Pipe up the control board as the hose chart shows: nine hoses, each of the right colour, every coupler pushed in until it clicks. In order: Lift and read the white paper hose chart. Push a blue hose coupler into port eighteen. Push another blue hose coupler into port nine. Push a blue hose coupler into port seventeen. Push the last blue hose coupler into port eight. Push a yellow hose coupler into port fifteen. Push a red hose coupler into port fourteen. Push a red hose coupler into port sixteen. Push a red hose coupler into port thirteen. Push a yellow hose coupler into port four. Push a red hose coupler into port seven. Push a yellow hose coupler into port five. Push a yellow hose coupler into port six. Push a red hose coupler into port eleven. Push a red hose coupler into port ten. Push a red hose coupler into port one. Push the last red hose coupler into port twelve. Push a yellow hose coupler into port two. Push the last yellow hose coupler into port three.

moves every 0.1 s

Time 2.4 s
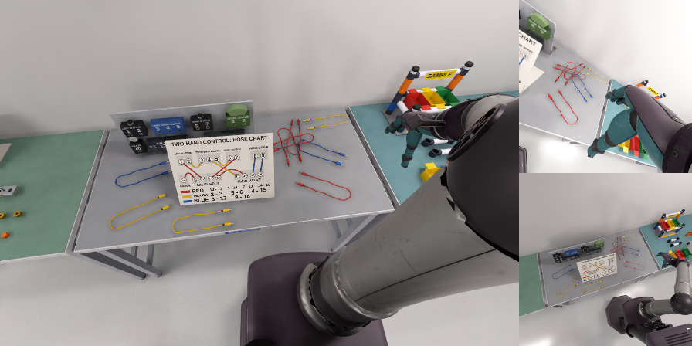C557 R595619351500600500499500600096t515488623i521606624m504606625r487607622l472604602e544528267

R500500499
R500497499
R500490499e500491500
R500480499e500482500
R500472499e499474500
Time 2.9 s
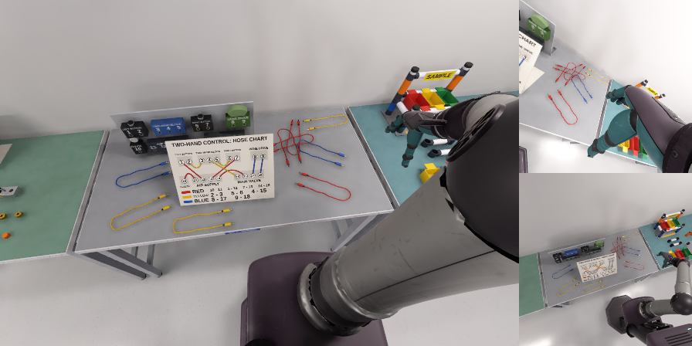C557 R595619351500600500499500600096t515488623i521606624m504606625r487607622l472604602e543528267

R500470499e499472499
R500472500e500472500
R500479500e502476501
hold
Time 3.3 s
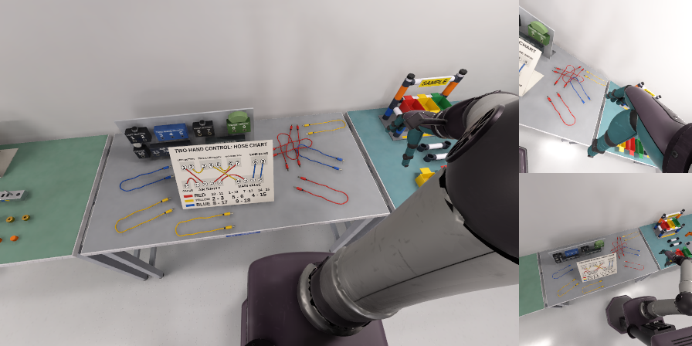C557 R595619351500600500499500600096t515488623i521606624m504606625r487607622l472604602e543528267

R500496499
hold
hold
hold
Ri498500500m500487500r500495501
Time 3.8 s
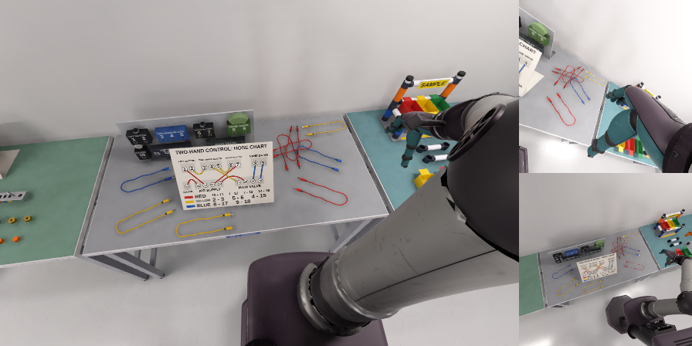C557 R595619351500600500499500600096t515488623i521606624m504606625r487607622l472604602e544528267

Ri496500500m500461491r500472499l501485506
Ri495500500m501443468r501440477l505454502
Rm502453453r502441452l507437478
Ri498500500m502477459r505466447l506452454
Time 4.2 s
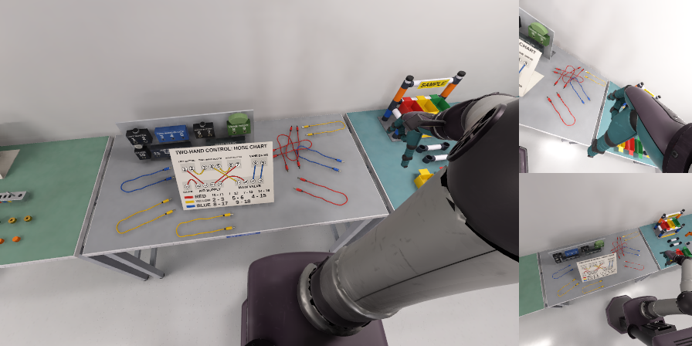C557 R595619351500600500499500600072t515488623i516604624m505546587r490542588l476547595e544528267

Rm501494479r503492467l504481457
Rm501499493r500499492
Rr500500498l501500496
Rm500500499r499500498l501500498 B500502500
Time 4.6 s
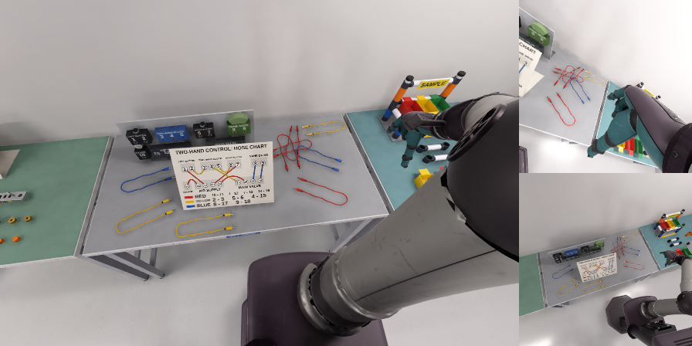C557 R595619351500600500499500600072t515488623i516605624m507543574r490540569l479538562e544528267

B499508502
B498518504
B496530507
B495541509
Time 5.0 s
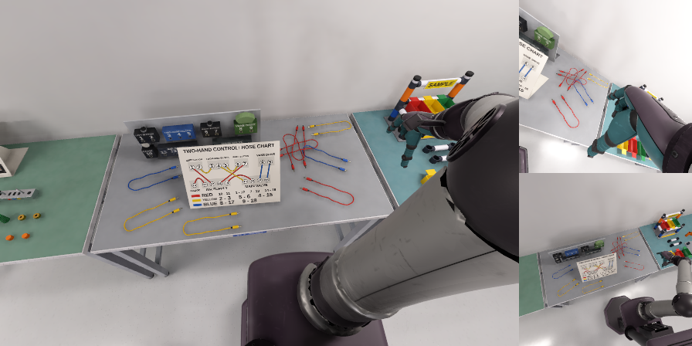C557 R594620351500600500499500600072t515488623i516605624m506544574r490540566l479539560e544528267

B494549511
B493556512
B492562514
B491566515
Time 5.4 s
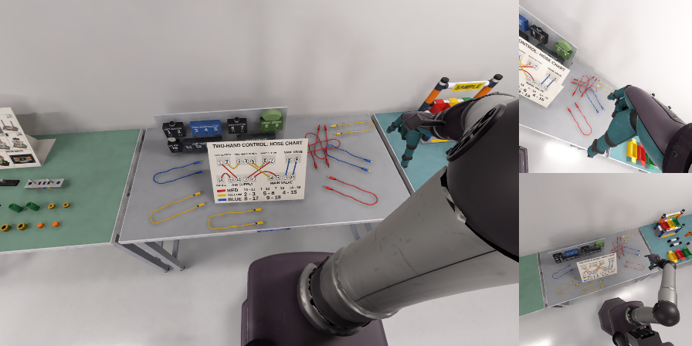C557 R594619351500600500499500600072t515488623i516605624m506544574r490540566l479539560e547528267

B491567515
B491567515
B492566515
B492562514
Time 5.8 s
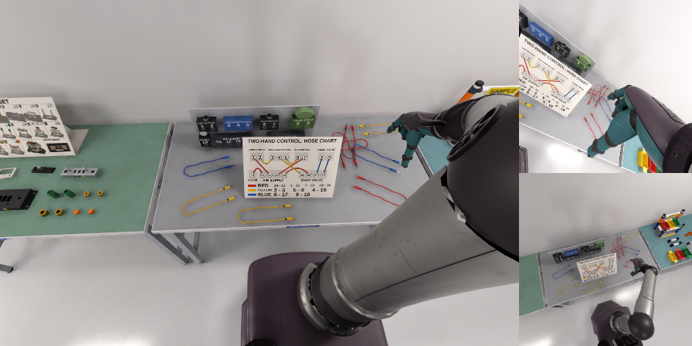C557 R595619351500600500499500600072t515488623i516605624m506544574r490540566l479539560e547528268

B493556513
B494549511
B495540509
B496530507
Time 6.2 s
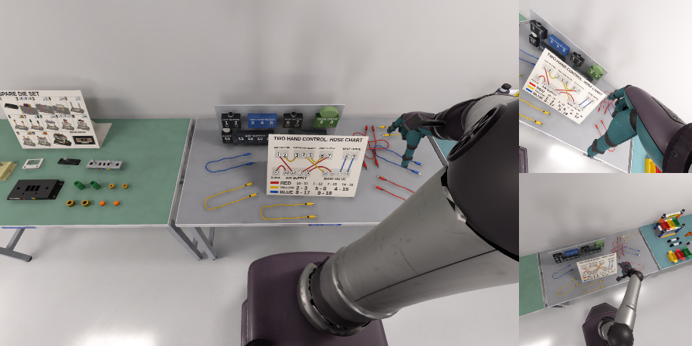C557 R595619351500600500499500600072t515488623i516605624m506544574r490540566l479539560e547527267

B498520504
hold
hold
hold
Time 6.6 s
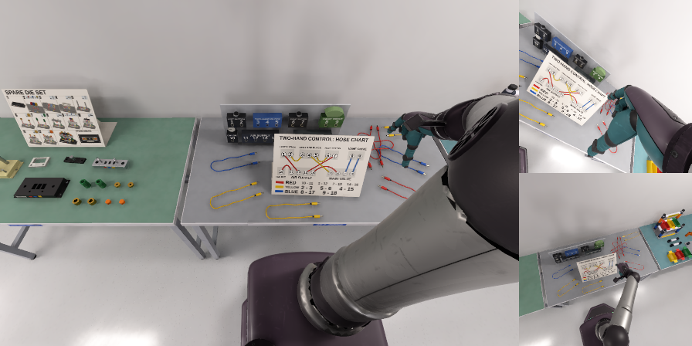C557 R595619351500600500499500600072t515488623i516605624m506544574r490540566l479539560e544528267

hold
hold
hold
hold
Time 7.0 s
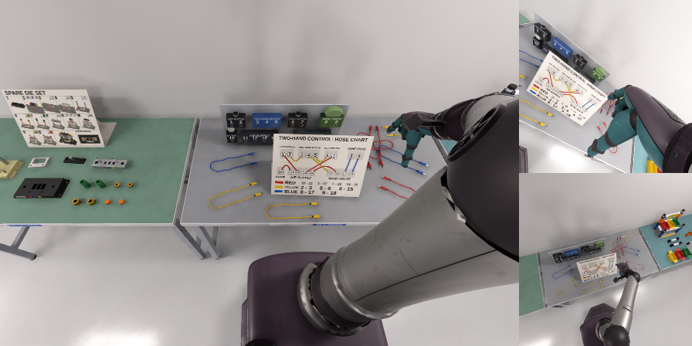C557 R595619351500600500499500600072t515488623i516605624m506544574r490540566l479539560e544528267

hold
R495508505500503501500t500504501i500496501
R489517512499507501500t500512501i500489501
R480530521498512502500t500511501i500488501
R475538527498516503500t500512499i499486495
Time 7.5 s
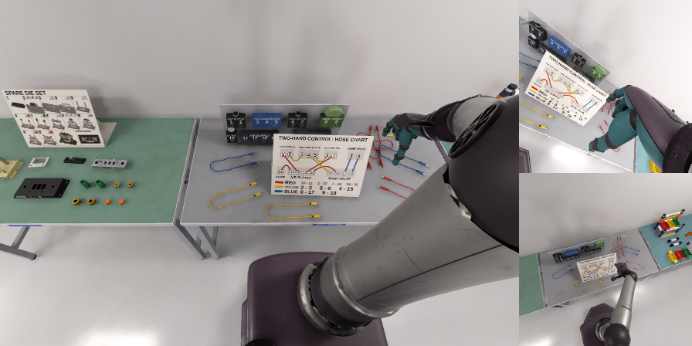C557 R592624354499600499506501600057t515498624i516595625m506544574r490540566l479539560e545528269

R470544532498518504500t500510494i500487488
R469548534498519504500t500512487i501487483
R467549535498520504500t500511484i501490487
R466550534499521504500t501510488i501490494
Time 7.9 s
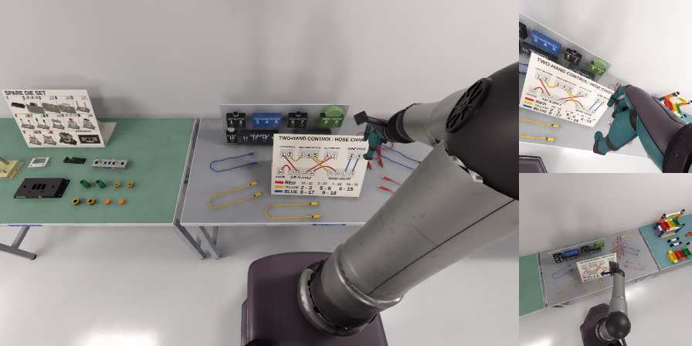C557 R582639365493600497526505596033t516512613i516578609m506544574r490540566l479539560e550530280

R464550531500521505500t501513494i501490499
R463551527500521505500i500495500
R461552519501522504500t500504499i500496500
R460552512502522504500t500500499i500498500
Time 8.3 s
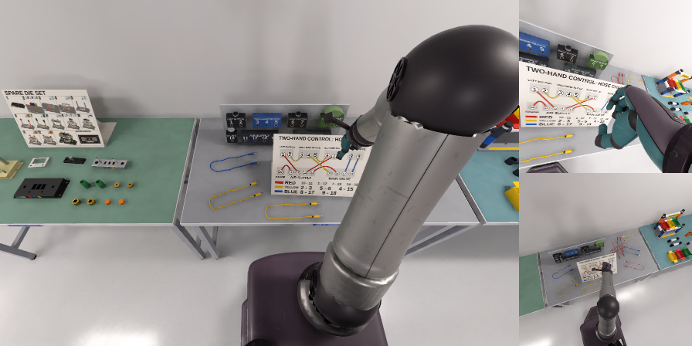C557 R569656375487599498548508587017t517524607i517569608m506544574r490540566l479539560e544535298

R457552502504522503500
R456551492505521503500t501502500
R456549480506520502500t500501500i500498499l500500499
R457546471507519501500t500506498i501493497m500500498r500501498l500500498e467524527
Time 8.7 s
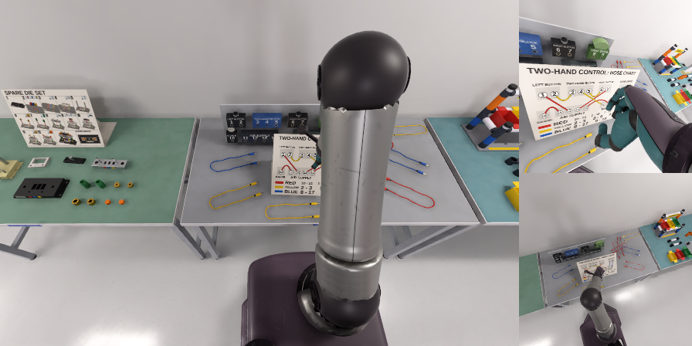C557 R555674374483598507568507573016t517524607i517567608m506543574r490540566l479539560e530543312

R458543465508518501500t500502499i500498499m500500499r500500499l500500499e469525525
R458543463508518500500t501501500i500502501m500500501r501500500e466530526
R457543465508518501500t500499501r500500501l500500501e459536526
R456545468507519501500m500500501e453543525
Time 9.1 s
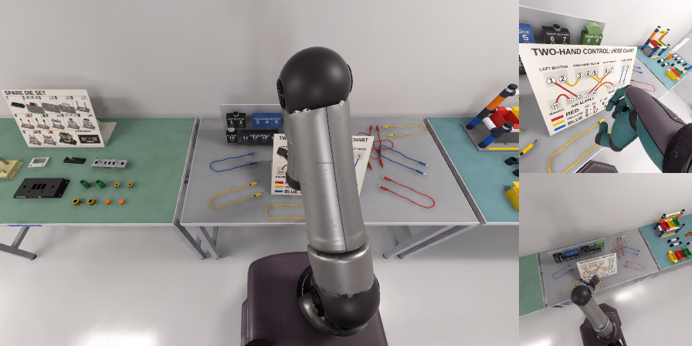C557 R540688364485597519582501558014t517526606i518567608m506543574r490540566l479539559e519553321

R455547473507520501500
R455548477507521502500
R455549482507522502500
R455550486507522503500
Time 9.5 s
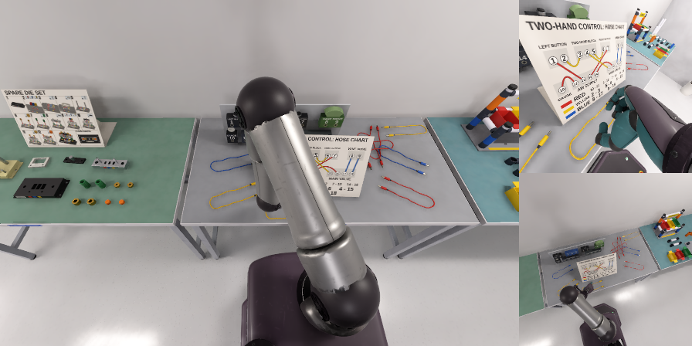C557 R526704357489595530593499537014t517526606i518567608m506543574r490540566l478539560e503569327

R456551490508522503500
R457553492507522502500
R461553493507520502500
R466552494506518502500
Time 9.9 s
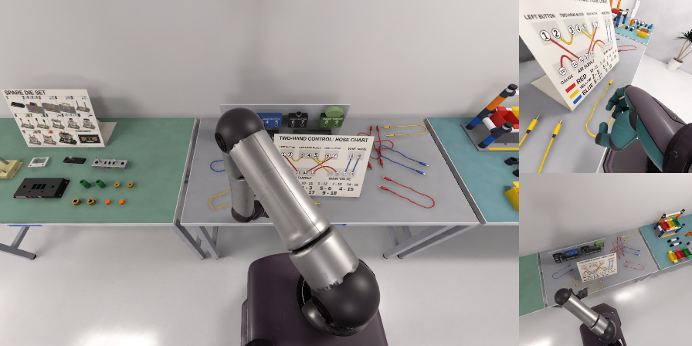C557 R511721355496592540599499512014t517526606i518567608m506543574r490540566l478539560e491588331

R476545495504513501500
R486536497502508501500
R494524498
R498515499
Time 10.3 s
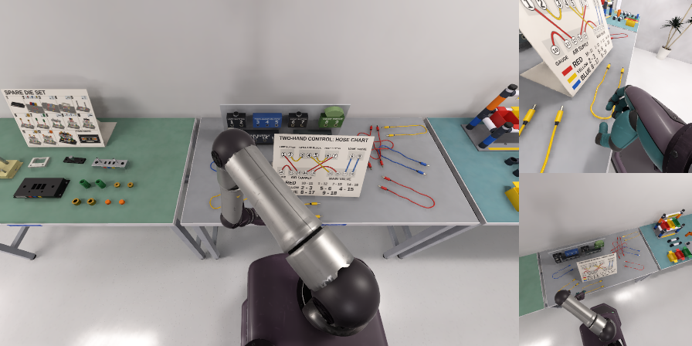C557 R505735354500590543600500500014t517526606i518567608m506543574r490540566l478539560e488603332

hold
R500503500
hold
hold
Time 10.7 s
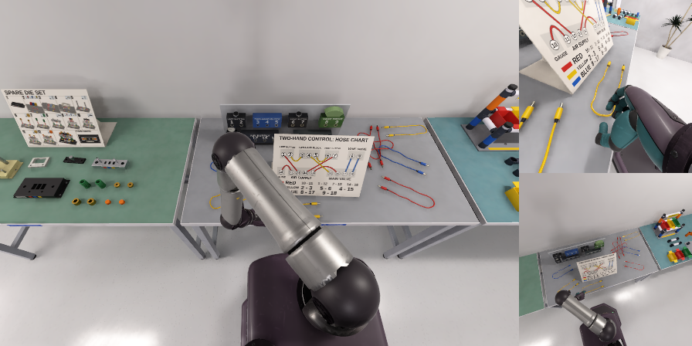C557 R505737354500590543600500500014t517526606i518567608m506543574r490540566l478539560e487605332

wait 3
R502499498
R502498498
hold
hold
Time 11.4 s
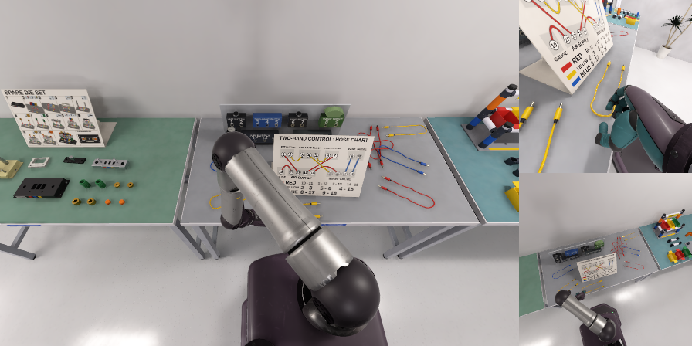C557 R505736354500590543600500500014t517526606i518567608m506543574r490540566l478539560e487605332

hold
R506506502
R510512505501500500500
R514517507
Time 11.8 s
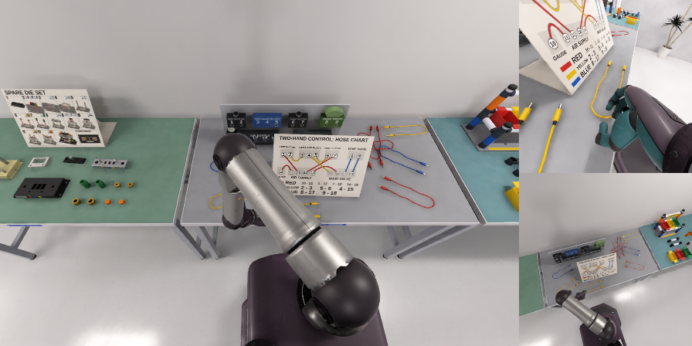C557 R507739355500590544600500500014t517526606i518567608m506543574r490540566l478539560e488606333

R513518507
R510516505
R506513503
R504510501
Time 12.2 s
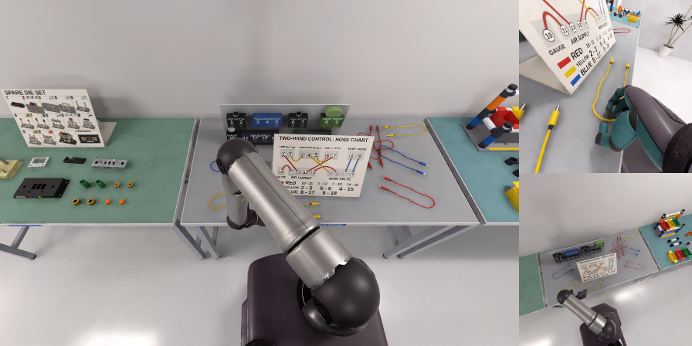C557 R509744357500590544600500500014t517526606i518567608m506543574r490540566l478539560e489612334

R502508500
R501507500
R501506499
R501504499
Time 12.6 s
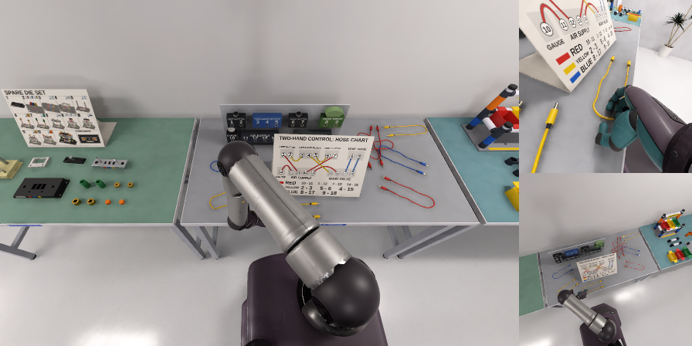C557 R510747357500590544600500500014t517526606i518567608m506543574r490540566l478539560e489614334

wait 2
R501500499
Rt500505501i500495500
hold
Ri500495500
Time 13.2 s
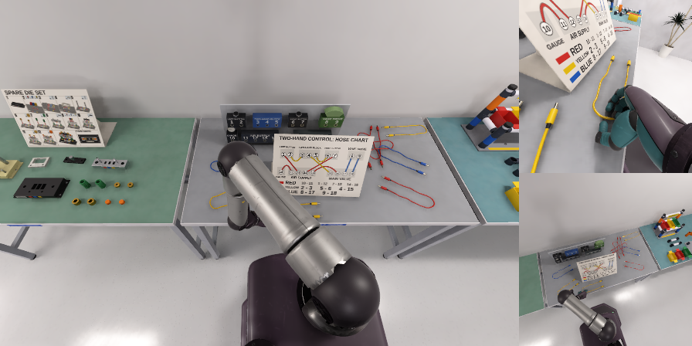C557 R510747357500590544600500500010t518529606i518564608m506543574r490540566l478539560e489615334

Ri501495500
Ri501495500
Rt500502500i501495500
Rt499503500i500495500
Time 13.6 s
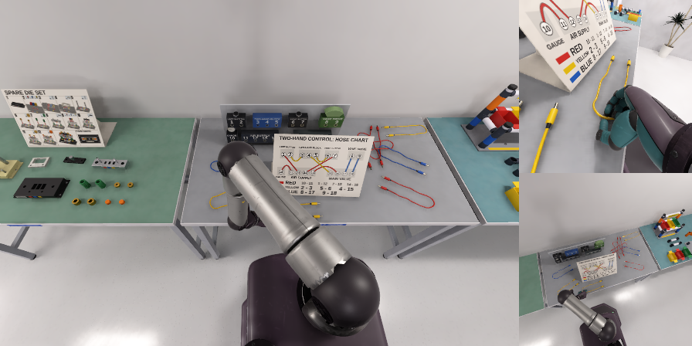C557 R510747357500590544600500500005t518531607i519559608m506543574r490540566l478539560e489615334

Rt499504500i500495500
Rt499504500i500495500
Rt500504500i501495500
hold
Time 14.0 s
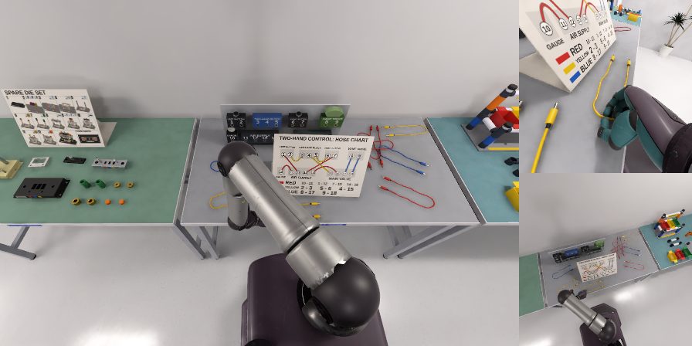C557 R510747357500590544600500500000t518536606i519553608m506543574r490540566l478539560e489615334

Rt500503500i501497499
Rt500503500i501495498
hold
Rt499500499i499499499
Rt500504498i500496497m500500499r500500499l501500499
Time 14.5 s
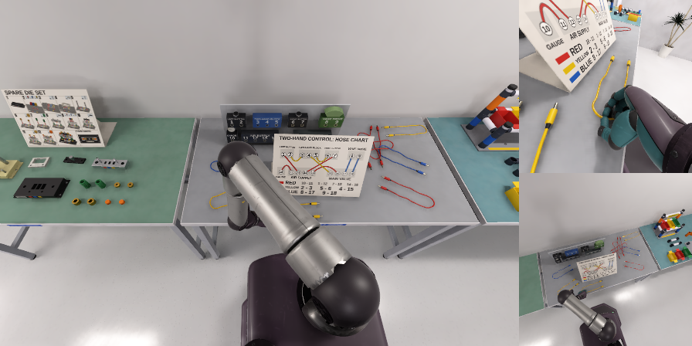C557 R510747357500590544600500500000t518537607i520551609m506543574r490540566l478539560e489615334

Rt500508496i501492495m500500497r500500497l501500497
Rt501511494i502490493
R499499499m500500497r500500497
R493495500m500500497r500500497l501501497
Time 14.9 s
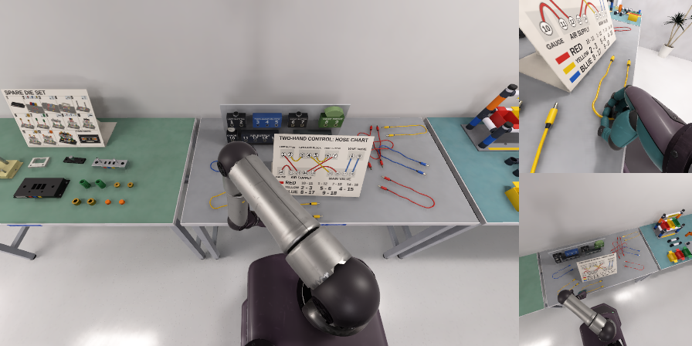C557 R510747357500590544600500500000t518537606i520551608m506543571r490540563l479539557e489615334

R483492500m500500497
R470491500t500509495i501491494m500500497r500500497
R459495499t500506497i501494496m500500497r500501497l500500498e488500491
R451498498t500505498i500495497m500500497l500500498
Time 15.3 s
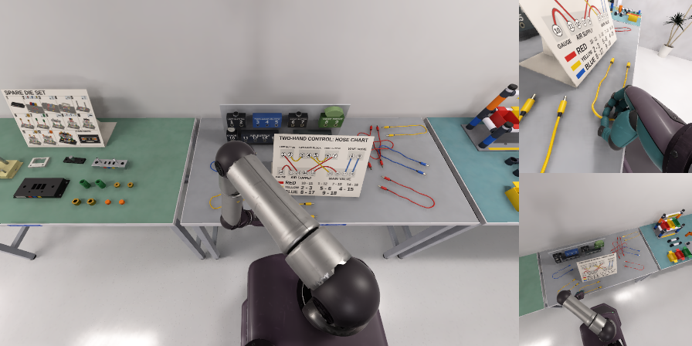C557 R501744357500590544600500500000t518537606i520551608m506543567r490540560l479540554e487613332

R447499498m500500497r500501497l500500498
R446499498l500501498
R446499499m500501498r500501498
R446500499
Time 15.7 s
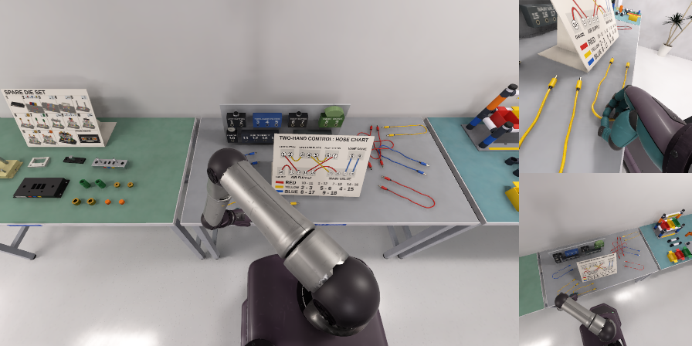C557 R484744357500590544600500500000t518537607i519551608m506544564r490541557l479541552e483616329

R447500499m500501499r499502499l500501500
R449501499
R453501499
R462503499
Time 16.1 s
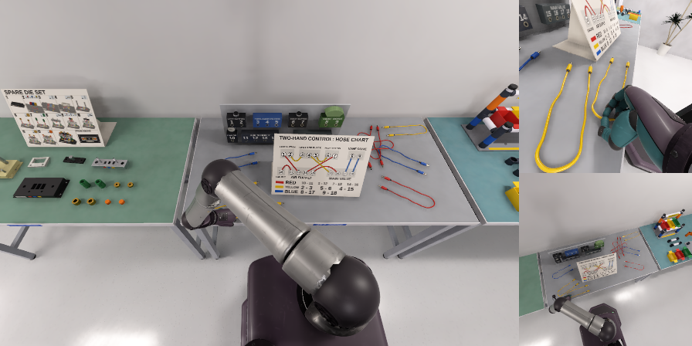C557 R466744357500590544600500500000t518537607i519551608m506545563r490543556l478542551e478622324

R472504499
R483504499
R493502499
hold
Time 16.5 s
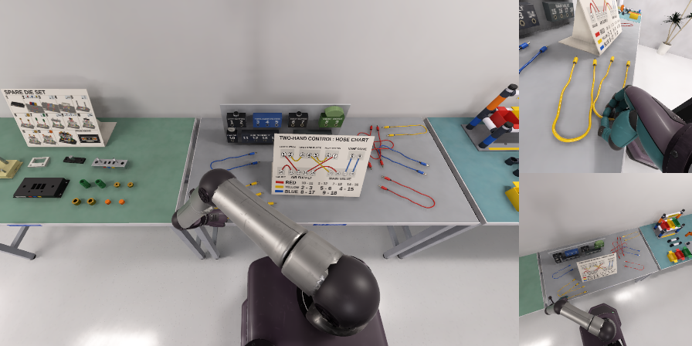C557 R459746357500590544600500500000t518537607i519551608m506545563r490543556l478542551e477627322

hold
hold
Rt500501498i500500498m500500502r500499502l500499501
Rt500495501i499509499m500500504r500499504l500499502
Rt499490500i498515500m500500507r500498505l501498504
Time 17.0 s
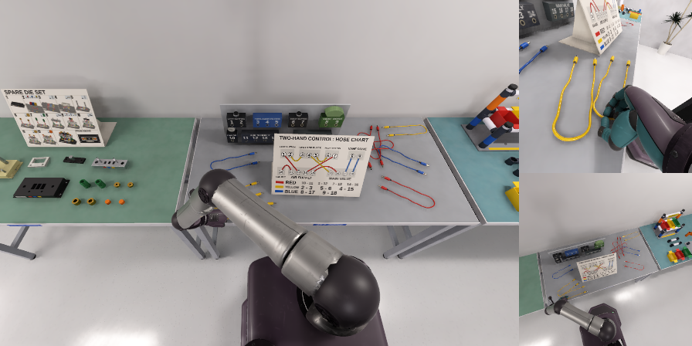C557 R459746357500590544600500500000t518535606i519556607m506545566r490542559l478541553e476627322

Rt499490501i498515501m500499505l501499504
Ri499509500m500500503r500500502
Rt500497500m500499505r500500502l500500502
Rr500500502l500500502
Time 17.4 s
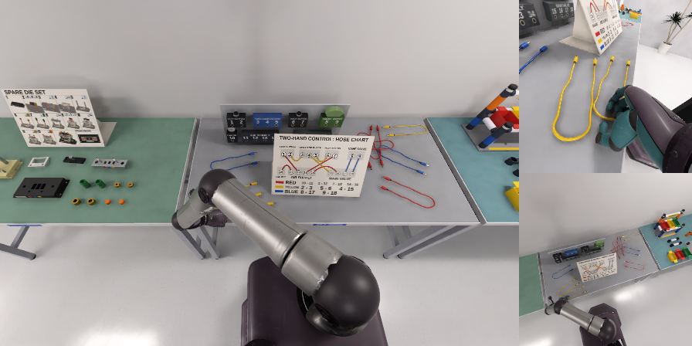C557 R459746357500590544600500500014t517527607i517568608m506544572r490541562l478540557e476627322

R501498499r500500502
R501491499r500500502l500500502
R501481500r500500502e498483501
R505469502499499500500
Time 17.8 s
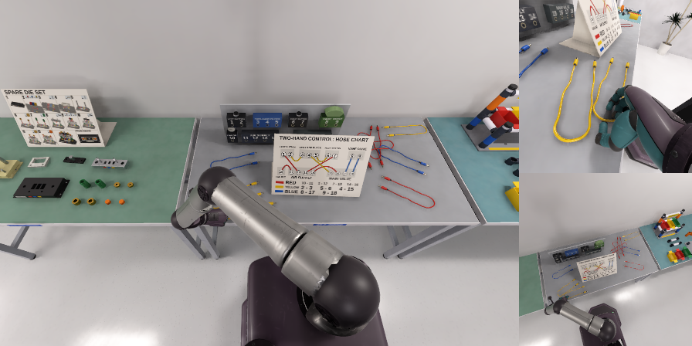C557 R459743357500590544600500500014t517526607i517568608m506543574r490541565l478540559e476625322

R509460505498497500500r500499501
R516458509496495500500l501499501
R520460512495493500500
R519467511495493500500
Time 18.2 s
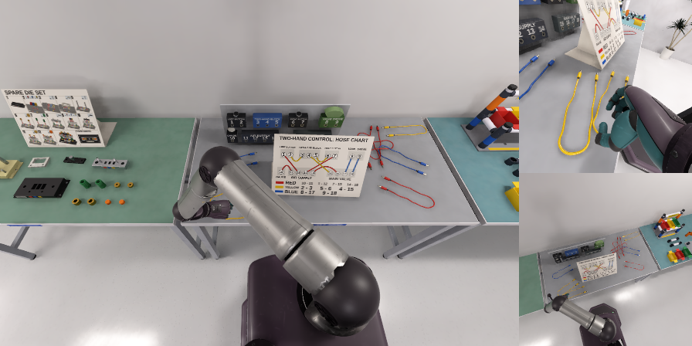C557 R463730360497592540600500506015t517526607i517568608m506543574r490540566l479539560e480610326

R515475509496494499500
R509485505
hold
R502497500
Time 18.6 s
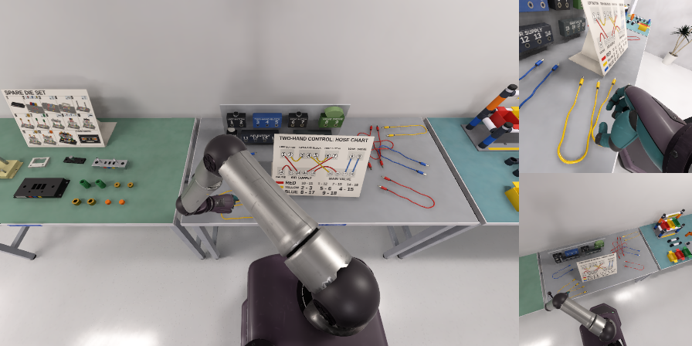C557 R466725362496593537599500510015t517526607i517568608m506543574r490540566l479539560e484603328

hold
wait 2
Rt500498504i499504506m500500504r500500501
Rt501488513i499515515m499501520r500498512l501499504
Rt500474517i501529517m498529544r498512541l501501526
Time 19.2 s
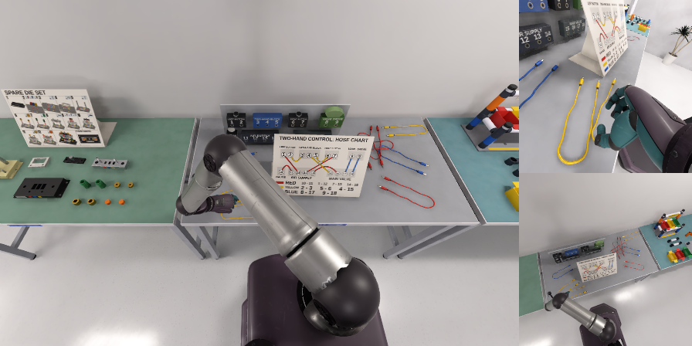C557 R466725362497593537599499510026t518519616i516578619m506543587r490538573l479538562e484603328

Rt500468512i503532509m498555545r496543554l497524546
Rt499474504i505521502m499553529r497568540l492559539
Rt498486499m500538507r499549517l492560518
Rt498494499i502502500m500517500r501529500l496542497
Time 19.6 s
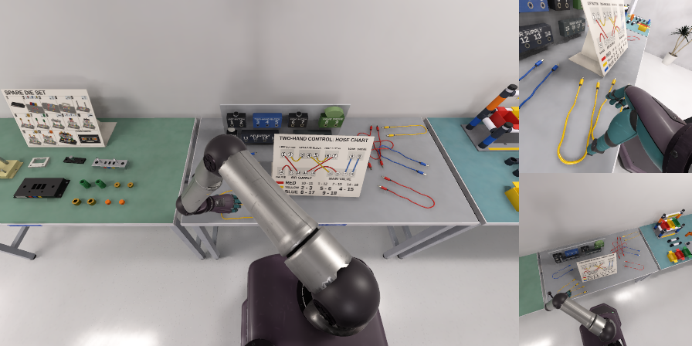C557 R466725362497593537599499510096t516489623i521604625m504601626r487599623l472594607e484603328

Rr501510498l500514495
Rl500507496
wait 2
Rl500502499
R502497499t500512501i500490501m500493499r500493500l500494503
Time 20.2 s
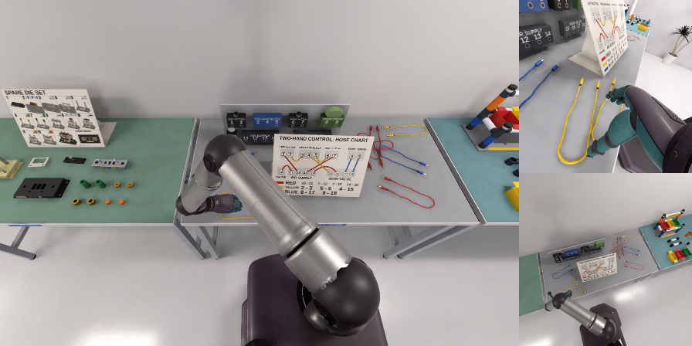C557 R466725362497593537599499510096t515488623i521605624m504606626r487607622l472603603e484603328

R504488500501498501500t500517501i500484501m500488499r500488500l500490505
R509477501501496501500t500515501i500486501m500489500r500488500l500491504
R519466503502491502500t500513500i500488500m500487500r500488500l501492503
R530461505503486503500t500514500i500488500m500487500r500488500l501488502e517448496
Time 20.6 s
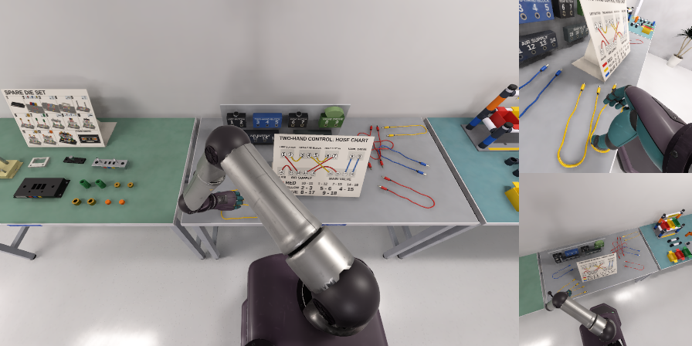C557 R469718362493592538599501517066t515507624i521587626m504590625r488591622l473589609e486596329

R539461507504481504500t500513500i500489500m500488500r500488500l500488501
R544464509503479504500t500510500i500490500m500488500r500488500
R547467511502478505500t500502500i500495500m500495500r500494500l499499499
R548469514501478505500t500502500i500496500m500495500r500495500l500498499
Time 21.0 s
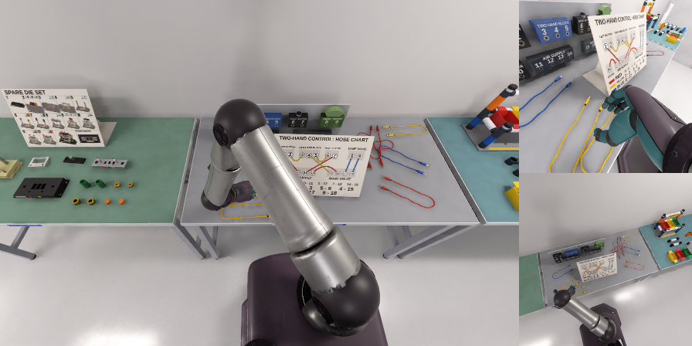C557 R483706366479590538592505540044t515518624i521576625m504578625r488579622l472580609e493578327

R549470517500478505500t500499500i500499500m500499500r500496500
R549470520499477504500t500506499i500496499m500498500
R550470523497477504500t500503500i500498500
R550470526496477504500t500510498i500495499m500497499
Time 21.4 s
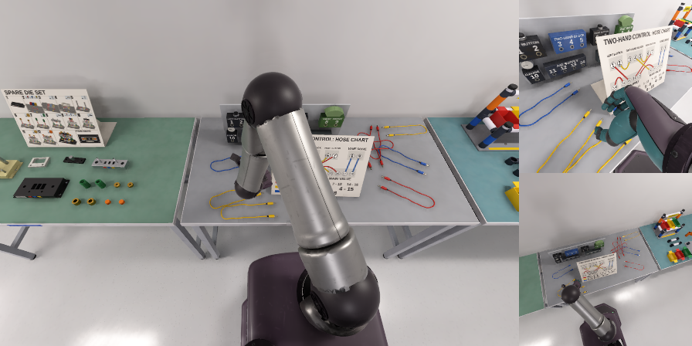C557 R498696373465589529578510562038t516521624i521572625m504576625r488575622l473577609e507564326

R551471529495478503500t500502500i500499500m500499500
R551472531495478502500t499497500i500502500m500499500
R552472532493478501500
R552473534492478500500t500496501
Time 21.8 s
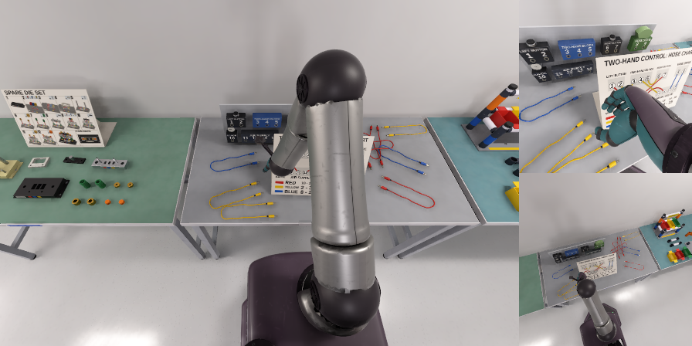C557 R513687383457589513560517578039t515520624i521573625m504575625r488575622l473577609e529555326

R553474535490478499500
R553475536489479497500
R552476537489480496500
R552477537488481495500
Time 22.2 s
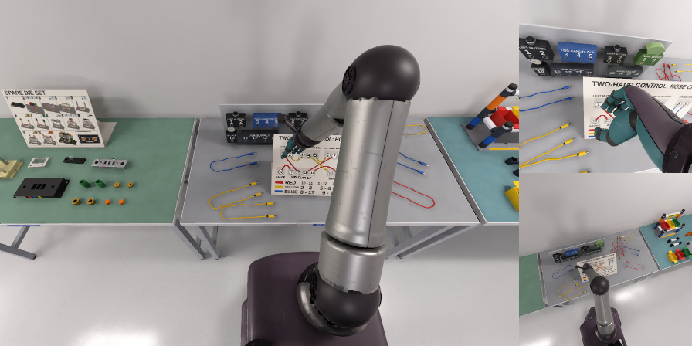C557 R530679395459591492540526588040t515519625i521574625m504575625r488575622l473577609e546553324

R551479537488481494500
R550480537487482493500
R549481536488482492500
R547482535488482491500
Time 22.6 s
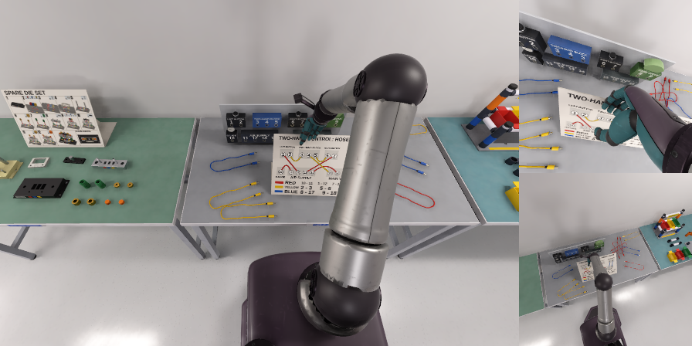C557 R547673407471591471524536590040t515519625i521574625m504575625r488575622l473577609e553558327

R546483534488482491500
R545486533488482491500
R543489531489483491500
R539493526491484492500
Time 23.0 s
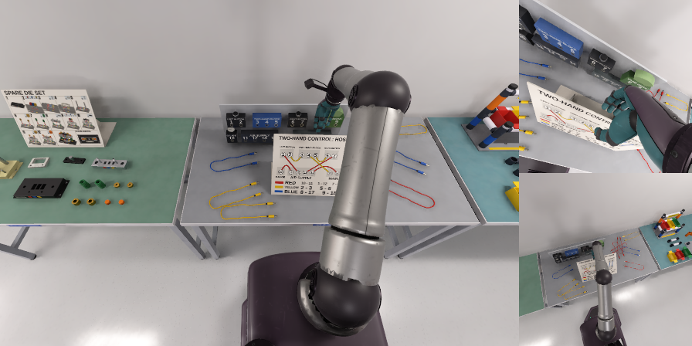C557 R563669417488588455510547588040t515520625i521574625m504575625r488575622l473577609e556570335

R531499517493487493500
R522504508496490495500
R513505502
hold
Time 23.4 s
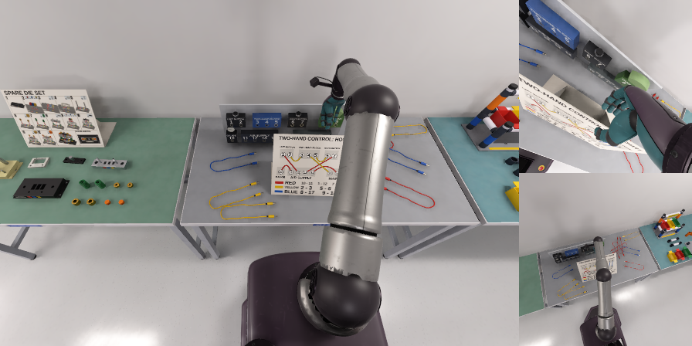C557 R570670420498586449503551586040t515520625i521574625m504575625r488575622l473577609e558580340

hold
hold
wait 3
R498500498
hold
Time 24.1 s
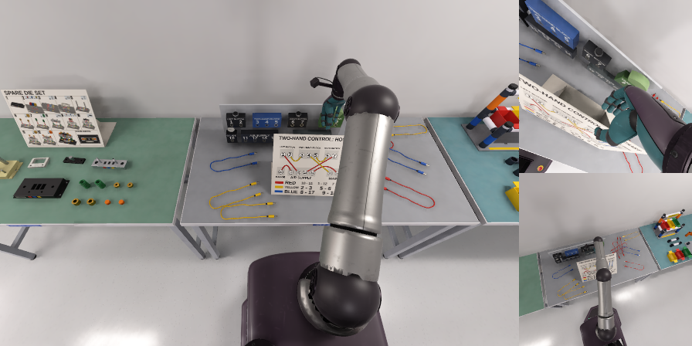C557 R570670420498586450503550586040t515520625i521574625m504575625r488575622l473577609e558581340

hold
hold
R500500498
R501508494
R501518488499500499500t500507500i500495500m500495500r500494500l500493500
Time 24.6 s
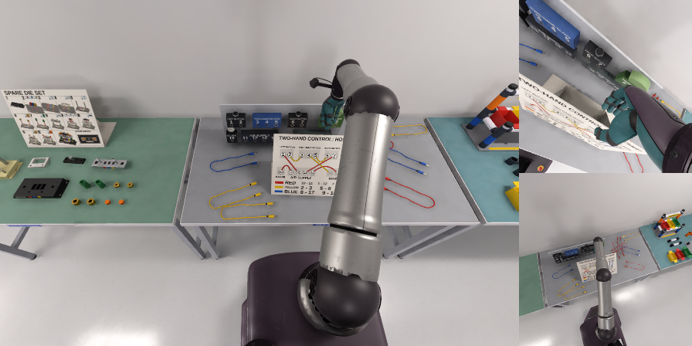C557 R570671420498586450503550586040t515520625i521574625m504575625r488575622l473577609e558580340

R501526483t500504499i500499500m499500500r500495500l500494500
R500529482t501515497i500494499m500497499r500495500l500495500
R500528483t500504500i500496500m500496500r500495500l500495500
R500524484m500491501r500495500l500495500
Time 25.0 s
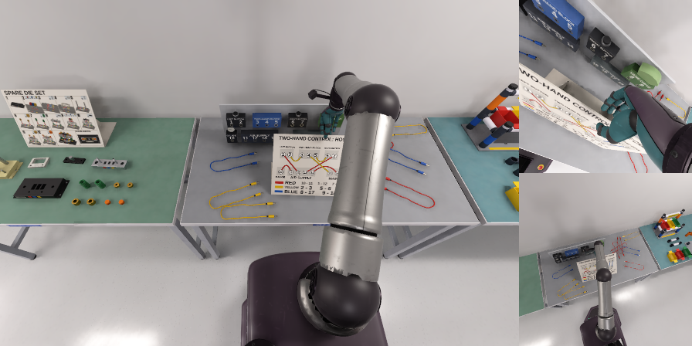C557 R570680415499586449503551586024t516530623i521568625m504571624r488569622l473570609e558580340

R500516489t499499502i500498501m500497501r500495500l500495500
Rt500501500i500496500m500495500
Rt500503499i500499500m500498499
Rt501514495i500493498m500494498r500496500l500496500
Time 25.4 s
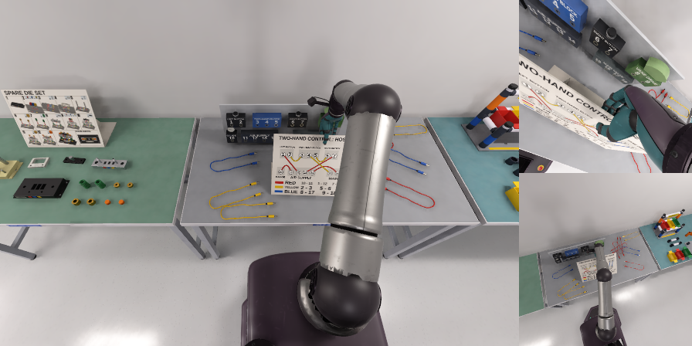C557 R570684412499586449503551586020t515530624i521565625m504565625r488564622l473566609e559580340

Rt500503500i500496500m500496500r500495500
Rm500496501r500495500l500496500
Rt499497502i500499501m500497501r500495500l500496500
Rt500501501i500496500m500495500r500495500l500496500
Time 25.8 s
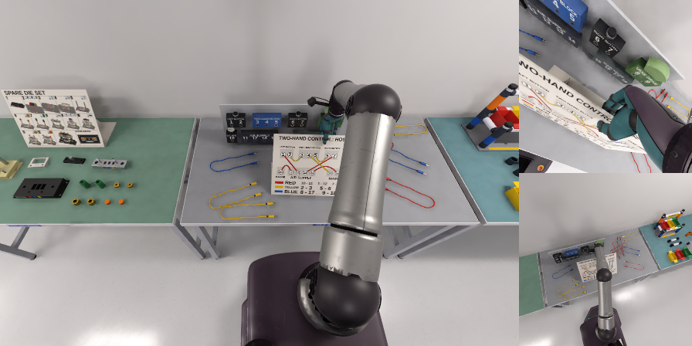C557 R570684412499586449503551586012t515534624i521561625m504560625r488558622l472561609e559580340

Rt500503500i500496500m500495500r500495500l500496500
Rt500504500i500495500m500495500r500495500l500496500
Rt500504500i500496500m500495500r500500499l500496500
Rt500504500i500495500m500495500r500501499l500496500
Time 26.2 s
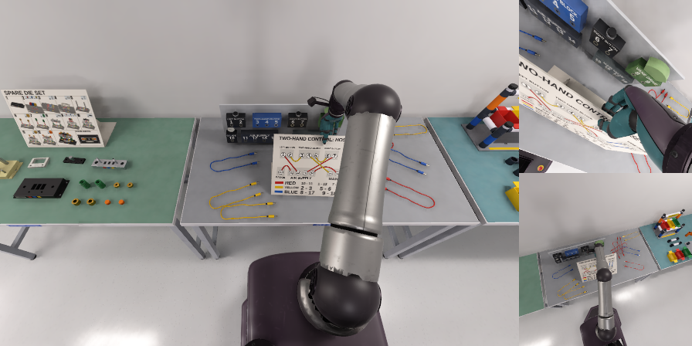C557 R570684412499586449503551586003t515537624i521556625m504554626r487554622l472556609e559580340

Rt500504500i500495500m500499500
Rt500505498i500498499m500497498l500496500
Rt502518493i499492496m501494497r500498500
Rt504529486i499486493m501490495r501497499
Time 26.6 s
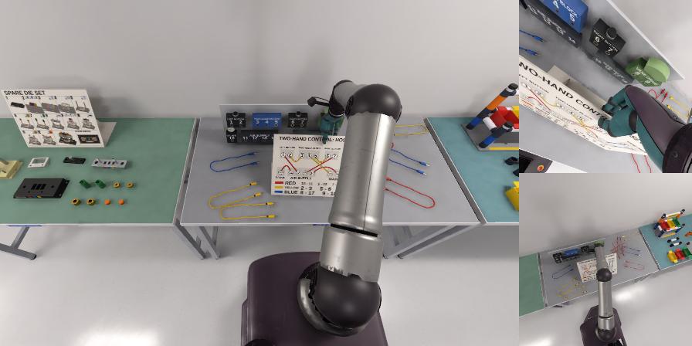C557 R570684412499586449503551586000t515539624i521553625m504553626r487555621l472552609e559580340

Rt504532483i499484492m501489494r501496499l501498499
Rt504532483i499484492
hold
Rr500497499
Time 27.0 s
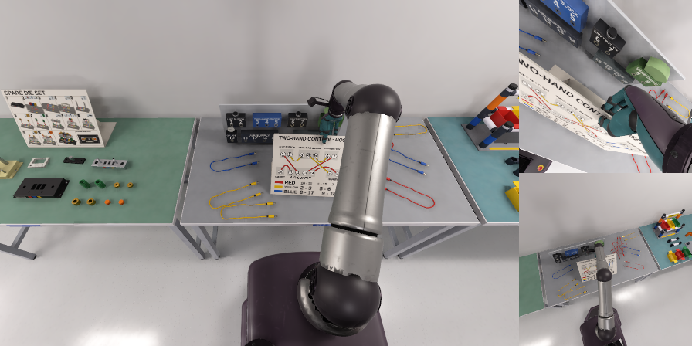C557 R570684412499586449503551586000t516541624i523552625m504553625r488553621l472552609e559580340

hold
hold
R500495491
R500490483
R500484476
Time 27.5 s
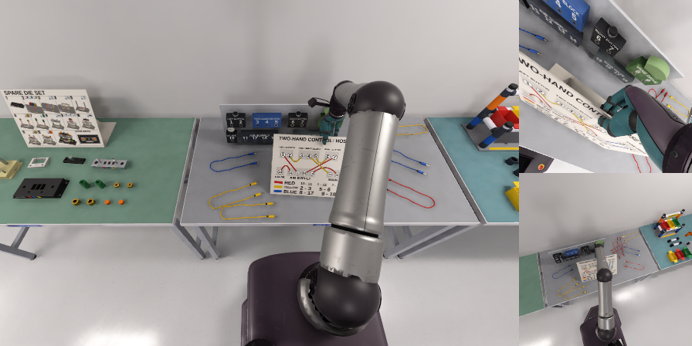C557 R570683409499586449503551586000t516541624i524552625m504553625r488553621l473551609e559577339

R500479474
R502472476
R505468475500498500500
R511474467500496500500
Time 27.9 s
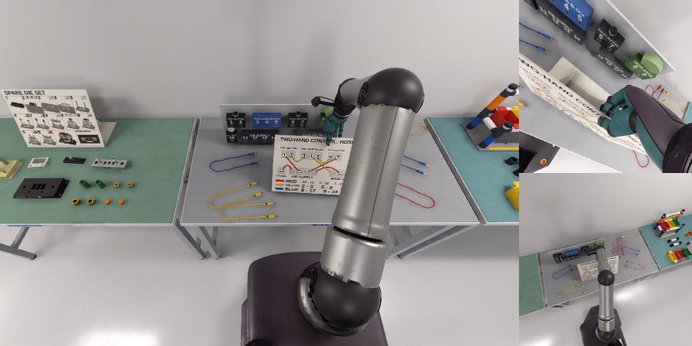C557 R571674401499586449502551586000t517540624i524553625m504552625r488552621l473550608e559567333

R516485456500495500500
R521494448499494501500
R522498445499493501500
R522499445499493500500i496483492r500498499
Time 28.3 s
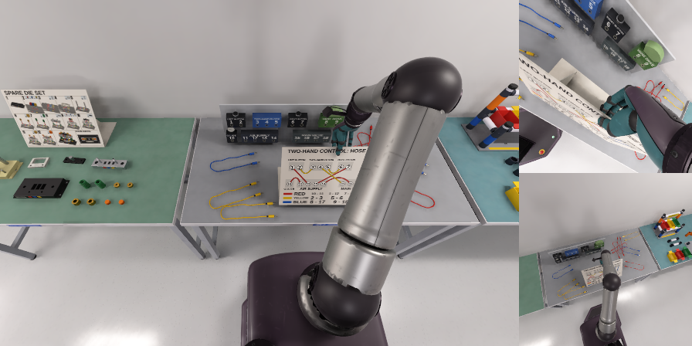C557 R577672385502586449496551586000t517540624i524553625m504552625r488552621l473550608e563557324

R520502447500493500500
R515510460
R509519476500497500500
R504523494
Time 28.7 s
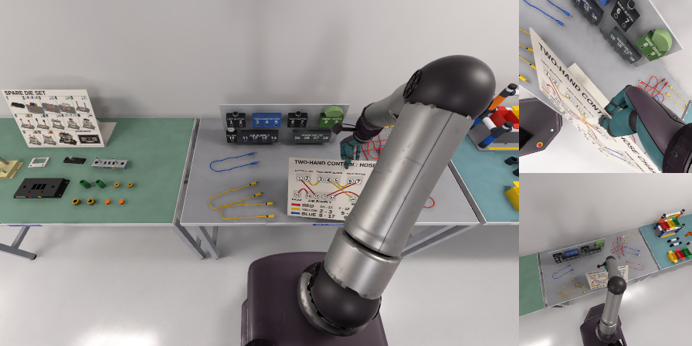C557 R582676374505586450491550586000t516541623i516554625m504551625r488550620l473550608e567553318

R500522505
R500516512
R499512515t503530485m501491496r500499500
R499509515
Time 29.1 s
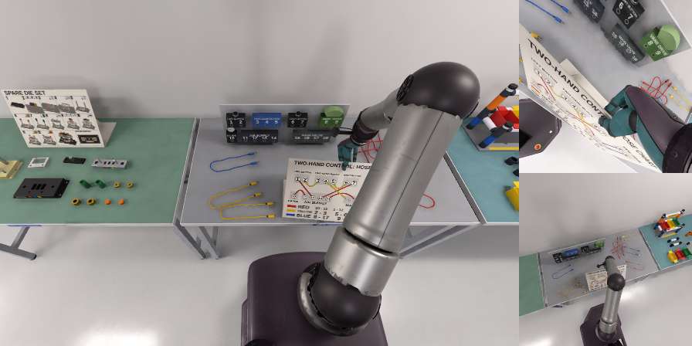C557 R582682377505586450491551586000t515541623i517554625m505552625r488550620l473550608e568558322

R499508515
R499505511
hold
hold
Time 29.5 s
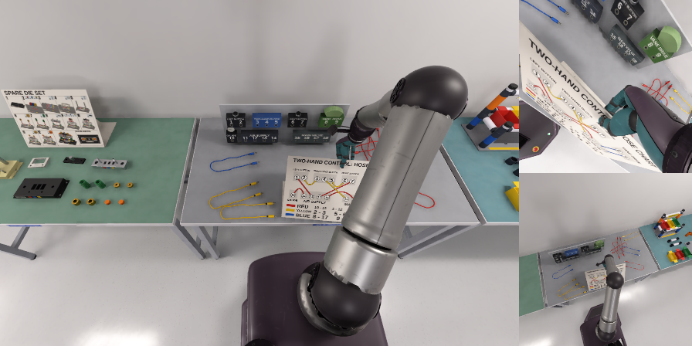C557 R582684381505586450491551586000t515542624i517554625m505553626r488550620l473550608e568561325

hold
Rt502529484m500489494r500497499
R500499499
R500500499t501516494i502489496m500495498r500499499
Rt500501500i500501500m499500500r500501500
Rt500498500i499502500m500502500r500503500l500502500
Rt500497500i499504500m500504500r500505500l500505500
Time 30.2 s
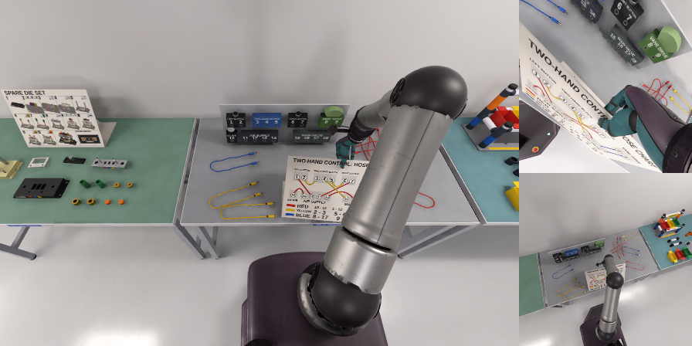C557 R582684381505586450491551586001t515539624i517555625m505554626r487552620l473551608e568561325

Rt500495500i500506500m500507500r500508501l499509500
Rt500494500i502504500m500506500r500507501l499508501
Rt500496500m499504499r500505501l499507501
Ri503501500l500505501
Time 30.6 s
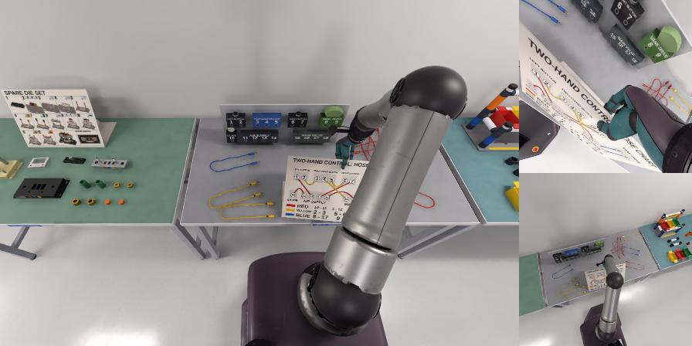C557 R582684381505586450491551586012t515534624i519560625m504560625r487560621l472561609e568561325

R500495501t500489501i502511501m499511500r500511500l500513500
R499489505t500481500i502519500m500516500r500517500l499515501
R499479510i501517500m500517500l500513500
R499471516t500489500r500511500l501511500
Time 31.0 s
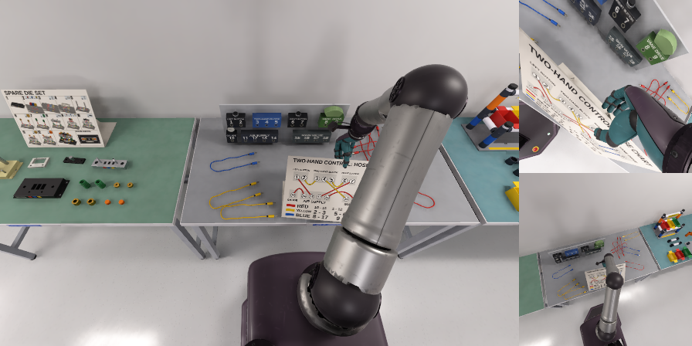C557 R582680383505586450491551586045t515517624i521577625m504577625r487576621l472576610e568560325

R499465519
R499464520
R499467518
R499473514
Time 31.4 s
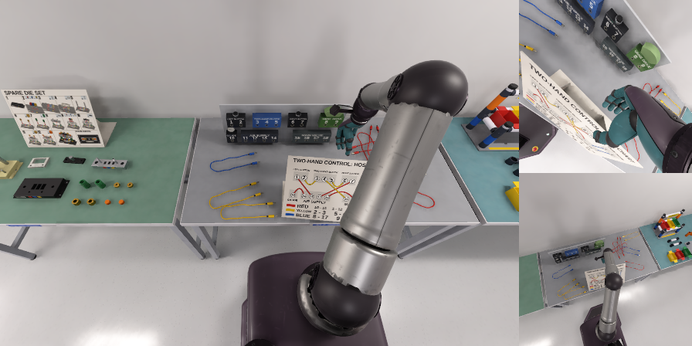C557 R582669390506586450491551586050t515514625i521579625m504580625r487579621l473582610e566558323

R500482509
R500490504
hold
hold
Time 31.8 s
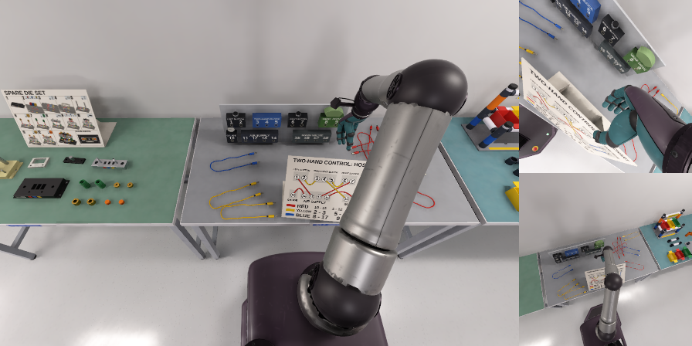C557 R582666392505586450491551586050t515514625i521579625m504580625r487579621l473582610e565558323

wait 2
Rt500497500i500504501m500495498r500499500
Rt500490501i498513502m500482489r500487496l500496500
Rt500481500i496520500m501470471r502467478l504472492
Rt500478498i495521497m502470458r502463458l507457470
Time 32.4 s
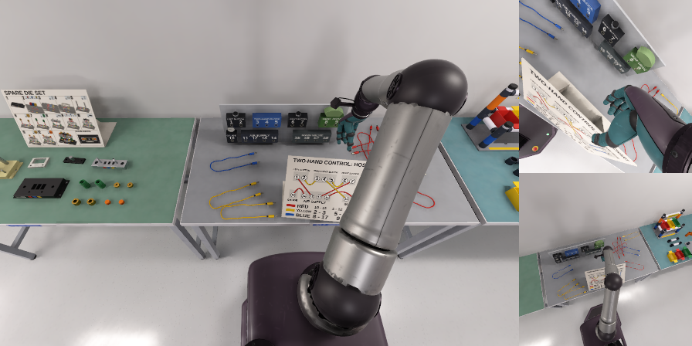C557 R582666392505586450491551586057t515504626i519592627m504561613r489564615l474573609e565558323

Rt500484498i496514497m502484464r501477454l505465454
Rt500491498m501494479r500492468
Rm500499492r501499489l500499479
Rm500499496r501500498
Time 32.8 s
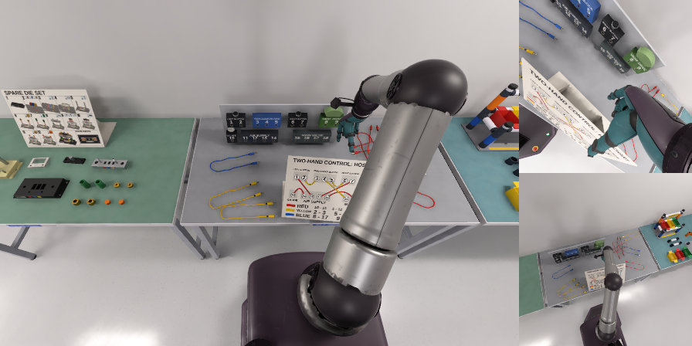C557 R582666391505586450491551586072t515488623i515606624m506544576r489540569l478538563e565558323

Rm500500498r501500498l500501497
Rr500501497l501500498
Rr500500498l500501499
Rr500500498
Rr500500499
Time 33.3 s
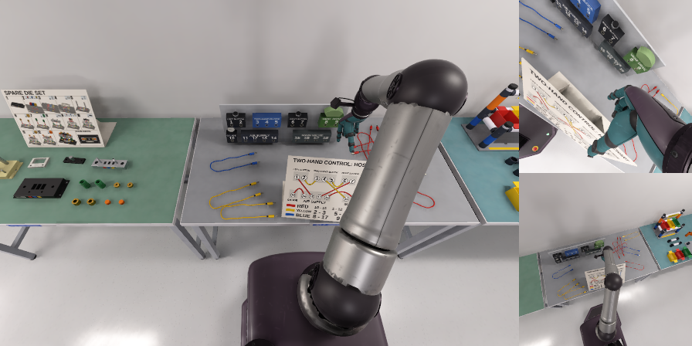C557 R582666391505586450491551586072t515488623i515606624m506543574r490540567l478539560e565558323

B502496500
B507490500
B512482500
B516475499
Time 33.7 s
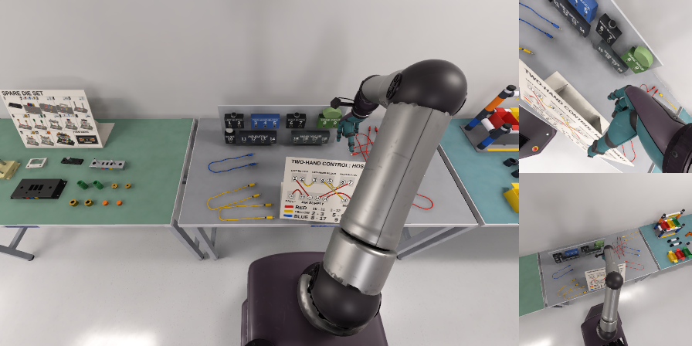C557 R582665392506586450491551586072t515488623i515606624m506543574r490540566l478539560e566558324

R502500500 B521468499
B525462499
B528456500
B531451500
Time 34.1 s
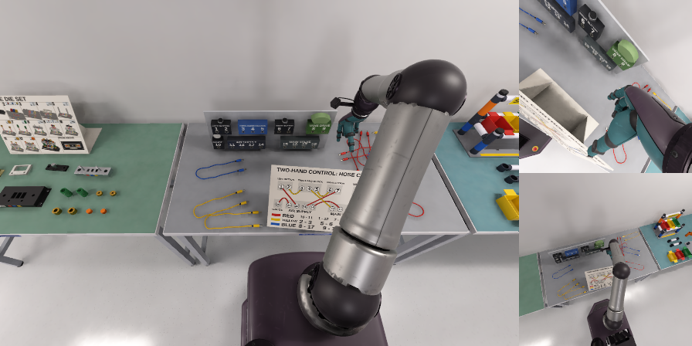C557 R582665392506586450491551586072t515488623i515606624m506543574r490540566l478539560e566558324

B534448499
B536444499
B538442499
B539440499
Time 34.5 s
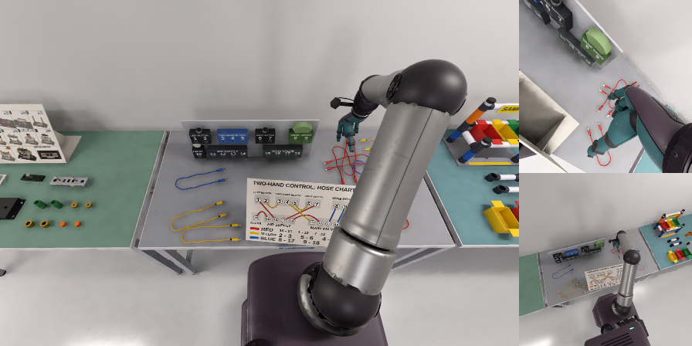C557 R582666392506586450491551586072t515488623i515606624m506543574r490540566l478539560e565558324

B539440499
B539440499
B538441499
B537443499
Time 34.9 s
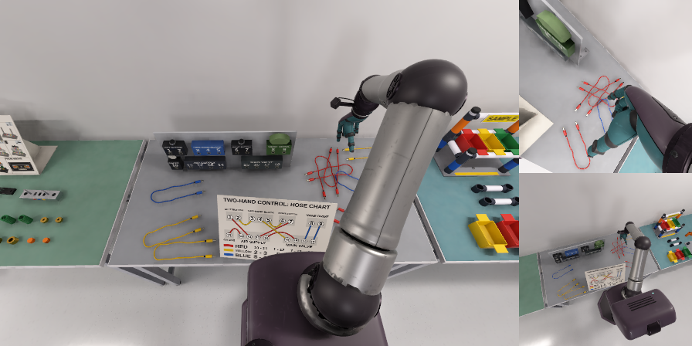C557 R582666392505586450491551586072t515488623i515606624m506543574r490540566l478539560e565558323

B535446499
B532450499
B529455499
B526460499
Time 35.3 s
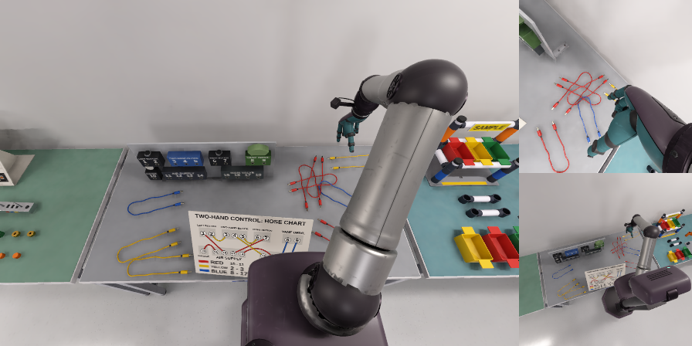C557 R582666391505586450491551586072t515488623i515606624m506543574r490540566l478539560e564558323

B522466499
B518473500
B513480500
B508487500
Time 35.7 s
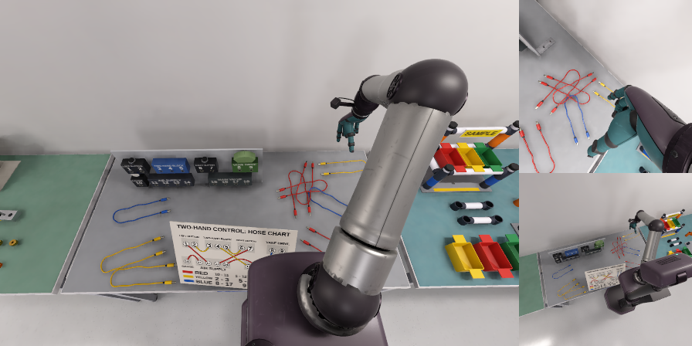C557 R581666391505586450491551586072t515488623i515606624m506543574r490540566l478539560e564557323

hold
hold
hold
hold
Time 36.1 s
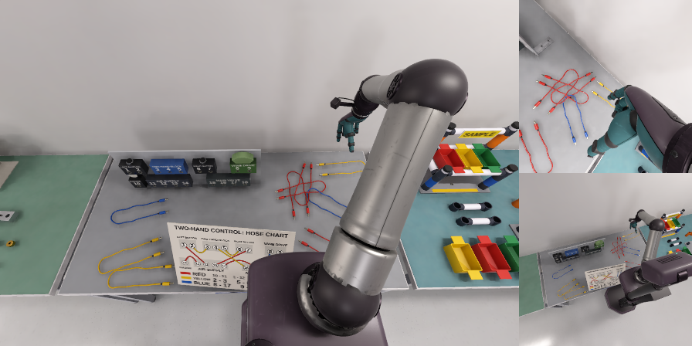C557 R582665391505586450491551586072t515488623i515606624m506543574r490540566l478539560e565557323

hold
hold
hold
hold
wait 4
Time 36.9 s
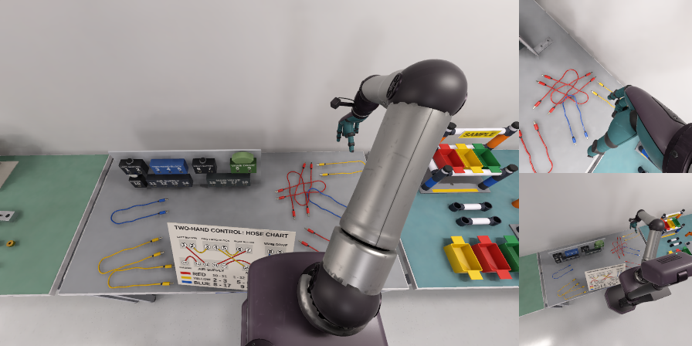C557 R582666392505586450491551586072t515488623i515606624m506543574r490540566l478539560e565558323

R500500498501504501500t500515502i500485502
R501502496502508502500t500516500i500483500
R501503494504514503500t500514499i500485497
R502505493506518504500t500509493i500488486
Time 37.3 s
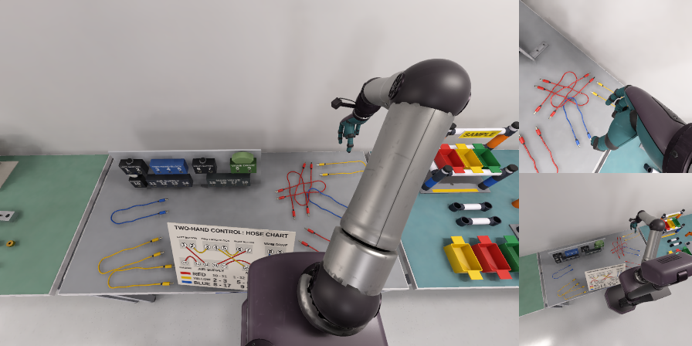C557 R582666391498587452499548588046t515504623i515587623m506543574r490540566l478539560e565557322

R502505492507521505500t501511486i501489483
R502506492507522505500t501510485i501490487
R501506492507523504500t501511488i501490494
R501506492508523504500t501512494i501490499
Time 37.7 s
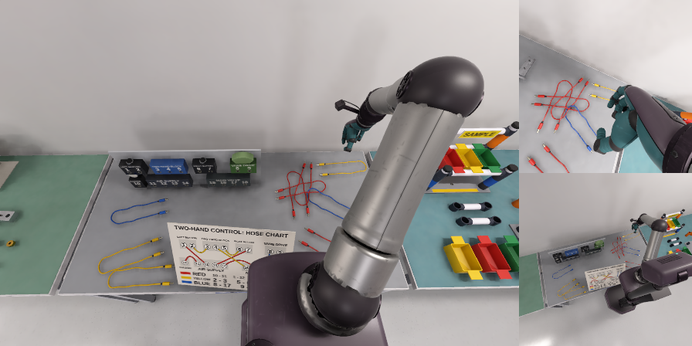C557 R582669389483591461519542589026t517518607i517573607m506543574r490540566l478539560e566554320

R501506492508523503500i501495500
R501506491508523503500t500503499i500497500
R501506491509522503500t500499500
R501506491509522502500t500499500
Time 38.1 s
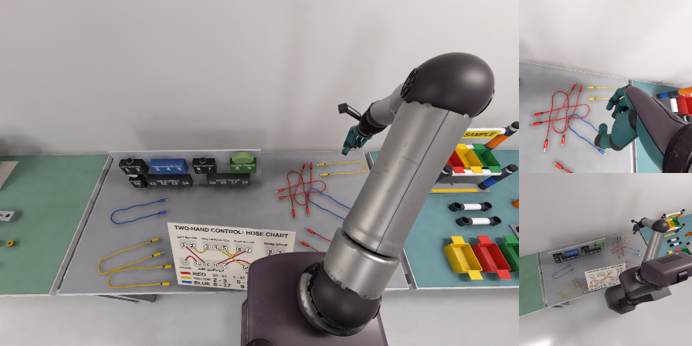C557 R582671387471593476540534585018t517523606i517568607m506543574r490540566l478539560e565552317

R502506491509522502500t500503500
R502506491509523501500t500503499i501496499m500500499r500500499l501500499
R501507491509523501500t500502500i500499500m501500500r500500499l501500500
R502507491509523500500t500505499i501494498m500500499l501500499
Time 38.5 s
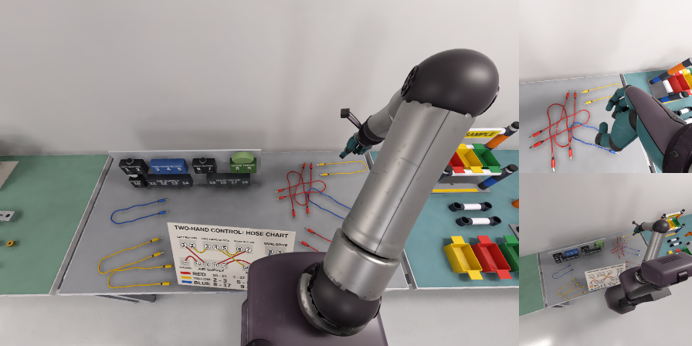C557 R582673385466594494561527575014t517526606i518566607m507543574r490540566l479539559e564549315

R503507490509523500500t500500501i499501501m500500501r500500501l500499500
R503507489508522499500
R504508488508523499500
R504508487508523498500
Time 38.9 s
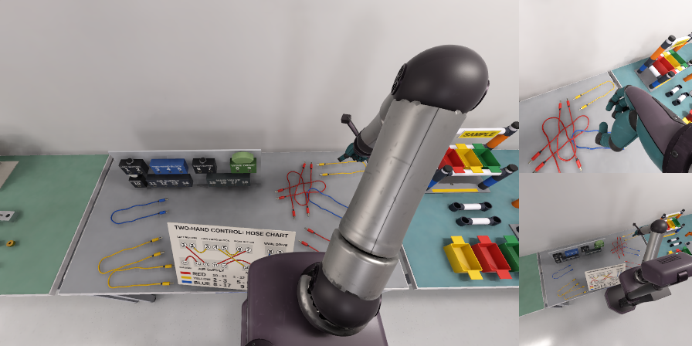C557 R583676383467594512579520559014t517526606i517567608m506543574r490540566l479539559e560548315

R505509487507523498500i500501500
R506509486507523498500
R507509485506523497500
R509509484506523497500
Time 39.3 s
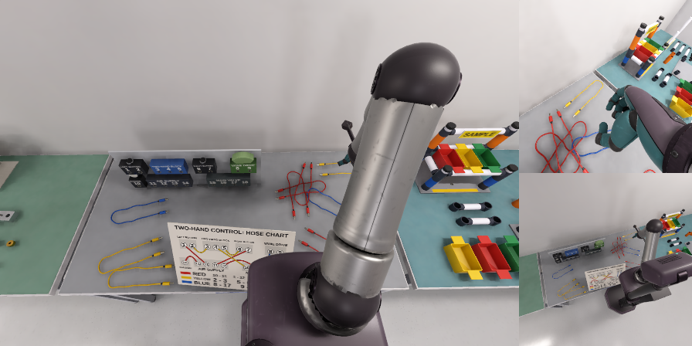C557 R585679379475593527592514537015t517526606i517568608m506543575r490540566l479539559e554549319

R510510483505523497500
R511511481505524497500
R513512480504524497500
R514512478503524497500
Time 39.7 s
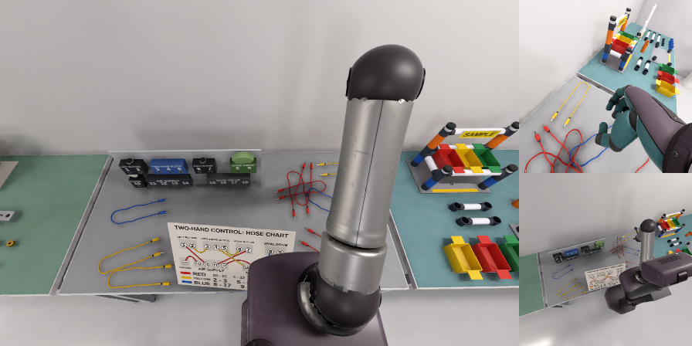C557 R590683374486592538599510511015t517526606i517568608m506543575r490540566l479539559e546552323

R517512476502524497500
R518513475502524498500
R518514476502524498500e481519517
R518515478501524499500e480521518
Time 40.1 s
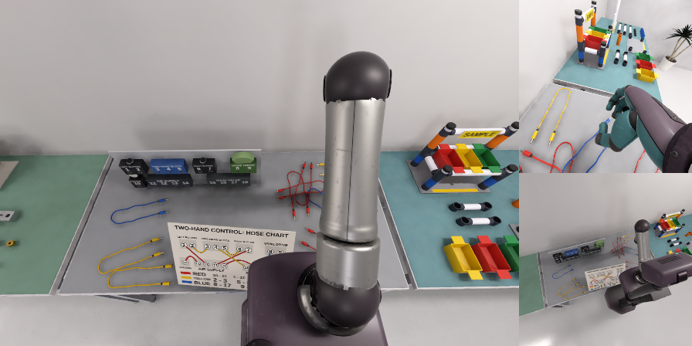C557 R596687367500591542598508484015t517526606i517568608m506543575r490540566l479539559e540558329

R516515481501524499500e478523518
R515516484500524499500e485523516
R513516487500524498500e498520514
R512517488500525499500
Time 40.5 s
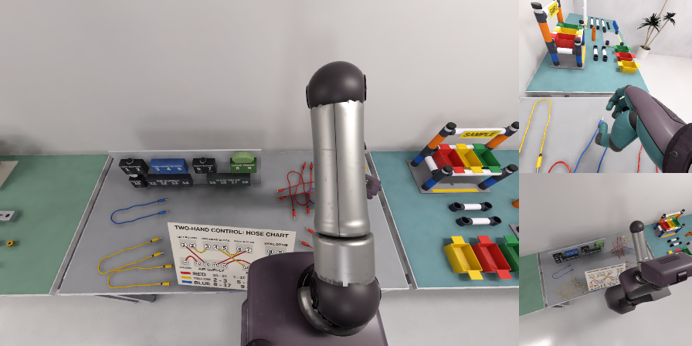C557 R601692362513590541591506458015t517526606i517568608m506543575r490540566l479539559e535565334

R510517489500525499500
R509518490500525499500
R508519492500525499500
R507518495500525499500
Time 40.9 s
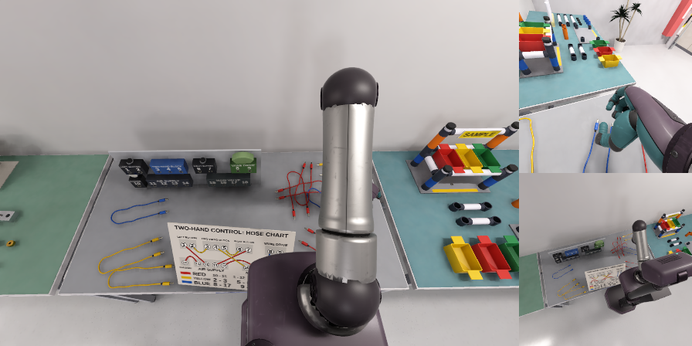C557 R605699359525590536575505434015t517526606i517568608m506543575r490540566l479539559e542569337

R506518497499524499500
R505518499499524499500
R505519499499524500500
R504519500500524500500
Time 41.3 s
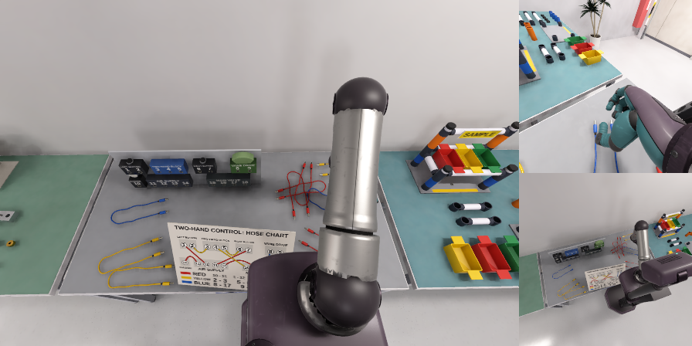C557 R607705358534590526554504416015t517526606i517568608m506543575r490540566l479539559e551576340

R504519501500524500500
R503519503499524499500
R503520504499524499500
R503520504499524499500
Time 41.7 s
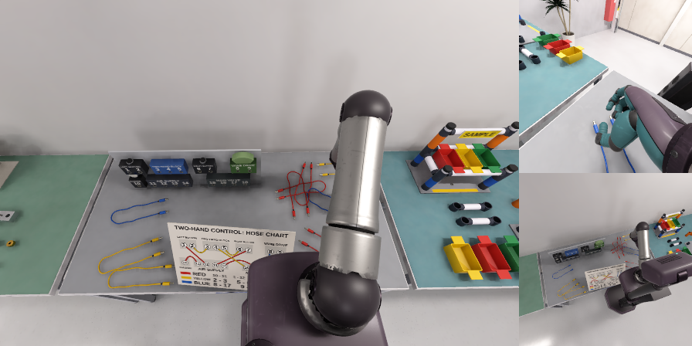C557 R608711359541590515529503404015t517526606i517568608m506543575r490540566l479539559e557585343

R502520504499524500500e528534503
R503520504499524500500e533536500
R503521504499525500500e537539497
R503523504499524500500e539543494
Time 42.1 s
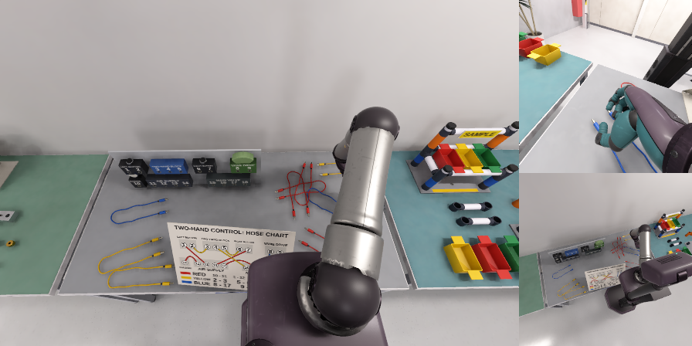C557 R609718360544590502501501400015t517526606i517568608m506543575r490540566l479539559e567597343

R503524504499524500500e538546491
R503525504500524500500e531549492
R503527504500523500500
R503528504500522500500e518553490
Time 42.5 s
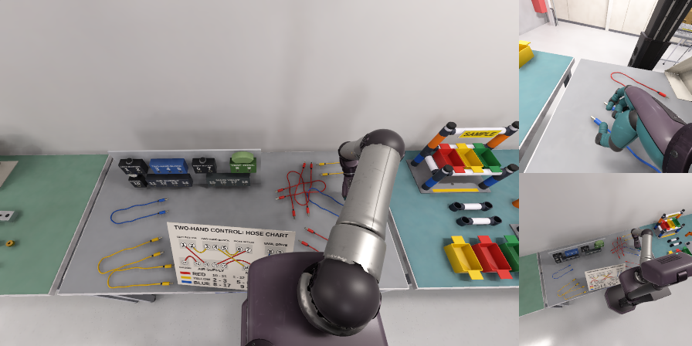C557 R610726361542590489474500403015t517526606i517568608m506543575r490540566l479539559e578612341

R502528502499517500500e512553491
R502526501500513500500e509547491
R501521499e504535494
R500514499e503523496
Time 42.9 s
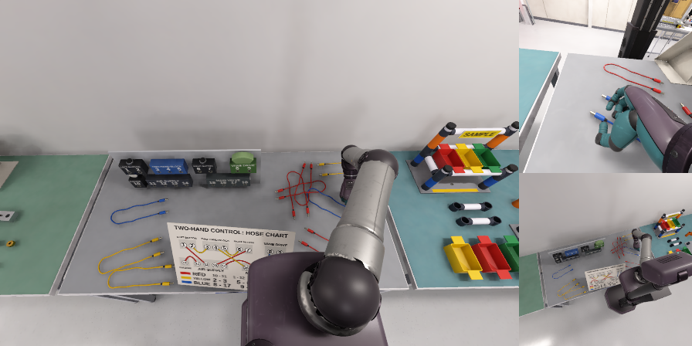C557 R610735362540590482460500408015t517526606i517568608m506543575r490540566l479539559e581628338

R500507499e502513498
R499503499
R499501499500500500500
hold
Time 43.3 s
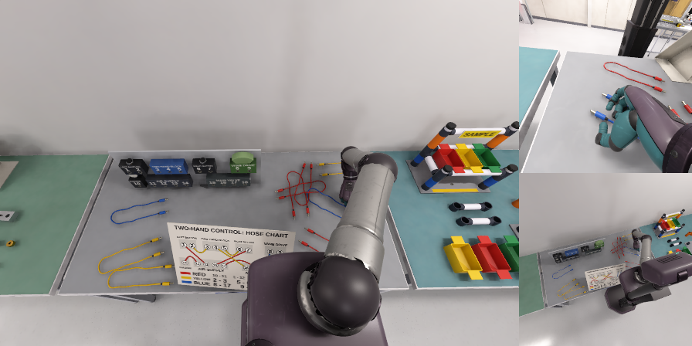C557 R610737362540590482460500408015t517526606i517568608m506543575r490540566l479539559e582631337

hold
hold
R500504496500503500500
R500508492500505500500
R500514489500508500500
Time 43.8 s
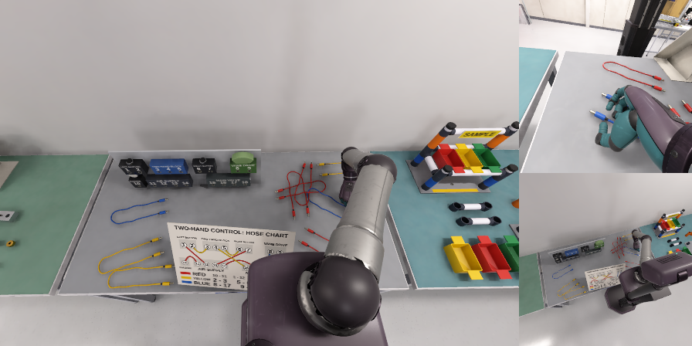C557 R610738361540590481458499409015t517526606i517568608m506543575r490540566l479539559e582632336

R500516488500509500500
R499517489500508500500
R500515492501506500500
R500514495
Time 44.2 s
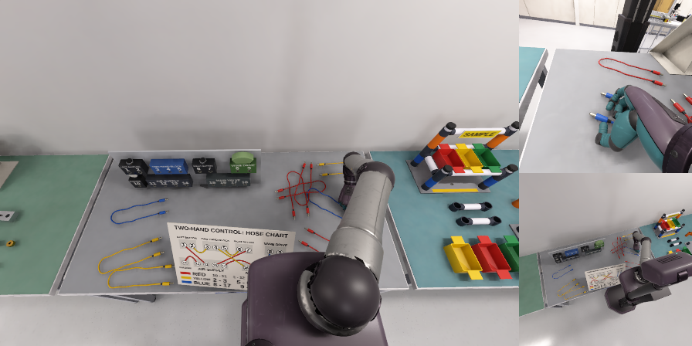C557 R610743358538590478450499413015t517526606i517568608m506543575r490540566l479539559e582638334

R500512497
hold
R499503499
hold
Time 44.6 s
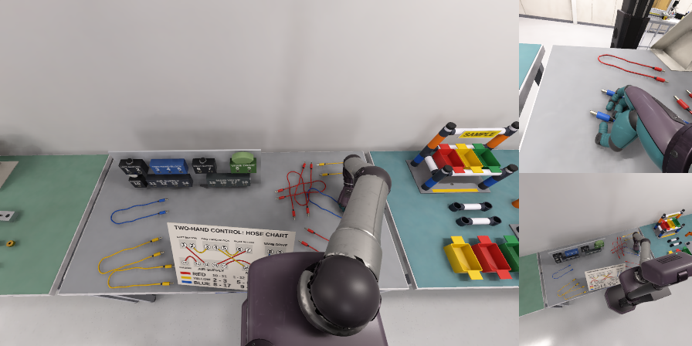C557 R610746357537590478449500414014t517526606i517568608m506543575r490540566l479539559e582642334

Rt500505500i500495500
hold
Ri501495500
Ri501495500
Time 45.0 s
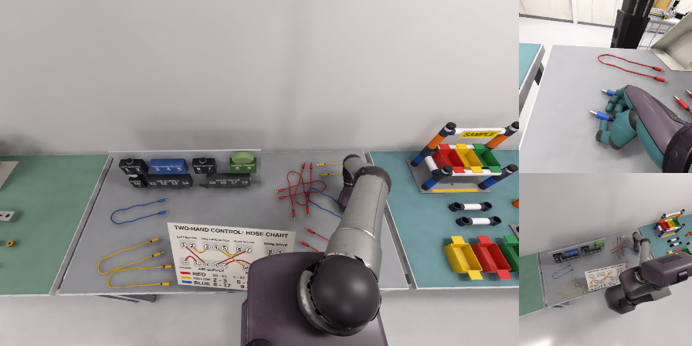C557 R610746357537590478449500414008t518531606i518563608m506543575r490540566l479539559e582642334

Ri501495500
Rt500502500i500495500
Rt500503500i500495500
Rt500504500i500495500
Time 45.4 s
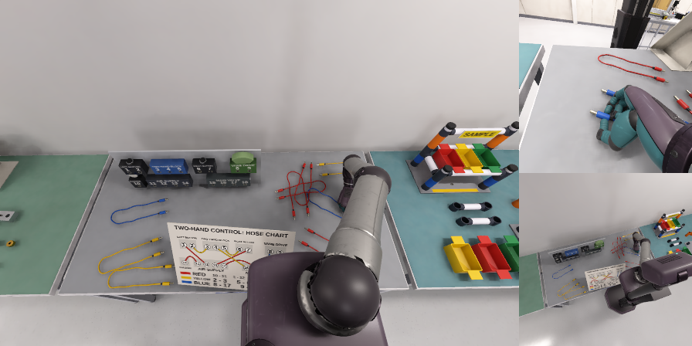C557 R610746357537590478449500414003t518533606i518558608m506543575r490540566l479539559e582642334

Rt500500499i500499499
Rt500503498i501496497m500500498r500500498l500501499
Rt501507496i502493495m500500497r500500497l501500497
Rt501506497i501494497m500500497
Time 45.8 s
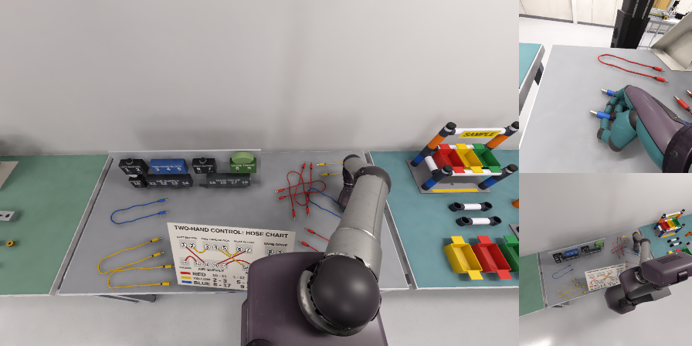C557 R610747357537590478449500414001t518534605i519557607m506543572r490540564l479539558e582642334

R500498499t500503499i500496499m500500497r500500497l501501497
R500489499m500500497r500500497l501501497
R501477500500499499500m500500497r500500497
R503461500499498498500m500500497r500500497l500500498
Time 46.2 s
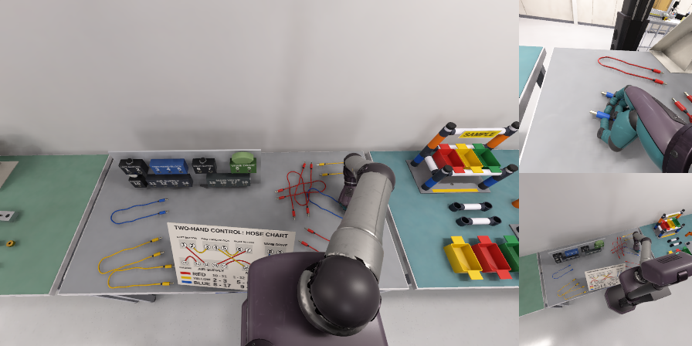C557 R610742357538590478449500414001t518534606i518557608m506544569r490540561l479540554e583638334

R506448501499495497500
R511440501498492495500i501495497m500500497r500501497l500500498
R516436502497488492500t500503498m500500497l500501498e499439507
R518435502496486489500m500500497
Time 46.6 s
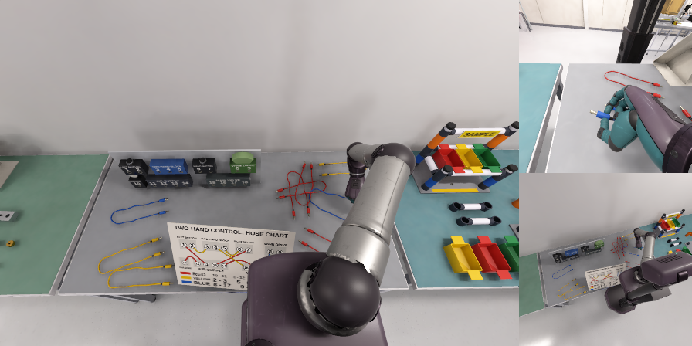C557 R615723358546587480458501409001t518534606i518557608m506544565r491541558l479540552e586619336

R516434503495484487500t500504498i501494497m500501498r499501499
R511433502495484485500t501505497i502493496m500501498r499501499l500501499
R505432501495485483500t500504498i501494497
R500431500496486482500t501505497i501493496r500501499
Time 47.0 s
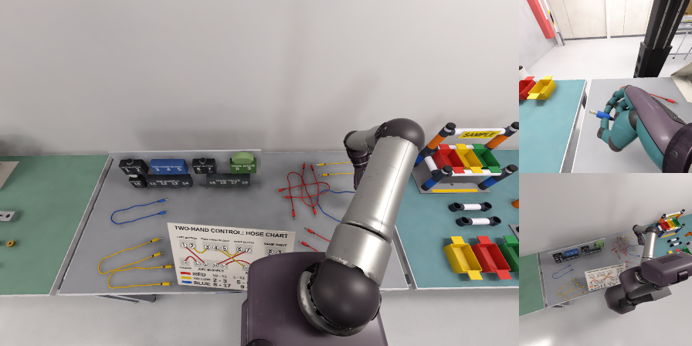C557 R619701359563576486476502403001t518534606i519557608m506545563r490541557l478542551e581600337

R495431499496487482500t501506498i501492496
R492431498496488482500t501505498i502493496r500501499
R491432498497489482500t500504498i501494497r500501499
R490432498497491483500t500505497
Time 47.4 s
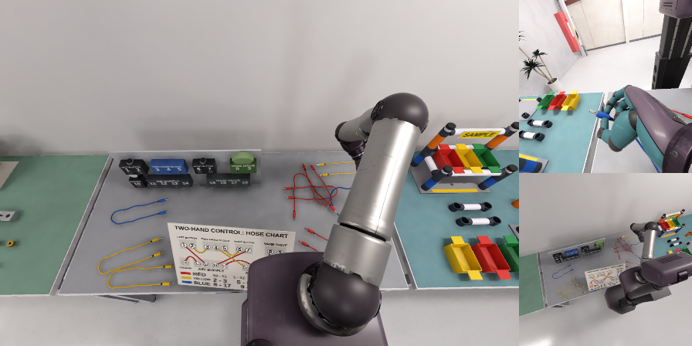C557 R617678360579562493490502400001t518534606i519557608m506545563r490543556l478542551e572582337

R489432498498492484500t500504498
R489432496498495487500t500505497i501493496
R490431495499498490500t501506497
R491431495499502495500t501507497i502492495
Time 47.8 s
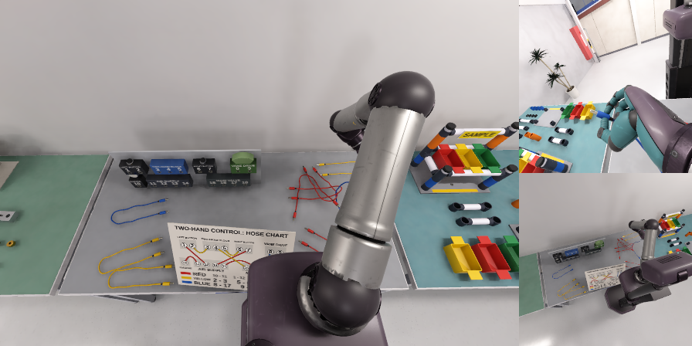C557 R614655359587550497496501400001t518534606i518556608m506545563r490543556l478542551e564568332

R492431495499504498500t501508496i502491494
R494430496499505500500
R495431496499505501500t501509496i502490495
R497434497
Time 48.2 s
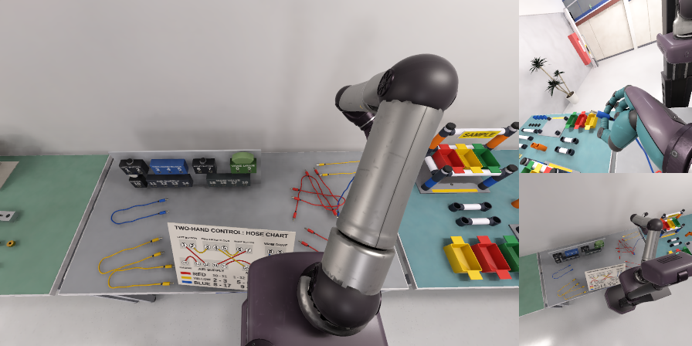C557 R612632358586550492491500400001t518534606i520556608m506545563r490543556l478542551e560556323

R499440498
R500452498500501500500
R500465499
R500479499t501507497i498493496
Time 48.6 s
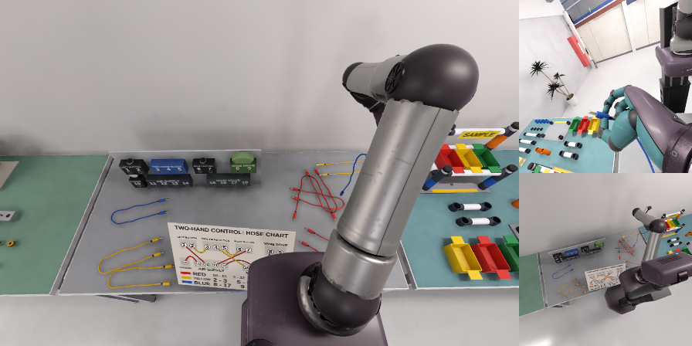C557 R612617358586550491490500400001t518534606i522556608m506545563r490543556l478542551e558549316

Rt501504498i498495497
hold
hold
hold
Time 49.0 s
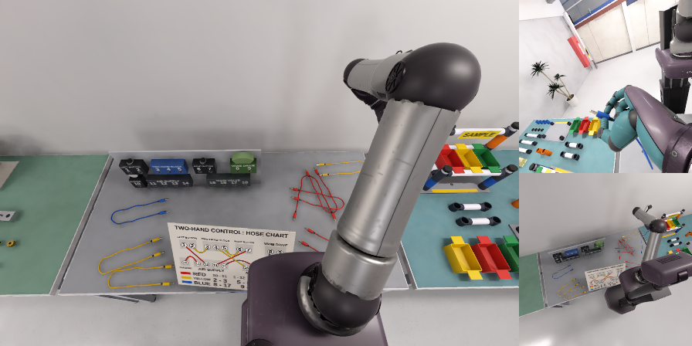C557 R612615358586550491490500400001t518534606i519556608m506545563r490543556l478542551e558548316

hold
hold
hold
hold
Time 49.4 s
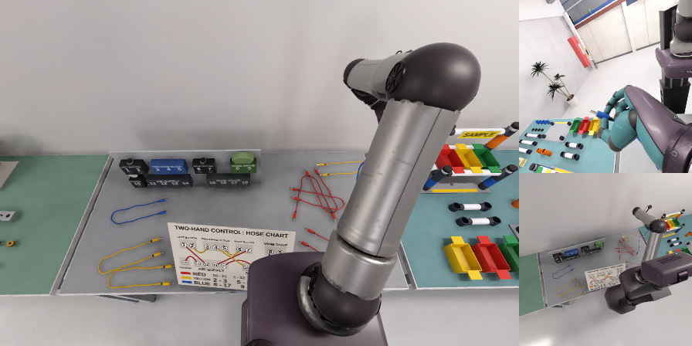C557 R612615358586550491490500400001t518534606i519556608m506545563r490543556l478542551e558548316

hold
hold
hold
hold
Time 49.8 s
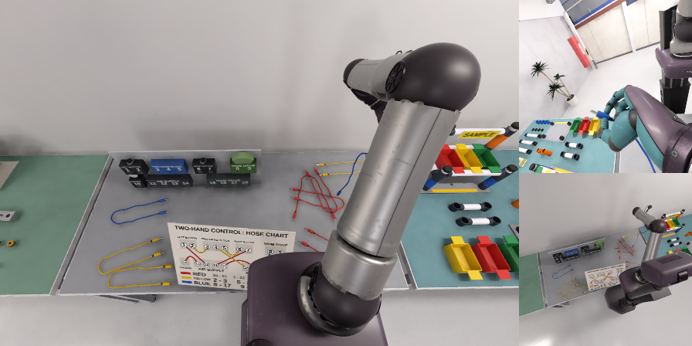C557 R612615358586550491490500400001t518534606i519556608m506545563r490543556l478542551e558548316

hold
hold
hold
hold
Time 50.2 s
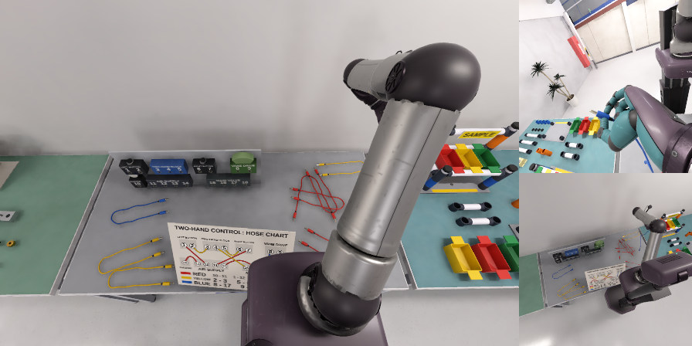C557 R612615358586550491490500400001t518534606i519556608m506545563r490543556l478542551e558548316

hold
hold
hold
hold
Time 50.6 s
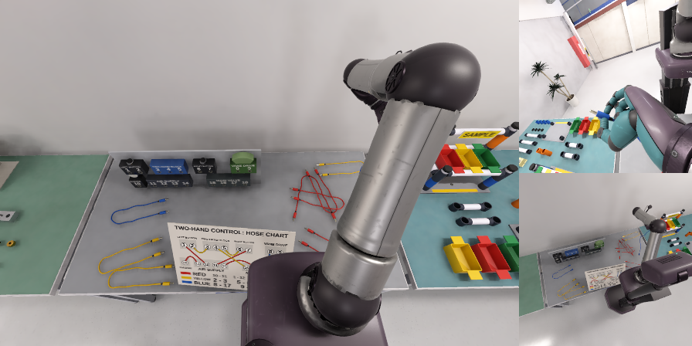C557 R612615358586550491490500400001t518534606i519556608m506545563r490543556l478542551e558548316

hold
hold
hold
hold
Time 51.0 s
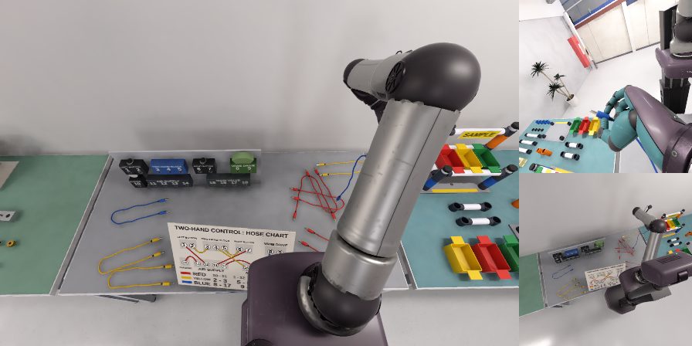C557 R612615358586550491490500400001t518534606i519556608m506545563r490543556l478542551e558548316

hold
hold
hold
hold
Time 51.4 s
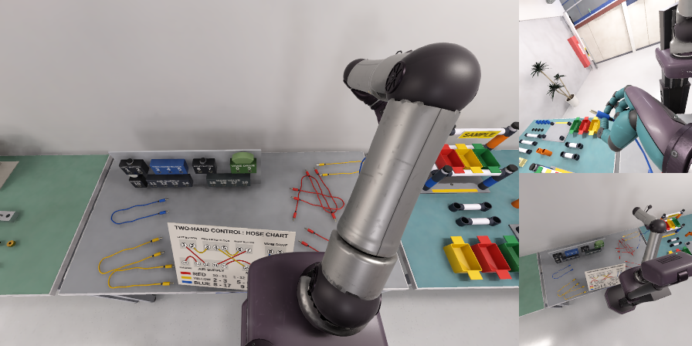C557 R612615358586550491490500400001t518534606i519556608m506545563r490543556l478542551e558548316

hold
hold
hold
hold
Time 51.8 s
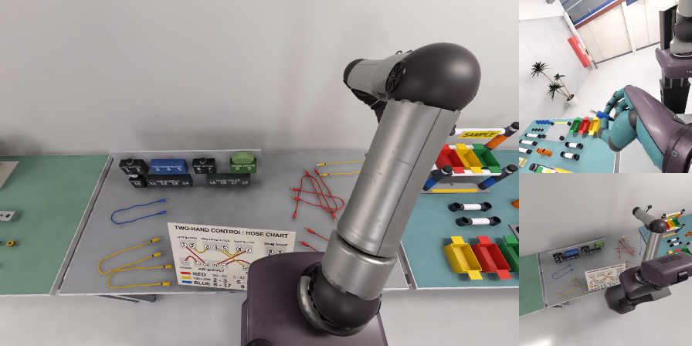C557 R612615358586550491490500400001t518534606i519556608m506545563r490543556l478542551e558548316

hold
hold
hold
hold
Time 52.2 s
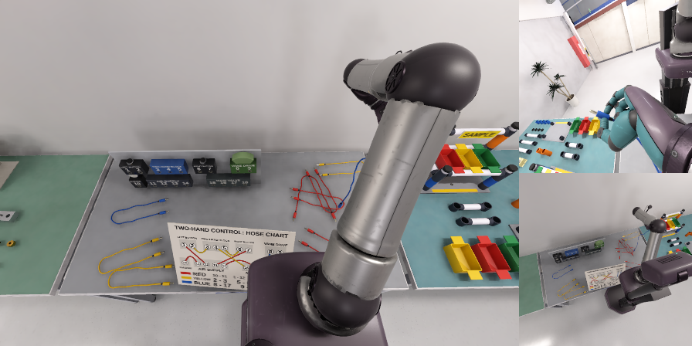C557 R612615358586550491490500400001t518534606i519556608m506545563r490543556l478542551e558548316

hold
hold
hold
hold
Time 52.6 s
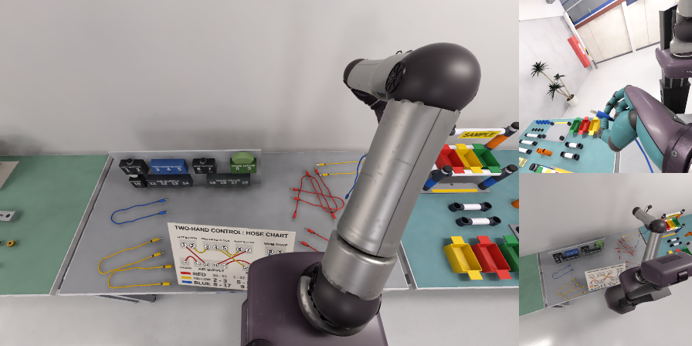C557 R612615358586550491490500400001t518534606i519556608m506545563r490543556l478542551e558548316

R492500499500496500500
R483501499501491500500
R472502499501485500500
R464503499501481499500
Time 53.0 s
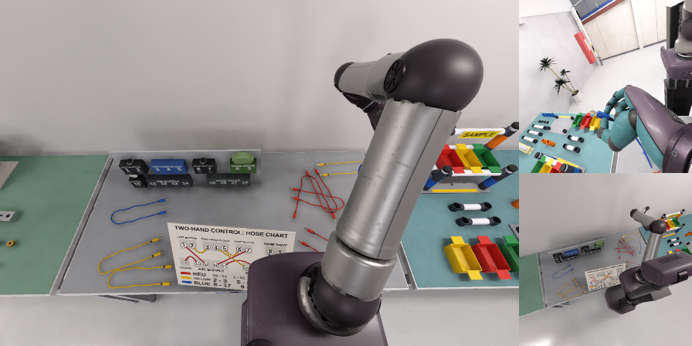C557 R606616358587550501501500400001t518534606i519556608m506545563r490543556l478542551e555546313

R457503500500478500500
R452504501500477500500t501505498i501494497
R450503502500476500500t501506497i501493496
R448504503500476500500t501507497i501492496
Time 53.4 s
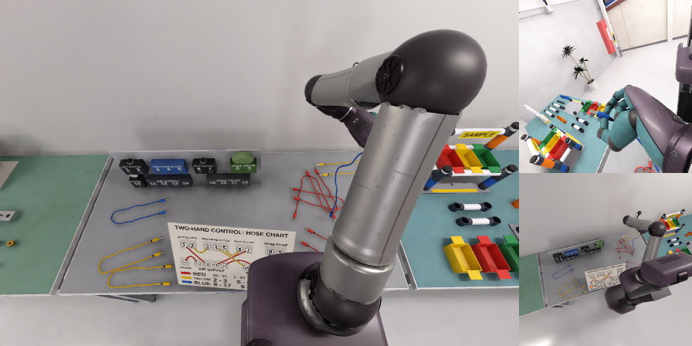C557 R590617360584549524527500404001t518534606i519556608m506545563r490543556l478542551e549540308

R447504503501476501500t501508496i501491495
R446504503500476501500t501507497i502492496
R445503503500476501500t501508496i502491495
R444503504500475501500t501507497i502492496
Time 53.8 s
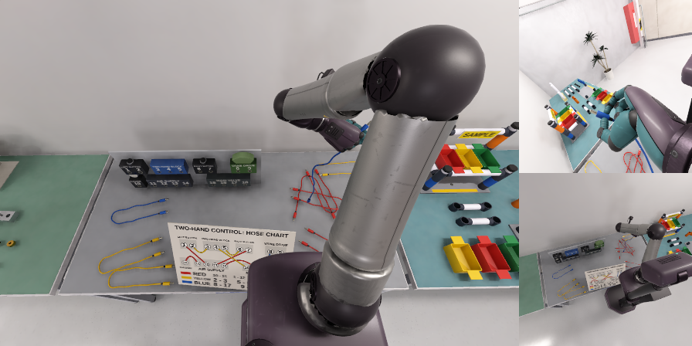C557 R572619363574550546553501415001t518534606i519556608m506545563r490543556l478542551e543537303

R444502504500475500500t501506497i501493496
R445501504500476500500t500505498i500494497
R445499504500476500500t501504498i500495497
R445497504500476501500
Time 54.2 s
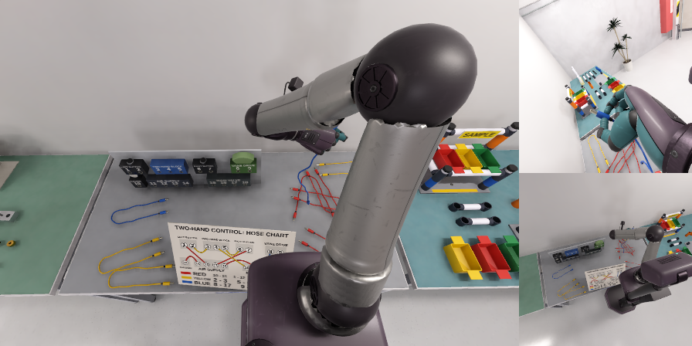C557 R553619365558549565574501433002t518534606i518556608m506545563r490543556l478542551e538535299

R445495503499475501500
R446494503499475500500t500504498
R446492503500475500500
R446491503500476500500
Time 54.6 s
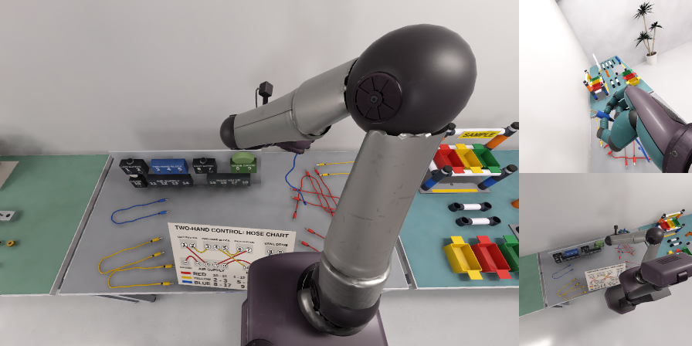C557 R533617368537550578590500457002t518534606i519556608m506545563r490543556l478542551e535534296

R446490502500476500500
R447490502500476500500
R447496502500475500500
R449506502500476500500
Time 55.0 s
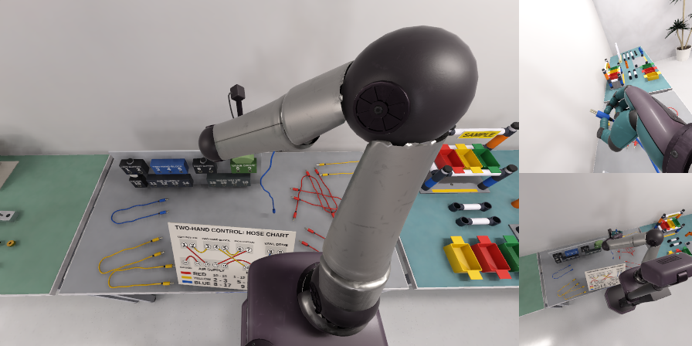C557 R514615369515550585599500483002t518534606i519556608m506545563r490543556l478542551e533533293

R459525502500481500500
R472542502500487500500
R485553503500492501500
R491554505
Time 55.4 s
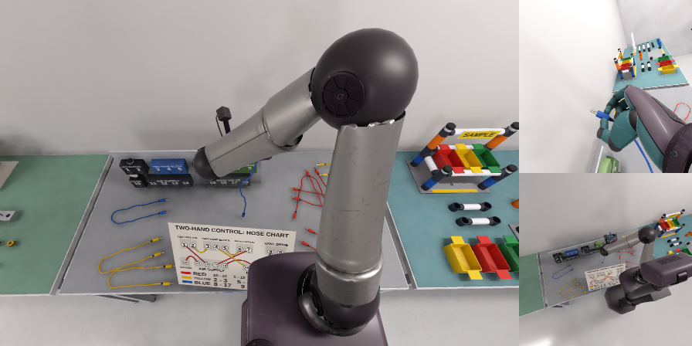C557 R504628371502550587600500498002t518534606i519556608m506545563r490543556l478542551e528537301

R484543507
R473530510
R462516513
R457507514500500500500
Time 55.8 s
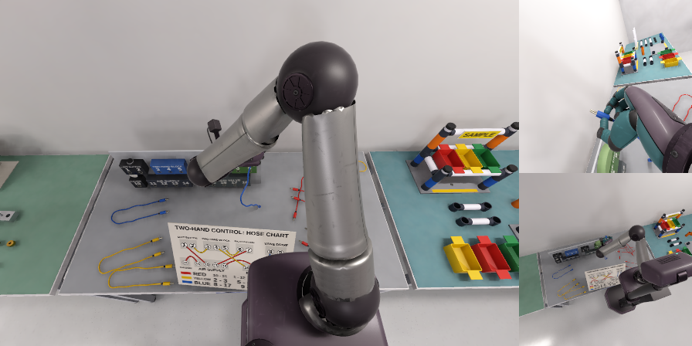C557 R495638374501550587600500499002t518534606i519556608m506545563r490543556l478542551e520546313

R455501515e477523517
R456499514
R461499513
R469499510
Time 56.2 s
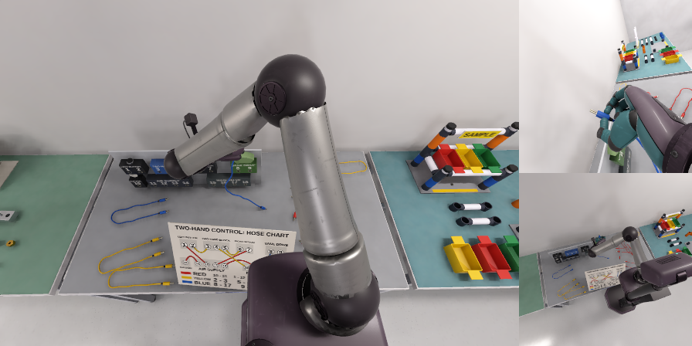C557 R480638379501550586600500498002t518534606i519556608m506545563r490543556l478542551e513553318

R481499506
R491499502
hold
hold
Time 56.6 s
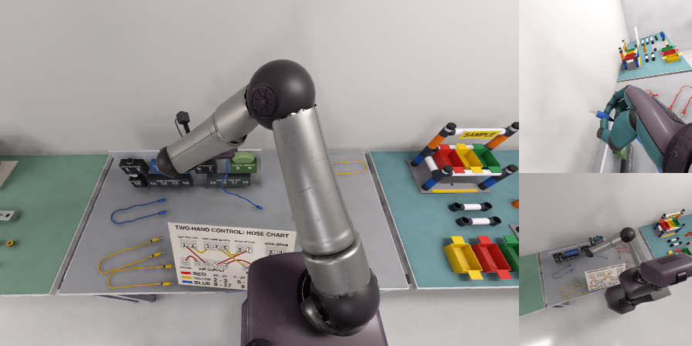C557 R477638381501550586600500498002t518534606i519556608m506545563r490543556l478542551e510555319

hold
hold
hold
R502499499
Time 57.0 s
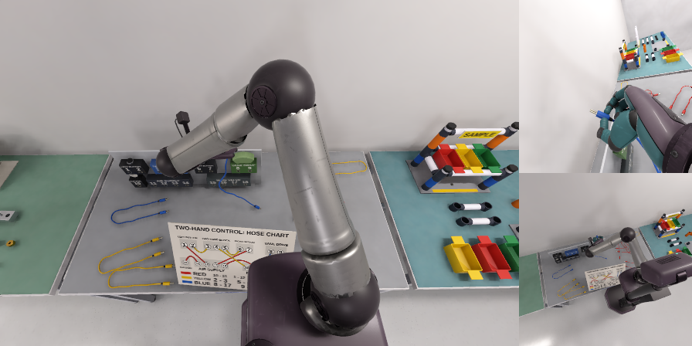C557 R476638381501550587600500499002t518534606i519556608m506545563r490543556l478542551e510555319

R503499499
hold
hold
hold
hold
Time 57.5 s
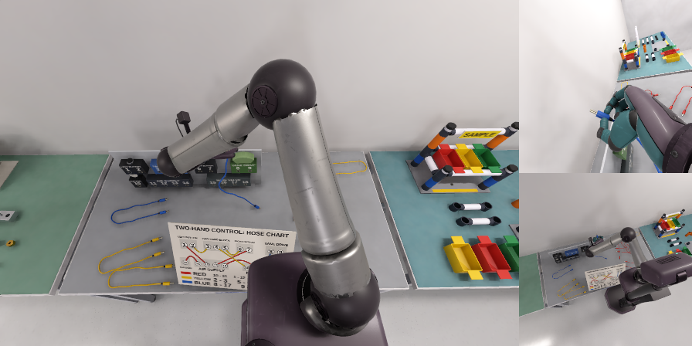C557 R477638381501550587600500499002t518534606i519556608m506545563r490543556l478542551e510555319

Re496499497
Re490496490
Re485493483
Re482492478
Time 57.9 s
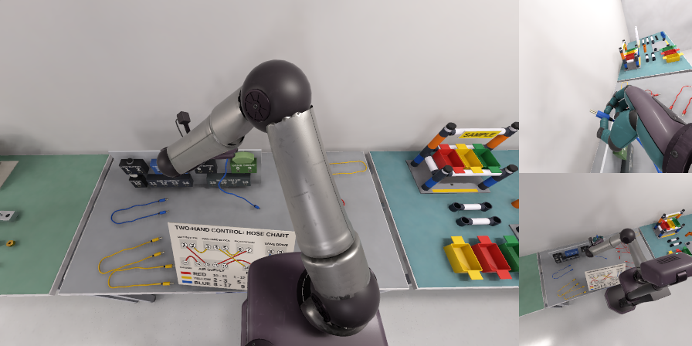C557 R477638381501550587600500499002t518534606i519556608m506545563r490543556l478542551e508554316

Re481492478
hold
hold
hold
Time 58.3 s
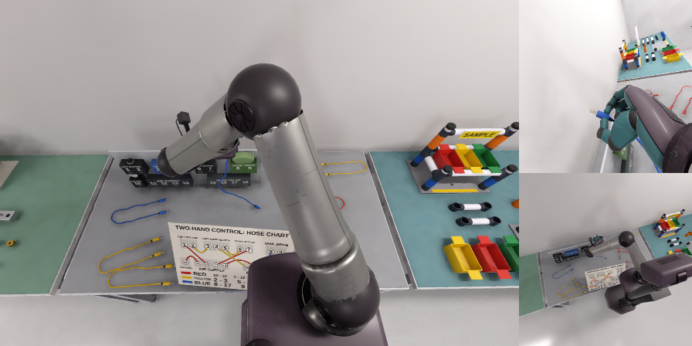C557 R477638381501550587600500499002t518534606i519556608m506545563r490543556l478542551e503551311

hold
hold
R504500488
R507502475
R512505459
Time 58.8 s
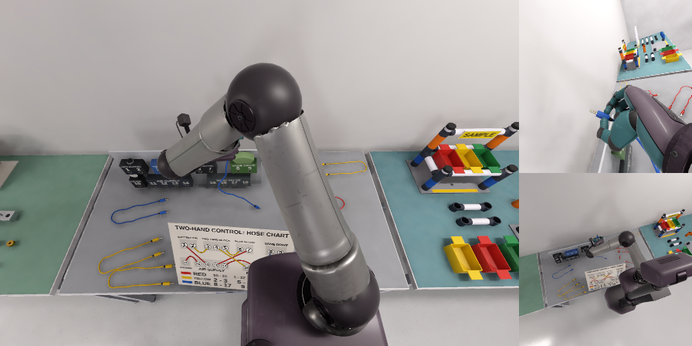C557 R478639378501550586600500499002t518534606i519556608m506545563r490543556l478542551e504551310

R515508447500500500500
R516515441498500499500
R517523439496500499500i501494496
R516532442494501500500t500505498i502493496
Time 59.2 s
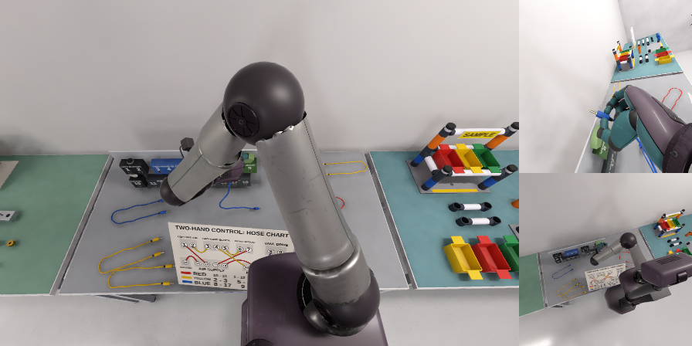C557 R482643360501551586600500499002t518534606i518556608m506545563r490543556l478542551e503548306

R515539445492501500500t500506497i502492495
R514547452489501500500t500508497i502491495
R512552461486500500500t500509496i501490494
R510558478483500500500
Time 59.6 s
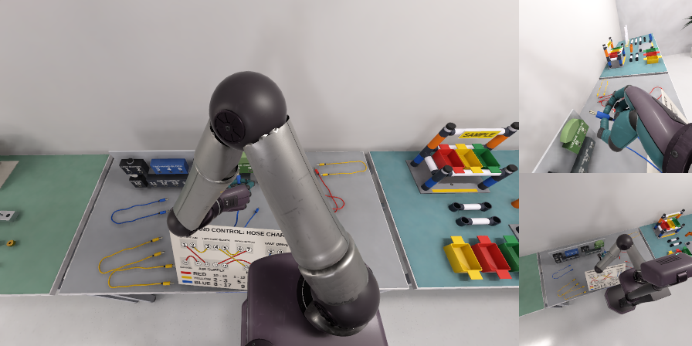C557 R486658344501560580600500499001t517534606i520556608m506545563r490543556l478542551e498552308

R508562494480500501500t501510496
R506565509478500501500
R504566517477500501500
R503565523479500500500
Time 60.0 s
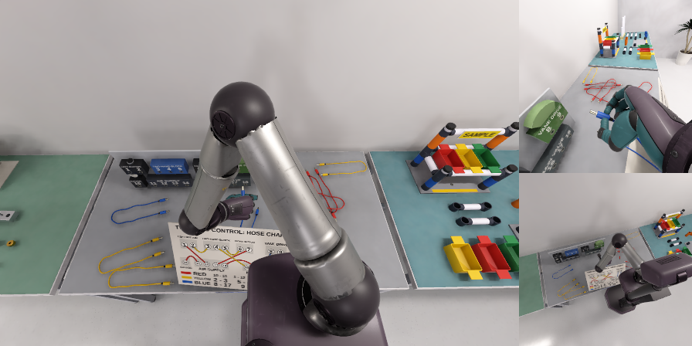C557 R488680344501577564600500499001t517534606i519556608m506545563r490543556l478542551e496563318

R501563527482500500500
R500560533486500500500
R498558537490500501500
R497556541493500501500
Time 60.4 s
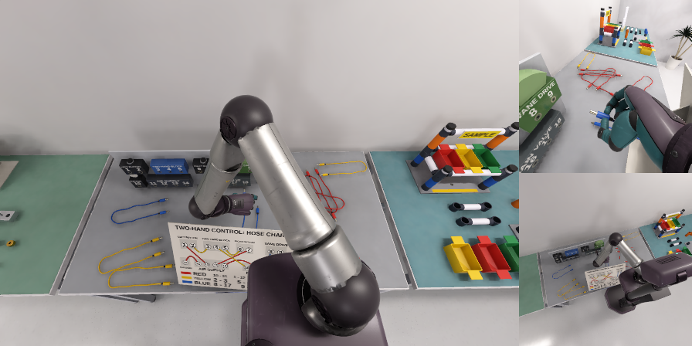C557 R488701353501587549600499498001t517534606i519556608m506545563r490543556l478542551e496579329

R497555542495500501500
R497553539496499501500
R498552535497499500500
R499549527498499500500e495549508
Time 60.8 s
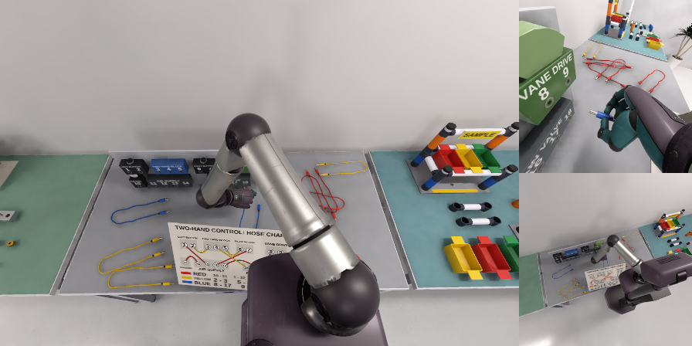C557 R486720367501590544600500498001t517534606i519556608m506545563r490543556l478542551e496596336

R499545520e494545504
R500538512499500501500e496536502
R500530507
R501519505
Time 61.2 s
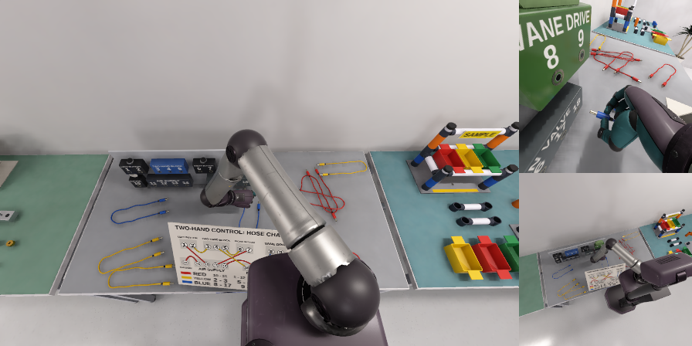C557 R486733372501591542600500498001t517534606i519556608m506545563r490543556l478542551e495609337

R501509505t501506497i501493496
R501502504t501504498i501495497
hold
hold
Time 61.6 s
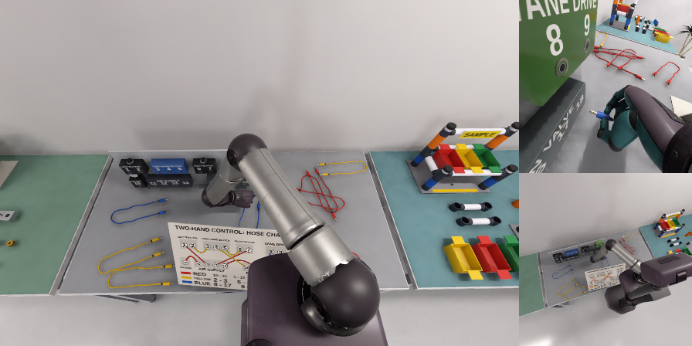C557 R486736374501591542600500498002t518534607i519556608m506545563r490543556l478542551e495612337

hold
R501499502501500500500
R501498506
R501498509502499500500
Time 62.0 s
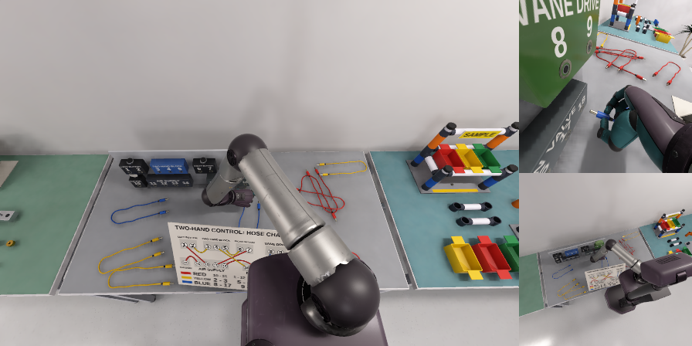C557 R486736375501590543600500498002t518534607i519556608m506545563r490543556l478542551e495612338

R501498510
R501499509
R501499508
R501499508
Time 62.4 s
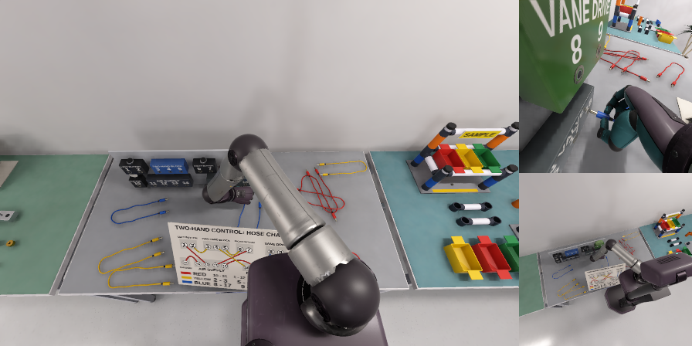C557 R486736378500590544600500499002t518534607i519556608m506545563r490543556l478542551e495613338

R501499507
R501499505
hold
hold
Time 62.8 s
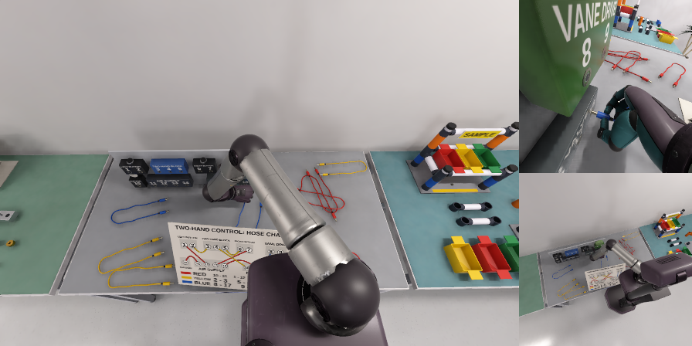C557 R486736380500590544600500499002t517534606i519556608m506545563r490543556l478542551e496613338

Rt501506497i501493496
Rt501507497
Rt502508496i502492495
R501499501502501500500t502514493i503486492m500500501r500500501l500500501
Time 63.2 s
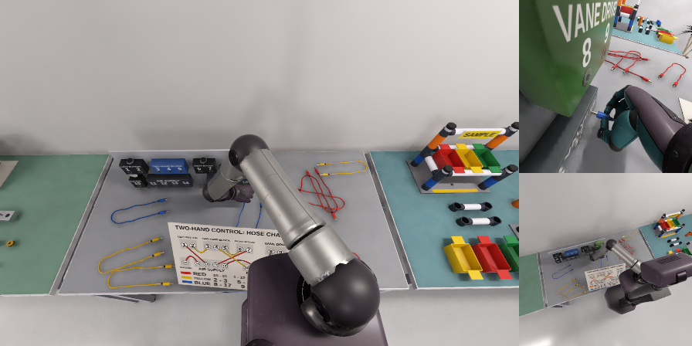C557 R486736380500590544600500499001t518534606i519556608m506545563r490543556l478542551e496613338

R501498501504501500500t504522487i505480486
R500498502507502500500t504524485i505478483
R500498502510502500500t504524484i505477482r500500499
R500498502512502500500t504524484i506477482m500500499l500500499
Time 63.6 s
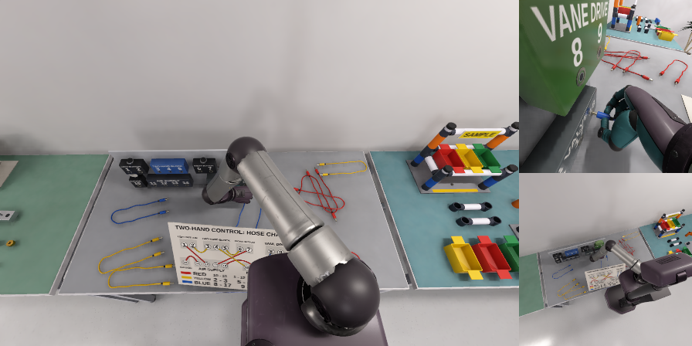C557 R486736381502586550600500497000t517535606i519556608m506545564r490543556l478542552e494614337

R500497503513503500500
R500496503512503500500
R500496503511503499500
R500496504509502500500
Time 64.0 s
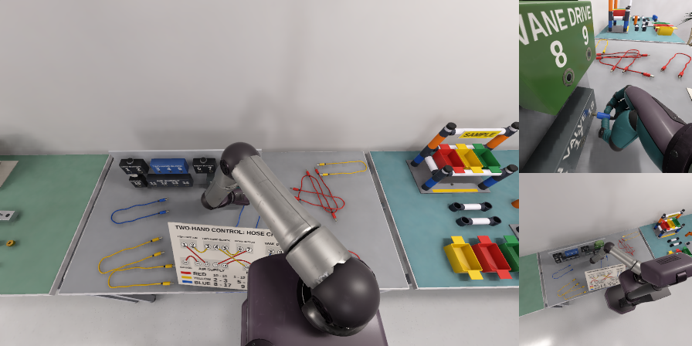C557 R486735381504580560600500494000t516535606i518556609m507545563r490542556l478542551e490617335

R500496506505501500500
R500496507501500500500
R500496509498500500500
R500496509497500500500t505525483i506476481
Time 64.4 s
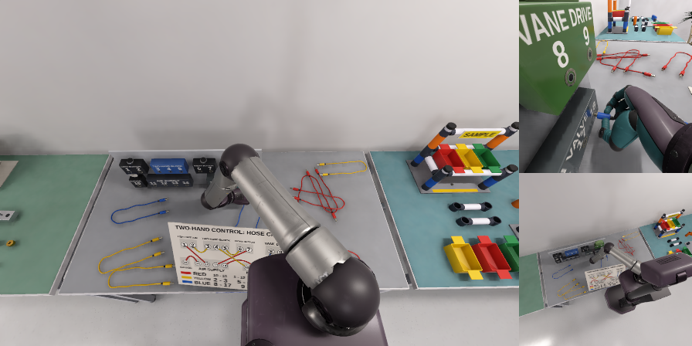C557 R486735382504579561600499493000t516535606i518556609m507545563r490542556l478542551e490618335

R500496510497500501500
R500496512498500501500
R499496513498500501500
R499496514
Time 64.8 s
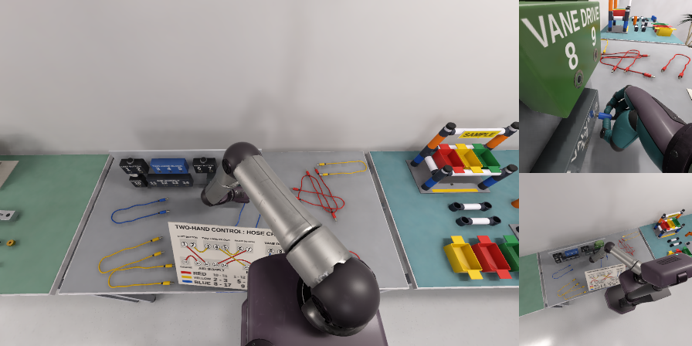C557 R486735384504582558600500493000t513536606i518557609m507545563r490542556l478542551e491617336

R499497514
R500497513
R500497512
R500497512500499500500
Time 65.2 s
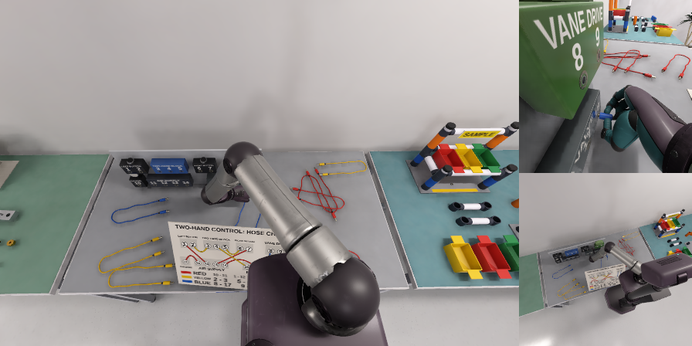C557 R486735385504582557600500493000t512536605i518557609m507545563r490542556l478542551e492617337

hold
hold
hold
hold
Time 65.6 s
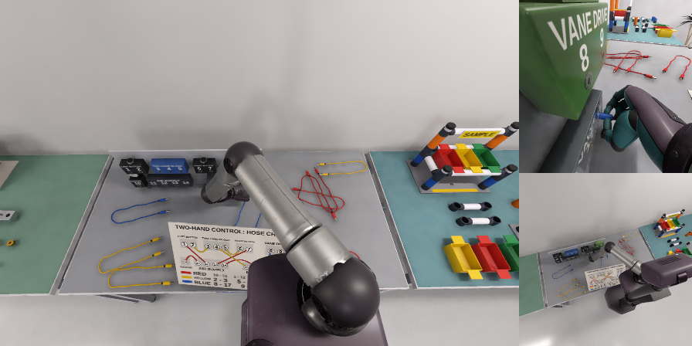C557 R486735385504582557600499493000t512536605i518557609m507545563r490542556l478542551e492617337

hold
R500498503
R500498498t507519489i505480486
R500498497t502507497i501492496
Rt500499500i500501500
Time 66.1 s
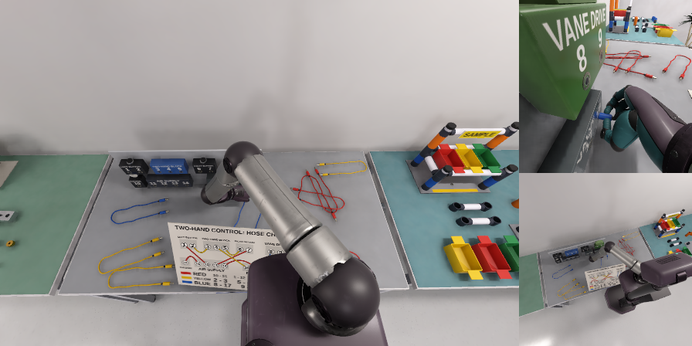C557 R486735384504582557600499493000t513536606i518557609m507545563r490542556l478542551e492617336

Rt499497500i500503500
Rt499495501i499505500
Rt502490500i499511498m500499505r500500503l501499504
Rt504492500m500498507r500499504l500499503
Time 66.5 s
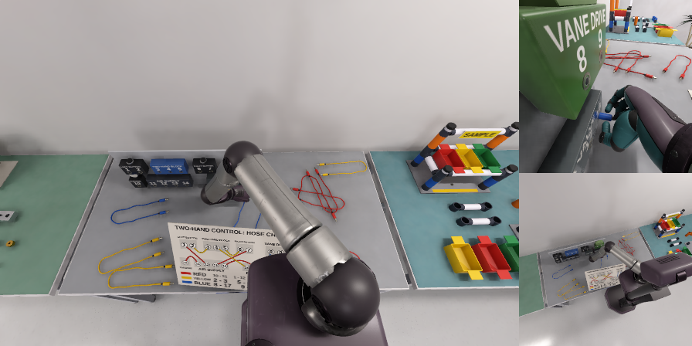C557 R486735384504582557600500494012t513528606i517565608m507544565r490542557l478541553e492617336

Rt504497500i499505499m500499509r500498507l501498506
R501497498t503500500i500501500m500500506r500499504l500500503
R501490496i500499500m500501504r500500504l500500503
R503483492500501500500r500500502l500500502
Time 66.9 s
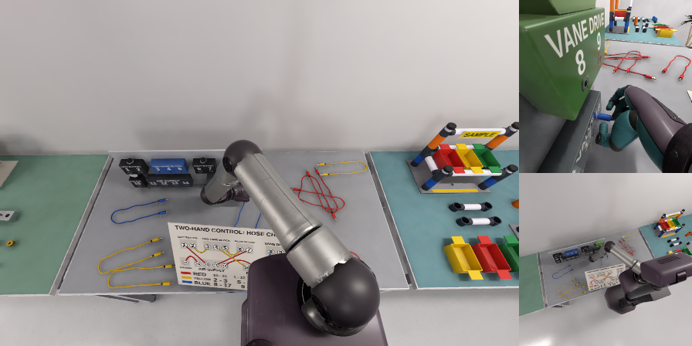C557 R486733383504582557600500494015t517526606i517568608m506543573r490541563l478540557e492616336

R508480485498502501500m500500502r500500502
R515481477497504501500r500500502
R525489469493507501500r500500502l501500501
R531497463491510501500e514484507
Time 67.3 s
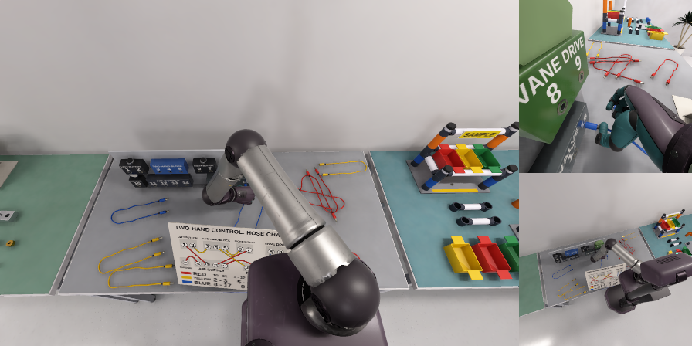C557 R491728376506584553599500489014t517526606i517568608m506543574r490541566l479540559e494608337

R533505464490510501500r500499501
R529510469491509501500l500499501
R521515480493506501500
R512518489
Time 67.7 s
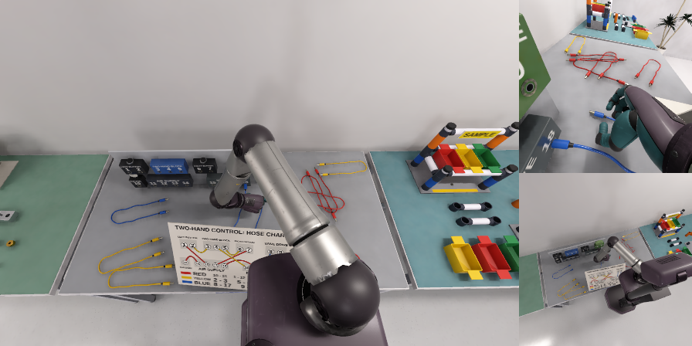C557 R499732366509589544598500479014t517526606i517568608m506543574r490540566l479539560e499606339

R505517495
R502513498
hold
hold
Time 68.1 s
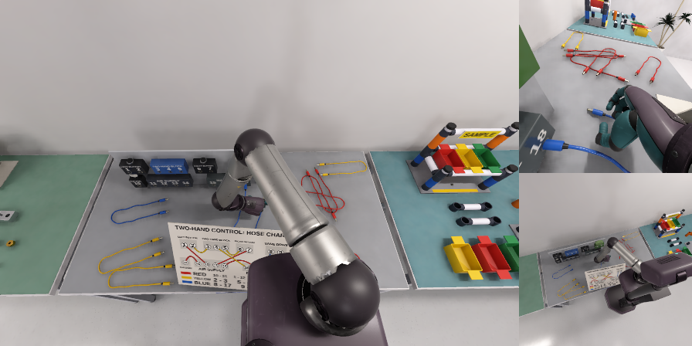C557 R500736366509590543598500479014t517526606i517568608m506543574r490540566l479539560e499610340

hold
hold
R506505501500499500500
R511510504500497500500
R516515506500496500500
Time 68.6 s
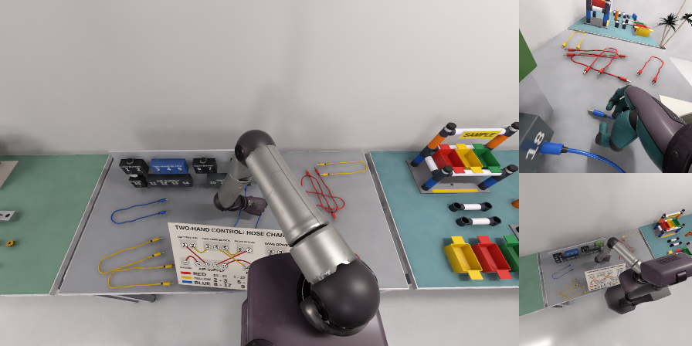C557 R502739367509590543598500481014t517526606i517568608m506543574r490540566l479539560e500611340

R516516506500495500500
R513516505500496500500
R509515503
R505513501
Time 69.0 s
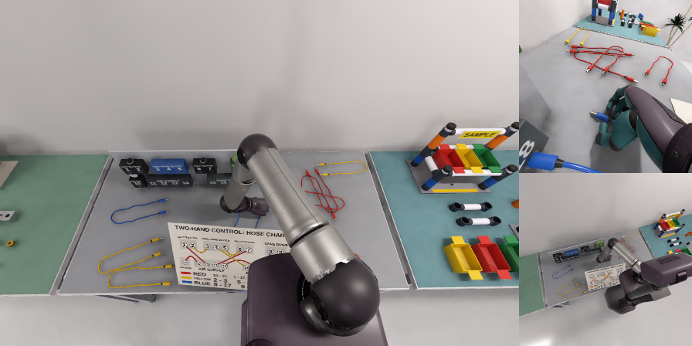C557 R506744369507590544599500485014t517526606i517568608m506543574r490540566l479539560e501616341

R502511500
R501508499
hold
hold
Rt501504500i501495500
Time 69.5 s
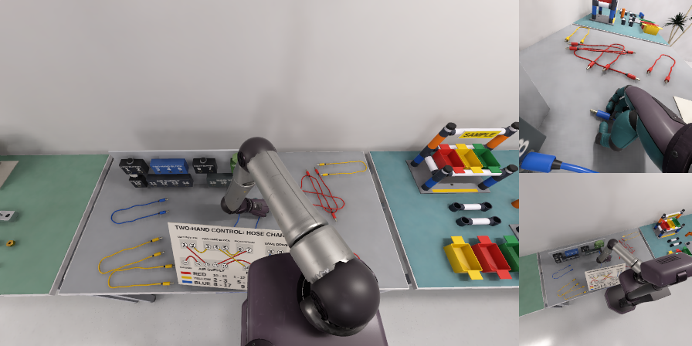C557 R506746369507590544599500485014t517527606i517568608m506543574r490540566l479539560e501619341

hold
hold
Ri500495500
Rt499502501
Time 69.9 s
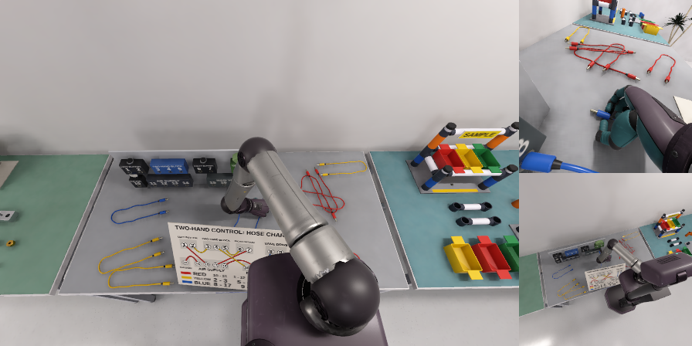C557 R506747369507590544599500485007t518530606i518562607m507543574r490540566l479539560e501619341

Ri500495501
R501500499t499503500i500495500
Rt500504500i501495500
Rt500502500i500499500
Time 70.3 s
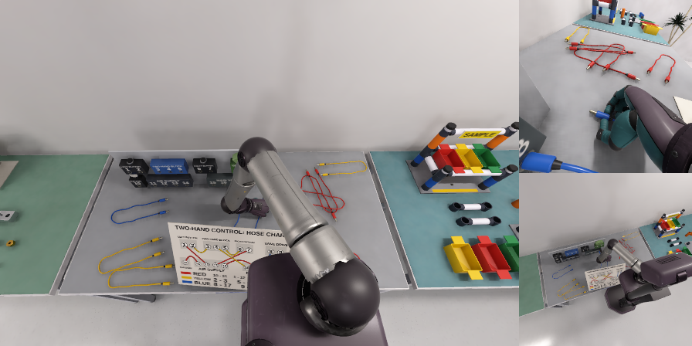C557 R506746369507590544599500485003t518533606i518557608m507543574r490540566l479539560e501619341

Rt500502499i501497498m500500499r500500499l500500499
Rt500506497i501494496m500500497r500500497l501500497
Rt501509495i502491494
R501498499i501491495m500500497r500500497l501501497
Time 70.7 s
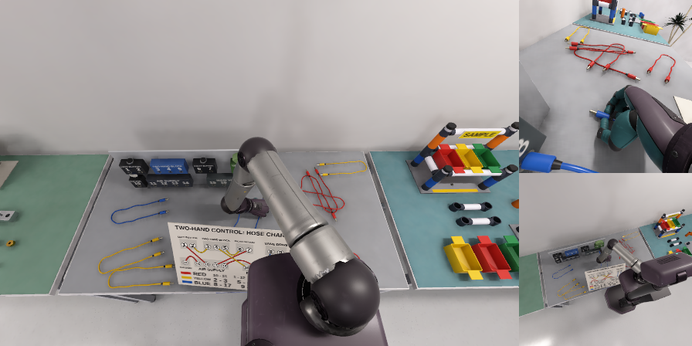C557 R506747369507590543599500485001t518534606i519556607m507543572r490540564l479539557e501619341

R501489499500499500500t500507497i501492497m500500497r500500497l501501497
R499476500500497500500t500504499i501495499m500500497r500500497
R495461503500493501500t500503499i501496499m500500497r500500497l500500498
R491449505500488501500m500500497r500500497l500500498
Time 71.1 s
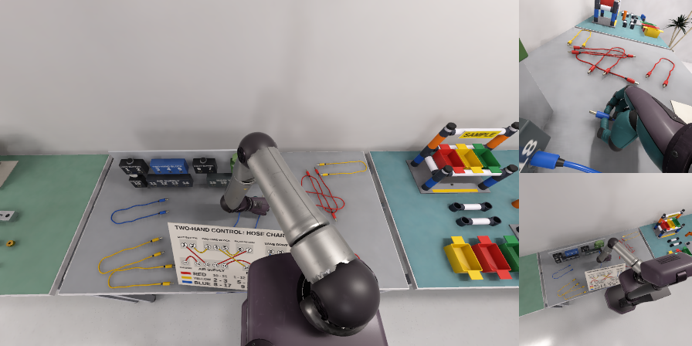C557 R505741369505590544599500488001t518534606i519557608m507543569r491540561l479540554e501613341

R485442507500484501500i501495497m500500497l500500498e498442492
R481438509499483501500m500500497r500501498l500501498
R477439509497490500500
R476443508495498499500m500501498r499501499
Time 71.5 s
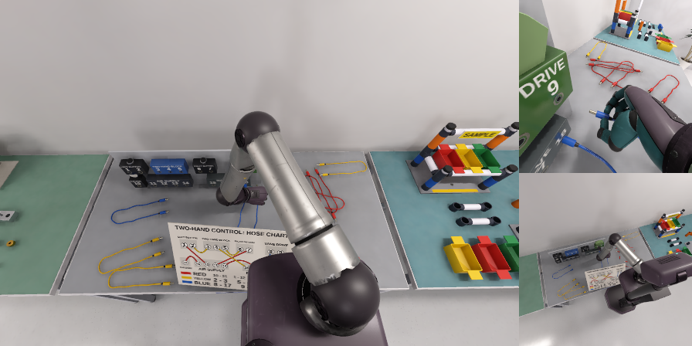C557 R499721372497590543600501505001t518534606i519557608m507543565r491540558l479541552e501593338

R478453507495504499500r499501499l500501499
R483464507496506499500t501505497i501494497
R490478507497505500500t501506497i501493497m500501499r500501499
R495489507t501505497i501494497r500501499
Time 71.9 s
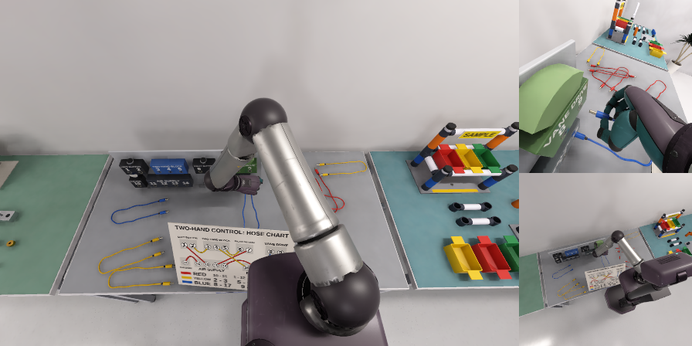C557 R493708374500592538600500500002t518534606i519556608m507545564r490541557l478541551e504585337

Rt500503498i500496498
Rr500501499
R501499500
hold
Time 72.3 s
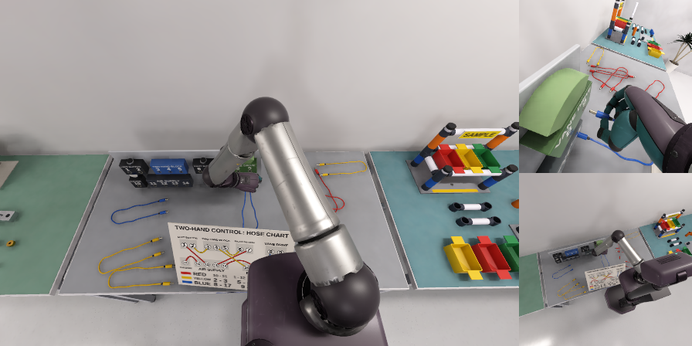C557 R492707376500593537600500499002t518534606i518557608m507545563r490542556l478542551e505585337

hold
hold
hold
hold
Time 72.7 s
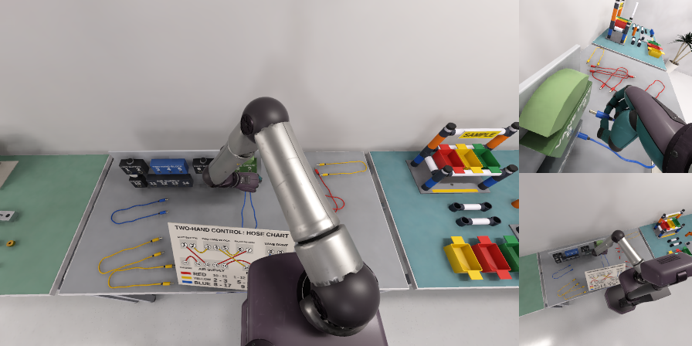C557 R492707376500593537600500499002t518534606i518557608m507545563r490542556l478541551e505585337

R501499500502500500500
R501499500503500500500
R501499501504500500500
R501499501504500500500
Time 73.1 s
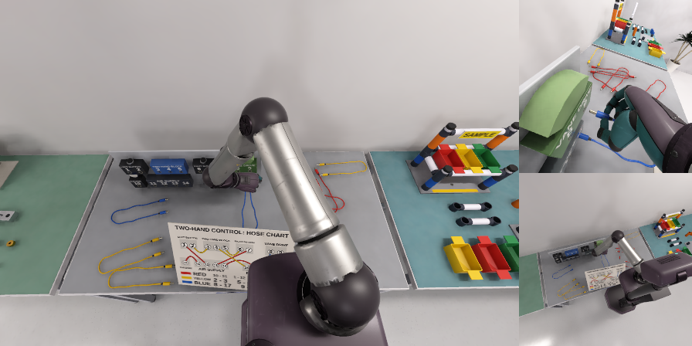C557 R492707376500592540600500499002t518534606i518557608m507545563r490542556l478541551e504585337

R501499503
R501499505502500500500
R501499507
R501499507
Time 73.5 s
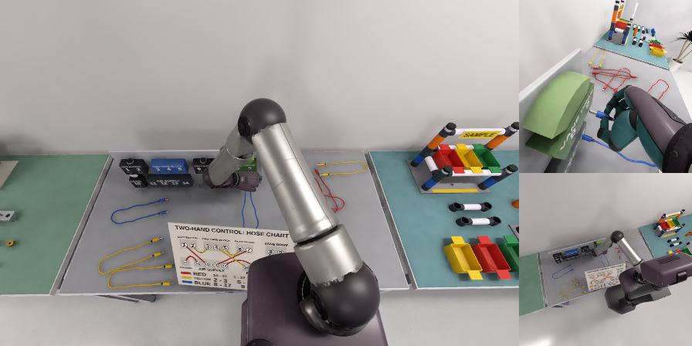C557 R492707378500591542600500499002t518534606i518557608m507545563r490542556l478541551e504585337

R501499505
hold
hold
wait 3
R501499500501501500500t501506497i502492496m500500501r500500501l500500501
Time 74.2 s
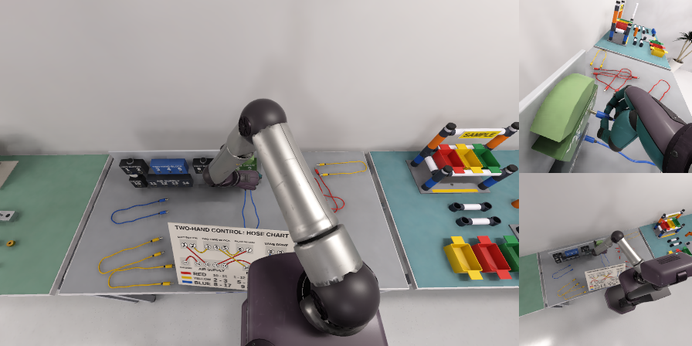C557 R492707379500591542600500499002t518534606i518557608m507545563r490542556l478541551e504586337

R501499500502501500500t501510495i502489494
R500498501504502500500i502489493r500501500
R500498501505502500500t501512494i502488493m500500499
R500498502505503500500t502512494l500500499
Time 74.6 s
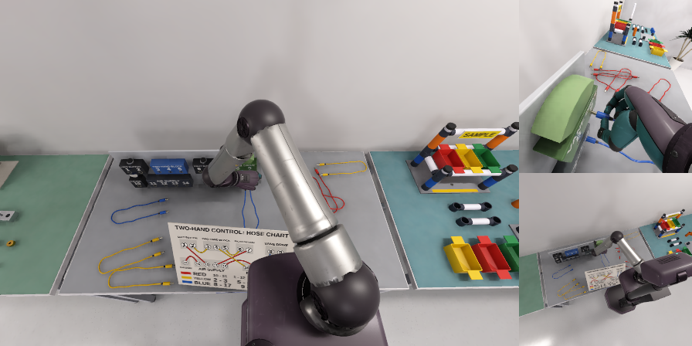C557 R492707380501589545600500497001t517534606i519556608m507545564r490543557l478542552e503586337

R500498502505503500500t502514493i503486492
R499498503505503500500t503517491i501483489
R499498503t504519489i502481486
R500499503t505521487i505480485
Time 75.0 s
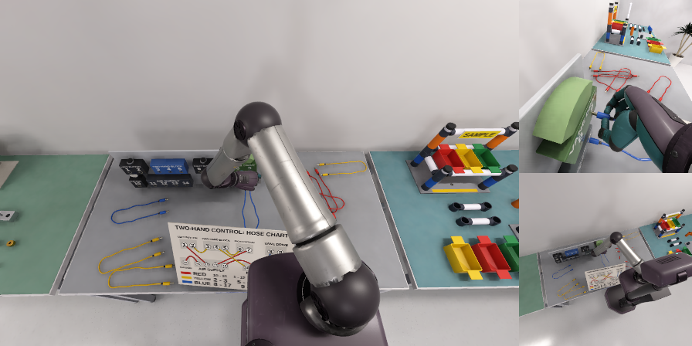C557 R492707381503587550600500494001t516535606i519556608m507545563r490543556l478542551e501587336

R501498504500501500500t505523485i505478483
R501498506498500500500t505524484i506477482
R501498507496500500500
R501498508496500500500
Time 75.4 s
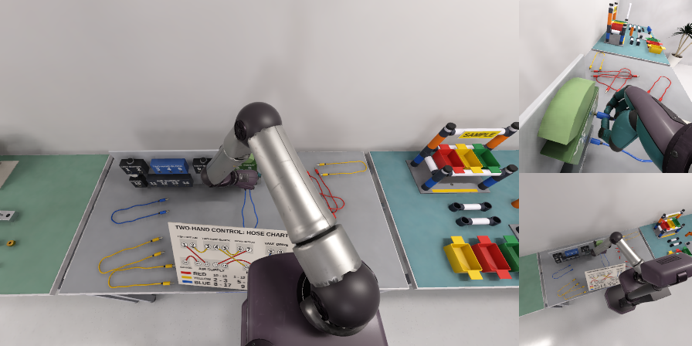C557 R492707382504588548600500493001t516535606i518556608m507545563r490543556l478542551e502588337

R501498508496500500500
R501498510497500501500
R501498511
R500498512499500501500
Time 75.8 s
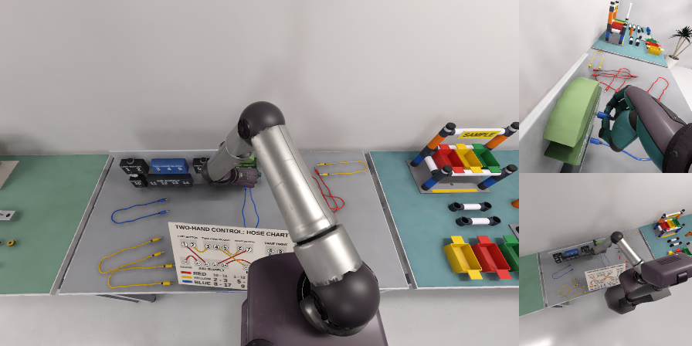C557 R492707383503590544600500493000t515535606i518556608m507545563r490543556l478542551e503588338

R500498512
hold
R500498508
hold
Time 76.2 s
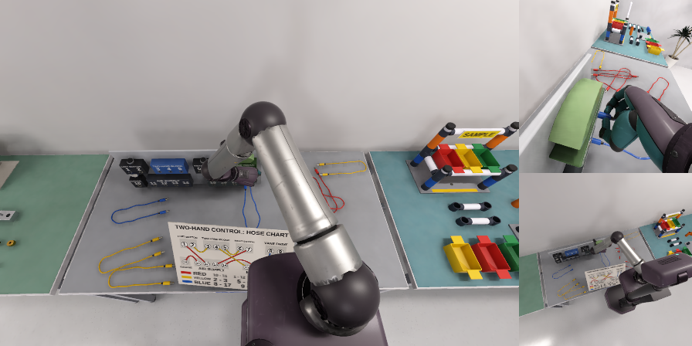C557 R492707384503590544600500493000t515536606i518557608m507545563r490543556l478542551e504588339

hold
R501498503
R501498498t504518489i504481487
R501498497t501507497i501493497
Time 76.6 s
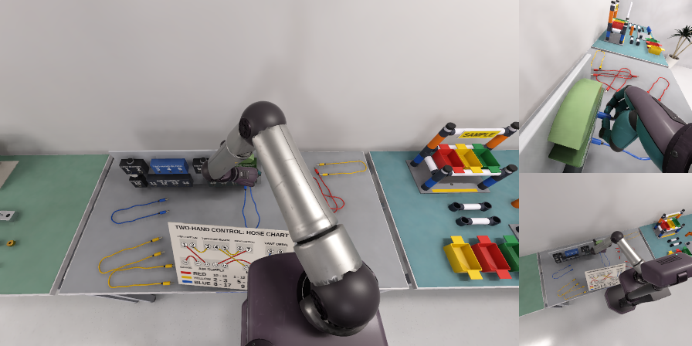C557 R492707384503590544600500493000t516535606i519556609m507545563r490543556l478542551e504588338

Rt500499500i500501500
Rt500497501i500503500
Rt500495501i499505500
Rt501490500i499510499m500499505r500498503l501499504
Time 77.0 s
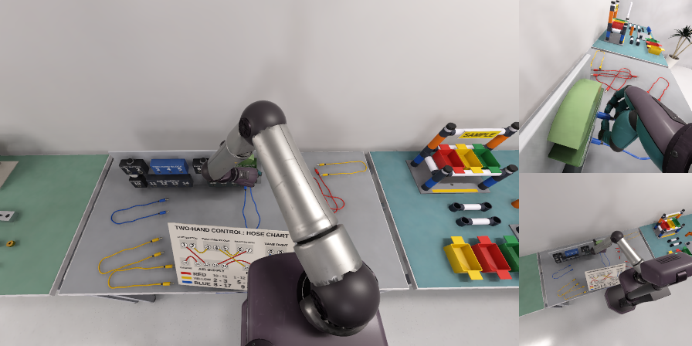C557 R492706383503590544600500493007t515531607i518561609m507545563r490543556l478541551e504588338

Rt502492501i499509499m500499506r500499503l500499503
R501499499t502497499i500505499m500500506r500498506l501498506
R501497498i500501500m500500506r500499503l500499503
R502489496m500499505l500500503
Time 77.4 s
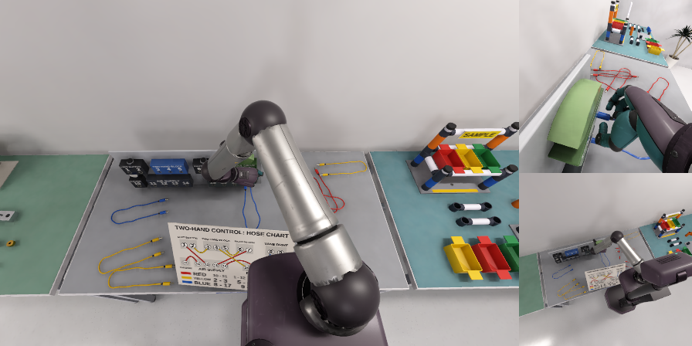C557 R492706383503590544600500493015t517526606i517568608m507544571r490541562l478539556e504587337

R504478492500502500500r500500502l500500502
R510464488500506499500m500500502
R517455485500511499500
R525453485500516499500r500500502l501500501
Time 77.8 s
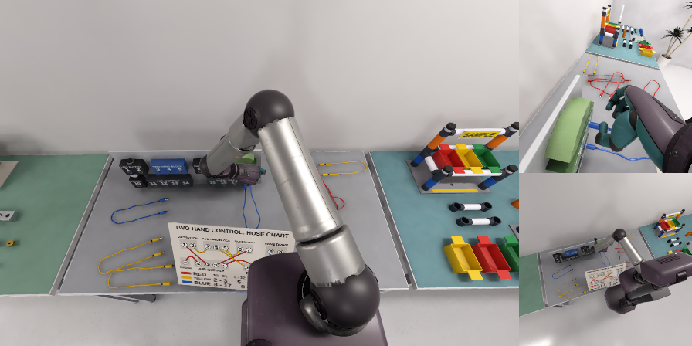C557 R495695379507590544599500486014t517527606i517567608m507544574r490541564l478539558e507579335

R533454487500520499500
R538453493501522499500e523469490
R540451500501523498500r500499501l500500501
R538451508501522499500
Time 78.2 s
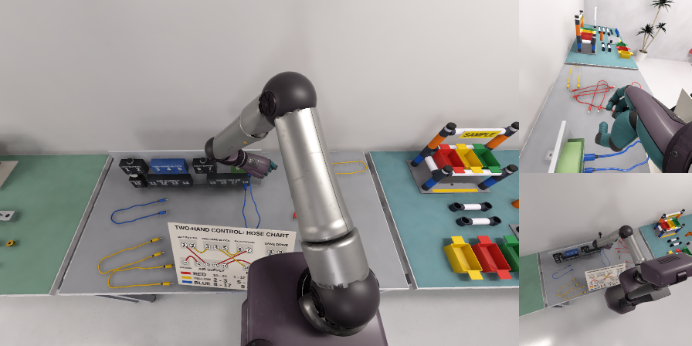C557 R507679378519589542593499462014t517527606i517567608m507544574r490540565l479539559e515568332

R533454514501521499500
R525463515501518500500
R517472514501514501500
R509483509501509501500
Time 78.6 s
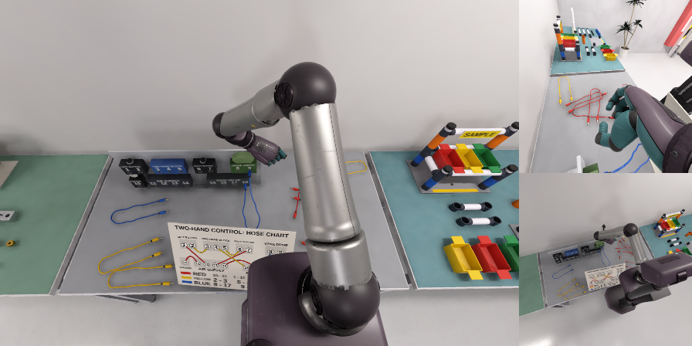C557 R515667382526589538583499445014t517527606i517567608m507544574r490540566l479539560e521563330

hold
R502497500
hold
hold
B500502500
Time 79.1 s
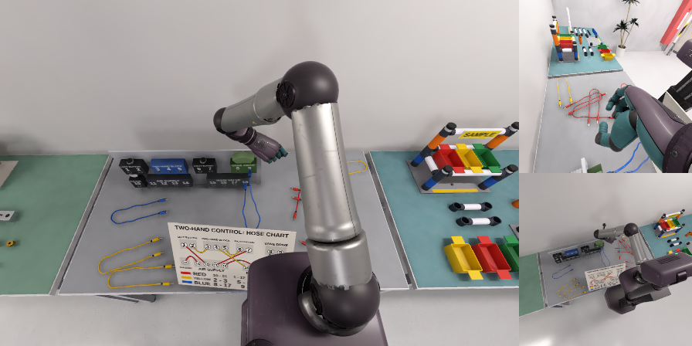C557 R516666383527589538582500442014t517527606i517567608m507544574r490540566l479539560e522562330

B499506500
B498512500
B496519500
B495526500
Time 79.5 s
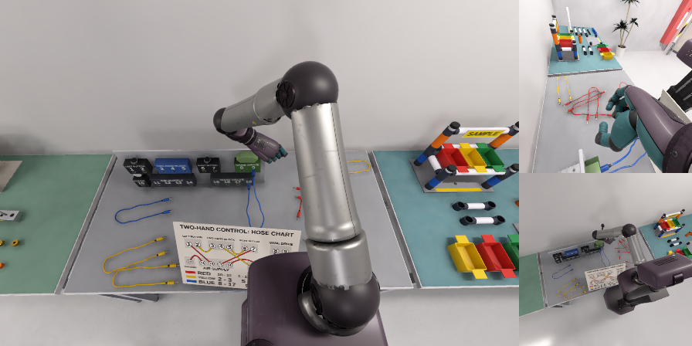C557 R515666383527589538582500443014t517527606i517567608m507544574r490540566l479539560e523562330

B494532500
B494538500
B493543499
B492548499
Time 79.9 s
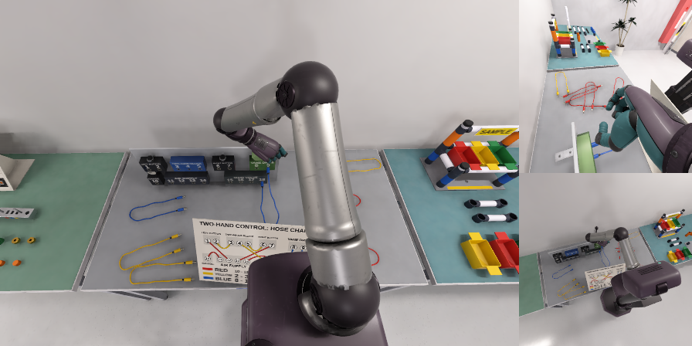C557 R516666383527589538582500443014t517527606i517567608m507544574r490540566l479539560e524562331

B491553500
B490557500
B489560500
B488563500
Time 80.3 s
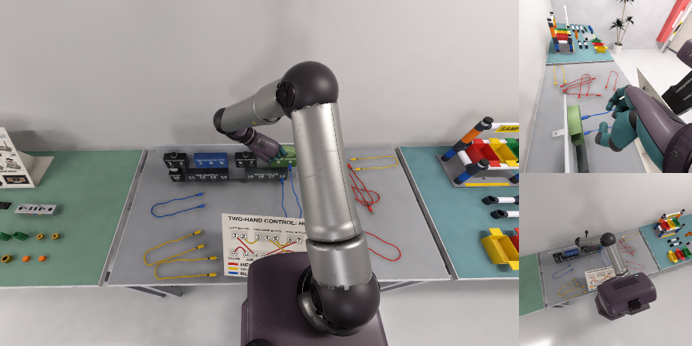C557 R516666383527589538582500443014t517527606i517567608m507544574r490540566l479539560e525562331

B488566500
B488569499
B488570499
B488570499
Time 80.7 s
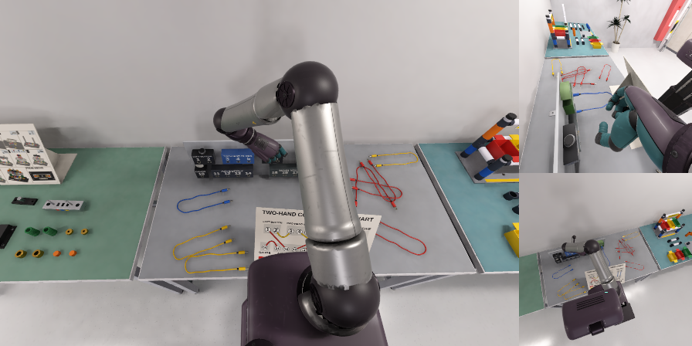C557 R516666383527589538582500443014t517527606i517567608m507544574r490540566l479539560e526562331

B488570500
B488569500
B488568500
B489566499
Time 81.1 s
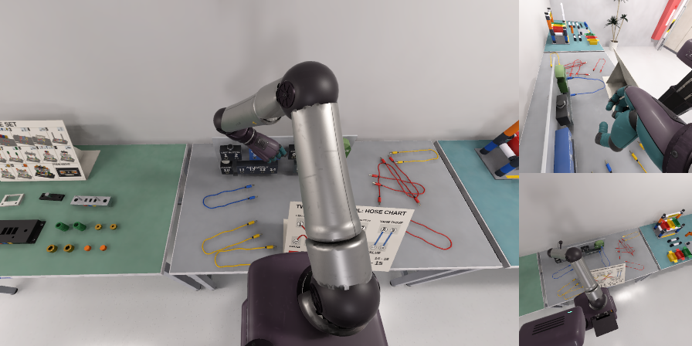C557 R516666383527589538582500443014t517527606i517567608m507544574r490540566l479539560e526562331

B489564499
B489561500
B490557500
B491553500
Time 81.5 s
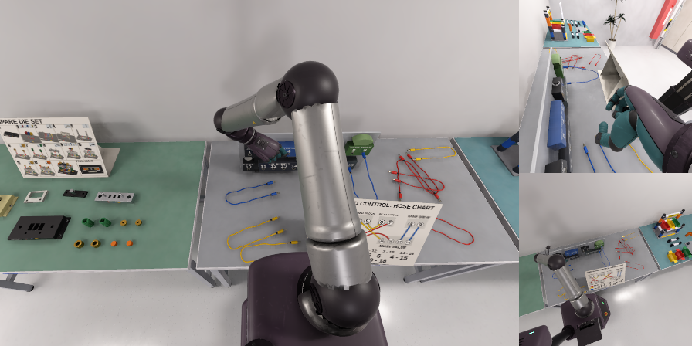C557 R516666383527589538582500443014t517527606i517567608m507544574r490540566l479539560e526562331

B492548500
B492543500
B493538499
B494532499
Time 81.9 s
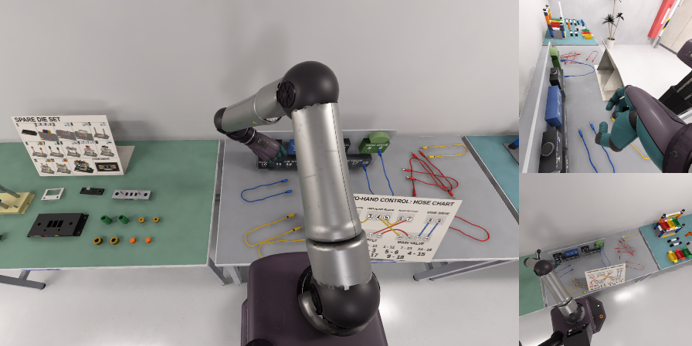C557 R516666383527589538582500443014t517527606i517567608m507544574r490540566l479539560e524562331

B496526500
B497519500
B498513500
B499506500
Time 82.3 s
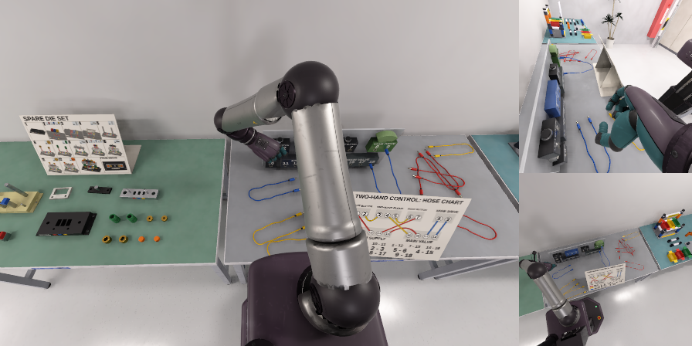C557 R516666383527589538582500443014t517527606i517567608m507544574r490540566l479539560e523562330

hold
hold
R507508498500503499500
R512518497501506499500
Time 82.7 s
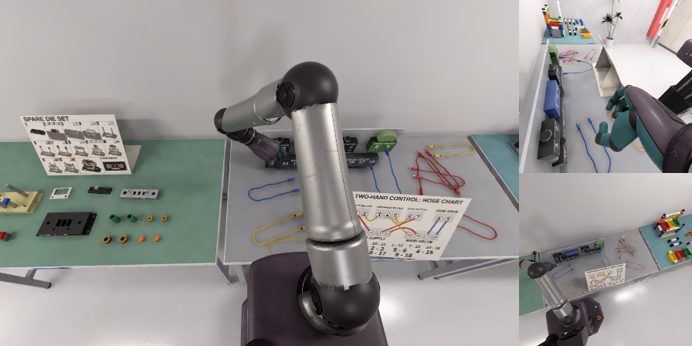C557 R517667383528588537581499441014t517527606i517567608m507544574r490540566l479539560e522563331

R520532495502507499500
R526542494503507500500
R529551491504505502500
R528556491505505504500
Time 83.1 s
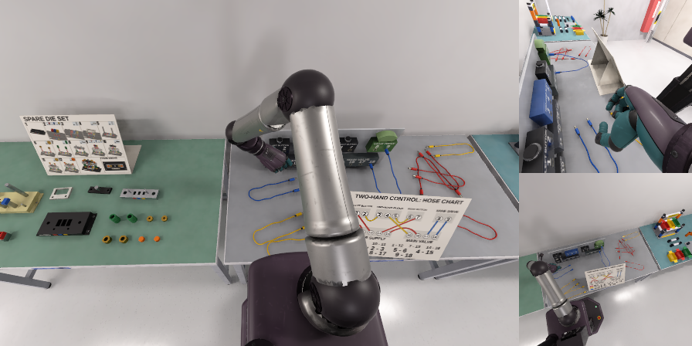C557 R525681381530587538576502435014t517527606i517567608m507544574r490540566l479539560e523569335

R526560493504508503500
R523562497503512502500
R521563501500516500500
R520563503499519499500
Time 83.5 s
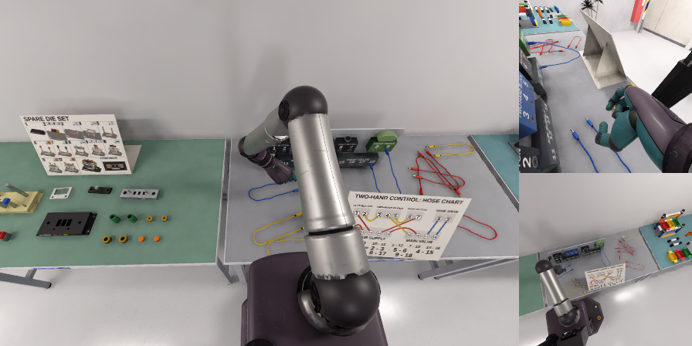C557 R532702381534587536566505425014t517527606i517567608m507544574r490540566l479539560e525582342

R519563504498520499500
R519563504497520499500
R516561504497518500500
R514557503498515500500
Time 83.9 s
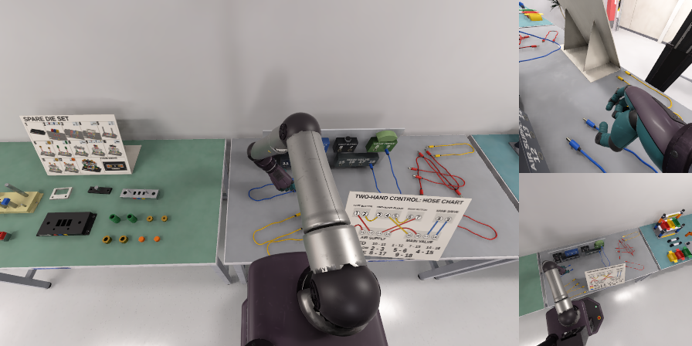C557 R538723382542587524548501412014t517527606i517567608m507544574r490540566l479539560e527605348

R510547501499510500500e499555502
R506536500499506500500
R503524500
R501515499
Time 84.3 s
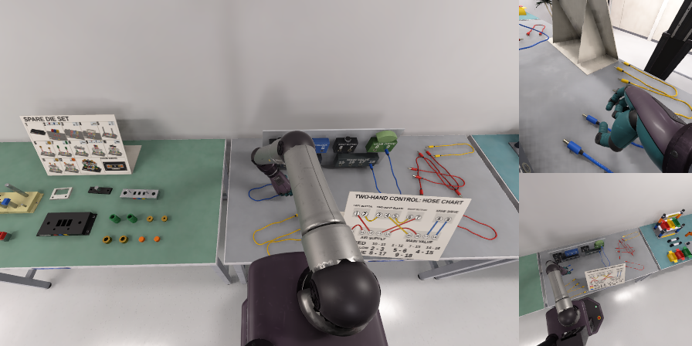C557 R540735382544587520541500409014t517527606i517567608m507544574r490540566l479539560e527621349

R501508499
hold
hold
hold
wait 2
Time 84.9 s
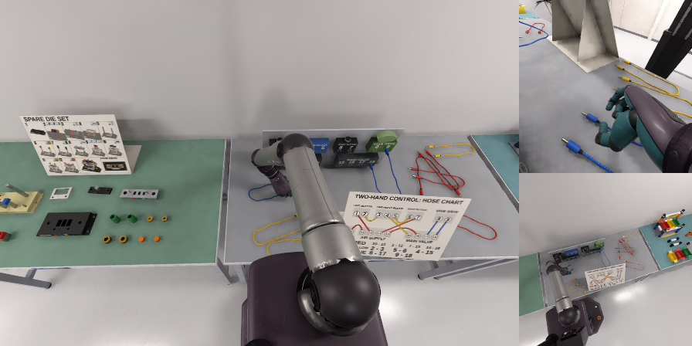C557 R540737382544588520542500409014t517527606i517567608m507544574r490540566l479539560e527624348

R506504501
R512509503
R517515504
R517517504501501500500
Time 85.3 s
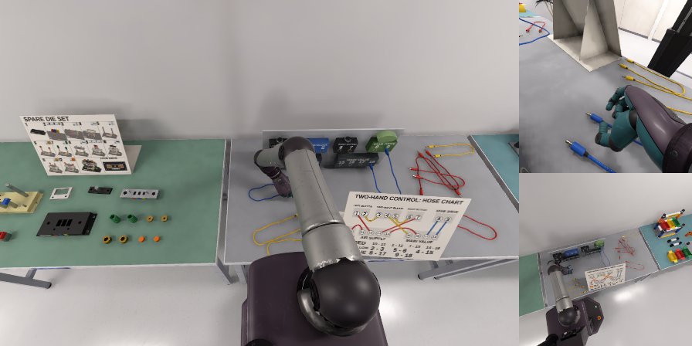C557 R543740383544588520541500409014t517527606i517567608m507544574r490540566l479539560e528626348

R514516503
R509515502
R505513500500500500500
R503511499
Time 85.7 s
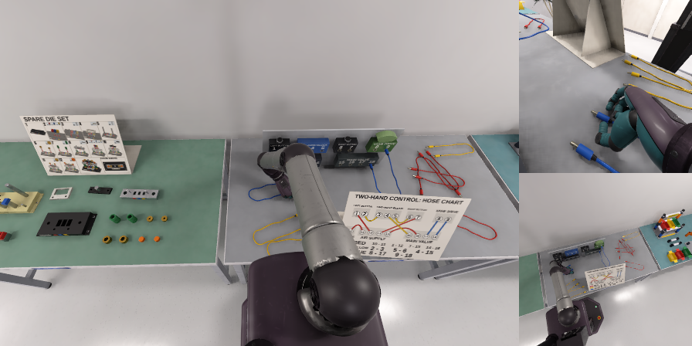C557 R546745384544587520541500409014t517527606i517567608m507544574r490540566l479539560e529633347

R501507499
hold
hold
Rt500505501i500495500
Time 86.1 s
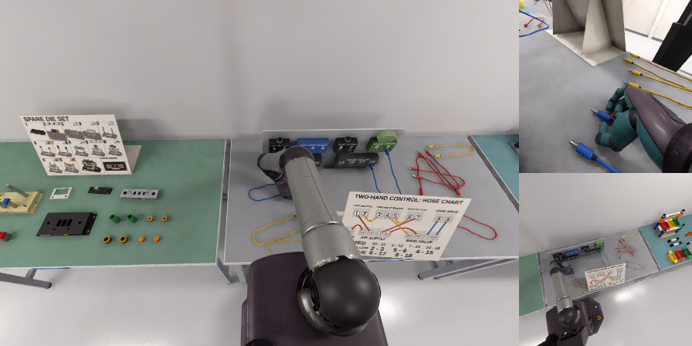C557 R546747384544587520541500409014t517527606i517567608m507544574r490540566l479539560e529635347

R501500499
Rt500504500i500495500
Rt500502500i501495500
Ri501495500
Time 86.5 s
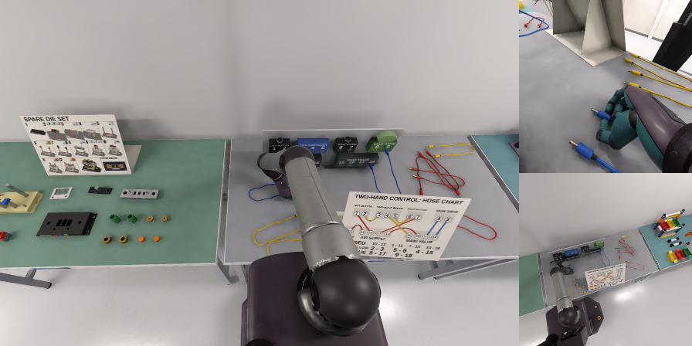C557 R546747384544587520541500409006t518532606i518561608m507544574r490540566l479539560e529635347

Rt500502500i501495500
Rt500503500i501495500
Ri500499500
Rt500502498i500497498l500500499
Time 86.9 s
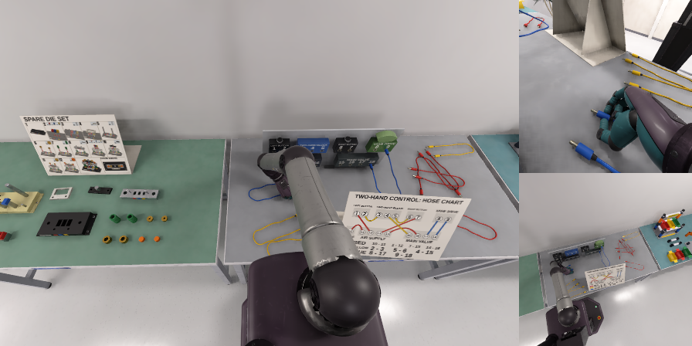C557 R546747384544587520541500409003t518533607i519558608m507544574r490540566l479539560e529635347

Rt500506497i501494496m500500497r500500497l500500497
R501499499t500507496i501492495l501500497
R502493499501500499500t500503499i501496498m500500497r500500497
R503485499501500498500t500502499i500497498m500500497r500500497l501501498
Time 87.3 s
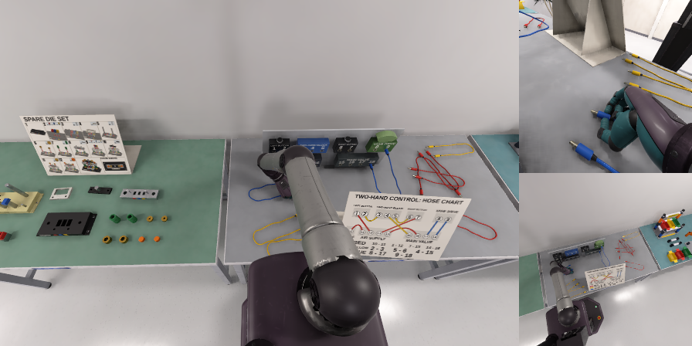C557 R546746384545587520541500409002t517534606i519557607m507544571r491540563l479539557e529635347

R505474500502500497500m500500497l500500498
R507463501502500496500m500500497r500500497l500500498
R509450501503500494500m500500497r500500497l500500498
R511440500503500493500
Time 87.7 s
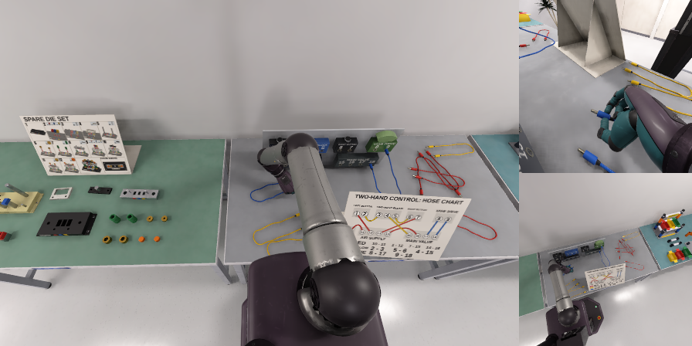C557 R549733385549584523541500409002t518534606i518557607m507544567r491540559l479540554e530624349

R511433500504500491500m500500497r499501498l500501498e495441500
R512430500504500491500
R511429500504500491500i501495498m500500497l500501498
R512429500504500491500t501503498i501494497m500501498r500501499
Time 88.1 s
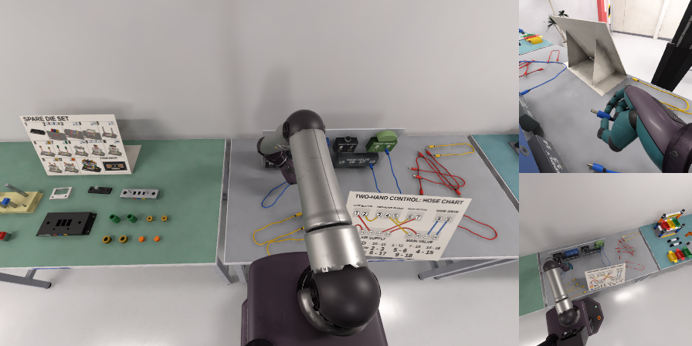C557 R552710385557578527542501409002t518534606i518557607m507544564r490541558l478541552e529603348

R512429500504500490500t501504498
R511429500504500490500t501505497i501493496r500501499l500501499
R510429499504500491500t501506497i502492496r500501499
R510429499504499491500t501507496
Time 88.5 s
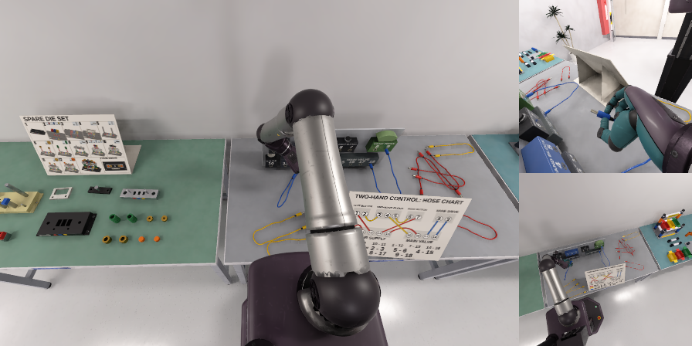C557 R556686386565570531542501409001t518534606i519557607m507545563r490542556l478542551e529586344

R510428499504499491500t501509496i502490495r500502499e494455480
R509428499504499490500
R508428498504499490500t501507497i501491496
R507429498504498490500t501508496i501490495
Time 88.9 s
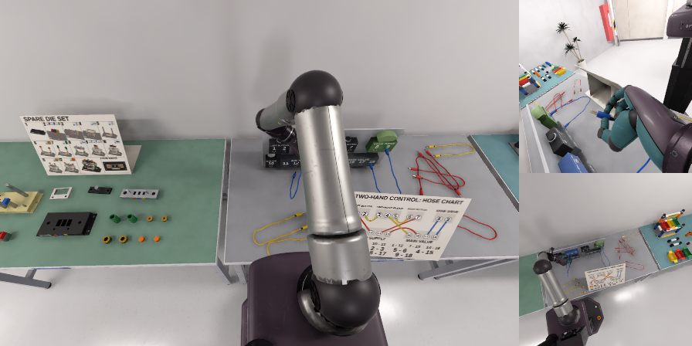C557 R559662386571561535544500410001t518535606i519556608m507545563r490543556l478542551e527570337

R505429497505498490500
R503429496505497490500
R498430493505496490500t501506498i501493496
R490435490505493491500t501507497i501492495
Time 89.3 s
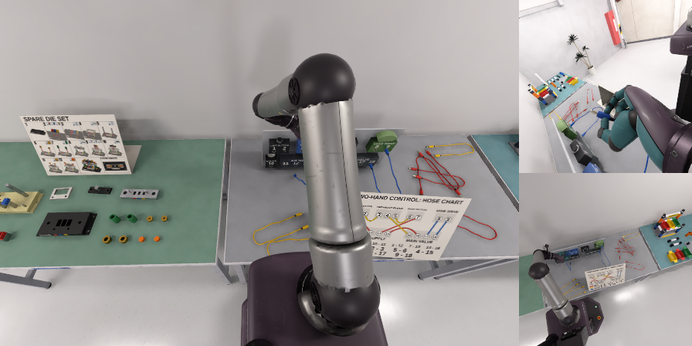C557 R559639385576551541548500412001t517534606i518556608m507545563r490543556l478542551e526558327

R473457484504489493500t501506498i501493496
R457481477503484496500t501505498i501494497
R446494471502481498500t501504498i501495497
R443492468501479499500
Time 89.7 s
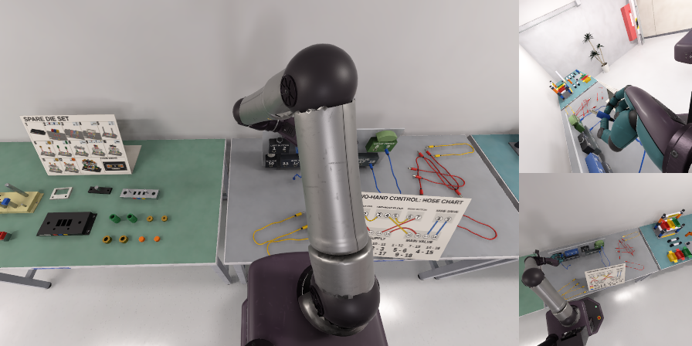C557 R545631378569546556563500422002t518534606i518557608m507545563r490543556l478542551e522549317

R448478466501479500500
R453466467501480500500t501505498i501493497
R455461470501481500500t501506497i502493496
R455465474500483500500t501504498i501495497
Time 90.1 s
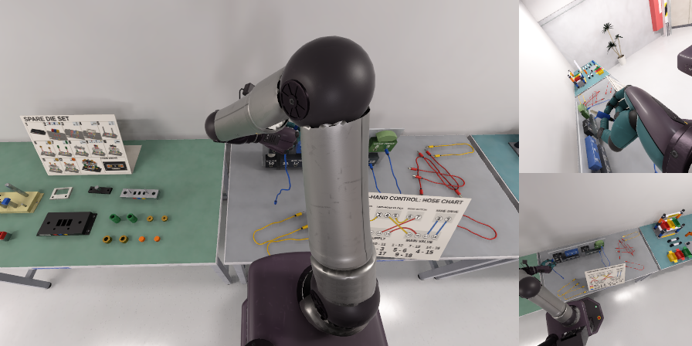C557 R528620369554545571579501439002t518534606i519556608m507545563r490543556l478542551e520540304

R458475481500487500500
R465485487499490499500
R478493493
hold
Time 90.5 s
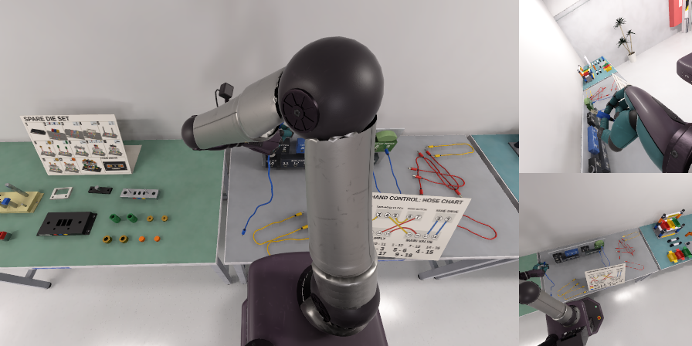C557 R516615365547545576585500448002t518534606i518557608m507545563r490543556l478542551e519537298

hold
hold
hold
hold
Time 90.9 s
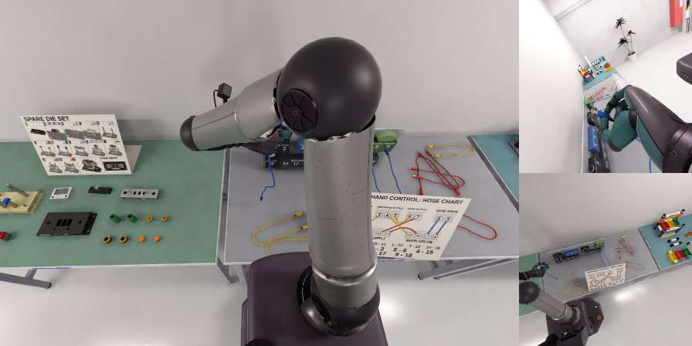C557 R516615365547545576585500448002t518534606i518557608m507545563r490543556l478542551e519537298

hold
hold
hold
hold
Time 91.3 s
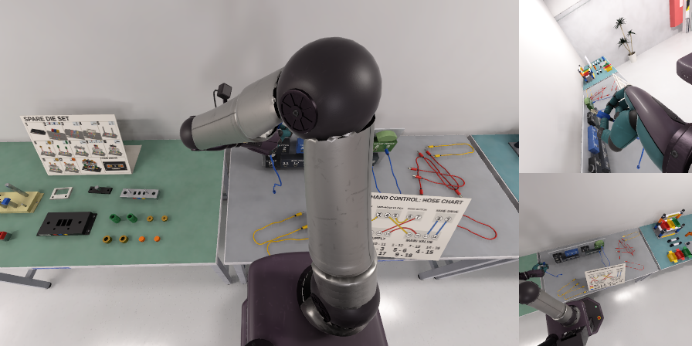C557 R516615365547545576585500448002t518534606i518557608m507545563r490543556l478542551e519538298

hold
hold
hold
hold
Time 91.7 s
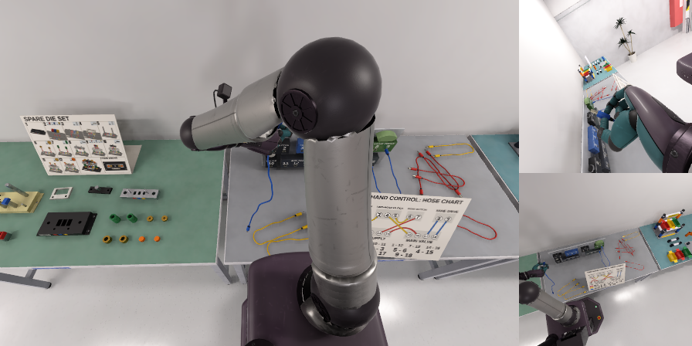C557 R516615365547545576585500448002t518534606i518557608m507545563r490543556l478542551e519538298

hold
hold
B500498500
B502492500
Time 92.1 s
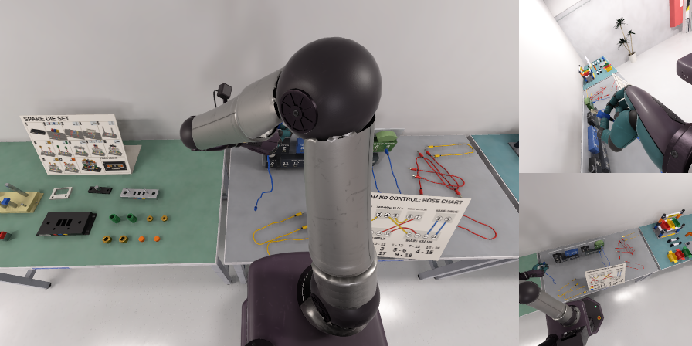C557 R516615365547545576585500448002t518534606i518557608m507545563r490543556l478542551e519537298

B504483500
B506474500
R504499500500500501500 B508466499
B510459499
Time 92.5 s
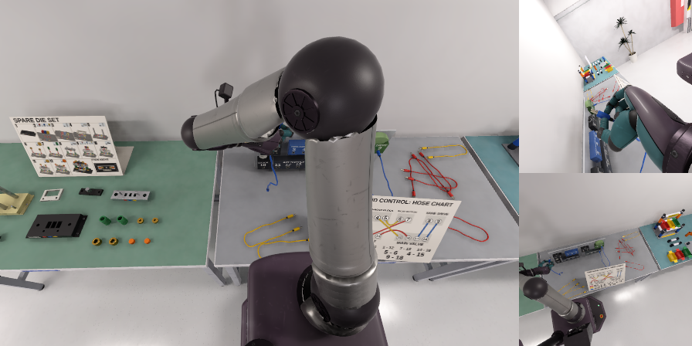C557 R517615365547545576585500448002t518534606i518557608m507545563r490543556l478542551e517537297

B511452499
B512446499
B513440499
B514436499
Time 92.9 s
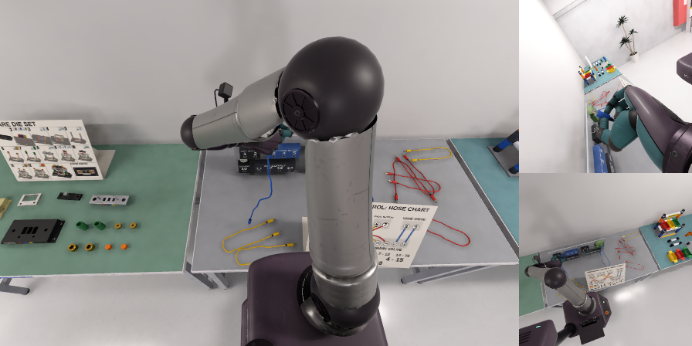C557 R516615365546546576585500448002t518534606i518557608m507545563r490543556l478542551e516537297

B515433499
B516432499
B516430499
B516430499
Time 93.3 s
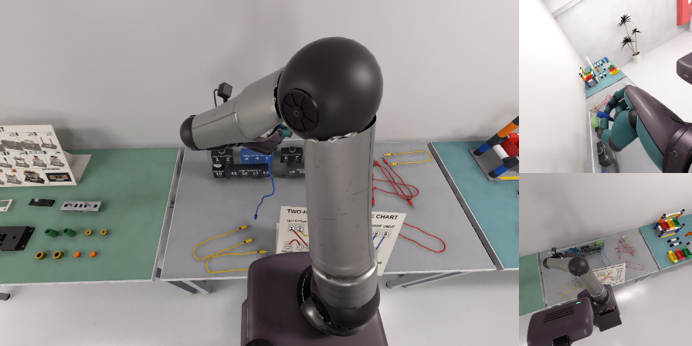C557 R516615365546546576585500448002t518534606i518557608m507545563r490543556l478542551e515537297

B516431499
B515434499
B514437499
B513441499
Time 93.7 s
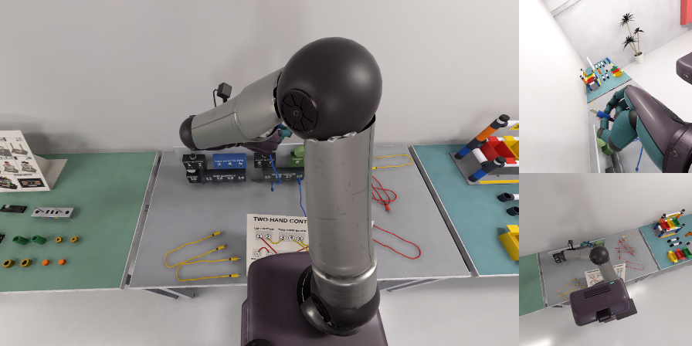C557 R516615365546546576585500448002t518534606i518557608m507545563r490543556l478542551e515537297

B513446499
B511452499
B509459499
B508467500
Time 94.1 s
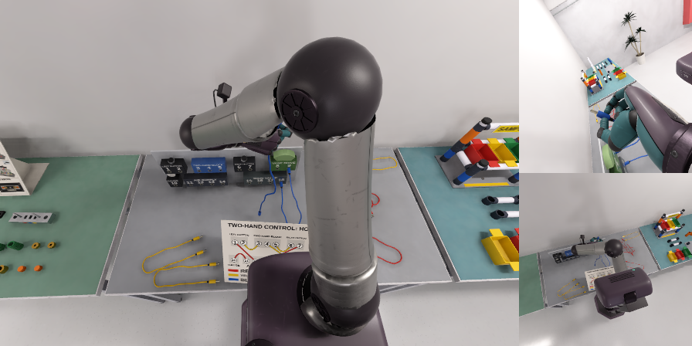C557 R515615365546546576585500448002t518534606i518557608m507545563r490543556l478542551e516538297

B506475500
B504483500
B502492500
hold
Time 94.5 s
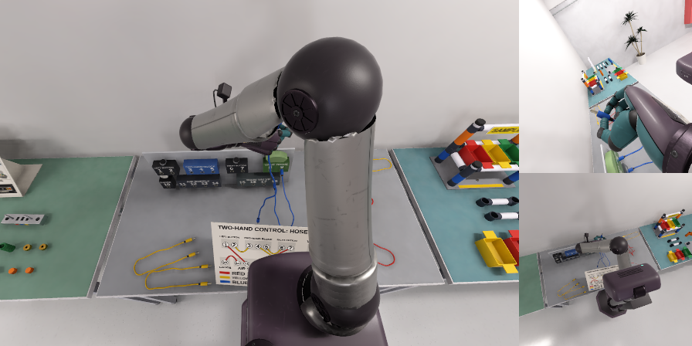C557 R515615365546546576585500448002t518534606i518557608m507545563r490543556l478542551e518537298

hold
Rt500503499
hold
hold
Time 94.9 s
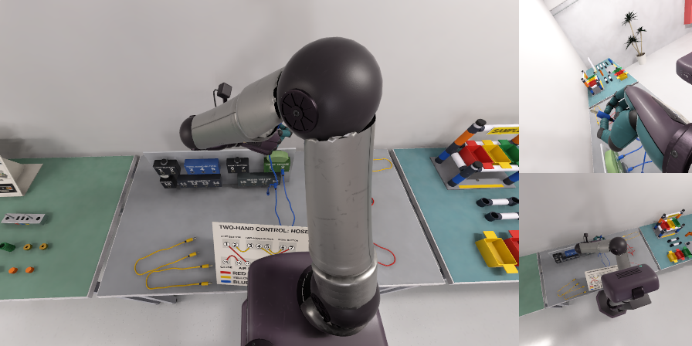C557 R516615365546546576585500448002t518534606i519557608m507545563r490543556l478542551e519537298

hold
R490496497500496500500
R478492495500491500500
R462488493500486500500
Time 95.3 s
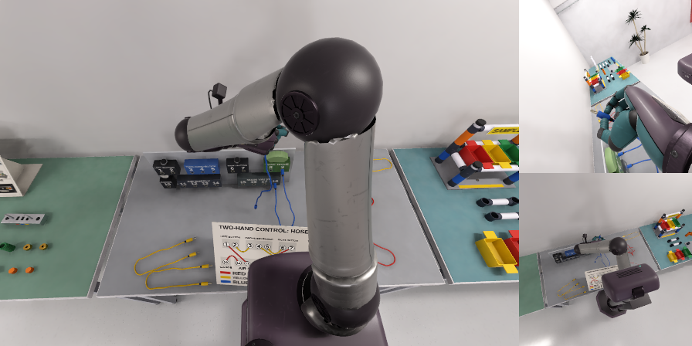C557 R511614365542546579588500453002t518534607i519557608m507545563r490543556l478542551e518537297

R452486492500482500500
R447491492500479500500
R449498494500477500500
R460507502500476500500
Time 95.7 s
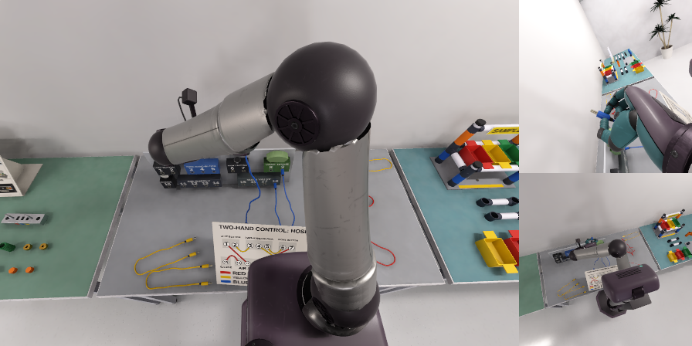C557 R494612363523546586597500475002t518534607i519557608m507545563r490543556l478542551e516537294

R472513513500476499500
R478513522500476500500t501504498i501494497
R479513527500477501500t501505498
R484525522500483501500t501507497i502493496
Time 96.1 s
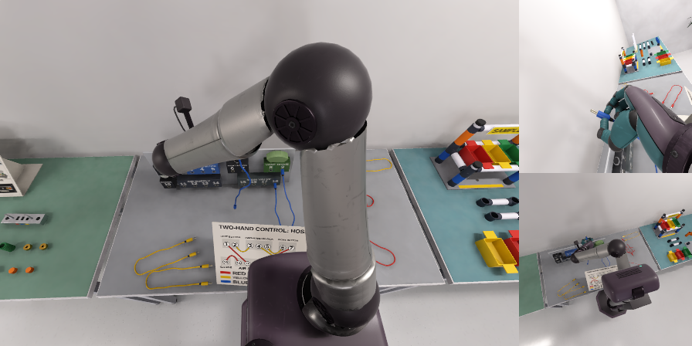C557 R484616371499545589600500501002t518534607i519556608m507545563r490543556l478542551e515537295

R491542514500490501500t501508496i502492495
R499554508t501509496i502491495
R506555506t501509495i501490494
R520542507t501506497i500493496
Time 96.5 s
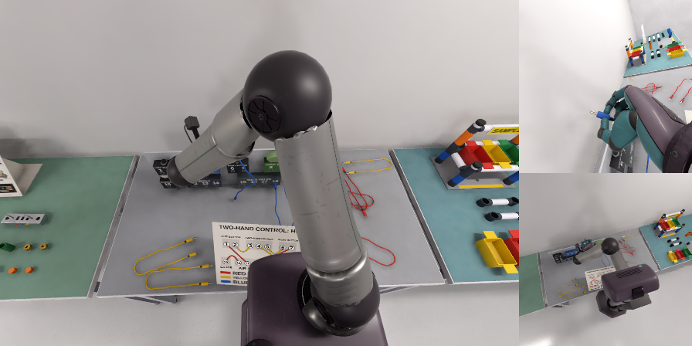C557 R483633374494545589600500507001t517534606i519556608m507545563r490543556l478542551e510543303

R534526509t501505498i500494497
R544512512t501504499i501495498
R549504512t501503499
R549501513
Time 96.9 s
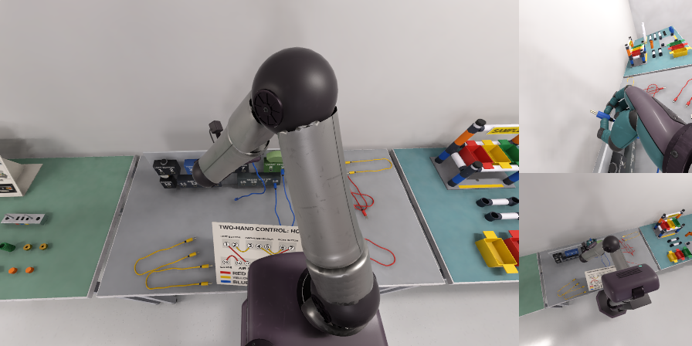C557 R497638379494545589600500507002t518534607i519556608m507545563r490543556l478542551e512544306

R549499513t501504498
R549499513
R548499512
R543499510
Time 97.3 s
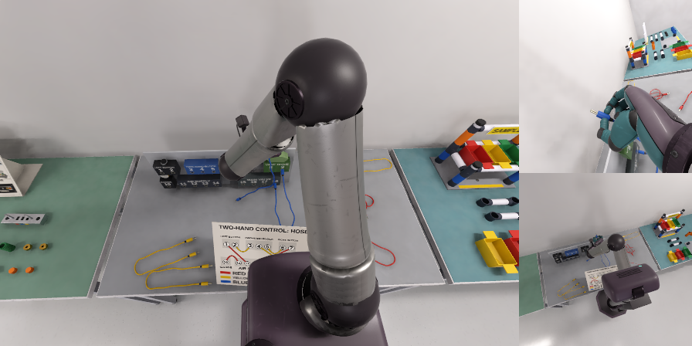C557 R512638383494545589600500507002t518534607i519556608m507545563r490543556l478542551e519541306

R535500508
R522499505
hold
hold
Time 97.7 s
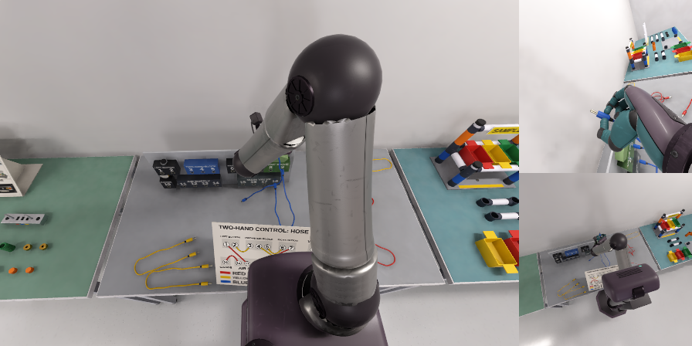C557 R519638385494545589600500507002t518534607i519556608m507545563r490543556l478542551e522540305

R502499499
hold
hold
hold
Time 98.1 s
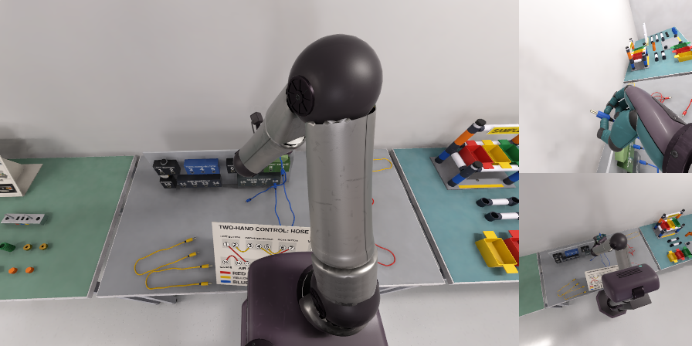C557 R519638385494545589600500507002t518534607i519556608m507545563r490543556l478542551e522540305

hold
R502499499
hold
hold
hold
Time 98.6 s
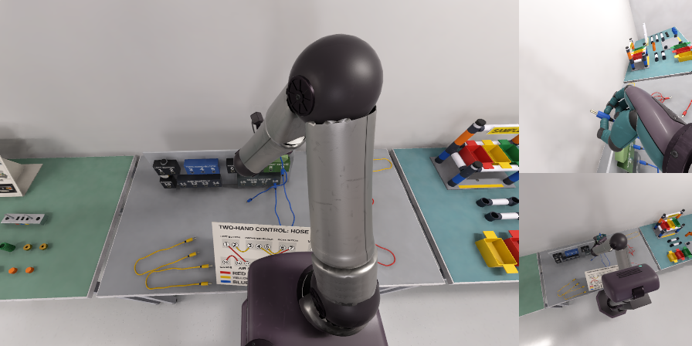C557 R519638385494545589600500507002t518534607i519556608m507545563r490543556l478542551e522540305

R499501488
R497502475
R493505458
R492508445
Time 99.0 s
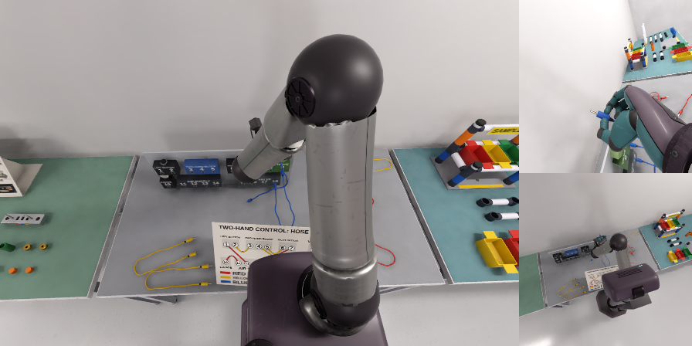C557 R518639379494545589600500507002t518534607i519556608m507545563r490543556l478542551e521540303

R491515438498500500500
R490522436496500499500t501505497
R491531439494500499500t501506497i501493496
R491538442492500499500t501507497
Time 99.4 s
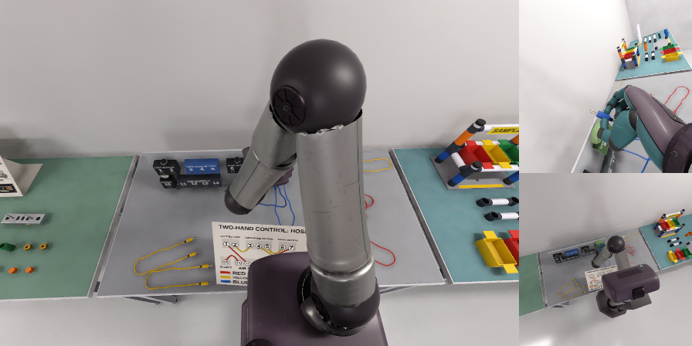C557 R514645359494548587600500507002t518534606i518556608m507545563r490543556l478542551e516540303

R492545448490500499500t501508496i502492495
R493551456488500499500t501509496i502491495
R495558473484500499500t501510495
R495563491480500499500
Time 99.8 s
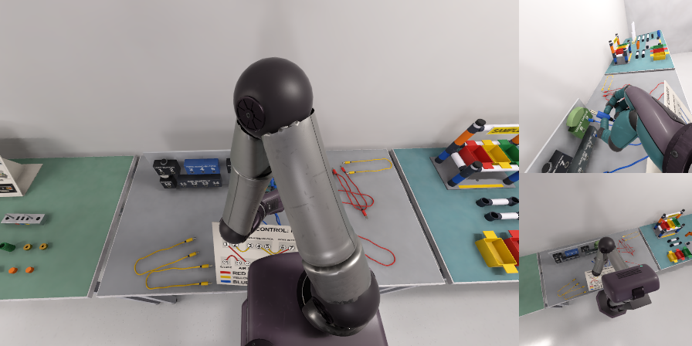C557 R512662344494559580600500507001t518534606i519556608m507545563r490543556l478542551e505550310

R497566506478500499500
R498566515477500499500
R498566522478500499500
R498564526480500499500
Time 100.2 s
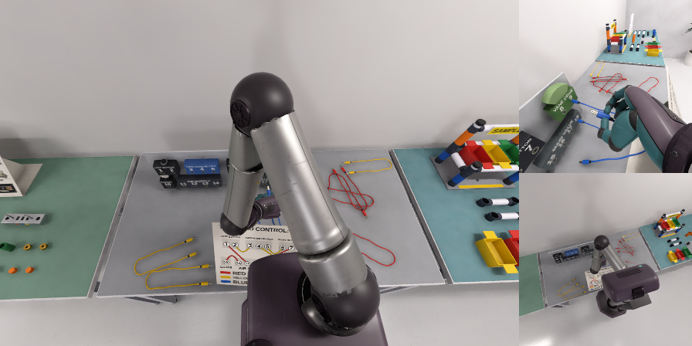C557 R510685347496577563600500507001t517534606i519556608m507545563r490543556l478542551e503563323

R497562532484500499500
R497559537487500499500
R498557541490499500500
R498556542492499500500
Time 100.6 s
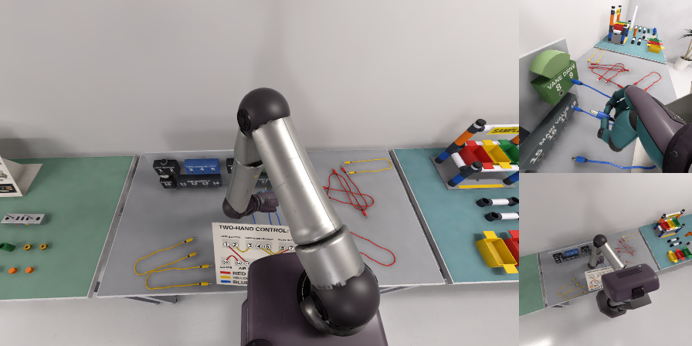C557 R509706358497587550600500507001t517534606i519556608m507545563r490543556l478542551e504578334

R499554540494500500500
R498552537496500500500
R499548530
R500545523
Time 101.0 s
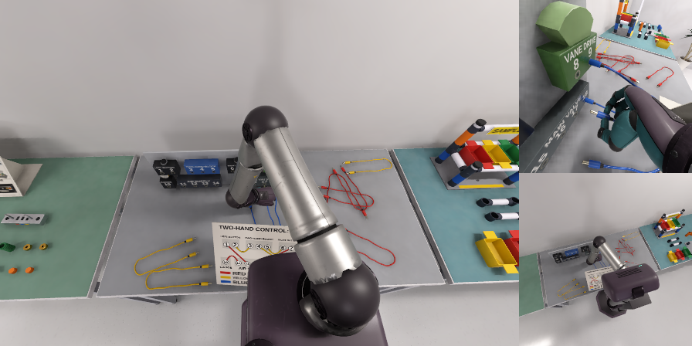C557 R508724371497590544600500507001t517534606i519556608m507545563r490543556l478542551e505595340

R501538514
R501530508
R500519506
R500509506t502507497
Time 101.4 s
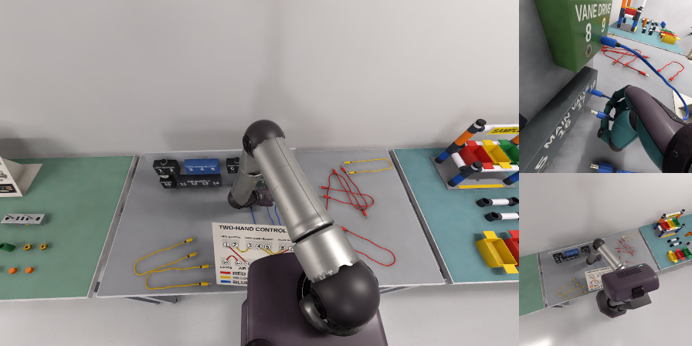C557 R508735375497590544600500507001t517534606i519556608m507545563r490543556l478542551e505606342

Rt502504498i500495497
Rt502503499i500496498
hold
hold
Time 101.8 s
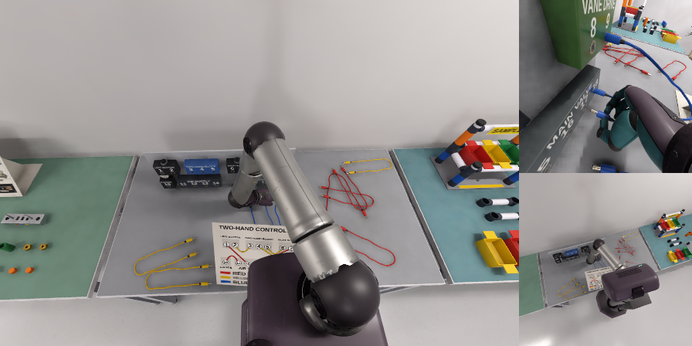C557 R508736376497590544600500507002t519534606i518556608m507545563r490543556l478542551e505607342

hold
R501498502500501500500
R502498504501502500500
R502498507
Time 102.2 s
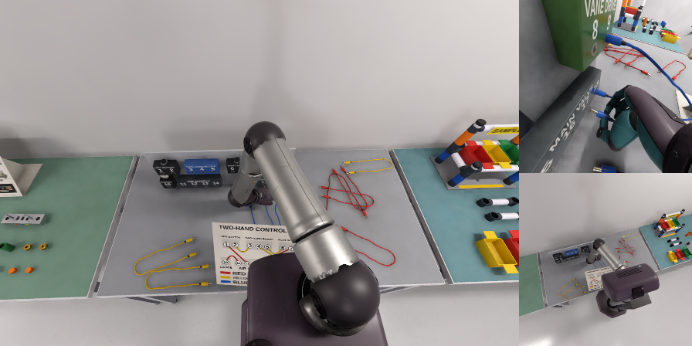C557 R508736378498589545600500506002t519534607i518556608m507545563r490543556l478542551e505607343

R501499507
R501499508
R501499507
R501499505
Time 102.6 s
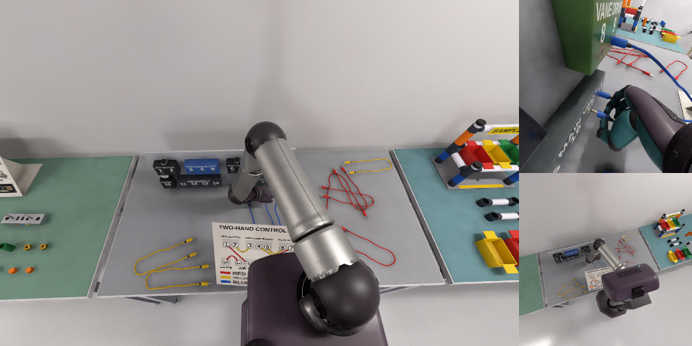C557 R508736380498589545600500505002t519534606i518556608m507545563r490543556l478542551e506607343

hold
Rt501505498i501494497
Rt501506497
Rt501507497i502492496
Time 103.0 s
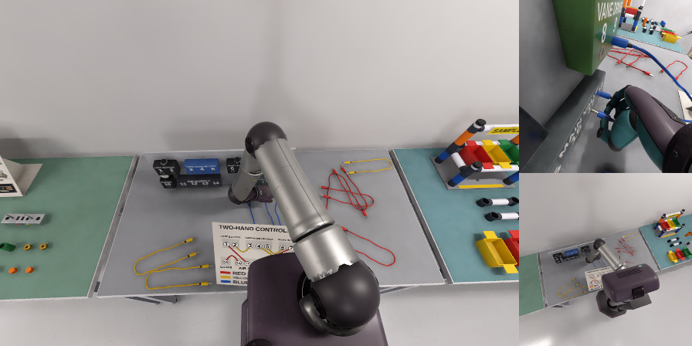C557 R508736380498589545600500505002t518534606i518556608m507545563r490543556l478542551e506607343

Rt501508496i502491495
Rt501509496
R500499500i501490494
R500499497
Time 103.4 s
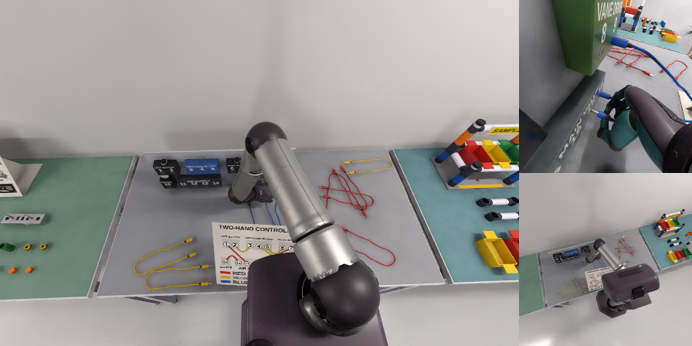C557 R508736380498589545600500505001t518534606i518556608m507545563r490543556l478542551e506608343

R500499494
R501499492
R501499492t501506497i501493496
Rt501503499i501496498
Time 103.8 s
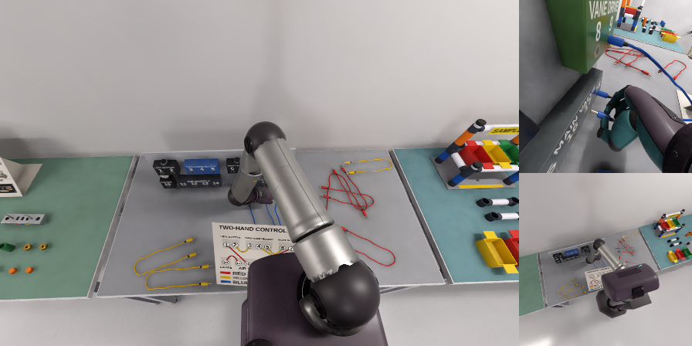C557 R508736378498589545600500505001t518534606i519556608m507545563r490543556l478542551e506607343

hold
hold
Ri501495497
hold
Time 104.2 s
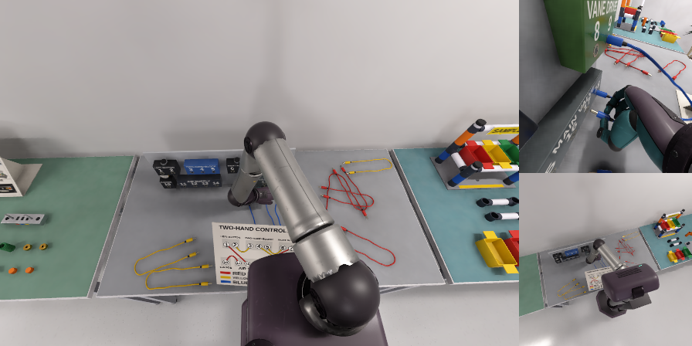C557 R508735378498589545600500505002t518534607i519556608m507545563r490543556l478542551e505607343

hold
R501499499499499500500
R501498500498499500500
R501498503498499500500
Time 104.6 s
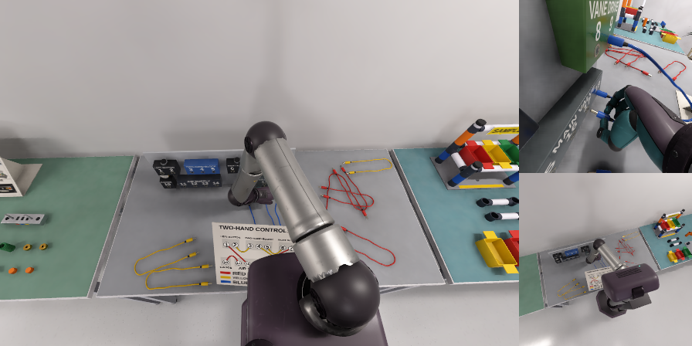C557 R508735378498590544600500506002t518534607i519556608m507545563r490543556l478542551e506607343

R500498505
R500498507
R500499507
R501499505
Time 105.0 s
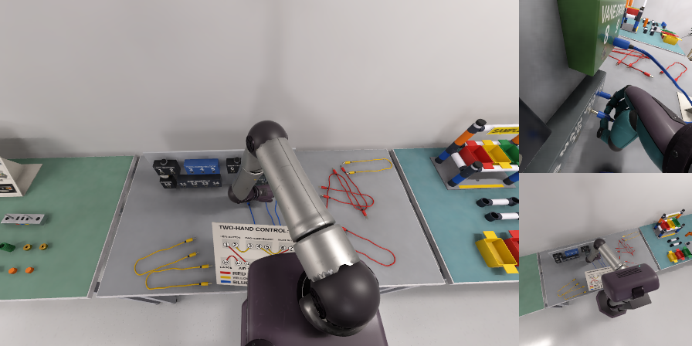C557 R508735380498590543600500506002t518534606i519556608m507545563r490543556l478542551e507607343

hold
Rt501505498i501494497
R500499502t501506497
Rt502507497i502492496
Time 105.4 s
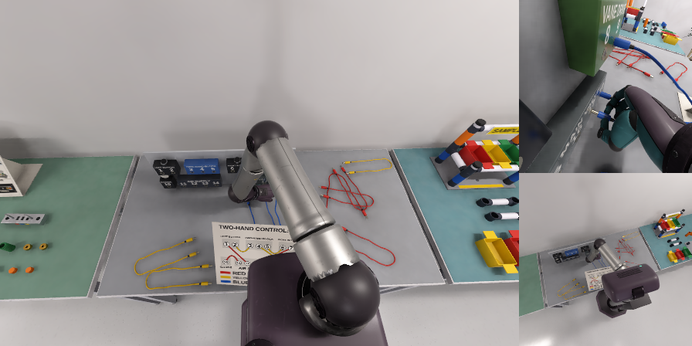C557 R508735381497590543600500506002t517534606i519556608m507545563r490543556l478542551e507607343

Rt502508496i502492495
R500499500t502509496i502490494
R500499498
R500499495
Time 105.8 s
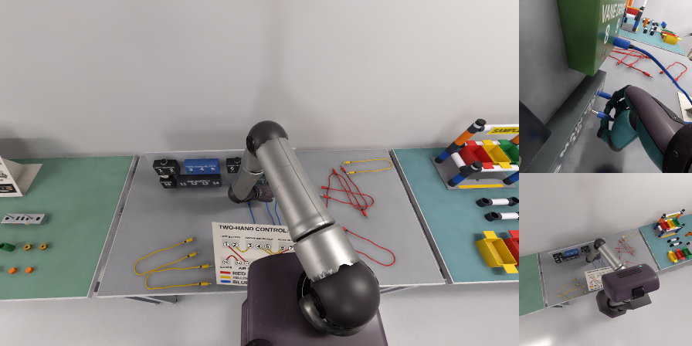C557 R508735380497590543600500506001t518534606i519556608m507545563r490543556l478542551e507607343

R501499493
R501499492t501507497i501492495
Rt501504498i500494497
Rt501503499i500495498
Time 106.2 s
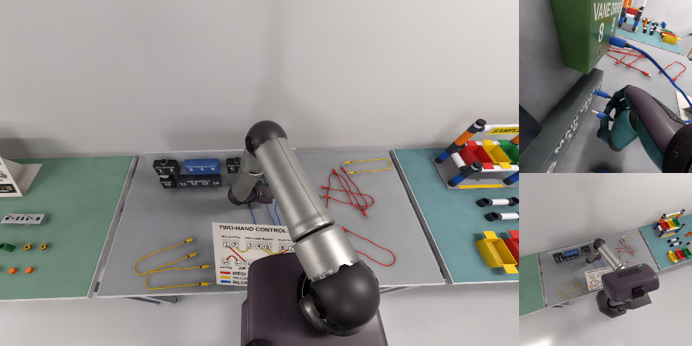C557 R508735378497590543600500507001t518534606i519556608m507545563r490543556l478542551e506606343

hold
hold
Ri501495497
R502500499
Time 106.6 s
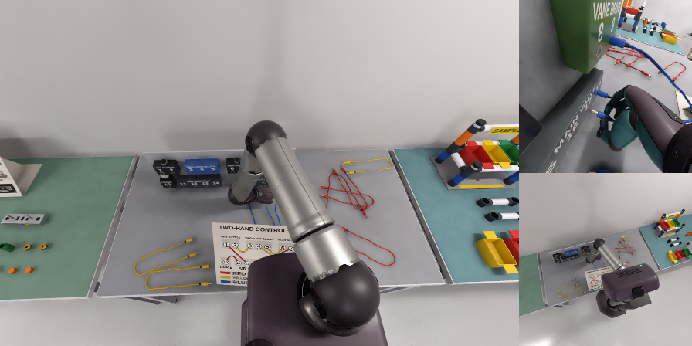C557 R508735378497590543600500507002t518534607i518556608m507545563r490543556l478542551e506606343

R503502499500501500500
R503503500
R502502503
R501500506
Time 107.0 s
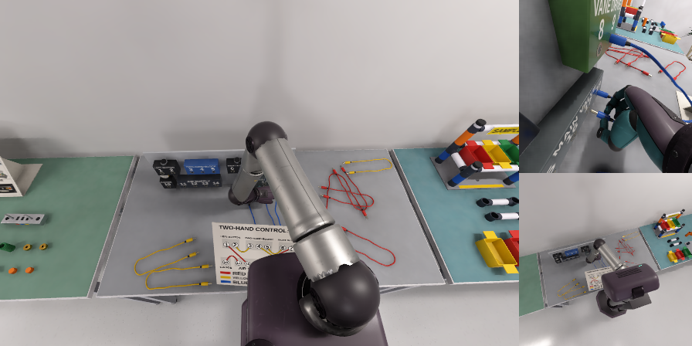C557 R509736379498590543600500506002t518534607i519556608m507545563r490543556l478542551e506607343

R501499507
R501499506
hold
hold
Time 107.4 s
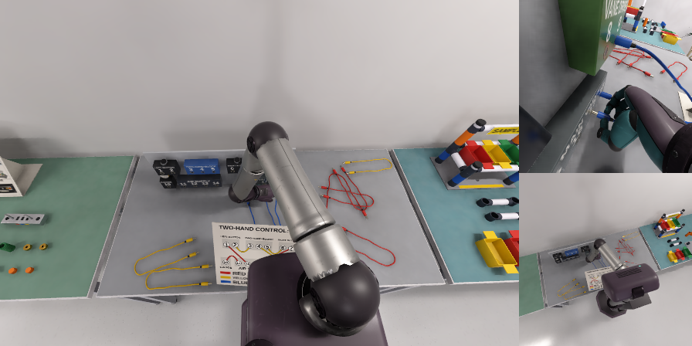C557 R509736381498590543600500506002t518534607i519556608m507545563r490543556l478542551e507608343

hold
R500499500502501501500t501505498i501494497m500500501r500499501l501499501
R500499501505503501500t501509496i502491495
R500498501509504501500t501511494i502489493
R500498501511505500500t502511494
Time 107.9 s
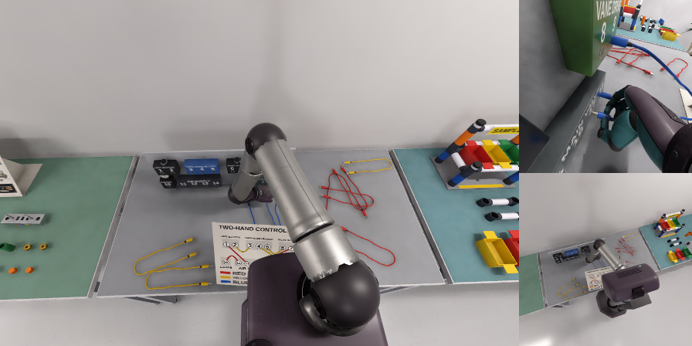C557 R508736381498587549600500503001t517534606i519556608m507545564r490542557l479541552e506608343

R499497502513505500500t503513493i503487491m500500499r499501499l500501499
R499496502513505500500t503516492i504485490
R499496502512505500500t503518490i504483488
R500496503510504500500t504520488i505481486
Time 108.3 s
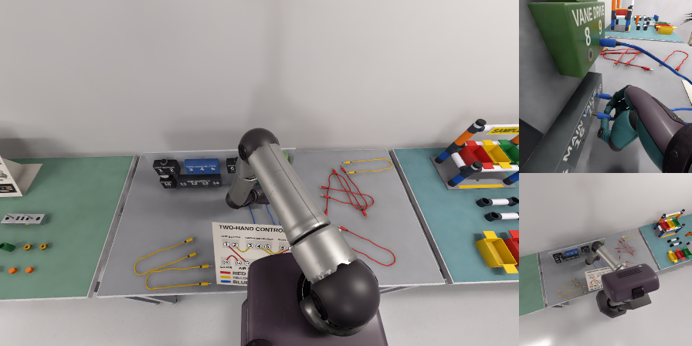C557 R508735382502580560600500497001t517534606i518556608m507545563r489543556l478542551e502611341

R500497504t503524484i505478483
R501497505503502500500i506477482
R501497507499501500500t504525484
R501497508497500500500
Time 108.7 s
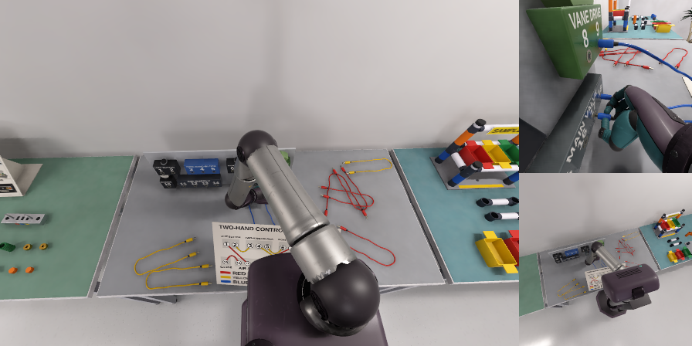C557 R508735383503579562600500495001t516535606i518557609m507545563r489543556l478542551e501612341

R500497509496500500500
R500497509496500501500
R500497510497500501500
R500498512
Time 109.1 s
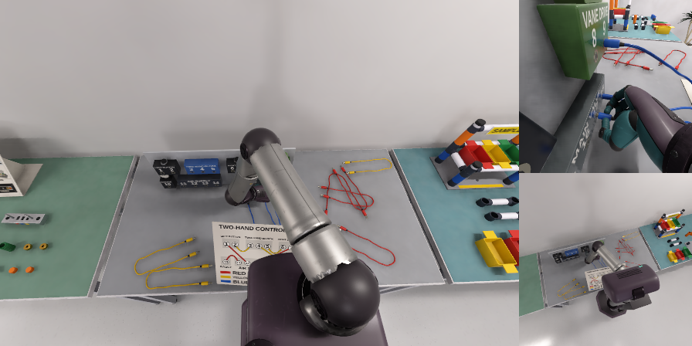C557 R508735384503582558600500495000t516535606i518557609m507545563r489543556l478542551e503611342

R500498513499500500500
R500498513
hold
hold
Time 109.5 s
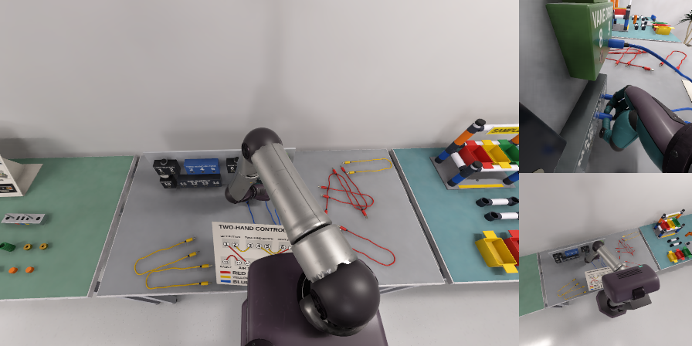C557 R508735386503582557600500495000t515536606i518557609m507545563r489543556l478542551e504612343

hold
R501498503
R501498498i506475481
R501498497t505517490i504482487m500499502r500499502l500499501
Rt503504498i501497495m499499506r500499503l501498505
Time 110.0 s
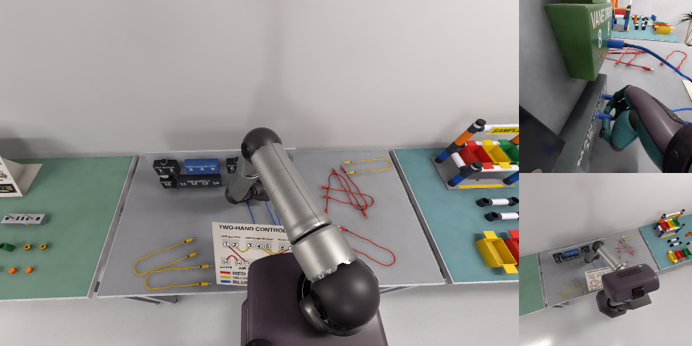C557 R508735385503582557600500495000t515536606i518557609m507545563r490543556l478542551e503611342

Rt502493500i499508498m500497508r500498508l501498507
Rt503491502i499510499m500499508r500499505l501498506
Rt502490502i499511500m500500505l500499504
Rt500496500i499505500m500501504r500500502
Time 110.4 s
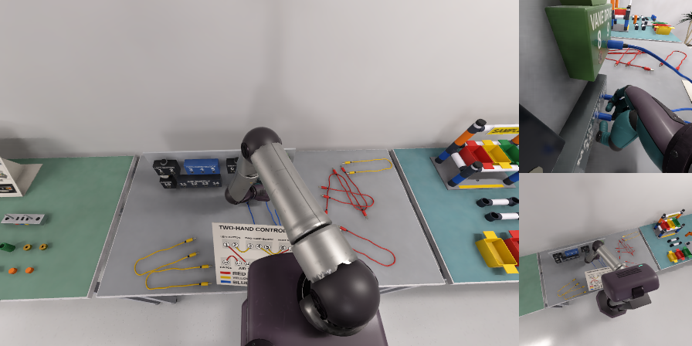C557 R508735385503582558600500495012t518528607i518566608m507543572r490541563l479539558e503611342

Ri500501500l500500502
R501498498r500500502
R500490496
R497482493499498500500r500499501
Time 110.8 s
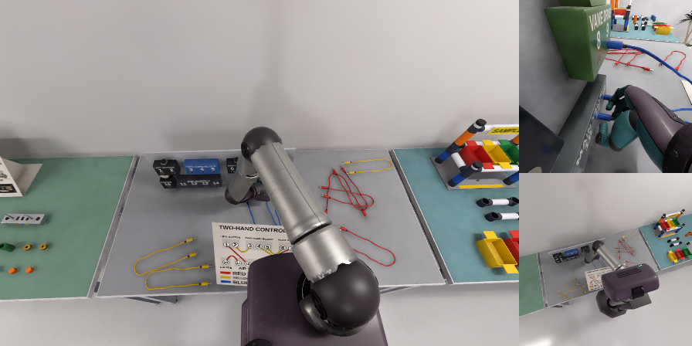C557 R508734384503582557600500495014t517527606i517567608m507543575r490541565l478539560e503610342

R488479491497495500500
R476481491495491500500r500499501e492480494
R462488493492488500500e489487493
R452494494489486500500e490493494
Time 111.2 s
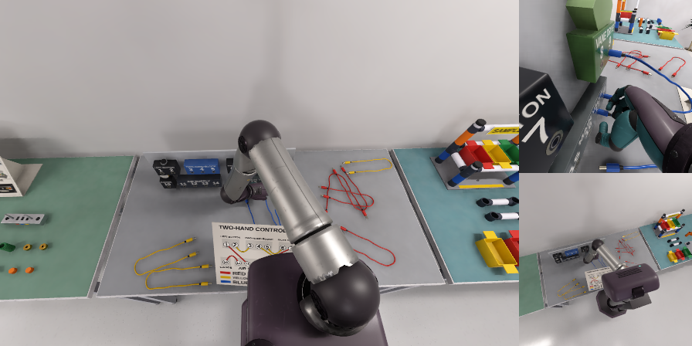C557 R501728382498585553600500503013t517527606i517567608m507543575r490540566l478539560e502604340

R452496487487485499500e490494494
R458497477486484499500e491492494
R468503469488485498500
R477512467490486498500
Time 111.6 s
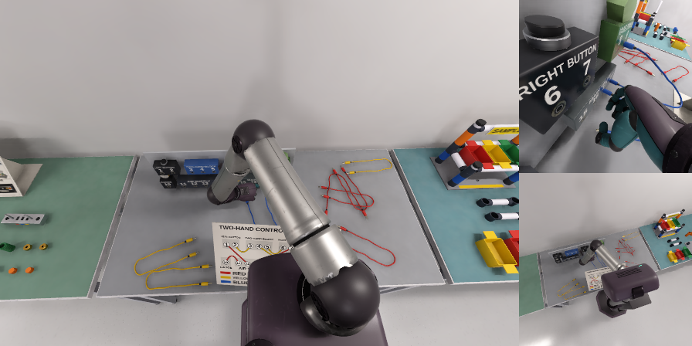C557 R486728375491592539598501520013t517527606i517567608m507543575r490540566l478539560e498601338

R487520474493490498500
R493522484
R498519493
R500513497
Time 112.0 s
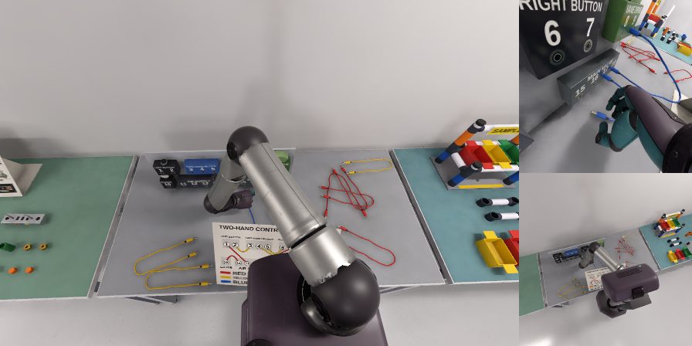C557 R482735369490594533596500529013t517527606i517567608m507543575r490540566l478539560e495606337

R501507498
hold
hold
hold
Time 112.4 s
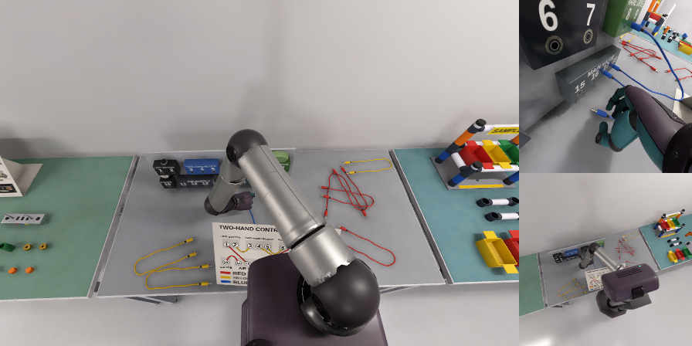C557 R482737369490594533596500529013t517527606i517567608m507543575r490540566l478539560e495608337

R507507501500499500500
R513515503
R516521503500498500500
R514521503
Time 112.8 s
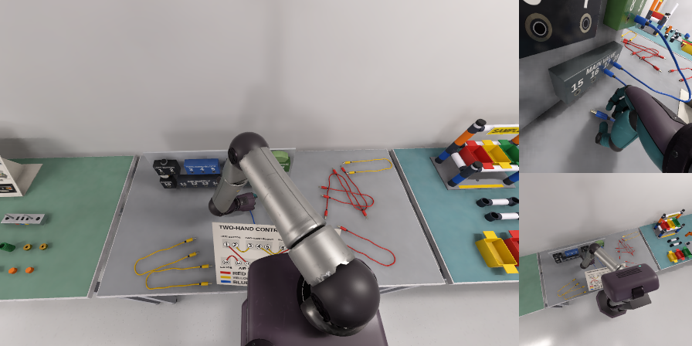C557 R486742370490594532595500530013t517527606i517567608m507543575r490540566l478539560e496611338

R509519501
R505515500
R502510499
hold
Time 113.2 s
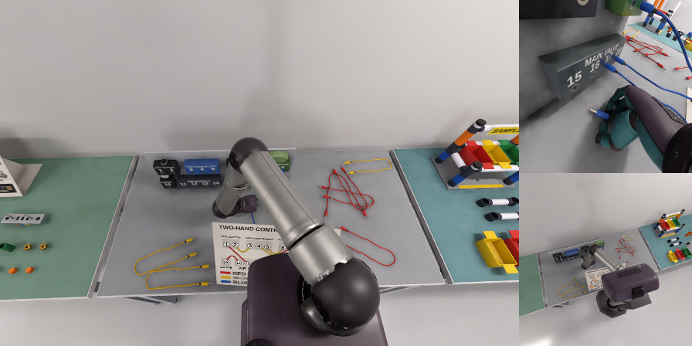C557 R487746370489594532595500531013t517527606i517567608m507543575r490540566l478539560e496616338

hold
Rt500505500i500495500
hold
Ri500495500
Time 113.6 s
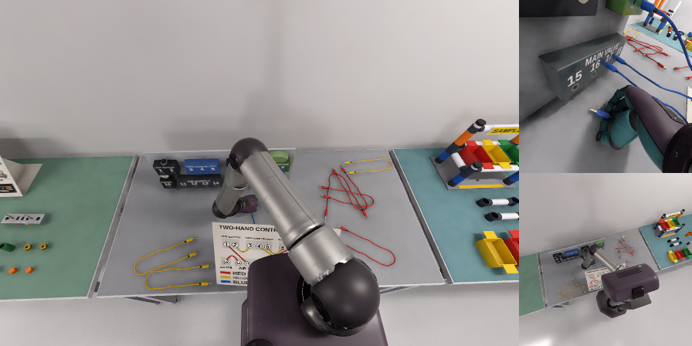C557 R487747370489594532595500531008t517531606i518563608m507543575r490540566l478539560e496616338

Rt500502500i500495500
Ri500495500
Rt500501500i500495500
Rt500503500i500495500
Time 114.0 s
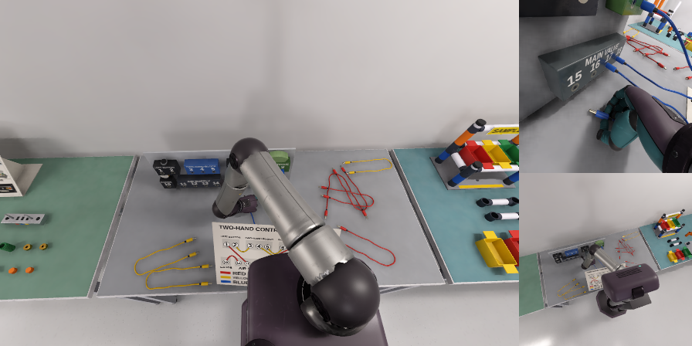C557 R487747370489594532595500531003t517532606i518558608m507543575r490540566l478539560e496616338

Rt500504500i500497500
R501500499t501502499i501497498m500500499r500500499l501500499
Rt501505497i501494496m500500497r500500497l501500497
R501498499t501508495i502491494
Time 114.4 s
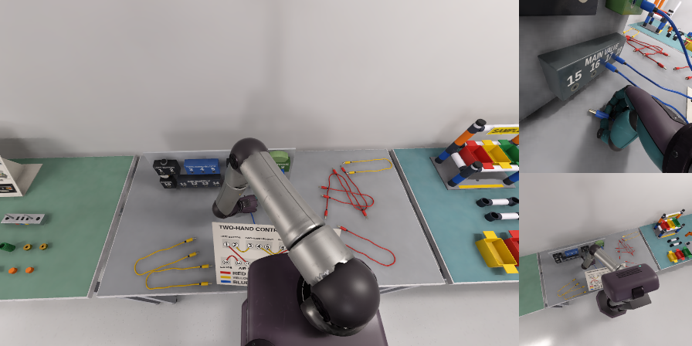C557 R487747370489594532595500531001t518534606i519557607m507543573r490540564l479539558e496616338

R503489499t500505497i501495497m500500497r500500497l501500497
R506478500500501500500t500502499i500497499m500500497r500500497l501500497
R514466500500503500500m500500497
R522458500500506500500m500500497r500500497l500500498
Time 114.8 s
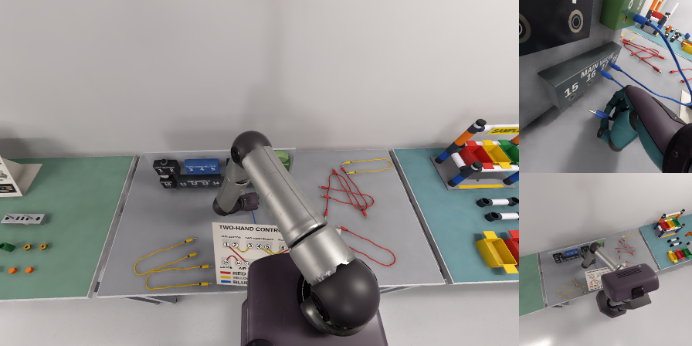C557 R490739370490594532596500529001t518534606i518557608m507543569r490540561l479539555e497611339

R531453500500508500500m500500497r500501497l500500498
R538451500500511500500
R539448501500513501500t500503498i501495497m500500497r500501498l500501498
R538447502501515501500t500504498m500500497r500501498
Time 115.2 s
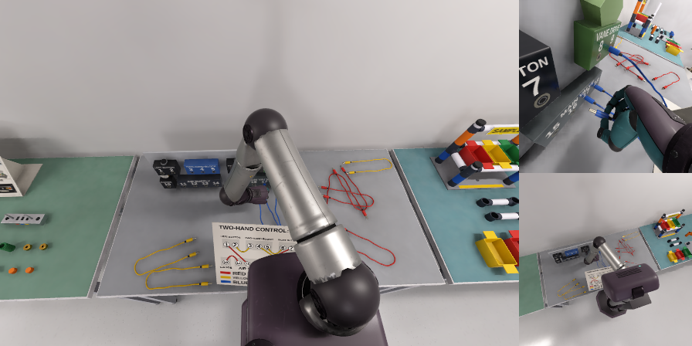C557 R501723370493594534599501517001t518534606i518557608m507543566r490541558l479540553e505595341

R535449505502515500500t500505497i501494496
R533455508502514499500t500506497i501493496m500501498r500501499l500501499
R529467511501510499500i502492496r500501499
R524478512500507499500i502493497l500501499
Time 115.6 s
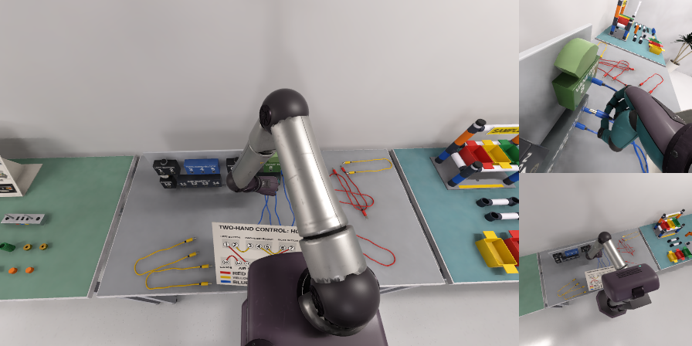C557 R511709374499593536600500503001t517534606i519557607m507544563r490542557l478541552e515582340

R516489511t501502498i501496498m500501499r500501499l500501499
R509495509t501501499i500497499
R503498506
Ri500497498
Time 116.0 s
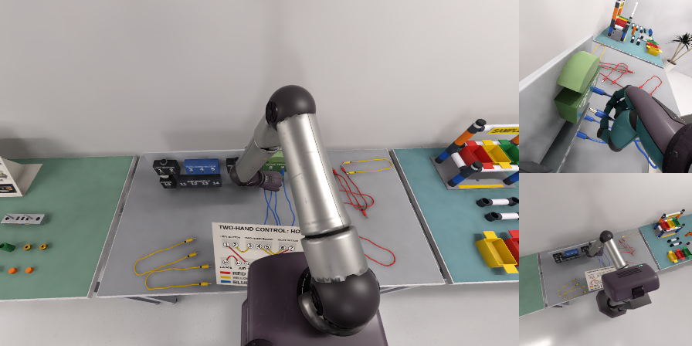C557 R514708376500594535600500500002t518534606i519557608m507545563r490542556l478542551e518580340

Rm500500501
hold
hold
hold
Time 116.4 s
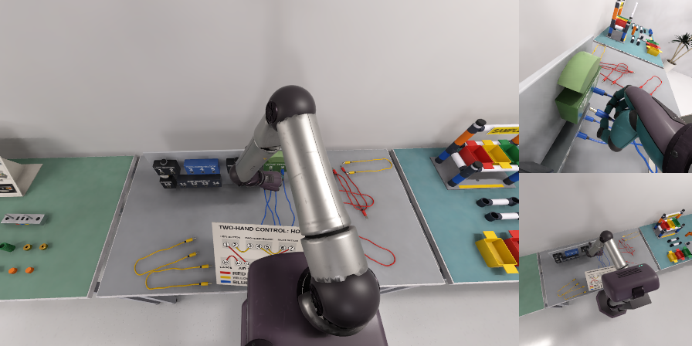C557 R514708377500593535600500500002t518534606i519557607m507545563r490542556l478542551e518580340

hold
hold
hold
hold
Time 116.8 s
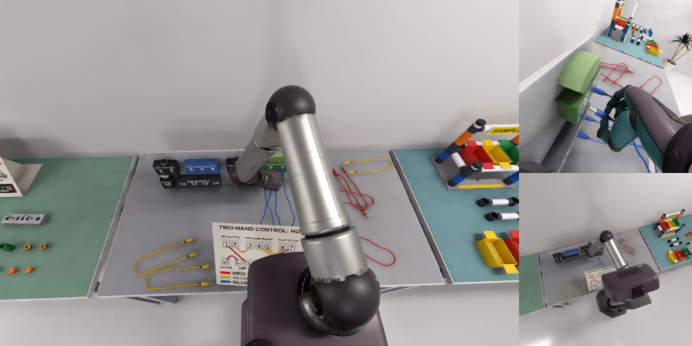C557 R514708377500593536600500500002t518534606i519557607m507545563r490542556l478542551e518580340

hold
hold
hold
hold
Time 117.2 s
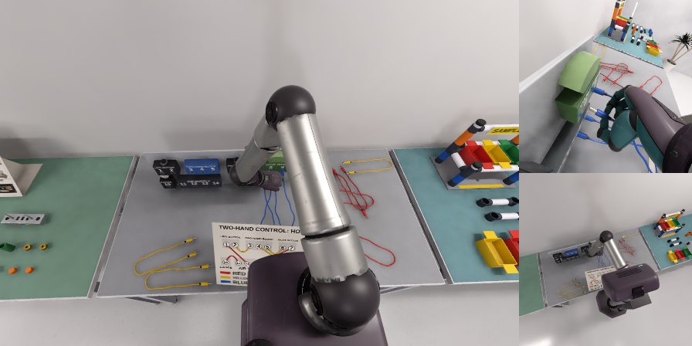C557 R514708377500593536600500500002t518534606i519557607m507545563r490542556l478542551e518580340

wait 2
R502499499500498500500
R502499499500496500500
R502499500500495500500
R501500500501495501500
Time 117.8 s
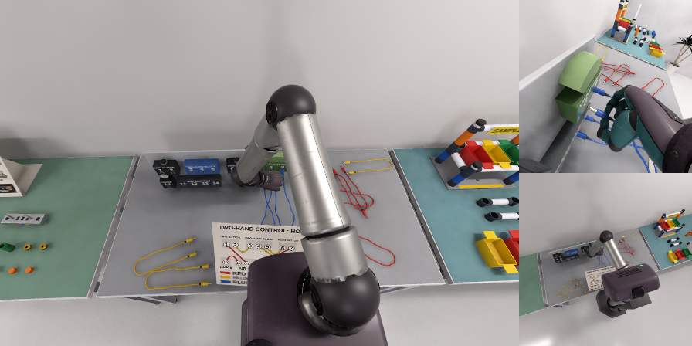C557 R514708377499594535600500504002t518534606i519557607m507545563r490542556l478542551e518580340

R501500502
R500499505
R501499507t499502499
R501499507
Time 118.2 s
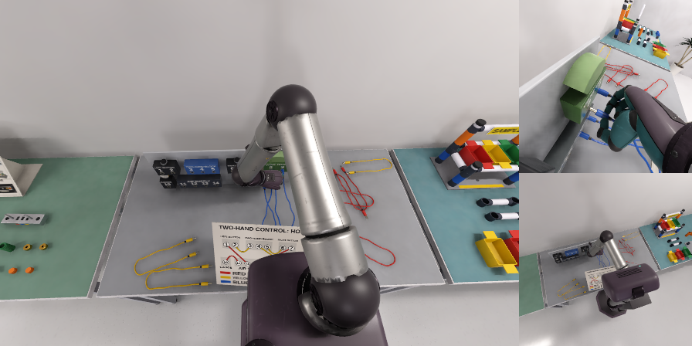C557 R514708379497593536600500507002t518534606i519557607m507545563r490542556l478542551e518580340

R501499505
hold
hold
Rt500503498i501495498
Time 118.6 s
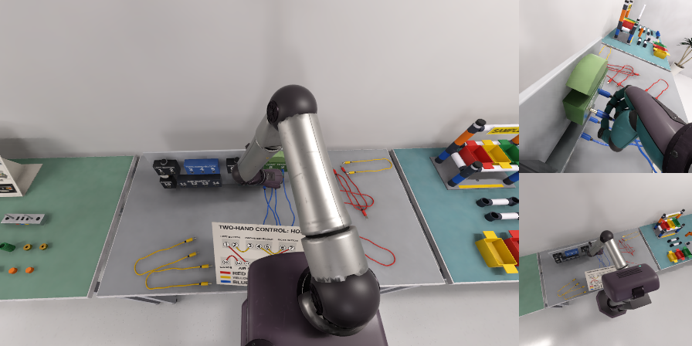C557 R514708380497593536600500507002t517534606i519558607m507545563r490542556l478542551e518580340

Rt500504498m500500499
Rt501505497i501494497
Ri501493496r499501500
Rt501507496i501491495
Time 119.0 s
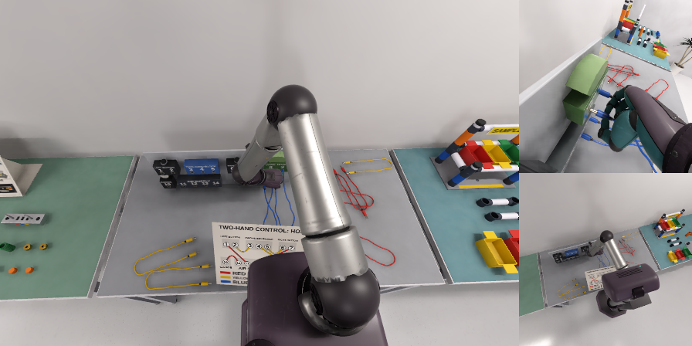C557 R514708380497593536600500506002t517535605i519557607m507545563r490543556l478542551e518580340

R500499501
R500499502t501508496i502490496
hold
hold
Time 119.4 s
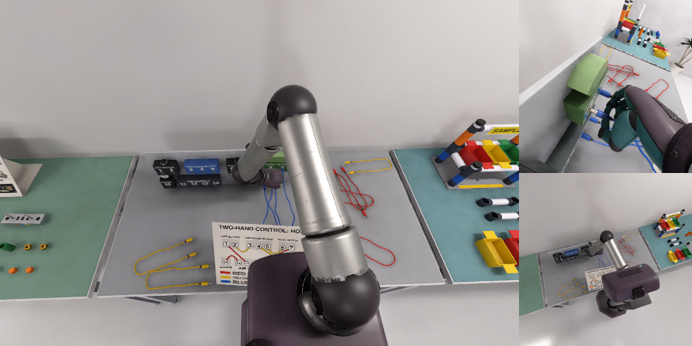C557 R514708380497593536600500506001t517535605i519557608m507545563r490543556l478542551e518580340

hold
R500499499
R500499496
R500499494
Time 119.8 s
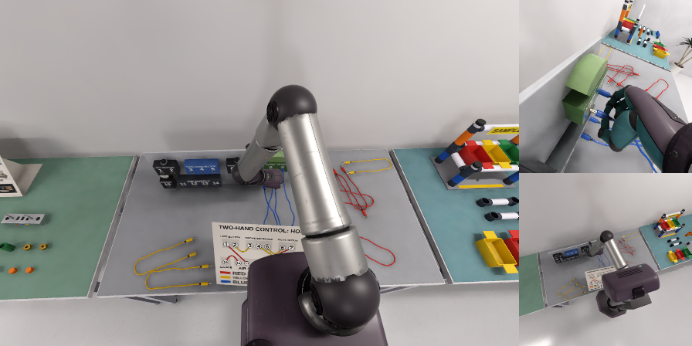C557 R514708379497593536600500506001t517535606i519557608m507545563r490543556l478542551e518580340

R501499492
R501499493t501505498i501493497
Rt501503499i500496498
hold
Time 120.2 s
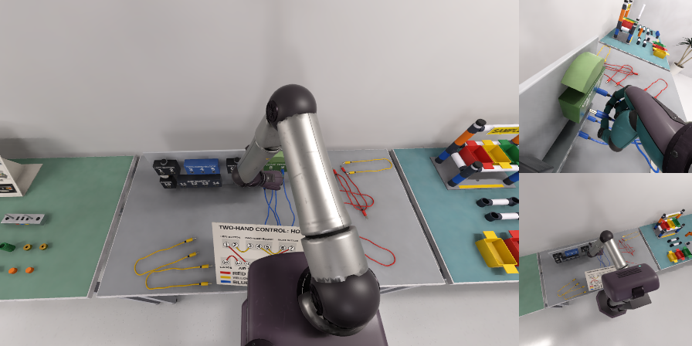C557 R514708378497593536600500507002t517534606i519557608m507545563r490543556l478542551e518580340

hold
hold
hold
hold
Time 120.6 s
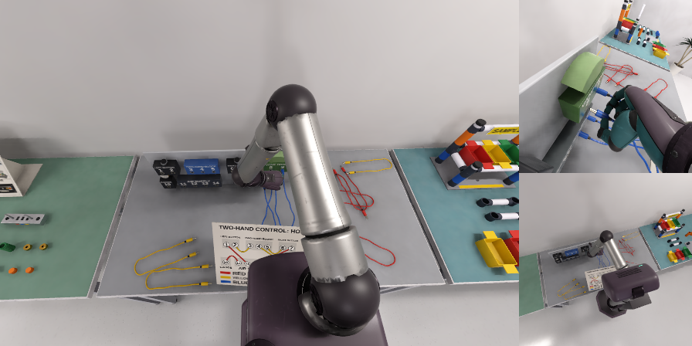C557 R514708378497593536600500507002t518534606i518557608m507545563r490543556l478542551e518580340

hold
hold
R501498499
R501497499499501500500
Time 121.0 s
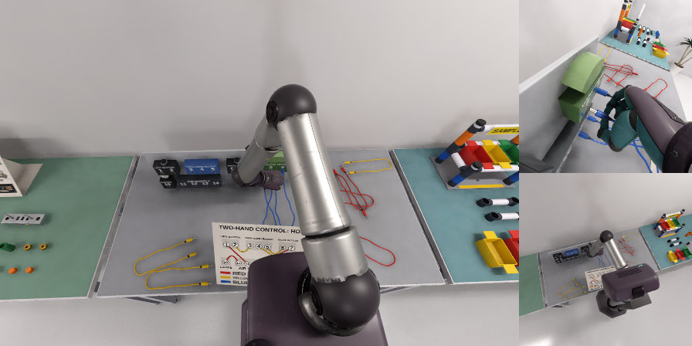C557 R514708378497593536600500507002t518534606i518557608m507545563r490543556l478542551e518579340

R501497501
R501498504
R501499506500500500500
R501499507
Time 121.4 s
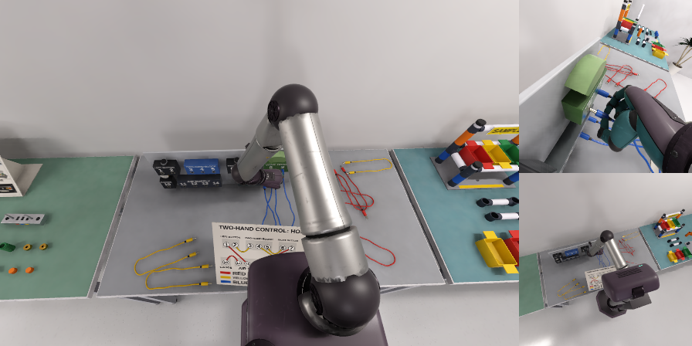C557 R514707379498594535600500506002t518534606i518557608m507545563r490543556l478542551e519579340

hold
hold
Rt501505498i501494497
Rt501506497i501493496
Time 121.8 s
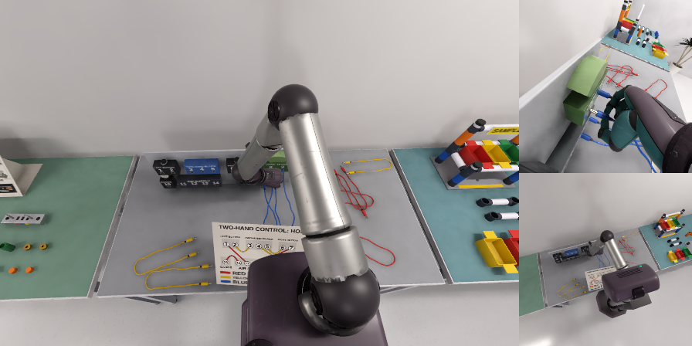C557 R514707380498594535600500506002t517534606i518557608m507545563r490543556l478542551e519580340

hold
Rt502508496i502492495
Ri502491495
Rt502509496
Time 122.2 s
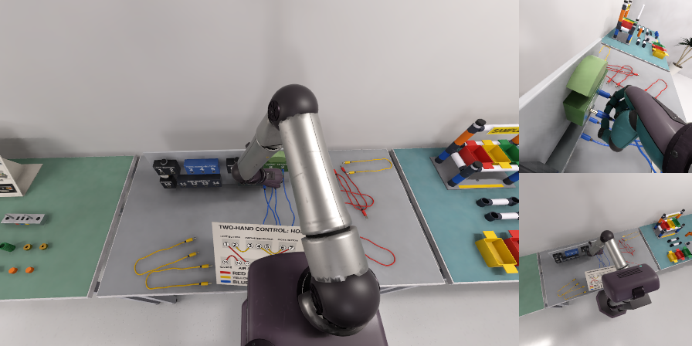C557 R514707380498594535600500506001t517535606i519556608m507545563r490543556l478542551e519580340

R500499500i502490495
R500499498
R500499495
R500498493e494497497
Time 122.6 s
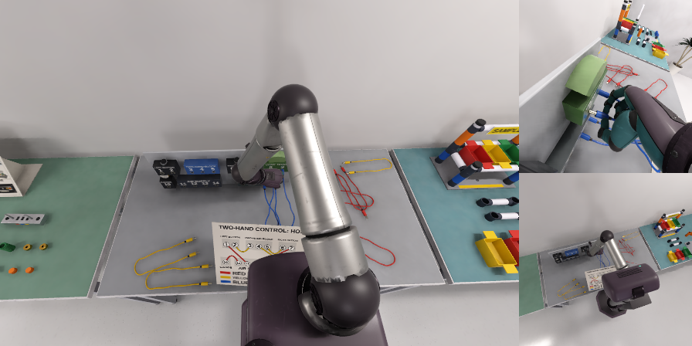C557 R514707379498593536600500506001t517535606i522556608m507545563r490543556l478542551e519580340

R501499492t502508496i499492495e494497497
Rt501505497i498495497e496499498
Rt501504498i498496498
Rt501504498
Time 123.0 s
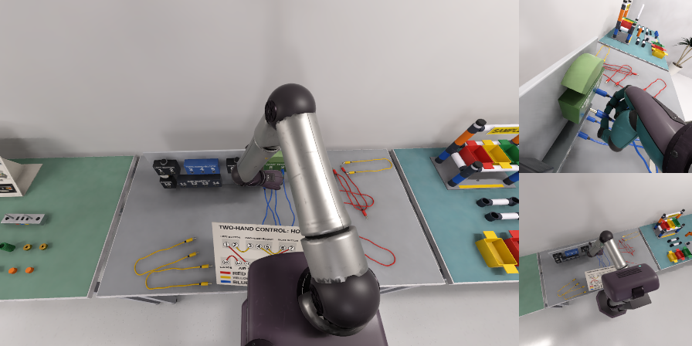C557 R514707378498593536600500506002t518534606i518557608m507545563r490543556l478542551e517579339

R501499499
hold
hold
hold
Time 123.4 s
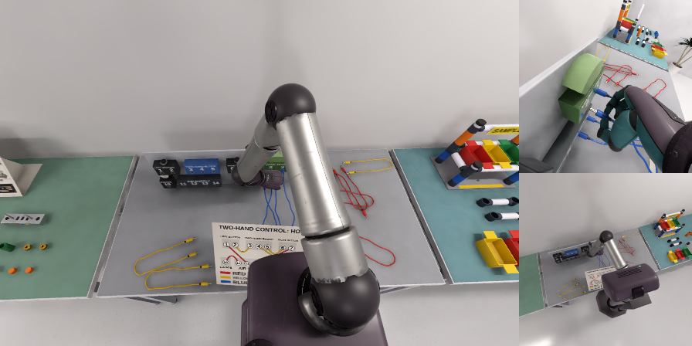C557 R514707378498593535600500506002t518534606i518557608m507545563r490543556l478542551e517579339

hold
hold
hold
hold
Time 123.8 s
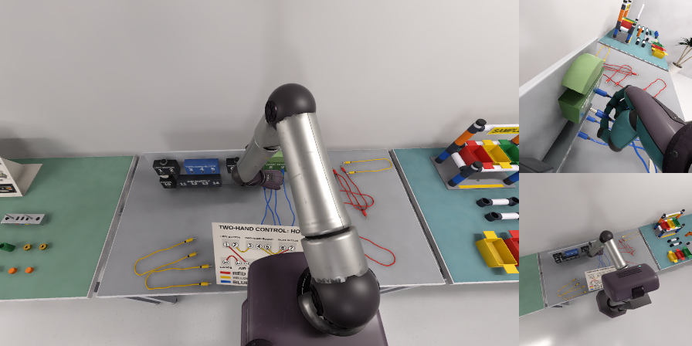C557 R514707378498593535600500506002t518534606i518557608m507545563r490543556l478542551e517579339

hold
hold
R502502499500499500500
R502503499500498500500
R502503501
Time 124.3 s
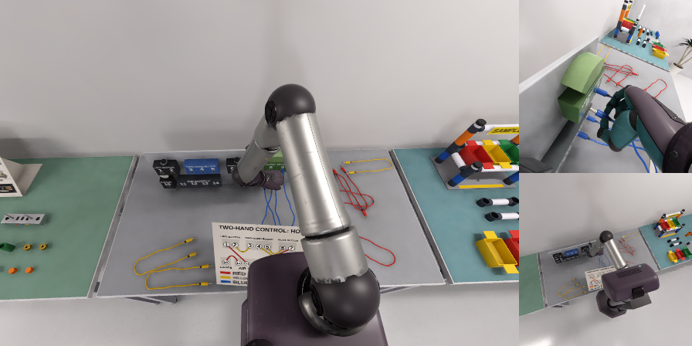C557 R515708378497593535600500507002t518534606i518557608m507545563r490543556l478542551e517579339

R502502504501498500500
R501500507
R501500507
R501499505500500500500
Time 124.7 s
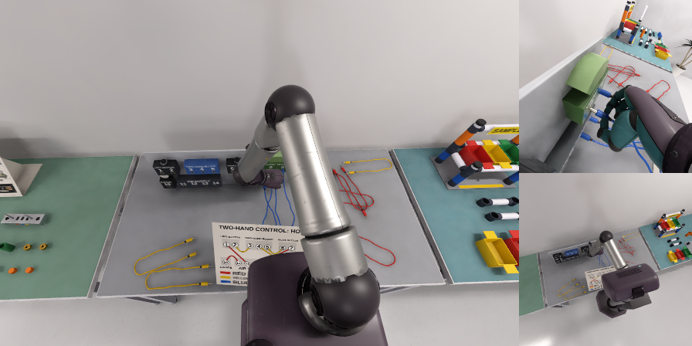C557 R515708380497593536600500508002t518534606i518557608m507545563r490543556l478542551e517580339

hold
hold
R501499500
hold
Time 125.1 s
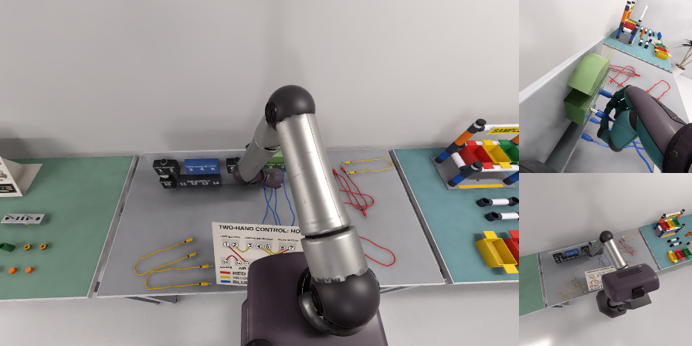C557 R515708380497593536600500508002t518534606i518557608m507545563r490543556l478542551e518580340

Ri501494497m500500501
Rt500506497i501493496
R501499500501501500500t501511495i502489494r500499501l501500501
R500498500503502500500t502517490i504483489m500499501
R500497501505504500500t503523485i505479484r500500501
R499496501507505501500t504524484i506478483r500501500
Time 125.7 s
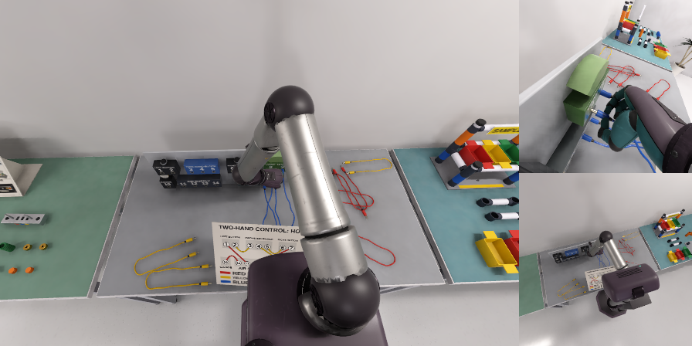C557 R515708380498592538600500506000t517535606i519556608m507544564r490542557l478542552e517580340

R499496502508506501500m500501499r500501499
R499495502509506500500i505477483l500500499
R499495503509506500500
R499495503508506500500
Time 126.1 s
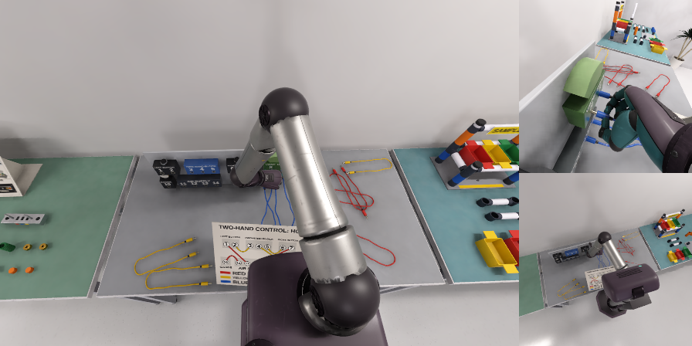C557 R514707381500589546600500499000t516536606i519556608m507545563r490543556l478542551e514581339

R499495504506505500500
R500496505503503500500
R500497506500501500500
R500497508498500500500
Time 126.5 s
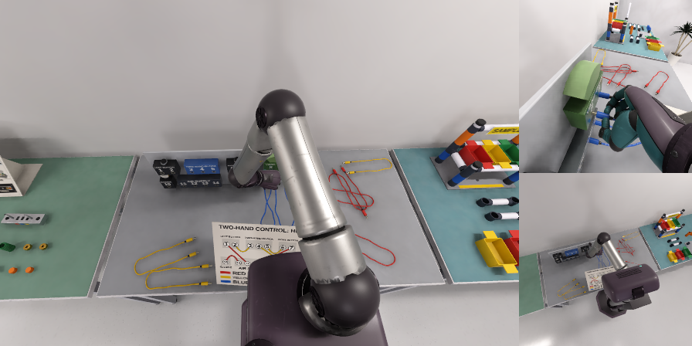C557 R514706382502587549600500495000t516536606i519556609m507545563r490543556l478542551e513582339

R500497508496500500500
R500497508496500500500i506477481
R500497510
R500497511498500500500
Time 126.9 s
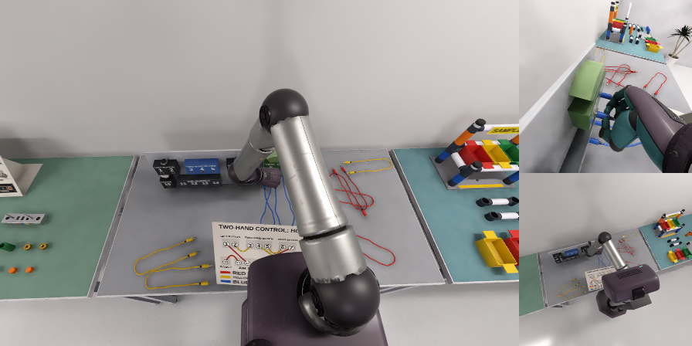C557 R514707383503589545600500495000t515536606i518557609m507545563r490543556l478542551e515582340

R500497512
R500497513
R500498511
R500498510500499501500
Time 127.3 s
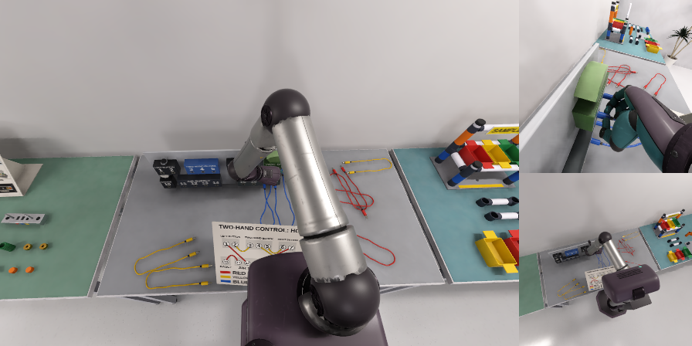C557 R514706385503590544600499495000t515536606i518557609m507545563r490543556l478542551e515582341

R500498509
hold
hold
R500498506
R500498503
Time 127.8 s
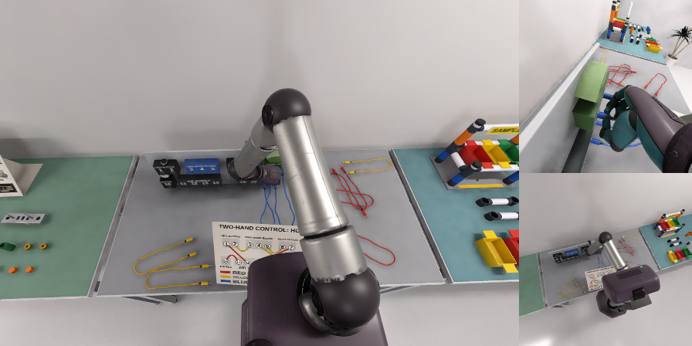C557 R514706385502590543600500495000t514536606i518557609m507545563r490543556l478542551e516582341

R500498500
R500498497t505518489i505481487
R500498497500500500500t501507497i501493497
Rt500499500i500501500
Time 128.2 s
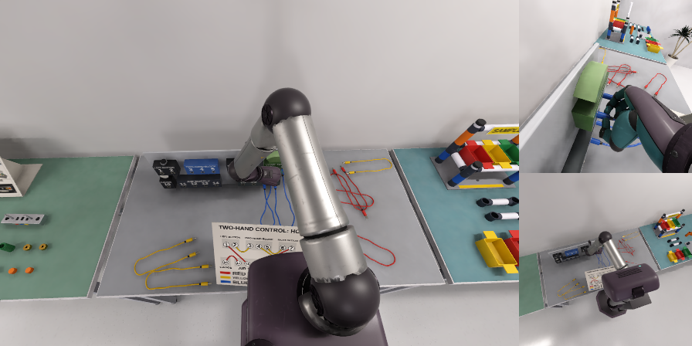C557 R514706384502590544600500495000t515536606i518556609m507545563r490543556l478542551e516582340

Rt499497500i499503500
Rt500495500i500505499
Rt501490500i499510498m500499505r500498503l500498504
Rt502494501i499510498m500500506r500499503l500499503
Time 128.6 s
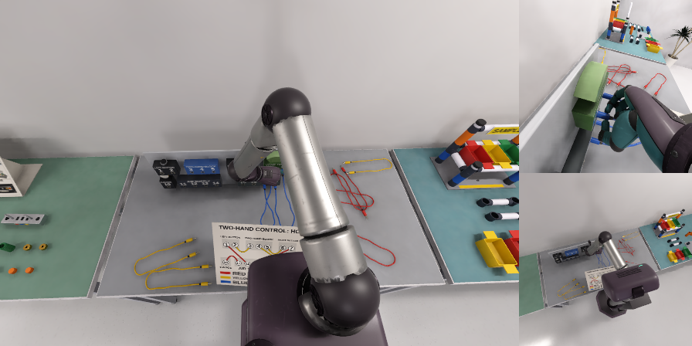C557 R514706384502590544600500495009t515530606i518563608m507545564r490543557l478541551e516581340

Rt502497500i499505499m499500506r500498506l501498506
R501498498t502500500i500501500m499500506l501500503
R500489495500501500500l500500503
R498478490500502500500m500499504r500500502l500500502
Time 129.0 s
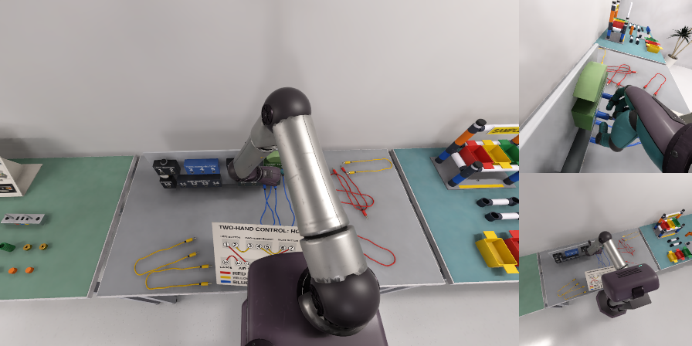C557 R514705383502590544600500495015t517527606i517568607m506544572r490541562l478540557e516581339

R492464483500505500500r500500502
R484456476501509500500r500500502
R473453470501514500500r500500502l501500501
R465454465500518500500
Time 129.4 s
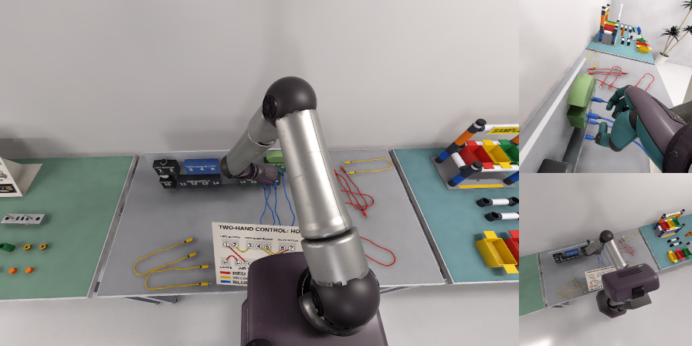C557 R509693377506590544599500486014t517526606i517568608m506544574r490541565l478540558e516571335

R461457461500520500500
R460459457500521500500l500499501
R461461454500521499500
R461462453500521499500
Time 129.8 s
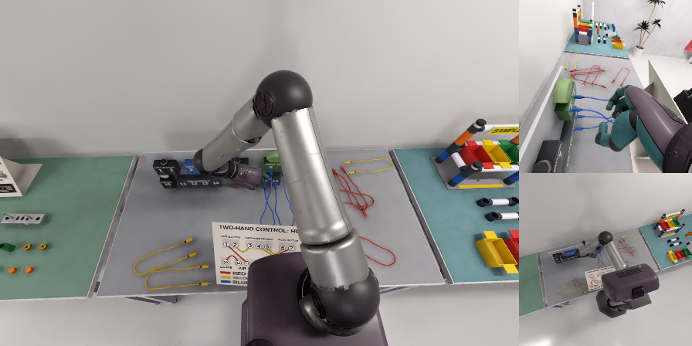C557 R496679363516589542593500464014t517526606i517568608m506544574r490541565l479539560e512565329

R459465456499519500500
R457470462499518500500
R462476470499514500500
R469483478500511500500
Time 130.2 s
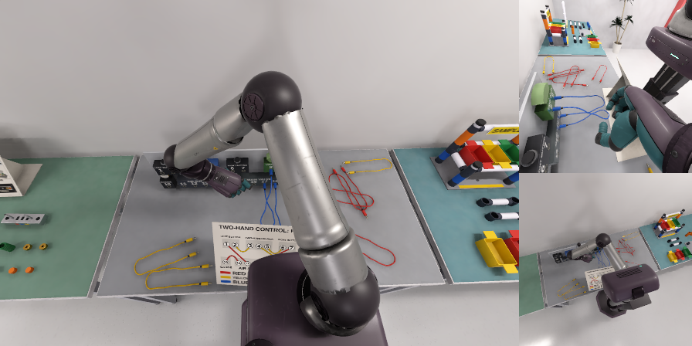C557 R483668351524590537584499446014t517526606i517568608m506544574r490541566l478539560e506563325

R481489487500507501500
hold
R498498497
hold
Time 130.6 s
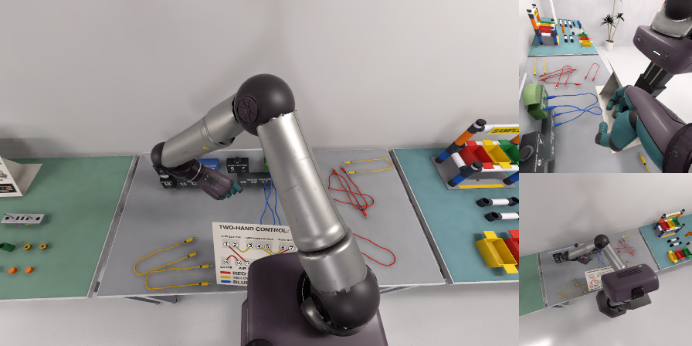C557 R478666347526590535581500441014t517526606i517568608m506544574r490541566l478539560e504564324

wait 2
R501499499
B501508500
B501522500
B501533499
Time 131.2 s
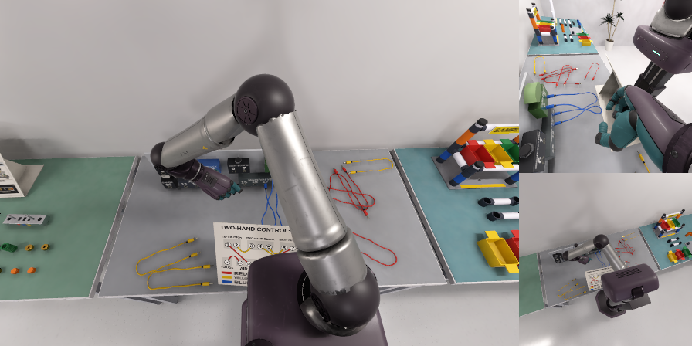C557 R477666347525590535581500441014t517526606i517568608m506544574r490541566l478539560e502564324

B501533500
B501523500
R504499499500500500500
hold
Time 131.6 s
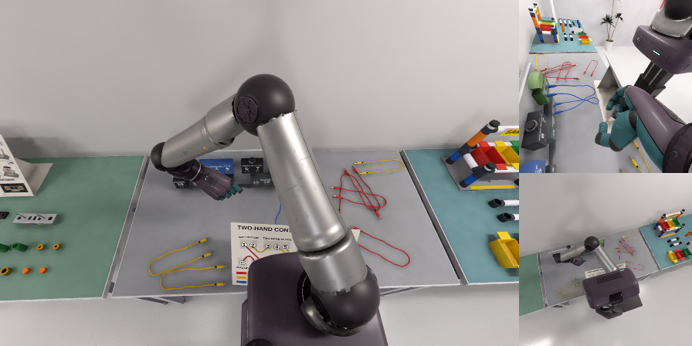C557 R479666347526590535581500441014t517526606i517568608m506544574r490541566l478539560e507563324

hold
hold
hold
hold
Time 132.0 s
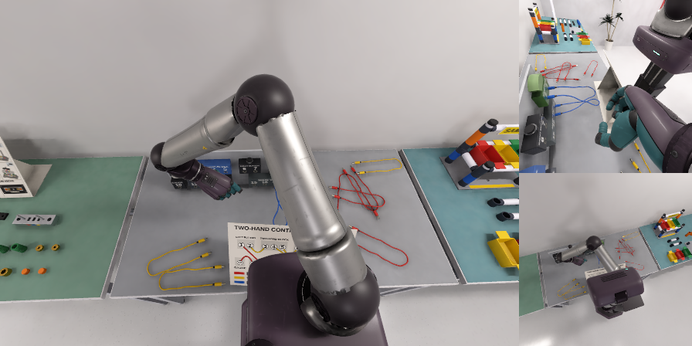C557 R478666347526590535581500441014t517526606i517568608m506544574r490541566l478539560e504564324

hold
hold
hold
hold
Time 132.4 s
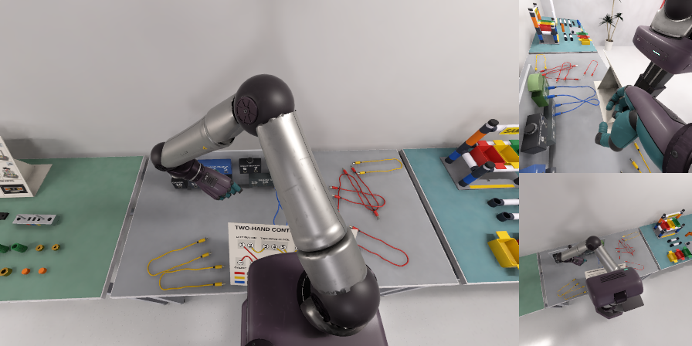C557 R478666347526590535581500441014t517526606i517568608m506544574r490541566l478539560e504564324

R494506494500501501500
R486514488500502501500
R476524480500503502500
R468531474500505502500
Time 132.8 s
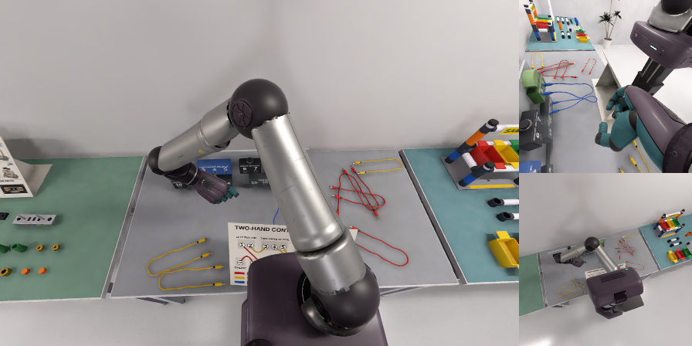C557 R474670344526590535580500440014t517526606i517568608m506544574r490541566l478539560e501567325

R465538470501507502500
R464544469501509502500
R466549468502511501500
R469552469502513500500
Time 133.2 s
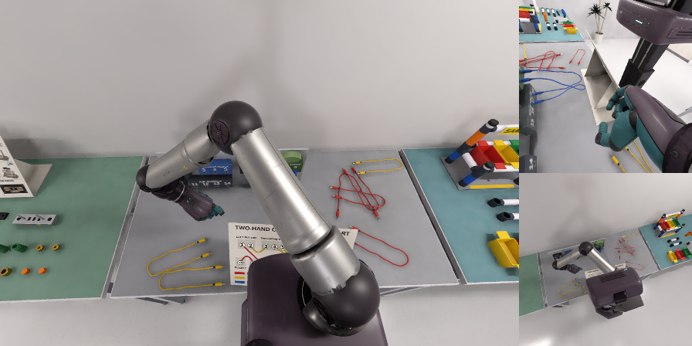C557 R462684335528590533574502432014t517526606i517568608m506544574r490541566l478539560e490579325

R471553469501515500500
R473555470501516500500e474558499
R474555470500517500500e481562501
R476556470499518500500e486570503
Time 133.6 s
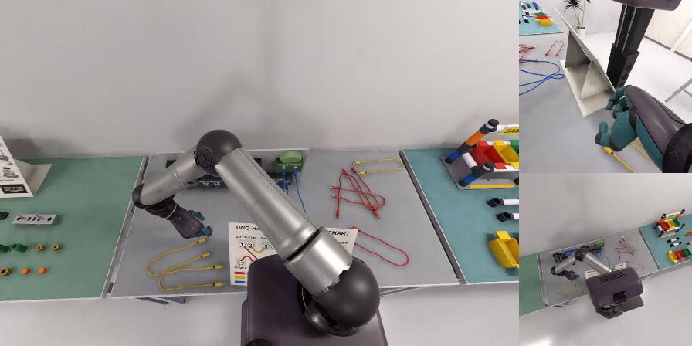C557 R453702325534589529560502420014t517526606i517568608m506544574r490541566l478539560e481598325

R476557471499518500500e488569498
R478557472499517500500e492569494
R480556476499515500500e492568488
R484554479499513500500
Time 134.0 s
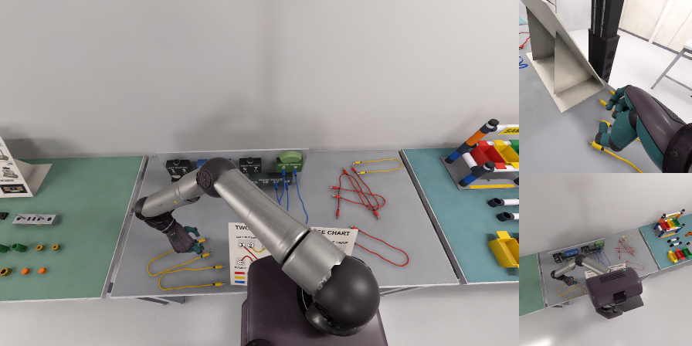C557 R445721316540589520543501410014t517526606i517568608m506544574r490541566l478539560e477621323

R490546485499509501500
R494536491500506501500
R498524496
R500515498
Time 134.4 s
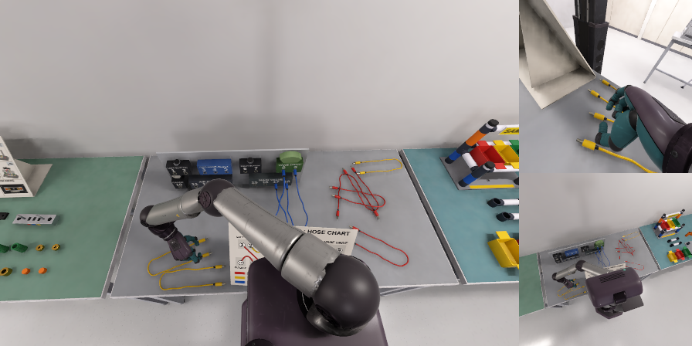C557 R442734312542590515535500406014t517526606i517568608m506544574r490541566l478539560e476635318

R501508499
hold
hold
R501499499
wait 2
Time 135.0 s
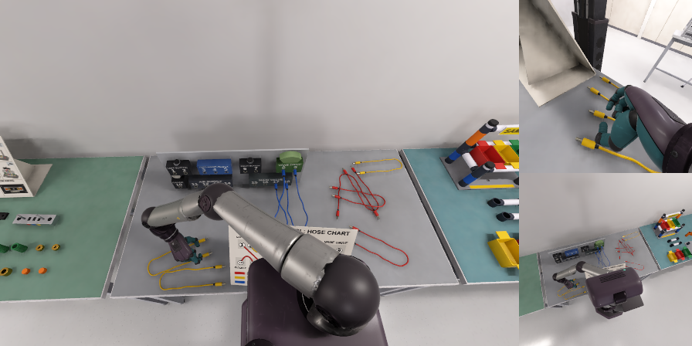C557 R442737312541590516535500406014t517526606i517568608m506544574r490541566l478539560e475637317

hold
hold
R500499499
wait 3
R506506495499499502500
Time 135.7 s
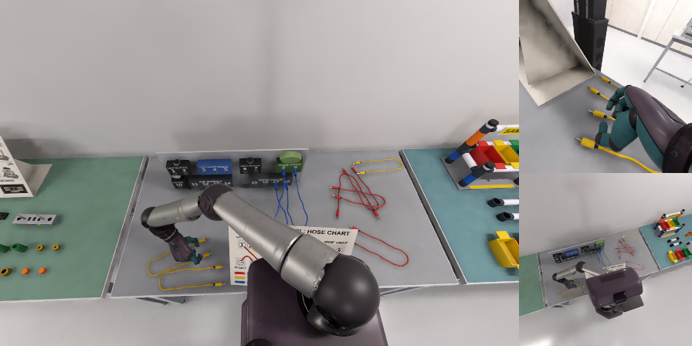C557 R441737312541590516535500406014t517526606i517568608m506544574r490541566l478539560e475637317

R511514491498499504500
R514519489498498504500
R512521490499499504500
R508519493
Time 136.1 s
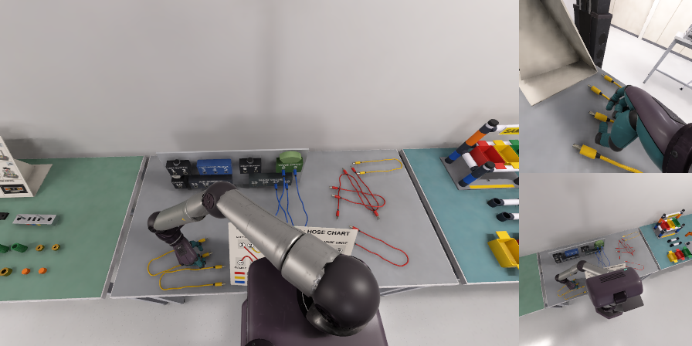C557 R445743309537592515537500407014t517526606i517568608m506544574r490541566l478539560e477638319

R504516496
R502510498
hold
hold
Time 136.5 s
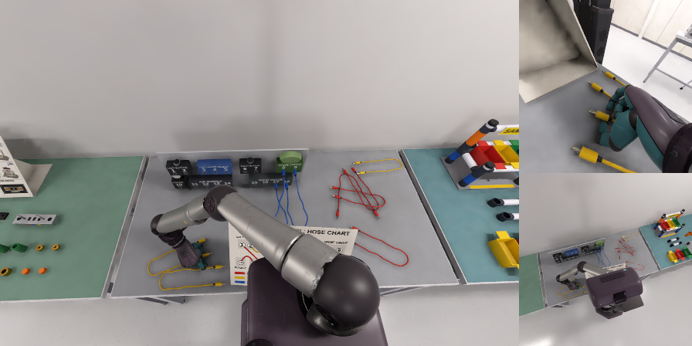C557 R445746308537592515536500407014t518526606i517568608m506544574r490541566l478539560e478641318

Rt500505500i500495500
hold
hold
Ri501495500
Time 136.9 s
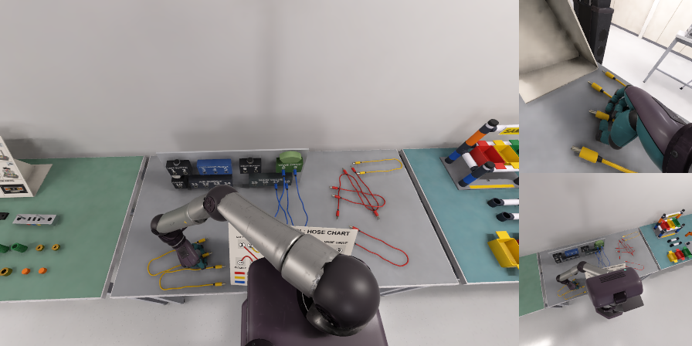C557 R445746308537592515536500407008t518531606i518564608m506544574r490541566l478539560e478641318

Ri501495500
Rt500501500i501495500
Rt500503500i500495500
Ri500495500
Rt500501500i500498500
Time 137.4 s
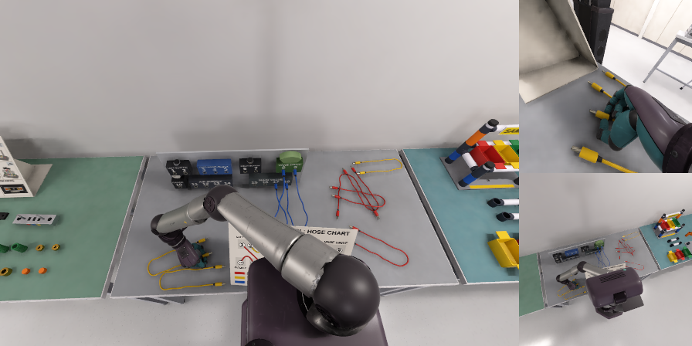C557 R445746308537592515536500407003t518533607i518558608m506544574r490541566l478539560e478641318

Rt500502498i501497498m500500499l500501499
R501500500t500506496i501494496m500500497r500500497l501500498
Rt500508496i501493496l501501497
R501498500t500503499i500496498m500500497r500500497
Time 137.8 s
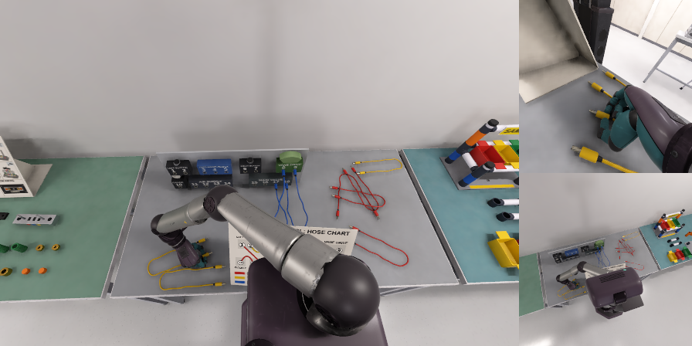C557 R445747308537592515536500407001t518534605i519557607m506544572r490541563l479539558e478641318

R502493500500499500500t500501500i500497499m500500497r500500497l501500497
R503485501500497499500m500500497l500500498
R505475502501495497500i501497498m500500497r500500497l500500498
R506465503502494495500m500500497r500501497l500500498
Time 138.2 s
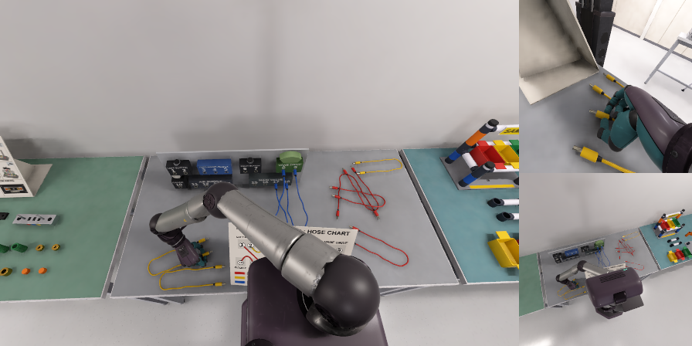C557 R446743309537592516539500408002t518534606i518557608m506544568r490541560l479540555e478638320

R508453504503492494500
R509443506504490493500t500502498m500500497r500501498l500501498e495453506
R511435507504488492500
R512432507505487492500t500503498i500496498m500501498r500501498
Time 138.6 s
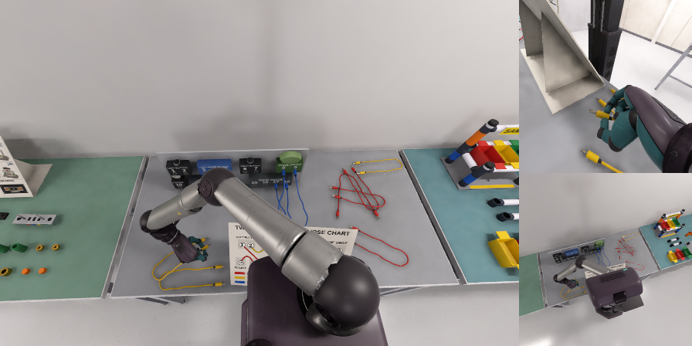C557 R449726311541588523549501413001t518534606i519557607m506544565r490542558l478540553e477624322

R512431507505487492500t501504498i501495497m500501498l500501499
R512431508506487492500i501494497
R512431508506487492500t501505497i502493496r499501499l500501499
R512432508507487492500t500507497i501492496
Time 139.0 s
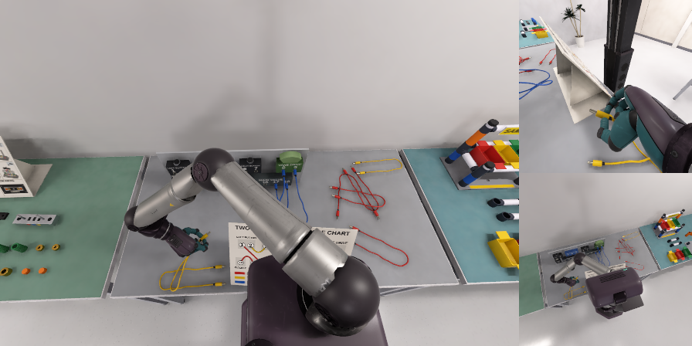C557 R452703315544582535561501421002t518534606i519557607m506545563r490542556l478541552e477606323

R512432508507486493500
R512432508507486493500t501509496i501490495
R512431508508486494500i502491496
R512431509508486494500
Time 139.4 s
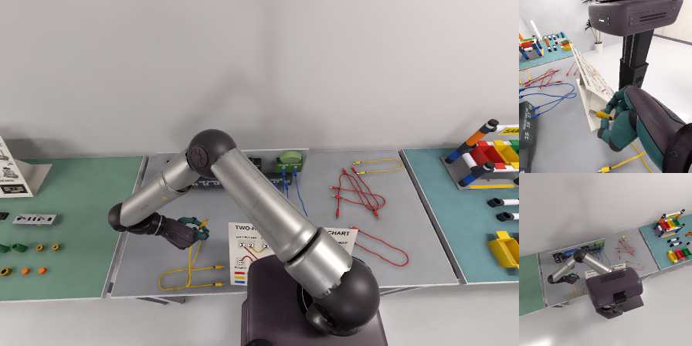C557 R456680318543576549574502432001t518535606i519556607m506545563r489543556l478542551e480589321

R512432509509486495500
R513432509509486495500e514447478
R513432509509485496500e514443469
R513432510509484497500e516440461
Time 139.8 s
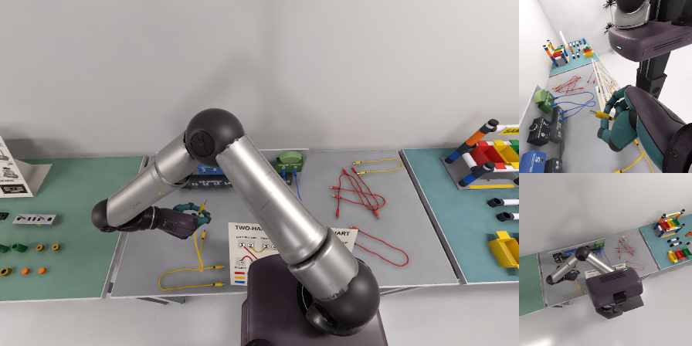C557 R460657322537568563584504446001t518534606i520556608m506545563r489543556l478542551e485571314

R513432510509484498500e522442460
R514433511509483499500e527443457
R514435513509482501500t501508497i500492496e534447460
R514439514509480503500t502509496i501491495e540452465
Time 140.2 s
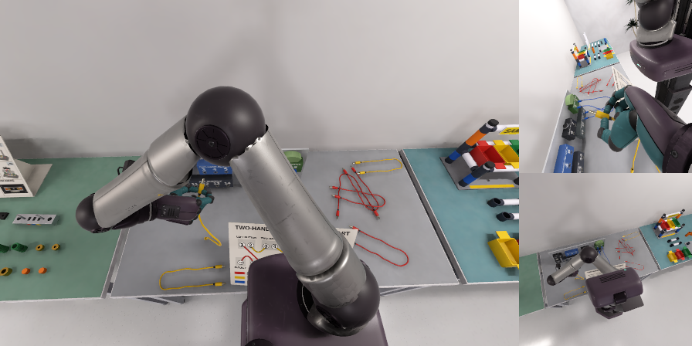C557 R463635327524561575593508464001t518534606i519556608m506545563r489543556l478542551e493551301

R512452515508479506500t502508496i501492496
R512466517505479508500t501507497i501493497
R513480523502479510500t501504498i500496498
R517487531501481510500
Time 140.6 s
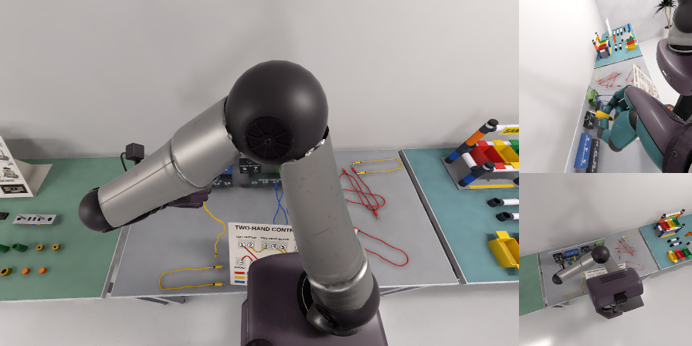C557 R466622333500557582598517488001t518534606i518556608m506545563r489543556l478542551e508539292

R523489541500488506500i501495497
R529489550501496500500t501505498i501494497
R533489555501505494500t500506497i501493496
R535490557502512489500i501494497
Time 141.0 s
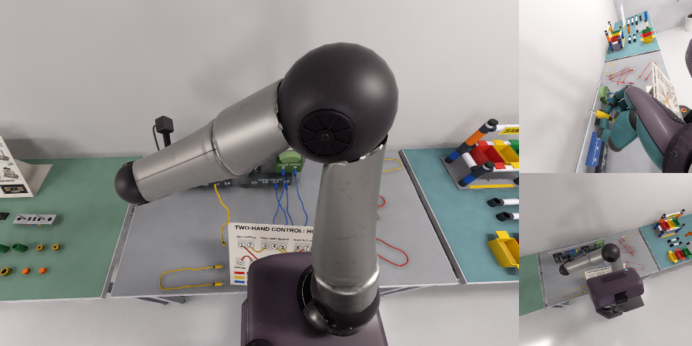C557 R473619349491556582598520496002t518534606i518557608m506545563r489543556l478542551e518534290

R537490554501515487500t501504498i501495497
R537492549501515486500
R535494538500512488500
R530496526500508490500
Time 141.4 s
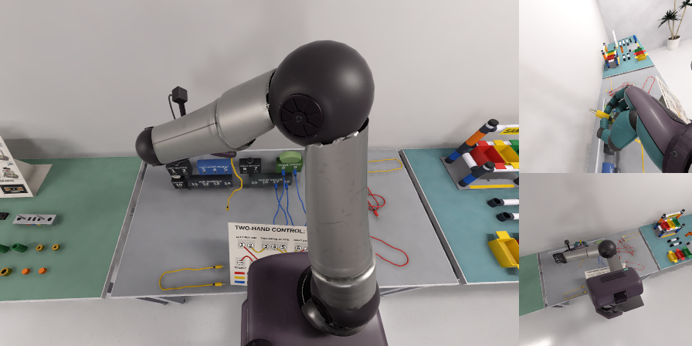C557 R486616365513555582598505481002t519534606i518557608m506545563r489543556l478542551e517538297

R521498513500505494500
R511499504500502497500
hold
R502499499
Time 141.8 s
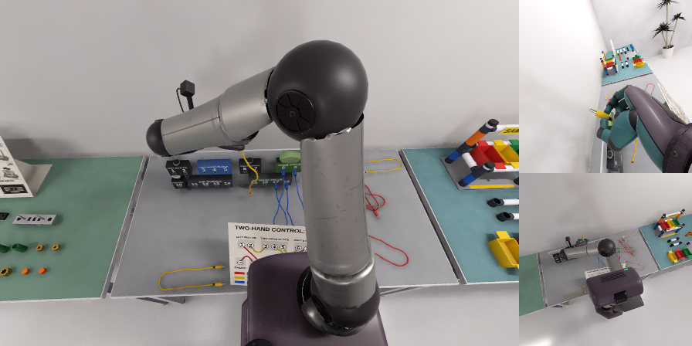C557 R491616369519555581597500477002t519534606i518557608m506545563r489543556l478542551e516539299

hold
hold
hold
hold
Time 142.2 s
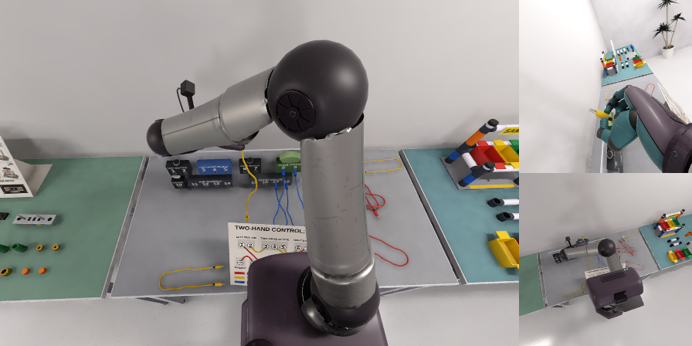C557 R491616369520555581597500477002t519534606i518557608m506545563r489543556l478542551e516539299

hold
hold
hold
hold
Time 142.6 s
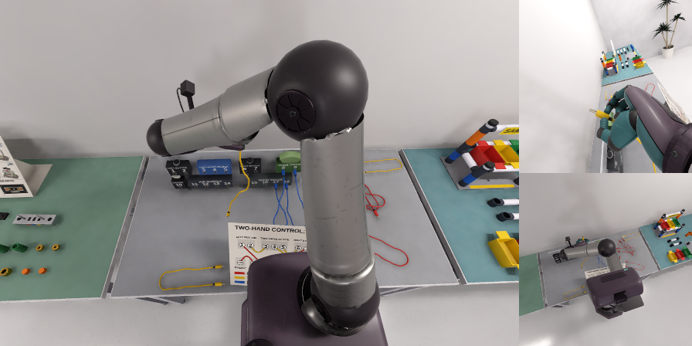C557 R491616369519555581597500477002t519534606i518557608m506545563r489543556l478542551e516539299

hold
hold
hold
Rt499504498
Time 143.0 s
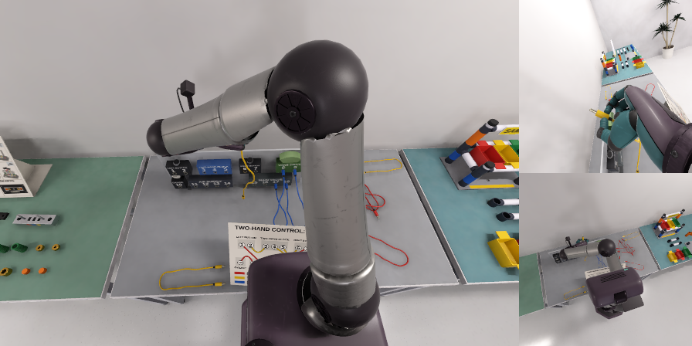C557 R491616369519555581597500477002t519534606i518557608m506545563r489543556l478542551e516539299

hold
B494506500
B484516500
B473527500
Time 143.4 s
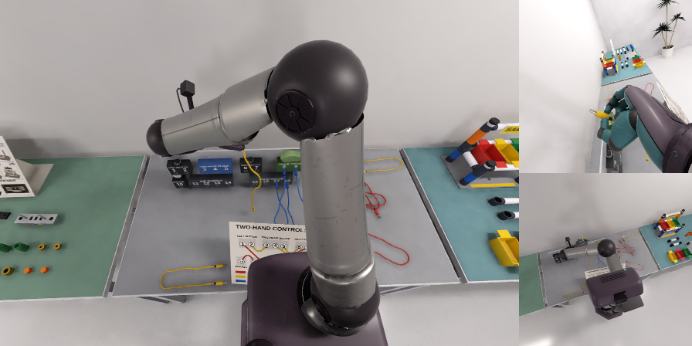C557 R490616368519555581597500477002t517534606i518557608m506545563r489543556l478542551e515539297

B465536500
B461541500
B460541500
B463538500
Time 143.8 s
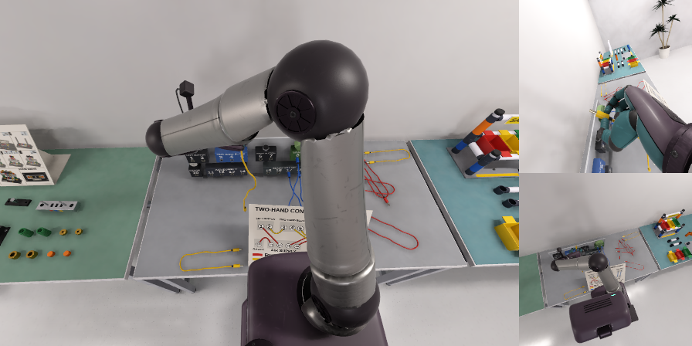C557 R491615369519555582597500477002t517534606i518557608m506545563r489543556l478542551e517539299

B469532500
B478523500
B489511500
hold
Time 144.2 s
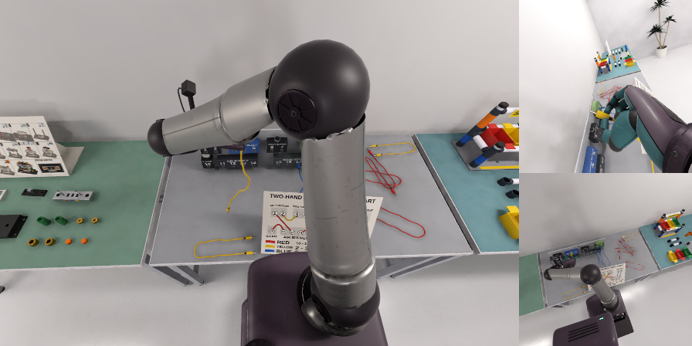C557 R492615369520554582597500477002t517534606i518557608m506545563r489543556l478542551e518538300

hold
hold
hold
hold
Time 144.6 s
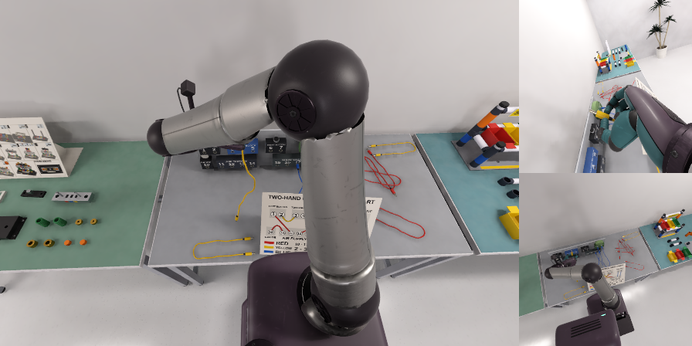C557 R491616369519555581597500477002t517534606i518557608m506545563r489543556l478542551e516539299

hold
hold
hold
hold
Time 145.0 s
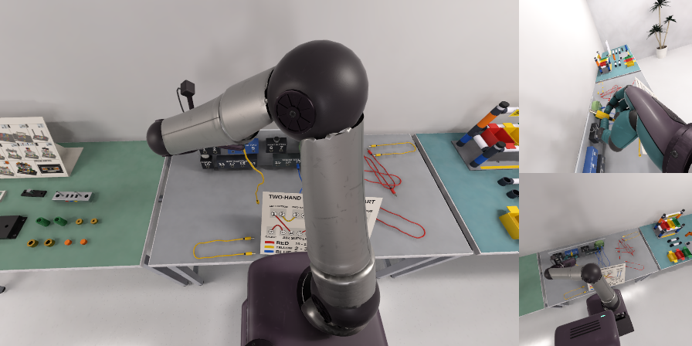C557 R491616369519555581597500477002t517534606i518557608m506545563r489543556l478542551e516539299

hold
hold
hold
R506499508500498500500
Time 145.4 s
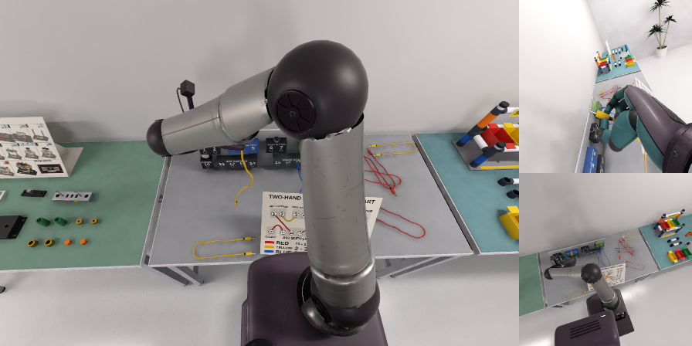C557 R491616369519555581597500477002t517534606i518557608m506545563r489543556l478542551e516539299

R511498520500496500500
R516499535500494500500
R518499546500493500500
R520495554500490500500
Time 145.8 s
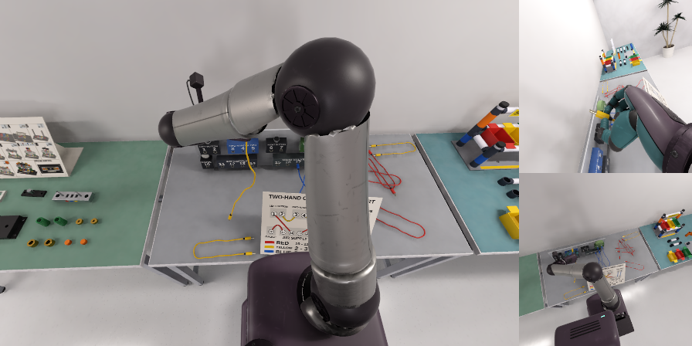C557 R495615379515555582598500482002t517534606i518557608m506545563r489543556l478542551e519539301

R522492556500486500500t501504498i501494496
R521505549500485501500t501505498i501493496
R517524538500487501500t501506497i501492495
R511543524500492500500t501508497
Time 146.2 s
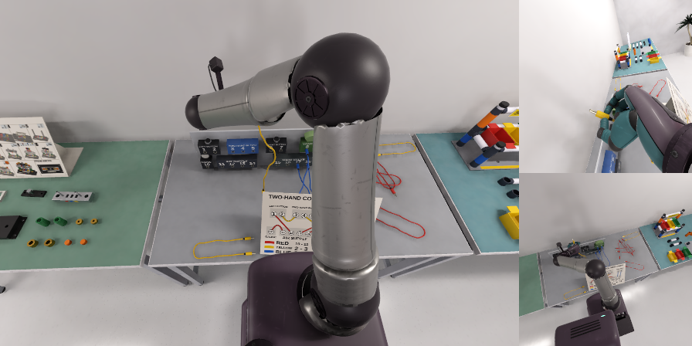C557 R500617396503555583600500497002t518534606i519556608m506545563r489543556l478542551e523539304

R506551513t501509496i502491495
R508551507501498500500
R515545506t501507497i502492496
R527531508t501504498i501495497
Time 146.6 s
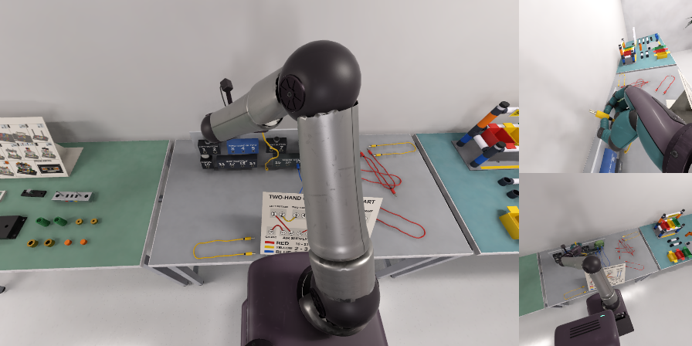C557 R503634400500554584600500500001t518534606i519556608m506545563r489543556l478542551e520546313

R537517510t501503499i500496498
R544507511
R546501511
R546499512
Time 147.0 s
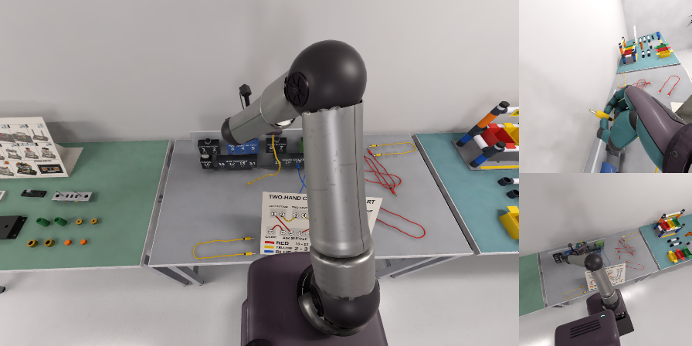C557 R515638404500554584600500500002t518534607i519556608m506545563r489543556l478542551e524546315

R546499512
R546499512
R546499512
R540499510
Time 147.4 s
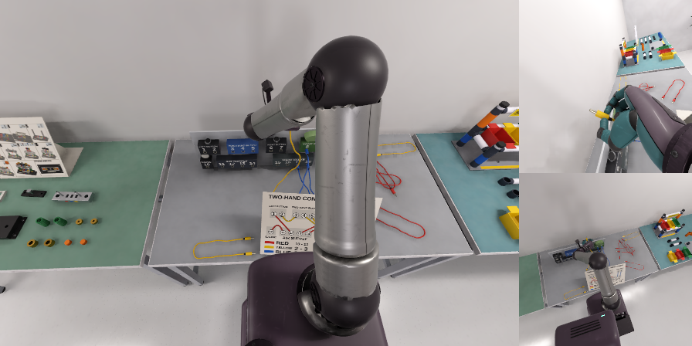C557 R530638409500554584600500500002t518534607i519556608m506545563r489543556l478542551e530545315

R532499508
R520499504
hold
hold
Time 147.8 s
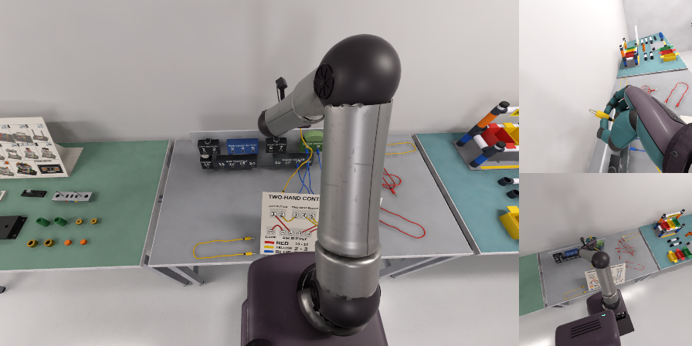C557 R538638411500554584600500501002t518534607i519556608m506545563r489543556l478542551e532545315

hold
hold
hold
hold
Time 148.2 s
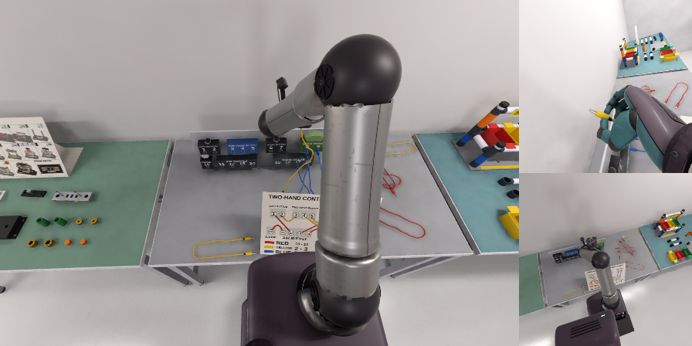C557 R538638411500554584600500500002t518534607i519556608m506545563r489543556l478542551e532545315

hold
hold
R499501488
R496502475
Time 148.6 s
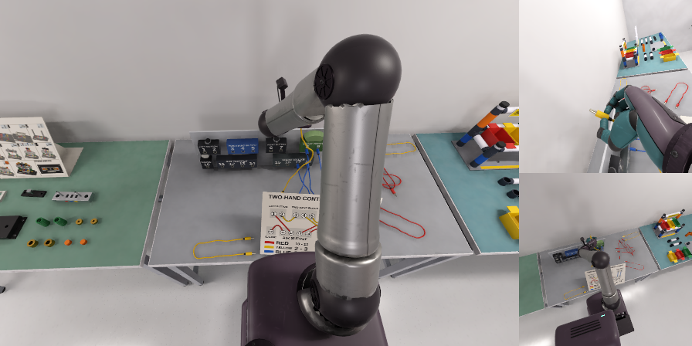C557 R538638410500554584600500500002t518534607i519556608m506545563r489543556l478542551e532545314

R492505458499500500500
R490508446
R489516439497500500500
R489523437496500500500t500505497i501495497
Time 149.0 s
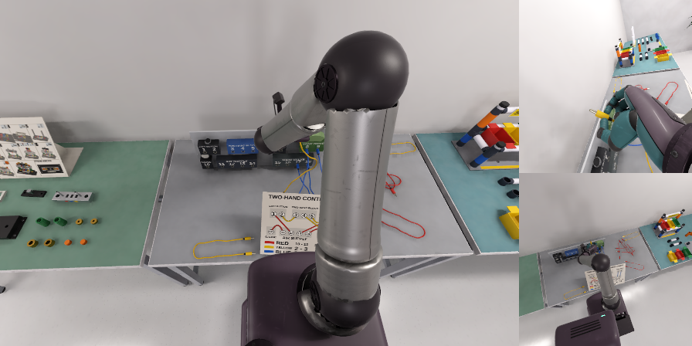C557 R535641395500555583600500501002t518534607i519556608m506545563r489543556l478542551e531541309

R490532439494500500500t500506497i501494497
R491539443492500500500t500507496i501493496
R491547450489501500500t501508496i502492496
R492552459487501500500t501509495i502491495
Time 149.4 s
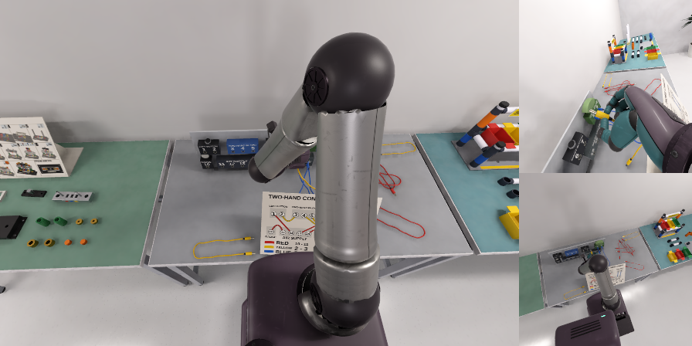C557 R531653376500562579600500501001t518534606i519556608m506545563r489543556l478542551e527543311

R494558476484500500500t501508497i501492496
R495563493481500500500t501507497i501493496
R497566508479500500500t501506498i501494497
R498567516478500500500t501507497i501493497
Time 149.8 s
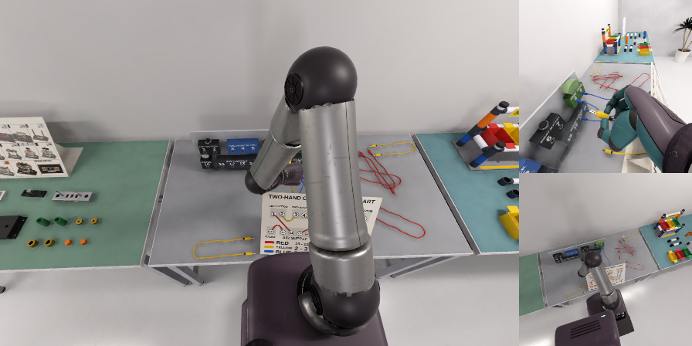C557 R529674371500576565600500500001t518534606i519556608m506545563r489543556l478542551e523554323

R498566522480500500500t501508496i501492496
R497564527483500501500t501509495i501491495
R496561533488500501500t501510495
R496559538492500500500
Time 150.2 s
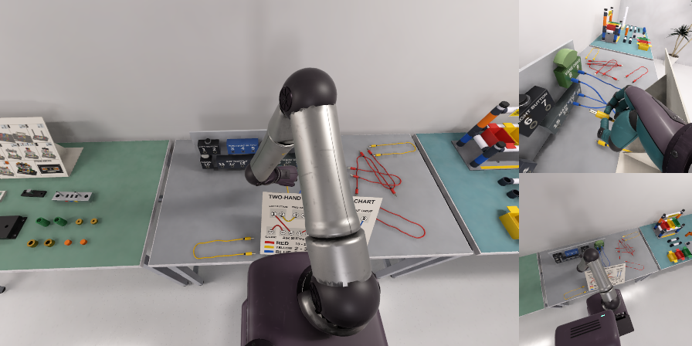C557 R528697379500588548600500500001t518534606i518556608m506545563r489543556l478542551e524570336

R496557540i502491495
R496556541497500500500
R496553540
R497551537498499501500
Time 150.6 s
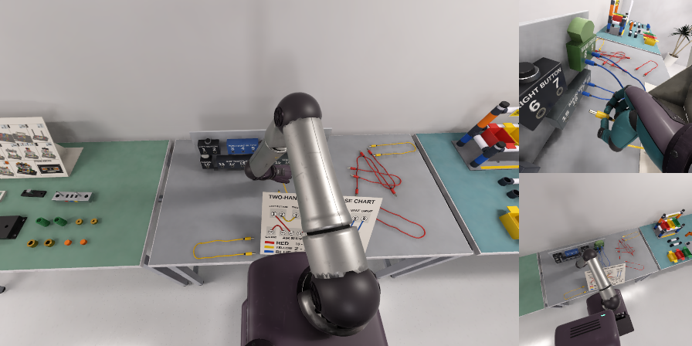C557 R526716393501590543600500500001t517534606i519556608m506545563r489543556l478542551e523590344

R498548530
R499544523
R499538514500500500500
R499530508
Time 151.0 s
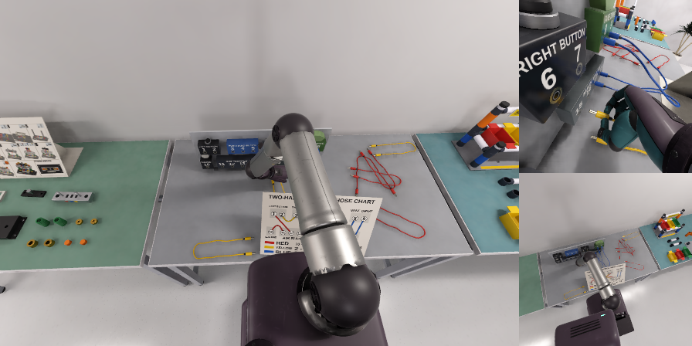C557 R525731401500591542600500500001t517534606i519556608m506545563r489543556l478542551e522607348

R500519505
R500509506t502508496i501492495
Rt501505498i500495497
Rt501504499i500496498
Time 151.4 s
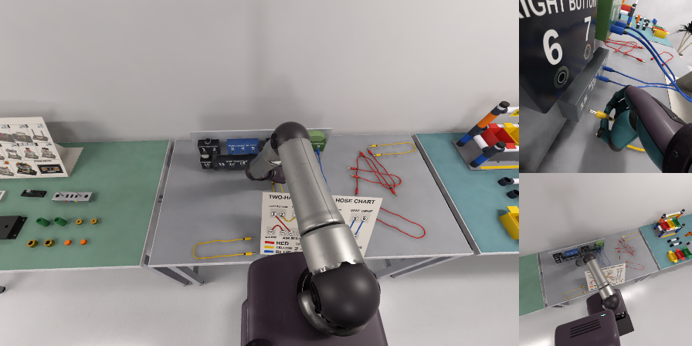C557 R525736404500591542600500500001t518534606i519556608m506545563r489543556l478542551e522613348

R501499500i501496498
Rt501504498
hold
hold
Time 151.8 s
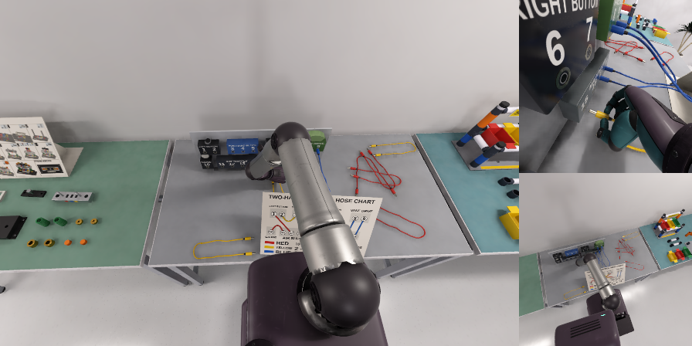C557 R525736404500591542600500500002t518534607i519556608m506545563r489543556l478542551e522613348

R502500500500501500500
R502500501
R502500503500502500500
R501499505
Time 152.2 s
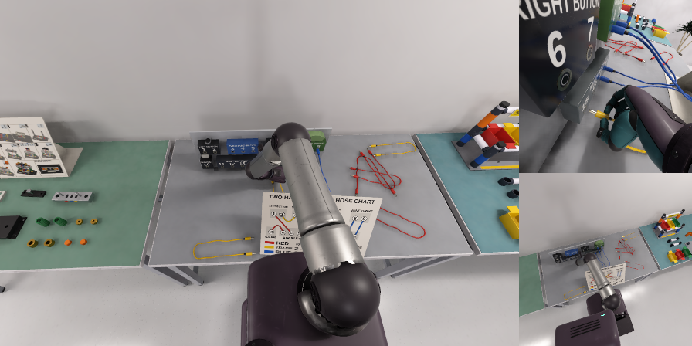C557 R525736405501591542600500499002t518534607i519556608m506545563r489543556l478542551e522613348

R501499507
R501499507
R501499506
hold
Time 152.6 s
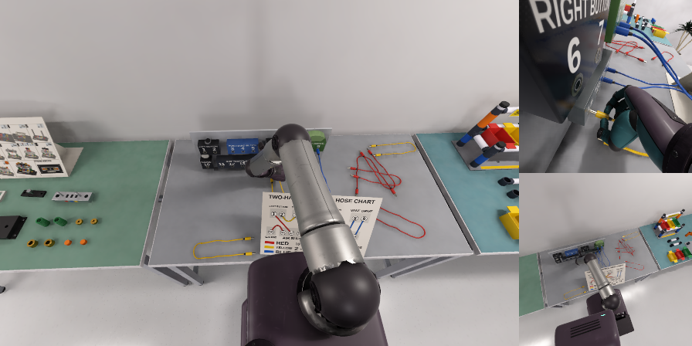C557 R525737407501591542600500498002t518534607i519556608m506545563r489543556l478542551e523615348

hold
hold
hold
R501499500503500501500t501505498i501494497m500500501r500500501
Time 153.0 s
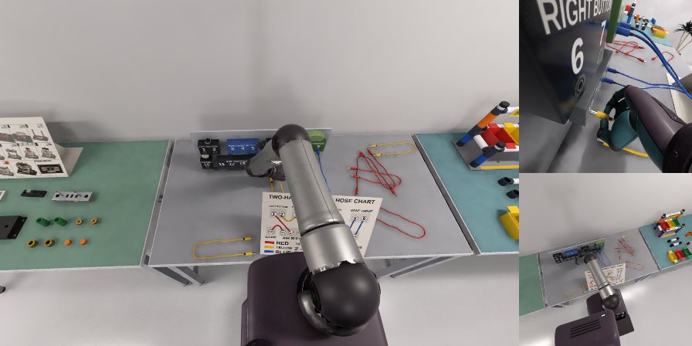C557 R525737407501591542600500498002t518534606i519556608m506545563r489543556l478542551e523615348

R500498500506500501500t502509496i502491495l501500501
R500497501509501500500t502514492i502487491
R500497501512501500500t503518490i503484489l501500500
R499496502513502500500t503520488i502482487r500500499l500500499
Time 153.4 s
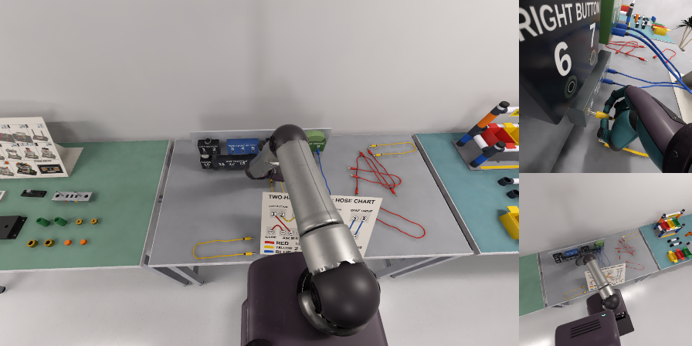C557 R525736408501587549600500497001t518534606i520556608m506545564r490543557l478542552e520615348

R499496502513501500500t504522486i503480484m500500499
R500496502512501500500t505524484i505478483
R500496502511501500500
R500496503507501500500t504524484i505477483
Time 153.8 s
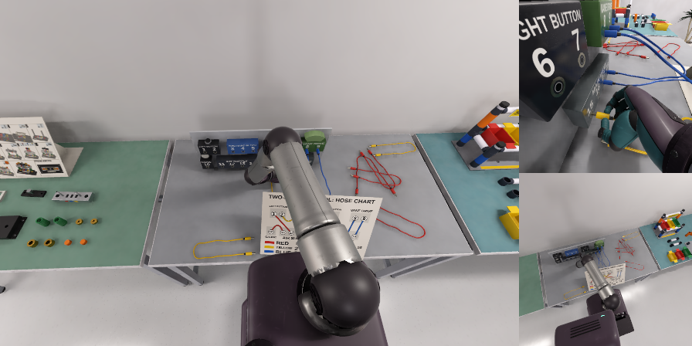C557 R525735409502579561600500496001t517535606i518556608m506545563r490543556l478542551e517616347

R500496505503501500500t504525483
R501496507499500500500
R501497508497500500500i506476481
R500497508496500500500
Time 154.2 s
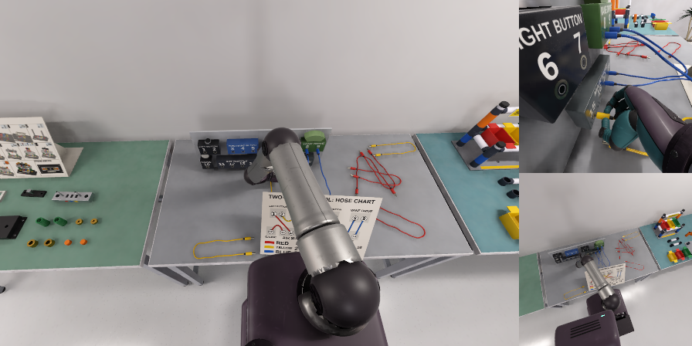C557 R525735410502579561600500496000t516536607i518557609m506545563r490543556l478542551e517616347

R500497508496500500500
R500497510497500500500
R500498511498500500500
R500498512
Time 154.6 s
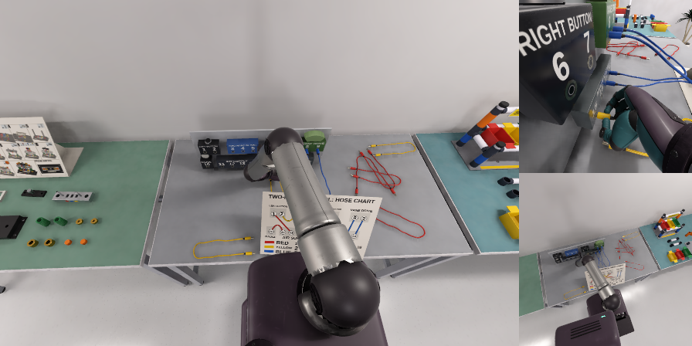C557 R525735411503582558600500495000t514536606i518557609m506545563r490543556l478542551e518617348

R500497512
hold
hold
hold
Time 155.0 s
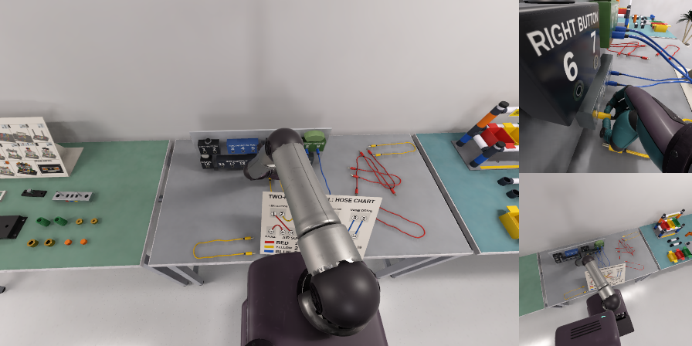C557 R525735413503582557600500495000t514536606i518557609m506545563r490543556l478542551e518617348

R501497502
R501497498
R501497497t505517490i504482487m500500503r500500502l500499501
Rt504504498i501497495m500499506r500498506l501499503
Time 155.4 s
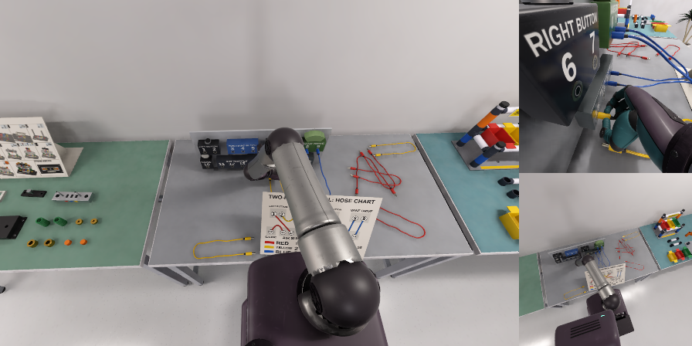C557 R525735411503582558600500495000t514536606i518557609m506545563r490543556l478542551e518617347

Rt503493501i499508498m500497509r500498505l501497506
Rt503490502i499510499m500499505r500498507l501498507
R501499498499500500500t502489502i499510500
Rt500495500i499504501m500500502r500500504
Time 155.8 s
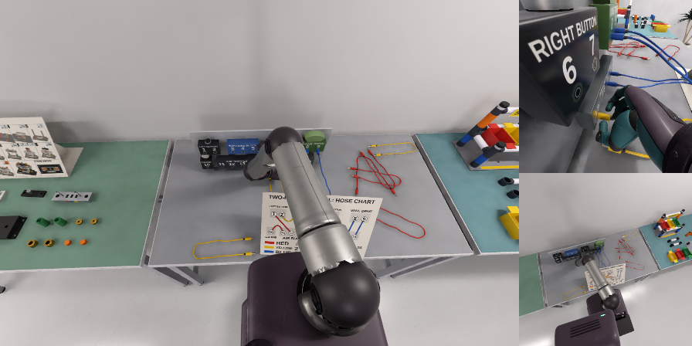C557 R525734411503582558600500495012t518527608i517566608m506543571r490540564l479539558e518616347

Rt500500499m500501504
R502498498t499501499l500500501
R503488496m500501502
R505476492501498501500
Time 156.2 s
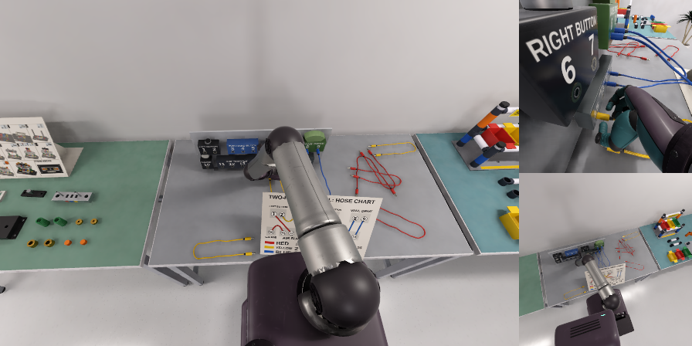C557 R525734411503582557600500495014t517527607i517567608m506544574r490540566l478539560e519615347

R511461487501495501500
R519450483501492502500
R527442480501490502500e511430490
R532439478502488502500e517429486
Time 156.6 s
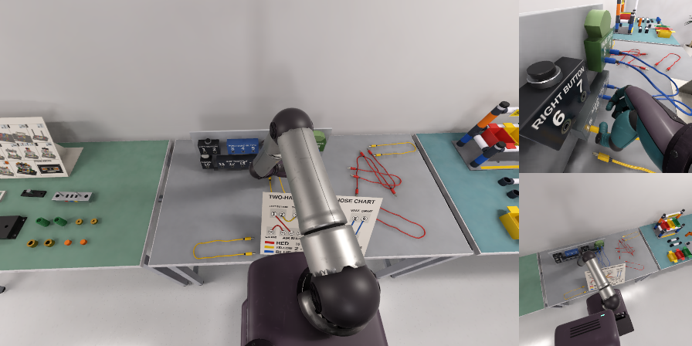C557 R529719406497581558600502503014t517527607i517567608m506544574r490540566l478539560e521597346

R536439477502486502500e522431482
R540441476502484503500e530434479
R544445477501483503500e537439476
R549449476500482502500e545445474
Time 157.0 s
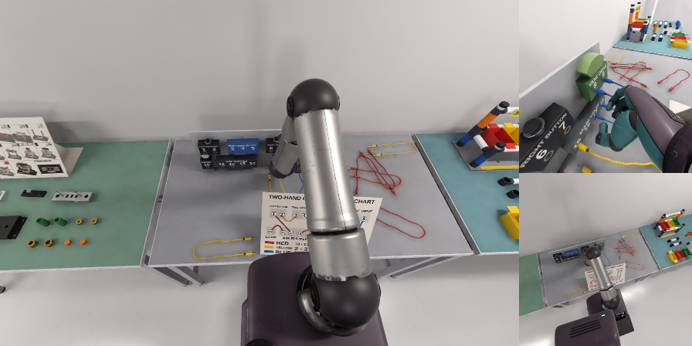C557 R541700400485580559598504520014t517527607i517567608m506544574r490540566l478539560e530575340

R554455476499481500500e553452472
R559461477499481498500e560460471
R563468478499480497500
R566474479499480495500
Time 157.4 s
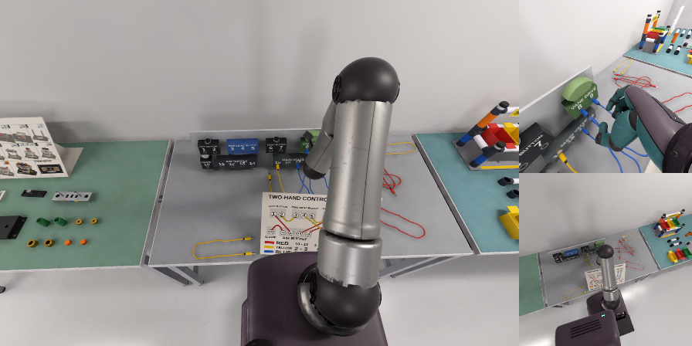C557 R559686392474580553591503541014t517527607i517567608m506544574r490540566l478539560e548560330

R568480479499480494500
R569485480499480493500
R569493479499480493500
R570499479499481493500
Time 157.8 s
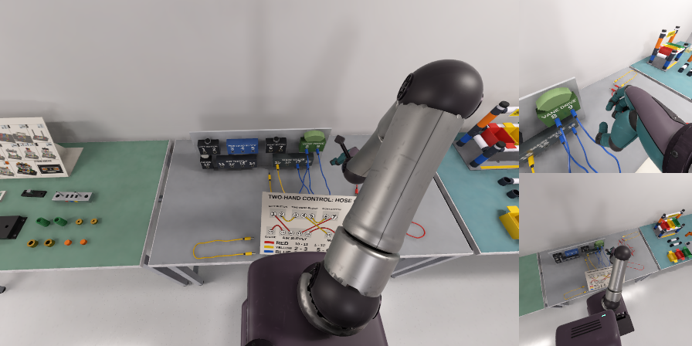C557 R581681386469583545580497560014t517527607i517567608m506544574r490540566l478539560e571556319

R568509477499482494500
R566517476499483494500e565522466
R562526475499484495500e560530470
R558534475498486496500
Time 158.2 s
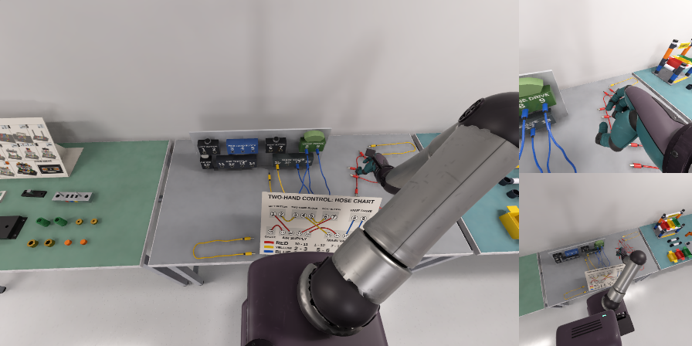C557 R603685378466586538566493575014t517527607i517567608m506544574r490540566l478539560e592562308

R552542474498488498500
R547548474497490499500
R542552474497492499500
R538555475496493499500
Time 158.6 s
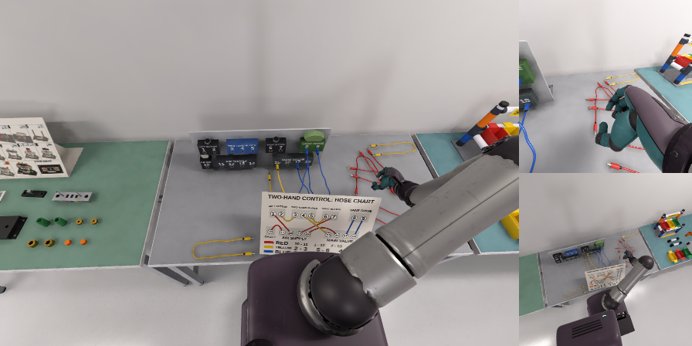C557 R620701370464588531556495582014t517527607i517567608m506544574r490540566l478539560e607577302

R535557476496494499500
R533559477496494500500
R530559479496495500500
R526556481497496500500
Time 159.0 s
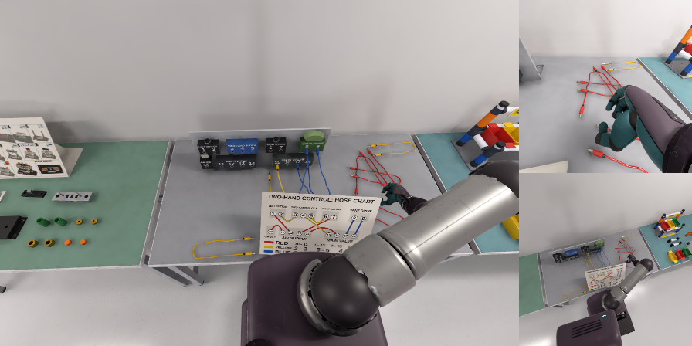C557 R631720362461589524550499586014t517527607i517567608m506544574r490540566l478539560e614595303

R519548486498497499500
R512538490499498499500
R506525495
R502516497
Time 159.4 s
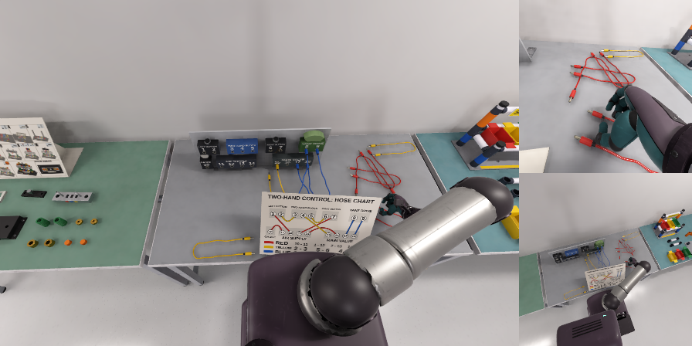C557 R637734359461590521548500588014t517527607i517567608m506544574r490540566l478539560e615609304

hold
hold
hold
hold
hold
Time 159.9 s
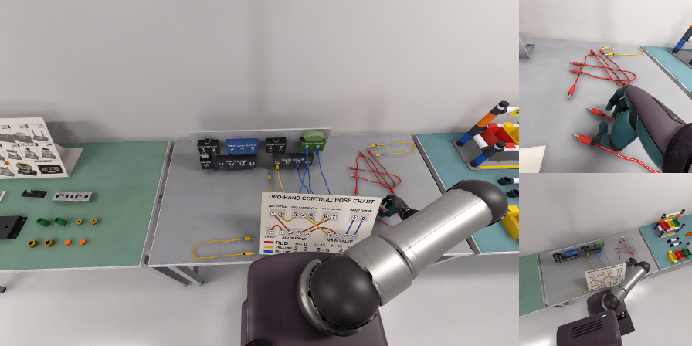C557 R637737359461590521548500588014t517527607i517567608m506544574r490540566l478539560e616611304

hold
R498499500
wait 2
R498499499
hold
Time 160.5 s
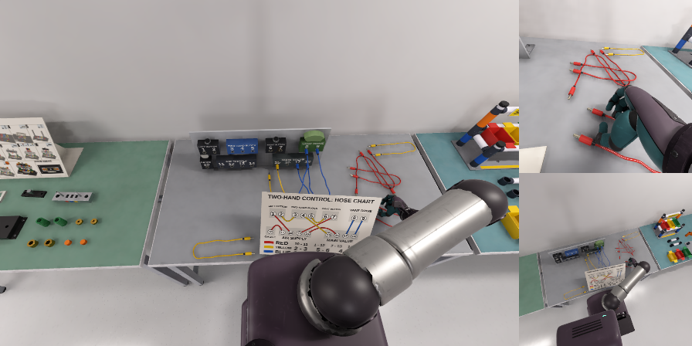C557 R636737359461590521548500588014t517527607i517567608m506544574r490540566l478539560e616611304

hold
hold
R498504505
R497510510500501500500
R496515515
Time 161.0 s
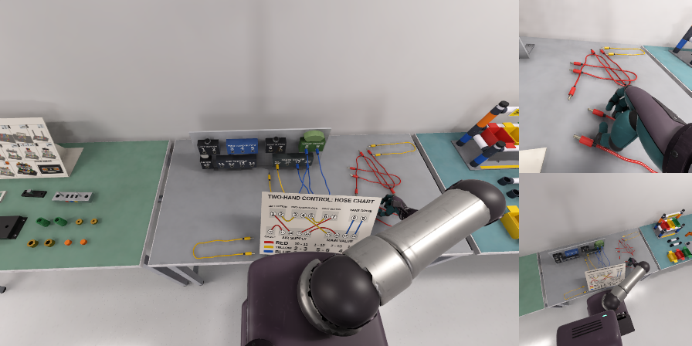C557 R636738360461590521548500588014t517527607i517567608m506544574r490540566l478539560e615613305

R496516516e497519505
R496516512500501500500
R497514507
R498513503
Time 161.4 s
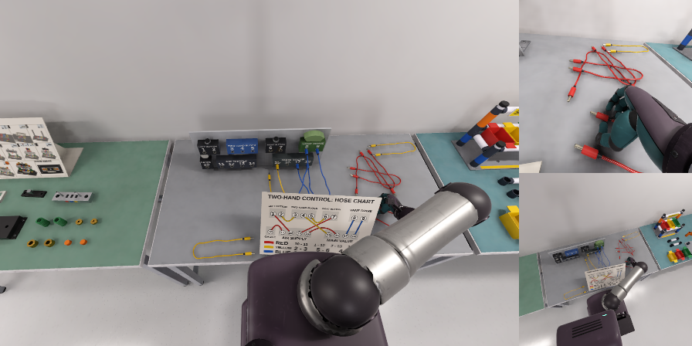C557 R635743364461590521549501587014t517527607i517567608m506544574r490540566l478539560e614619306

R498511501
hold
R499503499
hold
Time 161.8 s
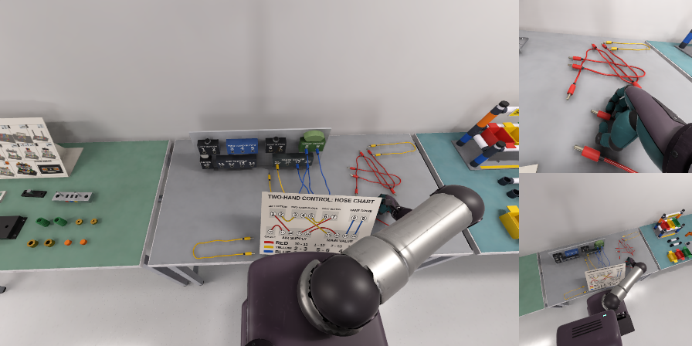C557 R635746365461590521549500587014t517527607i517567608m506544574r490540566l478539560e614622306

Rt501505500i501495500
hold
Ri501495500
R499500499t500502500i501495500
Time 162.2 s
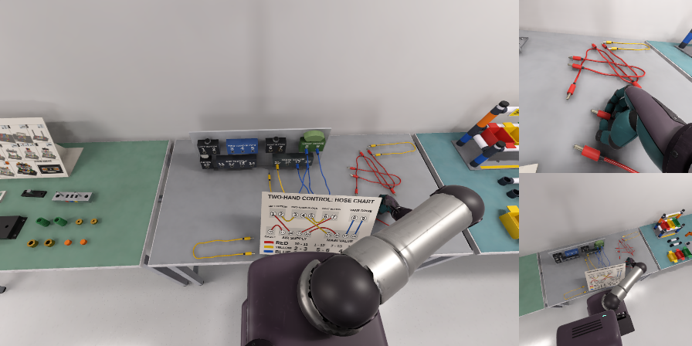C557 R635746365461590521549500587007t518531607i518562608m506544574r490540566l478539560e614622306

Ri500495500
Rt499502500i500495500
Rt499503500i500495500
Ri500499500
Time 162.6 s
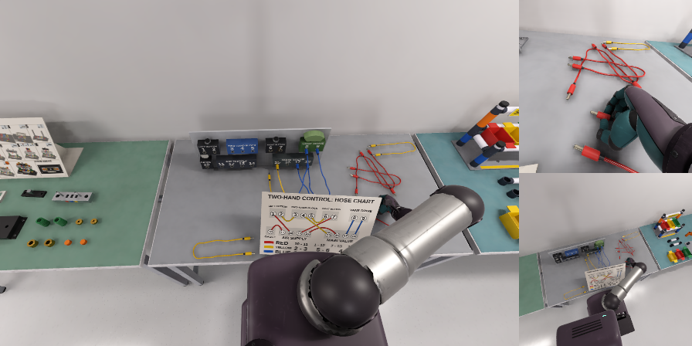C557 R635746365461590521549500587003t518533607i518557608m506544574r490540566l478539560e614622306

Rt500502498i501497498m500500499r500500499l501500499
Rt500506496i501494496m500500497r500500497l501500497
R499499499t501508495i502491494
R498493500t501505498i501494497m500500497r500500497l501500497
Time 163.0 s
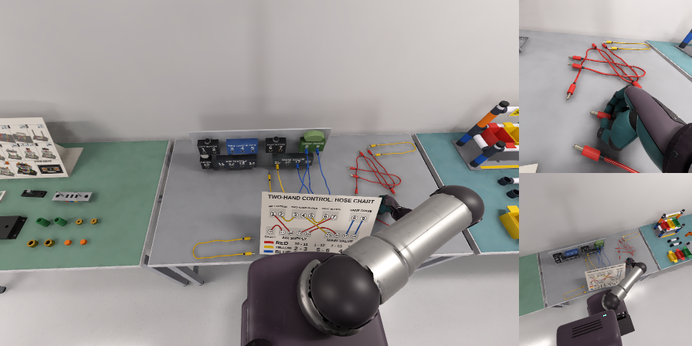C557 R635747365461590521549500587001t518534605i519557607m506544572r490540563l479539557e614622306

R497485500501500501500t500501500i500497499m500500497r500500497l501501497
R494473501502500503500i500497499m500500497
R492462501503500504500m500500497r500500497l500500498
R490449501504500506500m500500497r500501497l500500498
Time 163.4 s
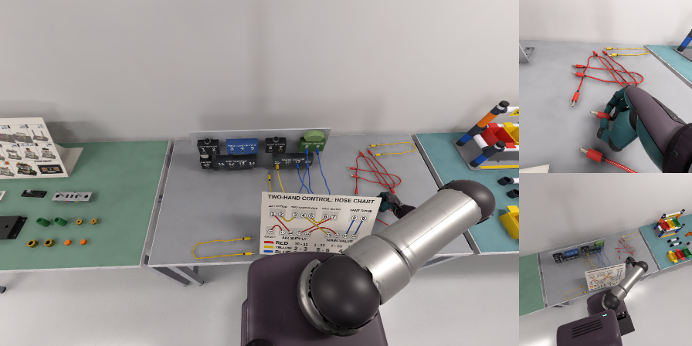C557 R633738365459588523549500587002t518534606i518557608m507544568r490540560l479539554e614616306

R488439502504501507500e499447494
R486431503505501508500t500502498i501496498m500500497r500501498l500501498e497443492
R485429503505501509500t500503498i501495497m500500497r500501498e494443491
R485428503505500509500t500504497i501494496e490444492
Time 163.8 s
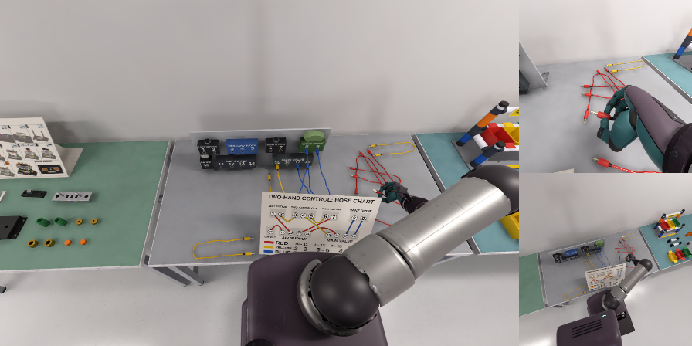C557 R629716367452583529550499586001t518534606i519557608m507544564r490542558l479540552e614598304

R485429504505500509500t500505497i501493496m500501498r500501498l500501499e487446491
R484428504505501509500t501506497e485448490
R484429505505501509500t501507497i502492496r499501499l500501499e482449489
R484428505506501509500
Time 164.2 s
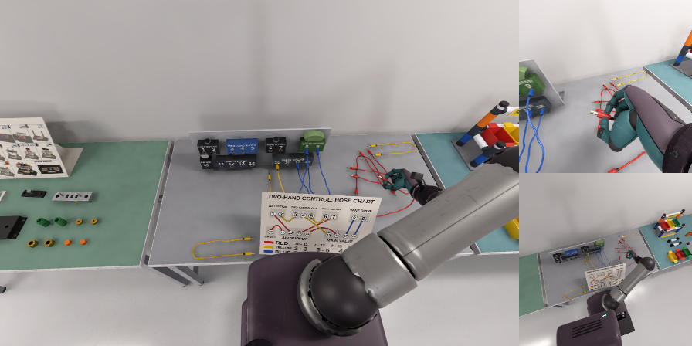C557 R624692369444576534552500586001t518534606i519557607m507545563r490542556l478541551e609580301

R485429505506501508500t501509496i502490495
R484429506506502508500
R484429507506502508500
R483429508506503508500t501506498i501493497e473458484
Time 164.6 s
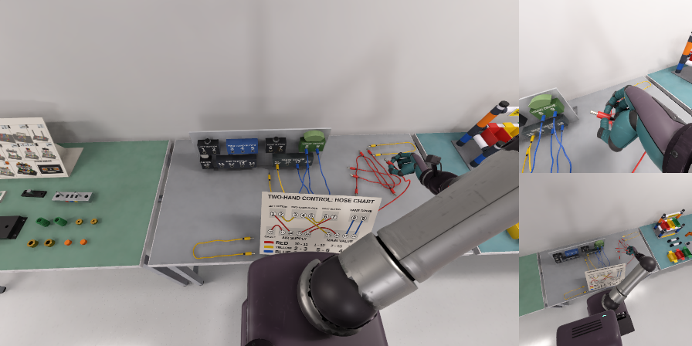C557 R619668372439568540554498584001t518534606i519556607m507545563r489543556l478542551e601564297

R483429508506503508500t500503499i500495498e472460482
R483429509506504507500
R483430510507504507500
R483430512507505507500t501504498
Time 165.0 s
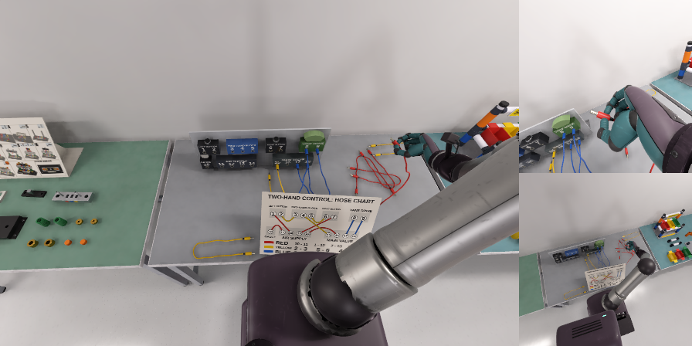C557 R613645375436560548558497582002t518534607i518556608m507545563r489543556l478542551e591551291

R482431513507505507500
R482431515507506506500
R481431517507507506500
R481432519508509505500
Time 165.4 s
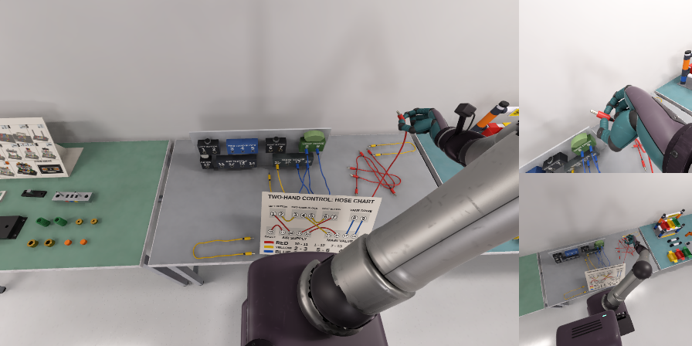C557 R608622381436551557564495577002t518534606i518556608m507545563r489543556l478542551e579541286

R481434522508511504500e463478482
R479437527509513502500
R478439532509516501500
R473443536509518499500
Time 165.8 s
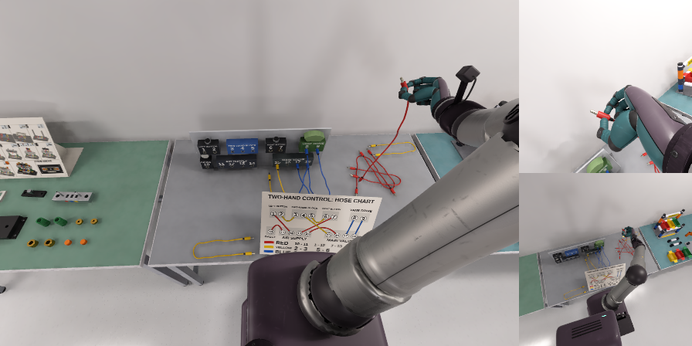C557 R602601391445544571575490565002t518534606i518556608m507545563r489543556l478542551e566534281

R467448536508520499500
R460458531506518498500t500505498i501494497
R455468523504516498500t500506497i501493496
R452477516503513498500t501508496i502492495
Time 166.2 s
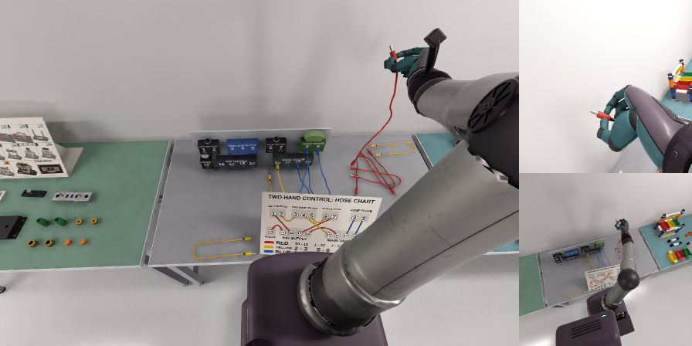C557 R590587402461539583586484548002t518534606i519556608m507545563r489543556l478542551e554530278

R450483510502510499500t500505498i501494497
R449488505501508499500t500504498i501495497
R446491501500506499500
R441495497500505499500
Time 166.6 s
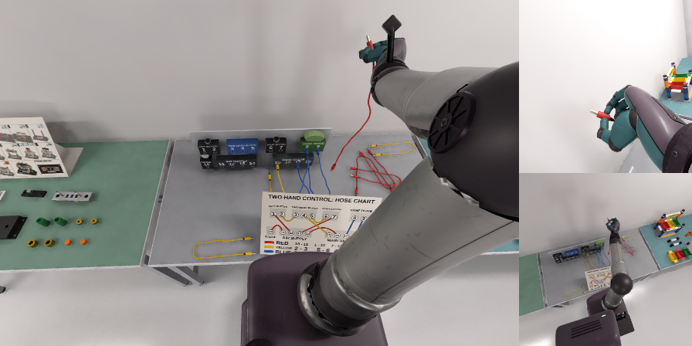C557 R573583405469539587590482540002t518534606i519556608m507545563r489543556l478542551e544528274

R436499493499504500500
R432504489499503500500
R431507486498502500500
R431511483497501500500
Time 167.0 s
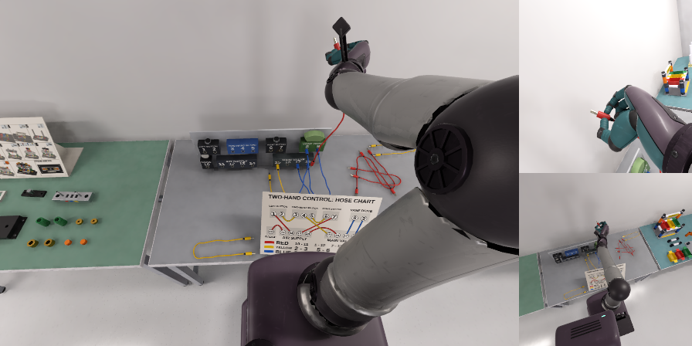C557 R550584402472539588591482537002t518534606i519556608m507545563r489543556l478542551e540528270

R432513482496500500500
R432514481496499500500
R432515481i501494497
R431515482497499500500i501495497
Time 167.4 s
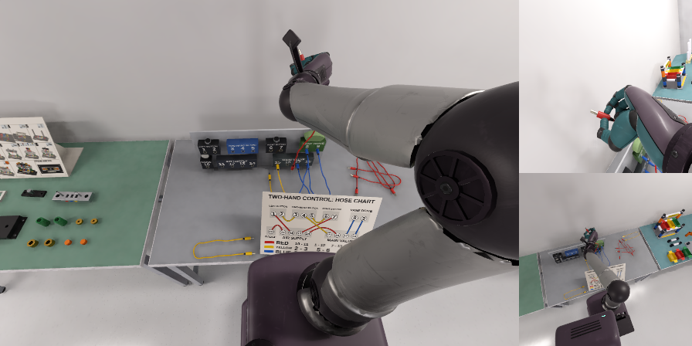C557 R527588396471543586591483538002t518534606i519556608m507545563r489543556l478542551e539527268

R431516483497500501500
R431516484496501501500
R431517485496502501500
R430517487496503502500
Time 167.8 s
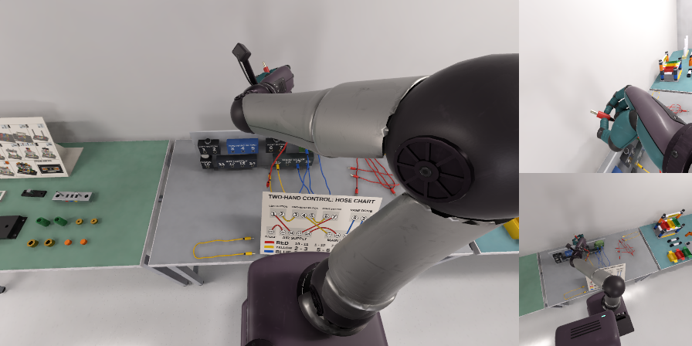C557 R504594391472546584591486538002t518534606i519556608m507545563r489543556l478542551e536528275

R430519490496505502500
R430520494497508503500
R432522499497512504500
R437524506497516506500
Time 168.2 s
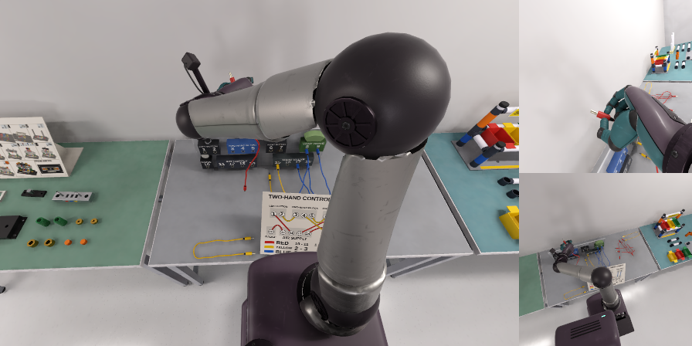C557 R481601390479548585595490529002t518534606i519556608m507545563r489543556l478542551e526532289

R443529512497520507500
R451537515497522507500
R460547515498520506500t501505498i501494497
R473555511499514504500i502493496
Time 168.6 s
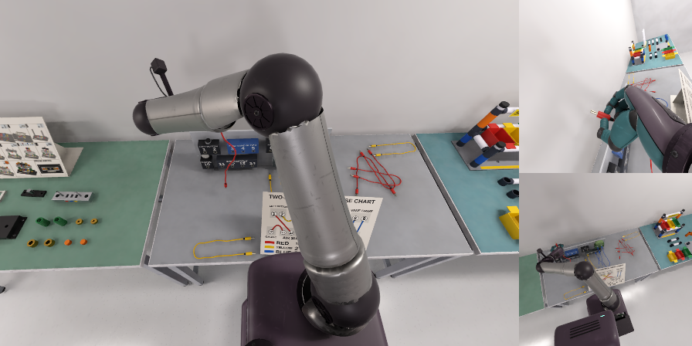C557 R466614395496550586600498506002t518534606i519556608m507545563r489543556l478542551e509546307

R486560507500508503500t501507497i502492496
R497560505t501508496i502491495
R507554505t500505498i500494497
R521540508i500495497
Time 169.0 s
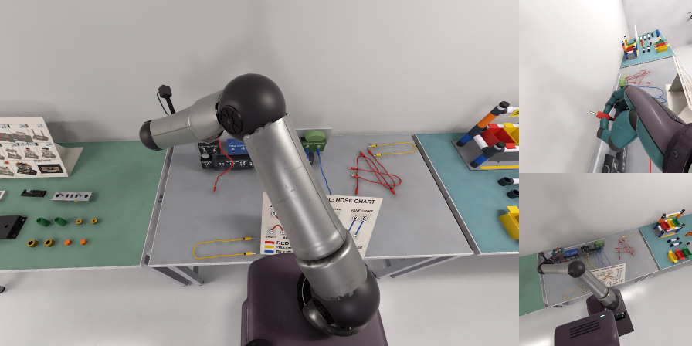C557 R464633398499550587600500501002t518534606i519556608m507545563r489543556l478542551e500558316

R535525511500500500500
R545511513t501504498
R550504513
R550500513
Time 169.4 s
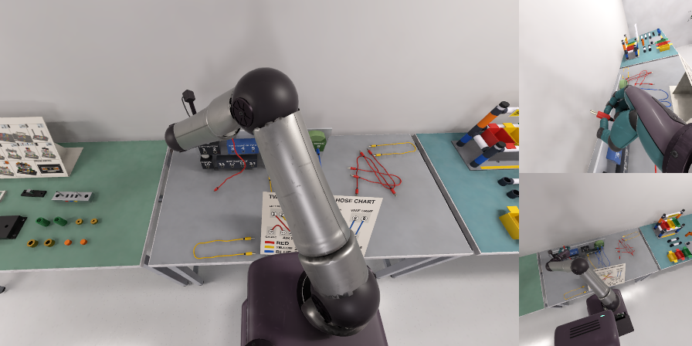C557 R478638402499550587600500501002t518534606i519556608m507545563r489543556l478542551e504558318

R550499513
R550499513
R548499513
R542499511
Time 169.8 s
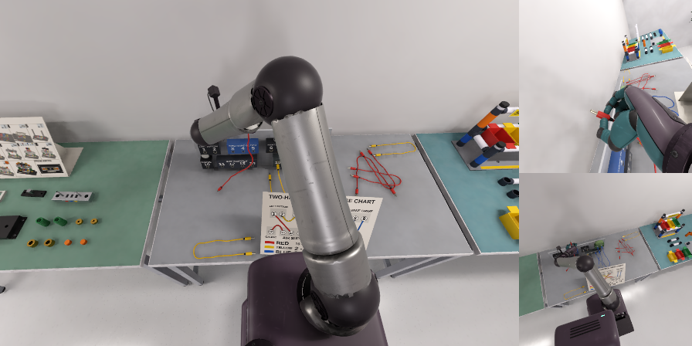C557 R494638407499550587600500501002t519534606i519556608m507545563r489543556l478542551e512554319

R532499508
R519499504
hold
R503499499
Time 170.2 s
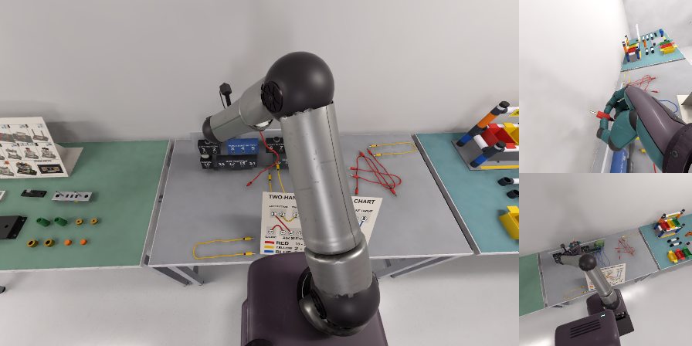C557 R500638409499550587600500501002t519534606i519556608m507545563r489543556l478542551e515552319

hold
hold
hold
hold
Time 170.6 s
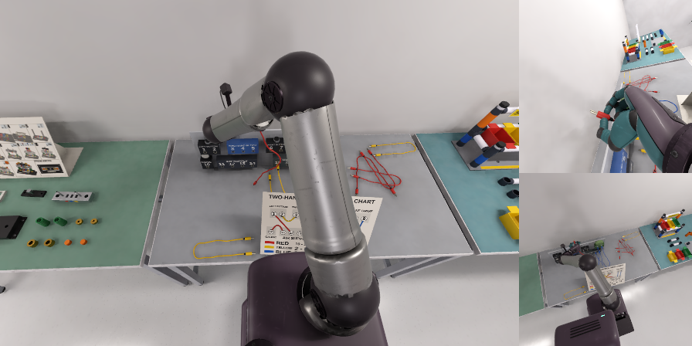C557 R500638409499550587600500501002t519534606i519556608m507545563r489543556l478542551e516552319

R502499498
R503500498
hold
hold
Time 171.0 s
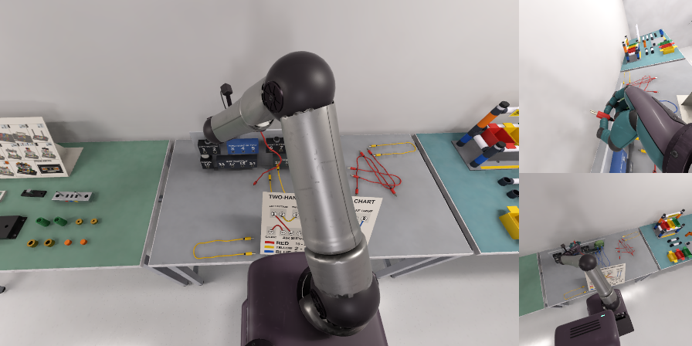C557 R500638408499550587600500501002t519534606i519556608m507545563r489543556l478542551e516552319

hold
R499500488
R496502475
R492504458
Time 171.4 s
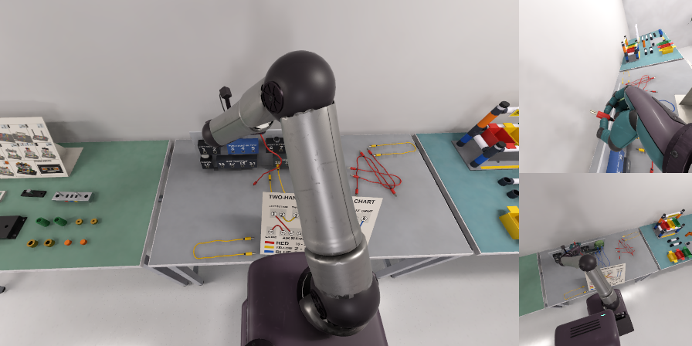C557 R500639404499550587600500501002t519534606i519556608m507545563r489543556l478542551e515551317

R490508447499501500500
R489515440497501500500
R489524439495501500500t500505498
R490532440494500500500t501506497i501493496
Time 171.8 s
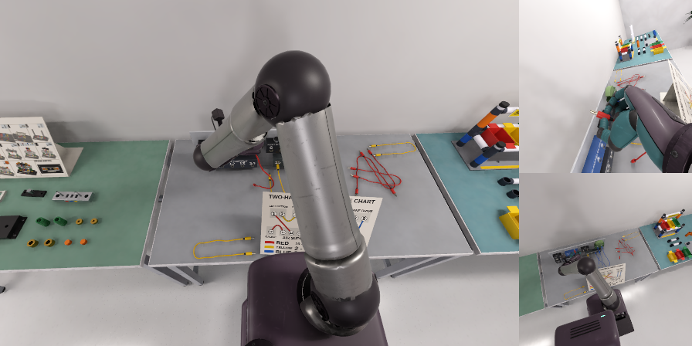C557 R496645385500553585600500500002t518534606i519556608m507545563r489543556l478542551e513549314

R491540444492500500500t501507497i501492496
R492547451489500500500t501508496i501491495
R493553461486500500500t501509496
R494559478483500500500i502491494
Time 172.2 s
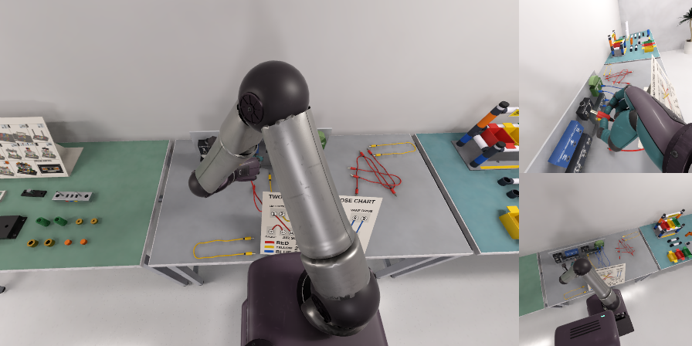C557 R492661370499563578600500501002t519534606i519556608m507545563r489543556l478542551e507553316

R495563496480500500500i502492495
R497565510478500500500i502491495
R498566517477500500500
R500565522479500500500
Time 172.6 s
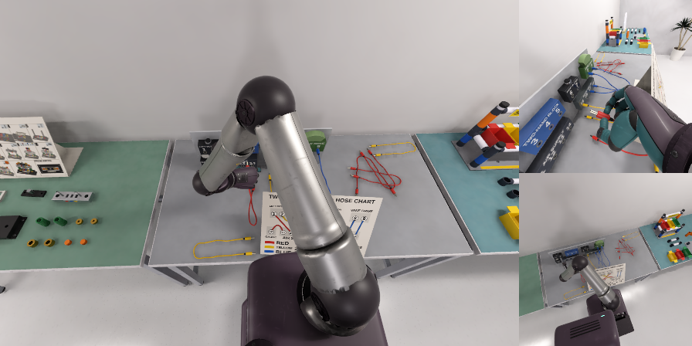C557 R491683372500580560600500500001t519534606i519556608m507545563r489543556l478542551e505566326

R501563527482500500500
R504560534487500500500
R506557538491500501500
R507556541494500501500
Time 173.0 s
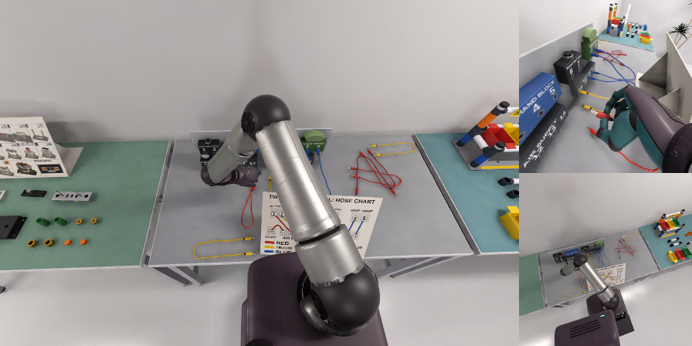C557 R492704383500588547600500500001t519534606i519556608m507545563r489543556l478542551e506583337

R508554542495499501500
R507553541496499500500
R506550538497499500500
R505547531
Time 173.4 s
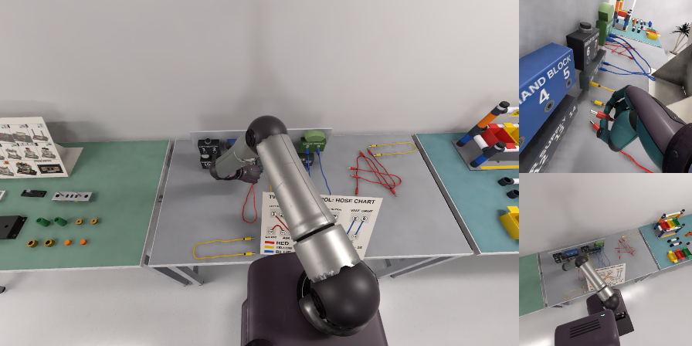C557 R494722396500591542600500500001t519534606i519556608m507545563r489543556l478542551e507602342

R504543523
R502537514500500501500
R501530508
R500519506
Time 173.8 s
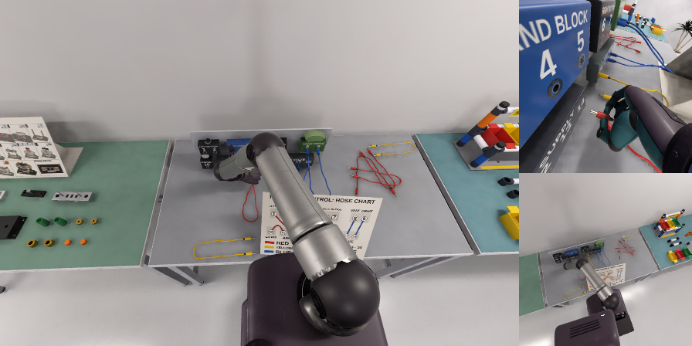C557 R494735401500591542600500500001t519534606i519556608m507545563r489543556l478542551e506617343

R501509506t501506497i501493496
Rt500504498i500496497
R501499502
hold
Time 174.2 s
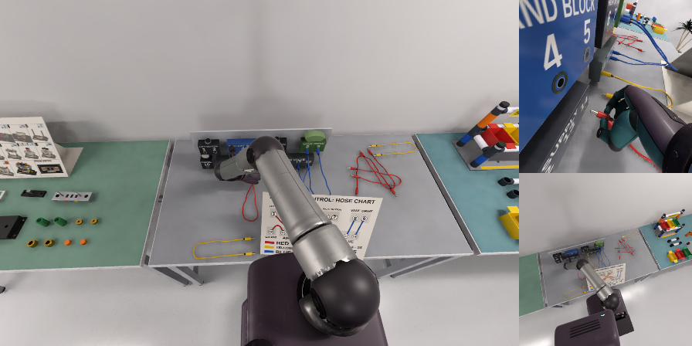C557 R494736403500591542600500500002t519534606i519556608m507545563r489543556l478542551e506620343

hold
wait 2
R501499501500499500500
R502500503500498500500
R502500505
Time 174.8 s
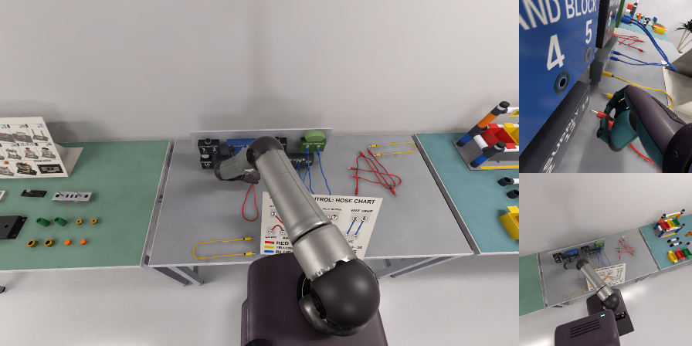C557 R494736403499591542600500501002t518534606i519556608m507545563r489543556l478542551e506620343

R502500507
R501499508
R500499507
R500499504
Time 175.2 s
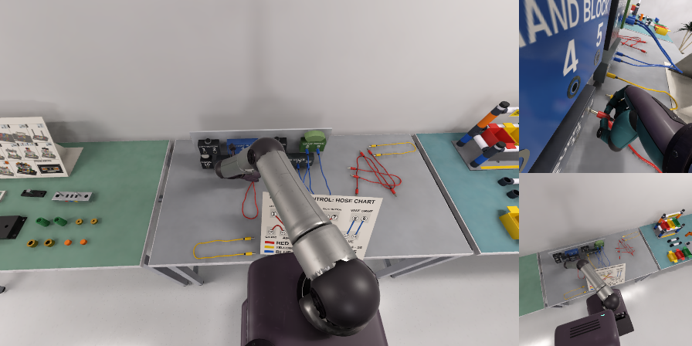C557 R494736406499591542600500502002t518534606i519556608m507545563r489543556l478542551e507622343

hold
R501499500
hold
hold
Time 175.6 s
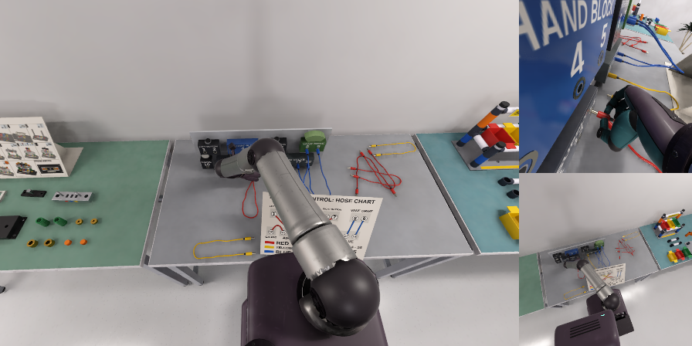C557 R494736407499591542600500502002t518534606i519556608m507545563r489543556l478542551e507622343

R501499500503500500500t501507497i502492496m500500501r500500501l501500501
R500498500506501500500t501511495i502489494
R500498501509502500500
R500497501512503500500t501512494i502488493m500500499r500501499
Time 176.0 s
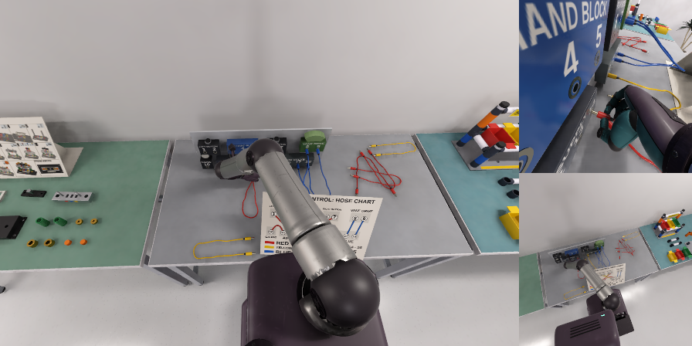C557 R494736407500589547600500501001t518534606i519556608m507545564r490542557l479542552e506622343

R500497501513504500500l500500499
R499496502513503500500t502513493i503487492
R499496502512503500500t503515492i503485490
R500496503510502500500t503518490i503482488e488505494
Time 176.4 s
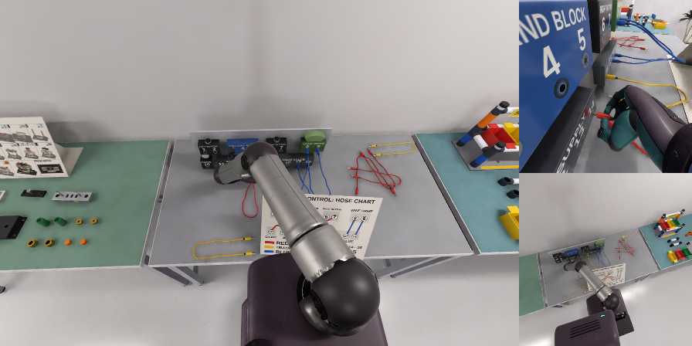C557 R494735408502581558600500497001t518534606i518556608m507545563r490543556l478542551e502624341

R500497503507502500500t503520488i504481486
R500497505503501500500t504522486i505479484
R500497507499501500500t503524483i505477482
R501496508497500500500
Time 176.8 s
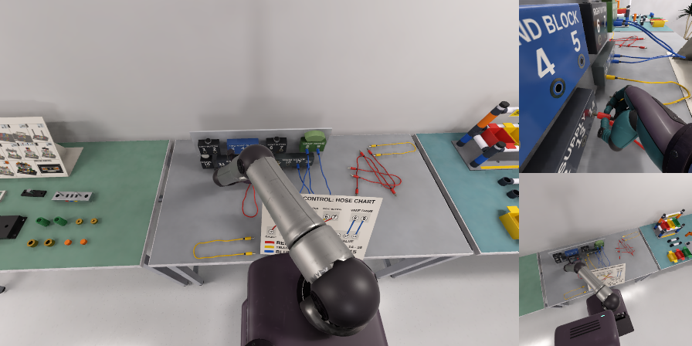C557 R494735409503578562600500496001t517535606i518556608m507545563r490543556l478542551e500625340

R501496509496500500500
R501496509496500500500i506476482
R500497510
R500497511498500500500
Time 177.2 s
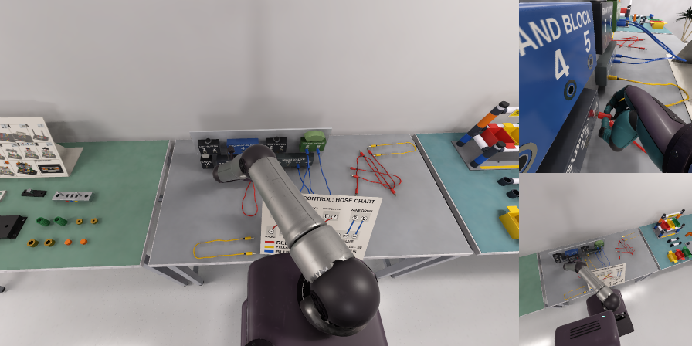C557 R494735410503581558600500495000t516536606i518557609m507545563r490543556l478542551e501626341

R500497512
R500497512
hold
hold
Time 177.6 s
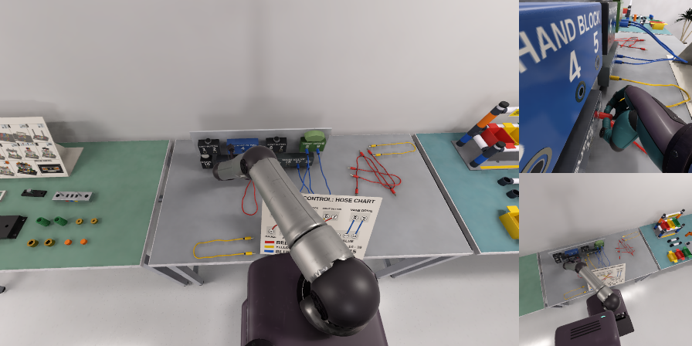C557 R493735412503582557600499495000t515536605i518557609m507545563r490543556l478542551e502627341

hold
hold
R501497502
R501497498t506523485i506475481
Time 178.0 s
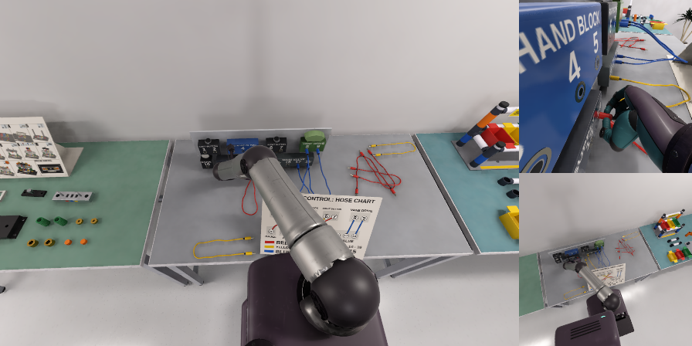C557 R493735412503582557600499495000t515536606i518557609m507545563r490543556l478542551e502627341

R501497497t505517490i504482487m500499503r500499502l500499501
Rt503503498i501497495m500499506r500499503l501498506
Rt502493500i499508498m500497508r500498508l501498505
Rt502491501i499510499m500499508r500498507
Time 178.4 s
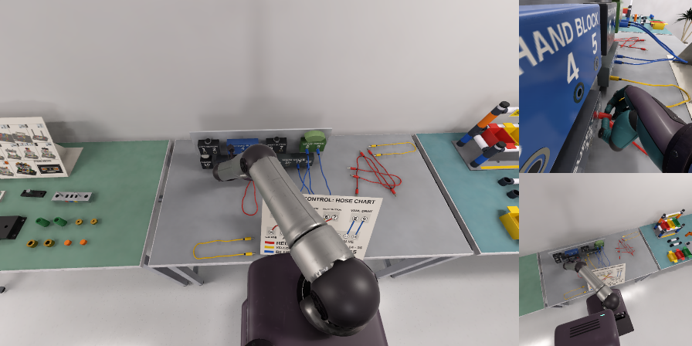C557 R493734411503582558600500496003t517533605i518561607m507542570r490541562l479539556e502626340

Rt502490502i499510500m500499504l500500502
R501500499499500500500t500495501i499504500m500501504r500499503l500500502
R501500499t500499500r500500502
R501498498t499500499l500500502
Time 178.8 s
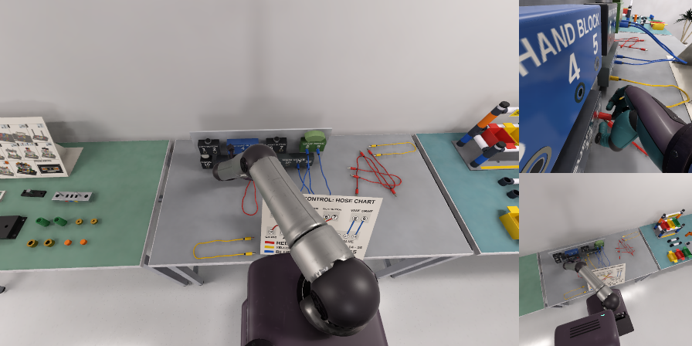C557 R493735411503582557600499496014t517526607i517567607m507543574r490540566l478539558e502625341

R501490496
R498483493500499501500
R489482489498494501500l501500501
R478488484496490500500
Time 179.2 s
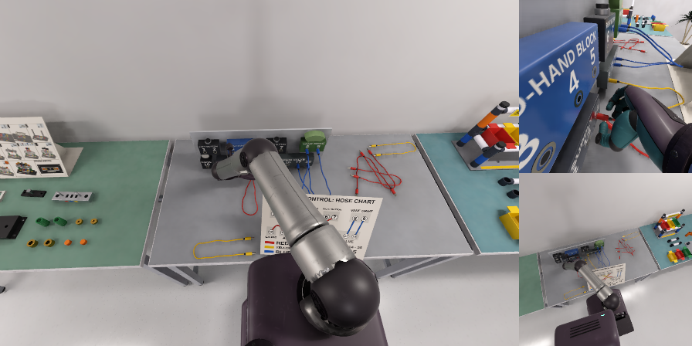C557 R491730409501583556600500499014t517526606i517567607m507543575r490540566l479539559e502620341

R470499477494485499500
R465507471493482499500
R465505464493480499500
R466499461493480499500
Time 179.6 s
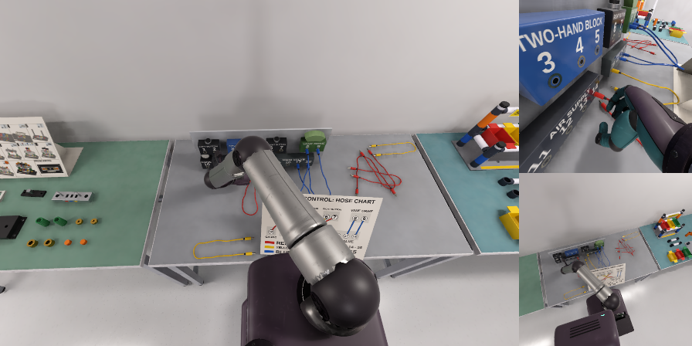C557 R480732399491587549598499519014t517526606i517567607m507543575r490540566l479539559e498616339

R468496464493481499500
R471498472494483499500
R480506482496488499500
R488513491
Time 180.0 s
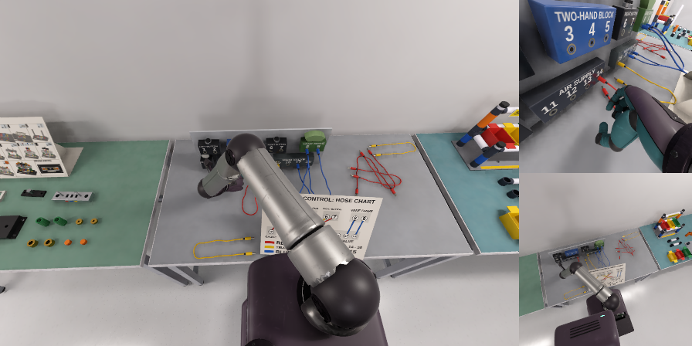C557 R470732390484590541593500536014t517526606i517567607m507543575r490540566l479539559e494611337

R496516496499497500500
R499513499
R501507499
hold
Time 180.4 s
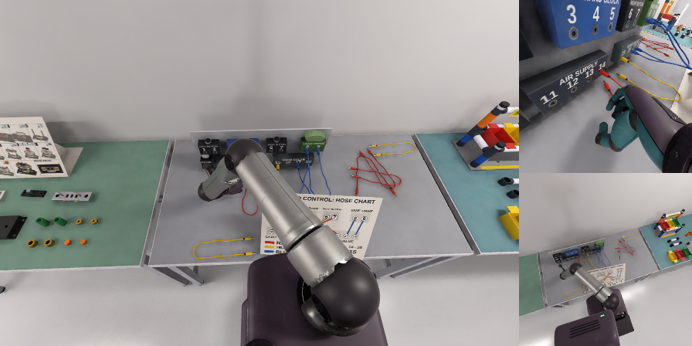C557 R469736390484590540593500538014t517526606i517567607m507543575r490540566l479539559e493615336

hold
hold
R506495500501504500500
R513490502501508500500
R521486504502513500500e506491503
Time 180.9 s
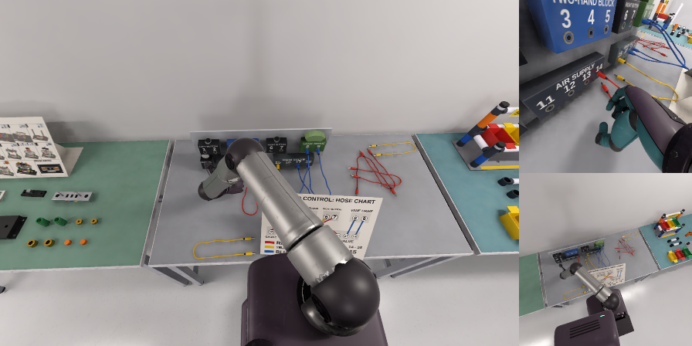C557 R472735390486590542594500533014t517526606i517567607m507543575r490540566l479539559e494615337

R528486506503517501500e508491504
R536488506504519501500
R540492505504521500500
R536492507505522500500
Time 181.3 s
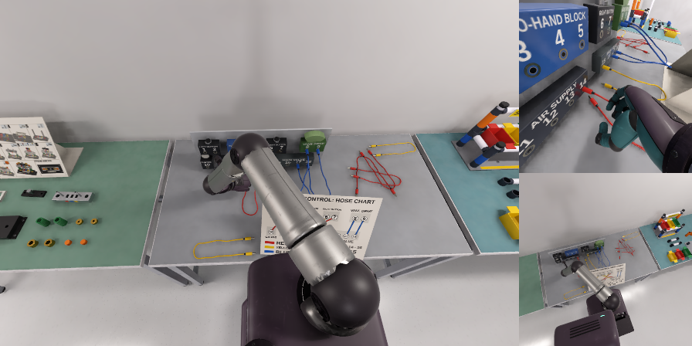C557 R483732393495588548599499512014t517526606i517567607m507543575r490540566l479539559e497613339

R528492511505522500500
R520496513505520500500
R515502514505518500500
R510511511504514500500
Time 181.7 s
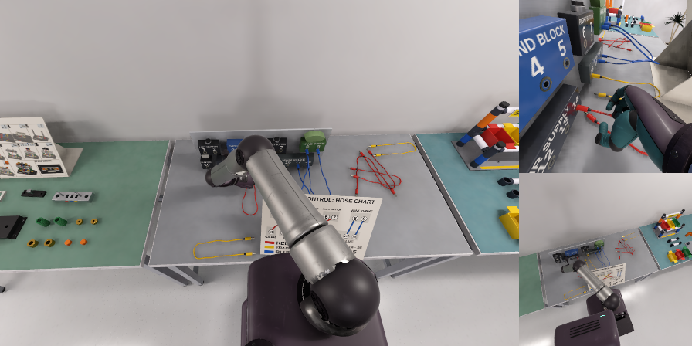C557 R490731397506585553599499489014t517526606i517567607m507543575r490540566l479539559e500616340

R506517507503509500500
R503517503
R502513500
R501507499
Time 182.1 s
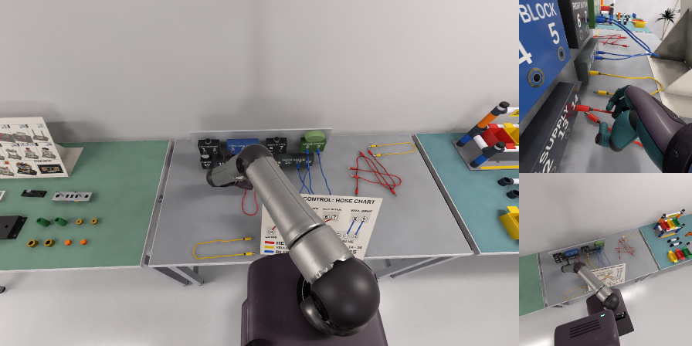C557 R491736399510584554599499483014t517526606i517567607m507543575r490540566l479539559e499624339

hold
hold
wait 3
R503505506
R505511513500499501500
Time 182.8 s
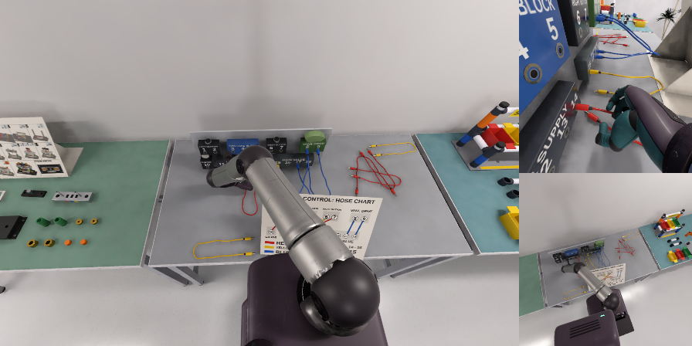C557 R491737399509584554599500483014t517526606i517567607m507543575r490540566l479539559e499626339

R506517518500498501500
R506519518
R504518513501498500500
R503515507m499501500
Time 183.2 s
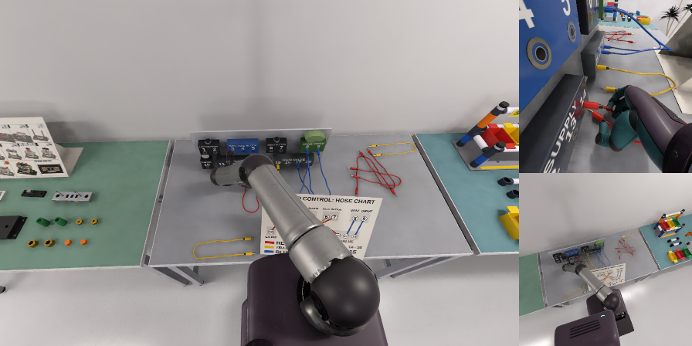C557 R493743405508584554599500485014t517526606i517567607m507543574r490540566l479539559e501635338

R501510502m499501500
hold
R501503499
hold
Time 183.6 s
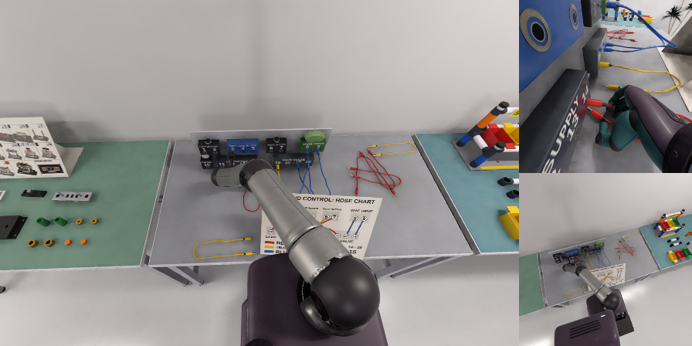C557 R493745406508584554599500486014t517526606i517567607m506544573r490540566l479539559e501638337

hold
Rm500500502
hold
Rm501500503
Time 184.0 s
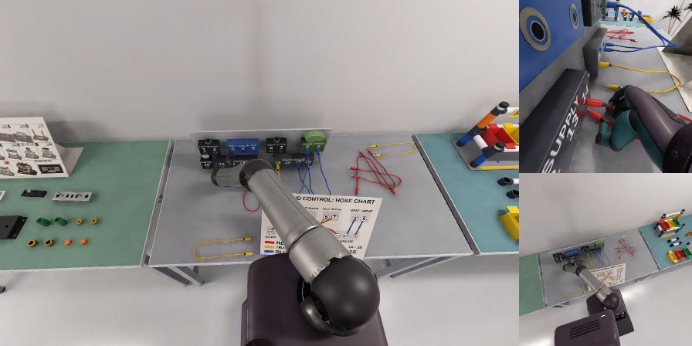C557 R493745406508584554599500486014t517526606i517567607m506544573r490540566l479539559e501638337

R501496497
R501487494
R502477491
R502469489
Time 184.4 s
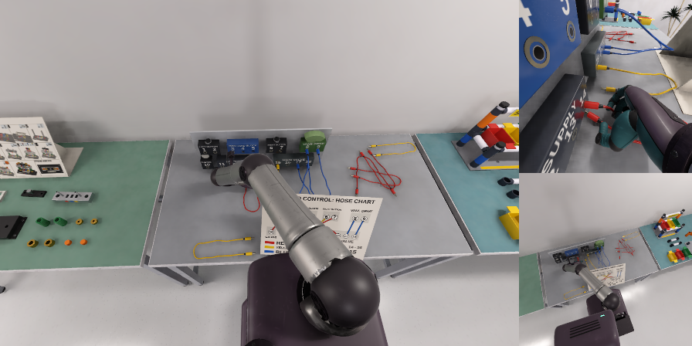C557 R493741404508584554599500486014t517526606i517567607m507544576r490540566l479539559e501633339

R498466487499501500500
R490468486497504501500m499500500
R480476486495508501500m499500499
R470486488494512501500
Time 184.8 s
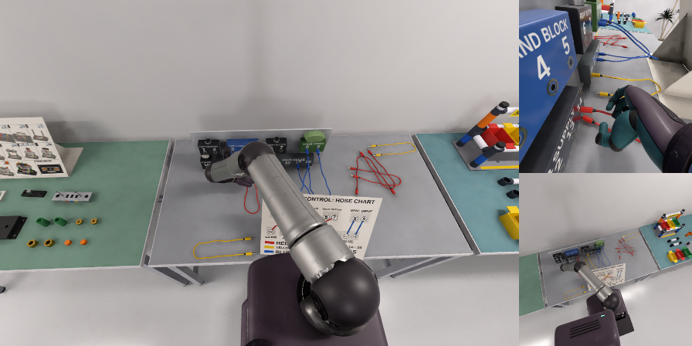C557 R489732400510585551598500481014t517526606i517567607m506544575r490540566l479539559e500622340

R470498490494512501500m500500499
R478509493495509501500
R489515495497505501500
R496514497
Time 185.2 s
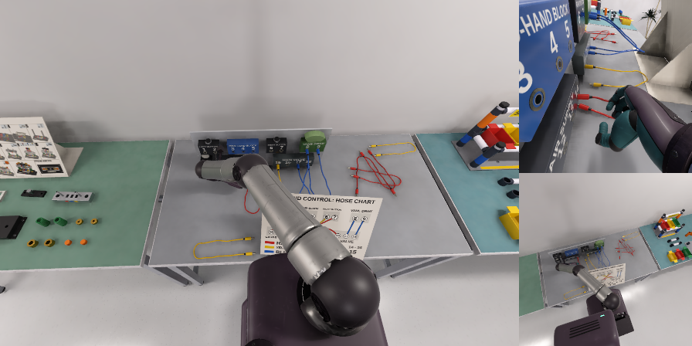C557 R482735398514588545596500471014t517526606i517567607m506544575r490540566l479539559e497631337

R500510498
hold
hold
hold
hold
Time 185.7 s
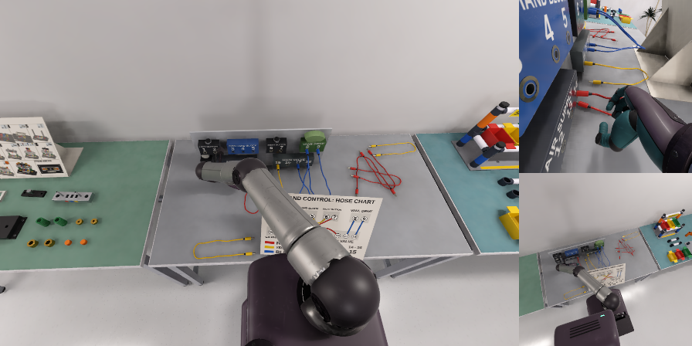C557 R482737397514588545596500471014t517526606i517567607m506544575r490540566l479539559e496634336

R505506502500499500500
R509512504500498500500
R513518505500497500500
R515519505500497500500
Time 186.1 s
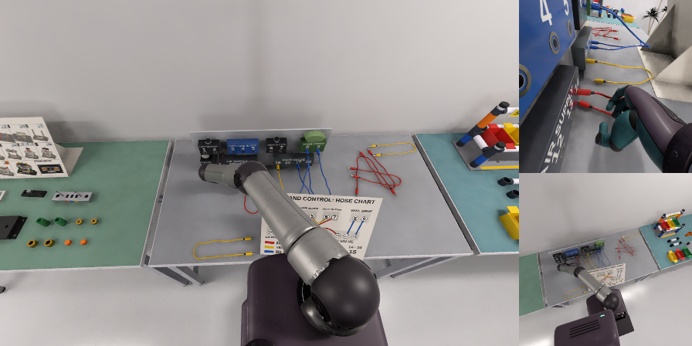C557 R484741399513588545596500473014t517526606i517567607m506544575r490540566l479539559e497637335

R517515502
R516511499
R513509497
R508509497
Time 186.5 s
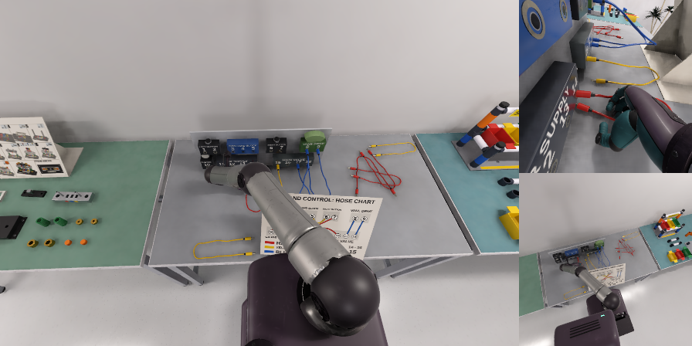C557 R489745399512588545597500474014t517526606i517567607m506544575r490540566l479539559e499640336

R504507498i500501501
hold
R501501499
Rt500504500i500495500
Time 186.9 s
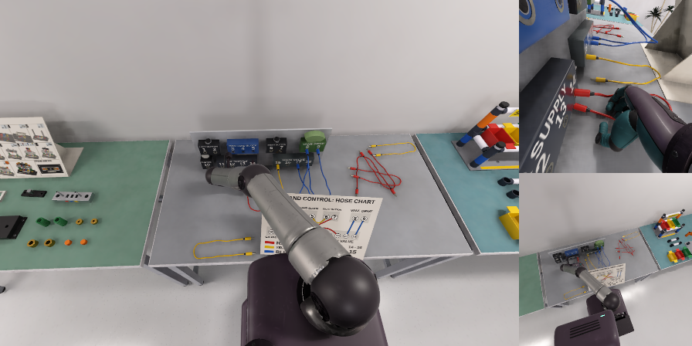C557 R489747399512588545597500474014t517526606i517567608m506544575r490540566l479539559e499641335

hold
Ri500495500
Rt500503501i500495500
R501500499i500495500
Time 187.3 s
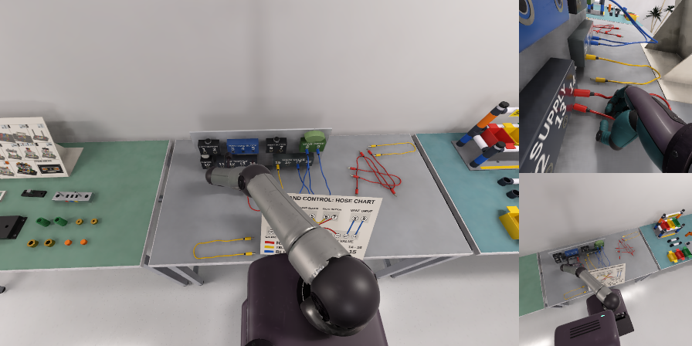C557 R489747399512588545597500474007t517531606i518561608m506544575r490540566l479539559e499641336

Rt500502500i501495500
Rt500503500i501495500
Rt500503500i501495500
Rt500503500i501495500
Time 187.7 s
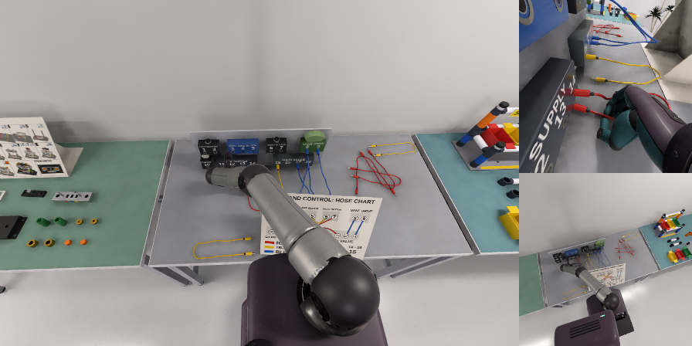C557 R489747399512588545597500474001t518534606i519556608m506544575r490540566l479539559e499641336

Rt499503500i500495500
Rt499503500i500495499
Rt499503500i500495499
Rt500504500i501495499
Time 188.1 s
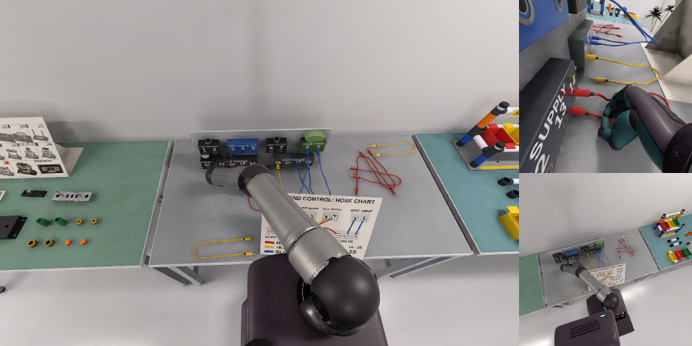C557 R489747399512588545597500474000t518536606i519552608m506544574r490540566l479539559e500641336

hold
Rt499500500i500499499
Rt500504498i501495497m500500499r500500499l500500499
Rt501508496i502492495m500500497r500500497l500500497
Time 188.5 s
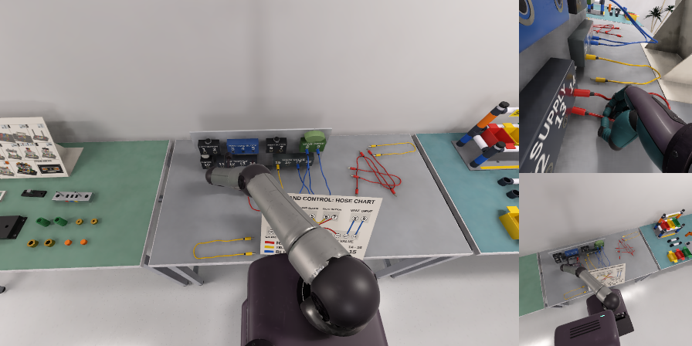C557 R489747399512588545597500474000t518536606i519552608m506544574r490540566l479539559e500641336

Rt501511494i502490493
R501499498m500500497r500500497
R499498491m500500497r500500497l501501498
R496496483500499500500m500500497l501501498e494484502
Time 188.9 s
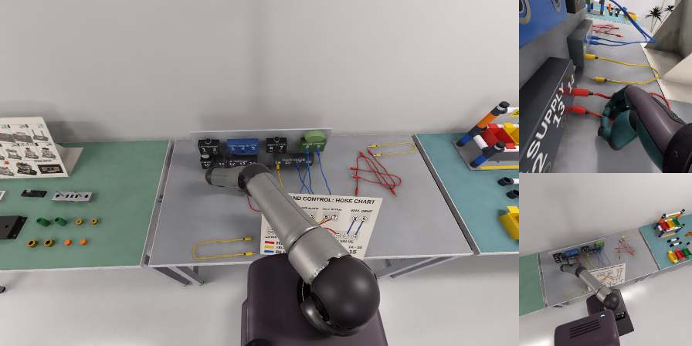C557 R489747398512588545597500474000t518537606i520551608m506544570r490540562l479540556e499641336

R491495477500496500500t500509496i501491495m500500497r500500497l501501498
R488494474500493500500t500508496i501492495m500500497r500500497l500500498
R484496475499488501500t500509495i501491494m500500497l500500498
R483497477498483501500t500508496i500492495m500500497r500501497l500500498
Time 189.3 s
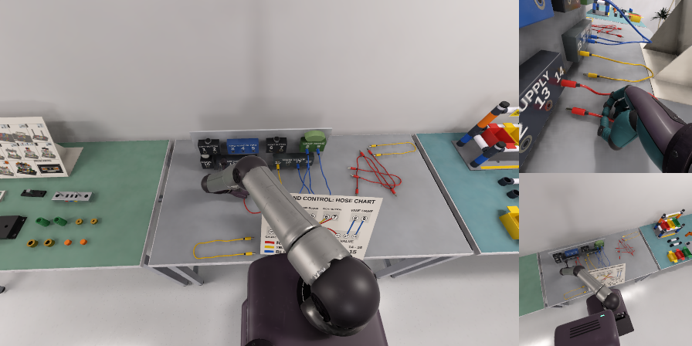C557 R484745390508589546599500483000t519537607i521551608m506544566r490540559l479540553e497633336

R480498478498479501500t499505497i499495496m500500497l500501498
R479498478498478500500
R479499479498479500500m500501498r500501499
R482499484498481500500
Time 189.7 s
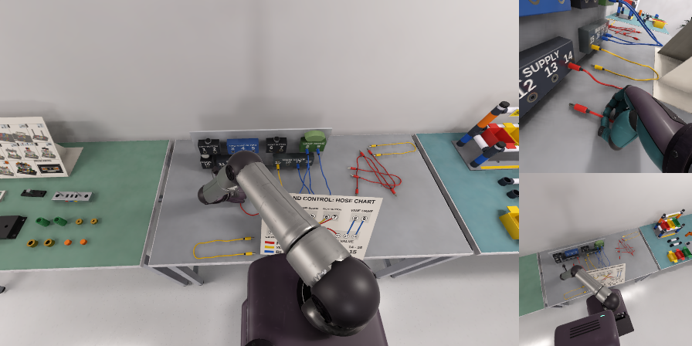C557 R477745383497590544600500508000t518537606i519551608m506544563r490541557l478541552e493626335

R483502492499487500500r500501499
R484503499r499501499
R488503502500497500500
hold
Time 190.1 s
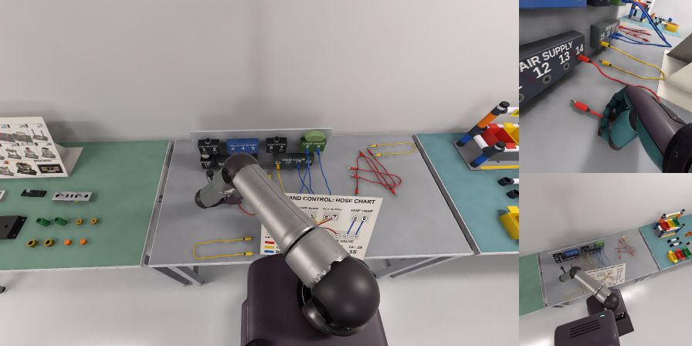C557 R472746383493590543599500517000t518537606i519551608m506545563r490542556l478541551e490626334

hold
hold
hold
hold
hold
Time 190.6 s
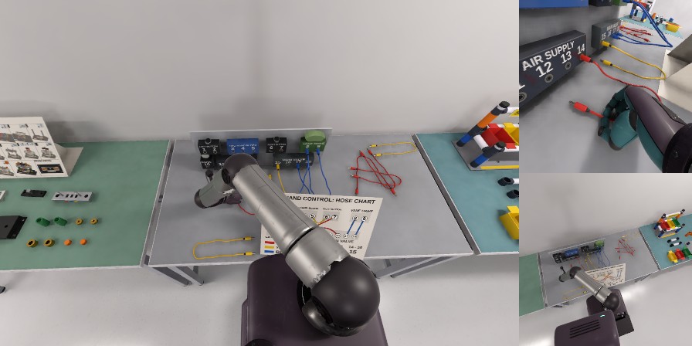C557 R471746383493590543599500517000t518537606i519551608m506545563r489542556l478541551e490626333

hold
hold
hold
hold
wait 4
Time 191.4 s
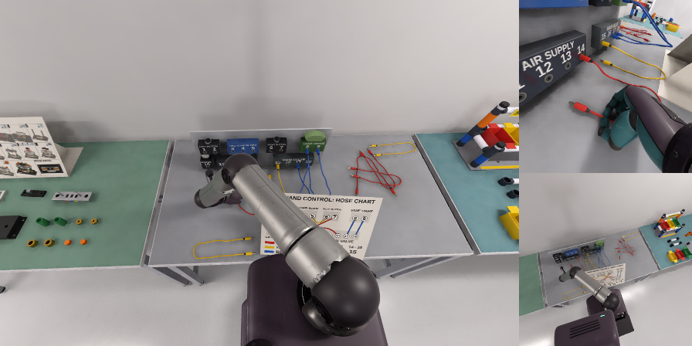C557 R471746383493590543599500517000t518537606i519551608m506545563r489542556l478541551e490626334

hold
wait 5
Rt500503498i501497498m500500501r500500501l500500501
Rt500497500i500505499m500498504r501498503l501499504
Rt499491500i498514500m500497507r500500505l501497505
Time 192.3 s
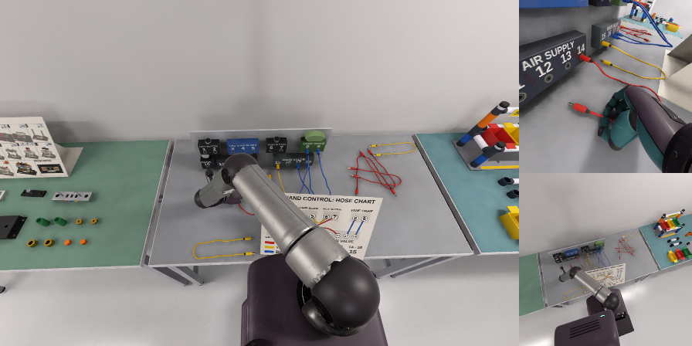C557 R471746383493590543599500517000t518536606i519554607m506543565r490541558l479541554e490626334

Rt499489502i498515500m500499506r500499508l500499504
Rm500500506r500499506l500499502
Rt500497500m500501505r500499504l500500502
Rm500501504l501499502
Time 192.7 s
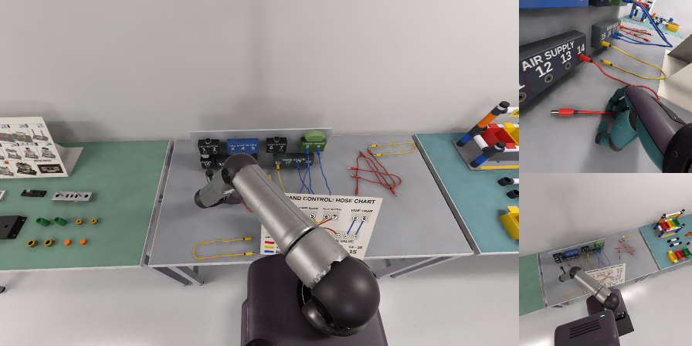C557 R471746383493590543599500517014t517526607i517567608m506543573r490540565l478539557e490626334

Rr500500501l501500502
R501494500
R500486502l500500501
R497476507500501500500l500500501
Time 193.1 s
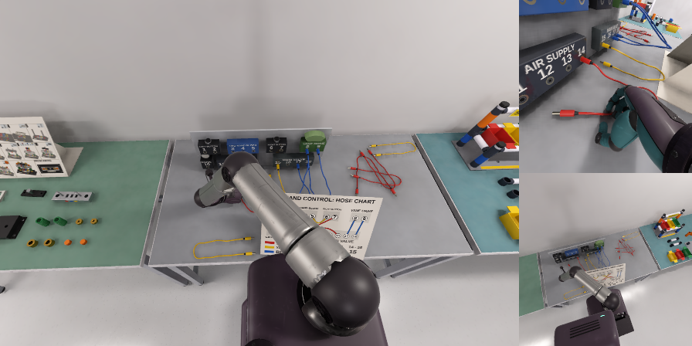C557 R471744383493590543599500517014t517527607i517567608m506544574r490540566l479539559e490625334

R493470514500502500500
R489468518500504500500
R486469521500505500500
R486481517500505500500
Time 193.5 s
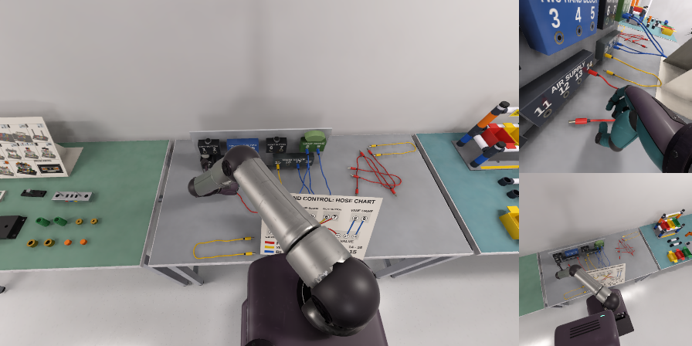C557 R467734389494590543599500513014t517527607i517567608m506544574r490540566l479539559e491620335

R491496511
R496508504
R499511501
R500508499
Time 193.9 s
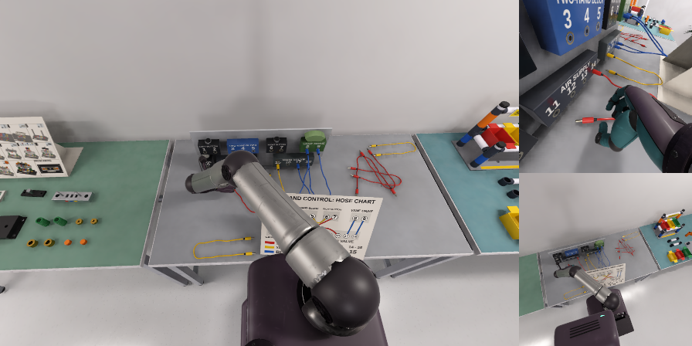C557 R466736392496590543599500511014t517527607i517567608m506544574r490540566l479539559e490624334

R501504499
hold
hold
hold
R501501501501497501500
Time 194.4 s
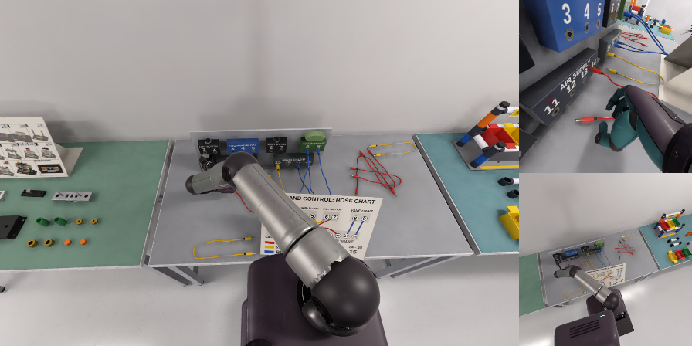C557 R466736392495590543599500511014t517527607i517567608m506544574r490540566l479539559e490625334

R500503503500493501500
R500505507500488500500
R500506509500484500500
R500508511500481500500e500496500
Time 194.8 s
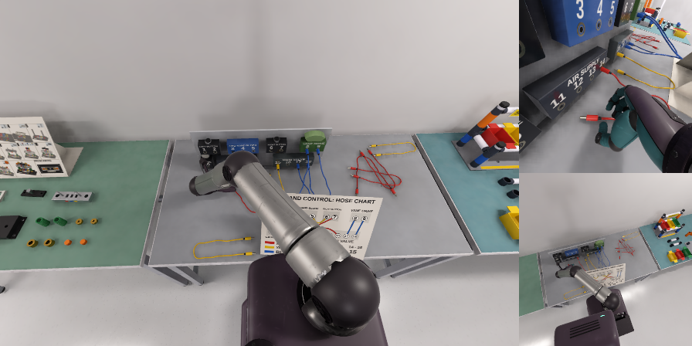C557 R465739394489590542597500524014t517527607i517567608m506544574r490540566l479539559e491625334

R500509512501479500500e501498501
R499509511500480500500e502499501
R499508510500481500500e503500502
R500509507500486501500
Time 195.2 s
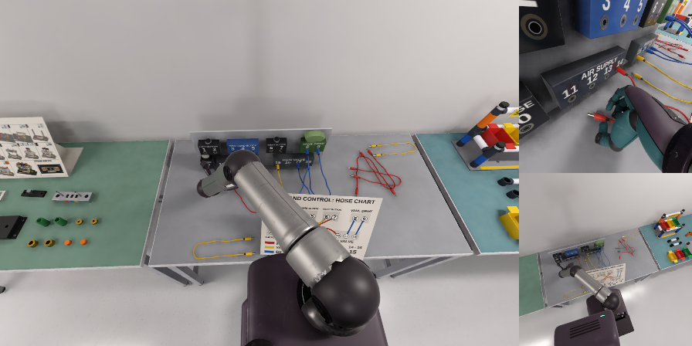C557 R464742398480590539589500546014t517527607i517567608m506544574r490540566l479539559e491624335

R501510505500490501500
R501512502
R501511501500497500500
R501508500
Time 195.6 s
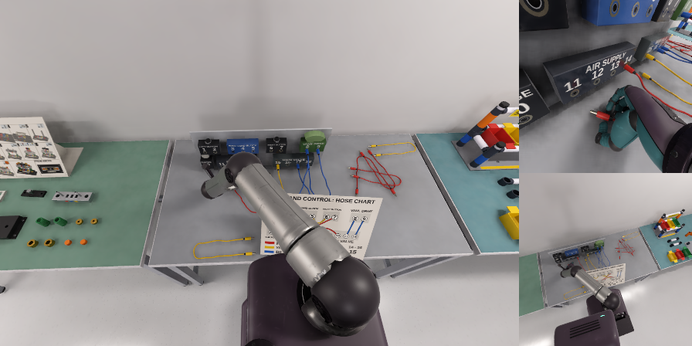C557 R464746399477590537586500551014t517527607i517567608m506544574r490540566l479539559e492627335

hold
hold
Rt500505500i500495500
hold
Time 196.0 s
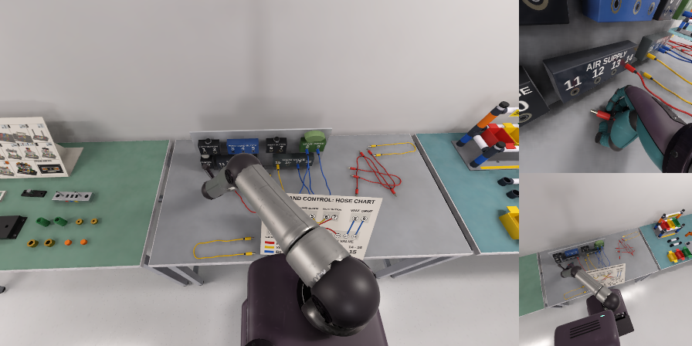C557 R464747399477590537586500552011t518529606i517565608m506544574r490540566l479539559e492628335

Ri501495500
Ri501495500
Ri501495500
Rt499501500i500495500
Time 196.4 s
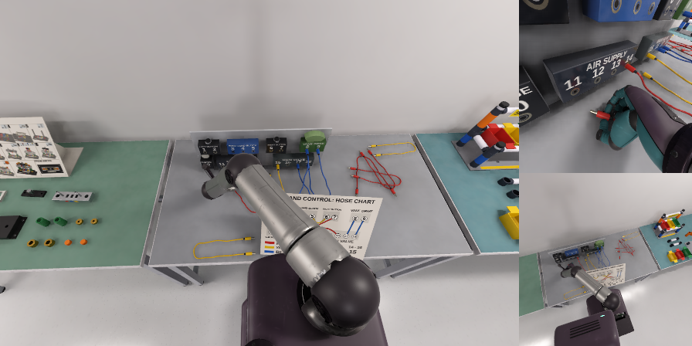C557 R464747399477590537586500552005t518532606i519559608m506544574r490540566l479539559e492628335

Rt500503500i500495500
Ri500495500
Rt500501499i500499499
Rt500504497i501496497m500500498r500500498l500501498
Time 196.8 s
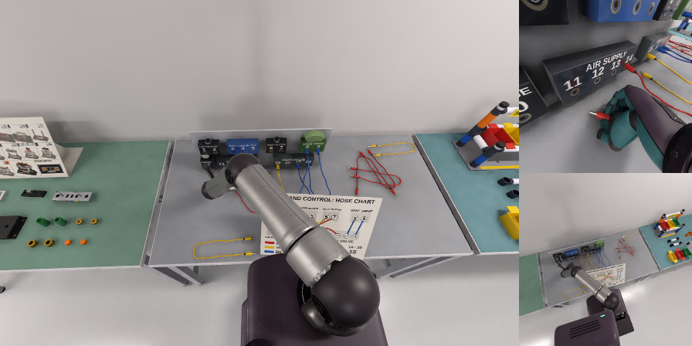C557 R464747399477590537586500552003t518532606i518557608m506544574r490540566l479539559e492628335

Rt501508496i502493495m500500497r500500497l501500497
Rt501509496i502492495m500500497l501500497
R501497499t500506498i501493497m500500497r500500497l501501497
R504489499500501500500t500503499i500496499m500500497r500500497l501501498
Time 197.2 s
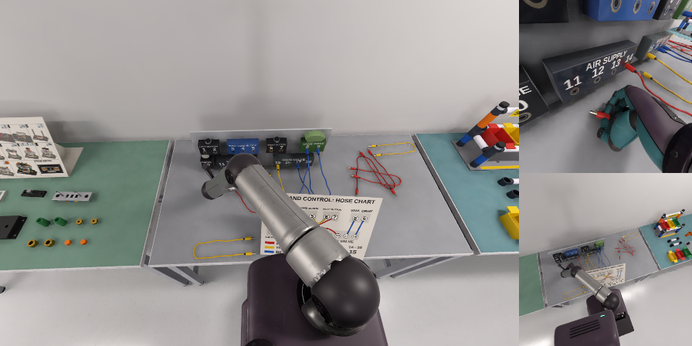C557 R464747399477590537586500552001t518534606i519557607m506544570r490540562l479540556e492628335

R509479499500503500500m500500497l500500498
R521470499500506501500m500500497r500500497l500500498
R533465498499510501500m500500497l500500498
R546465498498514501500
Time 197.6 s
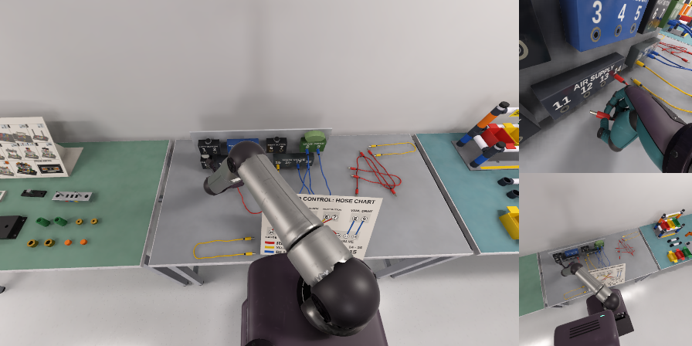C557 R471737399479590539589501545001t518534606i519557608m506544567r490540559l479540553e494618337

R554468498497517501500m500500497r500501498l500501498
R559471497497519502500t500504498i501494497e528463512
R562474497498519503500t500505497i501493496m500501498r500501498
R563478498498520505500t500504498i501494497m500501498l500501499
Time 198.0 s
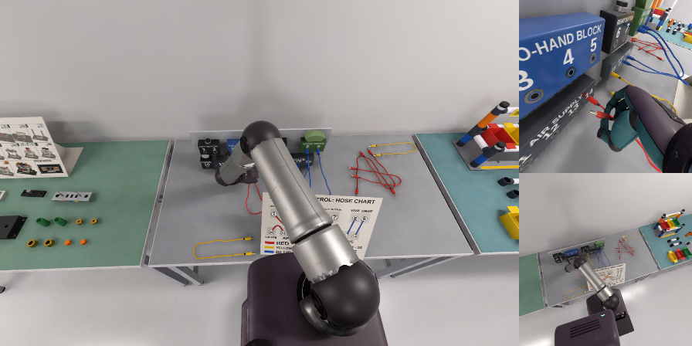C557 R490728398485591540597505526001t518534606i519557608m506544564r490541557l478541552e503605341

R565483499498519506500t500505498r499501499
R566492501499517507500t500504498
R566500503500514506500t500503499i501495498r500501499
R566508505500510505500r500501499
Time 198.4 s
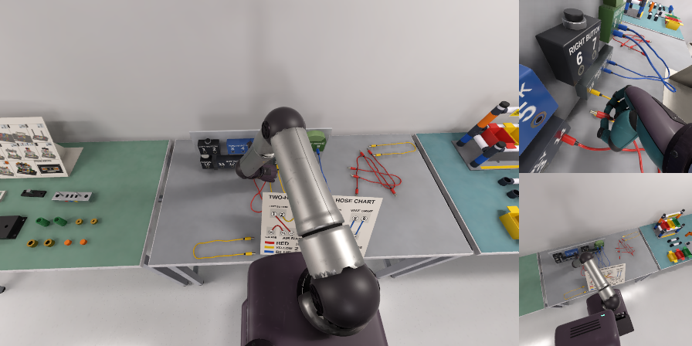C557 R511726399486590542599512507002t518534606i519557608m506545563r490542556l478542551e516598345

R564513506500507504500
R562517507500505502500
R556520507501503502500
R544520507501502501500
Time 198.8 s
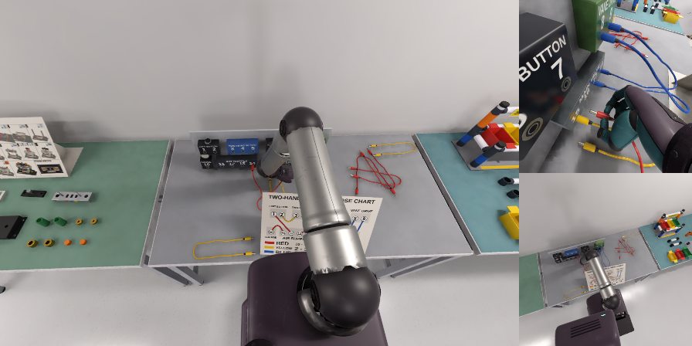C557 R531732402486589543599515501002t518534606i519557608m506545563r490542556l478542551e527600348

R531518505
R517512506
R509506506
R503501505
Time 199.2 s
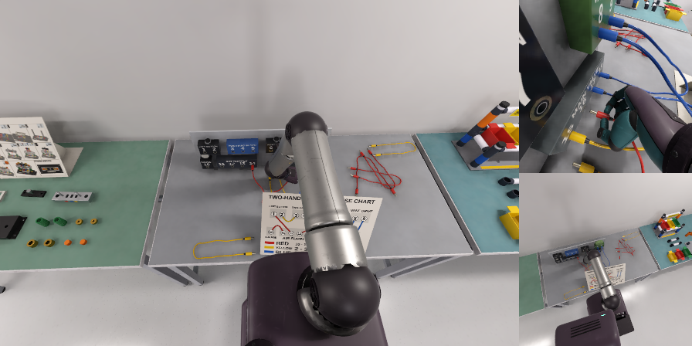C557 R537736404486589543599515501002t518534606i519557608m506545563r490542556l478542551e531605349

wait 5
R500500499
hold
hold
R500499499
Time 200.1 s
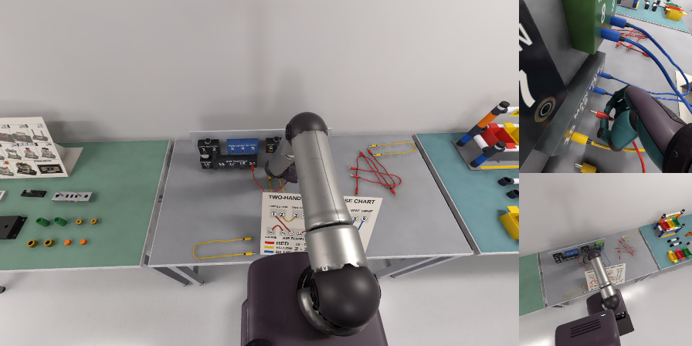C557 R537736405486589543599515501002t518534606i519557608m506545563r490542556l478542551e531606349

hold
hold
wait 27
R502499500501500501500
R502500501
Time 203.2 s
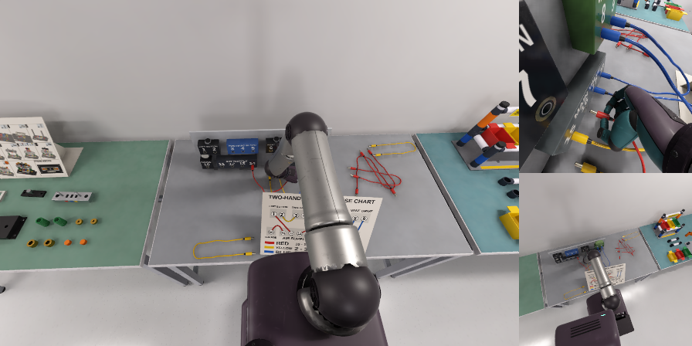C557 R537736405485589543599516501002t518534606i519557608m506545563r490542556l478542551e531605349

R502500503502499500500
R501500505
R501499507
R501499508500500500500
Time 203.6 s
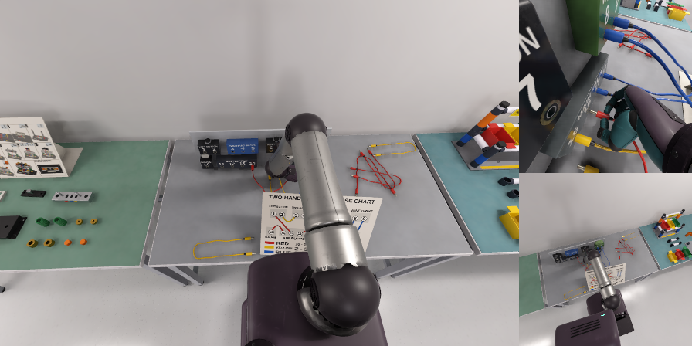C557 R537736407485588544599516502002t518534606i519557608m506545563r490542556l478542551e531606349

R501499506
hold
hold
hold
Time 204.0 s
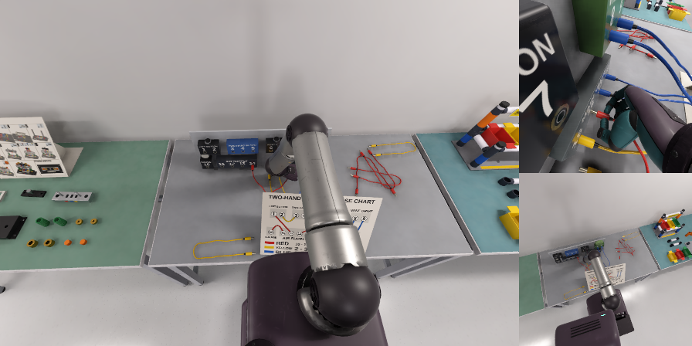C557 R537736408485589544599516501002t518534606i519557608m506545563r490542556l478542551e531607349

R501498500503501500500t501504498i501494496m500500501r500500501l500500501
R500498500506502501500t501508496i501491494e489501499
R500498500509504501500t501510495i502489493
R500498501510504500500r500501499l501500500
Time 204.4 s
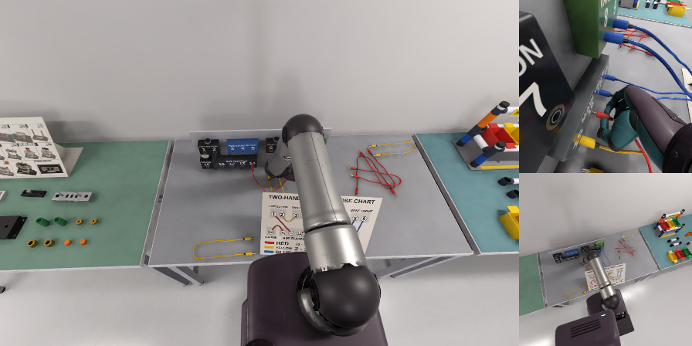C557 R537735408486585550599516500001t518534606i519556608m506545563r490542557l478542552e529607349

R500498501511505500500t501511495i502488493m500500499
R500497502511505500500t501512494i502487492
R499497502511505500500t502515493i501484490
R498497502509504500500t503517491i500482487
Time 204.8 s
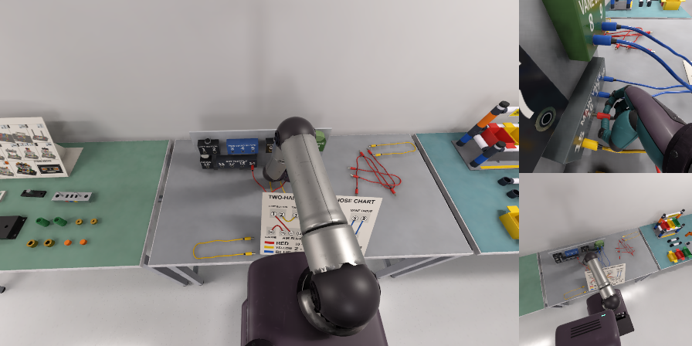C557 R537735409489579561599516496001t516535606i520557608m506545563r490543556l478542551e524609348

R499498503t504520488i503480486
R500498504502501500500t504522486i504478484
R500498506499500500500t504524484i505477482
R500498507497499500500
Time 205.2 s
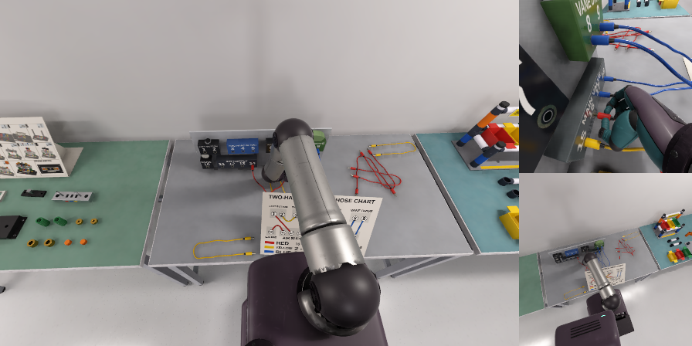C557 R537735410491577563599516495001t516535606i518557609m506545563r490543556l478542551e523610348

R500497508496499500500t505524484i506476481
R500498508496499500500
R500497509497499500500
R500498511498499500500
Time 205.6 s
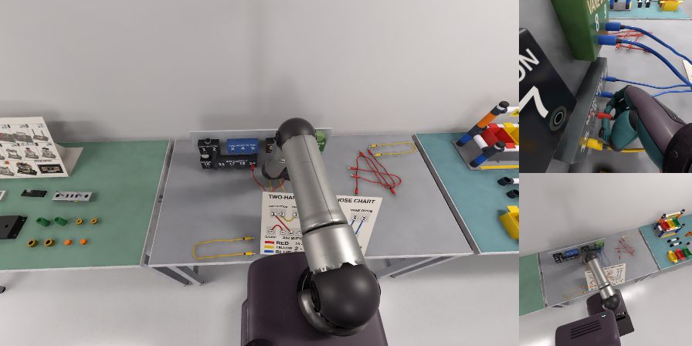C557 R537735412490580559599516495000t516535606i518557609m506545563r490543556l478542551e525610349

R500498512
R500497512
R500497511
hold
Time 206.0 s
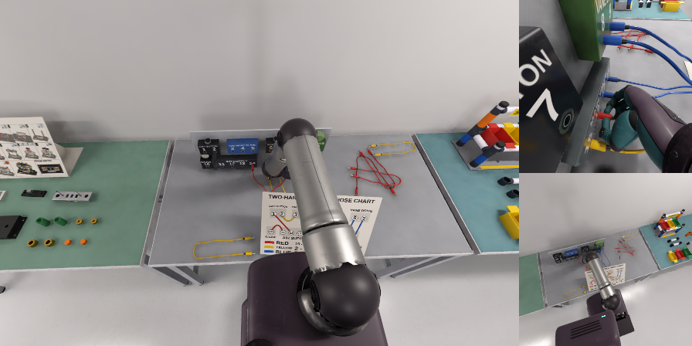C557 R537735413490581558599516495000t515536605i518557609m506545563r490543556l478542551e526610349

hold
R500497505502500500500
R500497503504500500500
R500497501506501500500
R501497500506501500500
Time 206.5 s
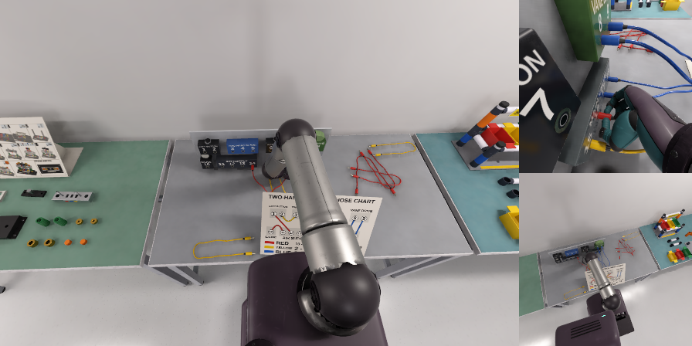C557 R537735413490579561599516495000t516536606i518557609m506545563r490543556l478542551e525610349

R500496501503500500500
R500496503499499500500
R500496506497499500500
R500496507496499500500
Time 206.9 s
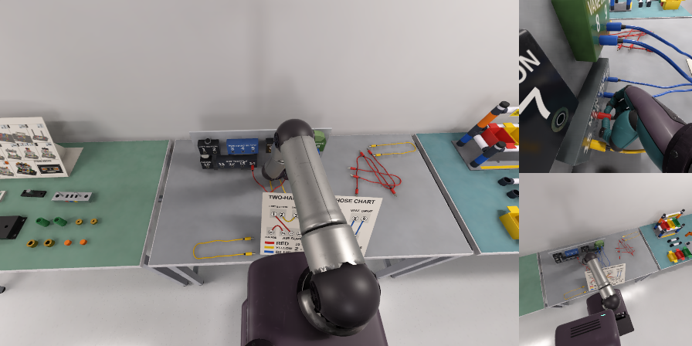C557 R537735412490578561599516495000t516536606i518557609m506545563r490543556l478542551e524610349

R500496509496500500500
R500496511
R500496512
R500496512499499500500
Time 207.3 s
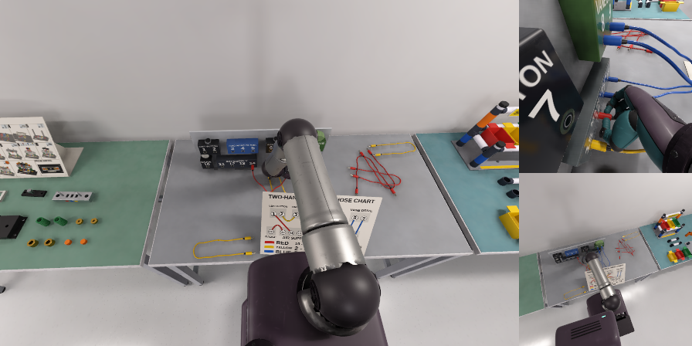C557 R537735414490581558599516494000t515536605i518557609m506545563r490543556l478542551e526610350

R500497512
hold
hold
hold
R500497507
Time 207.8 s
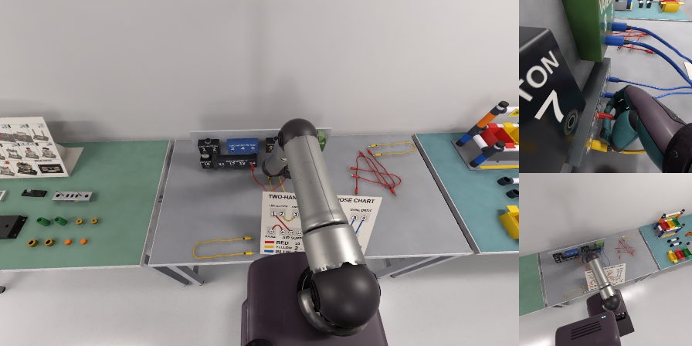C557 R537735414490581557599516495000t514536605i518557609m506545563r490543556l478542551e526611350

R500497504
R500497501
R501497498t505519489i504480486
R501497498t502507497i502492496
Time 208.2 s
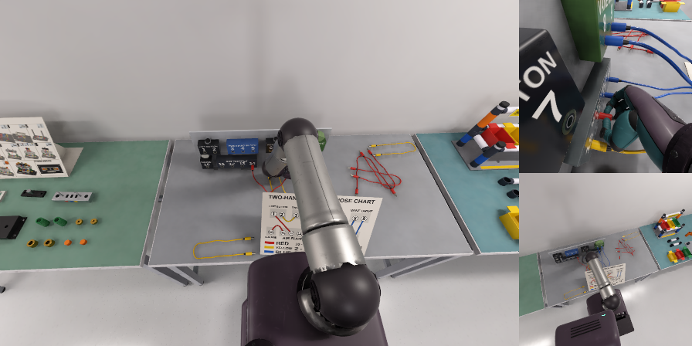C557 R537735413490581558599516495000t514536606i519557609m506545563r490543556l478542551e526610349

Rt500499500i500501500
R500497499t499497500i499503500
Rt499495500i499505500
Rt501490501i499510498m500499505r500498503l500499501
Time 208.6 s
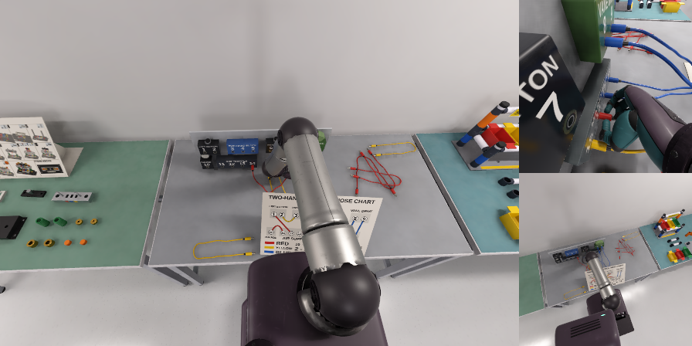C557 R536734412490581558599516495006t514532606i518561610m506545563r490543556l478542551e526609349

Rt503494501i499509498m500499506r500499503l500498505
Ri499504498m500500506r500498507l500499504
R502497498t502499500i499502500m500500506r500500504l500499503
R502488495500499500500i500501500m500500506r500500504l500500502
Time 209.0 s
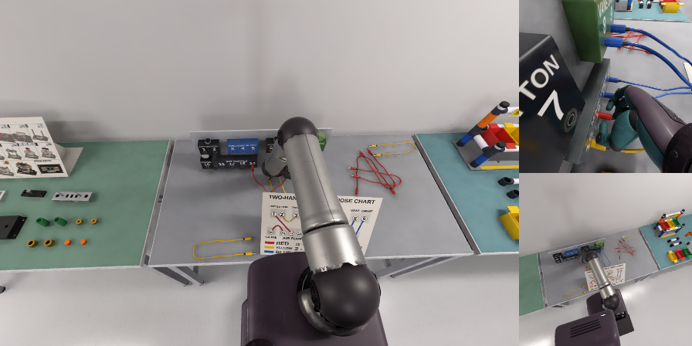C557 R537734412490581558599516495014t517527606i517568608m506544571r490541562l478540556e526609349

R500476492501498499500r500500502e495477497
R497460488501494497500r500500502l500500502e489461493
R494448485501489494500i500499500r500500502
R491440484502485491500r500500502l500500502
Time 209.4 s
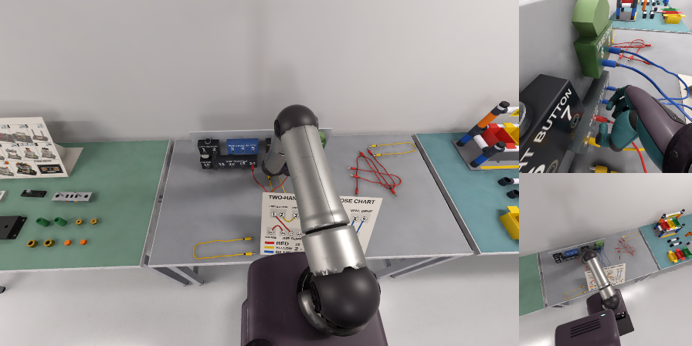C557 R535721409489581558599511503015t517526606i517568608m506544574r490541565l478540558e523598347

R490439484502481489500r500499501l501500501
R491443485503479489500r500499501
R494447485504478490500l501499501
R501452485504478491500
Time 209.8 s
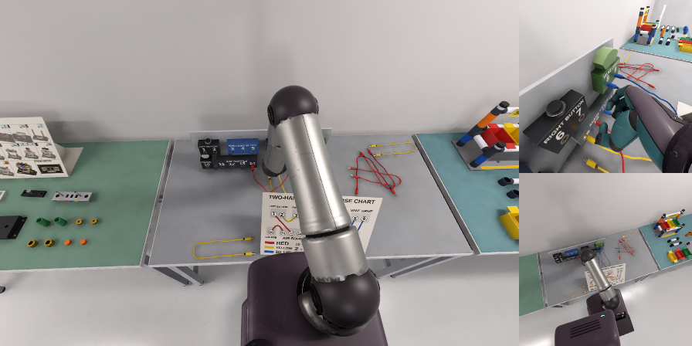C557 R532702404485580557596499527015t517526606i517567608m506544574r490540566l479539559e519581340

R506456485504477493500
R513460485504477494500
R518464484504476495500
R523467483503476496500
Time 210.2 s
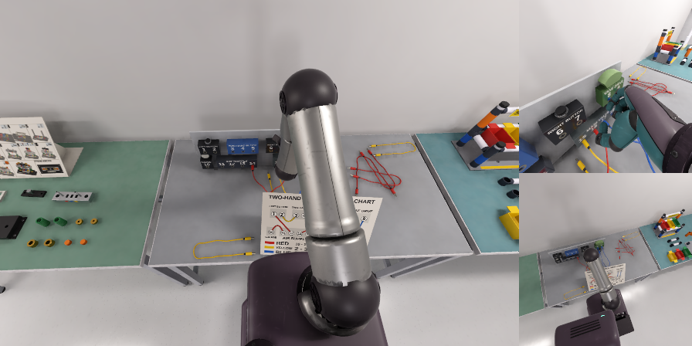C557 R536689399476579556585490551015t517526606i517567608m506544574r490540566l479539560e524569335

R526470483503475497500
R530472483502475498500
R532474482502475499500
R532475482501475500500
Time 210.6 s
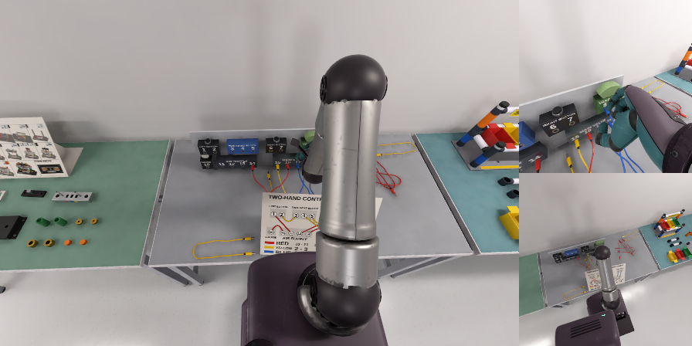C557 R545680394464579549568486572015t517526606i517567608m506544574r490540566l479539560e540560331

R531475483500475500500
R528475485499475500500
R523476487497475500500
R514477491494475500500
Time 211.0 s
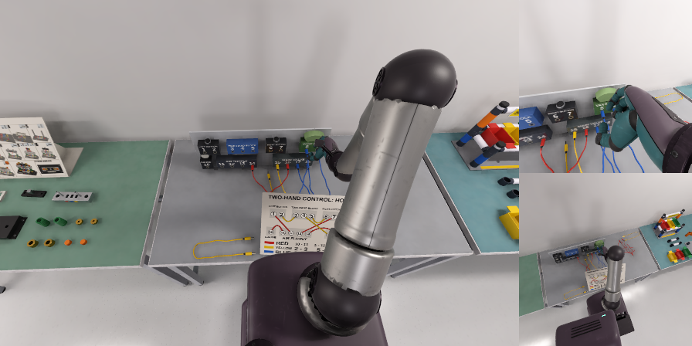C557 R552672389451580536545488589015t517526606i517567608m506544574r490540566l479539560e557553322

R503480495491477500500
R489483500487480498500e510486479
R479487505485483497500e498489486
R475490508486487496500e492492493
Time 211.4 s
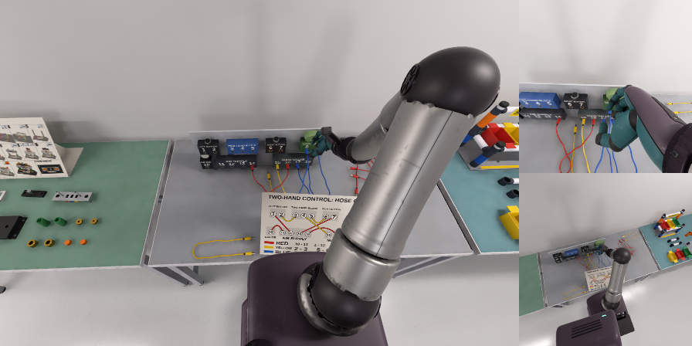C557 R548667388447584512523501597015t517526606i517567608m506544574r490540566l479539560e563548314

R478493507489491497500
R487495504493495498500
hold
hold
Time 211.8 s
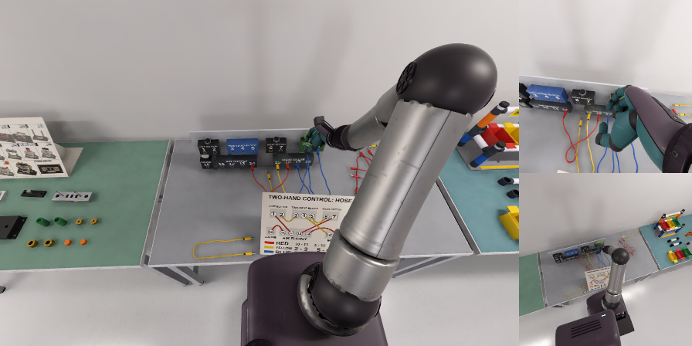C557 R544666389448586502518508598015t517526606i517567608m506544574r490540566l479539560e560547313

hold
hold
B500499500
B501494500
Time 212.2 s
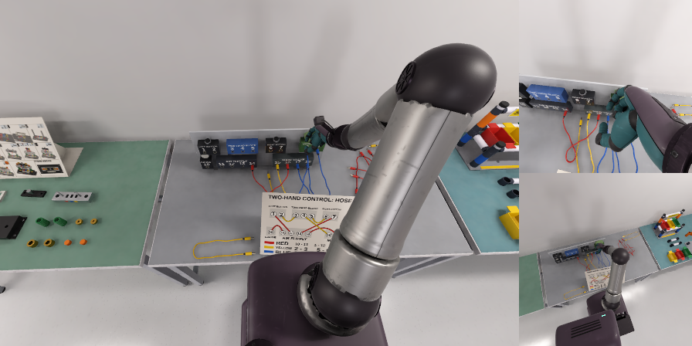C557 R544666390448586502518508598015t517526606i517567608m506544574r490540566l479539560e560547313

B504484500
B507472500
B509460500
B510450500
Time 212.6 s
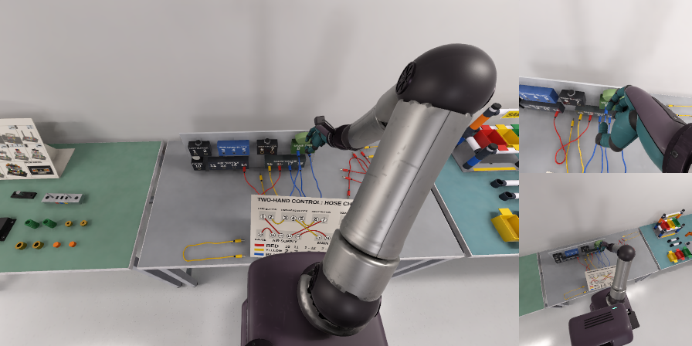C557 R545666390449586502518508598015t517526606i517567608m506544574r490540566l479539560e559547313

B512443500
B513439500
B514436500
B514435500
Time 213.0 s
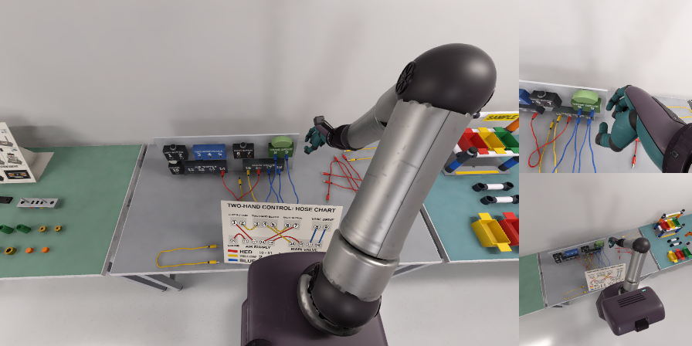C557 R544666390448586502518508598015t517526606i517567608m506544574r490540566l479539560e557547313

R500499499 B514437499
B513441499
B511448500
B510456500
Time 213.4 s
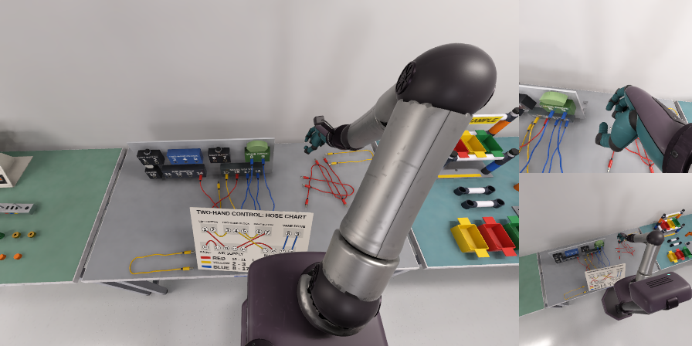C557 R544666389448585502518509598015t517526606i517567608m506544574r490540566l479539560e557547313

B508466500
B505477500
B502488500
hold
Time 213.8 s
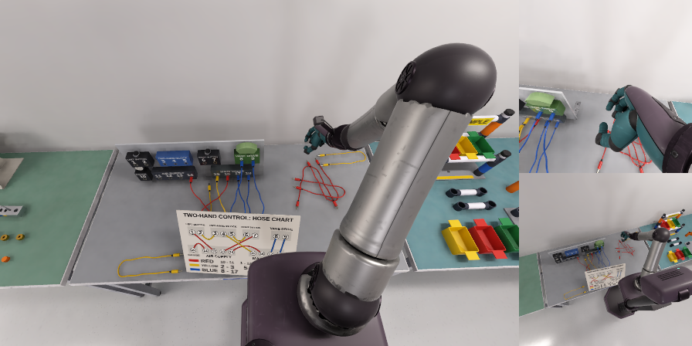C557 R543666389448585502518508598015t517526606i517567608m506544574r490540566l479539560e559547313

hold
hold
hold
hold
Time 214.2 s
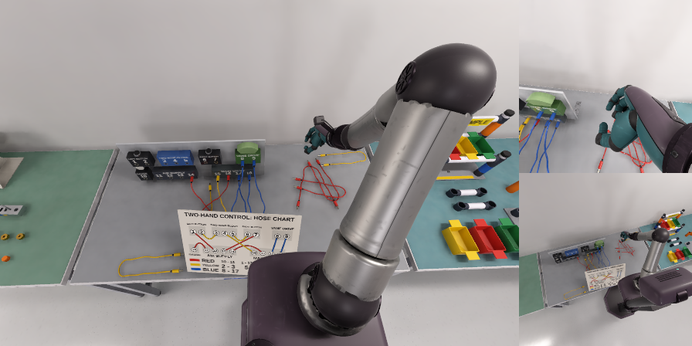C557 R544666390448586502518508598015t517526606i517567608m506544574r490540566l479539560e560547313

hold
hold
R502504497500496500500
R504510495500491500500
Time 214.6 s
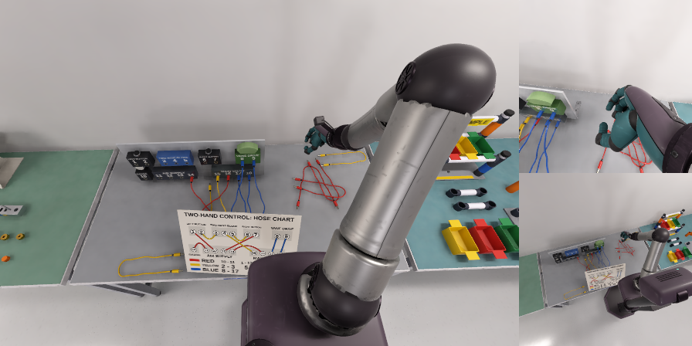C557 R544666389448586501516508598015t517526606i517567608m506544574r490540566l479539560e560547314

R507517493500486500500
R508522491499481500500
R509528488499478500500
R511533485500477499500
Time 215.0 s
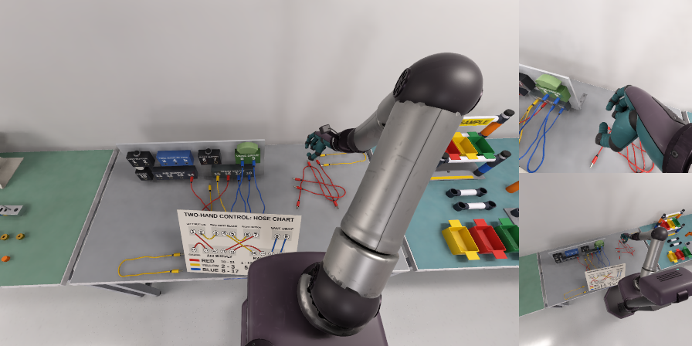C557 R547674386450586489494509599015t517526606i517567608m506544574r490540566l479539560e564553319

R511539480501477499500
R511544477501476499500
R511549473502476500500e525541521
R511553472502476500500e526544520
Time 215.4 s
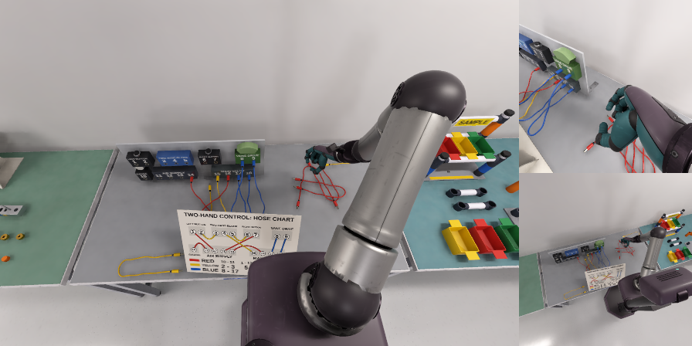C557 R551689378455586477468508594015t517526606i517567608m506544574r490540566l479539560e571564326

R509552474503477500500e523545519
R507548478503477500500e516543519
R504542483503476500500e509541518
R502537486502476500500e504539517
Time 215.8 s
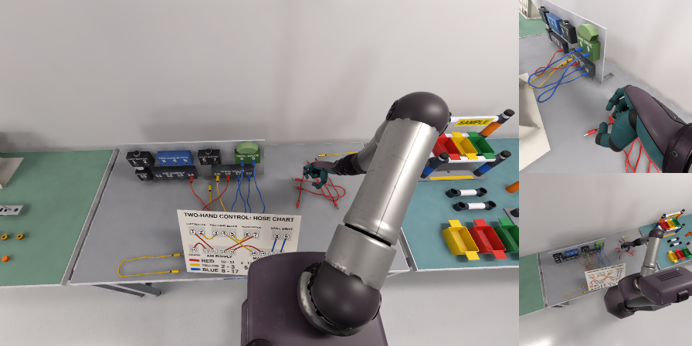C557 R553705371462587469444505582015t517526606i517567608m506544574r490540566l479539560e577578332

R500533490502476500500
R500530493503476500500
R499528495503476500500
R499527496503476500500
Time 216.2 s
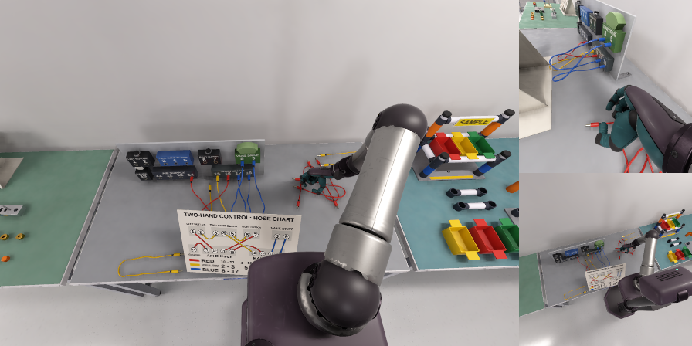C557 R554715369472588462423503564015t517526606i517567608m506544574r490540566l479539560e576590337

R498527497503477500500
R498528498503477500500
R498532498503478500500
R498534498502479500500e492542510
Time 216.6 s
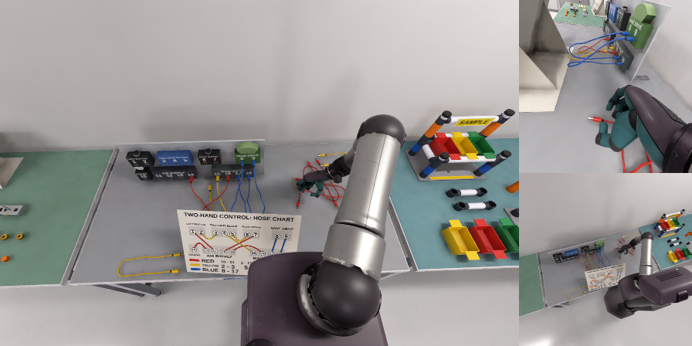C557 R553725368482590459409501542015t517526606i517567608m506544574r490540566l479539560e573601342

R498534498501484501500
R498530498501489501500
R499523498501494500500
R500515498
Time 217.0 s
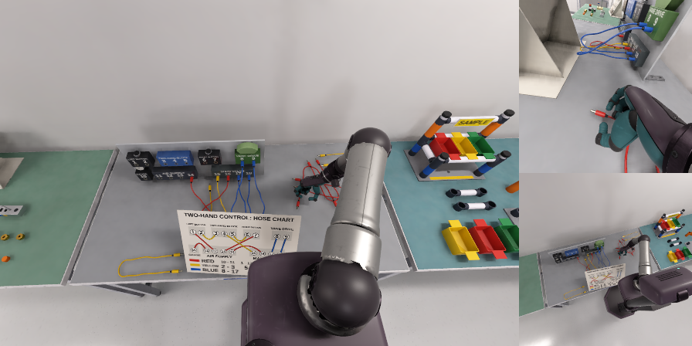C557 R553735368487590458405500530015t517526606i517567608m506544574r490540566l479539560e571614344

R500508499
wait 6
R499499499
hold
hold
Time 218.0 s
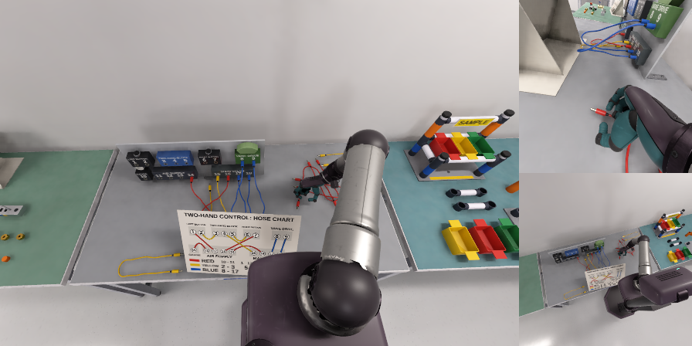C557 R553737368487590458404500529015t517526606i517567608m506544574r490540566l479539560e571615344

R494505498
R488510498
R483515497500499500500
R482516497
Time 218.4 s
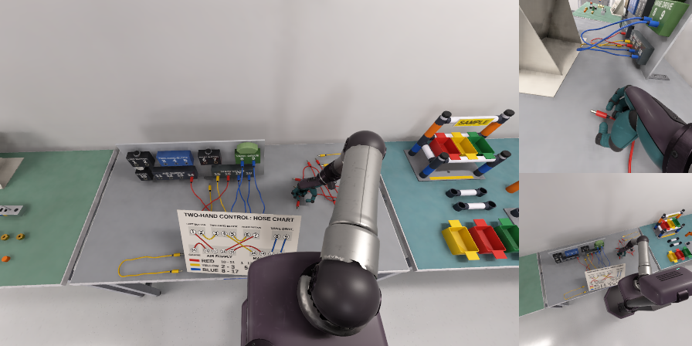C557 R550739368487590458404500529015t517526606i517567608m506544574r490540566l479539560e569617344

R486516498
R491515498
R496513499
R499511499
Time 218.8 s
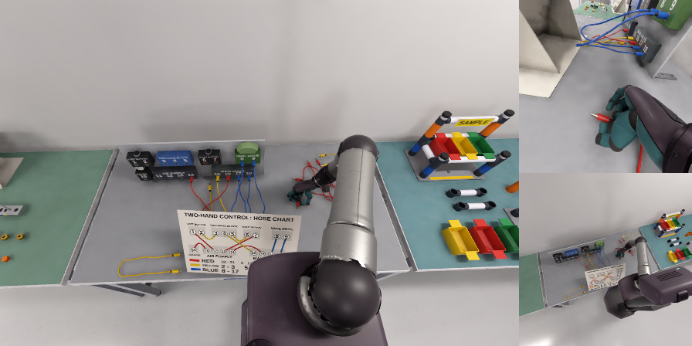C557 R546744367488590458404500529015t517526606i517567608m506544574r490540566l479539560e567622345

R500508499
hold
hold
Rt501505500i501495500
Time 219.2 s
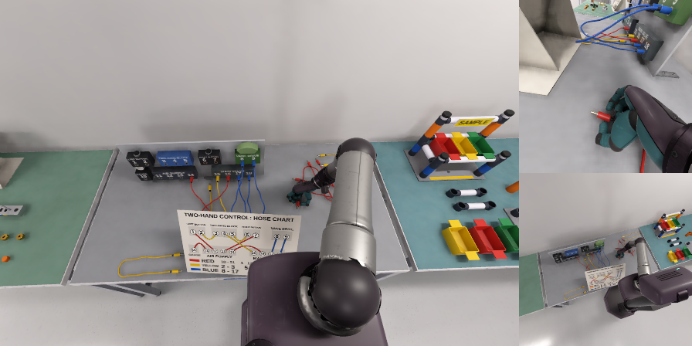C557 R546747367488590458404500529015t517526606i517567608m506544574r490540566l479539560e567624345

hold
Ri501495500
Rt500502500i500495500
Rt500501500i500495500
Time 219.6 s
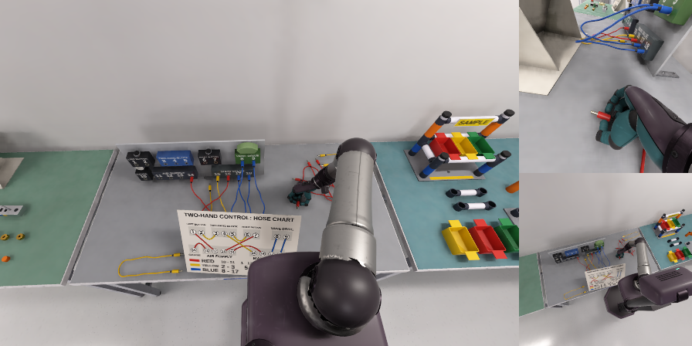C557 R546747367488590458404500529007t518531606i518562608m506544574r490540566l479539560e567624345

Rt500502500i500495500
Rt500503500i501495500
Rt500504500i501495500
Rt500501499i500498499
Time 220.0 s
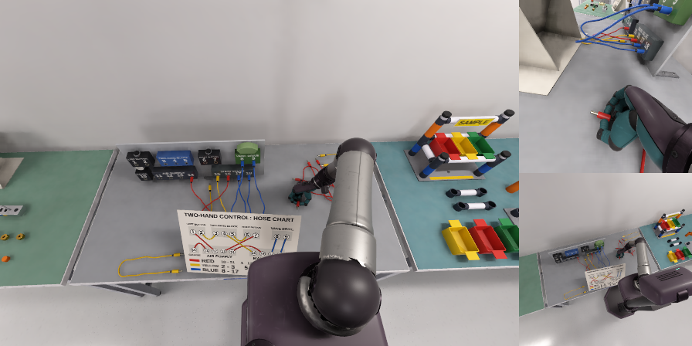C557 R546746367488590458404500529003t518533607i519557609m506544574r490540566l479539560e567624345

Rt501504497i501495496m500500498r500500497l500500498
Rt501508495i502492494m500500497
Rt501509495m500500497r500500497l501500497
R500497499t500509496i501491496m500500497r500500497l501501497
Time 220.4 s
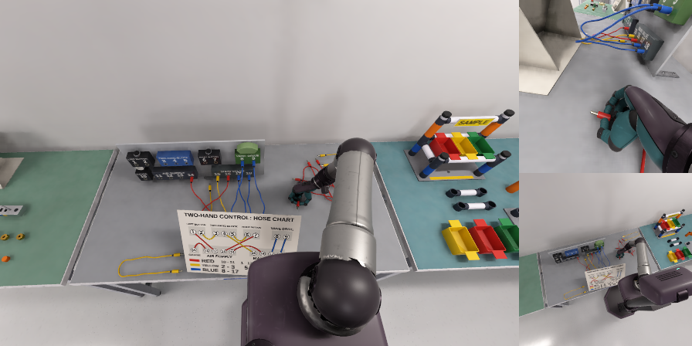C557 R546747367488590458404500529001t518534606i520556607m506544571r490540564l479539557e567624345

R500488499m500500497r500500497
R501475499500501501500t501509496m500500497r500500497l500500498e504478501
R503459501499503501500i502491495m500500497r500500497l500500498
R506445502497506501500e508451497
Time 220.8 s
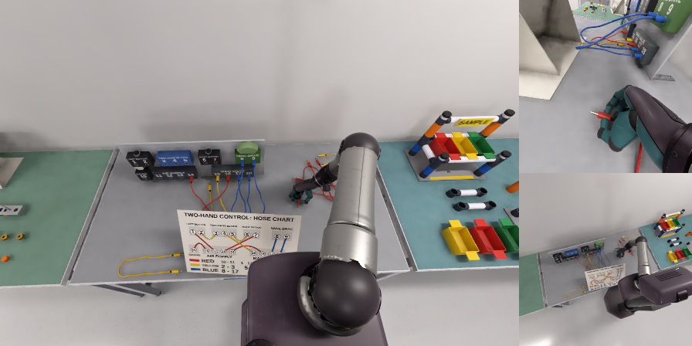C557 R547740367487590458405500530001t518534606i519556608m507544568r490540560l479540554e568617345

R509436504495510501500m500500497r500501497l500501498e510446494
R513431505493513502500
R516430506491517504500m500500497l500501498
R518430507490519505500m500501498r499501499
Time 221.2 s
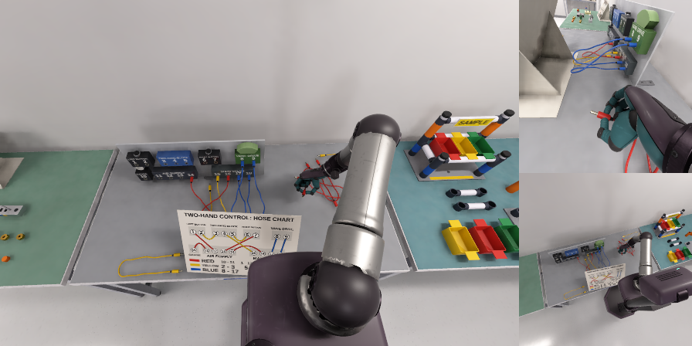C557 R550718369479587454409500542001t518534606i519556608m507544565r491541557l479541552e571600342

R519430508490521506500e513457483
R518431509490521507500e513458480
R517430509490521508500m500500499r500501499l500501499e512460479
R516430509491521508500e510462479
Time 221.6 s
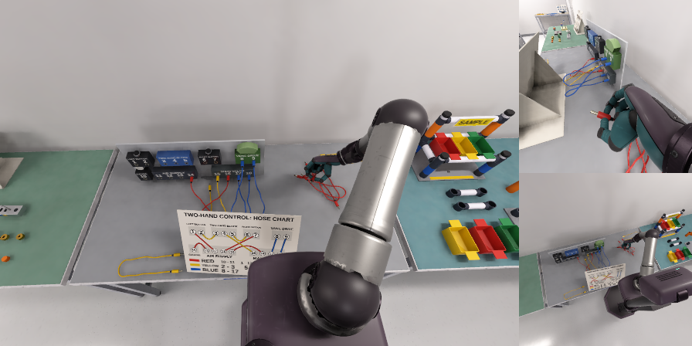C557 R555695372462579452422500563001t518534606i519556608m507545563r490542557l478541551e575585336

R516430510491520509500e508463478
R515430510492520509500e507465477
R514430510493519510500
R512430509494518510500
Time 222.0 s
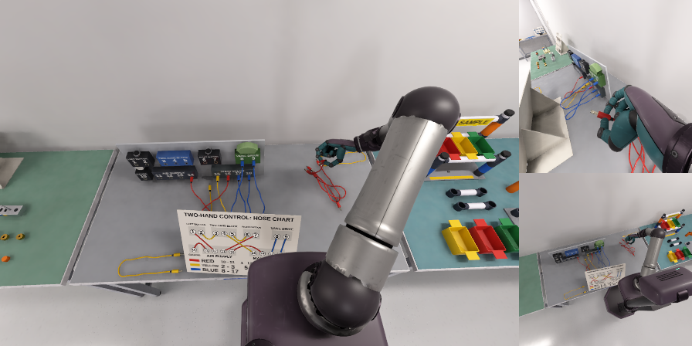C557 R560672376443570456439500579001t518534606i519556608m507545562r490542556l478542551e577572328

R510429508494517509500
R508429508495516508500
R506429508496514508500e494466474
R504428508497513507500e493468473
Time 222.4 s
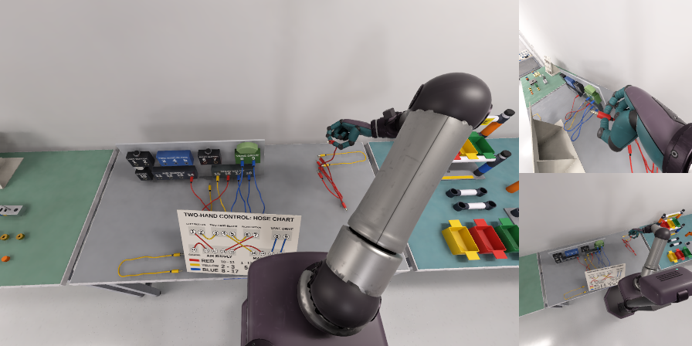C557 R562648379430561465455499589001t518534606i519556608m507545562r490542556l478542551e575560320

R502428508497512506500
R501428508498511506500
R499428508498510505500
R499432508498510505500
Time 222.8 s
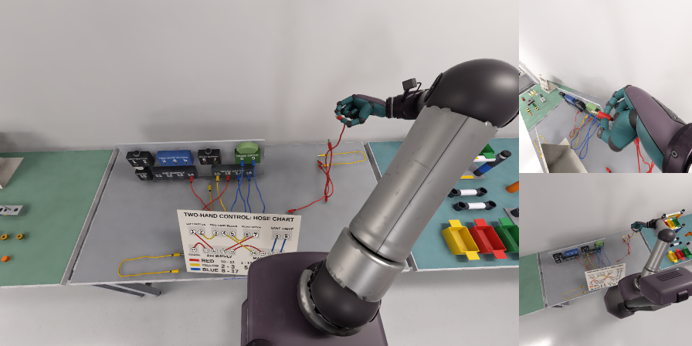C557 R563624383421556473467499594001t518534606i519556608m507545562r490542556l478542551e571550312

R498448508498511505500
R498470508498510505500
R498495506499508504500
R499511503
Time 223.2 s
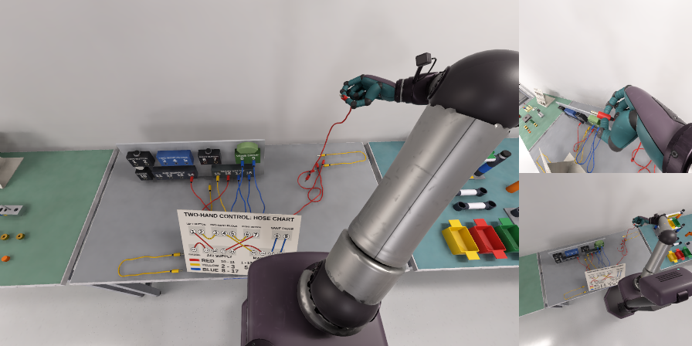C557 R562611386416551481478500597001t518534606i519556608m507545562r490542556l478542551e568545307

R500514500
hold
hold
hold
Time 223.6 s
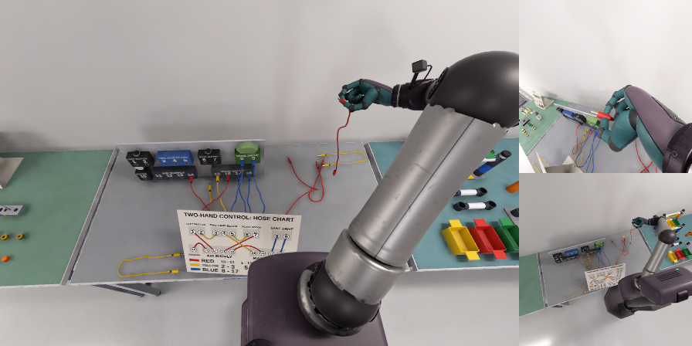C557 R562615386415550482479500598001t518534606i519556608m507545562r490542556l478542551e569546308

hold
hold
hold
hold
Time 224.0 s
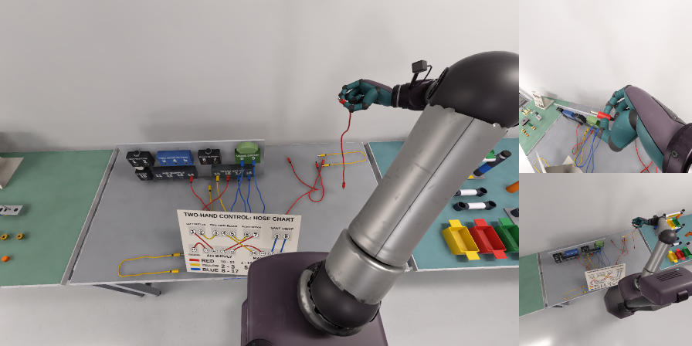C557 R562615386415550482479500598001t518534606i519556608m507545562r490542556l478542551e569546308

hold
hold
hold
hold
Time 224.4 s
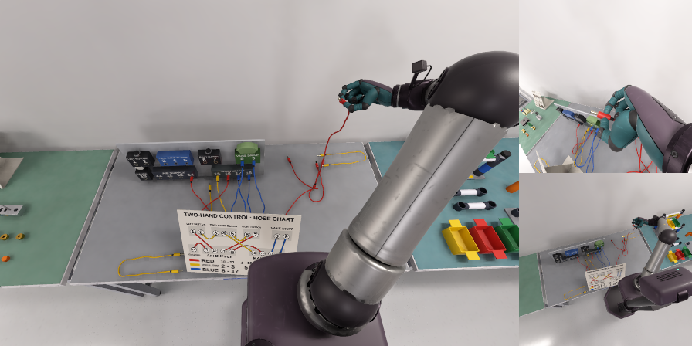C557 R562615386415550482479500598001t518534606i519556608m507545562r490542556l478542551e569546308

hold
hold
hold
hold
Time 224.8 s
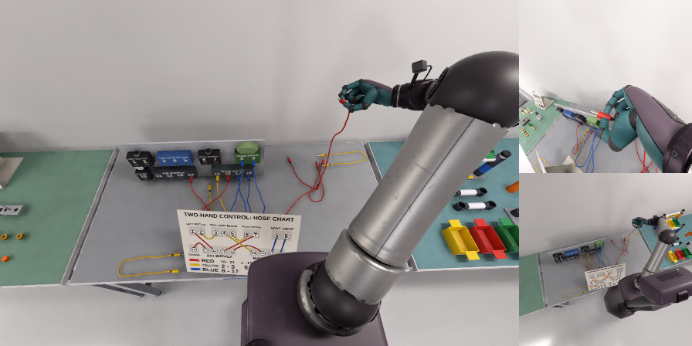C557 R562615386415550482479500598001t518534606i519556608m507545562r490542556l478542551e569546308

Rt502508496i501490494r500501500
hold
hold
hold
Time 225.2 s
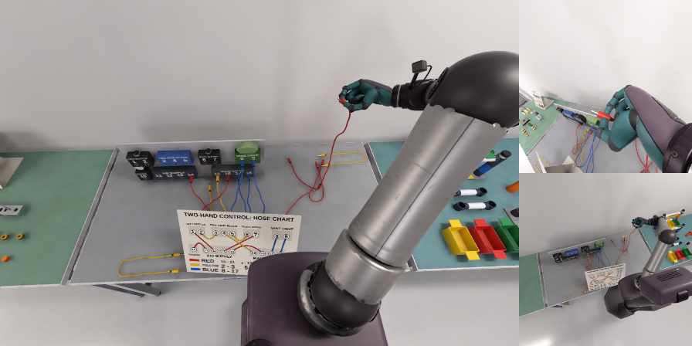C557 R562615386415550482479500598001t519534606i519556608m507545562r490543556l478542551e569546308

hold
hold
hold
hold
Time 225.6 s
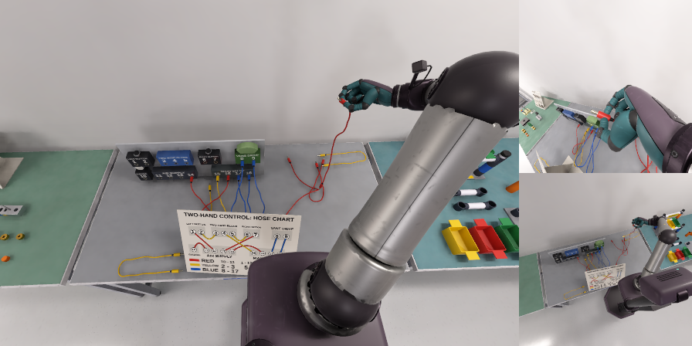C557 R562615386415550482479500598001t519534606i519556608m507545562r490543556l478542551e569546308

hold
hold
hold
hold
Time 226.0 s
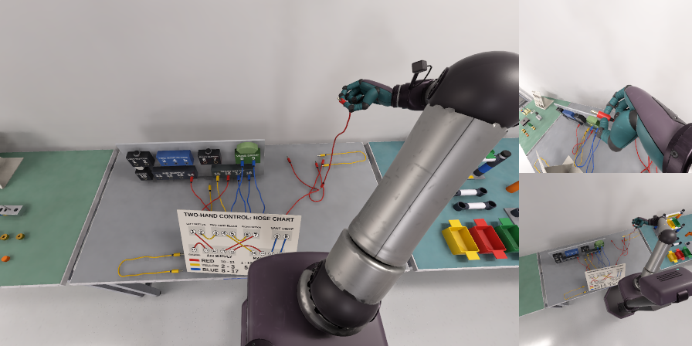C557 R562615386415550482479500598001t519534606i519556608m507545562r490543556l478542551e569546308

hold
hold
hold
hold
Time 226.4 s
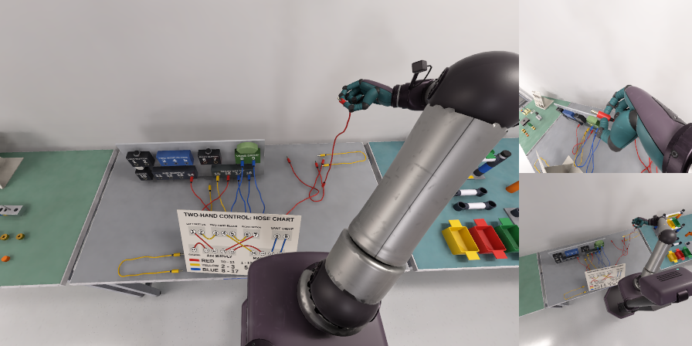C557 R562615386415550482479500598001t519534606i519556608m507545562r490543556l478542551e569546308

hold
hold
hold
hold
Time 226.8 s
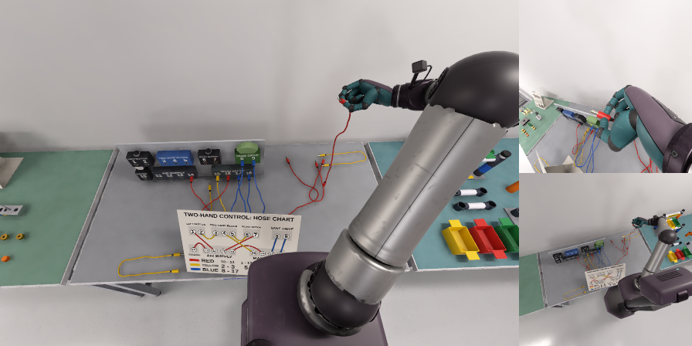C557 R562615386415550482479500598001t519534606i519556608m507545562r490543556l478542551e569546308

hold
hold
hold
hold
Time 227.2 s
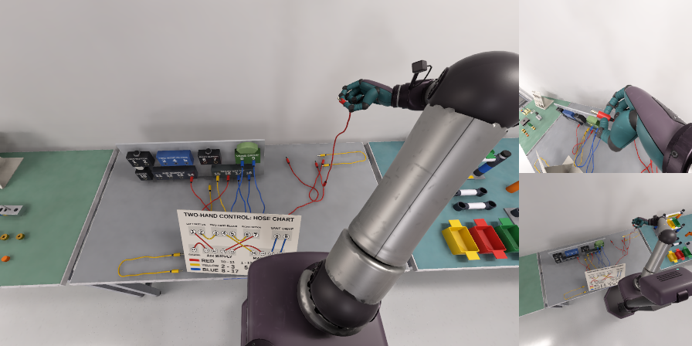C557 R562615386415550482479500598001t519534606i519556608m507545562r490543556l478542551e569546308

hold
hold
R498498498
R494491493500503500500
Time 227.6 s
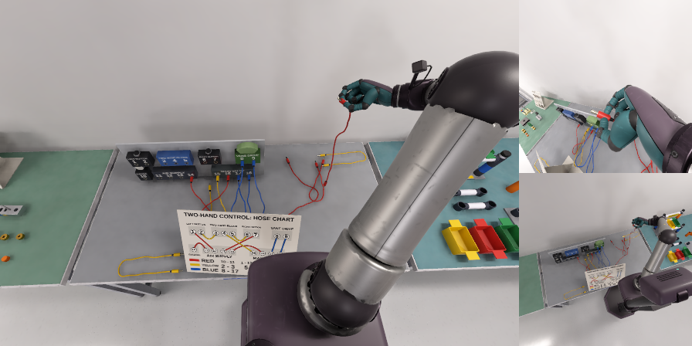C557 R562615386415550482479500598001t519534606i519556608m507545562r490543556l478542551e569546308

R488482488500507500500
R481470480500511500500
R475462473500514500500
R469457468501516500500
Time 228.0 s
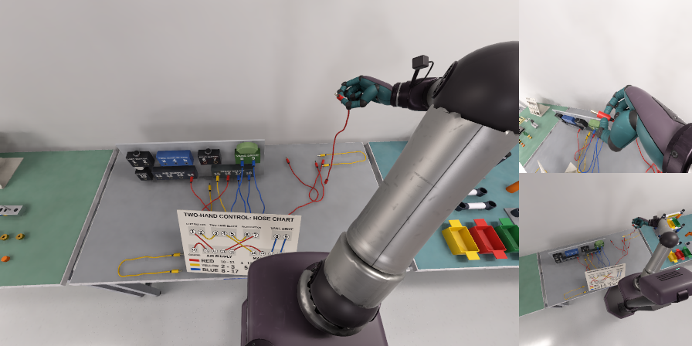C557 R557607382414550491489500599001t519534606i519556608m507545562r490543556l478542551e561538298

R466455465501516500500
R464456465501515500500
R466458468500513500500
R471465474500510500500
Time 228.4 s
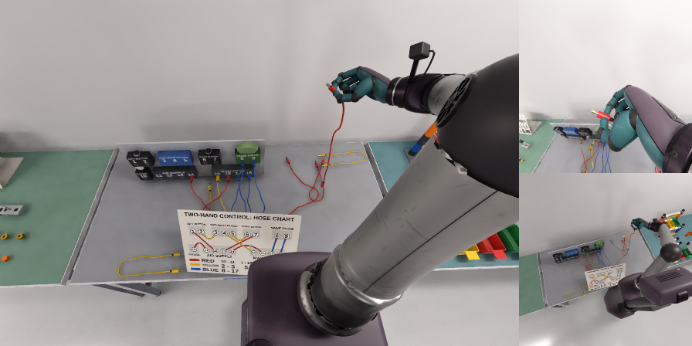C557 R545592372414550507507499600001t519534606i519556608m507545562r490543556l478542551e547529276

R478472481499507500500
R487483489499504500500t500508497i502490494
hold
hold
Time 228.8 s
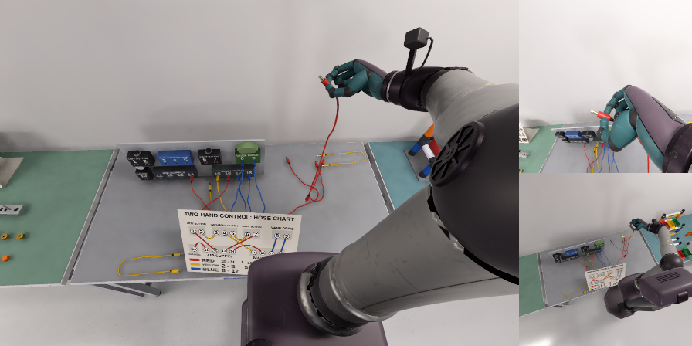C557 R540585368414550512514500599001t518534606i519556608m507545562r490543556l478542551e540527265

hold
hold
hold
hold
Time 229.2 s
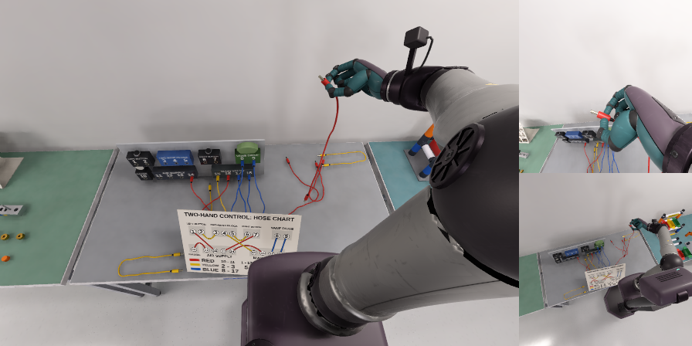C557 R540585368414550512514500599001t518534607i519556608m507545562r490543556l478542551e540527265

hold
hold
R501499499
hold
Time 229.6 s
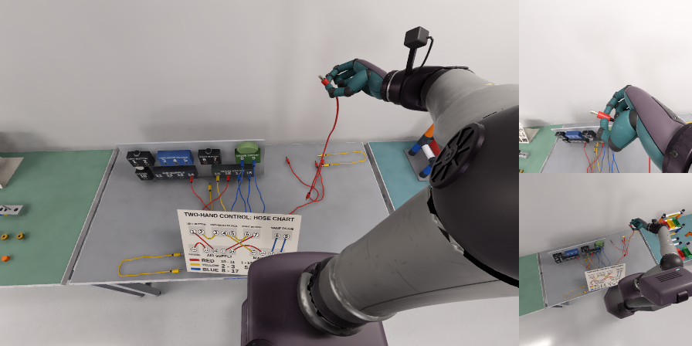C557 R540585368414550512514500599001t518534607i519556608m507545562r490543556l478542551e540527265

hold
R501500499500501500500
hold
hold
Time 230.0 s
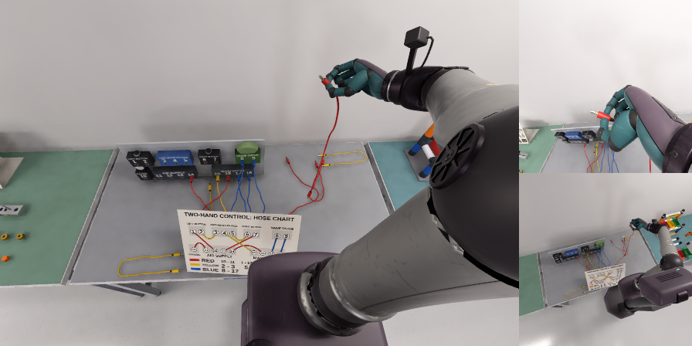C557 R540585368414550512514500599001t518534607i519556608m507545562r490543556l478542551e540527264

hold
hold
hold
hold
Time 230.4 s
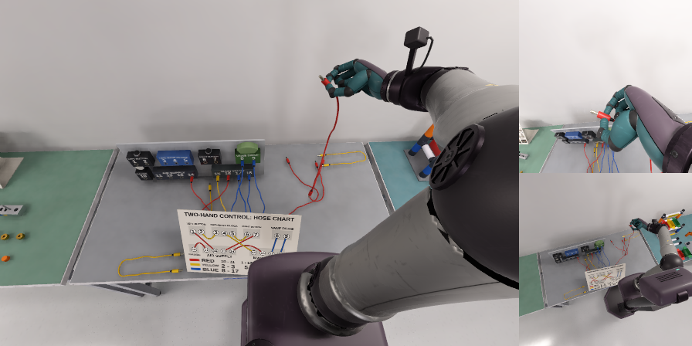C557 R540585368414550513515500599001t518534607i519556608m507545562r490543556l478542551e540527264

hold
hold
hold
B500501500
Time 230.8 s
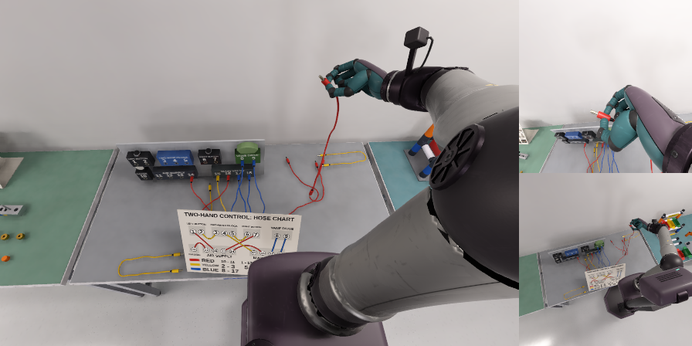C557 R540585368414550513515500599001t518534607i519556608m507545562r490543556l478542551e540527264

B500507500
B500518500
B500531500
B500542500
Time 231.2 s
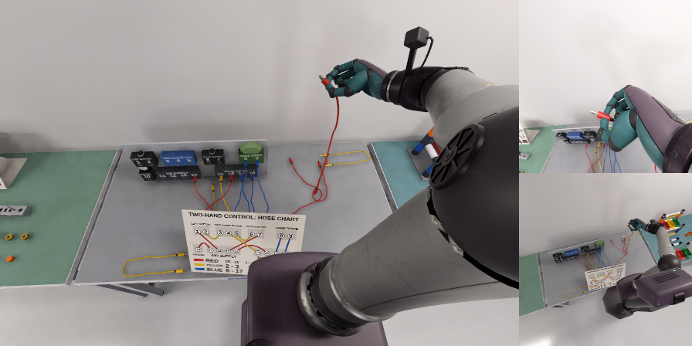C557 R539585368414550513515500599001t518534607i519556608m507545562r490543556l478542551e538527264

B500552500
B499559500
B499563500
B500565500
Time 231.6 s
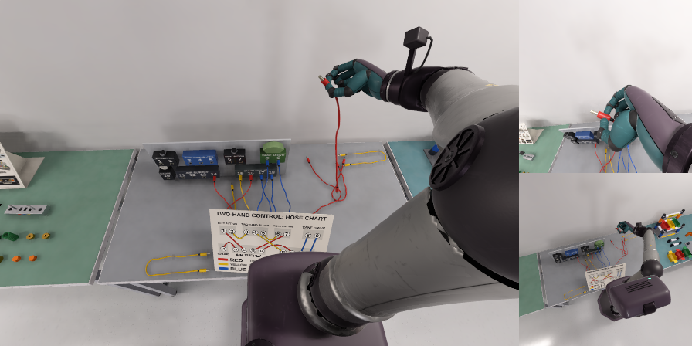C557 R540585368414550513515500599001t518534607i519556608m507545562r490543556l478542551e540527264

B500566500
B500564500
B499559500
B500552500
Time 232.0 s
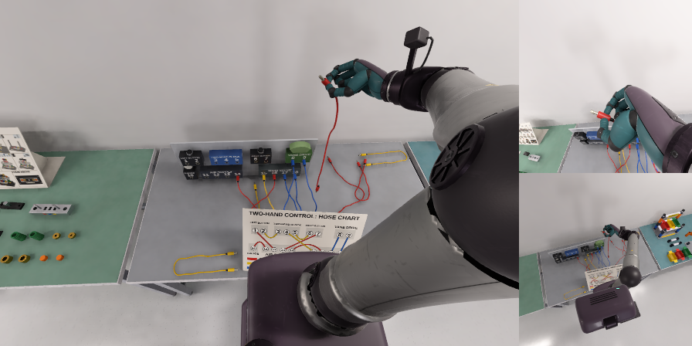C557 R540585368414550513515500599001t518534607i519556608m507545562r490543556l478542551e541527264

B500543500
B500532500
B500520500
B500508500
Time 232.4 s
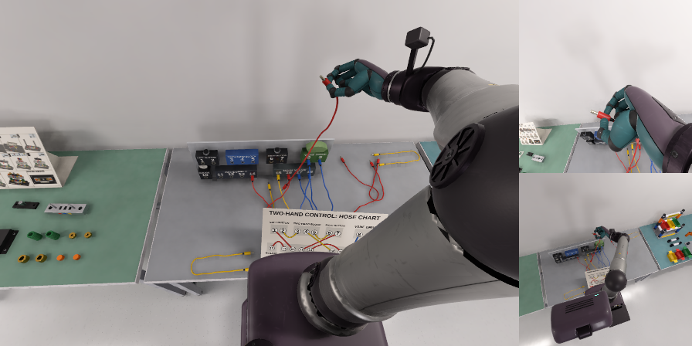C557 R541585368414550513515500599001t518534607i519556608m507545562r490543556l478542551e541527265

hold
hold
hold
hold
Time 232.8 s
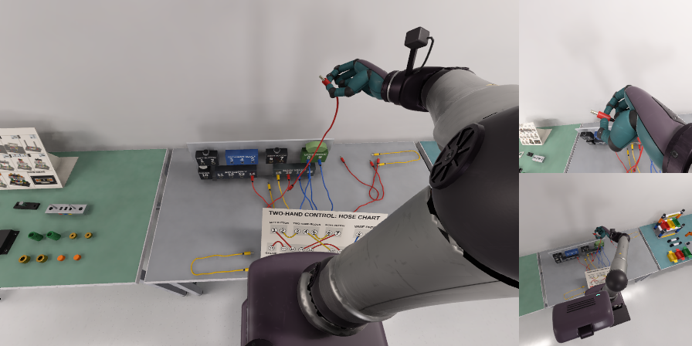C557 R540585368414550513515500599001t518534607i519556608m507545562r490543556l478542551e539527264

hold
hold
hold
hold
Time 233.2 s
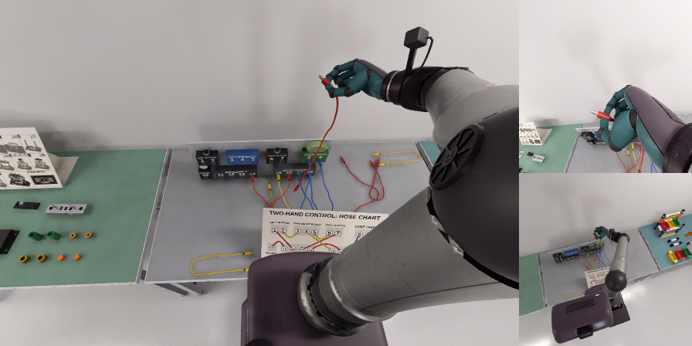C557 R540585368414550513515500599001t518534607i519556608m507545562r490543556l478542551e540527264

hold
hold
hold
R494498508501502501500
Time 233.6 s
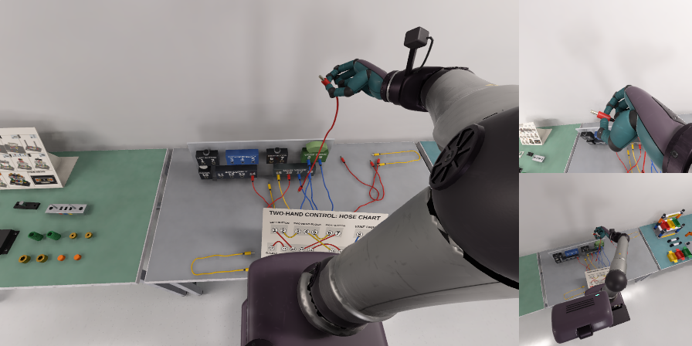C557 R540585368414550513515500599001t518534607i519556608m507545562r490543556l478542551e540527264

R486497518502505503500
R476495531504509505500
R468495539505512507500
R463494546506514508500
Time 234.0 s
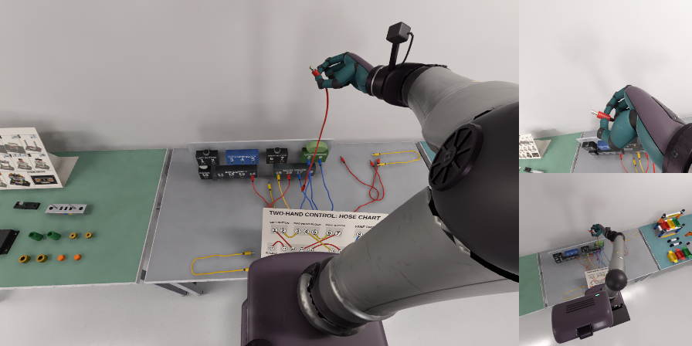C557 R533584377413545521522498597001t518534607i519556608m507545562r490543556l478542551e540527266

R459494549506515508500
R455498547506517507500
R453503542506519506500
R456509529504518504500
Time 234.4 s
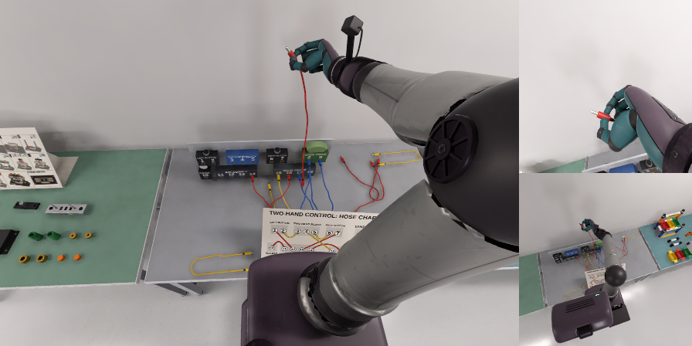C557 R519582393415536539540493592001t518534607i519556608m507545562r490543556l478542551e541528270

R462513517502517502500
R468515509500515501500
R471515505499513500500
R472516502499512500500
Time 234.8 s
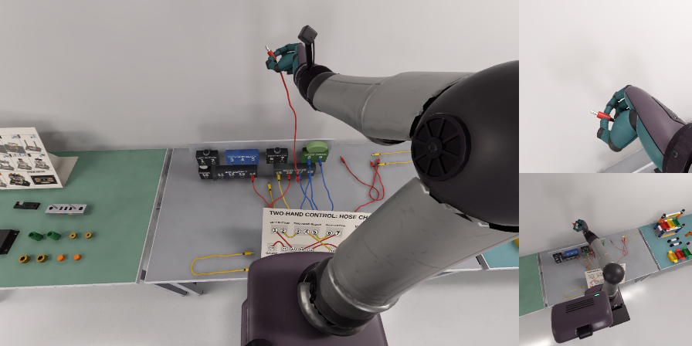C557 R508587400423533554555492583001t518534607i519556608m507545562r490543556l478542551e540528274

R473517500498512500500
R474518498498513500500
R474519496498513500500
R471523493497515499500
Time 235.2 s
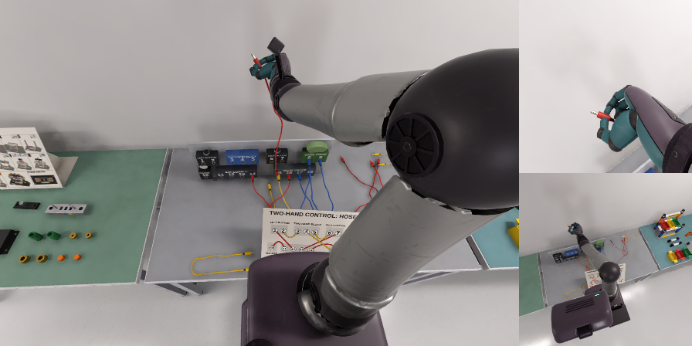C557 R499592400431534563566494575001t518534607i519556608m507545562r490543556l478542551e536528277

R469526491496516499500
R465530488495518499500t501509495i502491494
R460532486494521499500
R455533483494523499500
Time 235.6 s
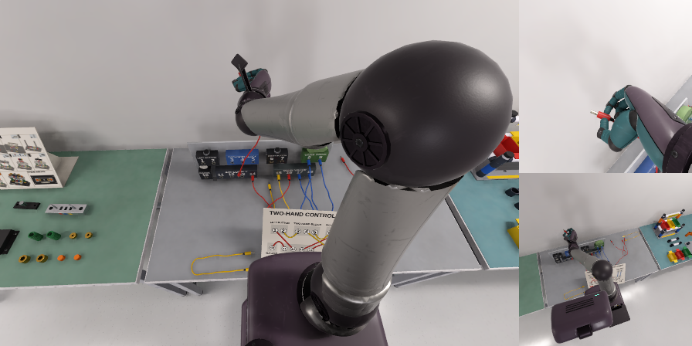C557 R487601398444538574579497561001t518534606i519556608m507545562r490543556l478542551e528530282

R452531480494524499500
R451527478494524499500
R450520477494524500500e451522520
R450512475494524500500
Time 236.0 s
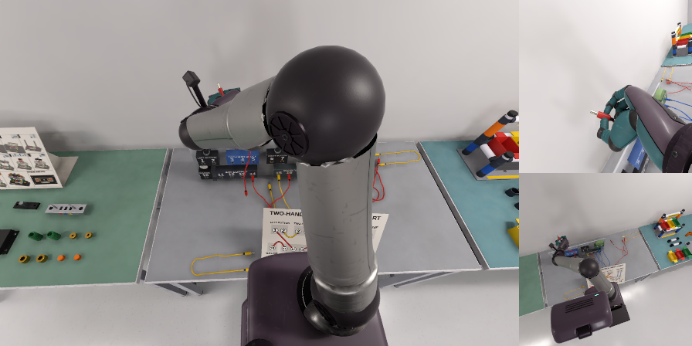C557 R472611392466543583592499538001t518534606i519556608m507545562r490543556l478542551e514536290

R449503474495524500500
R450504473495524500500
R452513473496522499500
R460528478497519499500
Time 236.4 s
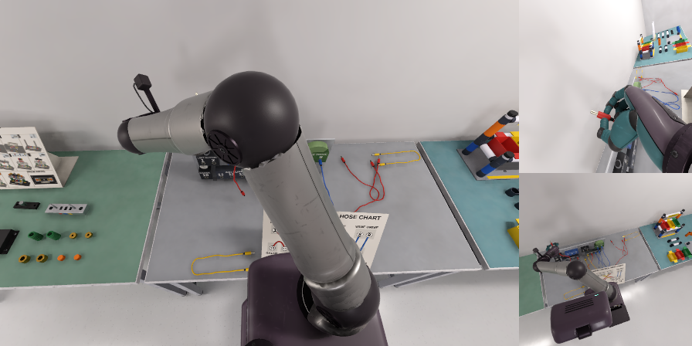C557 R456614384490549587599500512001t518534606i519556608m507545562r490543556l478542551e498545295

R474542486498512500500
R490551495
R503553501
R514546506
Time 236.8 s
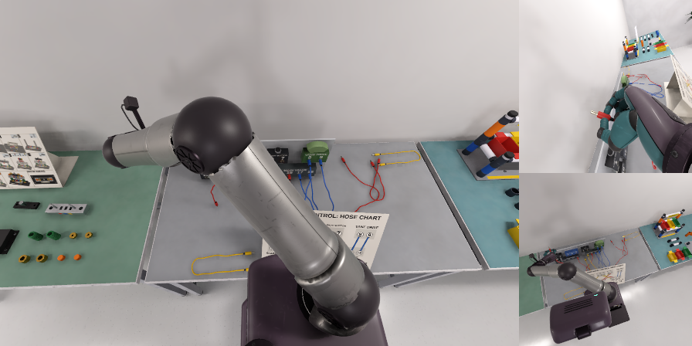C557 R450629381499550586600500501001t518534606i519556608m507545562r490543556l478542551e487556300

R527532509500500500500
R538517511
R546506513
R548501513
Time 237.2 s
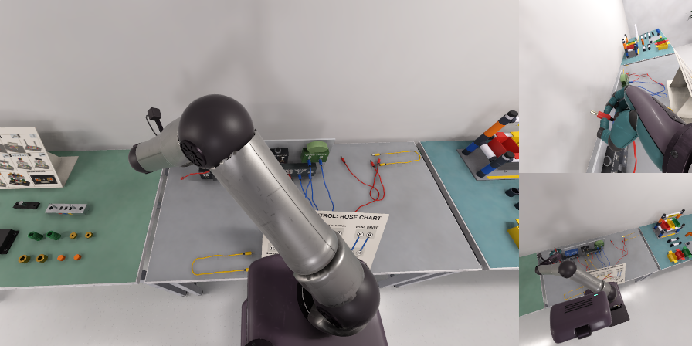C557 R460638385499550587600500501001t518534606i519556608m507545562r490543556l478542551e489557303

R549499513e518485501
R548499513
R548499513
R545499512
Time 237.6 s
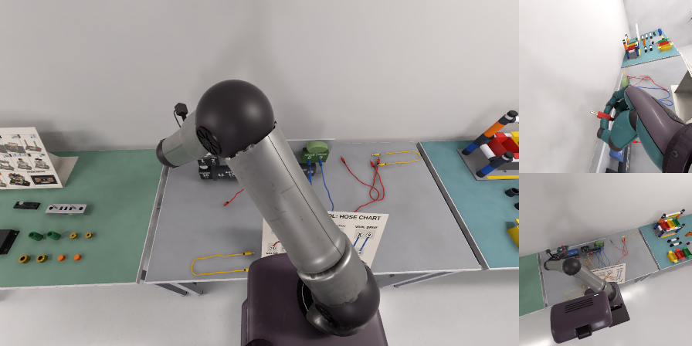C557 R476638389499550587600500501001t518534606i519556608m507545562r490543556l478542551e495552304

R539499510
R529499507
R517499503
hold
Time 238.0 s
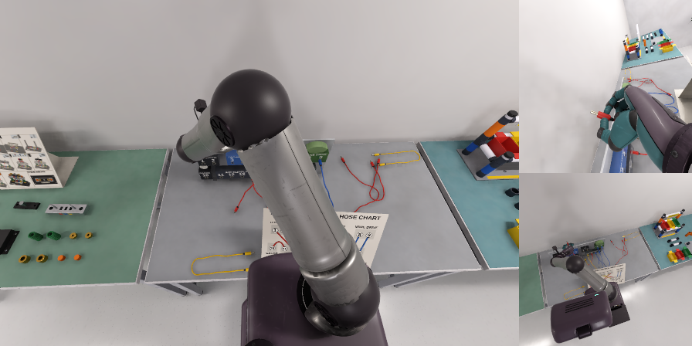C557 R486638392499550586600500501001t518534606i519556608m507545562r490543556l478542551e499549305

hold
hold
hold
hold
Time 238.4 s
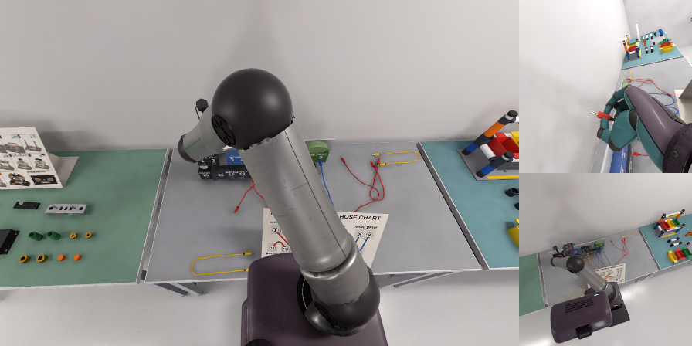C557 R486638393499550586600500501001t518534606i519556608m507545562r490543556l478542551e500549305

hold
R502498498
hold
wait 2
R491499501
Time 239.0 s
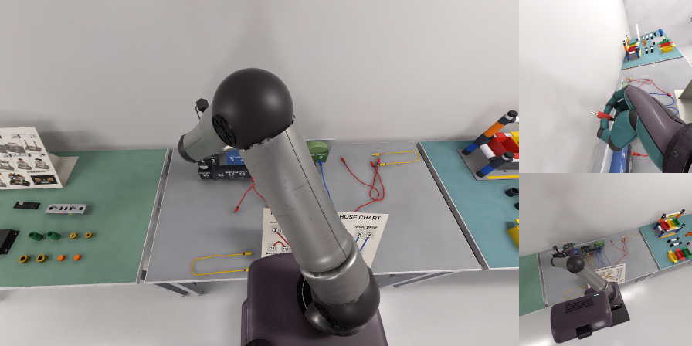C557 R487638392499550586600500501001t518534606i519556608m507545562r490543556l478542551e500549304

R479499504
R463500508
R452500511
R445500512
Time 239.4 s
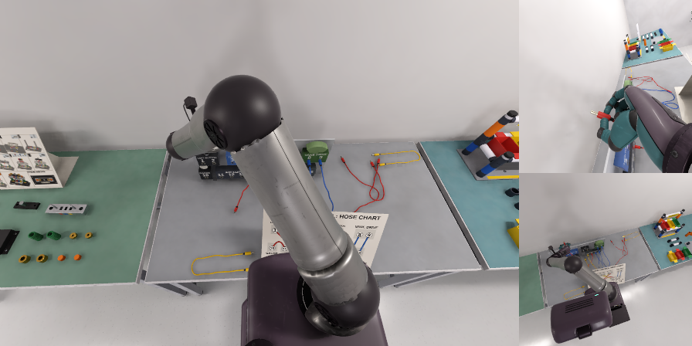C557 R477638395499550586600500501001t518534606i519556608m507545562r490543556l478542551e496553307

R441499513
R440499513
R440499513
R440499512
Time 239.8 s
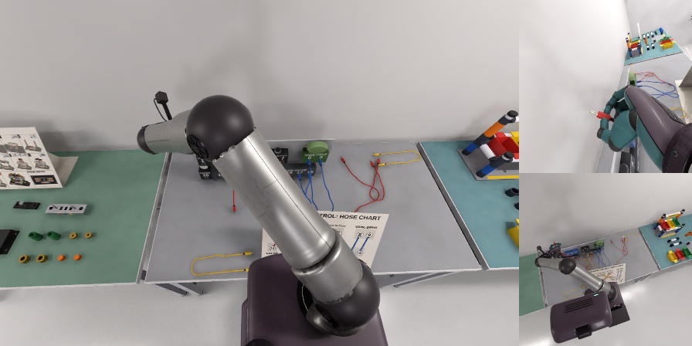C557 R457638400500551586600500501001t518534606i519556608m507545562r490543556l478542551e487564310

R445499511
R469499506
R499499499e496503497
R529498493
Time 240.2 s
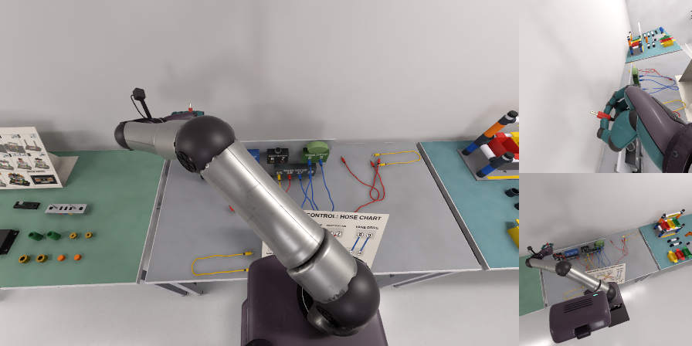C557 R444638402500551586600499501001t518534606i519556608m507545562r490543556l478542551e481574312

R546498488
R554498487
R557499486
R557499486
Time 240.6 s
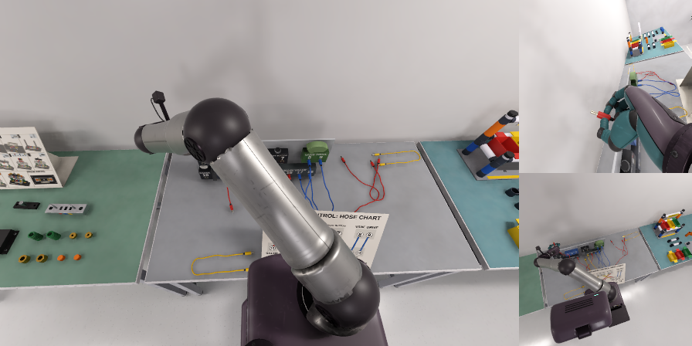C557 R459637399499550587600500502001t518534606i519556608m507545562r490543556l478542551e488562309

R557499485
R556499485
R554499486
R547499488
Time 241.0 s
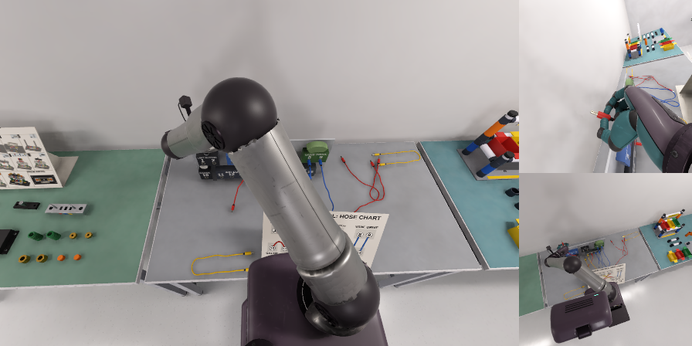C557 R477637395499550587600500502001t518534606i519556608m507545562r490543556l478542551e496553306

R536499491
R522500494e506493495
R511500496
hold
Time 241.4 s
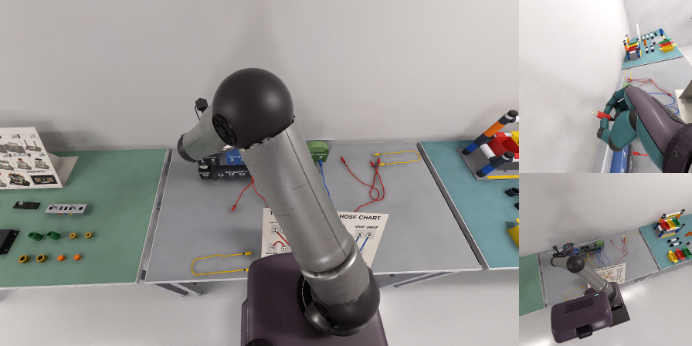C557 R486638393499550587600500501001t518534606i519556608m507545562r490543556l478542551e500549305

hold
hold
hold
hold
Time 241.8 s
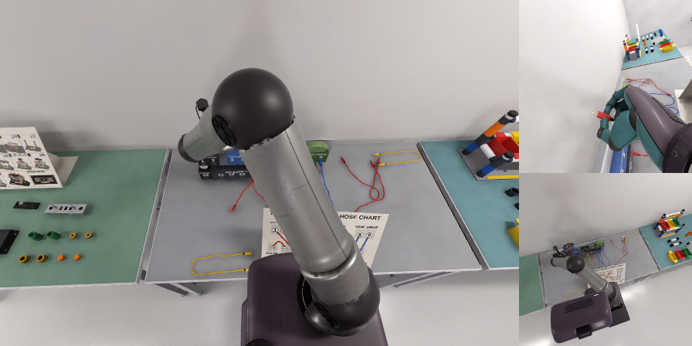C557 R487638392499550586600500501001t518534606i519556608m507545562r490543556l478542551e500549304

R492493499
R483487498
R473481498
R468479498
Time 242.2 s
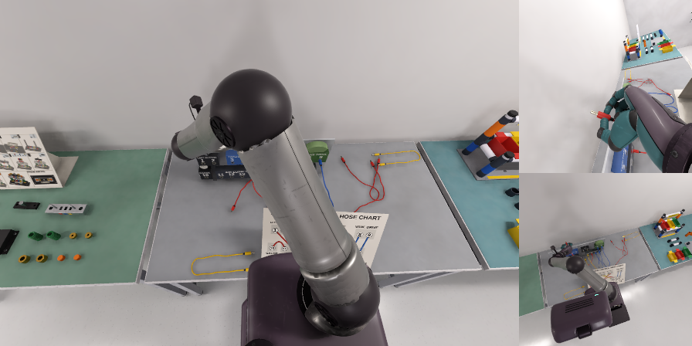C557 R482635392499550586600500501001t518534606i519556608m507545562r490543556l478542551e499549304

R464482500
R461488501
R459493502
R459496503
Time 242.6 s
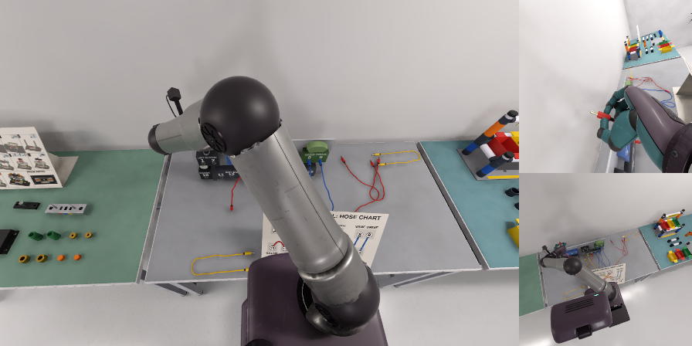C557 R469630393499550586600500501001t518534606i519556608m507545562r490543556l478542551e495552304

R459496503
R459497502
R463502502
R468507501
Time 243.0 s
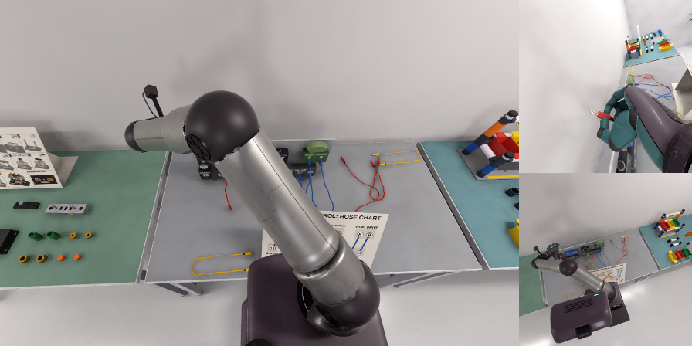C557 R455629394499550586600500501001t518534606i519556608m507545562r490543556l478542551e489559306

R481513500
R492516498
R500513497
hold
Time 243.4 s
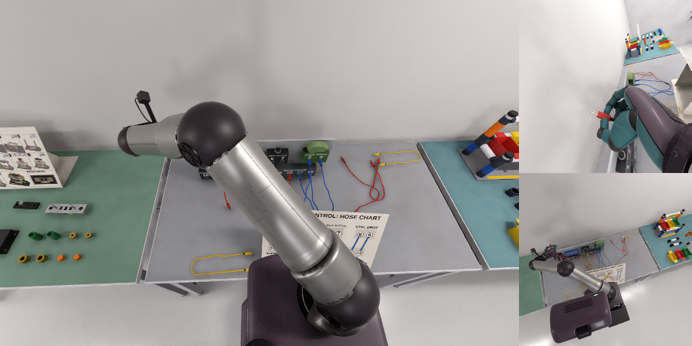C557 R450634394499550586600500501001t518534606i519556608m507545562r490543556l478542551e485564307

hold
hold
hold
R500491499
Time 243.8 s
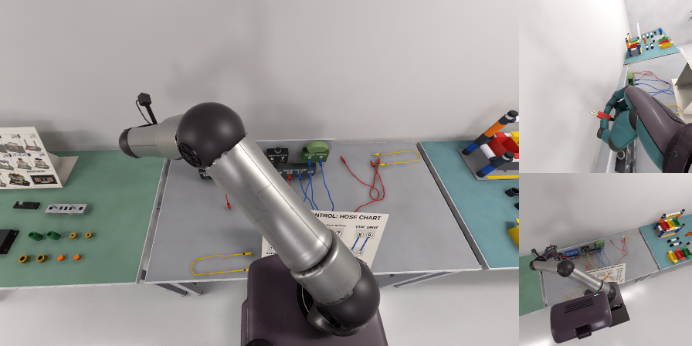C557 R450635394499550586600500501001t518534606i519556608m507545562r490543556l478542551e485564307

R500482499t502509496e500494494
R500476499
R500475498
R501479499
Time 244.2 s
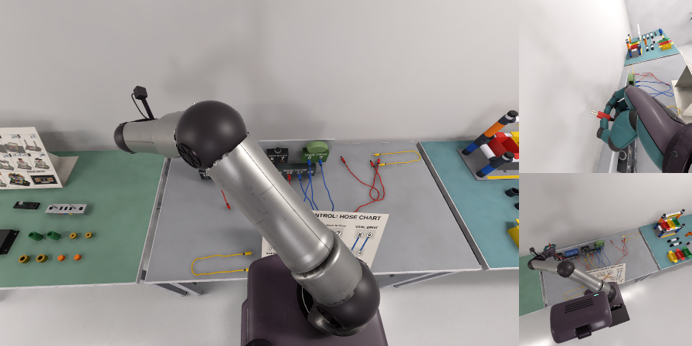C557 R450629394499550586600500501001t519534606i519556608m507545562r490543556l478542551e486561306

R501483499
R501486499
R502488499
R502490499
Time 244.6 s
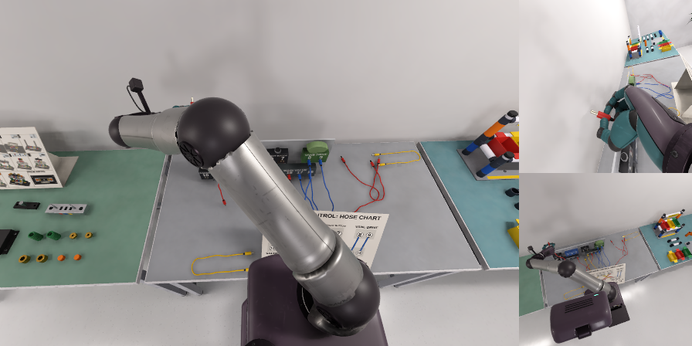C557 R450624394499550586600500501001t519534606i519556608m507545562r490543556l478542551e487559305

hold
R503505498
R504517498
R505528498
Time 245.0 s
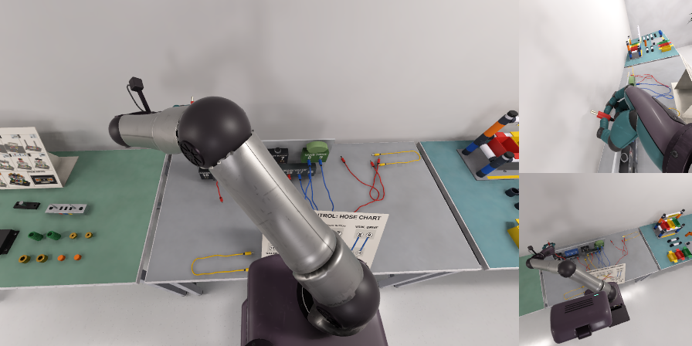C557 R450625394499550586600500501001t519534606i519556608m507545562r490543556l478542551e487559305

R507531498
R515530497
R525525497
R537516497
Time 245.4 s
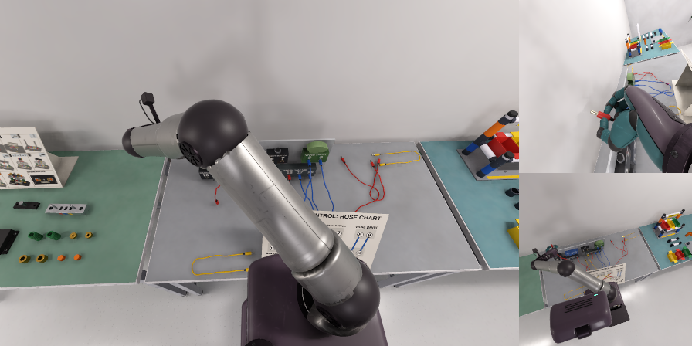C557 R454635394499550587600500501001t519534606i519556608m507545562r490543556l478542551e486562307

R546508497
R551502497
R553500496
R552500496
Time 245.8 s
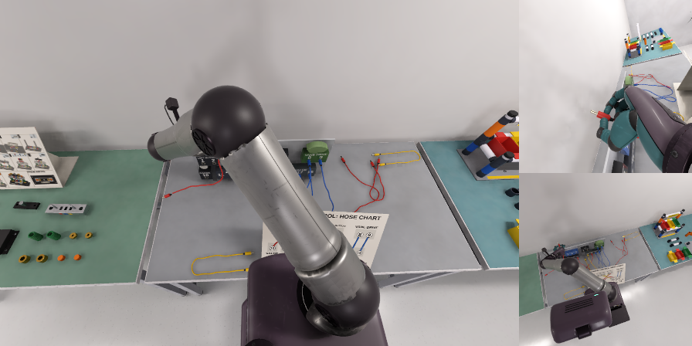C557 R469637393499550587600500501001t519534606i519556608m507545562r490543556l478542551e493555306

R551500496e519482494
R544500497e515486494
R535499497
R522499498
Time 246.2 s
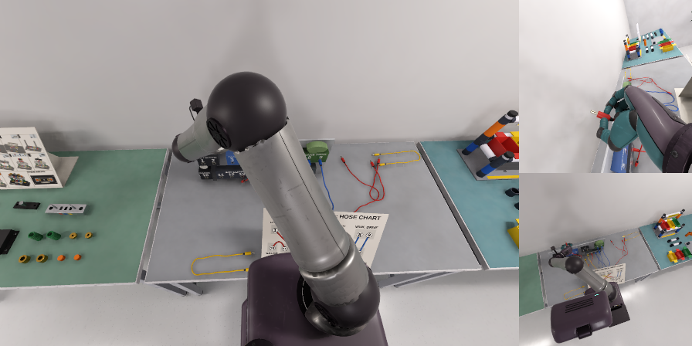C557 R484638393499550587600500501001t519534606i519556608m507545562r490543556l478542551e498550304

hold
R505499499
hold
hold
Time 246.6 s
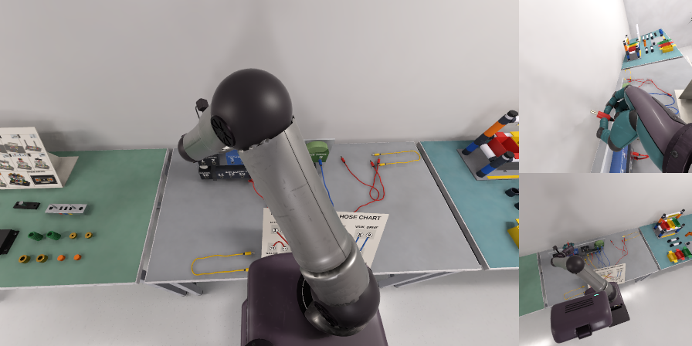C557 R487638393499550586600500501001t519534606i519556608m507545562r490543556l478542551e500549304

hold
hold
hold
hold
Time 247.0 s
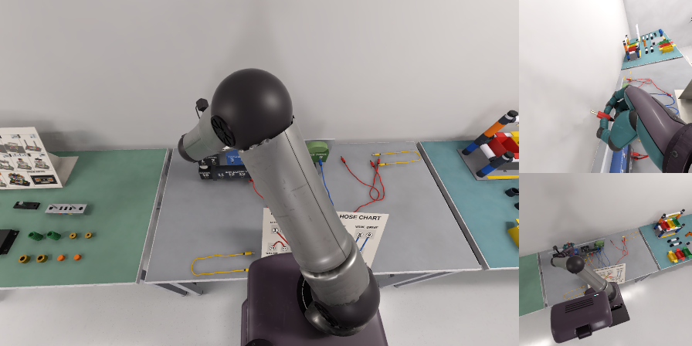C557 R487638393499550586600500501001t519534606i519556608m507545562r490543556l478542551e500549304

hold
hold
hold
R492498495
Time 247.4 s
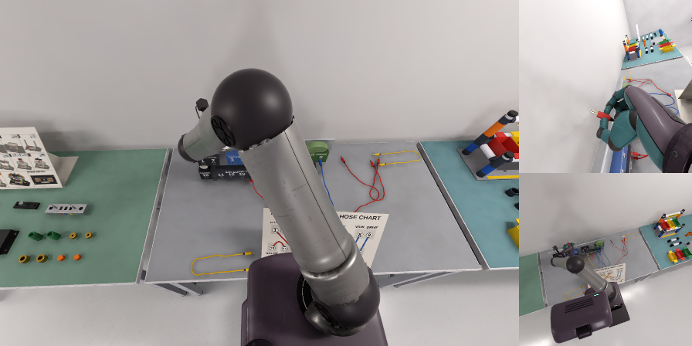C557 R487638392499550586600500501001t519534606i519556608m507545562r490543556l478542551e500549304

R482497491
R467496486
R458495482
R451494479
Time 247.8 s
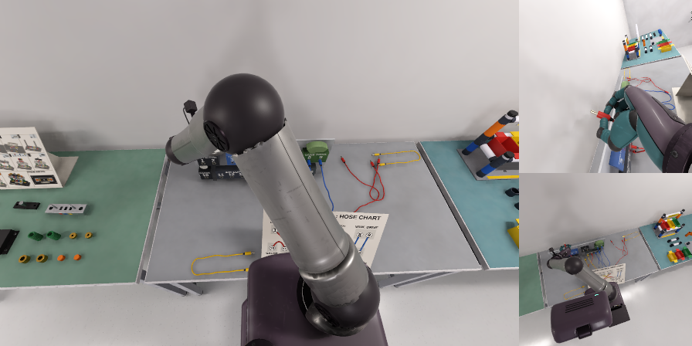C557 R478637389499550586600500501001t519534606i519556608m507545562r490543556l478542551e496550303

R449494478
R449493479
R452494480
R456495483
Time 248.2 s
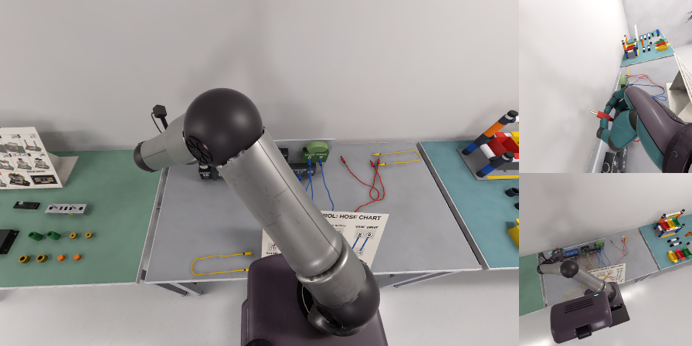C557 R461635383499550586600500501001t519534606i519556608m507545562r490543556l478542551e490554302

R460496485
R462496487
R464496487
R465496488
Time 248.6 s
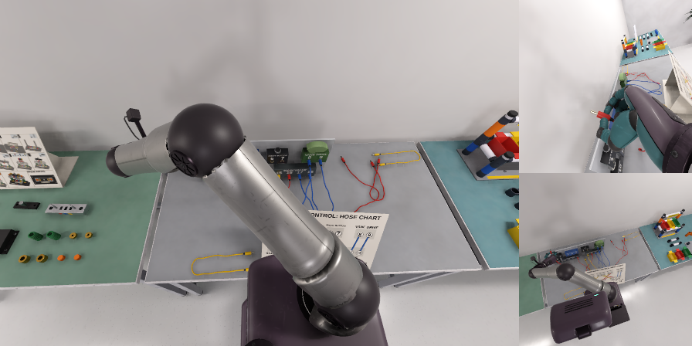C557 R447634378499550586600500501001t519534606i519556608m507545562r490543556l478542551e484559301

R465496488
R465496488
R466496488e479520492
R470496489
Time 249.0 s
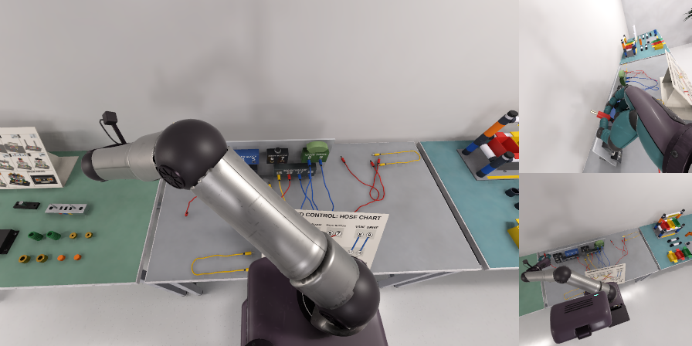C557 R435633375499550586600500501001t519534606i519556608m507545562r490543556l478542551e478565299

R475497490
R484497493
hold
hold
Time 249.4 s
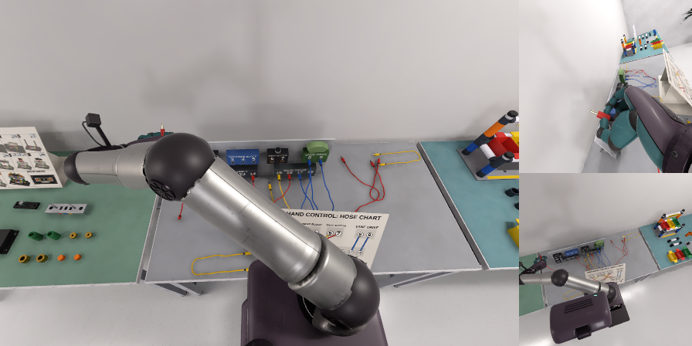C557 R429632373499550586600500501001t519534606i519556608m507545562r490543556l478542551e474569298

hold
hold
R507506504
R514513510
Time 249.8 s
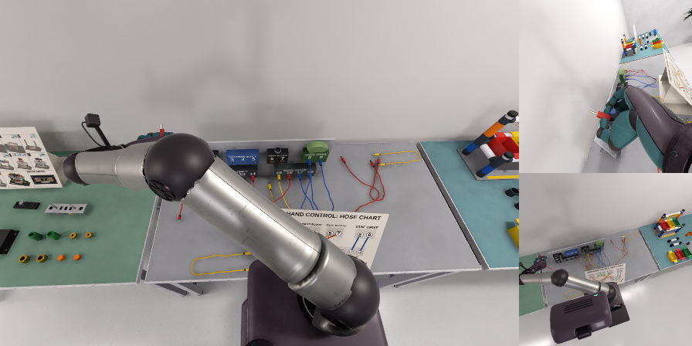C557 R428632373499550586600500501001t519534606i519556608m507545562r490543556l478542551e474569298

R526518520
R535517527
R543511533
R547505536
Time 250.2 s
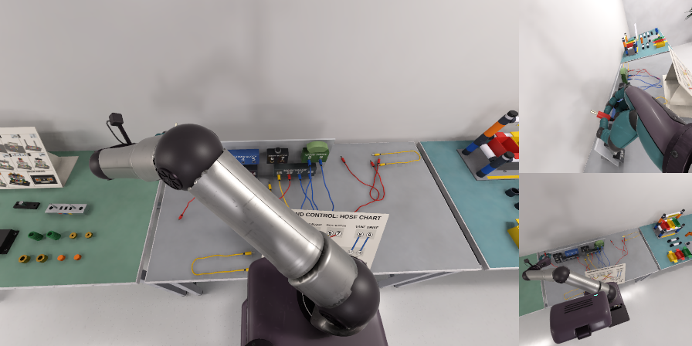C557 R438638381499550587600500501001t519534606i519556608m507545562r490543556l478542551e478568302

R549501537
R549499537
R549499535
R548498531
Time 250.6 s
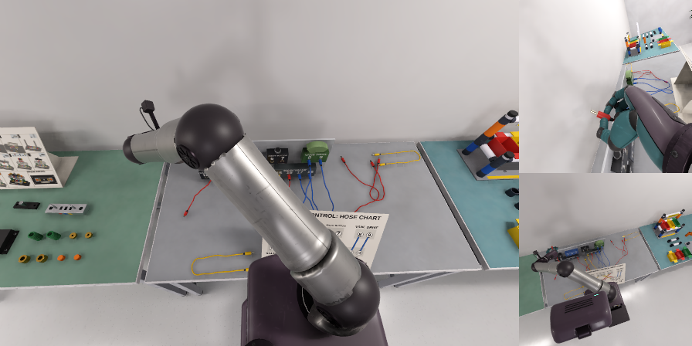C557 R454639394499550587600500501001t519534606i519556608m507545562r490543556l478542551e485564308

R546499525e517489507
R544498519
R541499513
R539498510
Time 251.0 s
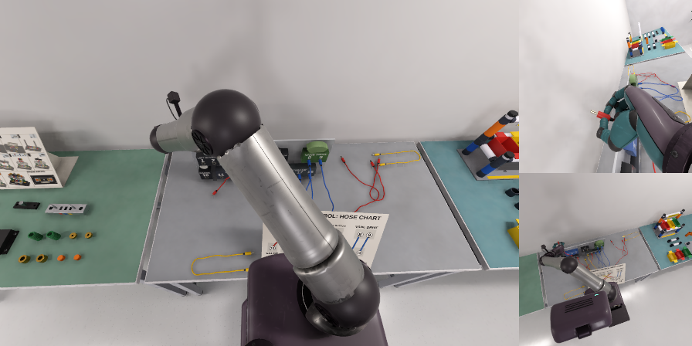C557 R468639401499550587600500501001t519534606i519556608m507545562r490543556l478542551e491559310

R536499508
R530499507
R520499504
R510499501
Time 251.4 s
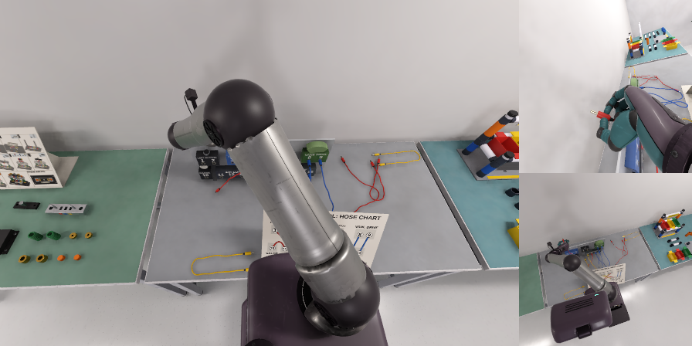C557 R478639404499550587600500501001t519534606i519556608m507545562r490543556l478542551e495556310

hold
hold
R502499499
hold
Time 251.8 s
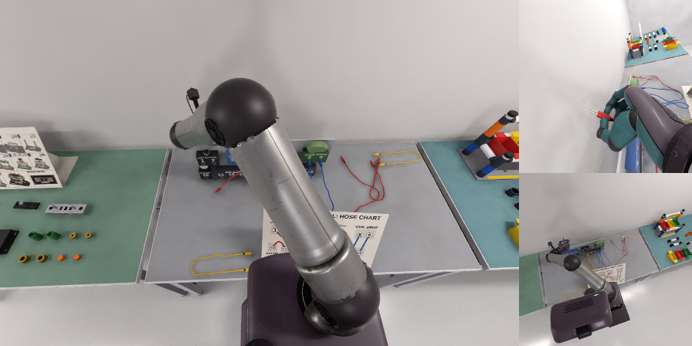C557 R479639404499550587600500501001t519534606i519556608m507545562r490543556l478542551e496556310

hold
hold
hold
hold
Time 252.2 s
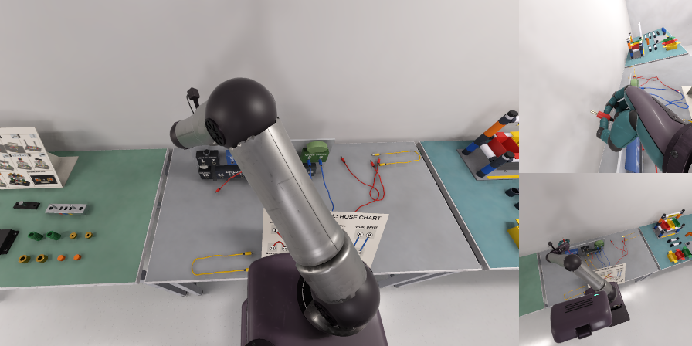C557 R479639404499550586600500501001t519534606i519556608m507545562r490543556l478542551e496556310

R508498489
R514498478
R520497462
R520498449
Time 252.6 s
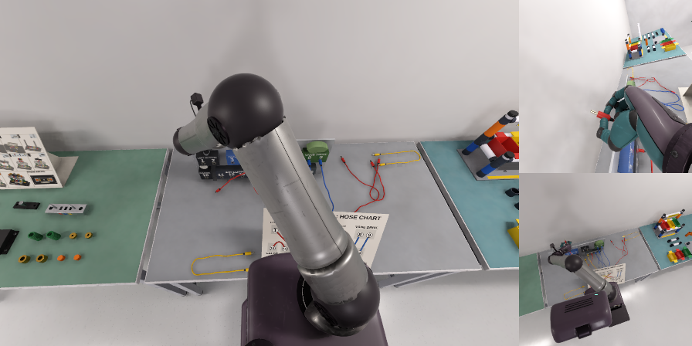C557 R483638397499550587600500501001t519534606i519556608m507545562r490543556l478542551e498553307

R511501438
R501506433500501500500
R493515432498501500500
R490523434496501500500
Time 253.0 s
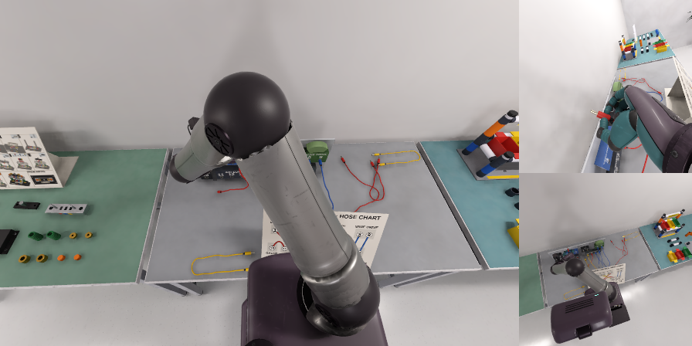C557 R483641376499551586600500501001t519534606i519556608m507545562r490543556l478542551e498547300

R490532438494501500500e482505489
R490539442492500500500
R491547449489500500500
R492553458487500500500
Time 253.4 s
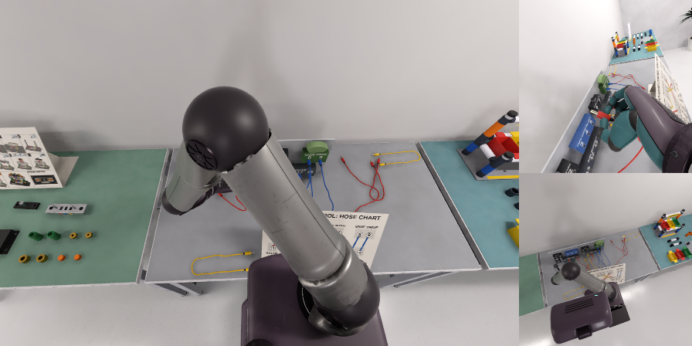C557 R479655357499559581600500501001t519534606i519556608m507545562r490543556l478542551e492550298

R494559476483501500500
R495563494480501500500
R497566509477500500500
R498567517477500500500
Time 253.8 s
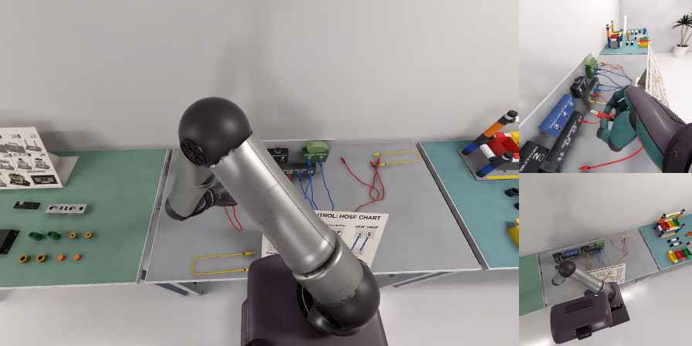C557 R477677354500575566600500500001t519534606i519556608m507545562r490543556l478542551e487560306

R500566523479500500500
R502564527482500500500
R506561533486500501500e499548536
R509558538490499501500
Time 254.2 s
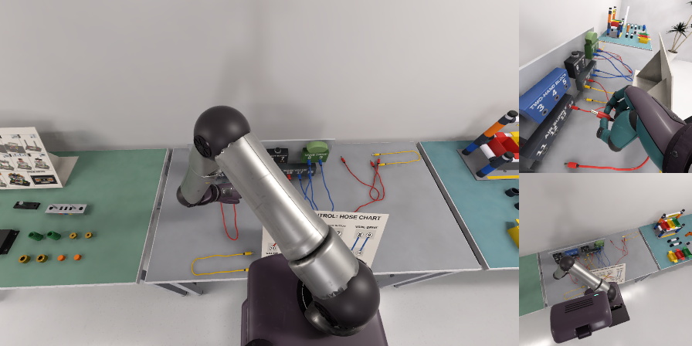C557 R478699363501587550600500500001t519534606i519556608m507545562r490543556l478542551e486575319

R511556542493499501500
R511554543495499500500
R510553541496500500500
R509551538497500500500
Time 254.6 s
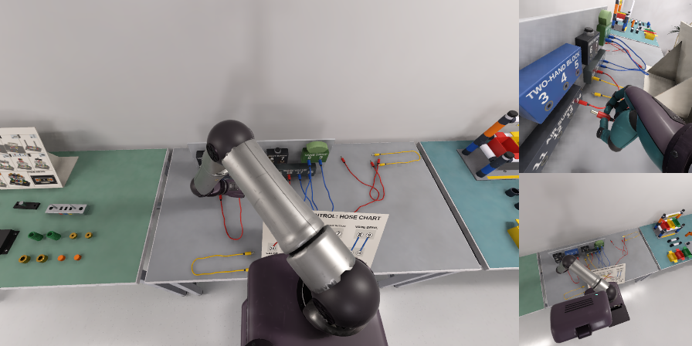C557 R481717377501590544600499500001t519534606i519556608m507545562r490543556l478542551e487592329

R506548531
R504544524499499501500
R503538515
R502530508
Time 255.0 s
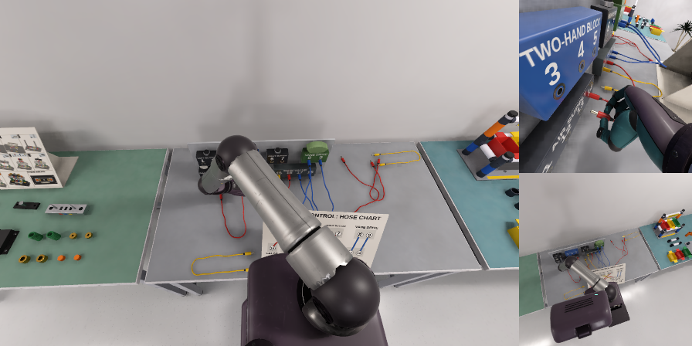C557 R482732385500591542600500501001t519534606i519556608m507545562r490543556l478542551e489609333

R501519505
R501509505
R501502505500500500500
hold
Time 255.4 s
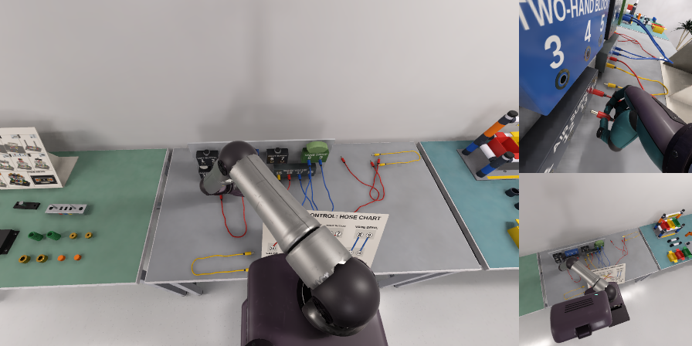C557 R482736387500591542600500501001t519534606i519556608m507545562r490543556l478542551e489615334

hold
hold
R501499502500499500500
R501500505500498500500
R501500507
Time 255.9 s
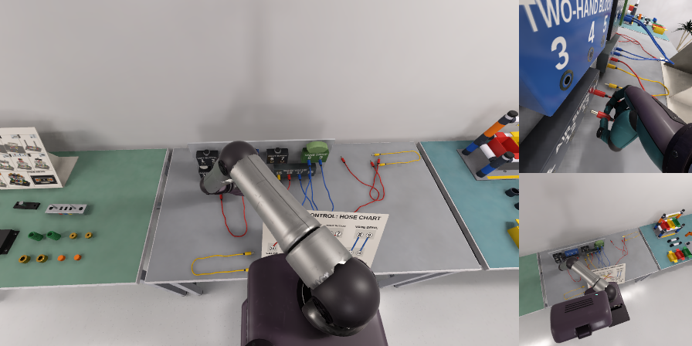C557 R482736388500591542600500502001t519534606i519556608m507545562r490543556l478542551e490615334

R501500508
R501499508
R501499507e498503500
Re498502500
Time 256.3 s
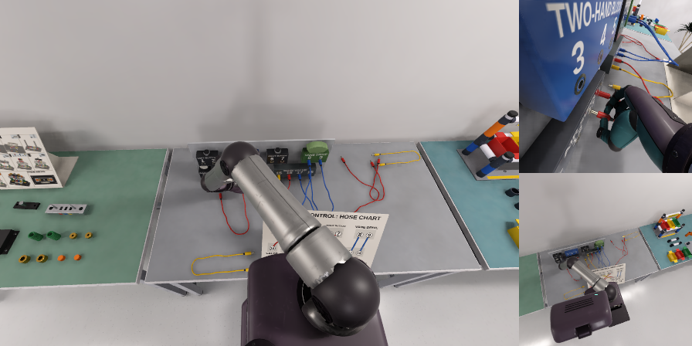C557 R482736391499591542600500502001t519534606i519556608m507545562r490543556l478542551e490616335

R500499502
hold
hold
hold
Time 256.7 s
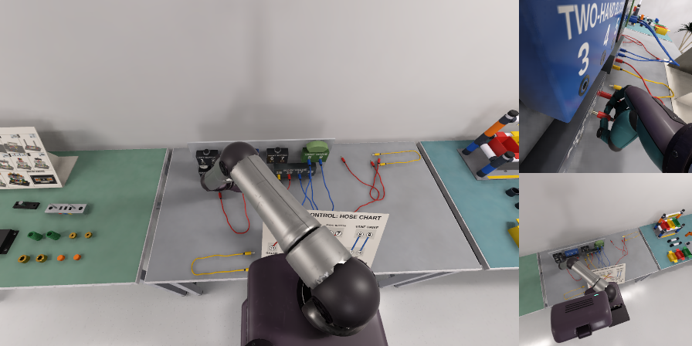C557 R482735391499591542600500502001t519534606i519556608m507545562r490543556l478542551e490616334

R501498501503500501500t501515492i502486491m500500501l500500501
R500498501506501501500t502523485i504479484
R500497502510502500500t503523485
R499497502512503500500t504524484i505477482
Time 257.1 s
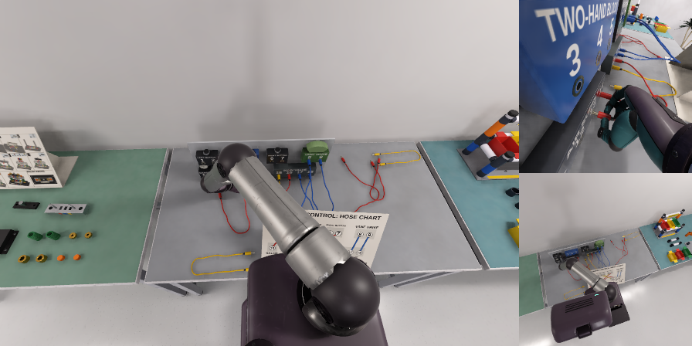C557 R482735392500588548600500501000t517535606i519556608m507545563r490543556l478542551e488616333

R499497502513504500500l501500500
R499496503514504500500m500500499
R500495503513504500500
R500495504511503500500
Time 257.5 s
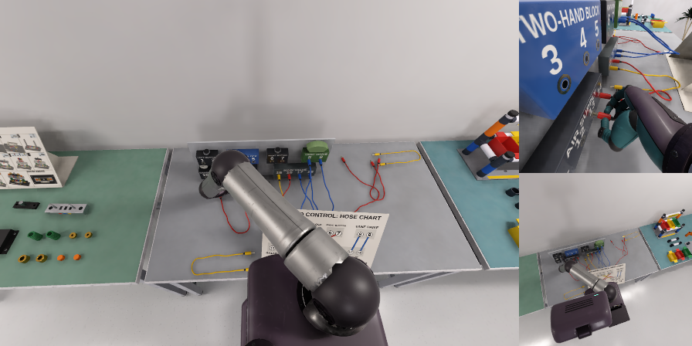C557 R482735392502580560600500497000t517535606i518556608m507545563r490543556l478542551e485619330

R500495505
R500496506503501500500t504525483i506476482
R500496508500500501500
R500496509497500501500
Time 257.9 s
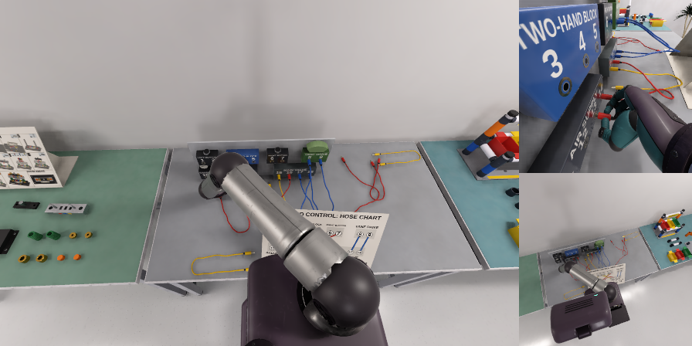C557 R482735394503579562600500495000t516535607i518556609m507545562r490543556l478542551e484620330

R500496508496500501500
R500496510497500500500
R500496511498500500500i506475480
R500497512498500500500
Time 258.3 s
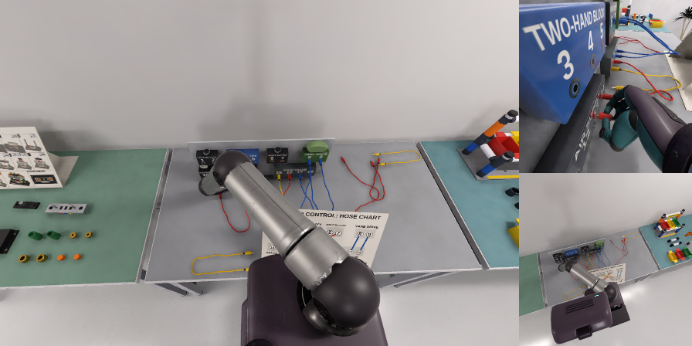C557 R482734395503581558600500495000t515536606i518557609m507545562r490543556l478542551e486620332

R500497513
R500497513
R500497510
hold
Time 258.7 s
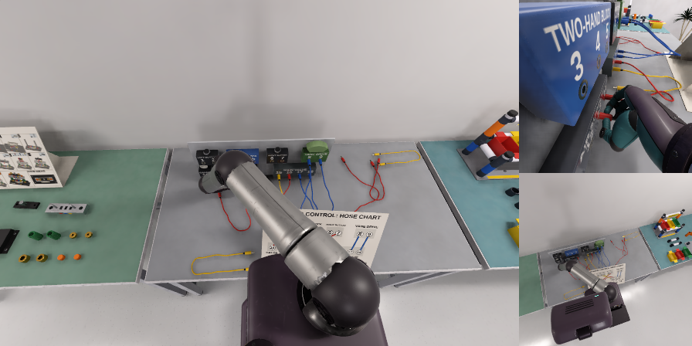C557 R482734396503582557600500495000t514536606i518557609m507545562r490543556l478542551e486621333

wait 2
R500497506
R500497503
R500497500
R500497498
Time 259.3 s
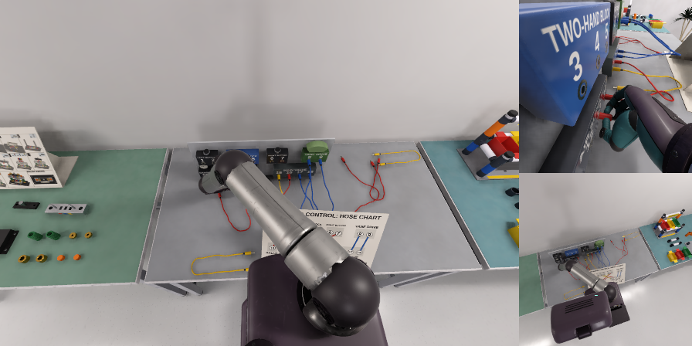C557 R482734396503582557600500495000t514536606i518557609m507545562r490543556l478542551e486620332

R501497497t505518490i504482487m500500503r500499502l500499501
Rt504504498i501497495m500499506r500496504l500499503
Rt502493501i499509498m500499511r500498508l501497506
Rt502491501i499511498r500499507l501498507
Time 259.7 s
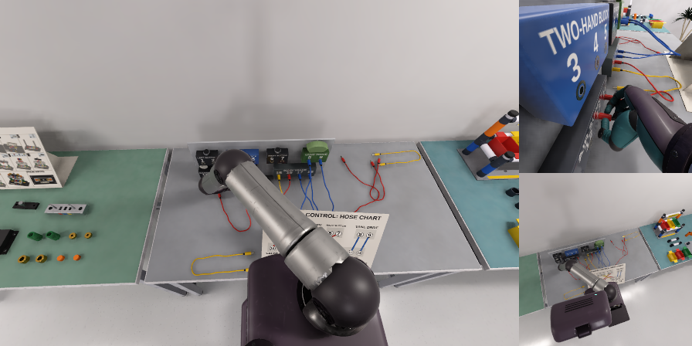C557 R482734395503582558600500495004t517533606i518560607m507543571r490540562l479540556e486619331

Rt502490502i499511500m500499504r500500505
Rt500496500i499504501m500500502l500500502
Rr500500501l500500501
R501498498t499500499
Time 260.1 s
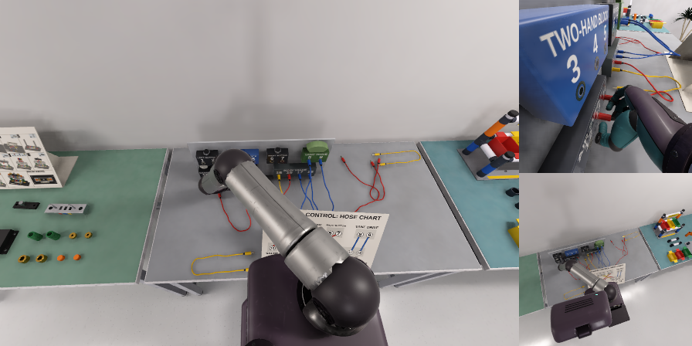C557 R482734395503582557600500495014t517527607i517567608m507543574r490540565l479539559e486619331

R502489496
R506480492500499500500
R519477488499498500500e500466500
R535480484498497500500
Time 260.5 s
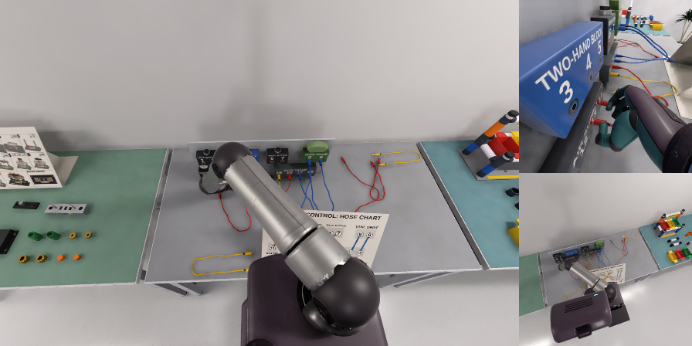C557 R485729392502582557600500497014t517526607i517567608m507543574r490540566l479539560e486613332

R550490483495496500500
R559499483493495501500
R561506485492493500500
R556509486493492500500
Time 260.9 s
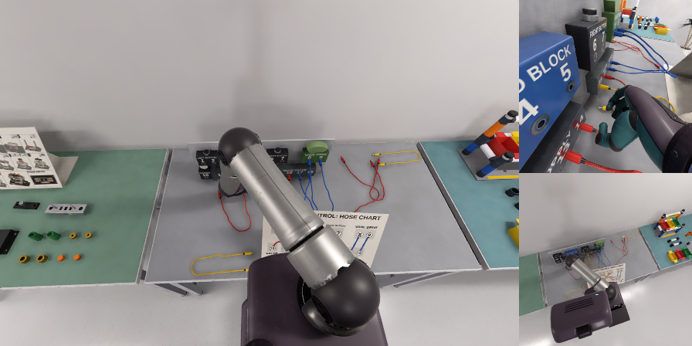C557 R502729387498586551600500503014t517526607i517567608m507543574r490540566l479539560e491603334

R540514490495494499500e507502505
R524519493497496500500e503513504
R511519497e499518502
R505514499
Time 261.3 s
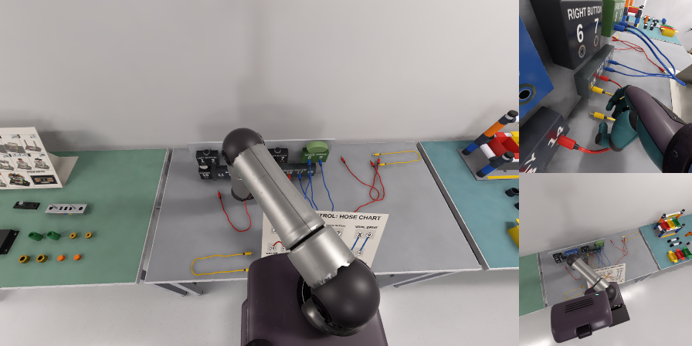C557 R510735385496588548600500508014t517526607i517567608m507543574r490540566l479539560e493605336

R502507499
hold
R500500499
hold
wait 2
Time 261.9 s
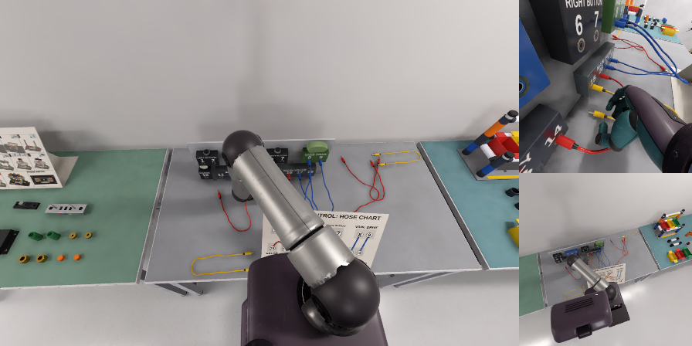C557 R510736385496588548600500508014t517526607i517567608m507543574r490540566l479539560e492607336

R506506503
R510513507
R513519509
R512520508
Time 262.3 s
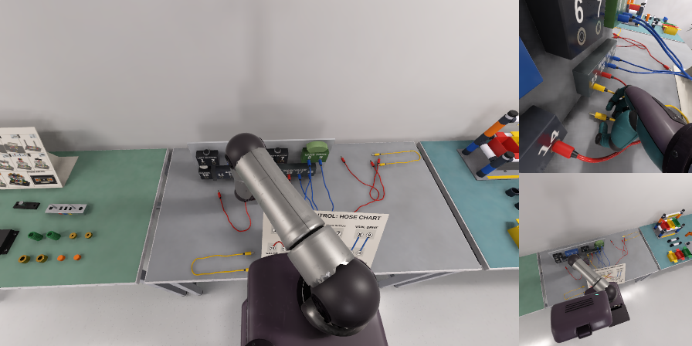C557 R513740388496588548600500508014t517526607i517567608m507543574r490540566l479539560e494611337

R508517505
R505515503500499500500
R503511500
hold
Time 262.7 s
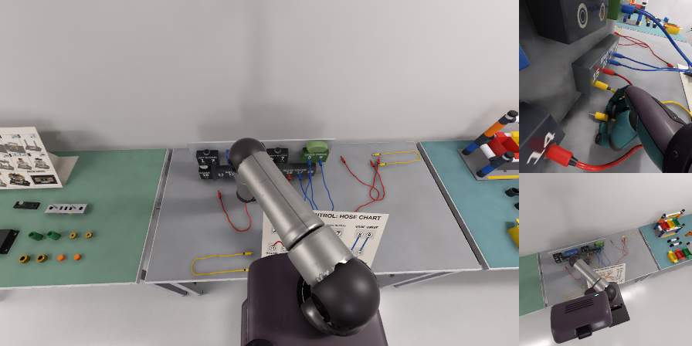C557 R515744389497588548600499509014t517526607i517567608m507543574r490540566l479539560e495616338

R502504499499500501500
Ri500501499
hold
hold
hold
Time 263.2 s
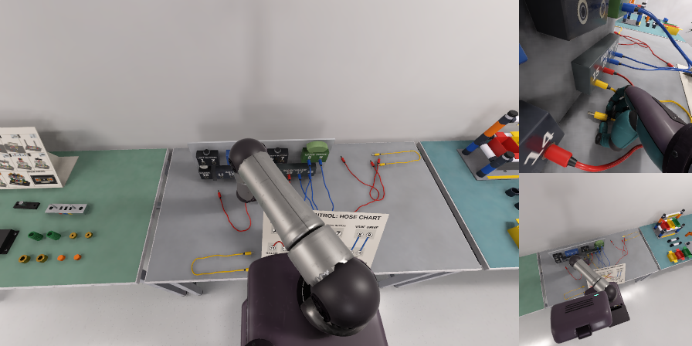C557 R515745389497588547600499508015t517526607i517568607m507543574r490540566l479539560e495617338

R501502500500501501500
R501502501501503501500
R500503502501504502500i500500501
R500503502501504502500
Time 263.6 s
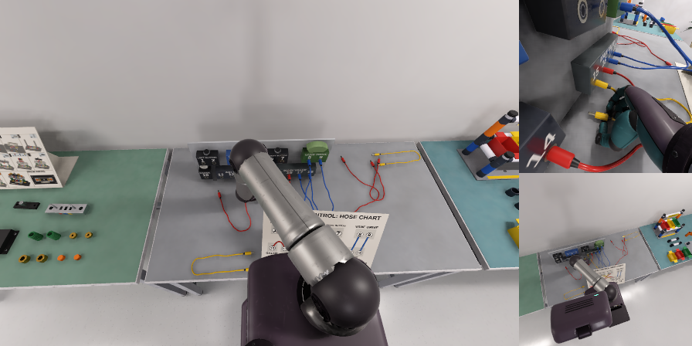C557 R514745389499588548600499505015t517526607i517568608m507543574r490540566l479539560e495617338

hold
hold
hold
Rt500505500i500495500
hold
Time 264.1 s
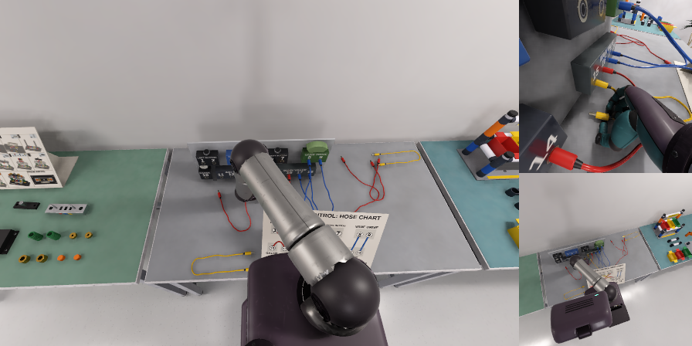C557 R514745390500587549600499503014t517527607i517568608m507543574r490540566l479539560e496618338

Rt501504500i501495500
Ri501495500
Ri501495500
R501501500t500501500i500494500
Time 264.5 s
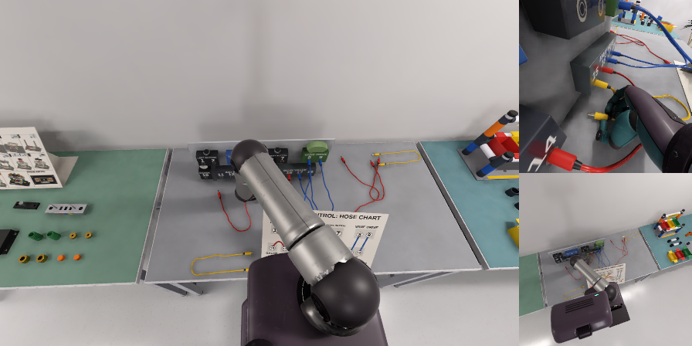C557 R514746390499587549600499503007t518531607i518563608m507543574r490540566l479539560e496618338

Rt500503500i501494500
Ri501494499
Rt500504499i501494499
Rt500499499i501494499
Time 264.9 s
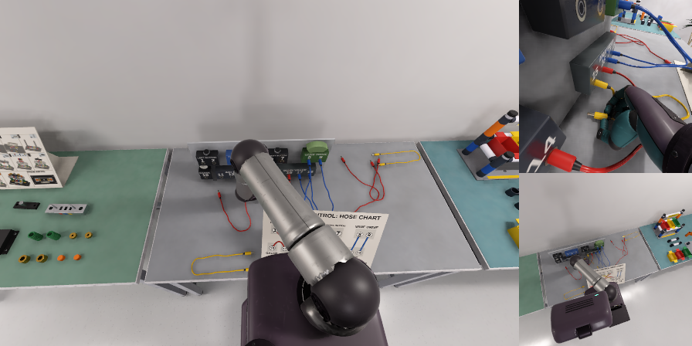C557 R514746390499587549600499503002t518533607i519558609m507543574r490540566l479539560e496618338

Rt500502498i500496498m500500499
Rt500507496i501492495m500500497r500500497l500500498
Rt501511495i502490494l501500497
R500499497m500500497r500500497
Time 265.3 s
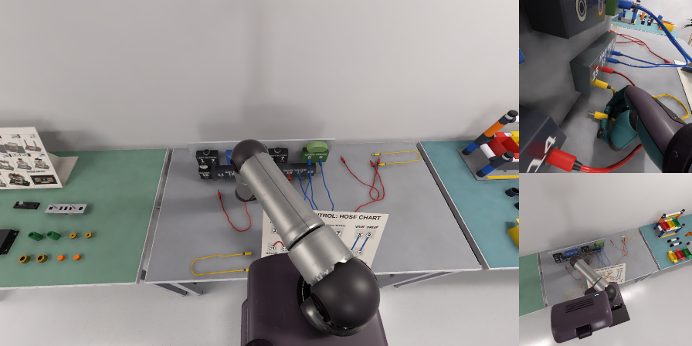C557 R514746390499587549600499503001t518534606i519556608m507543572r490540564l479539558e496618338

R500497493m500500497r500500497l501501497
R499489492500501501500t501510495m500500497r500500497
R497480490500503500500m500500497l500500498
R491473483500507500500i501490494m500500497r500500497l500500498
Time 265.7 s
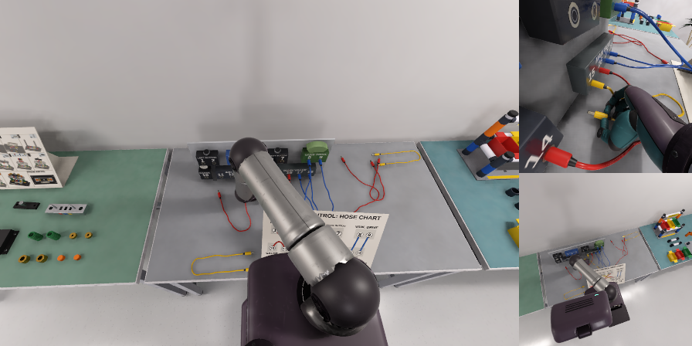C557 R514743387499587549600500502001t518534606i519556608m507543568r490540560l479540555e495615338

R483469473500511500500e491470493
R475469464500514501500m500500497r500501497l500501498e488470490
R468468462500515501500
R465465475498509500500
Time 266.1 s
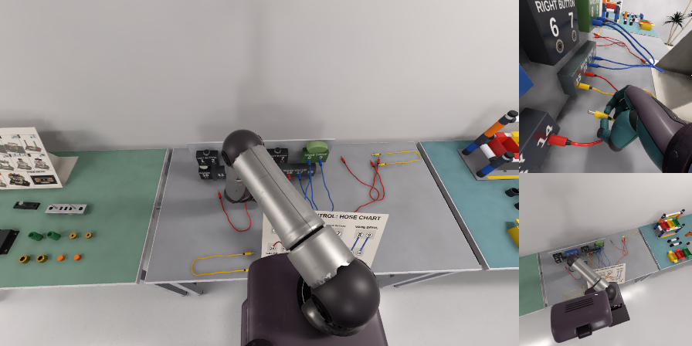C557 R507733377505587548599500488001t518534606i519556608m507544565r491541557l479540553e492605335

R463460493497502500500m500501498r499501499l500501499
R466456513496494500500
R468455525496490500500
R470456528496489500500m500501499r500501499l500501499
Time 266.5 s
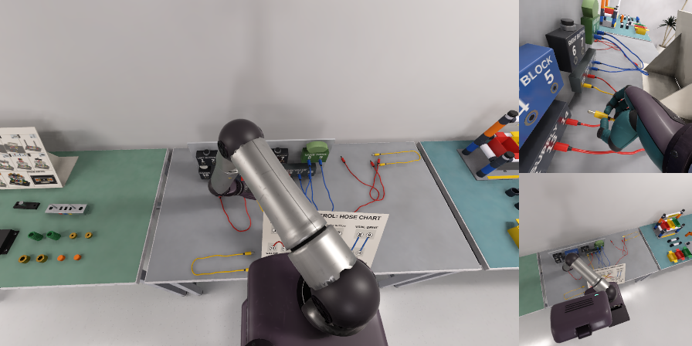C557 R495720379505589545600500490001t518534606i519556608m507545563r490542557l478541552e492595333

R472460525497491500500
R475466517497496500500
R479475510498501500500
R486484507
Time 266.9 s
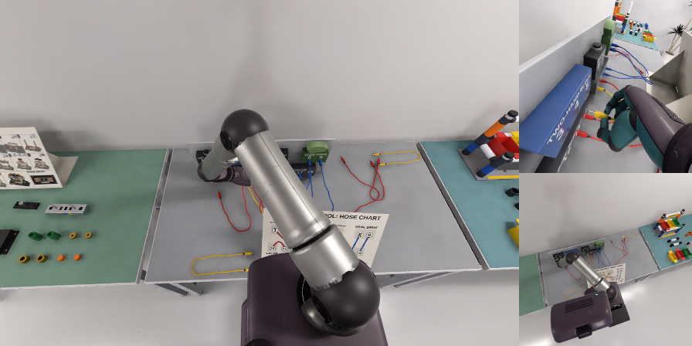C557 R486708385502591542600500497002t518534606i519556608m507545562r490542556l478542551e495589333

R494493506
R499497504
hold
R501499500
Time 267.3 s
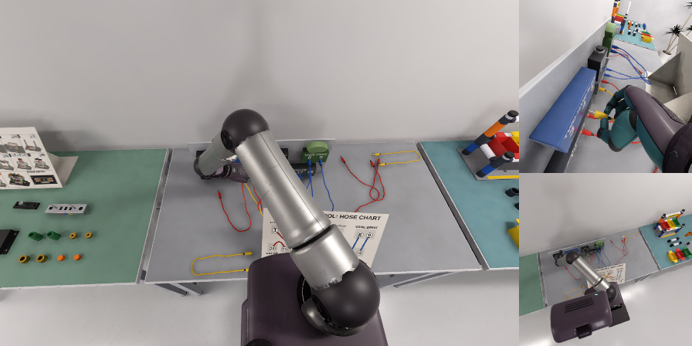C557 R484707387502591542600499495002t518534606i519556608m507545562r490542556l478542551e495589333

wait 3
R501499499502500500500
R501500499503500500500
R501500501503499500500
R501500503
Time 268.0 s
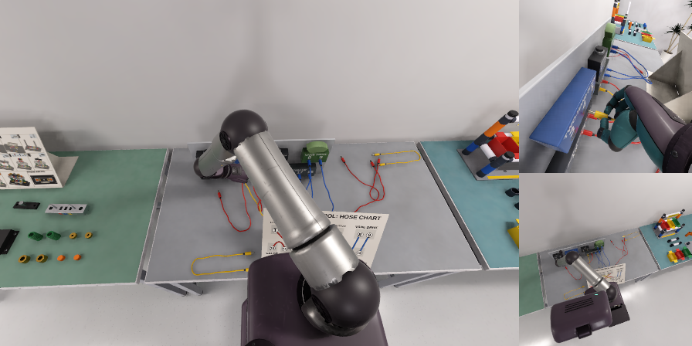C557 R484707387502590544600500495002t518534606i519556608m507545562r490542556l478542551e494589333

R501499506
R501499507
hold
hold
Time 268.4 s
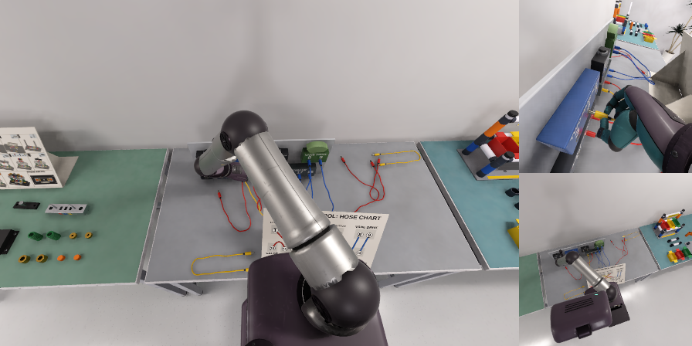C557 R484707390502590544600500496002t518534606i519556608m507545562r490542556l478542551e494590333

hold
hold
R501498500501501500500t501516491i503484490m500499501r500501501l500499501
R501498500502501500500t503524485i505478484
R500498501503501500500t503524484i505477483m500500501r500501500e495500496
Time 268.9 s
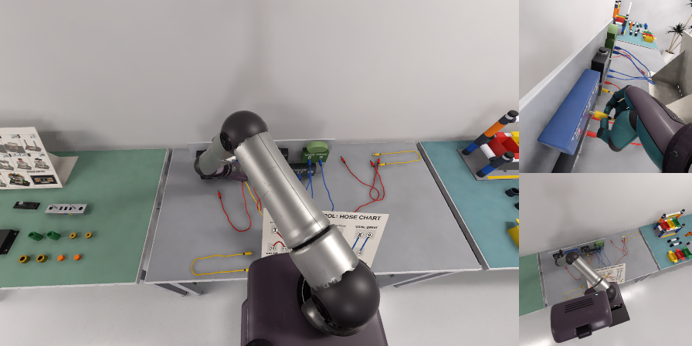C557 R484707390503589545600499495001t518534606i519556608m507545563r490543557l478542552e494590333

R500497501503501501500t502521487i504480486m500501499l500500499
R501497502504501501500
R501496502504501500500t503523485i505479484
R501497503t504525483i506477481
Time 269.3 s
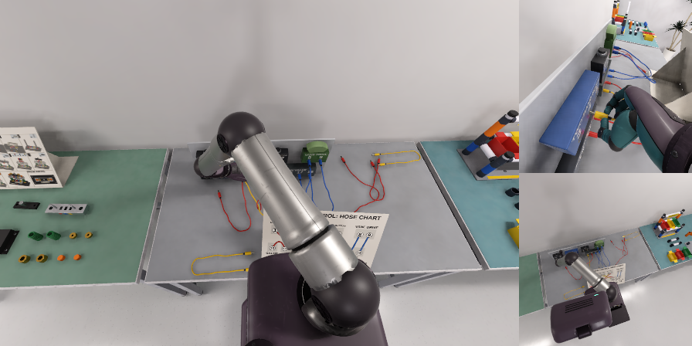C557 R484706390502588548600500494001t517535607i518556609m507545562r490543556l478541551e493590332

R500497503503501500500
R500497504
R501497505500500500500t504524483
R501497506498500500500
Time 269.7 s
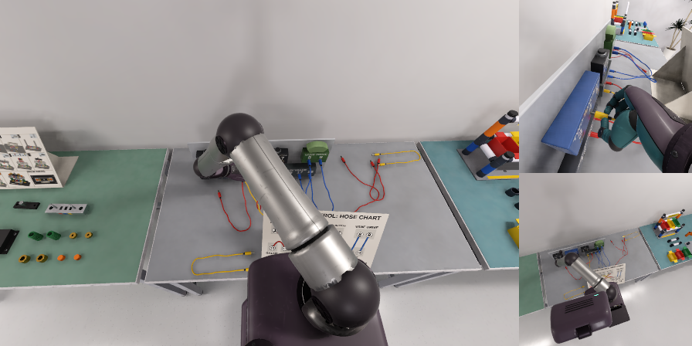C557 R484706391503587550600500494001t517535607i518556609m507545562r490543556l478541551e492591332

R501497508496500500500
R500497507496500501500
R500497509496500501500
R500497510
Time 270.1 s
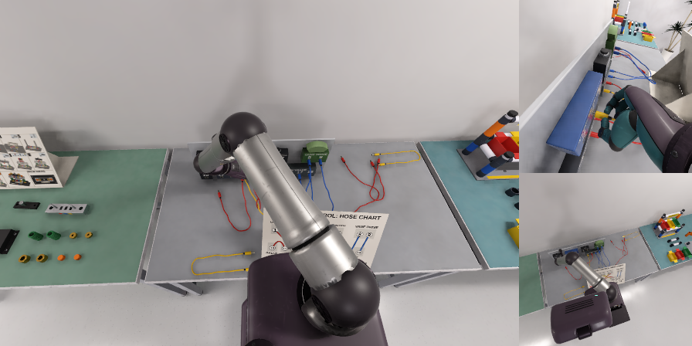C557 R484706393503589545600500494001t517535606i518556609m507545562r490543556l478541551e494591334

R500498511498500500500
R500498512
R500498513
hold
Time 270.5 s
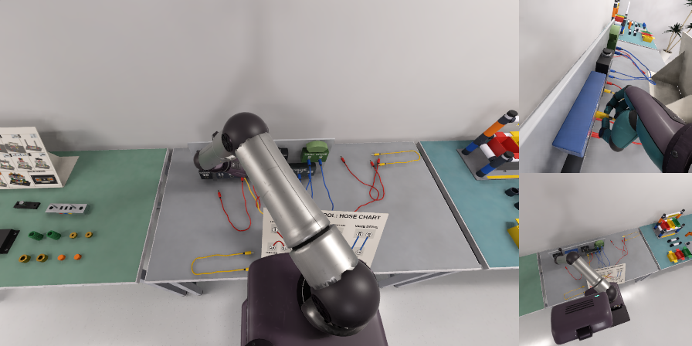C557 R484706394503590544600500493000t516536606i518557609m507545562r490543556l478541551e495592335

hold
hold
R500497503
R501497498t504518489i504481487
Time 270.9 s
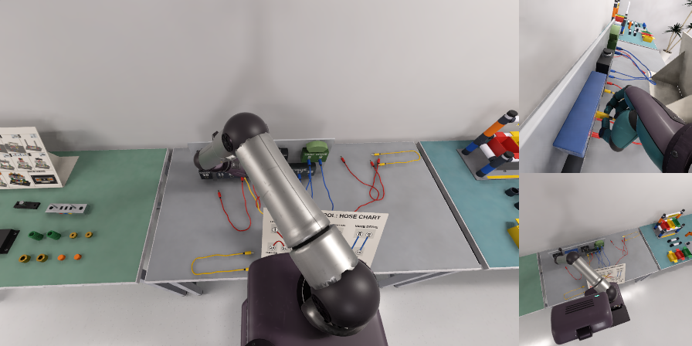C557 R484706394503590544600500494000t516536606i518557609m507545562r490543556l478541551e495592335

R501497497t501507497i501493497
Rt500499500i500501500
Rt500497500i500503500
Rt500495500i500505500
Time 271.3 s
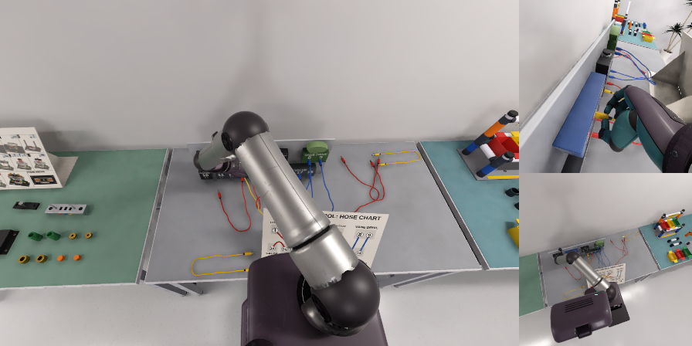C557 R484706393503590544600500494004t516533606i518559609m507545562r490543556l478541551e495591334

Rt501490500i499510498m500499505r500498503l501499504
Rt501494501m500499506r500499503l501499503
Rt501497500i499505499m500500506r500498506l501498506
R501498498t501500500m499500506r500499503l500499503
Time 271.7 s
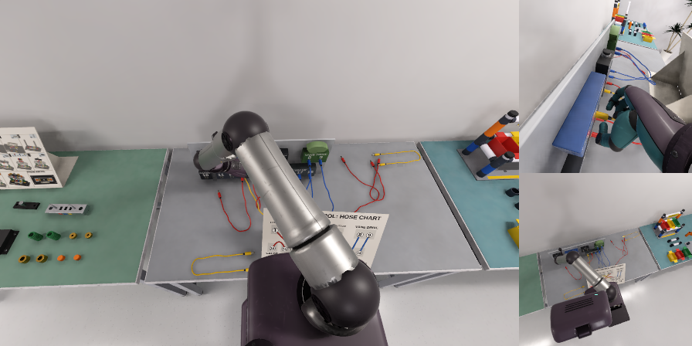C557 R484706393503590544600500494015t517527607i517568608m507545568r490541561l478540555e495591334

R499490496m499499505l500500503
R496483492m500499505r500500502l500500502
R483483488499498500500r500500503
R469491485499497500500r500500502l501500502
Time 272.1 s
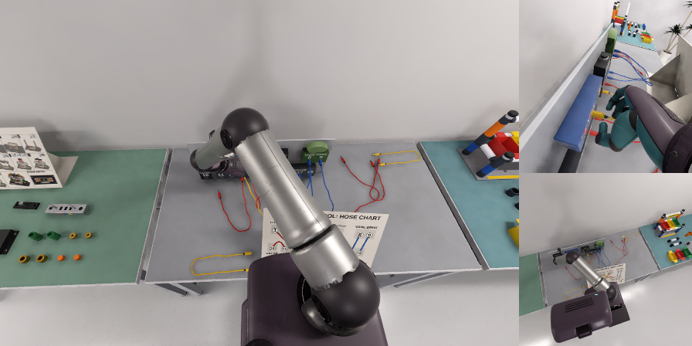C557 R481701391502590543600500495014t517526607i517568608m506544574r490541564l478539558e495588332

R457507483499495500500r500500502
R454522481499494500500r500500502e471528489
R458535475499490499500
R464541470500487499500r500499501l500499501
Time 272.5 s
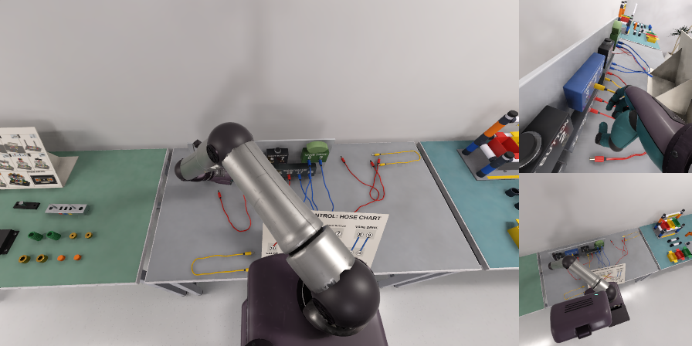C557 R466709384500591542600499503014t517526607i517568608m507544574r490541566l479540559e487595329

R467544468501483500500
R467545470501481501500
R470546476501482502500
R475545482501485502500
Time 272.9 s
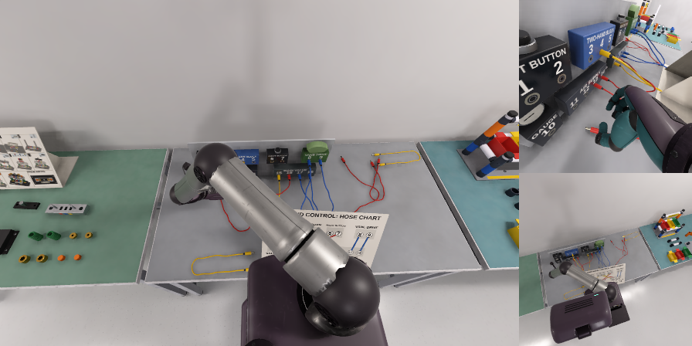C557 R455724375491590542597499523014t517526607i517568608m507544574r490540566l479539560e478605324

R484540488501490501500
R491532493500494501500
R497522496
R499514498
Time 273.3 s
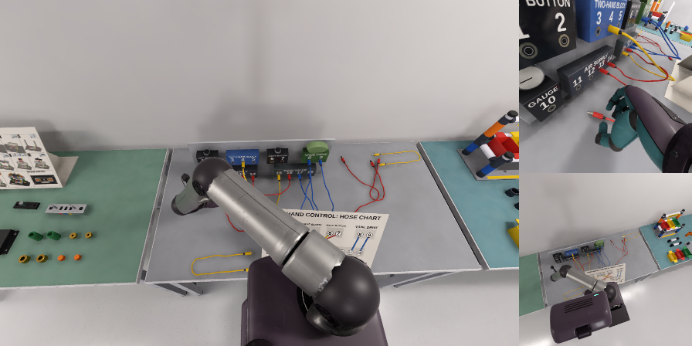C557 R451735373487590542596500529014t517526607i517568608m507544574r490540566l479539560e475615322

R500507499
R501503499
hold
hold
hold
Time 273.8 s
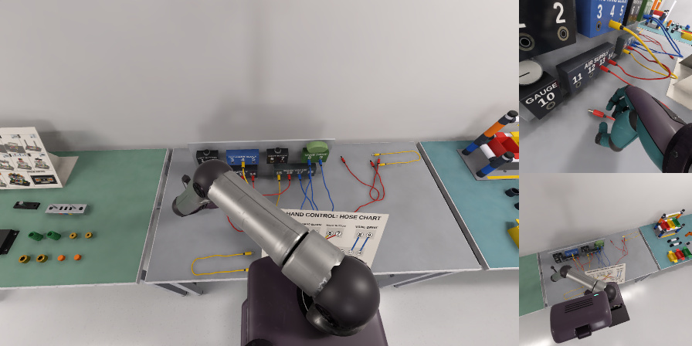C557 R451736373487590541596500530014t517526607i517568608m507544574r490540566l479539560e475617322

R505506505500499500500
R509514509
R511520512501499500500e502522501
R510521510e501523499
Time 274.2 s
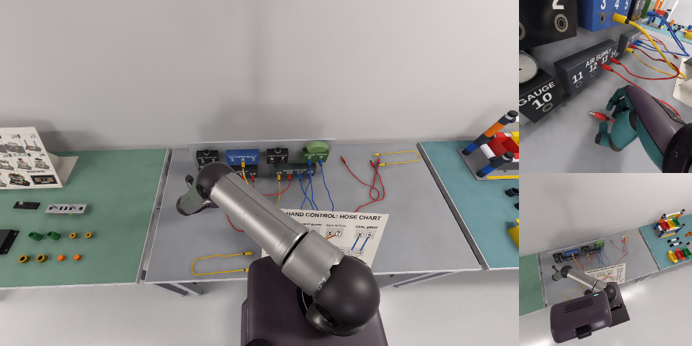C557 R454741376487590542595500530014t517526607i517568608m507544574r490540566l479539560e476620322

R506518506
R504515502
R502510500
R501505499
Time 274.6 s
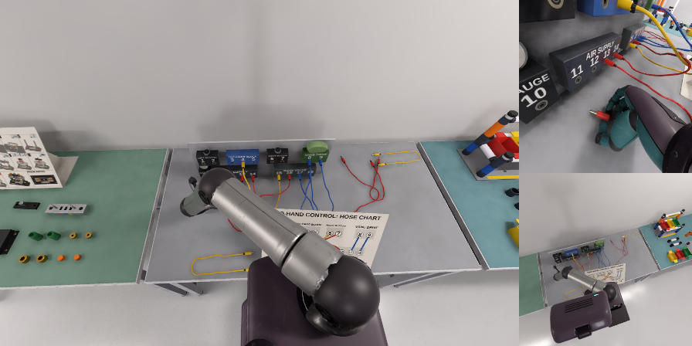C557 R455746377487590542595500531014t517526607i517568608m507544574r490540566l479539560e477626322

hold
Rt500505500i500495500
hold
Ri501495500
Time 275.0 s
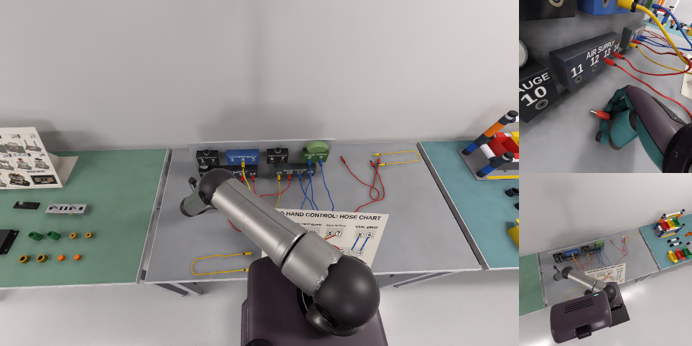C557 R454746377486590542595500531008t518530607i518564608m507544574r490540566l479539560e476627322

Ri501495500
Rt500501500i501495500
Rt500502500i500495500
Rt500503500i500495500
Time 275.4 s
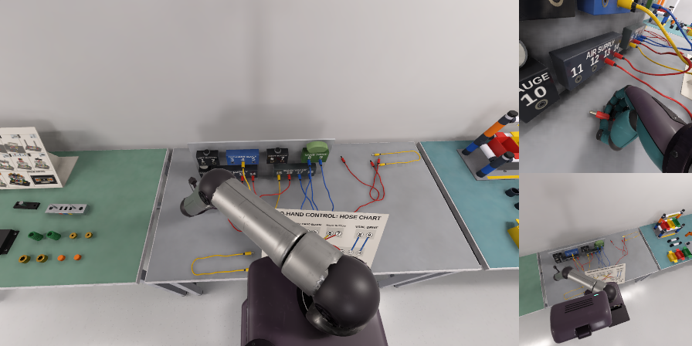C557 R454746377486590542595500531004t518532607i518558608m507544574r490540566l479539560e477627322

Rt500504500i501495500
Rt500501499i500498499l500500499
Rt500504497i501495496m500500498r500501498l500501498
Rt501507495i502493494m500500497r500500497l501500497
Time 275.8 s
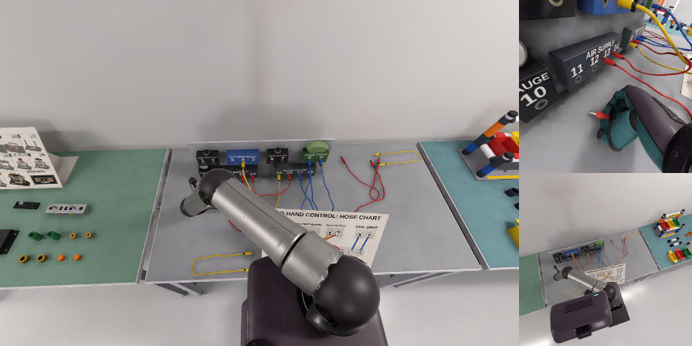C557 R455746377486590542595500531002t518533606i519556607m507544573r490540565l478539559e477627322

Rt501504498i501496498m500500497r500500497l501501497
R501497499t500502499i500497499m500500497r500500497
R503487499m500500497r500500497l501500498
R505474498500502500500m500500497r500500497l500500498
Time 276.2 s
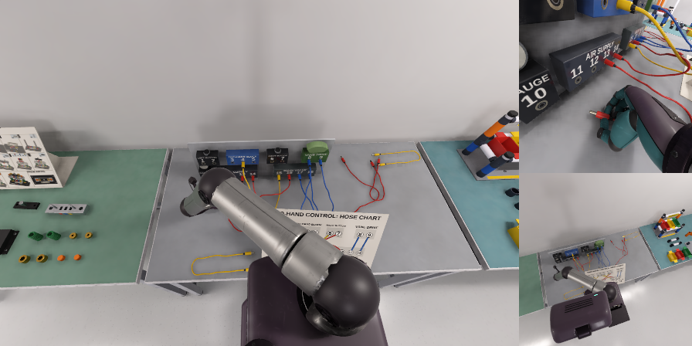C557 R455745377486590542595500531002t518534606i518557608m507544569r490540561l479539556e477626322

R510458497499505499500m500500497r500500497l500500498
R516446495499508499500
R522437494498511498500i501496498m500500497r500501497l500501498
R526434494498513498500t500504497i501495497m500500497l500501498e514440507
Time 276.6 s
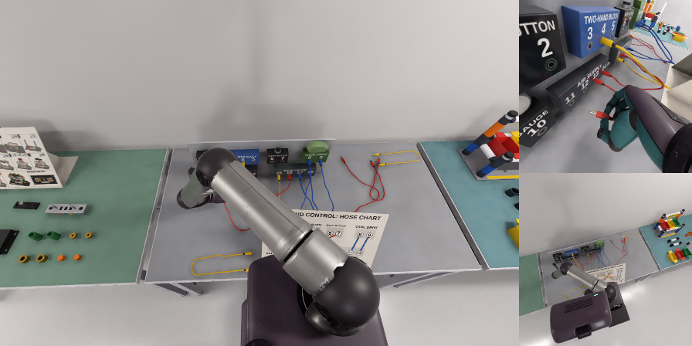C557 R460727376491590542598499522002t518534606i519557608m507544566r491541558l479540553e479610325

R531434493498515498500i501494497m500500497e518440505
R535436494498515498500t500505497i501493496m500501498r499501499l500501498e521444504
R543442496498514498500t501506497e527446505
R552449500498512498500t501507496i502492495m500501499r499501499l500501499e531450505
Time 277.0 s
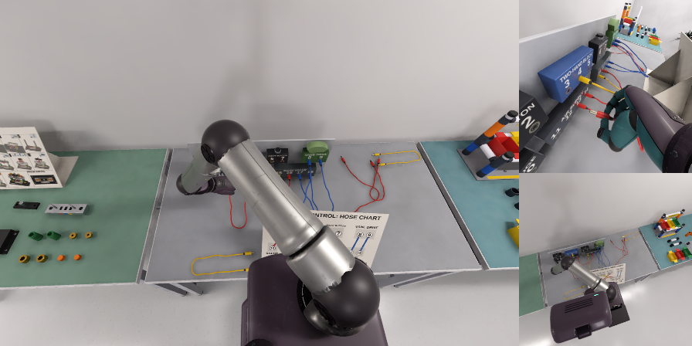C557 R472707374499591541600498506001t518534606i519557607m507545563r490542557l478541551e485590326

R561462504499509499500r500501499
R567475507t501509496i502490496
R571487510t501507497i501492497r500501499
R572496511500501500500t500504498i500494498
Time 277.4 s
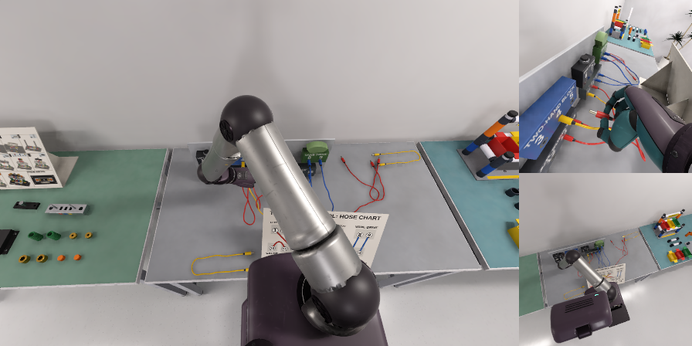C557 R493699377502592540600497500001t518534606i519556608m507545563r490543556l478542551e496577328

R572503514t500504498i500495498
R571508515499500501500e527495512
R568513517
R564516517498499502500t500504498
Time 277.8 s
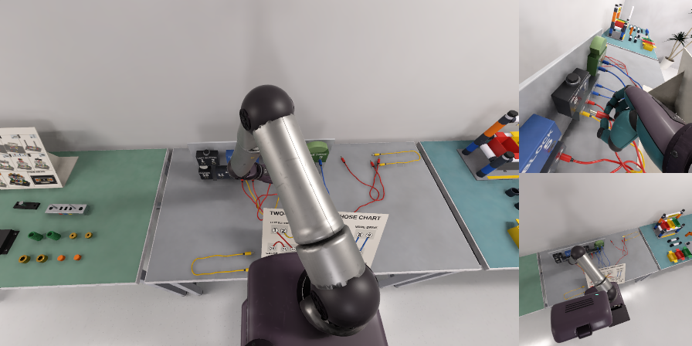C557 R516702383501592539600498500002t518534606i519556608m507545563r490543556l478542551e506575332

R553516516t500505498i501494497
R540513514t500506497i501493496
R524508512499500501500t500507496i501492495
R511503509t500504498i501495497
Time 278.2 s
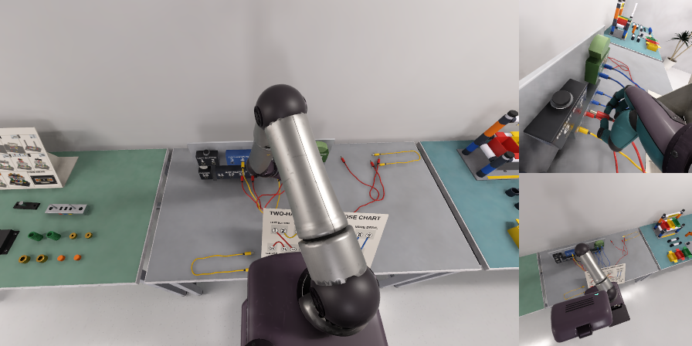C557 R528707387500593538600500501002t518534606i519556608m507545563r490543556l478542551e512577337

R504500506
hold
hold
hold
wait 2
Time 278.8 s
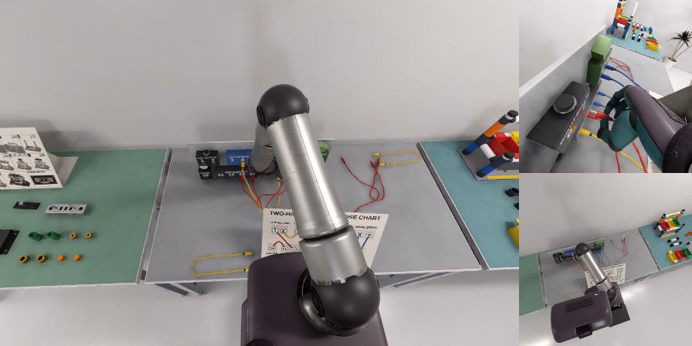C557 R529707389500593538600500501002t518534606i519556608m507545563r490543556l478542551e513578337

hold
hold
hold
hold
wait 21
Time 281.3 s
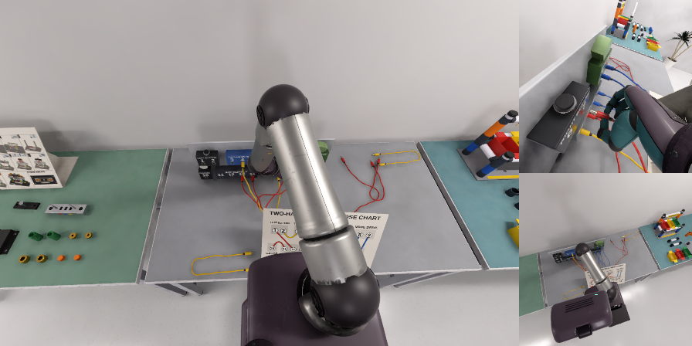C557 R529707389500593538600500501002t518534607i519556608m507545563r490543556l478542551e513578337

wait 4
R499500500501499500500
R497500501502499500500
R497500503
R498500505501499500500
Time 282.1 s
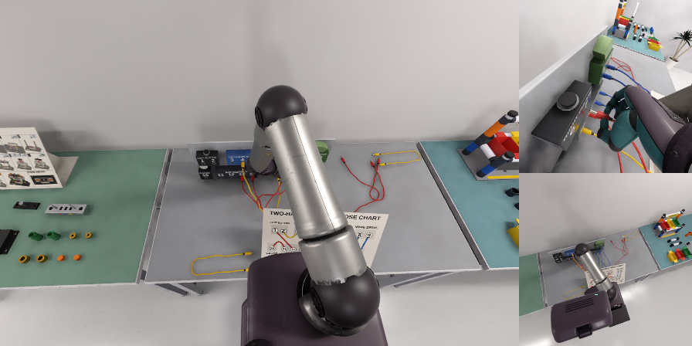C557 R528707390499592539600500502002t518534607i519556608m507545563r490543556l478542551e512578337

R500499506
R501499507
R501499505
hold
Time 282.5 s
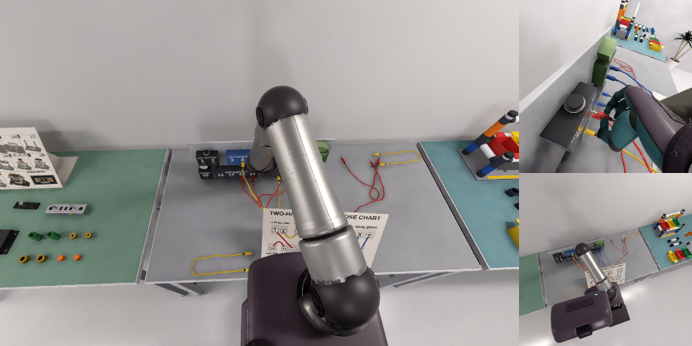C557 R528707392499592539600500502002t518534607i519556608m507545563r490543556l478542551e513579338

hold
hold
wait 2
R501499499502501500500t501505497i501494497m500500501r500500501l500500501
R501499500503501500500t501509495i502491495
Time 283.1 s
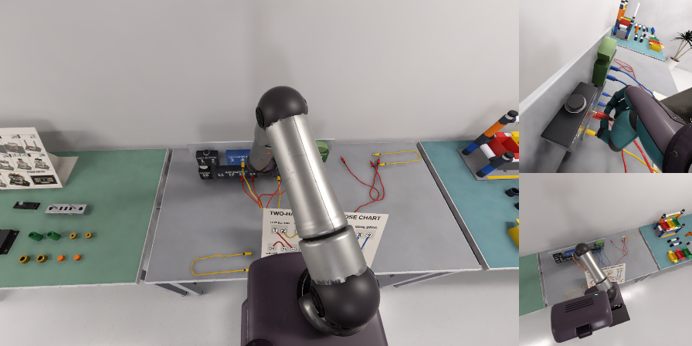C557 R527707392499592540600500502002t518534606i519556608m507545563r490543556l478542551e513579338

R500498500505502500500t501511494i502489493
R500498501506503500500t501511494l501500500
R499498501507503500500t501512494i502488493m500500499r500500499
R500498502507503500500t502513494i503487493
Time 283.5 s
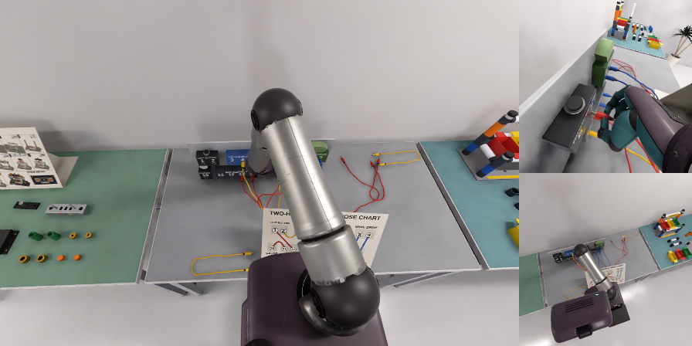C557 R527706393501589546600500499001t518534606i519556608m507545563r490543556l478542551e510580337

R500498502506503500500t502516492i503485491
R500498502505503500500t503518490i504483489
R500498503t503520488i504481487
R501498505501501500500t504522486i505479484
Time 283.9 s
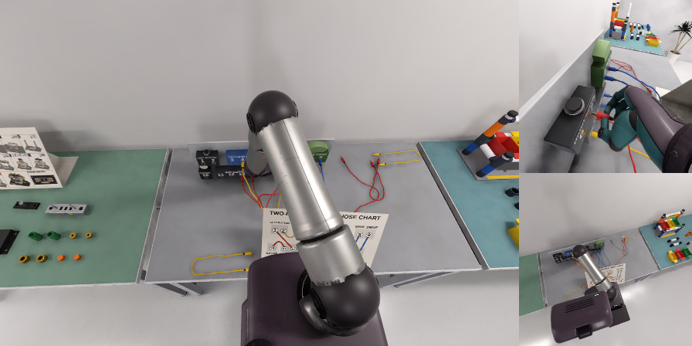C557 R527706393502587550600500496001t517535606i519556608m507545563r490543556l478542551e508581337

R501498506498500500500t504524484i505477482
R501498508496500500500
R501498507496500500500
R500497508496500500500
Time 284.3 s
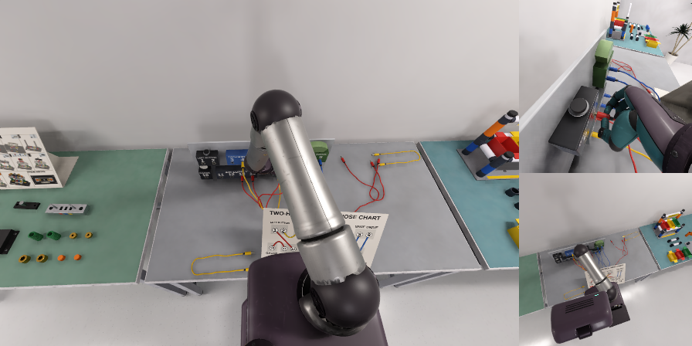C557 R527706395503588547600499495001t517535606i519556608m507545563r490543556l478542551e510581338

R500498510
R500498511498500501500
R500498512
R500498512
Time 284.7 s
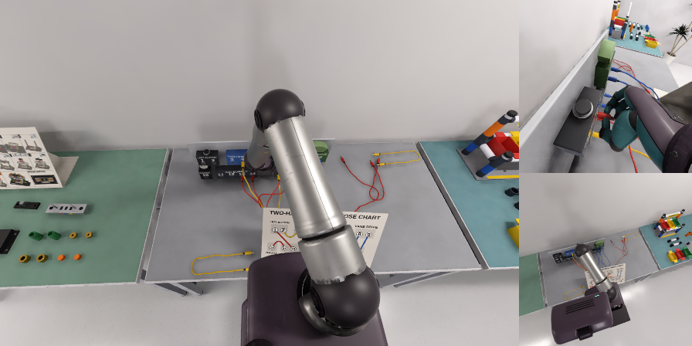C557 R527706397502590544600500495000t515536606i519556609m507545563r490543556l478542551e512581339

R500498510499499500500
hold
hold
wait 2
R500498503
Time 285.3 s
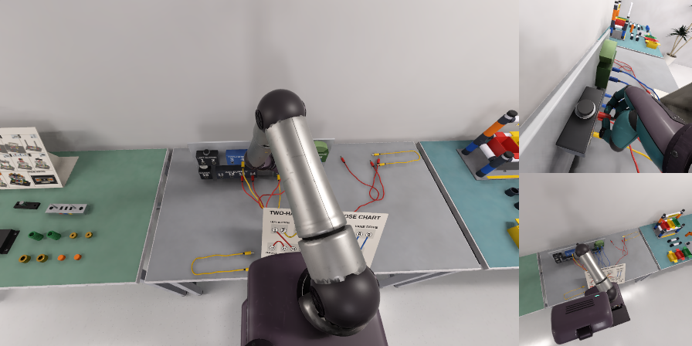C557 R527706397502590544600500496000t515536606i519557609m507545563r490543556l478542551e513582340

R500498498t504518489i504481487
R500498497t501507497i501493497
Rt500499500i500501500
Rt500497500i500503500
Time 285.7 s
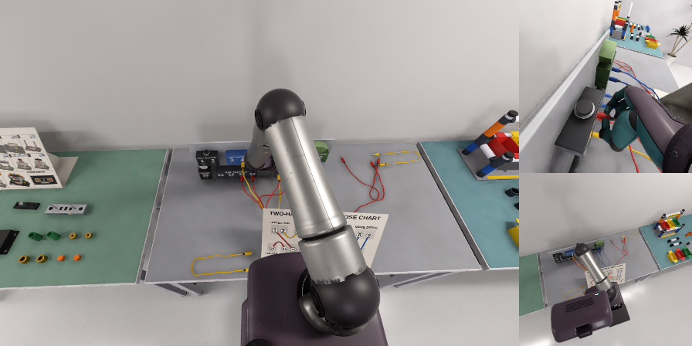C557 R527706396502590544600500496001t515535606i518557609m507545563r490543556l478542551e512581338

Rt500495500i500505500
Rt501490501i499510499m500499505r500499502l501498502
R501499499t502494500i499510498m500499506r500498506l500499503
Rt502498500i499505499m500500506r500500505l500498506
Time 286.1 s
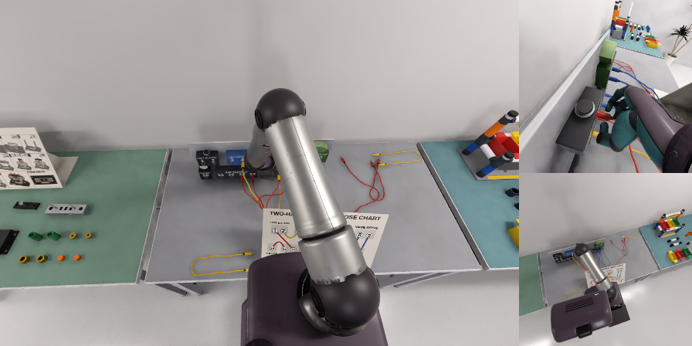C557 R527706395502590544600500496014t516526607i518567608m507544567r490541558l479540553e512581338

R501497498t501500500m499500506r500499503
R498490494501502500500m499500505r500500502l500500503
R493482488501504500500m500499504r500500502l500500502e495485491
R481477478501508501500r500500502e490482487
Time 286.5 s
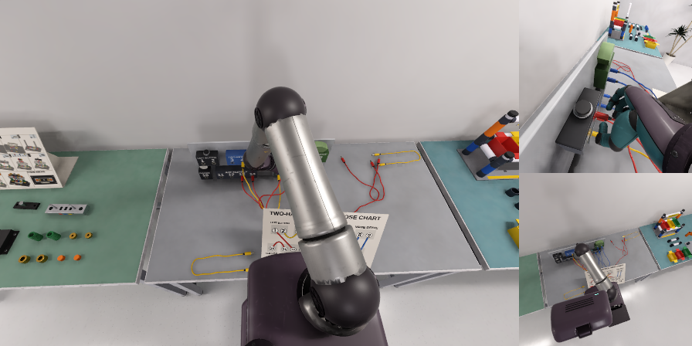C557 R526704394503590544600500494015t517526607i517568608m506544573r490541563l478540558e512579337

R468477469501513501500r500500502
R455483463502518501500r500500502l501500501
R448491460502521500500r500500502
R445498458502523500500
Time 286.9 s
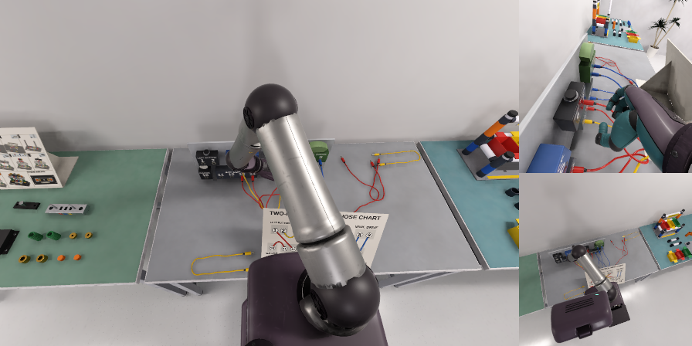C557 R513697384510589545597501477014t517526607i517568608m507543574r490541565l479540559e506575333

R446503456501524501500r500499501
R451506453501524501500l500499500
R458509450500524501500
R465512446500524500500e477519495
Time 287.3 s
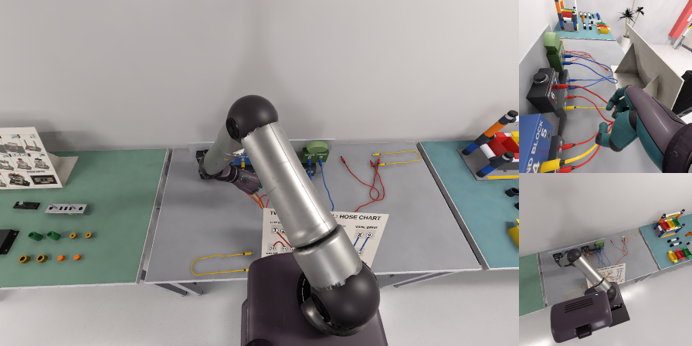C557 R497699369521588542587502452014t517526607i517568608m507543574r490540566l479539559e498580331

R472514443499524500500e480517495
R479516439499524501500
R486518437498524501500
R493520435498523501500e503516509
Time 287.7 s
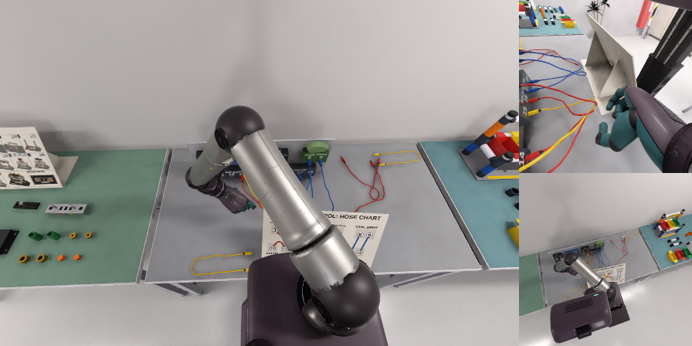C557 R489704349531589534571502430014t517526607i517568608m507543574r490540566l479539559e492585330

R497521434497523501500e515520518
R500522434497523502500e522524523
R501522435498524502500e523525522
R501524438498524502500e524530522
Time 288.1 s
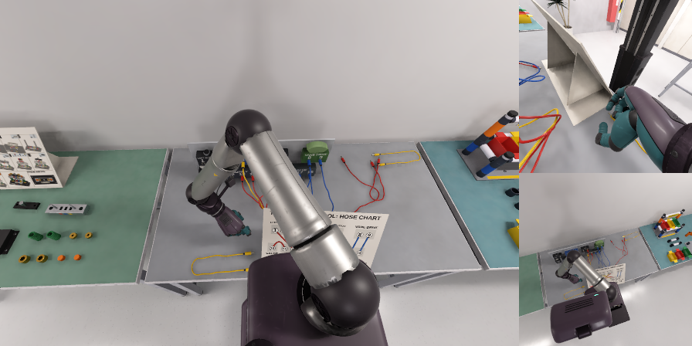C557 R488712327538590523550501413014t517526607i517568608m507543574r490540566l479539559e497592335

R501524441499524501500e519531518
R500526447499524501500e521535518
R500527453499524500500e516536514
R501532459500523500500e517540513
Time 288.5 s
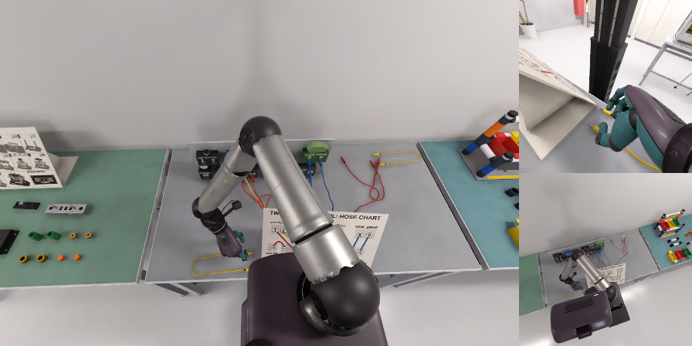C557 R488720309542590511525500403014t517526607i517568608m507543574r490540566l479539559e504602341

R501536465500521499500e517543511
R501536475500515500500
R501532485500509500500
R501523493
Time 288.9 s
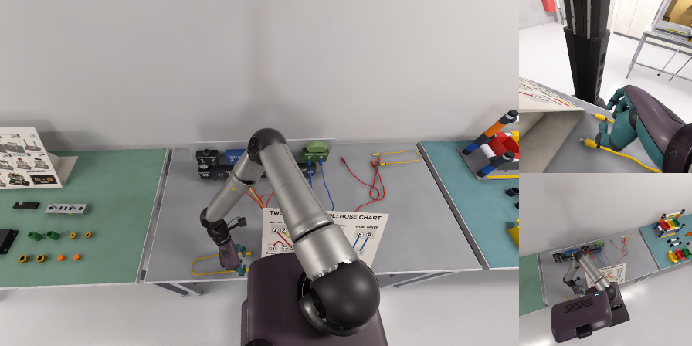C557 R488731299544590502506500400014t517526607i517568608m507543574r490540566l479539559e507615344

R501516496
hold
hold
hold
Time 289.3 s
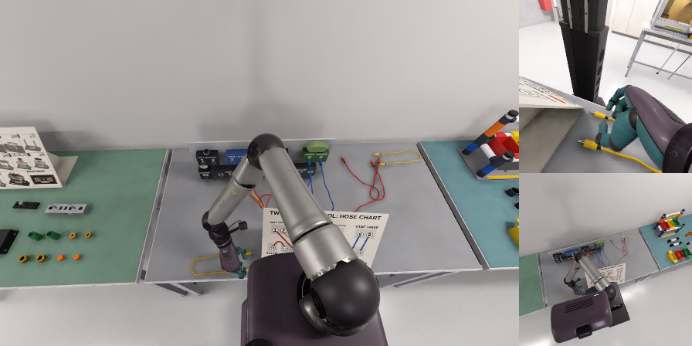C557 R488736299544590502504500400014t517526607i517568608m507543574r490540566l479539559e507618344

hold
R504507494
R506515489500499500500
R508521487500498500500
R507522489
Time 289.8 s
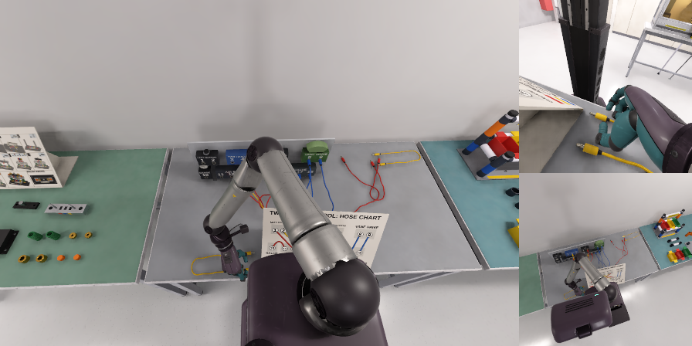C557 R489739296544590502505500400014t517526607i517568608m507543574r490540566l479539559e506622343

R505519492500499501500
R503516495
hold
R500505499
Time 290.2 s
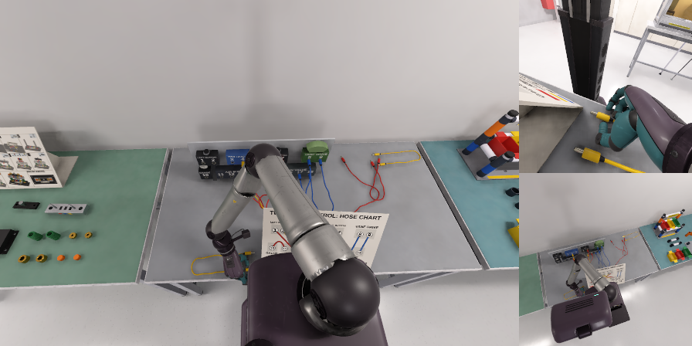C557 R490745294544590502506500400014t517526607i517568608m507543574r490540566l479539559e505627342

hold
Rt501505500i501495500
R501500499
Ri500495500
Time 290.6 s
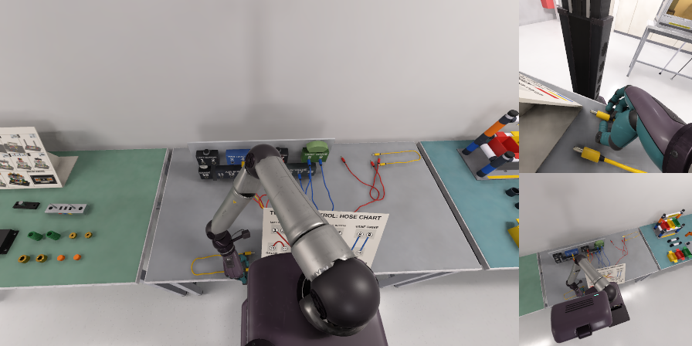C557 R490746295544590503506500400009t518529607i518564608m507543574r490540566l479539559e505627342

Ri500495500
Ri500495500
Rt500502500i501495500
Rt500503500i501495500
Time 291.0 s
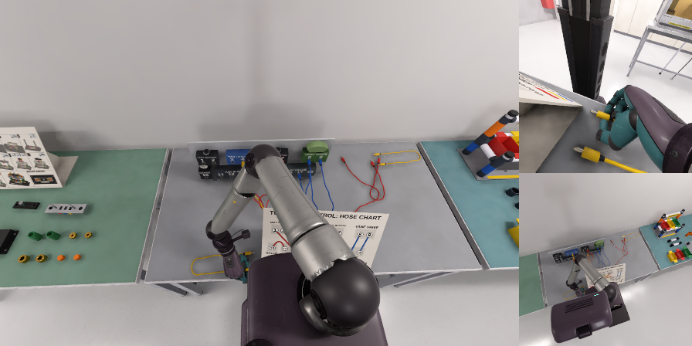C557 R490746295544590503506500400004t518532607i518559608m507543574r490540566l479539559e505627342

Rt500504500i501495500
Rt500501499i500498499
Rt500504497i501495496m500500498r500500498l500501498
Rt500508495i501492494m500500497r500500497l501500497
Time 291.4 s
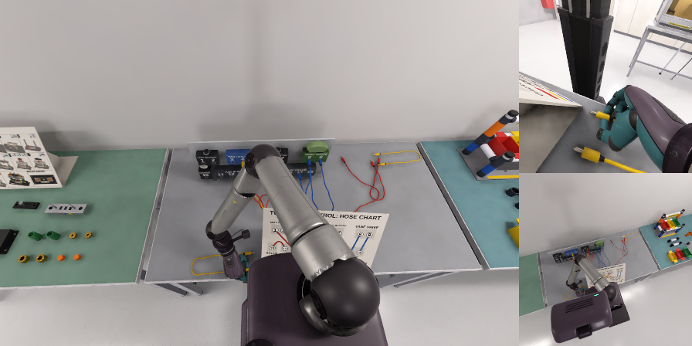C557 R490746295544590503506500400002t518533607i519557608m507543573r490540566l479539559e505627342

Rt500506497i501495497m500500497l501501497
R501498499t500502499i500497499m500500497r500500497l501501497
R502493500500499499500m500500497r500500497
R503485500500497498500m500500497l500500498
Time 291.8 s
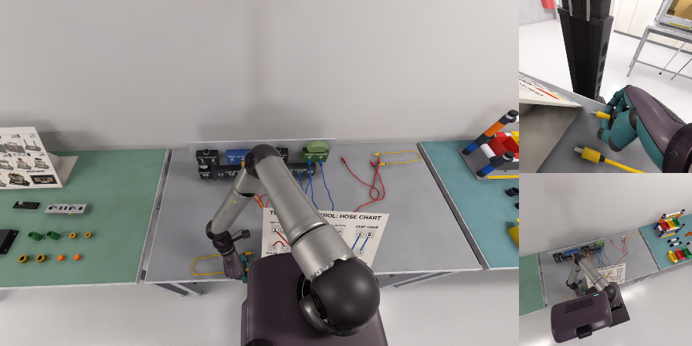C557 R491745295544590503506500400001t518534606i518557608m507543569r490540562l479540555e505627342

R505475501500495497500m500500497r500500497l500500498
R506465502501493495500
R509452503501491493500m500500497r500501497l500501498
R510442504502489492500
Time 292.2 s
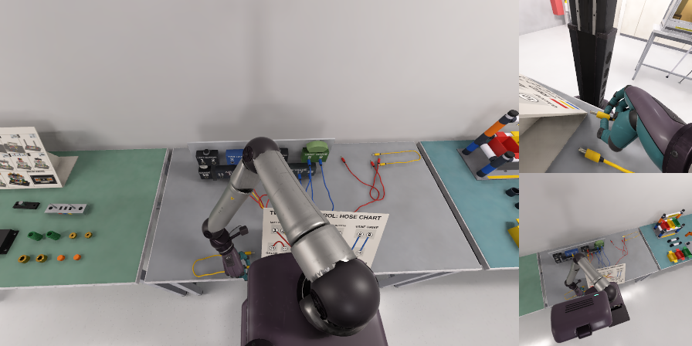C557 R492735295548588506514500401001t518534606i518557608m507543566r490540559l479540553e503618342

R512435505502488491500
R513432506502487491500t500503498i501495497m500501498r499501499l500501499
R513430507503486491500t500504497
R512430507503486491500t500505497i501494496
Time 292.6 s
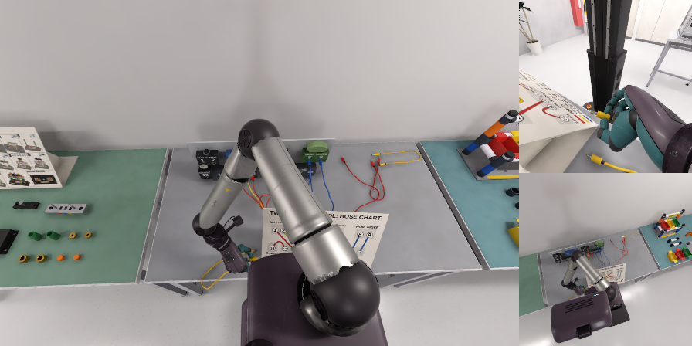C557 R496713298554583516528500404002t518534606i519557608m507544563r490541557l478542552e502600340

R511430508504485491500t501506497i502493496m500501499r500501499
R511431508504485491500t501506497i502492495
R511430509505485491500t501507496r500501499
R510431510505485492500t501509496i501490495r500501499
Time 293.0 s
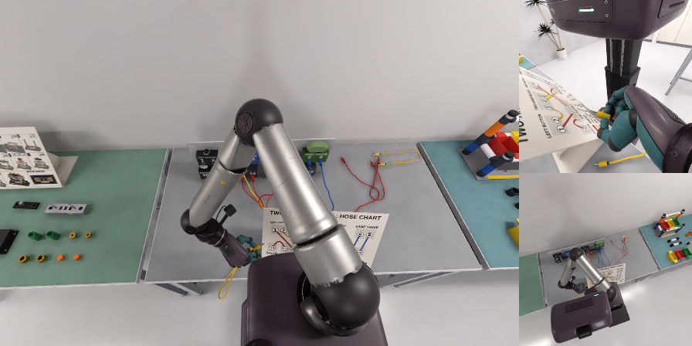C557 R500690302558576529544501410002t518534606i520556607m507545563r490542556l478542551e502582335

R508445508504488494500
R505466505
hold
Rt501508497i502492496
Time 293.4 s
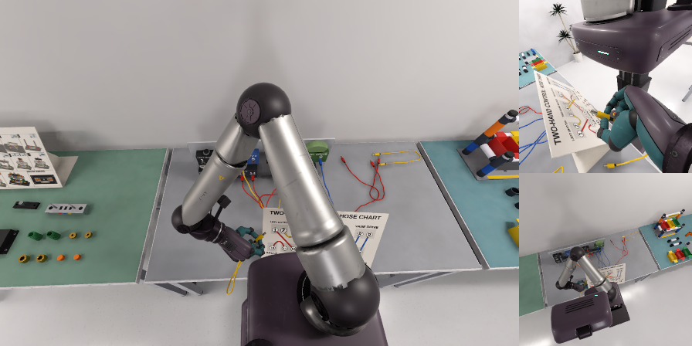C557 R502676304558572538553502415001t518534606i519556608m507545563r490543556l478542551e504571330

Rt500504498i501494497l500500499
Rt500503499i501495498
hold
Rl500500501
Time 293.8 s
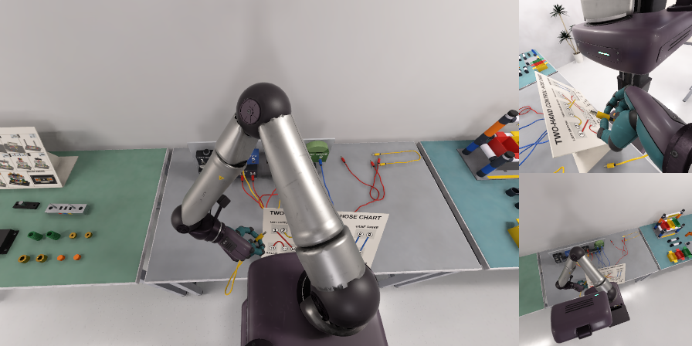C557 R502675304558572538553502415002t518534607i519556608m507545563r490543556l478542550e504571330

Rm500500501
hold
hold
R497499501500496500500
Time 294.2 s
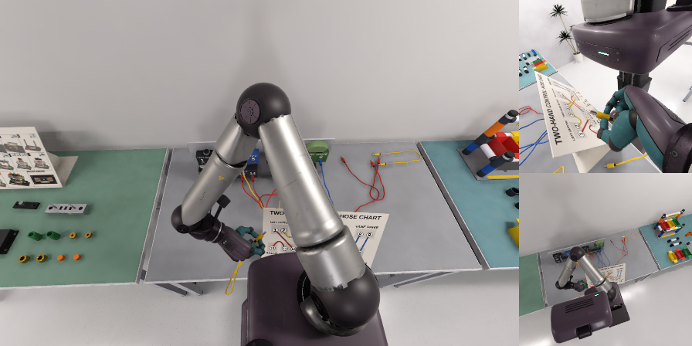C557 R502675304558572538553502415002t518534607i519556608m507545563r490543556l478542551e504572330

R493499504500492500500
R486499507500486500500
R482499509499482500500
R478498511499478500500
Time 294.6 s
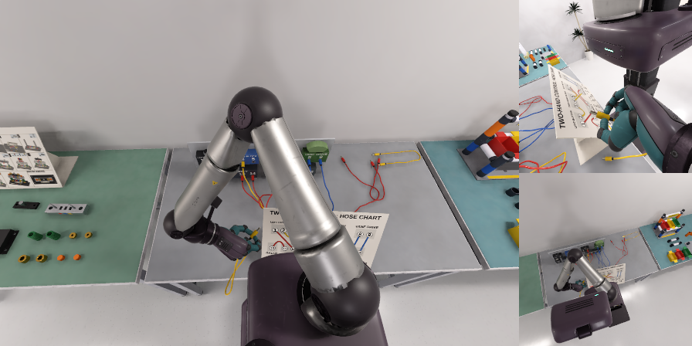C557 R497675307552572546566501425002t518533607i519556608m507545563r490543556l478542551e500572328

R476498513499476500500
R476494515500476500500
R475490517501476499500
R475483521502476499500
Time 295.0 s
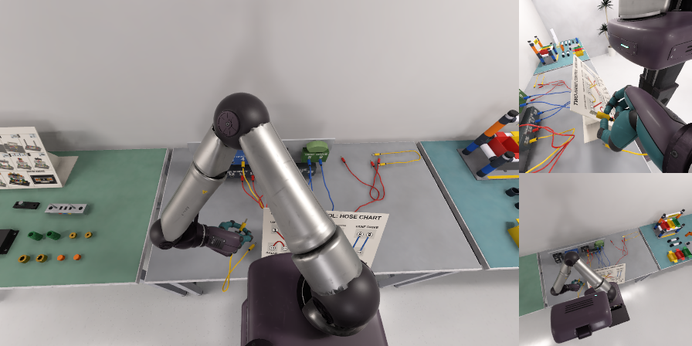C557 R488673314538572558584500445002t518533607i519556608m507545563r490543556l478542551e494572324

R474477524504476498500
R474472526505476498500
R474470526506476498500t501505498
R474468527506476498500t501504498l501500500
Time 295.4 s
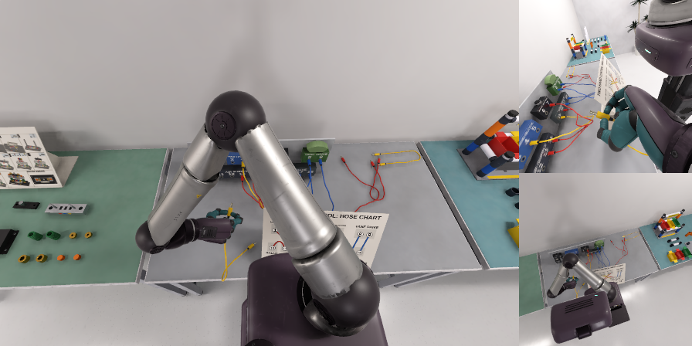C557 R478664323522568570595500470002t518533607i519556608m507545563r490543556l478542551e493568319

R474468527506476499500t501505497i500494496
R474468528506477499500t501506497i501493496m500500499
R473468529506477499500t501507496
R471470533506479500500t501508496i502492495
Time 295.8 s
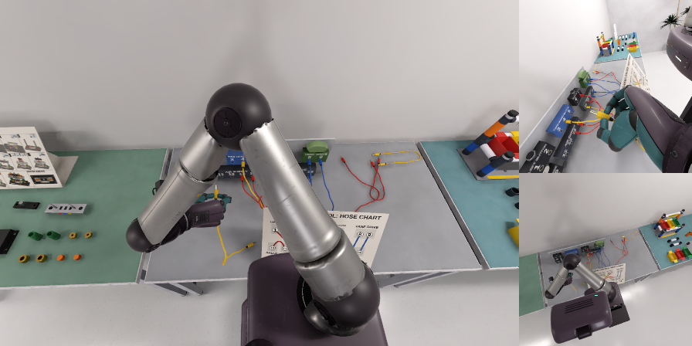C557 R468654333503564577600500496002t518534606i519556608m507545563r490543556l478542551e494561315

R467472537506481500500t501509496i502491495
R464476541506485501500t501508496i501492495
R462479543506488501500t501509496i501491495
R462482544506490501500
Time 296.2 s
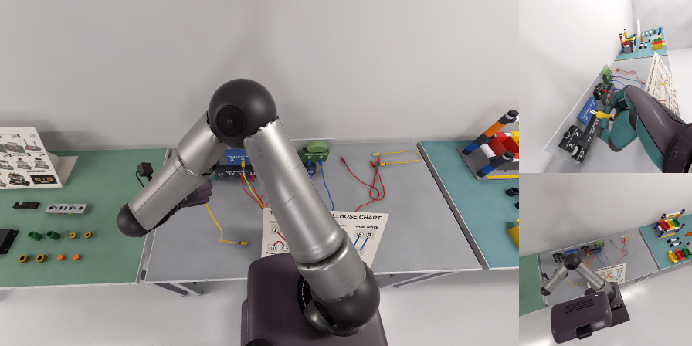C557 R455646347489559580599500513002t518534606i519556608m507545563r490543556l478542551e496558314

R461484544505491501500
R461484544505492501500
R462485545505492501500
R468486548505493501500
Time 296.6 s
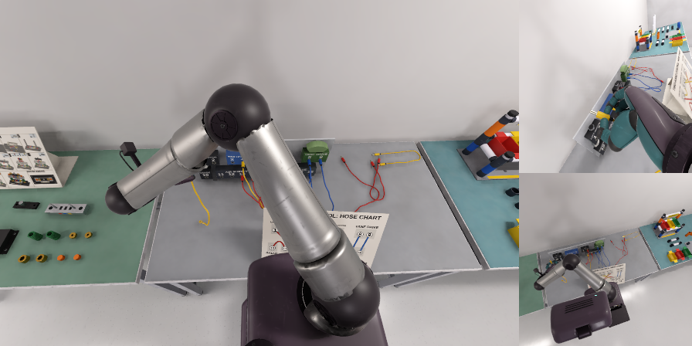C557 R442641362481554582597500522002t518534606i519556608m507545563r490543556l478542551e494561315

R476488552505495502500
R491491556504500502500
R504495558502503501500
R515498559502506501500
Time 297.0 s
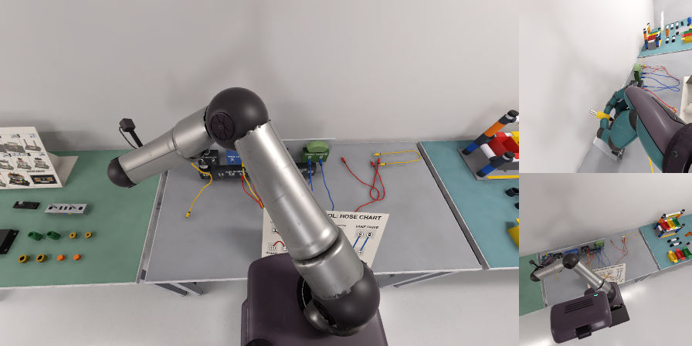C557 R439638381481551584597500522002t518534606i519556608m507545563r490543556l478542551e494565318

R522500557501508501500
R532500551501509501500
R541500541501508500500t501508496i501492495
R551500525501507500500t501505498i500495497l500500499
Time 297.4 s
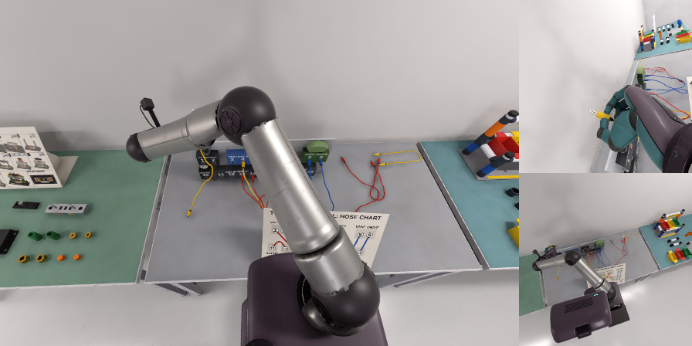C557 R449638398489550586599500513002t518534606i519556608m507545563r490543556l478542551e497569323

R559499510501506500500t501504499i501496498
R562499498500505500500
R563499493500505500500t501504498l500500501
R562499492500505500500i501495497
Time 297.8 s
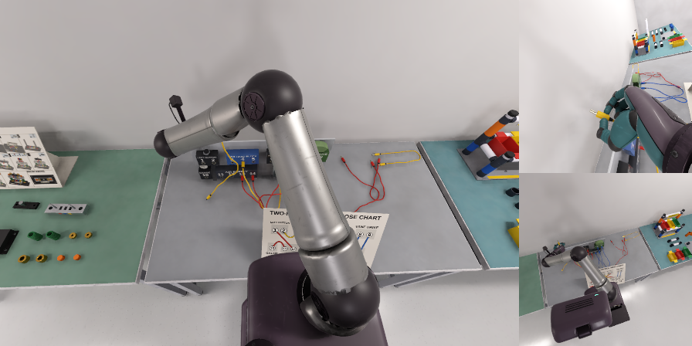C557 R469638398494549587600500507002t519533607i519556608m507545563r490543556l478542551e507562324

R559499492500505500500
R550499493500504500500l501500500
R538499494500503500500i500495498m500500501
R523499496
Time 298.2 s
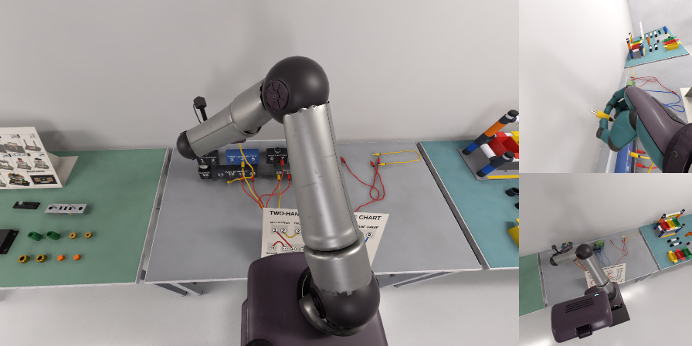C557 R485638396497549587600500503002t519533607i519556608m507545563r490543556l478542551e515556322

hold
R505499498499501500500
hold
hold
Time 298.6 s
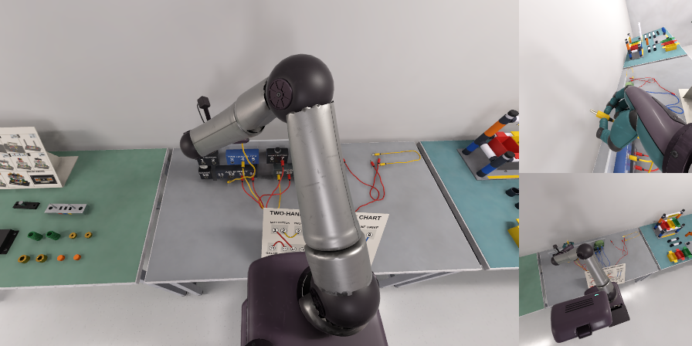C557 R486638396498550587600500502002t519533607i518556608m507545563r490543556l478542551e517555322

hold
R494499492
R486499485500499500500
R477500477500498500500
R472500472500497500500
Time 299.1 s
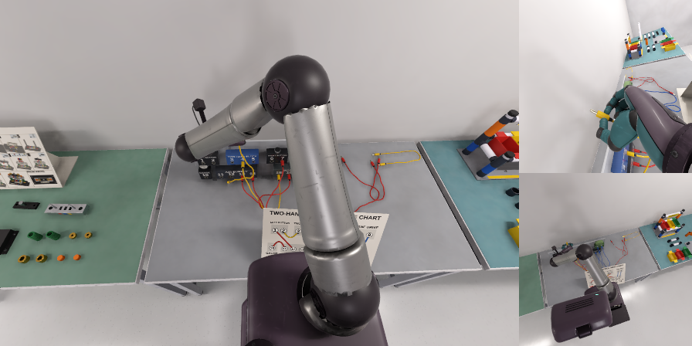C557 R482638393497550587600500503002t519533607i518556608m507545563r490543556l478542551e515555321

R470500470
R470499469500497500500
R470499470
R470500470500497500500
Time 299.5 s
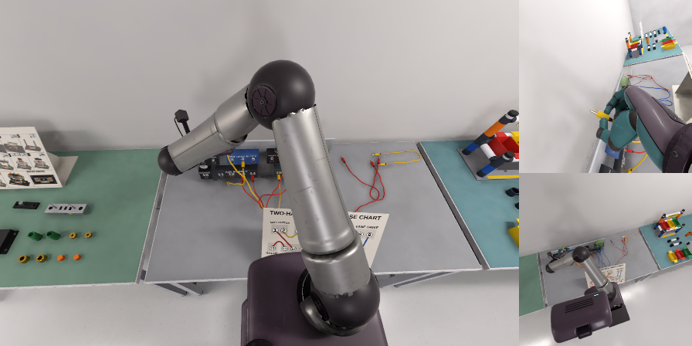C557 R472639383495550586600500506002t519533607i518556608m507545563r490543556l478542551e509556319

R469500469500497500500
R470500470500497500500
R474499473
R480499478501498501500
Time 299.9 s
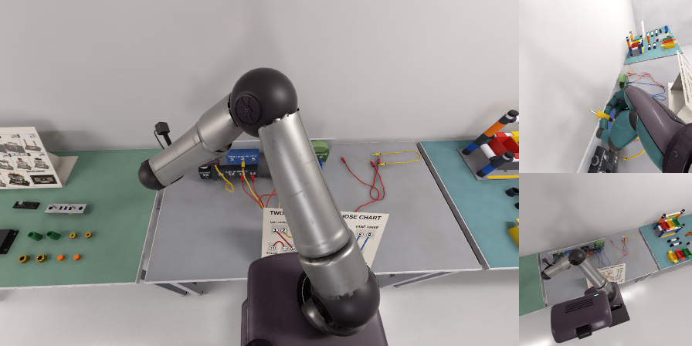C557 R462639374492550586600500509002t519533607i518556608m507545563r490543556l478542551e503557317

R488499486
hold
R499499497500500500500
hold
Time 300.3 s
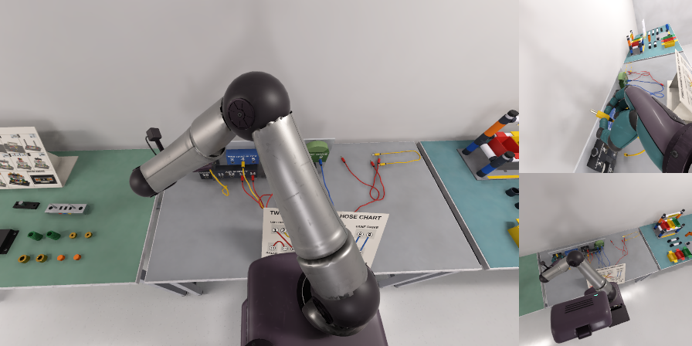C557 R458639370491549586599500510002t519533607i518556608m507545563r490543556l478542551e501558317

hold
hold
Rt499504498i501495497r500500501
hold
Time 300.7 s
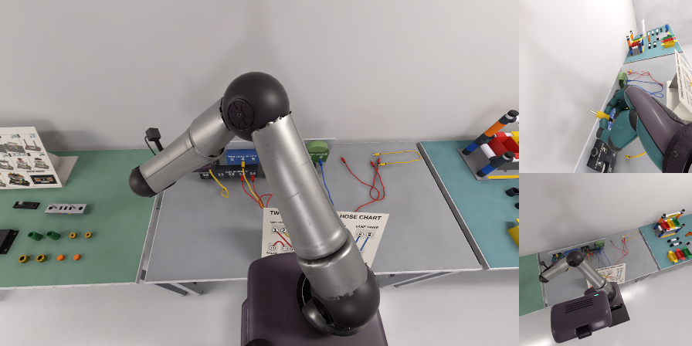C557 R458639370491550586599500510002t519533607i518556608m507545563r490543556l478542551e501558317

hold
hold
hold
hold
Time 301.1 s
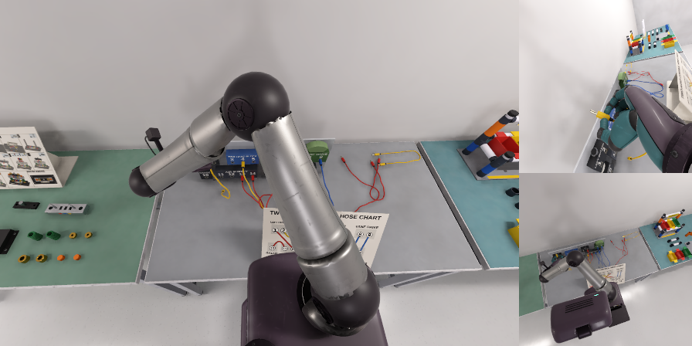C557 R458639370491550586599500510002t518534607i519556608m507545563r490543557l478542551e501558317

hold
hold
hold
Re497498498
Re491493488
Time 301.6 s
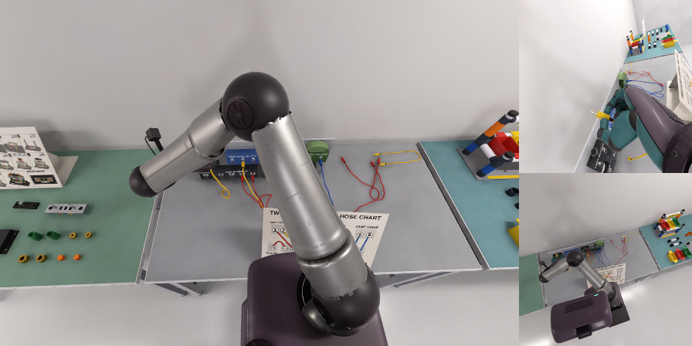C557 R458639370491550586599500510002t518534607i519556608m507545563r490543557l478542551e501558316

Re486489478
R501499498e483488472
Re483489470
Re483491470
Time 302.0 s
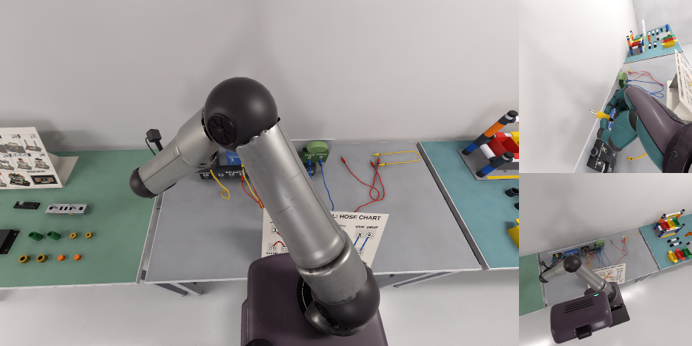C557 R458639370491549586599500510002t518534607i519556608m507545563r490543557l478542551e496555309

Re483492470
Re486495476
hold
hold
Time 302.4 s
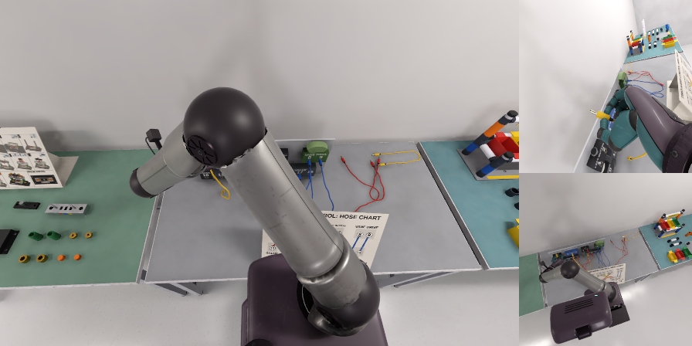C557 R458639370491550586599500510002t518534607i519556608m507545563r490543557l478542551e492552301

hold
hold
hold
R504502489499501500500
R507505478499502500500
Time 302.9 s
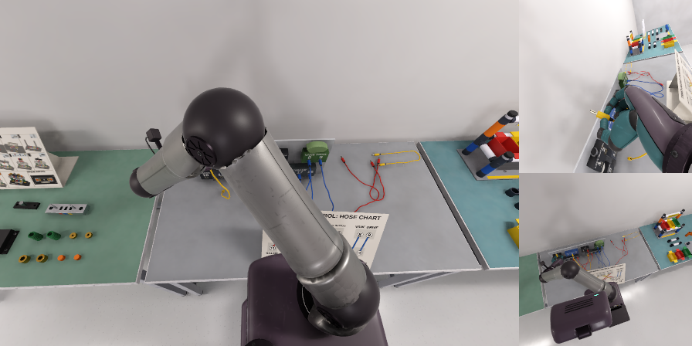C557 R459639370491550586599500510002t518534607i519556608m507545563r490543557l478542551e491552300

R511510462498504500500
R514515452497506500500
R519524449495507500500
R523534454493506499500t500505498i501494496r500500499
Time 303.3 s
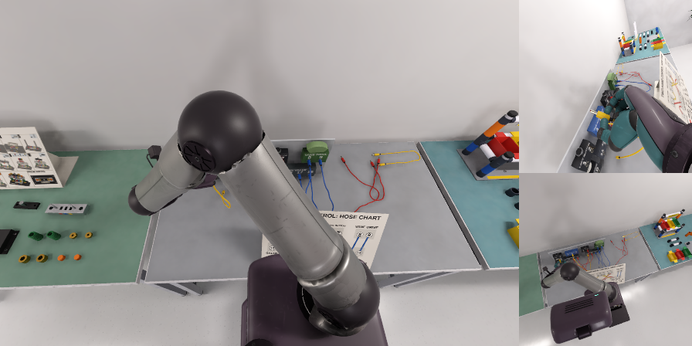C557 R462644356496553585600501505002t518534607i519556608m507545563r490543557l478542551e490552298

R527545468490504499500t501506498i502493496
R528554484487502499500t501507497i502492495m500500499
R527559498484501500500t501508496
R523562508482501500500t501509495i501491494
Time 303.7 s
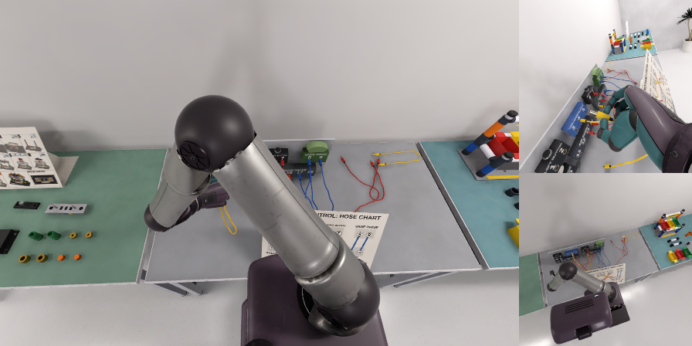C557 R471661349499563578600500501002t518534607i520556608m507545563r490543556l478542551e488556302

R517562516480500500500t501510495i501490494
R513561522479500500500
R513558529478500500500t501509496e506532539
R517552535479500500500
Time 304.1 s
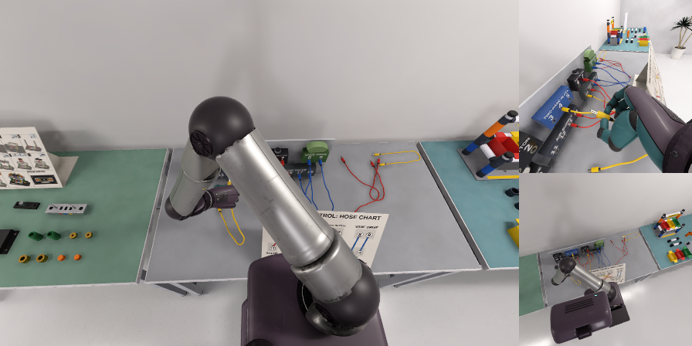C557 R476683355500579561600500501002t518534606i519556607m507545562r490543556l478542551e488566314

R526538543483500500500
R535524548487500501500
R540514551491500502500
R541513550493499504500
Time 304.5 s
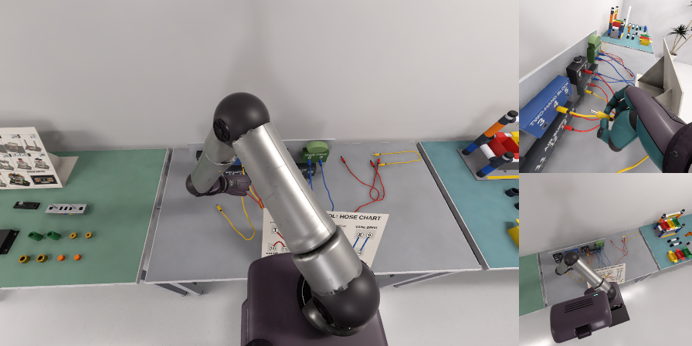C557 R485694369500588547600500500002t518534606i519556608m507545562r490543556l478542551e496572325

R534520545494499507500t501508497i502492496
R527528538493499511500t501509496i502491495
R517530529494499512500
R511526521496500510500i501490494
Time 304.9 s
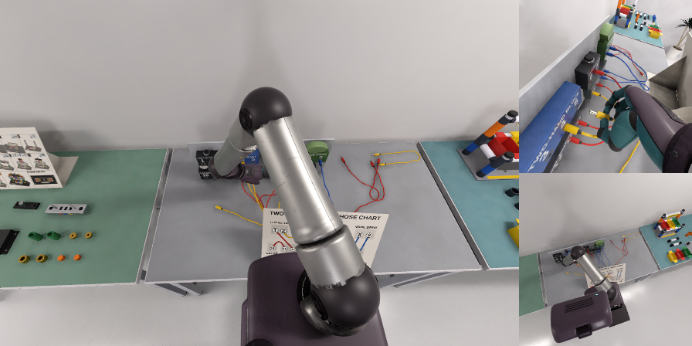C557 R494702383490591540599510501002t518534607i520556608m507545562r490543556l478542551e506577334

R505517514498500506500
R502508510499500503500
R501502506t502506497i499493495
Rt502504498i498495497
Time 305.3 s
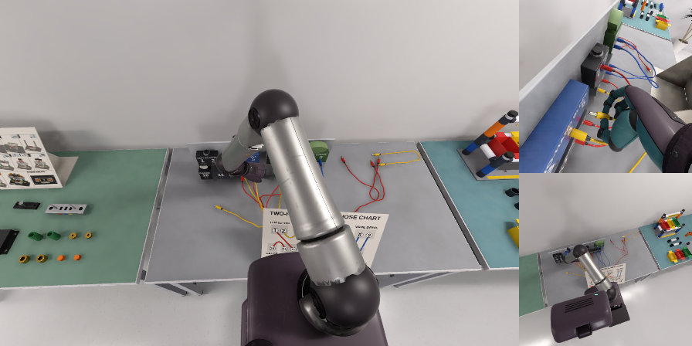C557 R495707387485592538599515501001t518534607i522555608m507545562r490543556l478542551e509580337

hold
Ri499495497
Rm500500501
hold
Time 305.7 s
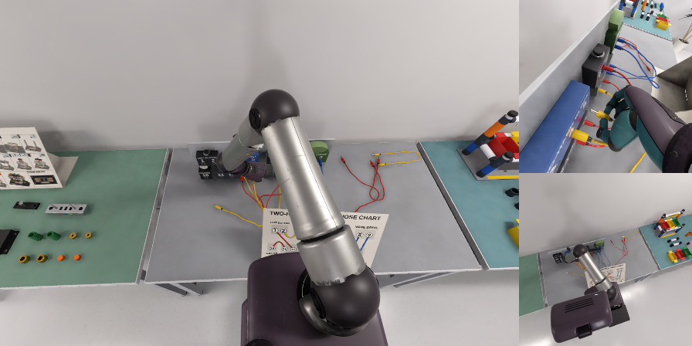C557 R495707387485592538599516501002t519534607i519556608m507545563r490543556l478542551e510580337

hold
hold
hold
hold
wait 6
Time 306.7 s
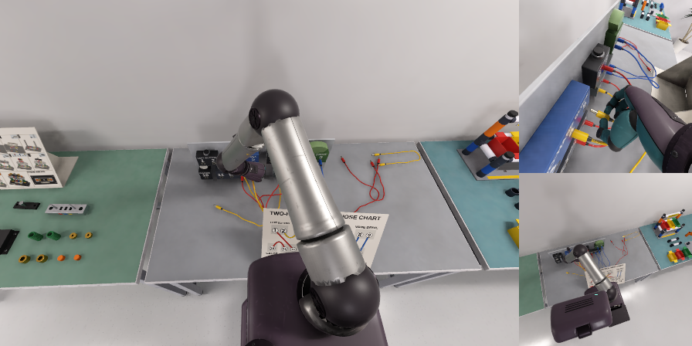C557 R495707387485592538599516501002t519534607i519556608m507545563r490543556l478542551e510580337

hold
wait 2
R502500499500498500500
R502500500499496500500
R503500501499494500500
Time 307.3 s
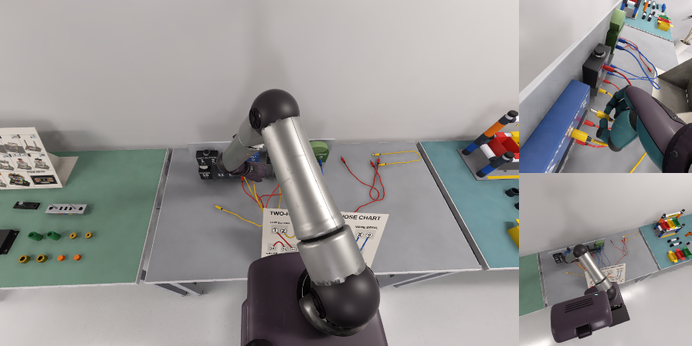C557 R495707388485592537599515503002t519534607i519556608m507545563r490543556l478542551e510580337

R502500502498494500500
R502500503
R501500505
R501499507500499501500
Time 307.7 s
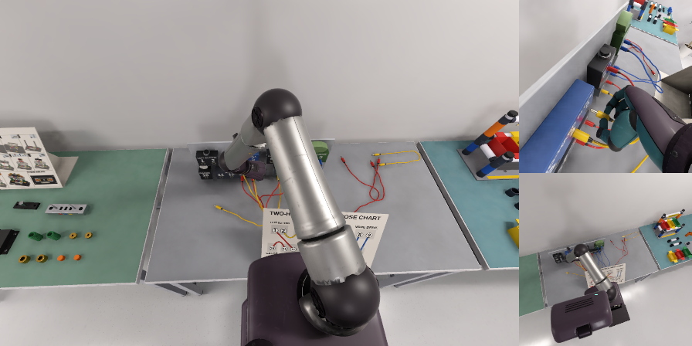C557 R496707389483592535599515507002t519534607i519556608m507545563r490543556l478542551e511580338

R501499507
R501499505
hold
hold
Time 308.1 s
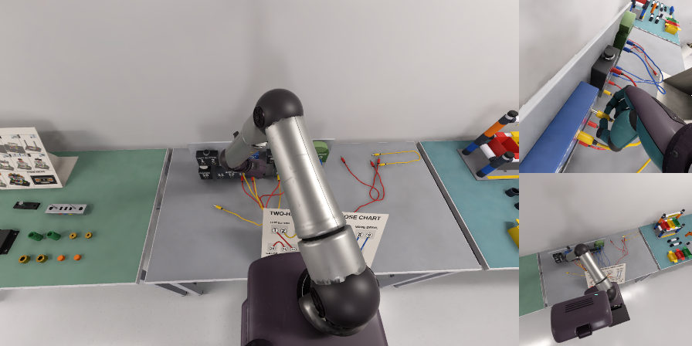C557 R495707391482592535598516508002t519534607i519556608m507545563r490543556l478542551e512581338

hold
hold
hold
hold
Rt499504498
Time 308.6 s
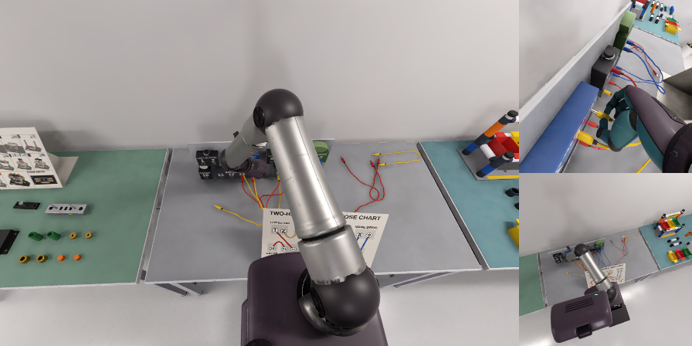C557 R495707391482592535598516508002t519534607i519556608m507545563r490543556l478542551e512581338

hold
hold
hold
R501499499502502500500t500505497i501494497r500500501
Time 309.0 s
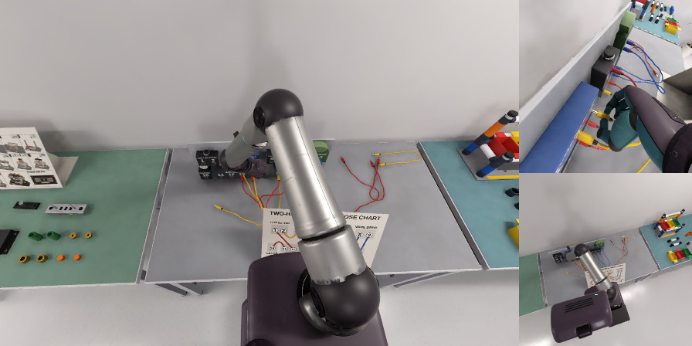C557 R495707391482592535598516508002t518534607i519556608m507545563r490543556l478542551e512581338

R501498500504503500500t501509495i502491495l500500501
R500498500506505500500t501511494i502489493
R500497501508506500500r499500500
R499497502509507500500t501513494i501486492l500500499e485502494
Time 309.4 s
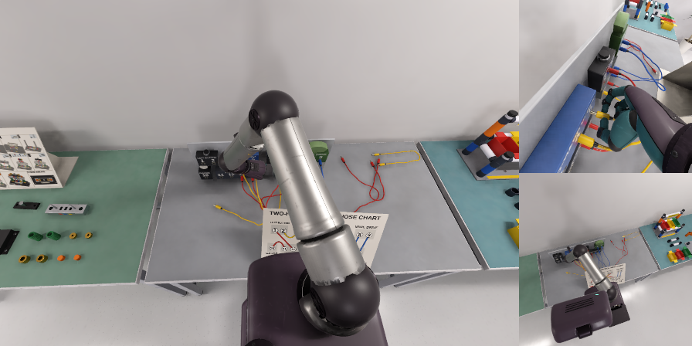C557 R496707391485590542599515503002t518534606i525557609m507545563r490543557l478542552e509581337

R497496503509507501500t502515492i498483488r500500499
R497497502508507500500t503517491i499481486m500500499
R500497501506506500500t504519489i503480485
R501498502t505522487i505479483
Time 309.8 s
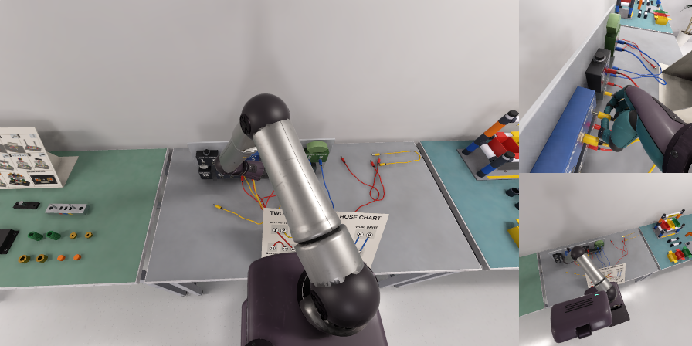C557 R495706392488586550599516497001t517535606i518556608m507545563r490543556l478542551e505582336

R501498503501502500500t505524485i506477481
R501498505498500500500
R501497506497500500500
R501497508496499501500
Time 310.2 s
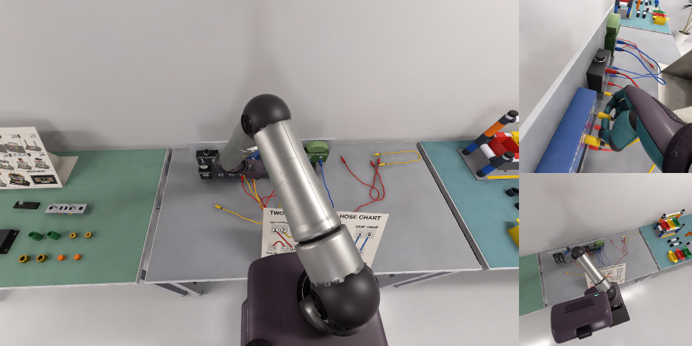C557 R495706394488587548599516496001t516535606i518556609m507545562r490543556l478542551e505582337

R501497509496499501500
R501498508
R501498509498499500500
R500498510
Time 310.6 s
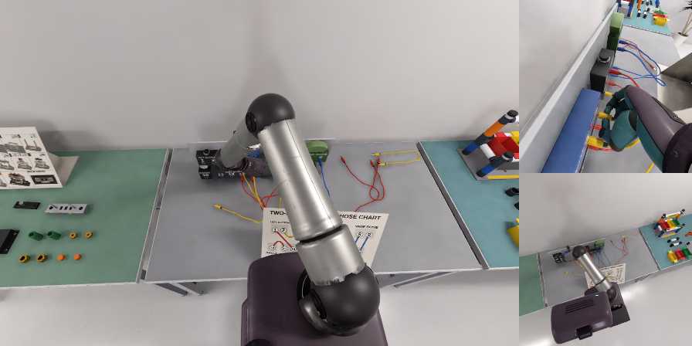C557 R495706395488588545599516496000t515535606i518556609m507545562r490543556l478542551e508583338

R500498511499500500500
hold
hold
Rt506523485i506477482
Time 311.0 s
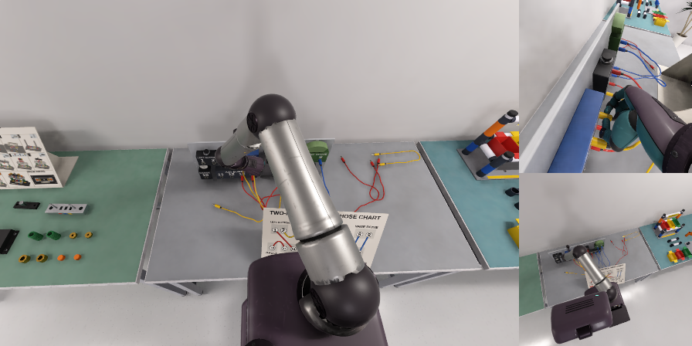C557 R495706396488589544599516495000t515536606i518556609m507545562r490543556l478542551e508584339

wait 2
R501497501
R501497498t504518489i504481487
R501497497t501506497i501493496
Rt500499500i500501500
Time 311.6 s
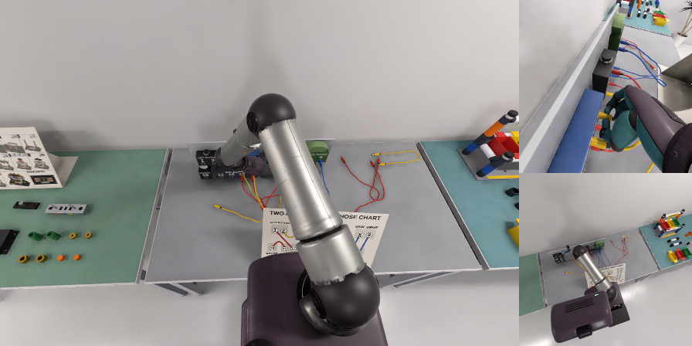C557 R495706395488589545599516495000t515535606i518556609m507545562r490543556l478542551e508583338

Rt500497500i500503500
Rt500495500i499505500
Rt501490501i499510499m500499505r500500503l501498504
Rt502494500i499509498m500498507r500499504l500499503
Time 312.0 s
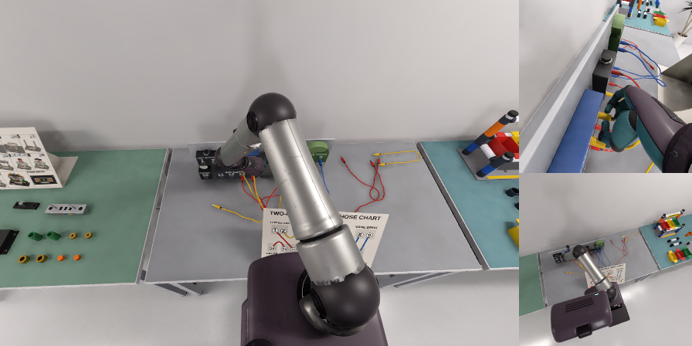C557 R495705395488589545599516496009t514530606i518562609m507545563r490543557l478541551e508583338

Rt502498500i499505499m500499508r500498507l501498506
R501498498t502500500m499500506r500499504l500499503
R499490494500499500500m499500505r500501503l500500503
R496481489500497500500r500500502l500500502
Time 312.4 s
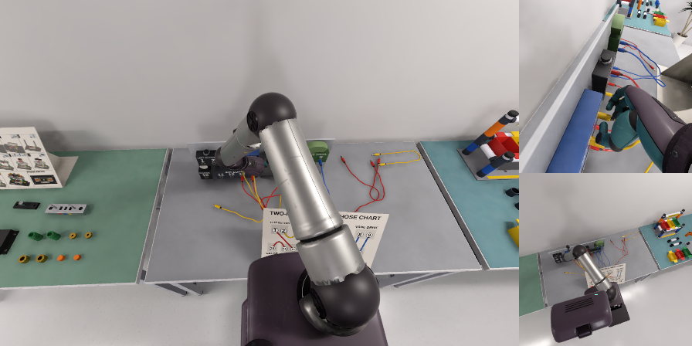C557 R495705395488589544599516496014t517527606i517568608m506544572r490541563l478539557e508582337

R487476481500492499500m500500502
R478477473500486498500
R470485468500481497500r500499502l501500501
R465494467500478497500e477488482
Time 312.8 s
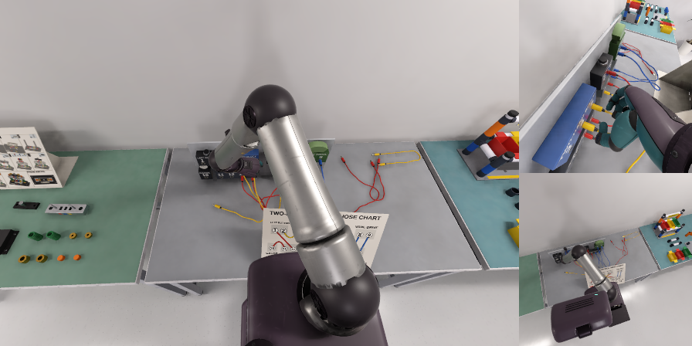C557 R488698387484589542599514509014t517526607i517568608m506543574r490541565l478539558e506574333

R463503467500477497500
R464510467501477497500l500500501
R466516467502477496500
R469521467502477496500
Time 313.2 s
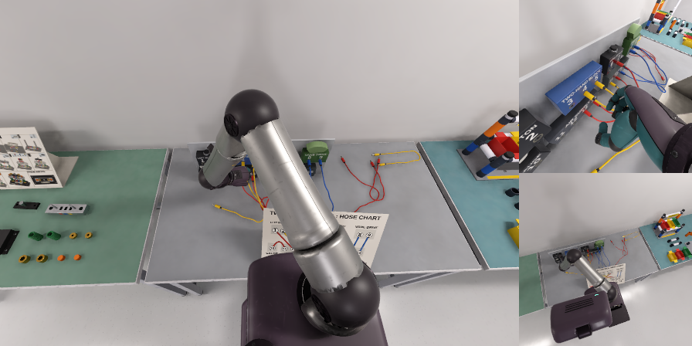C557 R476701377477590538593510534014t517526607i517568608m506543574r490540566l479539560e497574327

R472525470502477496500
R476528473503477497500
R480529477503477498500
R482528480502477498500
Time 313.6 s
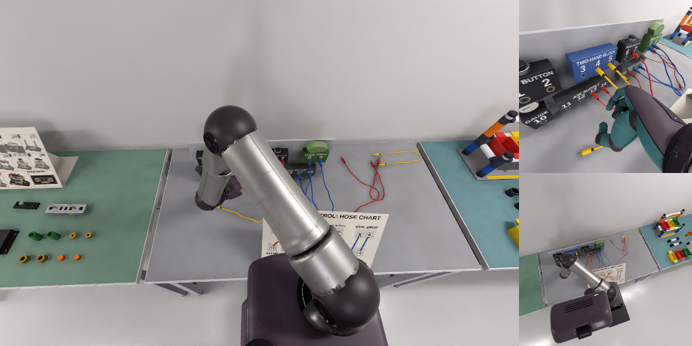C557 R467710368471590533581505558014t517526607i517568608m506543574r490540566l479539560e488580324

R484526483502477498500
R484525484501476499500
R485526485501476499500
R485527486501477499500
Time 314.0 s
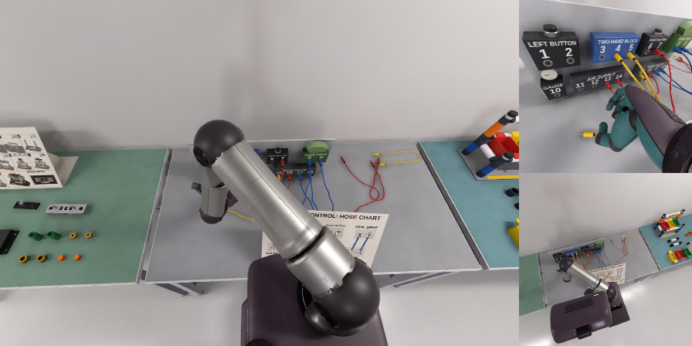C557 R461718363465590526563502578014t517526607i517568608m506543574r490540566l479539560e482587323

R486532486501478499500
R488534488502480500500
R491534491501484500500
R495530494501489500500
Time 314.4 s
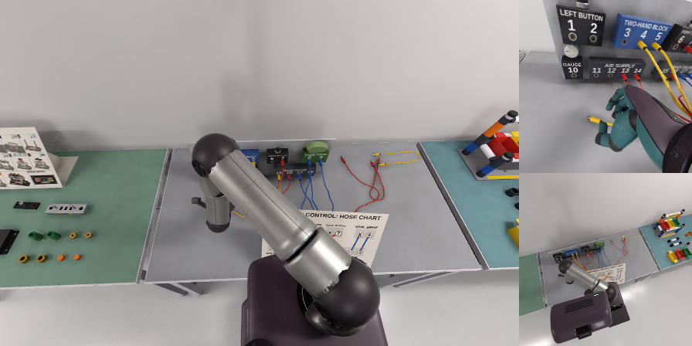C557 R456730358460590518543500590014t517526607i517568608m506543574r490540566l479539560e479598323

R498522496
R500515498
hold
hold
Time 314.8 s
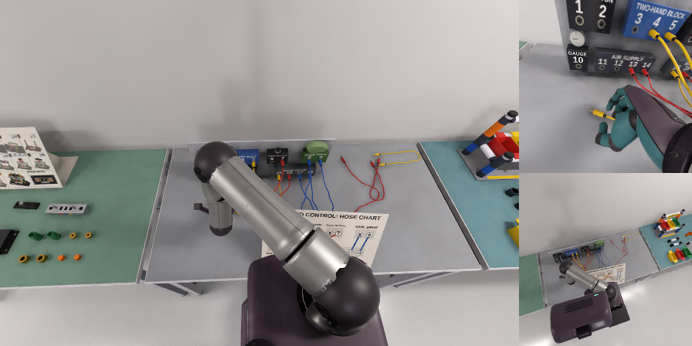C557 R455736358460590517539500592014t517526607i517568608m506543574r490540566l479539560e479604324

R501500499
hold
hold
R499506506500501501500
R498514512
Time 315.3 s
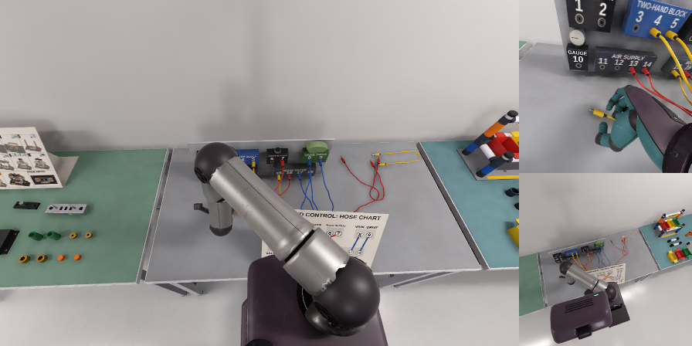C557 R455737359459590517539500592014t517526607i517568608m506543574r490540566l479539560e479605324

R497520516500502500500
R498521514
R499519509e498519499
R500515504e497517498
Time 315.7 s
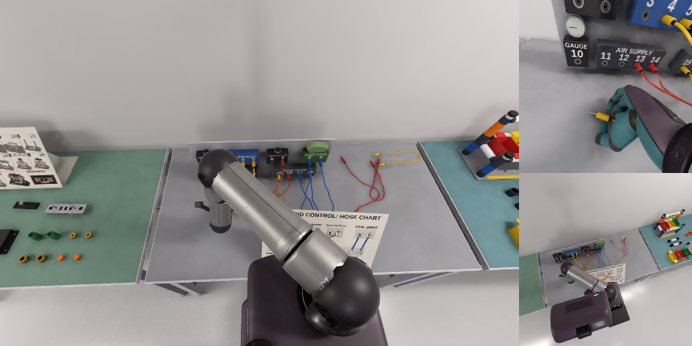C557 R454744363460590517540500592014t517526607i517568608m506543574r490540566l479539560e479611325

R501510501
hold
hold
Rt501505500i501495500
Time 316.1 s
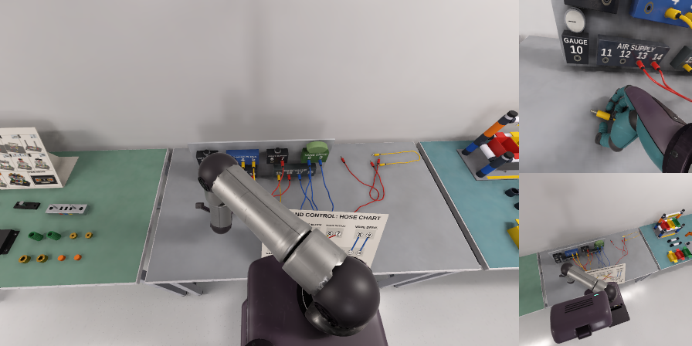C557 R454746363460590517540500592014t517526607i517568608m506543574r490540566l479539560e478615325

Rt500505500
Ri501495500
Ri501495500
Rt500501500i500495500
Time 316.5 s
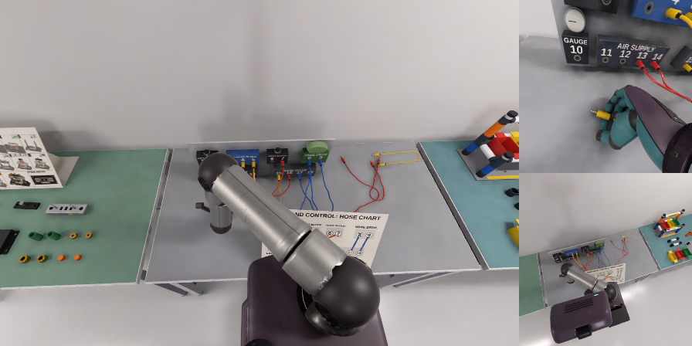C557 R454746363460590517540500591006t518531607i518561608m506544574r490540566l479539560e478615325

Rt500502500i500495500
Rt500503500i500495500
Rt500504500i501495500
Rt500500499i500498499
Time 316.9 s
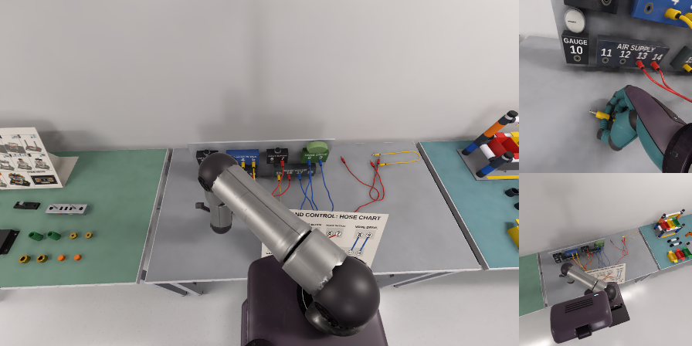C557 R454746363460590518540500591002t518533607i519557609m506544574r490540566l479539560e478615325

Rt500504497i501495496m500500498r500500498l500500498
Rt501507495i502493494m500500497r500500497
Rt501505498i501496498m500500497l501500497
R501497499m500500497r500500497
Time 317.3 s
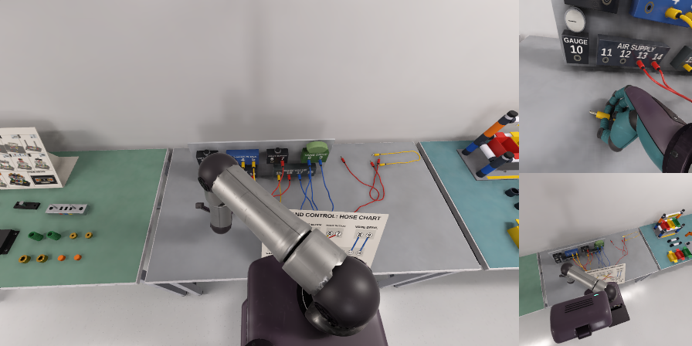C557 R454747363460590517540500591001t518534606i519557607m506544571r490540563l479539557e478615325

R502487499500501500500t500503499m500500497r500500497l501501498
R503475501500504501500m500500497l500500498
R506460503500509501500m500500497r500500497l500500498
R510449506499515501500
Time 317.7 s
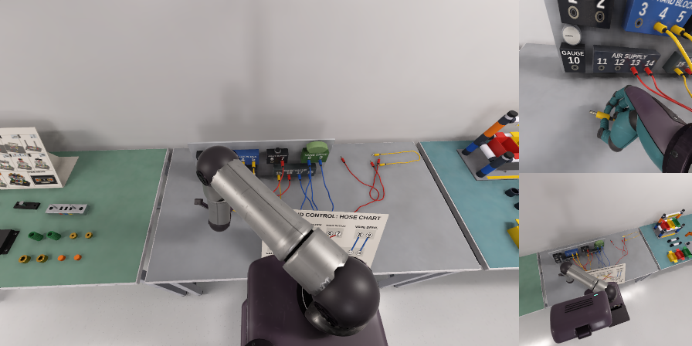C557 R455738364460590520546501589001t518534606i519557608m506544567r490540560l479540555e479608325

R513443508498519500500m500500497r500501497l500501498
R515442509498522500500t501504498i501495498m500500497l500501498
R519444510498524500500t501505497i501494497l500501498
R524446510498524500500t501507497i501493497m500501498r499501498l500501498
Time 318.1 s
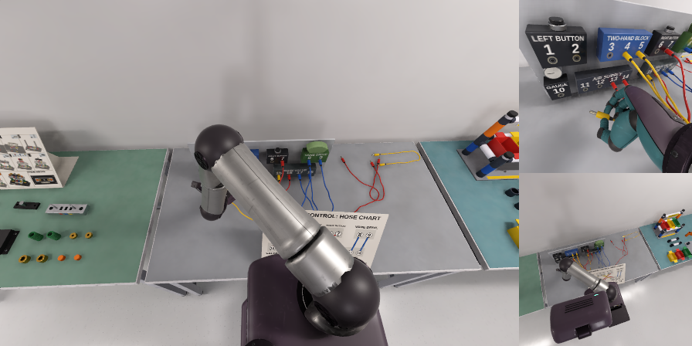C557 R460719368466590527566502575001t518534606i519557608m506544564r491541558l479541552e482591324

R532449511498524500500t501508496i501492496
R540451513498524500500i501491495r499501499
R549455514498523500500t501509495m500501499r500502499
R556461515498523499500
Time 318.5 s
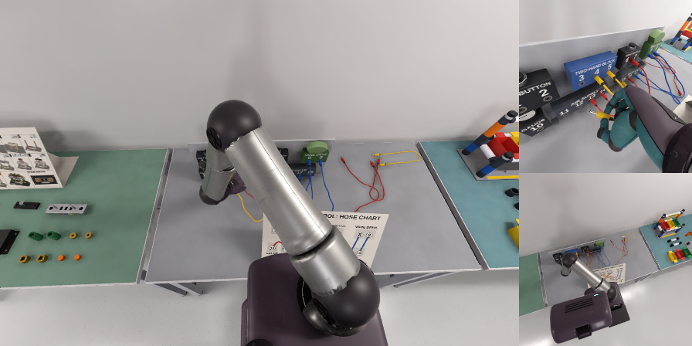C557 R474703373474591534584504554001t518534606i519556608m506545563r490543556l478542551e491576324

R561472516498523499500
R564483517499523498500e527486508
R564496518499524498500t501507497i502493496
R563507519499524497500t501504498i501495498
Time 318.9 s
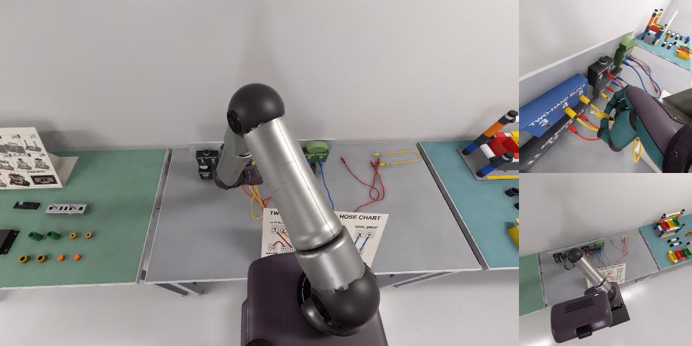C557 R495698379485591538595503530002t518534606i519556608m506545563r490543556l478542551e501570327

R560516519499524497500t500503498i500496498
R556521519498522497500i500496498
R547520516499518498500
R536516514499514499500
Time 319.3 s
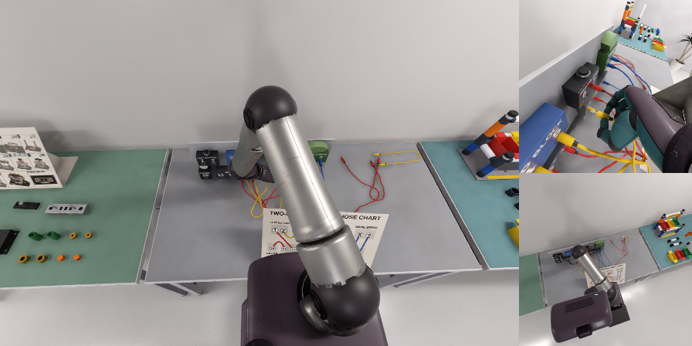C557 R512705385497592538600501507002t518534606i518557608m506545563r490543556l478542551e507576334

R522509511500509499500
R511504509
hold
R501500502
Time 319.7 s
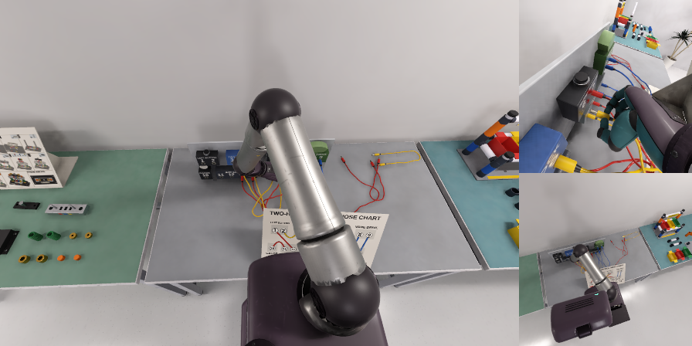C557 R516707388500592538600500501002t518534606i518557608m506545563r490543556l478542551e510580337

hold
hold
hold
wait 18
Rt500502499i501495497m500499501
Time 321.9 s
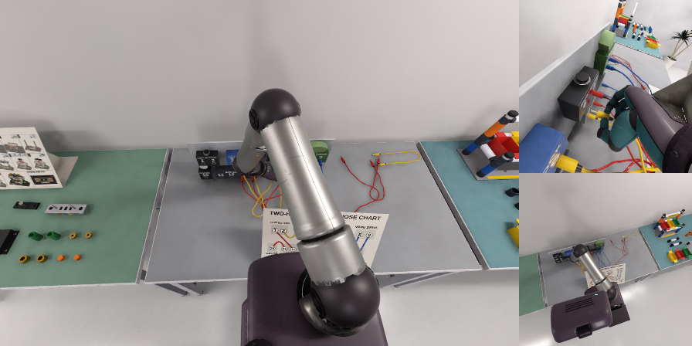C557 R516707388500592538600500501002t518534606i518557608m506545563r490543556l478542551e510580337

hold
hold
hold
hold
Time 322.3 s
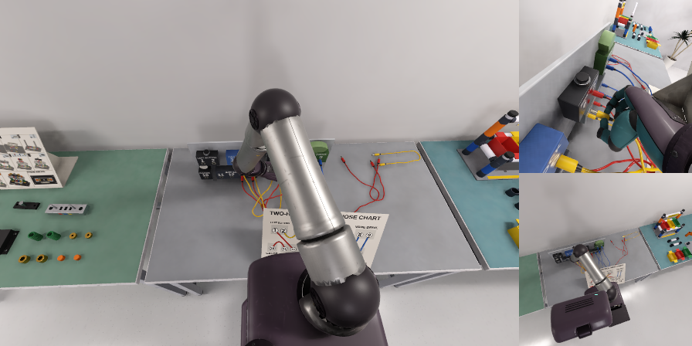C557 R516707388500592538600500501002t518534606i518557608m506544563r490543556l478542551e510580337

hold
hold
hold
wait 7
R501499499501499500500
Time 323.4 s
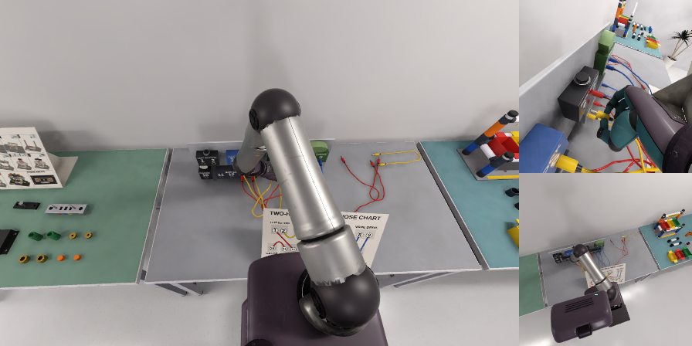C557 R516707388500592538600500501002t518534606i519557608m506544563r490543556l478542551e510580337

R501499500503497500500
R500499500504496501500
R500500501504496501500
R501500503503498500500
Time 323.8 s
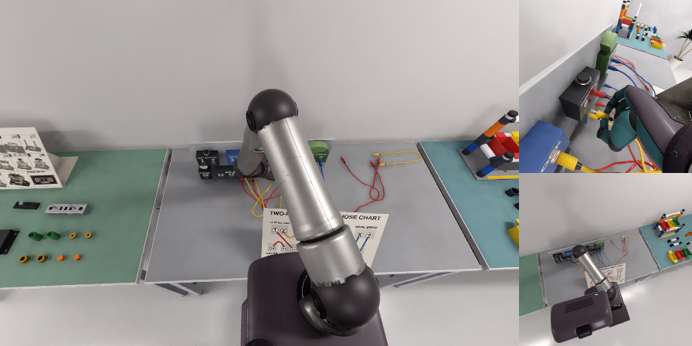C557 R516707389498591542600500505002t518534606i519557608m506544563r490543556l478542551e508579336

R501500505
R501499507
R501499507
R501499505
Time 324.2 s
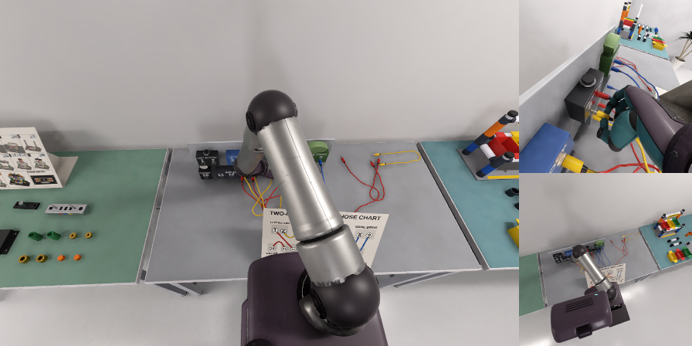C557 R516707391498590543600500505002t518534606i519557608m506544563r490543556l478542551e508580336

hold
hold
hold
R501499499501501500500t499504498i501494497r500500501
R501499500502502500500t500508496i502491495l500500501
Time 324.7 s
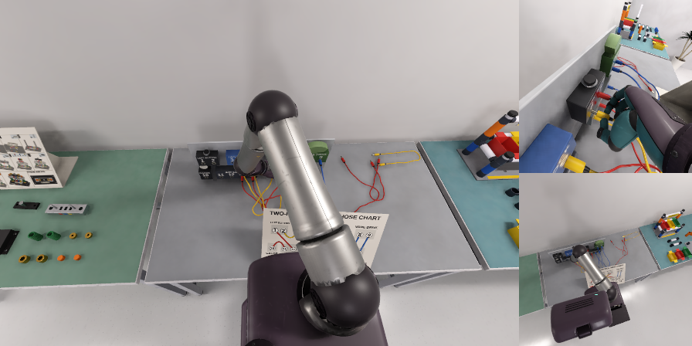C557 R516707392498590543600500505002t518534606i519557608m506544563r490543556l478542551e508581337

R500498500504503500500t500510495i502489494
R500498501504504501500t501511495
R500498501505504501500i503488493r500500499l500500499
R500498502505505500500t501513494i503487493m500501499
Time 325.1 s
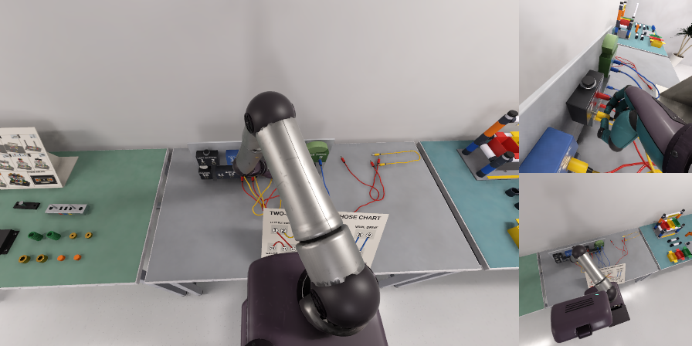C557 R516706392499588547600500501001t517534606i519556608m506544563r490543557l478542552e507581337

R500498502504504500500t501515492i503485491
R500498502504504500500t502518490i504483488
R500498503502502500500t503520488i504481486
R500498504500501500500t504522486i505479484
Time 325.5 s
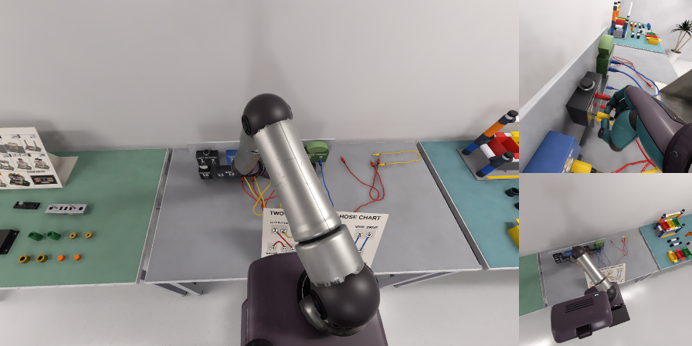C557 R516706393502587550600500496001t517535606i519556608m506545563r490543556l478542551e506582336

R500498506498500500500t504524484i505477482
R500498507496500500500
R500498508496500500500
R500498508496500500500
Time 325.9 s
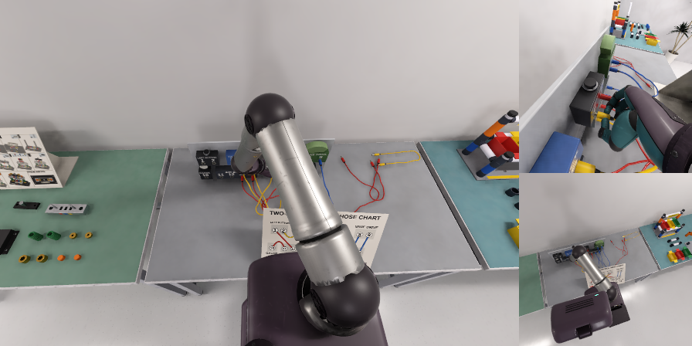C557 R516706394502588547600500496001t516535606i519556608m506545563r490543556l478542551e507583338

R500498509497500501500
R500498511
R499498511
R499498512499499500500
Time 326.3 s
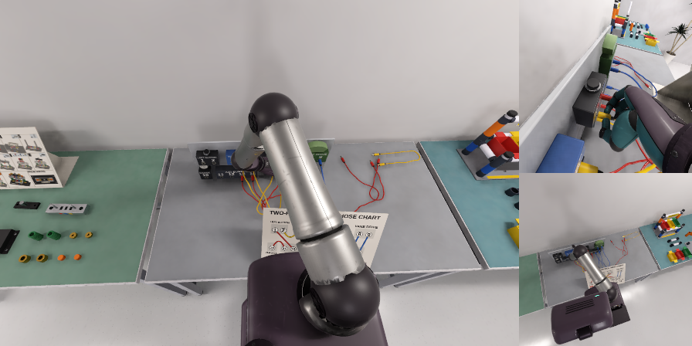C557 R516706396502590544600500495000t515536606i519557608m506545563r490543556l478542551e509583339

hold
hold
hold
hold
R500497502e497498498
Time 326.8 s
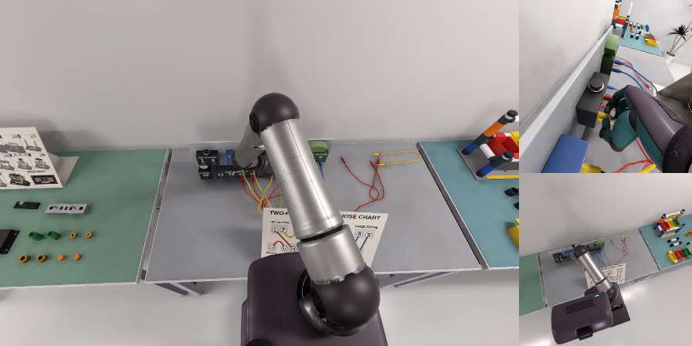C557 R515706397502590543600500495000t515536606i519557608m506545563r490543556l478542551e509584339

R500497498t504518489i504481487
R500497497t501506497i501493497
Rt500499500i500501500
R500498498t500497500i500503500
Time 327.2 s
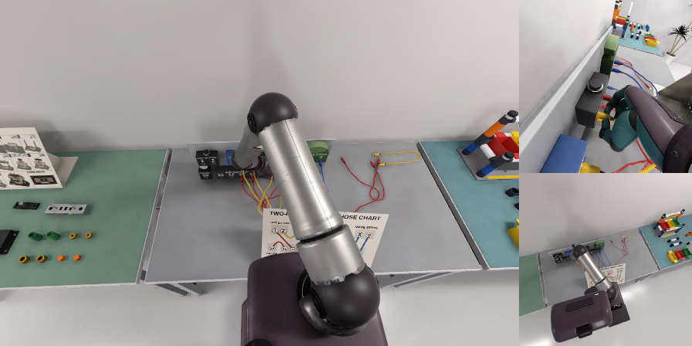C557 R516706395502590544600500496001t515535606i518557609m506545563r490543556l478542551e509583338

Rt500495499i500505499
Rt501490501i499510499m500499505r500498504l501499504
Rt502494500i499509498m500498507r500499504l500499503
Ri499505499m500498507r500498507l501498506
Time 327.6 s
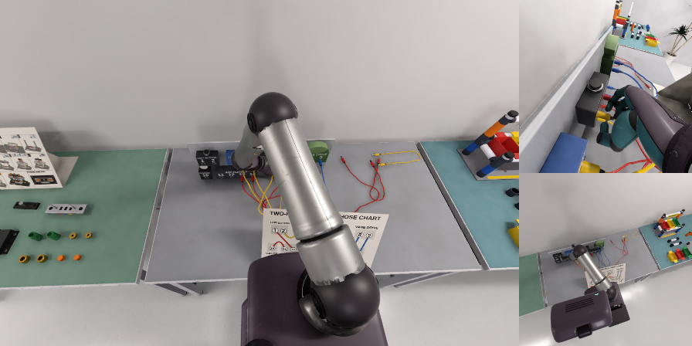C557 R515706395502590544600500496014t516526607i518567608m506544567r490541559l478541554e509583338

R501497498t501500500m500500506l500500503
R503489496i500501501m500500505r500500504l500500503
R505478494r500500502l500500502
R511464494501501500500i500500501r500500502
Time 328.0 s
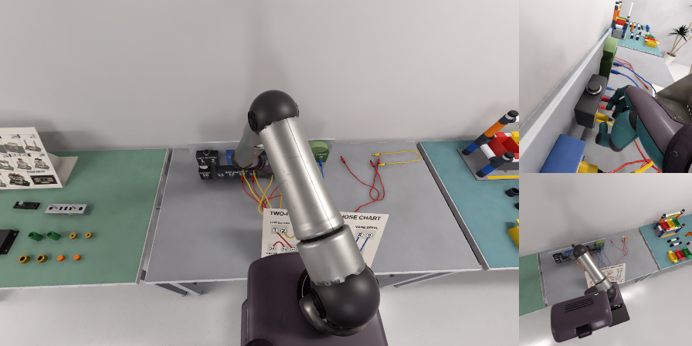C557 R516703394502590544600500496014t517526607i517568608m506543573r490541564l478540557e509580337

R519454495
R531449500500502500500r500500502l501500501
R540449506
R546451513499498499500
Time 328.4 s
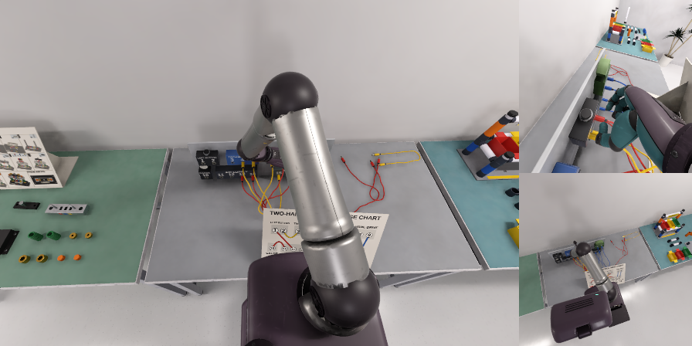C557 R524688395502590544600500494014t517526607i517568608m506543574r490541566l479540559e517567332

R547453519499494499500l500499501
R545455523500491499500
R541458523500491499500
R533464520501493500500e521481486
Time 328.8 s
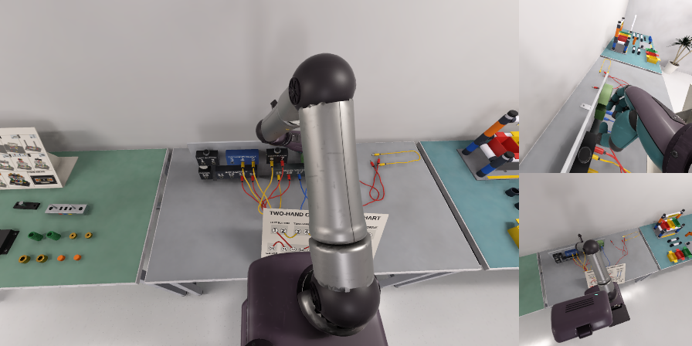C557 R538673401500590543600499502014t517526607i517568608m506543574r490541566l479539560e527557327

R525471516501496501500e516486489
R515482509
R508491504500499501500
hold
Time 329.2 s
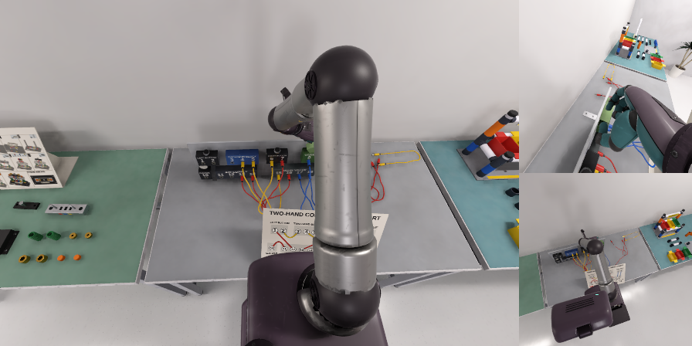C557 R544666406497590544600500506014t517526607i517568608m506543574r490541566l479539560e532553324

hold
R501499499
hold
B500497500
B500489500
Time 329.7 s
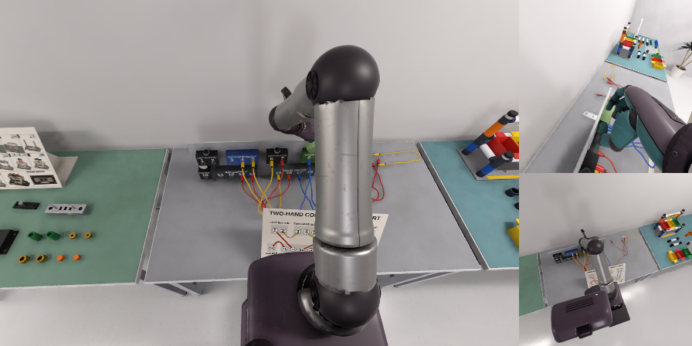C557 R545665406497590544600500507014t517526607i517568608m506543574r490541566l479539560e532553324

B500477500
B500464500
B501454499
B501445499
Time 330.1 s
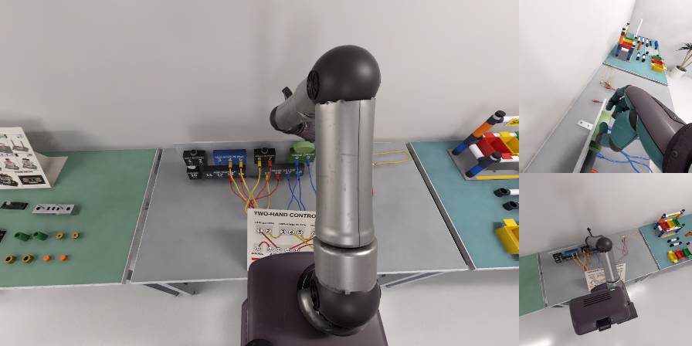C557 R545665406497590544600500506014t517526607i517568608m506543574r490541566l479539560e530553324

B500439500
B500435500
B501434499
B501434499
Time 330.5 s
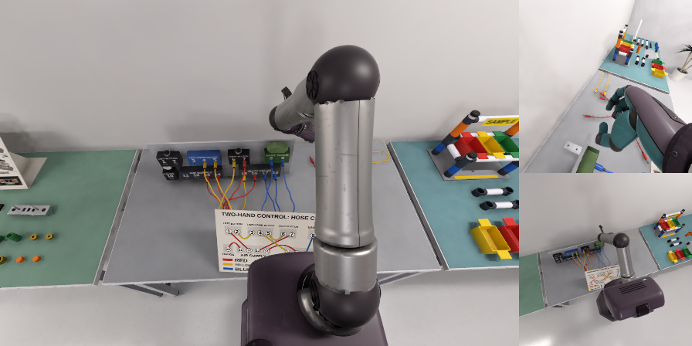C557 R545665406497590544600500506014t517526607i517568608m506543574r490541566l479539560e528553324

B500437500
B500443500
B500451499
B501460499
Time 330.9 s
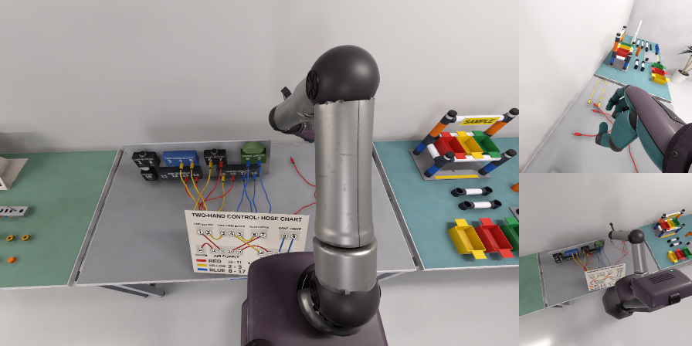C557 R544665406497590544600500507014t517526607i517568608m506543574r490541566l479539560e529553324

B501471500
B500483500
hold
hold
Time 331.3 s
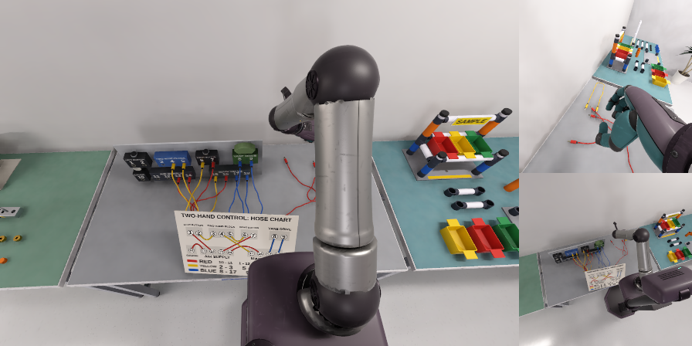C557 R544665406497590544600500507014t517526607i517568608m506543574r490541566l479539560e531553324

hold
hold
hold
hold
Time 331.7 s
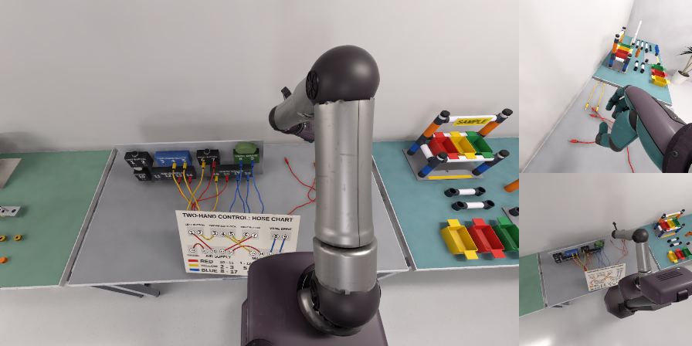C557 R544665406497590544600500507014t517526607i517568608m506543574r490541566l479539560e532553324

hold
hold
R510506503500496501500
R521515507499491501500
R535526512498486502500
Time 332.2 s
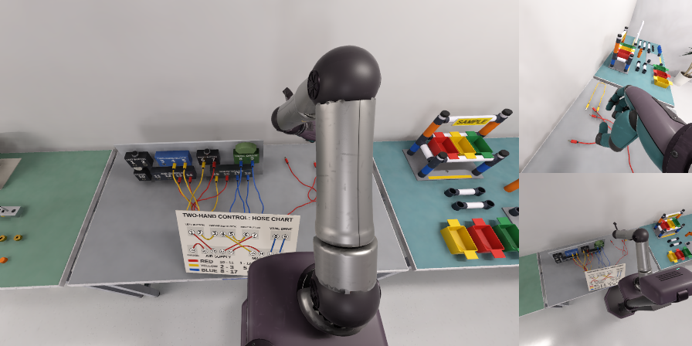C557 R547667407495590543599501510014t517526607i517568608m506543574r490541566l479539560e534553325

R543533515498482502500
R547542515498480503500
R546549512498481503500
R538558504499485503500
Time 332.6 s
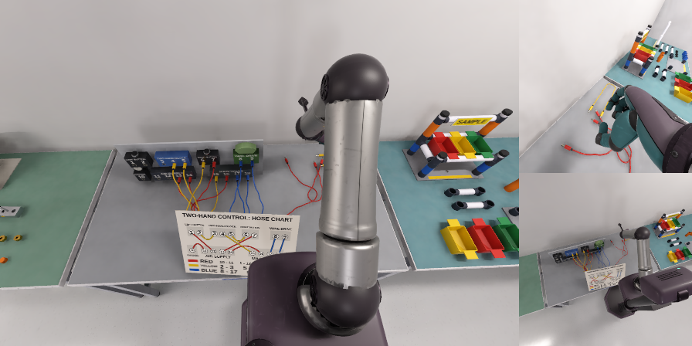C557 R560680412484591539595504530014t517526607i517568608m506543574r490541566l479539560e541561331

R529564497500490503500
R519568494501496503500
R513570496502502502500
R510569503502508499500e515564527
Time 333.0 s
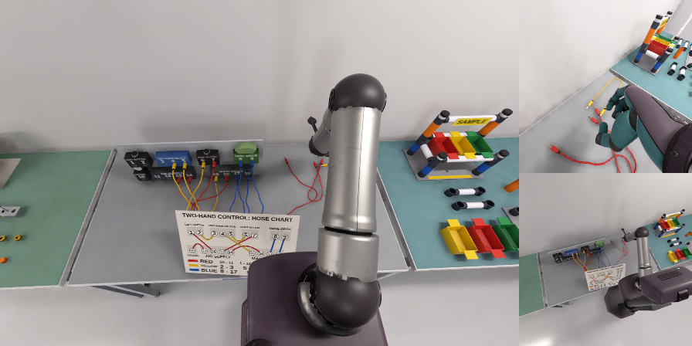C557 R568702412479590537593507537014t517526607i517568608m506543574r490541566l479539560e549576340

R509568509503513497500e499569526
R508565513503515496500e489572523
R506562513502515495500e487570517
R504551509501511496500e491559511
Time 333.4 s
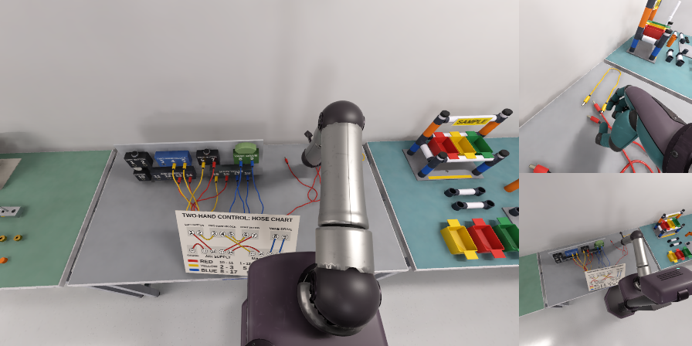C557 R571724416488590542597502523014t517526607i517568608m506543574r490541566l479539560e548598348

R502540505501507498500e495546506
R502526501
R501516500
R501508499
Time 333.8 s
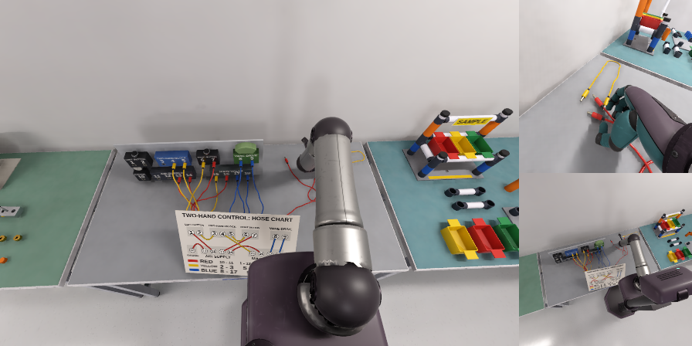C557 R572735417492590543598501517014t517526607i517568608m506543574r490541566l479539560e547610349

R500503499
hold
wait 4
R499499500
hold
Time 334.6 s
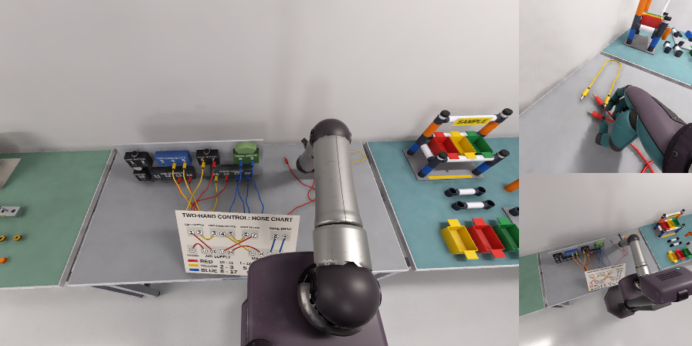C557 R572736417492590543598500517014t517526607i517568608m506543574r490541566l479539560e547611349

hold
hold
hold
R502506502500497499500
R504512506500494499500
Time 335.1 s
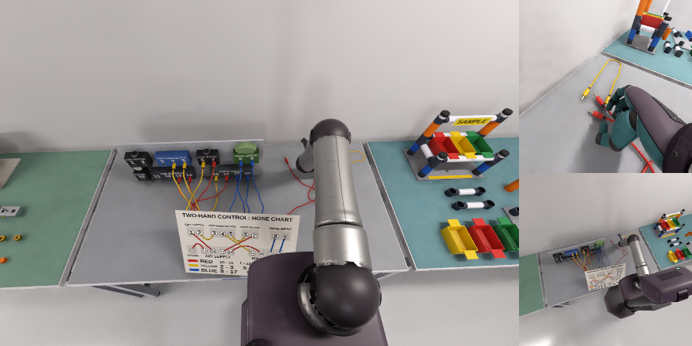C557 R572736418492590543598500518014t517526607i517568608m506543574r490541566l479539560e547612349

R505518509500491500500
R504519509500491500500
R502517506
R499514502500497500500
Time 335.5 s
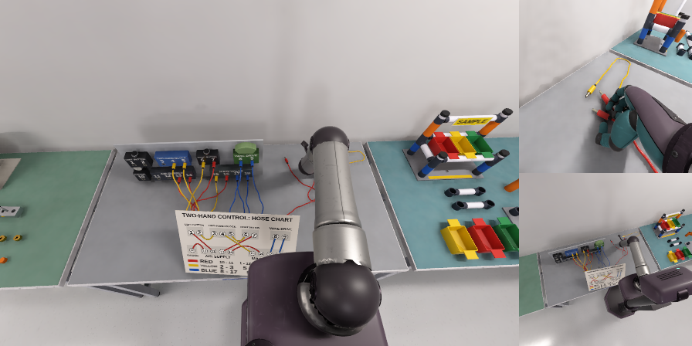C557 R573742421488590542596500527014t517526607i517568608m506543574r490541566l479539560e548619349

R495510500
R493508498
R493506498i500500499
hold
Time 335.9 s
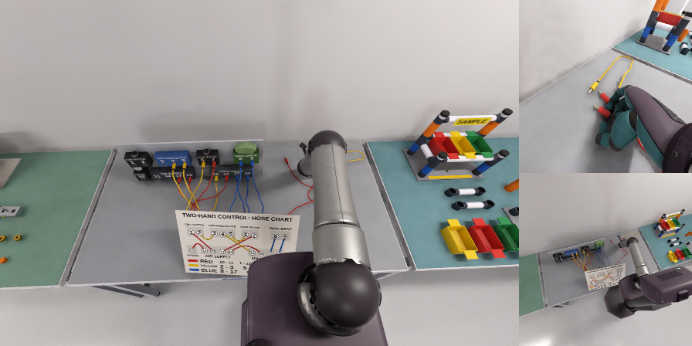C557 R571745421488590542596499528014t517526607i517568608m506543574r490541566l479539560e547622349

R498503498
Rt501505500i500496501
Ri500496501
Ri500496501
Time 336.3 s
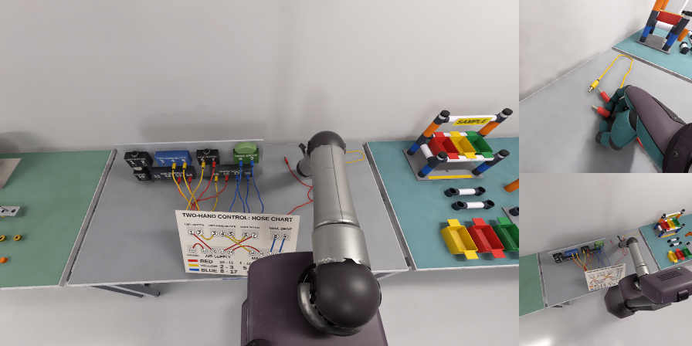C557 R571746421488590542596499528010t517530607i517566608m506543574r490541566l479539560e547622349

Ri500495500
Rt500501500i501495500
Rt500501500i500499500
Rt500502500
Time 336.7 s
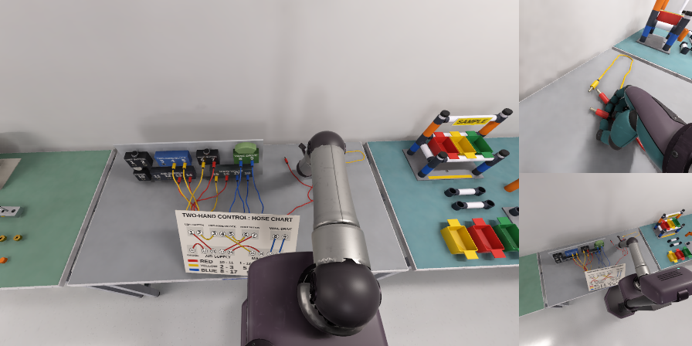C557 R571746421488590542596499528006t518532607i518562608m506543574r490541566l479539560e547622349

Rt500503500
Rt500503500
Rt500503500
hold
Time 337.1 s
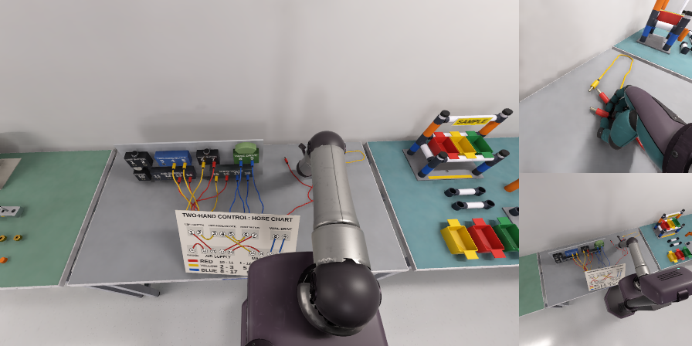C557 R571746421488590542596499528003t518536607i518563608m506543574r490541566l479539560e547622349

Rt500502500
Rt500498499i500498499
Rt500501498i501495498m500500499r500500498l500501499
Rt500504496i501492496m500500497r500500497l501500497
Rt501508496i502490496l501500497
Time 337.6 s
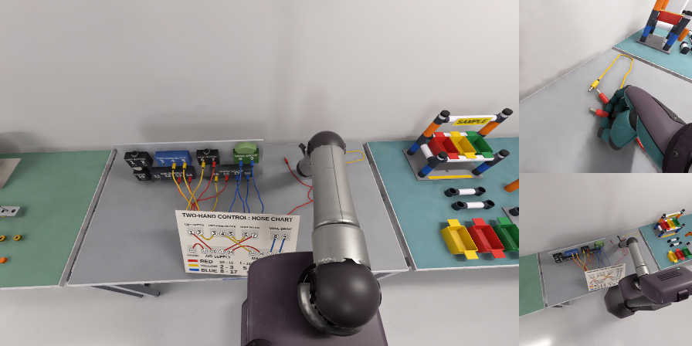C557 R571746421488590542596499528001t518536605i518560607m506543573r490541565l479539559e547622349

R500498498m500500497r500500497l501501497
R500489498m500500497r500500497l501500497
R500476498501499501500t501507497m500500497l500500498
R501459498502498502500t501506497m500500497r500500497l500500498
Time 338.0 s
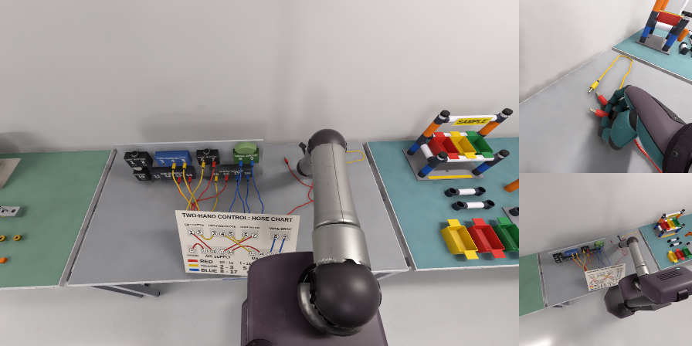C557 R571743421488590542596500528000t518537605i519559607m506543569r490540561l479539555e547619349

R503444497504496503500t500503498i500496498m500500497l500500498
R505435495506494505500t500502499i500497499m500500497r500500497l500501498
R507431493508491507500m500500497l500501498
R508430492510490509500t501504498i501496498r499501498
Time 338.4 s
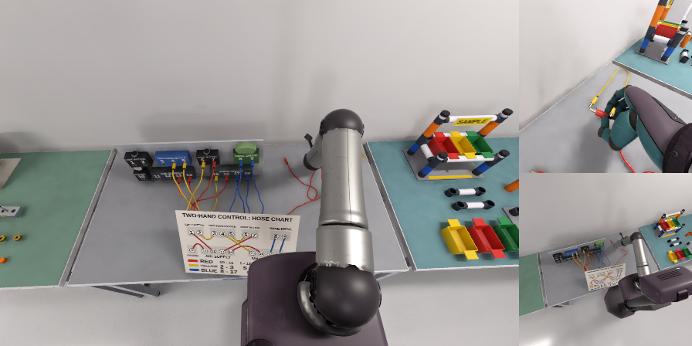C557 R572723420481586547594502534000t518537605i518559607m506543565r491540558l479540553e553600347

R508429490512489510500t501505498i501495498m500501498l500501499
R507428488514491510500t501506497i501494497l500501499
R505428485515494510500t501507496i501493496m500501499r500501499
R503429482516499510500t501508496i501492496
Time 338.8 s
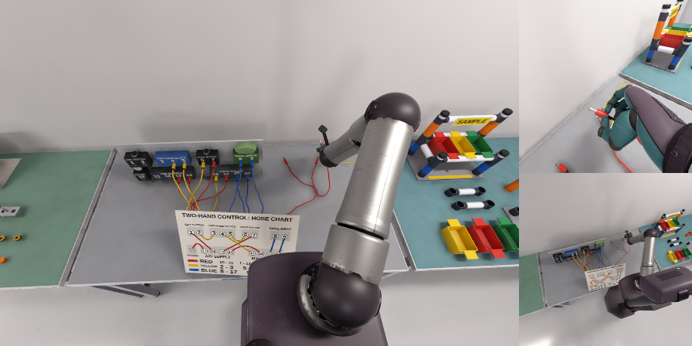C557 R573700417468576556590506543000t518537605i519559607m506544563r490541557l478541552e571581336

R502430478517503509500r500501499
R500431476517507507500t501509496i502491496r500501499
R499432476516510505500
R498431479513511503500
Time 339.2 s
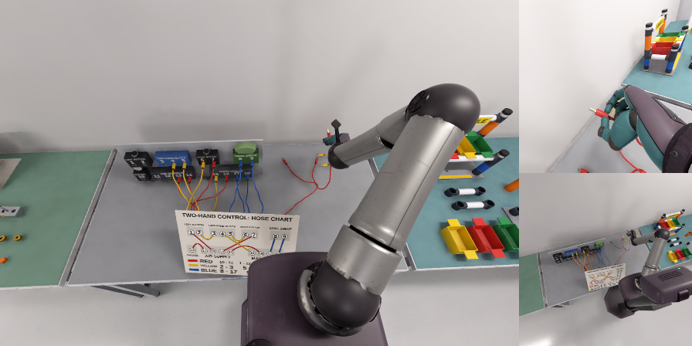C557 R573676410466562571592506539000t518537606i519559608m506545563r490542556l478541551e579567324

R498430482510510501500
R498429485507509500500
R498428487505508500500
R498428489504507500500
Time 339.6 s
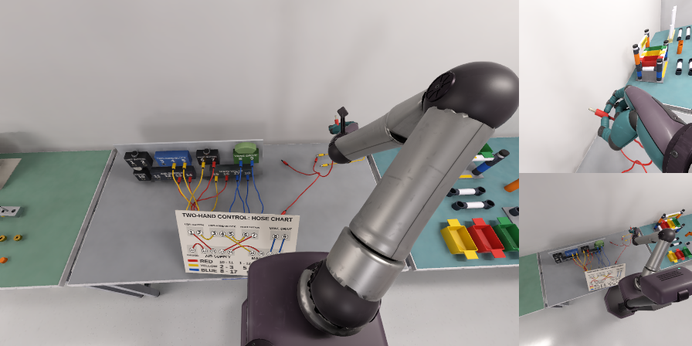C557 R573653405474554580596503529000t518537606i519559608m506545563r490543556l478541551e572551312

R499427490503506500500
R499427491502506499500t500507496i500493495e465460451
R500427492502506499500t500504498i500495497r500501499e464465450
R499427492502506499500t500503499i500496498
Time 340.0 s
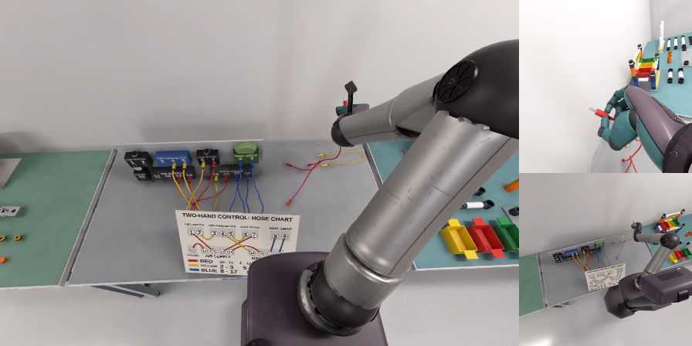C557 R573629403480552583598502522000t518537606i518559608m506545563r490543556l478541551e560537296

R499429492502506499500
R498439492502506499500r499500500
R498455491501506499500
R499481493501505499500
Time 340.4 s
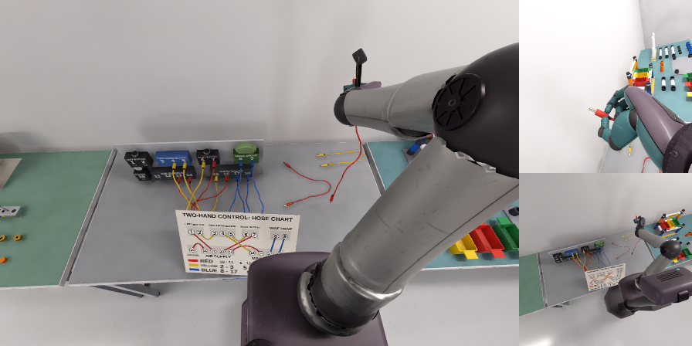C557 R573608401487550585599500515000t517536606i518559608m506545563r490543556l478541551e549530282

R500503496
R501511498
hold
hold
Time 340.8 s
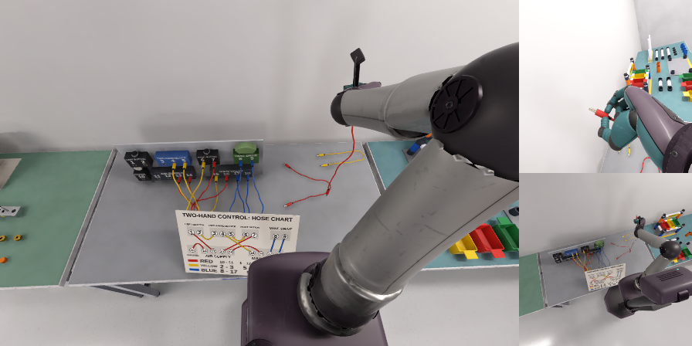C557 R573609400489550586599500513000t517536606i518559608m506545563r489543556l478541551e549530283

hold
hold
hold
hold
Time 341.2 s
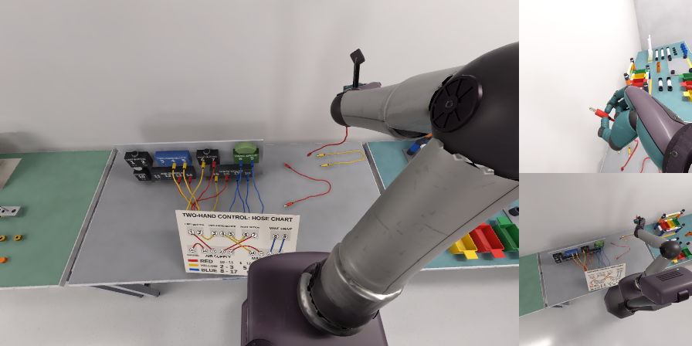C557 R573610400489550586599500513001t517536606i518559608m506545563r489543556l478541551e549530283

R501500498
hold
hold
hold
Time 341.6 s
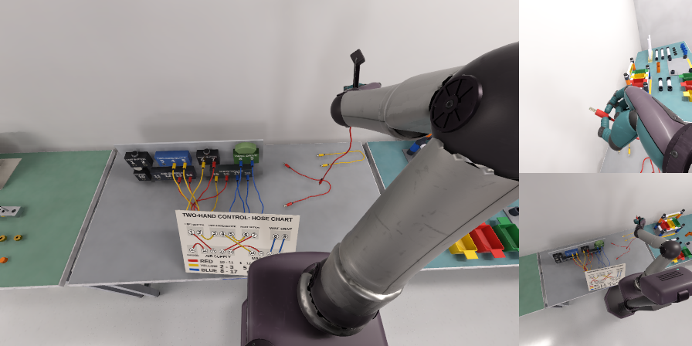C557 R573610400489550586599500513001t517536606i518559608m506545563r489543556l478541551e549530283

hold
hold
hold
hold
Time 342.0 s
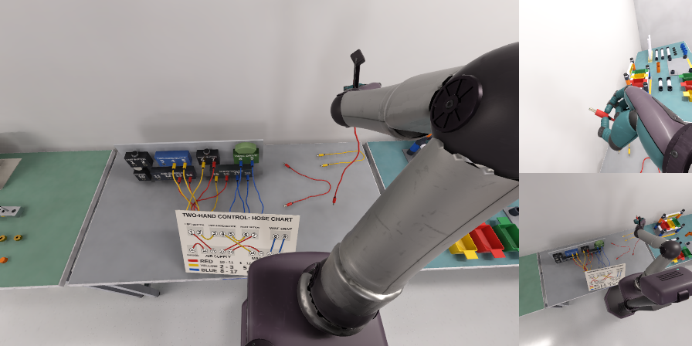C557 R573610400489550586599500513000t517536606i518559608m506545563r489543556l478541551e549530283

hold
hold
hold
hold
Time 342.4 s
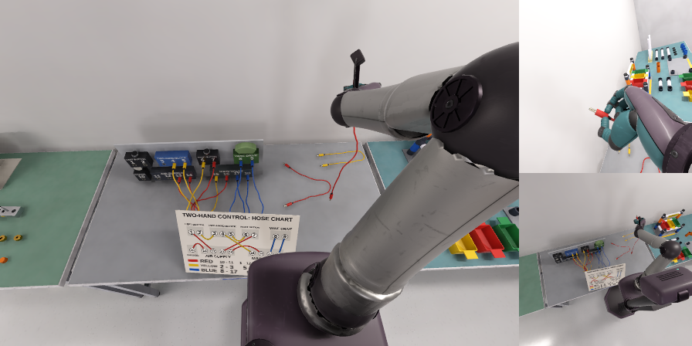C557 R573610400489550586599500513000t517536606i518559608m506545563r489543556l478541551e549530283

hold
hold
hold
hold
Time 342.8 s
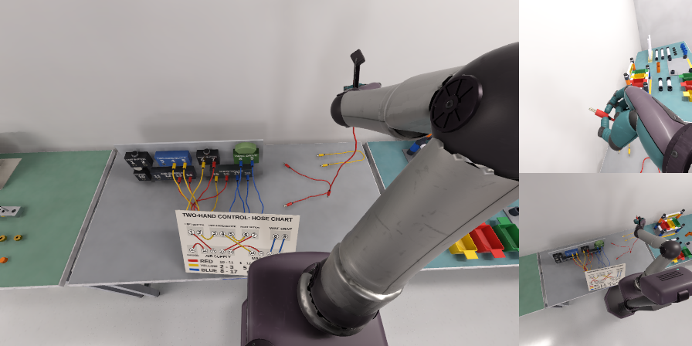C557 R573610400489550586599500513001t517536606i518559608m506545563r489543556l478541551e549530283

hold
hold
hold
hold
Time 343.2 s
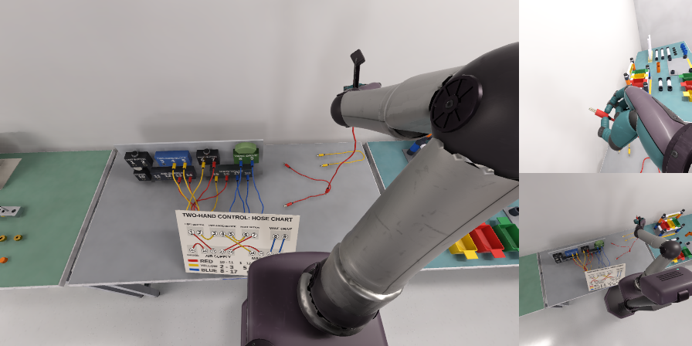C557 R573610400489550586599500513001t517536606i518559608m506545563r489543556l478541551e549530283

hold
hold
hold
hold
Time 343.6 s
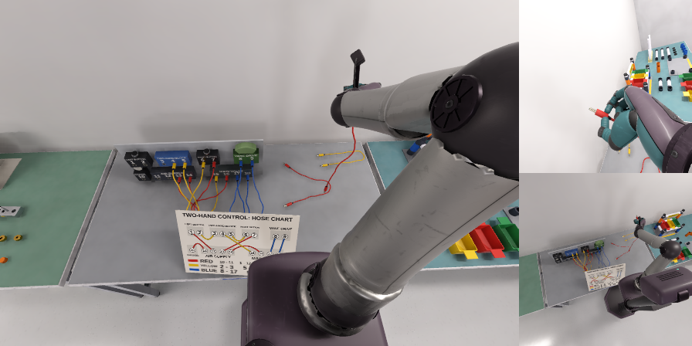C557 R573610400489550586599500513001t517536606i518559608m506545563r489543556l478541551e549530283

hold
hold
hold
hold
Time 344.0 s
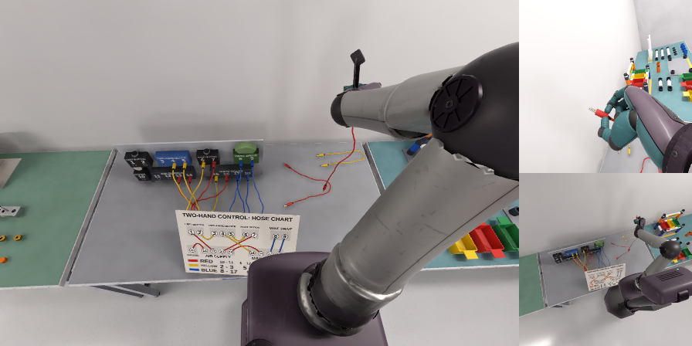C557 R573610400489550586599500513001t517536606i518559608m506545563r489543556l478541551e549530283

hold
hold
hold
hold
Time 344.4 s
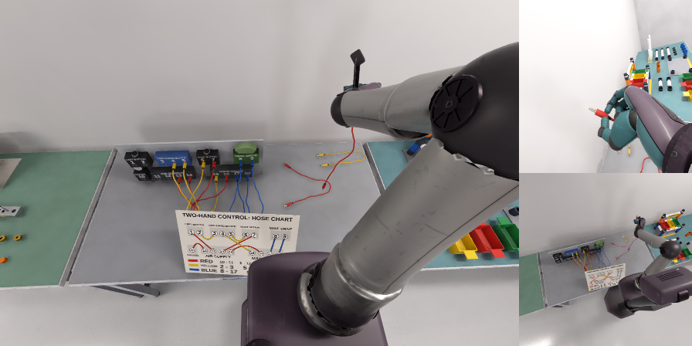C557 R573610400489550586599500513001t517536606i518559608m506545563r489543556l478541551e549530283

hold
hold
hold
hold
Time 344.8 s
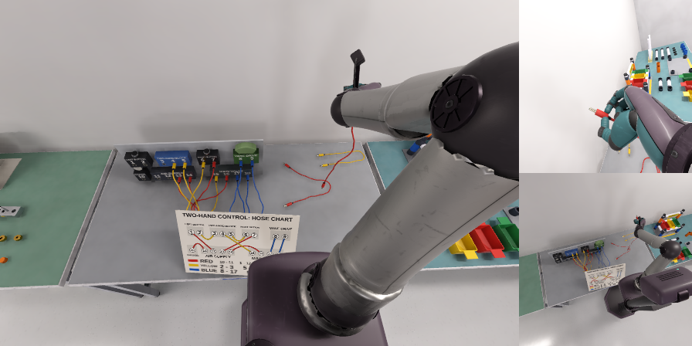C557 R573610400489550586599500513001t517536606i518559608m506545563r489543556l478541551e549530283

hold
hold
hold
hold
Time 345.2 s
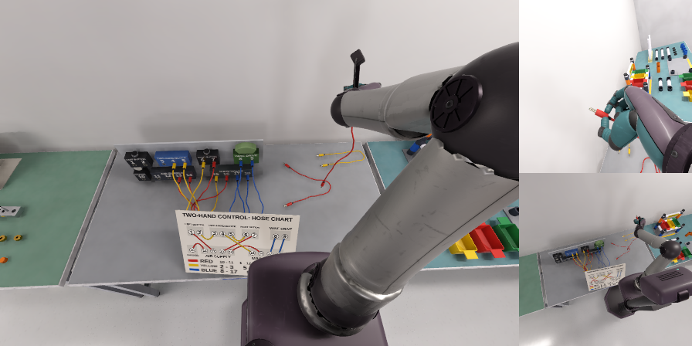C557 R573610400489550586599500513001t517536606i518559608m506545563r489543556l478541551e549530283

hold
hold
hold
hold
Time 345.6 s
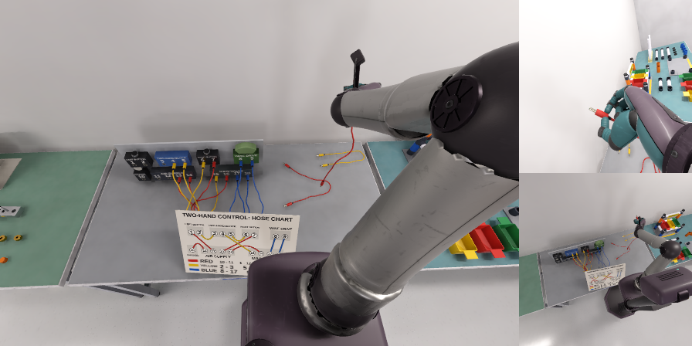C557 R573610400489550586599500513001t517536606i518559608m506545563r489543556l478541551e549530283

hold
hold
hold
hold
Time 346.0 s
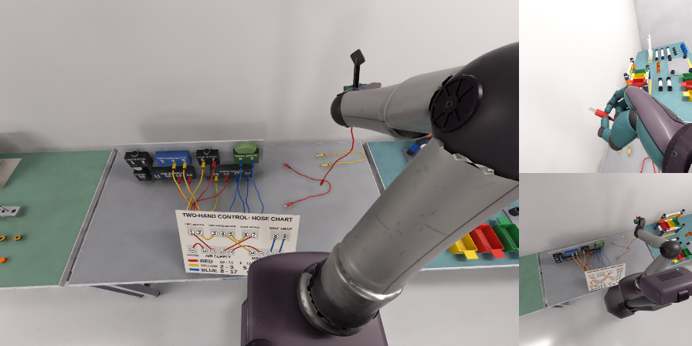C557 R573610400489550586599500513001t517536606i518559608m506545563r489543556l478541551e549530283

hold
hold
hold
hold
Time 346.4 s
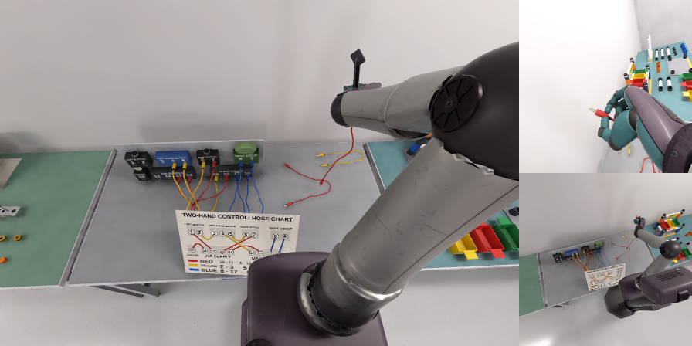C557 R573610400489550586599500513001t517536606i518559608m506545563r489543556l478541551e549530283

hold
hold
hold
hold
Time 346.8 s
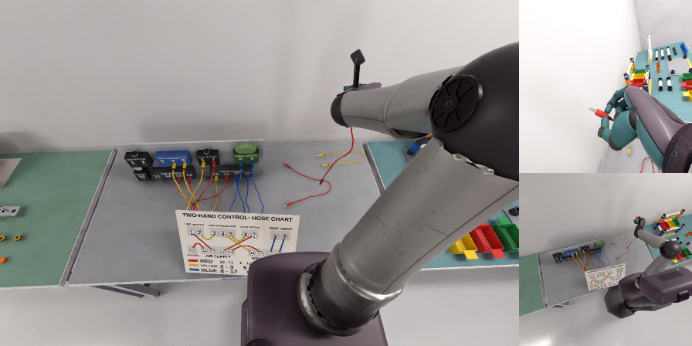C557 R573610400489550586599500513001t517536606i518559608m506545563r489543556l478541551e549530283

hold
hold
hold
R491495494500503500500
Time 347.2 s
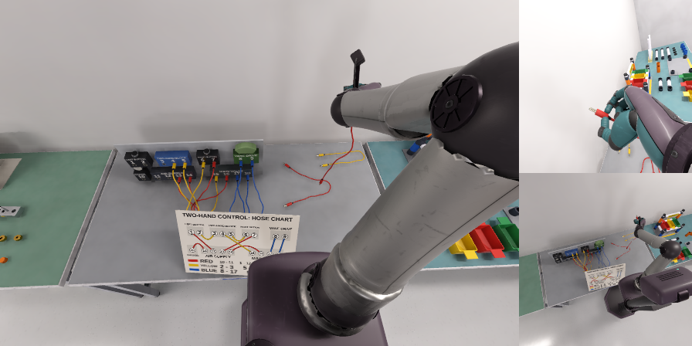C557 R573610400489550586599500512001t517536606i518559608m506545563r489543556l478541551e549530283

R479490488500506500500
R464483481501509500500
R453479475501511500500
R446477472500510500500t501505497
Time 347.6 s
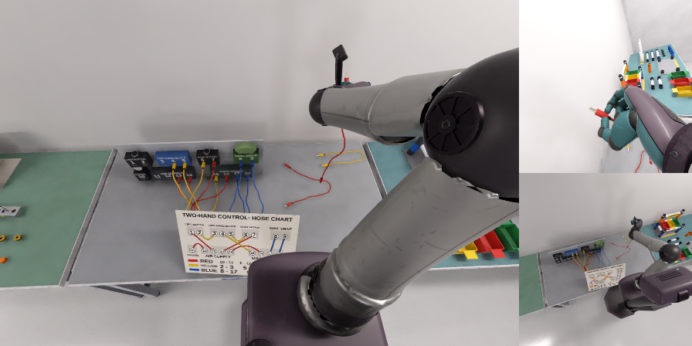C557 R562604394498549587600500502001t517536606i518559608m506545563r489543556l478541551e545529278

R442476471500507500500t501506497i501495497
R441475471t500507496i501494496
R440474471500499500500t500508496i501493496
R440474472500496500500t501509495i502492495
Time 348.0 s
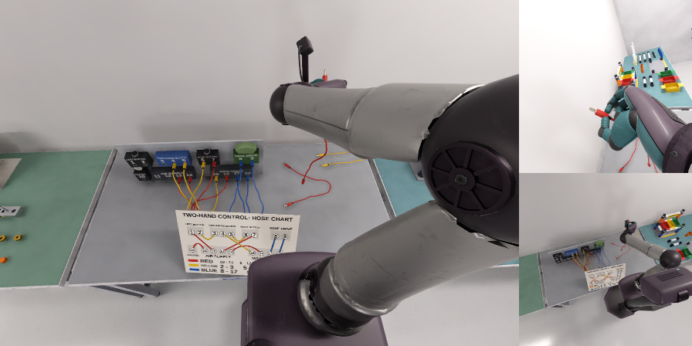C557 R542596385501549587600500499000t517537606i518559608m506545563r489543556l478541551e541528270

R441474472500495500500i502491495
R443475472499495500500
R447476473499495500500
R456480477499496501500
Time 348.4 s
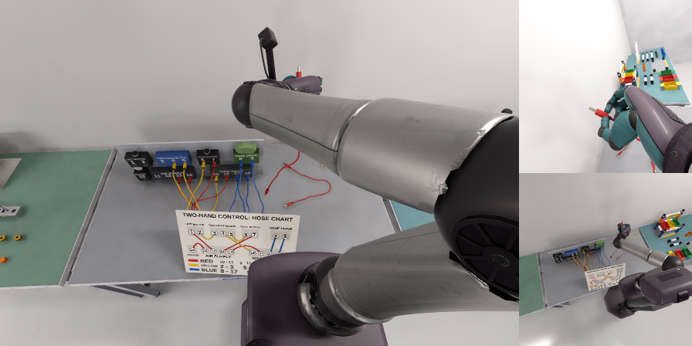C557 R523588376497550587600499504000t517537606i519559608m506545563r489543556l478541551e539527262

R467484481499496501500
R480490488
R491495494500499500500t501506497i501494497
R498498498t500503498i500496498
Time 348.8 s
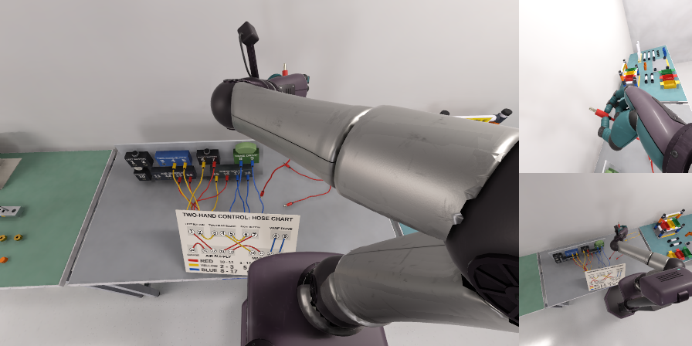C557 R516585372494550586600500507000t518537606i519559608m506545563r489543556l478541551e539527259

hold
hold
hold
hold
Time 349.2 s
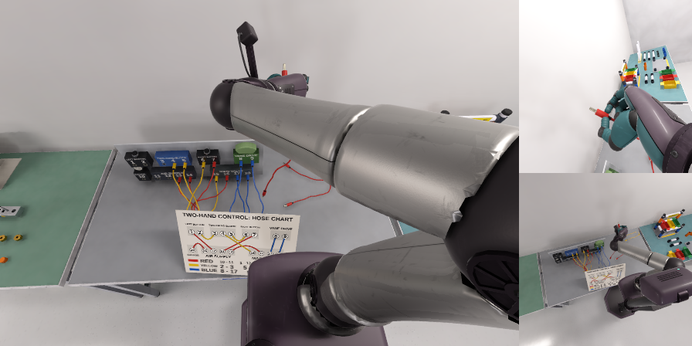C557 R516585373494550586600500507001t517536605i518559608m506545563r489543556l478541551e539527260

hold
R502500500
hold
hold
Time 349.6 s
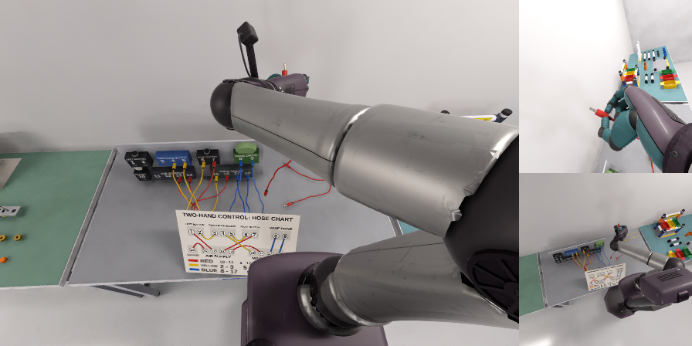C557 R516585373494550586600500507001t517536605i518559608m506545563r489543556l478541551e539527260

hold
hold
hold
hold
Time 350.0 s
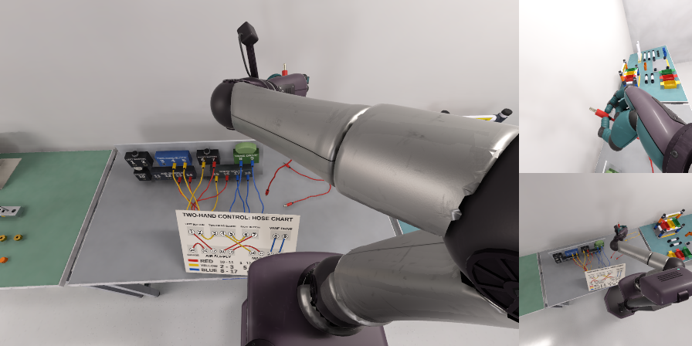C557 R516585373494550586600500507001t517536605i518559608m506545563r489543556l478541551e539527260

hold
hold
hold
hold
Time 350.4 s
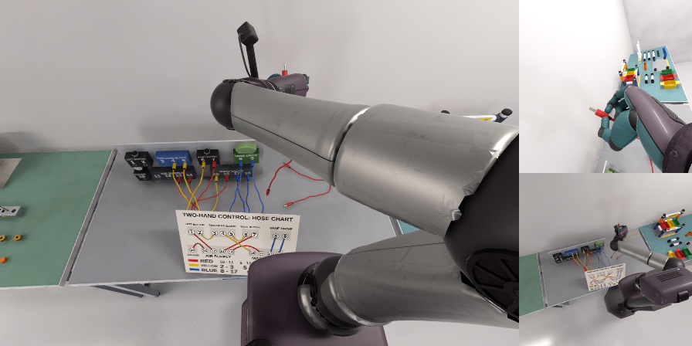C557 R516585373494550586600500507001t517536605i518559608m506545563r489543556l478541551e539527260

hold
hold
hold
B500501500
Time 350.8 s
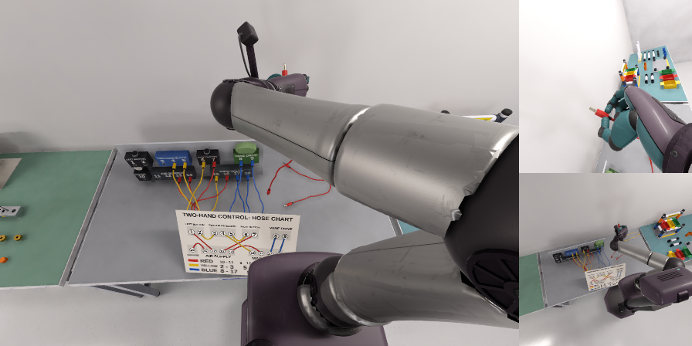C557 R516585373494550586600500507001t517536605i518559608m506545563r489543556l478541551e539527260

B500506500
R501499499 B500515500
B499524500
B499532500
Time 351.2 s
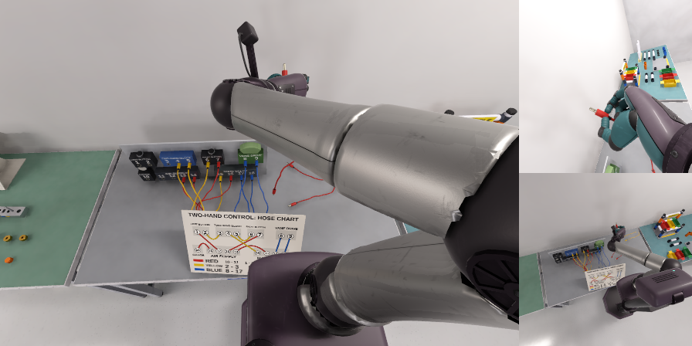C557 R516585373494550586600500507001t517536605i518559608m506545563r489543556l478541551e540527260

B499540500
B499547500
B499553500
B499558500
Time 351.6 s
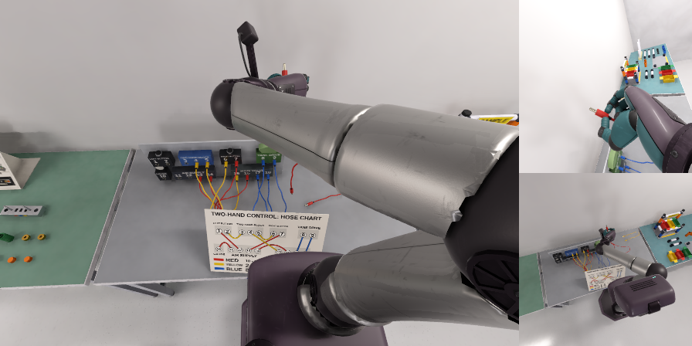C557 R516585373494550586600500507001t517536605i518559608m506545563r489543556l478541551e542527260

B499562500
B498565500
B498568500
B498569499
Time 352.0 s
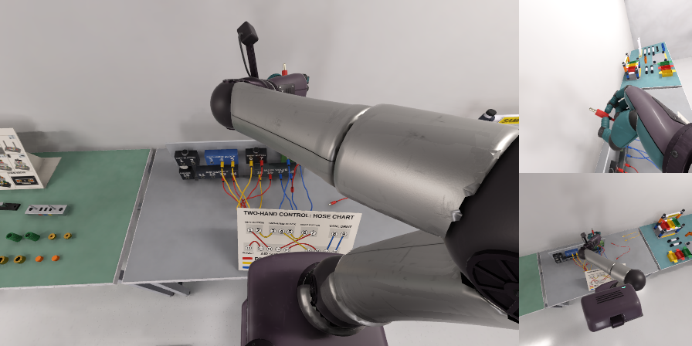C557 R516585373494550586600500507001t517536605i518559608m506545563r489543556l478541551e543527260

B499568499
B499566500
B499564500
B498560500
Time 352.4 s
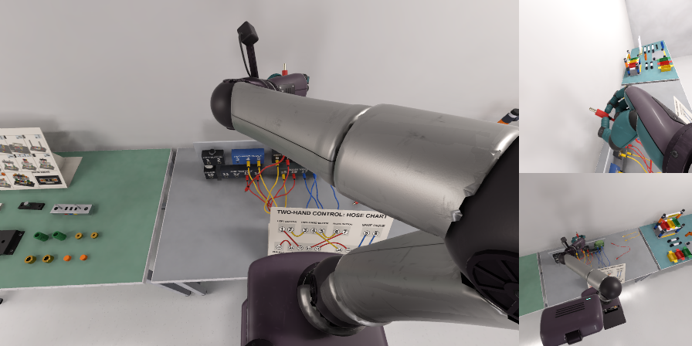C557 R517585373494550586600500507001t517536605i518559608m506545563r489543556l478541551e543527260

B498555500
B499549500
B499543500
B499535500
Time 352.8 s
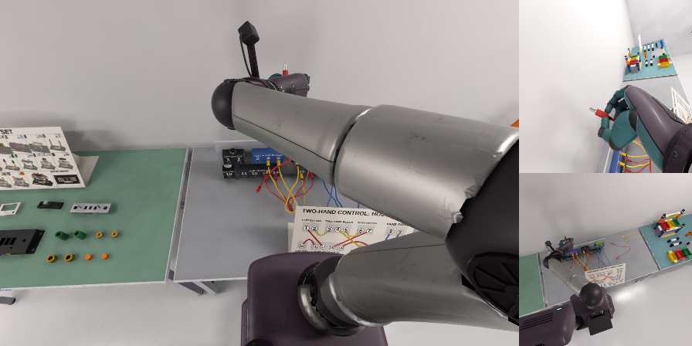C557 R517585373494550586600500507001t517536605i518559608m506545563r489543556l478541551e542527259

B499527500
B500519500
B500510500
hold
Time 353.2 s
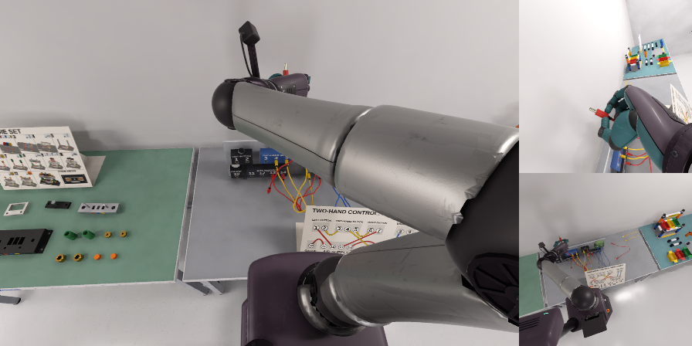C557 R517585373494550586600500507001t517536605i518559608m506545563r489543556l478541551e540527259

hold
hold
hold
hold
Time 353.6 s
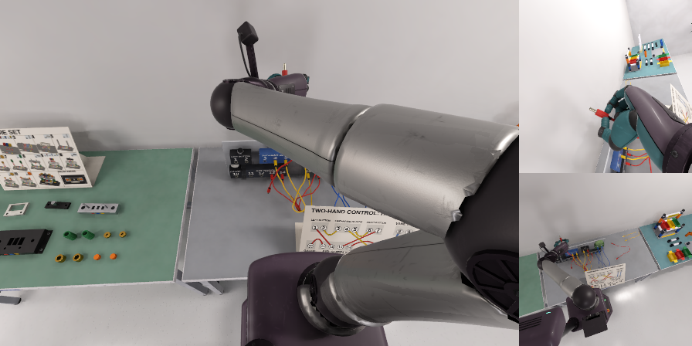C557 R516585373494550586600500507001t517536605i518559608m506545563r489543556l478541551e539527260

hold
hold
hold
hold
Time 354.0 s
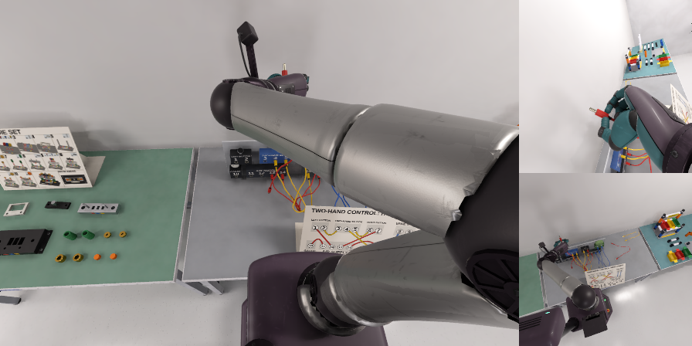C557 R516585373494550586600500507001t517536605i518559608m506545563r489543556l478541551e539527260

hold
hold
hold
R491504501499496501500
R480509504499492503500
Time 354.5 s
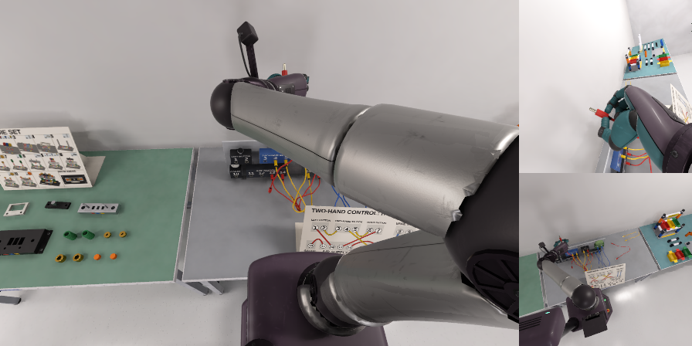C557 R516585373494550586600500507001t517536605i518559608m506545563r489543556l478541551e539527260

R464516508498487504500
R454521510497485506500
R446526511496485506500
R441529510497488506500
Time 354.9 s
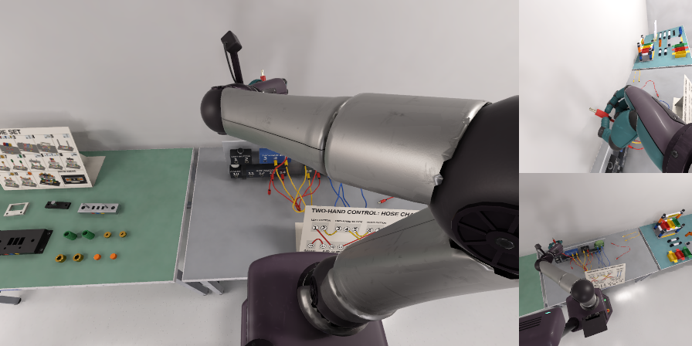C557 R501592376478552583597506522001t517536605i518559608m506545563r489543556l478541551e539527268

R438530509499495504500
R436530507500501502500
R433528506501508499500
R432526505502513497500
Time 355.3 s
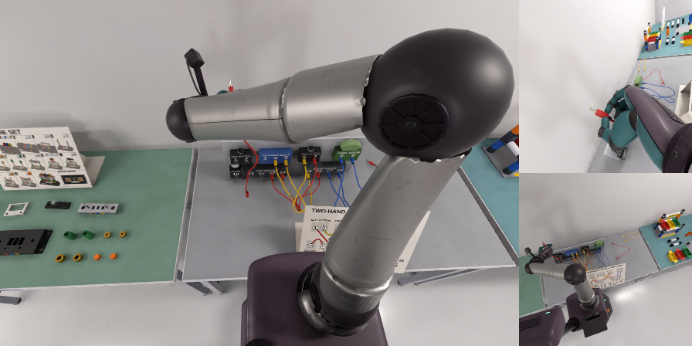C557 R480602379475552581597509524001t517536605i518559608m506545563r489543556l478541551e533532291

R433528503503516495500
R437534502504517493500t501504499
R451545500503514494500i501495497
R467555499503510495500t501506498i501494497
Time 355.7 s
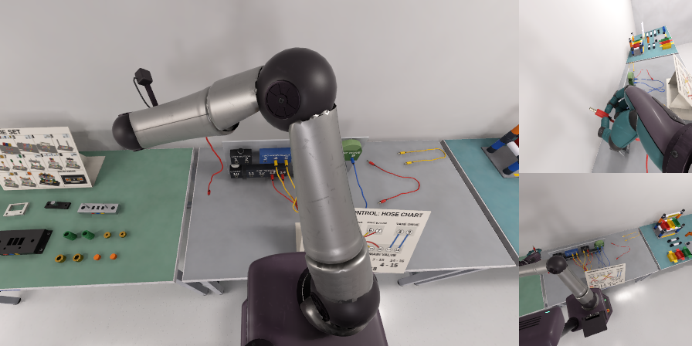C557 R460613380494551586600502506001t517536606i518559608m506545563r489543556l478541551e511549312

R485559500t501507497i502493496
R497558502501502499500t500504498i501496498
R510550505
R522541507
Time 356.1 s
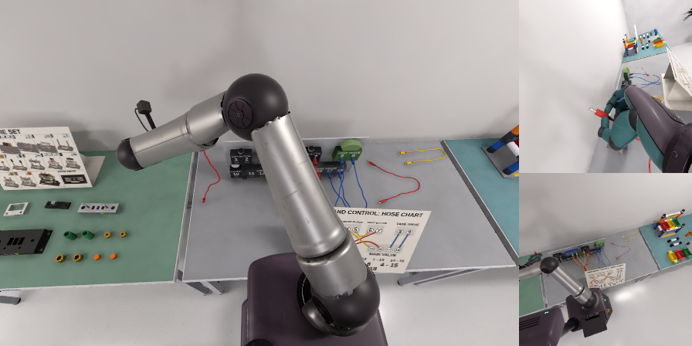C557 R456632381499550587600500501000t517536606i519559608m506545563r489543556l478541551e501561319

R535526510
R543513511
R549503512
R550499512
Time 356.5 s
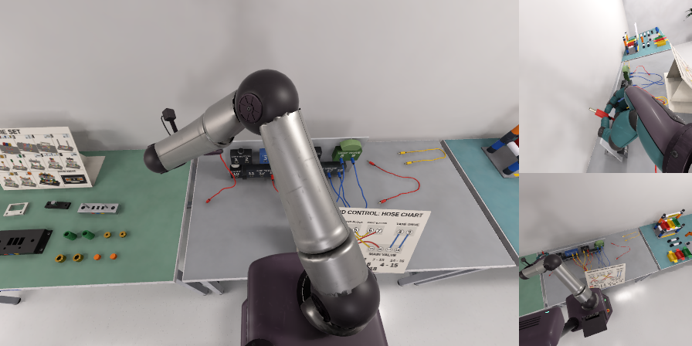C557 R469639385499550587600500501000t517536606i519559608m506545563r489543556l478541551e506559321

R550499512
R549499512
R549499512
R549499512
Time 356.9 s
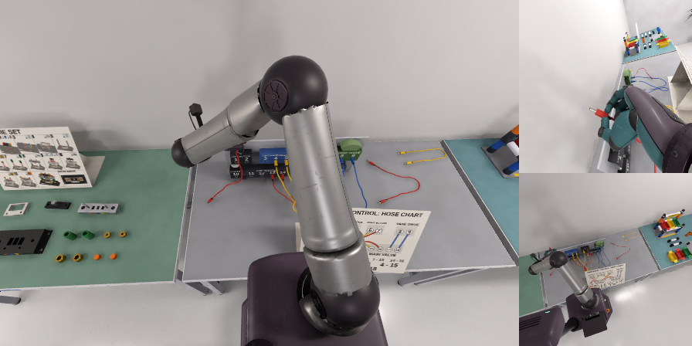C557 R484639390499550587600500502000t517536606i519559608m506545563r489543556l478541551e516554321

R543499510
R535499508
R522499504
hold
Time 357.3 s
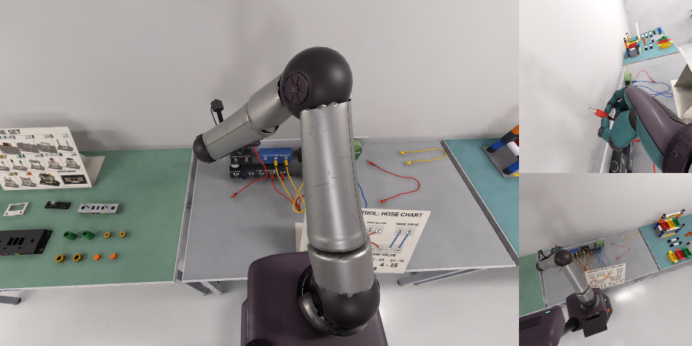C557 R496639393499550587600500502000t517536606i519559608m506545563r489543556l478541551e522551320

hold
R502499499
hold
hold
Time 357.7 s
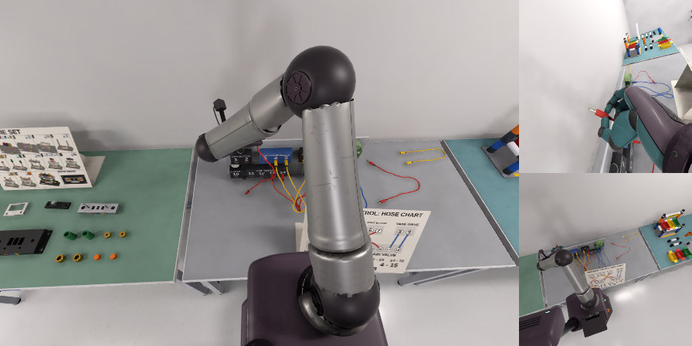C557 R497639393499550587600500501000t517536606i519559608m506545563r489543556l478541551e523551320

hold
hold
R495491499
R489483499
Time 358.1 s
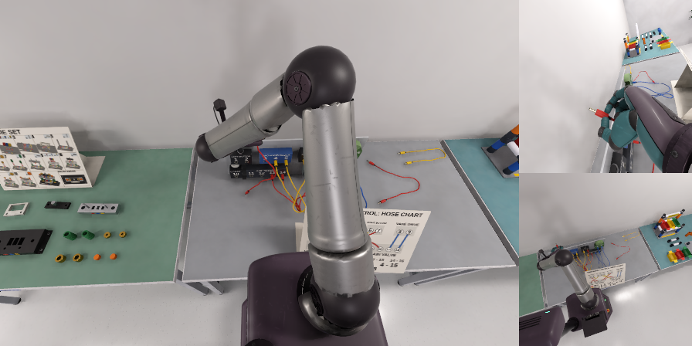C557 R497638393499550587600500501000t517536606i519559608m506545563r489543556l478541551e522551320

R484475498
R482473498
R481472498
R480472499
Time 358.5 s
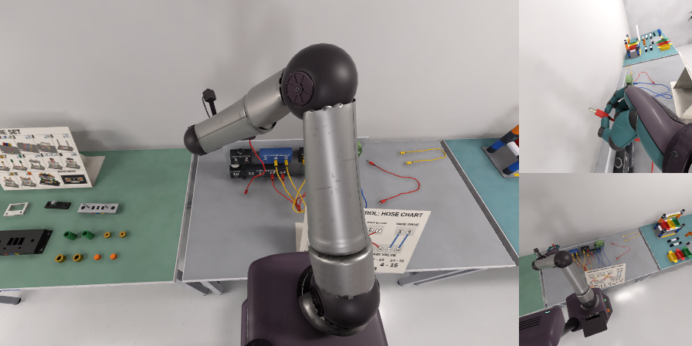C557 R491630393499550587600500501000t517536606i519559608m506545563r489543556l478541551e522548317

R479475499
R478479499
R477485499
R476490499
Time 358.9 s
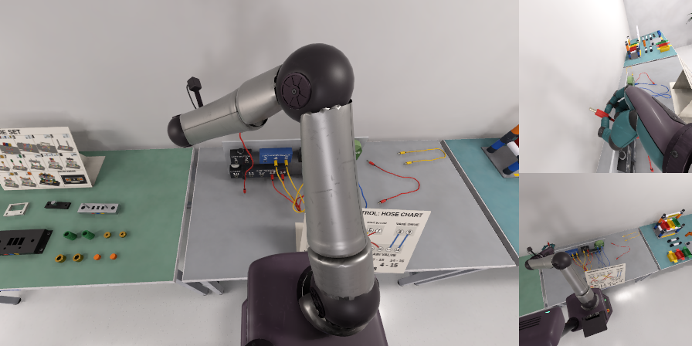C557 R483623393499550586600500501000t517536606i519559608m506545563r489543556l478541551e519548315

R477494499
R477497498
R478498498
R478499498
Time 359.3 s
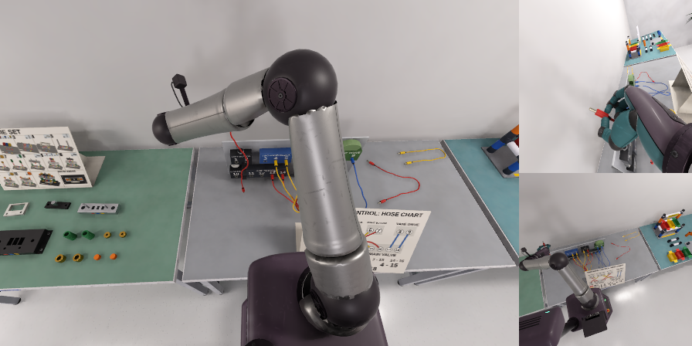C557 R475622393499550586600500501000t517536606i519559608m506545563r489543556l478541551e515550317

R478501499
R479503499
R483510499
R487516499
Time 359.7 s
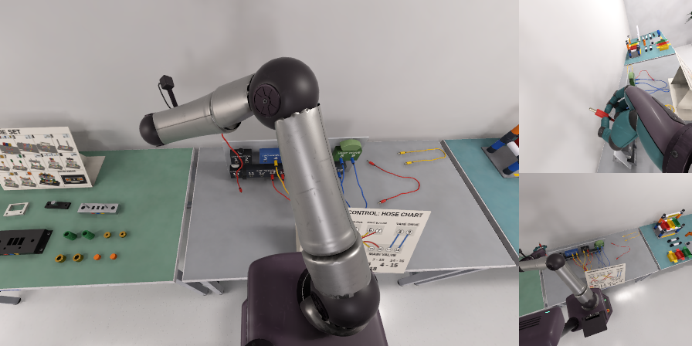C557 R468623393499550587600500501000t517536606i519559608m506545563r489543556l478541551e510554318

R494522498
R501525498
R508526498
R513524499
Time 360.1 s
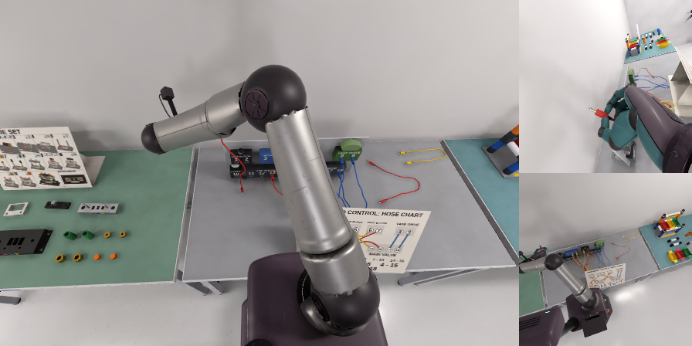C557 R467631393499550587600500501000t517536606i519559608m506545563r489543556l478541551e507558321

R519520499
R524515499
R528510498
R529506498
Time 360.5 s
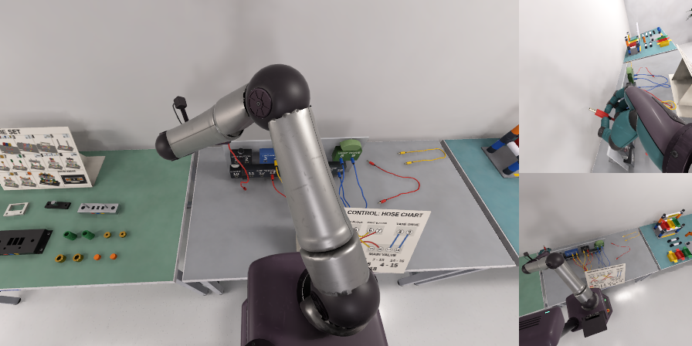C557 R474637393499550587600500501000t517536606i519559608m506545563r489543556l478541551e510558322

R529504498
R526504499e515495502
R518502499
hold
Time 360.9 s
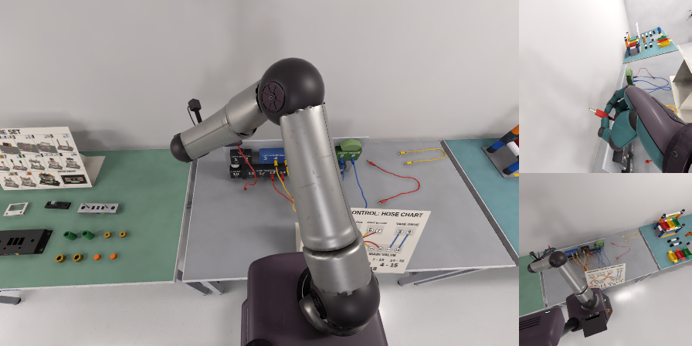C557 R482638393499550587600500501000t517536606i519559608m506545563r489543556l478541551e514556322

hold
hold
hold
hold
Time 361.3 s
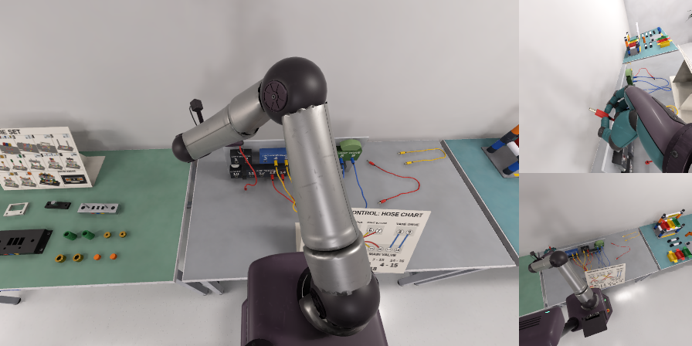C557 R482639393499550587600500501000t517536606i519559608m506545563r489543556l478541551e515556322

R493499499
R483498500
R473498500
R468498501
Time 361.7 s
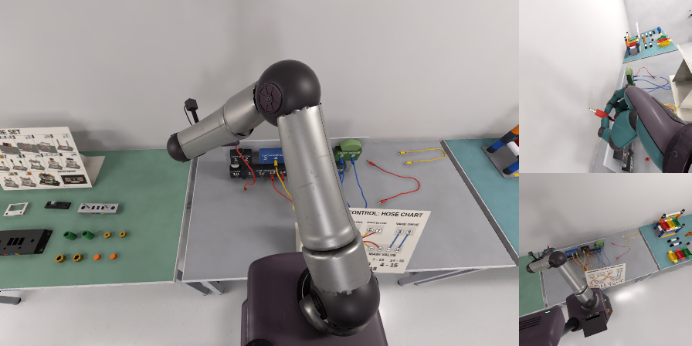C557 R478638394499550587600500501000t517536606i519559608m506545563r489543556l478541551e512558323

R465498500
R465498501
R465497500
R465497501
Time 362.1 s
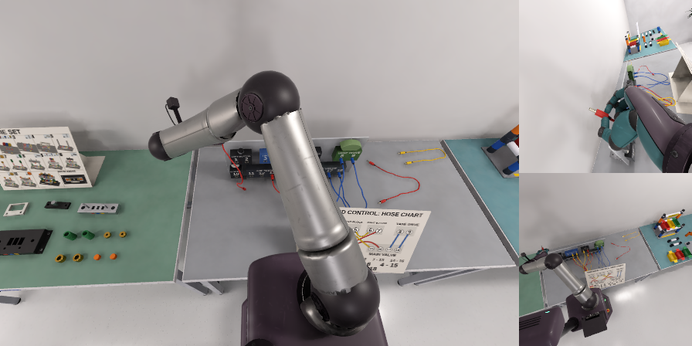C557 R466638394499550586600500501000t517536606i519559608m506545563r489543556l478541551e505563324

R465497500
R465498501
R465498501
R465498501
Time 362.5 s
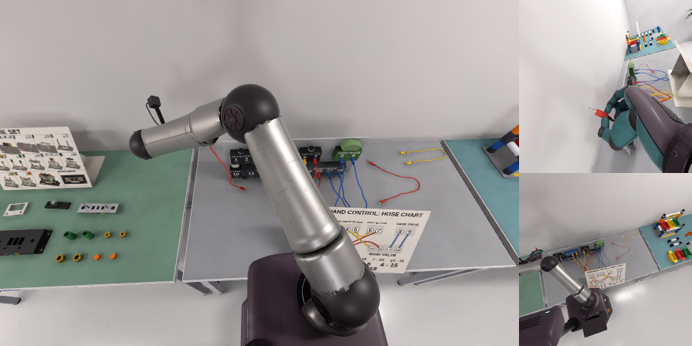C557 R454637395499550586600500501000t517536606i519559608m506545563r489543556l478541551e497569324

R469497500
R475497500
R485498500
R493499499
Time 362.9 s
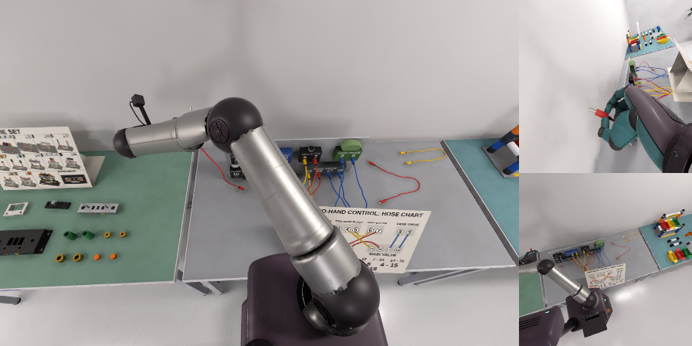C557 R445637396499550586600500501000t517536606i519559608m506545563r489543556l478541551e491574323

R499499499
hold
hold
hold
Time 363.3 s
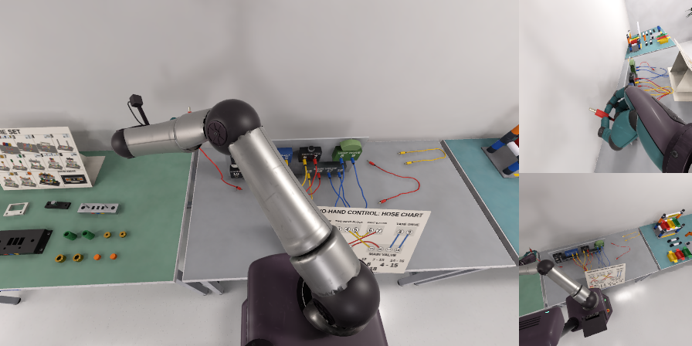C557 R444637396499550587600500501000t517536606i519559608m506545563r489543556l478541551e491575323

hold
hold
R501498498
hold
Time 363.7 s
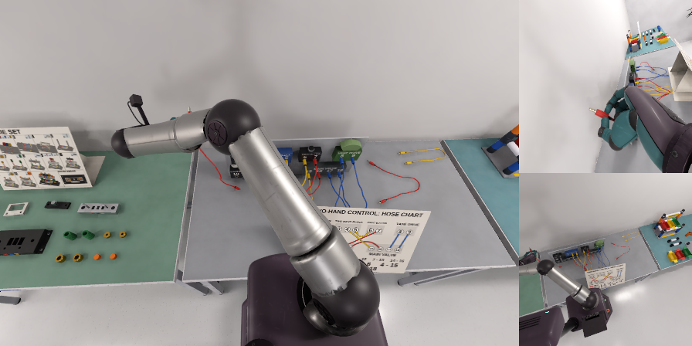C557 R444637396499550587600500501000t517536606i519559608m506545563r489543556l478541551e491575323

hold
hold
hold
hold
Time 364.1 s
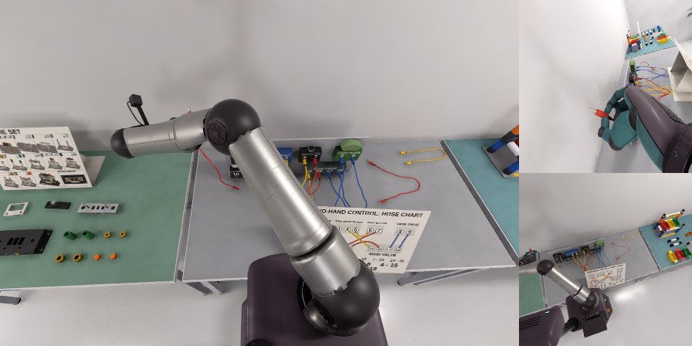C557 R444637395499550587600500501000t517536606i519559608m506545563r489543556l478541551e491575323

hold
hold
hold
hold
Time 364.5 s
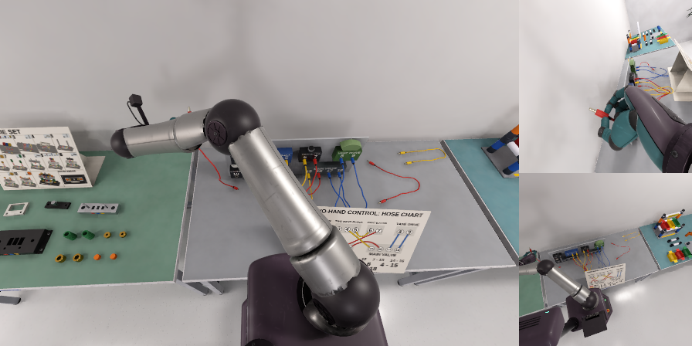C557 R444637395499550587600500501000t517536606i519559608m506545563r489543556l478541551e491575323

hold
hold
hold
hold
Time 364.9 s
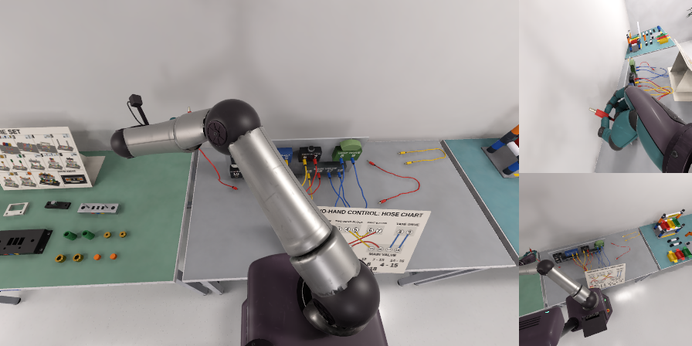C557 R444637395499550587600500501000t517536606i519559608m506545563r489543556l478541551e491575323

hold
hold
hold
hold
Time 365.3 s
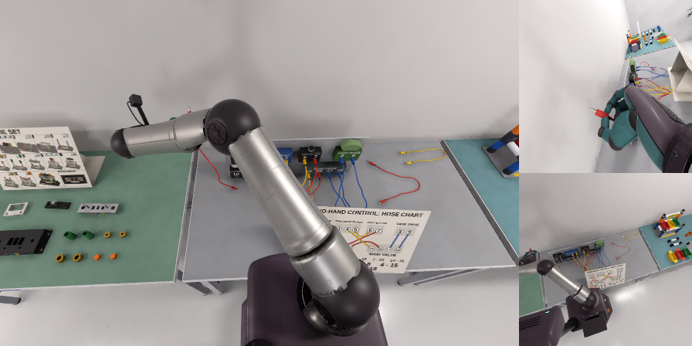C557 R444637395499550587600500501000t517536606i519559608m506545563r489543556l478541551e491575323

hold
hold
hold
hold
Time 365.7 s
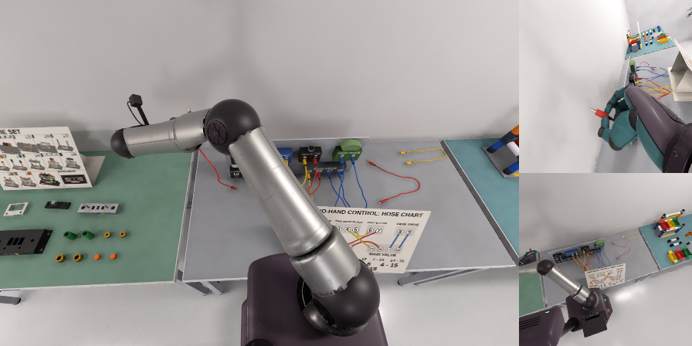C557 R444637395499550587600500501000t517536606i519559608m506545563r489543556l478541551e491575323

hold
Rt501504498
Re494497493
Re489493486
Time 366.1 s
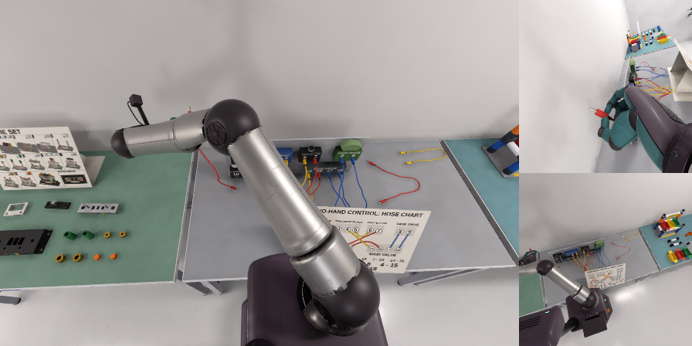C557 R444637396499550587600500501000t518536606i519559608m506545563r489543556l478541551e490574322

Re486491481
R501499498e485492480
Re488495484
hold
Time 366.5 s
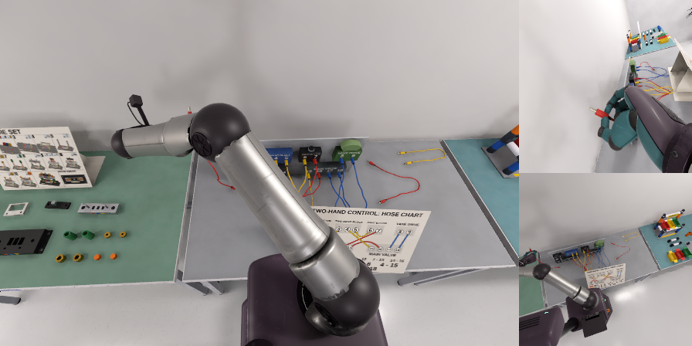C557 R444637395499550587600500501000t518536606i519559608m506545563r489543556l478541551e486571316

R502499499
hold
hold
hold
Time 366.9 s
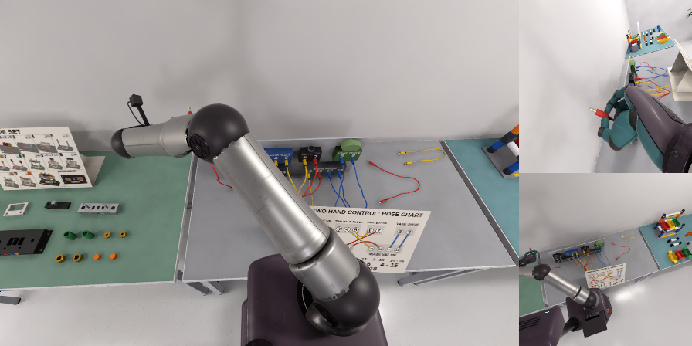C557 R444637395499550587600500501000t518536606i519559608m506545563r489543556l478541551e486571315

R509500490
R518501480
R530501467
R538502457
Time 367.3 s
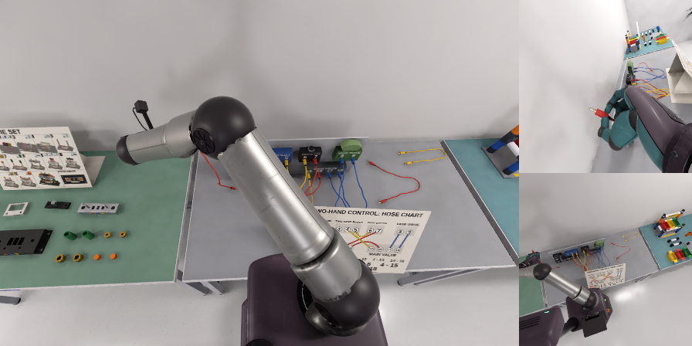C557 R450637389499550587600500502000t518536606i519559608m506545563r489543556l478541551e488566314

R543506450
R545510446499500500500t501506497i500495498
R542519445497501500500i501494497
R537528445494501500500t501508496i501493497
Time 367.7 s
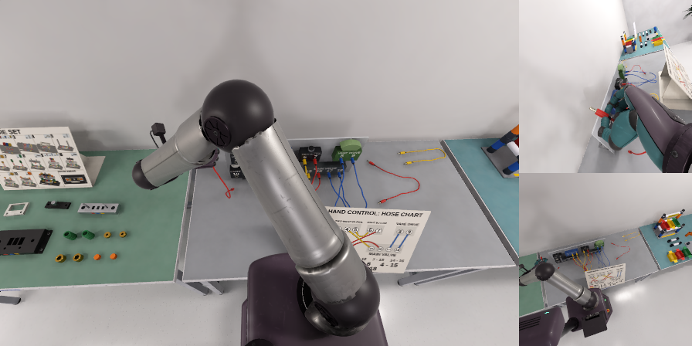C557 R463642372498551586600500502000t518537606i518559608m506545563r489543556l478541551e495556309

R532536446492501500500i502492496
R529541448491501500500t502510495
R528547456489501500500i502491495
R528552466486501500500i501491495
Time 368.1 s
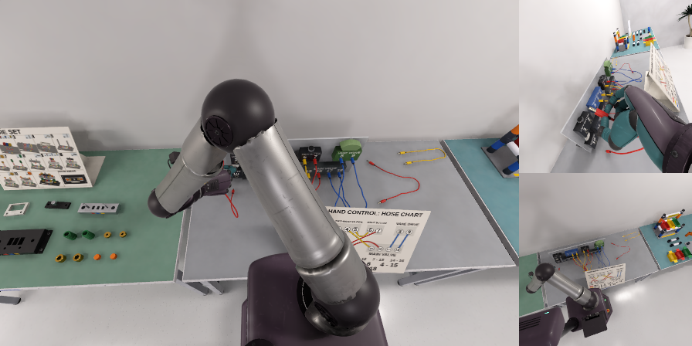C557 R472656356498560580600501502000t518537606i519559608m506545563r489543556l478541551e495555309

R529557484483500499500
R529560499480500499500
R528562511479500500500
R527562518478500500500
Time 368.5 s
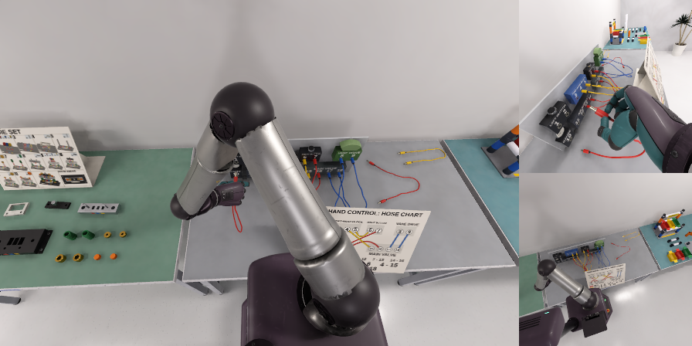C557 R481677355499576565600500501000t518537606i518559608m506545563r489543556l478541551e496562317

R525562523480500500500
R523561527483500500500
R520559533487500500500
R516557538490500500500
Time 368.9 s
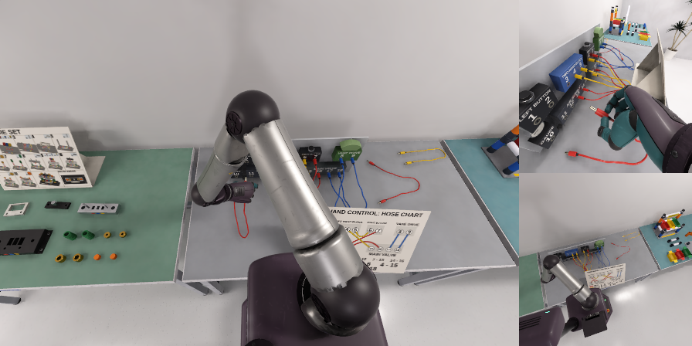C557 R488698364500587550600500501000t518537606i518559608m506545563r489543556l478541551e499575329

R514556542493500500500e503548525
R512555543495500500500
R510554541496499501500
R508551538497499501500
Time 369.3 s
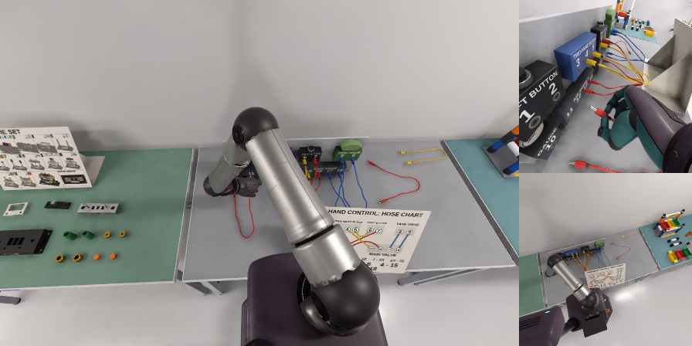C557 R492717378500590544600500501000t518537606i518559608m506545563r489543556l478541551e500591337

R507548532
R504545524499500500500
R503538515499500500500
R502531508
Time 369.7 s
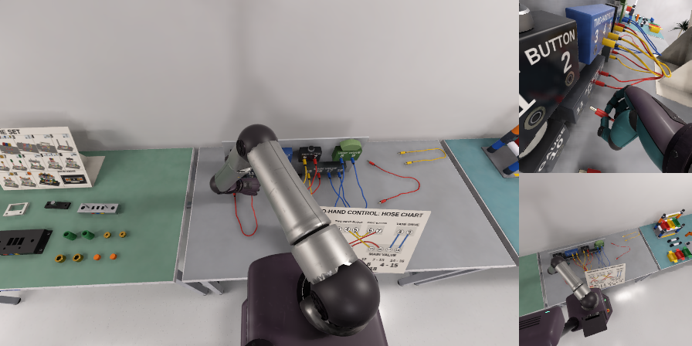C557 R493731386500591542600500501000t518537606i518559608m506545563r489543556l478541551e501607340

R501519506
R501509506t500507496i501494497
Rt500504497i501496498
Rt500504498
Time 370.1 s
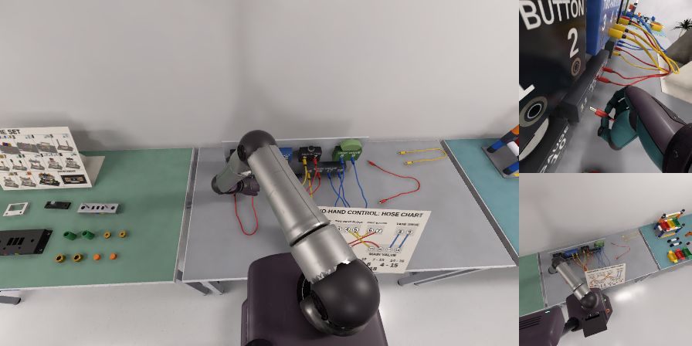C557 R493735388500591542600500501000t518537606i518559608m506545563r489543556l478541551e501612341

hold
Rt500504498
hold
hold
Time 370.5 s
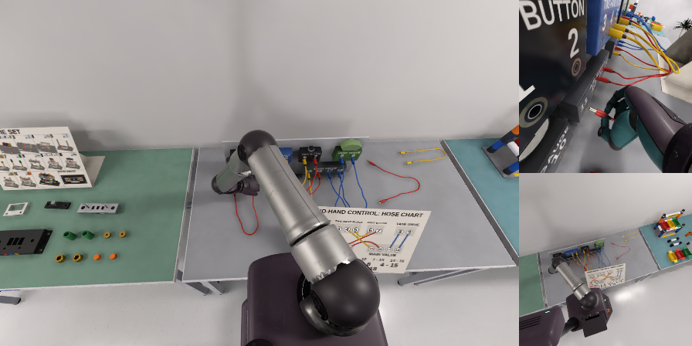C557 R493735388499591542600500501000t518537606i519559608m506545563r489543556l478541551e501613341

hold
hold
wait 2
R500501499500498500500
R499503500500497500500
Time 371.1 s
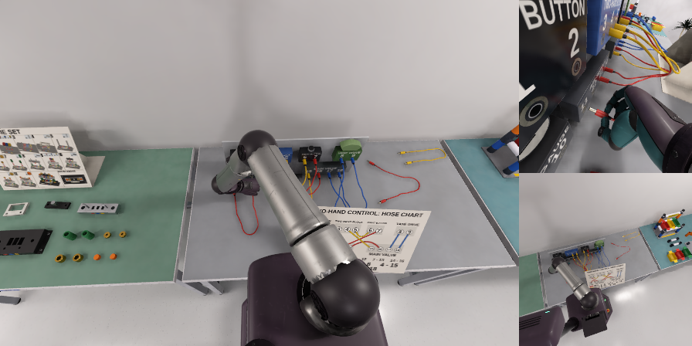C557 R493735388499591542600500502000t518537606i519559608m506545563r489543556l478541551e501612341

R500504501
R500502504
R501500506
R501499507
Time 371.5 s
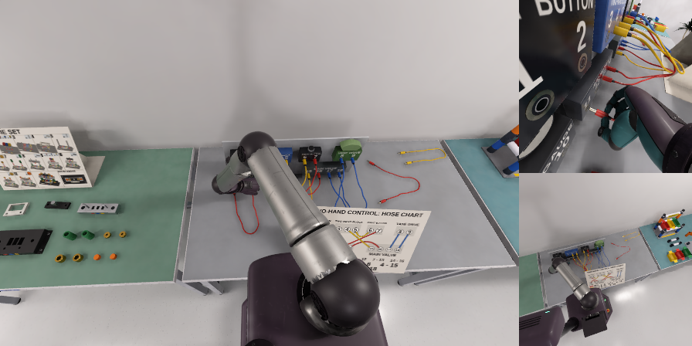C557 R493736389498591542600500504000t518537606i519559608m506545563r489543556l478541551e501614341

R501499505
hold
hold
hold
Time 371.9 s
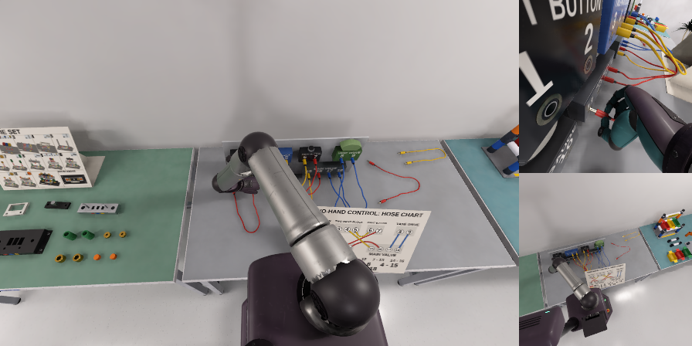C557 R493736390498591542600500504000t518537606i519559608m506545563r489543556l478541551e501614341

hold
hold
R501499500
R500499500
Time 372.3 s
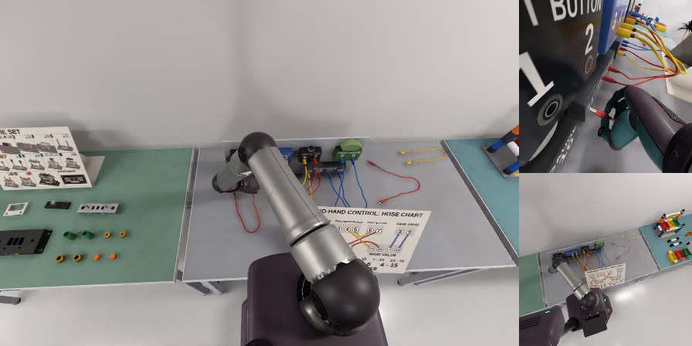C557 R493736391498591542600500504000t518537606i519559608m506545563r489543556l478541551e501614341

hold
hold
hold
hold
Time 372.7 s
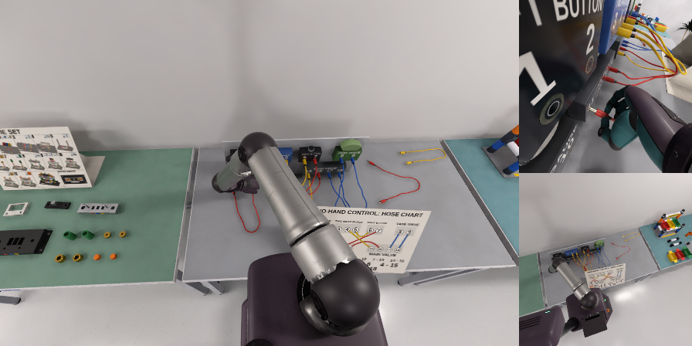C557 R492736391498591542600500504000t517537606i519559608m506545563r489543556l478541551e501614341

hold
hold
hold
R501499500503500500500t501505497i501495497m500500501r500500501
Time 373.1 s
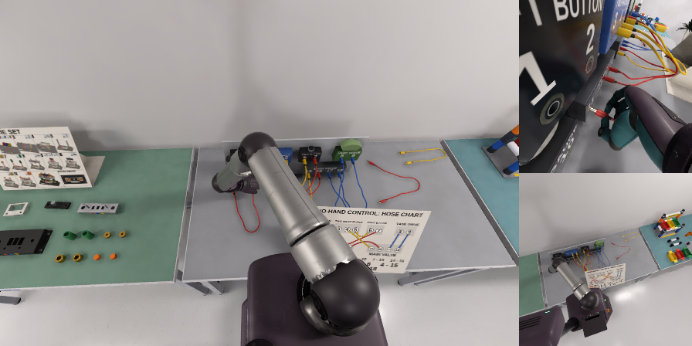C557 R492736391498591542600500504000t517537606i519559608m506545563r489543556l478541551e501614341

R501498500506501501500t501509495i501491495l500500501
R501497501510502501500t502511494i502489494
R501496501512504501500t501513493i502488493l501500500
R500496502513504500500t502512493m500500499r500500499l501500499
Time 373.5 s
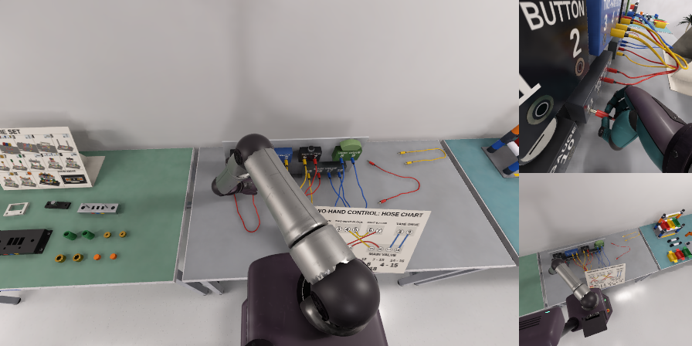C557 R492736391499586552600501501000t517537606i518559608m506545564r489543557l478542552e499615340

R500496502513504500500t503515492i503486492
R500496502512504500500t504517490i504484490
R500496502510503500500t504519488i504482488
R501496503t504521486i505479485
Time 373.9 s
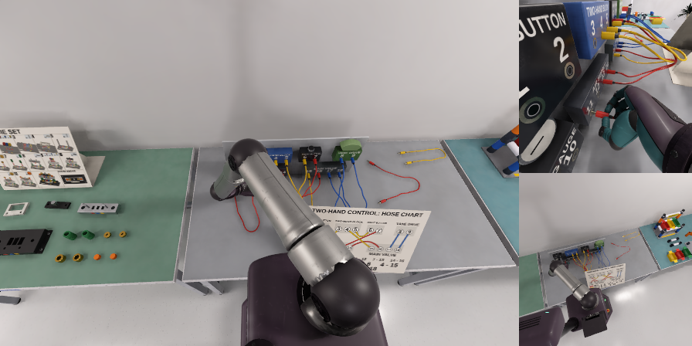C557 R492735392501579562600500497000t516538606i518559608m506545563r490543556l478541551e495617338

R501497505t505523484i506477483
R501497507499501500500i505477483
R500497508497501500500
R500497508496501500500
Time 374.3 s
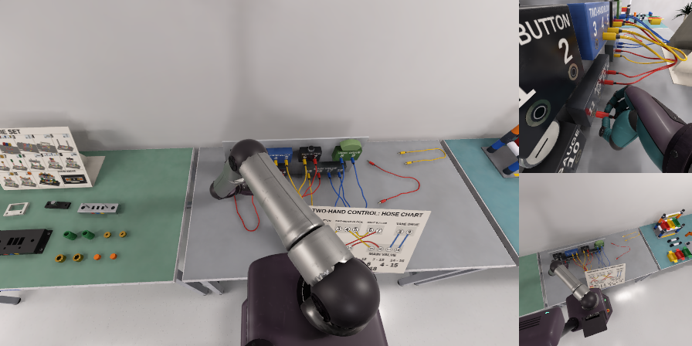C557 R492735393502580561600500496000t516538606i518559608m506545563r490543556l478541551e495617338

R500497509497500500500
R500497511497500500500
R500497511
R500497512
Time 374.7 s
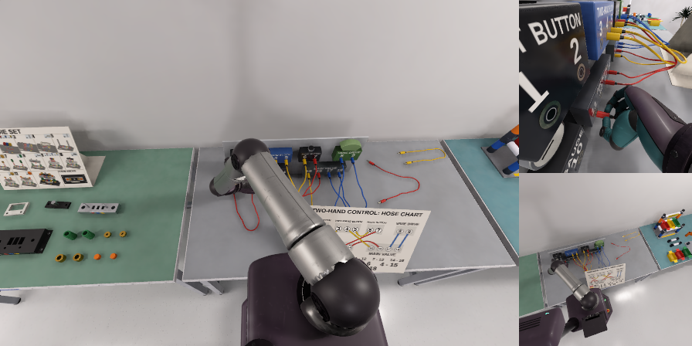C557 R492735395503582558600500496000t515538605i518560608m506545563r490543556l478541551e497618339

R500497513
hold
R501498509500499501500
hold
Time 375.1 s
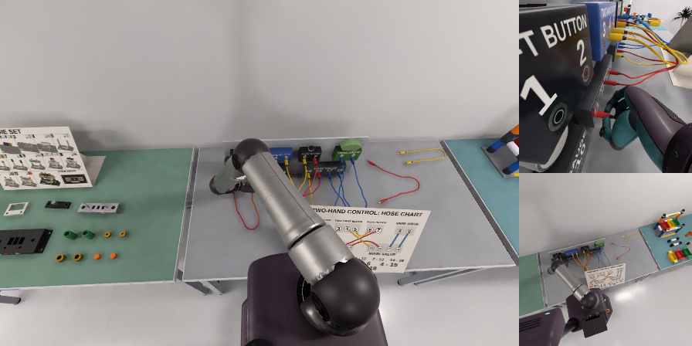C557 R492734396502582557600500496000t515538605i518560608m506545563r490543556l478541551e497618340

hold
hold
R501498503
R501498499
R501498498t505516490i504483488m500500502r500499502l500500501
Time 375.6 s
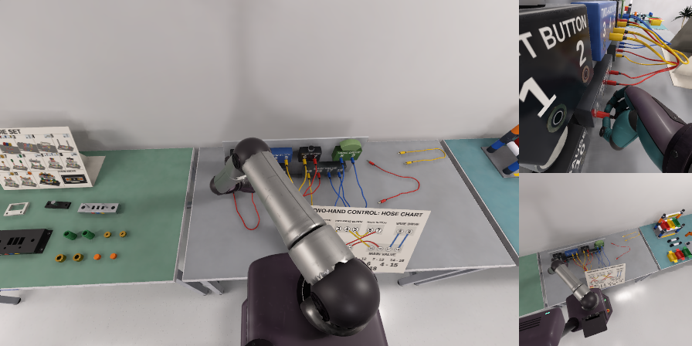C557 R492734395502582557600500496000t515538606i518560609m506545563r490543556l478541551e497617339

Rt503502498i501496496m500499507r500499504l501499503
Rt502491501i499506499m500499507r501497507l501498507
Rt502489502i499508499m500500506r500498508l500498505
R501499498t502488502i499508500m500500502l500499504
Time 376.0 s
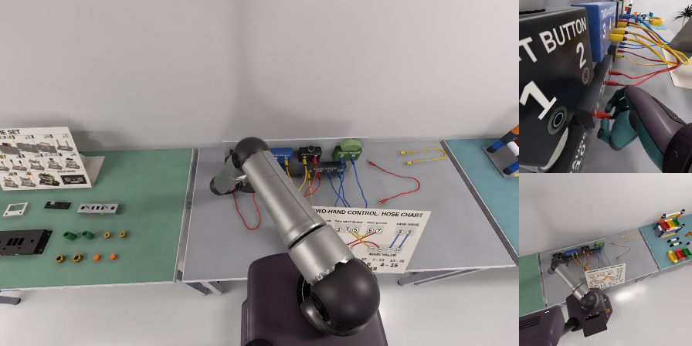C557 R492734395502582558600500497007t517531606i518564607m506544570r490540563l479539557e497617339

Rt500495500i499504500m500500502l500500504
Rt500499499i500500501m500500504r500501502l501500502
R501498498i500500501
R500490495
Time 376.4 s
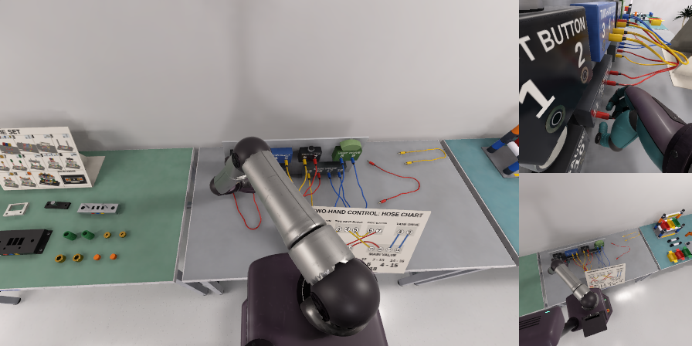C557 R492734394502582557600500497014t517526606i517567608m506544574r490540566l479539560e497616339

R497482491500499500500
R487484485498495500500e492481495
R475491479496490501500e487485492
R462498474493486500500e483491489
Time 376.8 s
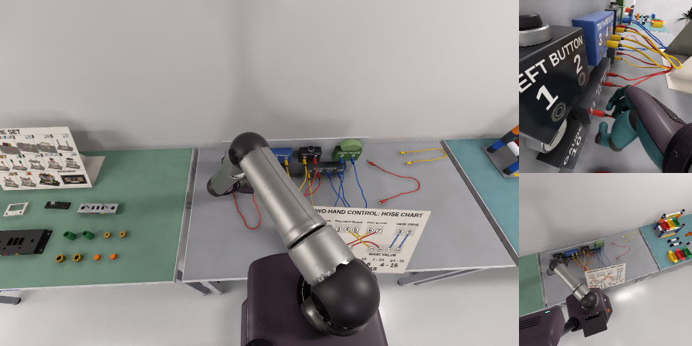C557 R488730391499583556600501501014t517527606i517568608m506544574r490541566l479539559e495611338

R453499473491484499500
R449499475491484498500
R451500479491486498500
R464507485494490499500
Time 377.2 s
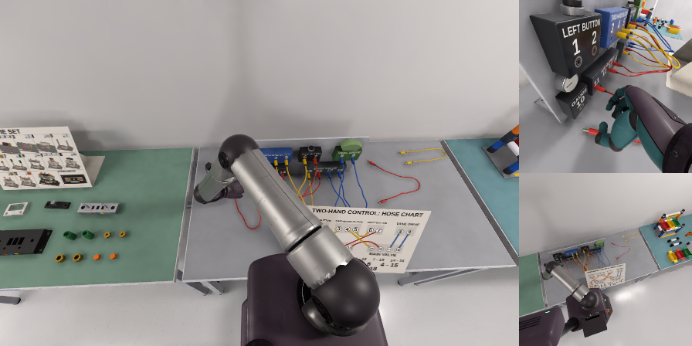C557 R472730382491588547598500519014t517527606i517568608m506544574r490541566l479539559e490610334

R478515491496494499500
R491517495
R497513498
R500507498
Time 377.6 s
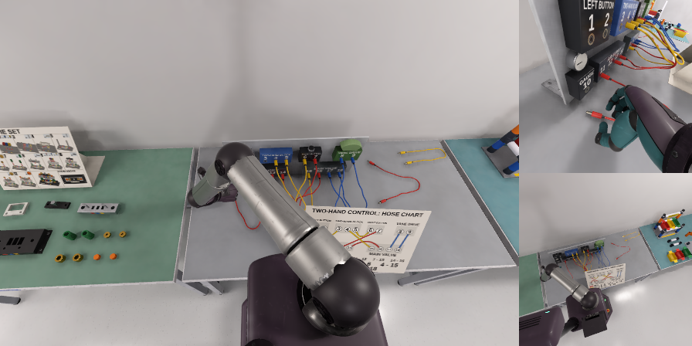C557 R466735380490590543597500524014t517527606i517568608m506544574r490541566l479539559e488615333

hold
R501500499
hold
hold
R505507505500497501500
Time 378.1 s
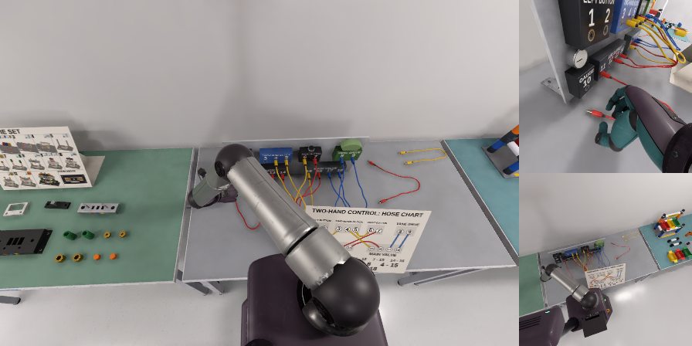C557 R466736380490590543597500524014t517527606i517568608m506544574r490541566l479539559e487616332

R508514511500495501500
R511520513500494500500
R509520512500494500500
R507519507
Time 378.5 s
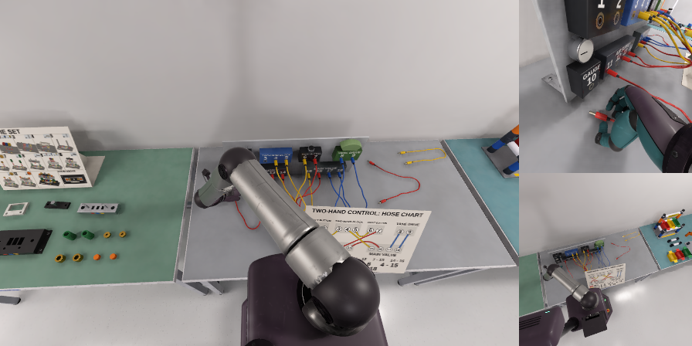C557 R469742384487590542595500530014t517527606i517568608m506544574r490541566l479539559e489620333

R504516503
R502510500
hold
hold
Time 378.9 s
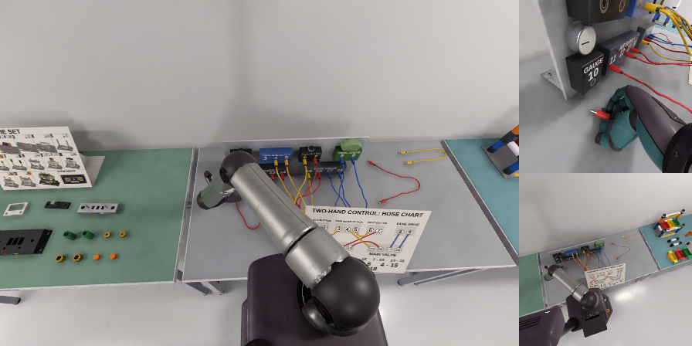C557 R469746385486590542595500531014t517527606i517568608m506544574r490541566l479539559e489624333

Rt500505500i501494499
hold
hold
Ri500495500
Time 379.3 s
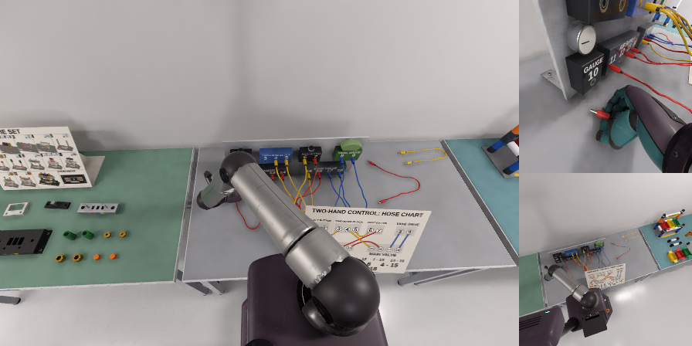C557 R469746385486590542595500531007t517531606i518562607m506544574r490541566l479539559e489624333

Rt500501500i500496500
Rt500502500i500495500
Rt500503500i500495500
Rt500504500
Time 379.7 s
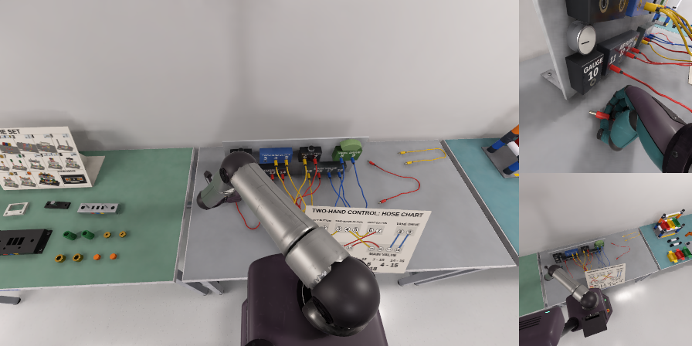C557 R469746385486590542595500531003t517533607i518557608m506544574r490541566l479539559e489624333

Rt500502499i500498499m500500499r500500499
Rt501506497i501494497m500500497r500500497l500500498
Rt501510495i502490494
Rt501510495m500500497r500500497l501500497
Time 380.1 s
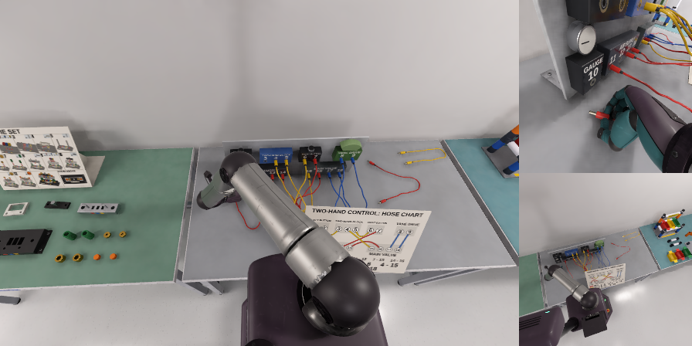C557 R469746385486590542595500531001t517534606i519556608m506544572r490540564l479539558e489624333

R501497499t501510495i502490495m500500497r500500497
R502488500500501500500m500500497r500500497l501501498
R503479500500503500500m500500497r500500497l500500498
R506475500500509500500m500500497r500500497l500500498
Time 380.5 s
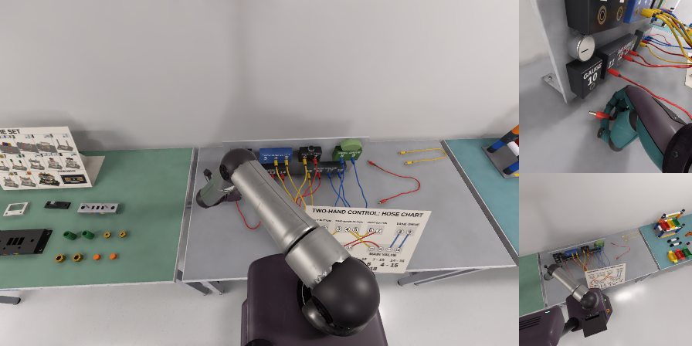C557 R469742385487590542596500529001t517534606i519556608m507544568r490540561l479540555e490621334

R509476500499515500500
R513478499499518500500m500500497r500501497l500501498
R515481499499519500500
R512488500500516500500m500500497l500501498
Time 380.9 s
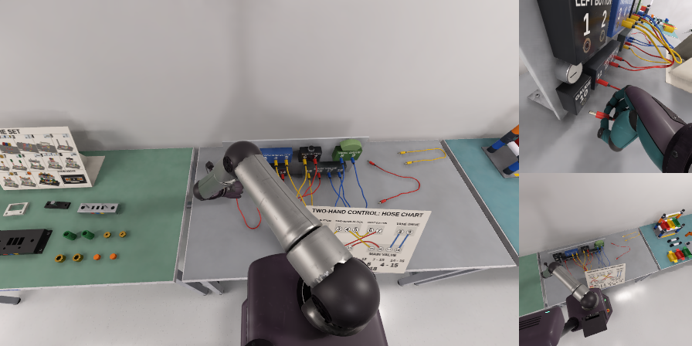C557 R474735385495590543600500510001t517534606i519556608m507544565r490541558l479540553e492617336

R508495503500512500500
R503500505500507500500m500501498r500501499l500501499
R501501506
R501500505
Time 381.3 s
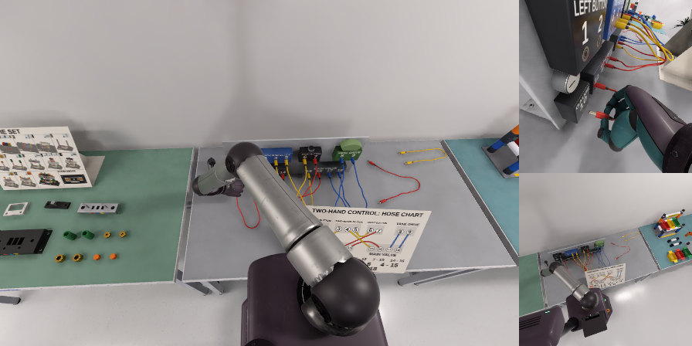C557 R475735387499590543600501502001t517534606i519556608m507545563r490542557l478541551e493619336

Rr499501499
hold
hold
R501499500501501500500
R501499501502503500500
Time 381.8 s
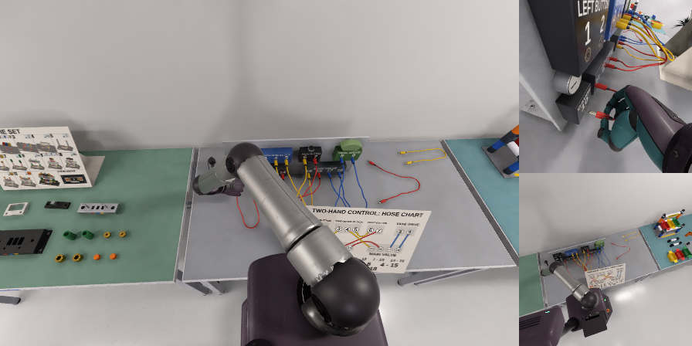C557 R475735387499590543600500501001t517534606i519556608m507545563r490543556l478542551e493619336

R501499501503504500500
R502499501503504500500
R501499503
R501499505
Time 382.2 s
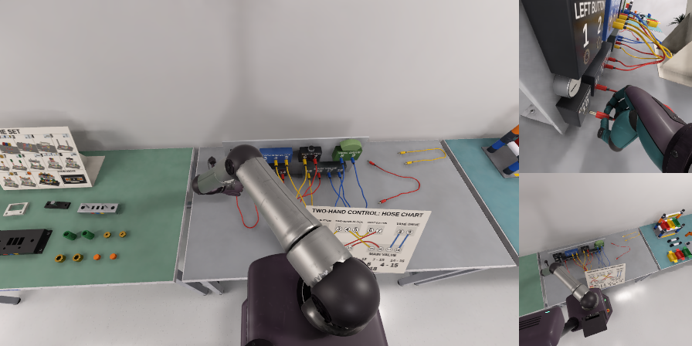C557 R475735389501589546600500497001t517534606i519556608m507545563r490543556l478542551e493621336

R501499507
R501499507
R501499505
hold
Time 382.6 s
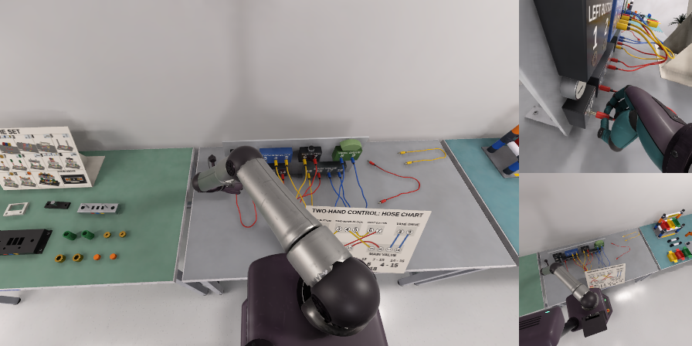C557 R475735391501589546600500497001t517534606i519556608m507545563r490543556l478542551e493622336

hold
hold
R501499501502500500500t502516491i503485490m500500501
R500498501505500500500t504523485i505479484
R500498501508501500500t504524484i505478483e490502493
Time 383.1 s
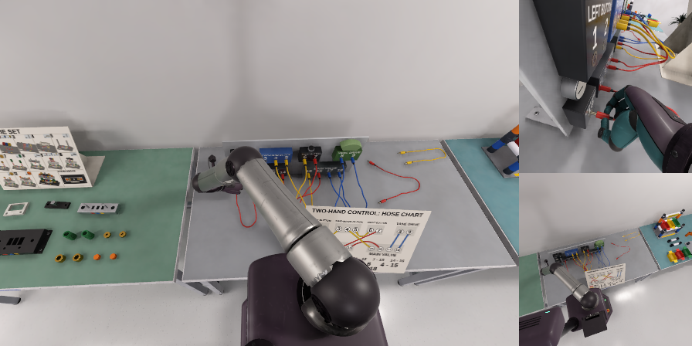C557 R475735391501588548600500497001t517535606i519556608m507545563r490543556l478542551e493622336

R500497502510501500500
R500497502511501500500t504524484i505477482m500500499
R500496503511501499500
R500496503511501499500
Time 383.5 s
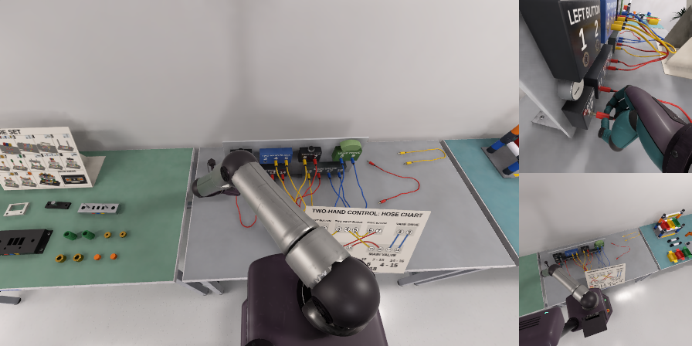C557 R475735392502582557600500496001t516535606i519556608m507545563r490543556l478542551e489624334

R500496503509501500500t505525483
R500496505506500500500
R500496506
R500496508499500500500
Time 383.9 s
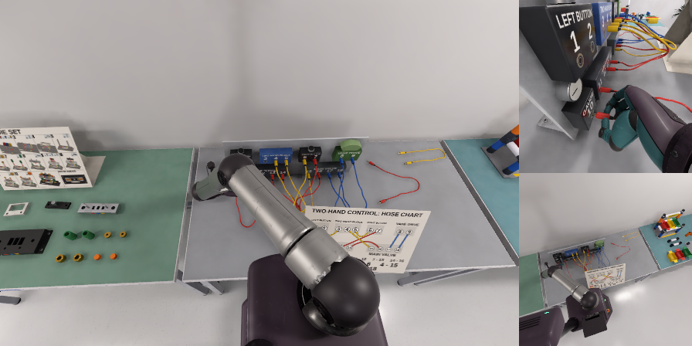C557 R475735392503578562600500495000t516535607i519557609m507545563r490543556l478542551e488625332

R500496508497500500500
R500496508496500500500
R500496510497500500500
R499496511498500501500
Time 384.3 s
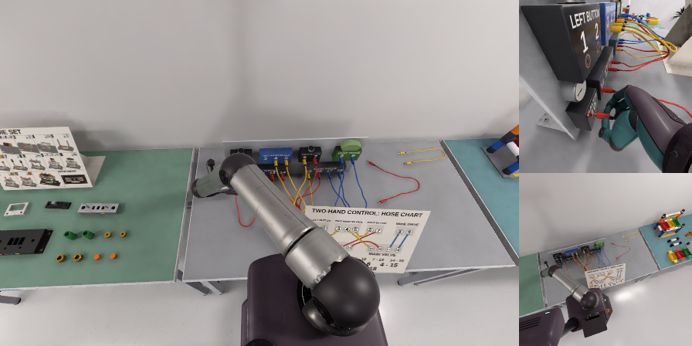C557 R475735394503581559600499495000t516536606i519557609m507545563r490543556l478542551e489625333

R499496512498500501500
R500496513
R500497513
R500497510
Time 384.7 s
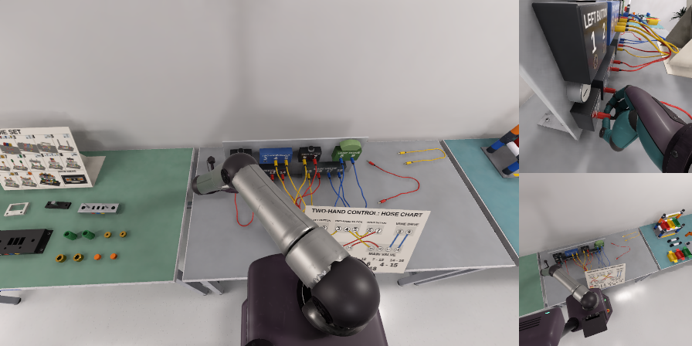C557 R474735395503582557600500495000t515536606i519557609m507545563r490543556l478542551e490626334

hold
hold
hold
R500497506
R500496503
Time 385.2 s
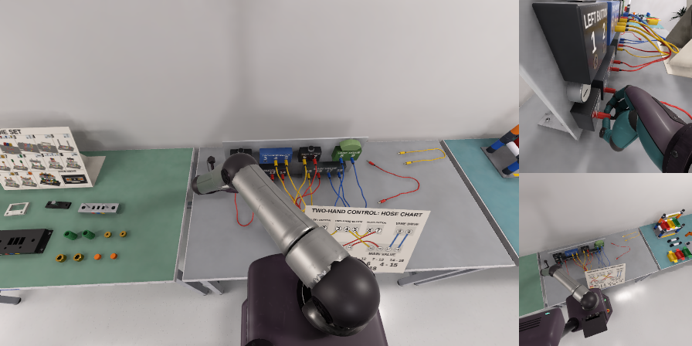C557 R474735396503582557600500495000t515536606i519557609m507545563r490543556l478542551e490626334

R500497500
R500497498t506524484i506475481
Rt505517489i504482487m500499503r500500502l501499501
Rt503504497i501497495m500499506r500499504l501499504
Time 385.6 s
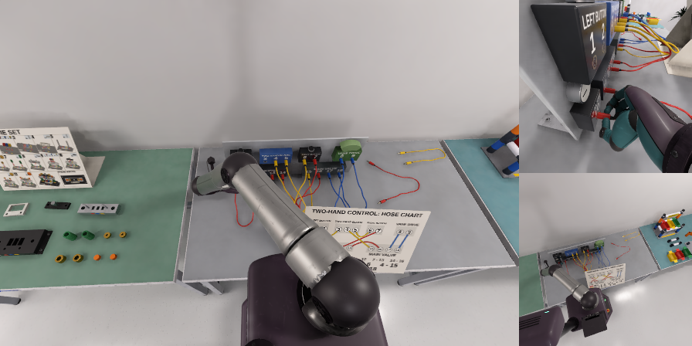C557 R474735394503582558600500495000t515536606i518557609m507544564r490542557l479541552e490625333

Rt502493500i499508498m500499510r500499506l500499505
R501497499t502491501i499510499m500500509r500499504l500499504
Rt502489502i499510500r500499503
Rt501495501i500505501r500500502l500500502
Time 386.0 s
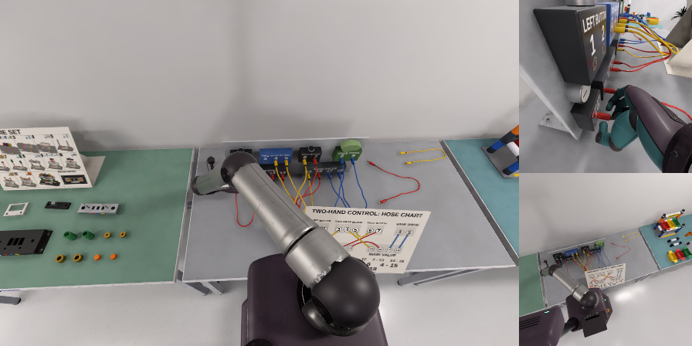C557 R474734394503582558600500495014t518526607i517567608m507544574r490541562l478540557e490625334

Rt500499500i500501500r500500502l500500502
R501497498r500500502
R502488496r500500502
R504476493500499500500l501500501
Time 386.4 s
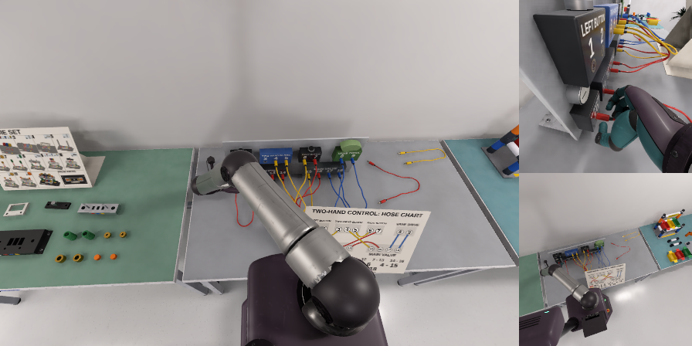C557 R475733394503582558600500495014t517527607i517568608m507544574r490541565l478540558e490623334

R510460491500496500500r500499501
R517449490500494500500r500499501l501499501
R526441491500491500500e516427503
R533439493499489500500e521424499
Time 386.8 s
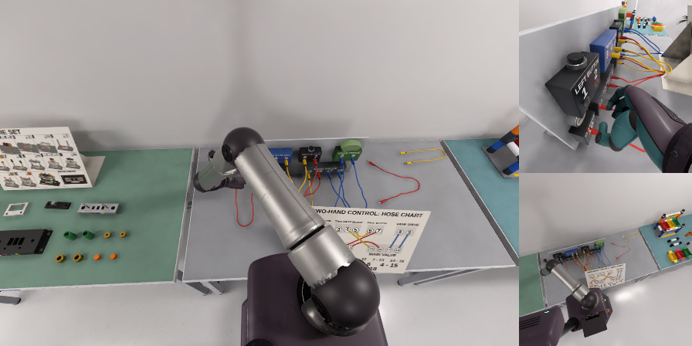C557 R480716391498582558600500503014t517527607i517568608m507544574r490540566l479539560e493605336

R538438498499488499500
R541438503500489499500
R541440509500492499500
R540441514501494499500
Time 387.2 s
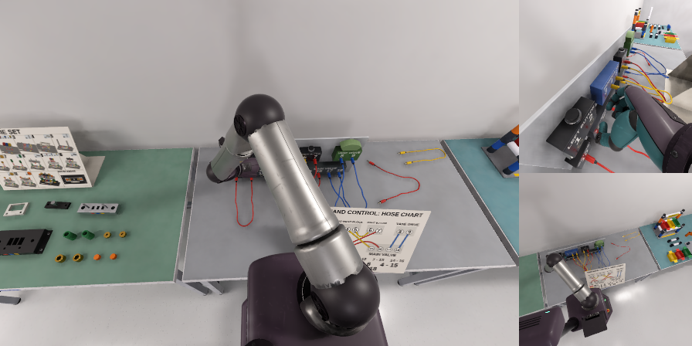C557 R492696393492582557599499515014t517527607i517568608m507544574r490540566l479539560e502581334

R539442519500494499500
R538442521499492499500
R536442522496489499500
R533444522495486499500
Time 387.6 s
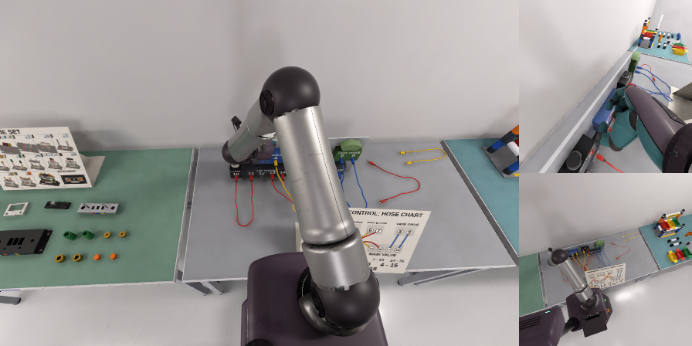C557 R504677400487583554597499525014t517527607i517568608m507544574r490540566l479539560e515564329

R527452519494486499500
R520463514495488499500
R512477508497492500500
R506488503
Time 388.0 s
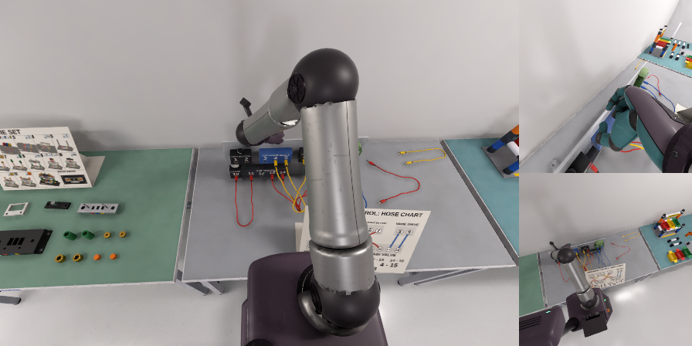C557 R510666404481586547593500537014t517527607i517568608m507544574r490540566l479539560e525554324

hold
hold
hold
hold
B500495500
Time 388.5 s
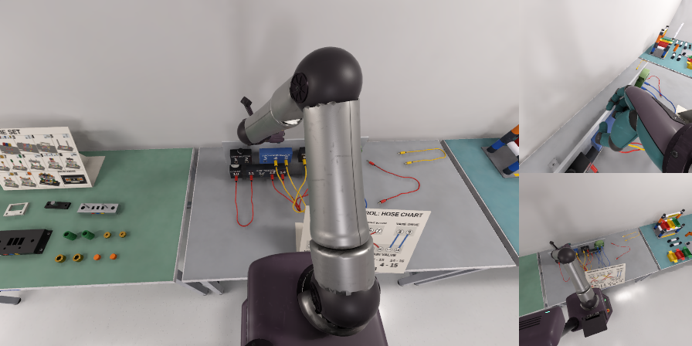C557 R510665404481586547593500538014t517527607i517568608m507544574r490540566l479539560e526553323

B500486500
R503499499500500500500 B501476500
B501466500
B501457500
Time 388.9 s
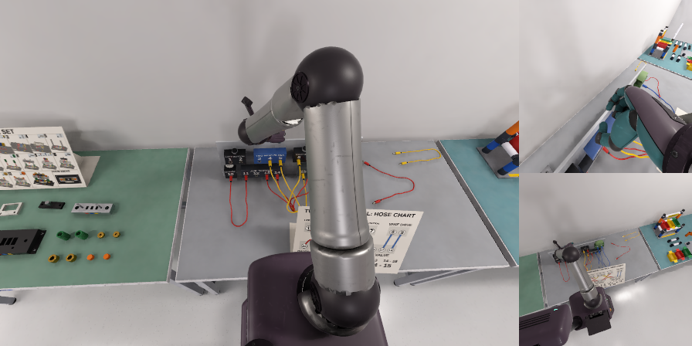C557 R511665405481586547593500538014t517527607i517568608m507544574r490540566l479539560e527553323

B501449500
B502443500
B502438500
B502434499
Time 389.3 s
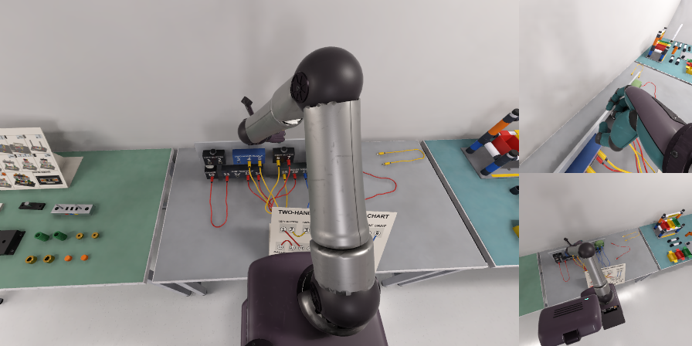C557 R511665405481586547593500538014t517527607i517568608m507544574r490540566l479539560e527553323

B502431499
B502429500
B502430500
B502432500
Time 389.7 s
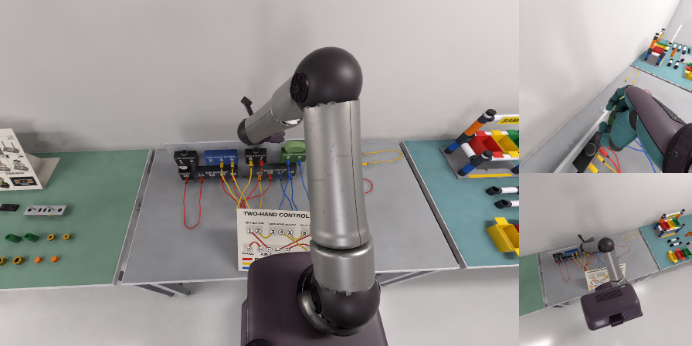C557 R510665404481586547593500538014t517527607i517568608m507544574r490540566l479539560e526553323

B501435500
B501439500
B501446499
B502453499
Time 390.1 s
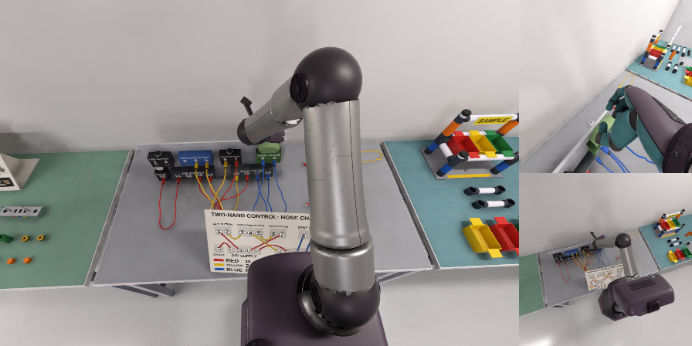C557 R510665405481586547593500538014t517527607i517568608m507544574r490540566l479539560e525553323

B501461500
B501470500
B501479500
B500489500
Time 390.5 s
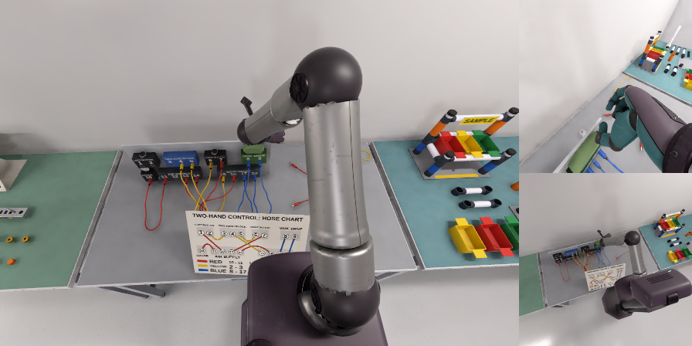C557 R510665405481586547593500538014t517527607i517568608m507544574r490540566l479539560e525553323

hold
hold
hold
hold
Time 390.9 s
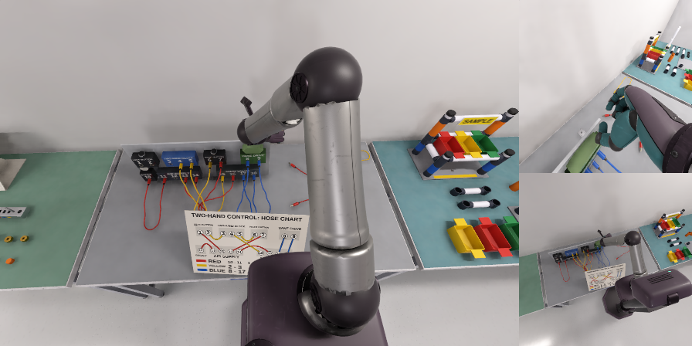C557 R510665405481586547593500538014t517527607i517568608m507544574r490540566l479539560e526553323

hold
hold
hold
R502501498
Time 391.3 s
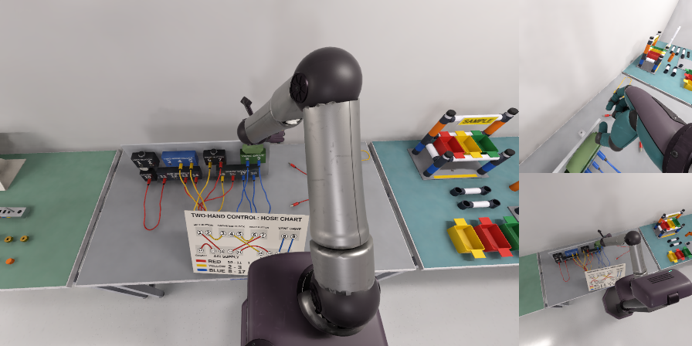C557 R510665405481586547593500538014t517527607i517568608m507544574r490540566l479539560e526553323

R508509497500503500500
R516519495500505501500
R525533494500507501500
R531544495499506501500
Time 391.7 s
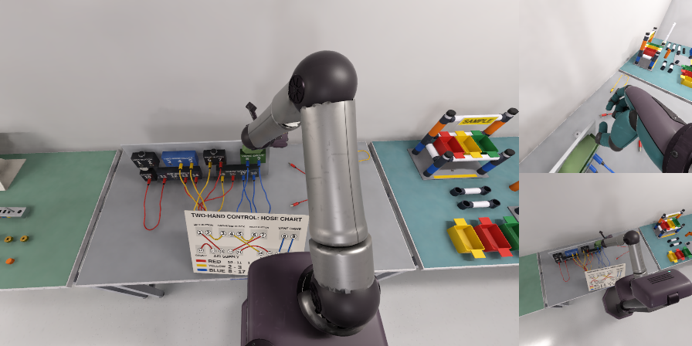C557 R515672404483586548595501533014t517527607i517568608m507544574r490540566l479539560e526555325

R535553498499502500500
R536558503499496499500
R536560507499490499500
R535561510498485499500
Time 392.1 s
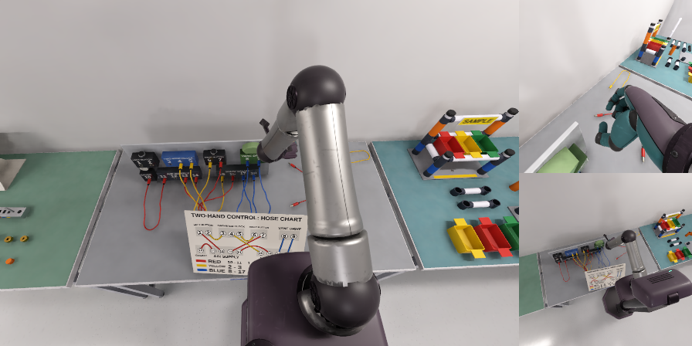C557 R527692405482587546593500537014t517527607i517568608m507544574r490540566l479539560e527567334

R536561512498482499500
R535561514498480499500
R535560516498479498500
R534560518498478498500
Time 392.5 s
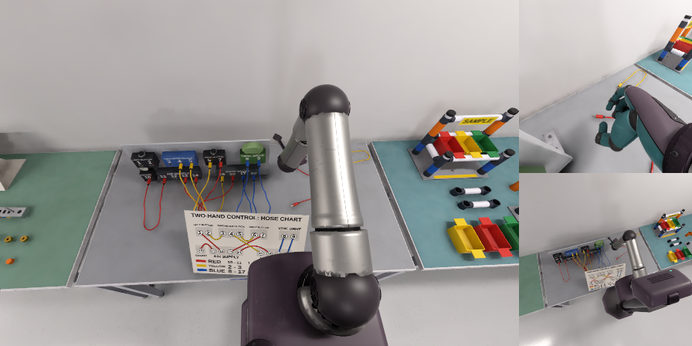C557 R537712410474589538582500557014t517527607i517568608m507544574r490540566l479539560e536583344

R531558517498479498500
R527556515498482499500
R519547511499487499500
R512537506
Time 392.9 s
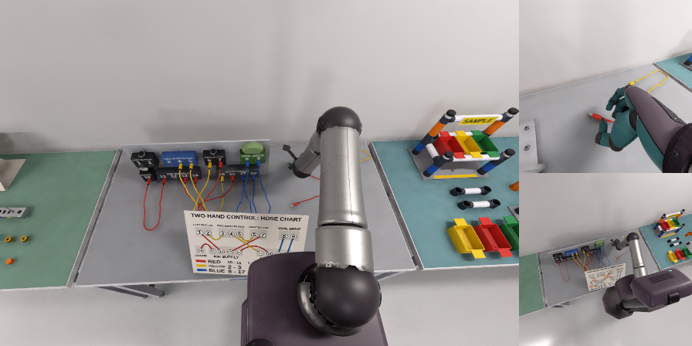C557 R545730414468590530570500572014t517527607i517568608m507544574r490540566l479539560e549601348

R505525503500496500500
R502516501
R501508500
hold
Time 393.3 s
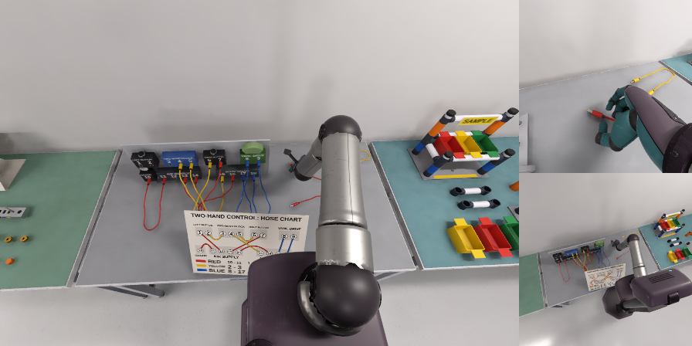C557 R546736415468590529568501573014t517527607i517568608m507544574r490540566l479539560e552608348

hold
hold
R500507506
R500514512
R499520515
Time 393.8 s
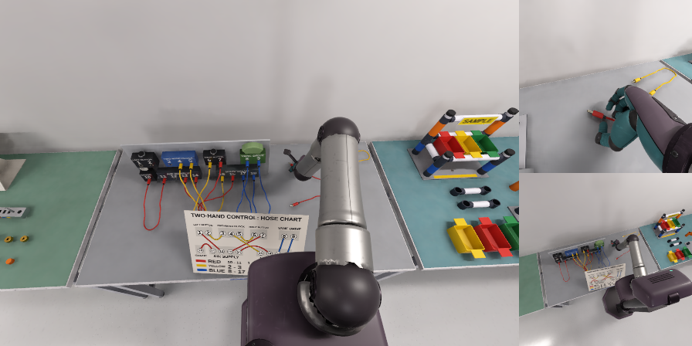C557 R546738417468590530568501573014t517527607i517568608m507544574r490540566l479539560e551611349

R500520513501499499500
R500519508
R500516503
R500510500
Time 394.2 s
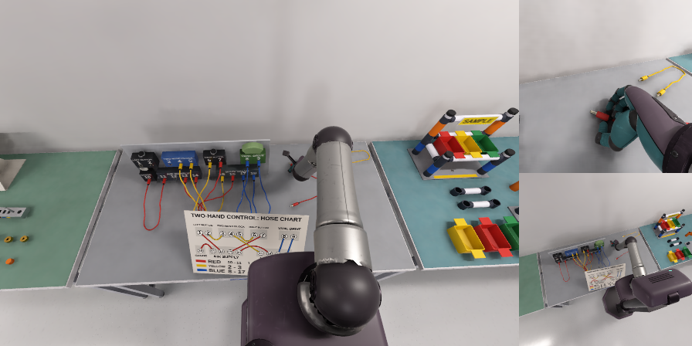C557 R546745420468590530567500574014t517527607i517568608m507544574r490540566l479539560e550618349

hold
hold
Rt500505500i500495500
hold
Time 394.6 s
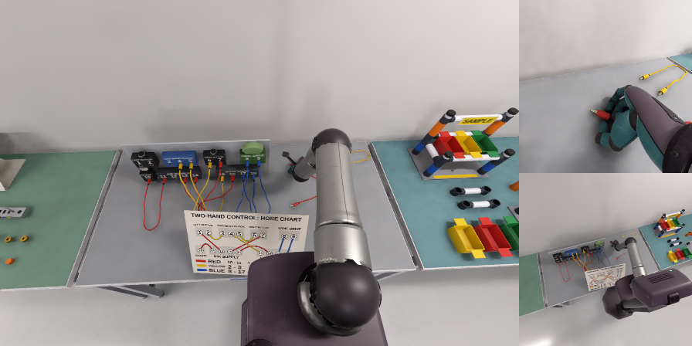C557 R546746420468590530567499574013t517527607i517567608m507544574r490540566l479539560e550620349

Ri500495500
Ri501495500
Ri501495500
Rt500501500i501495500
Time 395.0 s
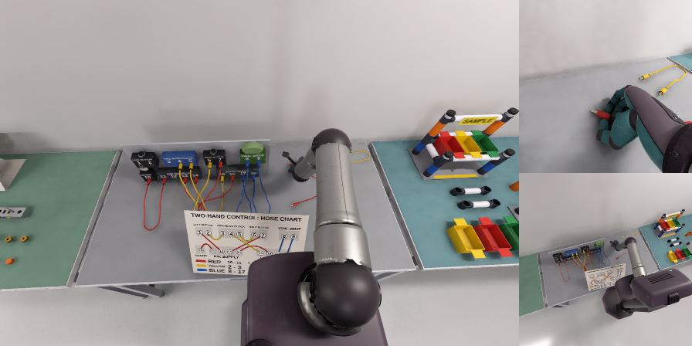C557 R546746420468590530568499574005t518532607i518560608m507544574r490540566l479539560e550620349

Rt500503500i500495500
Rt500504500i500495500
Rt500501499i500498499
Rt500505496i501495496m500500497r500500498l500500498
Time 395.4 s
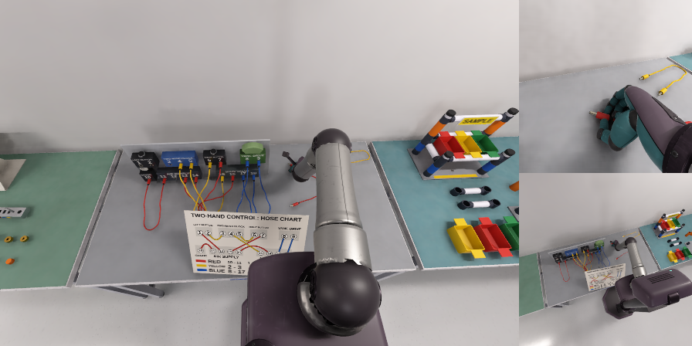C557 R546746420468590530568499574003t518533607i518557609m507544574r490540566l479539560e550620349

Rt501508495i502492494r500500497
Ri501494496m500500497l501500497
R500497499t501503498i501497498m500500497r500500497l501501497
R500488499t500502499i500498499m500500497r500500497
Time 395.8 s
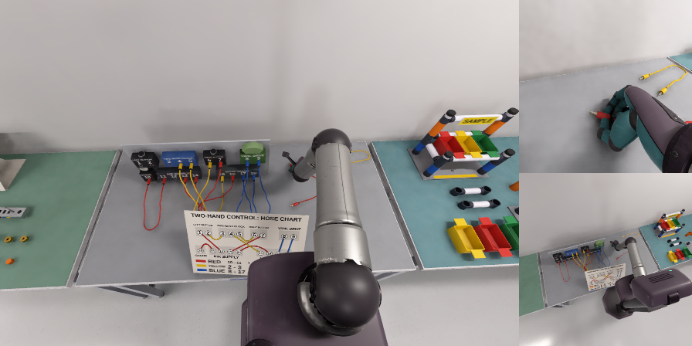C557 R546746420468590530568499574001t518534606i519557607m507544571r490540563l479539557e550620349

R500477499500501501500m500500497l500500498
R500464497501502501500m500500497r500500497l500500498
R500454493502503502500i501496498m500500497l500500498
R500446483504506504500
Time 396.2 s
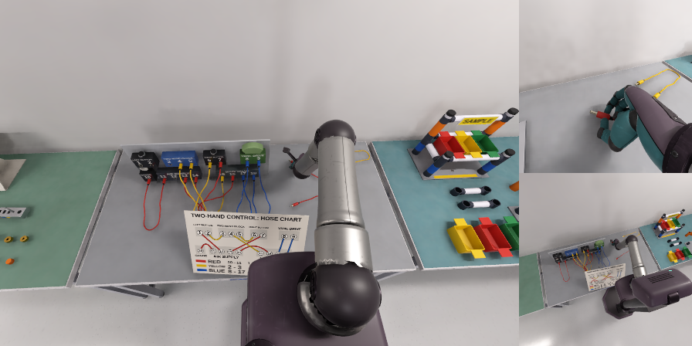C557 R545736420468589531569499573002t518534606i518557607m507544567r490540559l479540554e550610349

R499441474506509507500i501495498m500500497r500501498l500501498
R498439467508512508500t500504498i501494497
R497437465510513509500m500501498
R497437464511514509500t500506497i501493496r500501499l500501499
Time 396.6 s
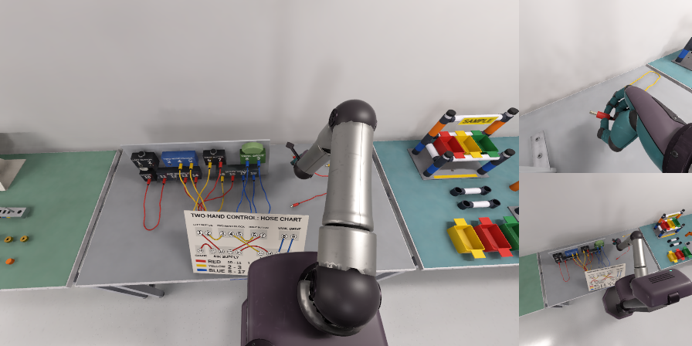C557 R545716411465584543577499564001t517534606i519557607m507544564r490541557l478541552e555592345

R497437463511514508500t501507496i501492496m500501499
R497437463511514508500r500501499l500501499
R497437464511514507500t501509496i502490496r500501499
R498438466511514507500
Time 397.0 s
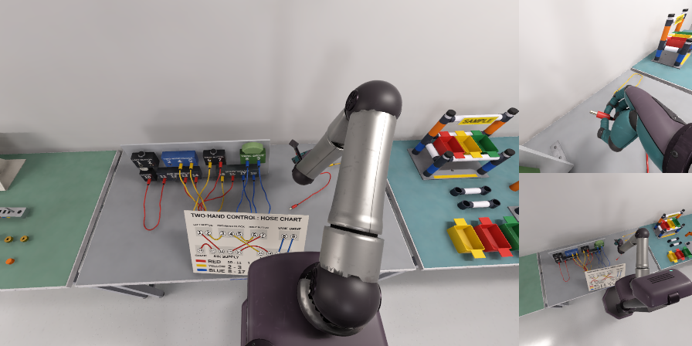C557 R544695400467574558586499550002t518534606i519556607m507545563r490542556l478542551e558575338

R497438468511514506500
R496439471510513505500e496458472
R496439474510513504500
R497440478509513503500
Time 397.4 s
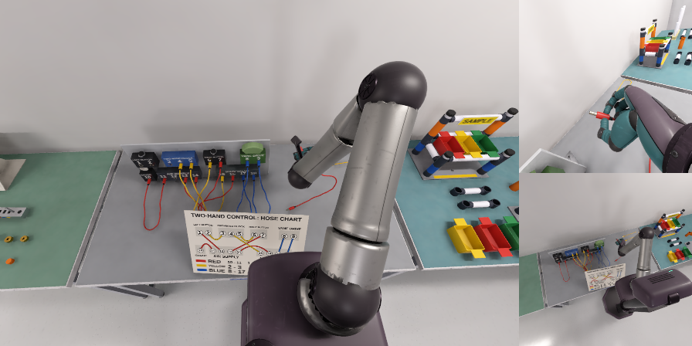C557 R543674391472565571593500536002t517534607i520556608m507545563r490542556l478542551e557561329

R497441481508513503500
R497442483507512502500
R496442484506512502500
R496442485506512501500
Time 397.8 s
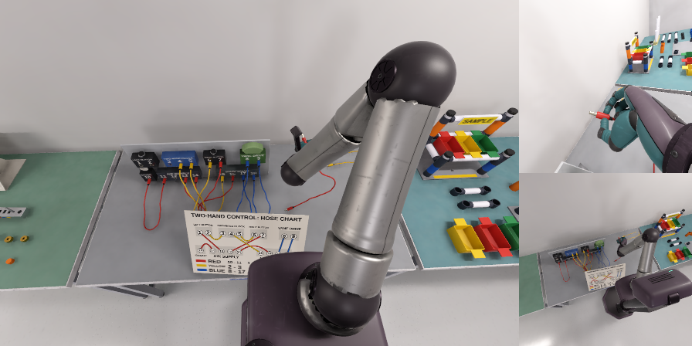C557 R542655385482558579597500523002t517534607i520556608m507545563r490542556l478542551e552547316

R496443486506512501500
R497442487506512501500
R497441487505511501500
R498437489504509501500
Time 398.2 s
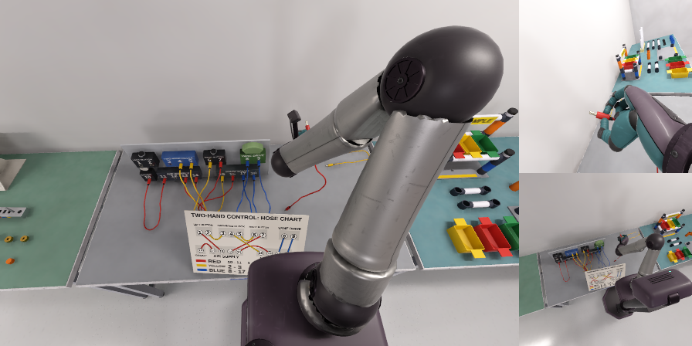C557 R541636381492552585600500509002t517534607i520556608m507545563r490542556l478542551e546536300

R499434491
R500430494501503500500t502508496i501492496r499501500
R500428496499501500500t502505497i500495497
R499427497t502504498i500496498
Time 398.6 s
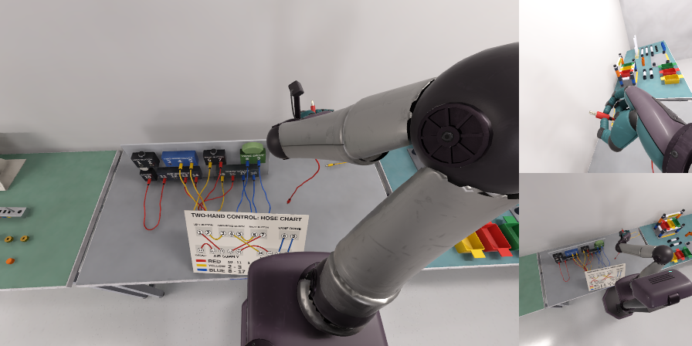C557 R541613380497551586600500504002t518534607i520556608m507545563r490543556l478542551e542528276

R495428496498500500500t501504498
R484433496t500504498
R470440496498500500500
R453455496
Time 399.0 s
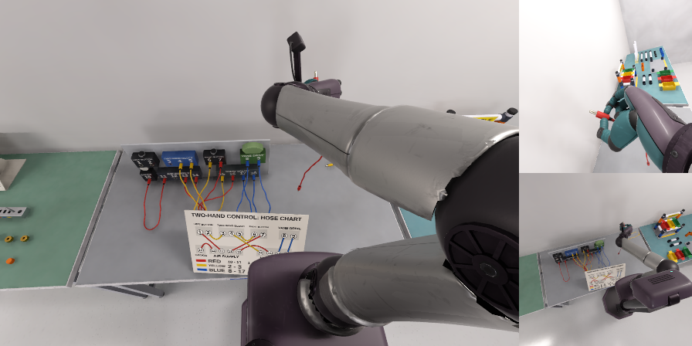C557 R536591379497552585600500504002t518534607i519556608m507545563r489543556l478542551e538527259

R442469496
R434482496499500499500t500505498i500495497
R431488497t501506497i501494496
R429492497499500500500t501507497i501493496
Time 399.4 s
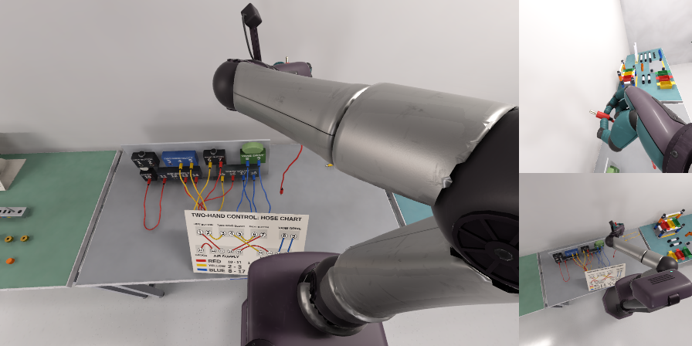C557 R516582377497554584600499504002t518534607i519556608m507545563r489543556l478542551e540527266

R429493496t501508496i502492496
R429493496499499500500t501509495i502492495e490511562
R430494495t501510495i502491495
R433494496499500500500
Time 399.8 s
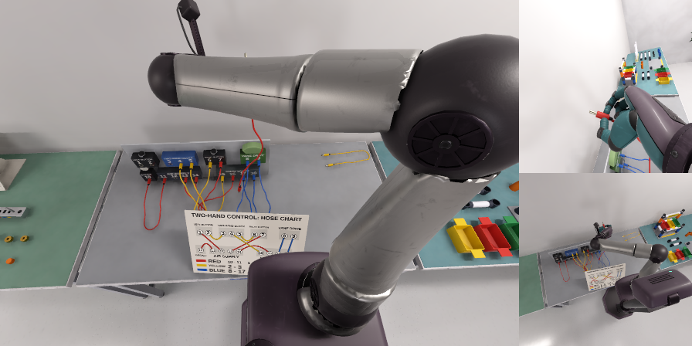C557 R492580376497555583600499504002t518534606i520556608m507545563r489543556l478542551e537530285

R438494496
R449495496
R462496496
R479497497
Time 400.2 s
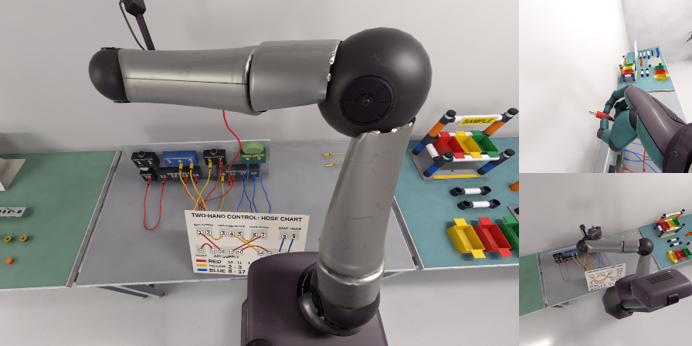C557 R473579375497556583600499504002t518534606i520556608m507545563r489543556l478542551e528536299

Rt501507497i500494497
Rt501504498i499496498
hold
hold
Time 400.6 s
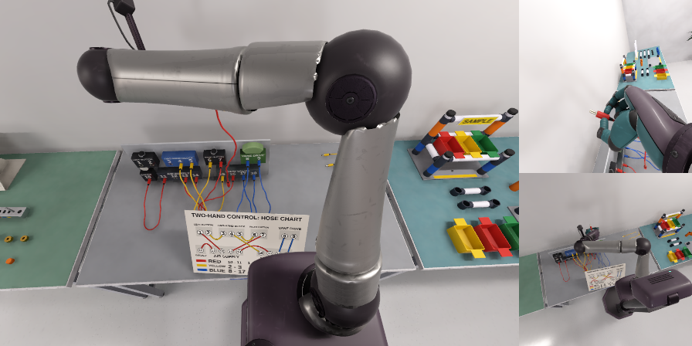C557 R471578375497556583600500504002t518534607i519556608m507545563r489543556l478542551e526537300

hold
hold
hold
hold
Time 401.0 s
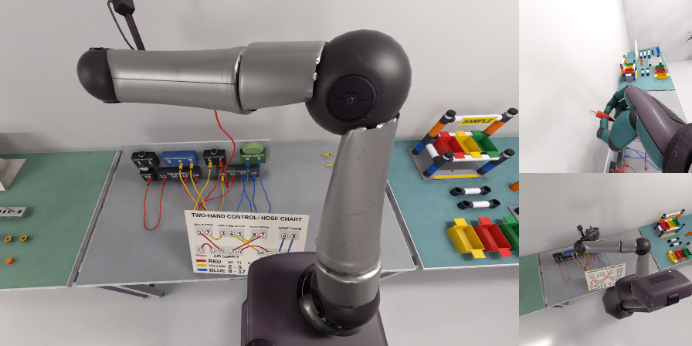C557 R471578375497556583600499504002t519534607i519556608m507545563r489543556l478542551e526537300

hold
R501499498
hold
hold
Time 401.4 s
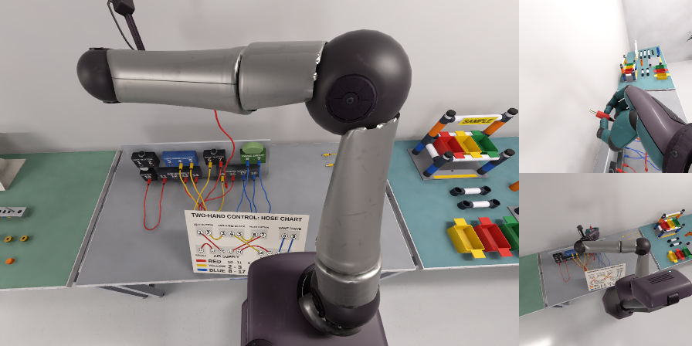C557 R471578375497556583600500504002t519534607i519556608m507545563r489543556l478542551e526537300

hold
hold
hold
hold
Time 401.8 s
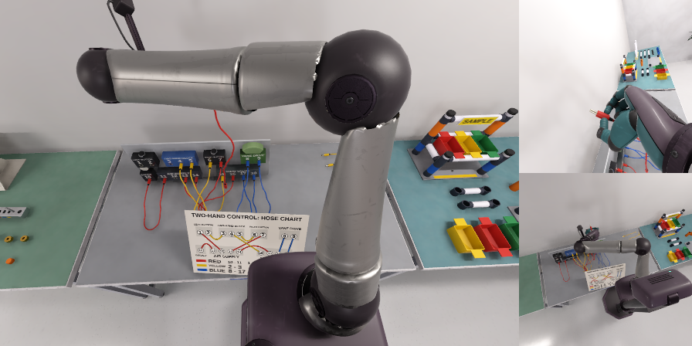C557 R471578375497556583600500504002t519534607i519556608m507545563r489543556l478542551e526537300

hold
hold
hold
hold
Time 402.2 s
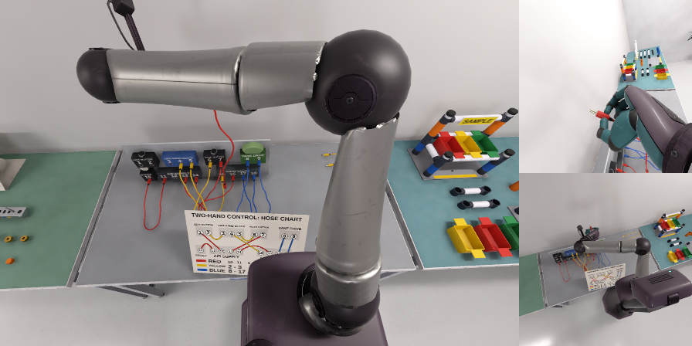C557 R471578375497556583600500504002t519534607i519556608m507545563r489543556l478542551e526537300

B500504500
B500511500
B499520500
B499528500
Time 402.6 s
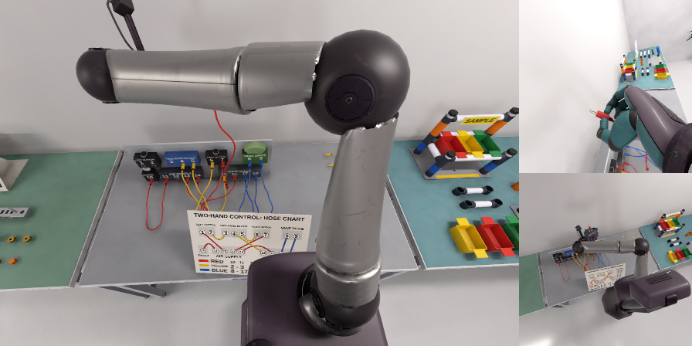C557 R470578375497556583600500504002t519534607i519556608m507545563r489543556l478542551e524537300

B499536500
Rt499504498i501495497 B499543500
B498549499
B498555499
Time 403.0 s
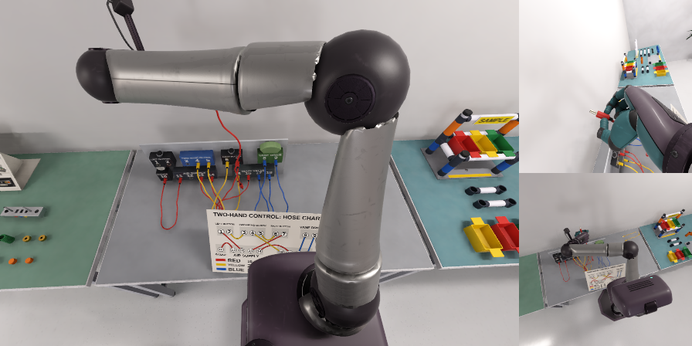C557 R470578375497556583600500504002t518534607i519556608m507545563r489543556l478542551e525537300

B498559500
B498562500
B498564500
B498565499
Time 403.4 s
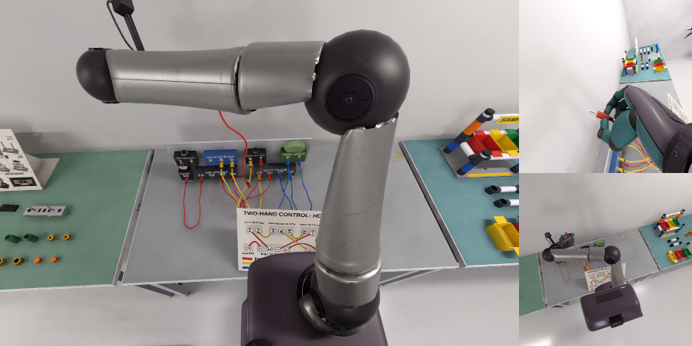C557 R470578375497556583600499504002t517534607i519556608m507545563r489543556l478542551e525537300

B498565499
B498564499
B499562500
B499558500
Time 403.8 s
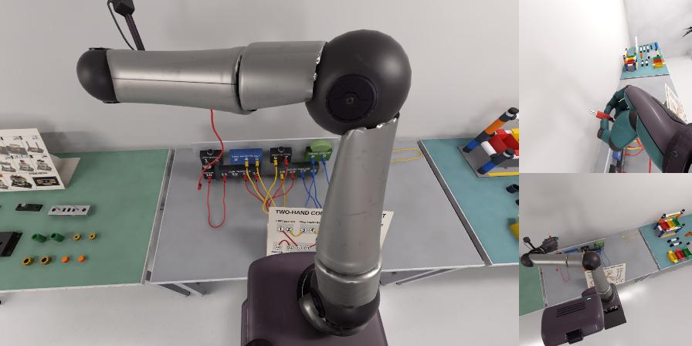C557 R471578375497556583600499504002t517534607i519556608m507545563r489543556l478542551e526537300

B498553500
B498547500
B499541500
B499534499
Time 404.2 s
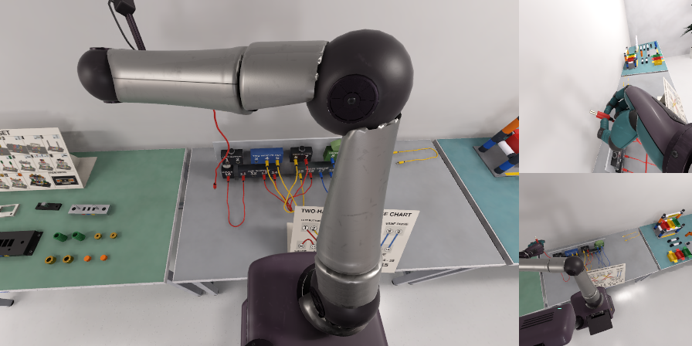C557 R471578375497556583600499504002t517534607i519556608m507545563r489543556l478542551e527537300

B499526499
B500517500
R503499498 B500508500
hold
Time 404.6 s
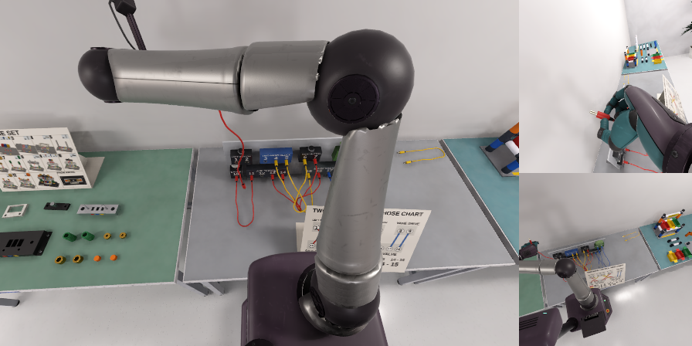C557 R472578375497556583600499504002t517534607i519556608m507545563r489543556l478542551e527537300

hold
hold
hold
hold
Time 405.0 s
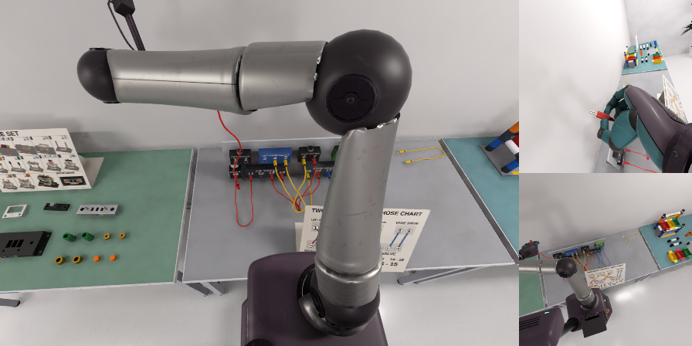C557 R471578375497556583600500504002t517534607i519556608m507545563r489543556l478542551e526537300

hold
hold
hold
hold
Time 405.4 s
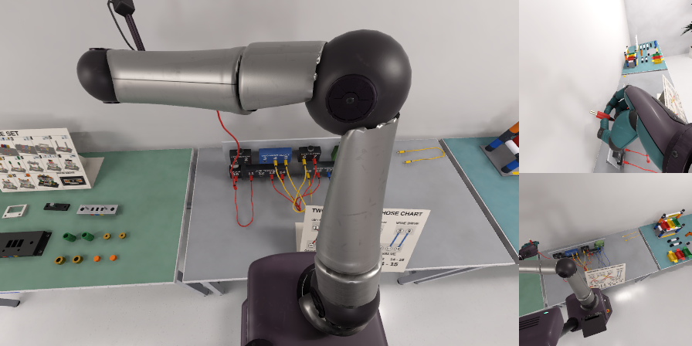C557 R471578375497556583600500504002t517534607i519556608m507545563r489543556l478542551e526537300

hold
hold
hold
R496508503
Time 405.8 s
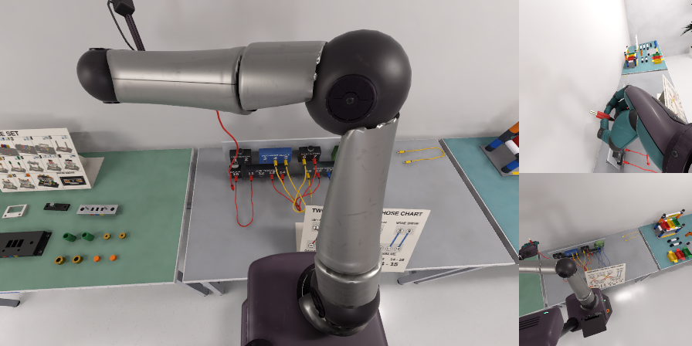C557 R471578375497556583600500504002t517534607i519556608m507545563r489543556l478542551e526537300

R491519509501500500500
R485531516502500500500
R481539521
R478544523502500501500
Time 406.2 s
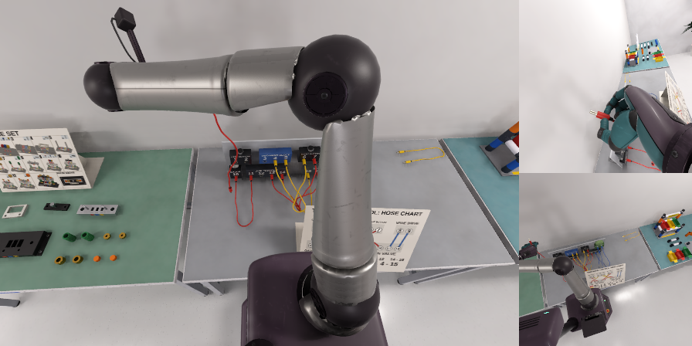C557 R466587380497554584600499504002t517534607i519556608m507545563r489543556l478542551e521541307

R478546524502500501500
R479547522503500501500
R482547520
R486547516502500500500
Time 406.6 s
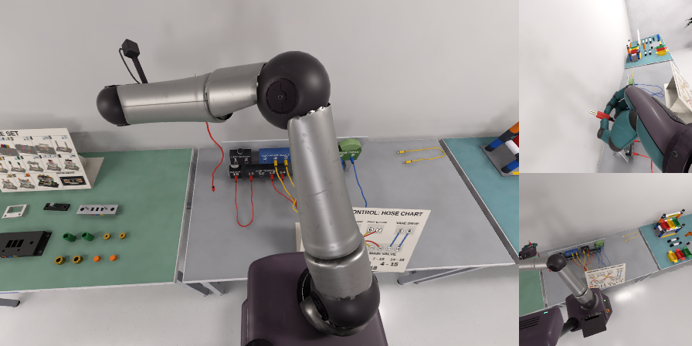C557 R459602388497552585600500503002t517534607i519556608m507545563r489543556l478542551e512551316

R490547513502500500500
R495546510
R498545508
R500544506
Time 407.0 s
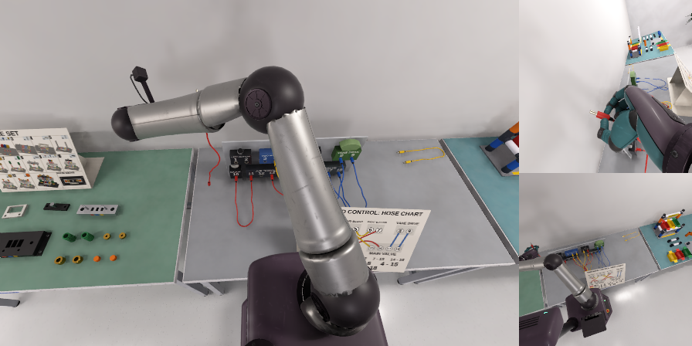C557 R456618392498551586600500503002t517534607i519556608m507545563r489543556l478542551e506560321

R502543505501500501500
R506540503
R513536501
R522527498
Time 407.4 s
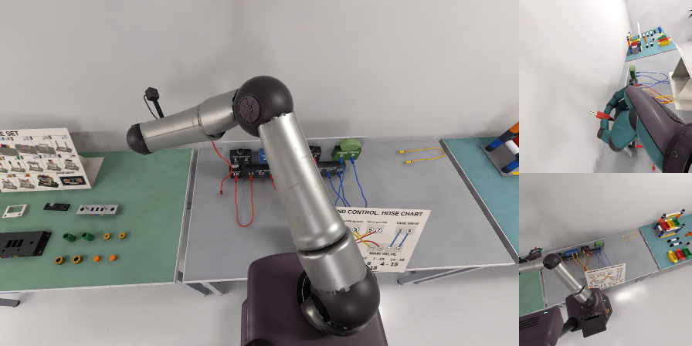C557 R457632394497550587600500503002t517534607i519556608m507545563r489543556l478542551e504566325

R529519496
R530512494
R528509495
R519505496
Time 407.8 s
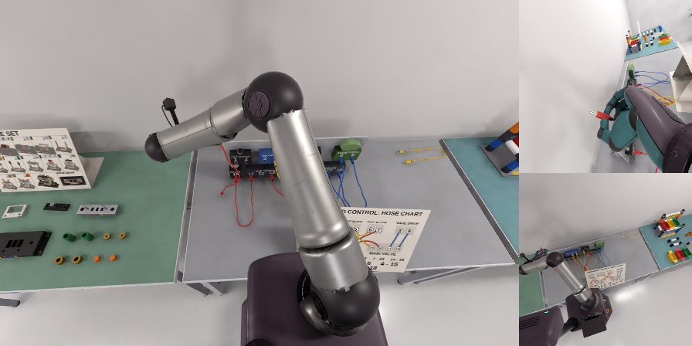C557 R466638393497550587600500503002t517534607i519556608m507545563r489543556l478542551e508564327

R511502498500500500500
R504500498
hold
hold
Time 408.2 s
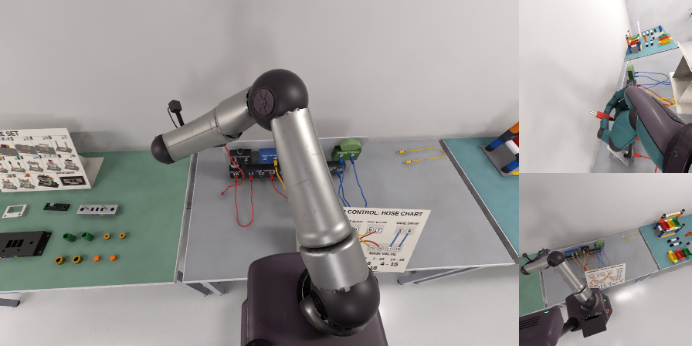C557 R468639393497550587600500503002t517534607i519556608m507545563r489543556l478542551e510563327

hold
hold
hold
Re494497494
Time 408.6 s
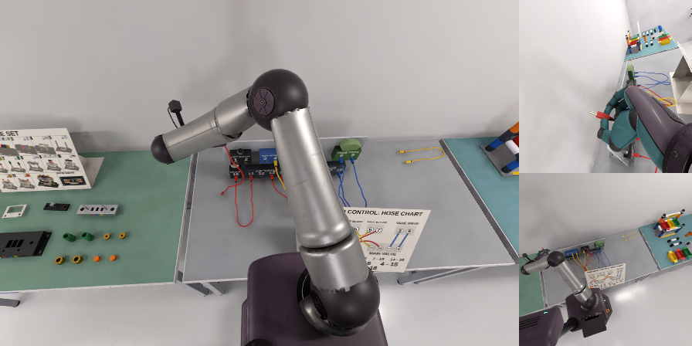C557 R468639393497550587600500503002t517534607i519556608m507545563r489543556l478542551e510563327

Re487491486
Re481488479
Re479487476
Re478488475
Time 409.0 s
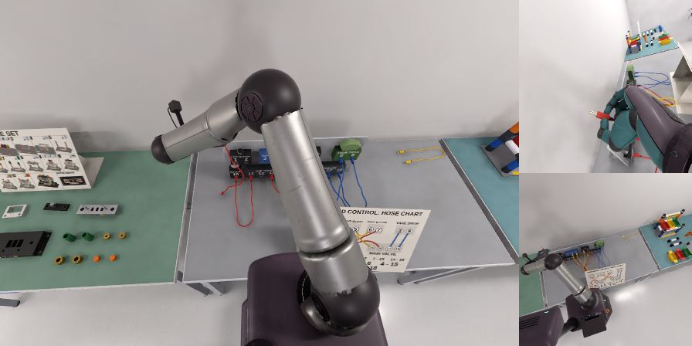C557 R468639393497550587600500503002t517534607i519556608m507545563r489543556l478542551e505560321

Rt501505498i501495498e479490476
Ri501496498
hold
hold
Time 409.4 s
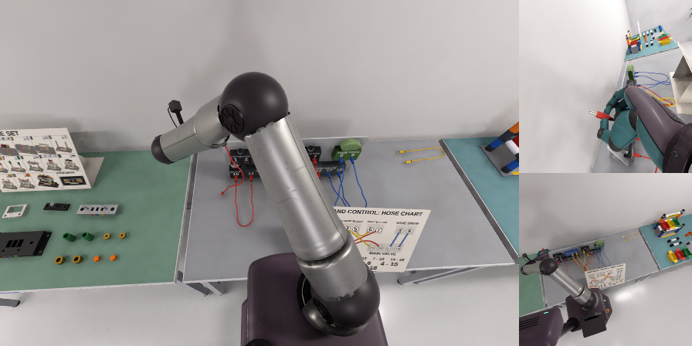C557 R468639393497550587600500503002t518534607i519556608m507545563r489543556l478542551e500557315

hold
hold
R499499488
R496500475
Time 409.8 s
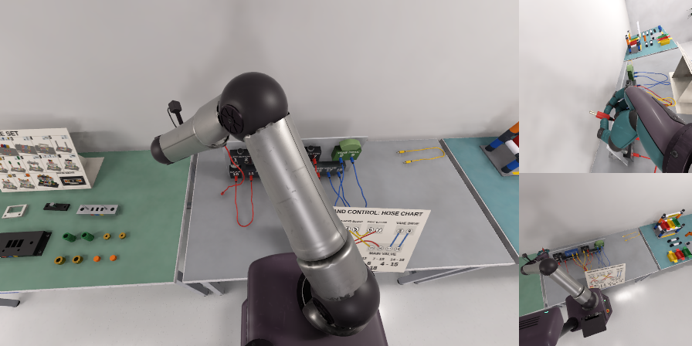C557 R468639391497550587600500503002t518534607i519556608m507545563r489543556l478542551e500557315

R493503458e490494485
R491506446499501499500
R492516439497501499500
R494525438495501500500t501505497i501495497
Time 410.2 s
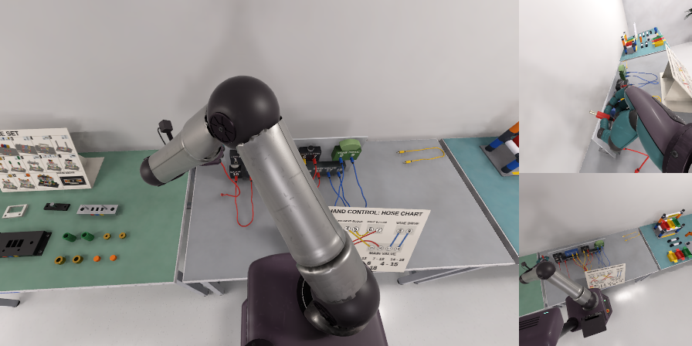C557 R465642374498551586600500503002t518534607i519556608m507545563r489543556l478542551e497555310

R498535441493501500500t501506497i501494497
R500542444491501500500t501507496
R504549452488500499500t501508496i501493496
R507555461485500500500t501509496i501492496
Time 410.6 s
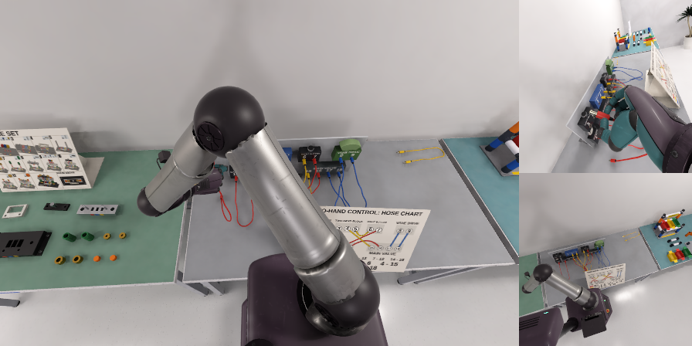C557 R465657357498560580600500503002t518534606i519556608m507545563r489543556l478542551e492558309

R514560477482500499500t501510495i501491495
R518563490479500500500i502491495
R521565500478500499500
R521564508477500500500
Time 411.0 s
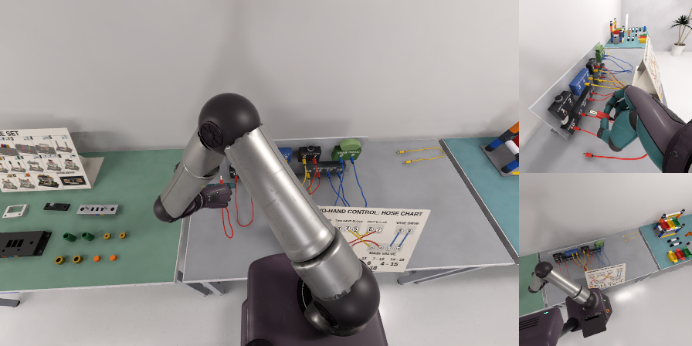C557 R470679353499577564600499502002t518534606i520556608m507545563r489543556l478542551e490567316

R519558521479500500500
R517548537482500500500
R514535552486500500500
R511525562490500500500
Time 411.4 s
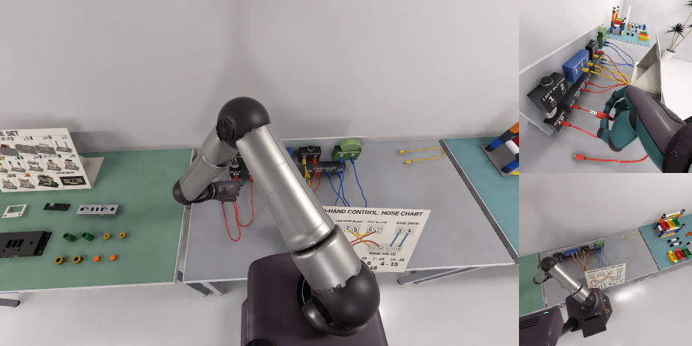C557 R475695364500588548600499502002t518534606i520556608m507545563r489543556l478542551e495577328

R505523562492500500500
R500525555493500500500
R496526542493500500500
R494523530495499500500
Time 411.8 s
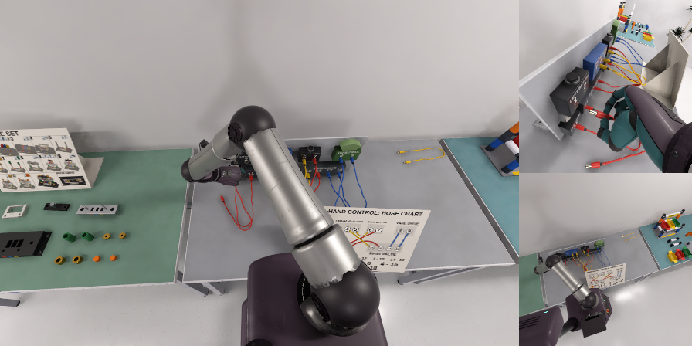C557 R475703382500592539600499502002t518534606i520556608m507545563r489543556l478542551e499589335

R496515519497499501500
R498507512
Rt502506497i500493497
R500499502500500500500t501504498i499496498
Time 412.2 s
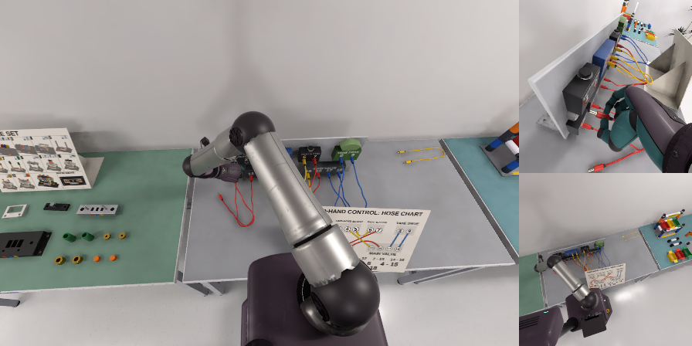C557 R474706386499593538600500503002t518534606i519556608m507545563r489543556l478542551e499594337

R500499500
hold
hold
hold
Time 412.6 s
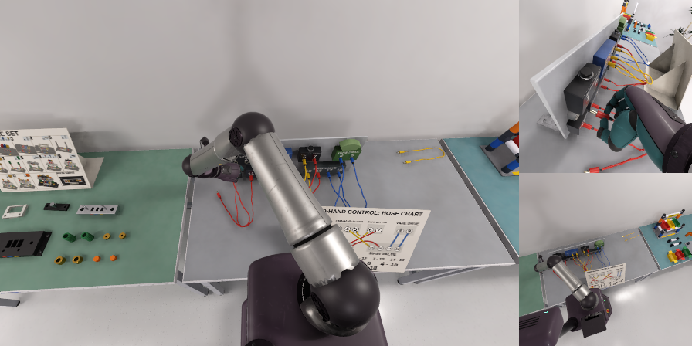C557 R474706386499593538600500502002t518534606i518556608m507545563r489543556l478542551e499594337

hold
hold
hold
hold
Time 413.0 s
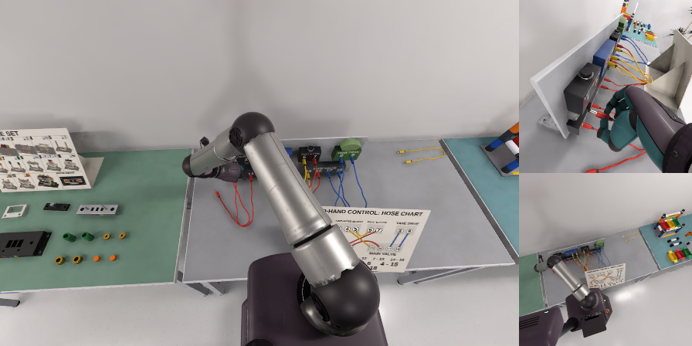C557 R474706386499593538600500502002t518534606i518556608m507545563r489543556l478542551e499594337

hold
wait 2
R505499500
R508500501499500500500
R511500502
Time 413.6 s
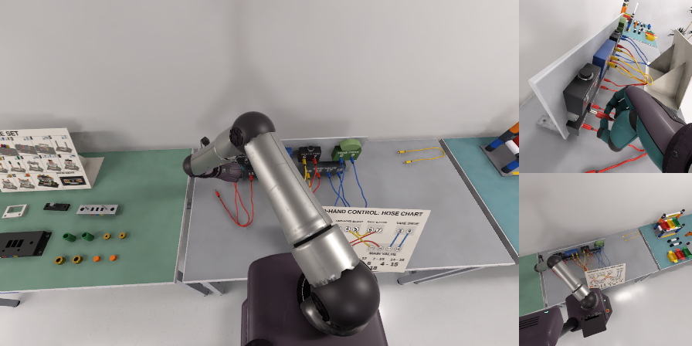C557 R474706387499593538600500503002t518534606i518556608m507545563r489543556l478542551e499594337

R511500502498500500500
R508499503
R505499505
R502499507
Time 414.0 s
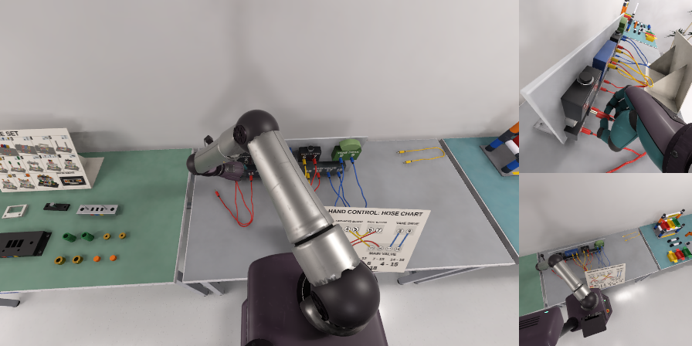C557 R477707388500593536600500503002t518534606i518556608m507545563r489543556l478542551e501594338

R501499507
R501499505
hold
R501499500
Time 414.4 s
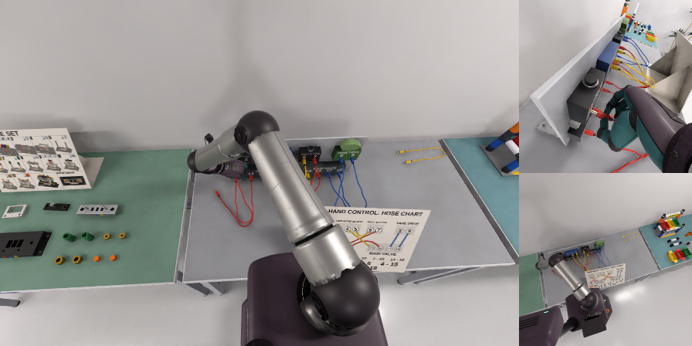C557 R477707390500593536600500502002t518534606i518556608m507545563r489543556l478542551e501595338

hold
hold
hold
hold
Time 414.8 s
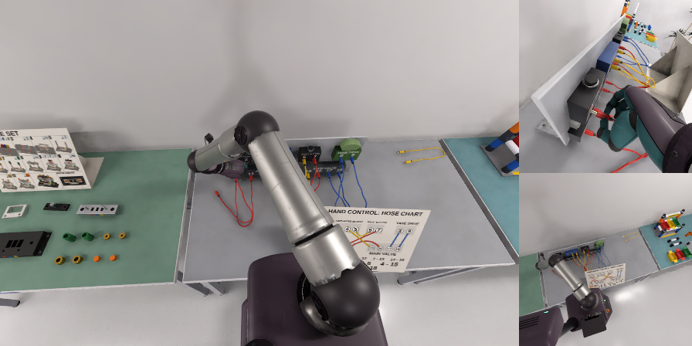C557 R477707390500593536600499503002t518534606i518556608m507545563r489543556l478542551e501595338

hold
hold
hold
hold
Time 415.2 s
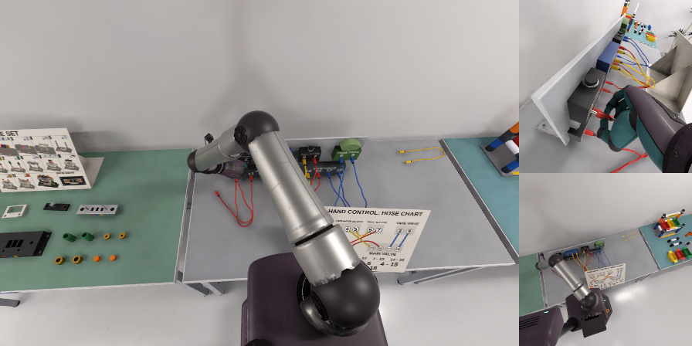C557 R477707390500593536600500503002t518534606i518556608m507545563r489543556l478542551e501595338

hold
hold
hold
Rt500503499i501495497
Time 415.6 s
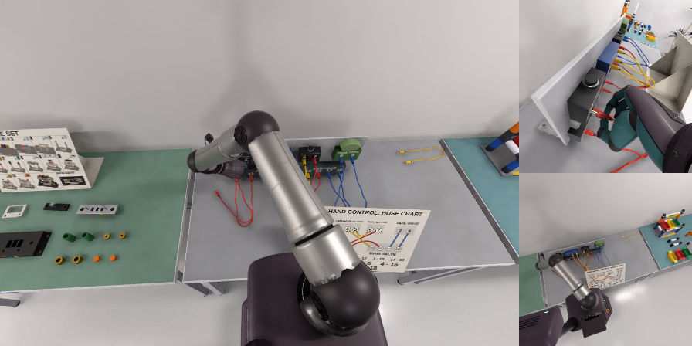C557 R477707390500593536600500503002t518534606i518556608m507545563r489543556l478542551e501595338

R501499499501501500500t500507497i502492495m500499501r500500501l501500501
R501499500503501500500t500511495i502489493
R500498500505502501500i502489493
R500498500507502501500t501512494i502488493r500500499
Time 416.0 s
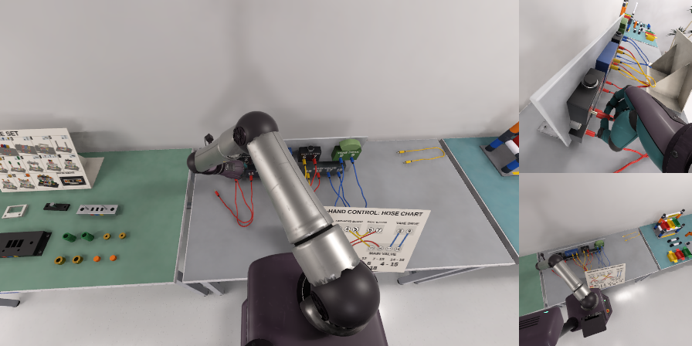C557 R477707390500592539600500501001t518534606i520556608m507544564r490543557l478542552e501595338

R500497501508502501500m500501499l500500499
R499497501509502500500t502514493i501485491
R499497502508502500500t502516491i500483488
R499497502508502500500t503518489i501481486
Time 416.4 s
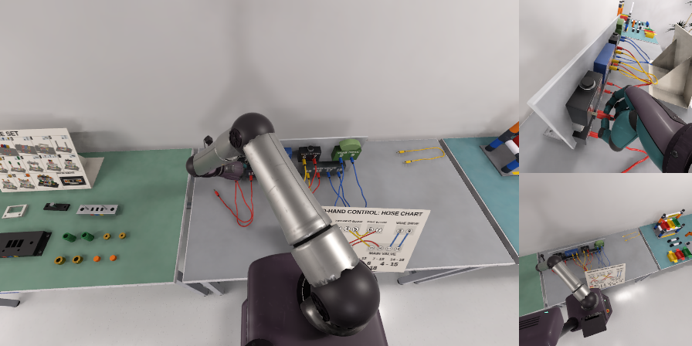C557 R477706391501588547600500498001t516535606i519556608m507545563r490543556l478542551e498595337

R500497502t504521487i504480484
R500497503503501500500t505523485i505478482
R500497505500500500500t505524484i505477481
R501498506497500500500
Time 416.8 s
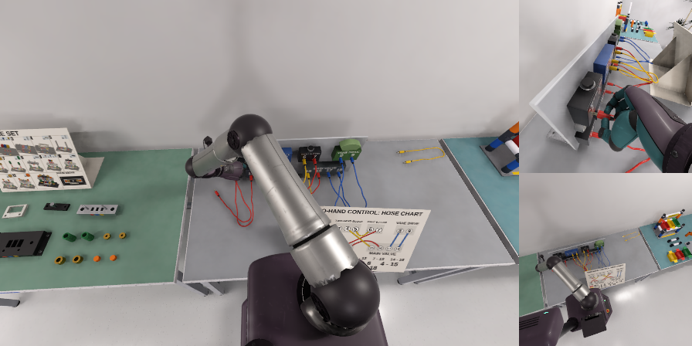C557 R476706392501587549600500497001t517535606i518556608m507545563r490543556l478542551e497596337

R501497507496500500500t505523485
R501497509496500500500
R500498508497500500500
R500498509498500500500
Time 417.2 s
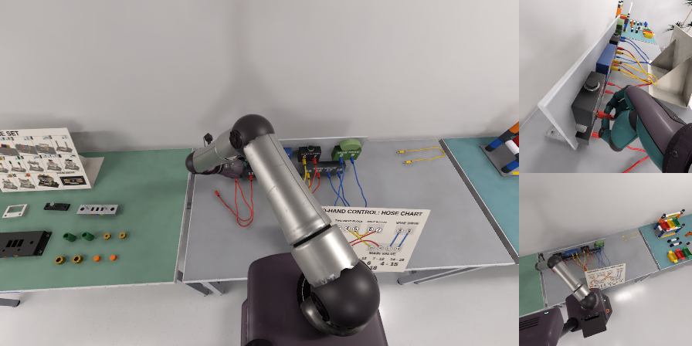C557 R476706393502589545600500497001t516535606i518557608m507545563r490543556l478542551e498597338

R500498511498500501500
R500497511
R500497511
Rt505523484i505477482
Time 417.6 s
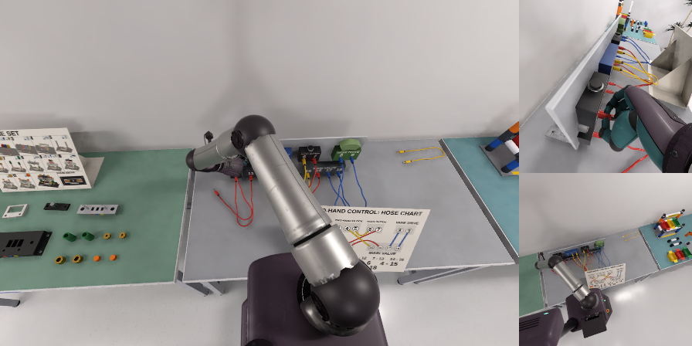C557 R476706395501590543600500497000t516536606i518557608m507545563r490543556l478542551e499598339

hold
hold
hold
R501497502
R501497498t504518489i504481487
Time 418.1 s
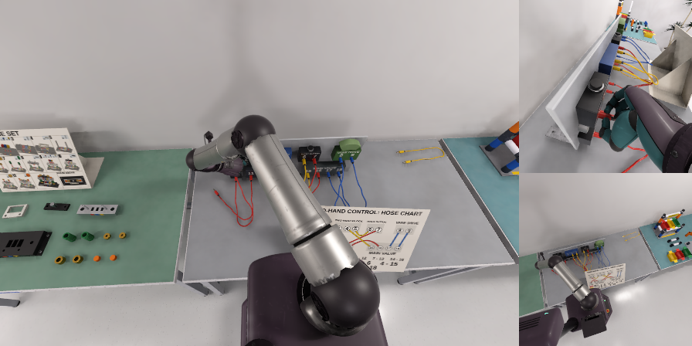C557 R476706395501590544600500497000t516536606i519557609m507545563r490543556l478542551e499598339

R501497497t501506497i501493497
Rt500499500i500501500
Rt500497500i500503500
Rt500495499i500505499
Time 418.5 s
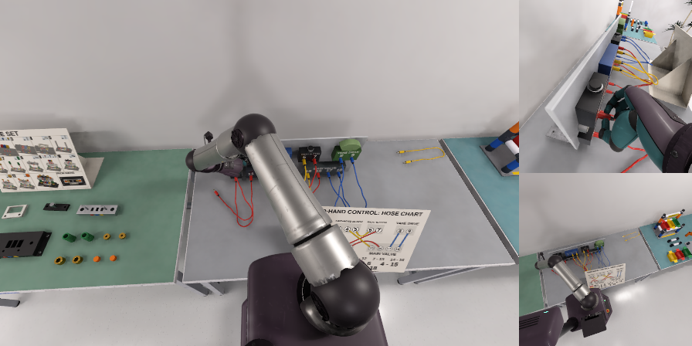C557 R476706394501590544600500497004t515534606i518559609m507545563r490543556l478542551e499597338

Rt501490501i499510499m500499505r500499502l500498504
Rt501494500m500498507r500498506l500499503
Ri499505499m500498507r500499504l501498506
R501497498t501500500m499500506r500499503
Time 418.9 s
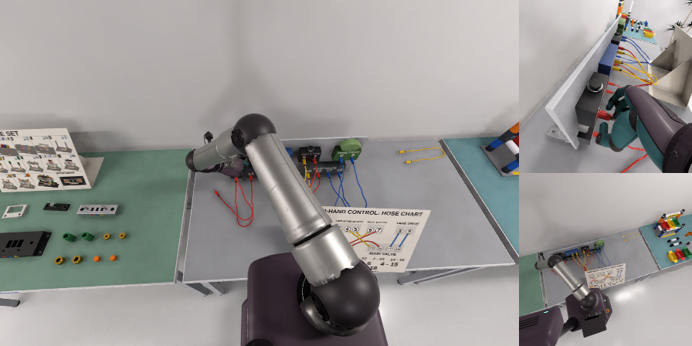C557 R476706394501590544600500497014t516527606i517568608m507543570r490541561l478540556e499596338

R499489494500499500500m499500505r500500502l500500503
R495481489500498500500l500500502
R481482482501493500500m500500502r500500502e490482489
R467491475501487500500r500500502
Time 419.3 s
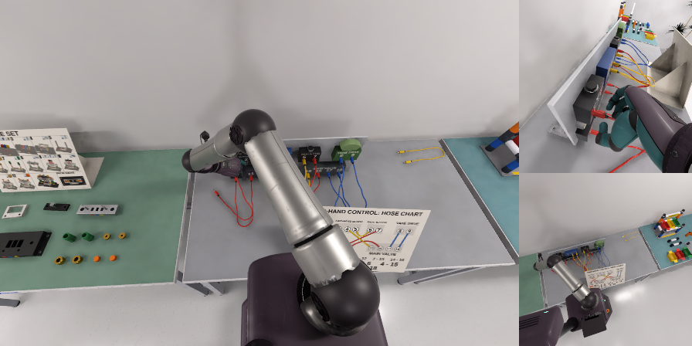C557 R473701390499590544600500501014t517527607i517568607m506543574r490541563l478539558e499592336

R456508472501482500500r500500502l501500501
R455524472501479500500r500500502l501500501
R466539474501477499500
R477547477501476499500
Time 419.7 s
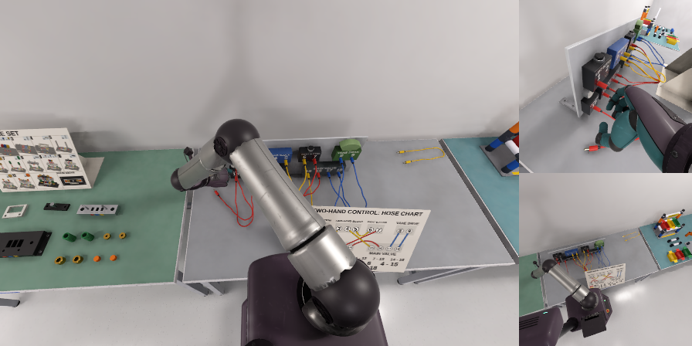C557 R459709382489589544597499525014t517526607i517568607m506543574r490541565l479539559e491595332

R484546480500475499500
R484542483499476500500
R483540486499477500500
R482540489499479501500
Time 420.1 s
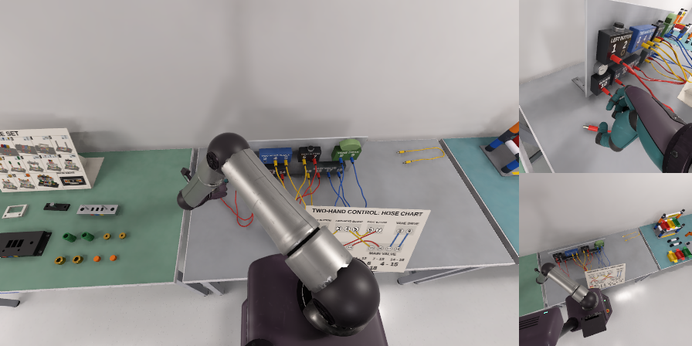C557 R452724377479590539586499550014t517527607i517568607m506543574r490541565l479539559e485603330

R487538492499484501500
R492532495
R497524497
R500515499
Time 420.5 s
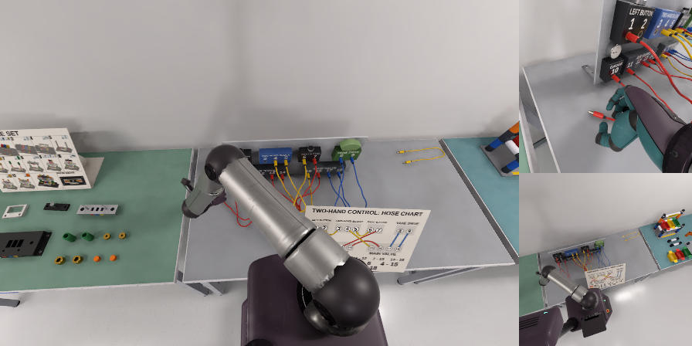C557 R449735375474590535580500559014t517527607i517568607m506543574r490541565l479539559e483612329

R501508499500499500500
hold
hold
hold
R504506505
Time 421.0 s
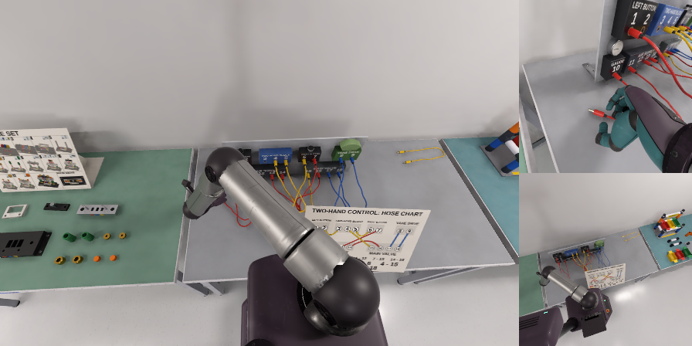C557 R449736375474590535580500560014t517527607i517568607m506543574r490541565l479539559e482614328

R506514511500499500500
R507520514
R505520513500498501500
R504518507
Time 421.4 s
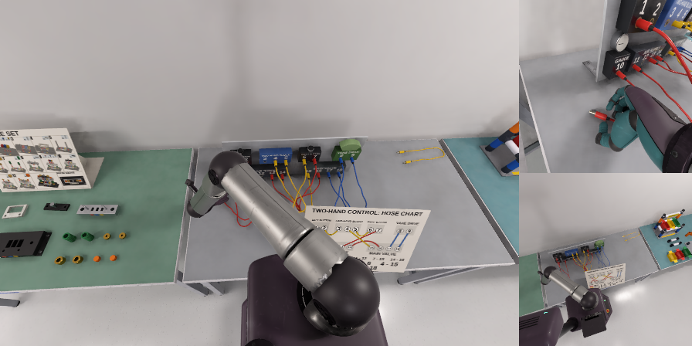C557 R451742379473590535579500561014t517527607i517568607m506543574r490541565l479539559e484619329

R503515503
R501510500
hold
hold
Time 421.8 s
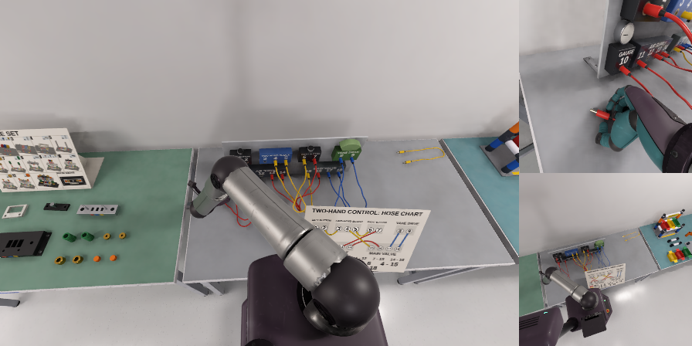C557 R451746380473590534579500562014t517527606i517568607m506543574r490541565l479539559e484623329

R501499499t501505500i501496501
hold
Ri500495500
Rt500502500i500495500
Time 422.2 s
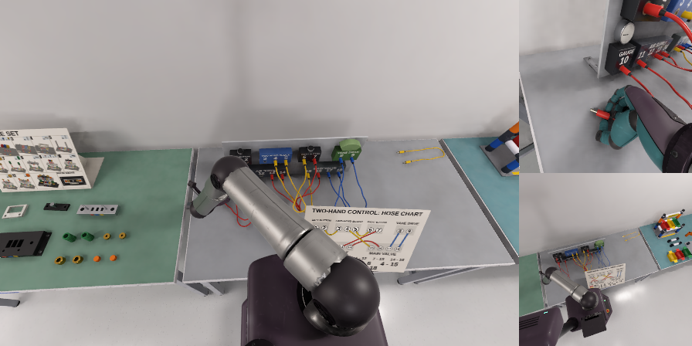C557 R451746380473590534579500562008t518531606i518564608m506543574r490541565l479539559e484623329

Ri500495500
Rt500501500i501495500
Rt500502500i501495500
Rt500503500i501495500
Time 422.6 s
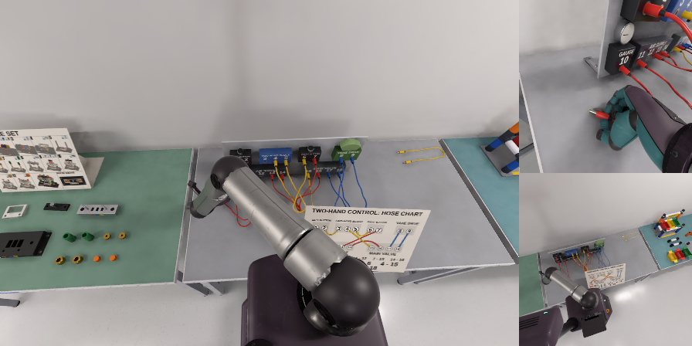C557 R451746380473590534579500562004t518532607i519559608m506543574r490541565l479539559e484623329

Rt500501500i500499500
Rt500502498i500497498m500500499
Rt501506496i501493495m500500497r500500497l500500497
Rt501509495i502491494
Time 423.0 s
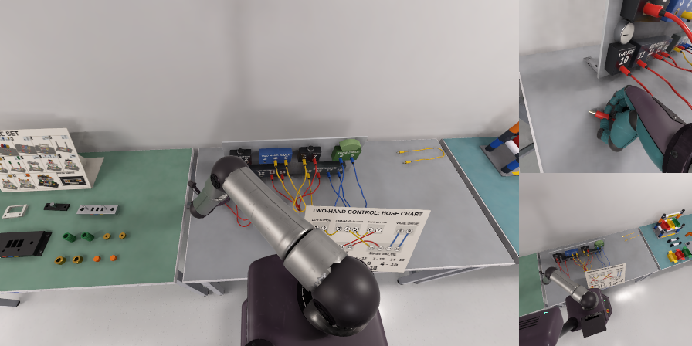C557 R451746380473590534579500562002t518534606i518557608m506543573r490541565l479539559e484623329

R501497499m500500497r500500497l501500497
R501488499500501500500t501509496i502491496m500500497r500500497l501501498
R502476498500502500500i501491496m500500497l501501498e497479500
R502461496500505500500m500500497r500500497l500500498
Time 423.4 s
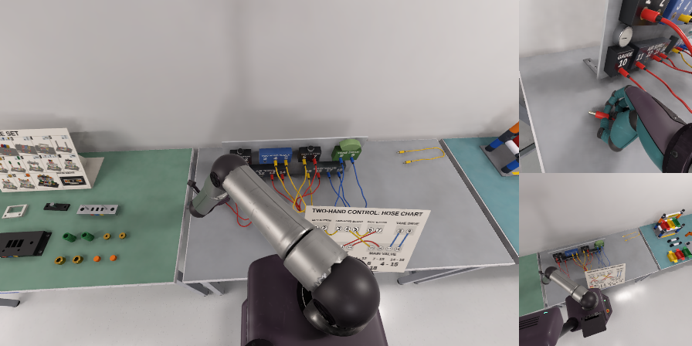C557 R451743380473590535579500561001t518534606i520556608m506544569r490541561l479540555e484620329

R504449493500509501500m500500497r500501497l500500498
R505439491499513501500
R508435491499515501500m500500497r500501497l500501498
R514434491499516501500
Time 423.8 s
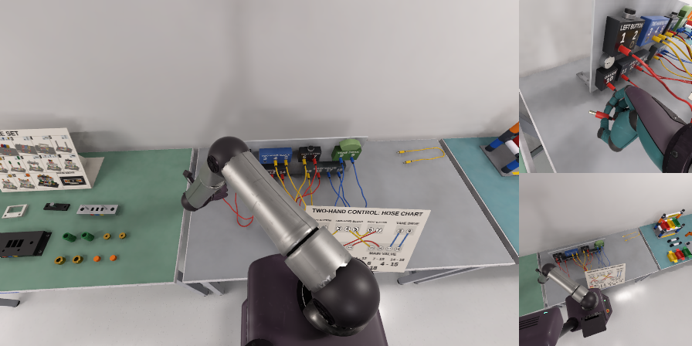C557 R452725378476590537586502551001t518534606i519556608m506544566r490542558l479540553e485604330

R523436494499517502500
R535443499499515502500m500501498r500501499l500501499
R546452504498513503500
R555464510498510503500
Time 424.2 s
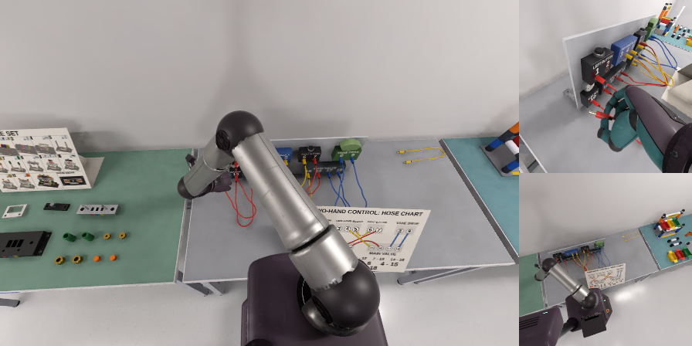C557 R462706377481590540593504535001t518534606i519556608m506544563r490542556l478542551e494587332

R561474513498509503500
R564490515499508503500
R564505514500509504500
R559524512501510504500
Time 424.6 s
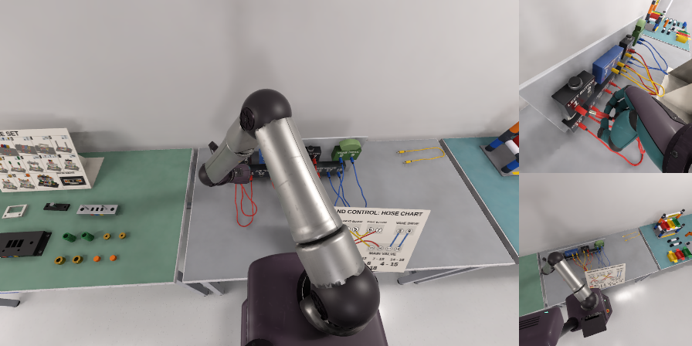C557 R482701382481589540596509526001t518534606i519556608m506545563r490542556l478542551e506578335

R551538509501512504500
R542550506501512504500
R534556504502512504500e499545516
R529558504503511503500
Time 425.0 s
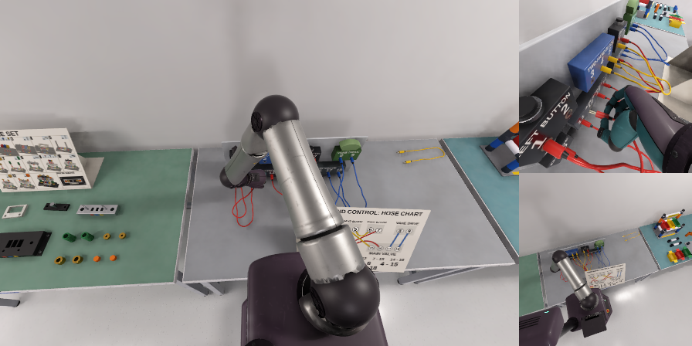C557 R497715385483588544598513513001t518534606i519556608m506545563r490542556l478542551e510588340

R525556503503510503500
R519547503502508502500
R514536503501506501500
R508521504
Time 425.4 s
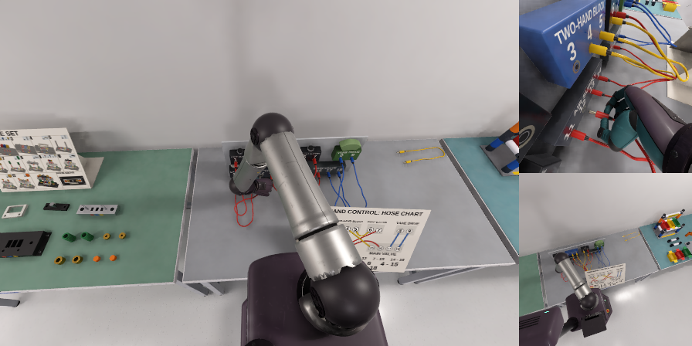C557 R504732387485587548599515503001t518534606i519556608m506545563r490542556l478542551e510602344

R504510505
hold
R501500502
hold
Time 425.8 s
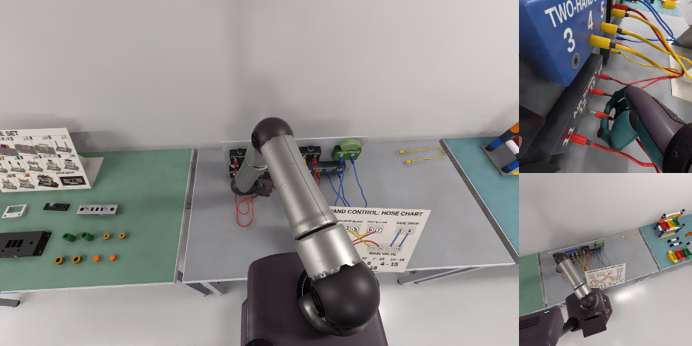C557 R505735388486586548599515502001t518534606i519556608m506545563r490542556l478542551e510605344

hold
hold
hold
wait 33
R501500499502499501500
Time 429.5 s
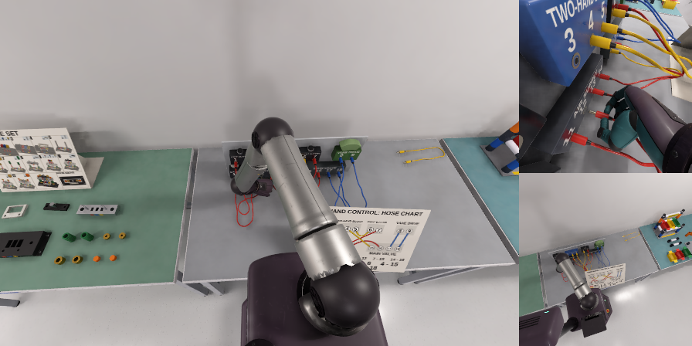C557 R505735388486586548599515502001t518534606i519556608m506545563r490542556l478542551e510605344

R501500500503499501500
R501500500504499501500
R501500500504499500500
R501500502
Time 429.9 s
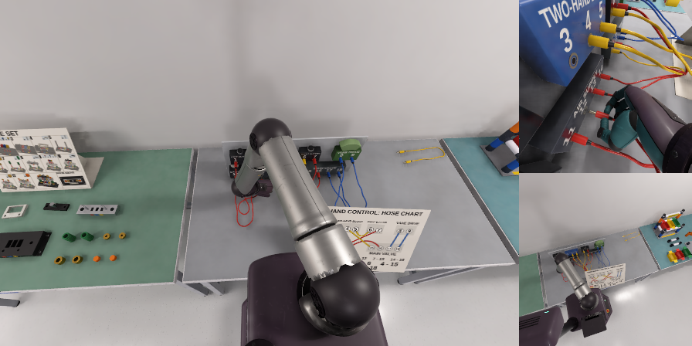C557 R504735389484584551599516504001t518534606i519556608m506545563r490542556l478542551e509605344

R501500505
R501499507
R501499507
R500499505
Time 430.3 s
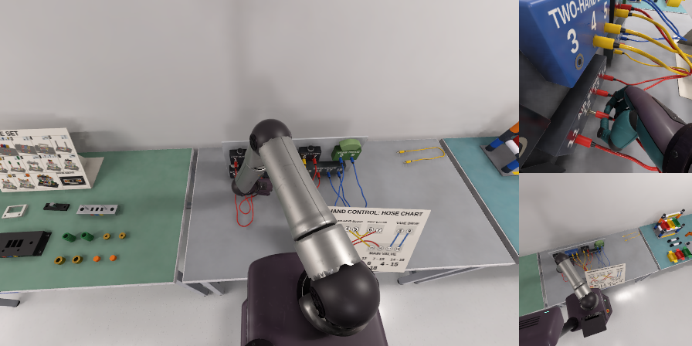C557 R505735391485584552599516504001t518534606i519556608m506545563r490542556l478542551e509606344

hold
hold
hold
R501499498
R501499496
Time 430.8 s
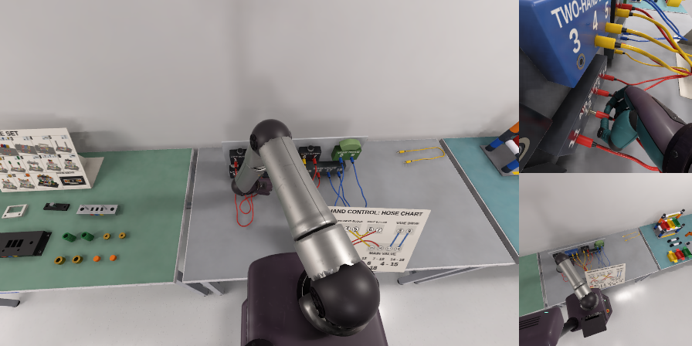C557 R504735391485584552599516504001t518534606i519556608m506545563r490542556l478542551e509606344

R501499493
R501499491
hold
hold
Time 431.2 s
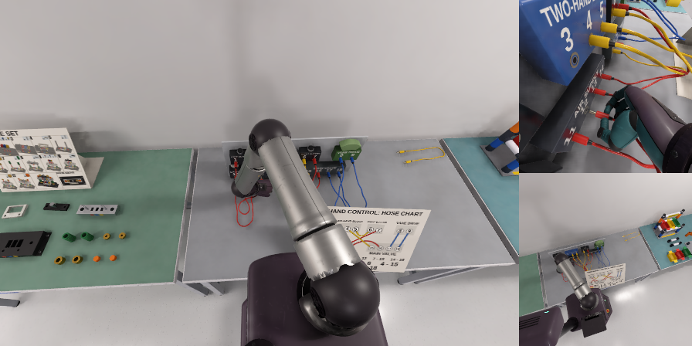C557 R504735389484584552599516504001t518534606i519556608m506545563r490542556l478542551e508606344

hold
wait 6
Rt502509496
hold
hold
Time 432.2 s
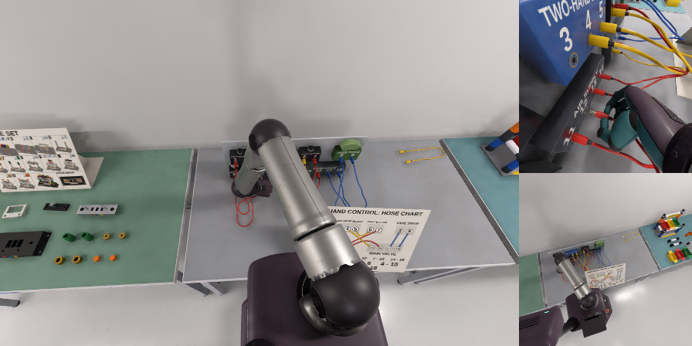C557 R504735389485584552599516504001t519534606i519556608m506545563r490542556l478542551e508606344

hold
hold
hold
hold
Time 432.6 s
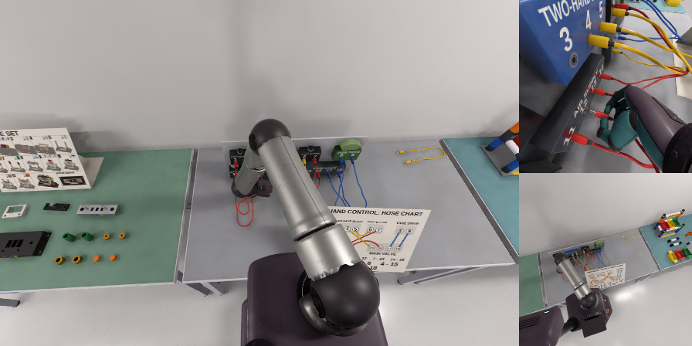C557 R504735389485584552599516504001t519534606i519556608m506545563r490542556l478542551e508606344

hold
hold
hold
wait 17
R501499499500499500500
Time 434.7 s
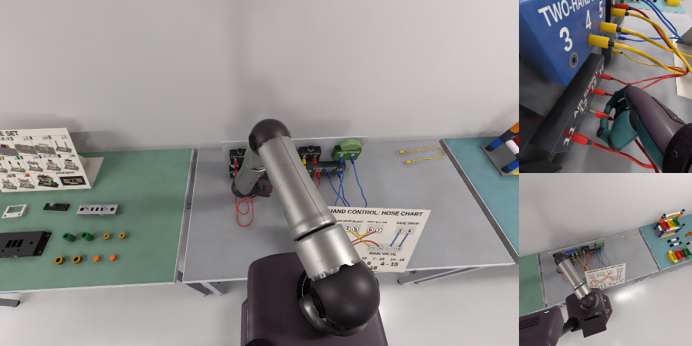C557 R504735389485584552599516504001t519534606i519556608m506545563r490542556l478542551e508606344

R502500499500498500500
R502500499501497500500
R502500500501496500500
R501500502
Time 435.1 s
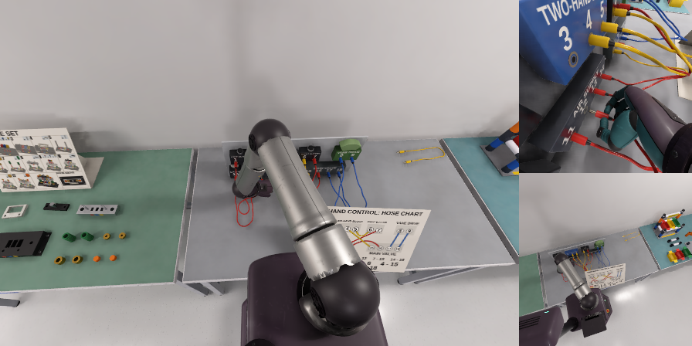C557 R505735389483584552599515507001t519534606i519556608m506545563r490542556l478542551e508606344

R501500505
R501499507
R501499508
hold
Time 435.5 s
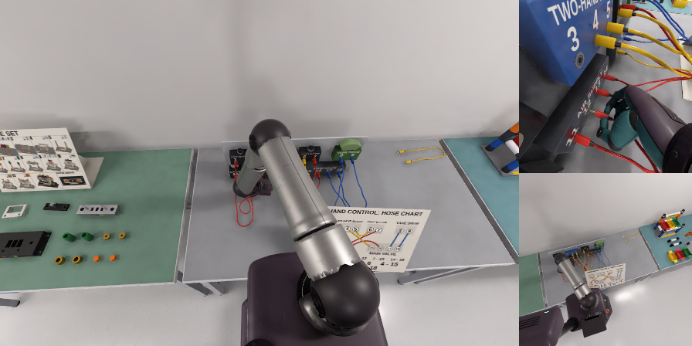C557 R505735391482584552598515509001t519534606i519556608m506545563r490542556l478542551e509606344

hold
hold
hold
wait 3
R500499500502501501500t501515492i503485490m500500501
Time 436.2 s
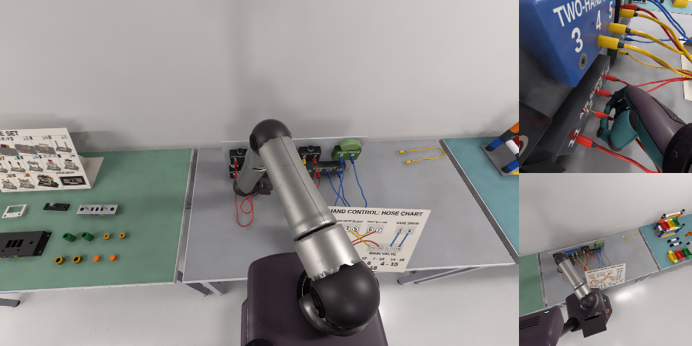C557 R505735392482584552598515508001t519534606i519556608m506545563r490542556l478542551e509606344

R500498501503503501500t502522486i505479483
R500497501505505501500t502523486i505478483
R500497501506506500500t503524485i506477482m500500499
R499496502507507500500
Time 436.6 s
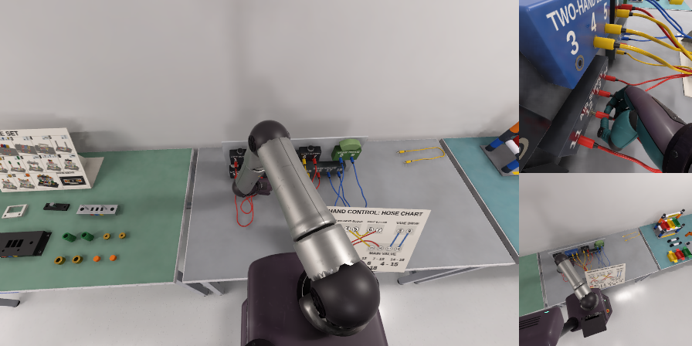C557 R504735392484581556599516505000t518535606i518556608m506545564r490542556l478542551e508607344

R499496502507507500500
R499496502506506500500t504524483i506477482
R500496502505505500500
R500496504
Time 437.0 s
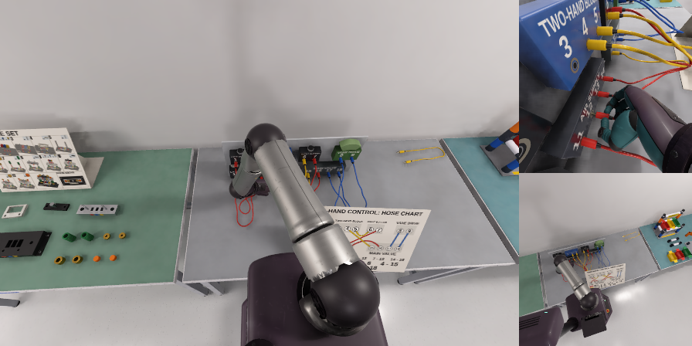C557 R504734393489578562599516499000t517535606i518557608m506545563r490542556l478542551e506609343

R500496505501502500500
R500497507499500500500
R500497509497500500500
R500497509497499501500
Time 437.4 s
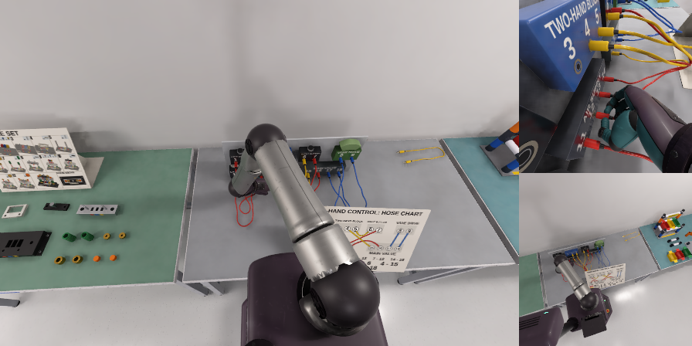C557 R504734394489578561599515497000t517535606i518557609m506545563r490543556l478542551e506609343

R500497509497499501500
R500497510498499500500
R500497512498500500500
R500497513
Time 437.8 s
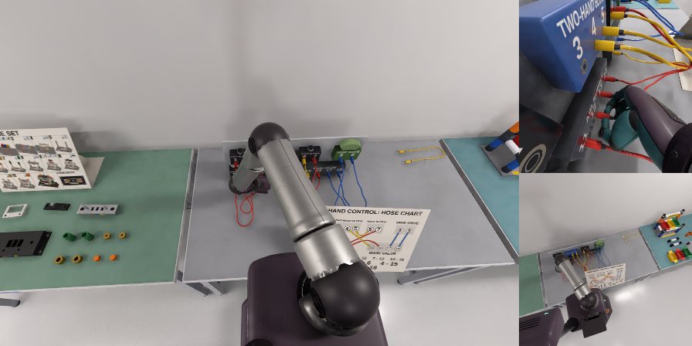C557 R504734395489581558599516497000t516536606i518557609m506545563r490543556l478542551e508609345

R500497513
R500497511
hold
R500497509
hold
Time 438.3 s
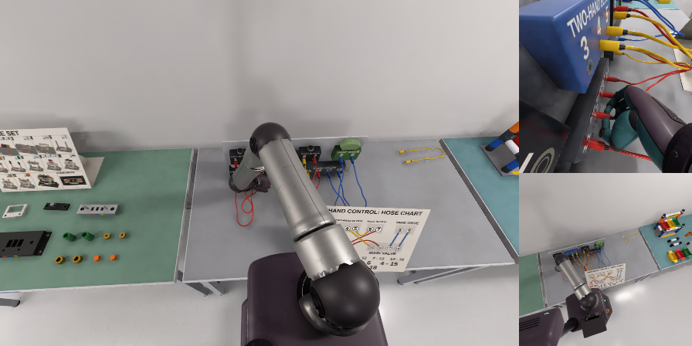C557 R504734396489581558599516497000t516536606i518557609m506545563r490543556l478542551e509609345

hold
R500497506
R500497503
R500497500
R501497498t505524484i506476481
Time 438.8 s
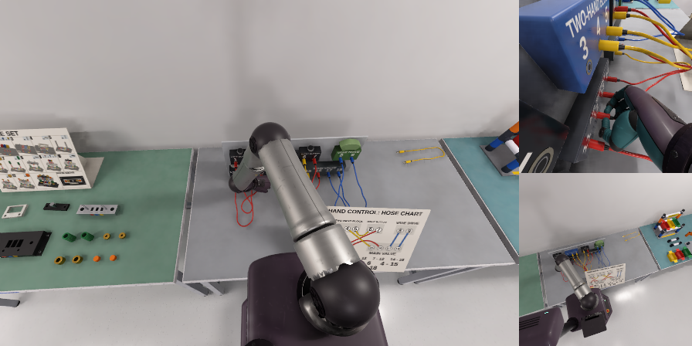C557 R504734396489581558599516497000t516536606i518557609m506545563r490543556l478542551e508609344

R501497497t504517490i504482487m500500503r500500502l501499501
Rt502503497i501497495m500499507r500499504l501497503
Rt502493501i499508498m500500508r500499506l501498507
Rt501491500i499510499m500499507r500499505
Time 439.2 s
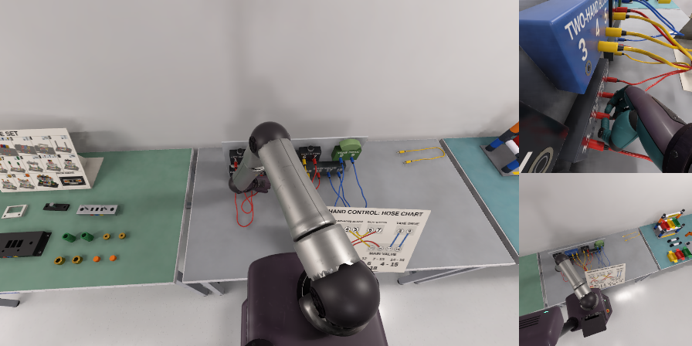C557 R504734395489581558599516497004t517533606i518561607m506544570r490541561l479539556e508608344

Rt501490501i499510500m500500505r500499504
Rt500496500i499504500l500500502
Ri500501500m500500502r500500502
R501498499r499500503l500500501
R500489496
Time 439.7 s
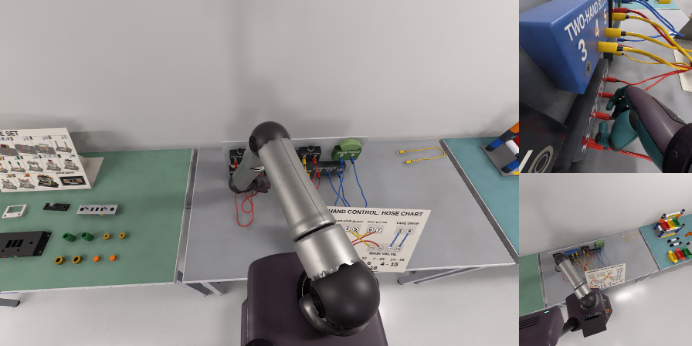C557 R504734395489581558599516497014t517527606i517567607m506543574r490541565l479539559e508608344

R499477493500499500500t500499500r500499503
R493463488501498499500r500500501
R488452485502497499500
R483444485503494498500r500500499e489451484
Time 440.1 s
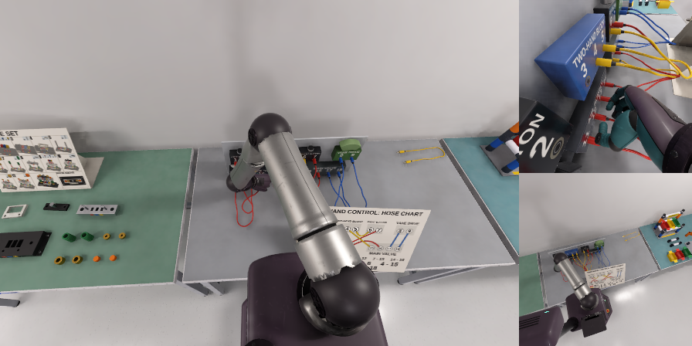C557 R502724392488580558599515499014t517526606i517567607m506543574r490540567l479539559e508599342

R484440488504491497500e491447481
R497437494503488496500
R513437500501486496500
R529439506499485497500
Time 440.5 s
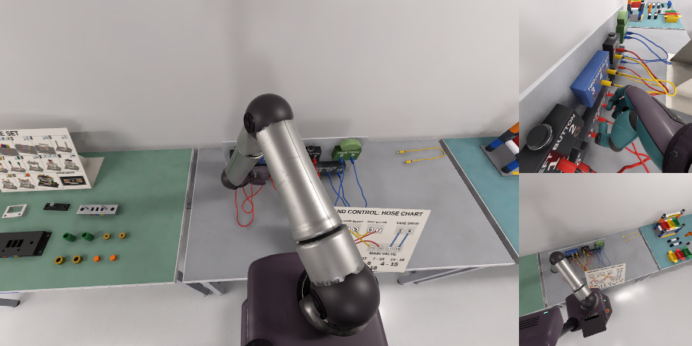C557 R500704390484579559599511511014t517526606i517567607m506543574r490540566l479539559e508580336

R537441510497485497500
R540441512496486498500
R537441514496487498500
R531441516496491500500
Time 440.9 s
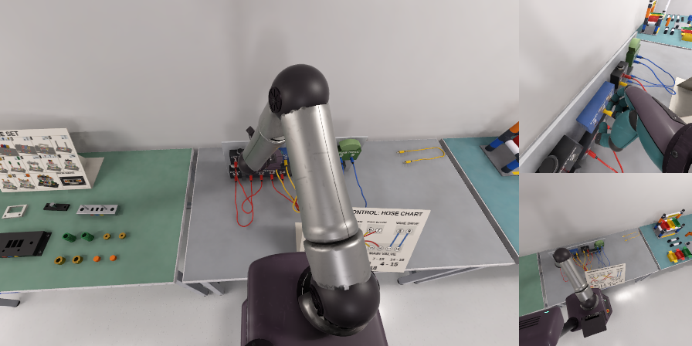C557 R511685393477582553596509527014t517526606i517567607m506543574r490540566l479539559e520561329

R524444517496495501500
R516451516496498502500
R510462513496499502500
R505476508
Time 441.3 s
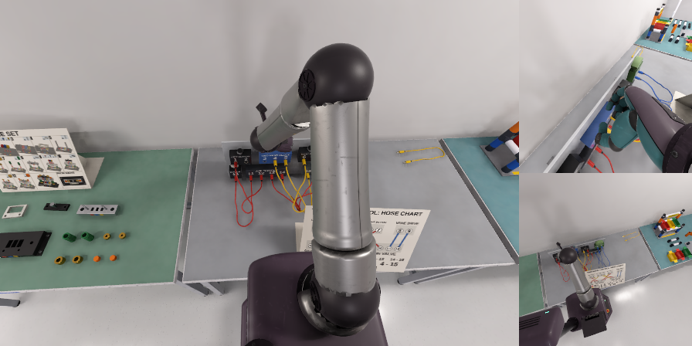C557 R517668399474584548594512531014t517526606i517567607m506543574r490540566l479539559e529550321

hold
R501495501
hold
hold
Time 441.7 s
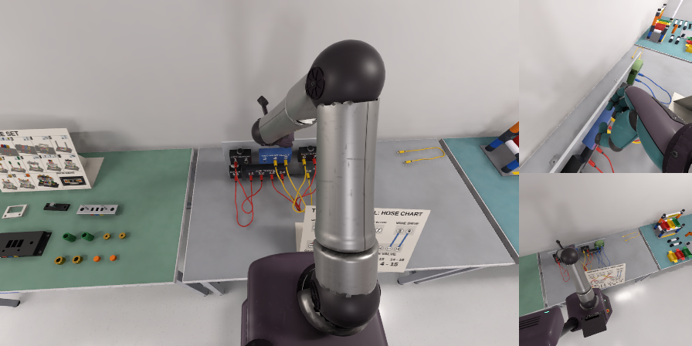C557 R517665400473584547594513531014t517526606i517567607m506543574r490540566l479539559e531549319

hold
B500498500
B501492500
B502484500
B504476500
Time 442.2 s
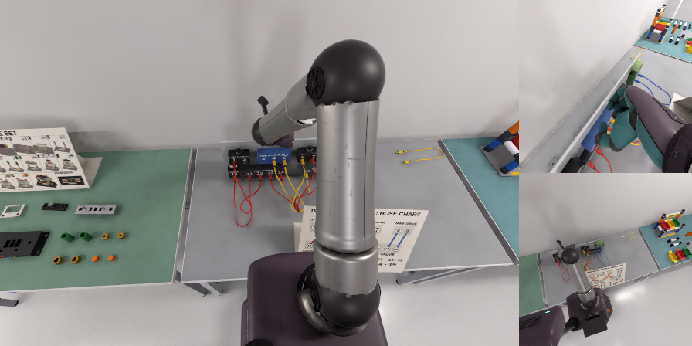C557 R518665400473584547594513531014t517526606i517567607m506543574r490540566l479539559e532549319

B505468500
B506460500
B507453500
B508447501
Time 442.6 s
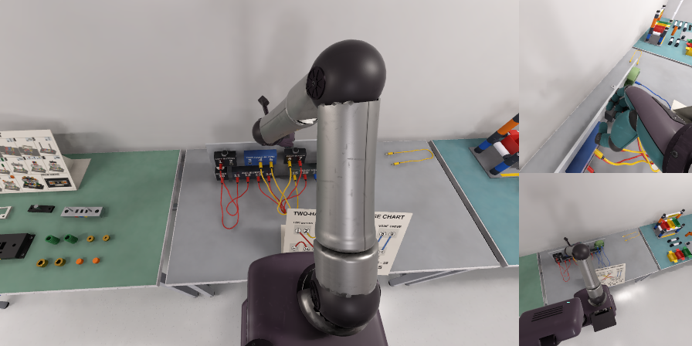C557 R518665400473584547594513531014t517526606i517567607m506543574r490540566l479539559e532549319

B508441501
B509437500
B509433500
B510431500
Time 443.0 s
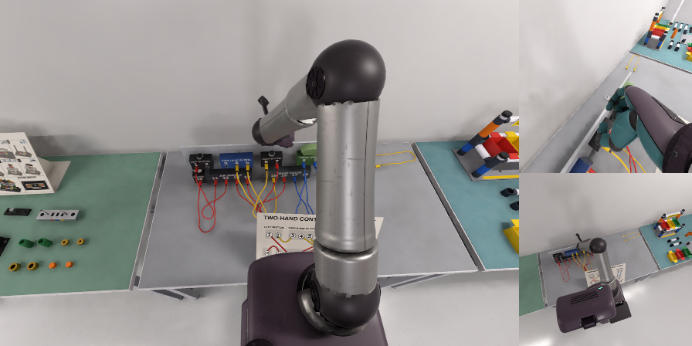C557 R518665400473584547594513531014t517526606i517567607m506543574r490540566l479539559e531549319

B510429500
B510429500
B510429501
B510430501
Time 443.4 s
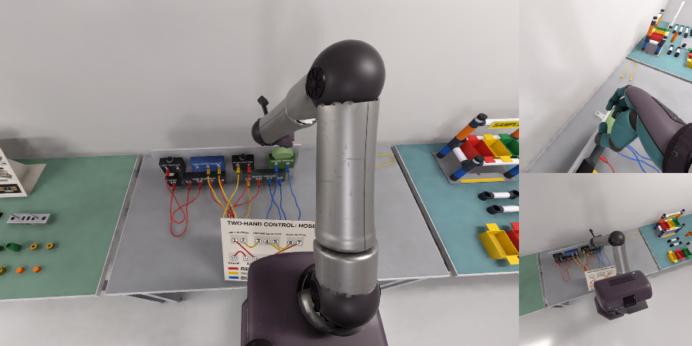C557 R517665400473584547594513531014t517526606i517567607m506543574r490540566l479539559e531549319

B510432500
B510436500
B509441500
B508446500
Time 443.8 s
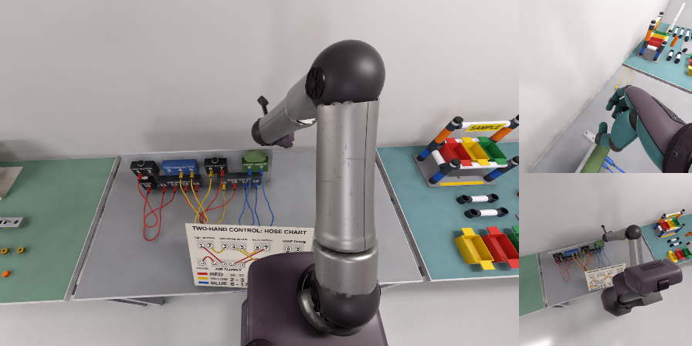C557 R517665400473584547594513531014t517526606i517567607m506543574r490540566l479539559e530549319

B507452500
B506458500
B505466500
B503474500
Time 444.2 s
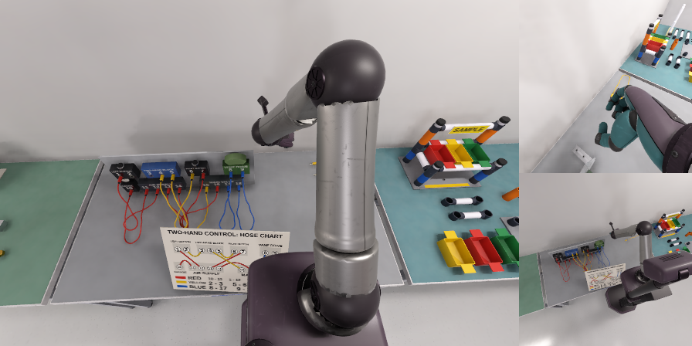C557 R517665400473584547594513531014t517526606i517567607m506543574r490540566l479539559e530549319

B502482501
B501490500
hold
hold
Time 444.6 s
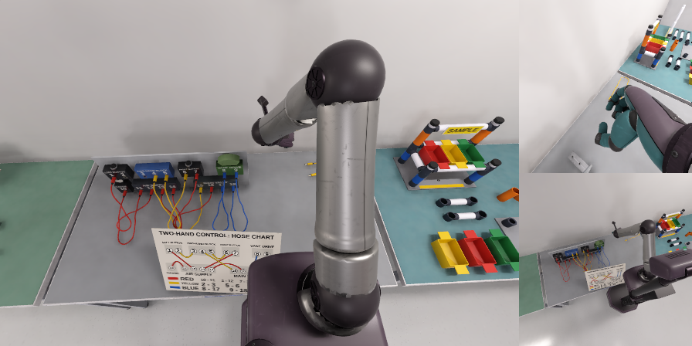C557 R517665400473584547594513531014t517526606i517567607m506543574r490540566l479539559e530549319

hold
hold
hold
R507510500501497499500
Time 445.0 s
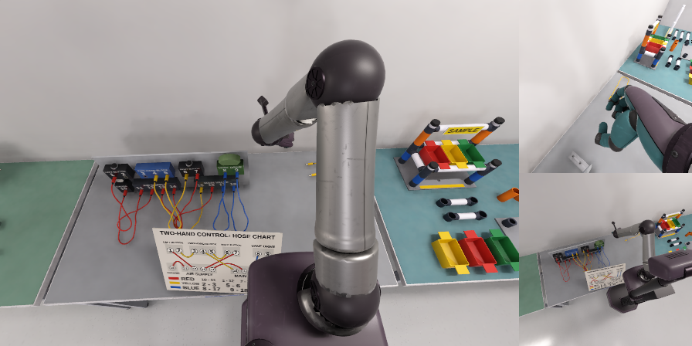C557 R517665400473584547594513531014t517526606i517567607m506543574r490540566l479539559e531549319

R513522501502494499500
R521537502503489497500
R527547502504485497500
R534552501504481496500
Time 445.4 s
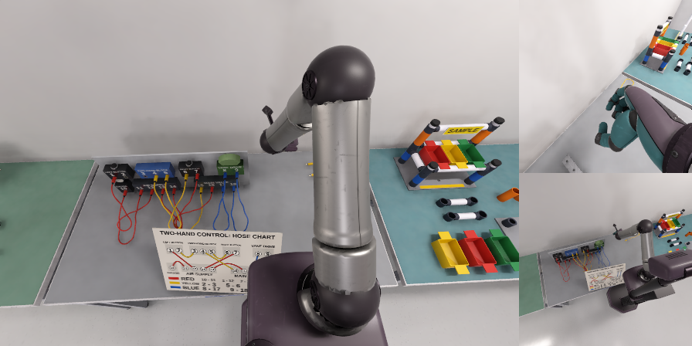C557 R523675401471584546591509541014t517526606i517567607m506543574r490540566l479539559e531554325

R539552498504479496500
R541547497505477496500
R542543495505477496500
R542538495505476496500
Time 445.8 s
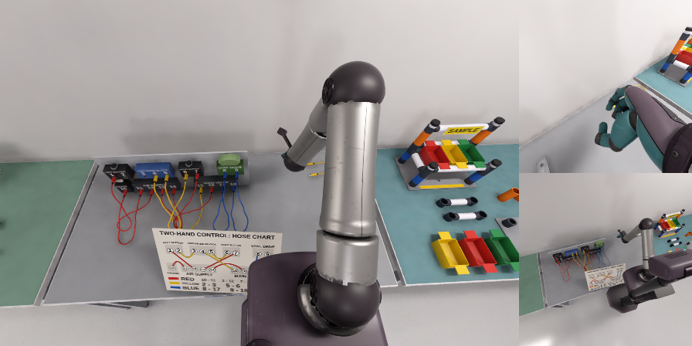C557 R535692401465584542578502562014t517526606i517567607m506543574r490540566l479539559e545566335

R542535495505476496500
R542533496505476496500
R542532497505476496500
R541531500504476496500
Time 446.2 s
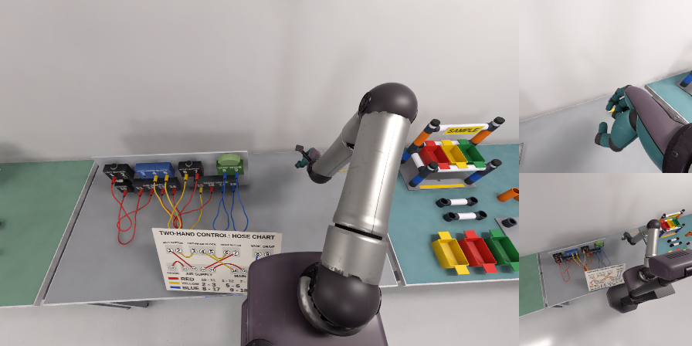C557 R548703400458584535559495581014t517526606i517567607m506543574r490540566l479539559e567579337

R540530504504476496500
R538529508502476495500
R535528513501476495500
R531526519498476494500e539539486
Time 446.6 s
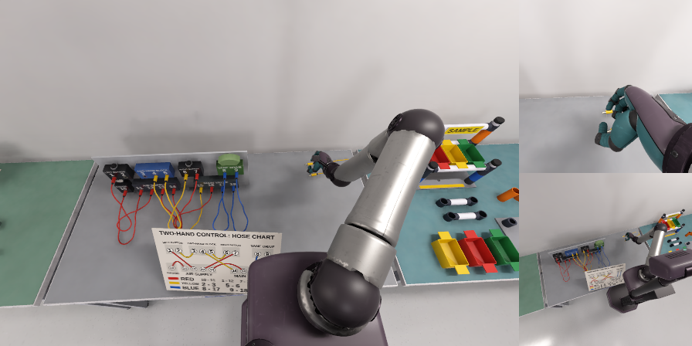C557 R560714402454585525534491594014t517526606i517567607m506543574r490540566l479539559e585591333

R529525524497477493500e518535497
R526523530495478491500e495532511
R522523533494479490500e472530524
R518526534493480489500e460535529
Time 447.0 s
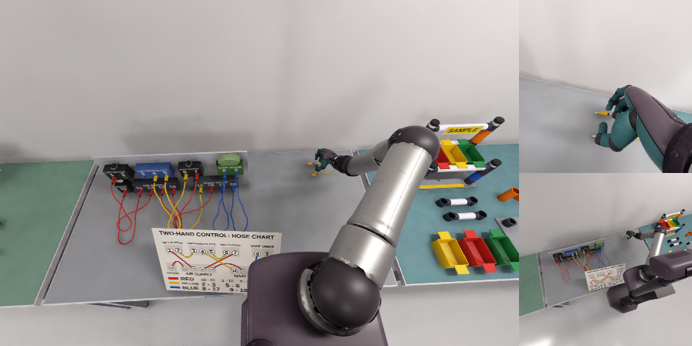C557 R569722410456590509508493599014t517526606i517567607m506543574r490540566l479539559e587603335

R514529531494482490500
R509530523495486492500
R505528514497491495500
R502521507499495497500
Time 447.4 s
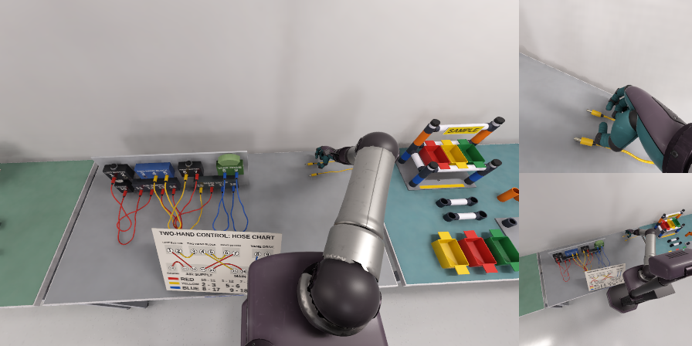C557 R573732418465593496490500599014t517526606i517567607m506543574r490540566l479539559e575617342

R501514502
R500507500
hold
hold
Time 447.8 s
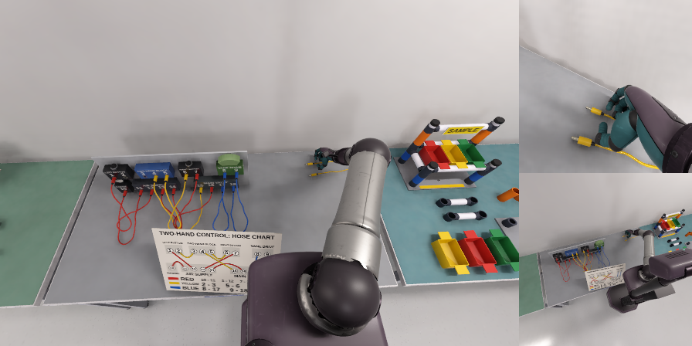C557 R573736419466594496488500599014t517526606i517567607m506543574r490540566l479539559e574622342

R500500499
hold
hold
R496504503500500501500
R492509507500499502500
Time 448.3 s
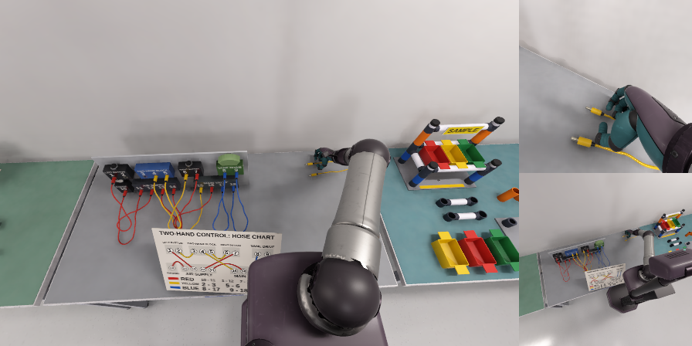C557 R573737420465594496488500599014t517526606i517567607m506543574r490540566l479539559e574622342

R488515510500498503500
R487516511500498504500
R490516508
R493515505500499502500
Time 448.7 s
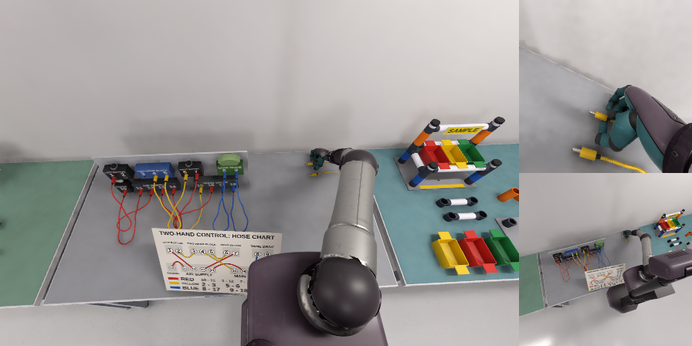C557 R569742423462592494486500599014t517526606i517567607m506543574r490540566l479539559e571633342

R497513502
R498511500
R499507499
hold
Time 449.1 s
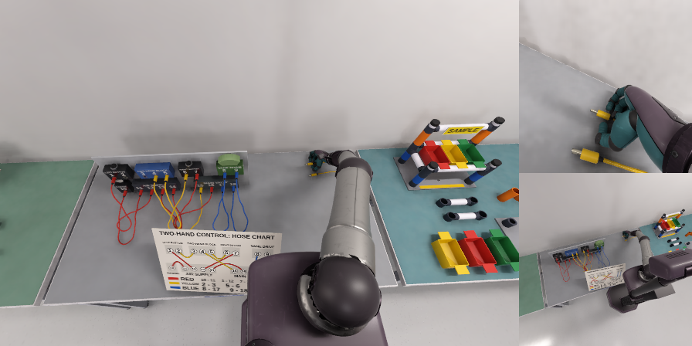C557 R569746424461592494485500599014t517526606i517567607m506543574r490540566l479539559e570640340

hold
Rt500505500i500495500
hold
hold
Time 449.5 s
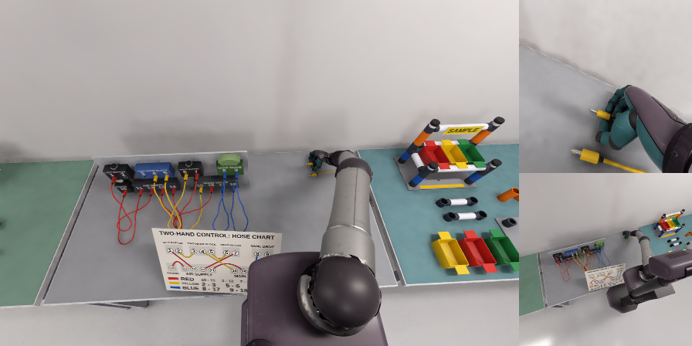C557 R569746424461592494486500599009t518530606i518563608m506543574r490540566l479539559e570640340

Ri501495500
Rt500501500i501495500
Rt500502500
Rt500503500i500495500
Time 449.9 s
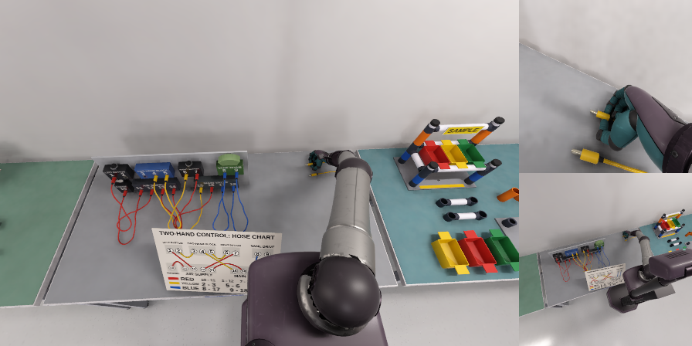C557 R569746424461592494486500599004t518532606i519559608m506543574r490540566l479539559e570640340

Rt500504500i500495500
Rt499500500i500499500
Rt500503498i501497498m500500499r500500499l500500499
Rt501506496i502494495m500500497r500500497l500500497
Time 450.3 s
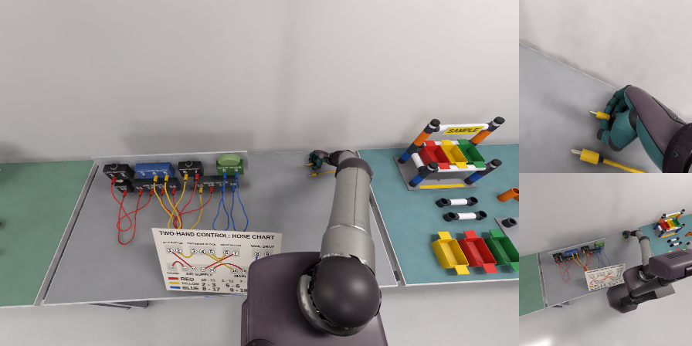C557 R569746424461592494486500599002t517533606i519557608m506543574r490540566l478539559e570640340

Rt501509495i501492494l501500497
R500497499t501506497i501493496m500500497r500500497
R500488499t501507498i501492497m500500497r500500497l501501498
R500476499m500500497l501501498
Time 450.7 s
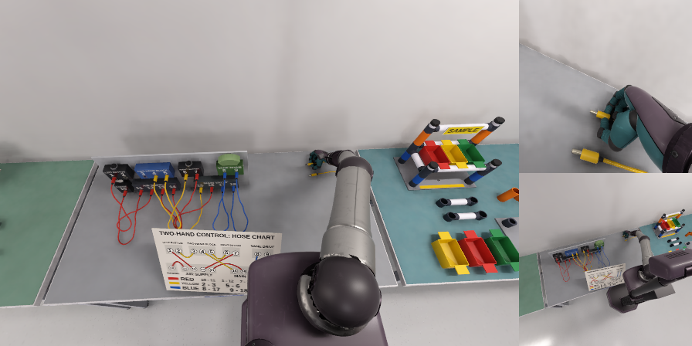C557 R569745424461592494486500599001t518534606i519557607m506543570r490540562l479540556e570639340

R498462497500502501500m500500497r500500497l500500498
R494453493499504503500t501507497m500500497r500500497l500500498e509439507
R488447486499509507500
R481444478499514511500m500500497r500501497l500501498
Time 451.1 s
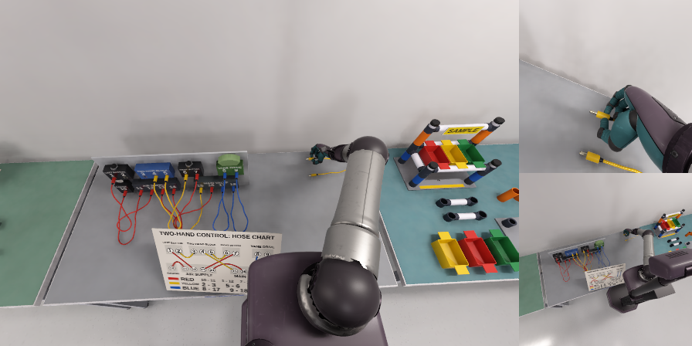C557 R567730422457590497492500600001t518534606i519556608m506543566r490540559l479540553e573621343

R475444472500517514500
R472444469500518516500t501508496i502492495m500501498l500501498
R471444469500519516500t501509496i502491495m500501498r500501499
R472444470501519516500t501510496i502490495l500501499
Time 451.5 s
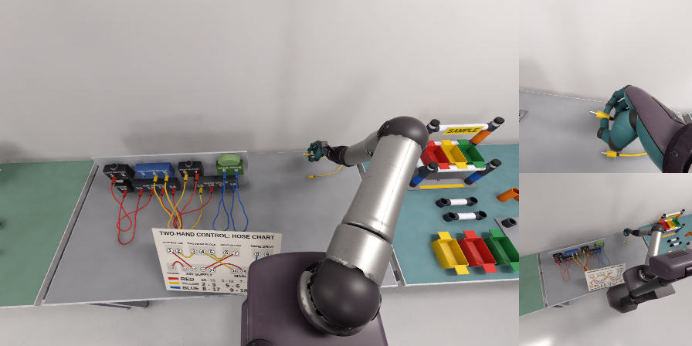C557 R557711413443582509514499599001t518534606i519556608m506544563r490541557l478541551e582598337

R474444472502519515500m500501499r499502499
R477445476503520514500
R483445482504521513500
R489445488504522511500
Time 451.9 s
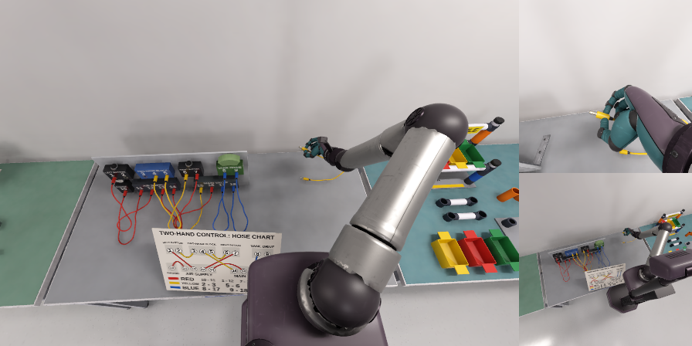C557 R550692407435571526537500593001t518534606i520556608m506545563r490542556l478542551e586582328

R496445496504522510500
R501445502504523508500
R506445508504524507500
R509445511504524506500t501509496
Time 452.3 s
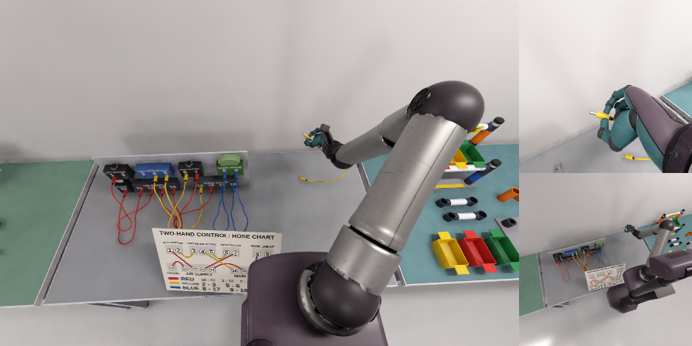C557 R551674409438564546560500580001t518534606i520556608m506545563r490542556l478542551e579567324

R511444513505524505500t502510495i501490494
R512444513505524505500
R512444514505524504500
R512445514505524504500
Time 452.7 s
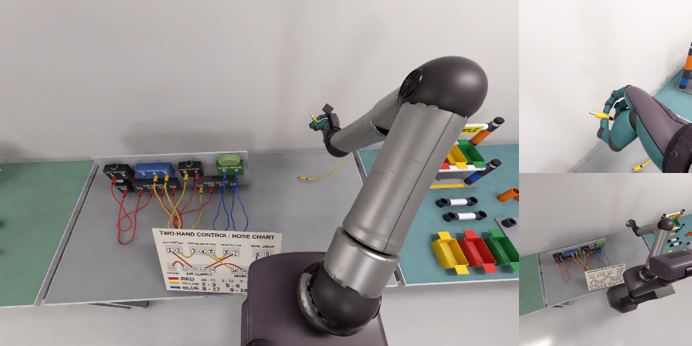C557 R555655414450557565579500561001t518534606i521556608m506545563r490542556l478542551e567554319

R511445514506525504500
R511444513506525503500
R509442510506525503500
R507442506505523502500
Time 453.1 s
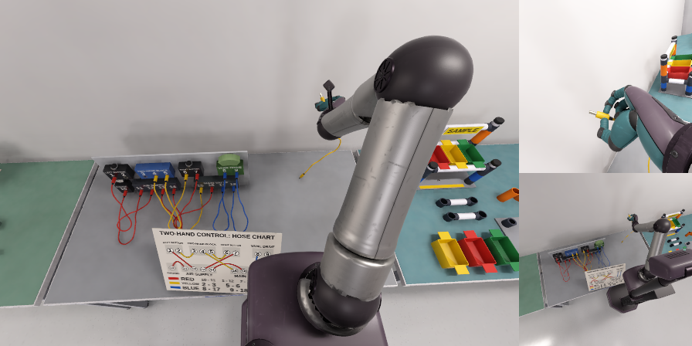C557 R560637419469551580593500537001t518534606i521556608m506545563r490542556l478542551e552545313

R504445499502519501500
R501450494499515500500
R498453489497512499500
R496456485497510499500
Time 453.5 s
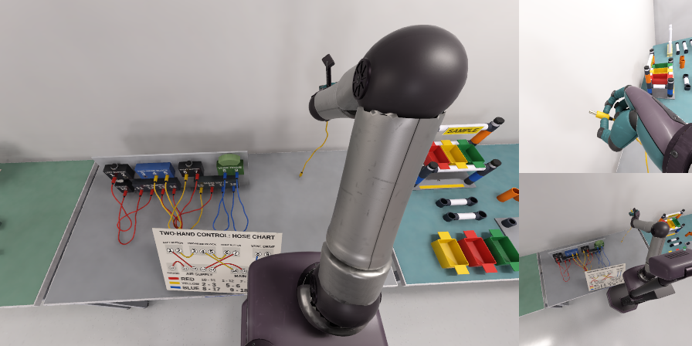C557 R560620417483551584598500520001t518534606i521556608m506545563r490542556l478542551e540538304

R493457480496509499500
R491458475496508500500
R487460470496507500500
R483462466496507500500
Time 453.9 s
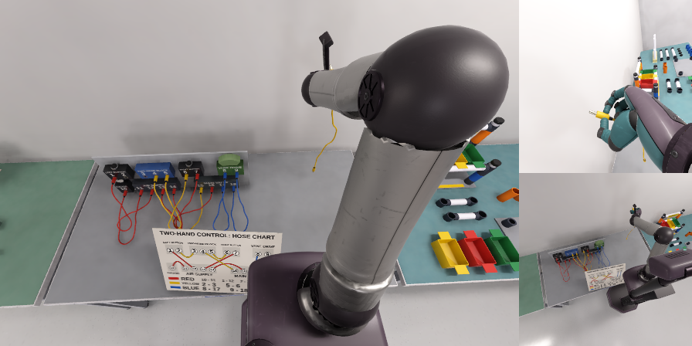C557 R557607409491555583599500511001t518534606i521556608m506545563r490542556l478542551e537532291

R478465463496506500500
R472467461497504500500
R467472458497503500500
R461475457
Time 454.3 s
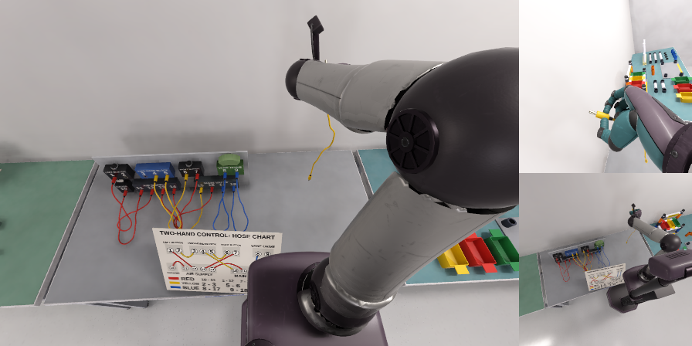C557 R548596397495558582600500506001t518534606i521556608m506545563r490542556l478542551e537528276

R456477458
R452478460
R449479464
R446479467
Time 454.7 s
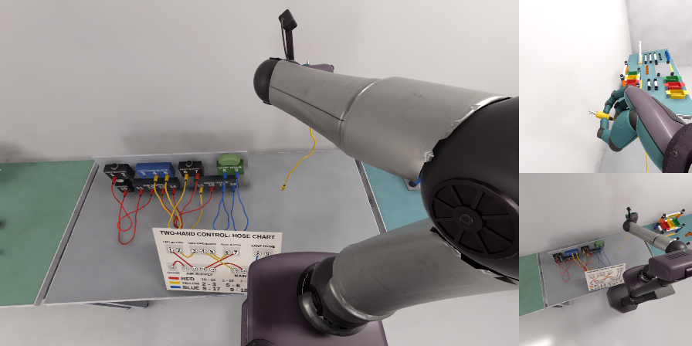C557 R532589384495558581600501505001t518534606i521556608m506545563r490542556l478542551e539527266

R442479471499501500500
R439479473
R436479477
R435481480
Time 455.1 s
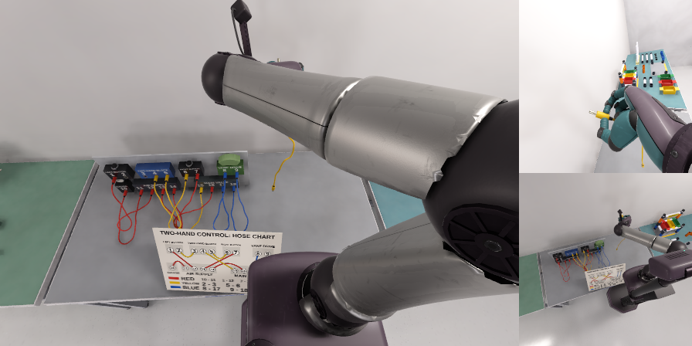C557 R512583376496559580600500505001t518534606i521556608m506545563r490542556l478542551e538527265

R436484482t503510495
R439488484
R444493486500500500500
R449496488
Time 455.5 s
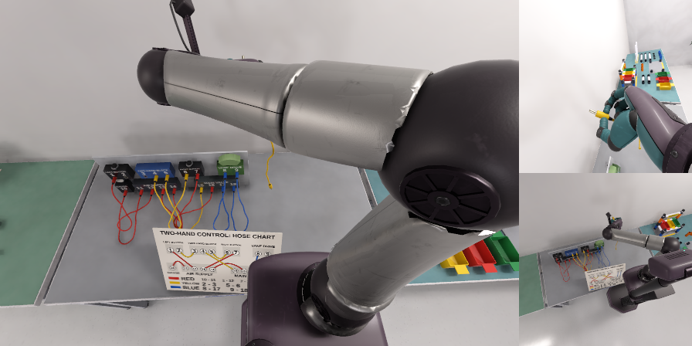C557 R491579371496559580600500504001t519534606i521556608m506545563r490542556l478542551e534528273

R455498489
R460499490t501507497i499493496
R466499491t500504498i499495497
R471499492
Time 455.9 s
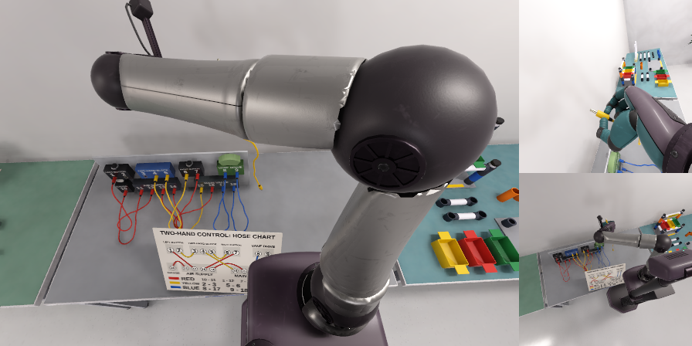C557 R478579368496559580600500504002t519534606i519556608m506545563r490542556l478542551e527530280

R477499494t500505498i501496498
R483500495
R489500496
R493499497
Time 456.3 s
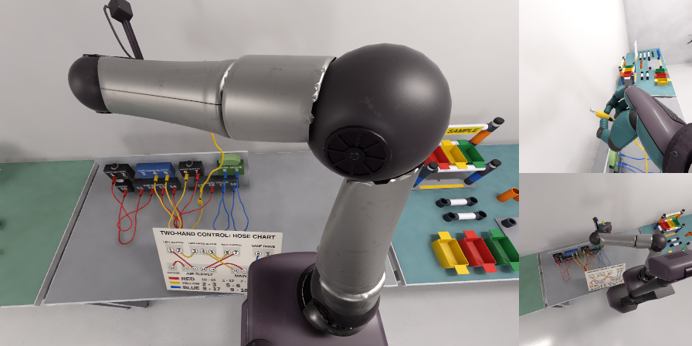C557 R472579366496559580600500504002t519534606i519557608m506545563r490542556l478542551e523531283

R497499498
hold
hold
hold
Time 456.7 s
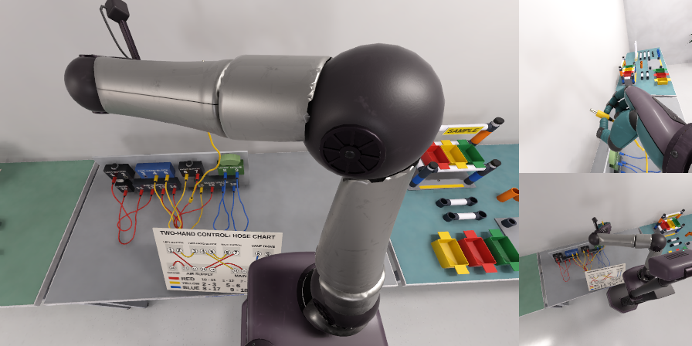C557 R471579366496559580600500505002t519534606i519557608m506545563r490542556l478542551e522532284

hold
hold
hold
hold
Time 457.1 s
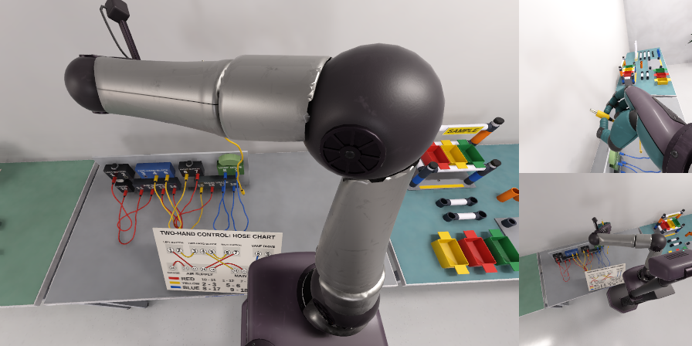C557 R471579366496559580600500505002t519534606i519557608m506545563r490542556l478542551e522532284

Ri501494497
hold
hold
hold
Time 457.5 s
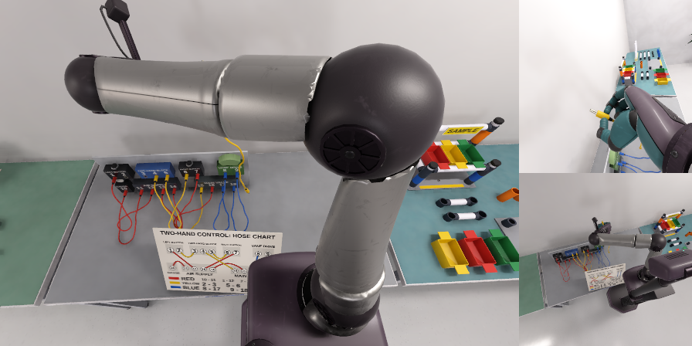C557 R471579366496559580600500505002t519534606i519556608m506545563r490542556l478542551e522532284

hold
hold
B500501500
B499505500
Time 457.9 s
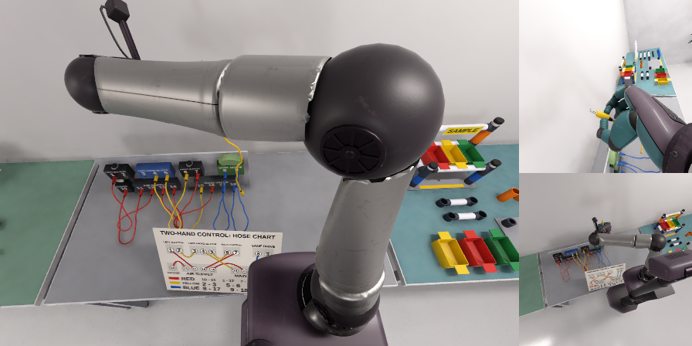C557 R471579366496559580600500505002t519534606i519556608m506545563r490542556l478542551e522532284

B498511500
B497519500
B496527500
B495534500
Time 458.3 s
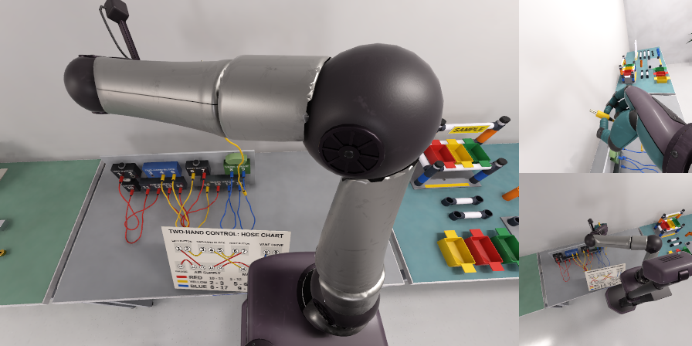C557 R471579366496559580600500505002t519534606i519556608m506545563r490542556l478542551e523532284

B495540499
B494545499
B493550499
B492555500
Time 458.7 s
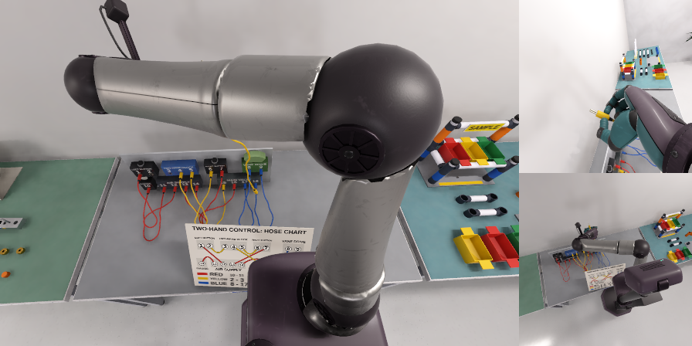C557 R471579366496559580600500505002t519534606i519556608m506545563r490542556l478542551e525532284

B491559500
B491562500
B491565499
B490567499
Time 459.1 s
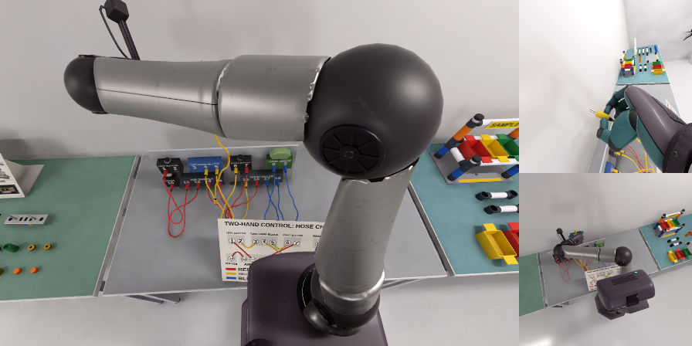C557 R471579366496559580600500505002t519534606i519556608m506545563r490542556l478542551e525532285

B490567499
Rt500504498i501494496 B490566500
B491565500
B491564499
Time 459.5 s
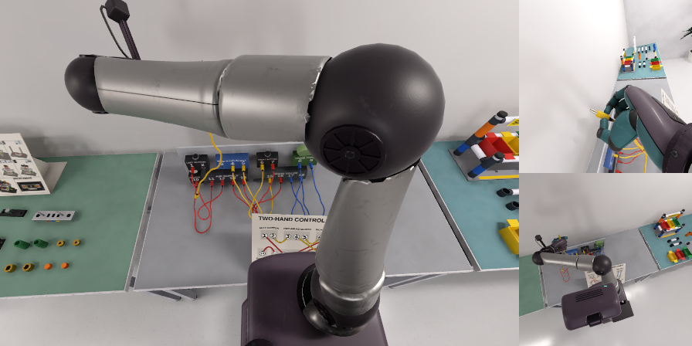C557 R471579366496559580600500505002t519534606i519556608m506545563r490542556l478542551e526532285

B491561499
B491558499
B492554500
B493549500
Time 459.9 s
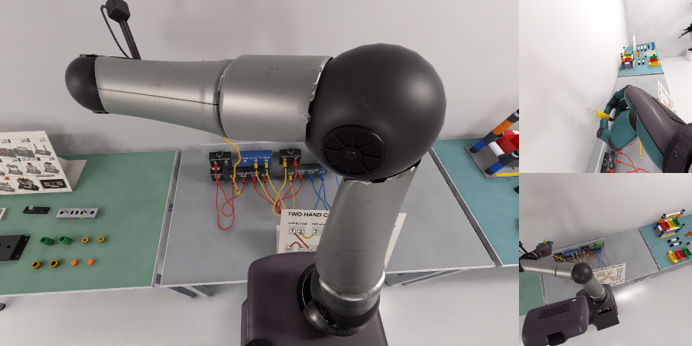C557 R471579366496559580600500505002t518534606i519556608m506545563r490542556l478542551e526532284

B494543500
B495537499
B496530499
B497524500
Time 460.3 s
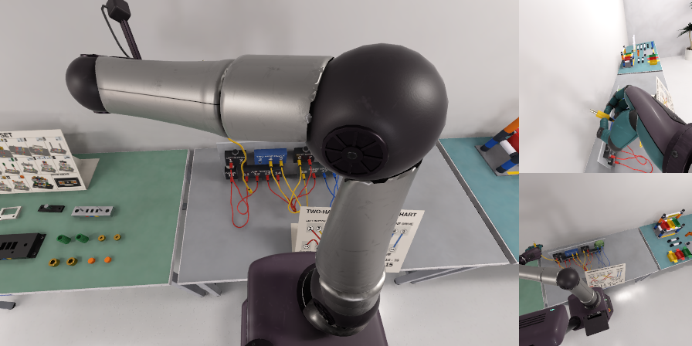C557 R472579366496559580600500504002t518534606i519556608m506545563r490542556l478542551e525531284

B498517500
B498509500
hold
hold
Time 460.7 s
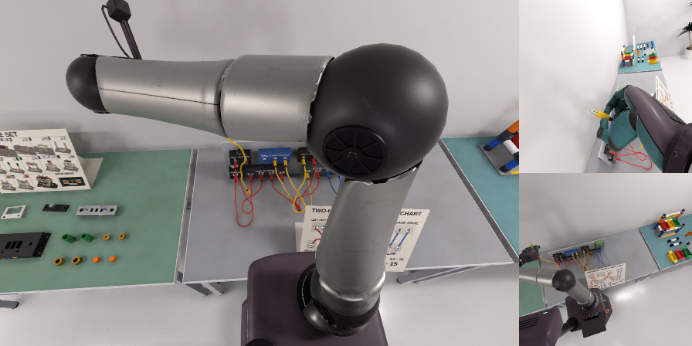C557 R472579366496559580600500504002t518534606i519556608m506545563r490542556l478542551e523531284

hold
hold
hold
hold
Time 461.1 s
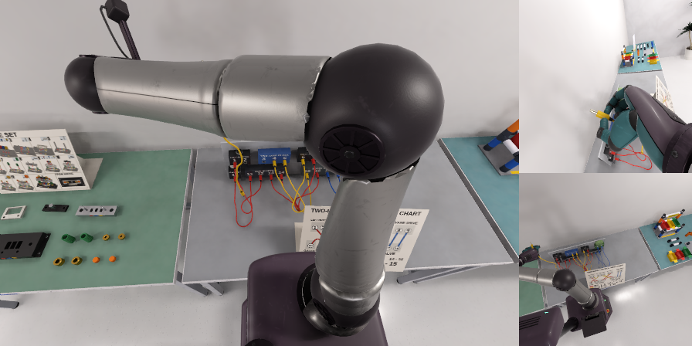C557 R471579366496559580600500505002t518534606i519556608m506545563r490542556l478542551e522532284

hold
hold
hold
hold
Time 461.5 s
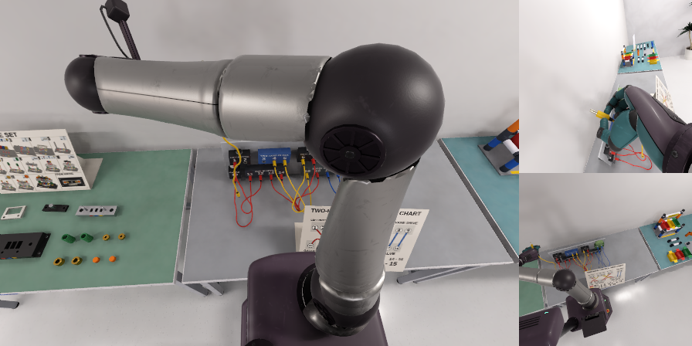C557 R471579366496559580600500505002t518534606i519556608m506545563r490542556l478542551e522532284

hold
hold
R497507505
R493515512501500500500
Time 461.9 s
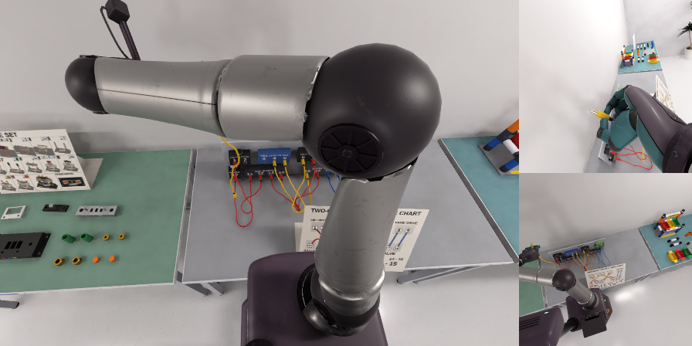C557 R470580367496559580600500505002t518534606i519556608m506545563r490542556l478542551e522532285

R487526520
R483533526502500500500
R481538529
R481540531502500500500
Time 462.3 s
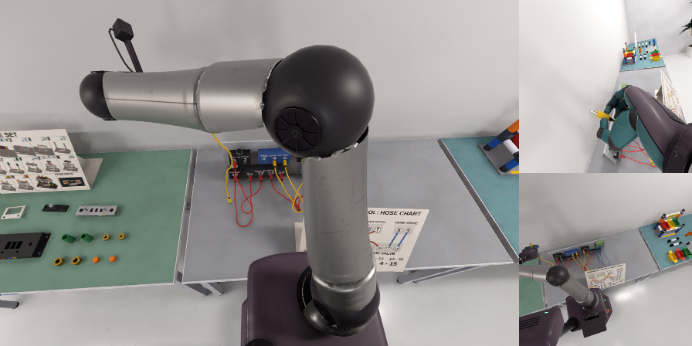C557 R465591376497558581600500504002t518534606i519556608m506545563r490542556l478542551e515536292

R482540530
R483540529502500500500
R485541526
R487542523502500501500
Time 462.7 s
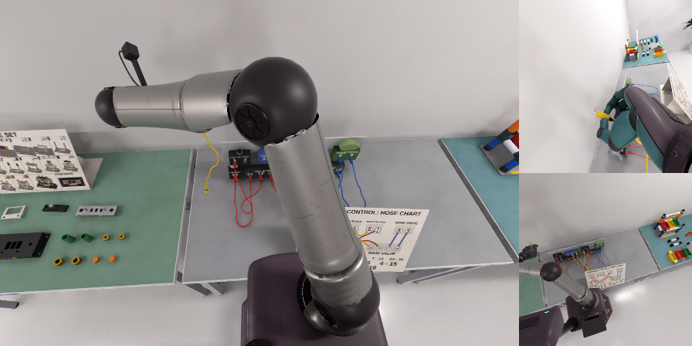C557 R459604386497557582600500504002t518534606i519556608m506545563r490542556l478542551e506544302

R491542519
R494542515
R497542511501500500500t499504499
R499541508501500500500
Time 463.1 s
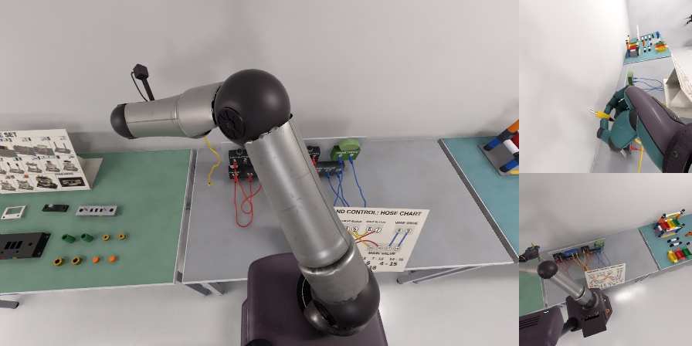C557 R456619391497556583600500503002t518534607i519556608m506545563r490542556l478542551e500552309

R500540506
R502539505
R509537504501500500500
R516532502
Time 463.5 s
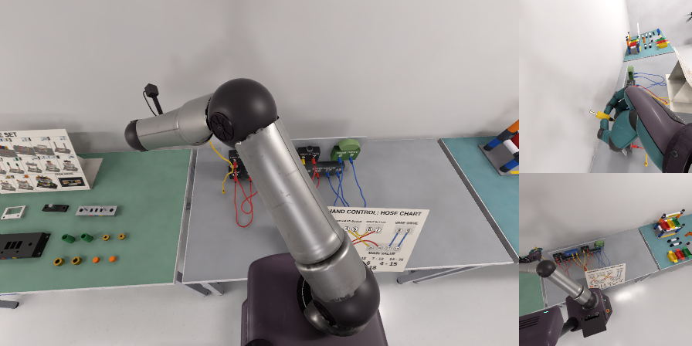C557 R457632393497555584600500504002t517533607i519556608m506545563r490542556l478542551e496558313

R523524499
R528516496
R529511495
R527507495
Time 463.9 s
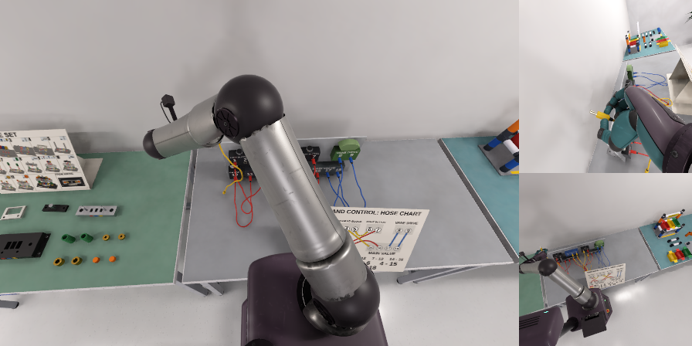C557 R465638393497554584600500504002t517533607i519556608m506545563r490542556l478542551e498557314

R518505496
hold
R504500498
Rt501505497i501495497
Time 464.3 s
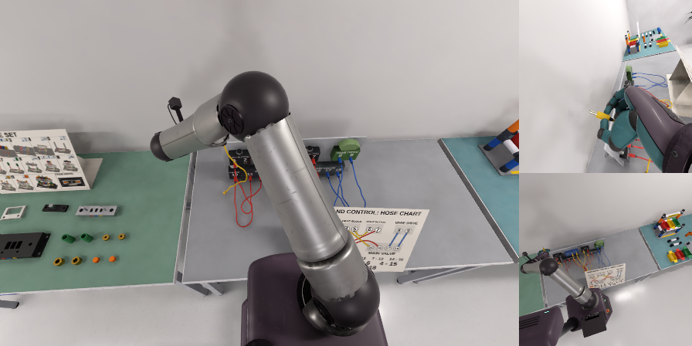C557 R468639392497554584600500504002t517533607i519556608m506545563r490542556l478542551e500556314

hold
hold
hold
R498500488
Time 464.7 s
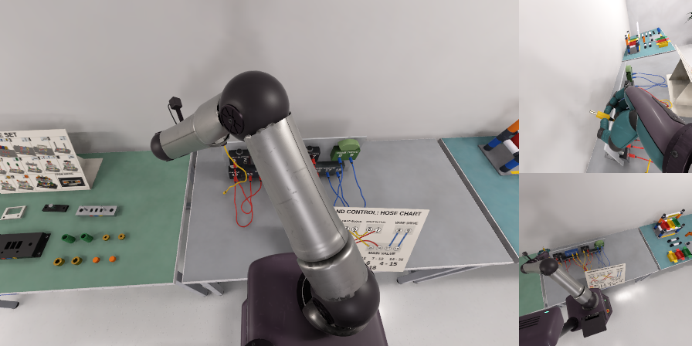C557 R469639392497554584600500504002t517534607i519556608m506545563r490542556l478542551e500556314

R493501476
R488502460
R485505448499501500500
R485513442498501500500
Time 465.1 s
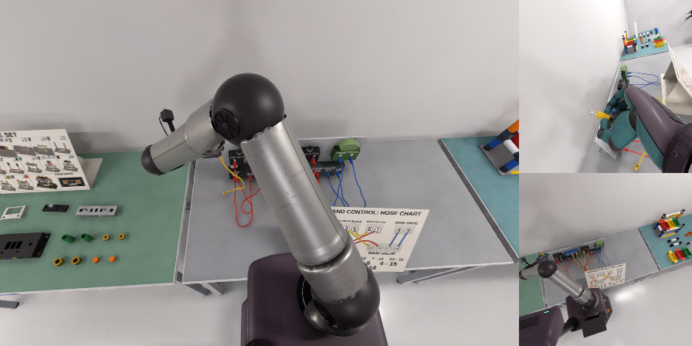C557 R464640379497555584600500503002t517534607i519556608m506545563r490542556l478542551e498555311

R487522440496501500500e482503487
R490532441494500500500t501506497i501494497
R494540444492500500500t501505498
R499546449490500500500i501495498
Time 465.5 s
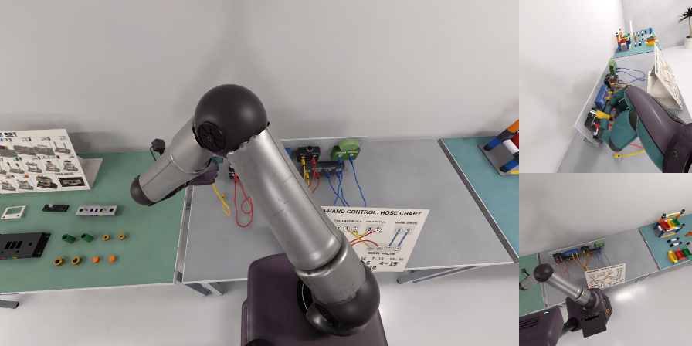C557 R461651361497560580600500503002t518534607i519556608m506545563r490542556l478542551e493557308

R504550456488500500500
R512554470485500500500t500506497i501494497
R520558484483500499500
R527560496480501499500
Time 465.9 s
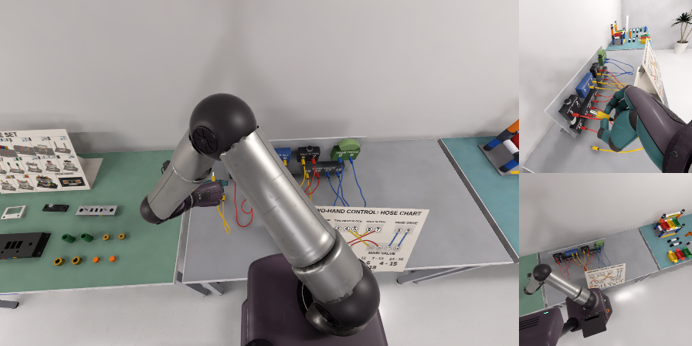C557 R465670351498573569600500503002t517534607i519556608m506545563r490542556l478542551e489563311

R531560505479500499500t501507497i502493496
R533556514480500500500t501508496i502492495
R534551524482500500500t502509496i502491495
R533537538486500500500t501510495i501490494
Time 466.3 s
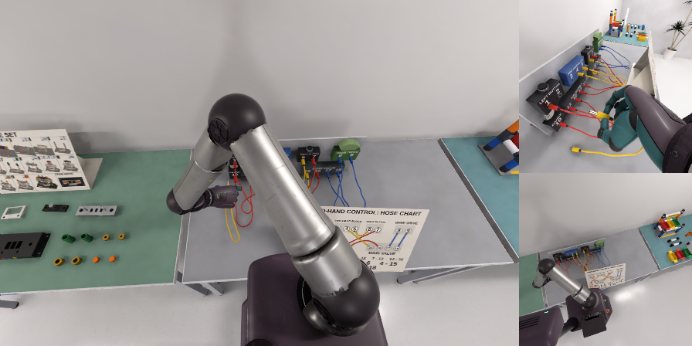C557 R475689356499586551600500503002t518534606i520556608m506545563r490542556l478542551e493571322

R532524550490500500500
R529514559493500501500t501510495
R527513560494500503500
R521520553494500508500t502509496i502492495
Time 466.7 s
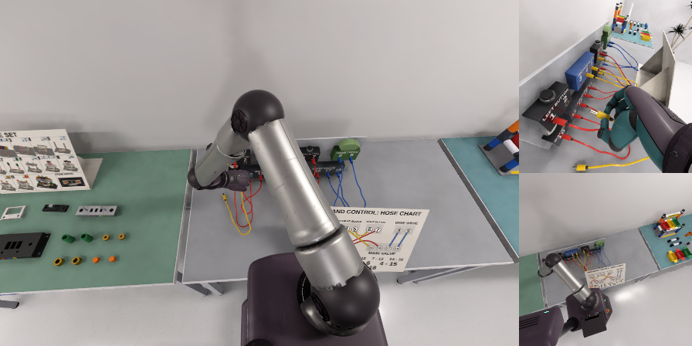C557 R484696374497590543600502502001t517534606i519556608m506545563r490542556l478542551e501576331

R516529543493499511500i502491495
R511531531493499512500t501510495
R507527521494499510500i501490494
R503516514
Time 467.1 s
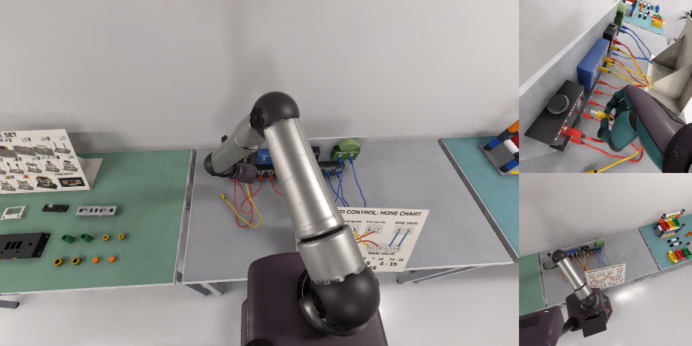C557 R487706384486592536599514502001t518534606i519556608m506545563r490542556l478542551e510583338

R501507510
Rt501507497i501493496
Rt501504499i501495498
hold
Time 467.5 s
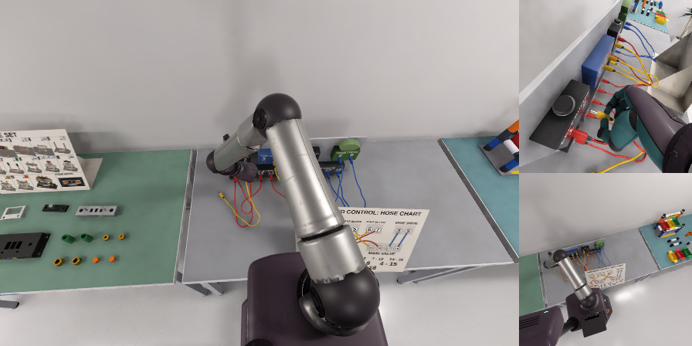C557 R487707387485592535599515503002t518534607i519556608m506545563r490542556l478542551e512585340

hold
Rt501505498i501495497
hold
R502499500
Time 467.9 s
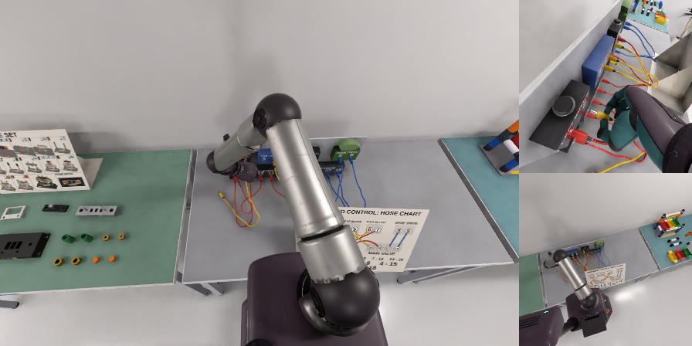C557 R487707387485592535599515503002t518534607i519556608m506545563r490542556l478542551e512585340

R503500502
R503501504
R502501506
R501500507
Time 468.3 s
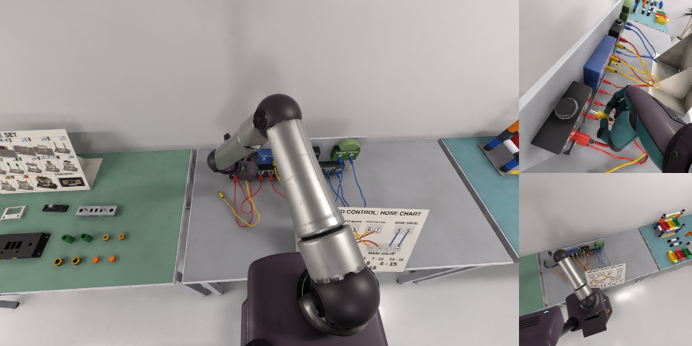C557 R487707388485592535599515503002t518534607i519556608m506545563r490542556l478542551e512585340

R501499508
R501499506
R501499504
R501499501501500501500
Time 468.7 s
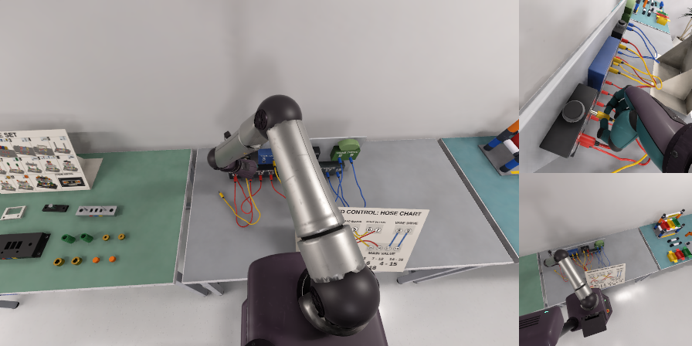C557 R487707390485592535599515503002t518534607i519556608m506545563r490542556l478542551e512586340

hold
hold
R501499500500500500500
hold
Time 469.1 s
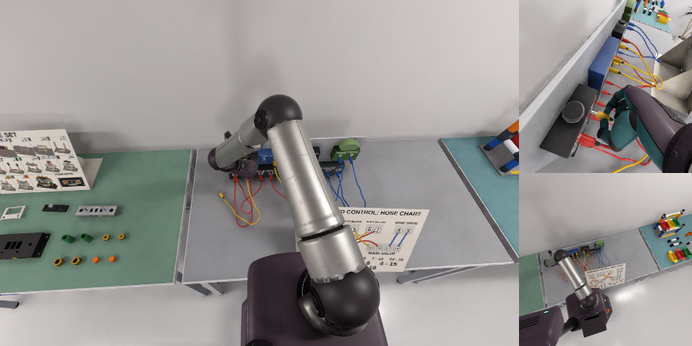C557 R487707391484592536599516503002t518534607i519556608m506545563r490542556l478542551e512586340

hold
R501499499502501500500t501506497i501494497m500500501l500500501
R501498500504502500500t501510495i502491495r500500501
R500497500506503500500t501513493i502489493
R500497501507503501500r500501500l501500500
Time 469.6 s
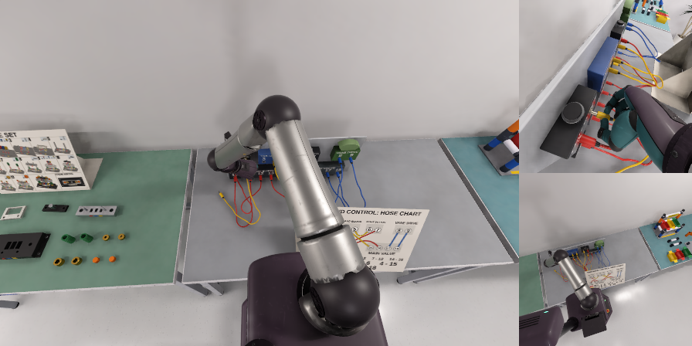C557 R487707391485591539599516501001t517534606i519556608m506545564r490542557l478542552e511586340

R499497501508503501500t502514493i502487492m500500499
R499496502509503501500t503516492i502485490e487498494
R499496502508503500500t504518490i503483488r500500499
R500496502507503500500t504520487i504481486
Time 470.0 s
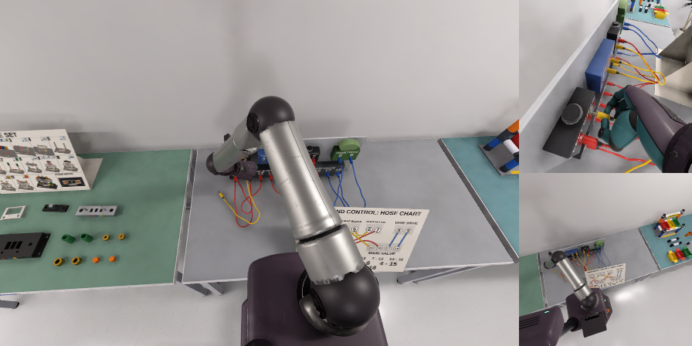C557 R487706391486587548599516499001t517535606i518556608m506545563r490543557l478542551e507586339

R501497503t504522486i505479484
R501497505501501500500t505524484i506477482
R500497506498500500500
R500496508497500500500
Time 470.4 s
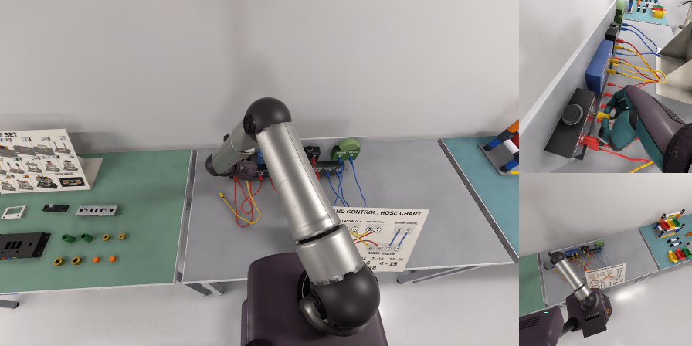C557 R487706393487586550599516498001t517535607i518556608m506545563r490543556l478542551e507586338

R500497508496500500500
R500496508497499500500
R500497510497499500500
R500497511
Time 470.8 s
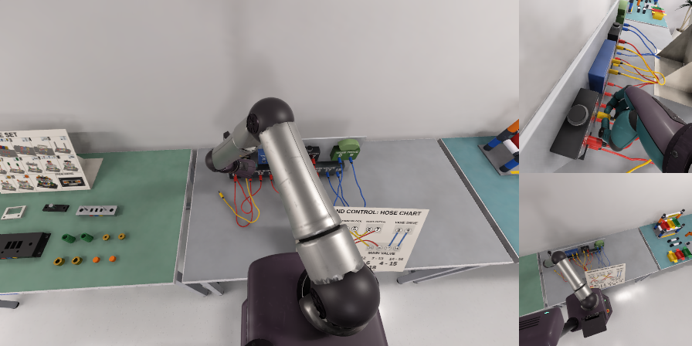C557 R486706394487588545599516498000t516535606i518556608m506545563r490543556l478542551e508587340

R500497512499500501500
R500497512
R500497509
hold
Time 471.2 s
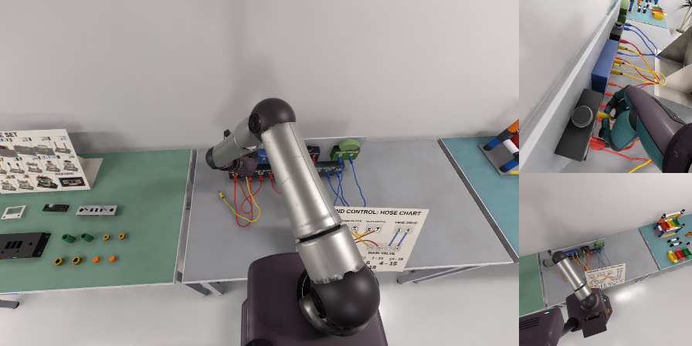C557 R486706395487589544599516497000t516536606i518557609m506545563r490543556l478542551e509588341

hold
hold
R501497506
R501497503
R501497500
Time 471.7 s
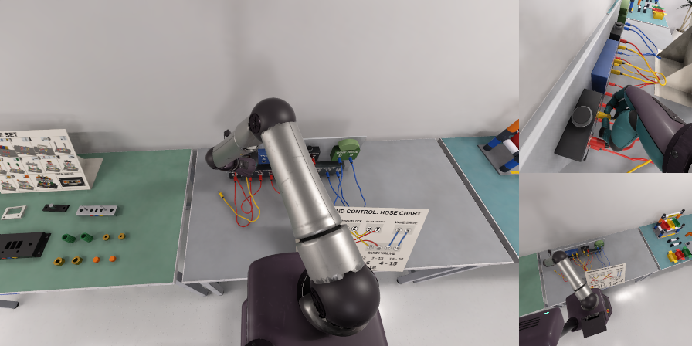C557 R486706395487589544599516497000t516536606i518556609m506545563r490543556l478542551e509588340

R501497498t504519488i504481487
R501497498t501507497i501493497
R501497498t500499500i500501500
Rt500497500i500503500
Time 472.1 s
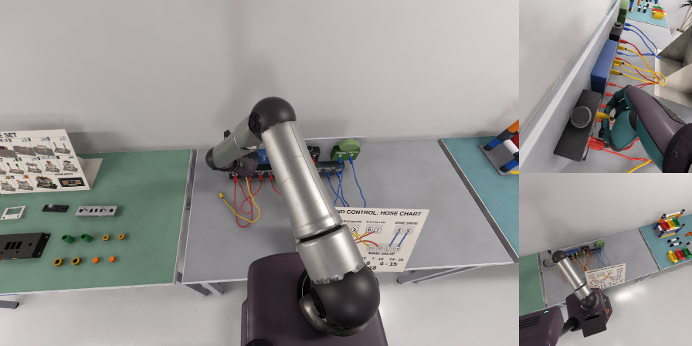C557 R486706394487588545599516497002t516534607i518558609m506545563r490543556l478542551e509587339

Rt500495499i500505499
Rt500490501i499511499m500499505r500498503l501498503
Rt501494500i499508499m500499506r500497504l500499503
Rt501498500m500500506r500498506l501498505
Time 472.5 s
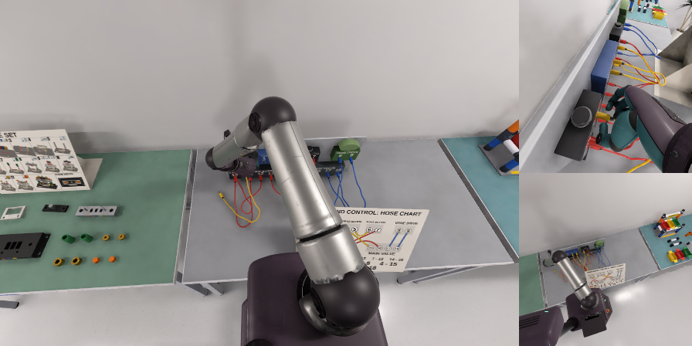C557 R486706394487588545599516497015t516526607i517567608m506544568r490541559l478541554e509587339

R501497498t501500500m500500506l500499503
R499490495500499500500t501500500m500500505
R495481491500498499500m500499504r500500502l500500502
R483477484500494498500r500500502
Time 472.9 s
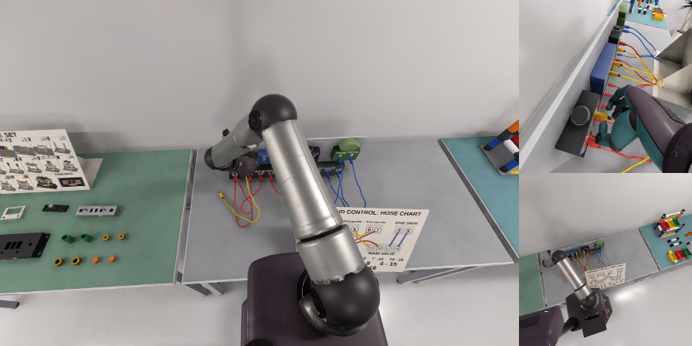C557 R485702392486589544599516499014t517526607i517567608m506544573r490540563l478540557e509584339

R470478479500490498500r500500502
R456489475501486497500m500500501r500500502l500500502
R449501475501483496500r500500502
R445514474502482496500
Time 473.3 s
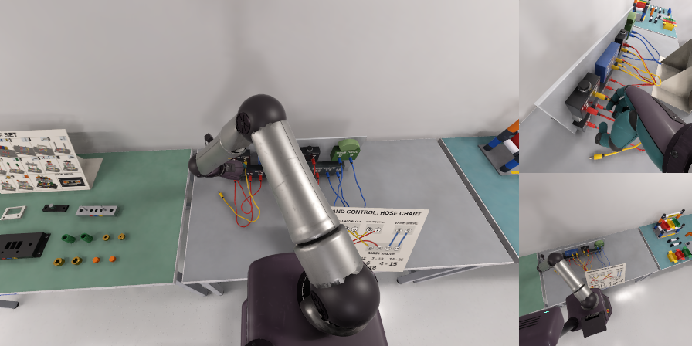C557 R471700385483589542598512515014t517526607i517567608m506543574r490540566l478540559e503581335

R447523473502482496500l501499501
R451531472502483496500
R458538472502483495500
R471545475502481495500
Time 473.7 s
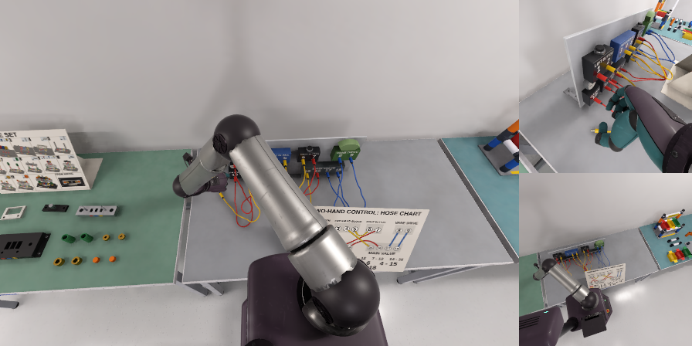C557 R455710376479589540594506534014t517526607i517567608m506543574r490540566l479539560e491591331

R485550480502480495500e472538489
R500553487501482496500e479535491
R509551493501485497500e486535495
R511544497501490498500
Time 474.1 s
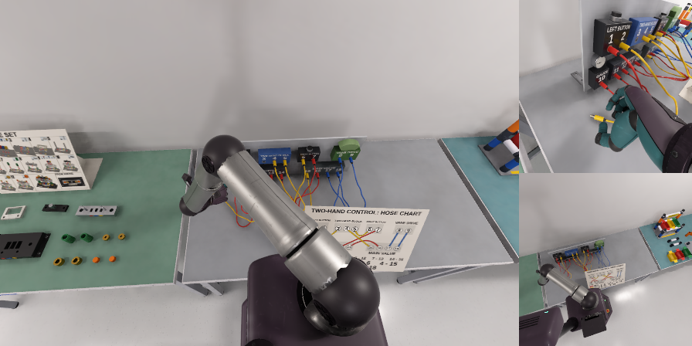C557 R454727372476590537585501552014t517526607i517567608m506543574r490540566l479539560e483603328

R509534498501494499500
R504523498
R502514499500499500500
R501507499
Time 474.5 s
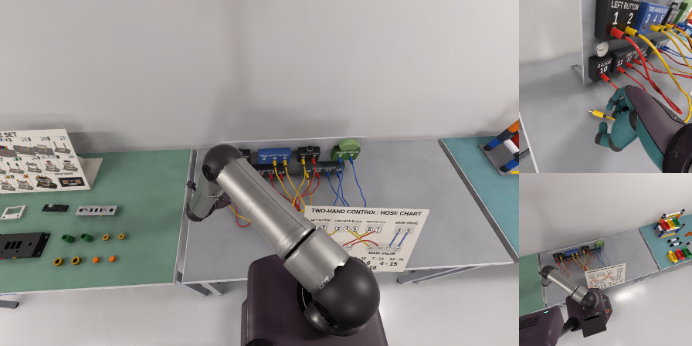C557 R455735372475590537583500555014t517526607i517567608m506543574r490540566l479539560e482610328

R501503499
hold
hold
hold
R503506505500499500500
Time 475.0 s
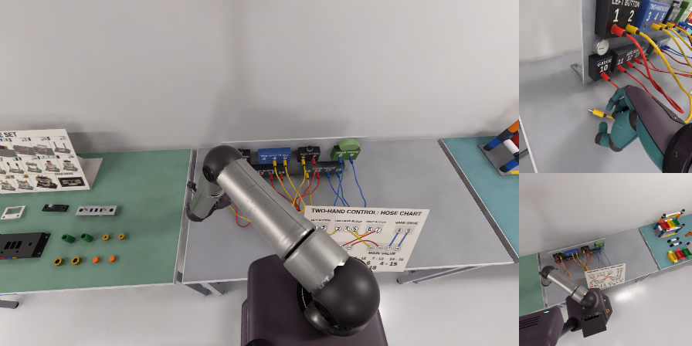C557 R455736372475590537583500555014t517526607i517567608m506543574r490540566l479539560e482611328

R506512510
R508518514500498500500
R507519513
R505518509
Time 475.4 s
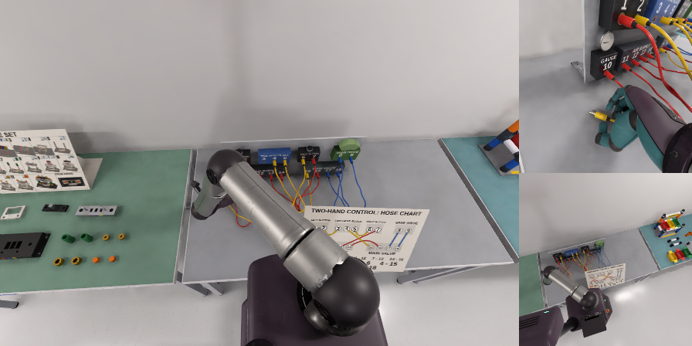C557 R457742376475590536582500557014t517526607i517567608m506543574r490540566l479539560e483616329

R503515504
R502509501
hold
hold
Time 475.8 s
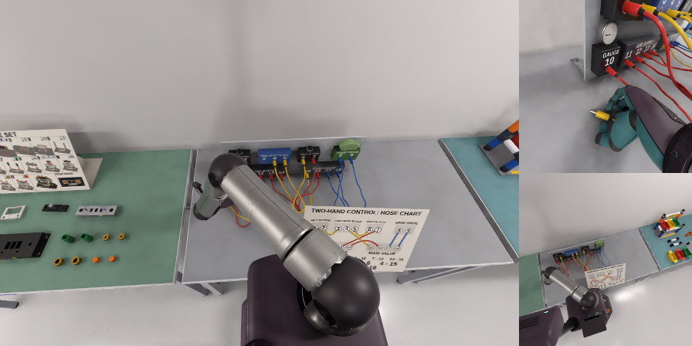C557 R457745377475590536582500557014t517526607i517567608m506543574r490540566l479539560e483620329

hold
R501500499
R501502499t500505500i500495500
hold
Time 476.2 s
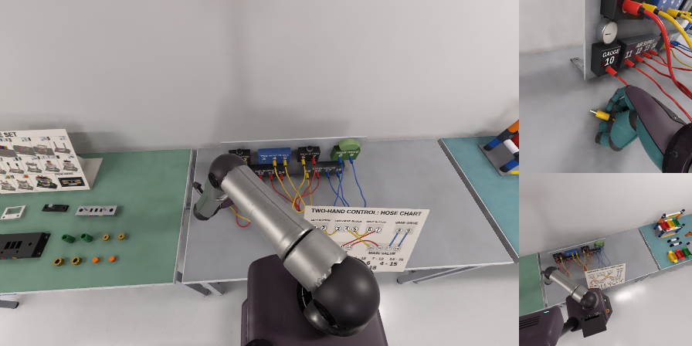C557 R457746377475590536582500557011t517528607i517565608m506543574r490540566l479539560e483621329

R501501500500499500500i500495500
Rt500502500i501495500
Ri501495500
R501499499t500502500i501495500
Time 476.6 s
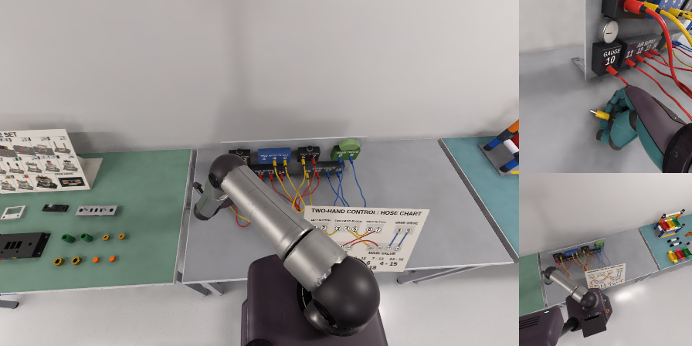C557 R457746378475590536582500558005t518532607i519559608m506543574r490540566l479539560e483621329

Rt500503500i500495500
Rt500504500i500495500
Rt500501499i500498499l500500499
Rt500504497i501495496m500500497r500500497l500500498
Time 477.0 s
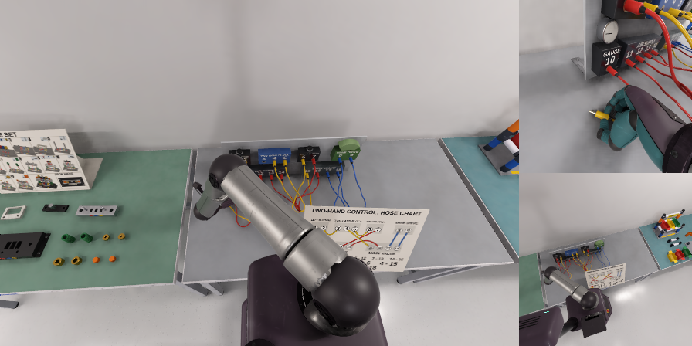C557 R457746377475590536582500558003t518533607i518557609m507543574r490540566l479539560e483621329

Rt501508495i502492494l501500497
Rt501509495m500500497r500500497
R501497499t501509496i502491496m500500497r500500497l501501497
R500487499500501500500t501509496m500500497r500500497
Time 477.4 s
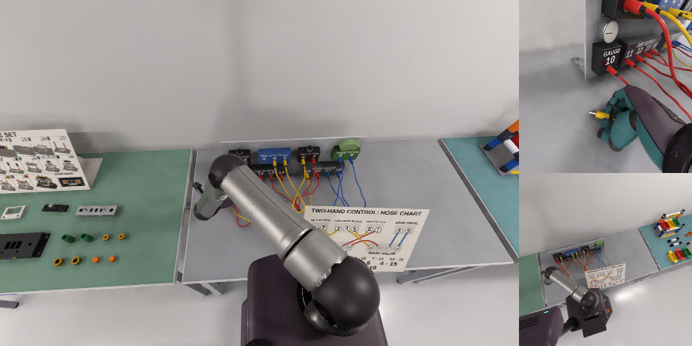C557 R457746377475590536582500558001t518534606i520556608m507544570r490540562l479539556e483621329

R498474500501503500500m500500497r500500497l500500498
R494457500501506499500t501506497i500493496m500500497r500500497l500500498
R490445500501510497500t500503499i499496498m500500497l500500498
R487435500501514496500t501504498i500495497m500500497r500501497l500501498
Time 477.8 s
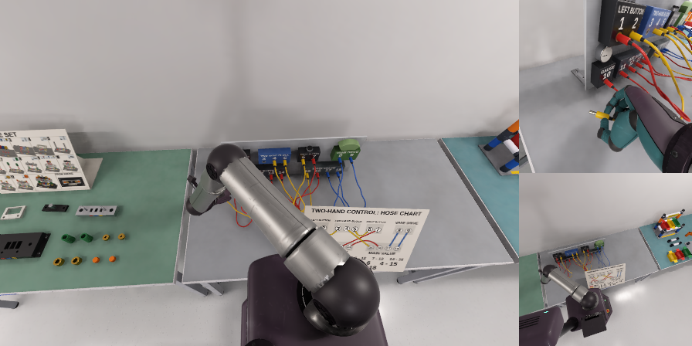C557 R455732378479590538586498551001t518534606i518557608m507544566r490540559l479540553e483612329

R489432501501517495500t500505498i501494497m500500497l500501498
R503433501500517496500t501506497i502493496
R521437503500516497500t501507496i502492495m500501498r500501499l500501499e514456502
R542447504499513498500t501508496i502491495l500501499e522453505
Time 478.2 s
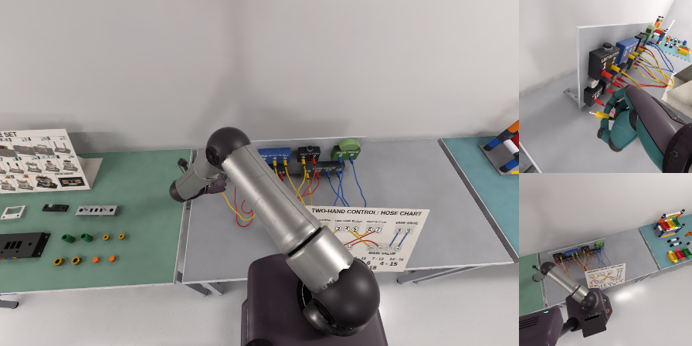C557 R457711379490590542594494534001t518534606i520556608m507544563r490541557l478541552e486598329

R555458505499510499500t501509496m500501499r500501499
R565469506498509500500i501491495r499501499
R569477507498508501500t501509495
R572486508498509502500t501506497i500494497r499501499
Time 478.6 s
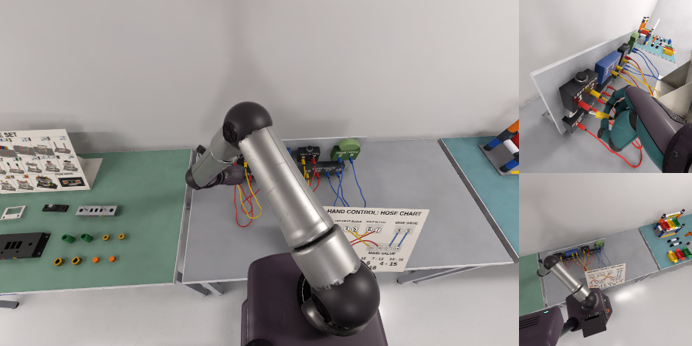C557 R478701381494591541597495525001t517534606i520556608m507545563r490542556l478541551e497583332

R572494508498511502500t500503498i499496498
R569506509498513502500
R563515510497514503500r500501500
R551519510498513503500
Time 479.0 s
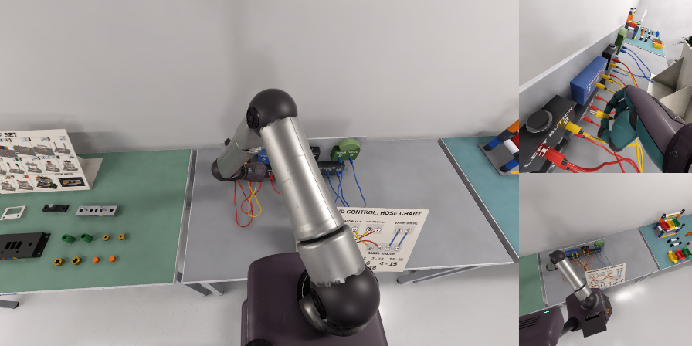C557 R500703384497592539599499511002t517534606i518557608m507545563r490543556l478541551e508579336

R539517510498511502500
R523511509
R511505508
hold
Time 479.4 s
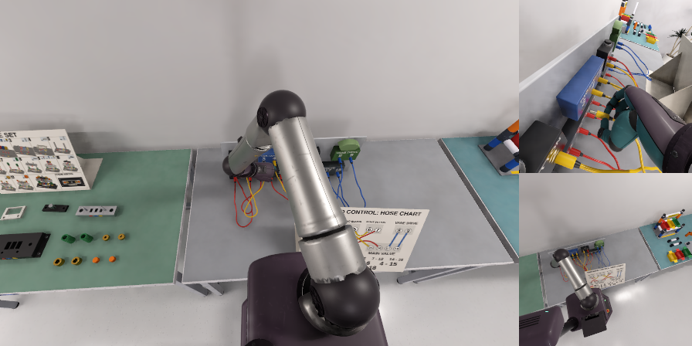C557 R507707387499593538600500503002t517534606i518557608m507545563r490543556l478541551e513583339

hold
hold
hold
hold
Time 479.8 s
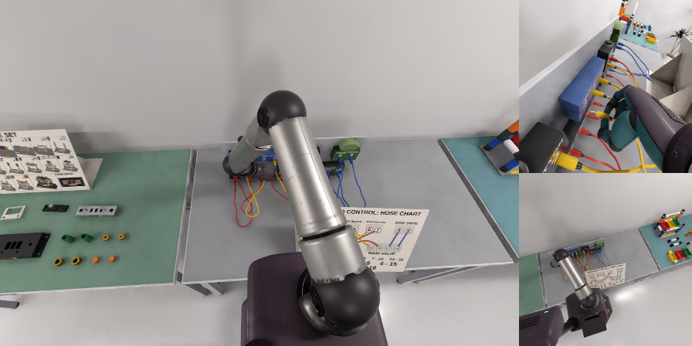C557 R507707388499593538600500503002t517534606i518557608m507545563r490543556l478541551e514583340

hold
hold
hold
hold
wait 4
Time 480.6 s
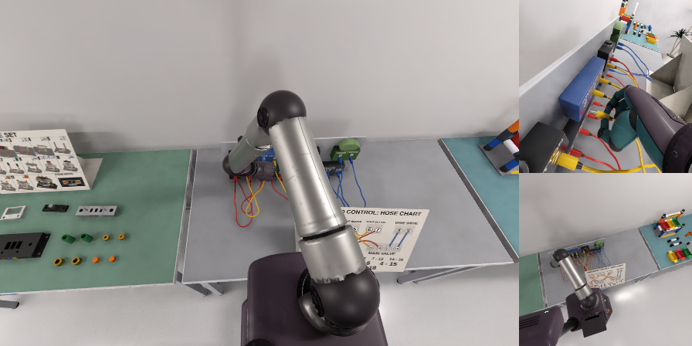C557 R507707388499593538600500503002t517534606i518557608m507545563r490543556l478541551e514583340

Rt499503499i501494497
hold
hold
hold
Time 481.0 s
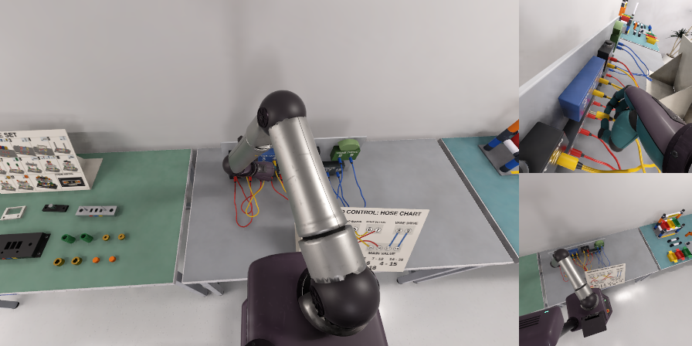C557 R507707388499593538600500503002t517534607i518556608m507545563r490543556l478541551e514583340

hold
hold
hold
hold
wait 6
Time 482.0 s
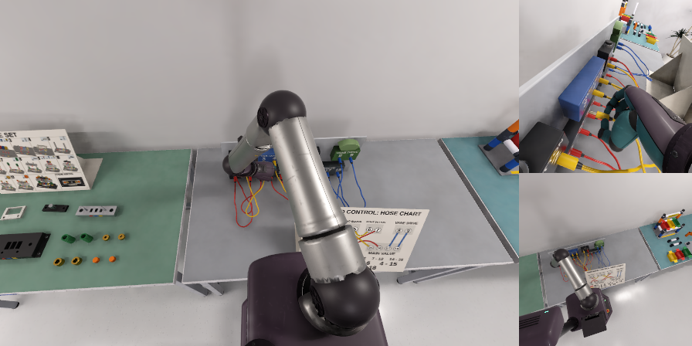C557 R507707388499593538600500503002t516534607i518556608m507545563r490543556l478541551e514583340

hold
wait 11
R502499500502500501500
R502499500503500501500
R503499501504500501500
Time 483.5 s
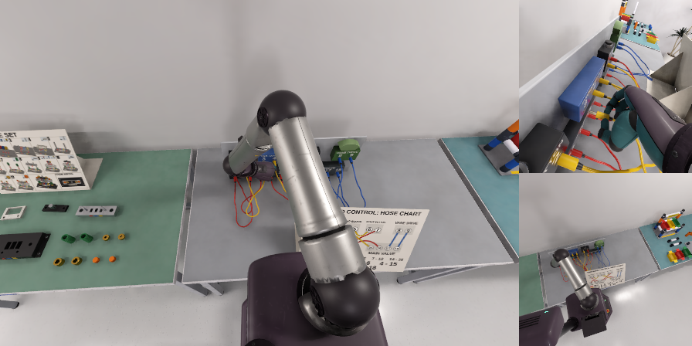C557 R507707388498592539600500503002t516534607i518556608m507545563r490543556l478541551e514583340

R502499501504501500500
R502499503
R501499505
R501499507501500500500
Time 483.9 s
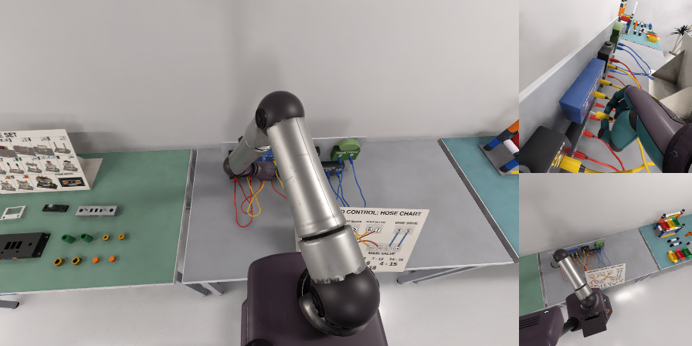C557 R508706390499591542600500502002t516534607i518556608m507545563r490543556l478541551e513583339

R501499507
hold
R501499502
hold
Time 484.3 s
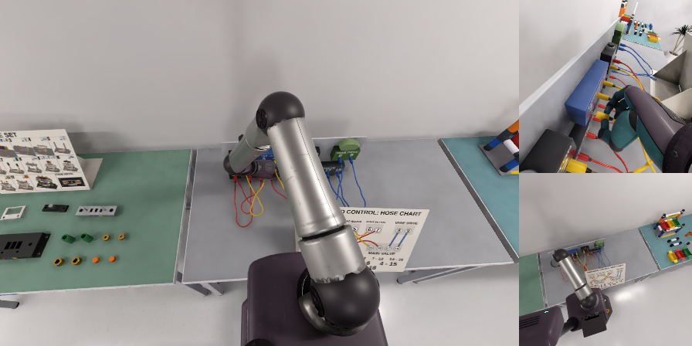C557 R508706392499590543600500502002t516534607i518556608m507545563r490543556l478541551e513584340

hold
hold
hold
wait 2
R501499500501500500500t500507496i501493496m500500501r500500501l500500501
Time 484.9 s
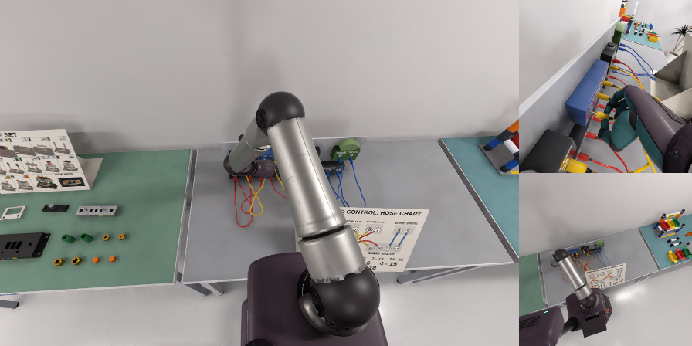C557 R508706392499590543600500502002t516534607i518556608m507545563r490543556l478541551e513584340

R500499500502501500500t501511494i502489494
R500499500503502500500t501511493
R500499501504502500500t501512494i502488494r500500499l501500499
R500498501505502500500m500500499
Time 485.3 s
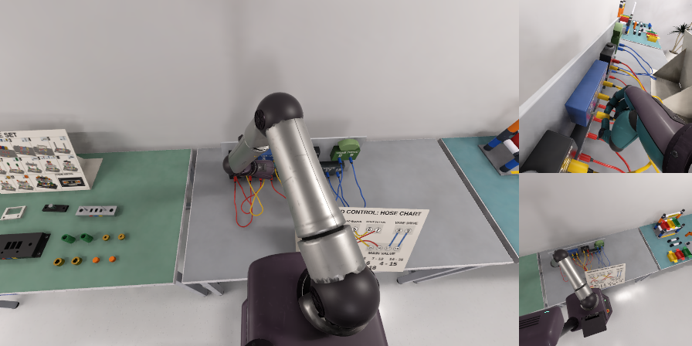C557 R507706392500589545600500501001t516535606i520556608m507545564r490543557l478542552e512584340

R499498502505502500500t502513493i502487492
R498498502505502501500t502515492i497485490
Rt504516490i498482487
R500499502502501500500t505516491
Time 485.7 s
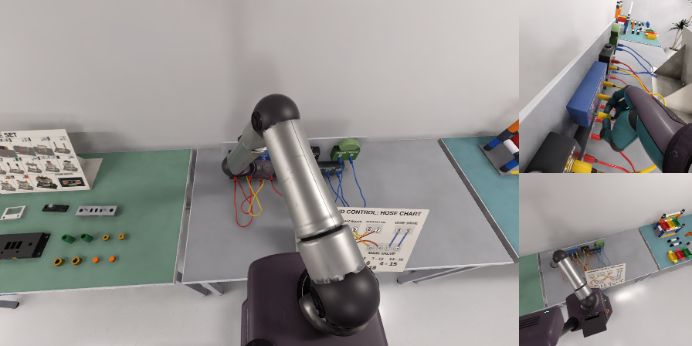C557 R507706393501587550600500498000t514536605i519557609m507545563r490543556l478541551e511585339

R501498503500501500500t504511494i502486491m500501499r500501499l500501499
R500498505498500500500t505514493i503484489l500501500
R500498506496500500500t505516491i503481487
R500498507496500500500t506519489i504480485
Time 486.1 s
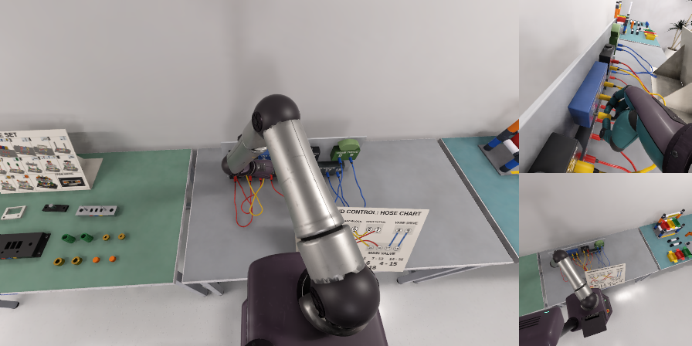C557 R507706394501588548600500498001t514536605i518557609m507546562r490544555l478542551e511585340

R500499508496500500500t506521487i505478483m500499501
R500499508t507523485i506476481
R500499509498500501500
R500499511
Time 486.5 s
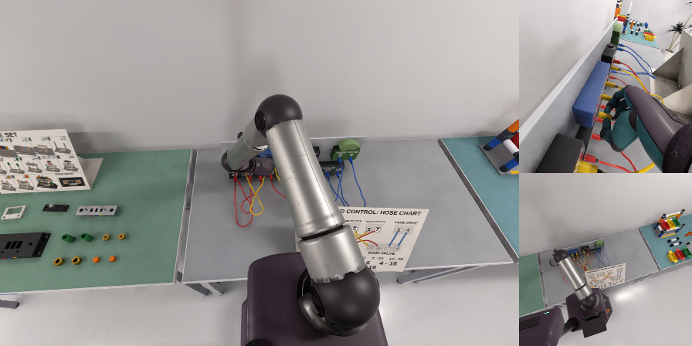C557 R507706395501589545600500497000t514536605i518557609m507545563r490544555l478542551e512586341

R500498511499500500500t507522486
R500498510
hold
hold
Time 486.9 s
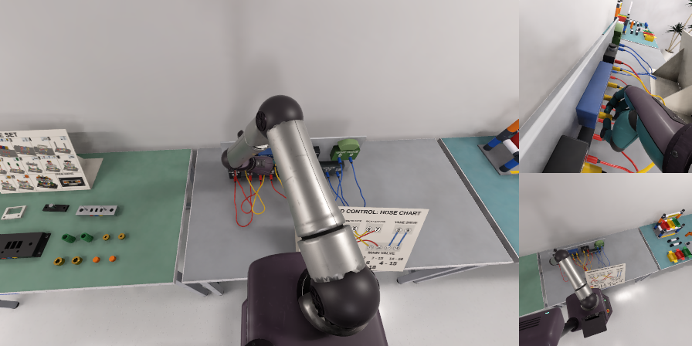C557 R507706397501590544600500497000t513536605i518557609m507545563r490544555l478542551e513587342

hold
hold
R501498501
R501498498t505517490i504481487
Rt502506497i501493496
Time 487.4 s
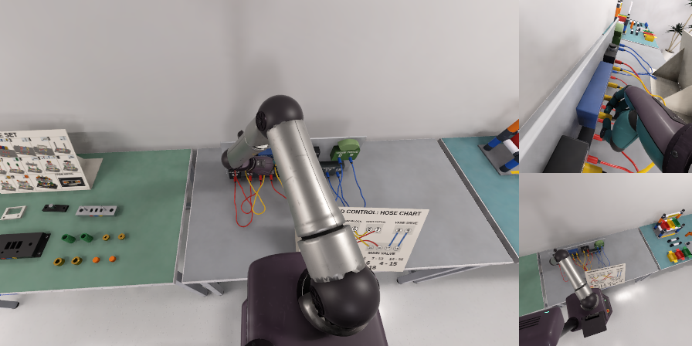C557 R507706396501590544600500497000t514536605i518557609m507545563r490544555l478542551e513587341

R501498498t500499500i500501500
Rt500497501i500503500
Rt500495501i500505500
Rt502490500i499510499m500499505r500498504l500498503
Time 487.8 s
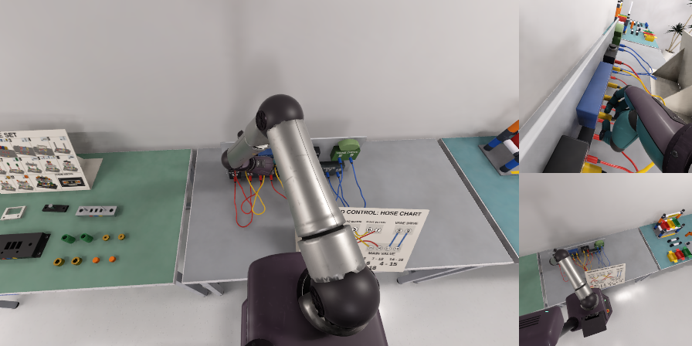C557 R507706396501590544600500497006t513532606i518561609m507545563r490544555l478542551e513586341

Rt503492501m500498507r500499503l501497505
Rt503497500i499504499m500499509r500499505l501497505
R501497498r500499503l501499504
R501489495m500501504r500497504l500500504
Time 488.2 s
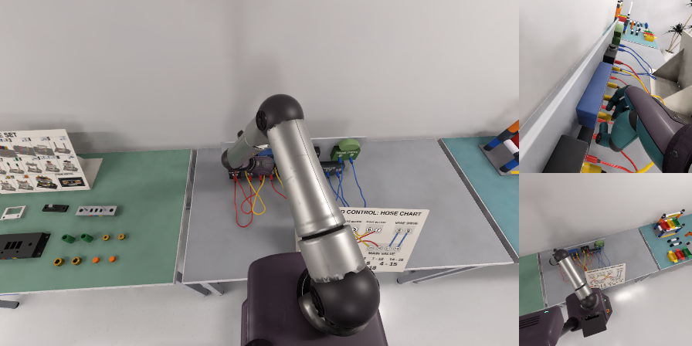C557 R507706395501590544600500497013t516527606i517567608m507543572r490541561l479539556e513586341

R500478491500498501500t501501500r500498504
R498464483500496501500r500499504
R495455474499493500500m500500501r500500502l501500501e503454478
R491449465499493500500r500500502
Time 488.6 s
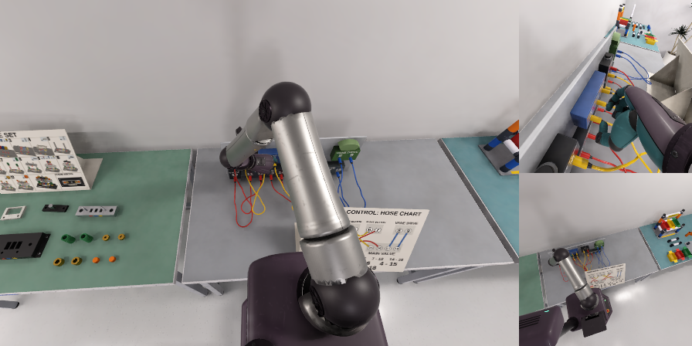C557 R505694390498590544600501502013t517527607i517567608m507544574r490540565l479539559e514576337

R487448459499495499500
R486450457498499499500
R486453459496501499500
R488461466495501500500
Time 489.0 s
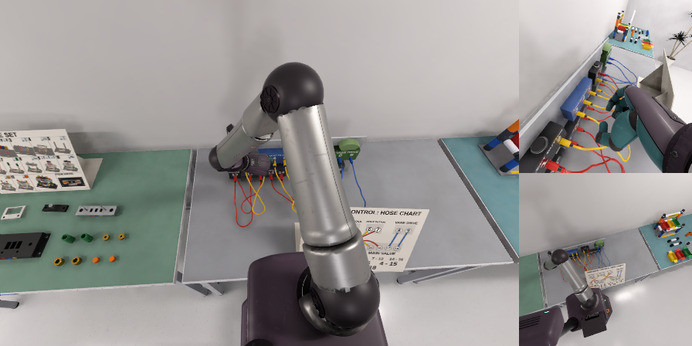C557 R501678377498591541600500505013t517528607i517567608m507544574r490540566l479539559e515561327

R490469473495499500500
R494479484
R497486491
R500492497499500500500
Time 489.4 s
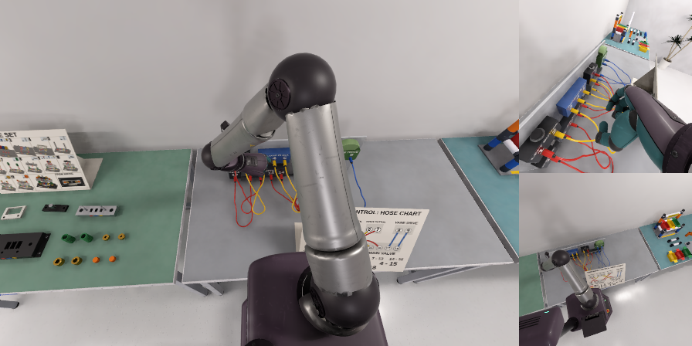C557 R498671371498592538600500506013t517528607i517567608m507544574r490540566l479539559e517554322

hold
hold
hold
B499500500
B491500500
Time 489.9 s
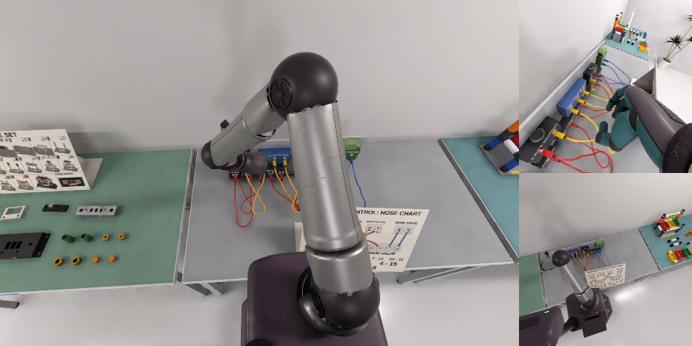C557 R498670371498593538600500506013t517528607i517567608m507544574r490540566l479539559e518554321

B477499500
B461499500
B450499500
B445499500
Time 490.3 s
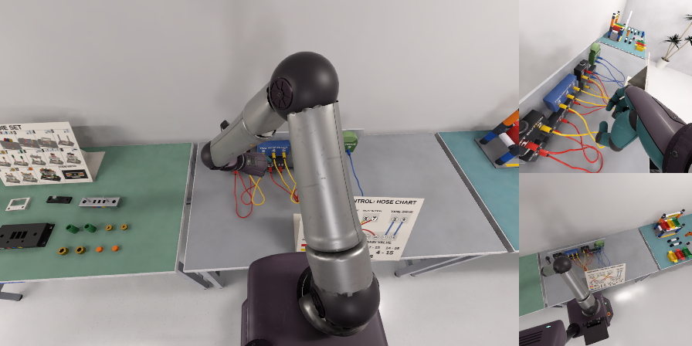C557 R498670370498593538600500506013t517528607i517567608m507544574r490540566l479539559e518553320

B446498500
B453499500
B466499500
B482500500
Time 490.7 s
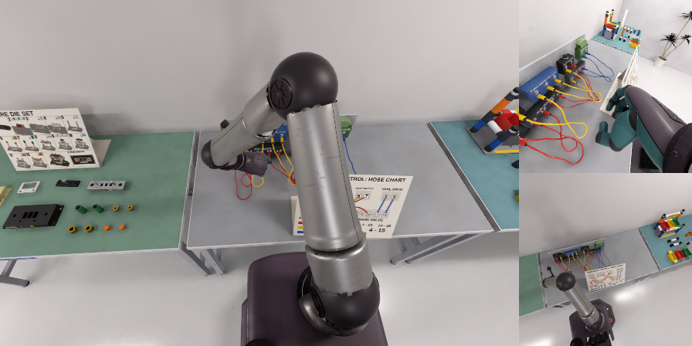C557 R498670372498592538600500506013t517528607i517567608m507544574r490540566l479539559e518554323

hold
hold
hold
hold
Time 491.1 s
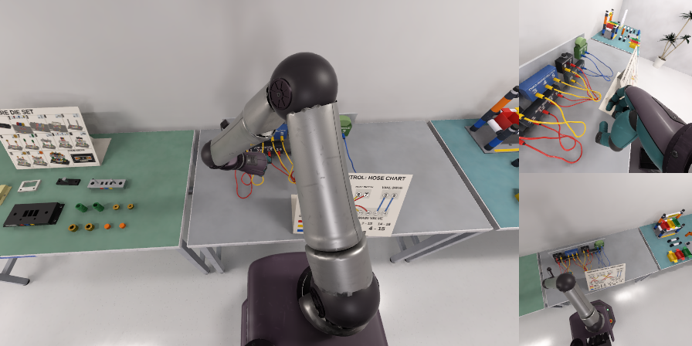C557 R498671371498593537600500506013t517528607i517567608m507544574r490540566l479539559e518554321

hold
R501499497
hold
hold
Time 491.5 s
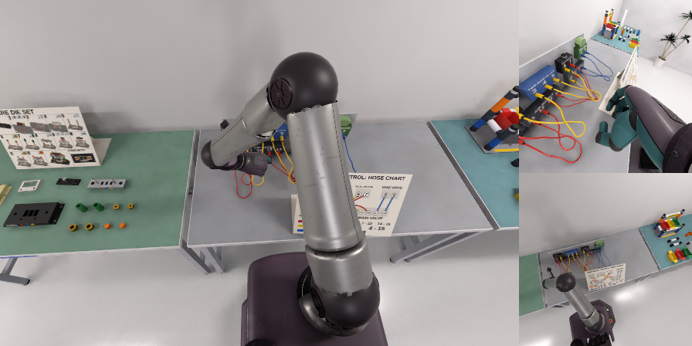C557 R498671371498593538600500506013t517528607i517567608m507544574r490540566l479539559e518554321

hold
R503500498t500498500i500501500
R511502494499497501500t498487502i498513501
R522505489498494501500t498483511i498521515
R536508482497490502500t498477517i498527518
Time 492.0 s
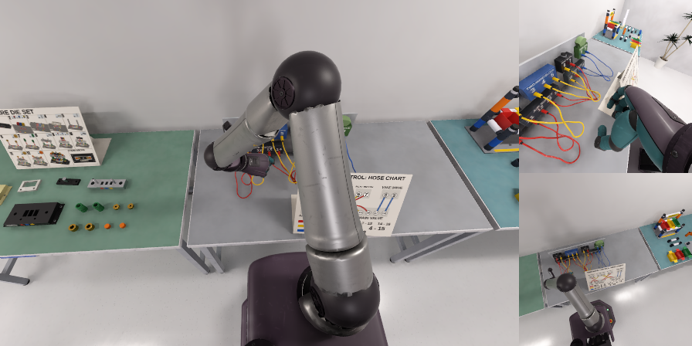C557 R501671370496593537600501508029t516517610i515578613m507544574r490540566l479539559e519553321

R547511478497488502500t501477514
R555515474496486503500
R559517473496486502500t500492502i501503500
R560520473495487502500
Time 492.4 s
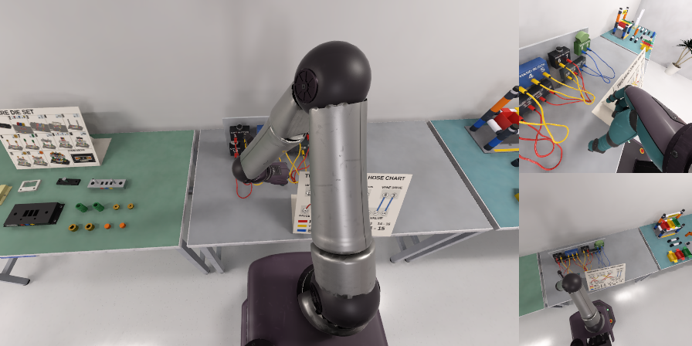C557 R517676363489594532597504523061t516494624i515597626m507544574r490540566l479539559e527548318

R561522473496488501500
R561524475497490500500t499500500
R560526476497491500500
R559529478498493499500
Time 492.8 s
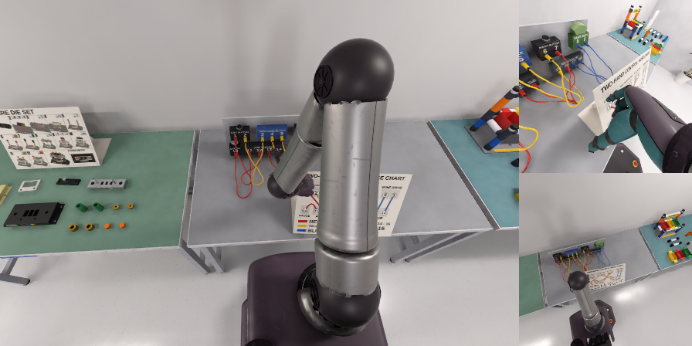C557 R536684355485595527594505535062t515494625i516599626m507544574r490540566l479539559e534549320

R558531478499495499500
R556532478500498499500
R555533477500502499500e547538529
R553535476500506499500
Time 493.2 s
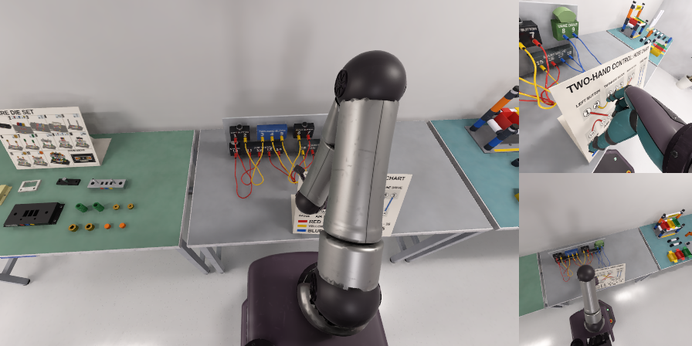C557 R555695348485596525592505538062t515494625i516599626m507544574r490540566l479539559e547558329

R551537474500509499500
R549539473500513498500
R547540472500517498500
R546541471500520498500
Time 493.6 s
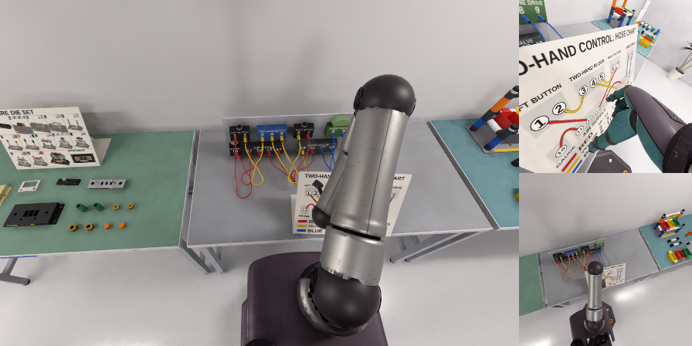C557 R572708339490596526597503526062t515494625i516599626m507544574r490540566l479539559e561574337

R544542472500521498500
R541542474500520498500
R536542478500518498500
R528537486500514498500
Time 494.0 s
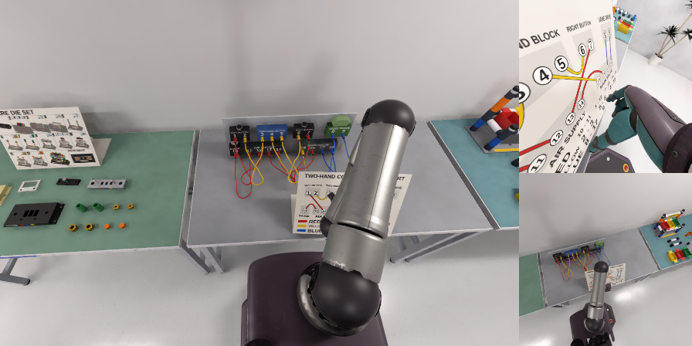C557 R586722331498596528600502503062t515494625i516599626m507544574r490540566l479539559e571591340

R519530493500510498500
R510519498
hold
R501503500500501500500
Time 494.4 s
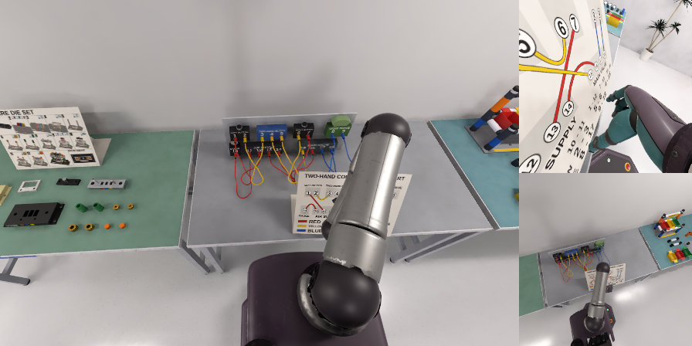C557 R591730330502596528600500494062t515494625i516599626m507544574r490540566l479539559e574599341

R500500499
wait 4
R499500500
hold
hold
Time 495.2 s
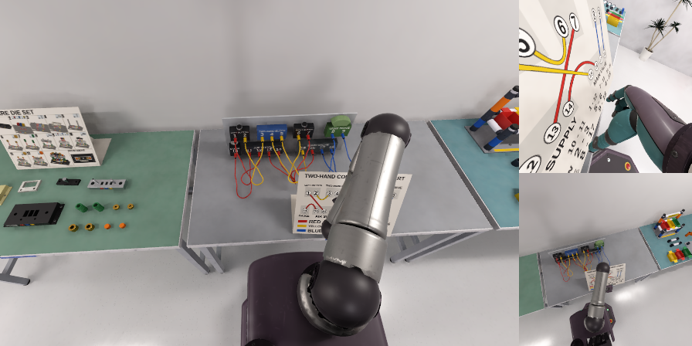C557 R591730330502596528600500494062t515494625i516599626m507544574r490540566l479539559e574599341

R499499499
hold
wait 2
R500500504
R500500510500499500500
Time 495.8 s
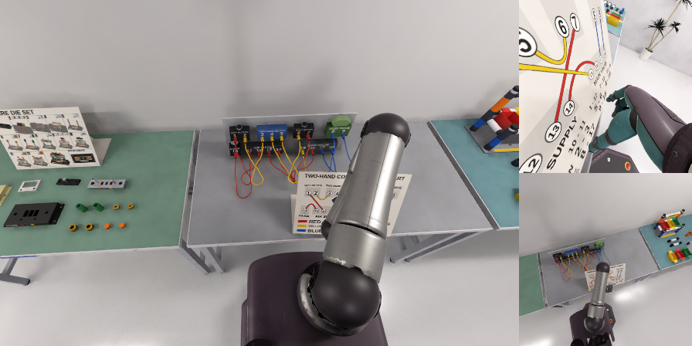C557 R590730330502596528600500494062t515494625i516599626m507544574r490540566l479539559e574599341

R498500516
R496500519500498500500
R494500521500498500500
R491499523500497500500
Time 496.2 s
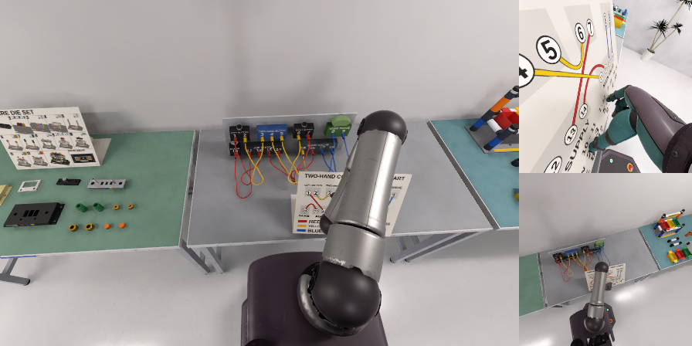C557 R589730336501596528600500496062t514494625i515599626m507544574r490540566l479539559e571598342

R490499524500497500500t501501500i500498500
R489499524500497500500t501511502i500488502m500500498r500501498l500500499
R489500524500497500500t501521503i501477503m500500497r500500497l500500497
R489500524500497500500t501522502i501478502m500500497
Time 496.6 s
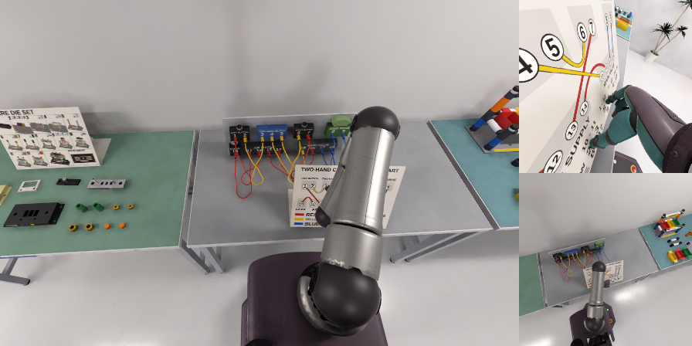C557 R586730344500596527600500499048t515503627i515589627m507544572r490540564l479539558e567596343

R488500524500497500500t500510500i500490500m500500497r500500497
R489499524500497500500t499483497i499520497m500500503r500500502l500500502
R489499522i499528496r500500502l500500502
R491499520501498500500i500526495r500501503
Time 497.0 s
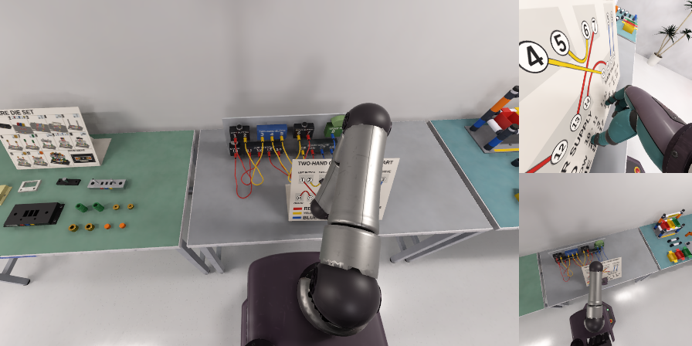C557 R582730352499596527600500502054t514501626i514596626m507544573r490540564l479539558e562595345

R492500518500498500500t501492498i501514495r500500502l500500501
R493500517500498500500t501496499r500500501
R493500516500498500500t501497499i501502499
R493500515500498500500t501499500i501500500
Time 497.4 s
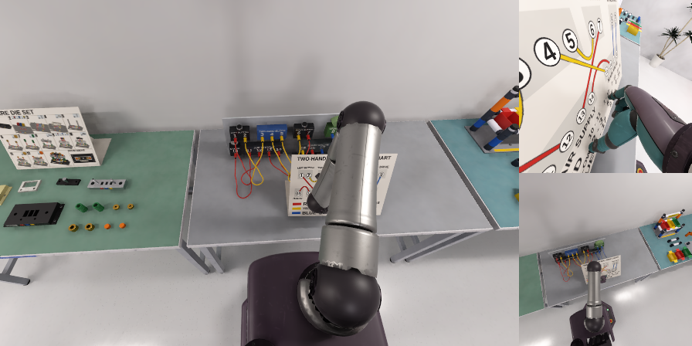C557 R580730358499596527600500504067t515493624i515607623m507544574r490540566l478539559e559594345

R495500510t500501500i501499500
R497500505i501498500
Ri501498500
Ri501499499
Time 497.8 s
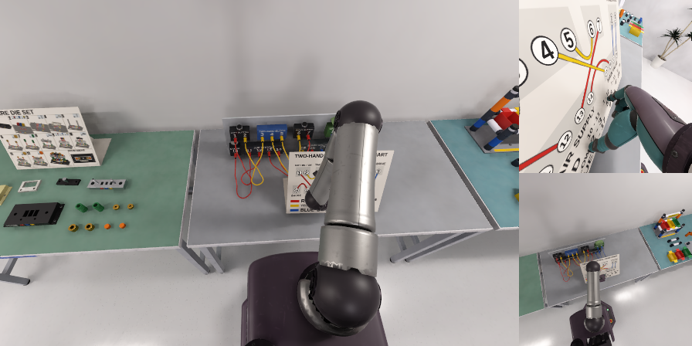C557 R579730361499596527600500505064t515494624i515602625m507544574r490540566l478539559e557594346

Ri501500498
Ri501503497
R500495496t500494499i501510496
R501488488
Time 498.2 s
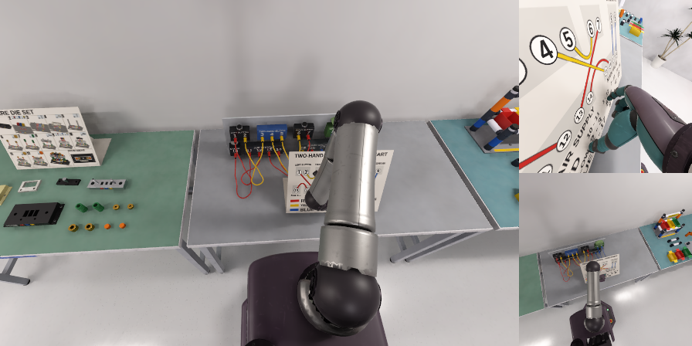C557 R578730361499596527600500505066t515493624i516604623m507544574r490540566l478539559e557594345

R502476481t500495499i500504500
R502465477i499497502
R502452481i499495502
R501442488e499442475
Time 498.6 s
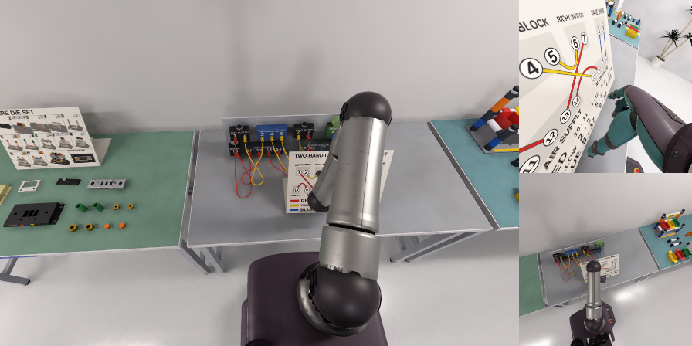C557 R579720355499596527600500505072t515488623i515607623m507544574r490540566l478539559e558584342

R501434494
R500431497
R500432498
R499435499
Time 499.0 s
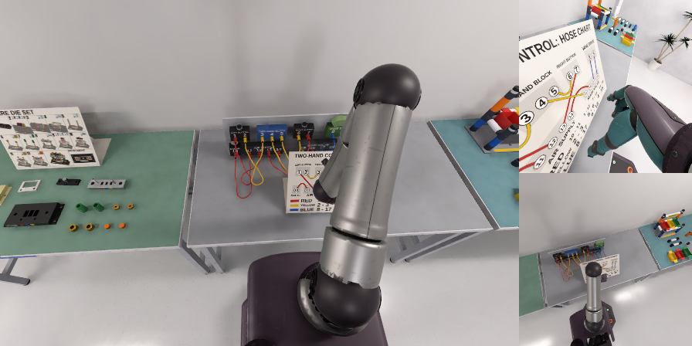C557 R579698353499596527600500505070t515488623i515603625m507544574r490540566l478539559e555562330

R500444499
R500455499
R500470499
hold
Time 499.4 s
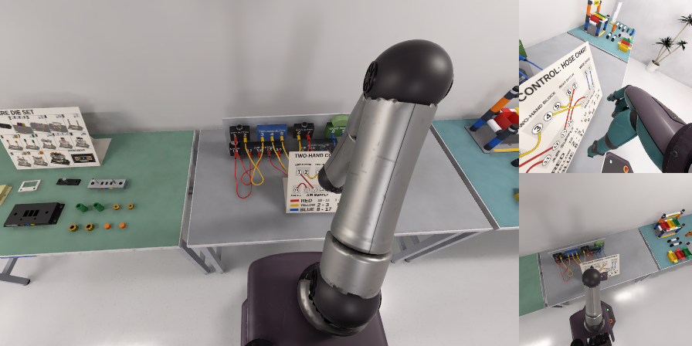C557 R579682354499596527600500505070t515488623i515603625m507544574r490540566l478539559e550547317

R500493499
R501498499
hold
hold
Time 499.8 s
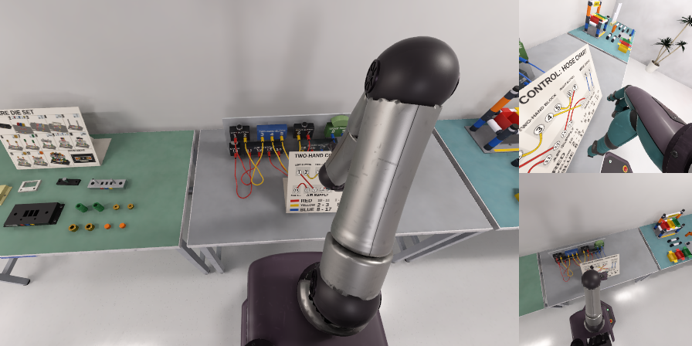C557 R579680354499596527600500505070t515488623i515603625m507544574r490540566l478539559e550546315

hold
hold
R501500498
hold
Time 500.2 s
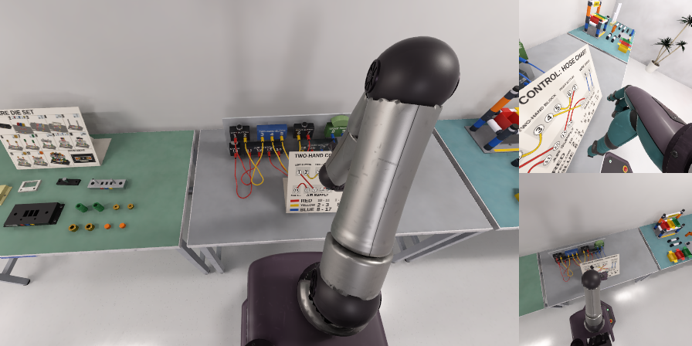C557 R579680354499596527600500505070t515488623i515603625m507544574r490540566l478539559e550546315

hold
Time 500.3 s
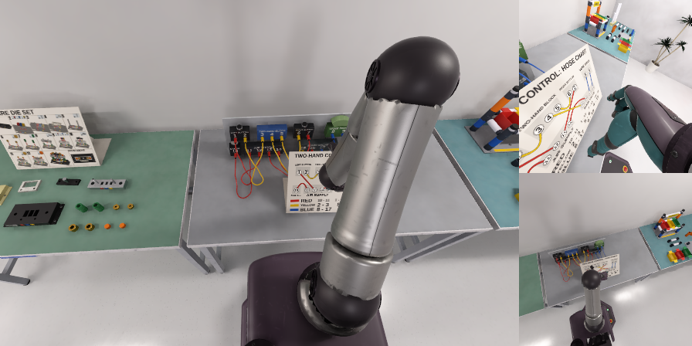C557 R579680353499596527600500505070t515488623i515603625m507544574r490540566l478539559e550546315

R501499499
hold
hold
hold
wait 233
done
